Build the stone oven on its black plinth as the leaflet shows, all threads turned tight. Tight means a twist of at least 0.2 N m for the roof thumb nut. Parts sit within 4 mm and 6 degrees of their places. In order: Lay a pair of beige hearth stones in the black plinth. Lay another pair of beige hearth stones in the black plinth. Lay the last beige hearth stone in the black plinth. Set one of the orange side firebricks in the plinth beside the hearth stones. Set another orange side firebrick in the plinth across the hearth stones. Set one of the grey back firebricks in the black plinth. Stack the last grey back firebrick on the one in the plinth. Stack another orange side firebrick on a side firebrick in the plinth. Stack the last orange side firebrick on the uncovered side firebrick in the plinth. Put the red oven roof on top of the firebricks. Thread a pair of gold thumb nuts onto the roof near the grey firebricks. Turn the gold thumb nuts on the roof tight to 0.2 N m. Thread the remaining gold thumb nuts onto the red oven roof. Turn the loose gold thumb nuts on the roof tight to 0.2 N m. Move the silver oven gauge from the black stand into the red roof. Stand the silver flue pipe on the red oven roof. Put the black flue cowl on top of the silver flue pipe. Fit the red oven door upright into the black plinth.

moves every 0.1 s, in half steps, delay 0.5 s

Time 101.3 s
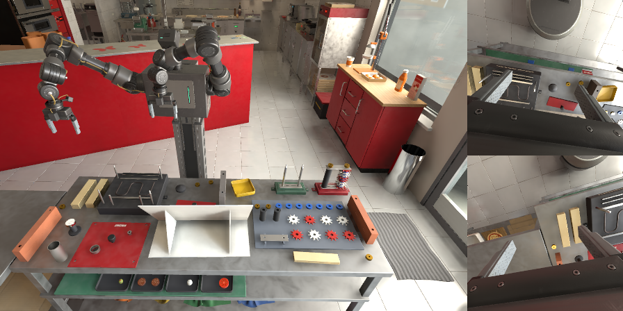C536 R300662518500600500600500495110e290575578 L417653545500600500600500495110e477559541

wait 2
R496498501
R493498505497498499500
R488498508497494497500
R483498512496492495500
R477498514494490496500e485504531
R474498518494490494500e484504538
R473500520492486494500e479510543
R472500523491484493500e475518549
R470506523488480491500e472522552
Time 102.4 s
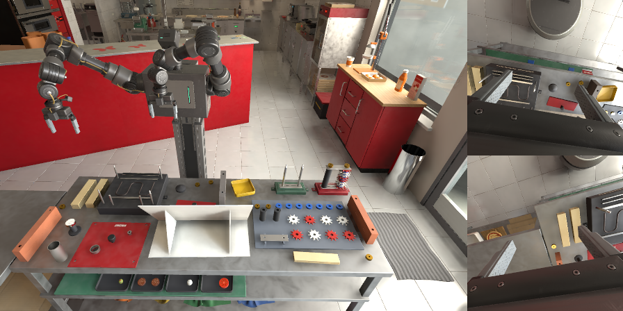C536 R299662519501600499600499496110e289576580 L417653544500600500600500495110e477559541

R471510525488478489500e471528557
R475514526485474488500e469534557
R479520524483472487500e468544560
R485524522481468488500e468550558
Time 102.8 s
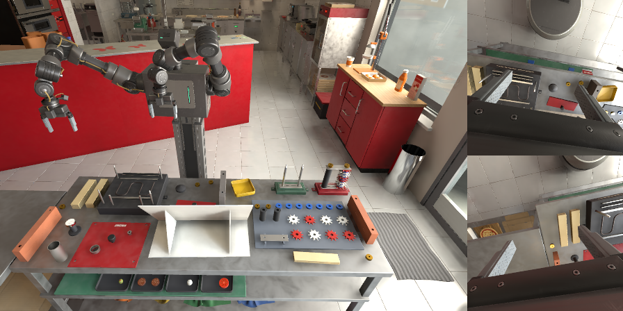C536 R294661523506600494600495505110e284578589 L417653545500600500600500495110e477559541

R492532520478464486500e467560556
R503536514474460488500e469566549
R511540507472458487500e469574545
R523542498468454488500e473578533
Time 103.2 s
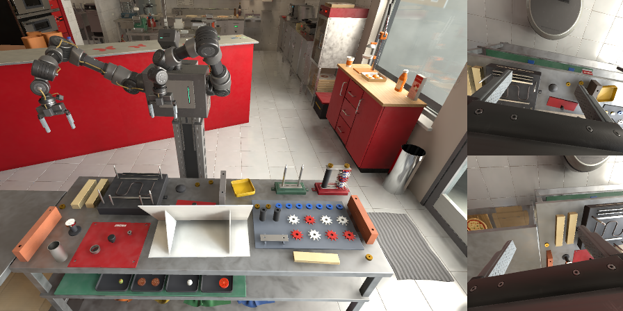C536 R289663527513598488598489519110e280582598 L417653545500600500600500495110e477559541

R535544490466450489500e475586524
R548546481462446488500e478592510
R562544472460442489500e480596497
R574538463455440493500e486594484
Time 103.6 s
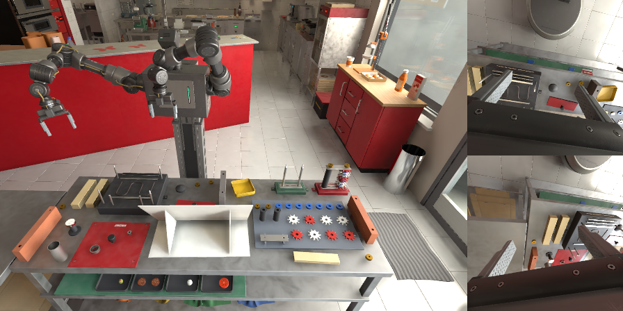C536 R287669531527594478589485544110e273594609 L417653545500600500600500495110e477559541

R586532457451436494500e489590470
R597522451447434495500
R608516447444434497500e499576443 Le502500499
R616504444441432500500e504566433
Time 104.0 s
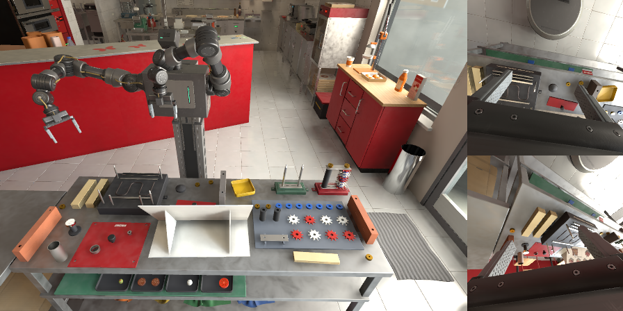C536 R294678529546583468564494576110e267615613 L417653545500600500600500495110e477559541

R620494443439432502500e510552420
R621488447438432505500e515542410
R617486448439434509500e520530402
R602490447443438518500e527512395
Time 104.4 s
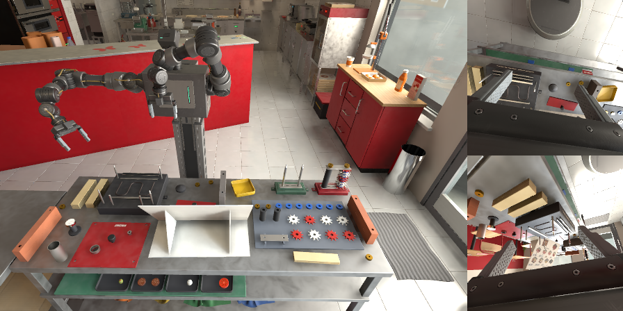C536 R312684520563570467526521594110e266632606 L417653545500600500600500495110e477559541

R574500444451448530500e530496394
R541512441462456543500e537480396
R507520442474464554500e542464396
R479518452483470561500e543448404
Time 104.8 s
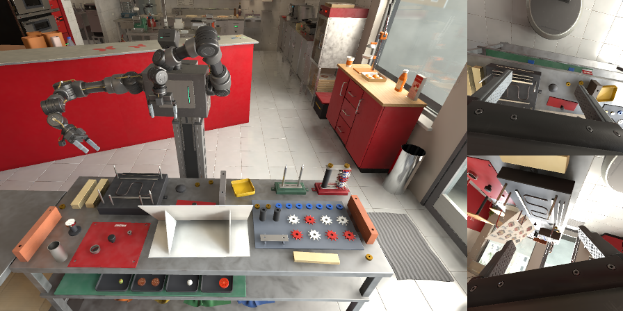C536 R335684509577558473484558580110e269641588 L417653545500600500600500495110e477559541

R465514466492474560500e543440419
R462504482496476554500e541434437
R467500497499476545500e535428454
R470492506501476538500e530430466
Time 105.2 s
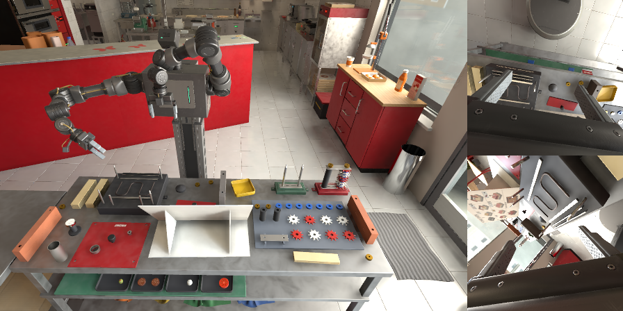C536 R348684500573565480451571551110e274640573 L417653545500600500600500495110e477559541

R474488509502476531500e525432476
R472488512503478527500e526432482
R470486513504480524500e524430489
R466482512504484524500e521434495
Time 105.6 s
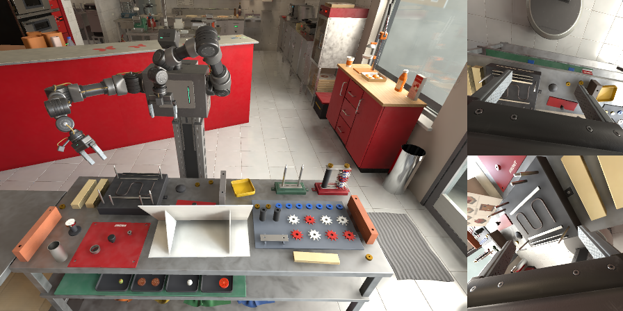C536 R343687492547587486419549533110e282629556 L417653545500600500600500495110e477559541

R464480513504486522500e520444497
R464480511503488520500e517450500
R464480511502490518500e516452503
R464480511503492516500e515454505
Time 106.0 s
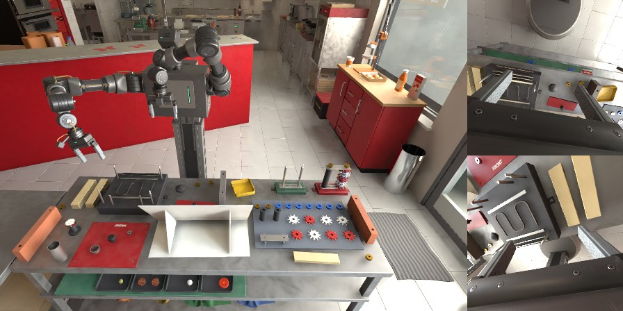C536 R337685494528596493406529519110e287615551 L417653545500600500600500495110e477559541

R465480510503494514500e513460506
R469482509502496512500e511466507
R475484507501496510500e510472505
R479488507501498508500e508478506
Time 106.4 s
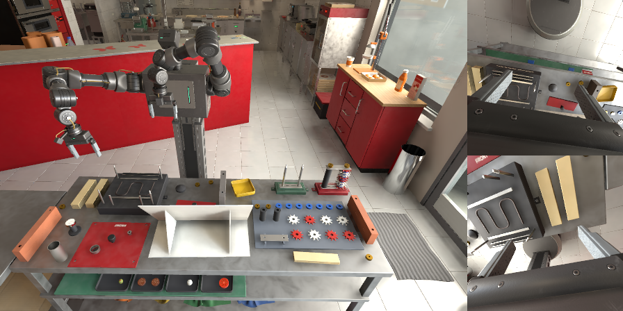C536 R330681496514599497401515509110e291604551 L417653545500600500600500495110e477559541

R485490505502498506500e506482504
R491494503501498504500
R494496502
hold
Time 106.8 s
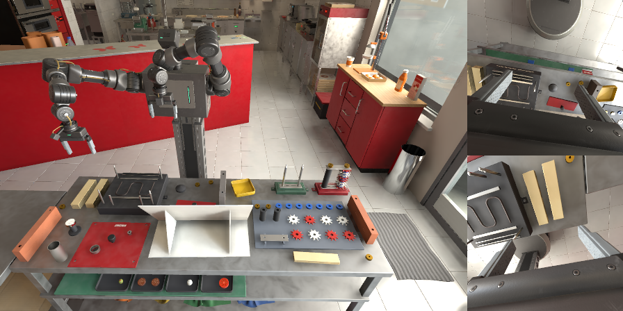C536 R323677498504600499400504505110e294594552 L417653545500600500600500495110e477559541

hold
hold
R499528492500502500460
R496558482500502500460
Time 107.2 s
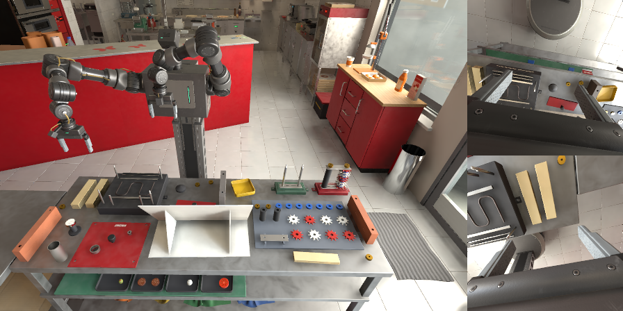C536 R320676499500600500400500503110e295592553 L417653545500600500600500495110e477559541

R490590472501500502460
R488602466500500500460
R487610464500500500464
R487612464e509578461
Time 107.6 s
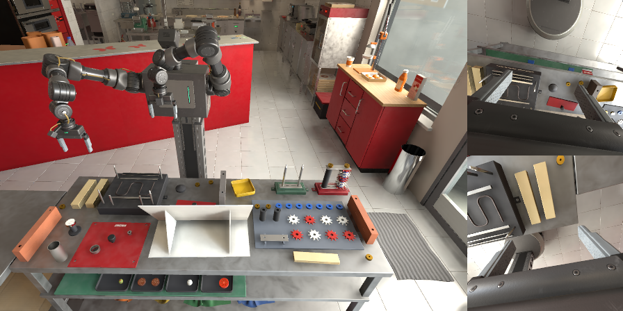C536 R320676499500600500400500503110e295592553 L417653545500600500600500495110e477559541

R489612464498500501500e510588462
R490610465e511592466
R491594469
R492572477
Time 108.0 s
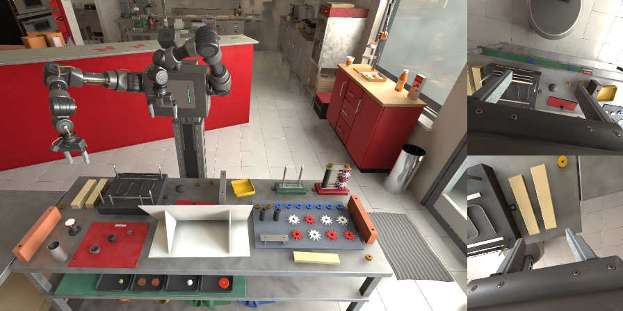C536 R318696492500600501400500504056e296604545 L417653544500600500600500495110e477559541

R495538487
R499514496
hold
hold
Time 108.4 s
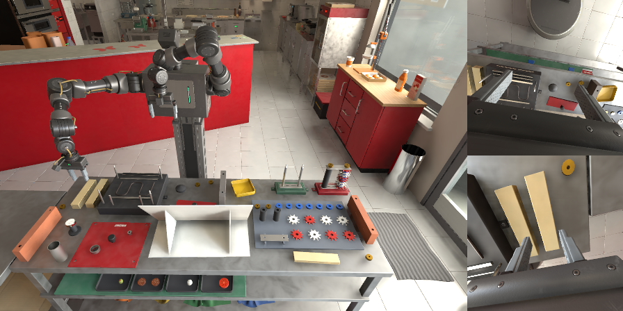C536 R316717486500600501400500504049e299620538 L417653545500600500600500495110e477559541

hold
R500518500
R503538501
R501550502
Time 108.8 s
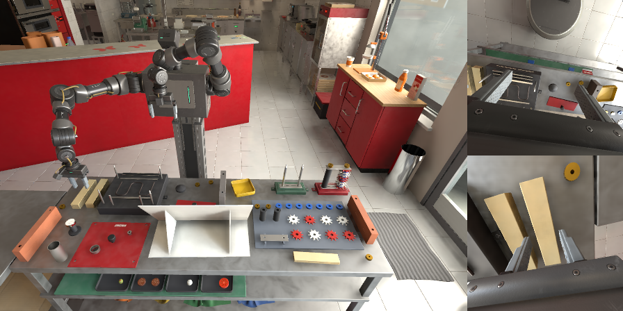C536 R315722484500600500400500504049e300624536 L417653545500600500600500495110e477559541

R501550502
R500546500
R500540500
R502524499
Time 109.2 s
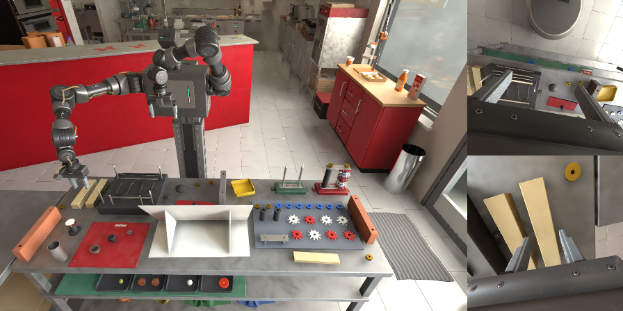C536 R315724484500600500400500504049e300624536 L417653545500600500600500495110e477559541

hold
hold
R501500502500500500460
R500500500500500500460
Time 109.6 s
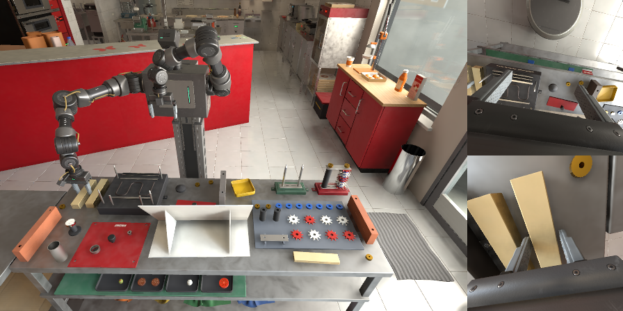C536 R315733484500600500400500504049e302630535 L417653545500600500600500495110e477559541

R500500500500500500460
R500500500500500500460
R500500500500500500490
R500500500500500500490
R500500500500500500490
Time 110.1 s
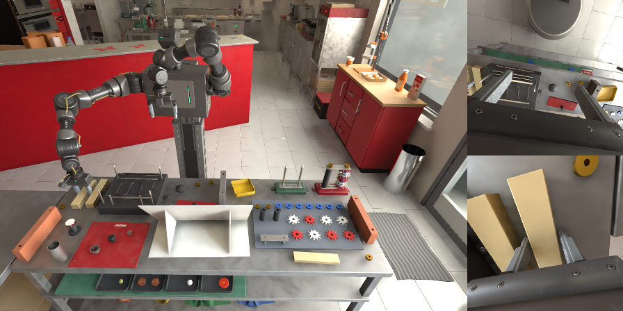C536 R315735484500600500400500504049e302633535 L417653545500600500600500495110e477559541

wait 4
R500470500 L525512491500482500500
R503440501 L550524480500462500500
R514406497 L578536468500444500500
R532392499 L593540463500436500500
R548392498e507432502 L599544463500430500500
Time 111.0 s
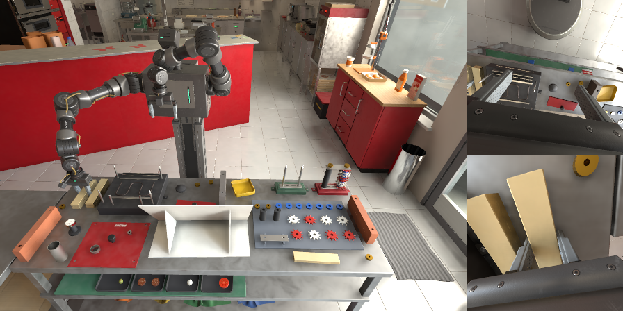C536 R315735484500600500400500504039e302633535 L417653545500600500600500495110e477559541

R563402499e518438496 L599546463500428500500e584530474
R576416499e528448488 L597546462500428500500e584530479
R586424497e534454484 L596546460500430500500e585534483
R590430498500498500500e540458482 L597546462500430500500e584538485
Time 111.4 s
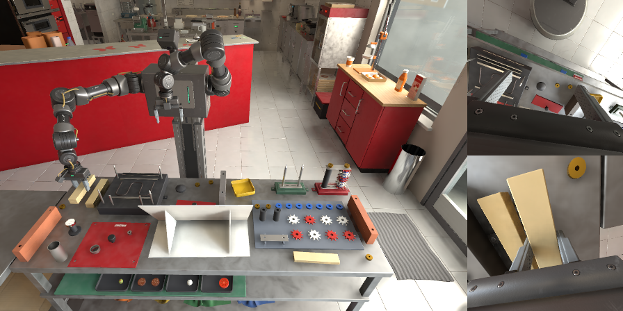C536 R316724484500600500400500504039e301627536 L427658540500600500598500521110e484562537

R593432499e544460480 L597546462499430498500
R596434500e554450479 L597544462499430498500
R597442499e562448478 L597544462500428500500
R593462499e562462476 L597544462500428500500
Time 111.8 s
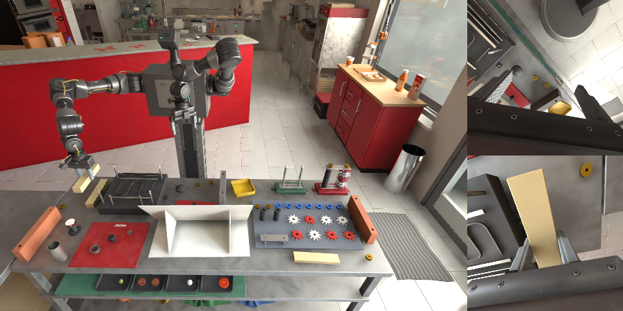C536 R329706484500600500400500504039e303615535 L446667532500600500576500565110e501568532

R584488498e553488475 L599546461500428500500
R559520498e536514477 L598546459499430498500
R530542500e519526483 L594546460499430498500e582560516
R507536502e506522492 L592544461497430499500e583570517
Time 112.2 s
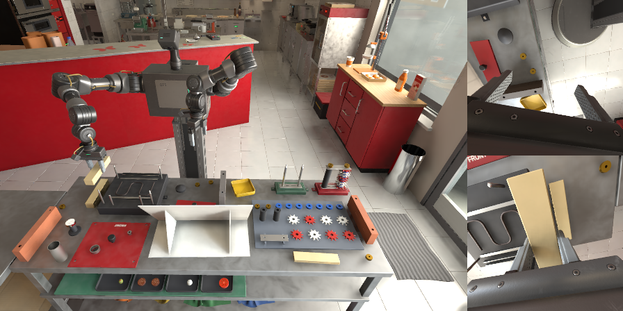C536 R347694484500600500400500503039e312607532 L465676525500600501538500593110e517576530

Re501506497 L590542462497430499500
L579536470499442498500
R501494502500498500500 L562528478499456498500
R501496502 L536516487500474500500
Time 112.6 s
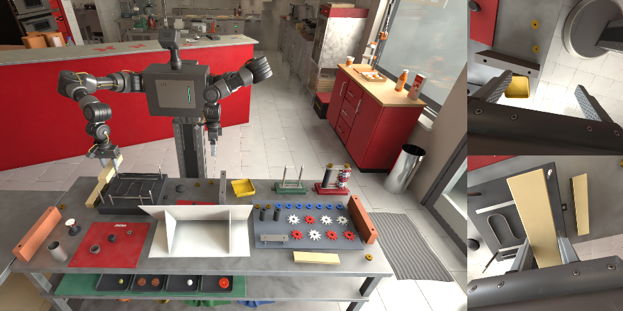C536 R361693483499600500400499503039e322603527 L484685517500600501490499599110e535585531

hold
hold
hold
hold
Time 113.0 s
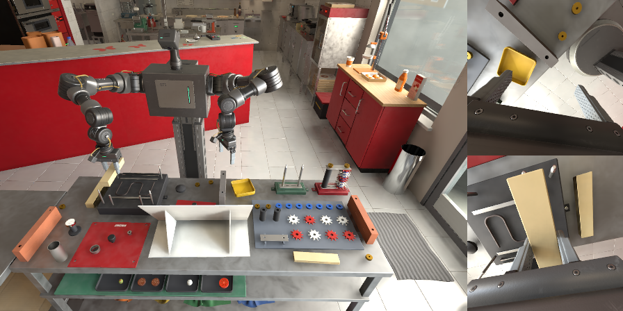C536 R362697483500600500400500503039e323606526 L502694510500600501446499584110e550598536

hold
hold
hold
hold
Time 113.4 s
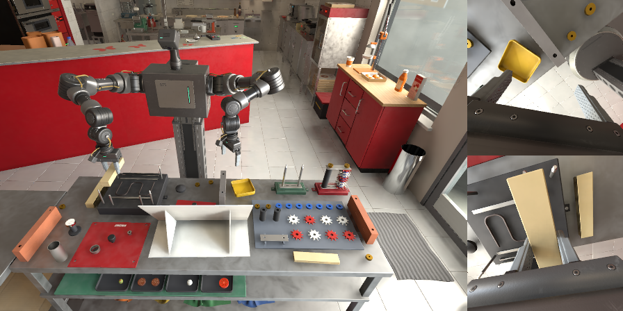C536 R362697483500600500400500502039e323606526 L504695509500600501442499581110e552599537

R499522504
R501550508
R499574509
R499578503
R498574501
R503562501
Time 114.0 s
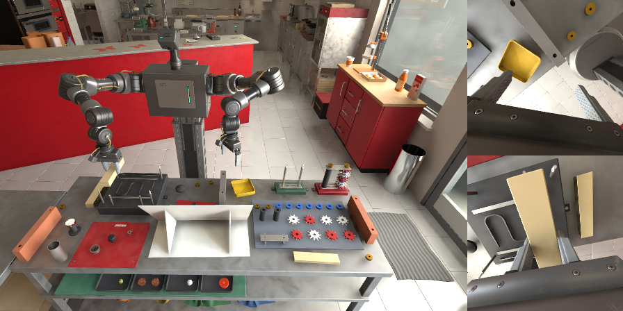C536 R362697483500600500400500502039e323606526 L504694509500600501442499582110e552599537

R502544499
R503530501
R500514500
hold
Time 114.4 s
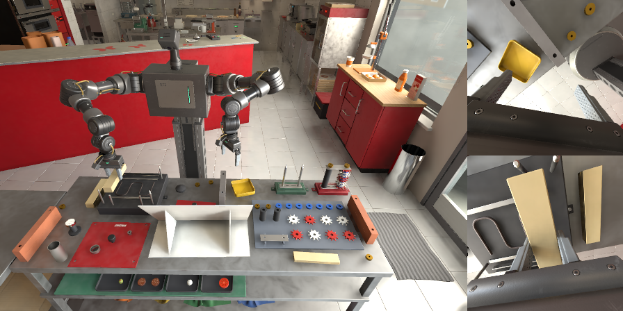C536 R362709484500600500400500502039e323614524 L504694509500600500442499582110e552599537

hold
R501496502
hold
R501500502500500500510
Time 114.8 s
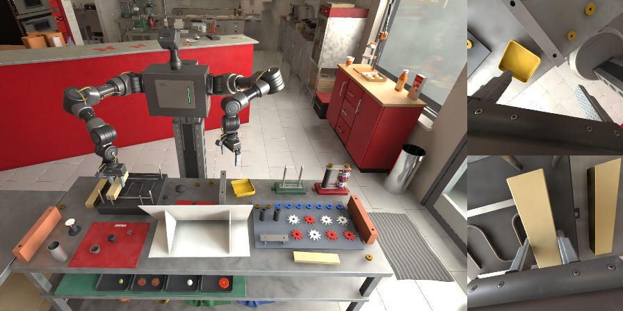C536 R362720484500600500400500502039e324621522 L504694509500600500442499582110e552599537

R501500502500500500506
hold
R498500501
R498490501
R498476501
R500470500
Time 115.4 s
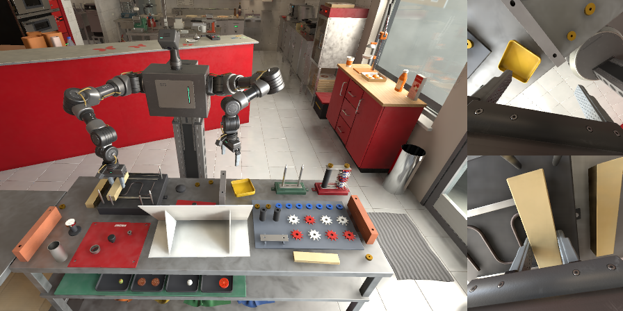C536 R362721484500600500400500502046e324622522 L504694509500600500442499582110e552599537

hold
hold
R500500500
R500500500500500500460
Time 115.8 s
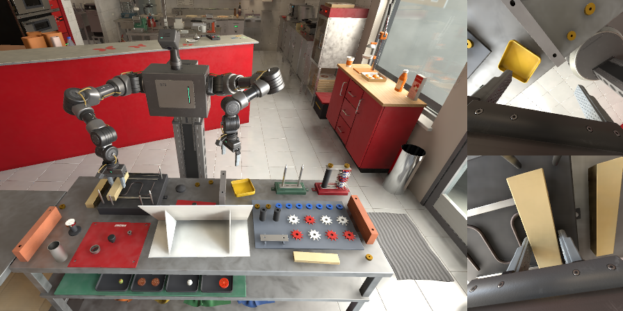C536 R362720484500600500400500502045e324621523 L504694509500600500442499582110e552599537

R500500500500500500460
R500500500498500501460
R500500500500500500460
hold
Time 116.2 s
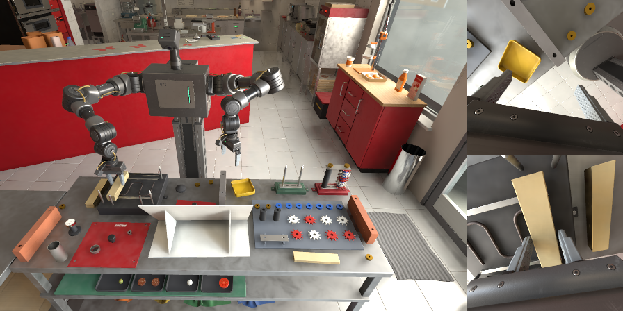C536 R362717484500600500400500502045e323619523 L504694509500600500442499582110e552599537

hold
R509496501
R522490501
R544486499
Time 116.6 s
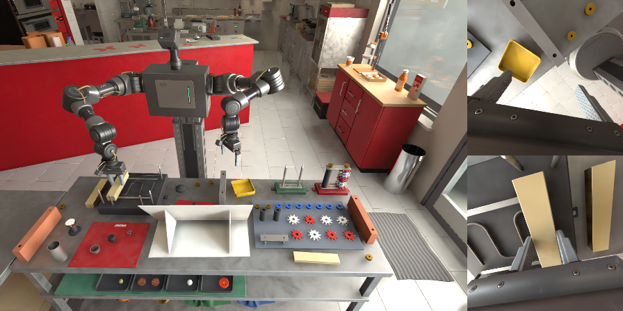C536 R362717484500600500400500502039e323619523 L504694509500600500442499582110e552599537

R565488498e545488484
R565498498
R546512499
R522524501
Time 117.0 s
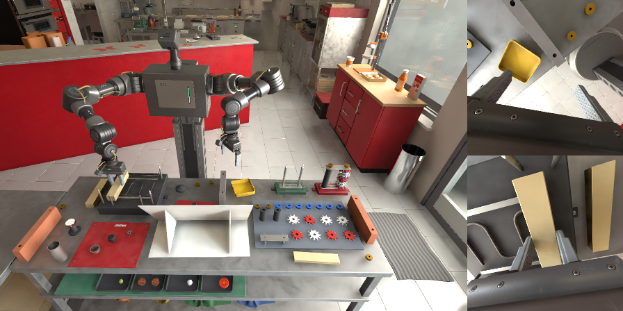C536 R363717485500600500400500502039e324619522 L503694509500600500442499582110e552599537

R506530500
R498524501
R498512501
hold
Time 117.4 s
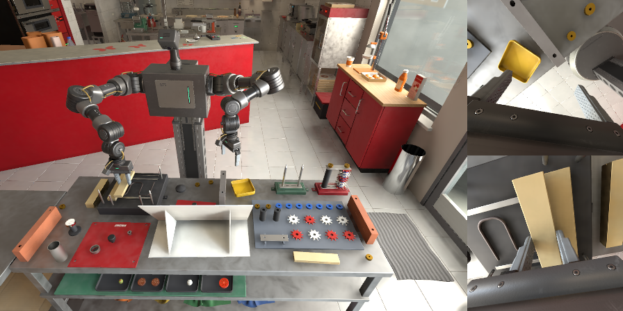C536 R372715484500600500400500502039e331618520 L504694509500600500442499582110e552599537

hold
hold
hold
hold
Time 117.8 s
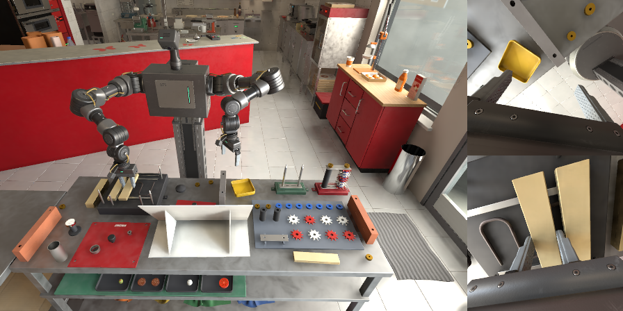C536 R375721484500600500400500502039e334622519 L503694509500600500442499582110e552599537

R500500500500500500510
R500500500500500500505
hold
hold
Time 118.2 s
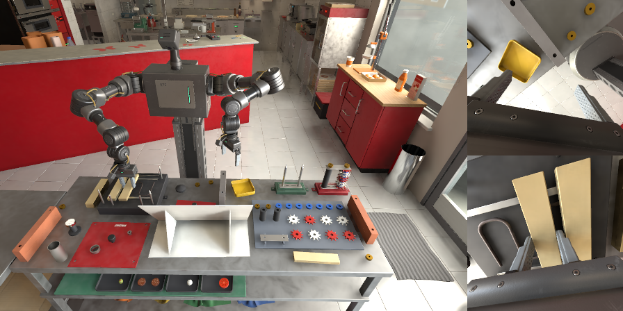C536 R375721484500600500400500502039e334622519 L504694509500600500442499582110e552599537

hold
hold
hold
hold
R496476501
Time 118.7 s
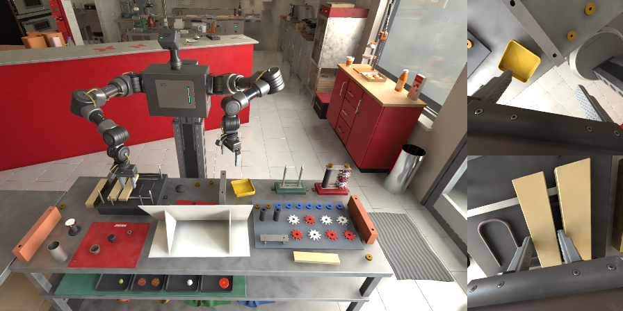C536 R375721484500600500400500502044e334622519 L504694509500600500442499582110e552599537

R487454500500500500512
R463440503
R438448505
R413470505
R400494506
R396516507
R398524506e435508533
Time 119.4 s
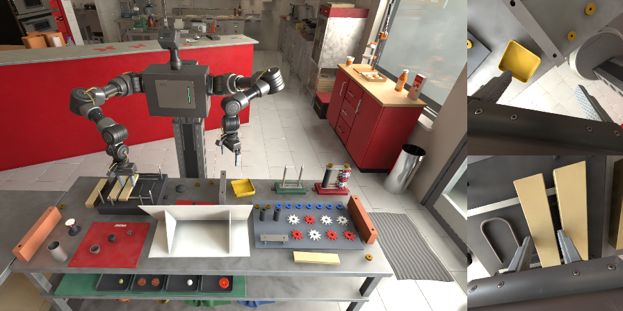C536 R374717484500600500400500502048e333619519 L504695509500600501442499582110e552599537

R400534506500498500500e443514531
R405540506e451518528
R419544505
R437538503
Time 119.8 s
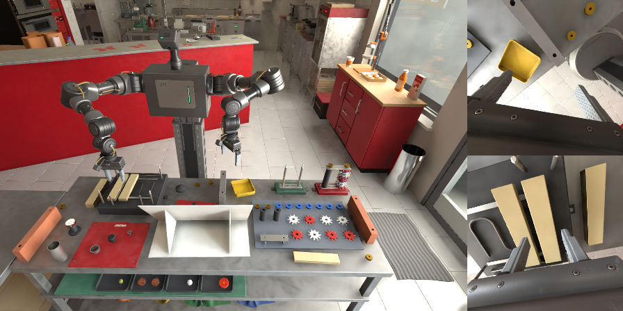C536 R359710485500600500400500502056e321615525 L504694509500600500442499582110e552599537

R465524502
hold
hold
hold
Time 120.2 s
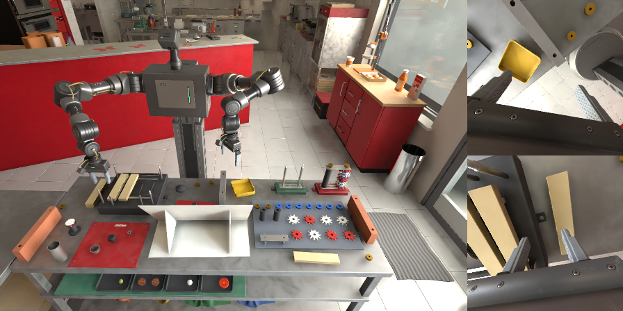C536 R340716486500600500400500501056e309618531 L504694509500600500442499582110e552599537

hold
R499518498
R499538496
R499552496
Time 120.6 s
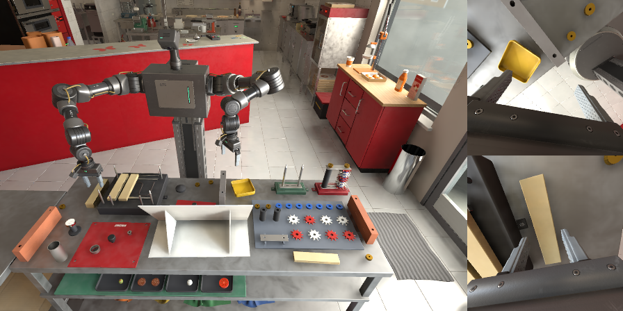C536 R331722486500600500400500501056e306621533 L504694509500600500442499582110e552599537

R501550497
R500546500
R500538500
R500524500
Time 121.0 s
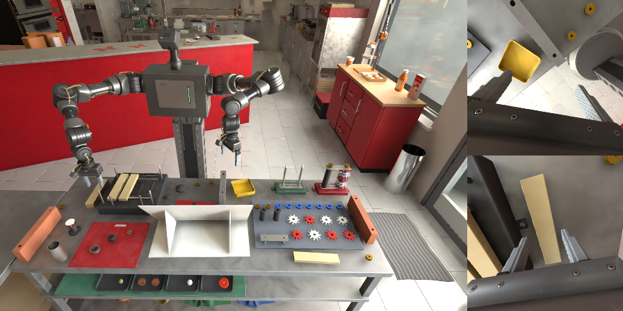C536 R332724486500600500400500501056e306623532 L504694509500600500442499582110e552599537

R500510500
hold
R500500500498500501460
R500500500498500501460
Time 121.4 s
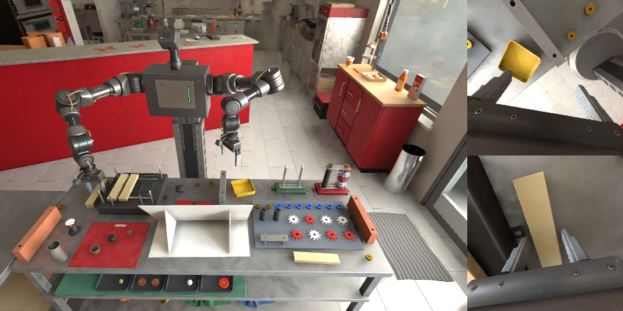C536 R332732486500600500400500501056e308628531 L504694509500600500442499582110e552599537

R500500500500500500460
R500498500500500500460
R501498502500500500490
R501498502500500500490
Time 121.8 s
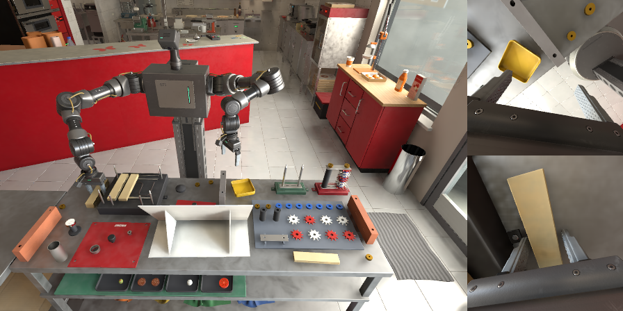C536 R332735486500600500400500501056e308630530 L504694509500600500442499582110e552599537

R500498500500500500490
hold
hold
hold
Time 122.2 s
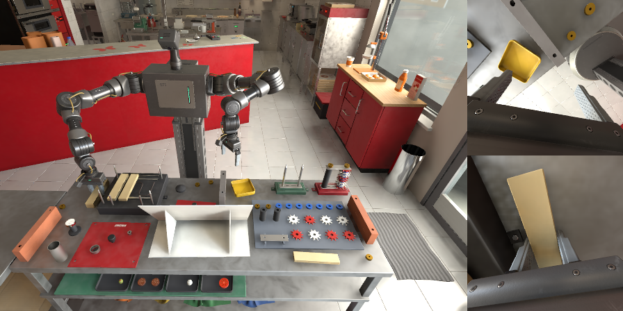C536 R331735486500600500400500501039e308630530 L504694509500600500442499582110e552599537

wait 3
R503470501
R506440500
R514406497
R523388498e502428506
R534380494e511424502
R544386493e519428500
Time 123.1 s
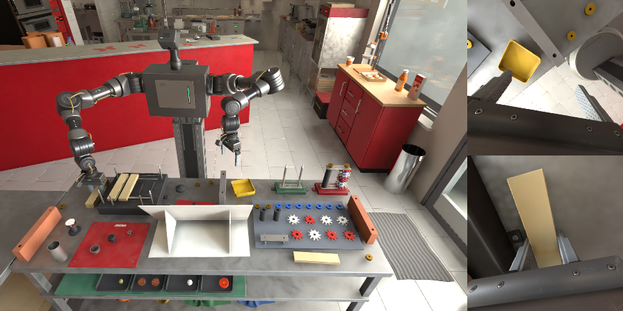C536 R331735486500600500400500501039e308630531 L504694509500600500442499582110e552599537

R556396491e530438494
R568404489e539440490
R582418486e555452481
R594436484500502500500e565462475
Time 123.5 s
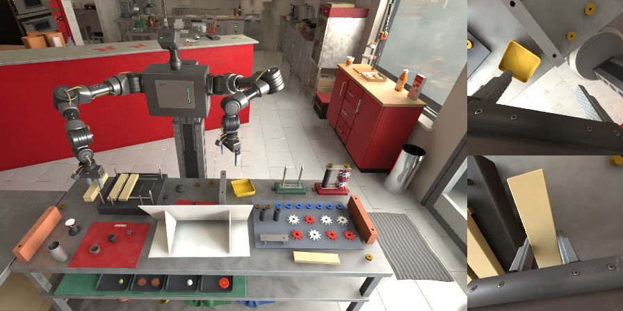C536 R334721485500600500400500501039e307621532 L503694509500600501442499582110e552599537

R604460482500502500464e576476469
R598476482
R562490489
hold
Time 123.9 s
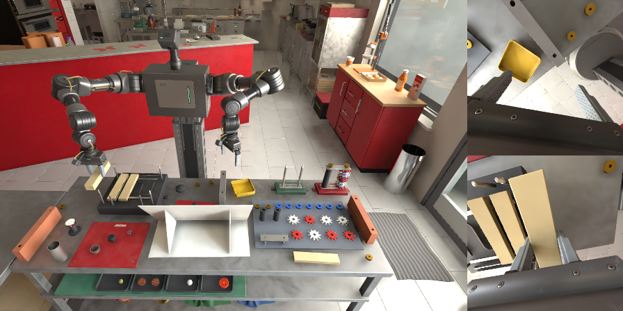C536 R344700484500600499400500501040e312608531 L503694509500600501442499582110e552599536

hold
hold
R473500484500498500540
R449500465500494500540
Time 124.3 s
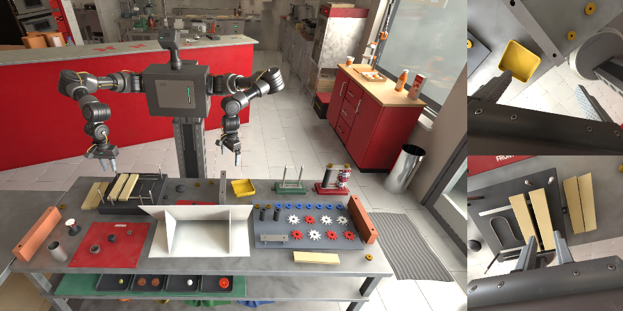C536 R363690481500600499400500502028e325602526 L504694509500600500442499582110e552599537

R423506449500492500540
R408514443500490500540
R398520441500490500540
R402526439500490500540
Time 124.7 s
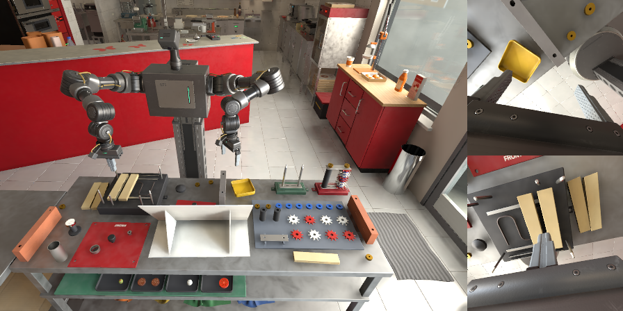C536 R365690480500600499400500502000e327602525 L503694509500600500442500582110e552599537

R409538441500490500540
R415554445500490500500
R426574454500492500500
R438590463499494503500
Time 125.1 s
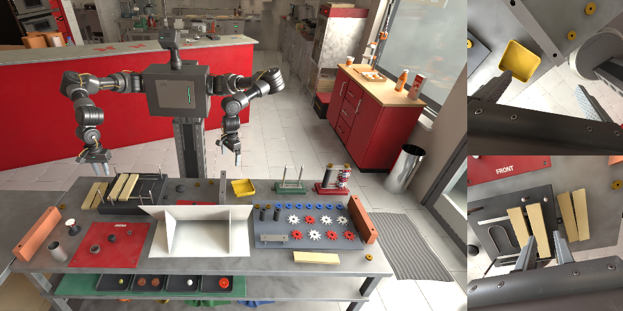C536 R353691472500600500400500497038e326604525 L504694509500600500442499582110e552599537

R464604477499496503500e539604480
R485612488e532602489
R499612498e528598494
R500598500
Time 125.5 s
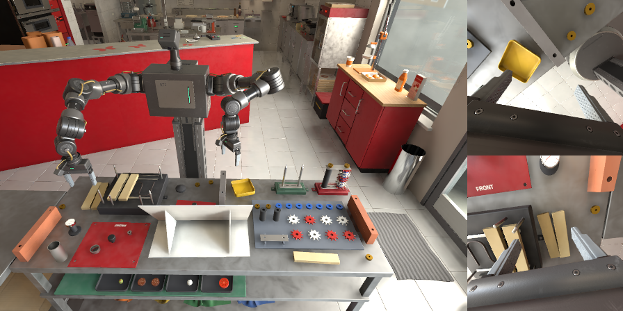C536 R335698460501600500400501491092e331612521 L504694509500600500442499582110e552599537

R500580500
R501562502e524566507
R500536506e512538504
R500516511e501514502
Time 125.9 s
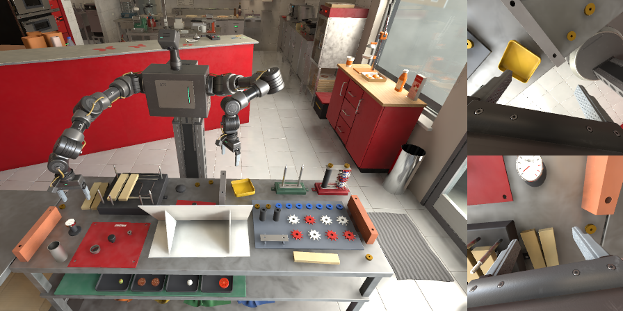C536 R326720455500600501401500487092e340636517 L504694509500600500442499582110e552599537

R496502512
R499500515
hold
R499496504
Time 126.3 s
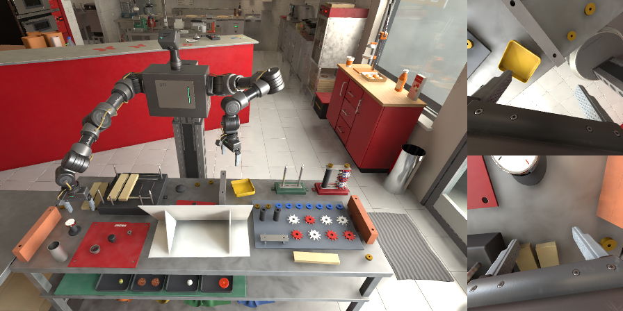C536 R326733455500600500401500488092e343647517 L504694509500600500442499582110e552599537

R500476500
R500458500
R503456516
R505466538502500499500
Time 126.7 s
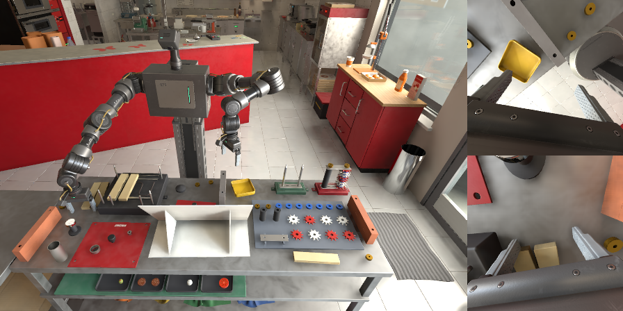C536 R326735457500600500401500488092e342648518 L504694509500600500442499582110e552599537

R506472559
R509478573499502498500
R511480585
R514480593
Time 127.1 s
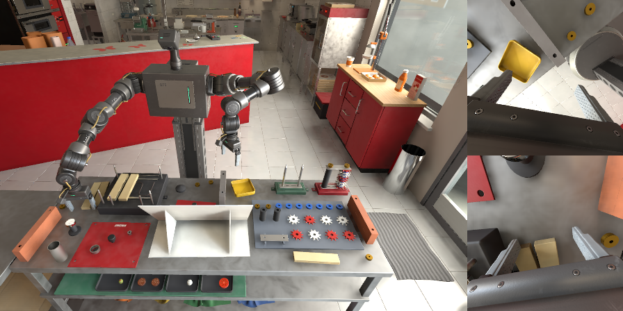C536 R326732457500600500401500488092e340644518 L504694509500600501442499582110e552599537

R513484585502502499500
R511488573e447484536
R508494546e471484519
R504498522
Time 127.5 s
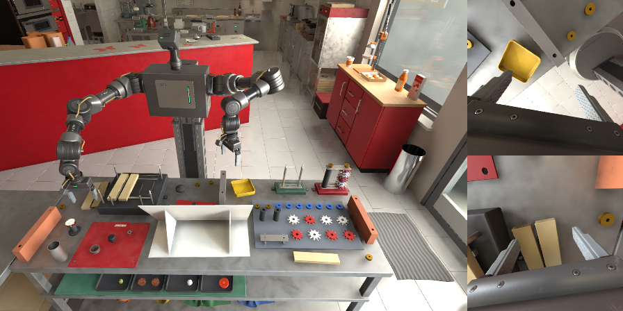C536 R327726469500600500401500488092e314633527 L503694509500600501442499582110e552599537

hold
hold
hold
hold
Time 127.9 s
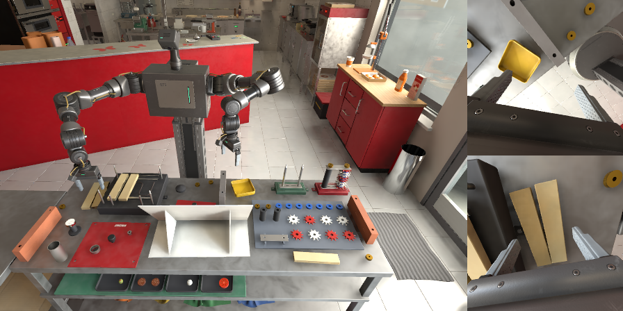C536 R330722484500600499401500489092e302630535 L504694509500600500442499582110e552599537

R498528501
R498556501500502500500
R498572501
R498560501
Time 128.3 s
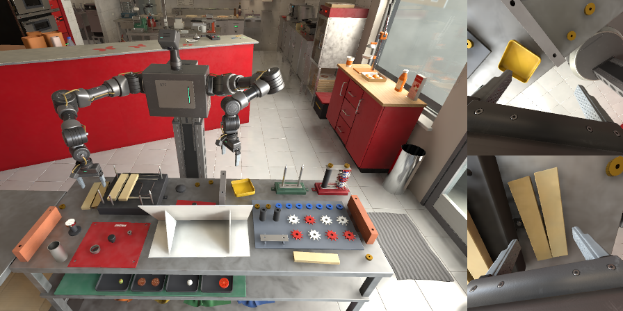C536 R330722486500600500401500489092e302630535 L504694509500600500442499582110e552599537

R498536501
R501514502
hold
R500500500500500500460
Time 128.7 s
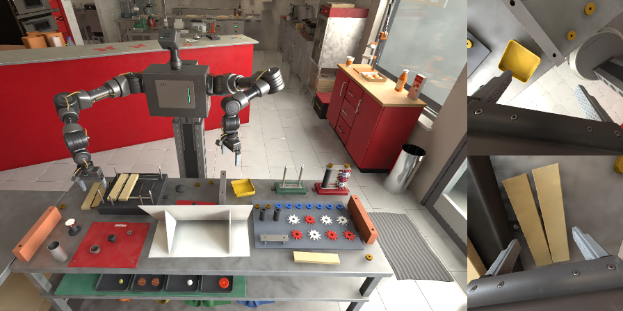C536 R330729486500600500400500490092e303633534 L504694509500600500442499582110e552599537

R500500500500500500460
R500500500500500500460
R500500500500500500460
R500500500500500500460
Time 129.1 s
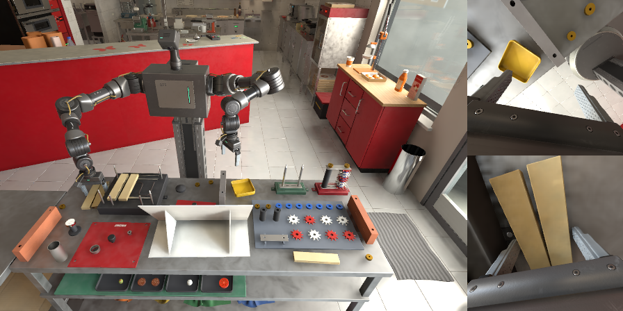C536 R329735486500600500400500490092e304638534 L504694509500600500442499582110e552599537

R500500500500500500460
hold
hold
hold
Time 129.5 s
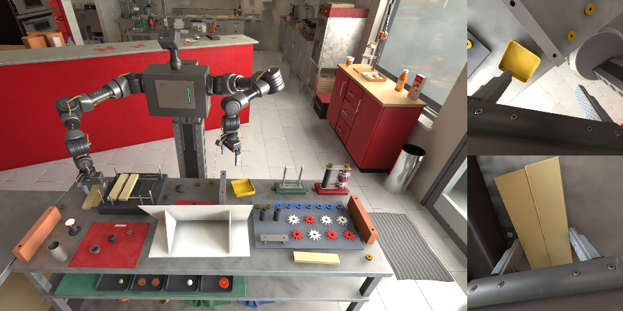C536 R329735486500600500400500490079e304638534 L504694509500600500442499582110e552599537

hold
hold
hold
hold
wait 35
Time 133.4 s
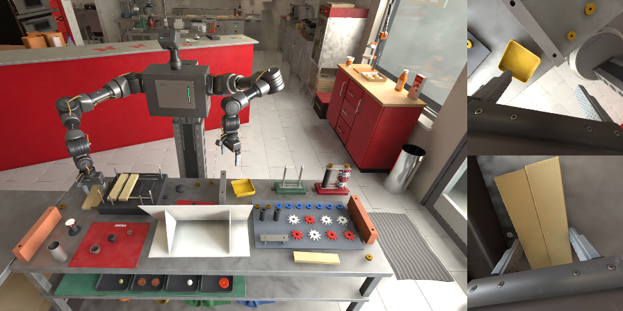C536 R329735486500600500400500490079e304638534 L504694509500600500442499582110e552599537

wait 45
R500496500
R500480500
R500458500
R500432500
R501416502
R500400500e494422506
R502386499e500404506
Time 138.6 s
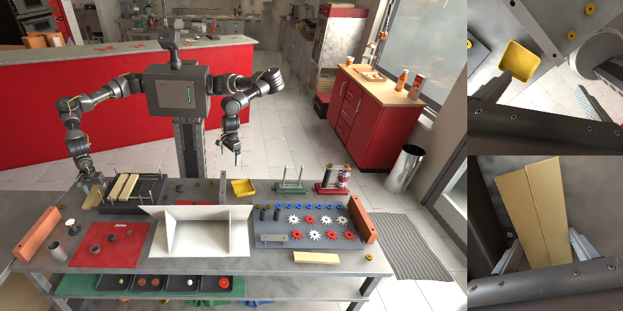C536 R329735486500600501400500490079e304637534 L504694509500600501442499582110e552599537

R504380499e503400509
R511380500e508406512
R531390498e521412505
R557404495500502500500e538426493
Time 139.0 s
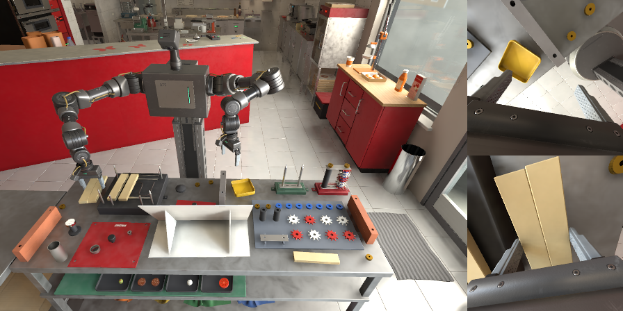C536 R329723486500600500400500490079e302632535 L504694509500600501442499582110e552599537

R588434490500504500500e558438477
R605460486500506500500e569458467
R615480485500506500500e575478461
R618488486500506500500e577492460
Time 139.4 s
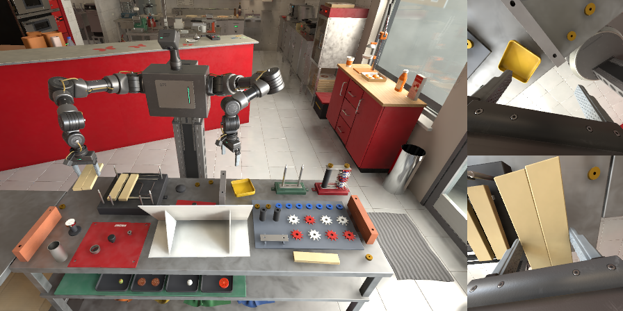C536 R331698486500600500400500490079e304609537 L503694509500600501442499582110e552599537

R616492486500506500500
R616492486500506500500
R618490486497506499500e591490470
R616492486498506501500e598484476
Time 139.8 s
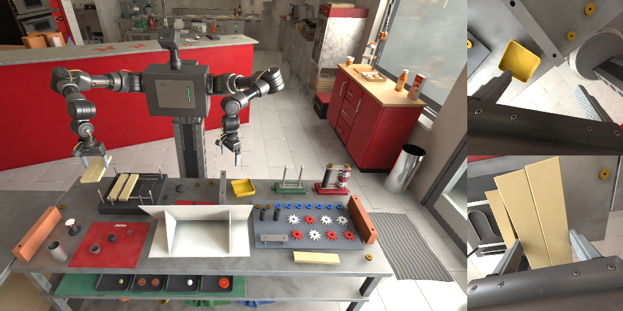C536 R347689484500600500400500493079e312601533 L504694509500600500442499582110e552599537

R610506488500506500500e594496477
R596524489500504500500e583518477
R564542494e553532481
R532548495e527534486
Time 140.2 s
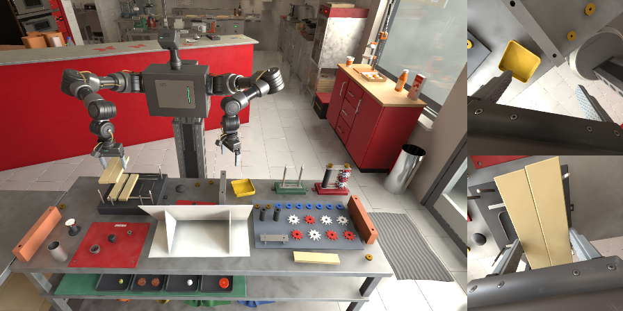C536 R370688481500600501400500498079e328601525 L503694509500600500442499582110e552599537

R508536499e504526492
Re499508498
hold
hold
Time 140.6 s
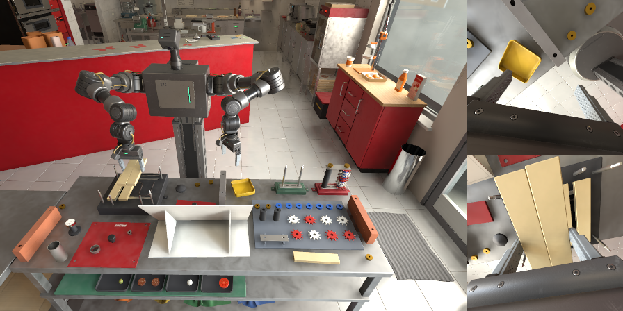C536 R391691479500600500400500501079e347601520 L504695509500600500442499582110e552599537

hold
hold
hold
hold
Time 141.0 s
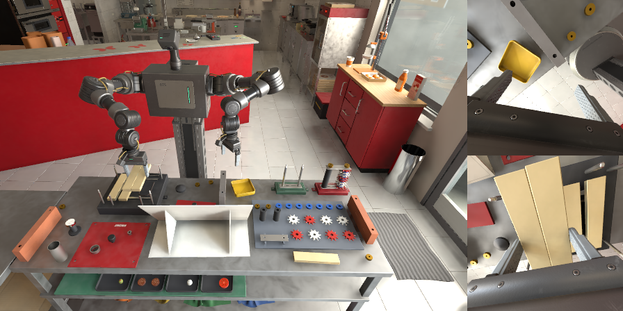C536 R393697478500600500400500501079e351606518 L503694509500600501442499582110e552599537

hold
hold
hold
hold
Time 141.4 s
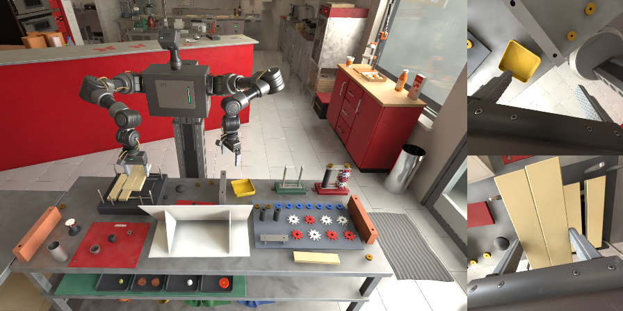C536 R393697479500600500400500501079e351606518 L504694509500600501442499582110e552599537

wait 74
R503504527500502500500
R505516549
R504540547
R501562527
R500576511
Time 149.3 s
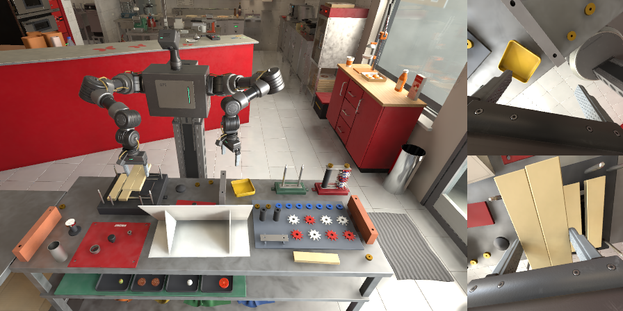C536 R393697479500600500400500501079e351606518 L504694509500600500442499582110e552599537

R501574502
R500558500
R501540502
R499528503
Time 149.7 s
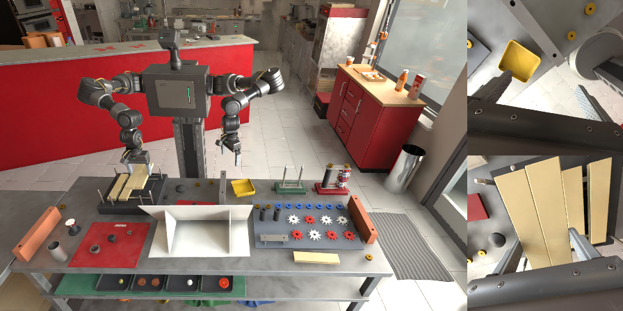C536 R394704486500600500400500502079e347610518 L504694509500600500442500582110e552599537

R501524502
R500516500
hold
hold
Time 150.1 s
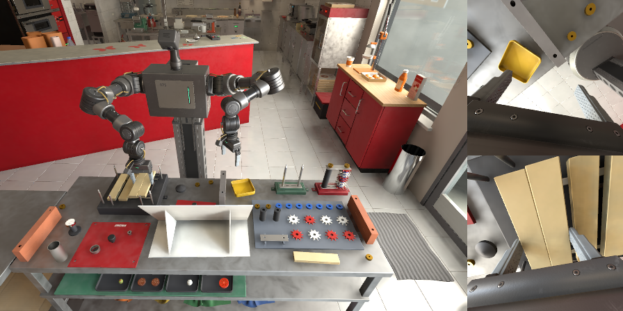C536 R394717486500600501400500502079e348619516 L504695509500600501442499582110e552599537

hold
hold
hold
R500500500
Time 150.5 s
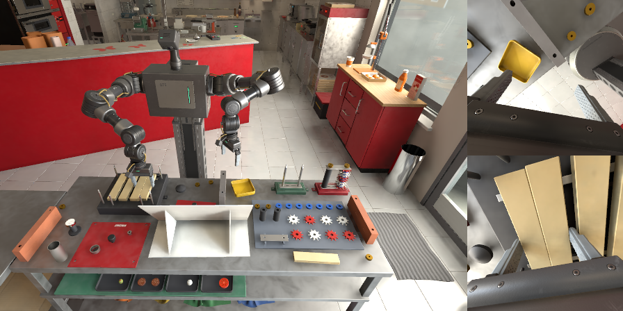C536 R394721486500600500400500502079e349622516 L504695509500600501442499582110e552599537

hold
hold
hold
hold
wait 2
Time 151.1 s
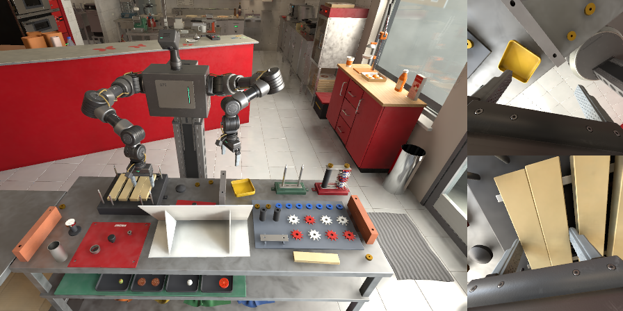C536 R394721486500600500400500502079e349622516 L504694509500600500442499582110e552599537

hold
R500500500500500500510
R500500500500500500504
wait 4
R500496500
R501474502
R503452501500496500503
R506454500500478500500
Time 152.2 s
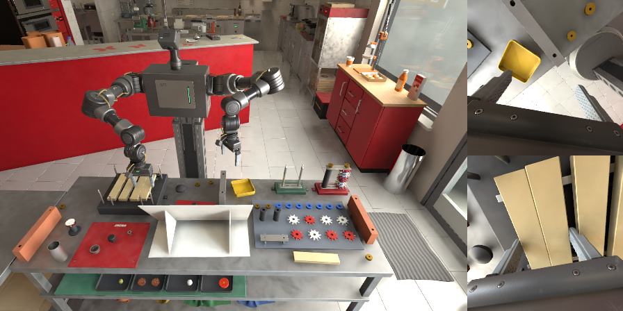C536 R394721486500600500400500502083e349622516 L504694509500600500442499582110e552599537

R515474499500456500500
R524492496500426500500
R530498494500402500500
R533500492500390500500
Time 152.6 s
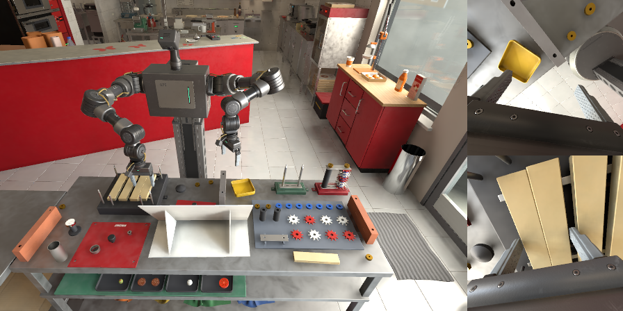C536 R394718486500600500400500502083e348621516 L504694509500600501442499582110e552599537

R534498494500386500500e552470503
R536500494500384500500e550476504
R533498492500388500500e541488502
R528502494499404498500e530500500
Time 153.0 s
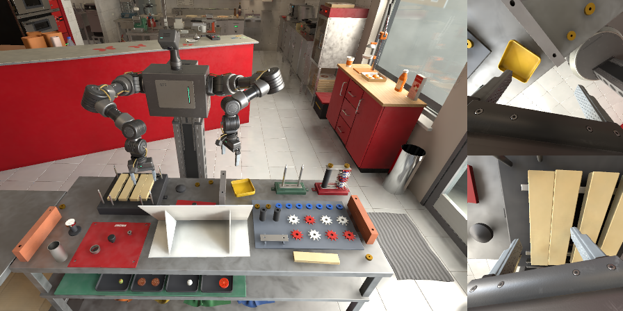C536 R397713486500600500406500467086e351615516 L504694509500600500442499582110e552599537

R520508497499428498500e516508498
R512528498500458500500e509530495
R504546501500482500500e506546492
R490542501500496500500
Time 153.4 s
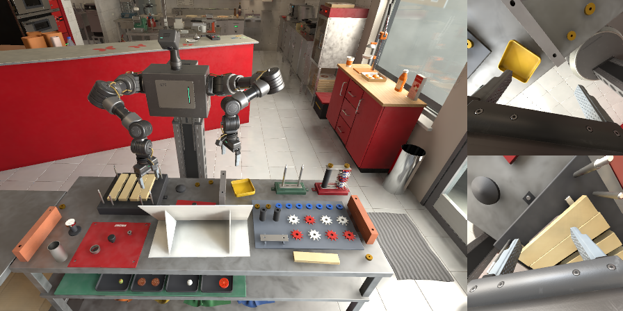C536 R404713484500600500456500410086e360611516 L504694509500600500442499582110e552599537

R477522500
R466506501
R463500503
R465502502
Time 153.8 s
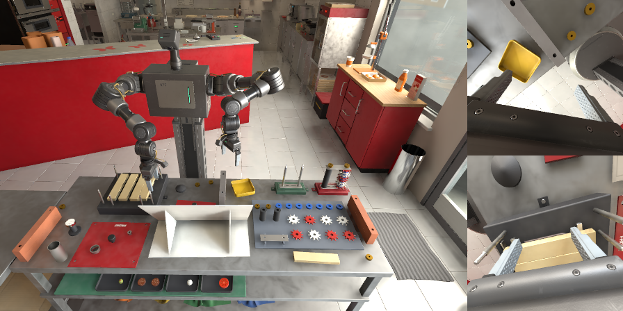C536 R407717484500600500497500400086e365613516 L504694509500600500442499582110e552599537

R470500500
R481502500
R489500500
hold
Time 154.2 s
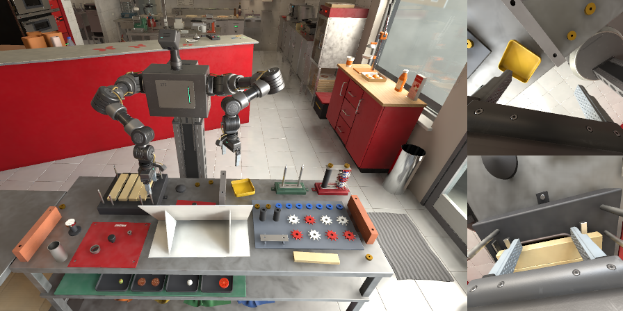C536 R403721484500600500498500400086e361617515 L504694509500600500442499582110e552599537

hold
hold
R502470499
R503440501
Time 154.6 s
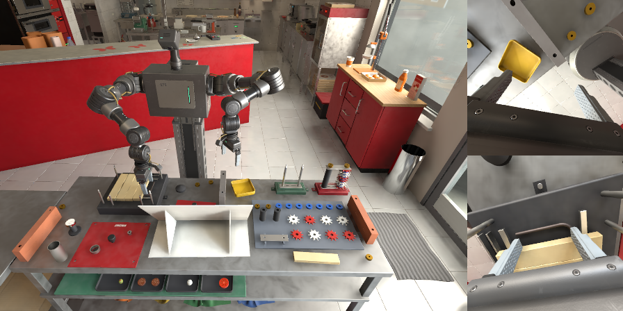C536 R399721484500600500498500400086e358617515 L504694509500600500442499582110e552599537

R489416506
R467418514
R433436521
R406456529
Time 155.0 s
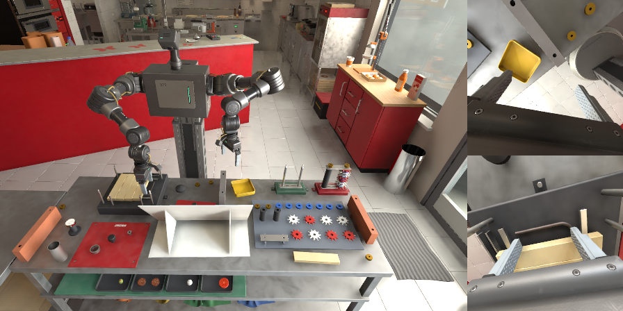C536 R399721484500600500498500400086e358617515 L504694509500600500442499582110e552599537

R389470533
R389474533
R389476535e393488540
R392480536e395498544
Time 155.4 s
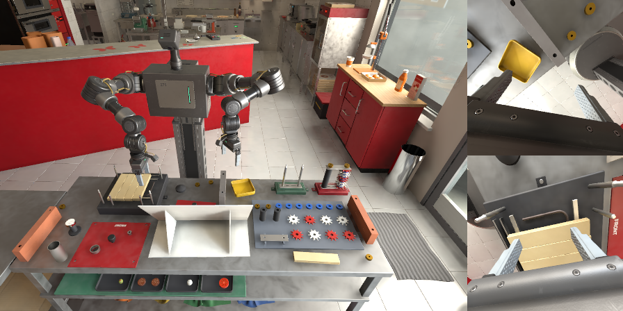C536 R395706485500600500498500400086e353607518 L504694509500600500442499582110e552599537

R389482535
R387486534e399508555
R387490534e401510561
R387494536
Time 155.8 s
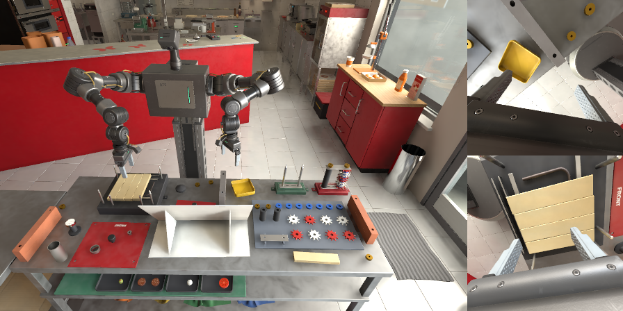C536 R375700491500600500498500400086e334599524 L503694509500600500442499582110e552599537

R387496536
R389498535
R389500535
R389502535
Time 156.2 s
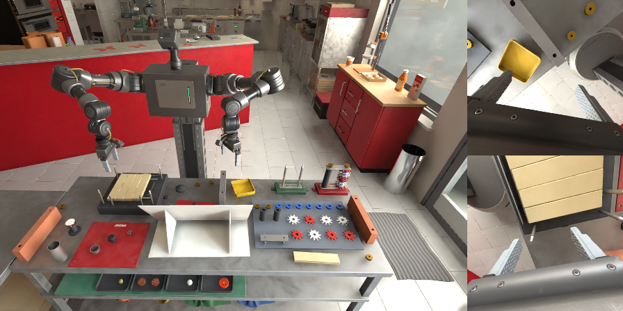C536 R350696499500600500498500400086e309600536 L504694509500600501442499582110e552599537

R386502536
R387502536e447512572
R389502535e453512570
R393502534e459514565
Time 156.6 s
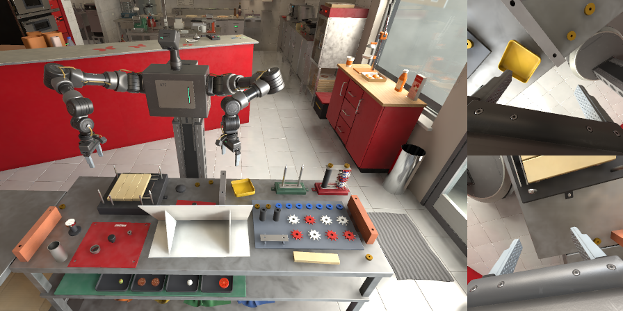C536 R328696505500600500498500400086e293602549 L504694509500600500442499582110e552599537

R408502528
R429500521
R460500512
R485500505
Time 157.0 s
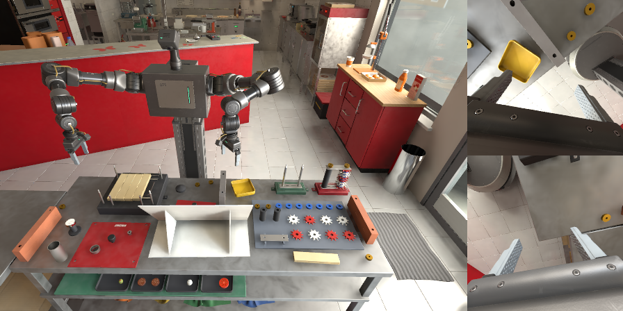C536 R309696512500600500498500400086e284604560 L503694509500600500442499582110e552599537

hold
hold
hold
B500500502
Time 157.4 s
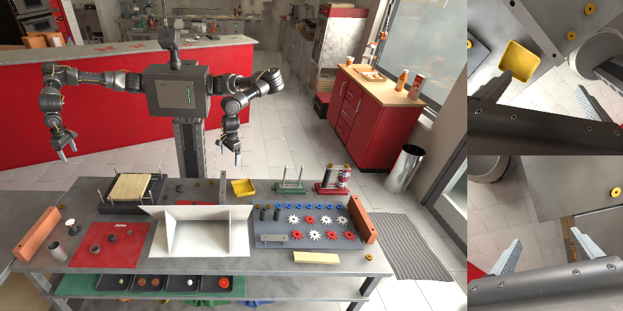C536 R292696516501600500498500400086e277607572 L503694509500600500442499582110e552599537

B500500507
B500500514
B500500523
B500500531
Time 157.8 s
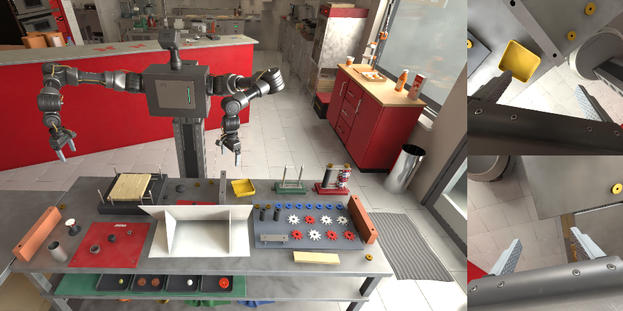C536 R291696517500600500498500400086e276608573 L504694509500600500442499582110e552599537

R502498499 L503500501 B500500539
R501498497 L503500501 B500500545
L503500501 B500500552
R502500499 L503500501 B500500557
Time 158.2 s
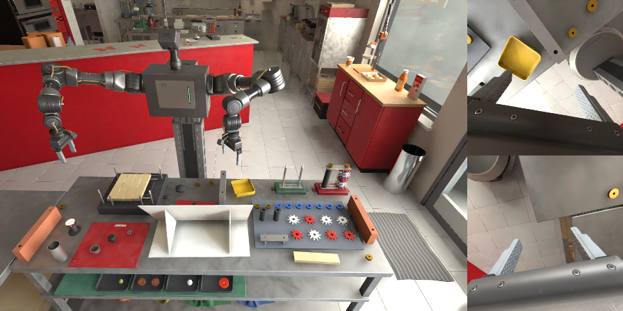C536 R294696513500600500500500400086e277608570 L506694511500600500440500580110e553599539

B500500563
R503500501 B500500569
L501500502 B500500574
R502498499 B500500578
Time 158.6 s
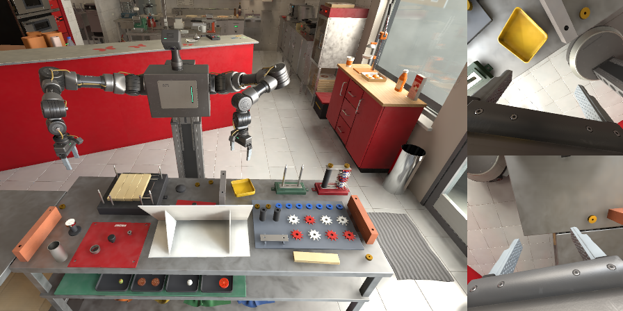C536 R308696498500600500512500401086e284608554 L519694521500600500431499573110e561599553

R502498499 B500500581
B500500583
L501500502 B500500586
B500500588
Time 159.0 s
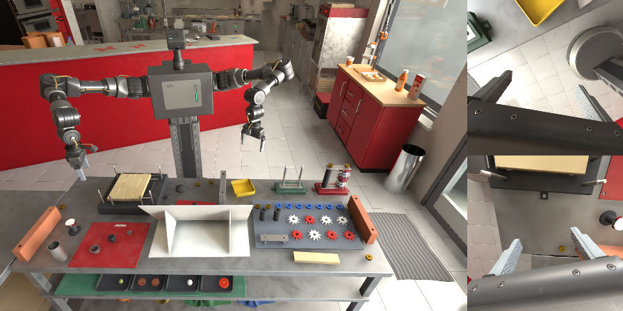C536 R333696478500600500530500405086e299608530 L537694540500600500419499559110e572599578

B500500588
B500500587
B500500587
B500500586
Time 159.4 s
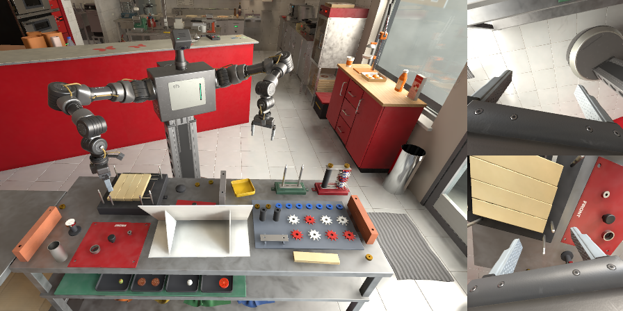C536 R370696460500600500552500414086e324607503 L553694568499600500407499538110e579599613

B500500584
B500500580
B500500576
B500500572
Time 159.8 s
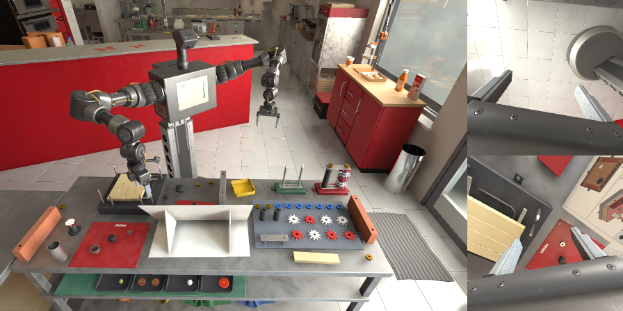C536 R413696451500600500571500430086e357607481 L563695602499600500401499514110e576599651

B500500567
R498500501 B500500561
L499500498 B500500555
B500500549
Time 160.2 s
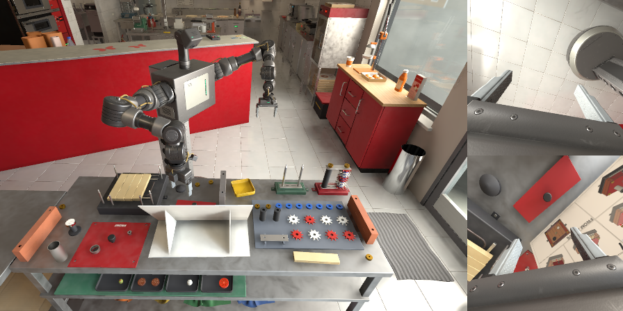C536 R454696453500600500586500449086e394607468 L564695635499600500401499490110e565599686

R497500499 B500500542
L499498498 B500500535
B500500527
B500500519
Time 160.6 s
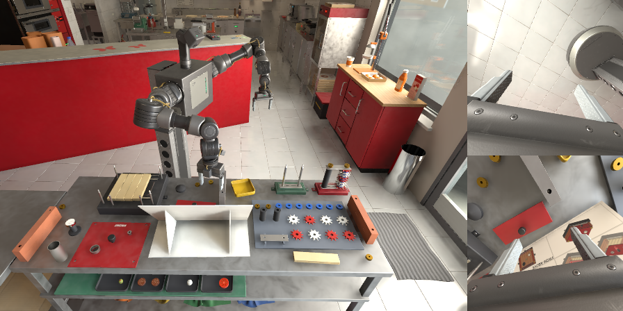C536 R488696462500600500595500468086e431607465 L559695663499600500405499469110e546599717

R497500499 B500500512
R497500497 L501500497 B501500505
B506500501
B515500499
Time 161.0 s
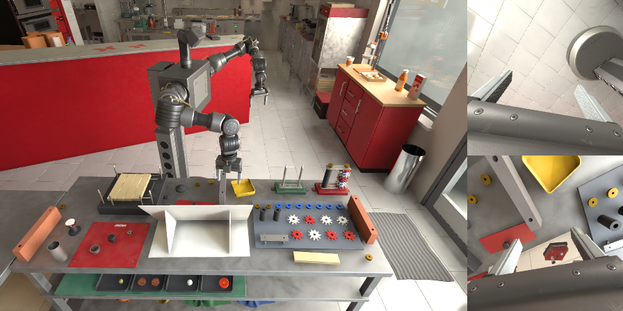C536 R503696469500600500597500477086e445607466 L554695675499600500408499460110e538599727

B525500499
B534500499
B542500499
B550500499
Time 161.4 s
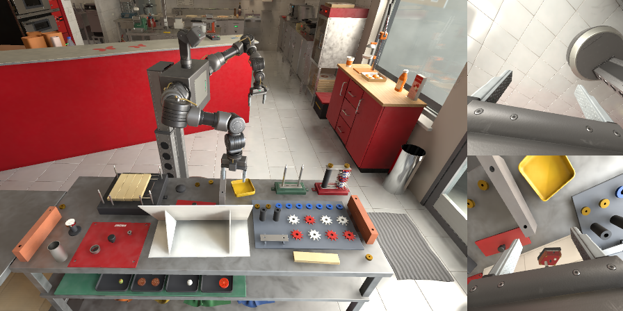C536 R508696471500600500598500480086e451608466 L553694679500600500410500457110e535599731

B557500499
B562500499
B567500499
B571500499
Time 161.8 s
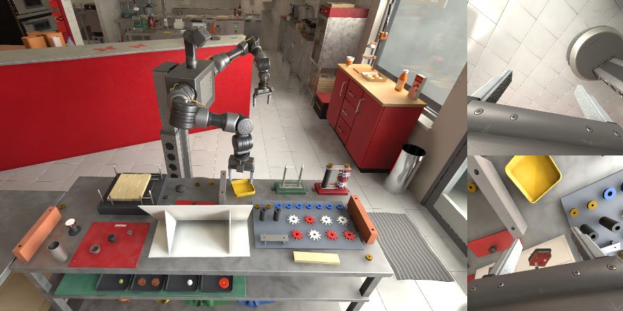C536 R521696468500600500598500480086e463608463 L566694676500600500409500458110e548599728

B573500499
B573500499
B573500500
B570500500
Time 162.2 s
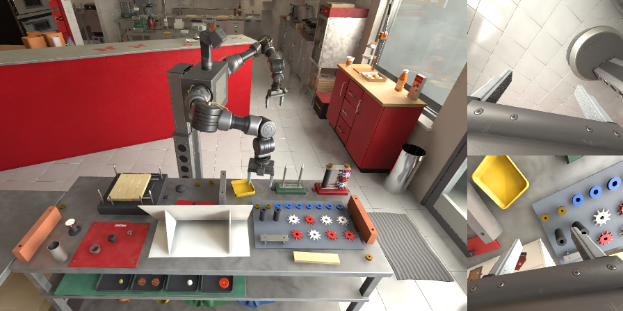C536 R541696463500600500598500480086e481608459 L587694670500600500409500458110e565599723

B567500499
B563500499
B557500499
B550500499
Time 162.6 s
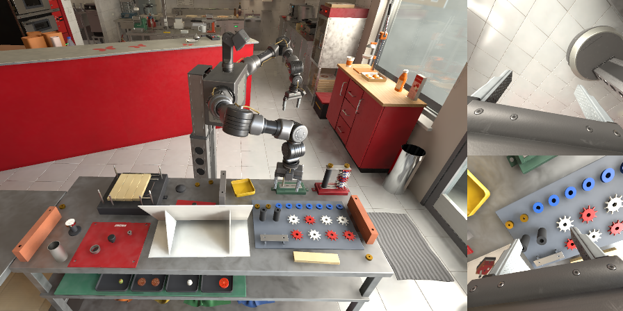C536 R571696455500600500598500480086e510608452 L617694663499600500409499458110e595599716

B542500499
B533500500
B525500500
B516500500
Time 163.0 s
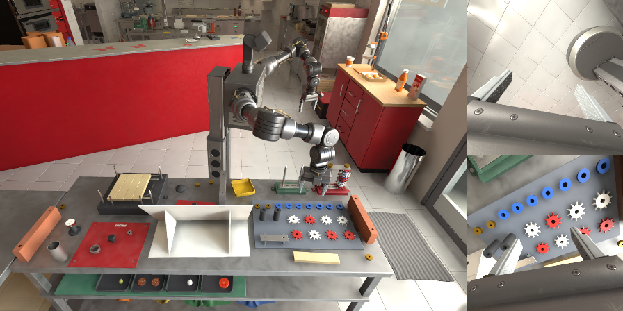C536 R597696449500600500598500479086e537608445 L644695656499600500409499458110e622599709

B506500498
R496498501 B501500488
B499500471
L497496497 B500500459
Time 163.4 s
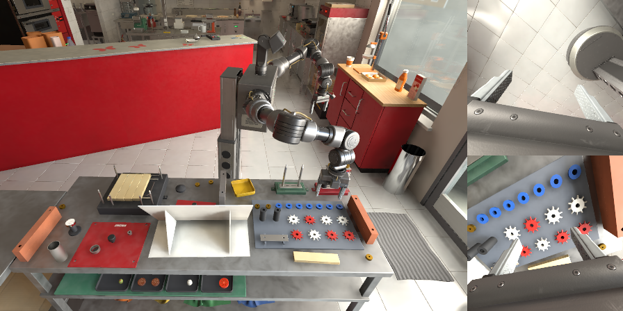C536 R613697445500600500598500479086e554608441 L660695652499600500409499458110e640599705

R499502496 B500500459
L502500495 B500500473
hold
R502496506 L499502509
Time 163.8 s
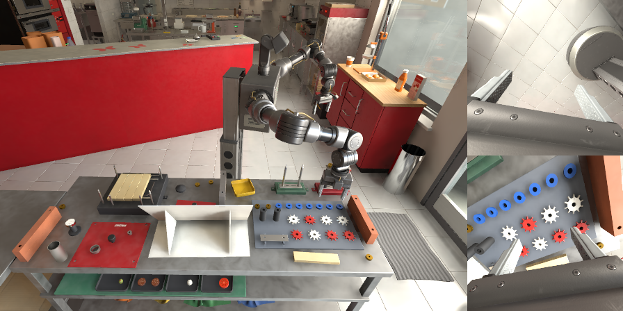C536 R612696443500600500597500477086e556608440 L664695649499600500408499460110e645599703

hold
hold
hold
hold
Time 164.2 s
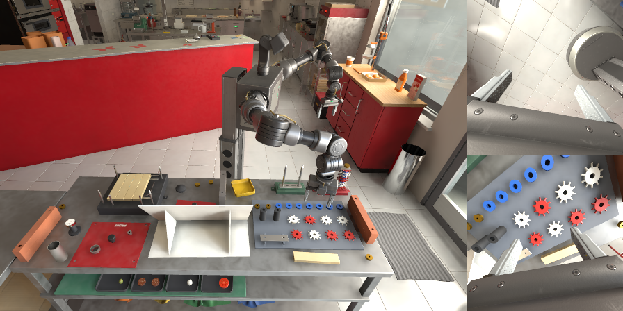C536 R596697435500600500595500468086e539608438 L668694635499600500405500470110e656599690

hold
L501500502
hold
hold
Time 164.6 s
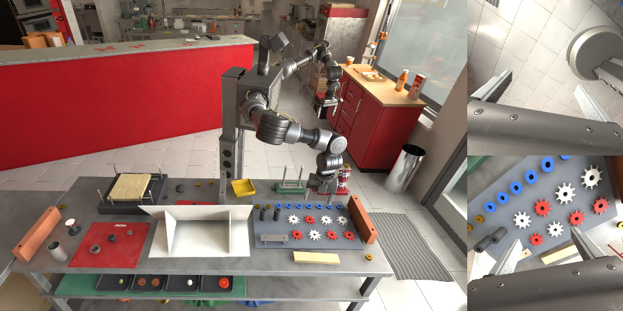C536 R597696436500600500595500468086e539608439 L668695637499600500405499469110e656599691

hold
R496512478500518500463
R495526457500538500500
R494540434500558500500e504538492
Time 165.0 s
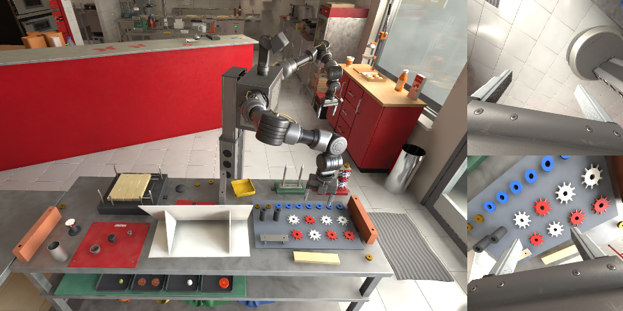C536 R597696436500600500595500468086e539608439 L668694637499600500405499469110e656599691

R494548424500568500500
R492550418500574500500
R492550416500576500500e520542495
R492548418497574499500e522544496
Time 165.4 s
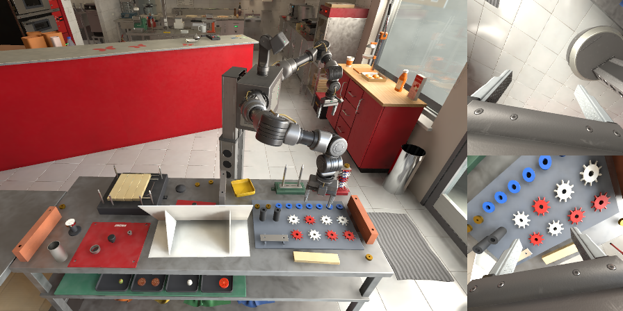C536 R597698434500600500592500461086e540608438 L668694636500600500405499469110e656599691

R492550418498574501500
R494550417498574501500
R495548419497572499500
R494540430497562499500
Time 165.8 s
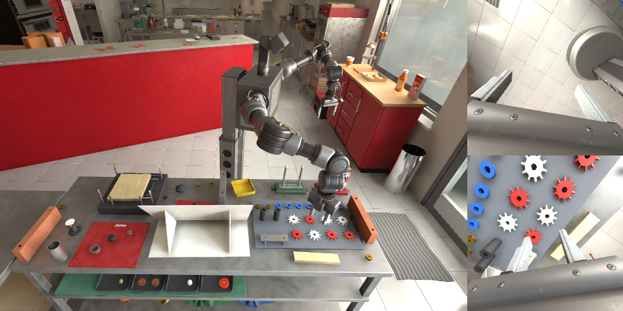C536 R595708417500600501561501420049e542617437 L668694636500600500405500469110e656599691

R496530446497546499500
R498516471498526501500
hold
hold
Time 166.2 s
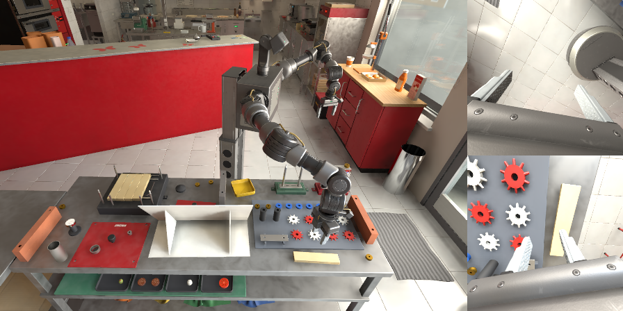C536 R594717403499600501521501402049e548623437 L668694636500600500405500469110e656599691

R500500500499500498500
R500500500
hold
hold
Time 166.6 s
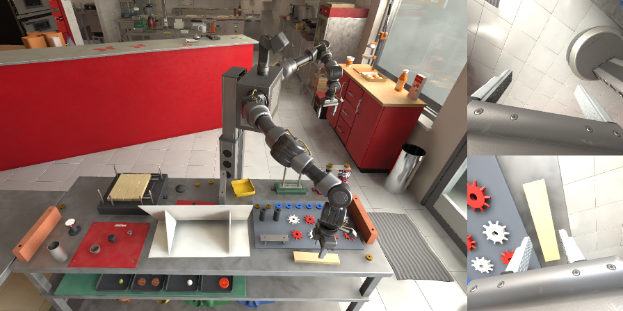C536 R593722394500600500493500400049e556630439 L668694636500600500405499469110e656599691

R498528501
R497556503501500502500
R496572501
R500562500
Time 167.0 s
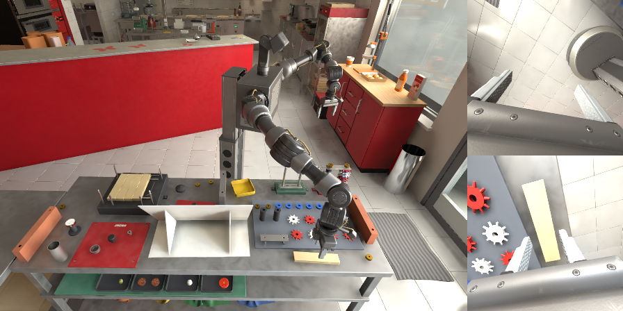C536 R593722394500600500493500400049e556631439 L668694636500600500405499469110e656599691

R498538501
R499514503
hold
R500498500500498500460
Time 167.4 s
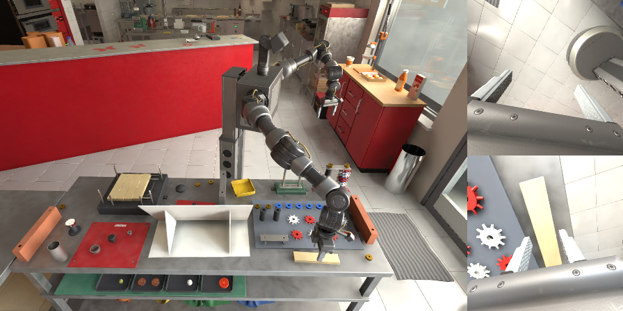C536 R593729394499600500493500400049e557634439 L668694637500600500405499469110e656599691

R499500498500498500460
R500500500500500500460
R500500500500500500461
hold
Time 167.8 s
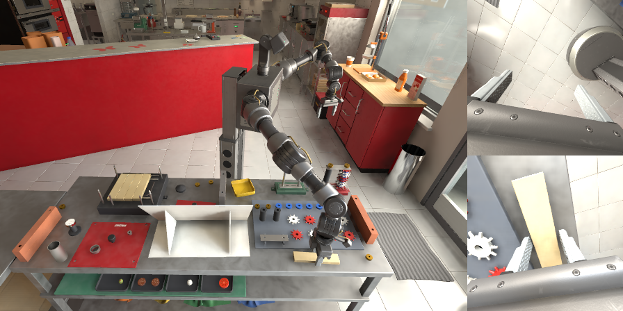C536 R593735394499600500493500400049e559639440 L668694636500600500405499469110e656599691

hold
hold
hold
hold
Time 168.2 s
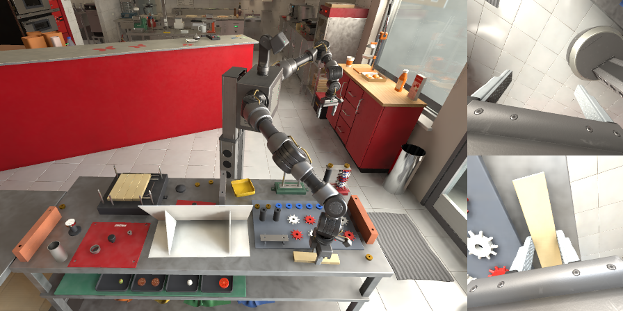C536 R593735394499600500493500400039e559639440 L668694636499600500405499469110e656599691

hold
hold
R502502499
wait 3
R502470499 L526498514
R502436499 L554494532
R502400506 L583492549
R501386521 L593492558
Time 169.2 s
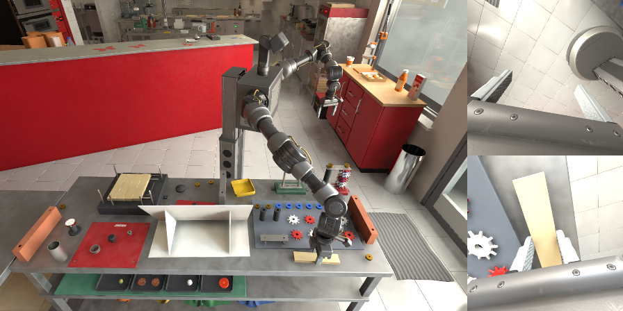C536 R593735394499600500494500400039e560640441 L668694636500600500405499469110e656599691

R506384540 L600492560
R509390556 L602490559e502498495
R510396564 L604490559
R509400569e458444500 L600488556
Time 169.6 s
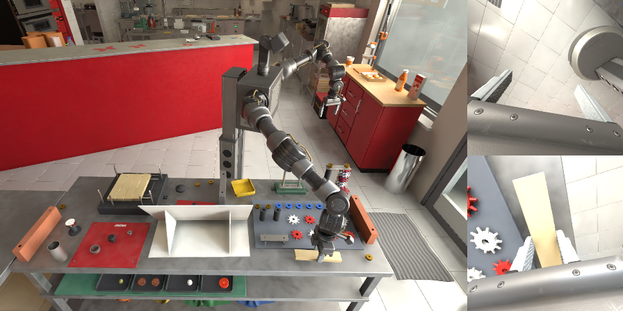C536 R593728394499600500493500400039e558636440 L674694640499600500405499469110e655600692

R508400571e468440505 L586492550e516518479
R511398574e476432511 L567494540
R511398574e484424516 L538498525
R511398574e489416523
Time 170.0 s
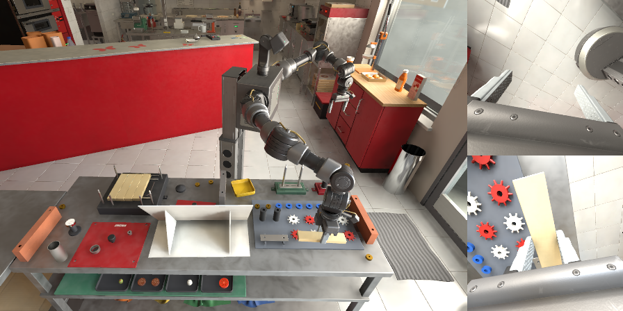C536 R594706402500600500494500400039e549622438 L694692652499600499405499469110e655601694

R510402575e493412528
R510404575e494418530
R509418567e497430529
R509436554e500446525
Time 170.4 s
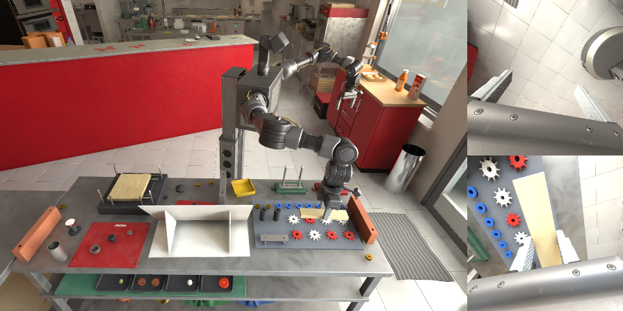C536 R597685417500600500494500400039e541607439 L710690661499600499405499469110e658603689

R505464532e502468516
Re500486506
L499498498
R500500500
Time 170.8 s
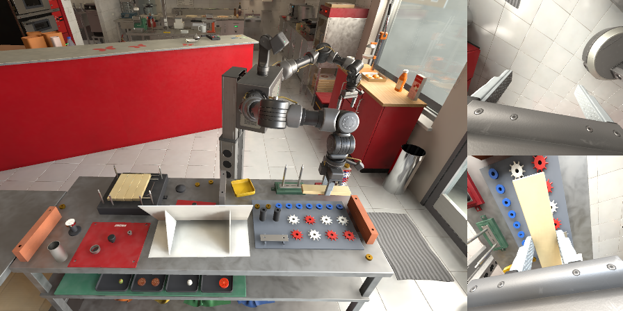C536 R598668429500600500494500400039e540595443 L710690661499600500405499469110e658603689

hold
B500500498
B500500493
B500500484
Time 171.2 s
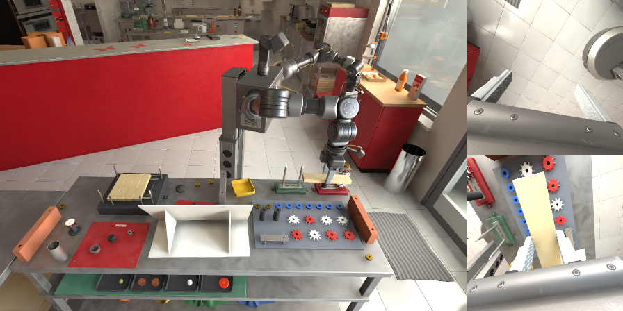C536 R599662435499600500494500400039e540588446 L710690661499600500405499469110e658603689

B500500475
R497500497 L499498496 B500500466
R495500498 B500500459
B500500452
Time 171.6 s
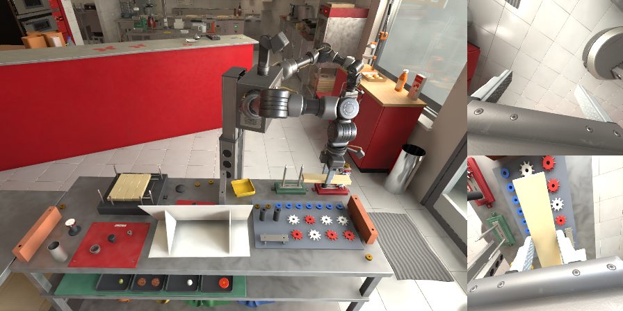C536 R598662435499600500493500400039e539588446 L711690660499600500405499470110e659603688

R498498501500502500500 L499500498 B500500445
R498496501 B500500437
B500500431
R497498499 L499498498 B500500426
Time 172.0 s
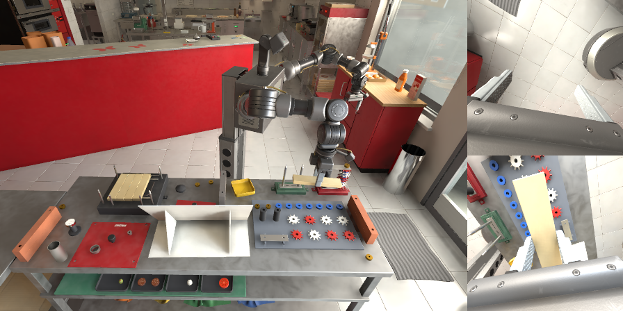C536 R586662430499600500486500401039e530588446 L715690647499600500403499477110e664603681

R496500499 B500500423
B500500419
B500500417
B500500414
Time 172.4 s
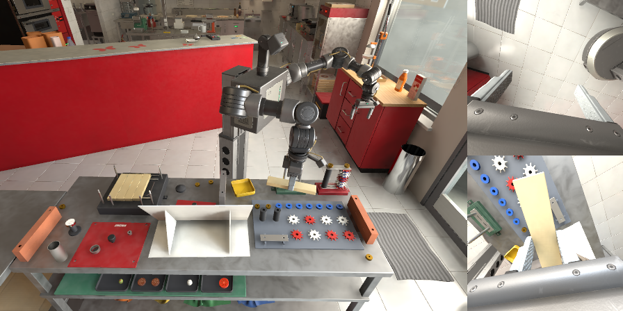C536 R557662425499600501469500405039e507588449 L720691616499600500400499493110e675603660

B500500412
B500500413
B500500413
L500500500 B500500415
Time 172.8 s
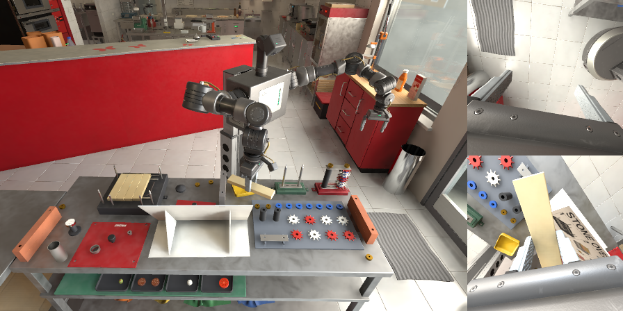C536 R518662424500600501448501415039e474588459 L720690574499600500401499516110e685603627

B500500417
B500500421
L501498502 B500500426
B500500430
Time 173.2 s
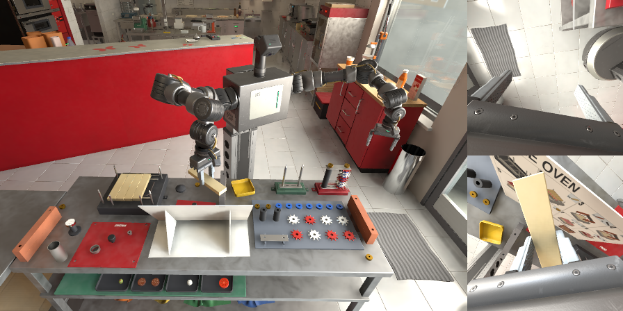C536 R475663434500600501428501430039e442588478 L708690529499600500408499540110e688603589

R503496501 B500500435
B500500442
B500500449
L503500503 B500500456
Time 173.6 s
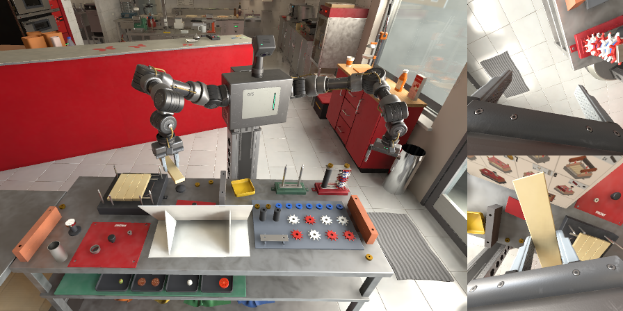C536 R435663455500600501413501451039e412588511 L685690486500600501422499562110e679603545

R502498499 B500500464
B500500472
R504498499 L503502501 B500500480
L503502501 B500500489
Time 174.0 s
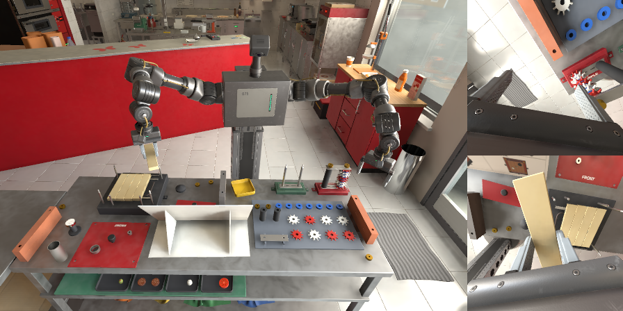C536 R412662475500600501406501467039e399588534 L663690462500600501434499575110e668603521

R504496499 L505502502
hold
L503500501
hold
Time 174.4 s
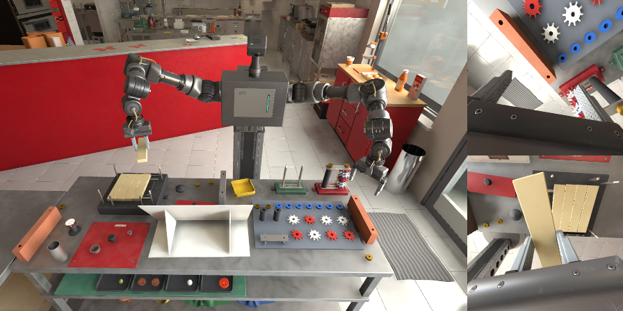C536 R402662486500600501403501475039e394588545 L651690452500600500441500580110e661603510

hold
R490524491500506500500
R484552478500514500500
R476582468500522500500
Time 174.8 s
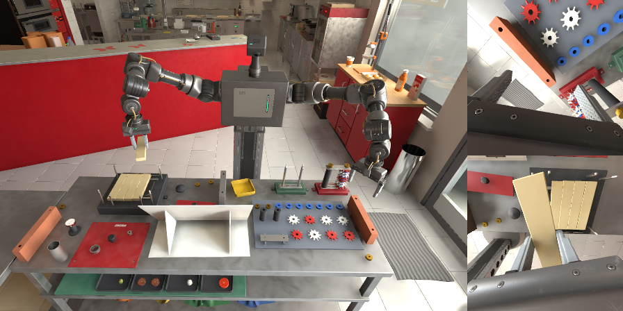C536 R402662487500600501403500476039e394588546 L651690451500600501441499581110e661603509

R471594461500524500500
R467600461498526501500 L500500500
R470600462499526503500
R478590474498520501500e496562465
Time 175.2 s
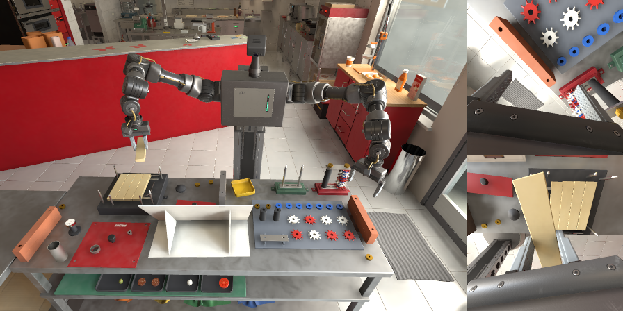C536 R401665486500600501402500478039e394588546 L651690452500600500441499581110e661603510

R488574483498510501500e492562477
R496544495e491542493
hold
R501498502
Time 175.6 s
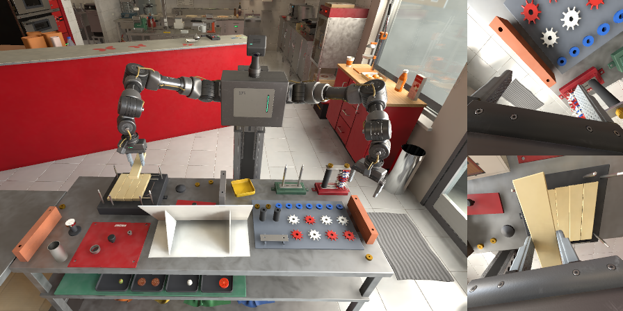C536 R394686477500600501400500497039e393600536 L651690451500600500441499581110e661603510

hold
hold
hold
R520504514502500499500
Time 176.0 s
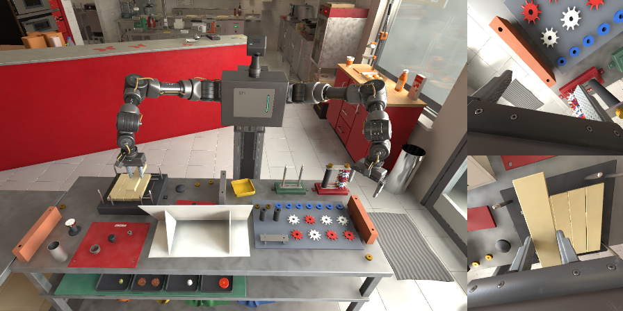C536 R393697475500600501400500501039e392609533 L651690451500600501441499581110e661603510

R540508528504500501500
R551518537
R548528534
R535554521502500499500
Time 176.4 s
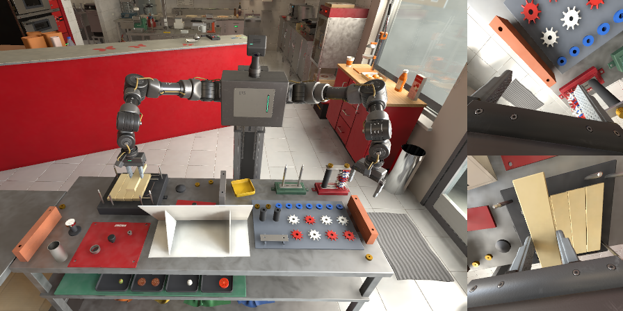C536 R393696475500600500400500501039e392608533 L651690452500600500441499581110e661603510

R522572509
R515572501e500548483
R513560500
R509544501
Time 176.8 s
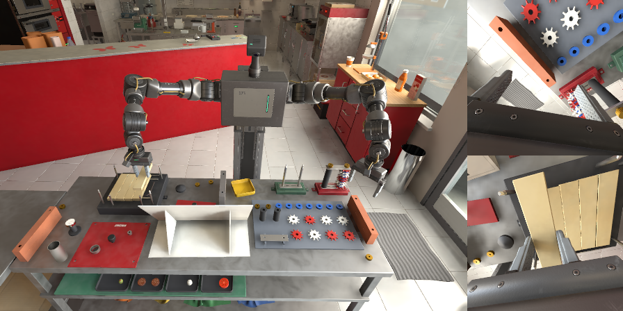C536 R401700481499600502400499501039e390610536 L651690452500600500441499581110e661603510

R505532502
R502524499e497524499
R500524500
R500516500
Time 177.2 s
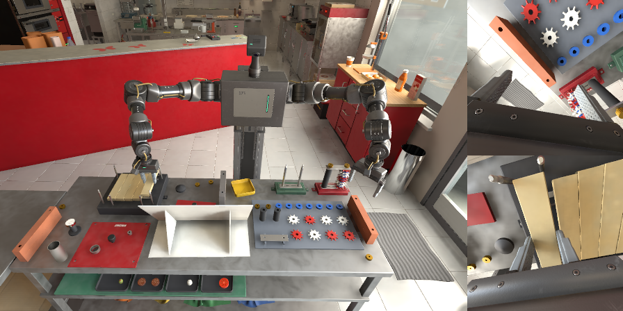C536 R404712482500600503400500501039e390616533 L651690451500600501441499581110e661603510

hold
hold
hold
hold
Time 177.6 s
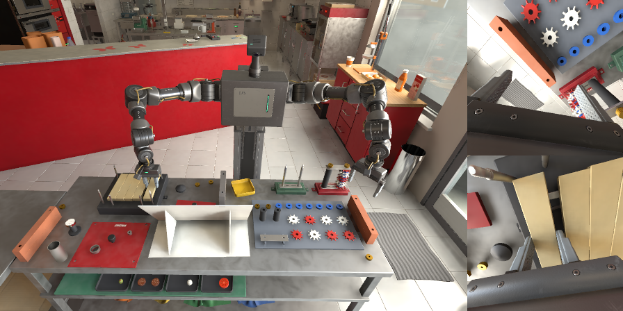C536 R405719482500600503400500501039e390621532 L651690452500600500441499581110e661603510

R500500500500500500510
R500500500500500500504
hold
hold
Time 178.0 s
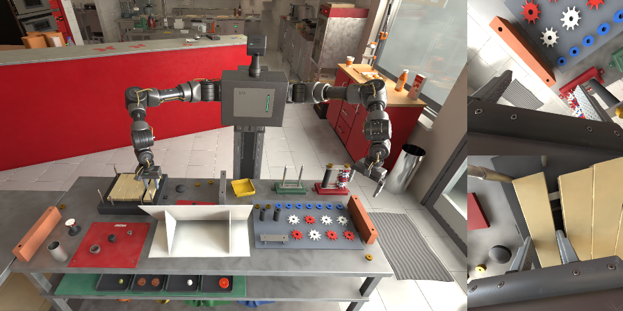C536 R405721482500600503400500501039e390623532 L651690452500600500441499581110e661603510

hold
hold
R500488500
R501466502
R504456501500512500540
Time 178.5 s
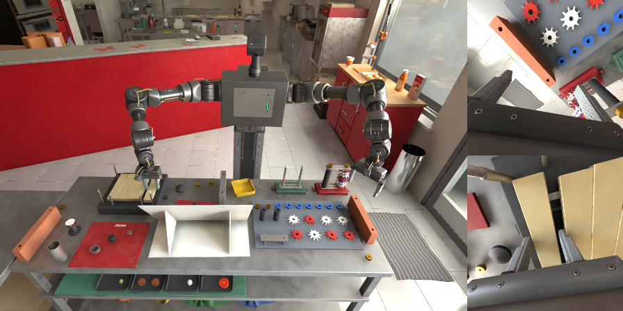C536 R405721482500600503400500501043e390623532 L651690452500600500441499581110e661603510

R507468502500536500540
R511488502500564500540
R516498503498590501532
R520500503498604501500
R523500505498612501500e499504503
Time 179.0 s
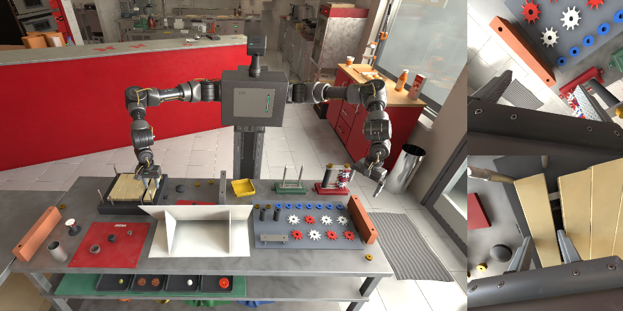C536 R405718482500600503400500501043e390622532 L651690452500600500441499581110e661603510

R523500505499610503500e501504497
R523500505499610503500e501506497
R520500503501604502500
R514504504500588500500
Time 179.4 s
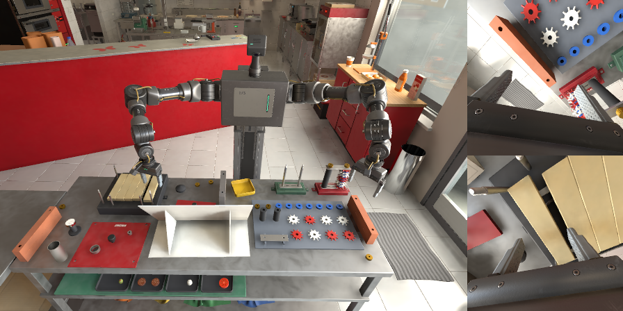C536 R407714482501600502407500538083e389622534 L651690452500600500441499581110e661603510

R509516501500562500500
R505536502500530500500
R498542501
R485532501
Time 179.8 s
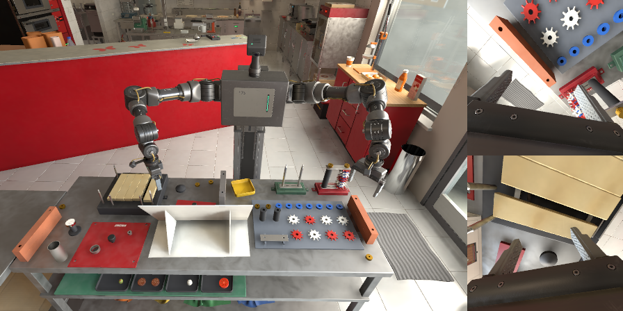C536 R412714483500600501458500591086e389623534 L651690452500600500441499581110e661603510

R477516500
R477504502
R482502504
R490502501
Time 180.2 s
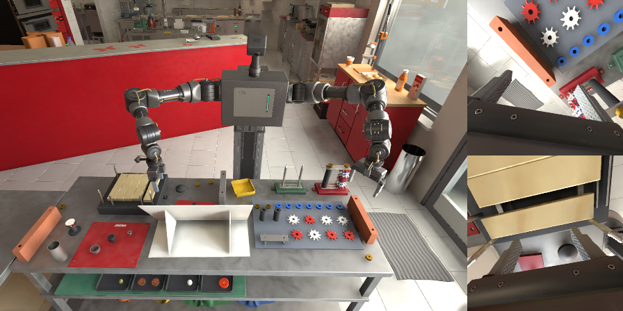C536 R414719484500600501502499600086e389627533 L651690452500600500441499581110e661603510

hold
hold
hold
R498500501
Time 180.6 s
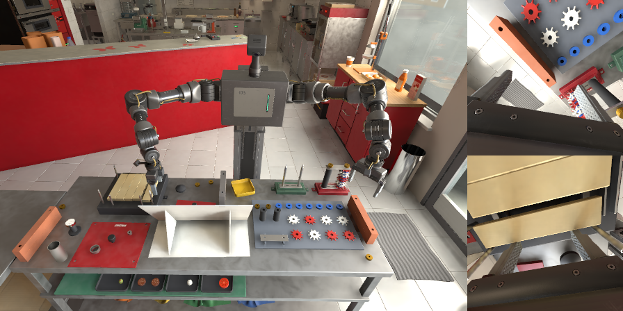C536 R411721484500600501502499600086e388628534 L651690452500600500441499581110e661603510

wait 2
R497496499500500500460
R499480498500500500460
R499464492500500500460
R488468472500500500460
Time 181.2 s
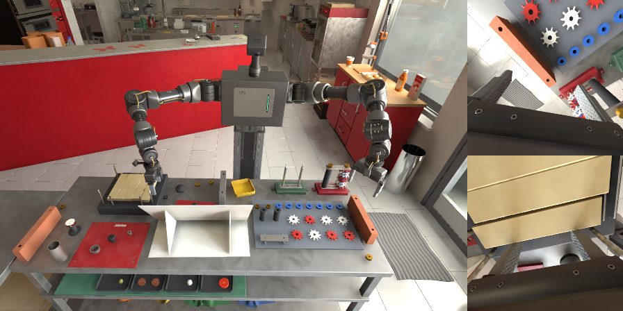C536 R409722484500600501501499600086e388628535 L651690452500600500441499581110e661603510

R474484452500500500460
R472496433500500500460e533492450
R482500424501500502464
R490500419
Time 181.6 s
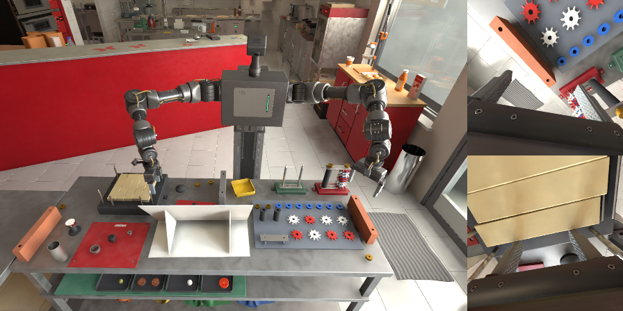C536 R409719484500600501501499600072e388628535 L651690452500600500441499581110e661603510

R495500419
R497502425498500501500
R496502436
R499502460
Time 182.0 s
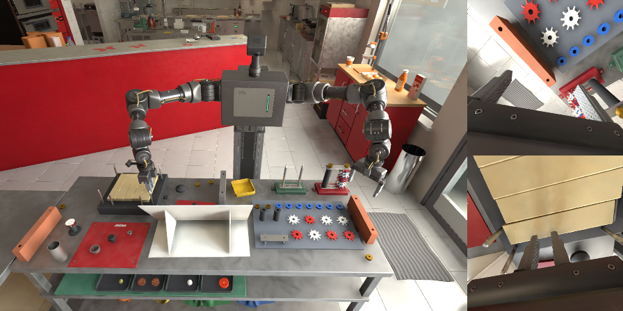C536 R405716474501600501501499600015e391626530 L651690452500600500441500581110e661603510

hold
hold
hold
hold
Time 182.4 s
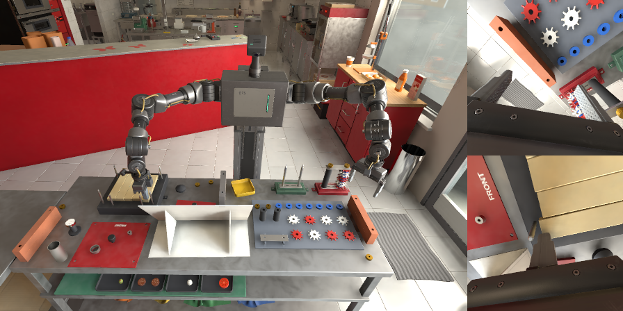C536 R404717457500600501502499600000e404627514 L651690452500600500441499581110e661603510

hold
R498514501
R499526504
R499524509
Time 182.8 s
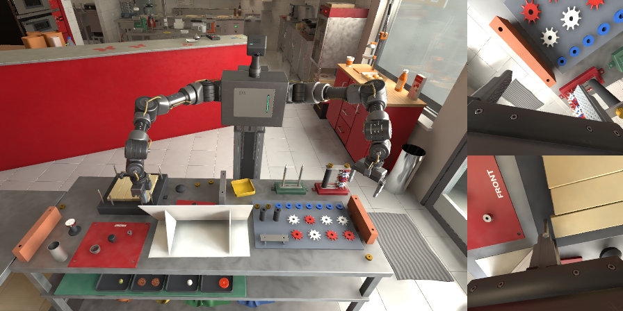C536 R404717455500600501502499600000e406627512 L651690452500600500441499581110e661603510

R500512511
R500502513
R502500512
R501498508
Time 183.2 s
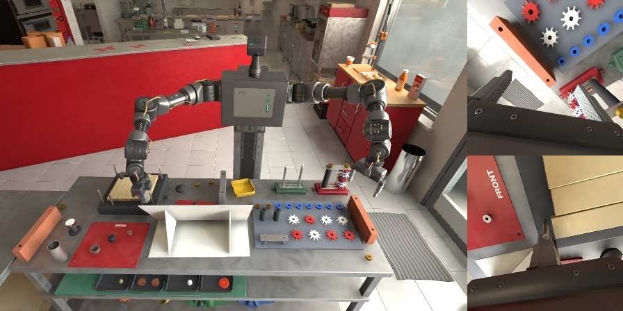C536 R404718455500600500502500600000e406627512 L651690452500600500441499581110e661603510

hold
hold
hold
hold
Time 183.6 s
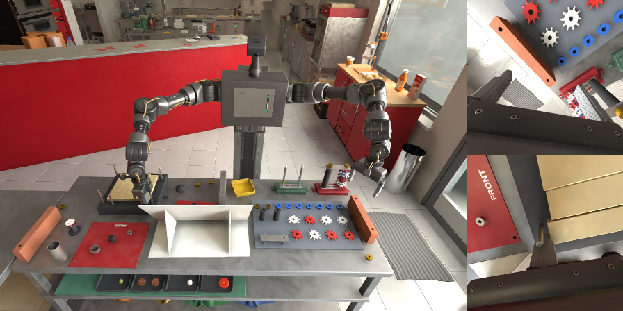C536 R404721457500600500502500600000e405629514 L651690452500600500441499581110e661603510

hold
hold
hold
R499500503
R499500504
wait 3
R499468498 L507514491500478500460
R501432496 L517530481500456500460
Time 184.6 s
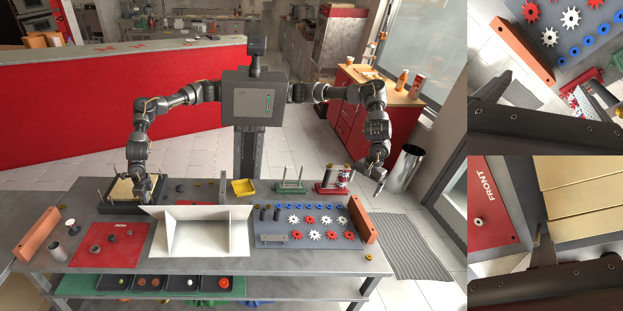C536 R404721458500600500502500600000e403629515 L651690452500600500441499581110e661603510

R502400495e500436506 L524544472500434500460
R506392500500498500500e503426508 L529552468500424500460
R524406507500480500500e502428512 L530556466499416498469
R546434516500460500500e501438515 L529554468499418498500
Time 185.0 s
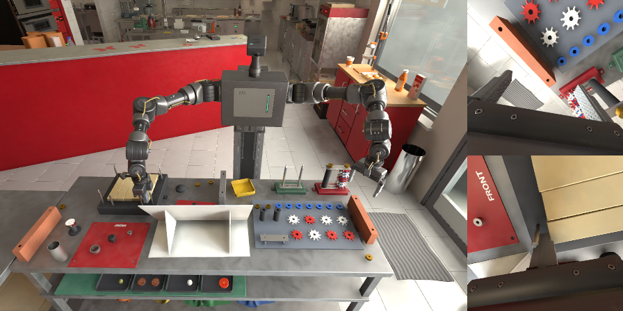C536 R404721458500600500502500600000e403629515 L651690452500600500441499581110e661603510

R570464524502436499500e502452512 L522544471499430498500
R585482529502424499500e505464507 L518534479497448499500
R582494528502428499500e505478502 L511520488497470499500
R567496523500442500500e504484501 L507508495
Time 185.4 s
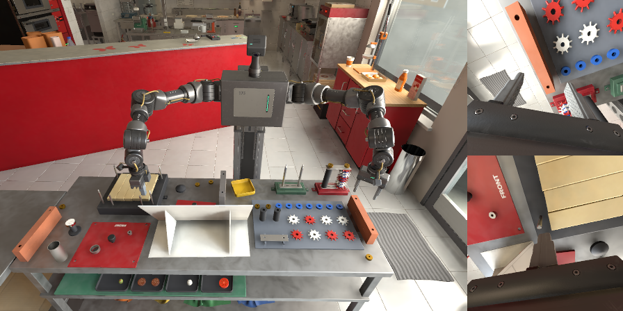C536 R404702458500600500500500600000e403615517 L656699446499600501411499546070e658613504

R538496512499466498500
R515500505
hold
hold
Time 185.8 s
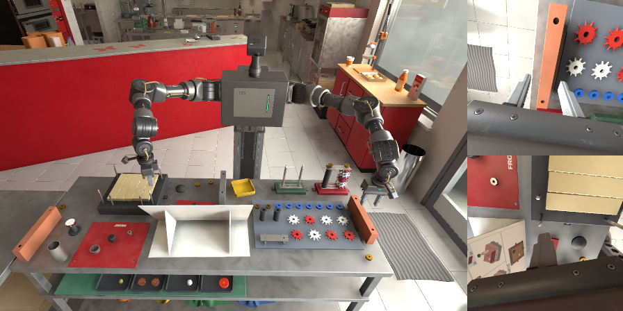C536 R416695462500600500465500594000e403608519 L660707441500600501400500507048e655619500

hold
L492530501
L484558503501500502500
L482572504
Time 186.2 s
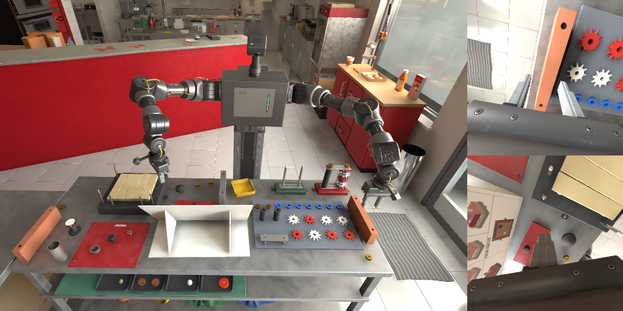C536 R425694465500600500441500581000e404606519 L661708441500600500400500501048e654620500

L489562500
L496540499
hold
hold
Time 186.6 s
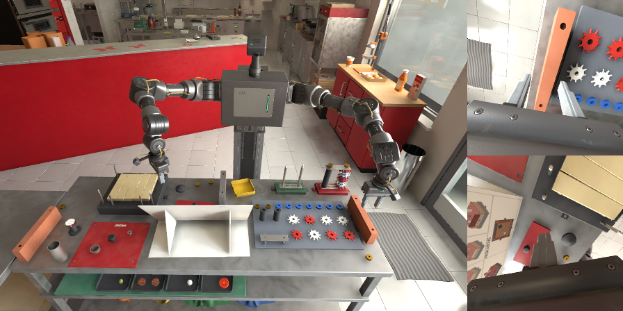C536 R425694465500600500441500581000e404606519 L660711441500600500400500502048e654623499

L498498501500500500460
L500500500500500500460
L500500500500500500460
hold
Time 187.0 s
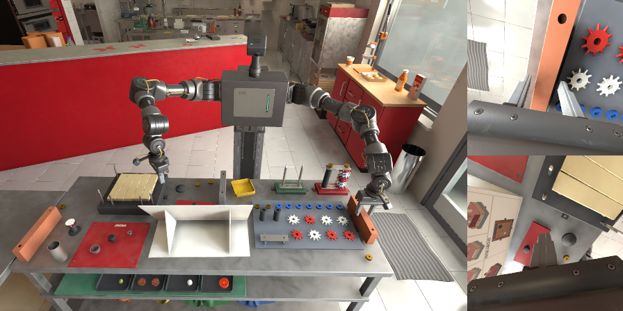C536 R425695465500600500441500581000e404606519 L658722441499600501400499502048e653629498

L500498500500500500467
hold
hold
hold
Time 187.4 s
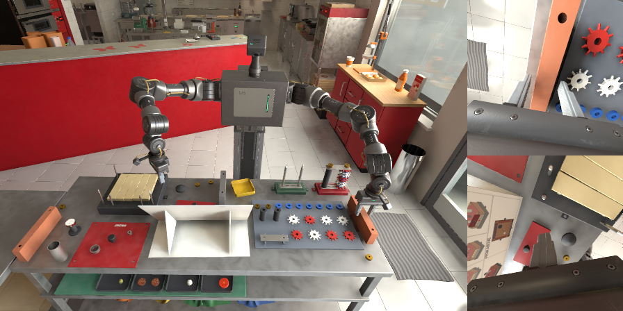C536 R425695465500600500441500581000e404606519 L658722441500600500400499502040e653629498

hold
hold
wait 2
L498498501
hold
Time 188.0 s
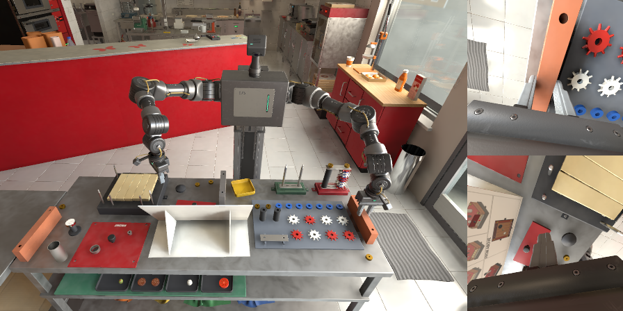C536 R425695465500600500441500581000e404606519 L658722441499600500400499501030e653629498

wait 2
R486482509 L496462499
R471462519 L487428500
R453442529 L466398501
R442434535 L445390507
R439426537e480452552 L428390506
R439426537e485448552 L421396505e482430502
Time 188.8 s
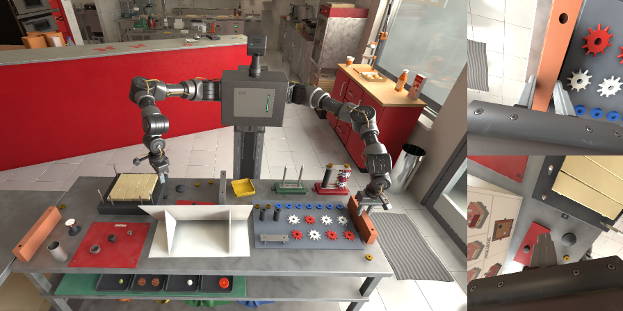C536 R425694465500600500441500581000e404606519 L657722441499600500400499502030e653629498

R441426536e490448550 L420404503e470428500
R442430535e493454547 L422406502e464424500
R451440530 L431418503e464434500
R462456524 L446436504e470450500
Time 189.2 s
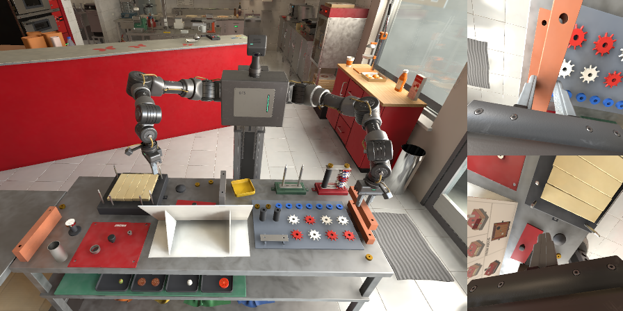C536 R414682471500600500441500581000e398600528 L648701441500600500400500502030e654615500

R479476512 L469462502e483474500
Le494488500
hold
hold
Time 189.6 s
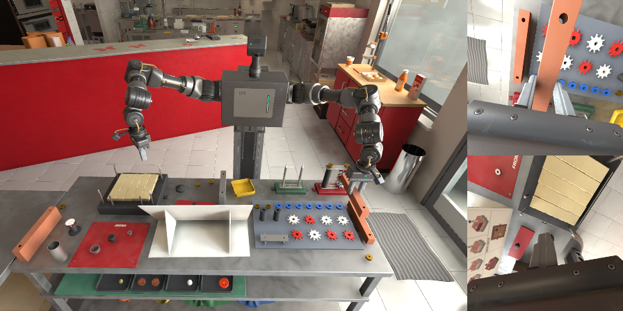C536 R404668477501600500441500581000e396591538 L634684442500600500400500501030e648602500

L499496503
hold
hold
hold
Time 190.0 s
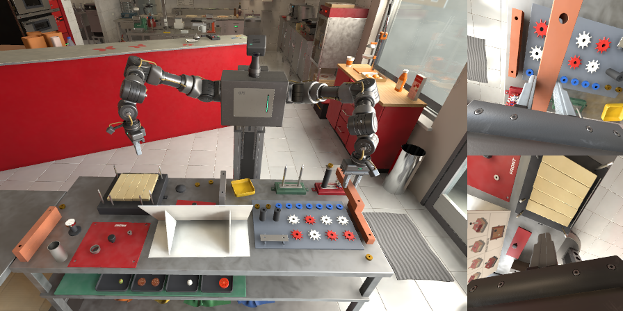C536 R401665479500600500441500581000e396590539 L630679442500600500400500501030e646598500

R501498502
L501498502
L501498502
hold
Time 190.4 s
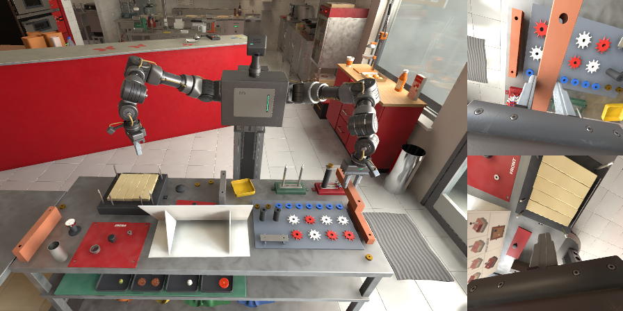C536 R401665479500600500441500581000e396590539 L630679442500600500400500502030e646598500

R498500501
hold
hold
B500500501
B500500506
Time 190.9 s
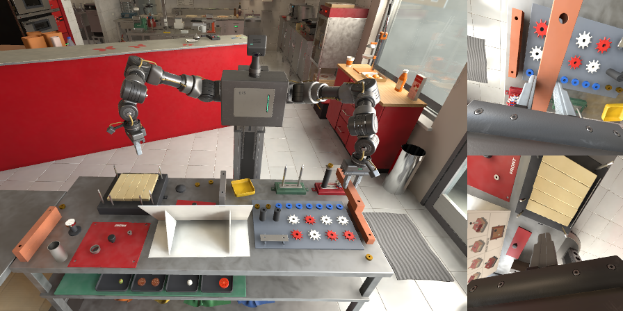C536 R401665479500600500441500581000e396589539 L630679442499600500400499502030e646598500

B500500513
B500500521
R504498501 B500500527
L503496503 B500500534
L503496503 B500500541
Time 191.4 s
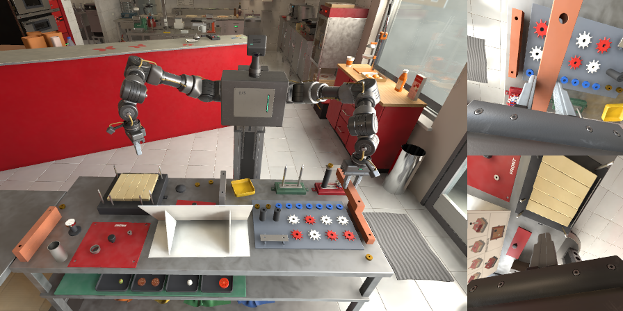C536 R401665479500600500441500581000e396589539 L630679442500600500400500501030e646599501

R500500500 B500500547
B500500553
B500500558
B500500564
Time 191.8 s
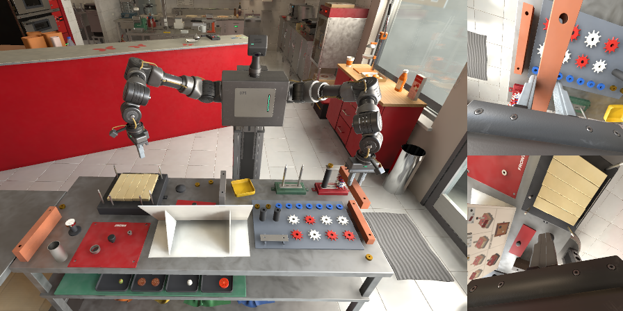C536 R409665470500600500436500577000e401589528 L640679448500600500400500495030e653598509

R503498501 L501496504 B500500568
L501496504 B500500573
B500500576
B500500580
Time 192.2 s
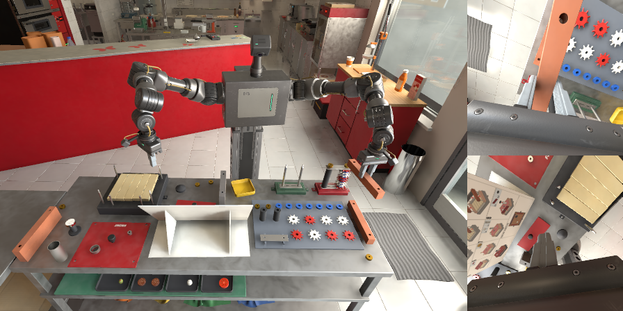C536 R425665456500600500427500569000e409589515 L657679462500600500401500483030e662598522

B500500582
R500500500500498500500 B500500585
B500500588
R501498502 L499496503 B500500589
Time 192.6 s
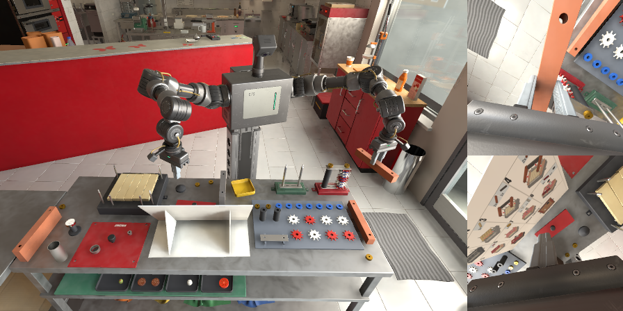C536 R459665435500600500414500551000e434589485 L684679492499600500408500462030e677598556

B500500588
B500500589
B500500588
B500500588
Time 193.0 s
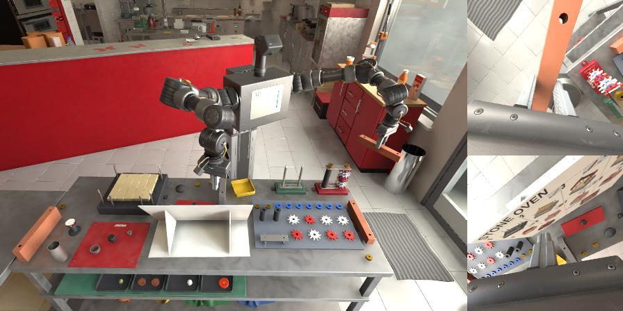C536 R494665422500600501405500532000e456589469 L702680525499600500417500444030e682598582

B500500586
B500500583
B500500581
B500500578
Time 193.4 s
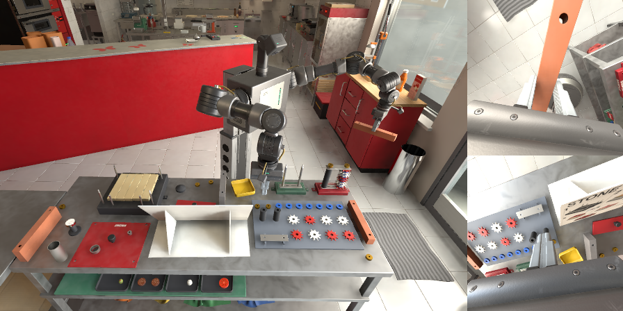C536 R541665418500600501400500506000e491589453 L715680570499600500435499424030e681599620

R496500499 B500500575
B500500570
B500500565
B500500559
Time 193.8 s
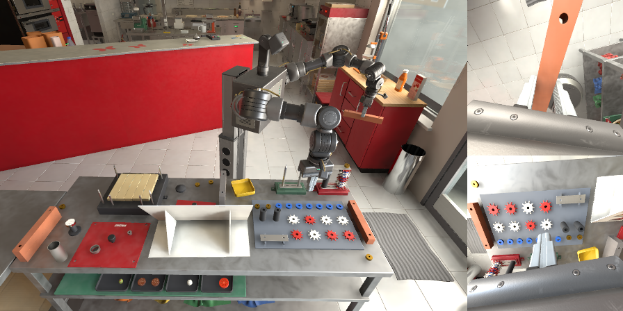C536 R590665426500600500402500478000e537589446 L716680620499600500458499409030e667599662

R497500497 L499494496 B500500554
L499494496 B500500549
R497500497 B500500542
B500500536
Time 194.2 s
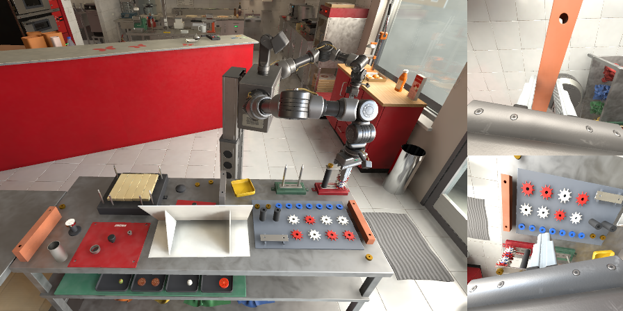C536 R621665439499600500408500460000e561589448 L708680654499600500476499403030e655599683

L499496498 B500500530
B500500523
R497500497 L499496496 B500500515
R496500495500502500500 L501496496 B500500508
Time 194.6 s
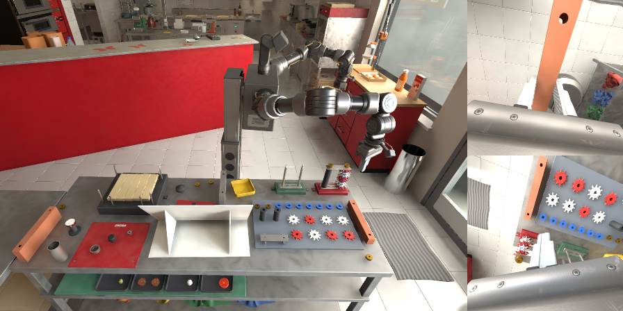C536 R645665454499600500416500446000e584589454 L697679680500600499492499400030e640598700

hold
hold
hold
hold
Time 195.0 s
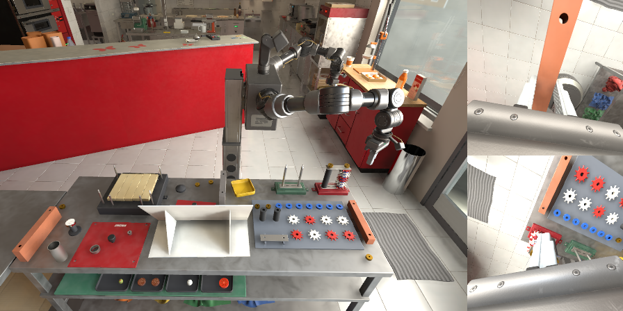C536 R657665465499600500421500439000e597589459 L689680695500600499501499400030e630599709

hold
R497524486500510500540
R494552472500520500540
R491582457500530500540
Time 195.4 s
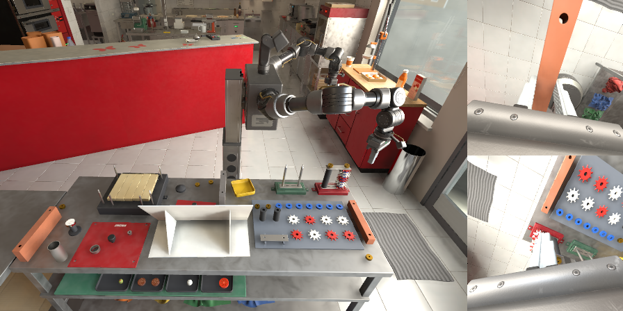C536 R659665466499600500421500438000e599589459 L688680696500600499502499400030e629599710

R493594450500536500540
R491602446500540500531
R492602448499540498500
R490602448499538498500
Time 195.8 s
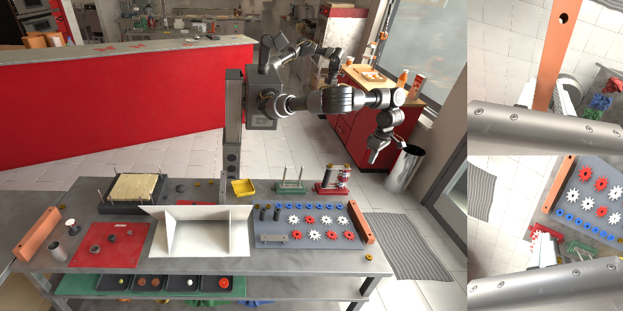C536 R659667465499600500419499442000e599592458 L688680697500600499502499400030e629599710

R490600448499538498500e499574479
R491600446499538498500e500574483
R492596448499538498500e502568489
R493582456499532498500e504556494
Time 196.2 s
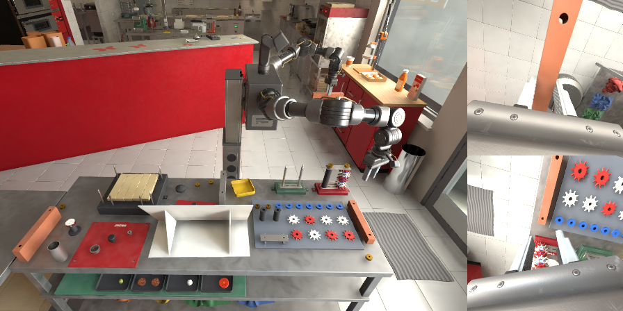C536 R657686455499600500407499463048e598604453 L688679696500600500502500400030e629599710

R492562467500526500500e506546498
R496534482
hold
R500500500499500498500
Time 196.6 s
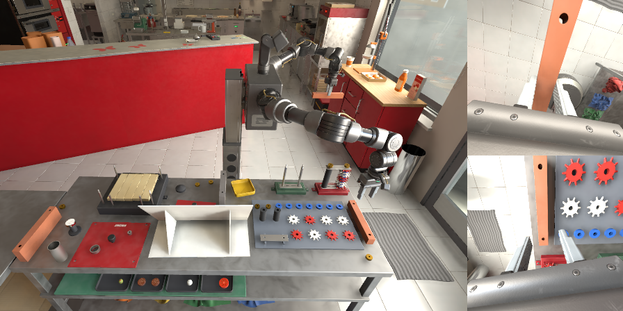C536 R656706445500600500401500488048e599618450 L688680696500600499502500400030e629599710

hold
hold
R508528506
R514556510500498500500e522540509
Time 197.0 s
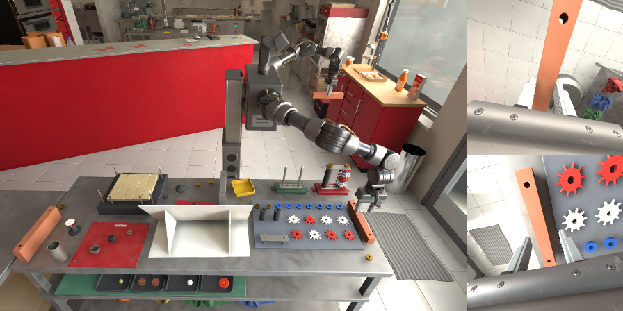C536 R655717439499600501400499503048e600624450 L688680696500600500502500400030e629599710

R514572510e527546512
R510566505
R505542502
hold
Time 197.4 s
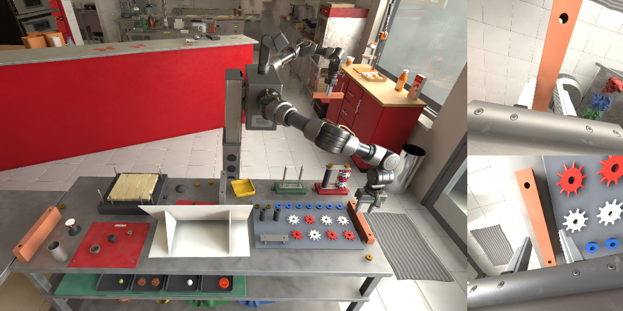C536 R655717439500600500400500503048e599624449 L688680696500600499502500400030e629599710

hold
R498496501499500498460
R499498498500500500460
R499500498500500500460
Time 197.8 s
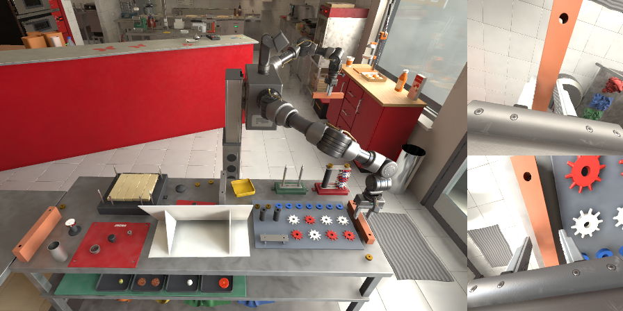C536 R658729441500600500400500502048e604631452 L688680696500600500502500400030e629599710

R500500500500500500461
R498500501
hold
hold
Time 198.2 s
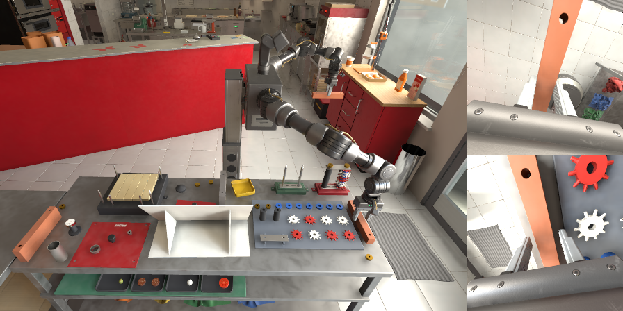C536 R658730441500600500400500502046e604632452 L688680696500600499502499400030e629599710

hold
R499472503 L482496474
R499440504 L464496445e487480507
R501404515 L445494418e487474505
R497384522 L435494406e492480501
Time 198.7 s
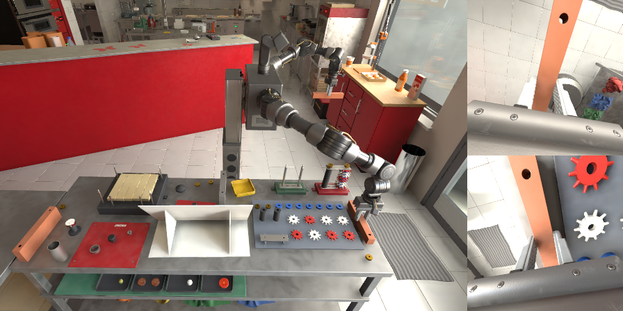C536 R658730441500600500400500502030e604632452 L688680696500600500502500400030e629599710

R498378537 L432496399e498488494
R501382544 L432498399e504490486
R502388554e493438505 L435498400e506480475
R502392559e498426513 L434496398e508472463
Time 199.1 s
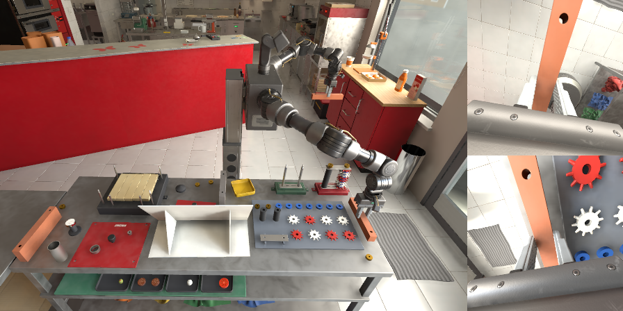C536 R658724442500600500400500502030e603630451 L684680690500600500502500400030e628598711

R500396566e500420519 L434496396e514474455
R498402573e502424523 L432496397e518482449
R500408583e506424528 L434496398e522488443
R500414591e508424535 L437498401e523490439
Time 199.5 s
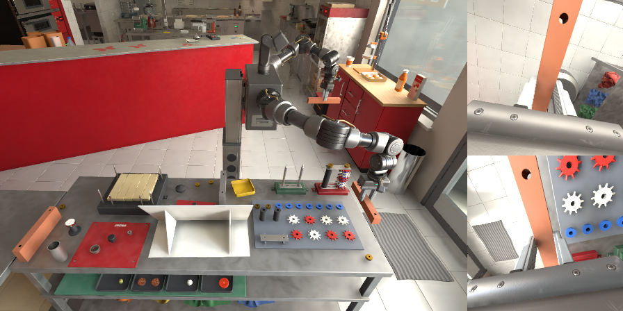C536 R658702449500600500400500502030e599619450 L671680670500600500502500400030e627594710

R500422596e511428538 L447498415e520490442
R501426599e515434541 L455498433e516492450
R500428602e515430548 L473496461e508494469
R502430601e516434552 L488498485e502498489
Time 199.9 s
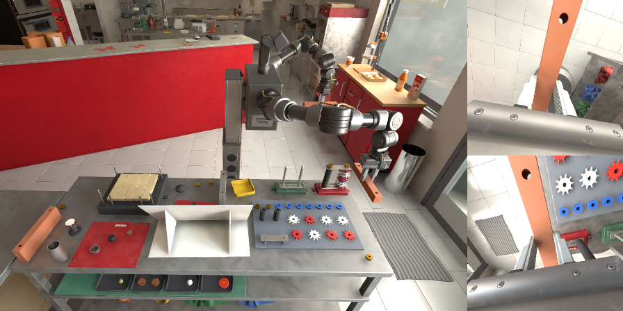C536 R658681464500600500400500502030e599602454 L657680647500600500502500400030e631590699

R499440587e514448546
R501452570e511460538
R499470540e507472525
Re502486512
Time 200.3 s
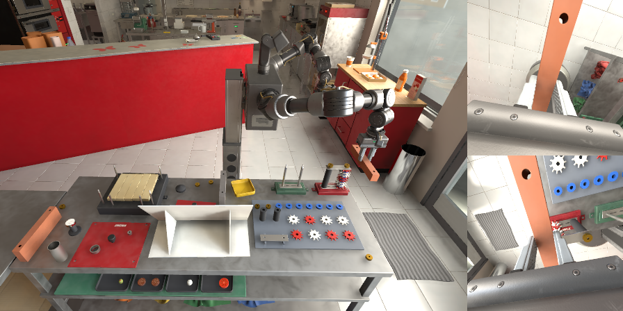C536 R658667482500600500400500502030e601588461 L649680634500600500502500400030e634588690

hold
hold
hold
hold
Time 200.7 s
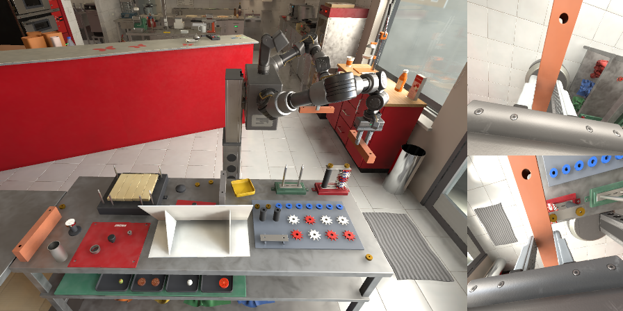C536 R658657496500600500400500502030e603580469 L649680634500600499502499400030e634588690

hold
R499496503 L497496503
R499496503
hold
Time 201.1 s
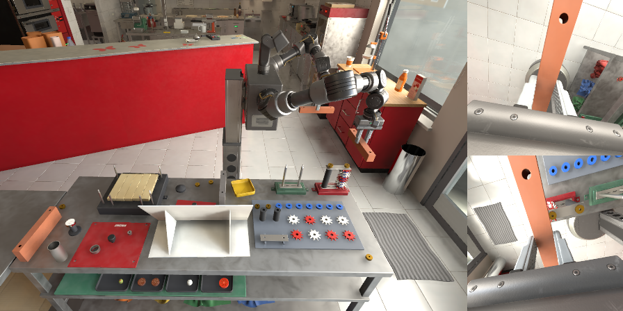C536 R658658496500600500400500502030e603580469 L649680633500600500502500400030e634588690

hold
B499500500
B494500500
B487500500
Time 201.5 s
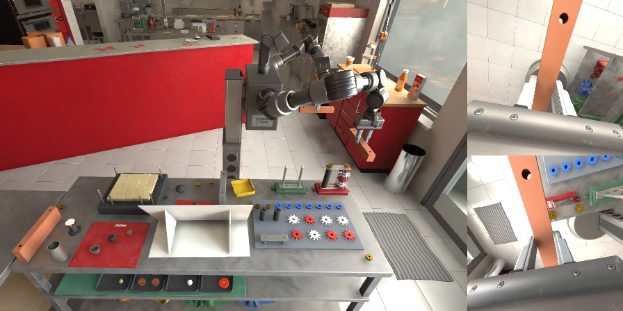C536 R658658496500600500400500502030e603580469 L649680634500600500502500400030e634588690

R494494502 B478500501
B471500501
B463500500
B457500500
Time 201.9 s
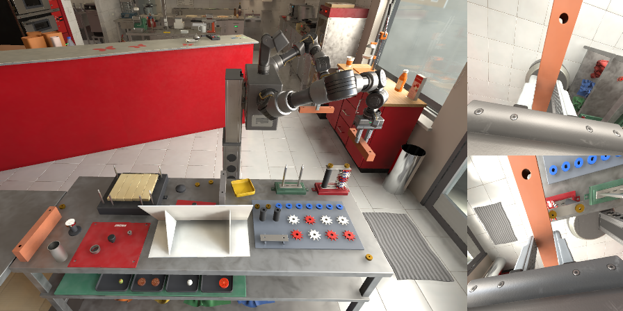C536 R658658496500600500400500502030e602579469 L648680634499600500502500400030e633588690

B450500500
B445500500
L494494502 B440500500
B435500500
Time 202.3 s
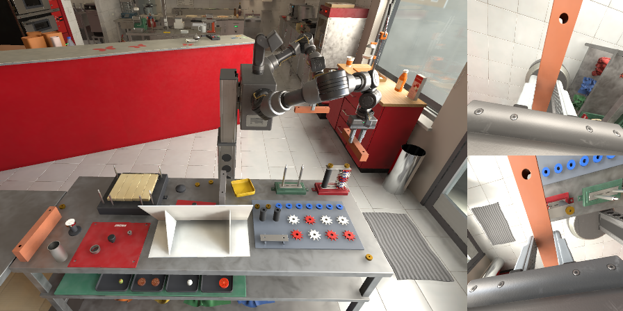C536 R649658497500600500400500502030e595579469 L639680634499600500502500400030e626588690

B431500501
B428500501
B426500501
B425500500
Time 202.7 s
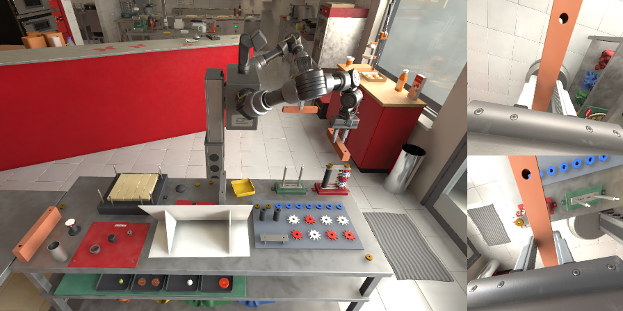C536 R628658497500600500400500502030e575579469 L618680634499600500502500400030e606588690

B424500500
B425500500
B426500500
B428500500
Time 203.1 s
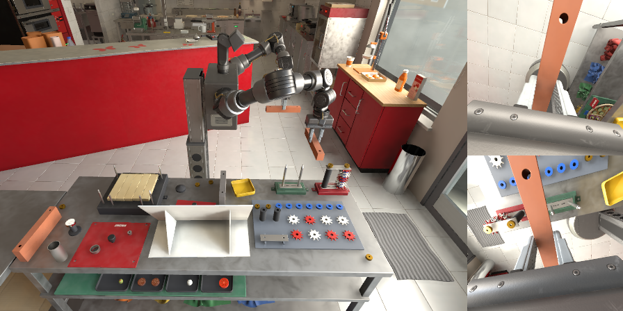C536 R595657497500600500400500502030e540579470 L585680635500600500502500400030e570588691

B431500501
B433500501
B438500501
B444500500
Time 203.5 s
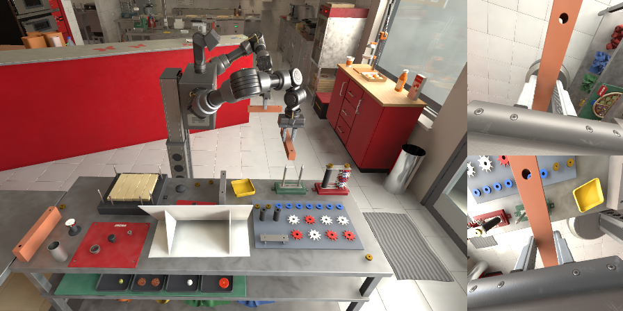C536 R567657497500600500400500502030e516579470 L557680635500600500502500400030e546588691

B449500500
B455500500
B462500500
B470500500
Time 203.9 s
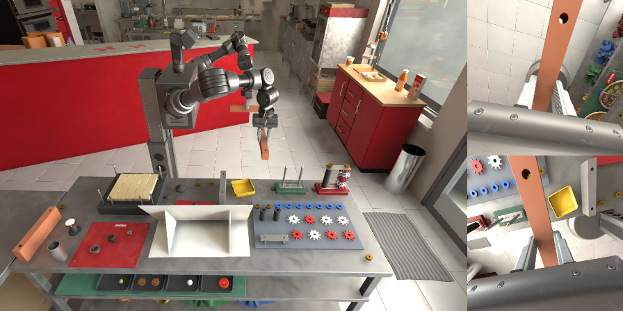C536 R536657497500600500400500502030e481579470 L525680635500600500502500400030e511588691

B477500500
B484500500
B492500500
B498500498
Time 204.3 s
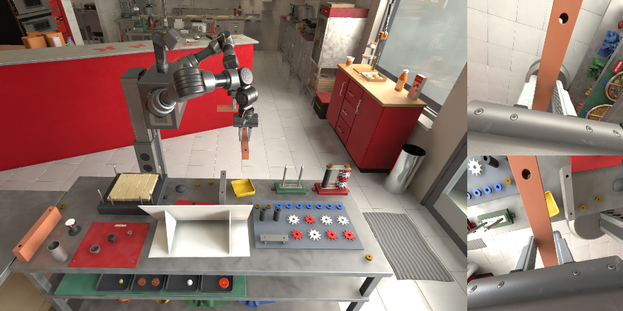C536 R518657497500600500400500502030e466579470 L508680635500600500502500400030e495588691

B500500493
B500500486
B500500478
R492494496 L495494498 B500500471
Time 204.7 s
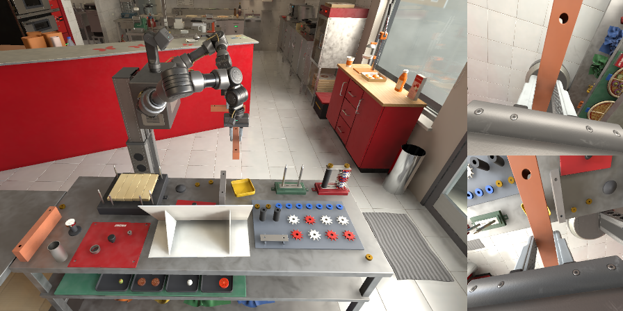C536 R509657497500600500400500502030e455579470 L499680635500600500502500400030e484588691

B500500465
L499496496 B500500459
B500500453
B500500447
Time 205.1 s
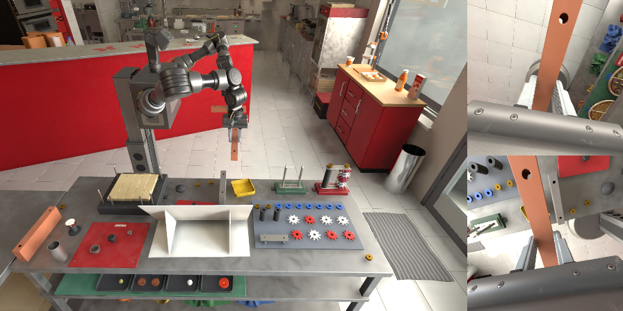C536 R507658493500600500400500505030e450579468 L501680631500600499499499400030e488588688

R496496499 B500500441
B500500436
B500500432
B500500428
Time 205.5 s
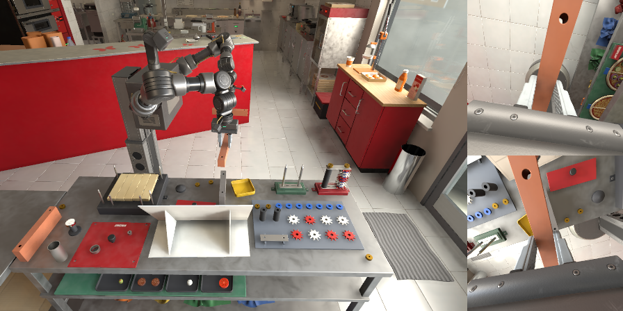C536 R494657480500600500401500516030e435579461 L504680618500600500488500401030e497588675

R498496501 B500500424
L498496501 B500500420
B500500417
B500500415
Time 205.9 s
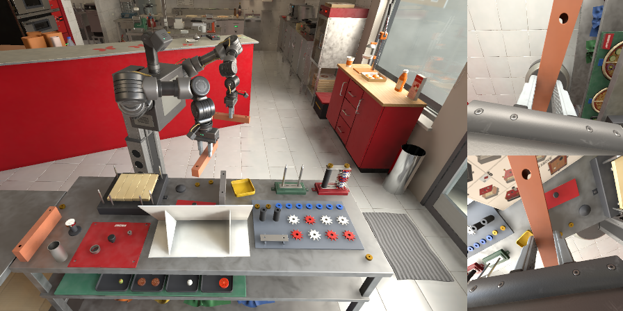C536 R474657465500600500405500531030e416580456 L506680599500600500472500404030e507588660

R496496501 L498496501 B500500413
B500500411
B500500412
B500500410
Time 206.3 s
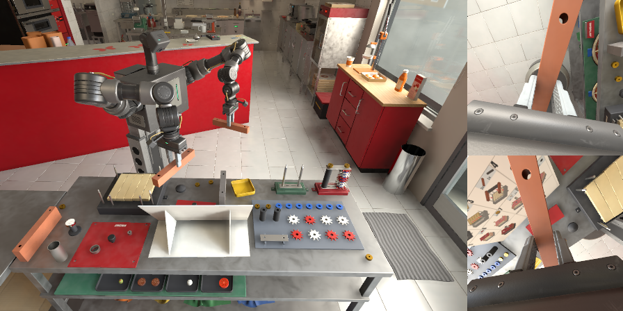C536 R438657447500600500416500554030e376580453 L502680569499600500449500414030e519588625

B500500411
B500500411
B500500414
B500500415
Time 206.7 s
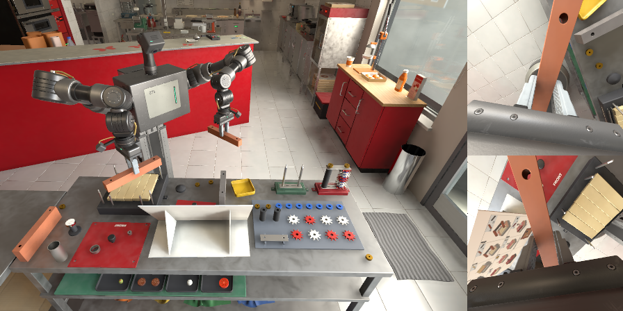C536 R398658439500600500432500574030e340580460 L491680541499600500429500430030e522588590

B500500418
B500500420
B500500425
B500500428
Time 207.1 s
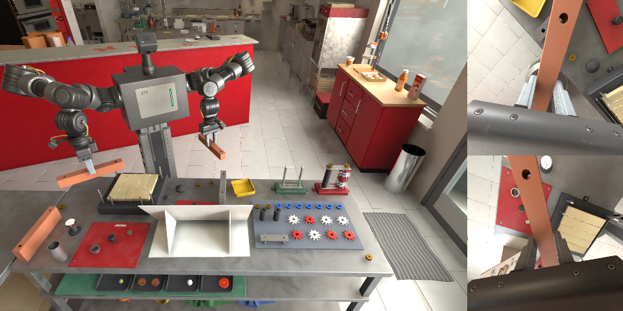C536 R358658441500600500453500588030e307580477 L474680516499600500414500450030e516588556

B500500432
B500500438
B500500443
R503494501 L503496503 B500500448
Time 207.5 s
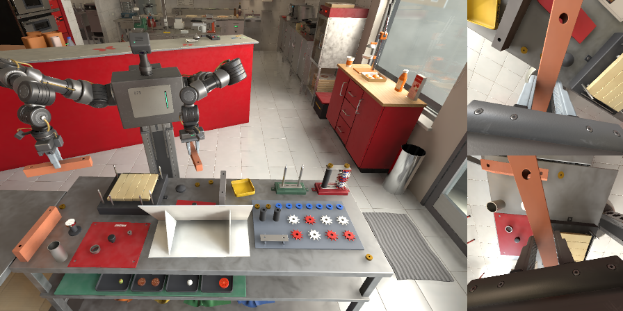C536 R327658451500600500472500596030e287580493 L455680500500600500405500468030e506588534

B500500453
B500500460
R503496501 B500500467
B500500474
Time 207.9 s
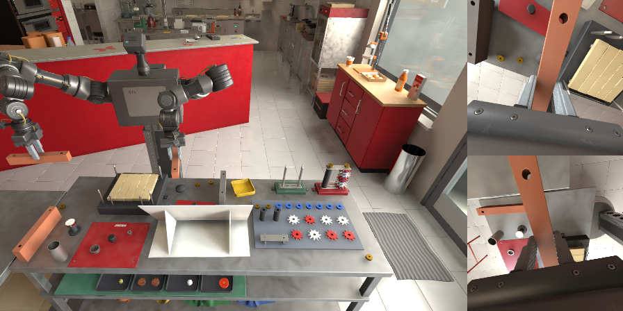C536 R300658465500600500491500600030e268580514 L436680489500600500401500487030e492588512

R504496501 B500500481
B500500487
R504496501 L505496502
hold
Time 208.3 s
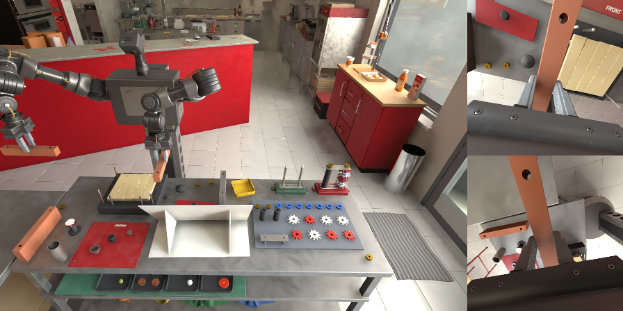C536 R282657478500600500505500600030e257580534 L420680483500600500400500501030e477588497

hold
hold
hold
hold
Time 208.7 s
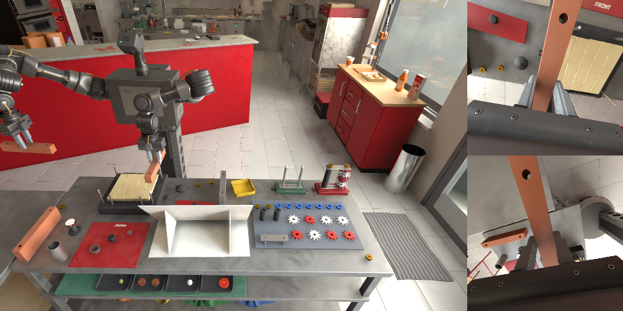C536 R278657482500600500509500600030e255580539 L416680482500600500400500505030e473588493

L510516480500498500500
L519538459500496500500
L523556456
L515556469500496500500
L508538487
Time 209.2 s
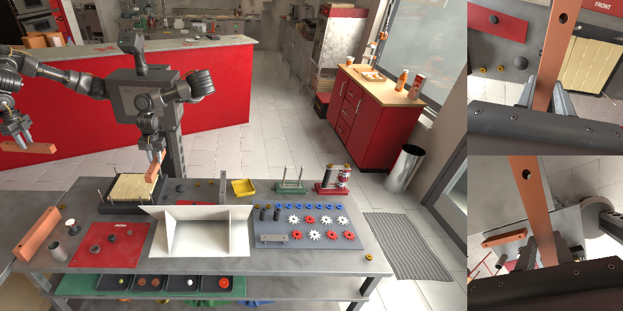C536 R278657482500600500509500600030e255580539 L416680482500600500400500505030e473588493

hold
hold
hold
hold
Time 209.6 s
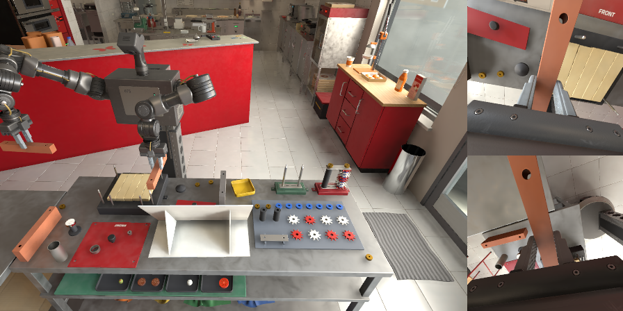C536 R278657482500600500509500600030e255580539 L419686476500600501400500503030e474593491

hold
L500496500
L498496501
L496496501
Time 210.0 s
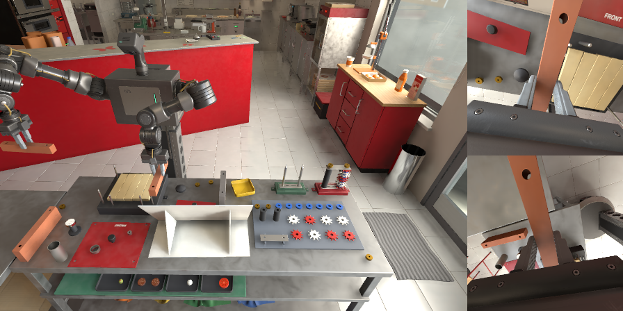C536 R278657482500600500509500600030e255580539 L420691475500600501400500502030e474597489

hold
hold
hold
L486500515
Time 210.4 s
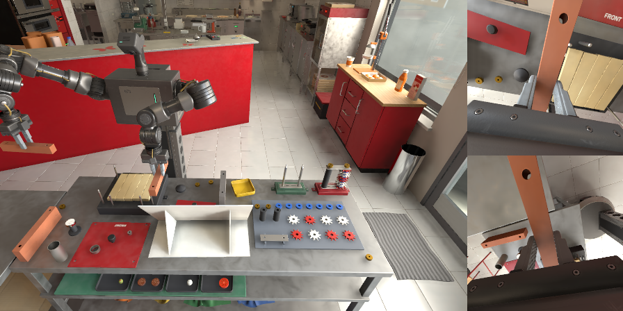C536 R278658482500600500509500600030e255580539 L420692474500600501400500502030e474597489

L471506532
L459510540497500499500
L460512537
L475518524
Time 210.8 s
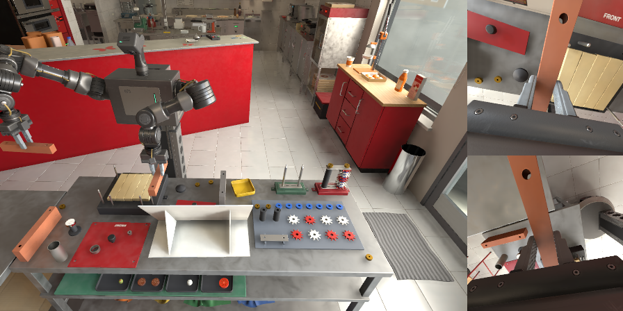C536 R278658482500600500509500600030e255580539 L419692474500600501400500502030e474597489

L491526510e487516492
L501532502e493520492
L503530501e495520493
L503518501e501514496
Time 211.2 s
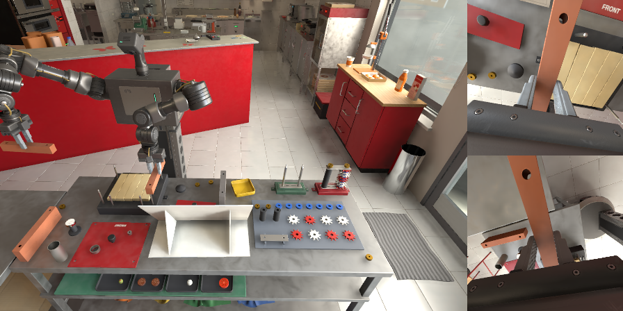C536 R278657482500600500509500600030e255580539 L414693480500600500400500502030e470598488

L501504502e497504499
Le498496501
hold
hold
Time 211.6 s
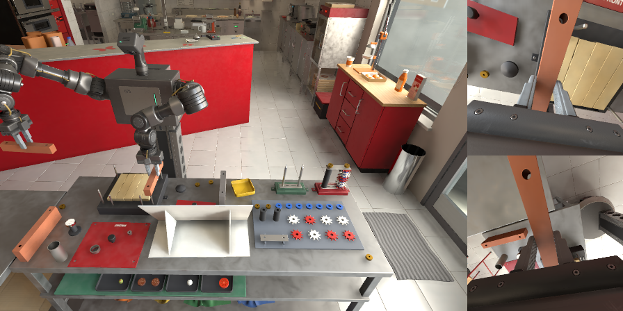C536 R278657482500600500509500600030e255580539 L411700482500600500400500502030e465603485

L501522502
L500550500
L501570502
L500568500
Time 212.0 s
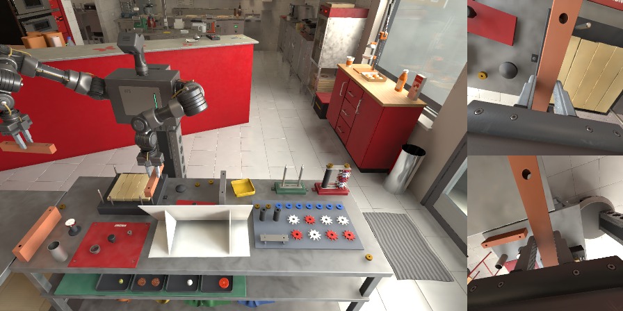C536 R278657482500600500509500600030e255579539 L411701482500600500400500502030e465603485

L503556501
L501538502
L501516502
hold
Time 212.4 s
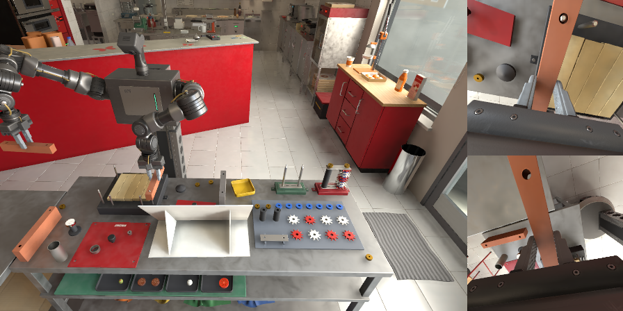C536 R278657482500600500509500600030e255580539 L411708482500600500400500502030e464607484

hold
hold
L501502502500498500512
hold
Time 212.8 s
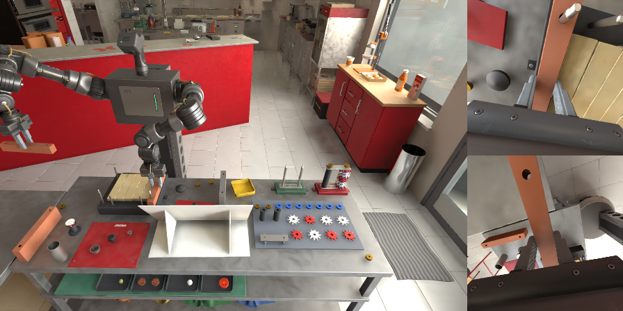C536 R278657482500600500509500600030e255580539 L411718481500600500400500502030e463616482

L501502502500500500500
hold
hold
hold
R527504497500482500500 L506474500e504474505
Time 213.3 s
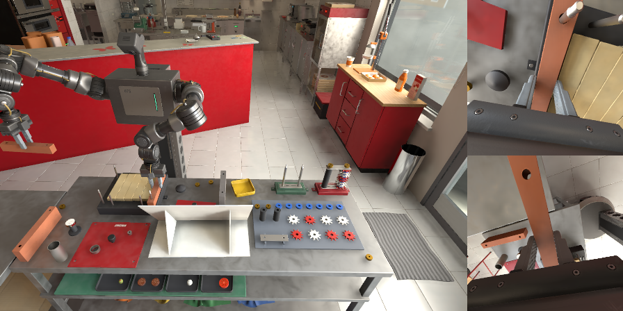C536 R278657482500600500509500600030e255579539 L411718482500600500400500501042e463617482

R553514494500462500500 L515446499e517450511
R581526490500440500500 L541422496
R594530490500430500500 L571424496
R602532489500424500500 L595440494
R606532488500424500500 L610458493
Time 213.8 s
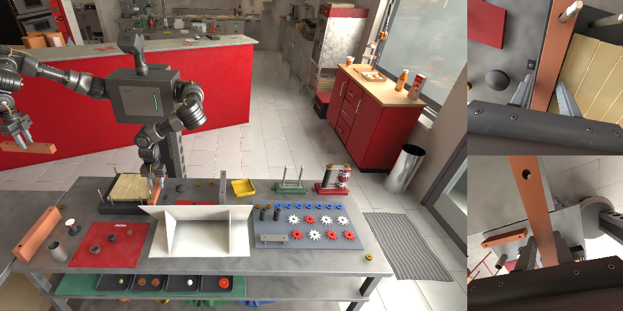C536 R278658482500600500509500600030e255580539 L411718482500600500400500502042e464616482

R604534489500424500500e561498444 L616472491
R602534487500424500500e565498445 L616474491
R600534488500424500500e570500446 L616476491
R602534489500424500500e574506444 L612476492
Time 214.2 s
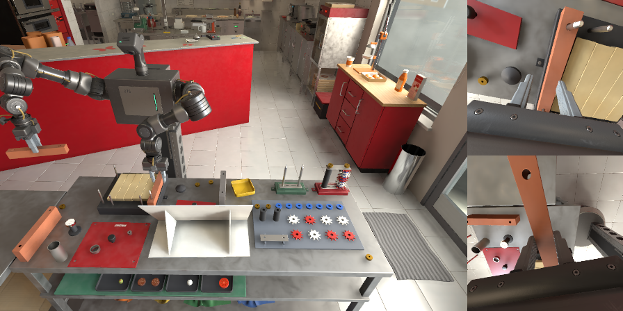C536 R291663481500600500475500597030e260580533 L418706481500600499400500502042e471607486

R602536489499424498500e577508447 L597478493
R598536489499426498500e578512451 L575484495
R583546490500434500500e571520454 L542490498
R565558492500446500500e561532455
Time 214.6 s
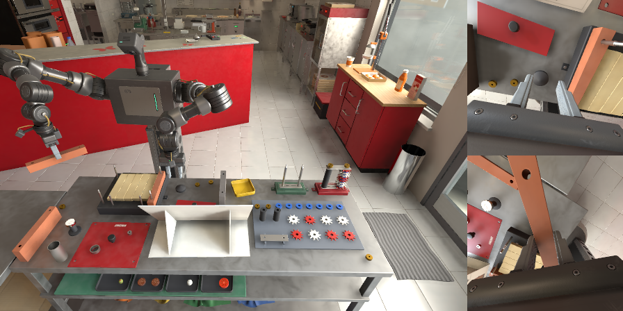C536 R313671478500600500425500566030e275580519 L443699479500600500400500502042e497602498

R540562494500468500500e540536464 L500498500
R520556497e523532475
R504532501
R501510502
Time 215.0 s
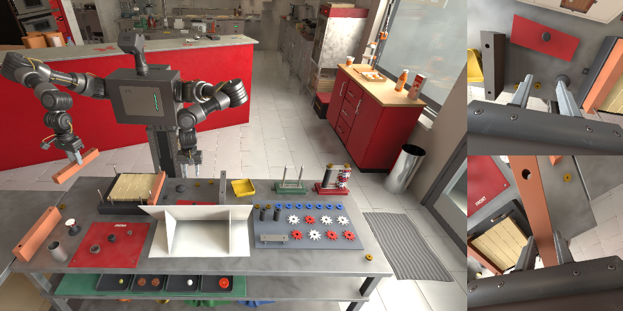C536 R331678476500600500403500526030e286581511 L459695478500600500400500502042e508602505

hold
hold
hold
L500500500
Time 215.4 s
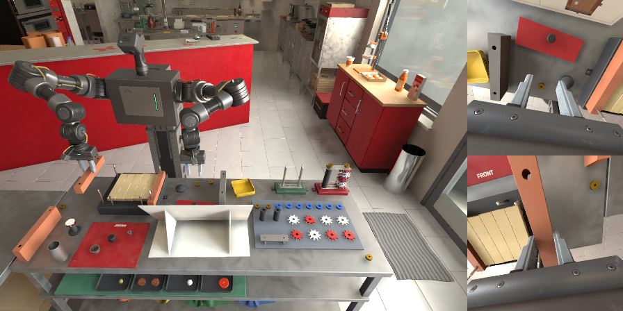C536 R341691475499600500400499501030e296589503 L461695478500600500400500502042e509602506

hold
R496496501
hold
R496498501
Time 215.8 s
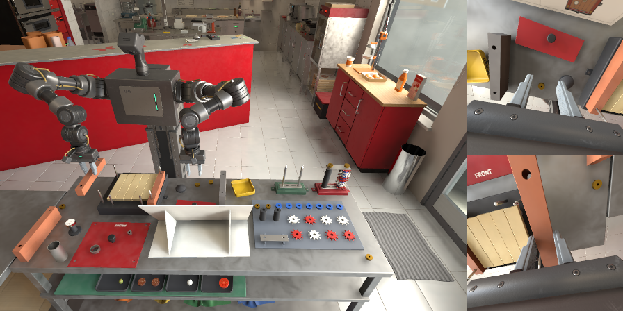C536 R341691475499600500400499501030e296589503 L461694478500600500400500502042e509602506

hold
hold
R500496500
R506496504
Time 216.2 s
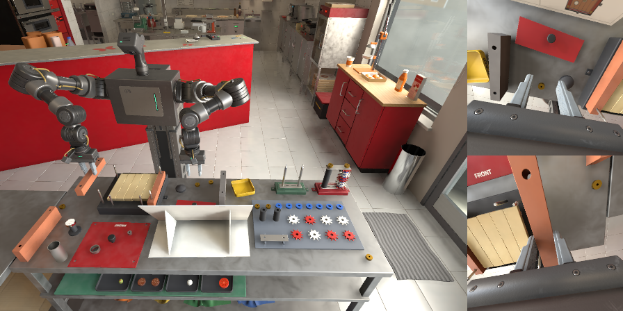C536 R340691475499600500400499501030e295589503 L461695478500600500400500502042e509602506

R520500514499500498500
R536502523
R547504530
R549504531
R542508528
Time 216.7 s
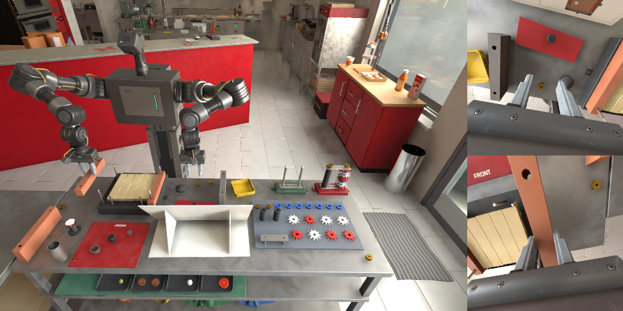C536 R340691475499600500400499501030e295589503 L461695478500600500400500502042e509602506

R531512521
R517520511
R506526504
R500528500
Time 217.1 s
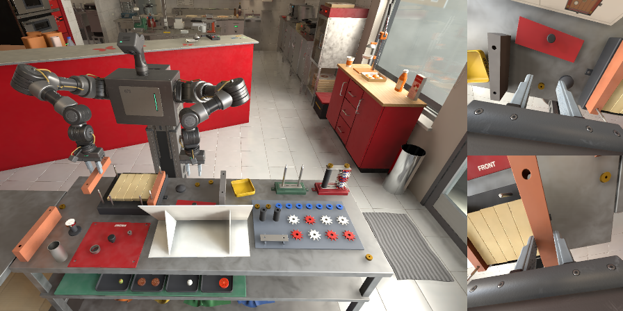C536 R348693480500600500400500501030e300590501 L461695478500600500400500502042e509602506

R499524503
R501514502
hold
hold
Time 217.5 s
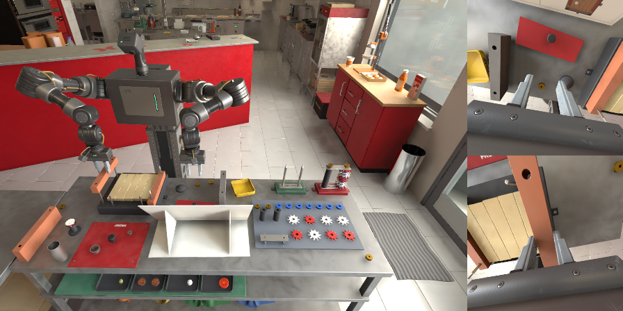C536 R352697482500600500400500501030e303593499 L461695478500600500400500502042e509602506

hold
R500522500e506514494
R500550500e510534486
R499570503e514552480
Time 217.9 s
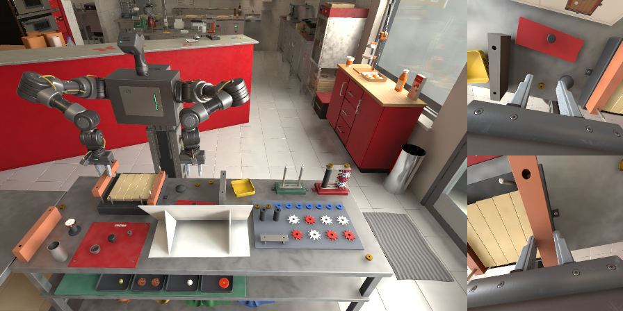C536 R352701482500600500400500501030e303596498 L461695478500600500400500502042e509602506

R500570500e510552481
R500556500
R501538502
R501516502
R499504503
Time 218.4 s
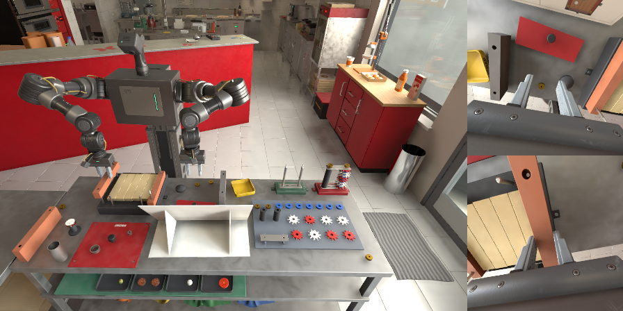C536 R352705483500600500400500501030e305599497 L461695478500600500400500502042e509602506

hold
hold
hold
R500500500500500500512
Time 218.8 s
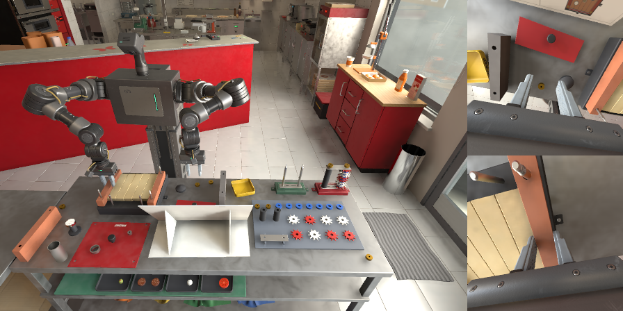C536 R352717482500600500400500501030e306608494 L461695478500600500400500502042e509602506

hold
hold
hold
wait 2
R494474502 L527510512500500500506
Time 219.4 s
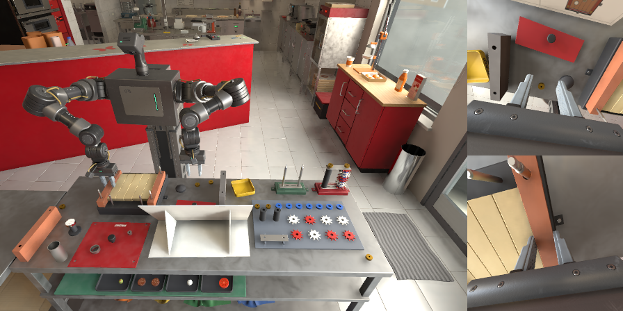C536 R352718483500600500400500501030e306608493 L461695478500600500400500502042e509602506

R486448503 L557522524
R465428504 L587534537e569528556
R443426505 L602538542e575534569
R416442508 L607540545500498500500e579540580
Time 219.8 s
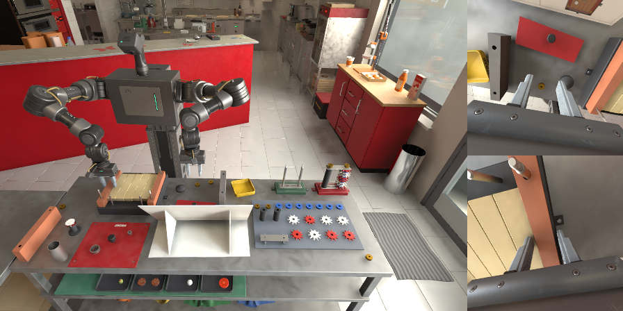C536 R352718482500600500400500501042e306608493 L461695478500600500400500502042e509602506

R399462508e400482540 L603540544e572546583
R391476509e393500544 L587534537e560540574
R390480507e392510549 L568526529e542532559
R389480510e396512554 L542516517
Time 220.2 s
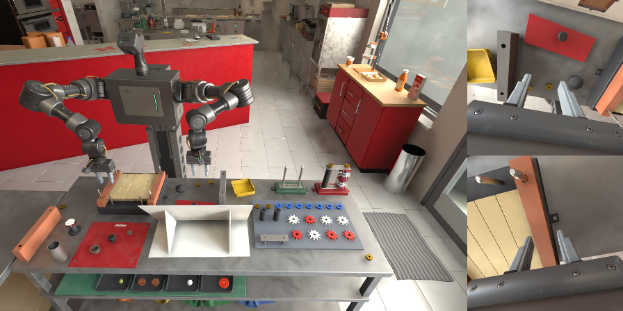C536 R348708483500600500400500501042e299599498 L473699483500600500400500502048e521607516

R391480511
R393480508e409512562
R395482508e416516564
R411484506
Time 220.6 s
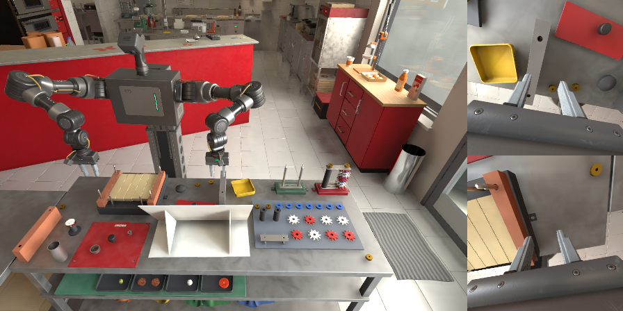C536 R329700484501600500400501501042e278597506 L491707491500600500400500501048e533615531

R432488505
R463492504
R486496503
hold
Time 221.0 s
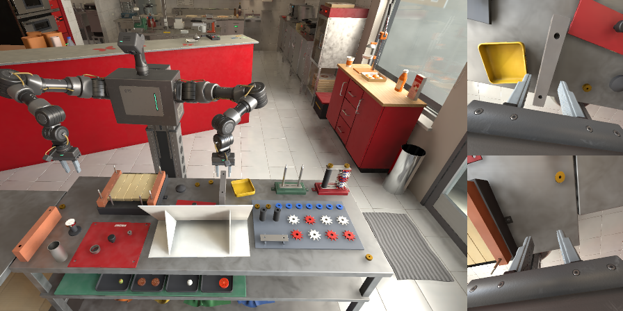C536 R310697486501600500400501501042e264599515 L495708492500600500400500501048e534615532

hold
hold
R500500500
L500504500
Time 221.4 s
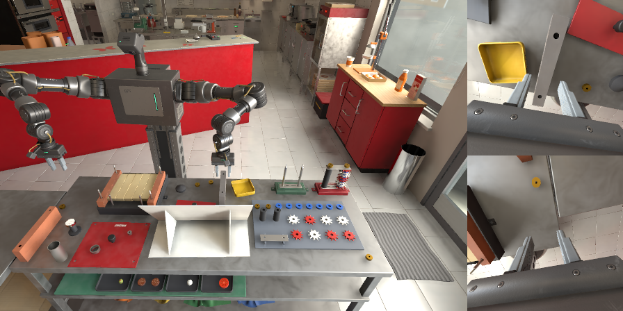C536 R296695487501600500400501501042e254601524 L495708492500600500400500501048e534615532

L497528497e499522492
L494556496e499542485
L495570498e498548484
L499562496e497534486
L499538498e497518491
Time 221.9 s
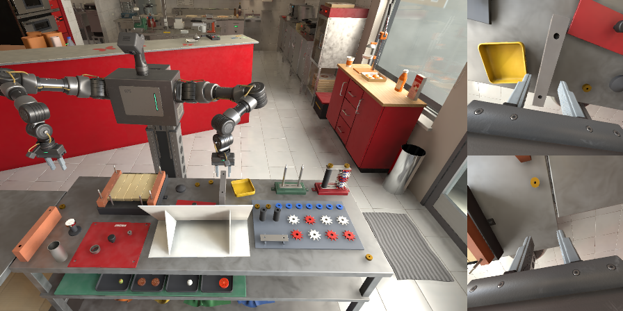C536 R296694487500600500400500501042e254601524 L495708492500600500400500501048e534615532

Le499510498
L498500501
L499500503501500502460
L500500500501500502460
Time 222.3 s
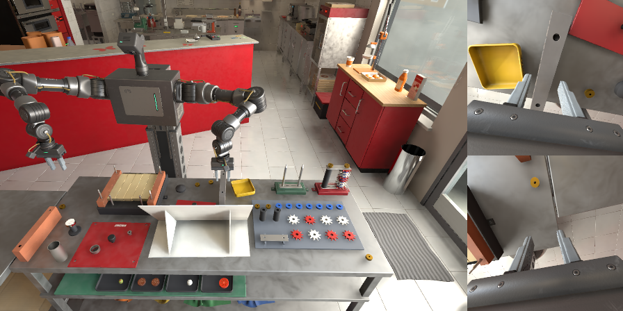C536 R296694487500600500400500501042e254601524 L494717491500600500400500501048e533622530

L500500500500500500460
L500500500500500500460
hold
hold
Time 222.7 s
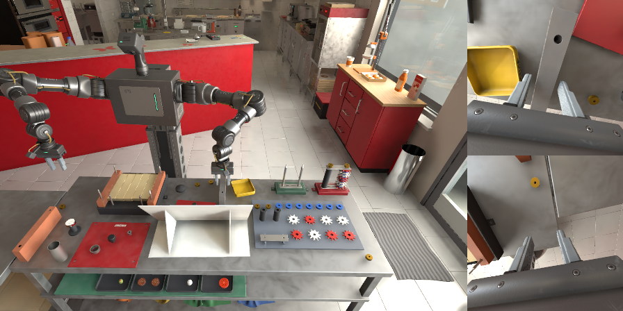C536 R296695487500600500400500501042e254601524 L494722491500600500400500501048e533624528

hold
hold
hold
hold
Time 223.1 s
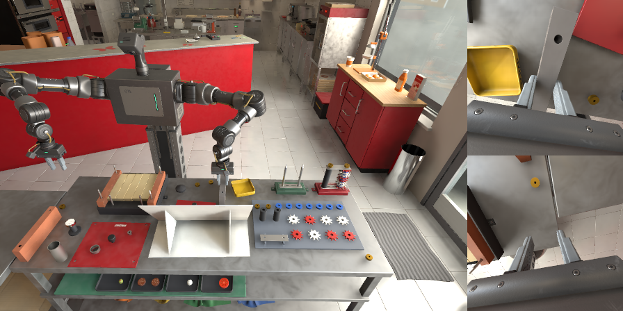C536 R296694487500600500400500501042e254601524 L494722491500600500400500501030e533624529

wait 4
L498498501
hold
hold
L495470498
L485442495500502500500
L463420485500512500500
L440416479500524500500
L415428471500534500500e451446439
L400446463500538500500e435450423
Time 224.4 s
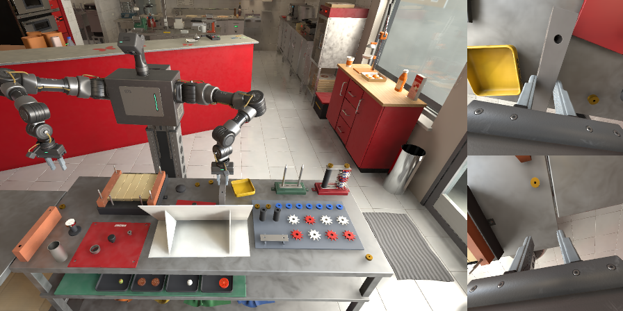C536 R296694487500600500400500501042e254601524 L494722491500600500400500501030e533624529

L393460461500540500500e424454419
L391462462498540501500
L393462461498540501500
L394464463500538500500
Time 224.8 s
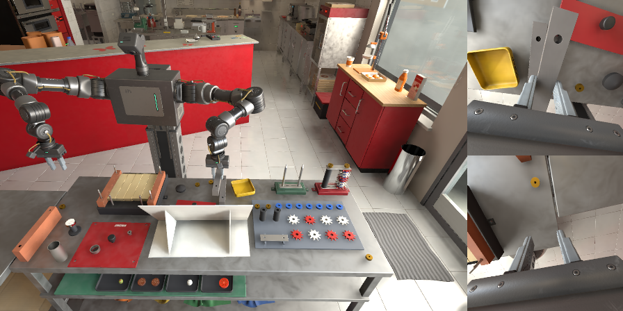C536 R296694487500600500400500501042e254601524 L484706487499600500401499514030e528616523

L393464461500538500500
L393464461500538500500e407468446
L394466463498540501500e403466454
L394468463498540501500e401470459
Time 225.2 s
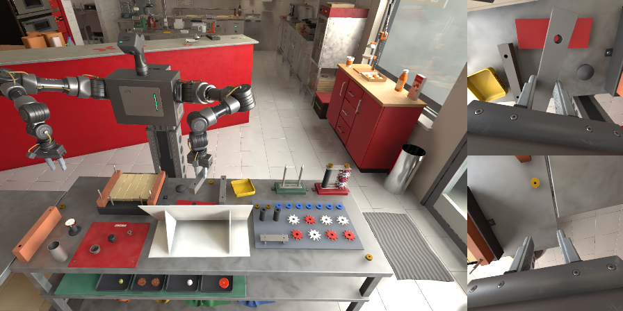C536 R296695487500600500400500501042e254601524 L463699480500600500409500540030e513608507

L391470462499540503500e396476463
L391474462501538502500e395482467
L391476462500538500500e393484472
L391478462498538501500e390486477
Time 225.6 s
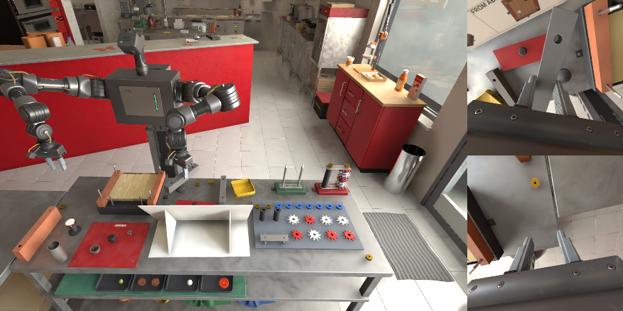C536 R296695487500600500400500501042e254601524 L445693473500600501420500560030e499604498

L391480462498538501500e388488484
L391482462498540501500e384492490
L391484462500540500500e380494498
L390484460498538501500e377494505
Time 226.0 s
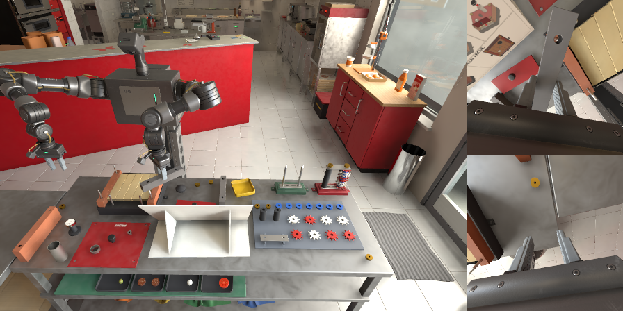C536 R296695487500600500400500501042e254601524 L424688466500600501439499579030e479599490

L389484461498538501500
L391484462498538501500
L399498466498538501500
L410516468498536501500
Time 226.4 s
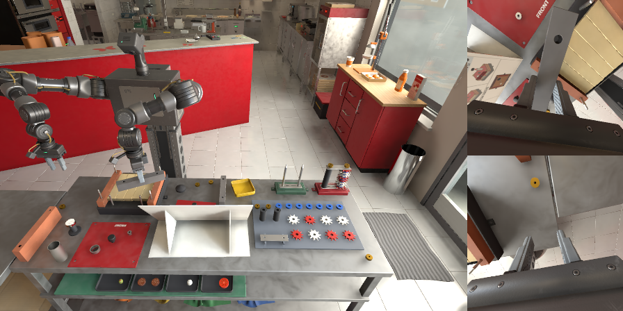C536 R296695487500600500400500501042e254601524 L400684457500600501466499594030e451597486

L439538477498524501500
L470548487
L494536496
L504516499
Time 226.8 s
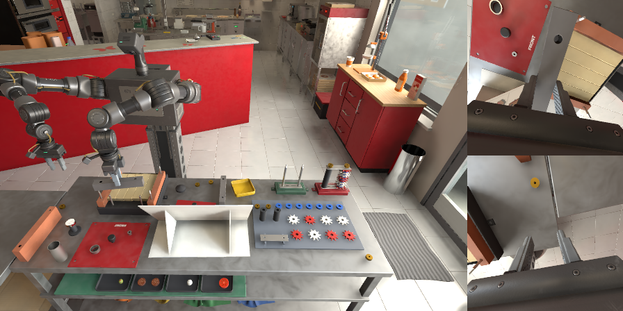C536 R296695487500600500400500501042e254601524 L381682450500600501488499599030e431597488

hold
hold
hold
L514504514
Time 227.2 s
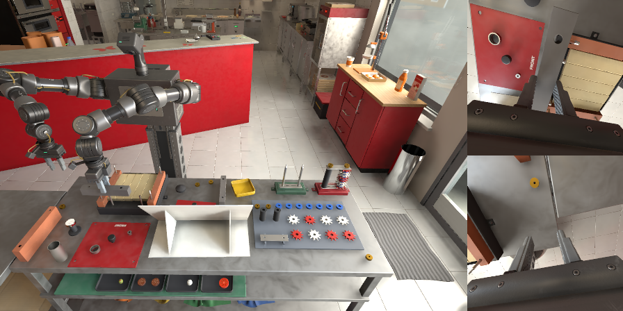C536 R295695487500600500400500501042e254601524 L370690446500600500502500600030e414604492

L531512527502500499500
L543516538
L544518542
L540518541
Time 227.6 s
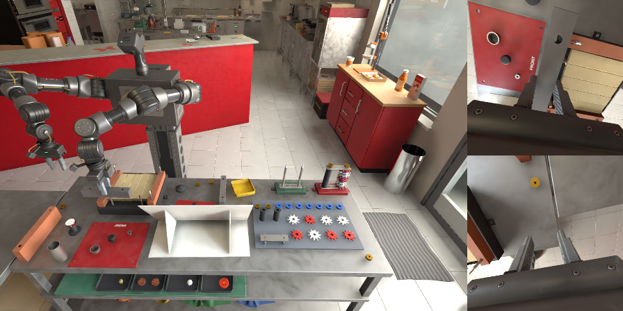C536 R296694487500600500400500501042e254601524 L370691446500600500501500600030e413606491

L534518537
L523522524
L510526511
L503530503
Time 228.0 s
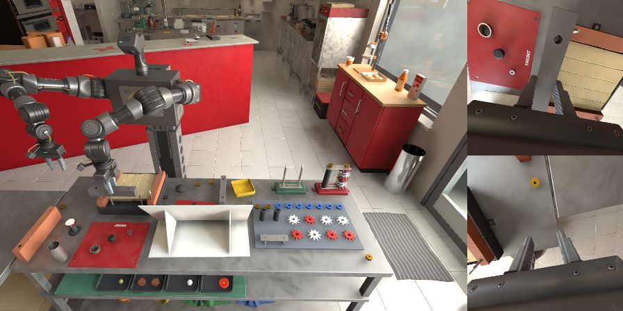C536 R296695487500600500400500501042e254601524 L376694451500600500501500600030e421605489

L501526502
L501516502
hold
L501498502
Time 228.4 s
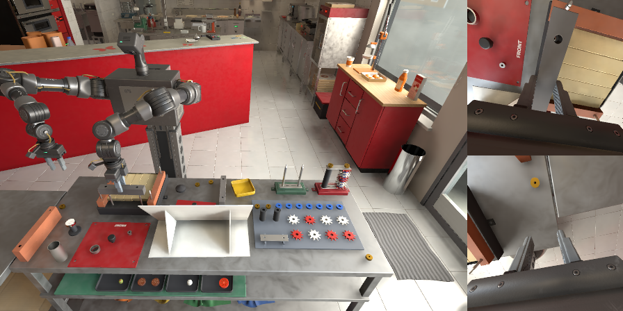C536 R296694487500600500400500501042e254601524 L381698457500600500501500600030e432605486

hold
hold
hold
hold
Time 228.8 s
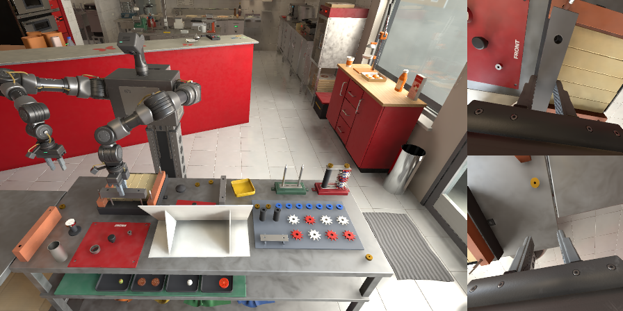C536 R296695487500600500400500501042e254601524 L382703457500600501501499600030e432608485

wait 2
L501520502
L501542502
L501560502
R500500500 L501560502
L501550502
L501532502
L501514502
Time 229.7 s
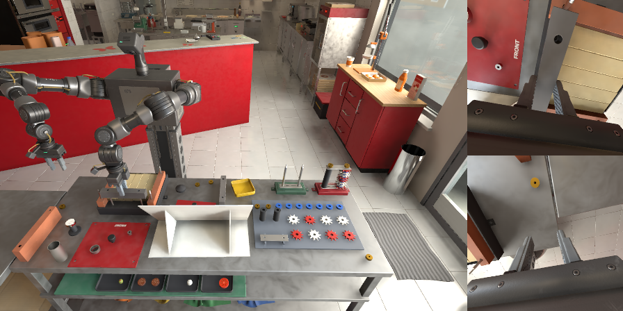C536 R296694487500600500400500501042e254601524 L382704457500600500501500600030e431609484

hold
hold
hold
L501502502500500500512
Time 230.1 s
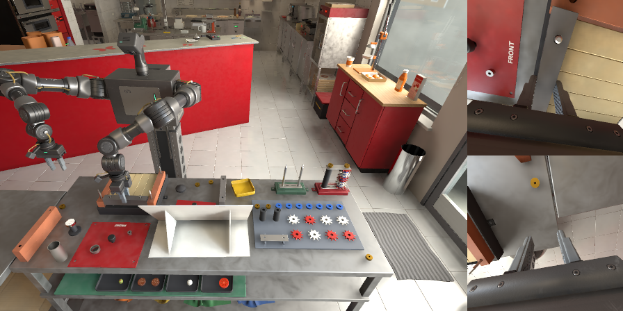C536 R296695487500600500400500501042e254601524 L382717457500600501501499600030e430619483

hold
hold
hold
hold
hold
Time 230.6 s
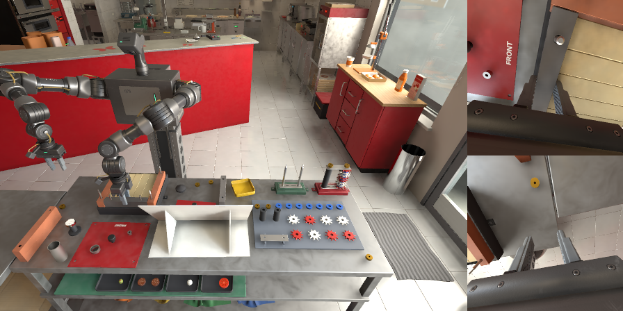C536 R296695487500600500400500501042e254601524 L382718457501600500501500600030e429619483

L507466502
L517432505500496500506
L540408511500484500500
L565414522500470500500
L592428525500460500500
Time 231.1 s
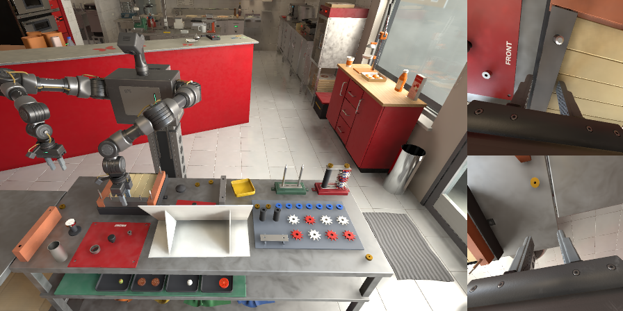C536 R296695487500600500400500501042e254601524 L382718457501600501501499600042e429619483

L604448529500458500500
L611474531502456499500
L612494535502456499500e614492511
L612514535502454499500e611504514
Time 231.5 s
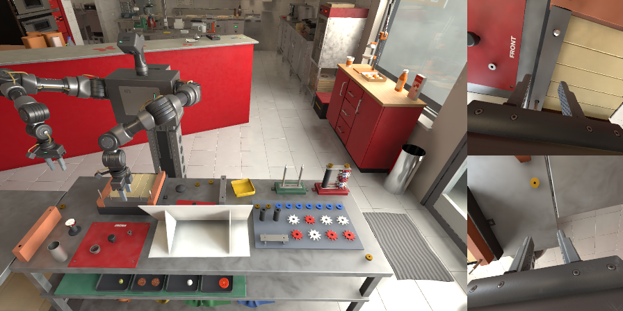C536 R296695487500600500400500501042e254601524 L386706459501600501495500600048e439608483

L613522537500454500500
L615530536500454500500
L614530534500456500500
L614532534502456499500
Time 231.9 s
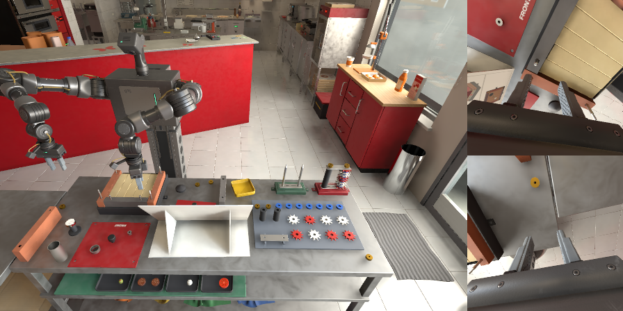C536 R296695487500600500400500501042e254601524 L406697465500600500467500594048e462604485

L612530535502456499500
L612530535500456500500e596522549
L612530535499456498500
L612528535499456498500
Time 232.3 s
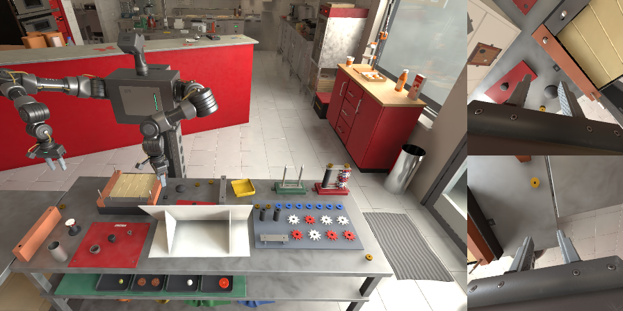C536 R296695487500600500400500501042e254601524 L425701471500600500443500582048e478606488

L612530535500456500500
L612530535500456500500
L611530533502456499500
L612530535501456497500e576524583
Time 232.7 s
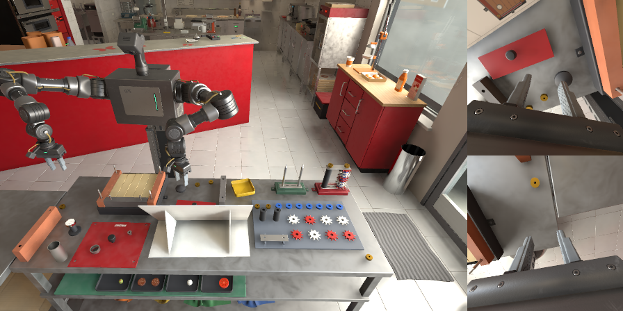C536 R296695487500600500400500501042e254601524 L447707478500600501421499561048e499611496

L609528533499458498500e569522586
L593524529499462498500
L571518521500470500500
L541512513
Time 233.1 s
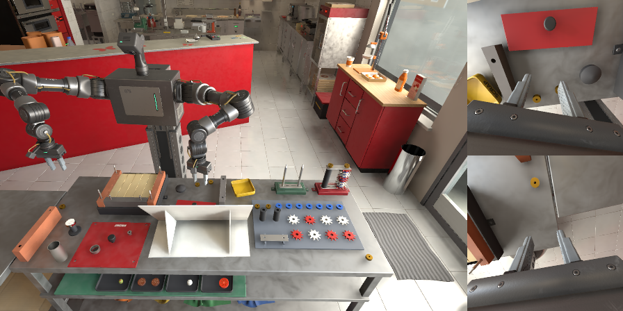C536 R296695487500600500400500501042e254601524 L469713484499600500406499535048e518617509

L517504505500494500500
hold
hold
hold
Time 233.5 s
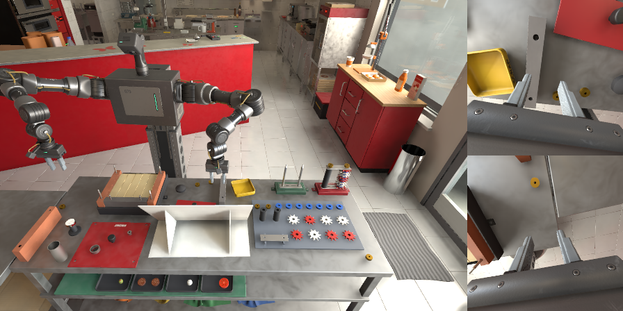C536 R296694487500600500400500501042e254601524 L492718491500600500400500505048e533623528

hold
hold
L499500498
hold
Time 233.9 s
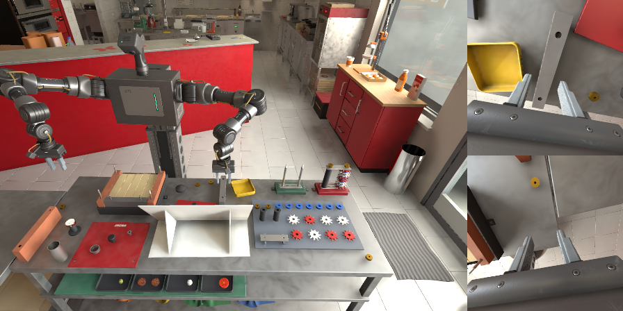C536 R296695487500600500400500501042e254601524 L495720492500600501400500500048e534624530

L499500498
hold
hold
L497520499500502500500
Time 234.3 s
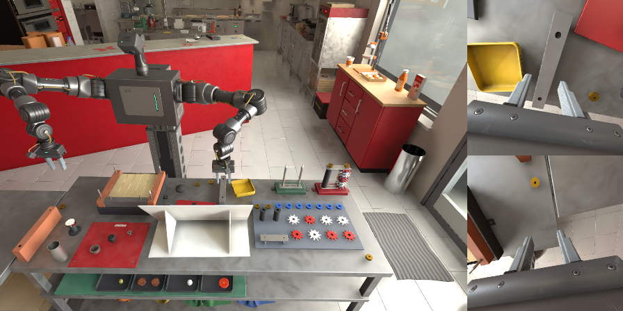C536 R296694487500600500400500501042e254601524 L495720493500600501400500500048e534623530

L496540495e493526486
L496552495499502498500
L496550495
L497546497498502501500
Re500498500 L500540500e499530498
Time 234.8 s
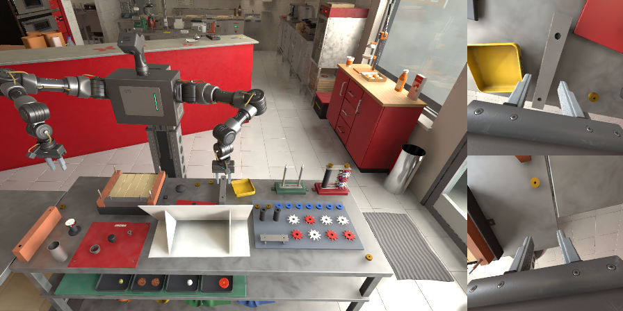C536 R296694487500600500400500501042e254601524 L495720492500600501400500500048e533624530

L501524502e501526504
hold
L500500500
L500500500500500500460
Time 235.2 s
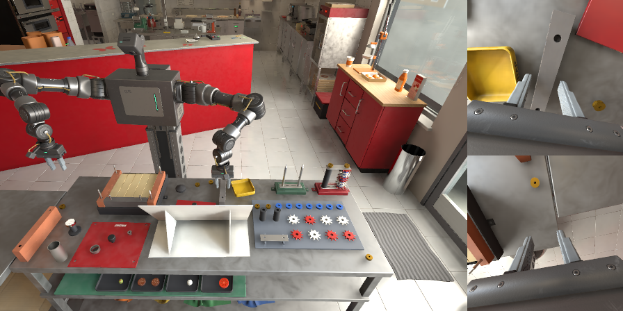C536 R296695487500600500400500501042e254601524 L494728491501600501400501501048e532628527

L500500500500500500460
L500500500500500500460
L500500500500500500460
hold
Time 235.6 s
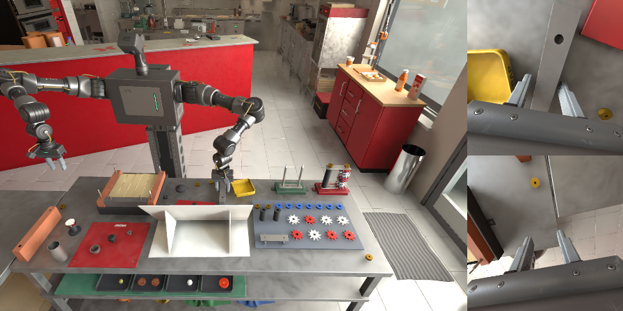C536 R296694487500600500400500501042e254600524 L494734491500600500400500502048e532632527

hold
hold
hold
L497470499
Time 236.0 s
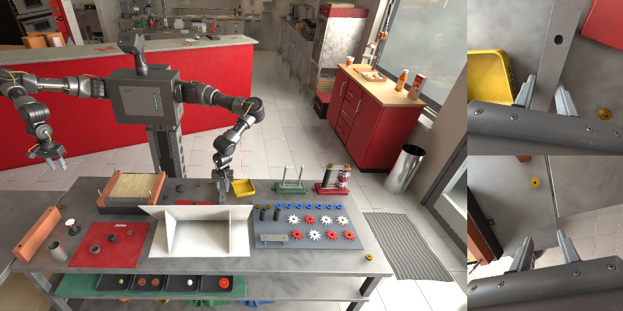C536 R296695487500600500400500501042e254600524 L494734491500600500400500502030e532632527

L488440496500502500500
L466414489500510500500
L442406480500522500500
L418416472500532500500
L403434466500538500500e442456427
L396448463500540500500e426448416
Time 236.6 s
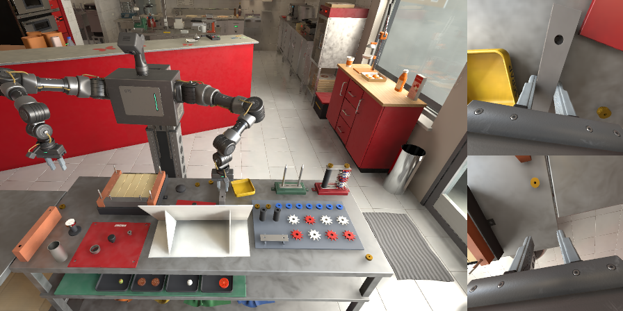C536 R296695487500600500400500501042e254600524 L494731491500600500400500502030e532632527

L395450461500540500500e418442419
L393448461500538500500e416448426
L394450465500538500500e413454433
L394450463498540501500e411460440
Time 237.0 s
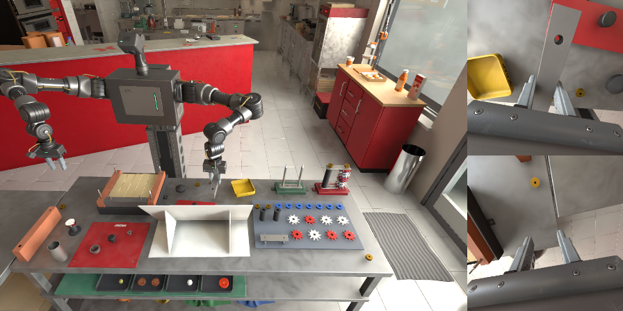C536 R296694487500600500400500501042e254600524 L482715487500600500401500517030e529625522

L394452463500540500500e405448447
L394454463500540500500e397444454
L393456461500540500500e395446461
L391462462498538501500e399464466
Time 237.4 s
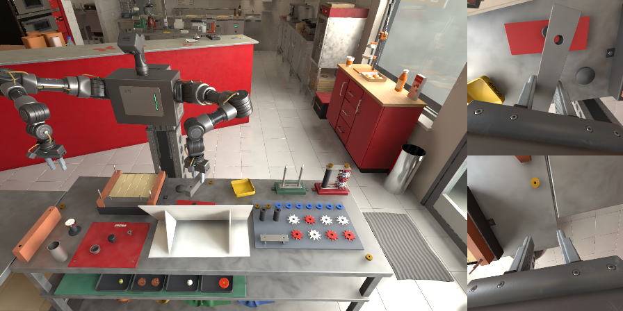C536 R296695487500600500400500501042e254600524 L462706479500600500410500543030e514615506

L389466463499538503500e400474470
L389472463501540502500e393480472
L390474460500540500500
L388478459498540501500
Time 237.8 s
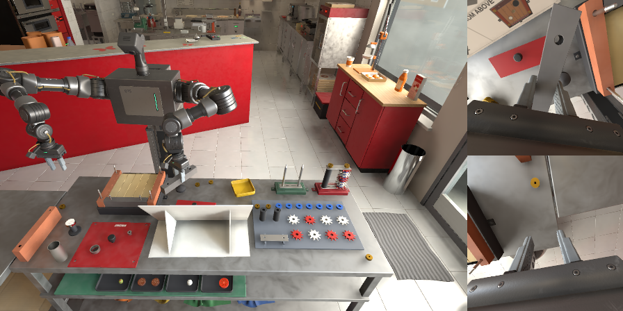C536 R296695487500600500400500501042e254600524 L441697472501600501424500566030e495605495

L387482462498538501500
L387484462498538501500
L387484462500538500500
L389482461500538500500
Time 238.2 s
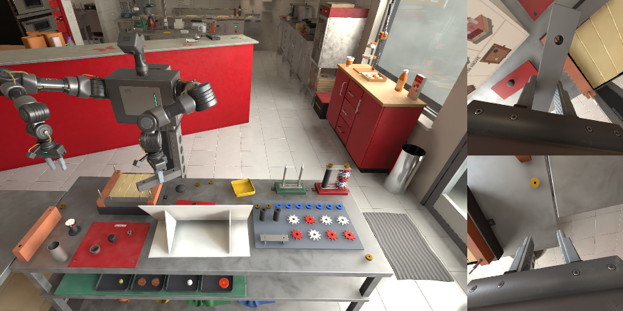C536 R296694487500600500400500501042e254600524 L417690463500600501447499585030e469599487

L389486461498540501500
L396498463498540501500
L408516467498536501500
L436536476498522501500
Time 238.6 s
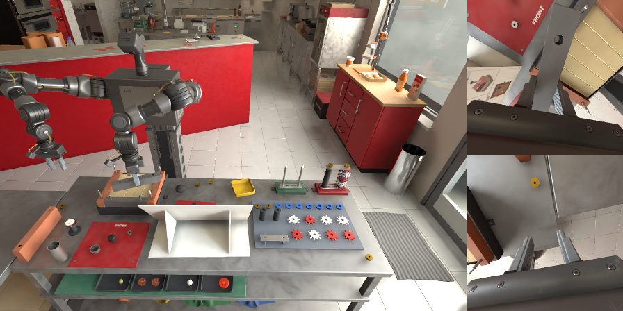C536 R296695487500600500400500501042e254600524 L395688455500600500471500596030e445598486

L466548487
L492538494
L502516499500500500500
hold
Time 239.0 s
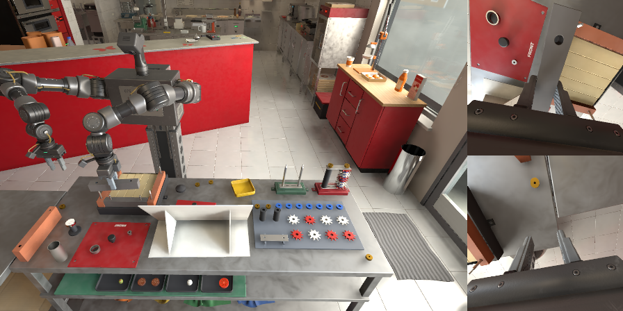C536 R296695487500600500400500501042e254600524 L375688448500600501497499600030e419602490

hold
hold
hold
L517504513
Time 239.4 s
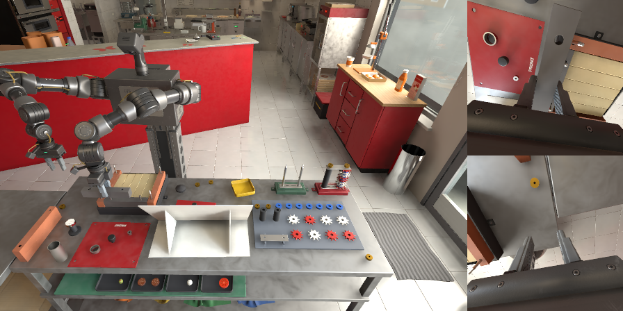C536 R296695487500600500400500501042e254600524 L370695446500600500502500600030e413608491

L533510527
L542514536
L541514538501500502500
L539514539
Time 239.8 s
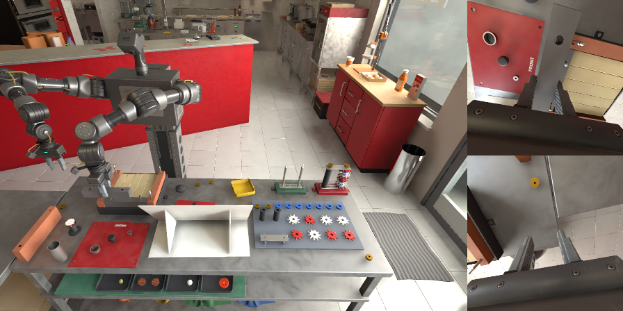C536 R296695487500600500400500501042e254600524 L370695446500600500502500600030e413608491

L536516536
L523522522
L510526509
L501528504
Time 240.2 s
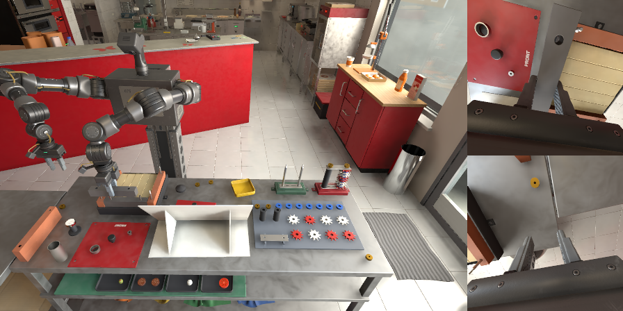C536 R296695487500600500400500501042e254600524 L377698452500600500502500600030e424606487

L499526503
L500516500
L500506500
hold
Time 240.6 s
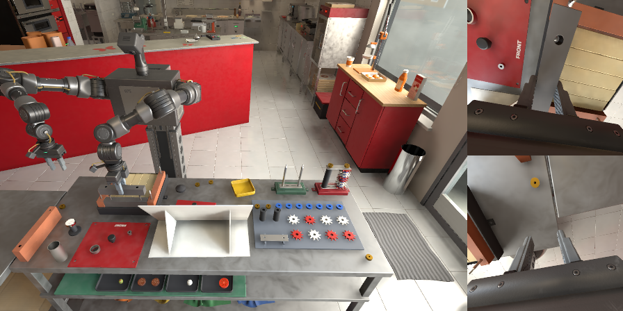C536 R296695487500600500400500501042e254600524 L382702457500600500502500600030e432608485

hold
hold
L501512502
L501524502
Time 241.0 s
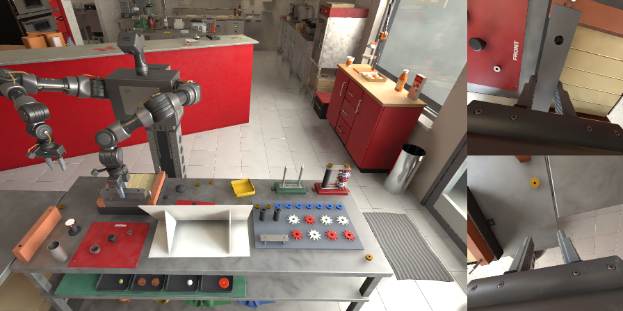C536 R296695487500600500400500501042e254600524 L382706457500600500502500600030e431610484

L501530502
L500522500
hold
hold
hold
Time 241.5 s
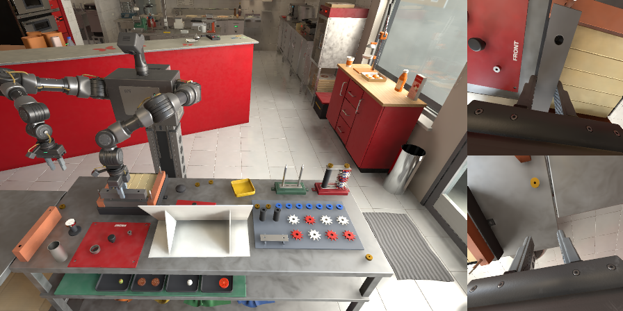C536 R296695487500600500400500501042e254600524 L382709457500600500502500600030e431613484

hold
L500502500500500500512
hold
hold
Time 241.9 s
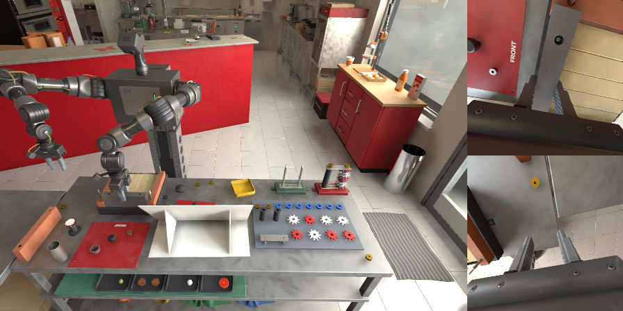C536 R296695487500600500400500501042e254600524 L382712457500600500502500600030e430615484

hold
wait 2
R470504494 L503470501
R438508488 L508442506
R406514480 L525426517
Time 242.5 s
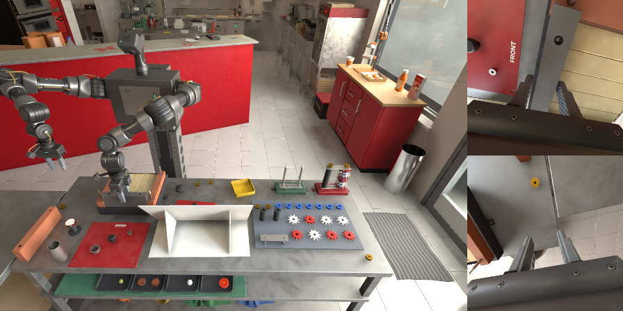C536 R296695487500600500400500501042e254600524 L381712457500600500502500600042e430615484

R391516479 L544436533
R386516477 L565464545
R383516476 L583492555
R384516473 L589516560
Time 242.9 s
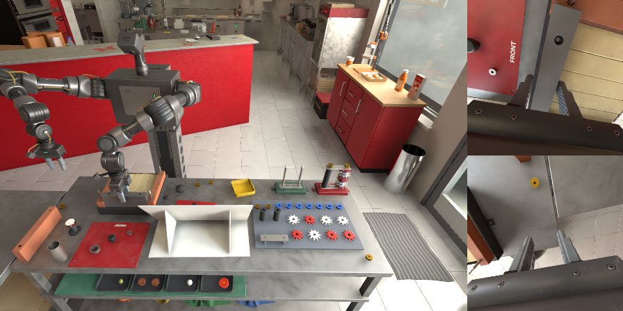C536 R293695486500600500400500501042e252602526 L382709457500600500502500600042e432611484

R387518474 L587528560
R402516480 L582538558
R421512486 L579542555
R456506490 L565540547
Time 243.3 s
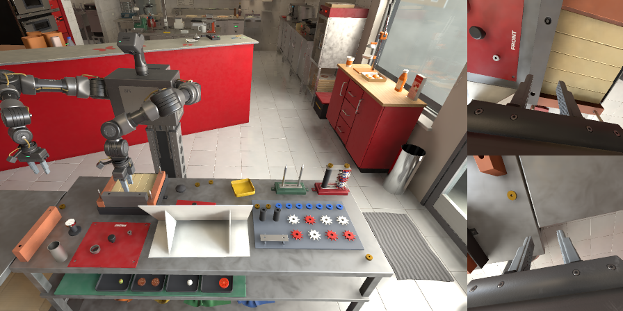C536 R274698482501600500400501501042e246605531 L389699462500600500502500600042e441604484

R483500495 L551532535
L528518520
hold
hold
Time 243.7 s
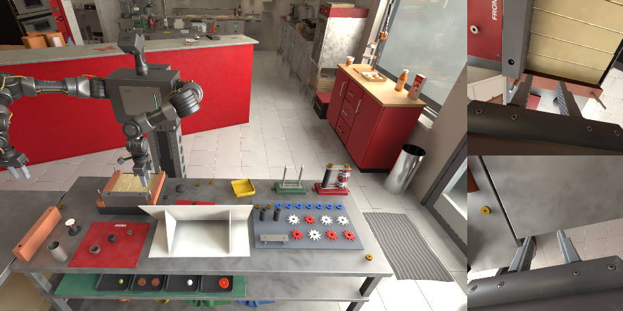C536 R253701477501600500400501501042e244609534 L406704474500600500502500600042e459605484

L498500501
hold
hold
hold
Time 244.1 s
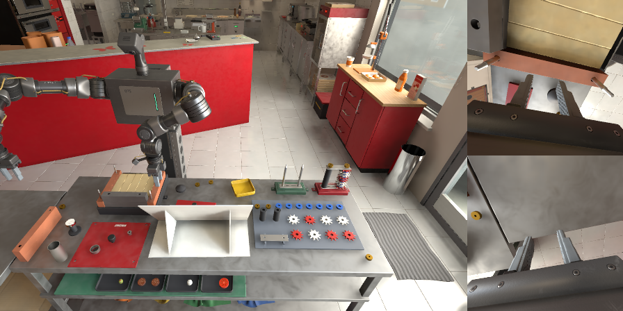C536 R247702476500600500400500501042e243610533 L416710481500600500502500600042e469609484

R504500499 L503500501
hold
hold
hold
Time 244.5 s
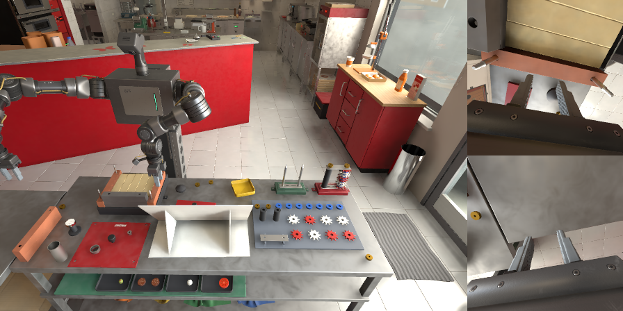C536 R247702476500600500400500501042e243610533 L416710481500600500502500600042e468609484

hold
B500500508
B500500523
L502500499 B500500541
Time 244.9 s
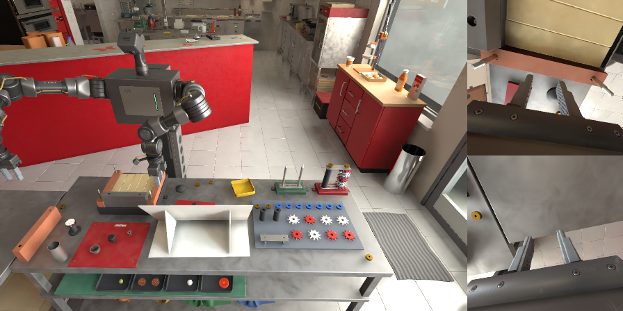C536 R248702476500600500400500501042e244610533 L416710481500600500502500600042e469609484

R508498497 B500500555
L506500500501498502500 B500500565
R506498498 L504500501 B500500572
B500500573
B500500568
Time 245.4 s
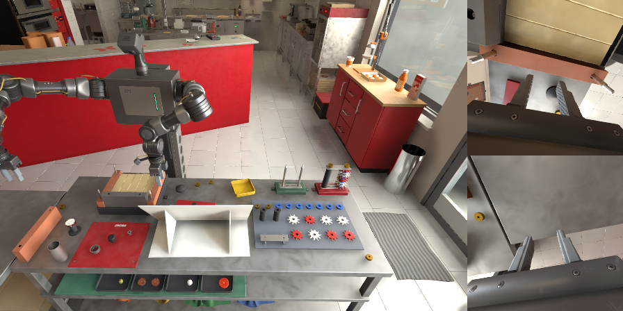C536 R250702473501600500400501499042e245610530 L419710482500600500499500600042e471609486

B500500559
B500500546
R496500501 B500500531
R494500502 B500500514
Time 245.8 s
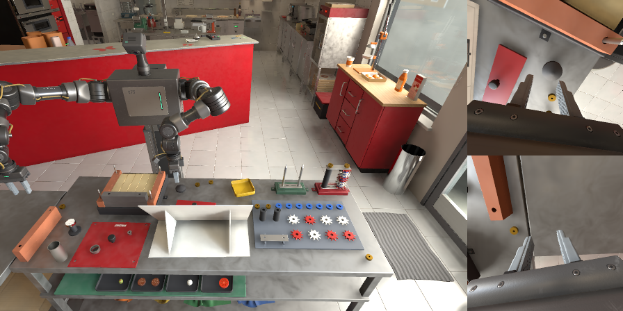C536 R280702447500600500402500478042e265610499 L442710491499600500478500598042e495610509

R492500503 L496498499
hold
hold
L500500500
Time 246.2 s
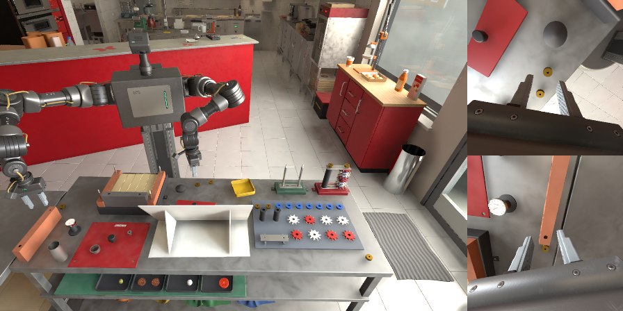C536 R303702433500600500407500464042e278610484 L458710500499600500464500593042e505610523

hold
hold
L500500500
hold
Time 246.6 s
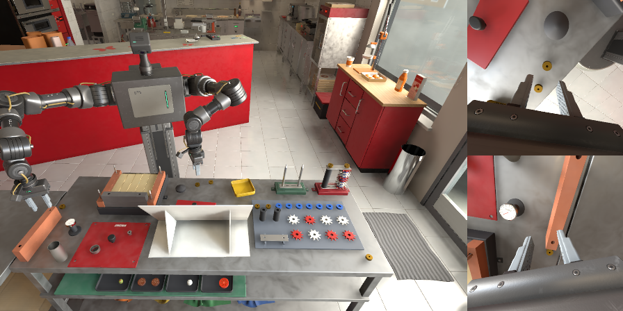C536 R306702431500600500408500462042e280610482 L459710502499600500462500592042e507610526

hold
hold
R491510486500514500506
R480520473500530500500e510530486
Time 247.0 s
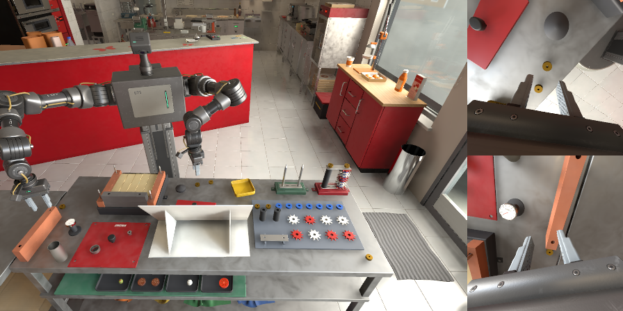C536 R306702431500600500408500462042e280610482 L459710502499600500462500592042e507610526

R470534458500546500500
R466538451500552500500
R469536454501548502500
R478524468499536503500
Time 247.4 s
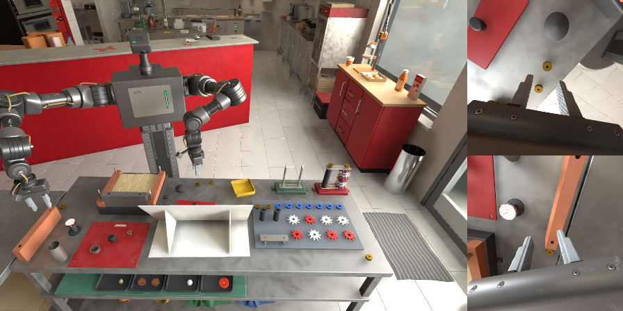C536 R306702431500600500407500464042e280610482 L459710502499600500462500592042e507610526

R490512482498520501500
R495504493
hold
hold
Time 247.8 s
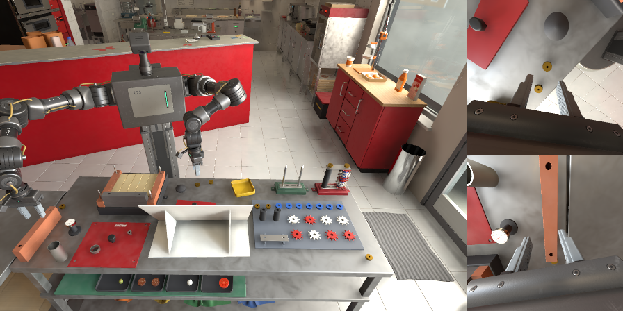C536 R300708423501600501400501492048e283616479 L459710502499600500462500592042e507610526

hold
hold
R499518504
R500538506500502500500
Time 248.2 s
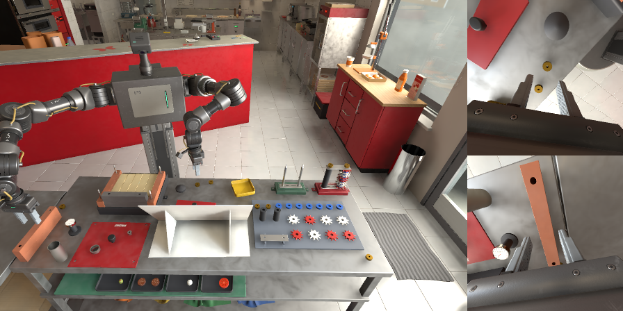C536 R298711419500600500400500504048e287620476 L459710502499600500462500592042e507610526

R499552509
R499550504e497538499
R501544502
R500538500
R500522500
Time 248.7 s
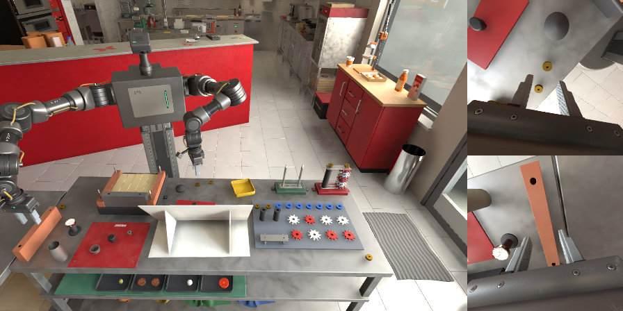C536 R298711419500600500400500504048e287620476 L459710502499600500462500592042e507610526

R501510502
hold
R500500500500500500460
R500500500500500500460
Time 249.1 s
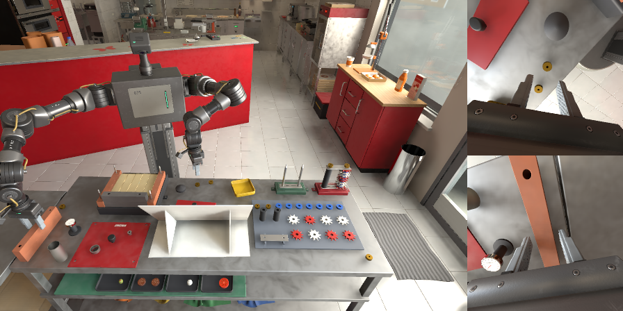C536 R298721421500600500400500505048e287627476 L459710502499600500462500592042e507610526

R500500500501500502460
R500500500500500500470
hold
R500500500500500500500
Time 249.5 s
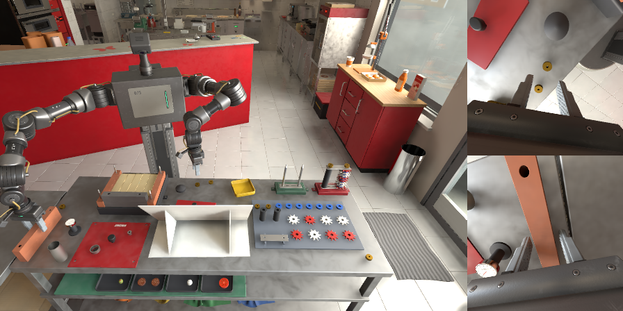C536 R298724421500600500400500505048e287629476 L459710502499600500462500592042e507610526

hold
hold
hold
hold
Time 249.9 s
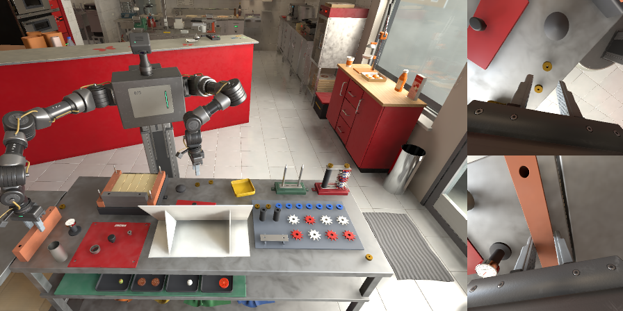C536 R298724420500600500400500505030e287629476 L459710502499600500462500592042e507610526

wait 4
R503474501 L527490510500490500500
R510446505 L555480519500478500500
R531418515 L587470529500466500500
R555406529 L600464537500460500500
R576418541 L608462540500458500500
R587438548 L607462539500458500500e570476590
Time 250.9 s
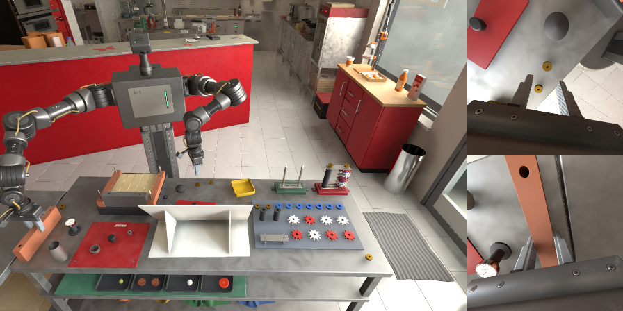C536 R298724420500600500400500505030e287629475 L459710502499600500462500592042e507610526

R592456550500498500500e509466501 L606464535499458498500e564478592
R596458549e518460496 L601464532499460498500e555482591
R597458553e527460493 L588468533502464499500e545490580
R599458552502498499500e535454492 L571476526502472499500e531494559
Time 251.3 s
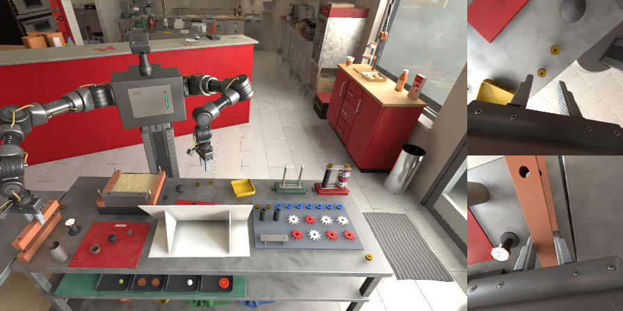C536 R305710424500600500400500505030e284620478 L476704508499600500441500581042e522606541

R597460553e543458489 L540486516e516496533
R599464552e546466486 L516494503499494498500
R599468552e550468486
R599472552e561458487
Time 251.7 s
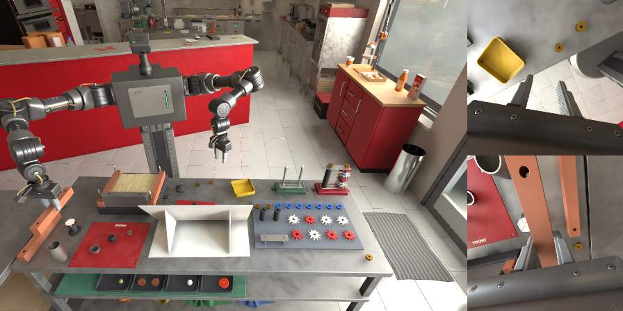C536 R320702432499600500400499505030e285615478 L494698513500600500423500564042e532603555

R602472553500498500500e570456488
R602474555e569470486
R602478555e576478486
R600482554e578484487
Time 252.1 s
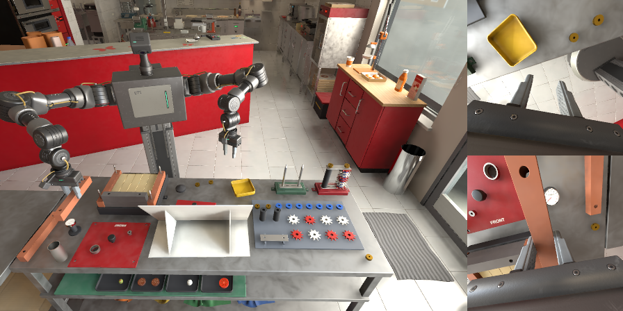C536 R342694444499600500400499504030e295606475 L503694517500600500416500554042e536602563

R599482552502498499500e581484490
R600482554e587486493
R602482555499498498500e588484496
R600486554e591488500
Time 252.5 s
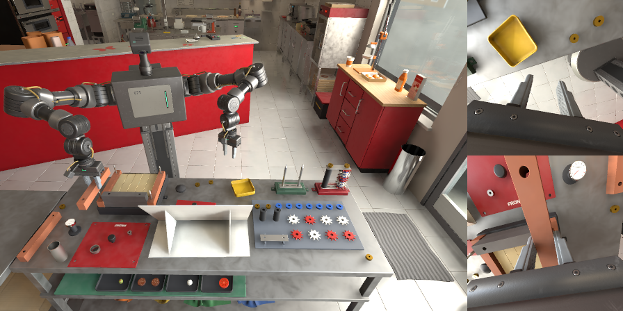C536 R358690453499600500400499503030e305600473 L503695517500600500416500554042e536602563

R592502550500498500500e589500500
R581520543e585512500
R553540530e560528496
R529544515e533532492
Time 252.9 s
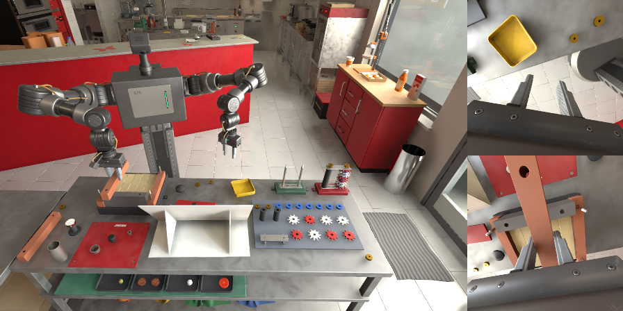C536 R381687464499600501400499502030e326596471 L503695517500600500416500554042e536602562

R506532506e513524493
Re503508497
R498498501
hold
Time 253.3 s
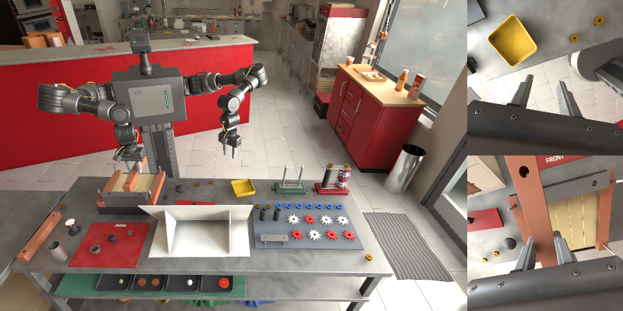C536 R396688473499600500400499502030e339597471 L503695517500600500416500554042e536602563

hold
R521500512
R540504524499500498500
R556506533
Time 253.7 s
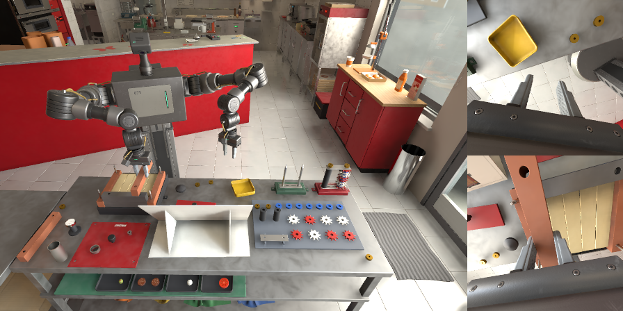C536 R400695475499600500400499502030e344602470 L503695517500600500416500554042e536602563

R556508533
R540516524
R517526513
R503532501
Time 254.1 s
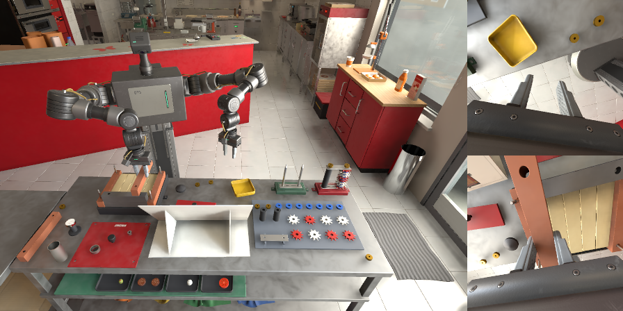C536 R401695475499600500400499502030e345602470 L503695517500600500416500554042e536602562

R498532501e508520497
R498520501e506510500
R501506502e503502501
Re498496501
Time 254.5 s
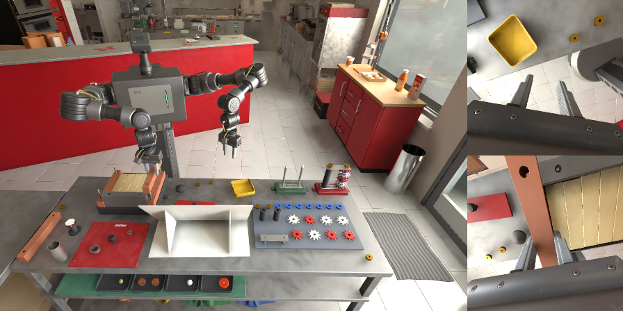C536 R411697481500600500400500501030e355604472 L503695517500600500416500554042e536602562

hold
hold
hold
R500518500
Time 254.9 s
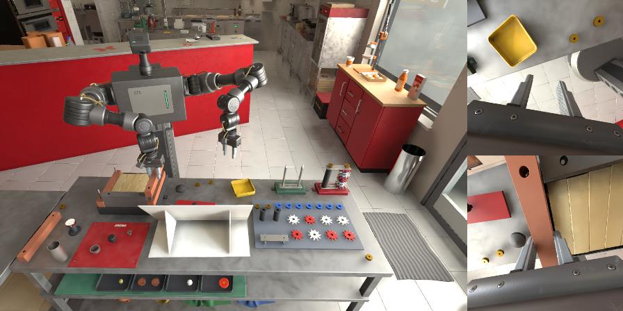C536 R411704482500600500400500502030e357609471 L503695517500600500416500554042e536602562

R500540500
R500546500
R500532500 L500500500
R500514500
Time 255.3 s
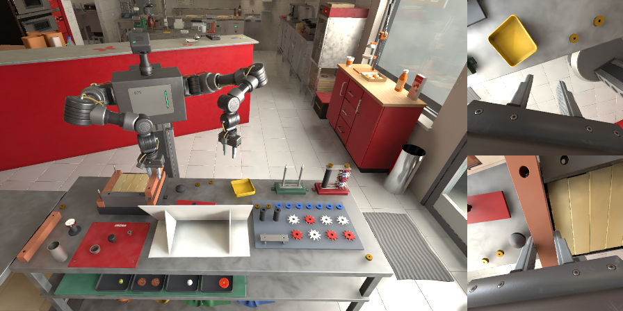C536 R411704482500600500400500502030e357608471 L503695517500600500416500554042e536602563

hold
hold
hold
hold
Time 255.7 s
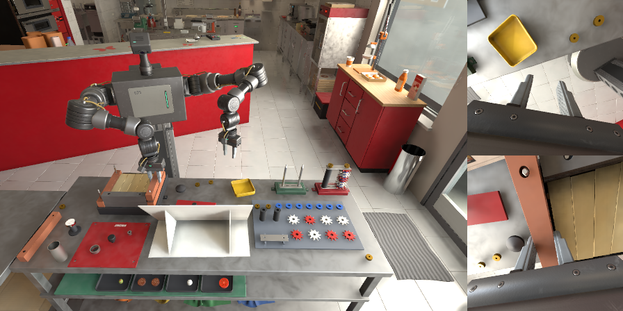C536 R412711482500600500400500501030e358614470 L503695517500600500416500554042e536602563

R500500500498500501512
hold
hold
hold
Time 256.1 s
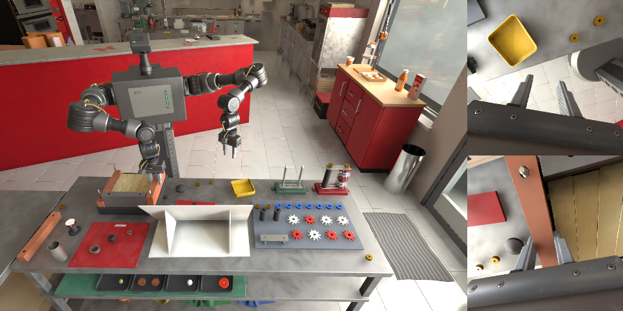C536 R412712482500600500400500501030e358615470 L503695517500600500416500554042e536602563

hold
R498500501
hold
hold
hold
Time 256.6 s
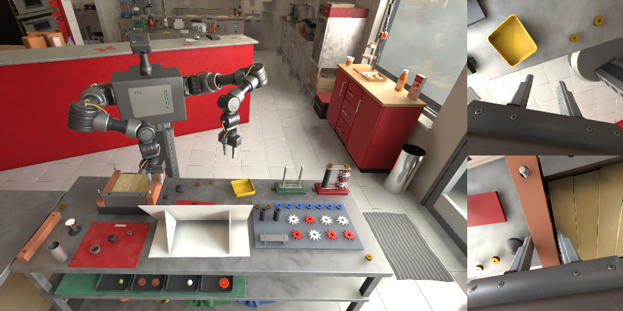C536 R412712482500600500400500501042e359615470 L503695517500600500416500554042e536602563

R495466498
R487434492500500500506
R463416479
R436430470
R412454455e406464493
R401480448502500499500e398478494
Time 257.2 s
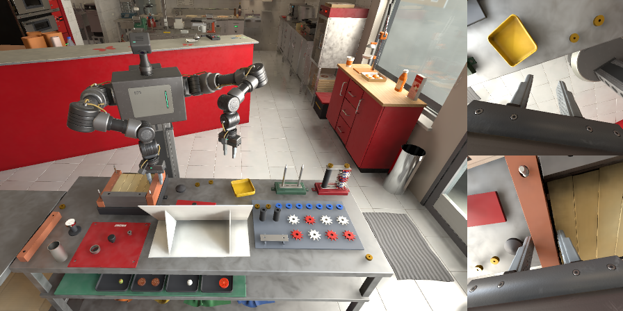C536 R411712482500600500400500501042e359615470 L503695517500600500416500554042e536602563

R395494444
R395498444
R395502444500502500500
R395504444
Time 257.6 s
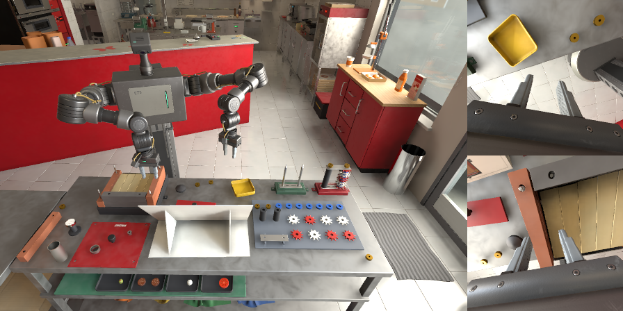C536 R405699478500600499400500501048e349605470 L503695517500600500416500554042e536602563

R397510443
R397512443e418508514
R398518447e425510516
R400520446e429512516
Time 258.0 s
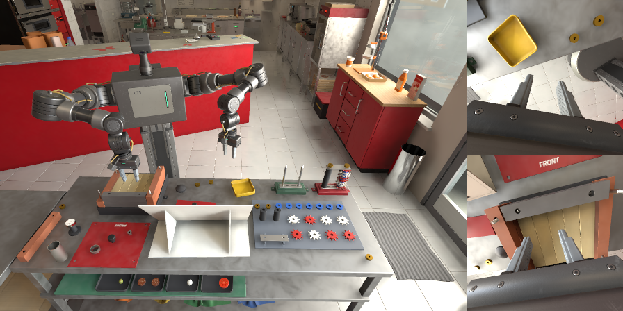C536 R386696467501600500400501501048e329602469 L503695517500600500416500554042e536602563

R398528447498502501500
R400532446
R400536446
R400534446
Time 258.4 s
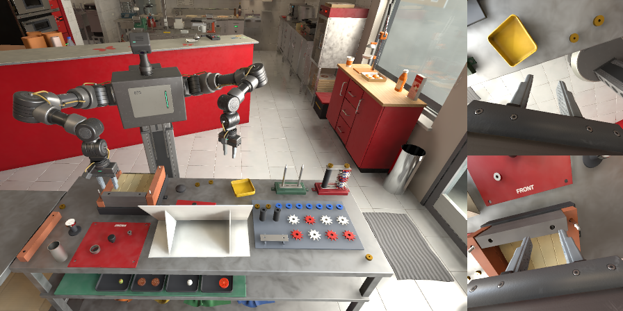C536 R363698455501600500400501502048e307605472 L503695517500600500416500554042e536602563

R400536446e458534513
R403534447500502500500e465536510
R401536448e473536507
R403534447e479538505
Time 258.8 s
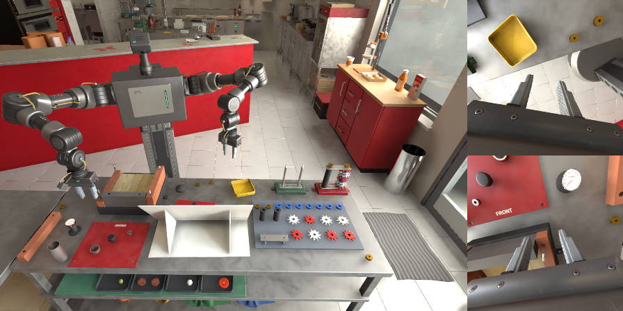C536 R343704444501600500400501503048e294610475 L503695517500600500416500554042e536602563

R401536448e486538503
R405534447e499536496
R418528455e504536494
R437522465499502503500e510530492
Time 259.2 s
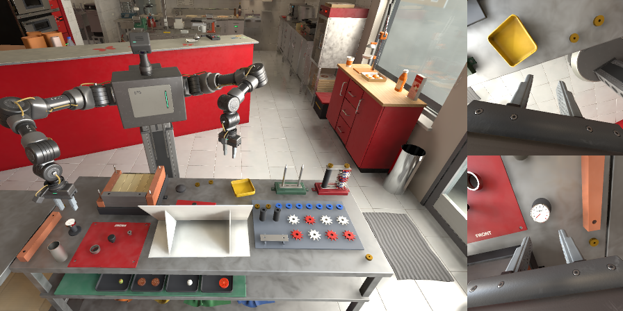C536 R324711434501600500400501504048e287616477 L503695517500600500416500554042e536602563

R464514481e507524495
Re501508497
hold
hold
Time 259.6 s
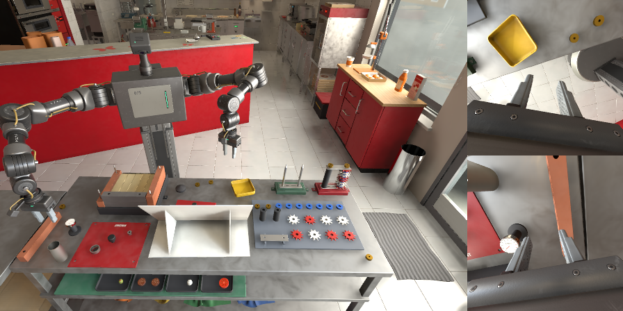C536 R305717423501600500400501504048e286624476 L503694517500600500416500554042e536602563

hold
R501520502
R501540504
R499552504
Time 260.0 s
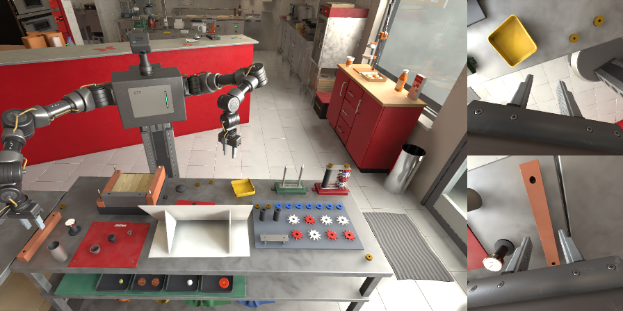C536 R298720420500600500400500505048e287627476 L503695517500600500416500554042e536602563

R499548503
R498544501
R500538500
R501524502
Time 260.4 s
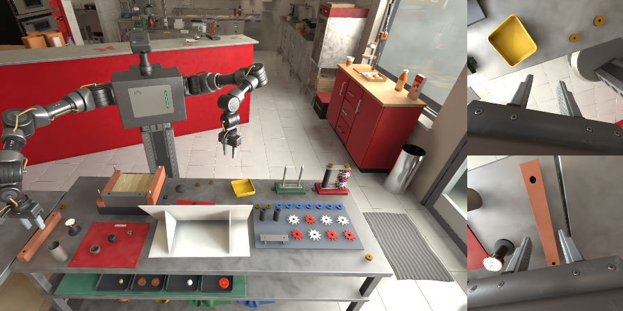C536 R299721420500600500400500505048e287627476 L503695517500600500416500554042e536602563

hold
hold
R500500500500500500460
R500500500500500500460
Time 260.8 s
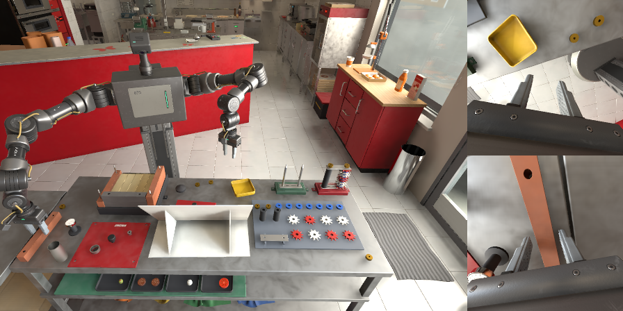C536 R298730420500600500400500505048e288633475 L503695517500600500416500554042e536602563

R500500500500500500460
hold
R500498500500500500466
hold
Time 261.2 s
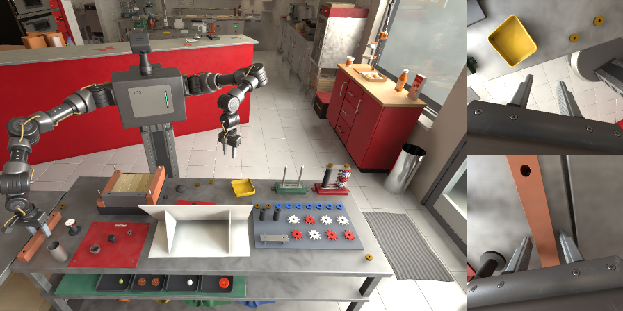C536 R299733421500600500400500505048e289635475 L503695517500600500416500554042e536602563

hold
hold
hold
hold
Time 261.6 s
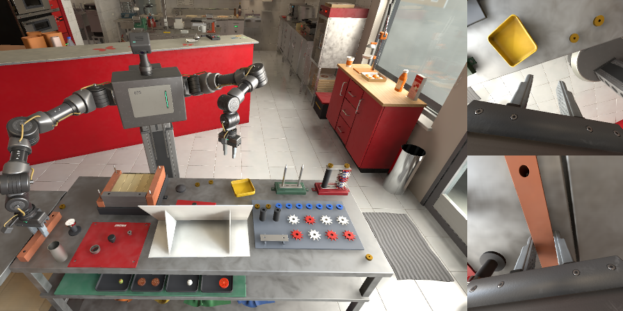C536 R298734421500600500400500505030e289635475 L503695517500600500416500554042e536602563

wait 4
R503468503
R508438510
R522410526
R536402547
R551410565
R559426577500498500500e461458529
R565438583e467464527
R568440584e481458519
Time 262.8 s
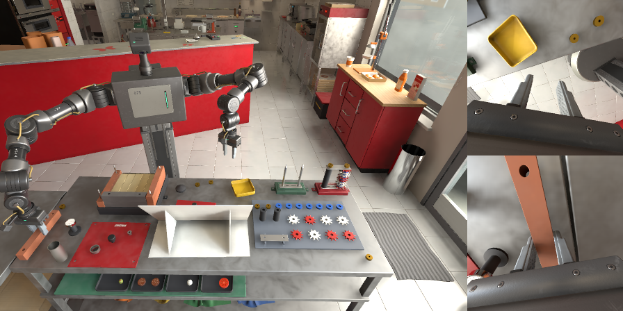C536 R299729421500600500400500505030e287632475 L503695517500600500416500554042e536602563

R569440586502498499500e487452517
R569440586e496452512
R567442587502498499500e506452506
R567442587e512450504
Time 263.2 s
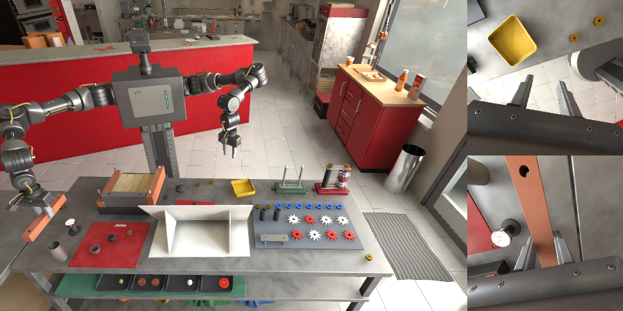C536 R307713432500600499400500504030e278622481 L503695517500600500416500554042e536602563

R566442585502498499500e522438503
R565444583e530438500
R564458579500498500500e534450494
R557480571500498500500e536472487
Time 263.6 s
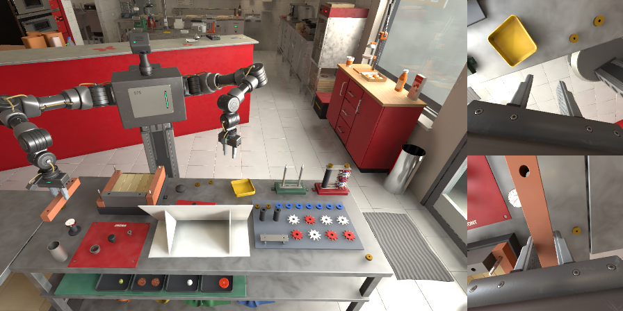C536 R320702448500600499400500503030e275614485 L503695517500600500416500554042e536602563

R539514550e532496482
R523536528e519516481
R508534510e508518487
Re504508494
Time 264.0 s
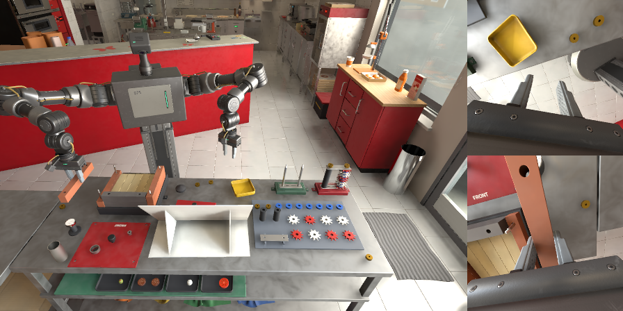C536 R334690466500600499400500502030e281601485 L503695517500600500416500554042e536602563

R501498502
hold
hold
hold
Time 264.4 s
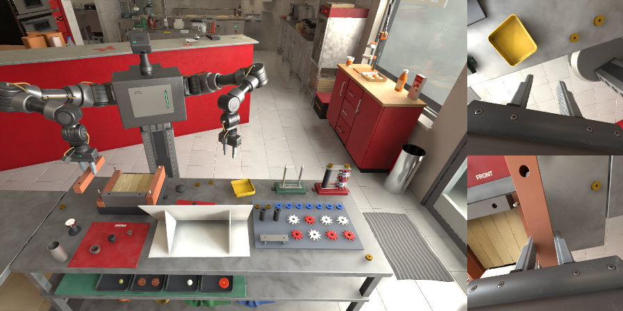C536 R341692475500600499400500502030e285601482 L503695517500600500416500554042e536602563

hold
R499498498
R500498500
hold
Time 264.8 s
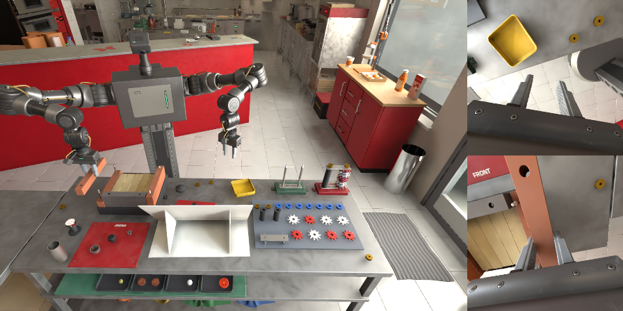C536 R341694475500600500400500501030e285602482 L503695517500600500416500554042e536602563

hold
hold
R520502514
R540506528
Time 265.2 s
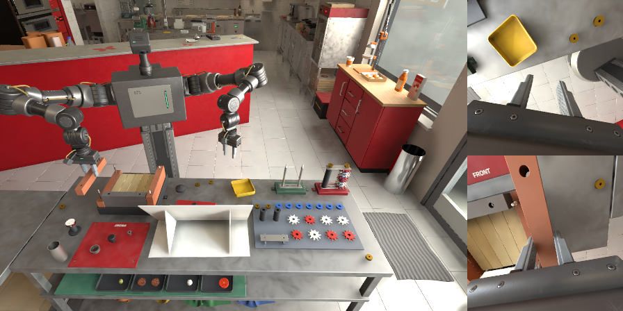C536 R341694475500600500400500501030e285602481 L503695517500600500416500554042e536602563

R556508538
R558508537
R540516528502500499500
R518526515e524516485
R503534503e513520489
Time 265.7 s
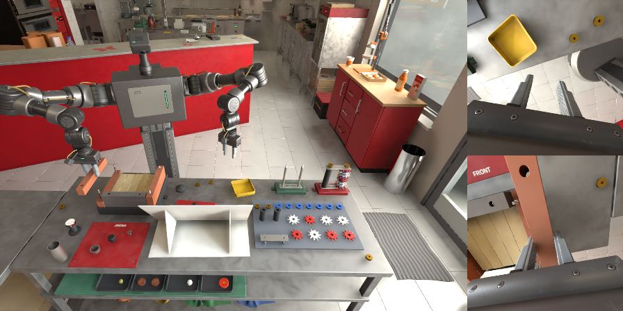C536 R344695477500600500400500502030e289602479 L503694517500600500416500554042e536602563

R498532501e510520492
R498520501e505512496
hold
hold
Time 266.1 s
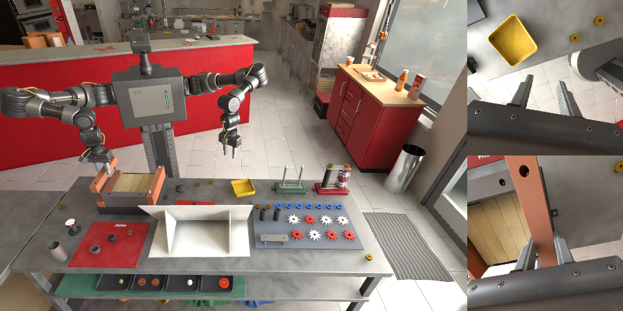C536 R352699483500600500400500501030e298604475 L503695517500600500416500554042e536602563

hold
hold
hold
R500520500
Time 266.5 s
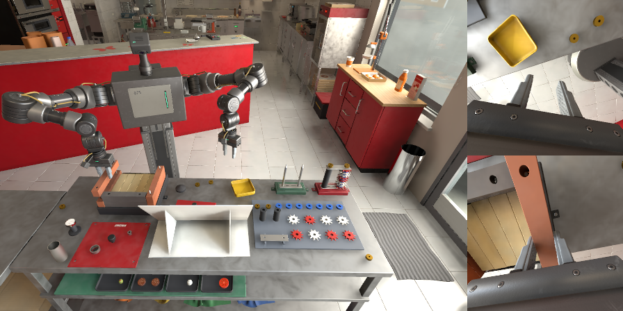C536 R352704483500600500400500502030e299606474 L503695517500600500416500554042e536602563

R501540502
R501544502
R500530500
R500514500
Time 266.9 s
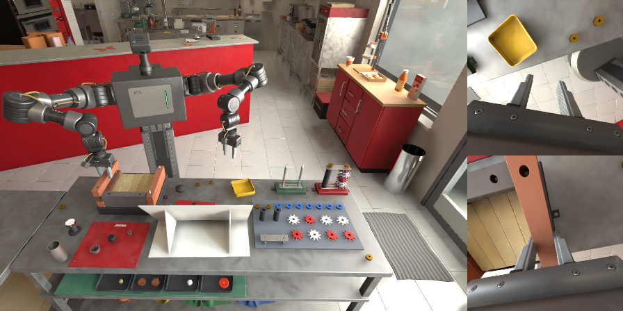C536 R352704483500600500400500502030e299606474 L503695517500600500416500554042e536602563

hold
hold
hold
hold
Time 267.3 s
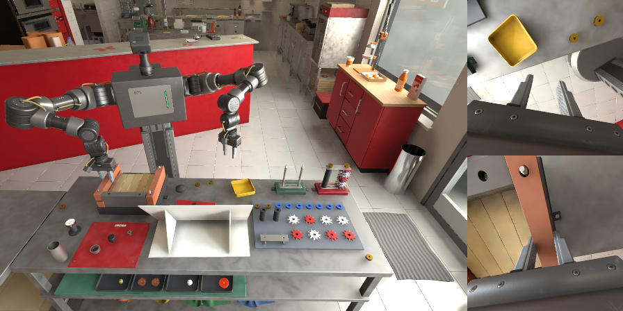C536 R352711483500600500400500502030e300611472 L503695517500600500416500554042e536602563

R498502501500500500512
hold
hold
hold
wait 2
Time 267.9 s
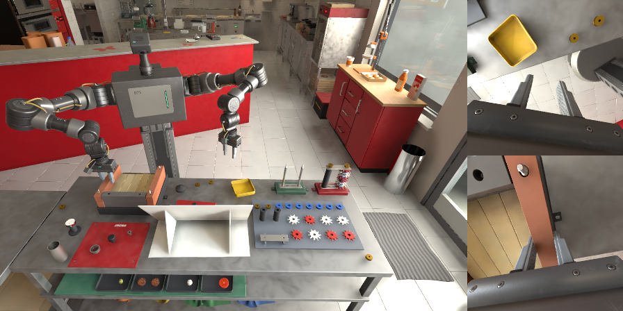C536 R352712483500600500400500502030e301613471 L503695517500600500416500554042e536602563

hold
hold
hold
hold
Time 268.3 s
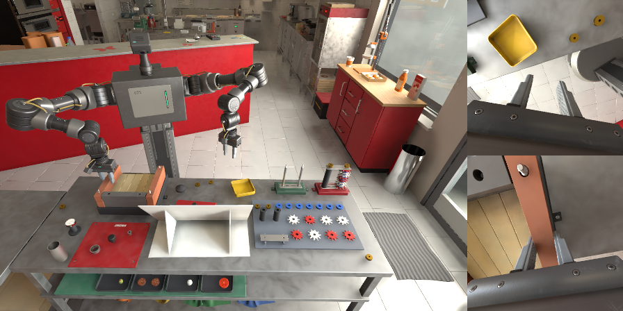C536 R352712483500600500400500502031e300613471 L503695517500600500416500554042e536602563

hold
R500470500
R501440497500498500508
R507420483500490500500
R513422466500480500500e498440518
R523446434500462500500e512458509
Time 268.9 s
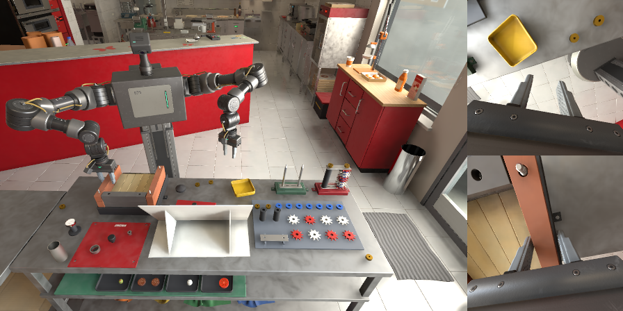C536 R352712483500600500400500502042e300613471 L503695517500600500416500554042e536602563

R534474410500444500500e528480496
R539500393500434500500e543502485
R540510390500434500500e555508481
R538518391500434500500e560512479
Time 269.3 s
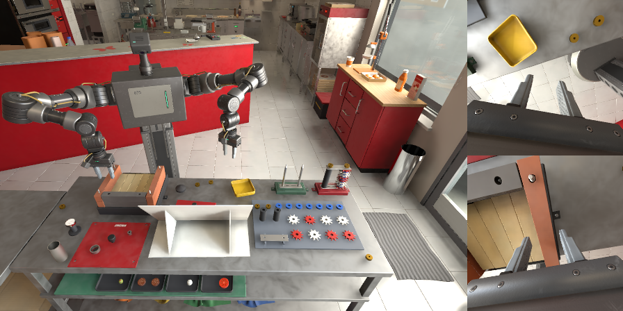C536 R353701481500600500400500497050e299607474 L503695517500600500416500554042e536602563

R539524395500432500500e567518479
R538532397497432499500e574518480
R536544398497432499500e573538478
R535554401497432499500e576548480
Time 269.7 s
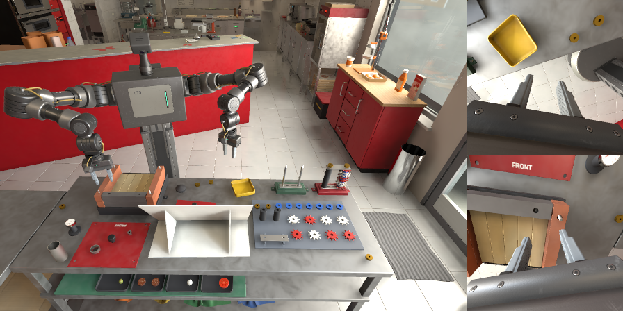C536 R360697461500600501410500457050e306602473 L503695517500600500416500554042e536602563

R534562405497432499500e582566480
R533564408497432499500e590570485
R531566413498434501500e597584491
R526556425498444501500e593582499
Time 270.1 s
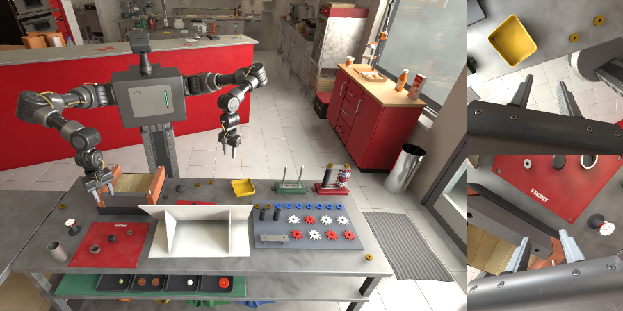C536 R367702443500600501434501425050e316604470 L503695517500600500416500554042e536602563

R520546444498458501500e580576505
R511526466497476499500
R504512488
hold
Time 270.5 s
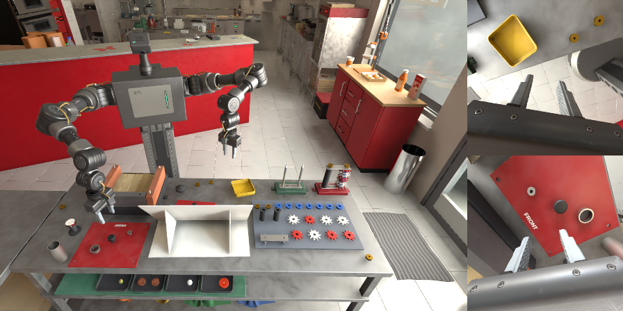C536 R374713425500600501474501404050e332616466 L503695517500600500416500554042e536602563

R499500503500500500500
R500500500
hold
hold
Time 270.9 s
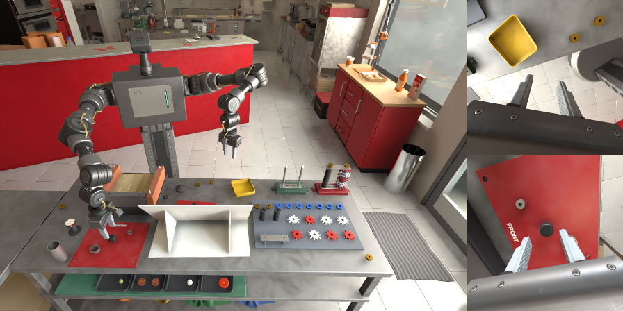C536 R377720415500600500499500400050e348630466 L503695517500600500416500554042e536602563

hold
R496518499
R496538499
R496552499499500503500
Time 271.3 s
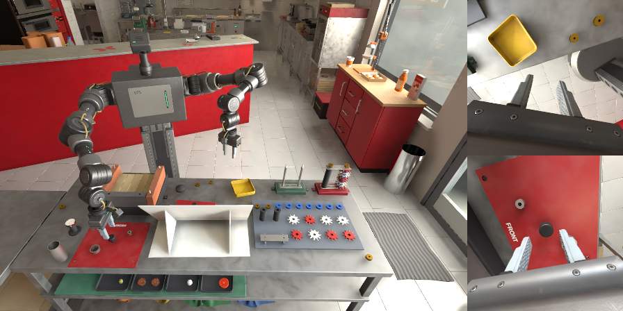C536 R377720415500600500499500400050e349630466 L503695517500600500416500554042e536602563

R499550498
R499544498
R500538500
R500524500
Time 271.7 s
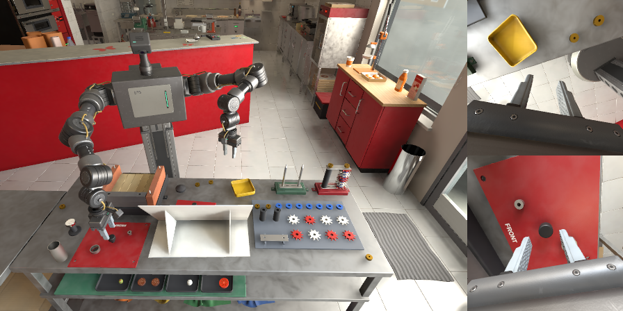C536 R377724415500600500499500400050e349632467 L503695517500600500416500554042e536602563

hold
hold
R500500500500500500460
R500500500500500500460
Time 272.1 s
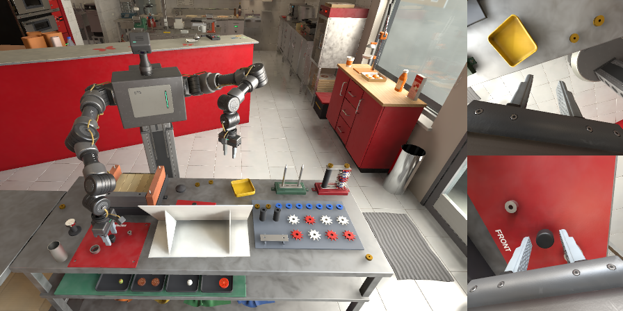C536 R377732414499600500499500400050e352638467 L503695517500600500416500554042e536602563

R500500500500500500460
R500500500500500500467
hold
hold
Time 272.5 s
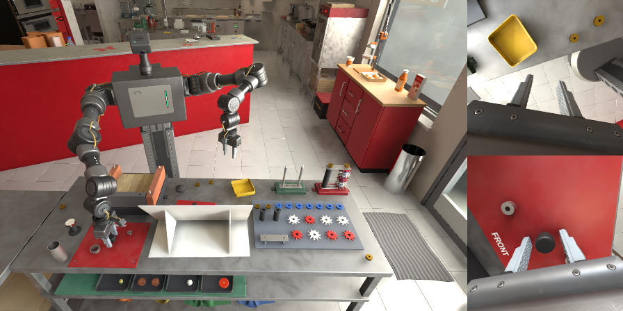C536 R377734414499600500499500400050e353640468 L503695517500600500416500554042e536602563

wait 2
R501472502
R499442504
R501404510
R502382523
R503376533
R505382543
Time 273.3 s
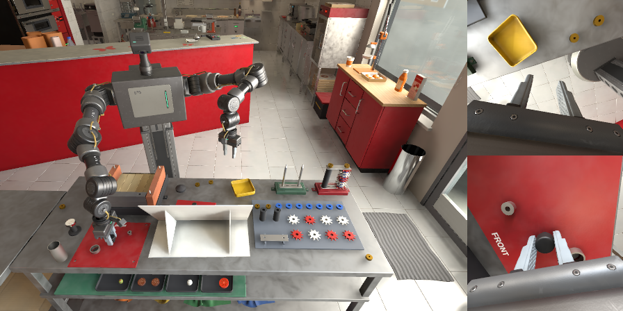C536 R377734414499600500499500400029e352640468 L503695517500600500416500554042e536602563

R505398557
R506406572
R505424587e443432512
R508438601e450440514
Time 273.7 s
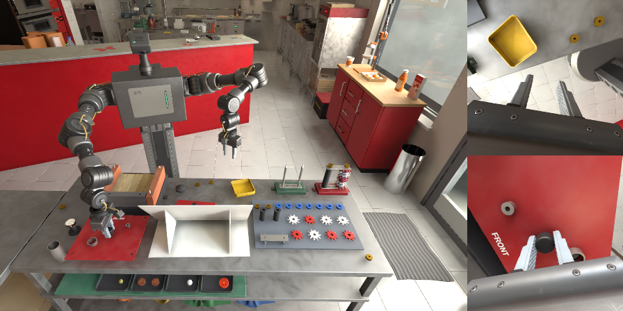C536 R377720416499600500499500400029e346628466 L503695517500600500416500554042e536602563

R510456611e456452513
R511466615e467452516
R509472616e478456516
R509472616e486464514
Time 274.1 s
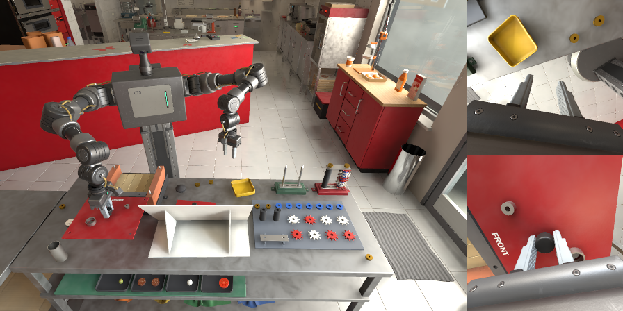C536 R378701427499600500499500400029e335612467 L503695517500600500416500554042e536602563

R510472617e491472512
R510474617e499474509
R507490610e510486505
R507508593e519498500
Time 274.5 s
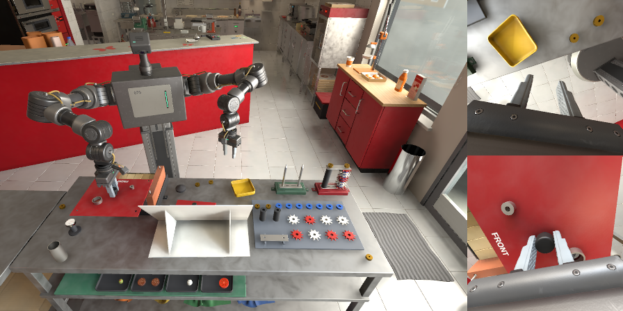C536 R379692447499600499498499400029e326602469 L503695517500600500416500554042e536602563

R506532564e521518493
R504542535e522530490
R500532513e514524493
R499512504e508510497
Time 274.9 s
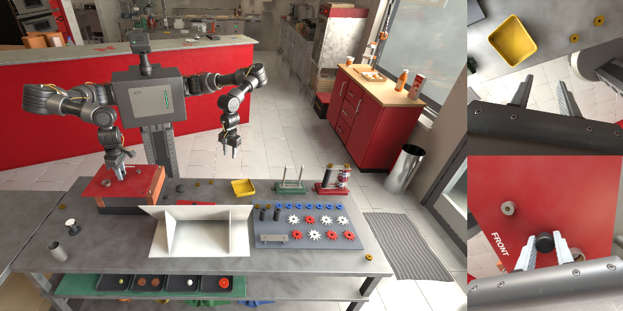C536 R381687471499600499498499400029e325596472 L503695517500600500416500554042e536602563

Re501498502
hold
hold
R500506500
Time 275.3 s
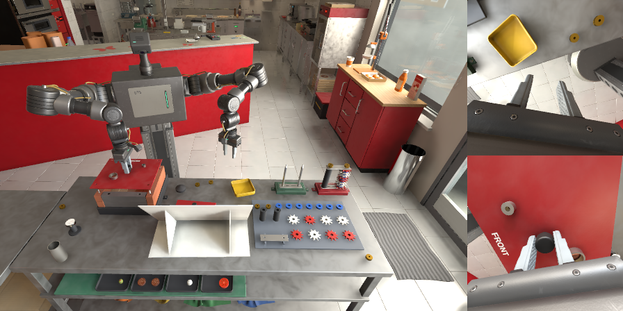C536 R382693482499600500499500400029e328599470 L503695517500600500416500554042e536602563

R500520500
R498526501
R501520502
R501510502
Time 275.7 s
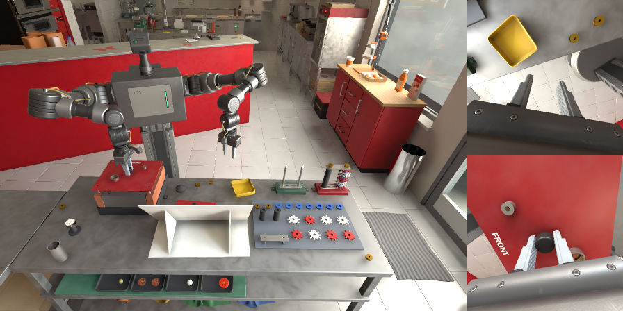C536 R382695483499600500499500400029e328600470 L503695517500600500416500554042e536602563

R501500502
hold
hold
hold
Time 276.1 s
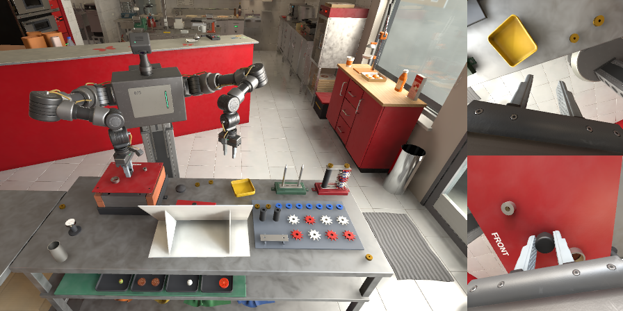C536 R382699482499600500499500400029e329604469 L503695517500600500416500554042e536602563

hold
R499494504
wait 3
R499500504
R499508504
R499514504
R499514504
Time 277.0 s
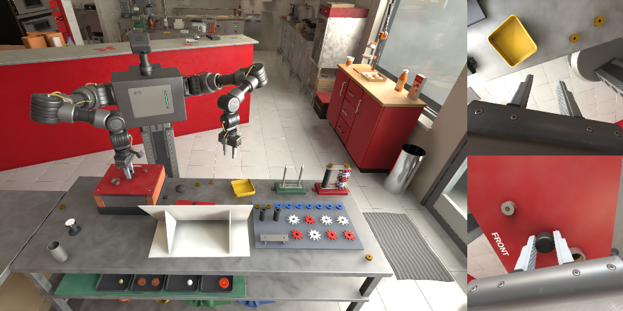C536 R382700482499600500499500400029e329605468 L503695517500600500416500554042e536602563

R501508504
hold
hold
hold
R501494502
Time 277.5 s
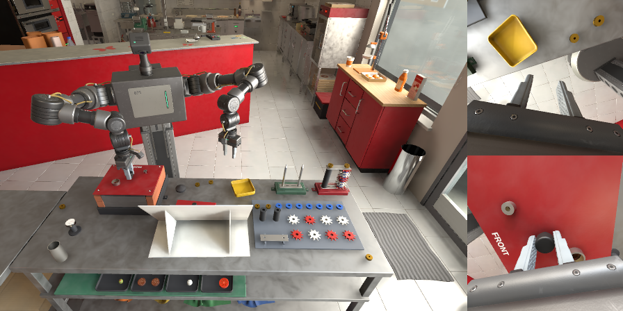C536 R382702482499600499499499400030e330606468 L503695517500600500416500554042e536602563

hold
hold
hold
R499498503500500500515
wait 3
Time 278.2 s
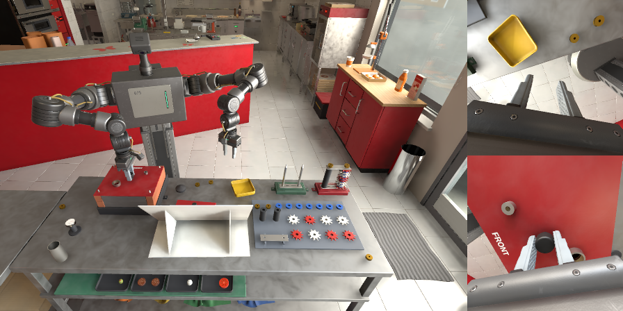C536 R382703482499600500499500400029e330607468 L503695517500600500416500554042e536602563

R500500500
hold
hold
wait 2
R496468501 L479512495500492500503
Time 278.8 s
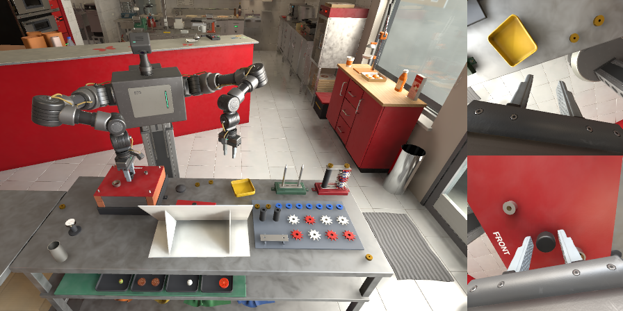C536 R382703483499600500499500400044e330607468 L503695517500600500416500554042e536602563

R489438498500502500500 L456526488500482500500
R465428485500510500500 L432542482500472500500
R436442474500518500500 L419548480500466500500
R408472462500524500500 L411552476500464500500
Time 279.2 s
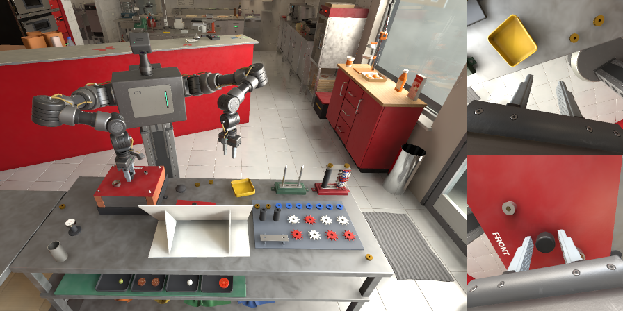C536 R382703483499600500499500400044e330607468 L503695517500600500416500554042e536602563

R395498454500526500500e388504520 L410554474500464500500e448532419
R387516451500528500500e387518523 L413556476500464500500e442536421
R392516451500528500500e393522527 L413554476501464502500e439538424
R408514461500524500500e412522527 L414554478501464502500
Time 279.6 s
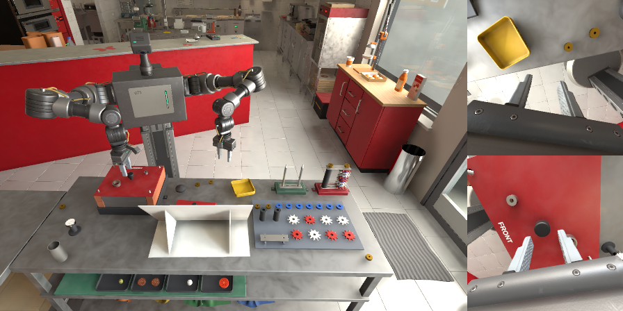C536 R376692480499600500493500400044e321599471 L492702514500600500408500539045e531606552

R429510468500518500500 L415552477498464501500
R460506482498510501500 L430544482498470501500
R485502493 L449532486498478501500
L472518493500488500500
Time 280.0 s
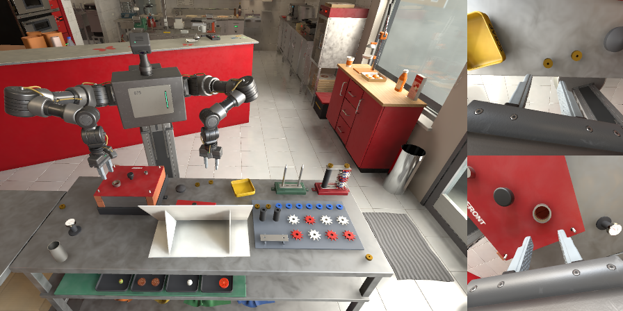C536 R358692472500600500477500403044e304601474 L477711510500600501402500519045e523611540

hold
hold
hold
hold
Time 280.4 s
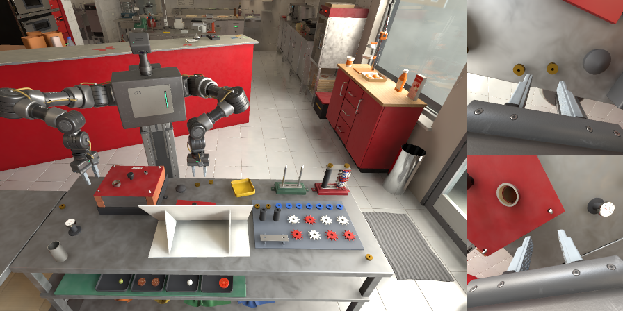C536 R345694466500600500467500406044e290604478 L461721505500600500400500495045e509621525

hold
hold
R502500499
L500500500
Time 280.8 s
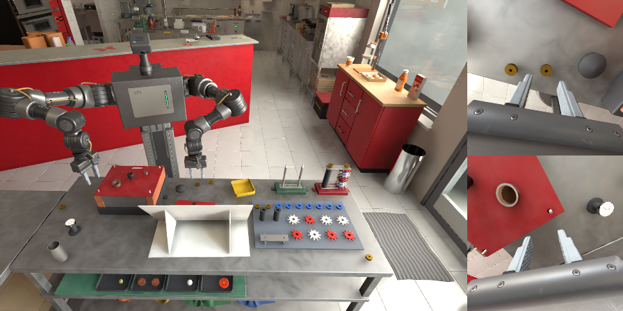C536 R346694467500600500467499406044e290604478 L459722505500600500400500493045e508622524

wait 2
L499530498
L499560496
L499574496500498500500
L501564496
L501540497
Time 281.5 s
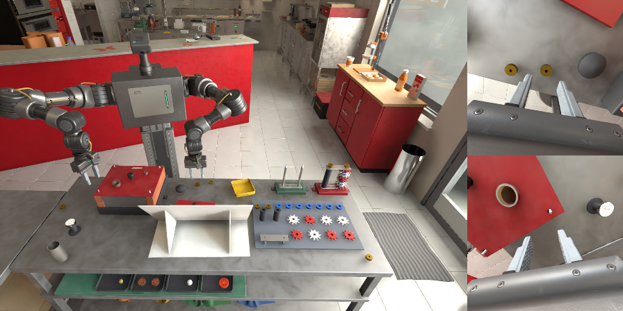C536 R346694466500600500467499406044e290604478 L459722505500600500400500493045e508622524

hold
hold
L498498501498500501460
L500500500498500501460
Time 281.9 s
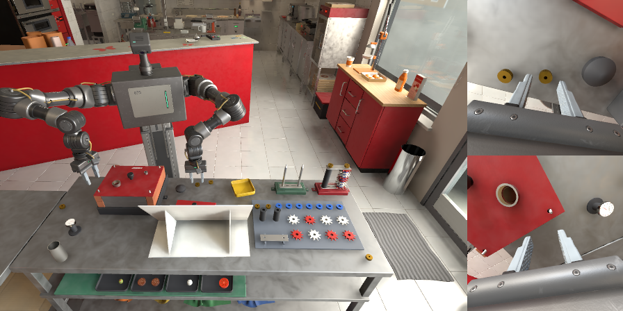C536 R346694466500600500467499406044e290604478 L459731504500600501400500493045e507629523

L500500500500500500460
L501500502500500500465
hold
L500498500500500500500
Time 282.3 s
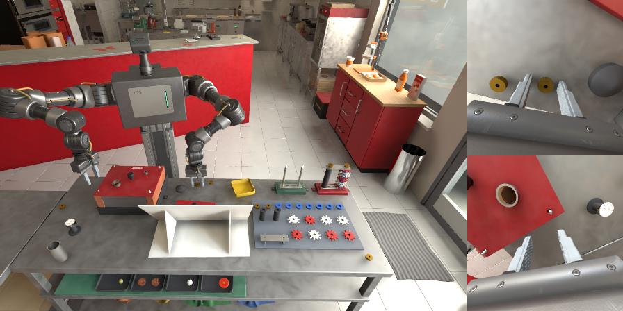C536 R346694466500600500467499406044e290604478 L459736504500600500400500493045e506633523

hold
hold
hold
hold
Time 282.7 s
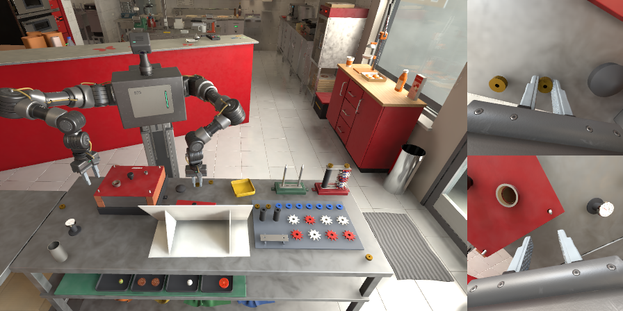C536 R346694466500600500467499406044e290604478 L459736504500600500400500493023e506633523

hold
L498500501
hold
hold
hold
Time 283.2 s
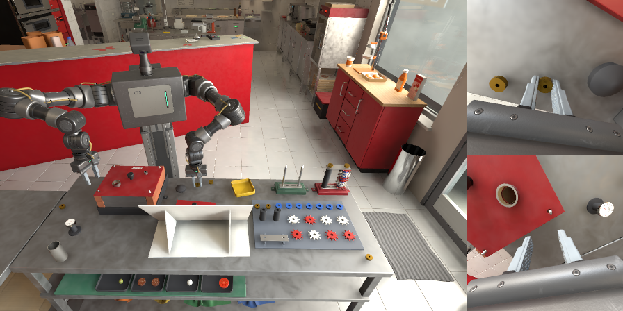C536 R346694466500600500467499406044e290604478 L459736504500600500400500493023e506633523

R471484497e474488518 L500470500e500472500
R442468493e449474537 L500440500e503448503
R409456490e426474556 L502408499e510426509
R394456489e416490562 L501400504e511424513
R385458488e415506564 L503406503
R385464486e423504565 L503430503
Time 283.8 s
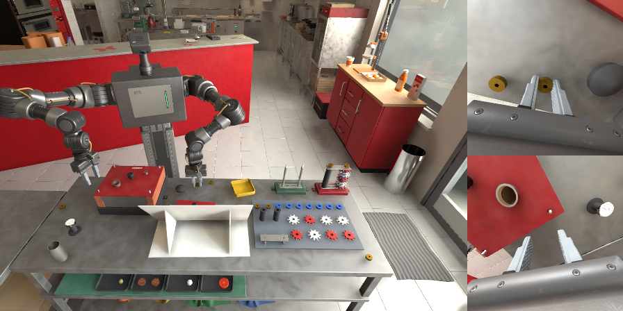C536 R346694466500600500467500406044e290604478 L459736504500600500400500493023e506633523

R386470485e432504565 L503464501
R386474485e441506561 L502486499
R398484487e454506550
R416492490e469500539
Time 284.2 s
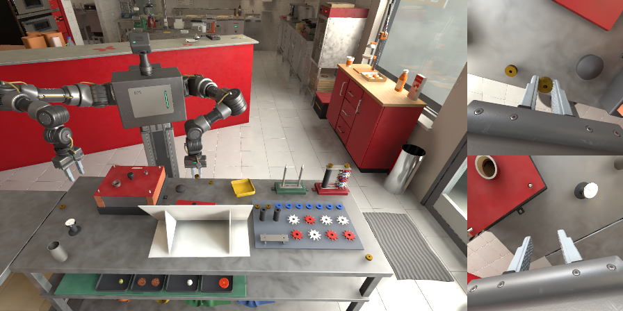C536 R328686464500600499467500406044e277601487 L459719504500600499400500493023e508621524

R451498494e486496520
R480498497
hold
hold
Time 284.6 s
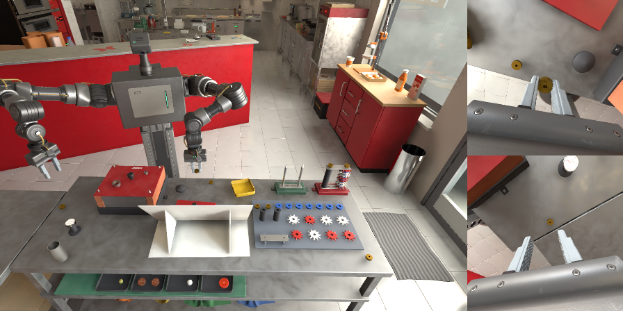C536 R306680461500600500467500406044e263602500 L460712504500600500400500493023e509614526

hold
B500500502
B500500507
B500500516
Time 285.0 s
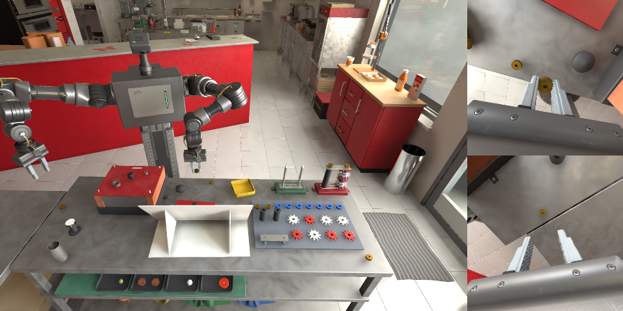C536 R297680460500600500467500406044e258602505 L459712504500600500400500493023e509614526

B500500526
R504500501 L504500501 B500500535
B500500543
L503500501 B500500550
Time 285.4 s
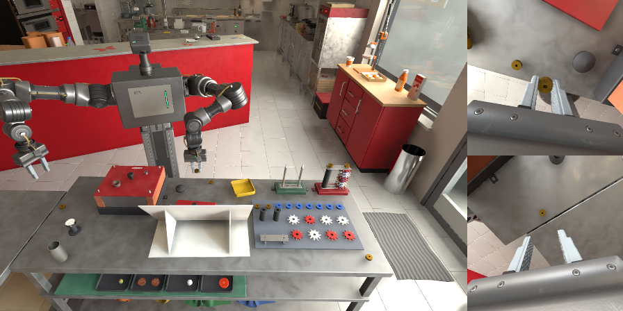C536 R298680459500600500467499405044e259602504 L460712505500600500400500492023e509614527

R502498499 L501500502 B500500556
B500500563
B500500569
B500500575
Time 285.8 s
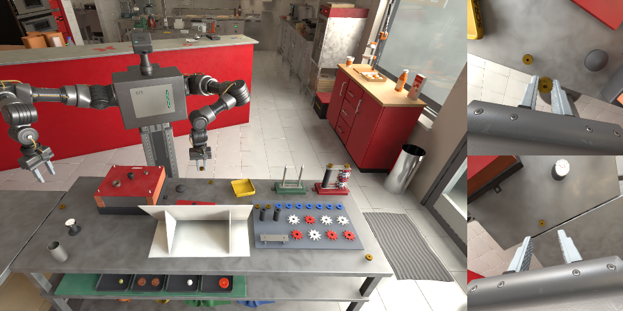C536 R309680453500600500475500403044e265602497 L467712510500600500401500484023e513614534

R503498501 B500500578
L501500502 B500500581
B500500584
R501500502 B500500586
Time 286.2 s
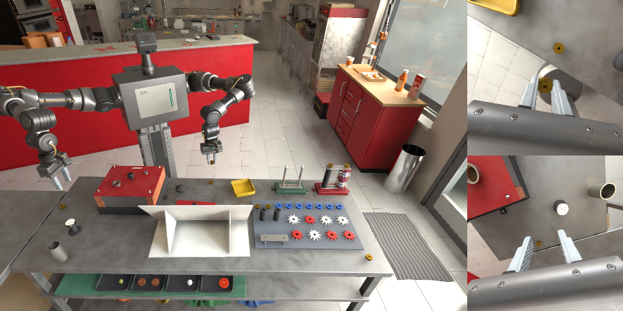C536 R334680442500600500491500400044e283602479 L480712525500600500405500468023e522614555

L501498502 B500500587
B500500586
B500500586
B500500583
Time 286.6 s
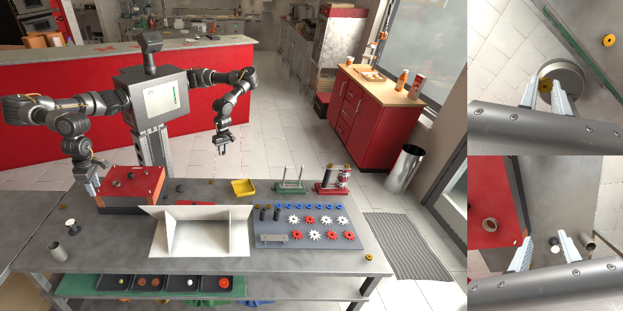C536 R377680434500600500517500401044e321602454 L496712552500600500417500445023e528614595

B500500580
B500500577
B500500573
B500500567
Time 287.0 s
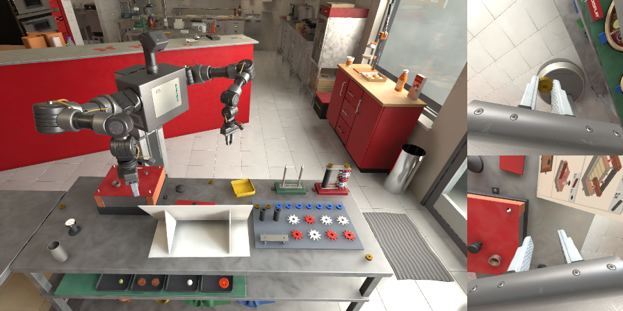C536 R413680435500600499538500408044e349602444 L504712577500600500431500428023e526614622

B500500562
R497500499 B500500554
L499500498 B500500546
B500500538
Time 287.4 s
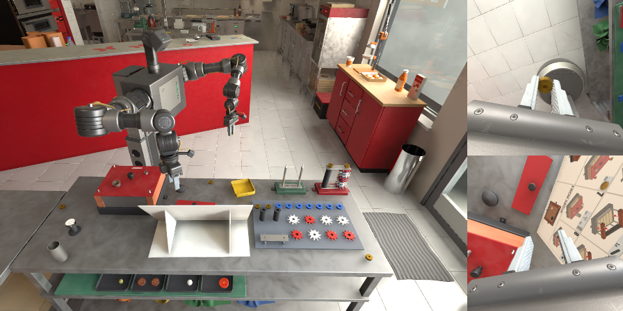C536 R452680447500600499560500420044e393602440 L505712607500600500451500413023e514614660

B500500531
R497500499 B500500522
B500500513
R497500497 L499498498
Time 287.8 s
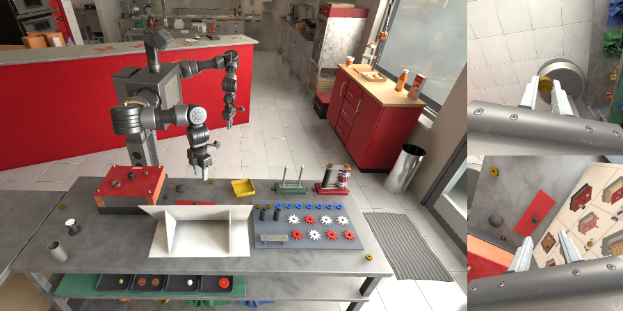C536 R474680458500600499571500430044e414602442 L502712624500600500464500407023e504614676

B504500501
B510500499
B517500499
B523500499
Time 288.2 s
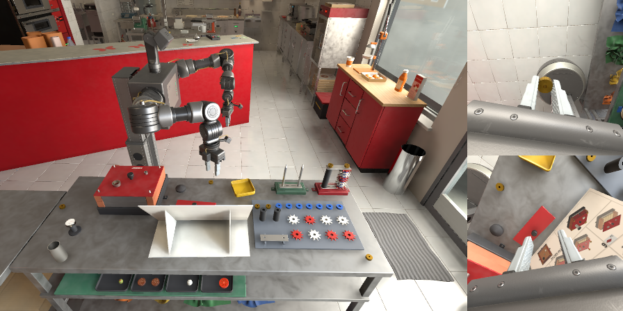C536 R484680466500600499577499436044e428602445 L500712633500600500472500404023e497614686

B530500500
R503500501 L502502499 B536500500
B541500500
B547500499
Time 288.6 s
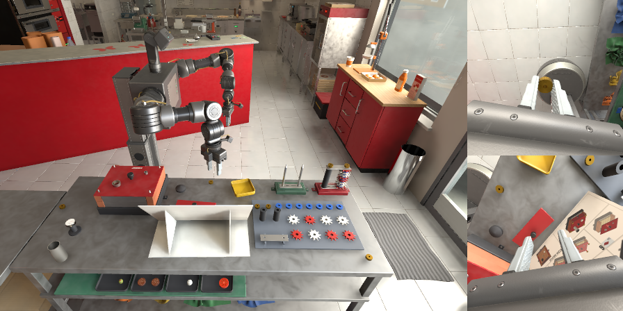C536 R488680466501600500577499436044e432602445 L503712633500600500472500404023e499614687

B552500500
B556500500
B560500500
B565500500
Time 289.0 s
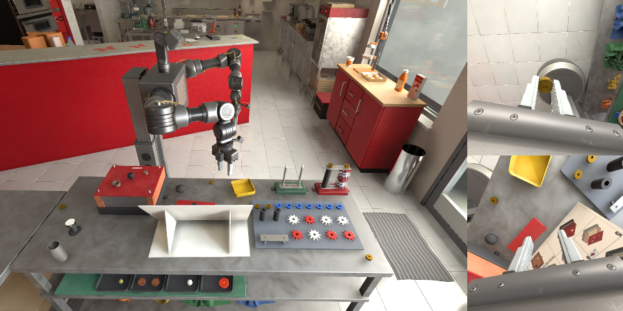C536 R502680465500600499577499436044e447602445 L517712633500600500472500404023e514614686

B569500500
B570500500
B574500499
B575500499
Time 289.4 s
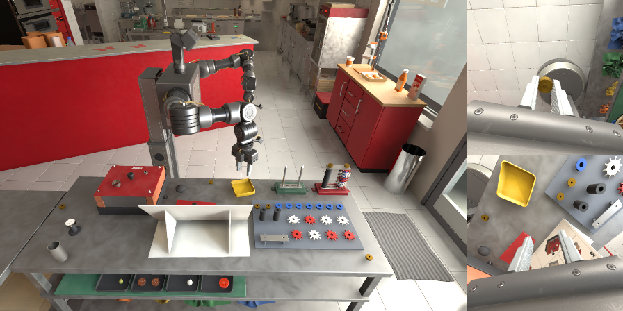C536 R522680465500600499577499436044e463602444 L537712632500600500472500404023e530614686

B576500500
B576500500
B578500500
B577500500
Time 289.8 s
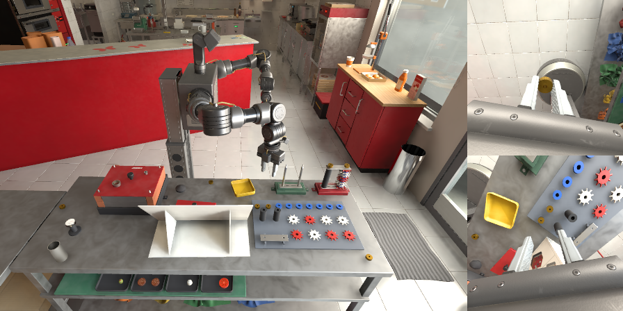C536 R554680464500600499577499436044e498602443 L569712631500600500472500404023e566614685

B576500500
B573500500
B572500500
B569500500
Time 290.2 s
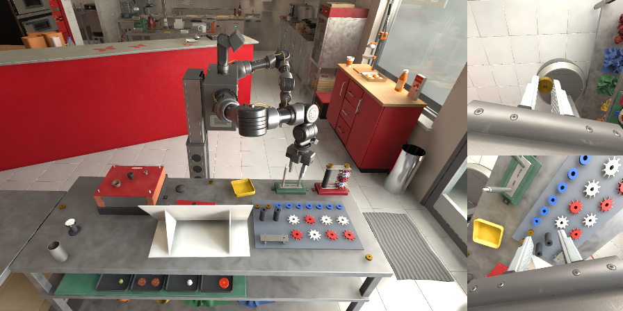C536 R586680463500600499577499436044e530602442 L601712630500600500472500404023e598614684

B567500499
B563500499
B558500500
B553500500
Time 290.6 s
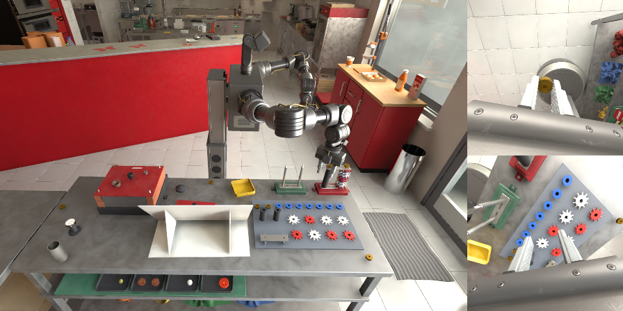C536 R617680462500600500577500436044e561602442 L632712630500600500472500404023e629614683

B549500500
B544500500
B537500500
B532500500
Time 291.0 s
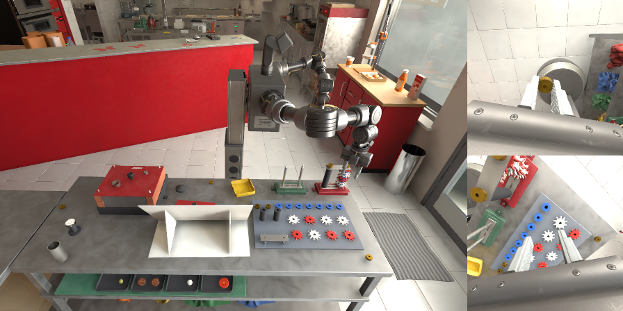C536 R641680462500600499577500436044e581602441 L656712629500600500472500404023e649614683

B526500500
B520500500
L498498501 B512500500
B506500500
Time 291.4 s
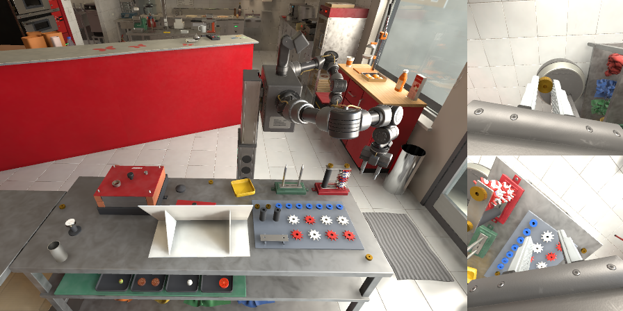C536 R660680461500600499577500436044e602602440 L675712628500600500472500404023e670614682

B501500493
B500500477
B500500458
R496502495 L501498496 B500500446
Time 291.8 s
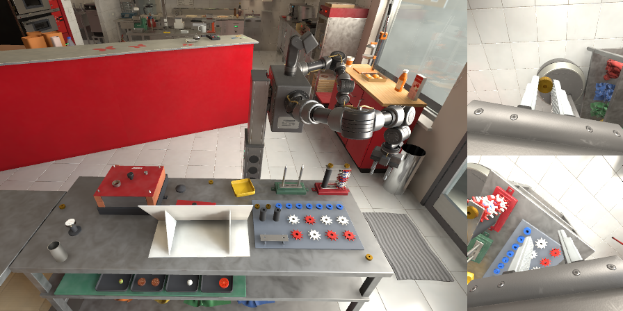C536 R671680461500600499577500436044e614602440 L686712628500600500472500404023e682614682

B500500446
R497500497 B500500457
L499500503 B500500476
hold
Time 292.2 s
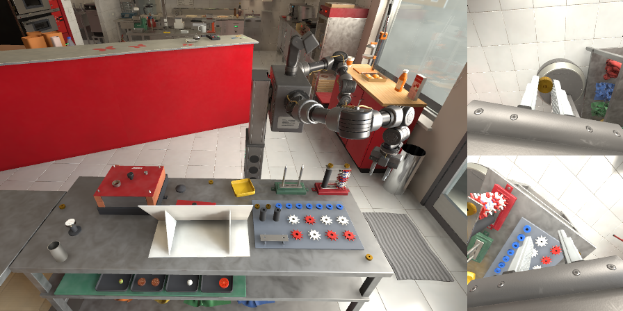C536 R665679458500600499574499433044e611602439 L687712624500600499468499405023e685614679

R506498506 L501502508
hold
hold
R497500499 L499498496
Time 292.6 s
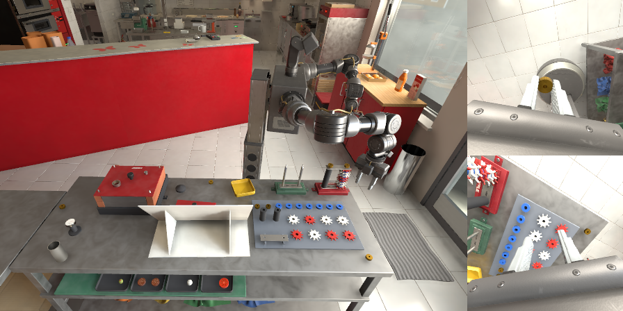C536 R644680444500600500564500423044e586603435 L691712606500600500455500411023e697614660

hold
hold
hold
hold
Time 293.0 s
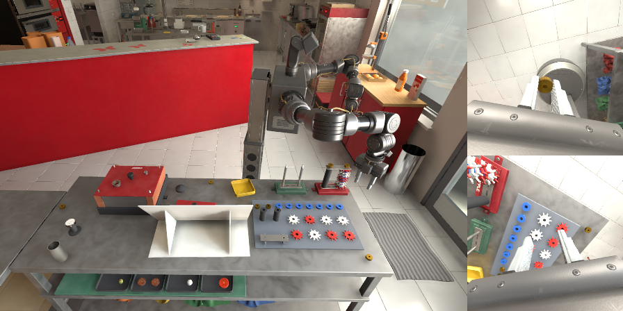C536 R646680445500600499564499423044e587602435 L691712607500600500455500411023e697614661

hold
R499502496
R498514477500498500500
R499530456500496500500
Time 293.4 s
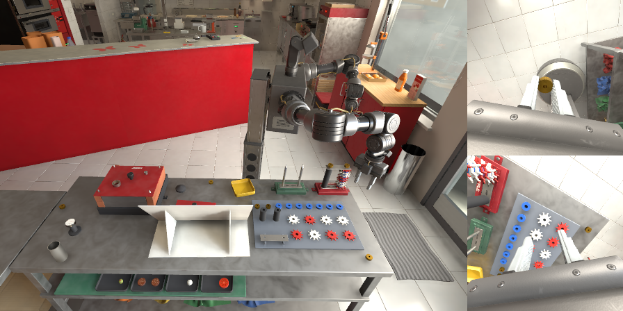C536 R645680445500600499564499423044e587602435 L691712607500600500455500411023e697614660

R499546432500496500500
R498558418500494500500
R499564413500494500500
R499568413500492500500e510538492
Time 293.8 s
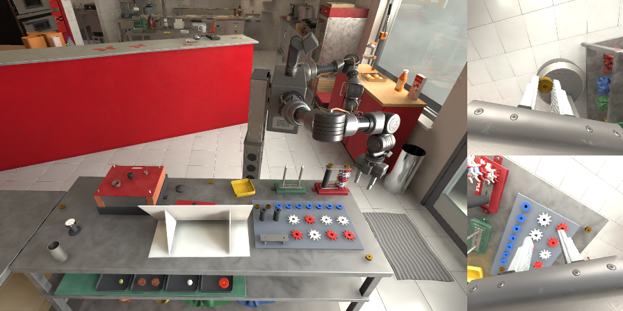C536 R645680445500600499564499423044e587602435 L691712607500600500455500411023e697614660

R500568417e514544493
R499570420499494498500e517544494
R499572420497494499500e524548496
R499574420497492499500e531550498
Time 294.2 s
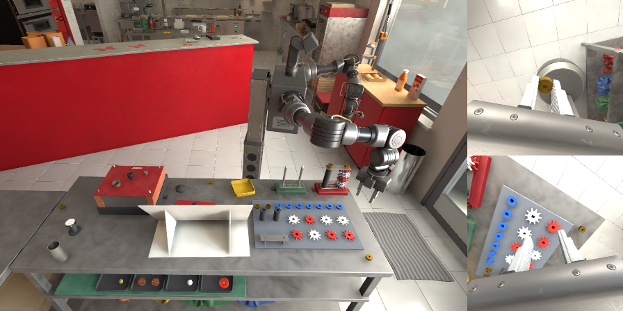C536 R645691429500600500567500426044e587609433 L691712607500600500455500411023e697614661

R499576424500492500500e536550500
R500574428500492500500
R500564441
R503548454497496499500e536536506
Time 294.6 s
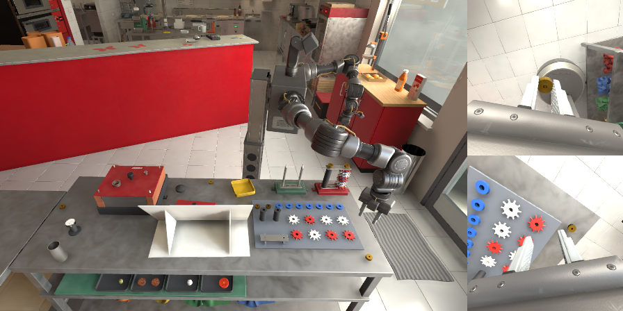C536 R645703415500600501570500428044e589615432 L691712607500600500455500411023e697614661

R500528477
R499510492
hold
hold
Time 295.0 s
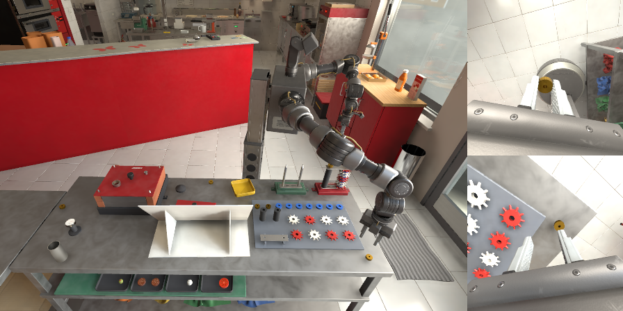C536 R645717401499600501573501432044e597624433 L691712607500600500455500411023e697614661

hold
R514500491
R523498486502500499500
R521498488
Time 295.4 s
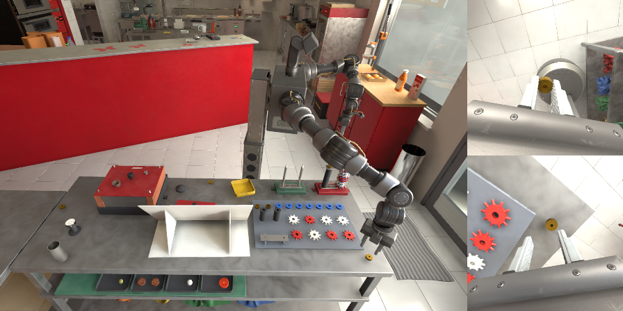C536 R645722396500600500574500433044e602629434 L691712607500600500455500411023e697614660

hold
R502500499
hold
hold
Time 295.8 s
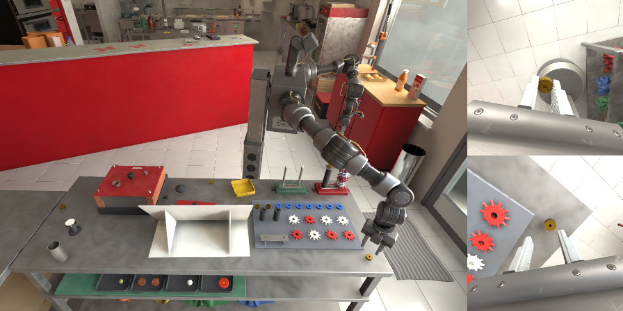C536 R647722395500600500574500433044e605629435 L690712607500600500455500411023e697614660

R498530501
R498558501498500501500
R497574499
R499564498
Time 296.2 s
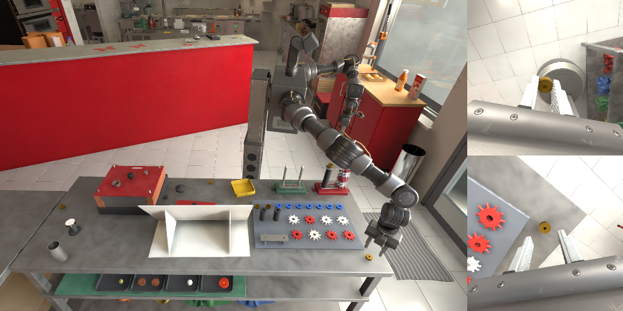C536 R648722394500600501574500433044e608630435 L691712607500600500455500411023e697614660

R497538499
R499514503
hold
R498498501500500500460
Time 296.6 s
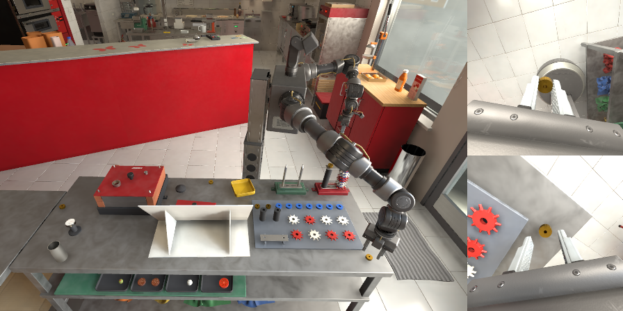C536 R648729394500600500574500433044e608633436 L691712607500600500455500411023e697614660

R500500500500500500460
R500500500500500500460
R500500500500500500460
hold
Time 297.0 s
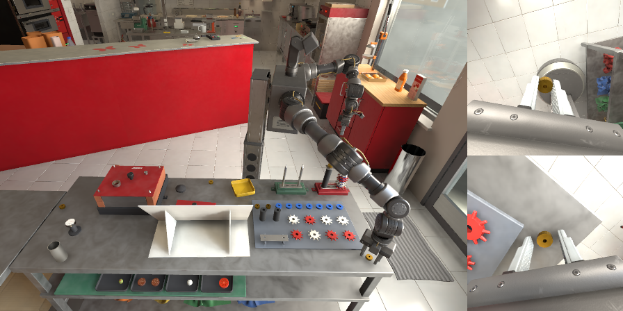C536 R648736394500600500574500433044e610638437 L691712607500600500455500411023e697614660

hold
hold
hold
R501468504 L523490494
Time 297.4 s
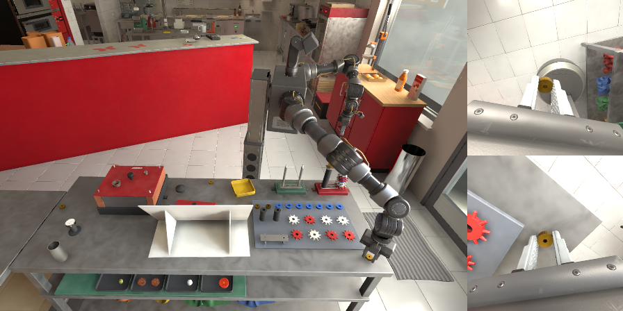C536 R648736394500600500574500433023e610638437 L691712607500600500455500411023e697614660

R503434509 L548480487
R510410528 L576468480
R516410552 L588464478
R527428577 L597462474
R533448594 L594464473
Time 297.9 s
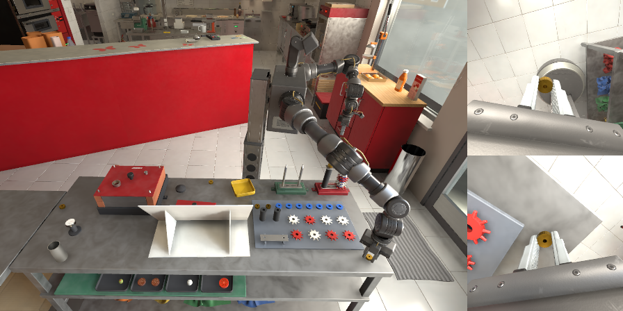C536 R648736394500600500574500433023e611638437 L691712607500600500455500411023e697614660

R537466604 L579470478
R540472607 L560476483
R538476607 L533486492
R539476609 L514492497
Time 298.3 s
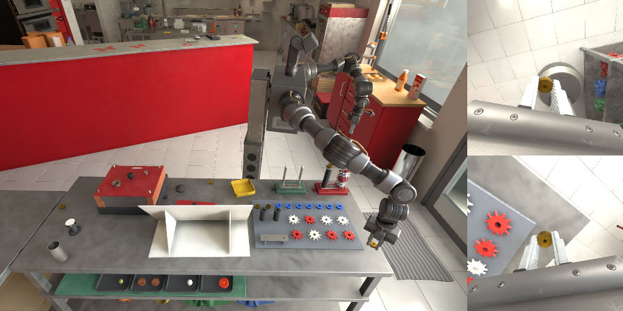C536 R650720401500600499574499433023e604629434 L706706603500600500455500411023e697611658

R537476610
R537476610e539480514
R538476607e547466519
R538476607e553464524
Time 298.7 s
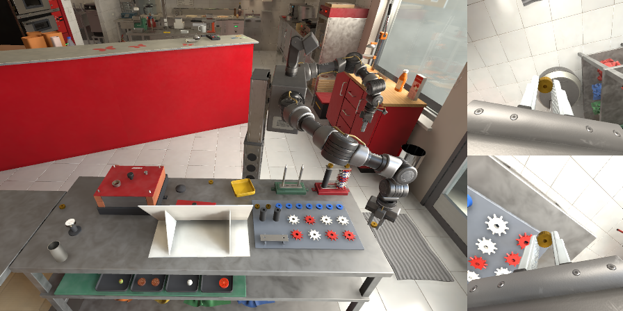C536 R657713421500600499574500433023e601624434 L720700599500600500455500411023e696609652

R539474609e556472527
R536474608e559476530 Le497494499
R538476607e564466537
R538476607e568464544
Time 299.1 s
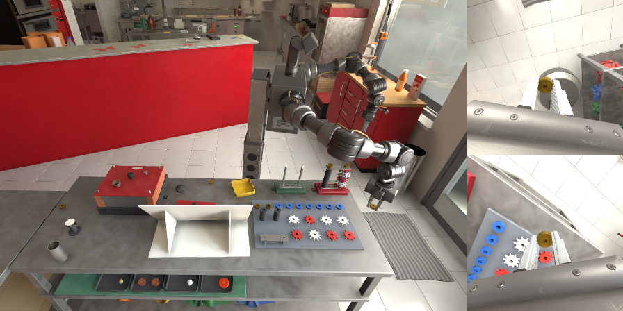C536 R665708444500600499574500433023e609620436 L721700599500600500455500411023e696608651

R537476606e568468548
R538476607
R538476607
R539474609e569470565
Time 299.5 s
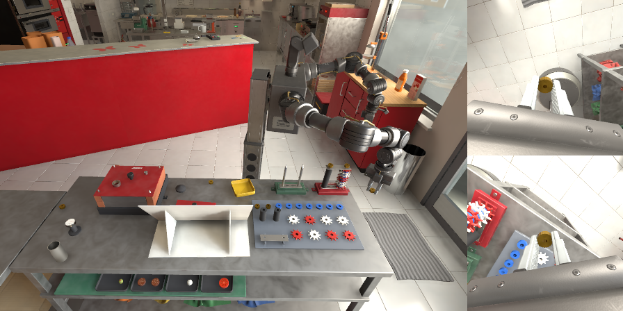C536 R672703463500600499574500433023e617615441 L721700599500600500455500411023e696608651

R535476606e566460572
R535476606e563464577
R537476606e559476577
R537474606
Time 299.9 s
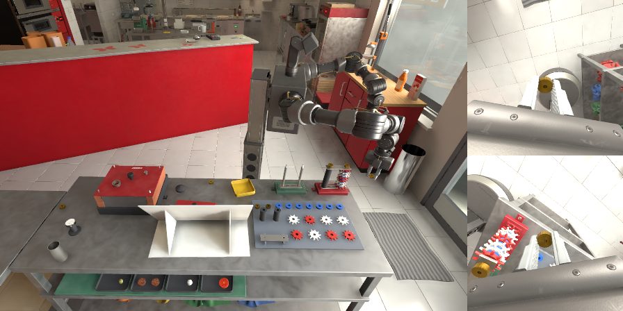C536 R680698487500600500574500433023e634608453 L721700599500600500455500411023e696607651

R531480589
R525484570
R513492538
hold
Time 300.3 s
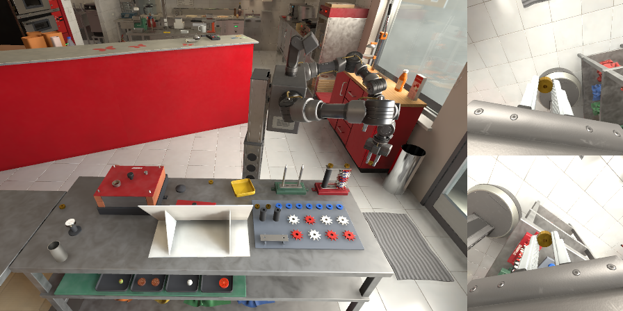C536 R686694505500600500574500433023e644603464 L721700599500600500455500411023e696607650

R498500501
hold
hold
R500498500 B500500505
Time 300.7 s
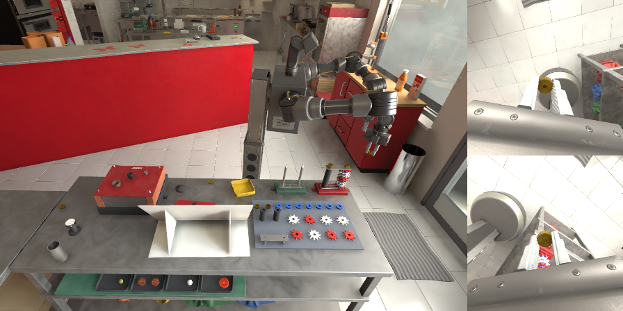C536 R692691521500600500574500433023e653600477 L721700599500600500455500411023e696607650

B500500519
R501498502 L499500503 B500500538
B500500552
L501500508 B500500554
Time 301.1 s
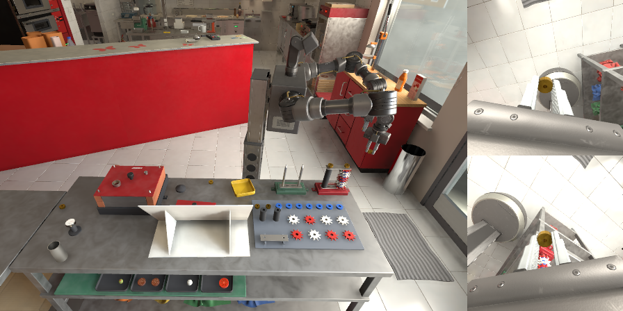C536 R692690522500600500574500433023e654600479 L721700599500600500455500411023e696607651

B500500544
B500500525
L499498492 B499500507
R499500490 L499498490 B495500499
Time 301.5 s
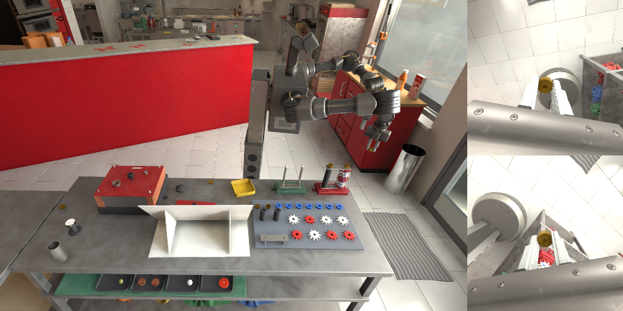C536 R698690533500600500580500440023e664600487 L719700612500600500463500407023e690607661

B489500498
B483500499
B478500500
B472500500
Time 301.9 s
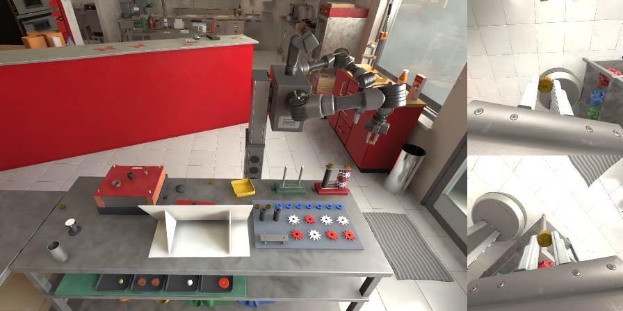C536 R703690545500600499585500447023e673600495 L717700626500600499472499404023e684607672

B467500500
L499498496 B462500499
R497500499 B457500500
B453500500
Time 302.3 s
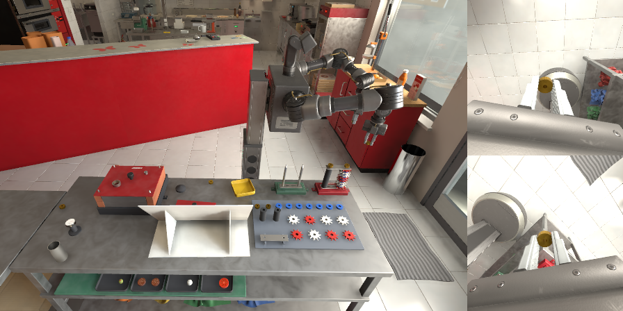C536 R698691544500600500585500447023e669600495 L713700625500600500471500404023e680607671

B448500500
B444500499
B441500499
B437500500
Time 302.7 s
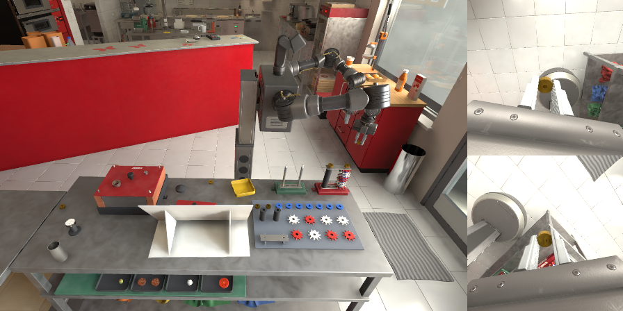C536 R681691544500600500585500447023e651600495 L696700625500600500471500404023e662607672

B434500500
B430500500
B428500499
B427500499
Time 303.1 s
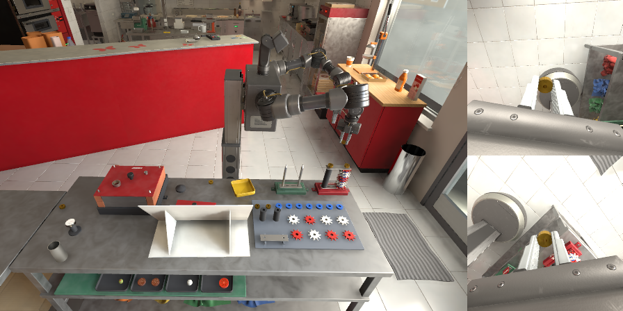C536 R658691545500600500584500446023e628600496 L673700626500600500471500404023e640607672

B425500499
B422500500
B423500500
B421500500
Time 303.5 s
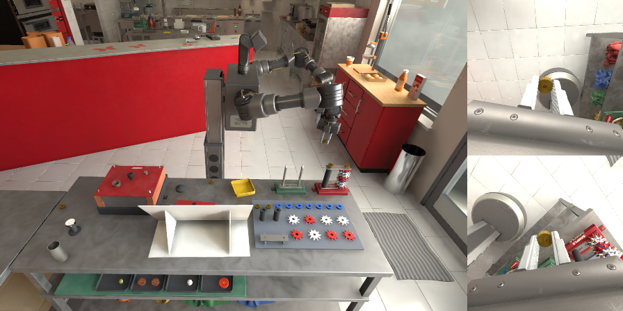C536 R630690546500600500584500446023e599600497 L644700627500600500471500404023e611607673

B422500499
B422500499
B424500499
B423500500
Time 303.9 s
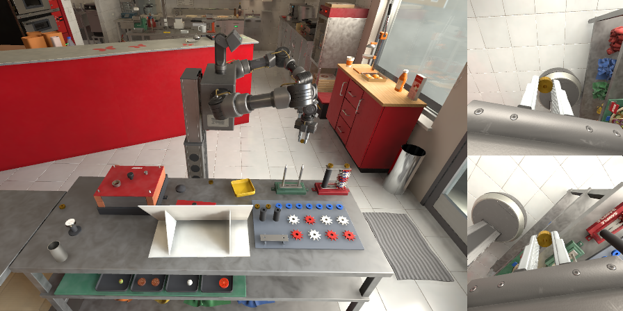C536 R602691547500600500584500446023e576600498 L617700628500600500471500404023e588607674

B425500500
B427500500
B429500499
B432500499
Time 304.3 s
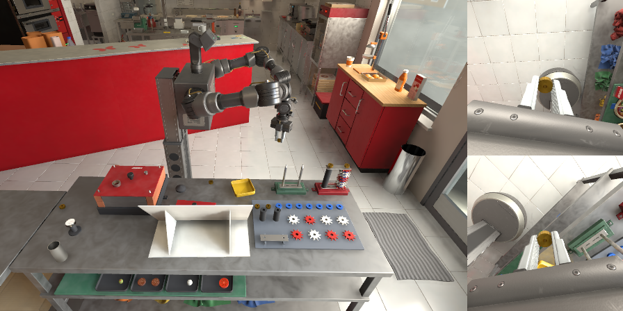C536 R569690548500600500584500446023e543600499 L585700629500600500471500404023e556607675

B437500500
B440500500
B443500500
B446500499
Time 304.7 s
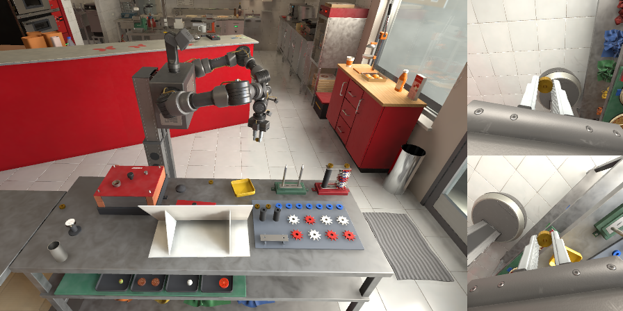C536 R535690549500600500584500446023e504600500 L550700630500600500471500404023e517607677

B451500500
B456500500
B461500500
B465500500
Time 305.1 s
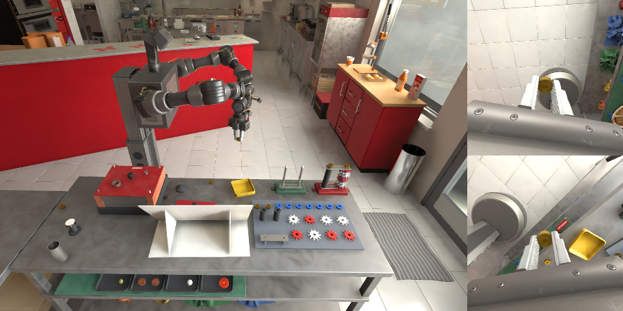C536 R510691550500600500584500446023e479600501 L525700631500600500471500404023e492607677

B471500500
B476500500
B482500499
B487500500
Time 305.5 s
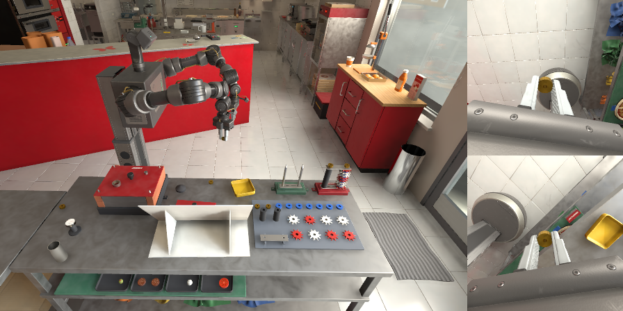C536 R490690551500600500584500446023e460600502 L506700631500600500471500404023e473607678

B493500500
B498500499
B500500493
B500500485
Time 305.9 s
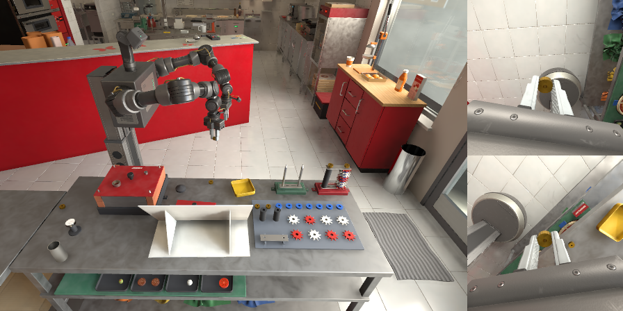C536 R480690551500600500584500446023e449600502 L495700632500600500471500404023e462607679

B500500475
R497498497 L499498496 B500500467
B500500459
R499500496 B500500452
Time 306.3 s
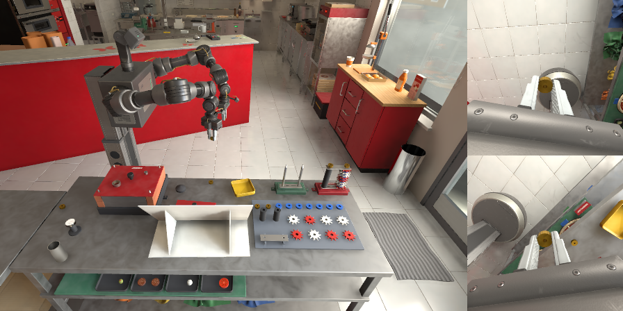C536 R478690551500600500584500446023e448600502 L494700632500600500470500404023e461607679

L499500498 B500500445
B500500438
B500500432
R497498497 B500500427
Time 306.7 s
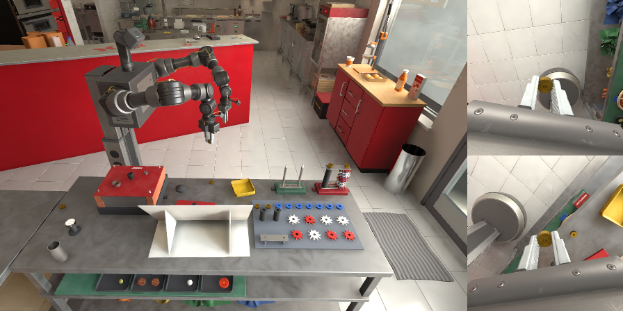C536 R473690539500600500579500438023e438600494 L496700618500600500462500408023e467607668

L499498498 B500500422
B500500419
B500500416
B500500415
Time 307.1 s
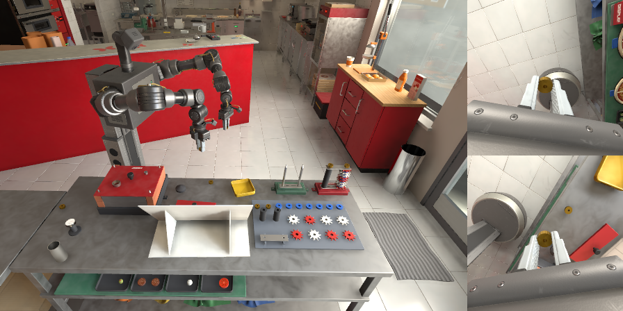C536 R462690522500600500569500427023e424600483 L497700596500600500449500414023e475608652

L498498501 B500500413
B500500414
B500500413
B500500416
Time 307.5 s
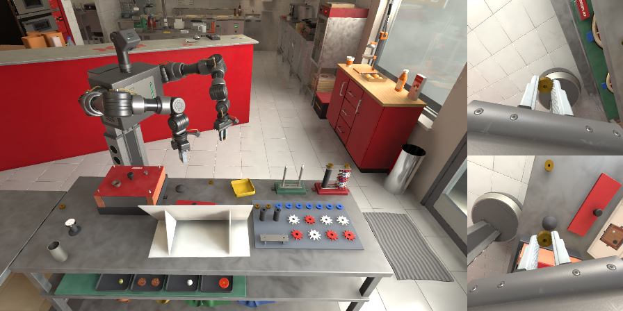C536 R441690498500600500551500414023e396600469 L492700563500600500430500428023e483607623

B500500417
B500500422
B500500426
B500500432
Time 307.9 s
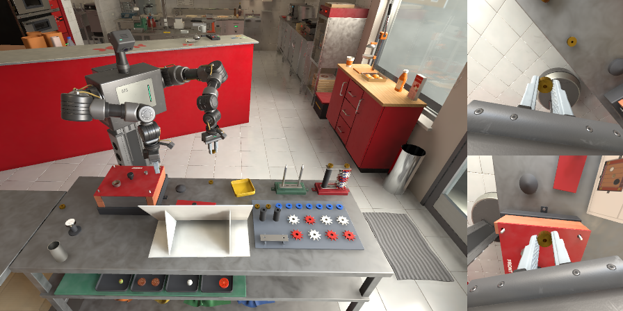C536 R409690476500600500525500403023e354600462 L476700525500600500413500450023e483607581

B500500437
B500500443
R503500501 B500500450
L503500503 B500500458
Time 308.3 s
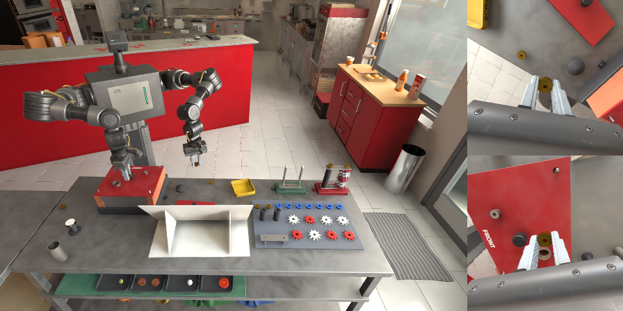C536 R379690466500600500502500400023e321600464 L455700498500600500404500471023e475607551

B500500466
R503498501 B500500474
B500500483
R503498501 L503500501 B500500492
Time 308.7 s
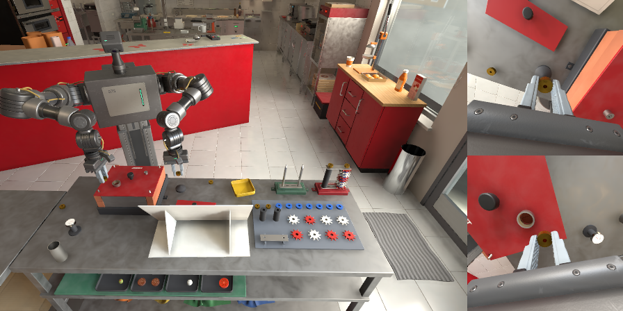C536 R356690463500600500485500401023e299600471 L436700481500600500401500488023e465607531

hold
hold
L501498502
R500500500
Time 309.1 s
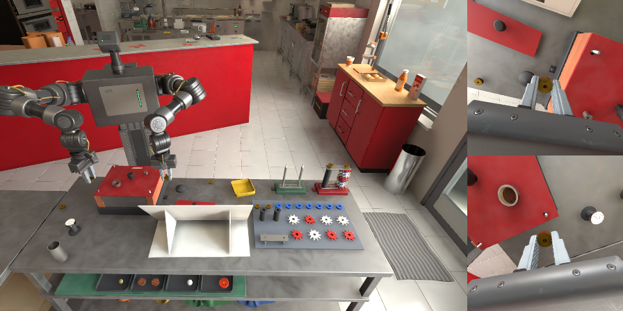C536 R345690463500600500477500403023e289600475 L426700475500600500400500496023e459607522

L498498501
hold
hold
R502498499500486500500 L497498499500484500500
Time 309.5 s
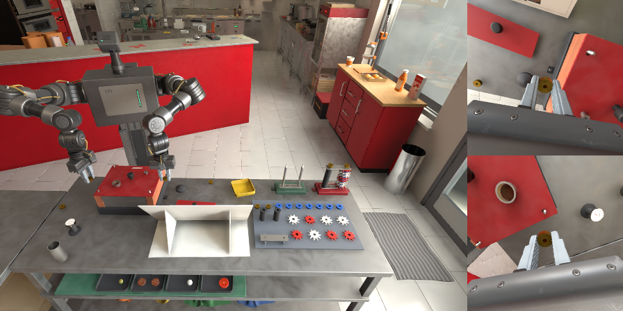C536 R345690463500600500477500403023e288600476 L426700475500600500400500496023e459607522

R503498497500470500500 L495494493500468500500
R506498494500450500500 L492492488500446500500
R509498490500436500500 L488490485500430500500
R511496490500428500500 L486488486500418500500e483494493
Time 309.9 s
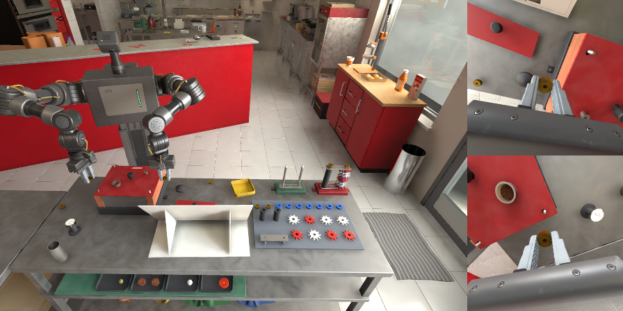C536 R345690463500600500477500403023e289600476 L426700475500600500400500496023e459607522

R511496490500424500500 L486488486500416500500e480494492
R511496490500422500500 L488486483500414500500e476490492
R511496490499422498500 L486488484500414500500e476492492
R509498490500422500500 L486486484500414500500e478496491
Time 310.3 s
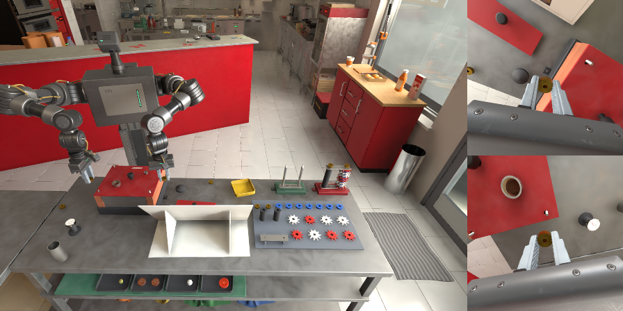C536 R346690462500600500506500400023e290599476 L425699473500600500407500464023e458609521

R509498490500422500500 L486488484500414500500e476492492
R507500491500426500500 L486488484500416500500e476494492
R508504493500432500500 L488488483500414500500e474492492
R504516494500454500500 L486488486500414500500e476496492
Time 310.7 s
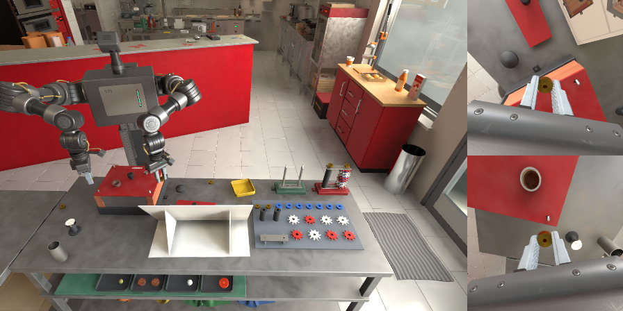C536 R348690460500600500549500413023e293597476 L422697470500600500435500424023e455608519

R505528496500478500500 L488488483500414500500e474492492
R503524497500494500500 L486488484500414500500e474494492
R502510499 L486488484500414500500e474496492
L486488486500414500500e476498493
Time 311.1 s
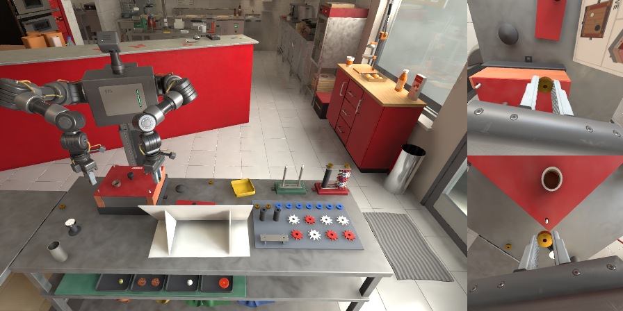C536 R350690458500600500586500448023e296595477 L420694467500600500487500401023e450606518

L488486485500416500500e474498492
L488488485500414500500e475496494
L488490483500414500500e475498494
L488494485500414500500e477498495
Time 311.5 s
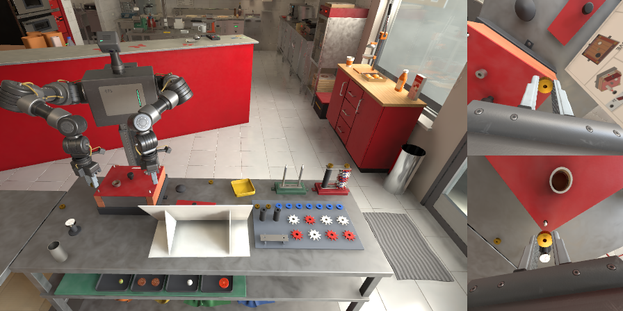C536 R350694457500600500593500462023e298597477 L417692464500600500544500410023e446605516

L487496488500414500500e478506493
L490498489500416500500e483506495
L492502490500422500500e485508495
L492516490500446500500e485516493
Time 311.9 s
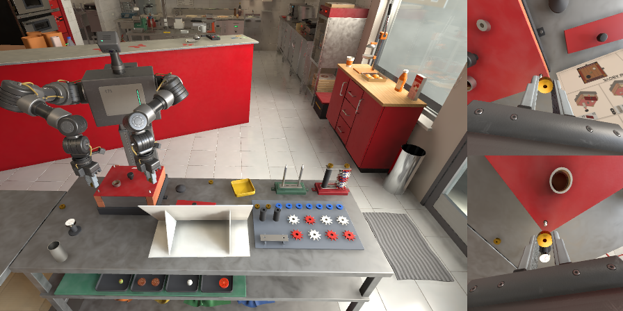C536 R350694457500600500593500462023e298597477 L415690461500600500586500449023e441605515

L492530488500472500500e484526491
L493528492e489522493
hold
hold
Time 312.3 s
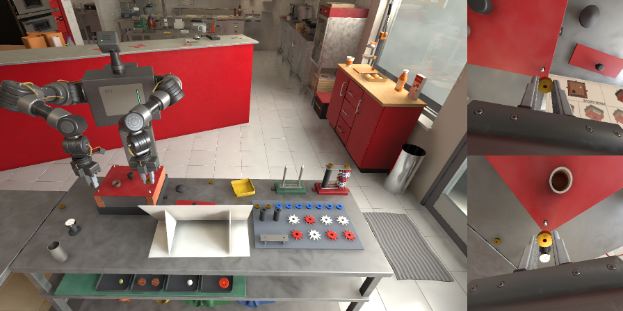C536 R350694457500600500593500462023e298597477 L412690458500600500599500510023e435606513

hold
hold
hold
R504516505 L499516509
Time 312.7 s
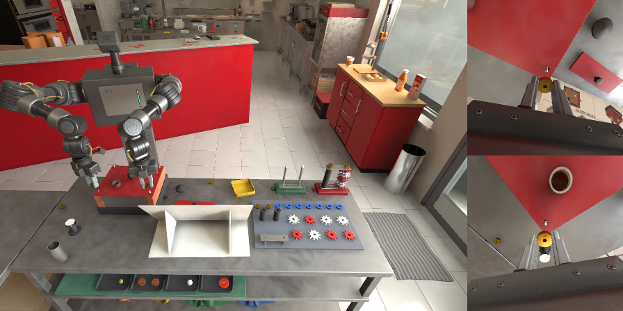C536 R350694457500600500593500462023e298597477 L411694456500600500597500522023e433609512

R508532512 L497530516
R508538512 L499538515
R506528506 L501530508
R501516502 L501516504
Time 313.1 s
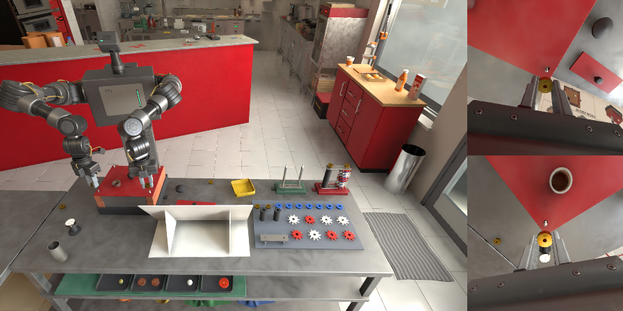C536 R350694457500600500593500462023e298597477 L411694456500600500597500522023e433609512

L499506503
R498500501
hold
hold
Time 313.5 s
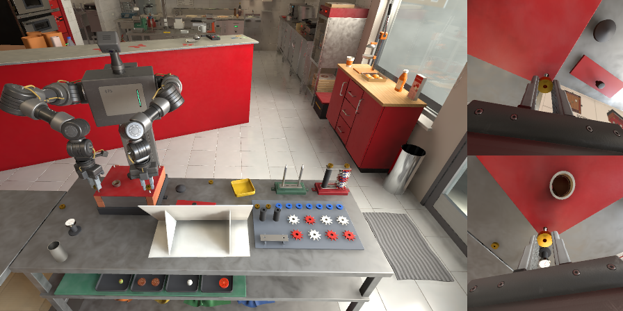C536 R352700459500600500593500462023e300601476 L411700458500600500598500522023e436613512

R500502500 L500502500
R500506500 L500506500
R500510500 L500510500
R500512500 L500512500
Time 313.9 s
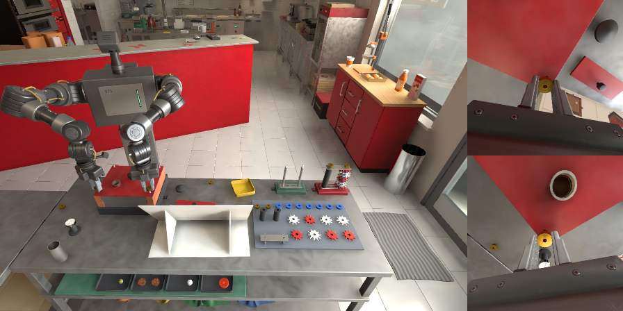C536 R352701459500600500593500462023e300601475 L411701459500600500598500522023e436613512

R500512500 L500512500
R500512500 L500512500
R501510502 L500510500
hold
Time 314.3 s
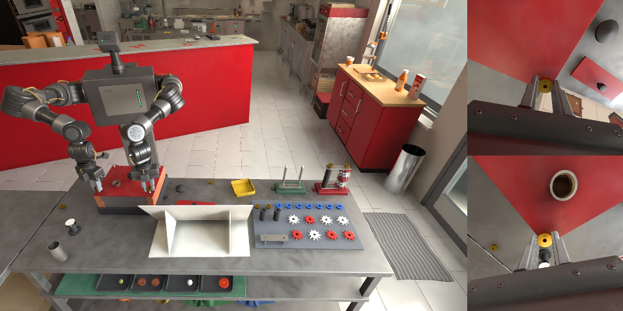C536 R352702459500600500593500462023e300602475 L411702459500600500598500522023e436614512

hold
R500504500500546500500 L501502502500546500500
R500504500500594500500 L501502502500594500500e492476503
R500504500500626500500 L501502502500624500500
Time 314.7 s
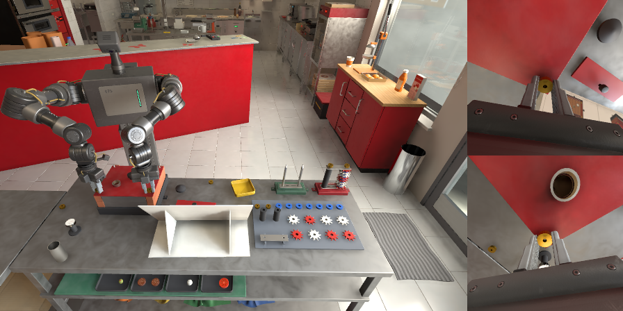C536 R352704459500600500593500462023e300604475 L411704458500600500598500522023e436615512

R500504500500628500500 L501502502500628500500
R502506499500630500500e492524494 L501502502500628500500e494482502
R502506499500630500500 L501502502500630500500e496490501
R501506497500630500500 L501502502500628500500e500500500
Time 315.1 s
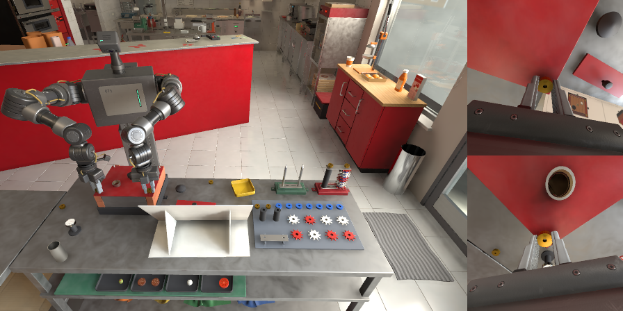C536 R352704459500600500578500438023e299605474 L411704458500600500600500494023e436614512

R501506497500630500500e494522496 L501502502500630500500e502504499
R503506497500630500500e499508498 L500502500500630500500e502504499
R502506495500628500500 L500502500500628500500
R502506495500630500500e502500499 L501502502500628500500e503496501
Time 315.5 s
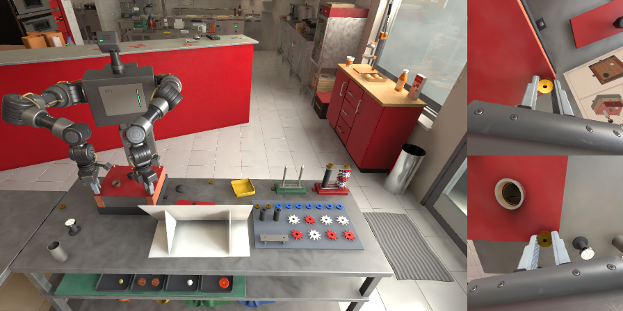C536 R351704459500600500505500400023e297610473 L411704458500600500562500421023e434610512

R500506494500630500500 L501502502500628500500e504500501
R500506494498630501500e503496501 L501502502500628500500e506504500
R500506494499630503500 L501502502500628500500e504500501
R499506492501630502500e502506499 L500502500500628500500e504500501
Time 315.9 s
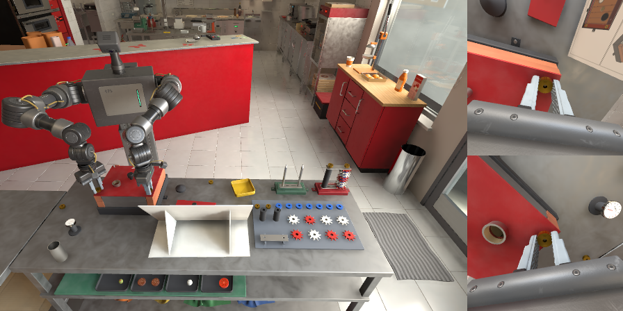C536 R352704460500600501435501424023e296612473 L411704458500600500491500400023e434610512

R497506492500630500500e502502499 L501502502500628500500e502502499
R497506492498630501500e500504500 L501502502500628500500e502500499
R497506492499630503500e503498501 L501502502500628500500e502498499
R495506493499630503500e502504499 L501504502500630500500e503498501
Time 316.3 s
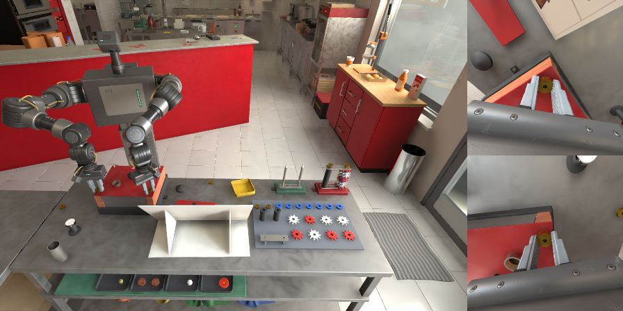C536 R352704460501600501400501500023e296612472 L411704458500600500419500441023e434610512

R496506495499628503500e503498501 L501504502500628500500e502500499
R496506495501630502500e502502499 L501504502500628500500e502502499
R494506496501630502500e502502499 L501504502499628498500e502502499
R495506498501630502500e503500501 L501504502499630498500e502500499
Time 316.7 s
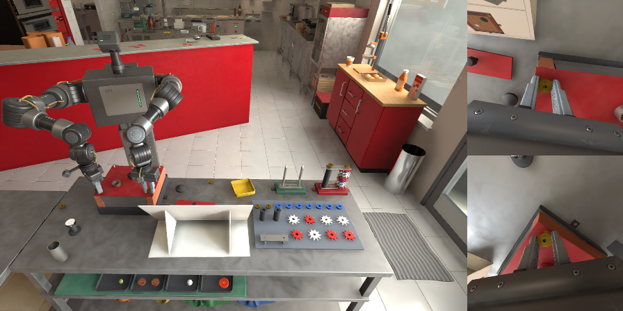C536 R352704460501600501435500576023e296612472 L411704458500600499403500523023e434610512

R495506498501628502500 L501504502499628498500e500500500
R495506498501630502500 L501504502502628499500
R496506499501622502500 L501504502502620499500
R496506499503582501500 L501504502500582500500
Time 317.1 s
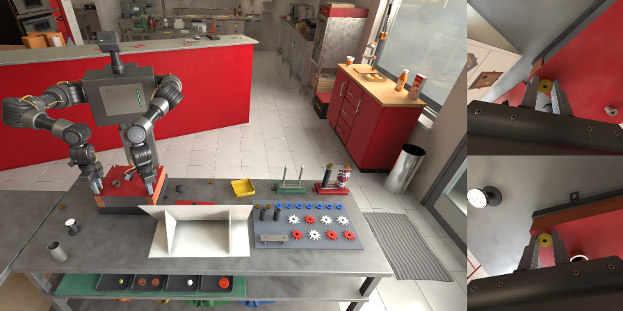C536 R352704459501600500526500597023e296612472 L411704458499600499463500593023e434610512

hold
hold
R498506501501502502500
hold
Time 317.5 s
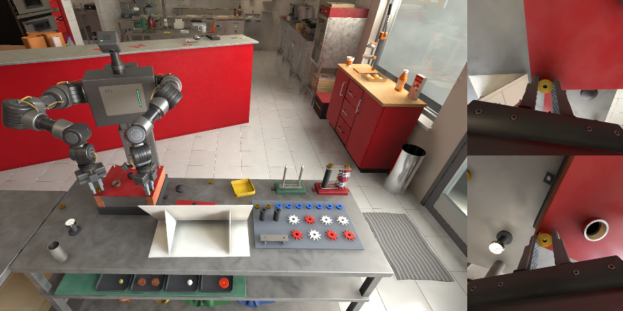C536 R352704459501600499585500553023e296613472 L411704458499600500536501593023e434609512

hold
hold
R500500500500500500500 L500500500
hold
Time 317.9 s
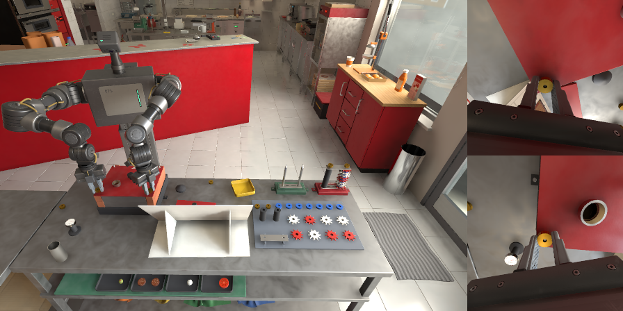C536 R352704459501600500595500531023e296616472 L411704458499600500558501581023e433607513

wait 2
R498502501500496500511 L500502500500496500511
R498506501501486502500e505486502 L501502502500486500500
R498506501501450502500e510472505 L500502500500450500500
R498506501500410500500 L500500500500412500500
R498506501500382500500 L499502498502384499500
R496504501500370500500 L499502498502374499500
R498504501500368500500 L499500498500374500500
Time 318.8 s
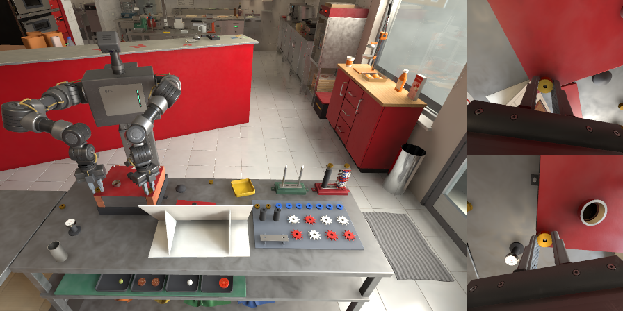C536 R352704459501600500595500531023e296616472 L411704458499600500558501582028e433607513

R500498500500368500500 L500500500500374500500
R501498502500370500500e513474508 L501500502500374500500
R502496499500370500500 L503500501500372500500e504516499
R500500500500370500500 L502500499500372500500
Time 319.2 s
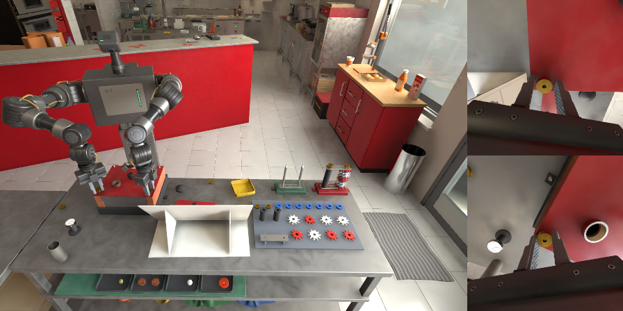C536 R352704459500600500560500580033e297610473 L411705459500600500501500600034e435612512

R500498500499370498500 L499498498500372500500e500500500
R499500503499370498500e506484504 L498500501500372500500e497500499
R500498500500368500500e500498500 L498500501500372500500e496494499
R501500502500368500500 L500500500500372500500e496496499
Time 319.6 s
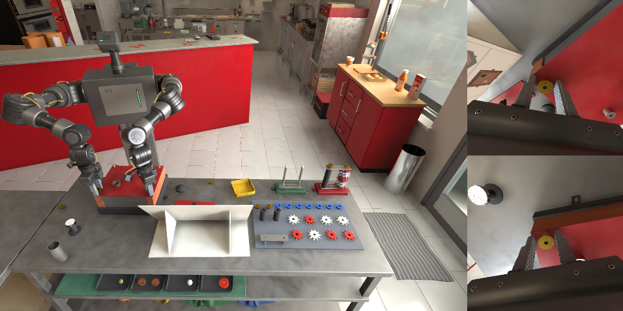C536 R352704459500600500487500599034e298607474 L411705458500600500432500574034e437616512

R500500500500370500500e497504499 L502500499500372500500
R500500500499370498500 L500498500500372500500e497502499
R500500500500370500500e497504499 L501500502500372500500e497498499
R500498500500370500500 L498500501500374500500e496498499
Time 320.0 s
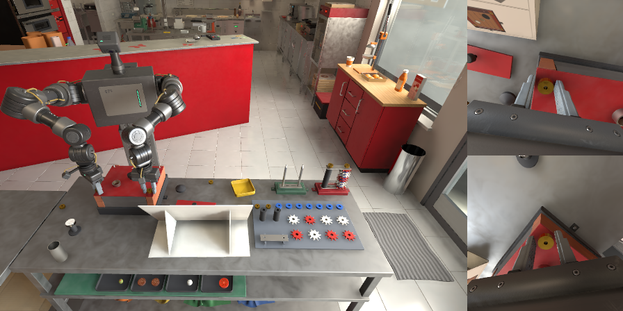C536 R352704459501600501415500553034e301602475 L411705458500600500400500496034e437617511

R501500502500370500500e497504499 L500500500500372500500e498500501
R500498500499370498500 L500498500500372500500e500502500
R501500502500370500500e495504498 L502498499500372500500e498498501
R498498501500368500500 L500500500501372502500e500498500
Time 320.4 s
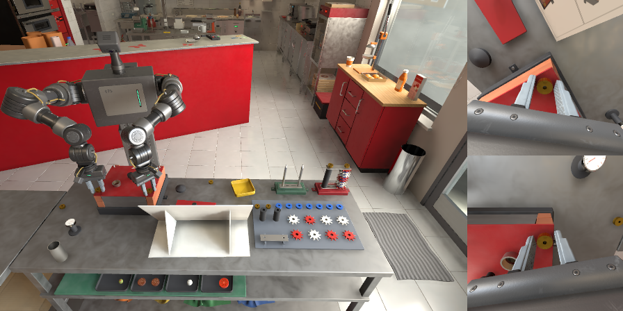C536 R352704459500600501405500468034e301603475 L411705458500600499438500421034e437618511

R501500502500368500500e497506499 L500500500500372500500e500498500
R500498500500368500500 L500500500500372500500e500500500
R500500500500370500500e497506497 L500498500500372500500e501500502
R500498500500370500500 L500500500500372500500
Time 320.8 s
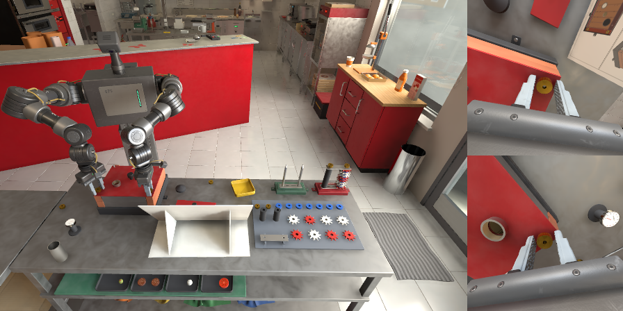C536 R352704459500600501464500407034e301602475 L411704458501600500519500402034e436617511

R500500500500378500466 L500500500500380500466e502510499
R500500500500422500500 L500500500500424500500
R500500500500476500500 L501500502500478500500
R501500502500544500500 L499500503500544500500
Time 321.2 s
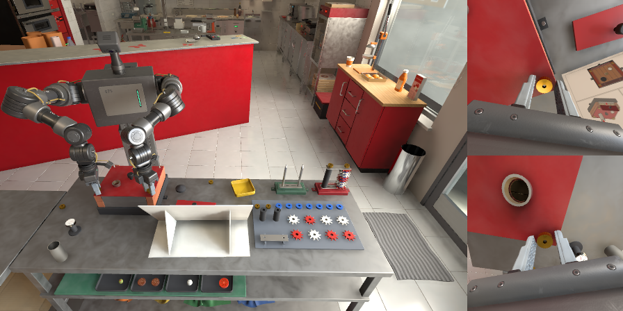C536 R352704459500600500549500413034e301602475 L411704458500600500587500451034e436617511

R501500502500594500500 L501500502500592500500
R501500502500622500500 L501500502500622500500e492470503
R501500502500632500500 L501500502500632500500
R501500502500634500500 L503500501500634500500
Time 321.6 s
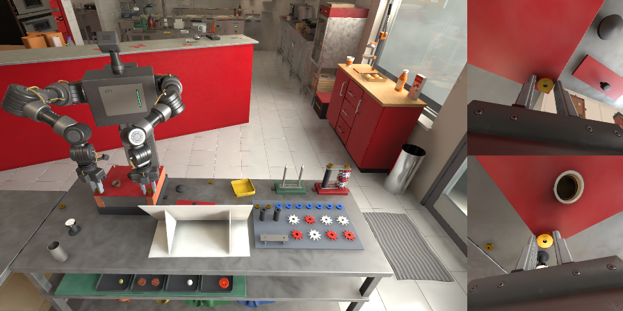C536 R352704459500600500596500473025e302600476 L411704458500600500597500524024e436618511

R500500500500632500500 L503500501500634500500
R502500499500632500500 L504500501500632500500e492482503
R502500499500634500500 L504500501500634500500e498496501
R502500499500634500500 L506500498500634500500e500500500
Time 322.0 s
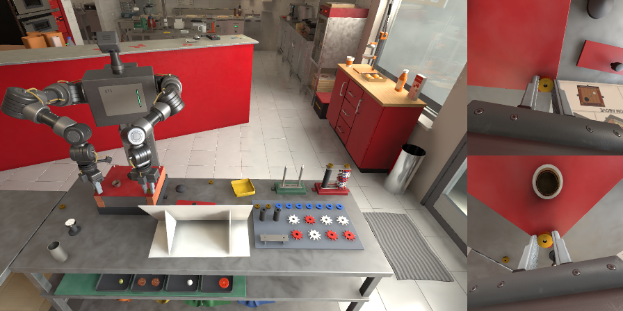C536 R352704459499600500563500422025e300605474 L411704458500600500594500465023e435614512

R502500499500628500500e490518495 L506500498500630500500e500500500
R501500497500600500500e496502499 L506500498499600498500
R501500497500570500500e501490502 L505500496499568498500e503502501
R501500497500550500500 L505500496497550499500
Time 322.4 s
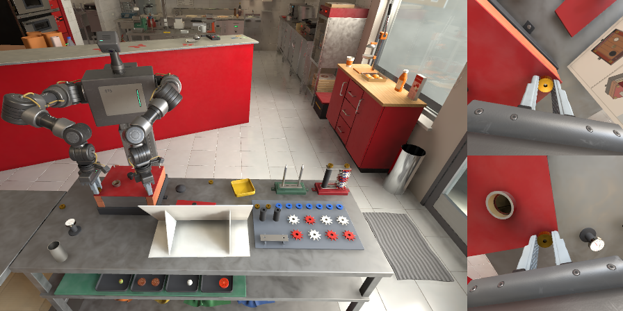C536 R352704459499600500479500402025e298610473 L410704458500600500531500405023e434610512

R501500497500544500500 L505500496497544499500
R501500497500544500500 L504500494497544499500e500498500
R501500497500550500500 L504500494497548499500
R501500497500576500500e501494502 L504500494498576501500e501506497
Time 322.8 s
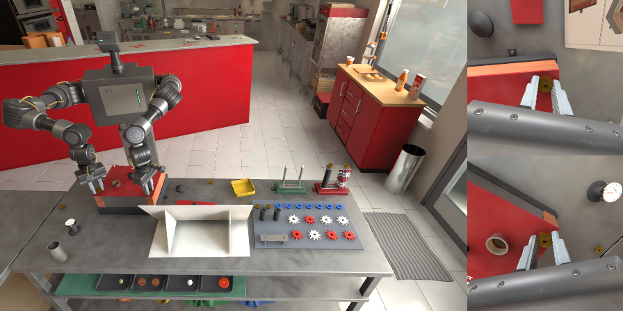C536 R352704460500600501420500440025e297613472 L410704459500600500461500408023e433610512

R501500497500606500500 L504500494498608501500e502502499
R499500498498628501500e501492502 L504500494498630501500e502504499
R499500496500632500500e500498500 L504500492498632501500e500500500
R499500496501634502500e503496501 L502500493498632501500e502500499
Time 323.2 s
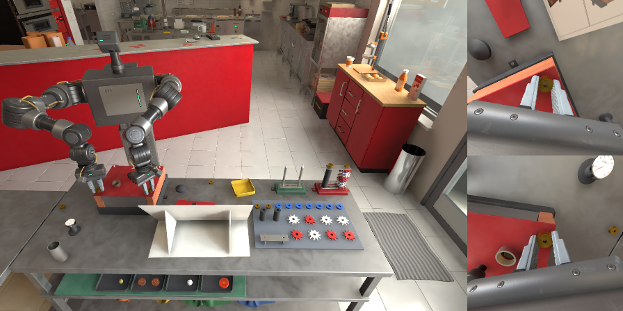C536 R352704460500600501405500468025e297613472 L410704459500600500434500425023e434610512

R499500496501634502500e502498499 L502500493498634501500e503500501
R499500498501634502500e500502500 L500500494498634501500e502502499
R497500499501634502500e503496501 L500500494498634501500e504502501
R497500499501632502500 L498500494499632503500e502502499
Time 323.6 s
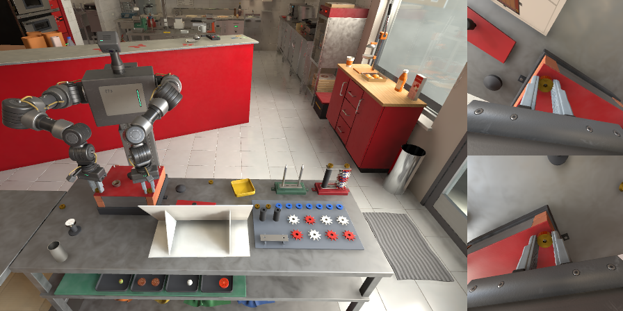C536 R352704460501600500405500532025e296613472 L411704459500600501402500480023e434610512

R497500499501632502500e503494501 L498500494499634503500e502502499
R497500499500632500500e500500500 L496502495499634503500
R497500499500634500500 L497502497498634501500
R498500501500634500500e500502500 L497502497500634500500
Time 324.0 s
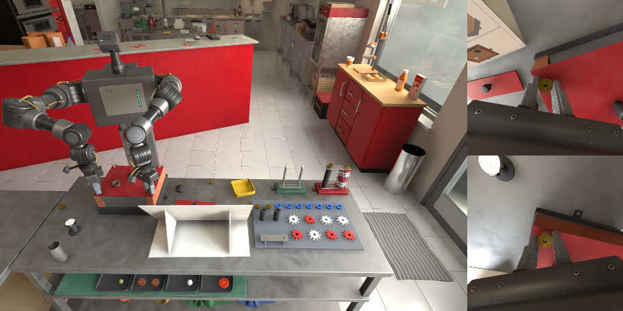C536 R352704459501600500477500597025e296613472 L411704459500600500430500572023e434610512

R498500501500626500500 L497502499500626500500
R498500501500582500500 L497500499500584500500
R498500501500536500500e500500500 L498500501500536500500
hold
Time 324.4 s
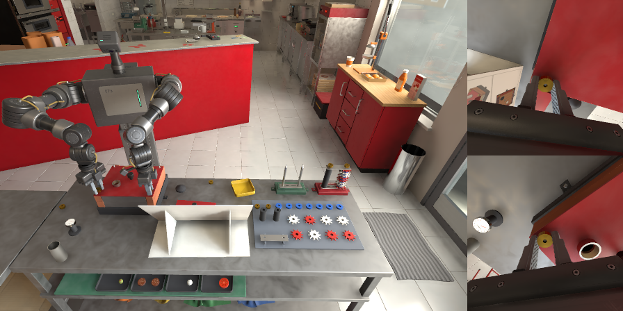C536 R352704459500600500552500586025e297612472 L411704458500600500501500600023e434610512

hold
hold
hold
R498500501500496500510 L498500501500496500511
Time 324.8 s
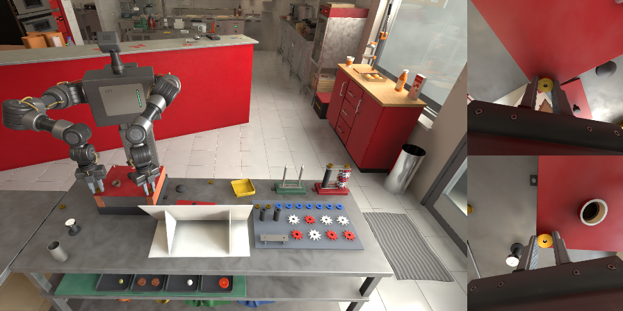C536 R352704459500600500598500522025e296614472 L411705458500600500574500568023e430605513

R498500501500486500500 L498500501500486500500
R498500501500450500500 L498500501500452500500
R498500501500414500500 L500500500500414500500
R501500502500388500500e510478505 L500500500500390500500
R503500501500380500500 L502502499500382500500
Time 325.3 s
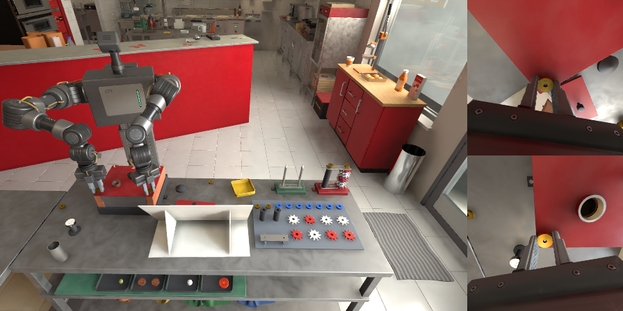C536 R352704459500600500598500521025e296613472 L411705458500600500574500567023e430605513

R503498501500376500500 L500500500500380500500
R500498500500378500500e511476507 L501500502500378500500
R499498498500376500500 L500498500500378500500
R500500500500376500500 L500500500500378500500
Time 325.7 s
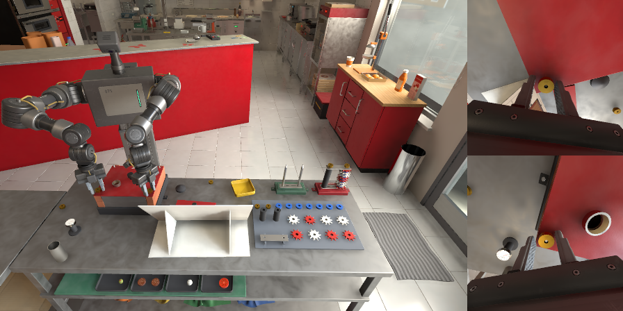C536 R351704459500600500582500557035e296612472 L411705458500600500543500590034e431606513

R501500502500376500500e513474508 L500500500500378500500
R501500502500376500500e508482506 L500500500500378500500
R500498500500378500500 L500500500500380500500e502508499
R500500500500376500500e499502498 L500500500500380500500e499500503
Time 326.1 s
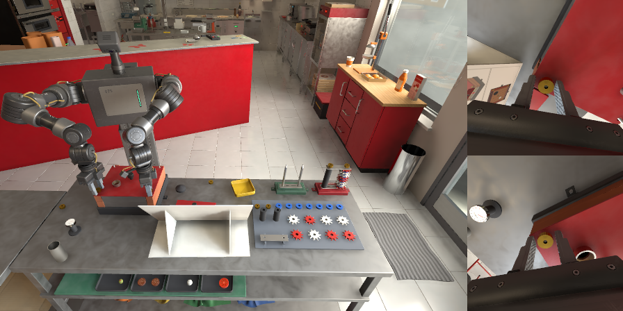C536 R352704459500600500504500600035e299606474 L411705458500600500454500589034e435613512

R500500500500374500500 L498500501500378500500e496494499
R500500500500376500500e497502499 L500500500500378500500e498498501
R500500500500376500500e497502499 L500500500500378500500e498498501
R500500500500376500500 L501498502500378500500e500500500
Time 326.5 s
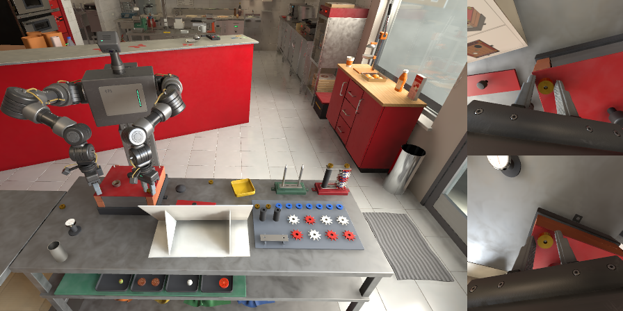C536 R352704459500600500429500570035e301603475 L411705458500600500404500527034e437618511

R500500500500376500500e497502499 L501498502500378500500e497500499
R500500500500376500500 L501500502500378500500e497502499
R500500500500376500500e495506498 L500500500500378500500e497502499
R500500500500376500500 L498500501500380500500e497504499
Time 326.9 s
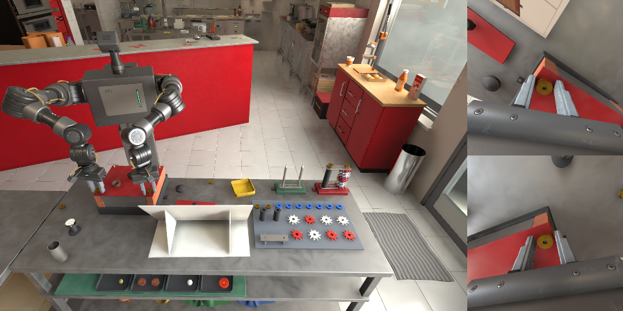C536 R352704459500600500400500504035e301602475 L411705458500600499410500457034e436617511

R501500502502376499500e496504499 L500500500500378500500e497500497
R501500502502376499500 L500500500500376500500e498496501
R500498500500376500500e495504498 L502500499500378500500e501500502
R500498500499376498500 L500498500501378502500e500500500
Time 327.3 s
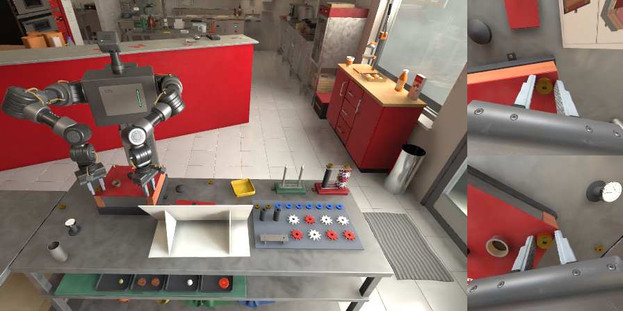C536 R352704459500600500430500428035e301603475 L411705458500600500470500405034e436617511

R500500500500376500500e495506498 L500500500501376502500e500500500
R498500501500376500500 L500500500500378500500e500500500
R500500500500376500500 L498500501500380500500e500500500
R500500500500384500466 L501500502500386500466
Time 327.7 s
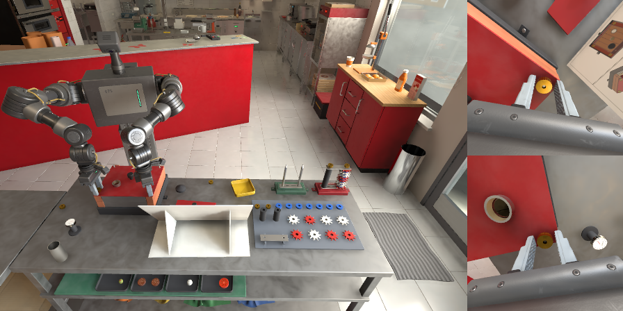C536 R352704459500600501506501400035e301603475 L411705458501600500549500413034e436617511

R500498500500426500500 L501498502500426500500
R500498500500478500500 L503500501500478500500
R500500500500544500500 L500500500500544500500
R500500500500592500500 L500500500500594500500
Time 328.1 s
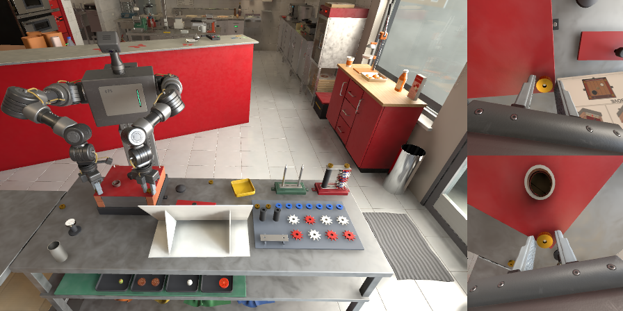C536 R352704459500600500578500437035e301603475 L411705458500600500597500477034e436617511

R500500500500622500500 L500500500500622500500
R500500500500632500500 L501500502500632500500e491468503
R500500500500634500500 L503500501500632500500
R500500500500634500500 L503500501500634500500
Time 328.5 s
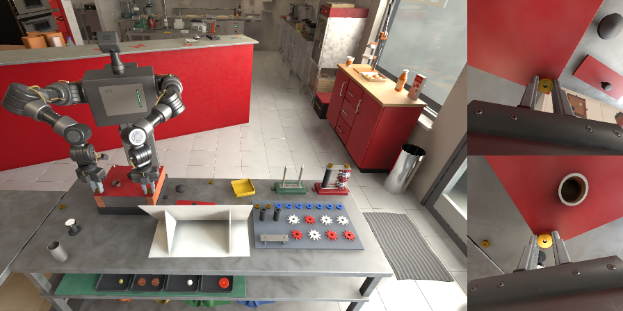C536 R352704459500600500596500472023e303600476 L411705458500600500599500515024e436619511

R500500500500632500500 L504500501499632498500e494484502
R502500499500634500500 L504500499499634498500e499492503
R502500499500634500500 L506500498499634498500e501496502
R502500499500628500500 L506500498498628501500e504500501
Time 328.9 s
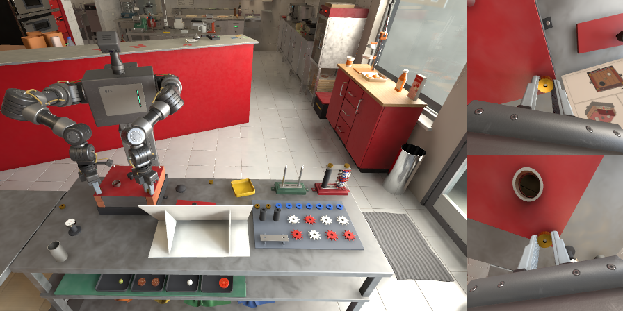C536 R352704459500600500547500412023e300604475 L411705458500600500580500439023e435615511

R501500497500600500500 L505500496498600501500
R501500497500570500500e500496500 L505500496498568501500e502502499
R501500497500550500500 L505500496497548499500
R499500498500544500500e505490502 L504500494497544499500
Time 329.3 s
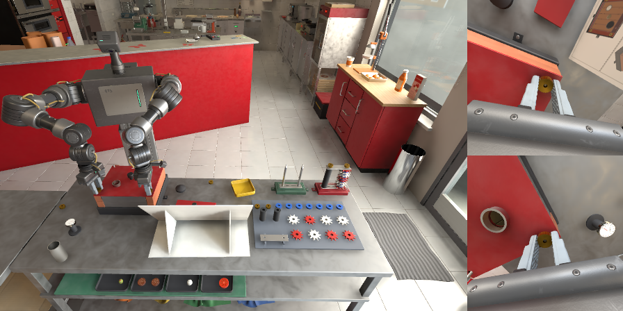C536 R352704459500600500451500413023e297611473 L410705458500600500492500400023e433611512

R499500498500544500500 L504500494497544499500e503498501
R499500498500548500500 L504500494497550499500e504508499
R501500497500576500500e500500500 L504500494498576501500
R499500498500608500500e500500500 L504500494498606501500e500496500
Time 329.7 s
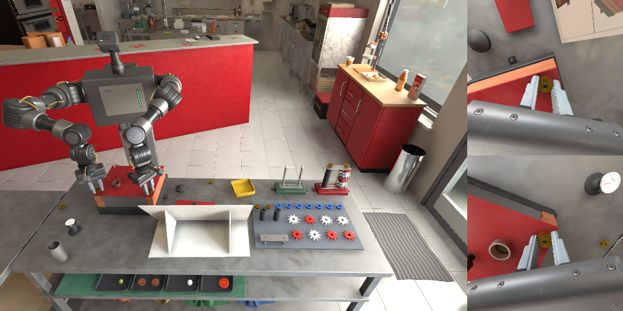C536 R352704460500600500414500449023e297613472 L410705459500600500444500417023e434611512

R499500498500628500500e500498500 L504500494498626501500e500498500
R499500498500632500500e500498500 L502500493498630501500e500502500
R499500498500634500500 L502500493498634501500e500500500
R499500498500632500500e500498500 L502500493498634501500e503502501
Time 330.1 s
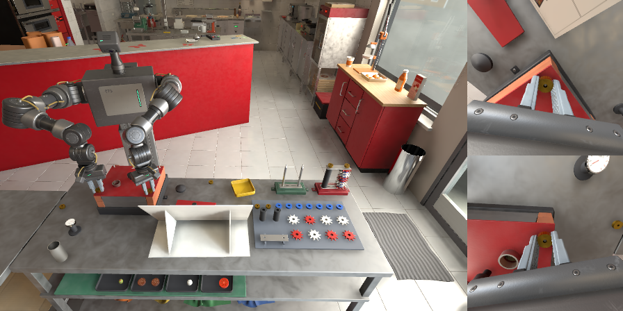C536 R352704460500600500401500487023e297612472 L411705459500600500415500447023e434611512

R499502498500632500500 L500500494498632501500e504502501
R499502498500632500500e503492501 L500500494498632501500e504502501
R497502499500634500500 L498500494498634501500e502502499
R497502499500628500500e498496501 L498500494499628503500
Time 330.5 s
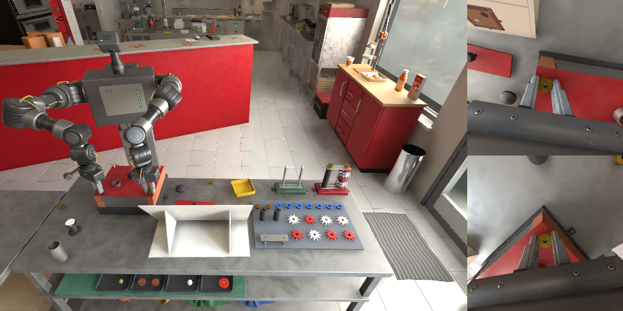C536 R352704459500600500427500568023e297613472 L411705459500600501405500530023e433610512

R497502499500600500500e501494502 L499500496499600503500e502500499
R497502499500570500500 L497500497498570501500
R498502501500548500500 L497500497500550500500
R498502501500544500500 L497500497500544500500
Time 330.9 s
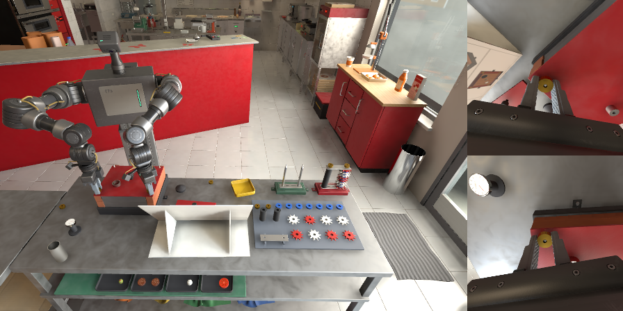C536 R352704459500600500495500600023e297613472 L411705459501600500453500588023e434610512

R498502501500544500500 L497500497500544500500
R498502501500550500500e497504499 L497500499500550500500e498496501
R498502501500576500500 L497500499500576500500
R498502501500598500500e498496501 L497500499500600500500
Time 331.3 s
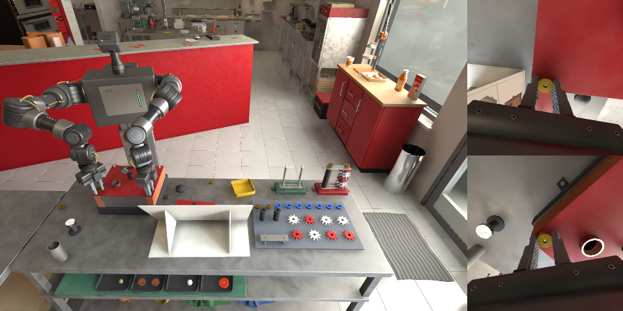C536 R352704459500600500555500584023e297612472 L411705458500600500514500599023e434610512

R498502501500578500500 L497500499500578500500
L498500501500538500500
R500500500500500500500 L500500500500500500500
hold
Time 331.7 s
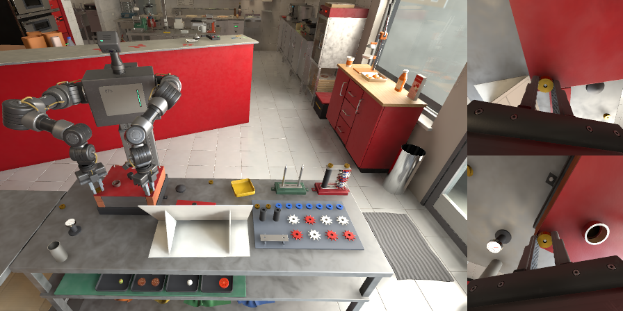C536 R352704459500600500583500555023e296614472 L411705458500600500552500585023e432608512

hold
hold
hold
R500500500500498500511
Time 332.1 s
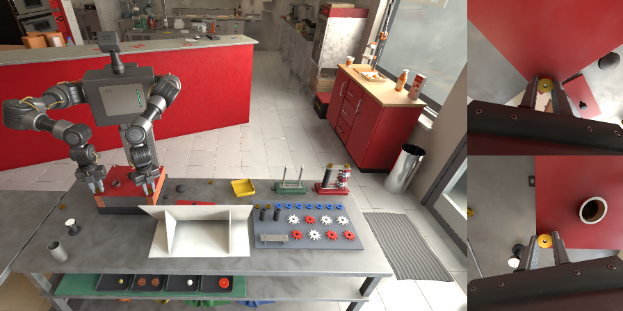C536 R352704459500600500597500525023e297613472 L411705458500600500577500563023e431606513

R500500500500496500500
R500500500500486500500
R500500500500450500500
R500500500500408500500
R500500500500380500500e504476505
R500500500500372500500
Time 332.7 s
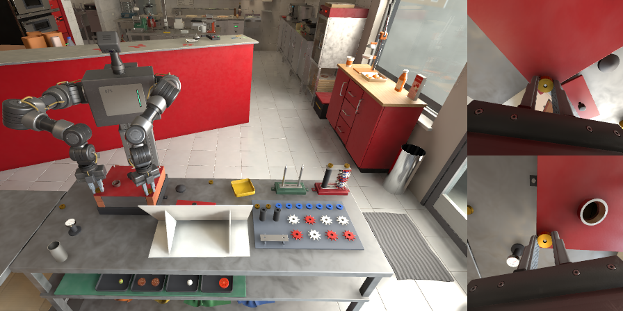C536 R352704459500600500596500527023e297613472 L411705458500600500576500565023e431606513

R500498500500368500500
R500500500500366500500e509472507
R500498500500366500500
R500500500500366500500
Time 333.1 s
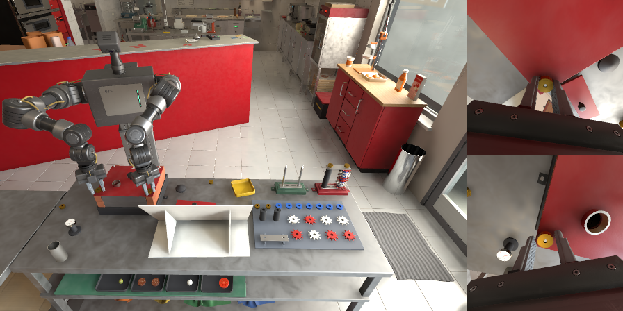C536 R352705459500600500583500555034e297612472 L411705458500600500576500565023e431606513

R501500502500368500500
R498500501500370500500
R498498501500368500500e503490503
R500498500500368500500e500500500
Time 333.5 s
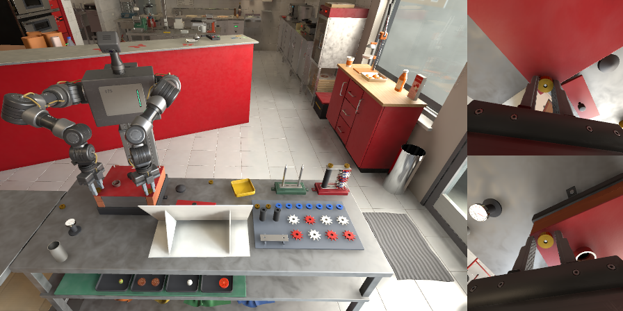C536 R352705459500600500500500600034e299606474 L411705458500600500576500565023e431606513

R500500500500366500500e499506498
R500502500500368500500e499506498
R500500500500368500500
R500500500500376500466e500500500
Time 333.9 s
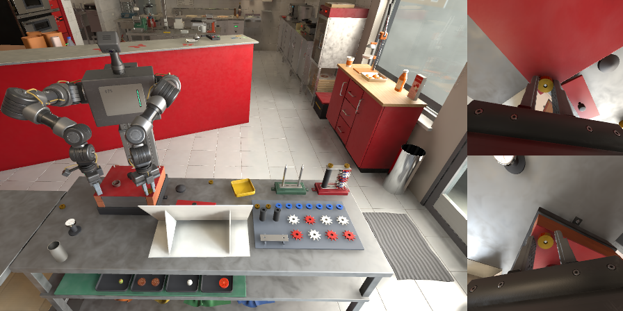C536 R352705459500600500429500571034e301603475 L411705458500600500576500565023e431606513

R500498500500420500500
R500500500500476500500
R500500500500540500500
R497500499500582500500
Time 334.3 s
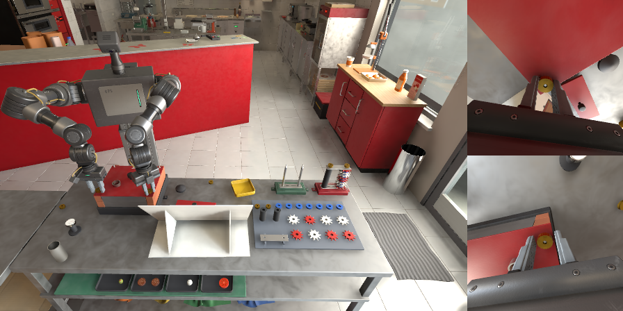C536 R352704459500600500401500489034e301603475 L411705458500600500576500565023e431606513

R497500499500610500500
R497500499500612500500
R499500498500590500500
R500500500500562500500
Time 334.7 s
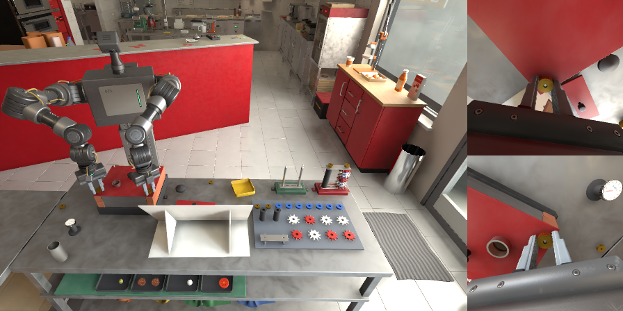C536 R352704459500600500421500438025e301603475 L411705458500600500576500565023e431606513

R500500500500544500500
R500500500500486500500
R500500500500470500500
hold
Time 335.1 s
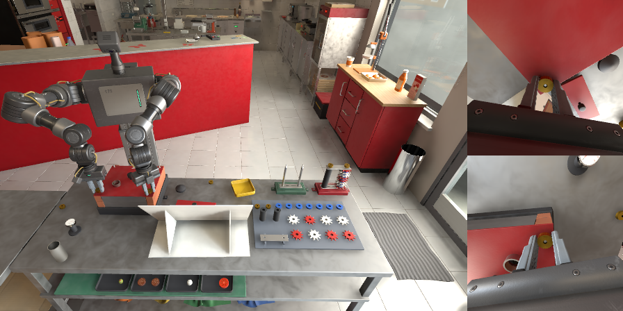C536 R352704459500600500400500505024e298609473 L411705458500600500576500565023e431606513

hold
hold
L500500500500500500511
hold
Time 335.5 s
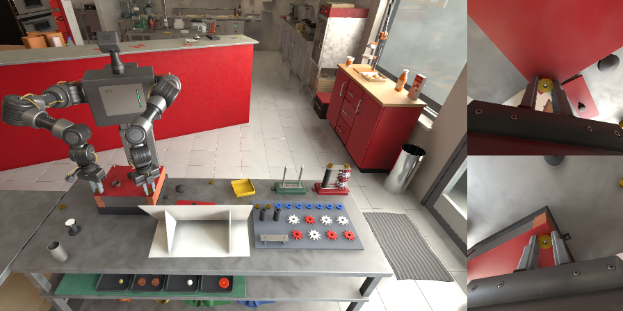C536 R352704459501600500403500522023e297610473 L411705458500600500576500565023e431606513

hold
hold
L498500501500480500500
L498498501500440500500
L500498500500404500500
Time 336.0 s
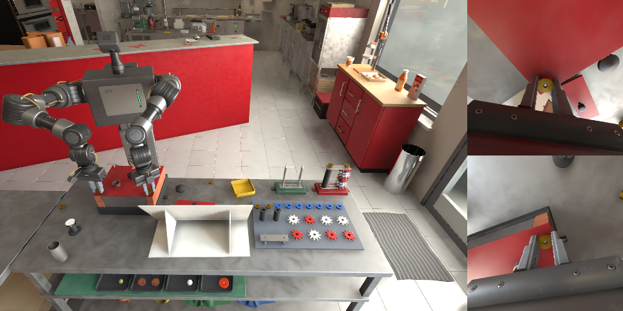C536 R352704459500600500401500513023e298609473 L411705458500600500576500565027e431606513

L500498500500386500500
L498500501500402500466
L498500501500444500500
L500498500500480500500
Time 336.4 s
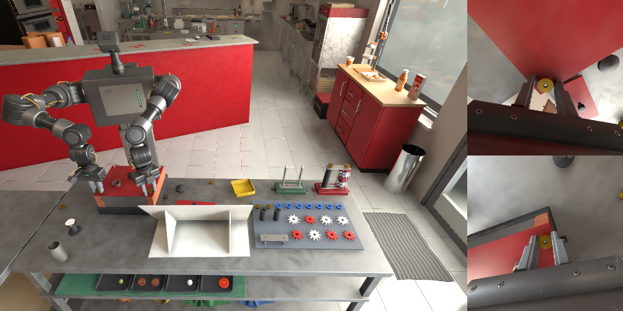C536 R352704459500600500401500513023e298609473 L411705458500600500570500571034e431607512

hold
hold
hold
R500500500500504500500 L499500498500506500500
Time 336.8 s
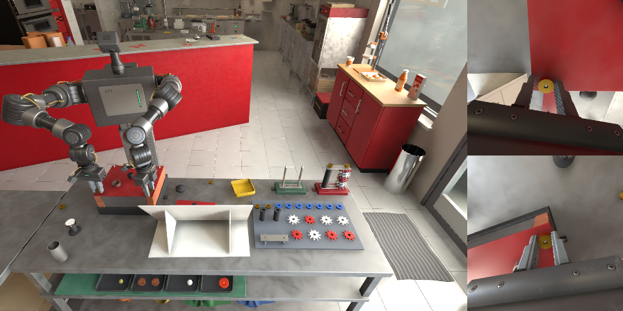C536 R352704459500600500401500513023e298609473 L411705458500600500511500599034e434611512

R500500500500516500500 L499500498500518500500
R500500500500526500500 L499500498500528500500
R500500500500532500500 L499500498500532500500
R500500500500528500500 L499500498500528500500
L499500498500518500500
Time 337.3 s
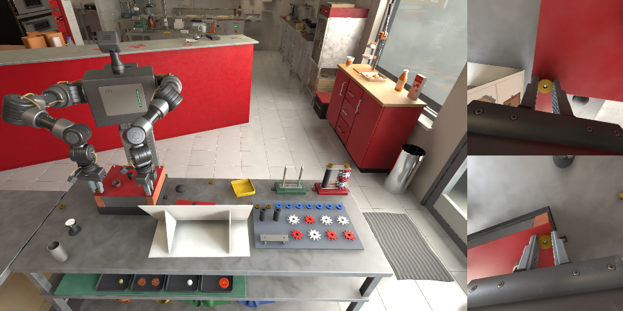C536 R352704459500600500401500512023e298609473 L411705458500600501507499600023e434611512

hold
hold
R500500500500504500515 L499500498498504501515
hold
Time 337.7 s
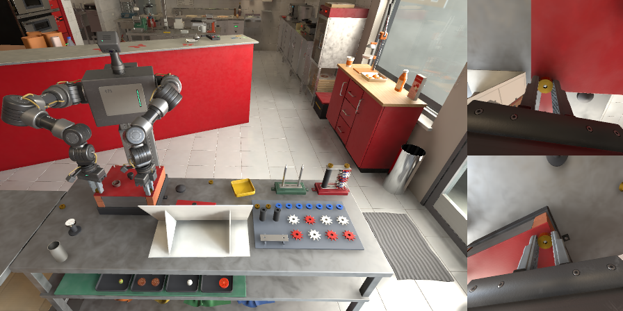C536 R352704459500600500403500525023e297610473 L411705458500600501520499598023e433610512

hold
hold
hold
hold
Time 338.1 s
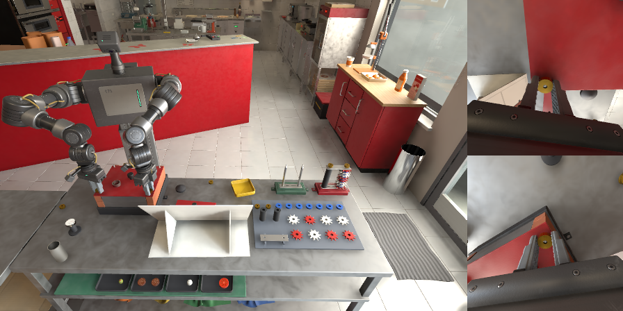C536 R352704459500600500405500531023e297610473 L411705458500600501526499597023e433610512

hold
hold
R500472500 L505474502
R498446501500500500506 L511450507500498500500
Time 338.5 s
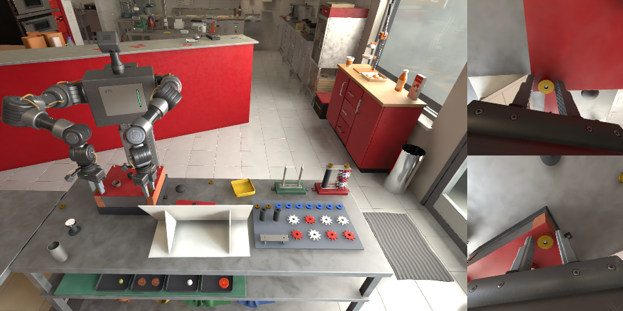C536 R352704459500600500405500532038e297610473 L411705458500600500527500596038e433610512

R484436502e479452512 L533434520500482500500
R463450504500498500500 L554440538502466499500
R436482506500496500500 L576460552500450500500
R417514504 L586484557500444500500
R404542504501496502500 L591502559502442499500
R404552504500494500500 L591506559502442499500
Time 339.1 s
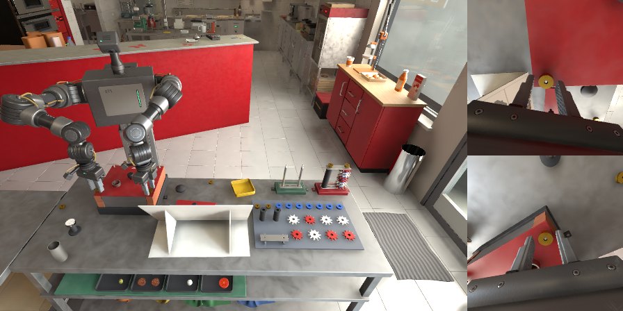C536 R352698459500600500405500532038e295605474 L412699459500600500526500596038e436604514

R405558506500494500500 L592506561500442500500
R406558506500494500500e425530510 L592504561500442500500
R409558507501494502500 L592504563500442500500
R410558504500494500500 L591504559500444500500
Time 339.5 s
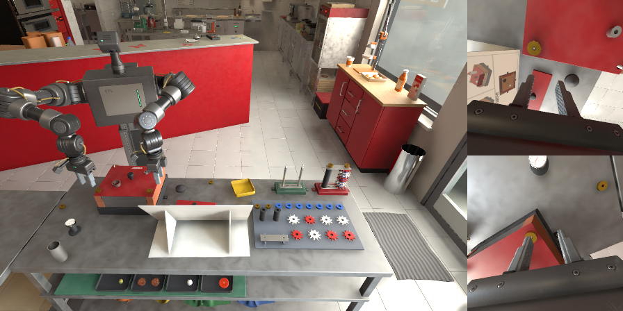C536 R341695460501600500405501531044e286603475 L425692467500600500498500600038e450600520

R408560505500496500500 L591504559500444500500
R408558505500496500500 L586504559502444499500
R425546505500496500500 L573504551502454499500
R442536504e454538519 L558504539502464499500
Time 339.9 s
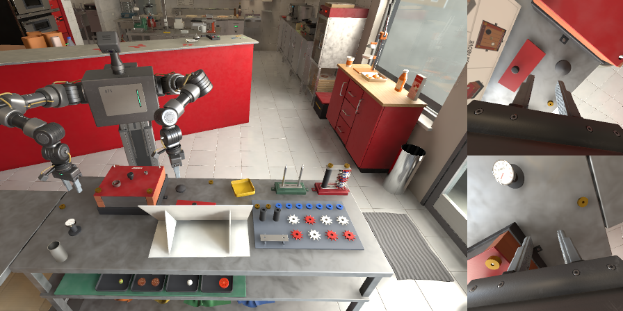C536 R320707461500600500404500526044e266611476 L445693480500600500456500590038e473601533

R468520501498498501500e472528512 L533502520500480500500
Re487516505 L513500508e508496512
Le500494500
hold
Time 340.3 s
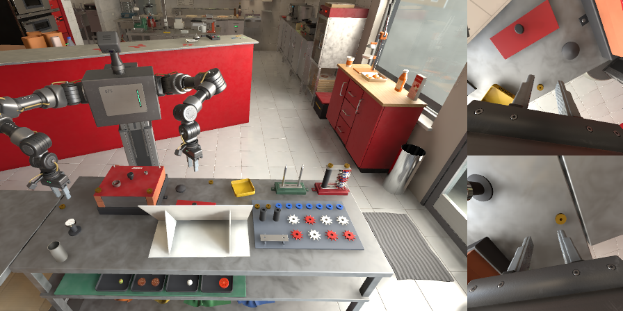C536 R303719461500600500403500523044e252619480 L462694492500600500425500567038e487604545

hold
R502528506 L500500500
R503558508503502501500
R501574510
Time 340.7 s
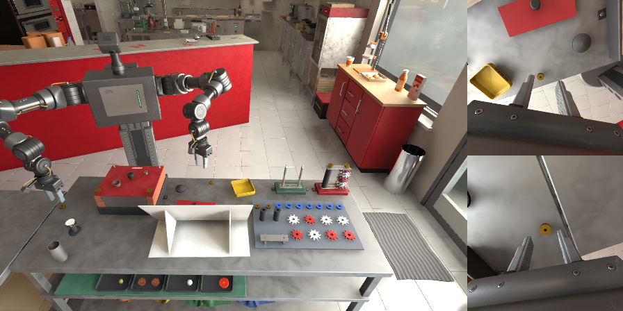C536 R297722462500600500402500522044e248622482 L468694496500600500418500557038e490604549

R501564504
R501540504
hold
hold
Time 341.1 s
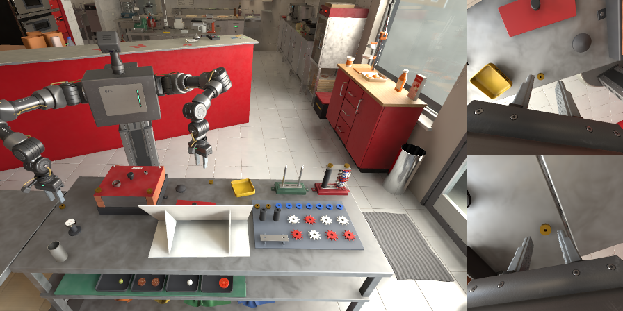C536 R297723462500600500402500522044e248623482 L468695496500600500418500557038e490604549

R500498500497500499460
R499500498500500500460
R500500500500500500460
hold
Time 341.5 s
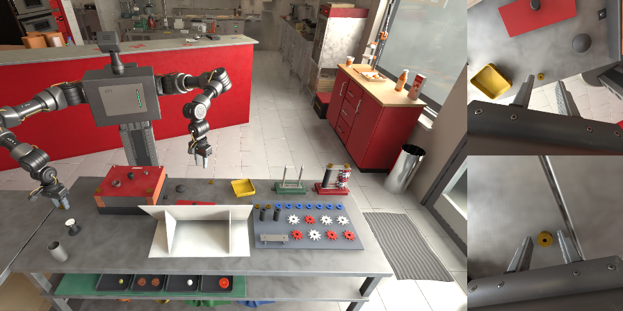C536 R297736463499600501403499523044e251631480 L468695496500600500418500557038e490604549

R501498502500500500471
R500498500
hold
hold
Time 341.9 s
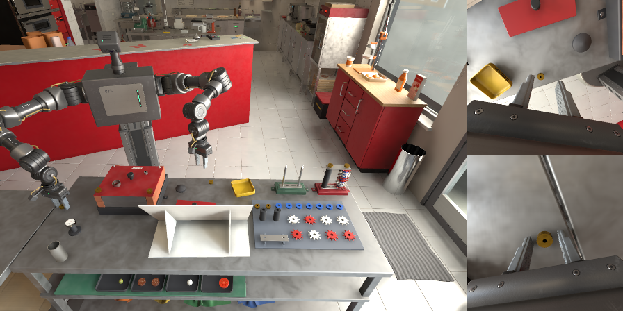C536 R297736463500600500403500523044e251631480 L468695496500600500418500557038e490604549

hold
hold
hold
L505514507500480500506
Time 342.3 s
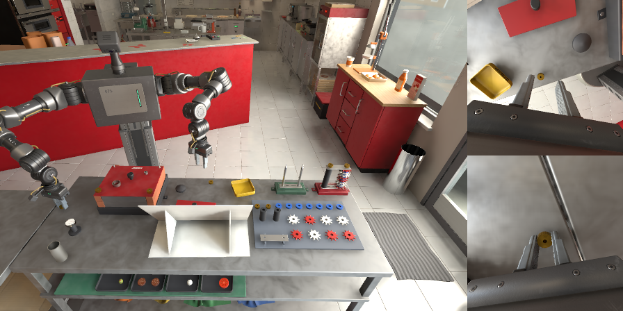C536 R297736463499600501403499523023e251631480 L468695496500600500418500557038e490604549

L511528513500458500500
L516544522500436500500
L519550525500426500500
L519554529500420500500e521538516
L519554529500420500500e522536520
L518554527500420500500e523538522
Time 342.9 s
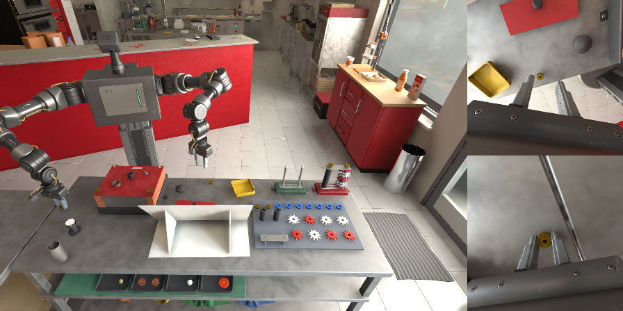C536 R297736463500600501403499523023e251631480 L468696496500600500414500551038e490605549

L518554527500420500500e519544519
L521556529500418500500e517542519
L520554527500420500500
L516544522500432500500
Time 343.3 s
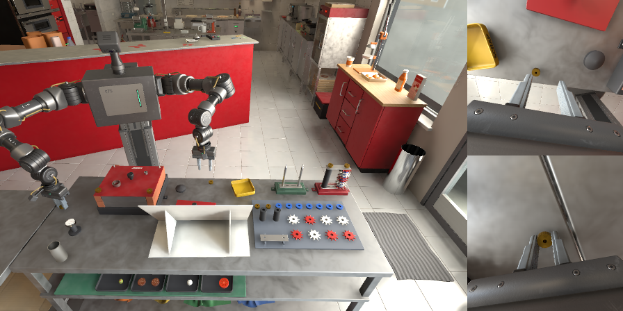C536 R297736463499600501403499523023e251631480 L472706501500600500400500503044e494612552

L510532518500450500500
L506518511500472500500
hold
R500500500
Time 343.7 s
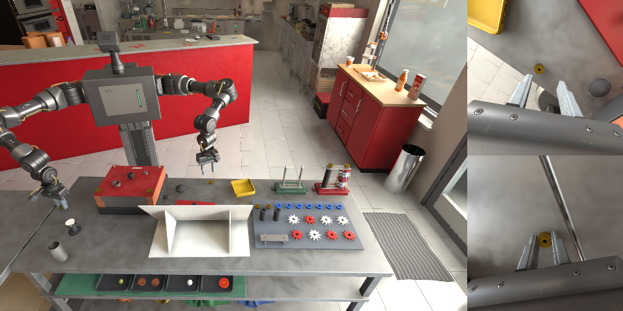C536 R297736463499600501403499523023e251631480 L476717507500600500413500451044e498620556

hold
hold
L499528498
L499556496
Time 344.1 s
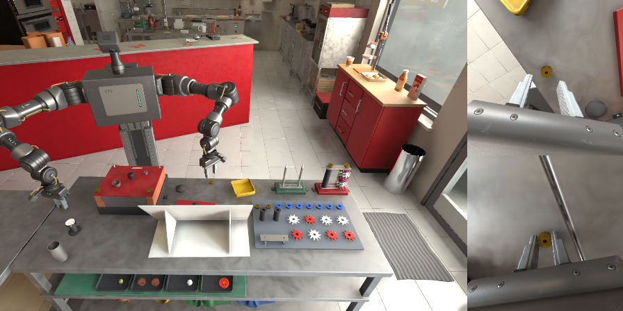C536 R297736463499600501403499523023e251631480 L477722510500600500432500427044e500625558

L497572497499500498500
L499562496
L500540500
hold
hold
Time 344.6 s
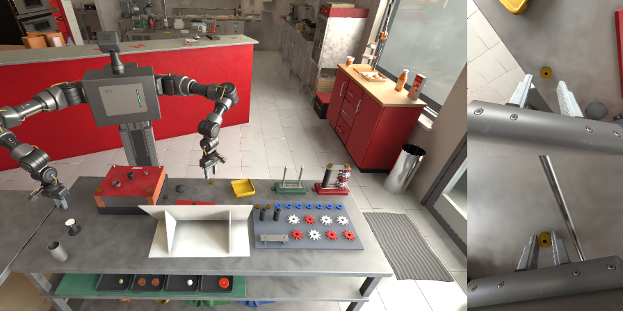C536 R297736463500600501403499523023e251631480 L477726510500600501432500427044e500626558

L498500501500500500460
L500500500500500500460
L500500500500500500460
L500500500500500500463
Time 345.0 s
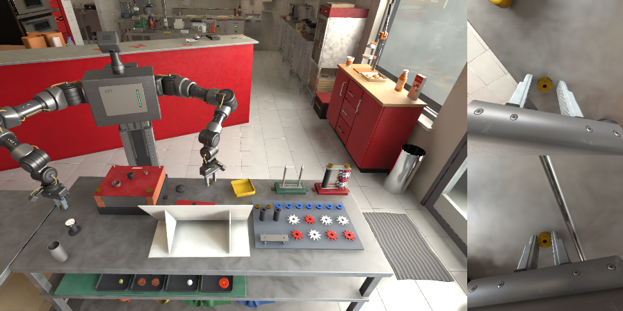C536 R297736463499600501403499523023e251631480 L477736509500600500432500427044e498633555

hold
hold
hold
hold
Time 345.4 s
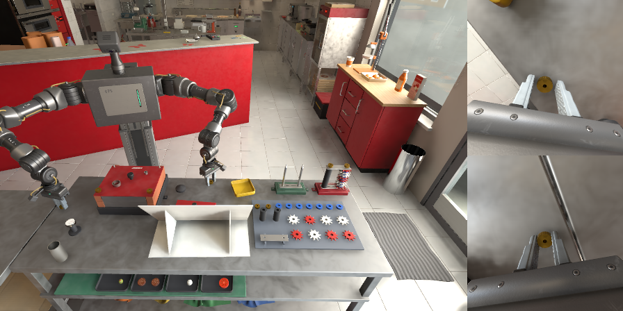C536 R297736463499600501403499523023e251631480 L477736509500600500432500427024e499634555

R503470503 L496472501
R508442506500496500500 L489444500498498501500
R519424512499478498500e501448502 L476420498498484501500e502450506
R526430520500456500500 L457416498500466500500
R532440525500434500500 L437422495502444499500
R534454524500422500500 L423432493503428501500e479466469
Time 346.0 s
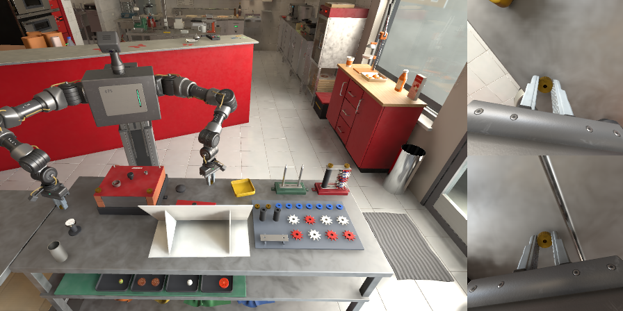C536 R297736463499600501403499523023e251631480 L477736509500600500432500427023e498634555

R537462527502416499500 L413440493501420502500e469454460
R542466530502414499500 L408442492500418500500e462452454
R546466535500412500500 L406444493500418500500e455446450
R546466535500412500500 L407444495501418502500e449444452
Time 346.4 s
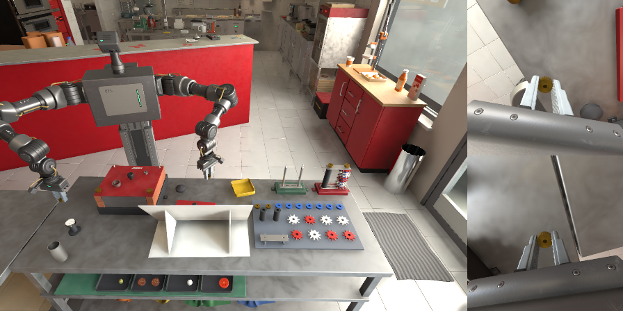C536 R301724465500600500400500509023e251623480 L473723509500600499440499420023e499626556

R546468535500412500500 L406444493501418502500e445448452
R546468533502414499500 L406446493501418502500e439444454
R546468533502414499500 L406444493501418502500e436444457
R546466533502412499500 L406442493500416500500e435448459
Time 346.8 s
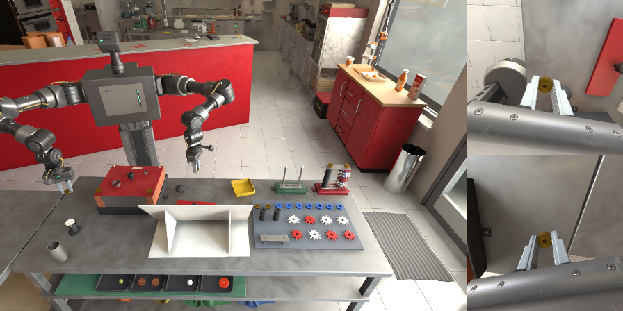C536 R308716471500600501410500456023e256616479 L456711507500600499486499401023e493618549

R544468533500414500500 L408444492500418500500e435462461
R546466533499414498500 L411452493500420500500e436468463
R547466532502414499500 L424472495501428502500e444484467
R548466534502412499500 L439496496501438502500e455500469
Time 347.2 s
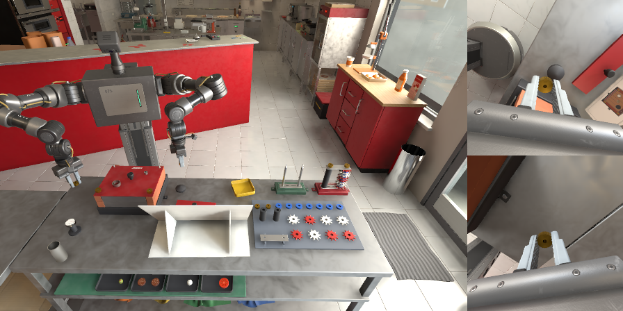C536 R317709477499600500451500413023e264611477 L438700506500600500539500408023e483607539

R546468535500412500500 L463524496501462502500
R546468535500414500500 L480540498
R546468533502414499500 L494534500
R547466532502412499500e548466509
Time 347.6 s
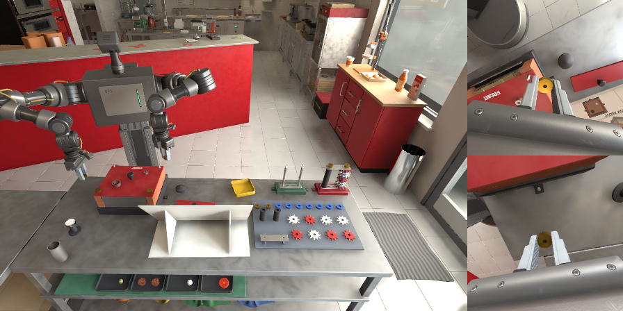C536 R326703484500600500507500400023e273605476 L420689504501600500582499442023e470598532

R546466535502412499500e551466512
R544468535500414500500e553468513
R544472533499412498500e546474511
R542478530499414498500e544478512
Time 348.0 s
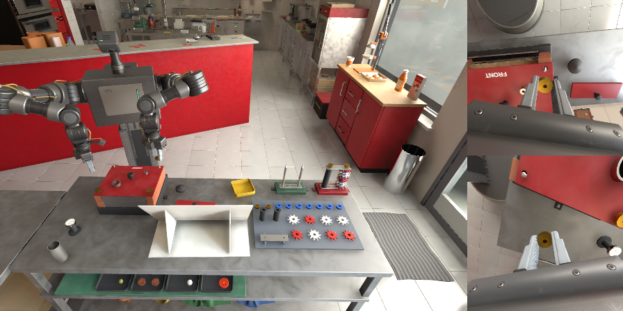C536 R334697490500600500562500422023e283599476 L411692503500600500595500468023e463601526

R537488525502420499500e541488509
R531504523502430499500
R523526517500456500500
R515544512500482500500
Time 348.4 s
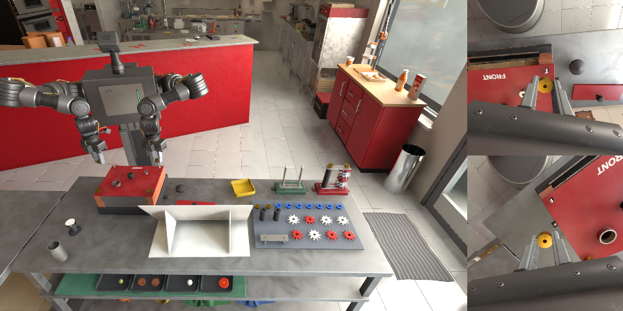C536 R343690497499600500595501469023e292593478 L411694503500600500595500468023e463602526

R506536506
hold
hold
hold
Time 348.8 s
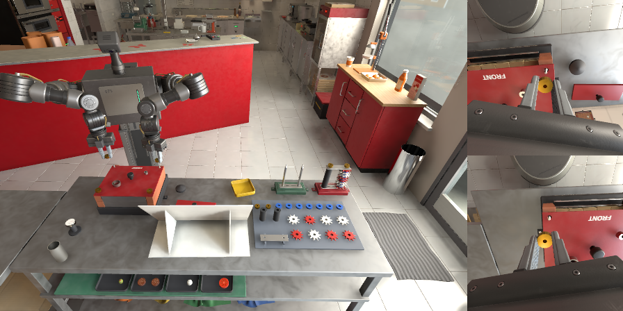C536 R352688503500600501596500528023e303591480 L411694503500600500595500468023e463602526

hold
R499514504 L499516504
R499530509 L501530508
R499536509 L503536508
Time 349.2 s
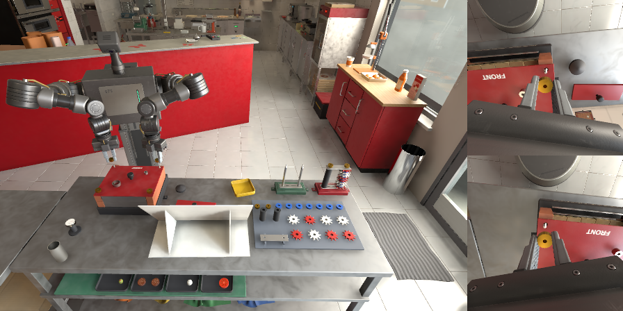C536 R353694504500600501595500531023e305595478 L411694503500600500595500468023e463602526

R499528504 L501530504
R501516502 L501518502
hold
hold
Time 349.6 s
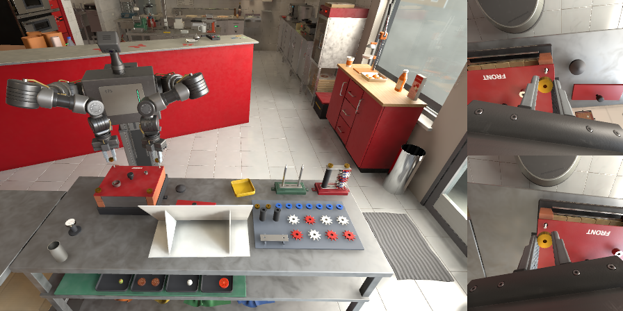C536 R353695504500600501595500531023e306597478 L411695504500600500595500468023e463604525

hold
R498502501 L500500500
R498506501 L499506498
R498512501 L499510498
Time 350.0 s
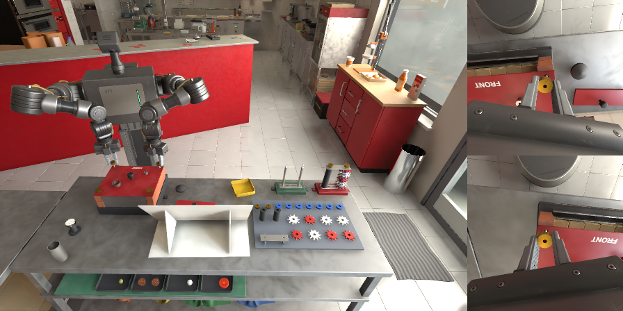C536 R353700505500600501595500531023e308601477 L411701505500600500595500468023e464608524

R500512500 L500512500
R500512500 L500512500
R498512501 L500512500
R498512501 L500510500
hold
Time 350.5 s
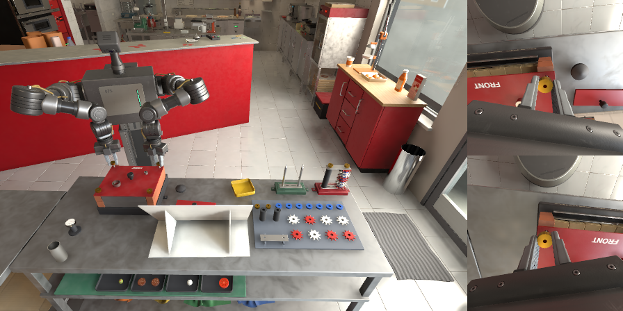C536 R353701505500600501595500531023e308601477 L411701505500600500595500468023e464608524

hold
R499502503500548500500e503496501 L498502501500548500500e496492499
R499502503500596500500 L500502500500596500500
R499502503500626500500 L500502500500626500500
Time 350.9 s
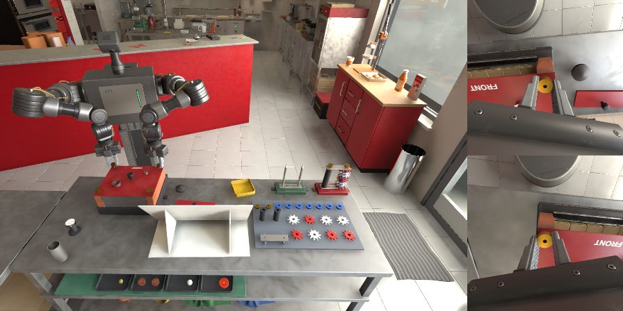C536 R353703505500600501595500531023e308603476 L412703504500600500595500468023e464610523

R501502502500630500500 L500502500500628500500e494488500
R501502502500630500500 L498502501498630501500
R501502502500630500500e499502498 L498502501498630501500
R501502502500630500500 L498502501500628500500
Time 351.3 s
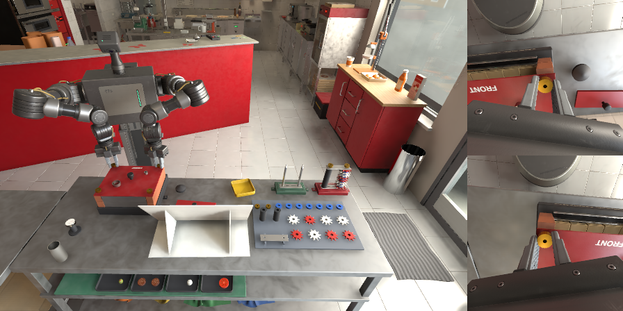C536 R353704505500600500599500513023e309603476 L412704504500600500587500451023e463609523

R503502501500630500500e500500500 L498502501500628500500e490486497
R502502499499630498500 L498502501500628500500
R502502499499630498500 L498502501500630500500
R502502499500630500500e502502499 L498502501500630500500e494488500
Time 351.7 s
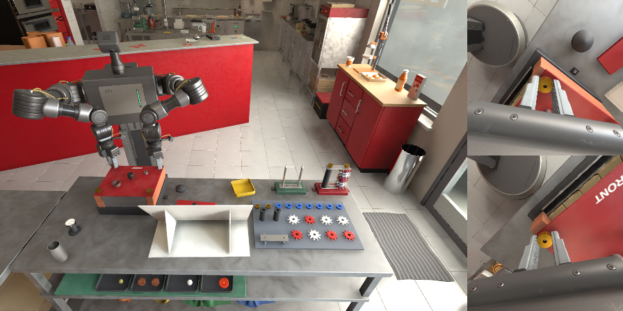C536 R352704505500600500581500441023e308604476 L412704504500600500530500405023e463607523

R502502499500630500500 L498502501500628500500
R501502497499630498500 L498502501500628500500
R501502497499632498500e502500499 L498502501500628500500e492486501
R501502497500632500500 L498502501500630500500
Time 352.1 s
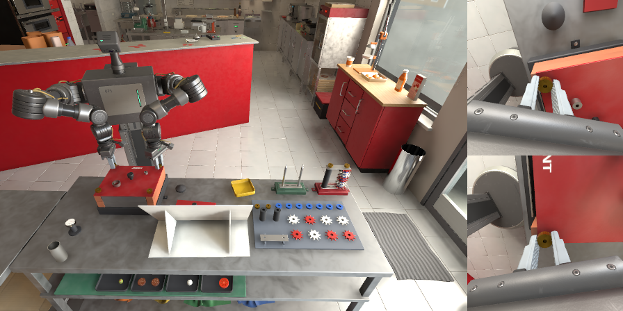C536 R352704505500600500508500400023e308604476 L412704504500600500448500415023e461605523

R501502496500626500500 L498502501500624500500
R501502496500600500500 L498502501500598500500
R501502496500570500500 L498502501500568500500e494490500
R499502496500550500500 L498502501500548500500
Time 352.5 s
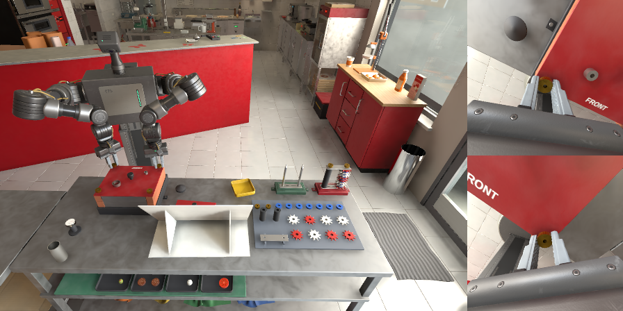C536 R352704506500600500430500429023e308605475 L412704504500600500401500484023e460603524

R499502496498544501500e503496501 L498502501500544500500
R499502496498544501500 L498502501500542500500
R499502496500550500500 L498502501500548500500
R499502496500576500500 L498502501500574500500
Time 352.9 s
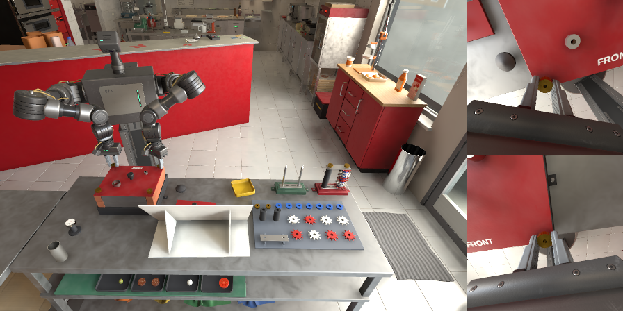C536 R353704506500600500400500501023e309605475 L412704504500600500419500559023e459600524

R499502496500606500500e502500499 L498502501500604500500e492488501
R499502496500624500500 L498502501500622500500
R497502497500630500500 L498502501500628500500
R497502497500632500500 L498502501500630500500e489488500
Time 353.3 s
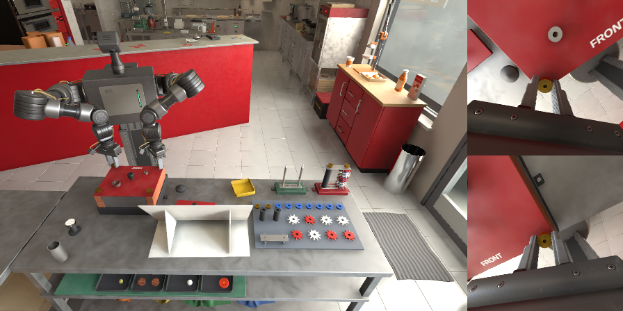C536 R353704506500600500405500532023e309605476 L412704504500600500442500581023e458599524

R497502497500632500500 L498502501500630500500
R497502499500630500500e500500500 L498502501500628500500
R497502499500622500500 L500502500500620500500
R497502499500584500500 L500502500500582500500
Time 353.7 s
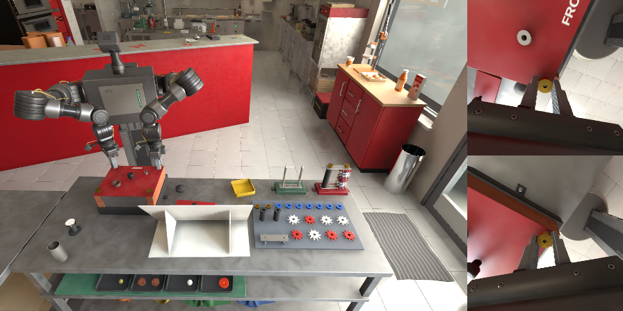C536 R353704505500600500442500581023e309605475 L412704504500600500499500600023e457597524

hold
L498502501500508500500
hold
hold
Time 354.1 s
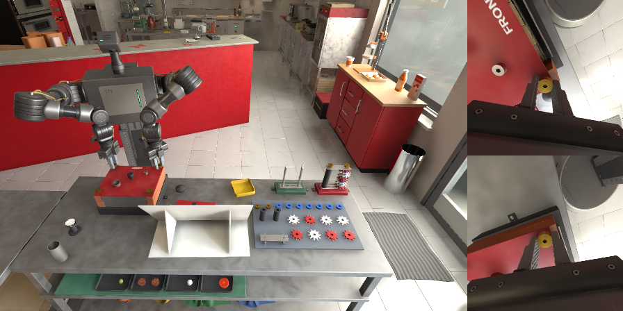C536 R353704505500600500524500597023e309606475 L412704504500600500575500566023e455595524

R500500500 L500500500
hold
hold
hold
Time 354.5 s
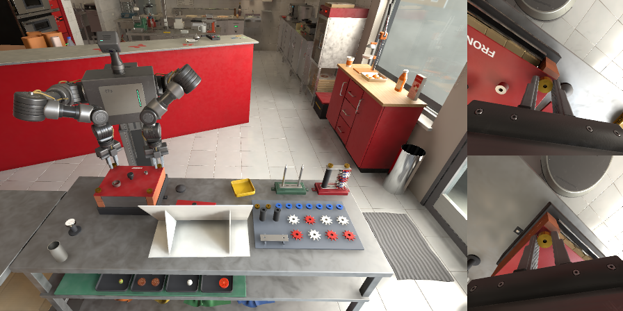C536 R353704505500600500558500582023e308606475 L412704504500600500594500534023e454594524

R498502501500496500511 L500502500500496500511
R498502501500486500500 L498502501500486500500
R498502501500448500500 L498504501500448500500
R498502501500408500500 L500502500500406500500
R500500500500380500500e503496501 L502500499500378500500e508512499
R500500500500370500500 L502498499500370500500
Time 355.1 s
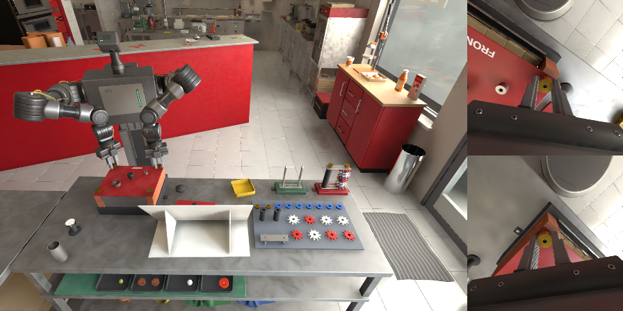C536 R353704505500600500557500582023e308606475 L412704504500600500594500534023e454594524

R500498500500366500500 L500500500500368500500
R498500501500366500500e503496503 L498500501500368500500
R500500500500366500500 L497500499500368500500e504510499
R500500500498368501500 L500500500500368500500
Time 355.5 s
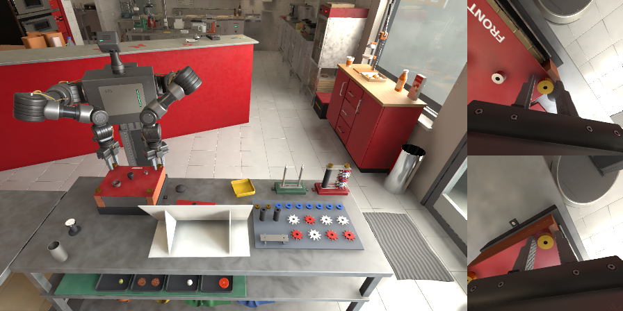C536 R352705505499600500520500598034e308607475 L412704504500600500572500569034e455596524

R500500500500366500500 L500500500500368500500
R502500499500366500500 L500500500500368500500
R502500499500368500500e498496501 L500500500500368500500e506510498
R500500500500368500500 L500500500500368500500
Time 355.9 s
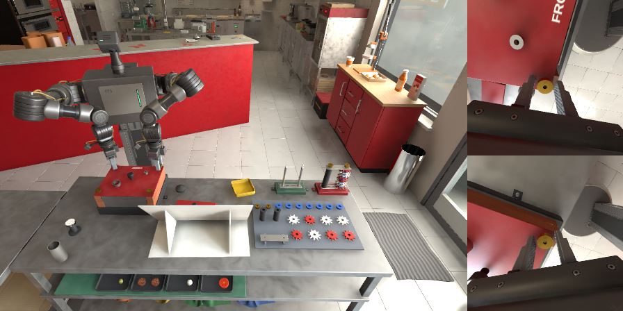C536 R352705505500600500428500570034e309606475 L411704504500600500482500598034e458599524

R498498501500368500500 L500500500500368500500
R500498500500366500500e496498499 L500500500500368500500
R500500500500366500500 L500498500500366500500
R500500500500368500500 L500498500500368500500e502508499
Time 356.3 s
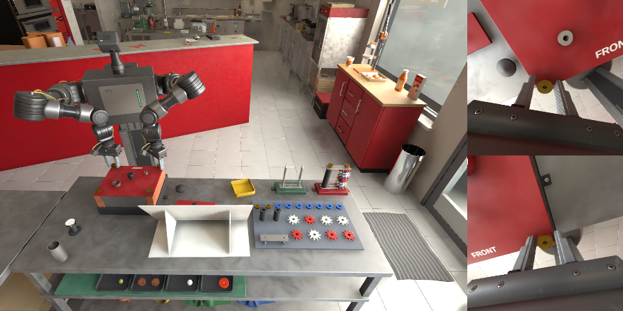C536 R353705505500600499400500498034e309606475 L411704504500600500418500557034e459601524

R501500502500368500500 L500500500500370500500
R500498500500366500500e498494501 L500500500500370500500
R500500500500366500500 L500500500500368500500
R500500500500368500500e499494503 L500500500500366500500e503508497
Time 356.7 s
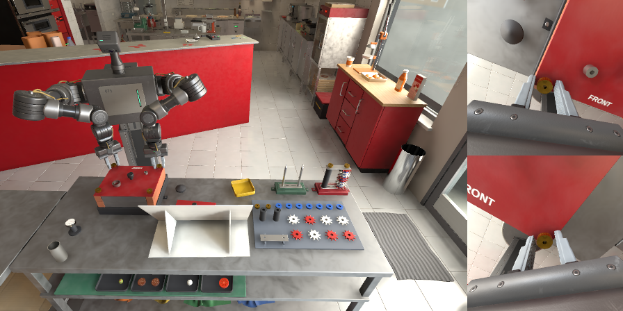C536 R352704505500600500448500414034e309605475 L411704504500600500408500461034e461604523

R501500502500368500500 L500500500500366500500
R500500500500366500500 L500500500500368500500
R500500500500366500500e500498500 L498500501500368500500
R500500500500368500500 L500500500500370500500
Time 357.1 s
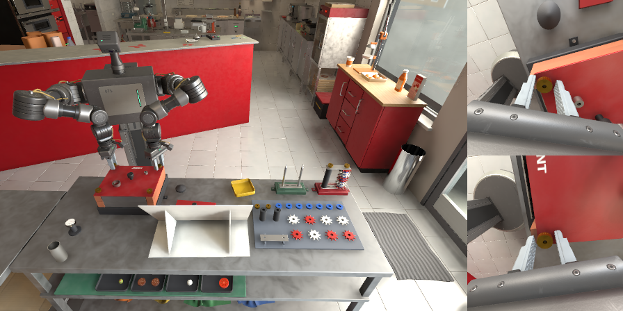C536 R352704505501600500534500406034e308605476 L411704504500600499471500404034e462607523

R500498500500368500500 L500500500501370502500e504510501
R498500501501376502466 L500500500501378502466
R500500500501418502500 L500498500500420500500
R500500500500478500500e503494503 L500500500500478500500
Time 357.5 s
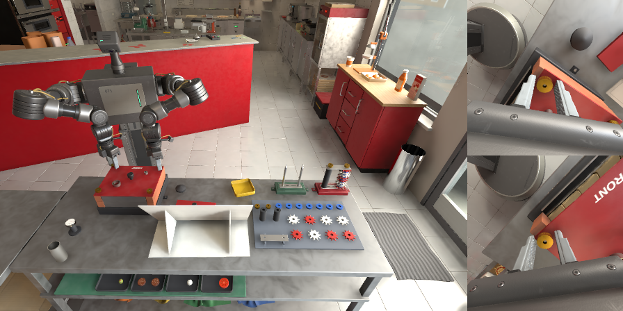C536 R353704505500600500591500458034e308605476 L411704504500600500547499412034e463608523

R498500501500544500500 L500500500500544500500
R498500501500592500500 L500500500500592500500
R500500500500622500500 L500500500500620500500e494484500
R500500500500632500500 L500500500499630498500
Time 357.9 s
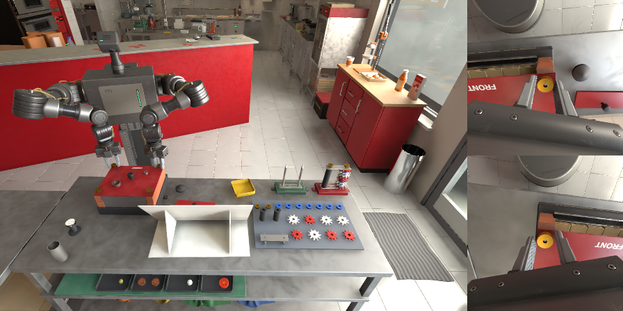C536 R353704505500600500592500540028e309604476 L411704504500600500597500476025e464611523

R500500500500634500500e497500499 L502500499499634498500
R500500500500632500500 L502500499500632500500
R500500500500632500500 L502500499499634498500
R500500500500634500500e500500500 L501500497499634498500e492482501
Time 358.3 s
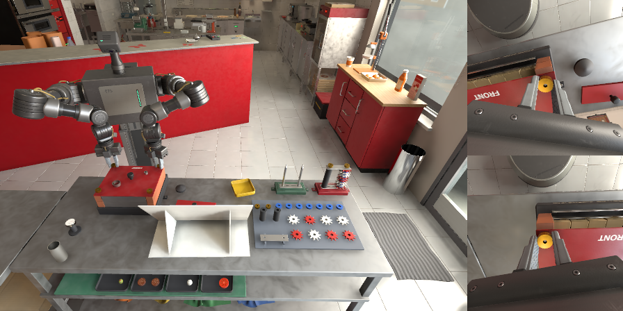C536 R353704505500600501600500497024e309604476 L411704504500600500578500437023e463610523

R502500499500634500500 L503500497500634500500
R502500499500634500500 L503500497500634500500
R502500499500634500500e502500499 L502500495498634501500e492484501
R502500499500632500500 L502500495498632501500
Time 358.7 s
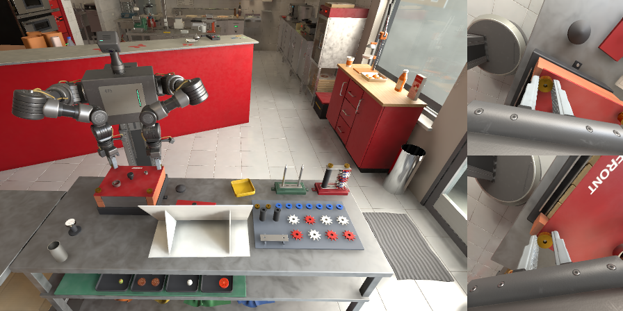C536 R352704505500600500568500427024e308605476 L411704504500600500511500401023e463608523

R501500497500632500500 L500500494498632501500
R501500497500632500500e503500501 L500500494498632501500
R501500497500634500500 L500500494498634501500e490482501
R501500497499636498500 L498500494498634501500
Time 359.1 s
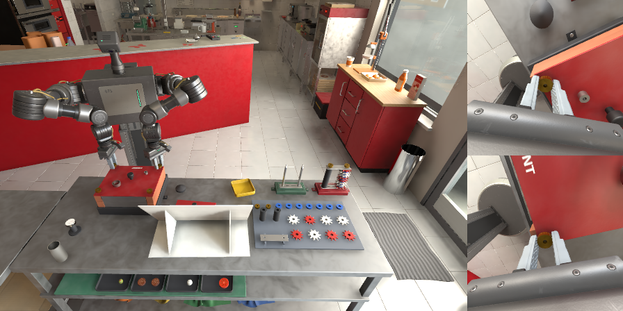C536 R352704505501600500486500401024e308605475 L411704505500600500429500430023e461606523

R501500497500634500500 L498500494498634501500
R499500498500632500500e503500501 L498500494498634501500
R499500498500634500500 L496500495500634500500
R499500498500634500500 L496500495500634500500e487482500
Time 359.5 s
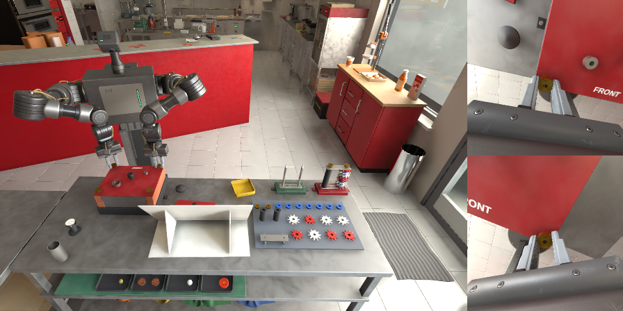C536 R352704505500600500414500448024e308606475 L412704505500600500401500511023e460603523

R499500498500634500500 L496500495500634500500
R499500498500634500500e503498501 L494500496500634500500
R499500498500634500500 L495500498500634500500
R497500499500634500500 L495500498500634500500e487484500
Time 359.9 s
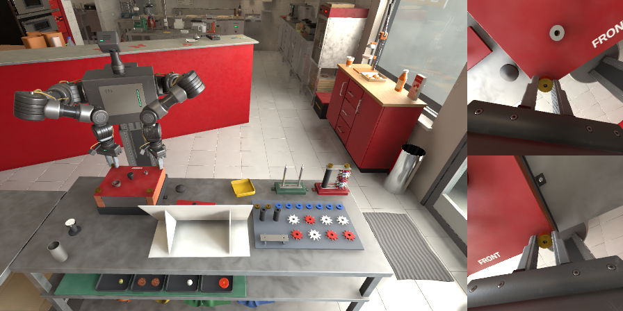C536 R353704505500600499406500535024e309606475 L412704505500600500447500585023e459600524

R497500499500632500500 L496500499500632500500
R497500499500626500500 L496500499500626500500
R497500499500582500500 L496500499500584500500
R497500499500536500500
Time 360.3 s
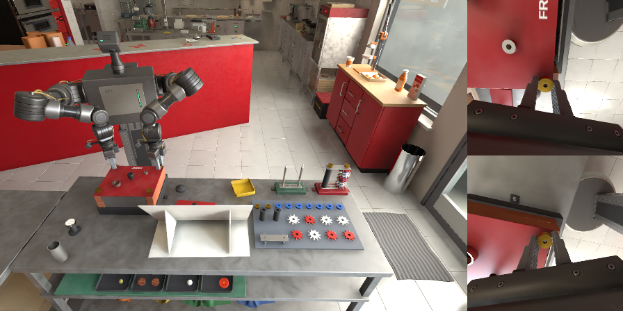C536 R353705505499600500480500598024e309606475 L412704504500600500543500590023e456597524

hold
hold
R497500499500496500510 L498500501500496500511
R498500501500486500500 L498500501500486500500e496496499
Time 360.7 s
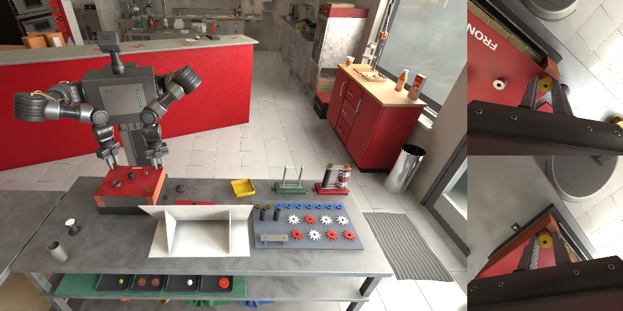C536 R353705505499600500552500586024e308607475 L412704504500600499593500537023e455595524

R498500501500448500500e506490504 L498500501500448500500
R501500502500406500500 L498500501500408500500
R502500499500378500500 L500500500501378502500
R500500500500370500500 L502500499500370500500e510514499
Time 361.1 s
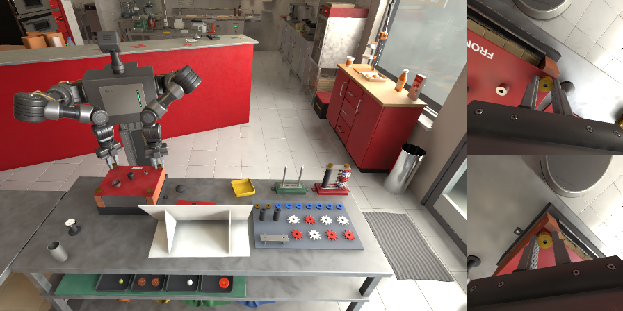C536 R353705505499600500558500581024e308607475 L412704504500600499595500530023e454595524

R500500500500366500500 L500500500500366500500
R498500501500366500500e506492504 L498500501500368500500
R500500500500368500500 L498500501500368500500
R500500500498366501500 L502500499500366500500e508510499
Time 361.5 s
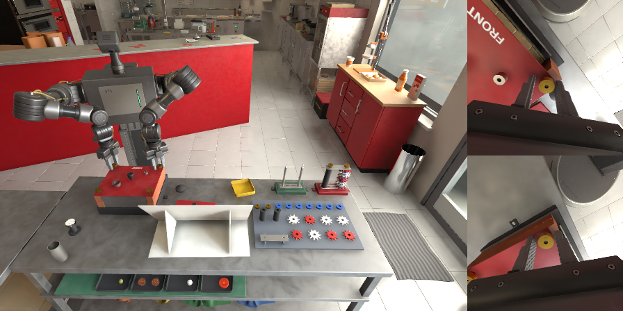C536 R352705505499600500520500598034e309606475 L411705504500600500575500566034e454595524

R503500501500368500500 L502500499500366500500
R500500500500368500500 L500500500500368500500
R500500500500368500500 L498500501500368500500e508514499
R500500500500368500500 L498500501498368501500
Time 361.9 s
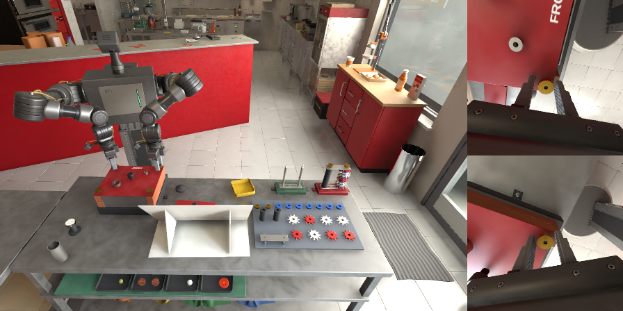C536 R352705505500600500436500577034e309606475 L411704504500600500496500600034e457598523

R500498500500366500500e499492503 L501500502500366500500
R500498500500366500500 L501500502500366500500
R500500500500366500500 L502498499500366500500e506510500
R500500500500366500500 L500500500500366500500
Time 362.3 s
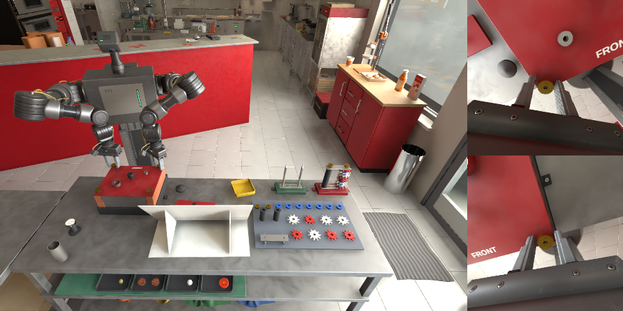C536 R353705505500600499400500499034e309606475 L411705504500600500420500560034e459601523

R500500500500368500500 L500500500500368500500
R500500500500368500500e498496501 L498500501500368500500e504512499
R501500502500368500500 L500498500500368500500
R500500500500366500500 L500500500500366500500
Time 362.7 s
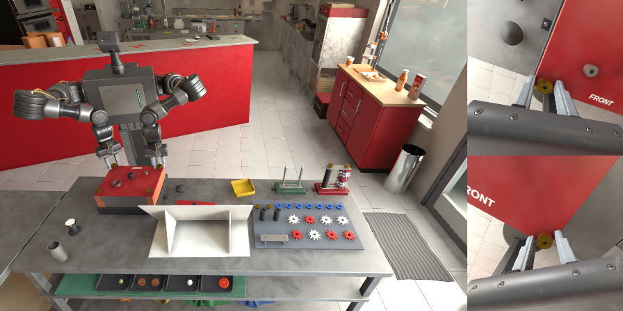C536 R353705505500600500448500415034e309605475 L412704504500600500407500463034e461604523

R498500501500366500500 L500500500500366500500e504512499
R500500500500366500500e500494500 L500500500500368500500
R500500500500368500500 L500500500500368500500
R500498500500368500500 L501500502500368500500
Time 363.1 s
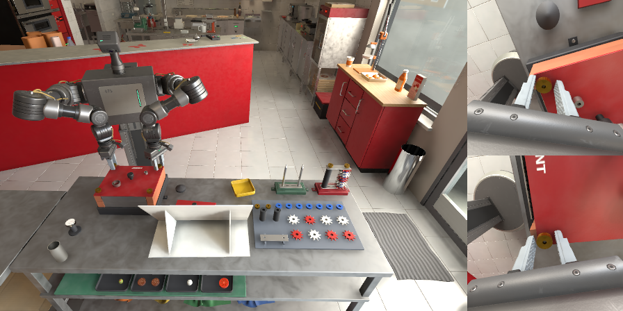C536 R353705505501600500534500406034e308605476 L411704504500600500470500405034e462607523

R498500501500368500500e503496501 L501500502500368500500e504512501
R500500500500374500466 L500500500500376500466
R500500500500420500500 L497500499500420500500
R501500502500478500500 L498500501500476500500
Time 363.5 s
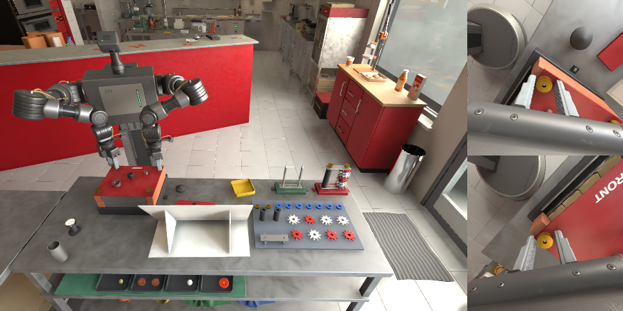C536 R353705505500600500595500468034e309604476 L411704504500600500556499417034e463609523

R498500501500544500500 L500500500500544500500
R498500501500592500500 L500500500500592500500e496488501
R498500501500620500500 L500500500500622500500
R500500500500632500500e500500500 L500500500500630500500
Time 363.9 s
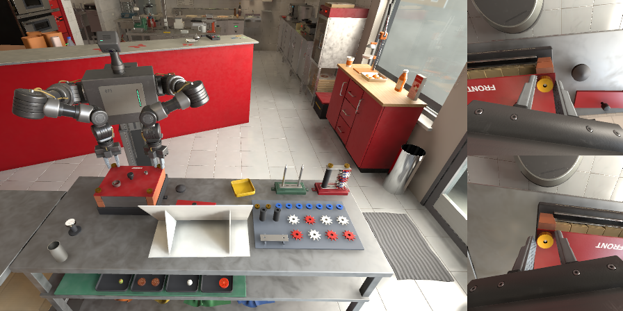C536 R353705505500600500590500544025e309604476 L411704504501600500598499480025e464611523

R501500502500632500500 L502500499500632500500
R501500502500632500500 L502500499500632500500e492482501
R501500502502634499500 L502500499500634500500
R500500500502634499500e498500501 L501500497500634500500
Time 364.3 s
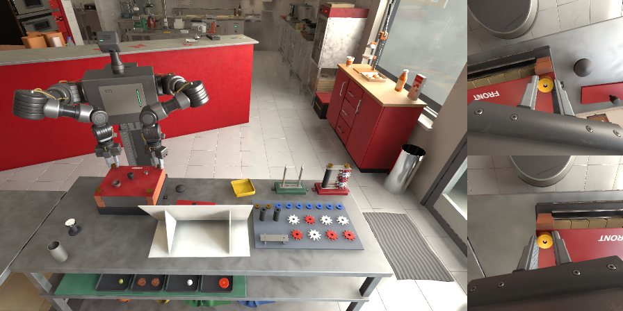C536 R353705505500600500600500497025e308605476 L411704504500600500577500437024e463610523

R502500499500632500500 L503500497500632500500
R502500499500632500500 L503500497500632500500
R502500499500632500500 L502500495499632498500e489484500
R502500499500634500500 L502500495497634499500
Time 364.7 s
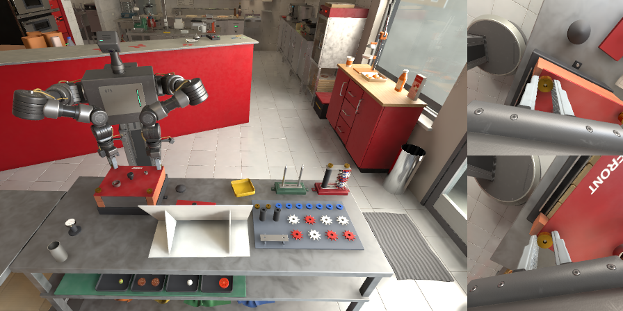C536 R352705505501600500560500420025e308605475 L411704504500600500499500400024e462607523

R501500497500634500500e503498501 L499500496498634501500
R501500497499634498500 L499500496500634500500
R501500497499632498500 L499500496500632500500e492482501
R501500497500634500500 L499500496500632500500
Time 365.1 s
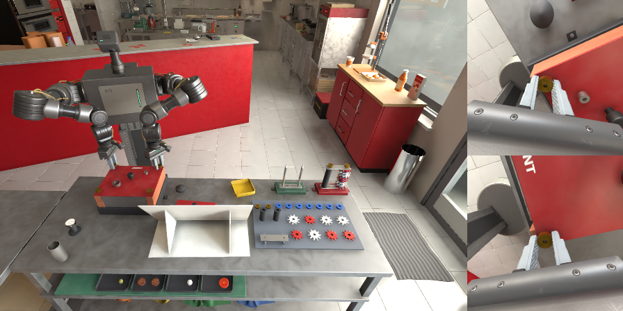C536 R352705505501600500486500401025e308605475 L411705505500600501429500430024e462606523

R501500497500634500500e502500499 L499502496500632500500
R501500496500634500500 L499502496500634500500
R499500496500634500500e501496502 L499502496500634500500e487482500
R499500496500634500500 L499502496500634500500
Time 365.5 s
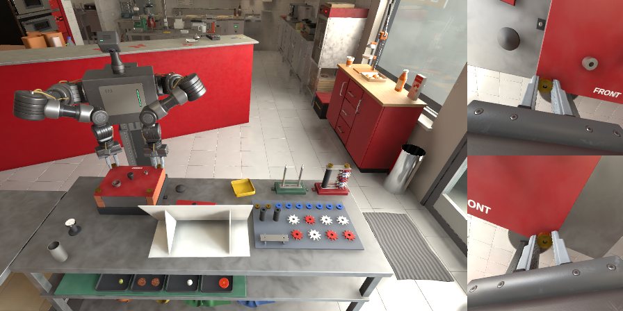C536 R352705506500600499409500459025e309606475 L412705504500600500403501523023e459603523

R499500496500634500500 L499502496500634500500
R499500496500632500500 L499502496500632500500
R497500497500632500500e500500500 L499502496500632500500e487484500
R497500499500632500500 L499502496500632500500
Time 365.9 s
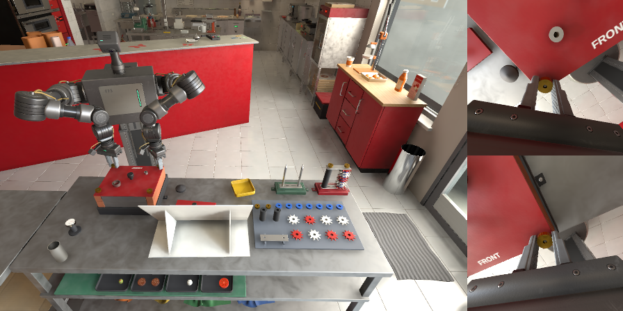C536 R353705506500600499411500545025e309606475 L412705504500600500457500590023e458600523

R497500499500634500500 L499502496500634500500
R497500499500626500500 L499502496500626500500
R497500499500584500500 L499502496500584500500
R499500498500486500500 L499500498500486500500
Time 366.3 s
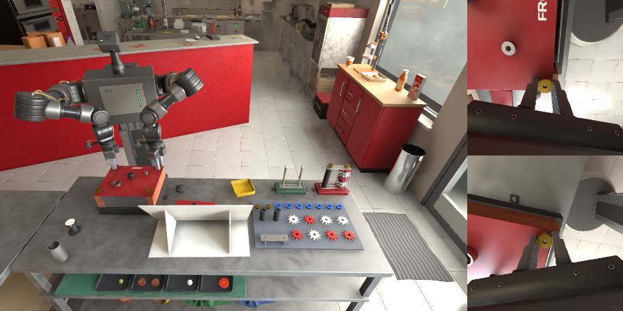C536 R353705505499600500469500595025e309607475 L412705504500600500533500594023e457598524

hold
hold
hold
hold
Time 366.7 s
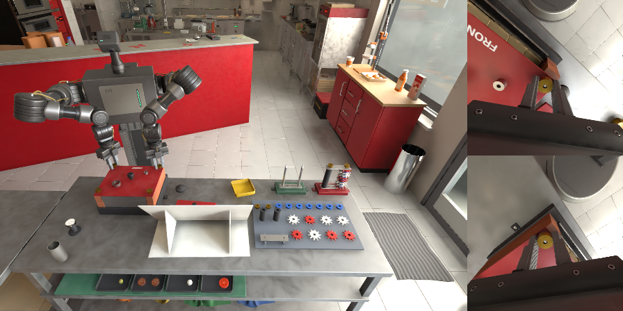C536 R353705505499600500551500586025e308607475 L412705504500600500593500537023e455595524

L499500498500496500511
L499500498500486500500
L499500498500448500500
L500500500500408500500e502506499
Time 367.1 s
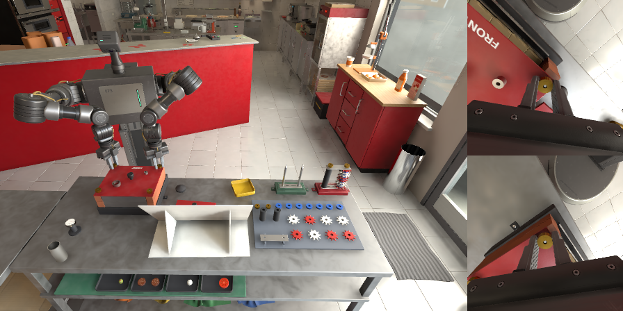C536 R352705505499600500538500592024e308608475 L412705504500600500587500550023e455596524

L500500500500380500500
L500500500500372500500
L500502500500368500500
L499500498500368500500e506512498
L499500498500368500500
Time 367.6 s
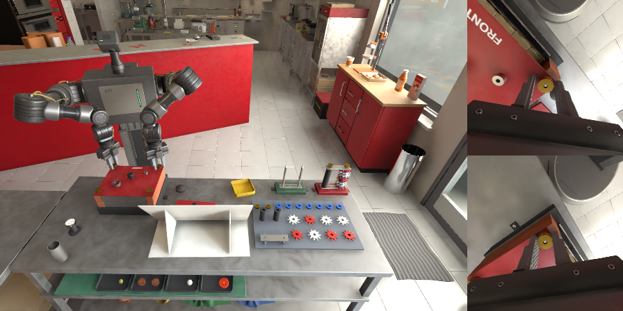C536 R352705505499600500538500593024e308608475 L411705504500600500574500568034e456597524

L499500498500366500500
L500502500500366500500e508514499
L500500500500368500500
L500500500500370500500
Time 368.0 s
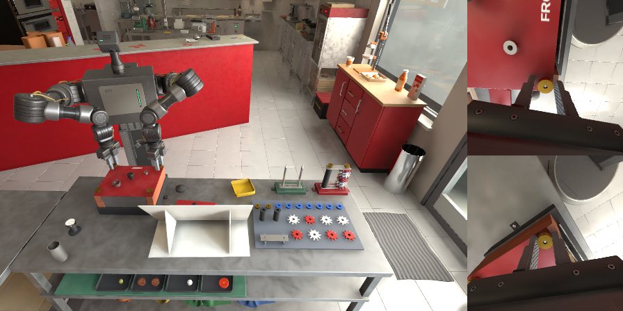C536 R352705505499600500538500593024e308608475 L412705504500600500497500600034e458599523

L500500500500368500500e504512499
L501500497500366500500
L499500498500368500500
L499500498500368500500
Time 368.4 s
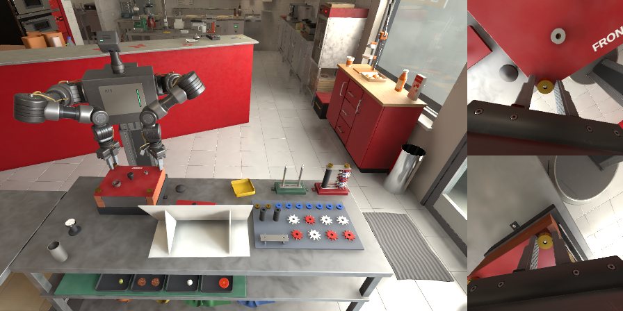C536 R352705505499600500538500593024e308608475 L411705504500600500427500568034e459601523

L500500500502376499466e504512499
L500500500502420499500
L500500500500478500500
L500500500500542500500
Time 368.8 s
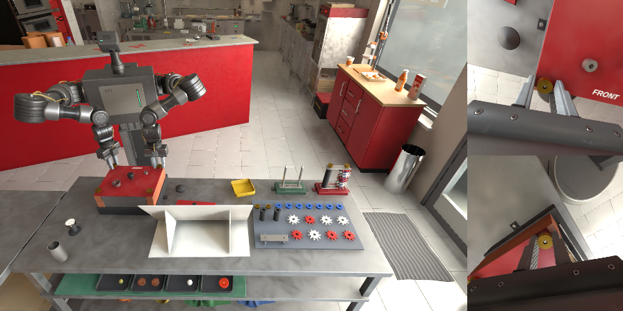C536 R352705505499600500538500593024e308608475 L412705504500600500401500487034e460604523

L497500497498586501500
L497500497500614500500e491486499
L497500497500618500500
R500500500500500500500 L499500498500472500500
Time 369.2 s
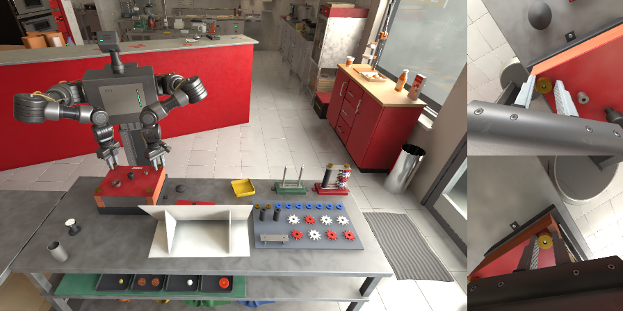C536 R352705505499600500538500593024e308608475 L412705504500600501440501420027e461606523

L500500500
hold
hold
hold
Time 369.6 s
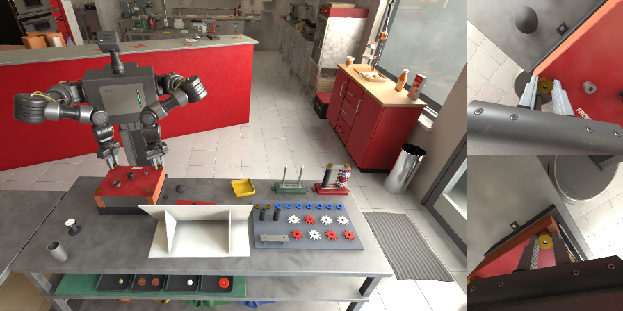C536 R352705505499600500538500593024e308608475 L412705504501600500406501465025e460604523

R499500498500500500510
hold
hold
hold
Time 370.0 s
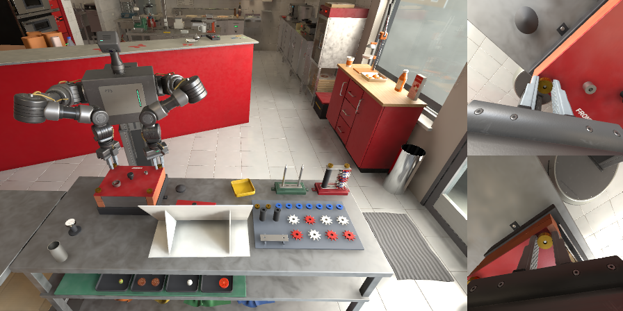C536 R352705505499600500538500593024e308608475 L412705504501600501416501445023e461606523

R500500500500486500500
R500500500500448500500
R500500500500410500500
R500500500500388500500
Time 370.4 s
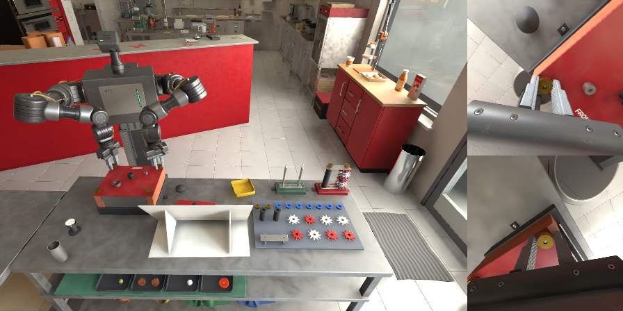C536 R352705505499600500538500593034e308608475 L412705504501600501417501445023e461606523

R499500498500396500466e501494502
R499500498500434500500
hold
hold
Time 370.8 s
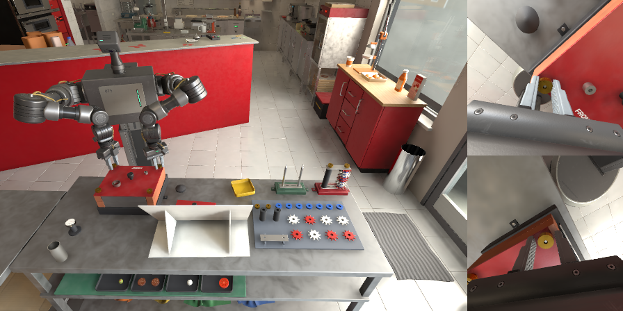C536 R353705505499600500518500598034e308608475 L412705504501600501417501445023e461606523

hold
hold
R501498497500504500500 L500500500500504500500
R501498497500514500500 L500500500500514500500
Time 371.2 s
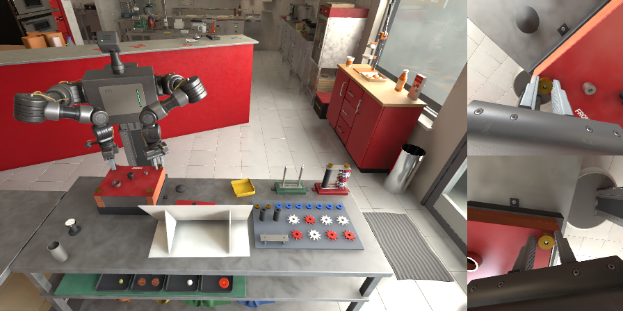C536 R352705505499600500461499592025e308608475 L412705504501600501417501445023e461606523

R501498497500526500500 L500500500500524500500
R503498497499532498500 L500500500500528500500
R503498497499528498500 L500500500500526500500
R503498497499518498500 L500500500500516500500
hold
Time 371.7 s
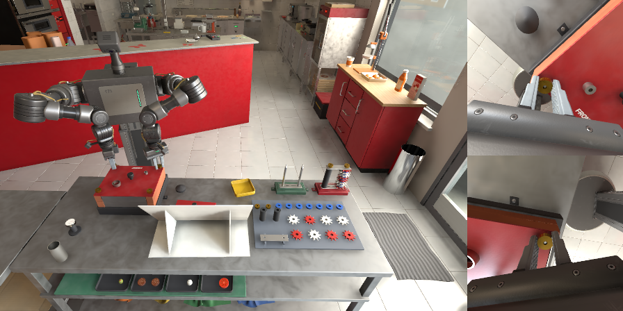C536 R352705505499600500462499592024e308608475 L412705504501600501416501446023e461606523

R503498497498504501500
hold
hold
R503498497499508498500 L500500500500508500500
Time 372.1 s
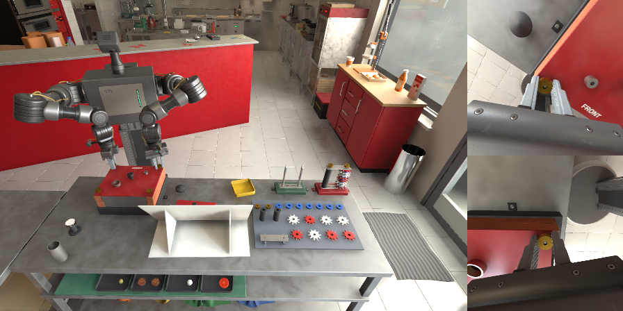C536 R352705505499600501478499598023e308608475 L412705504501600501408501462023e461606523

R503498497499516498500 L500500500500514500500
R503498497500520500500 L500500500500518500500
R503498497500520500500 L500500500500516500500
L500500500500512500500
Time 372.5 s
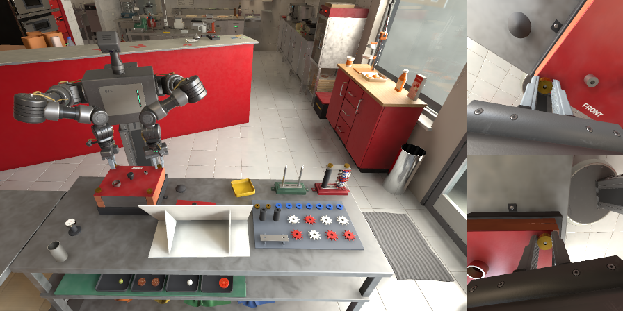C536 R352705505499600500480500598023e308608475 L412705504501600500407501463023e461606523

hold
hold
R503498497499510498500 L500500500500508500500
R503498497497518499500 L500500500500514500500
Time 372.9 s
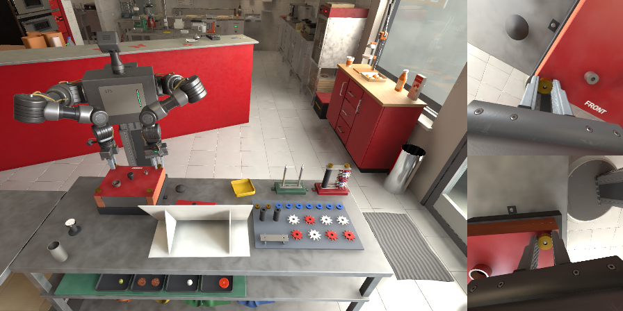C536 R352705505499600501488499599023e308608475 L412705504501600500404501471023e461605523

R503498497497522499500 L500500500500518500500
R503498497500520500500 L500500500500518500500e496492499
R503498497500514500500
L500500500500506500500
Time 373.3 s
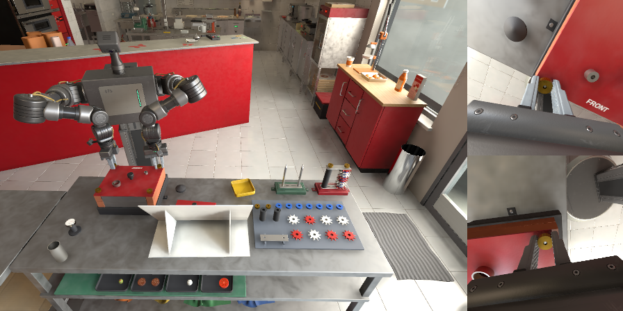C536 R352705505499600501492499600023e308608475 L412705504501600500403501475023e461605523

hold
hold
R503498497499510498500
R503498497499516498500
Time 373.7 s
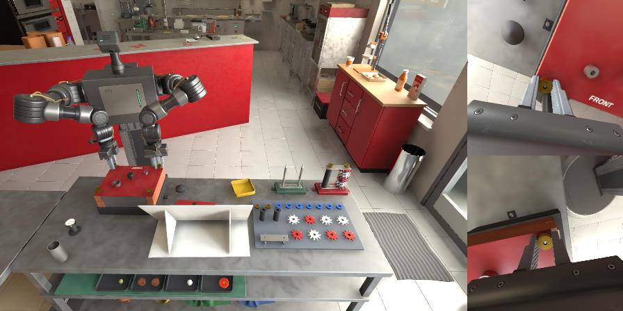C536 R352705505499600501503499600023e308608474 L412705504501600500401501485023e460604523

R503498497497520499500
R503498497498520501500
R502498495500516500500
hold
hold
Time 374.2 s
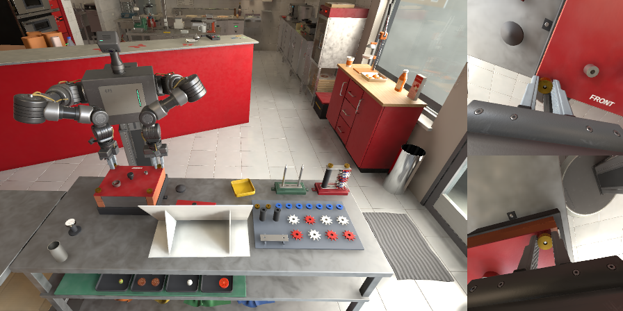C536 R352705505499600501506499600023e308609474 L412705504501600500401501486023e460604523

R500500500500500500500
hold
hold
hold
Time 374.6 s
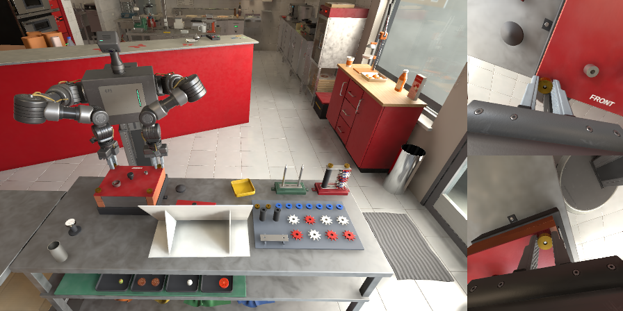C536 R352705505499600501514499599023e308609474 L412705504501600500401501486023e460604523

R500500500500500500515 L500500500500500500515
hold
hold
R500500500
hold
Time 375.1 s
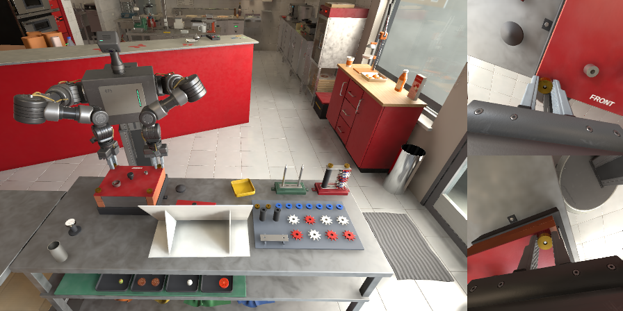C536 R352705505499600501514499599023e308609474 L412705504501600500401501486023e460604523

hold
R500472494499504498500 L505472502
R498446484499502498518 L517446505
R490434461497482499500 L543432513
R481446441500456500500 L570444524
R474470416500436500500 L595468530501500502500
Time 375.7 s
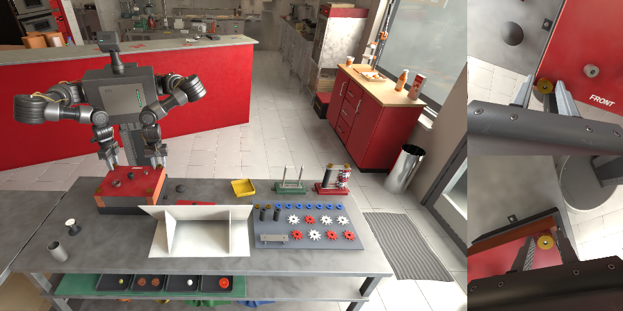C536 R352705505499600501514499599038e308609474 L412705504501600500401501486038e460604523

R470494398500426500500e438494499 L608492530e588494575
R468512391500422500500 L613506532
R467516389500420500500 L611508533
R466522391498420501500 L610508535
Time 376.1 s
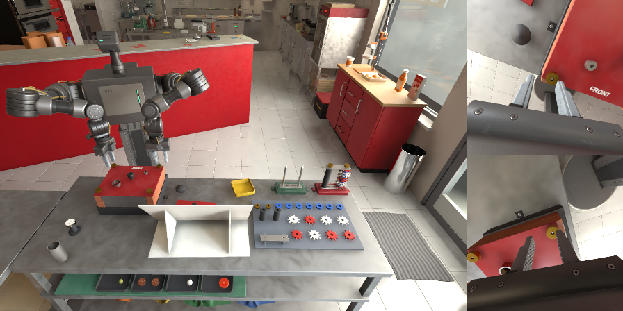C536 R350695499500600500503500600052e300601476 L419694507501600500401501486038e468597530

R466526391497420499500 L608506534500498500500
R468532391497420499500e487514498 L595506530e555512576
R468534391500420500500 L574504523
R469536394500420500500 L540502511
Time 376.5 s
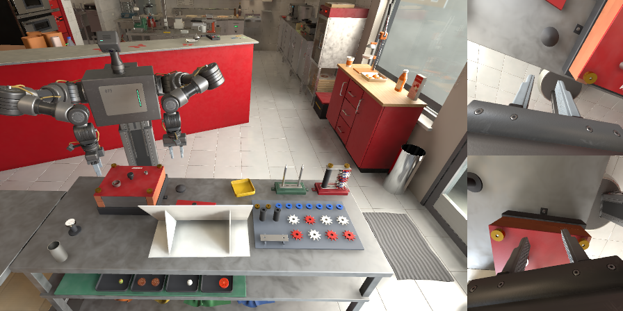C536 R345695478500600501454499589056e289601475 L440694513500600500401500486038e485597546

R466538393499420498500
R466540393497420499500e518538490
R468540397497422499500e525552487
R475534411498432501500e523560488
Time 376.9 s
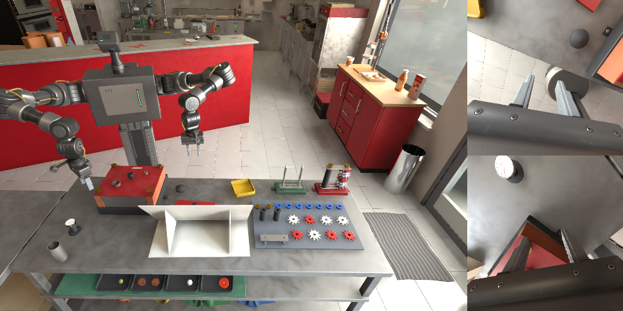C536 R338700457500600501415499553056e286604474 L459695519499600500401499485038e496600561

R482526432498448501500
R491516463498470501500
hold
hold
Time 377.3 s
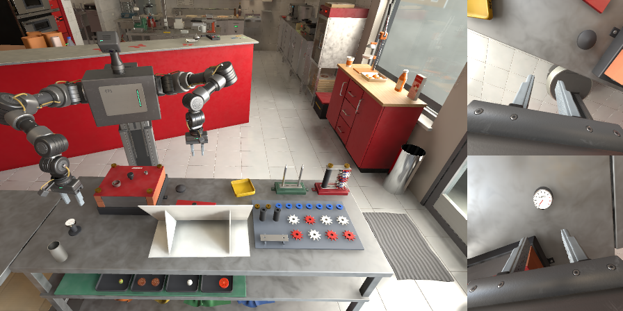C536 R332708436500600501400500503056e289611473 L461695519500600500401500485038e497601562

hold
hold
R502530506
R501558510
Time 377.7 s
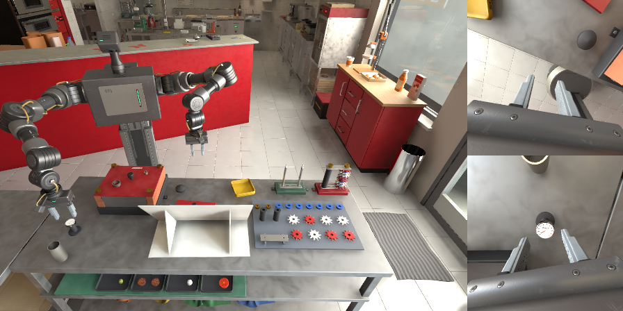C536 R329711427500600500402500478056e293617471 L461695519500600500401500485038e497600562

R500572511
R499560504
R501538502
R501516502
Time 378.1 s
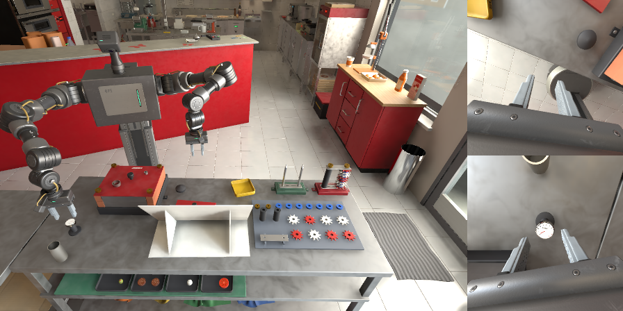C536 R329712427500600500402500479056e293617471 L461695519500600500401500485038e497600562

hold
R500500500499502498460
R500500500499502498460
R500500500500500500460
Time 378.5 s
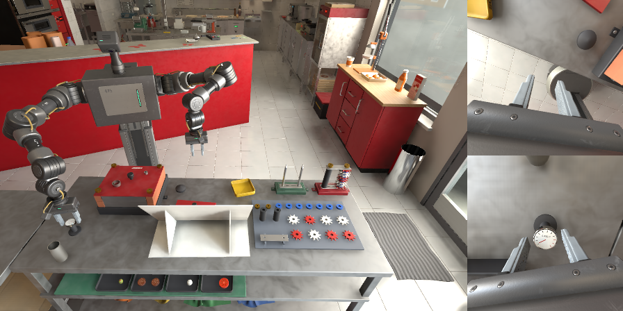C536 R329724429500600500402500479056e293625471 L461695519500600500401500485038e497600562

R500498500500498500460
hold
R500500500500500500500
R500500500
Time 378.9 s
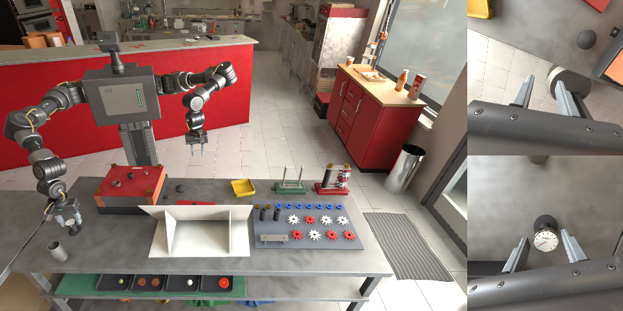C536 R330725429500600500402500479048e293626471 L461695519500600500401500485038e497600562

hold
hold
hold
hold
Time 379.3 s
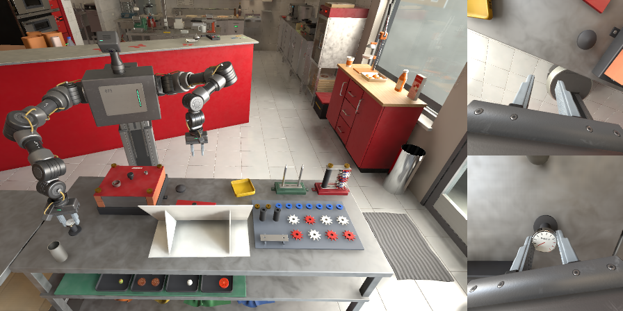C536 R330725429500600500402500479038e293626471 L461695519500600500401500485038e497600562

R500470500
R500438500
R500404500
R501392504
R514392514
R529400528502498499500
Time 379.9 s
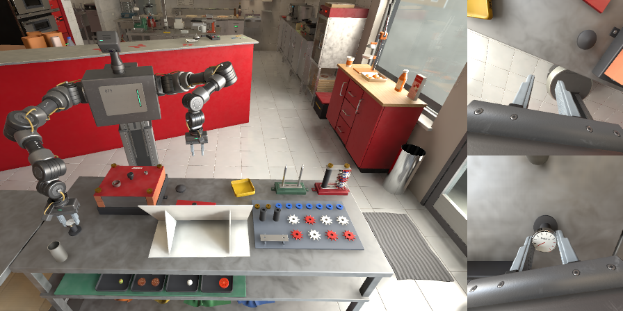C536 R330725429500600500402500479038e293626471 L461695519500600500401500485038e497600562

R551420548503496501500
R566436561501494502500
R577450573500492500500
R579452574500494500500e534460513
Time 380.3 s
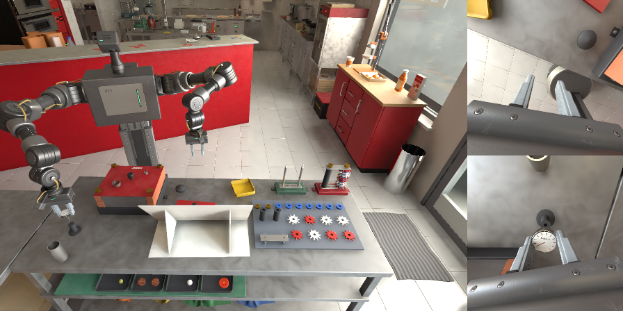C536 R330707429500600499402500479038e291616472 L461695519500600500401500485038e497600562

R582458575502494499500
R584464574502494499500e553460517
R584472576500492500500e558462520
R585478578500492500500e562468520
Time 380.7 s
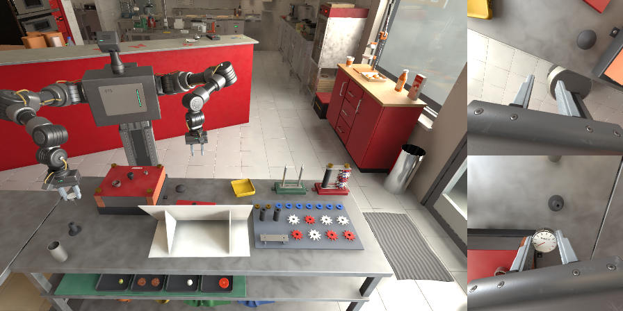C536 R340692439500600500403500476038e292605474 L461695519500600500401500485038e497600562

R586482580500494500500
R585484578502494499500
R585484578502494499500
R585484578500494500500
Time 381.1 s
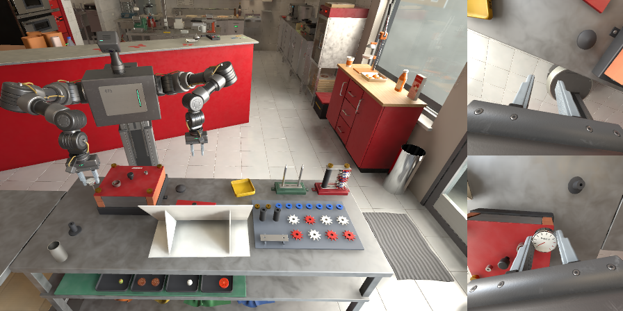C536 R358683455500600500404500471038e303595478 L461695519500600500401500485038e497600562

R585482578499494498500
R585484578499492498500
R579498574502492499500
R569516565500494500500
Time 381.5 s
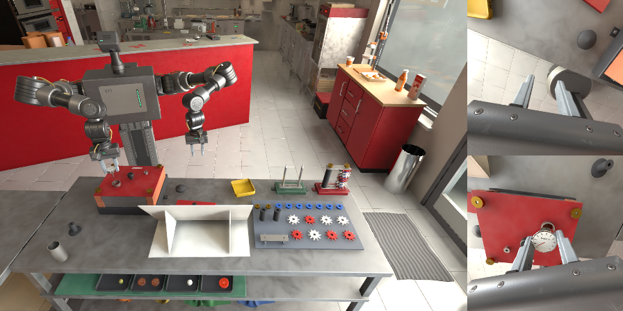C536 R375680471500600500406500467038e316593482 L461695519500600500401500485038e497600562

R547538543
R524548521e529528505
R506536506e512520498
Re504508499
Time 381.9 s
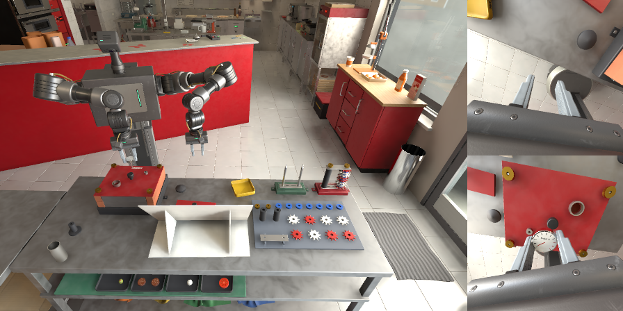C536 R391677486500600500407500462038e331592488 L461695519500600500401500485038e497600562

R498502501
hold
hold
R499512503
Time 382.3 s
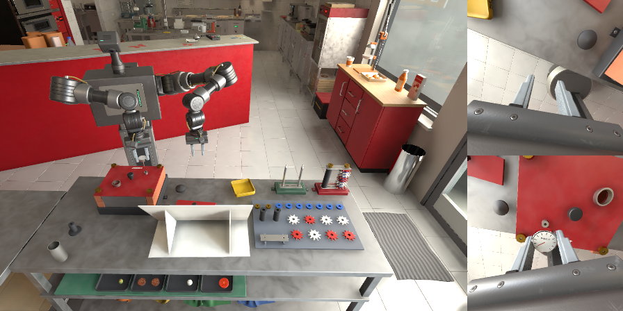C536 R398685492500600500408500461038e338597490 L461695519500600500401500485038e497601562

R498526505503500501500
R498532505
R499526503
R498514501
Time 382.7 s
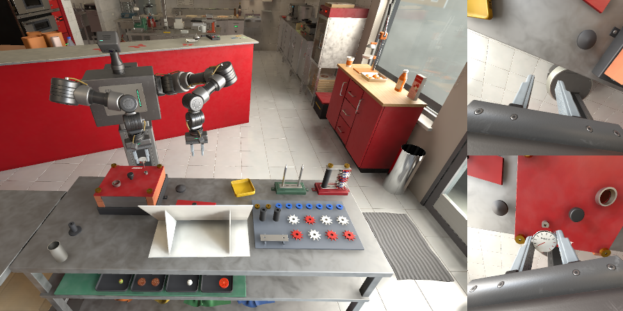C536 R397686492501600500408500461038e338597490 L461695519500600500401500485038e497601562

R498506501
hold
hold
hold
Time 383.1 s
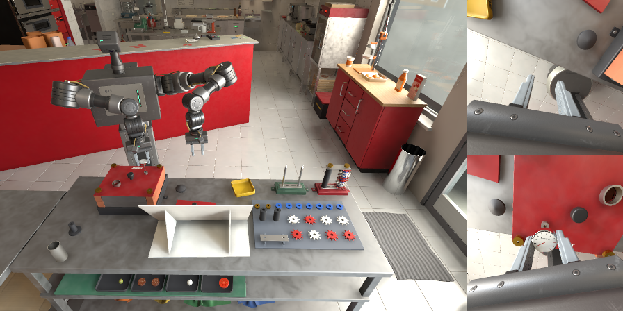C536 R397691492500600501408500461038e339600489 L461695519500600500401500485038e497601562

hold
R501502502
R501506502
R498508501
R498508501
R500508500
R500508500
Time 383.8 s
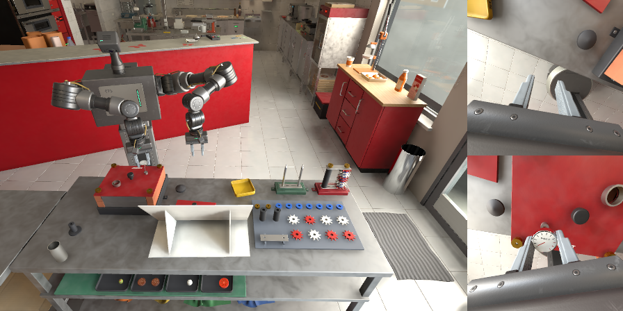C536 R397691492500600501408500461038e339601488 L461695519500600500401500485038e497601562

hold
hold
hold
hold
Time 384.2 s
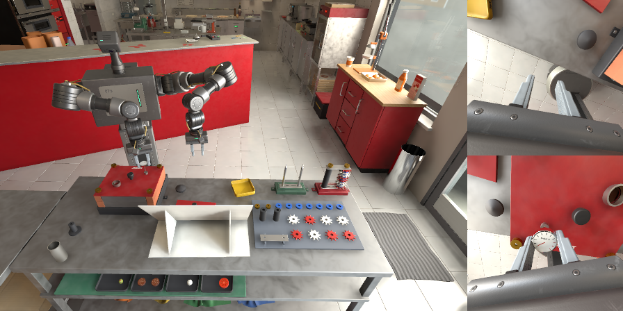C536 R397693493500600501408500461038e339602488 L461695519500600500401500485038e497601562

hold
hold
R498500501
hold
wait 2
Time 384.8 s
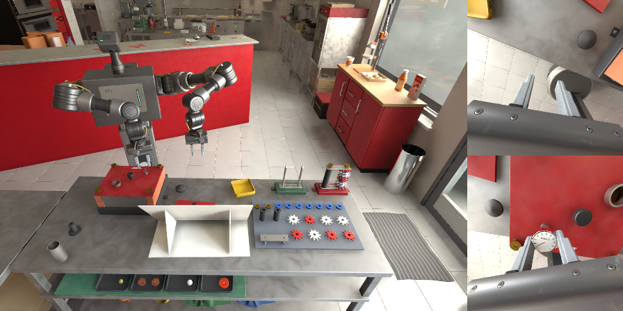C536 R397694493500600501408500461038e339603488 L461695519500600500401500485038e497601562

R500514500
R500530500
R500542500
R500540500
R498532501
R498522501
hold
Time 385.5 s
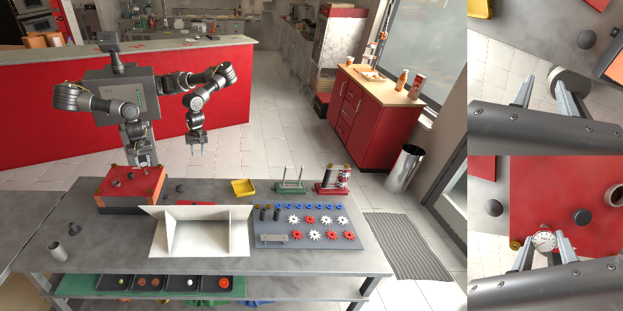C536 R397695493500600501408500461038e339603488 L461695519500600500401500485038e497600562

hold
R500500500
hold
hold
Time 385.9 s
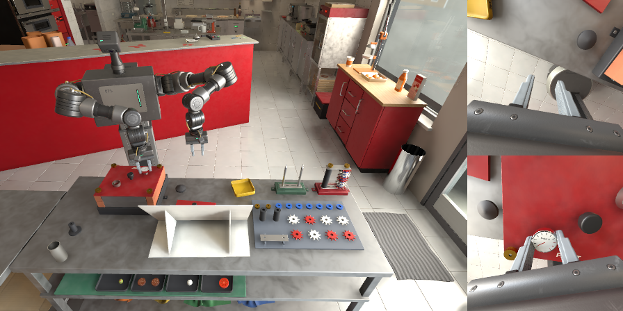C536 R397702493500600501408500461038e340609487 L461695519500600500401500485038e497601562

R500500500500500500516
hold
hold
hold
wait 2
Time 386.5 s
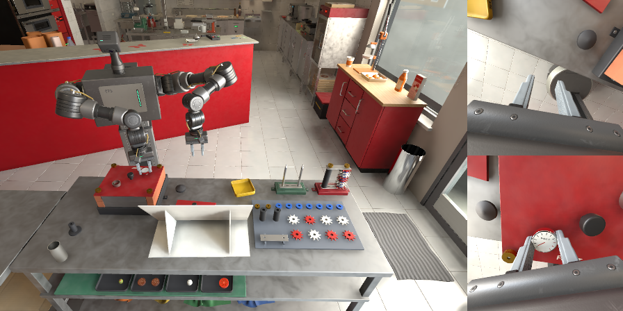C536 R397704493500600501408500461039e341609487 L461695519500600500401500485038e497601562

R498472501
R498442501
R488422496e477438506
R471430491
R443458478
R418492465500500500500
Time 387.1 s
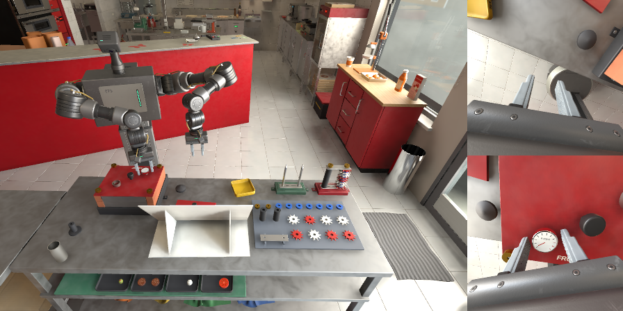C536 R397703493500600501408500461054e341610487 L461695519500600500401500485038e497601562

R399510455
R392510453
R393506455
R391506456
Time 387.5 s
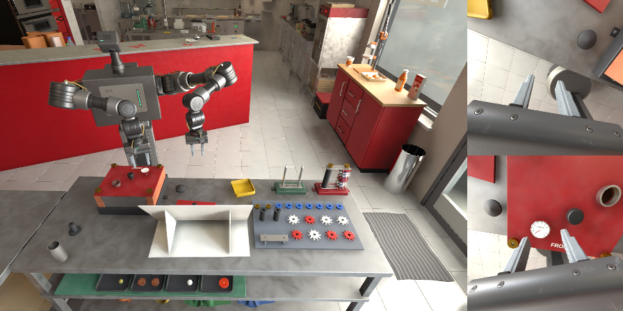C536 R394690492500600500408500461054e337600487 L461695519500600500401500485038e497600562

R393508455e398498483
R393510455e399498489
R393512455e400502493
R393514455e401508497
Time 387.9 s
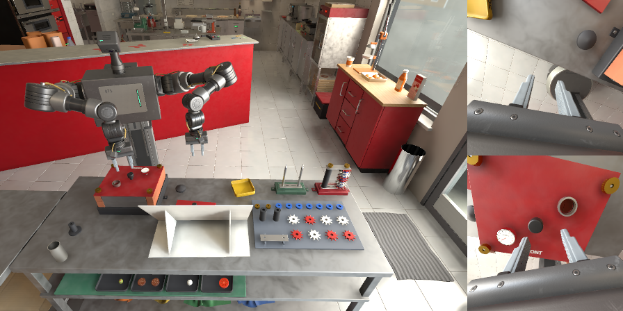C536 R372691482501600500408501461054e314599479 L461695519500600500401500485038e497600562

R393512455e405508502
R393512455
R393512455
R394514457
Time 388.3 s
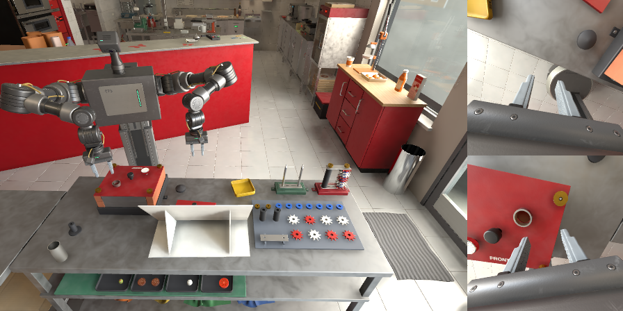C536 R354693474501600500408501461054e299599476 L461695519500600500401500485038e497601562

R393514455
R395512454e423508521
R393512455
R393512455
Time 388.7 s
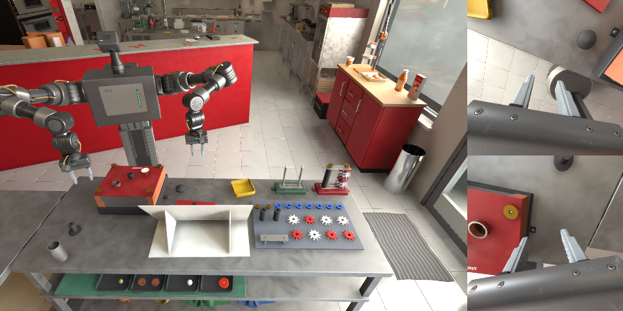C536 R333695465500600501408501461054e280600476 L461695519500600500401500485038e497600562

R394512457
R393512455
R393512455e446528521
R393514455
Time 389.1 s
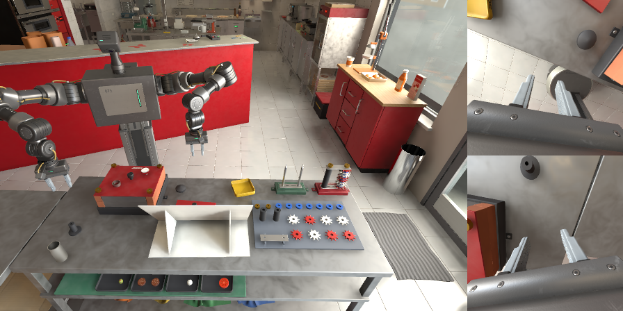C536 R309698455501600501408501461054e259603481 L461695519500600500401500485038e497600562

R393514455
R397512456
R413510463
R432508471
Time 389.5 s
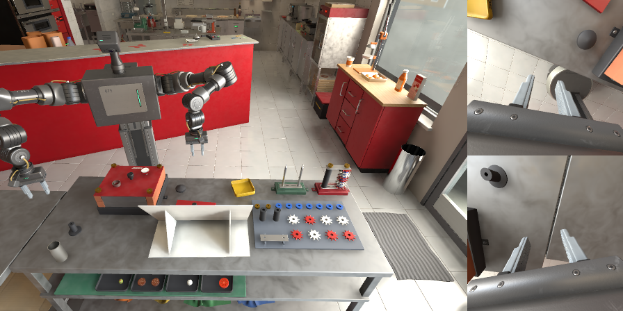C536 R288701446501600501408501461054e247607485 L461695519500600500401500485038e497600562

R462504484
hold
hold
hold
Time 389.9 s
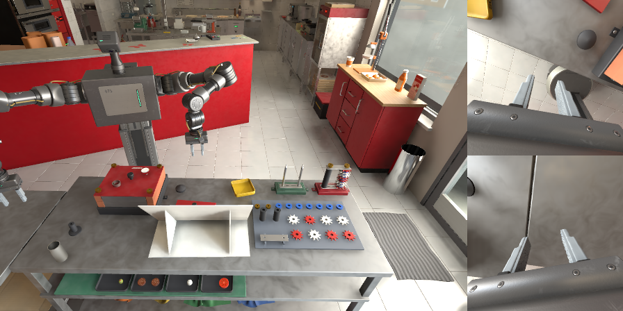C536 R268703438501600501408501461054e241612488 L460695519500600500401500485038e497601562

hold
hold
hold
hold
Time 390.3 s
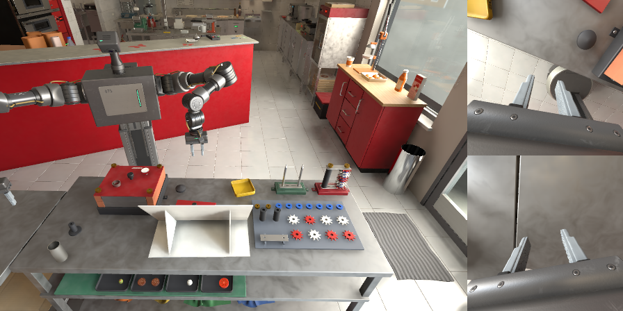C536 R264704436500600501408501461054e241612488 L461695519500600500401500485038e497601562

B500500504
B500500516
B500500533
R506498500 L503500503 B500500549
R508498499 L506502504 B500500561
B500500568
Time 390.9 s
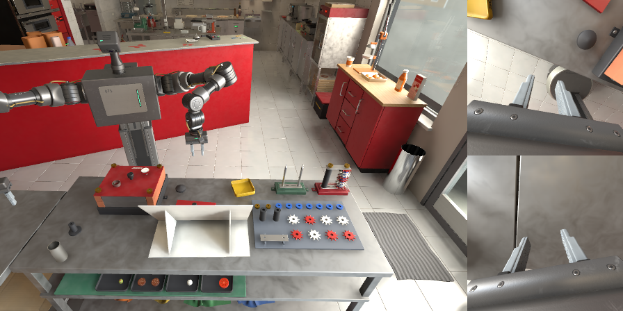C536 R264704435500600500408500461054e241612488 L461695519500600500401500485038e497601562

R503498501500498500500 B500500571
B500500568
R500500500 L498498501 B500500561
B500500549
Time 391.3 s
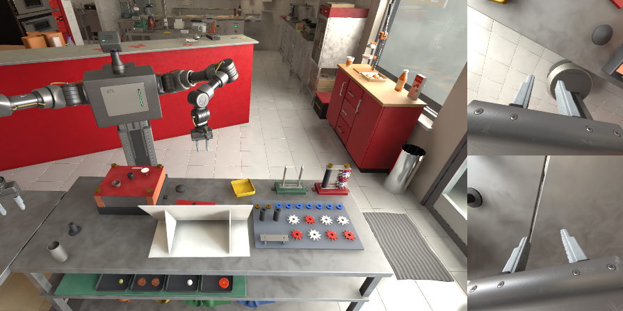C536 R281704427500600500412501452054e250612479 L468695531500600500403500475038e499600574

R497500499 B500500534
R496500499 B500500516
R494502500500502500500 L497498497
R494502500 L496498495
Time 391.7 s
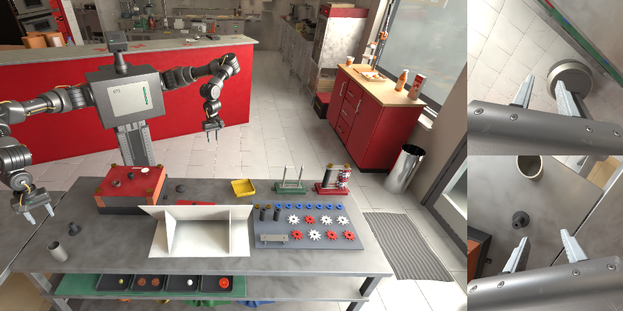C536 R322704417500600501425500433054e283612459 L481695559500600500411500454038e502601611

hold
hold
hold
hold
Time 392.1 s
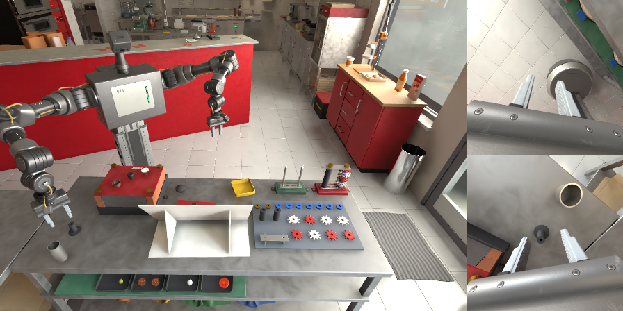C536 R334703416500600500430500429054e292612455 L484695568500600500414499449038e501601621

hold
R497500499
hold
hold
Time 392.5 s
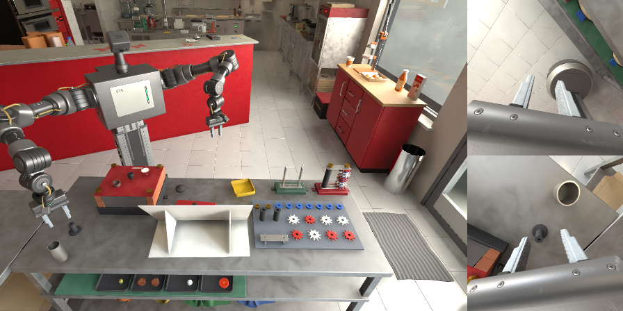C536 R333704416500600501429500429054e291612455 L483695567500600500414500449038e501601620

R501504478500504500506
R498510452500508500500
R497518427500510500500e559530486
R498524416498512501500e573542485
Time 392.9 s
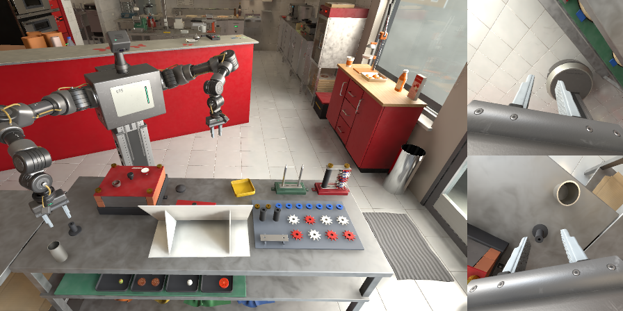C536 R332704415500600501429500429054e291612455 L483695567500600500414500449038e501601620

R499522424498512501500
R498516441498510501500
R499506466
hold
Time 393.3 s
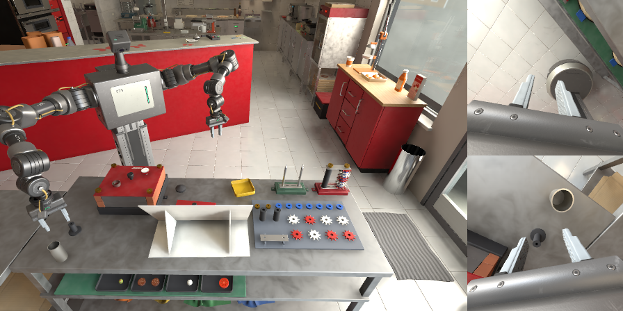C536 R332705410500600501427500432060e295613454 L483695567500600500414500449038e501601620

hold
hold
hold
R501518502
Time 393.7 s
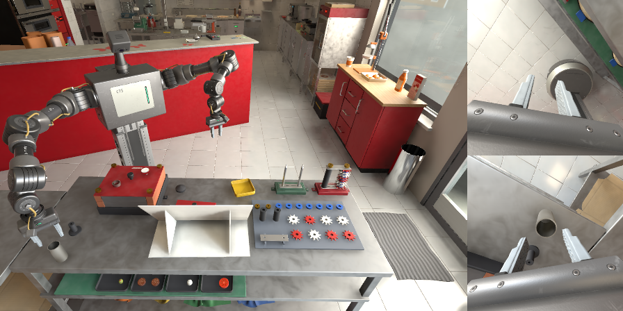C536 R332709396500600501422500437060e309621452 L483695567500600500414500449038e501601620

R501538502e501532497
R501552502
R500550500
R500546500
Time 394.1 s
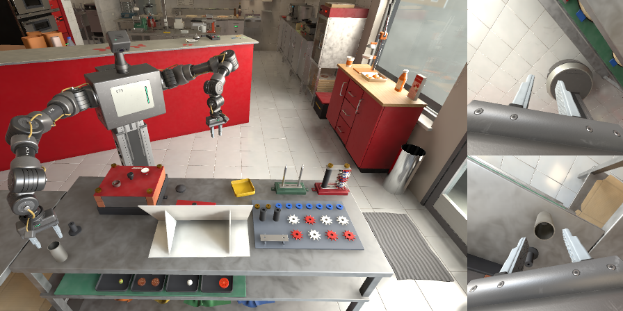C536 R332709395500600500422500437060e311622452 L483695567500600500414500449038e501601620

R499540503
R501524502
hold
hold
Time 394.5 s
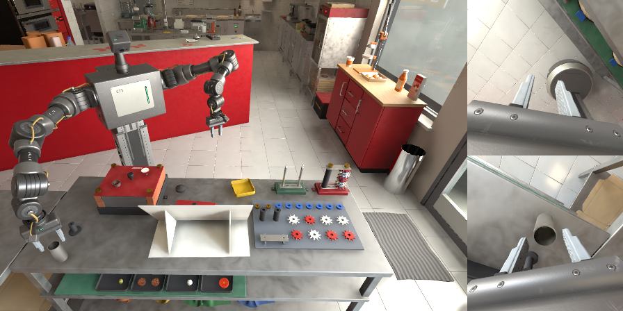C536 R332717396500600500422500437060e312628452 L483695567500600500414500449038e501601620

R498500501500500500460
R500500500500500500460
R500500500500500500460
R500500500500500500460
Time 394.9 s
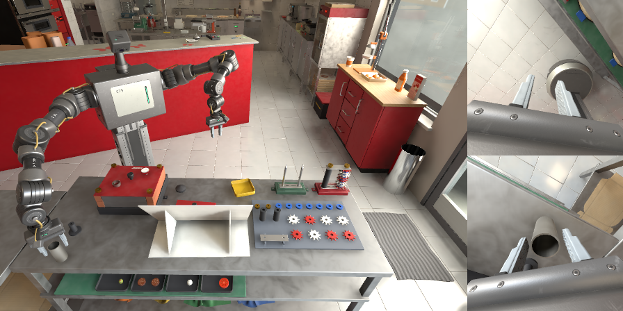C536 R332722396500600500422500437060e313632452 L483695567500600500414500449038e501601620

R498500501500500500490
R498500501500500500490
R500500500500500500490
hold
hold
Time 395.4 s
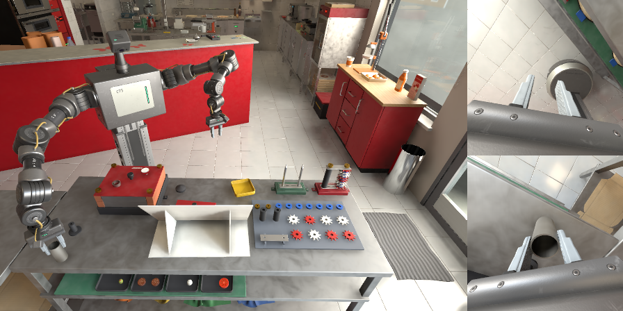C536 R332722396500600500422500437043e313632452 L483695567500600500414500449038e501601620

hold
hold
R501474502
R503446509
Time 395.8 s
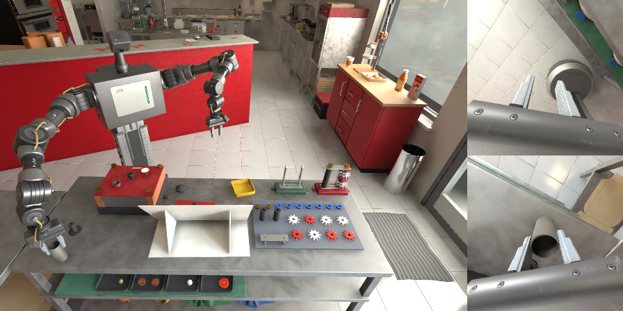C536 R332722396500600500422500437043e313632452 L483695567500600500414500449038e501601620

R511418526
R521412548
R530418568
R536432583
R540444590e456448513
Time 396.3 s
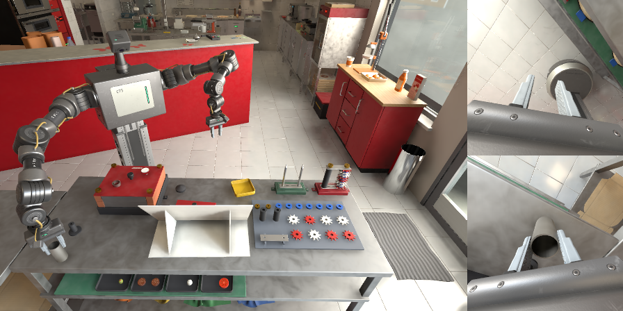C536 R332720396500600500422500437043e311628452 L483695567500600500414500449038e501601620

R541450592e470452513
R542450593e481450513
R542450593e489454512
R543448593e498448513
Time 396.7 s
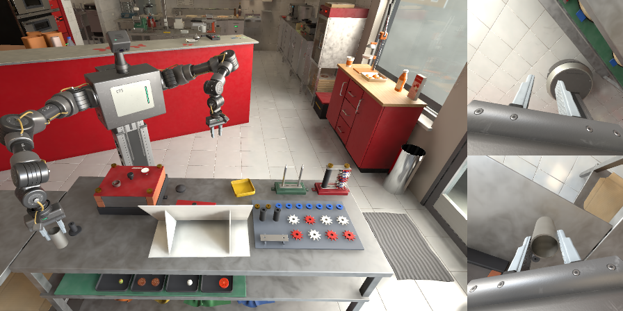C536 R336706404500600499422500437043e303619453 L483695567500600500414500449038e501601620

R543450593e507446514
R543450593
R542452595e515454514
R543452597e523446517
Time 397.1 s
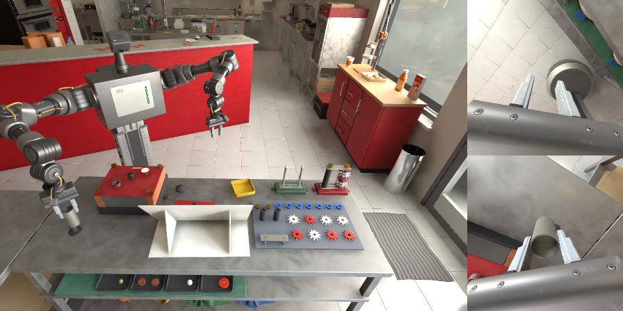C536 R344694423500600499422499437043e295607456 L483695567500600500414500449038e501601620

R542456595e529448517
R543458597e535456515
R545464597e538464512
R543482591
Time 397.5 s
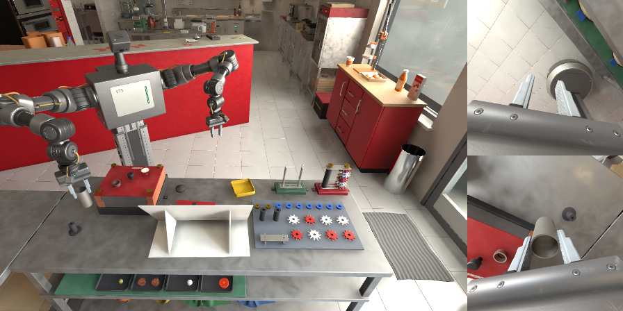C536 R351686439500600499422499437043e296600458 L483695567500600500414500449038e501601620

R536504578
R525528553
R514542527
R503534509
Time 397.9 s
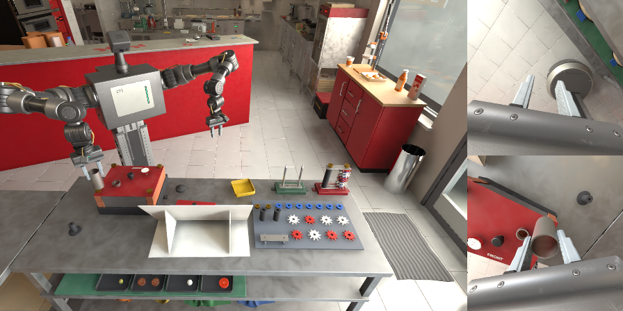C536 R359677457500600499422499437043e300591461 L483695567500600500414500449038e501601620

R499516503
hold
R501498502
hold
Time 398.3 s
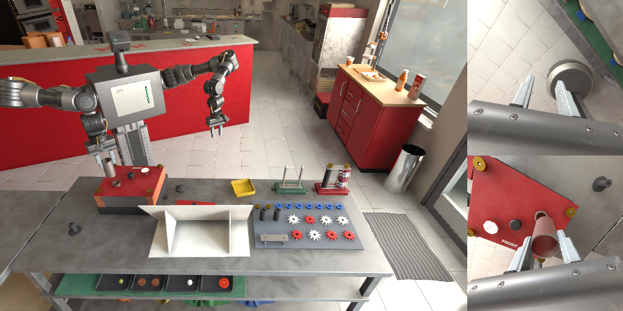C536 R366676472500600499422499437043e309588462 L483695567500600500414500449038e501601620

R503506497
R509520488
R511528488
R507528491
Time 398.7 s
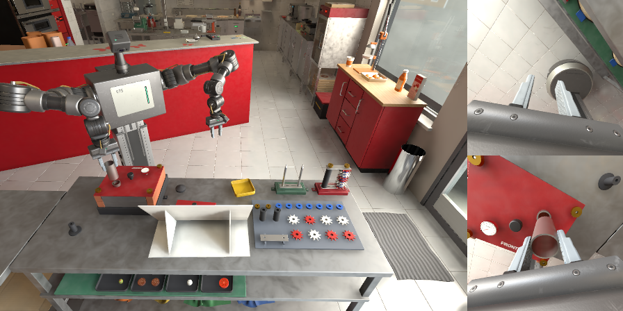C536 R366681473500600500422500437043e310591460 L483695567500600500414500449038e501601620

R503520497
hold
hold
hold
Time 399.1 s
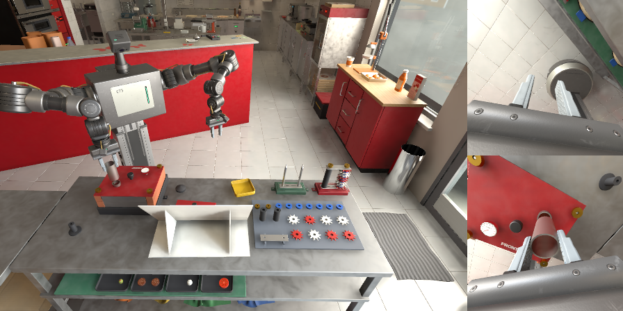C536 R367682473500600500422500437043e311592460 L483695567500600500414500449038e501601620

hold
hold
R498504501
R498508501
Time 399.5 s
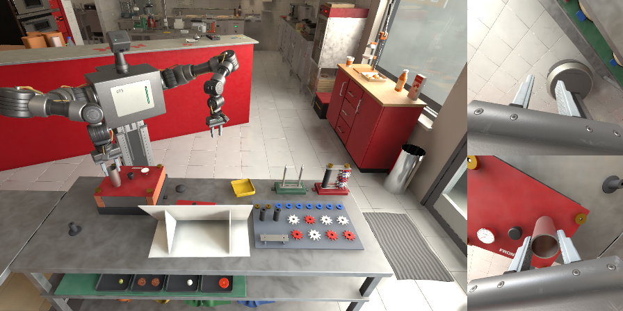C536 R368687472500600500422500437043e313595459 L483695567500600500414500449038e501601620

R498510501
R500510500
R500512500
R500512500
R498512501e502502499
R498510501
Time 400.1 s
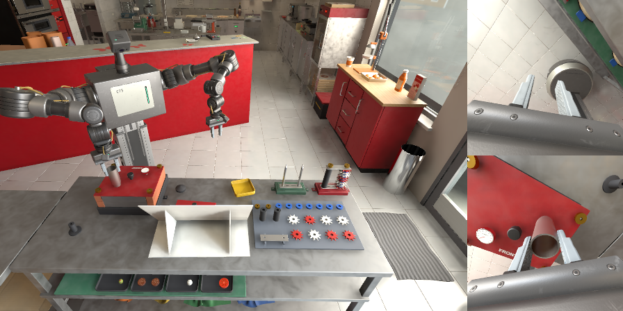C536 R368687472500600500422500437043e313595458 L483695567500600500414500449038e501601620

R500506500
hold
hold
R500502500500500500514
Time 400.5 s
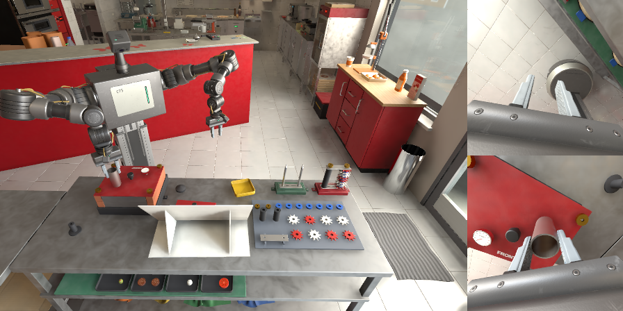C536 R368690472500600500422500437043e313597458 L483695567500600500414500449038e501601620

hold
hold
hold
hold
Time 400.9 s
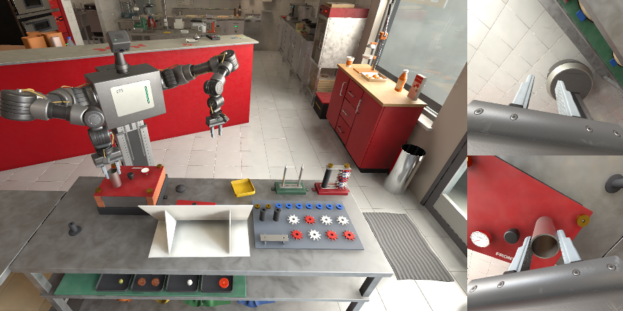C536 R368691472500600500422500437043e314597458 L483695567500600500414500449038e501601620

hold
R500470500
R503442501500500500516
R517420507
R534426513
R565452522e559462522
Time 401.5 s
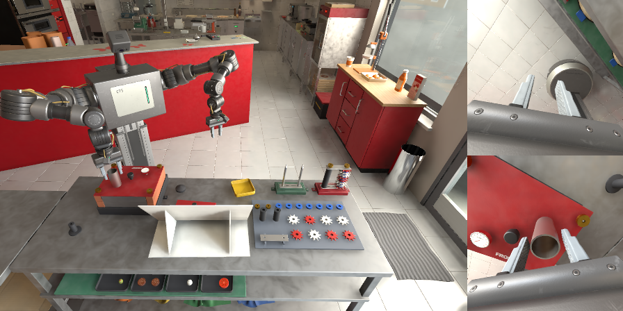C536 R368691472500600500422500437057e314597458 L483695567500600500414500449038e501601620

R588488526e590482519
R604516531e610500518
R608526534
R606532535
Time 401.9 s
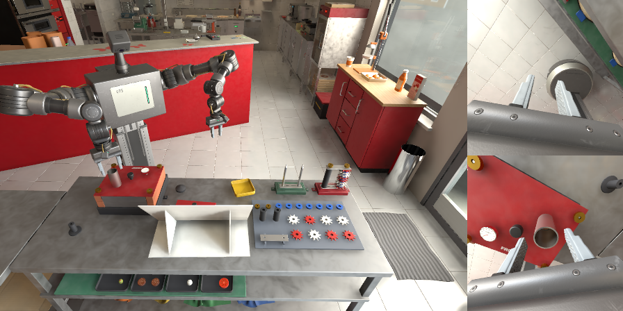C536 R369682472500600500422500437073e312592460 L483695567500600500414500449038e501601620

R603534534
R603534534
R605534533
R605536533
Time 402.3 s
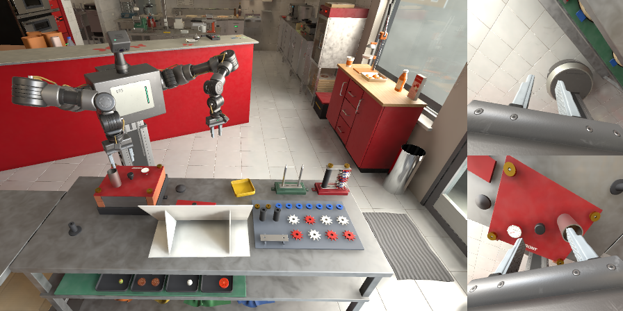C536 R384677477500600500422500437073e327587464 L483695567500600500414500449038e501601620

R602538532e596532551
R601542532e594536556
R594550531e586542557
R579570525
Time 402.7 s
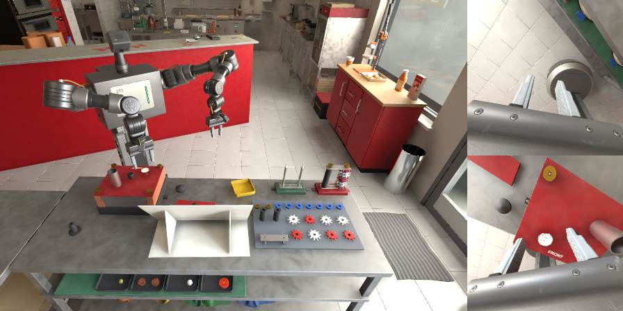C536 R404684483499600500422500437073e349592469 L483695567500600500414500449038e501601620

R559588517
R535602509
R514606504
R502594499
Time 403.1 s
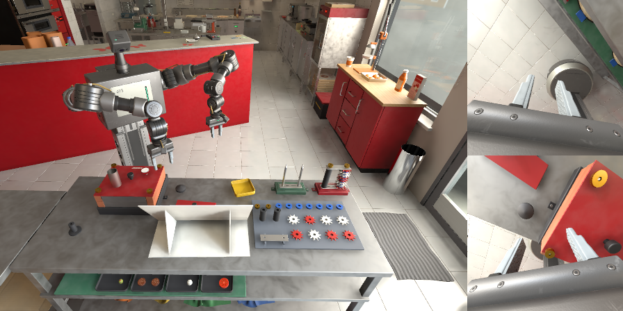C536 R425691490499600501422500437073e368599479 L483695567500600500414500449038e501600620

R497572499
R499540498
hold
hold
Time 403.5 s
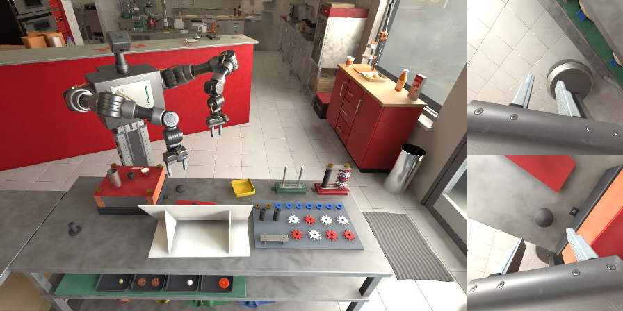C536 R438707494499600501422500437073e381612487 L483695567500600500414500449038e501601620

R498500501
hold
hold
R497518499
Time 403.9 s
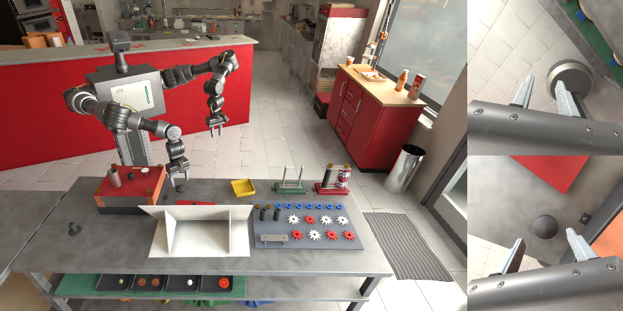C536 R438722494500600500422500437073e384623488 L483695567500600500414500449038e501601620

R496538499
R496550501
R500548500
R500544500
R500540500e501540504
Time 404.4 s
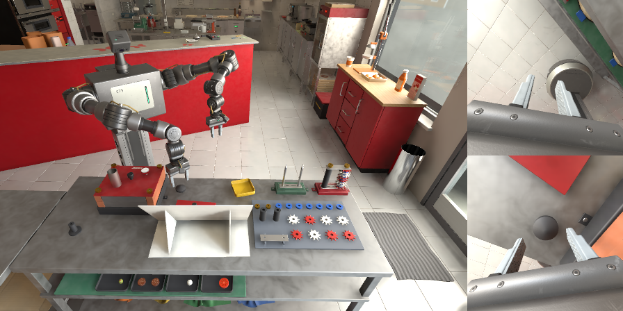C536 R438722494500600500422500437073e384623488 L483695567500600500414500449038e501601620

R500526500e498530501
hold
hold
R500498500500500500460
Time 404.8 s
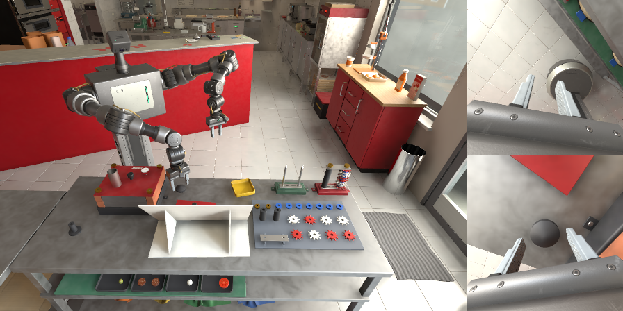C536 R438730494500600500422500437073e384629488 L483695567500600500414500449038e501601620

R499498503500500500460
R499500503500500500460
R500500500500500500460
R499500498500500500490
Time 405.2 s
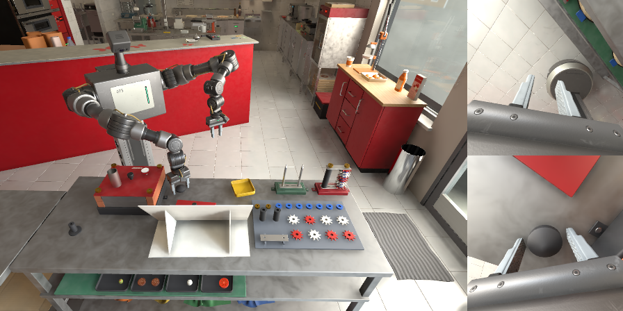C536 R437736494500600500422500437073e385635488 L483695567500600500414500449038e501601620

R500500500500500500490
R500500500500500500490
hold
hold
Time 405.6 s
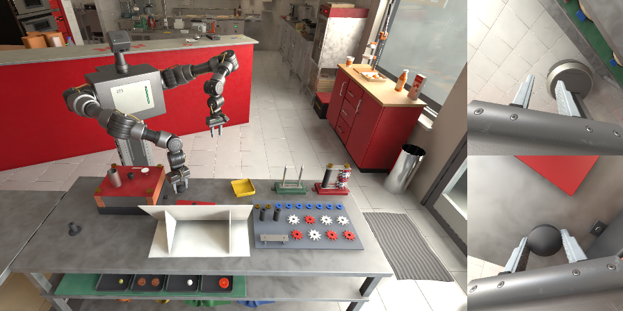C536 R437736494500600500422500437053e385635488 L483695567500600500414500449038e501601620

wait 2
R500468500 L508504474
R500436500 L517508445
R499402498 L528514416
R497390499 L531516402
R499378498 L535518394
R497380499 L535518394e475512405
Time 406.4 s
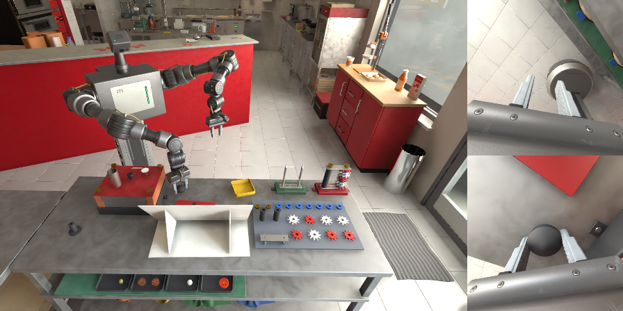C536 R437736494500600500422500437053e384634488 L483695567500600500414500449038e501601619

R485394493 L535518396e469512405
R464416483 L534516399
R434444468 L528514412
R412460455 L520510431
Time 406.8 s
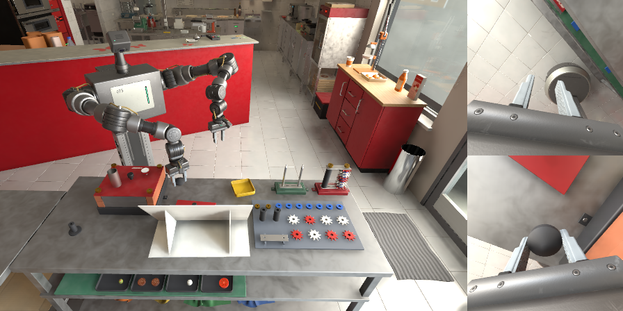C536 R437720494500600500422500437053e382623486 L488697553499600500414500449038e499602608

R402458452e408458439 L512504462
R406442455e406448450 L505500485
R409428460e406440463
R415428462e409432477
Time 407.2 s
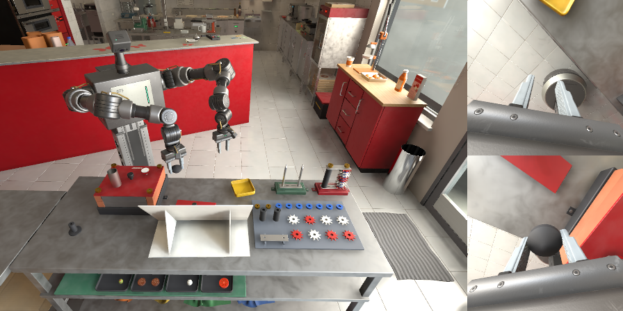C536 R435699493500600500422500437053e377609484 L495701533499600500414499449038e494605589

R427438467e421438488
R443452471e439454494
R468474482
L500500500
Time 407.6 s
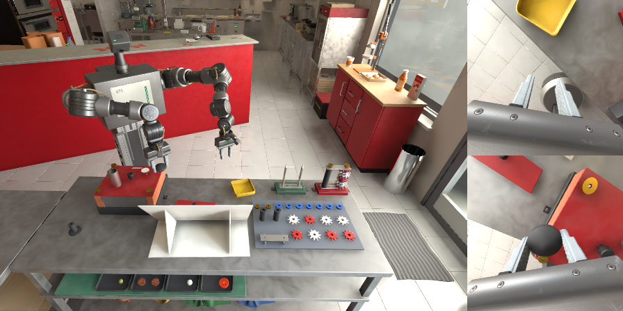C536 R415688483500600500422500437053e356597470 L498702524500600500414500449038e490608580

R500498500
hold
L500500500
B500500496
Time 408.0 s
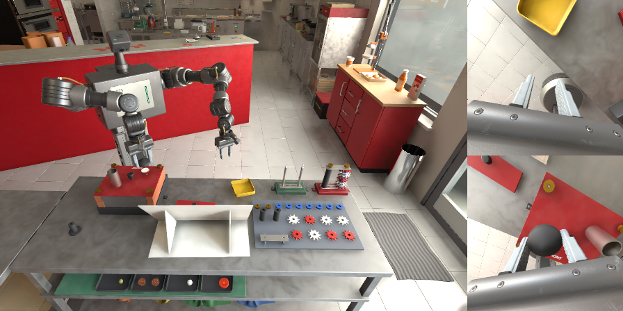C536 R402677477500600500422500437053e343588468 L498702524500600500414500449038e490608581

B500500484
B500500467
R495500498 L497500497 B500500451
L494498494 B500500439
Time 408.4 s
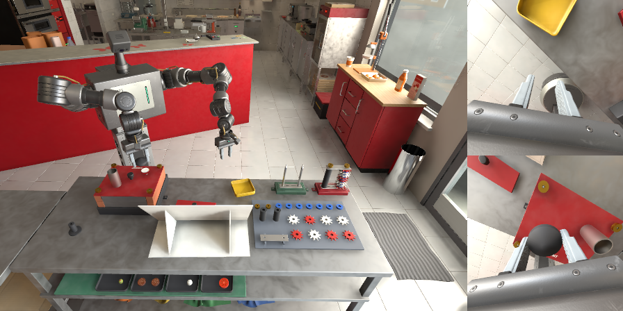C536 R401676476500600500422500437053e343588468 L498702524500600500414500449038e490608581

B500500432
R496500499 B500500429
B500500431
B500500439
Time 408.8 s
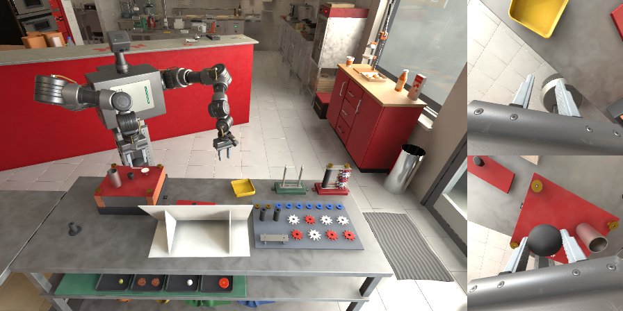C536 R396676475499600500419499441053e337588469 L495702518499600500412499453038e489608575

B500500451
R503500501 B500500467
L503500503 B500500483
R507498502
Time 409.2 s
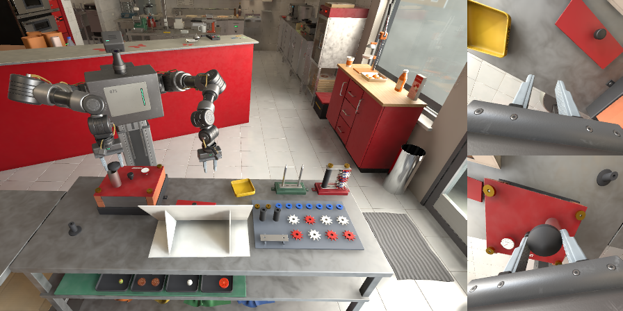C536 R367676467500600500409500459053e306588475 L473702488500600500404500472038e478608542

R507498502 L506500504
hold
L500500500
hold
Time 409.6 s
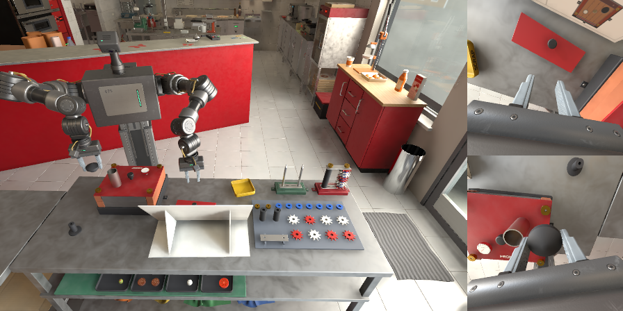C536 R350677466500600500404500471053e294588480 L458702474500600500401500484038e472608530

hold
hold
hold
R526488512
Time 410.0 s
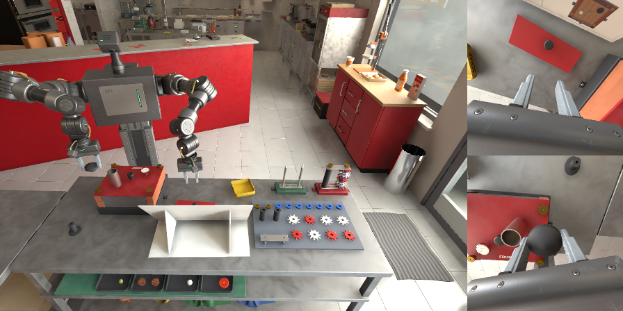C536 R351676466500600500404500472053e293588481 L458702474500600500401500485038e472608529

R551476524
R574466535
R580468540
R564494532
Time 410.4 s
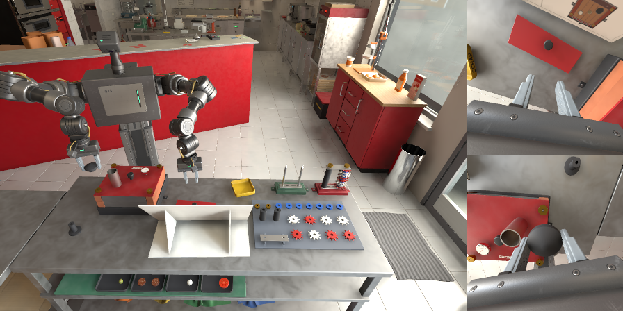C536 R350676466500600500404500472053e293588481 L458702474500600500401500485038e472608529

R539520520
R515526507
hold
R500502500
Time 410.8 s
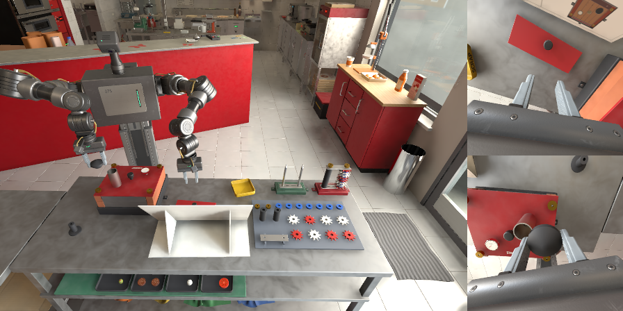C536 R360672471500600500404500472053e304585483 L458702474500600500401500485038e472608529

hold
hold
hold
hold
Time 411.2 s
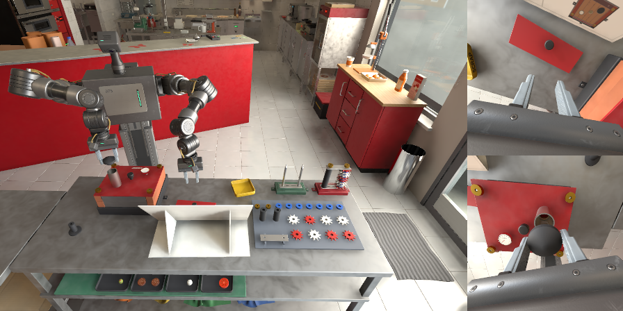C536 R368674474499600500404500472053e309587483 L458702474500600500401500485038e472608529

R497500499
hold
hold
hold
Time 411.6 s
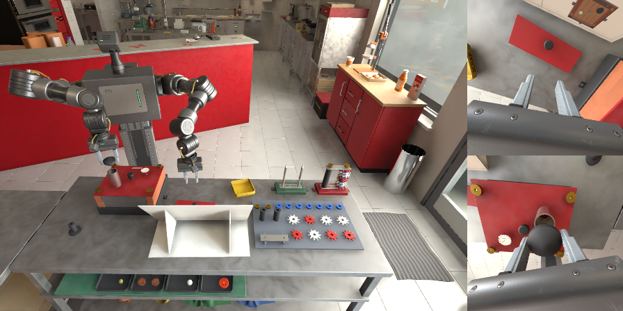C536 R368674474500600500404500472053e309587483 L458702474500600500401500485038e472608529

R501518491
R501536485
R501544485
R501534491
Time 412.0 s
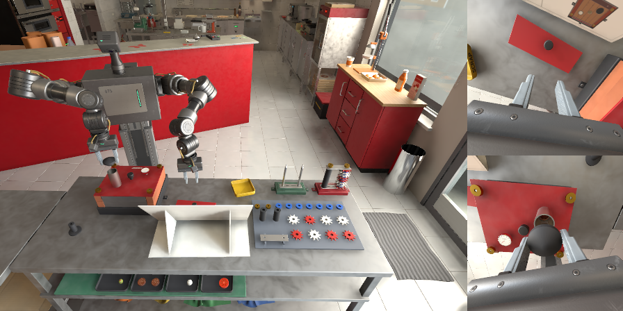C536 R367674474500600500404500472053e309587483 L458702474500600500401500485038e472608529

R501518497
R501506502
hold
hold
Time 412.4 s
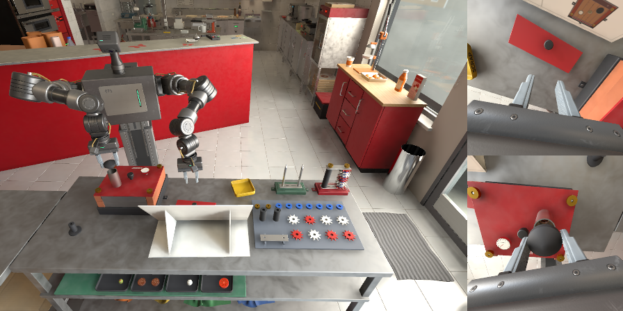C536 R368679472500600501404500471053e309590482 L458702474500600500401500485038e472608529

hold
R498502501
R498504501
R498508501
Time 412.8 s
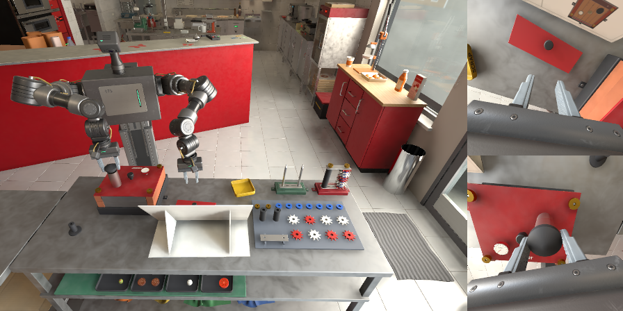C536 R368682472500600500404500472053e310593480 L458702474500600500401500485038e472608529

R500510500
R500510500
R500510500
R500510500
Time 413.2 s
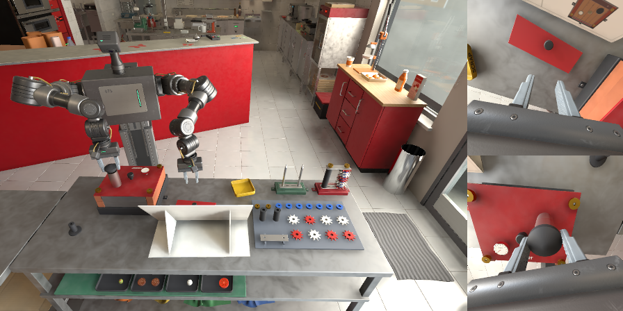C536 R368683472500600500404500472053e310593480 L458702474500600500401500485038e472608529

R500510500
R500508500
hold
hold
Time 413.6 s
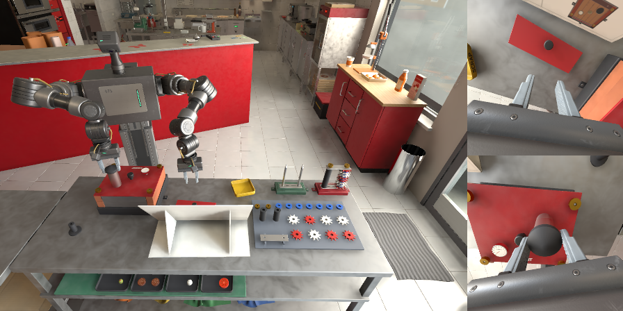C536 R368685472500600500404500472053e310594480 L458702474500600500401500485038e472608529

R500500500
hold
hold
hold
R500500500500500500515
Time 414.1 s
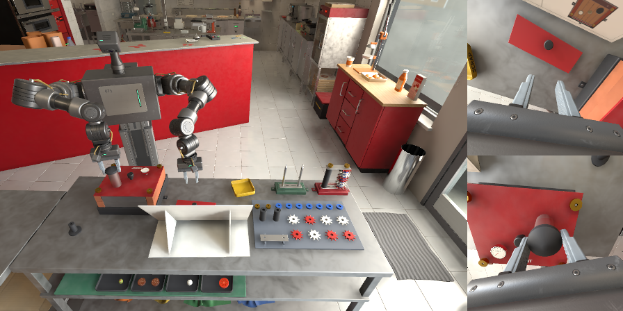C536 R368686472500600500404500472053e310595479 L458702474500600500401500485038e472608529

hold
hold
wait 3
R498474501 L504520486500500500503
R498448501 L506544470e483546476
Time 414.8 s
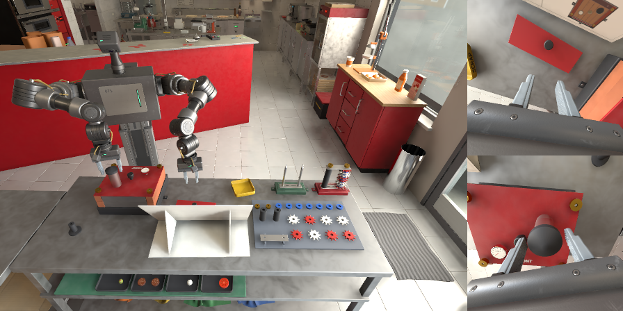C536 R368686471500600500404500472068e310595479 L458702474500600500401500485038e472608529

R497424499 L510570456500498500500e470572464
R490424497e488440527 L512578451
R467448490e470446523 L512572456
R442482485 L508556463
R418516478 L503530478
R405532472
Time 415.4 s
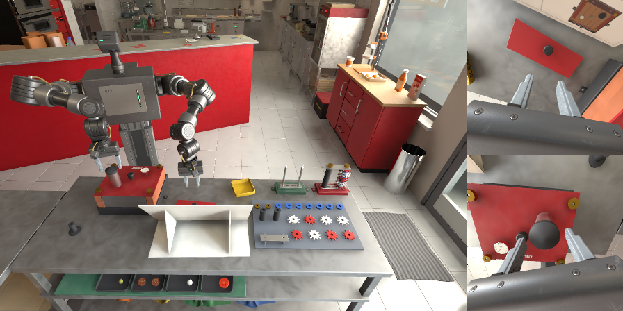C536 R367678472500600500404500472068e309590481 L459709469500600500401500485041e468615525

R400542470
R401542473
R404542475
R401542473
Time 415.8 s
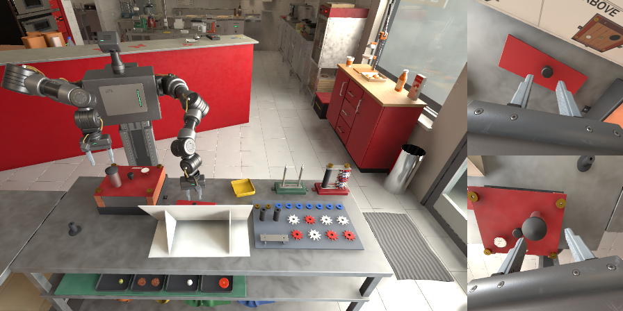C536 R358672469500600500404500471068e300584483 L461721462499600500401499484041e461626519

R403544471 L500500500
R403544471
R403544473
R408540473
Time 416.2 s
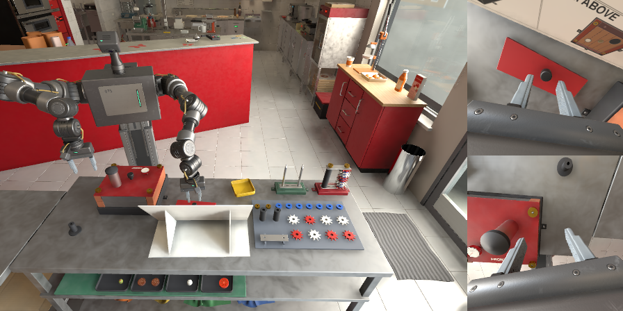C536 R339680463500600501404500471068e283589480 L461721461500600500401500484041e461626519

R421532479
R439526483
R467514490
R488506496
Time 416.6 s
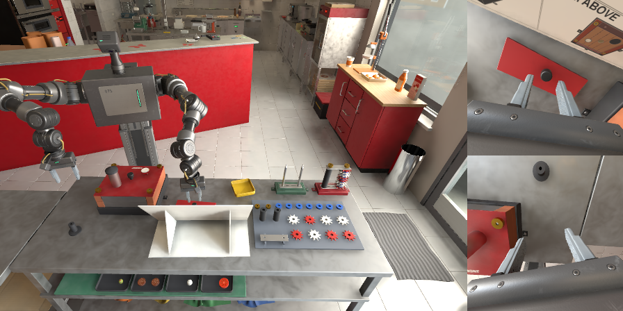C536 R320689457500600501404500471068e268596480 L461721461500600500401500484041e461626519

hold
hold
R500498500
L498510501
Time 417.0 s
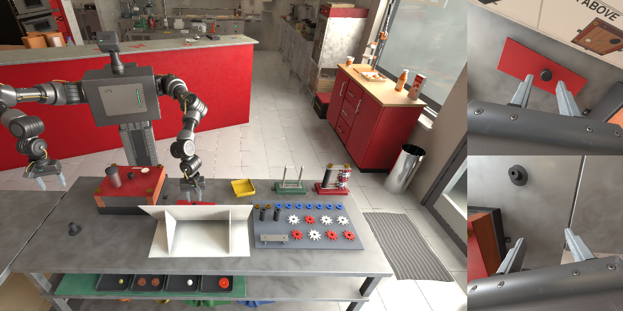C536 R308694454500600501404500471068e260600482 L461721461500600500401500484041e461626519

L496528499502498499500
L496544499
L497550499
L501548502
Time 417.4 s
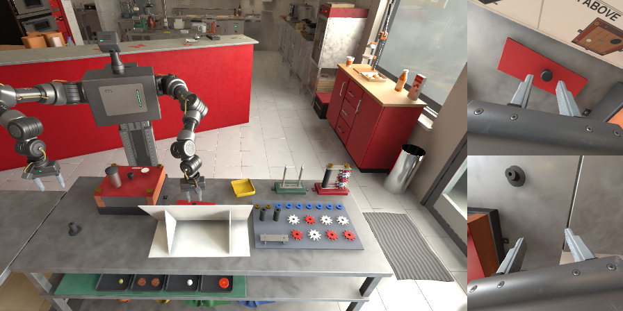C536 R307694454500600500404500471068e259600482 L461721461500600500401500484041e461626519

L501544502e493544498
L500532500e494538500
L500518500e496524501
Le498506501
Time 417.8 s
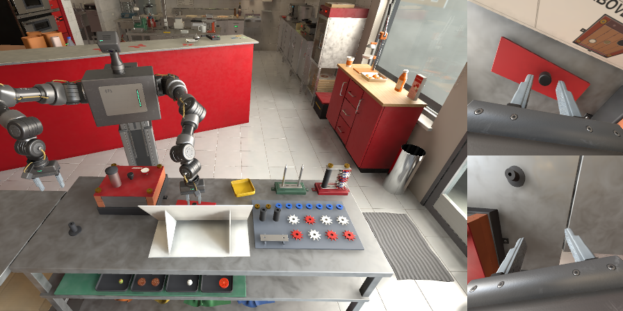C536 R307694454500600500404500472068e259600482 L460727461500600501401500483041e459630518

L500504500500500500460
hold
hold
hold
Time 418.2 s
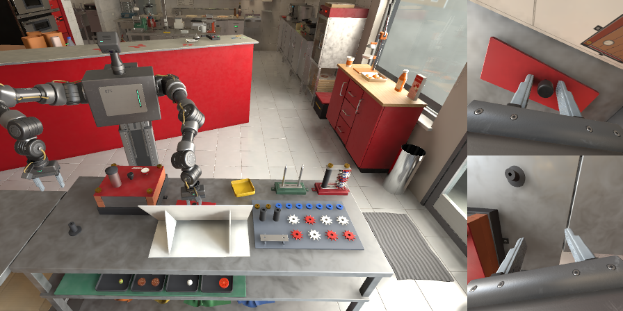C536 R307694454500600500404500472068e259601482 L460734461500600501401500483041e457638517

hold
hold
hold
hold
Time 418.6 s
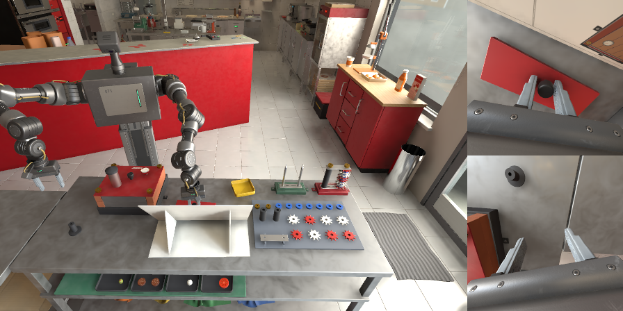C536 R307694454500600500404500472068e259600482 L460734461500600501401500483024e457639518

R480508503 L497468503
R455518505 L491432505
R429528510e436532518 L479398507
R418532514 L464388517
R424530514 L449388522
R444522509 L442398527500500500500
R472510504 L434406530e508426516
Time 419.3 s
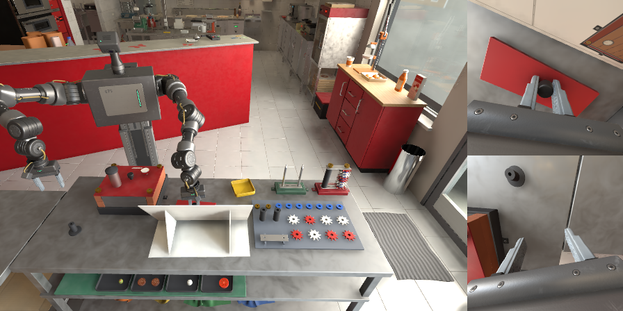C536 R306695454500600500404500471068e258601482 L460733462500600501401500484023e458638518

L428416536e498426513
R500500500 L417426540e487424511
L409438543e479432507
L415454541
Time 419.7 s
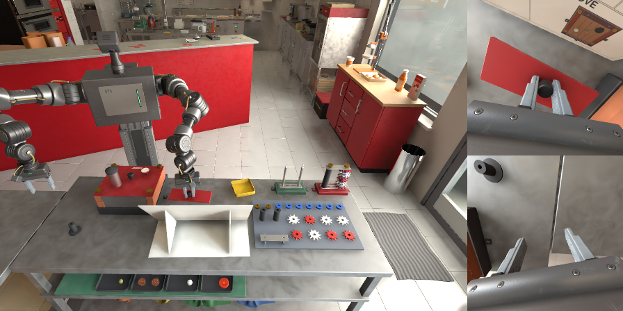C536 R291701456500600500404500472068e244607487 L452711465500600500401500483023e464619522

L427468534
L457484522
L484492508
hold
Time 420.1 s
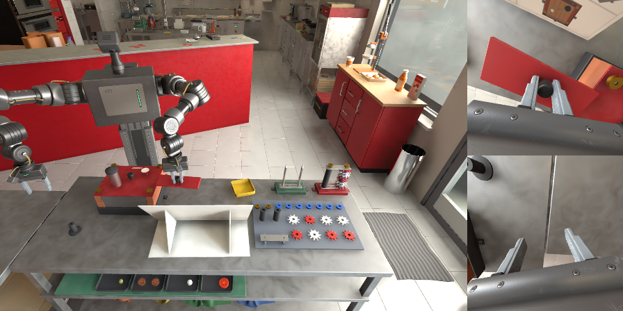C536 R289702456500600500404500471068e243608488 L438696471500600500401500483023e463605524

hold
hold
B497500500
B488500500
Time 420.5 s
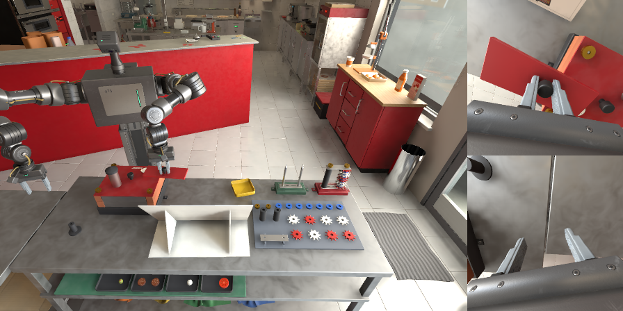C536 R288702456500600500404500472068e243608488 L426690477500600500401500483023e460602524

B476500500
R498496507 B463500501
B452500501
B442500501
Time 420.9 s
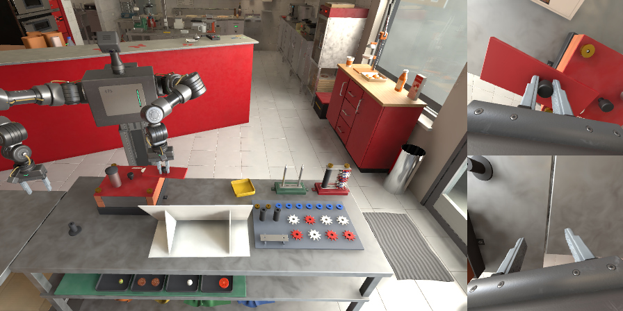C536 R288702456500600500404500472068e243608488 L426690477500600500401500483023e460602524

B437500501
L499498503 B433500501
B433500501
B436500501
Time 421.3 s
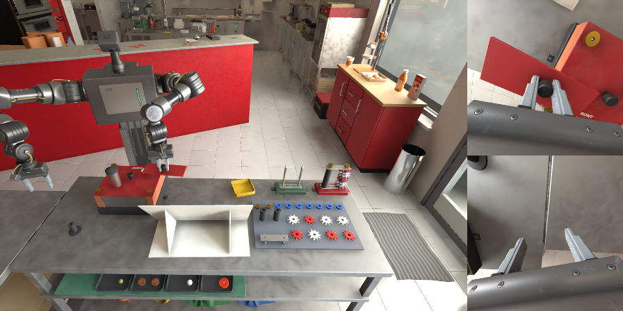C536 R286703464500600501404500471068e240608496 L424691484500600501401500483023e458602532

B441500501
B447500501
B458500500
B469500500
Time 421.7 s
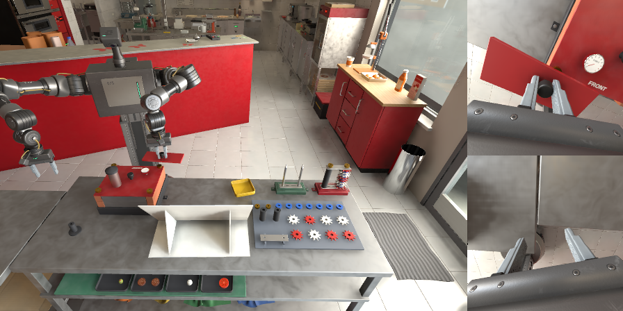C536 R278702492500600500404500471068e231608527 L415690513500600500401500483023e449602564

B483500500
hold
hold
hold
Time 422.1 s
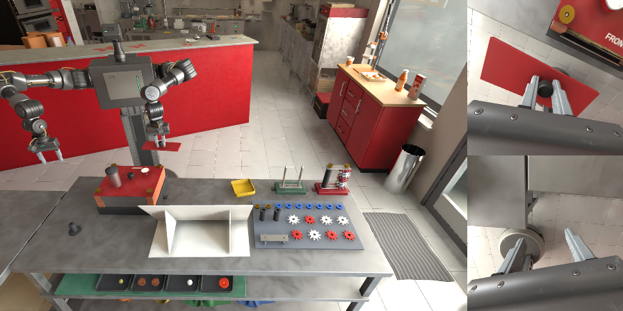C536 R271702515500600500404500471068e225608548 L408690537500600500401500483023e442602585

hold
hold
L477502500481500513500
L455508493463498526500
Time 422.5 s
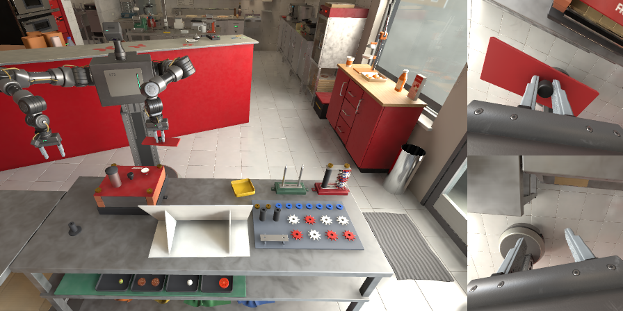C536 R269702521500600500404500471068e224608552 L407690543500600500401500483023e441602589

L439512490444496535500
L437506489434496536500
L436502487422494532500
L439498483418492525500
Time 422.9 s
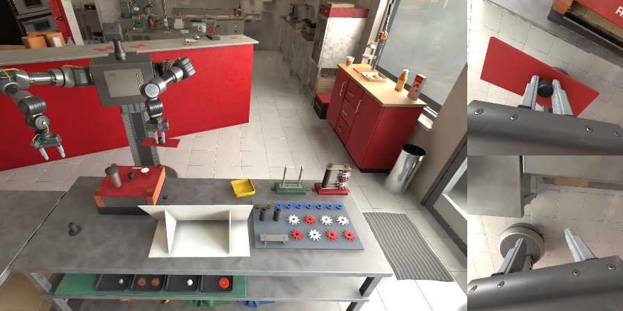C536 R269702521500600500404500471068e224608552 L407690542500600500401500483023e443602590

L450496484423490517500
L465494485435490508500e524600513
L473494488440490504500e523618522
L480494492451492500500
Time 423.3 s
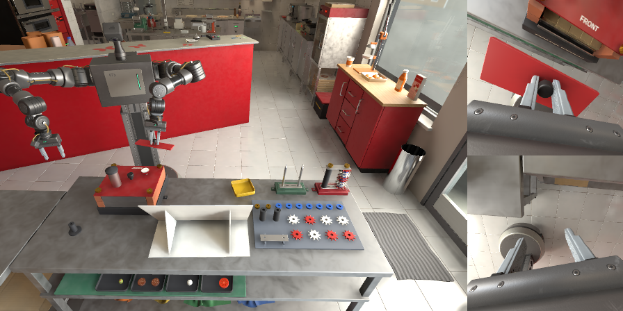C536 R270702520500600500404500471068e224608552 L395692540480591463405473486023e459613599

L490496497463492498500
L496494495473492497500
L492494496475494496500e491636539
L496494495475494496500e472650542
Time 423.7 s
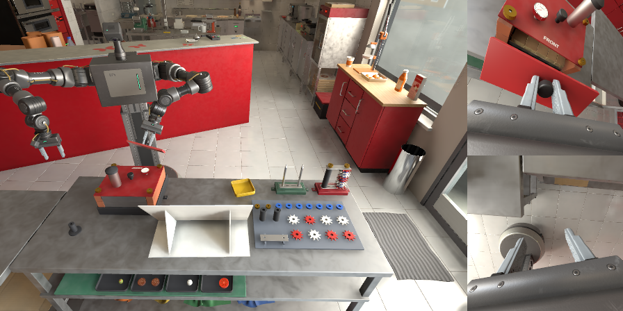C536 R269702520500600500404500471068e224608552 L387692536476564427408461496023e464628601

L499496496475492496500
L504496494476492498500e442624527
L500498494475492496500
L495498485463488492500
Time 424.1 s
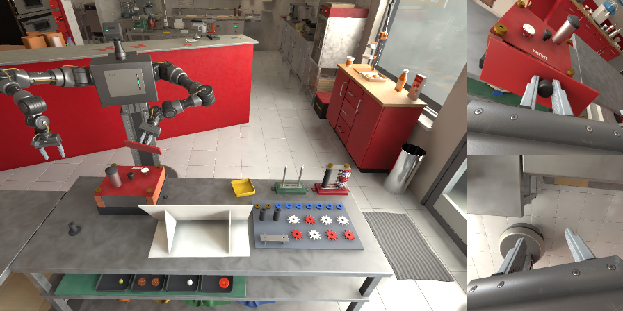C536 R270702521500600500404500471068e224608552 L384692535480543412408462502023e467650607

L492496477449480486500e389632535
L494500483455480486500e403612538
L498500494476486492500e446560528
hold
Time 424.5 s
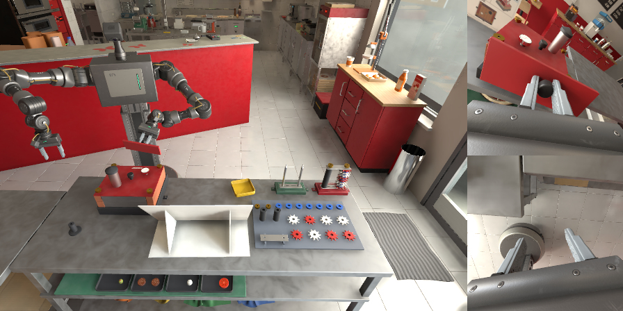C536 R270702521500600500404500471068e224608552 L383691534486528405407465504023e457680614

L500496500498500501500
hold
hold
L497516484497500499500
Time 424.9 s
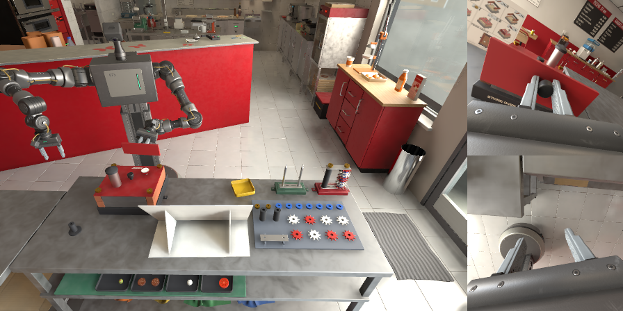C536 R269702520500600500404500471068e224608552 L382691531496504400404473502023e443697619

L497536467496500499500
L498558448494498500500
L498564439
L498556441
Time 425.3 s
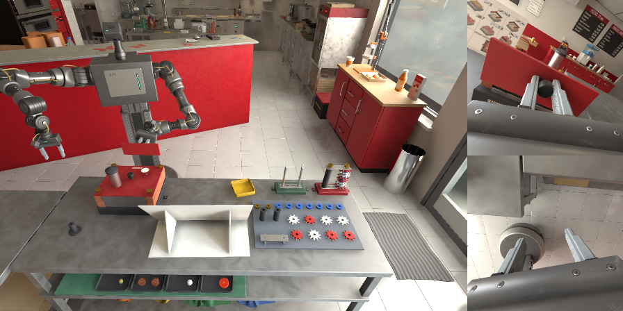C536 R270702521500600500404500471068e224608552 L382691531498501400404473501023e441699620

L498534452498500501500
L500514470
hold
hold
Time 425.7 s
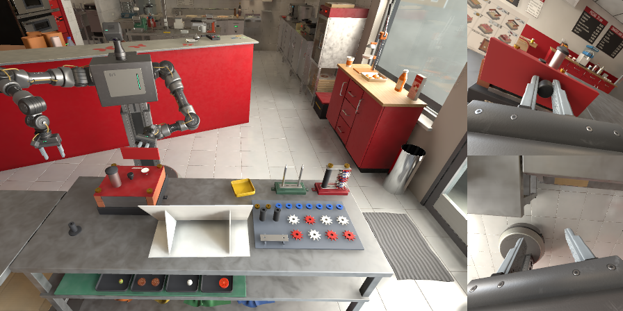C536 R270702521500600500404500471068e224608552 L382697525499498400404474502023e439699619

hold
L501500502
hold
L501500502
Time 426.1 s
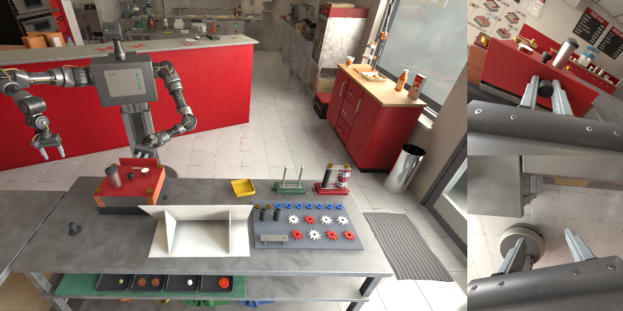C536 R269702520500600500404500471068e224608552 L382705515499497400404474502023e435699616

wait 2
L502500499
L502502495
L504502492
L503500490
L500498489500502500500
L500498487
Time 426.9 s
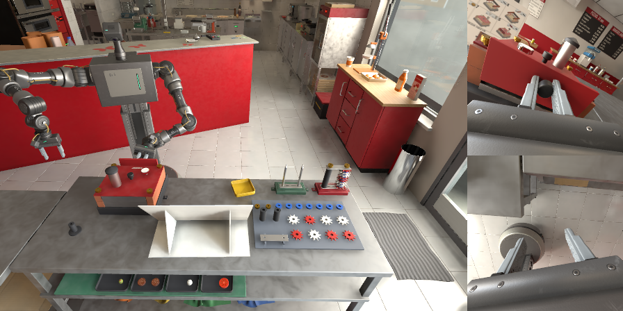C536 R270702520500600500404500471068e224608552 L382705515499497400404473502023e435699616

L500498489
L500498489
L499498490
L498498488
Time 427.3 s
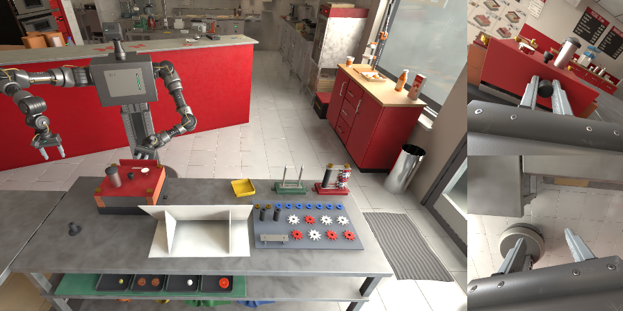C536 R270702520500600500404500471068e224608552 L382706514499497400404473501023e435699615

L499498492
L501498502
hold
hold
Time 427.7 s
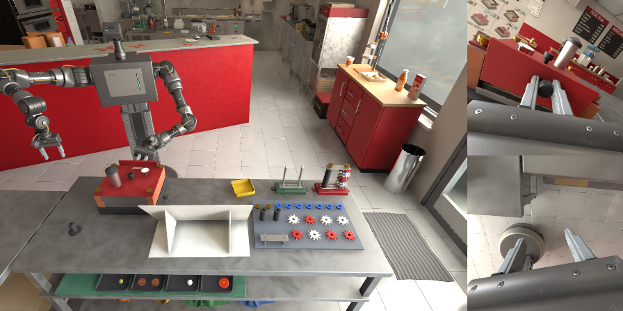C536 R270702520500600500404500471068e224608552 L382706511498497400404473502023e435698614

hold
hold
hold
hold
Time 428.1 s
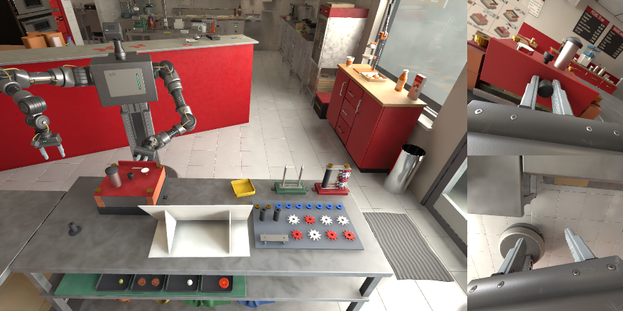C536 R270702521500600500404500471068e224608552 L382706511498497400404473502023e435698614

L501500502
L502502506499498498500
L501506508
L499508504
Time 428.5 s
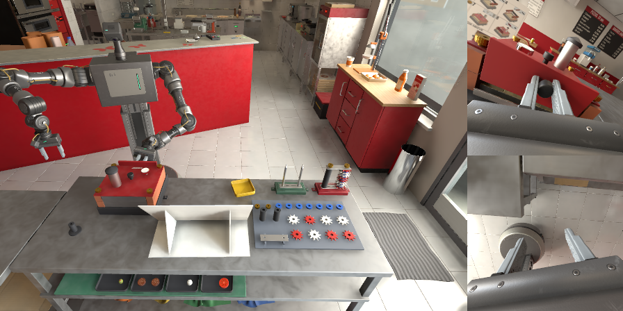C536 R269702521500600500404500471068e224608552 L382706511498497400404473502023e435698614

L498510501500500500500
L500510500
L501510502
L501510502
L500510500
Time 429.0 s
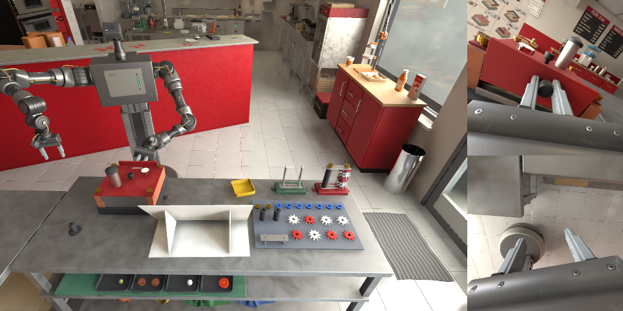C536 R269702520500600500404500471068e224608552 L382706511499497400403474501023e435698614

L500510500
L500510500
L501510502
L498510501
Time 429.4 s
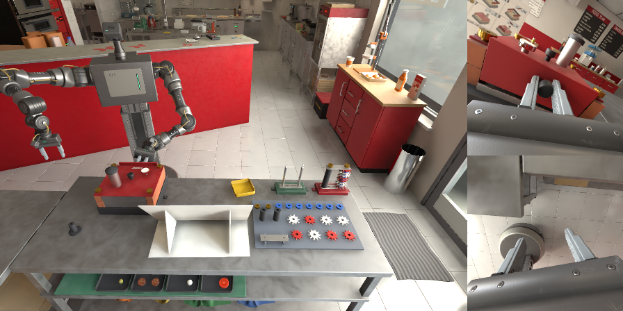C536 R269702520500600500404500471068e224608552 L382708512499498400403474501023e434699615

L500508500
L500506500
hold
hold
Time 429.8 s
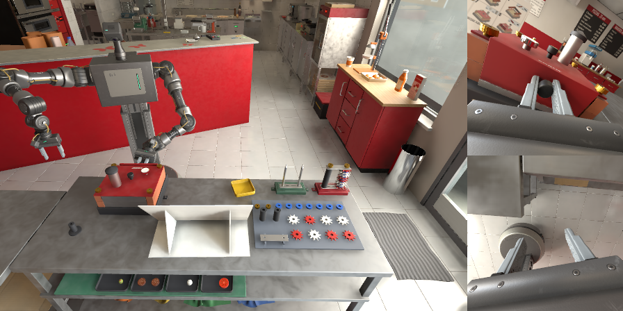C536 R269702520500600500404500471068e224608552 L383711511499498400403474501023e433700615

L501500502502500499517
hold
hold
L500500500
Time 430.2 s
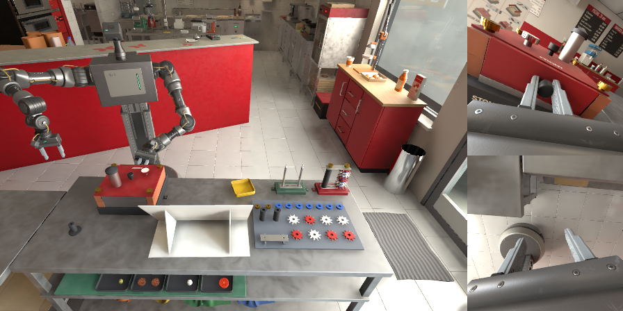C536 R269702520500600500404500471068e224608552 L382713511499497400403474502023e433701616

hold
hold
L501500502
L501500521
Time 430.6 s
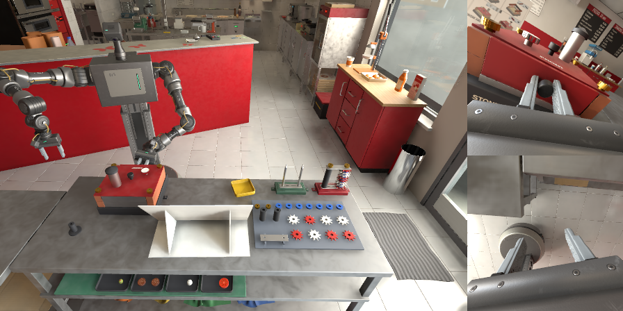C536 R269702521500600500404500471068e224608552 L382713512499498400403474501040e433701616

L502500542
L500500559
L502498565
L501498563
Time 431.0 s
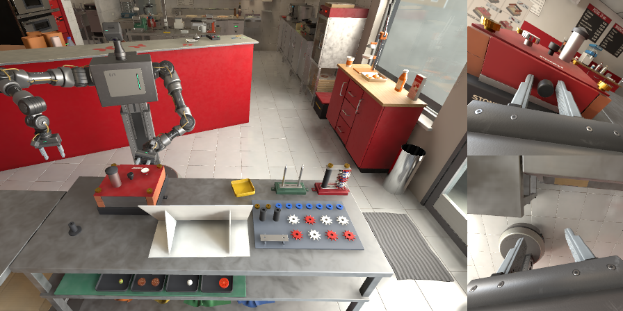C536 R269702521500600500404500471068e224608552 L382713512499498400403474501040e433701616

L502500554e514510527
L501500534
hold
hold
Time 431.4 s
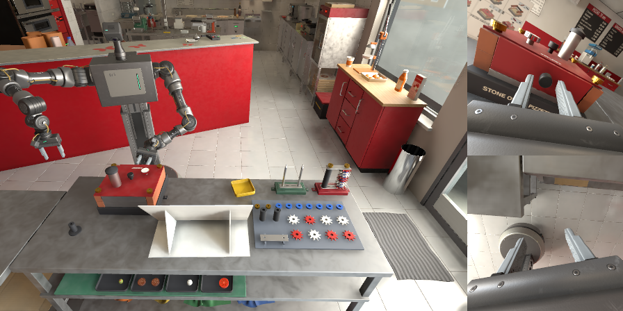C536 R270702521500600500404500471068e224608552 L383712521499498400403474501040e436703621

L500500500
hold
hold
hold
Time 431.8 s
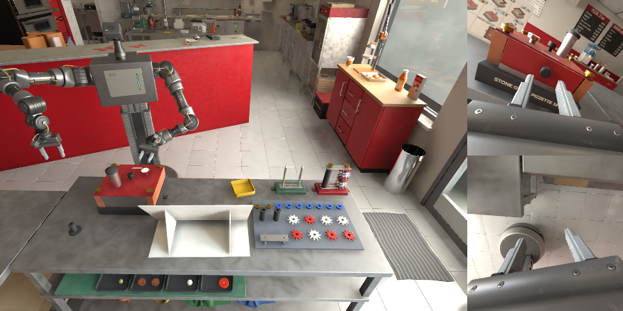C536 R270702521500600500404500471068e224608552 L383712529499498400403474501040e437704625

hold
hold
hold
hold
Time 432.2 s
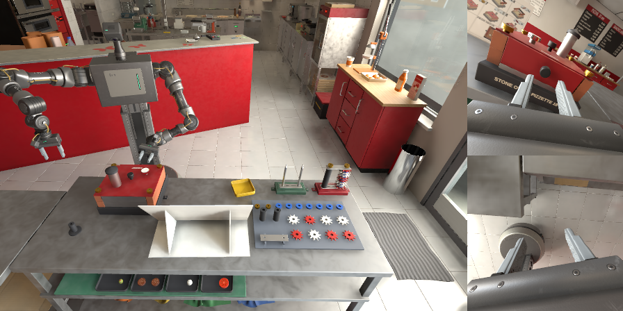C536 R269702521500600500404500471068e224608552 L383713529499498400403474501040e437704625

hold
hold
hold
hold
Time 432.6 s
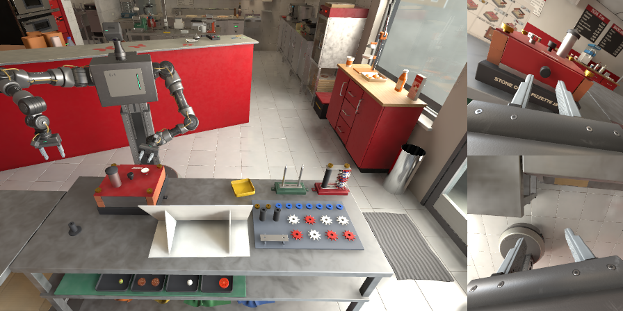C536 R269702521500600500404500471068e224608552 L383713529499498400403474501040e437704625

done
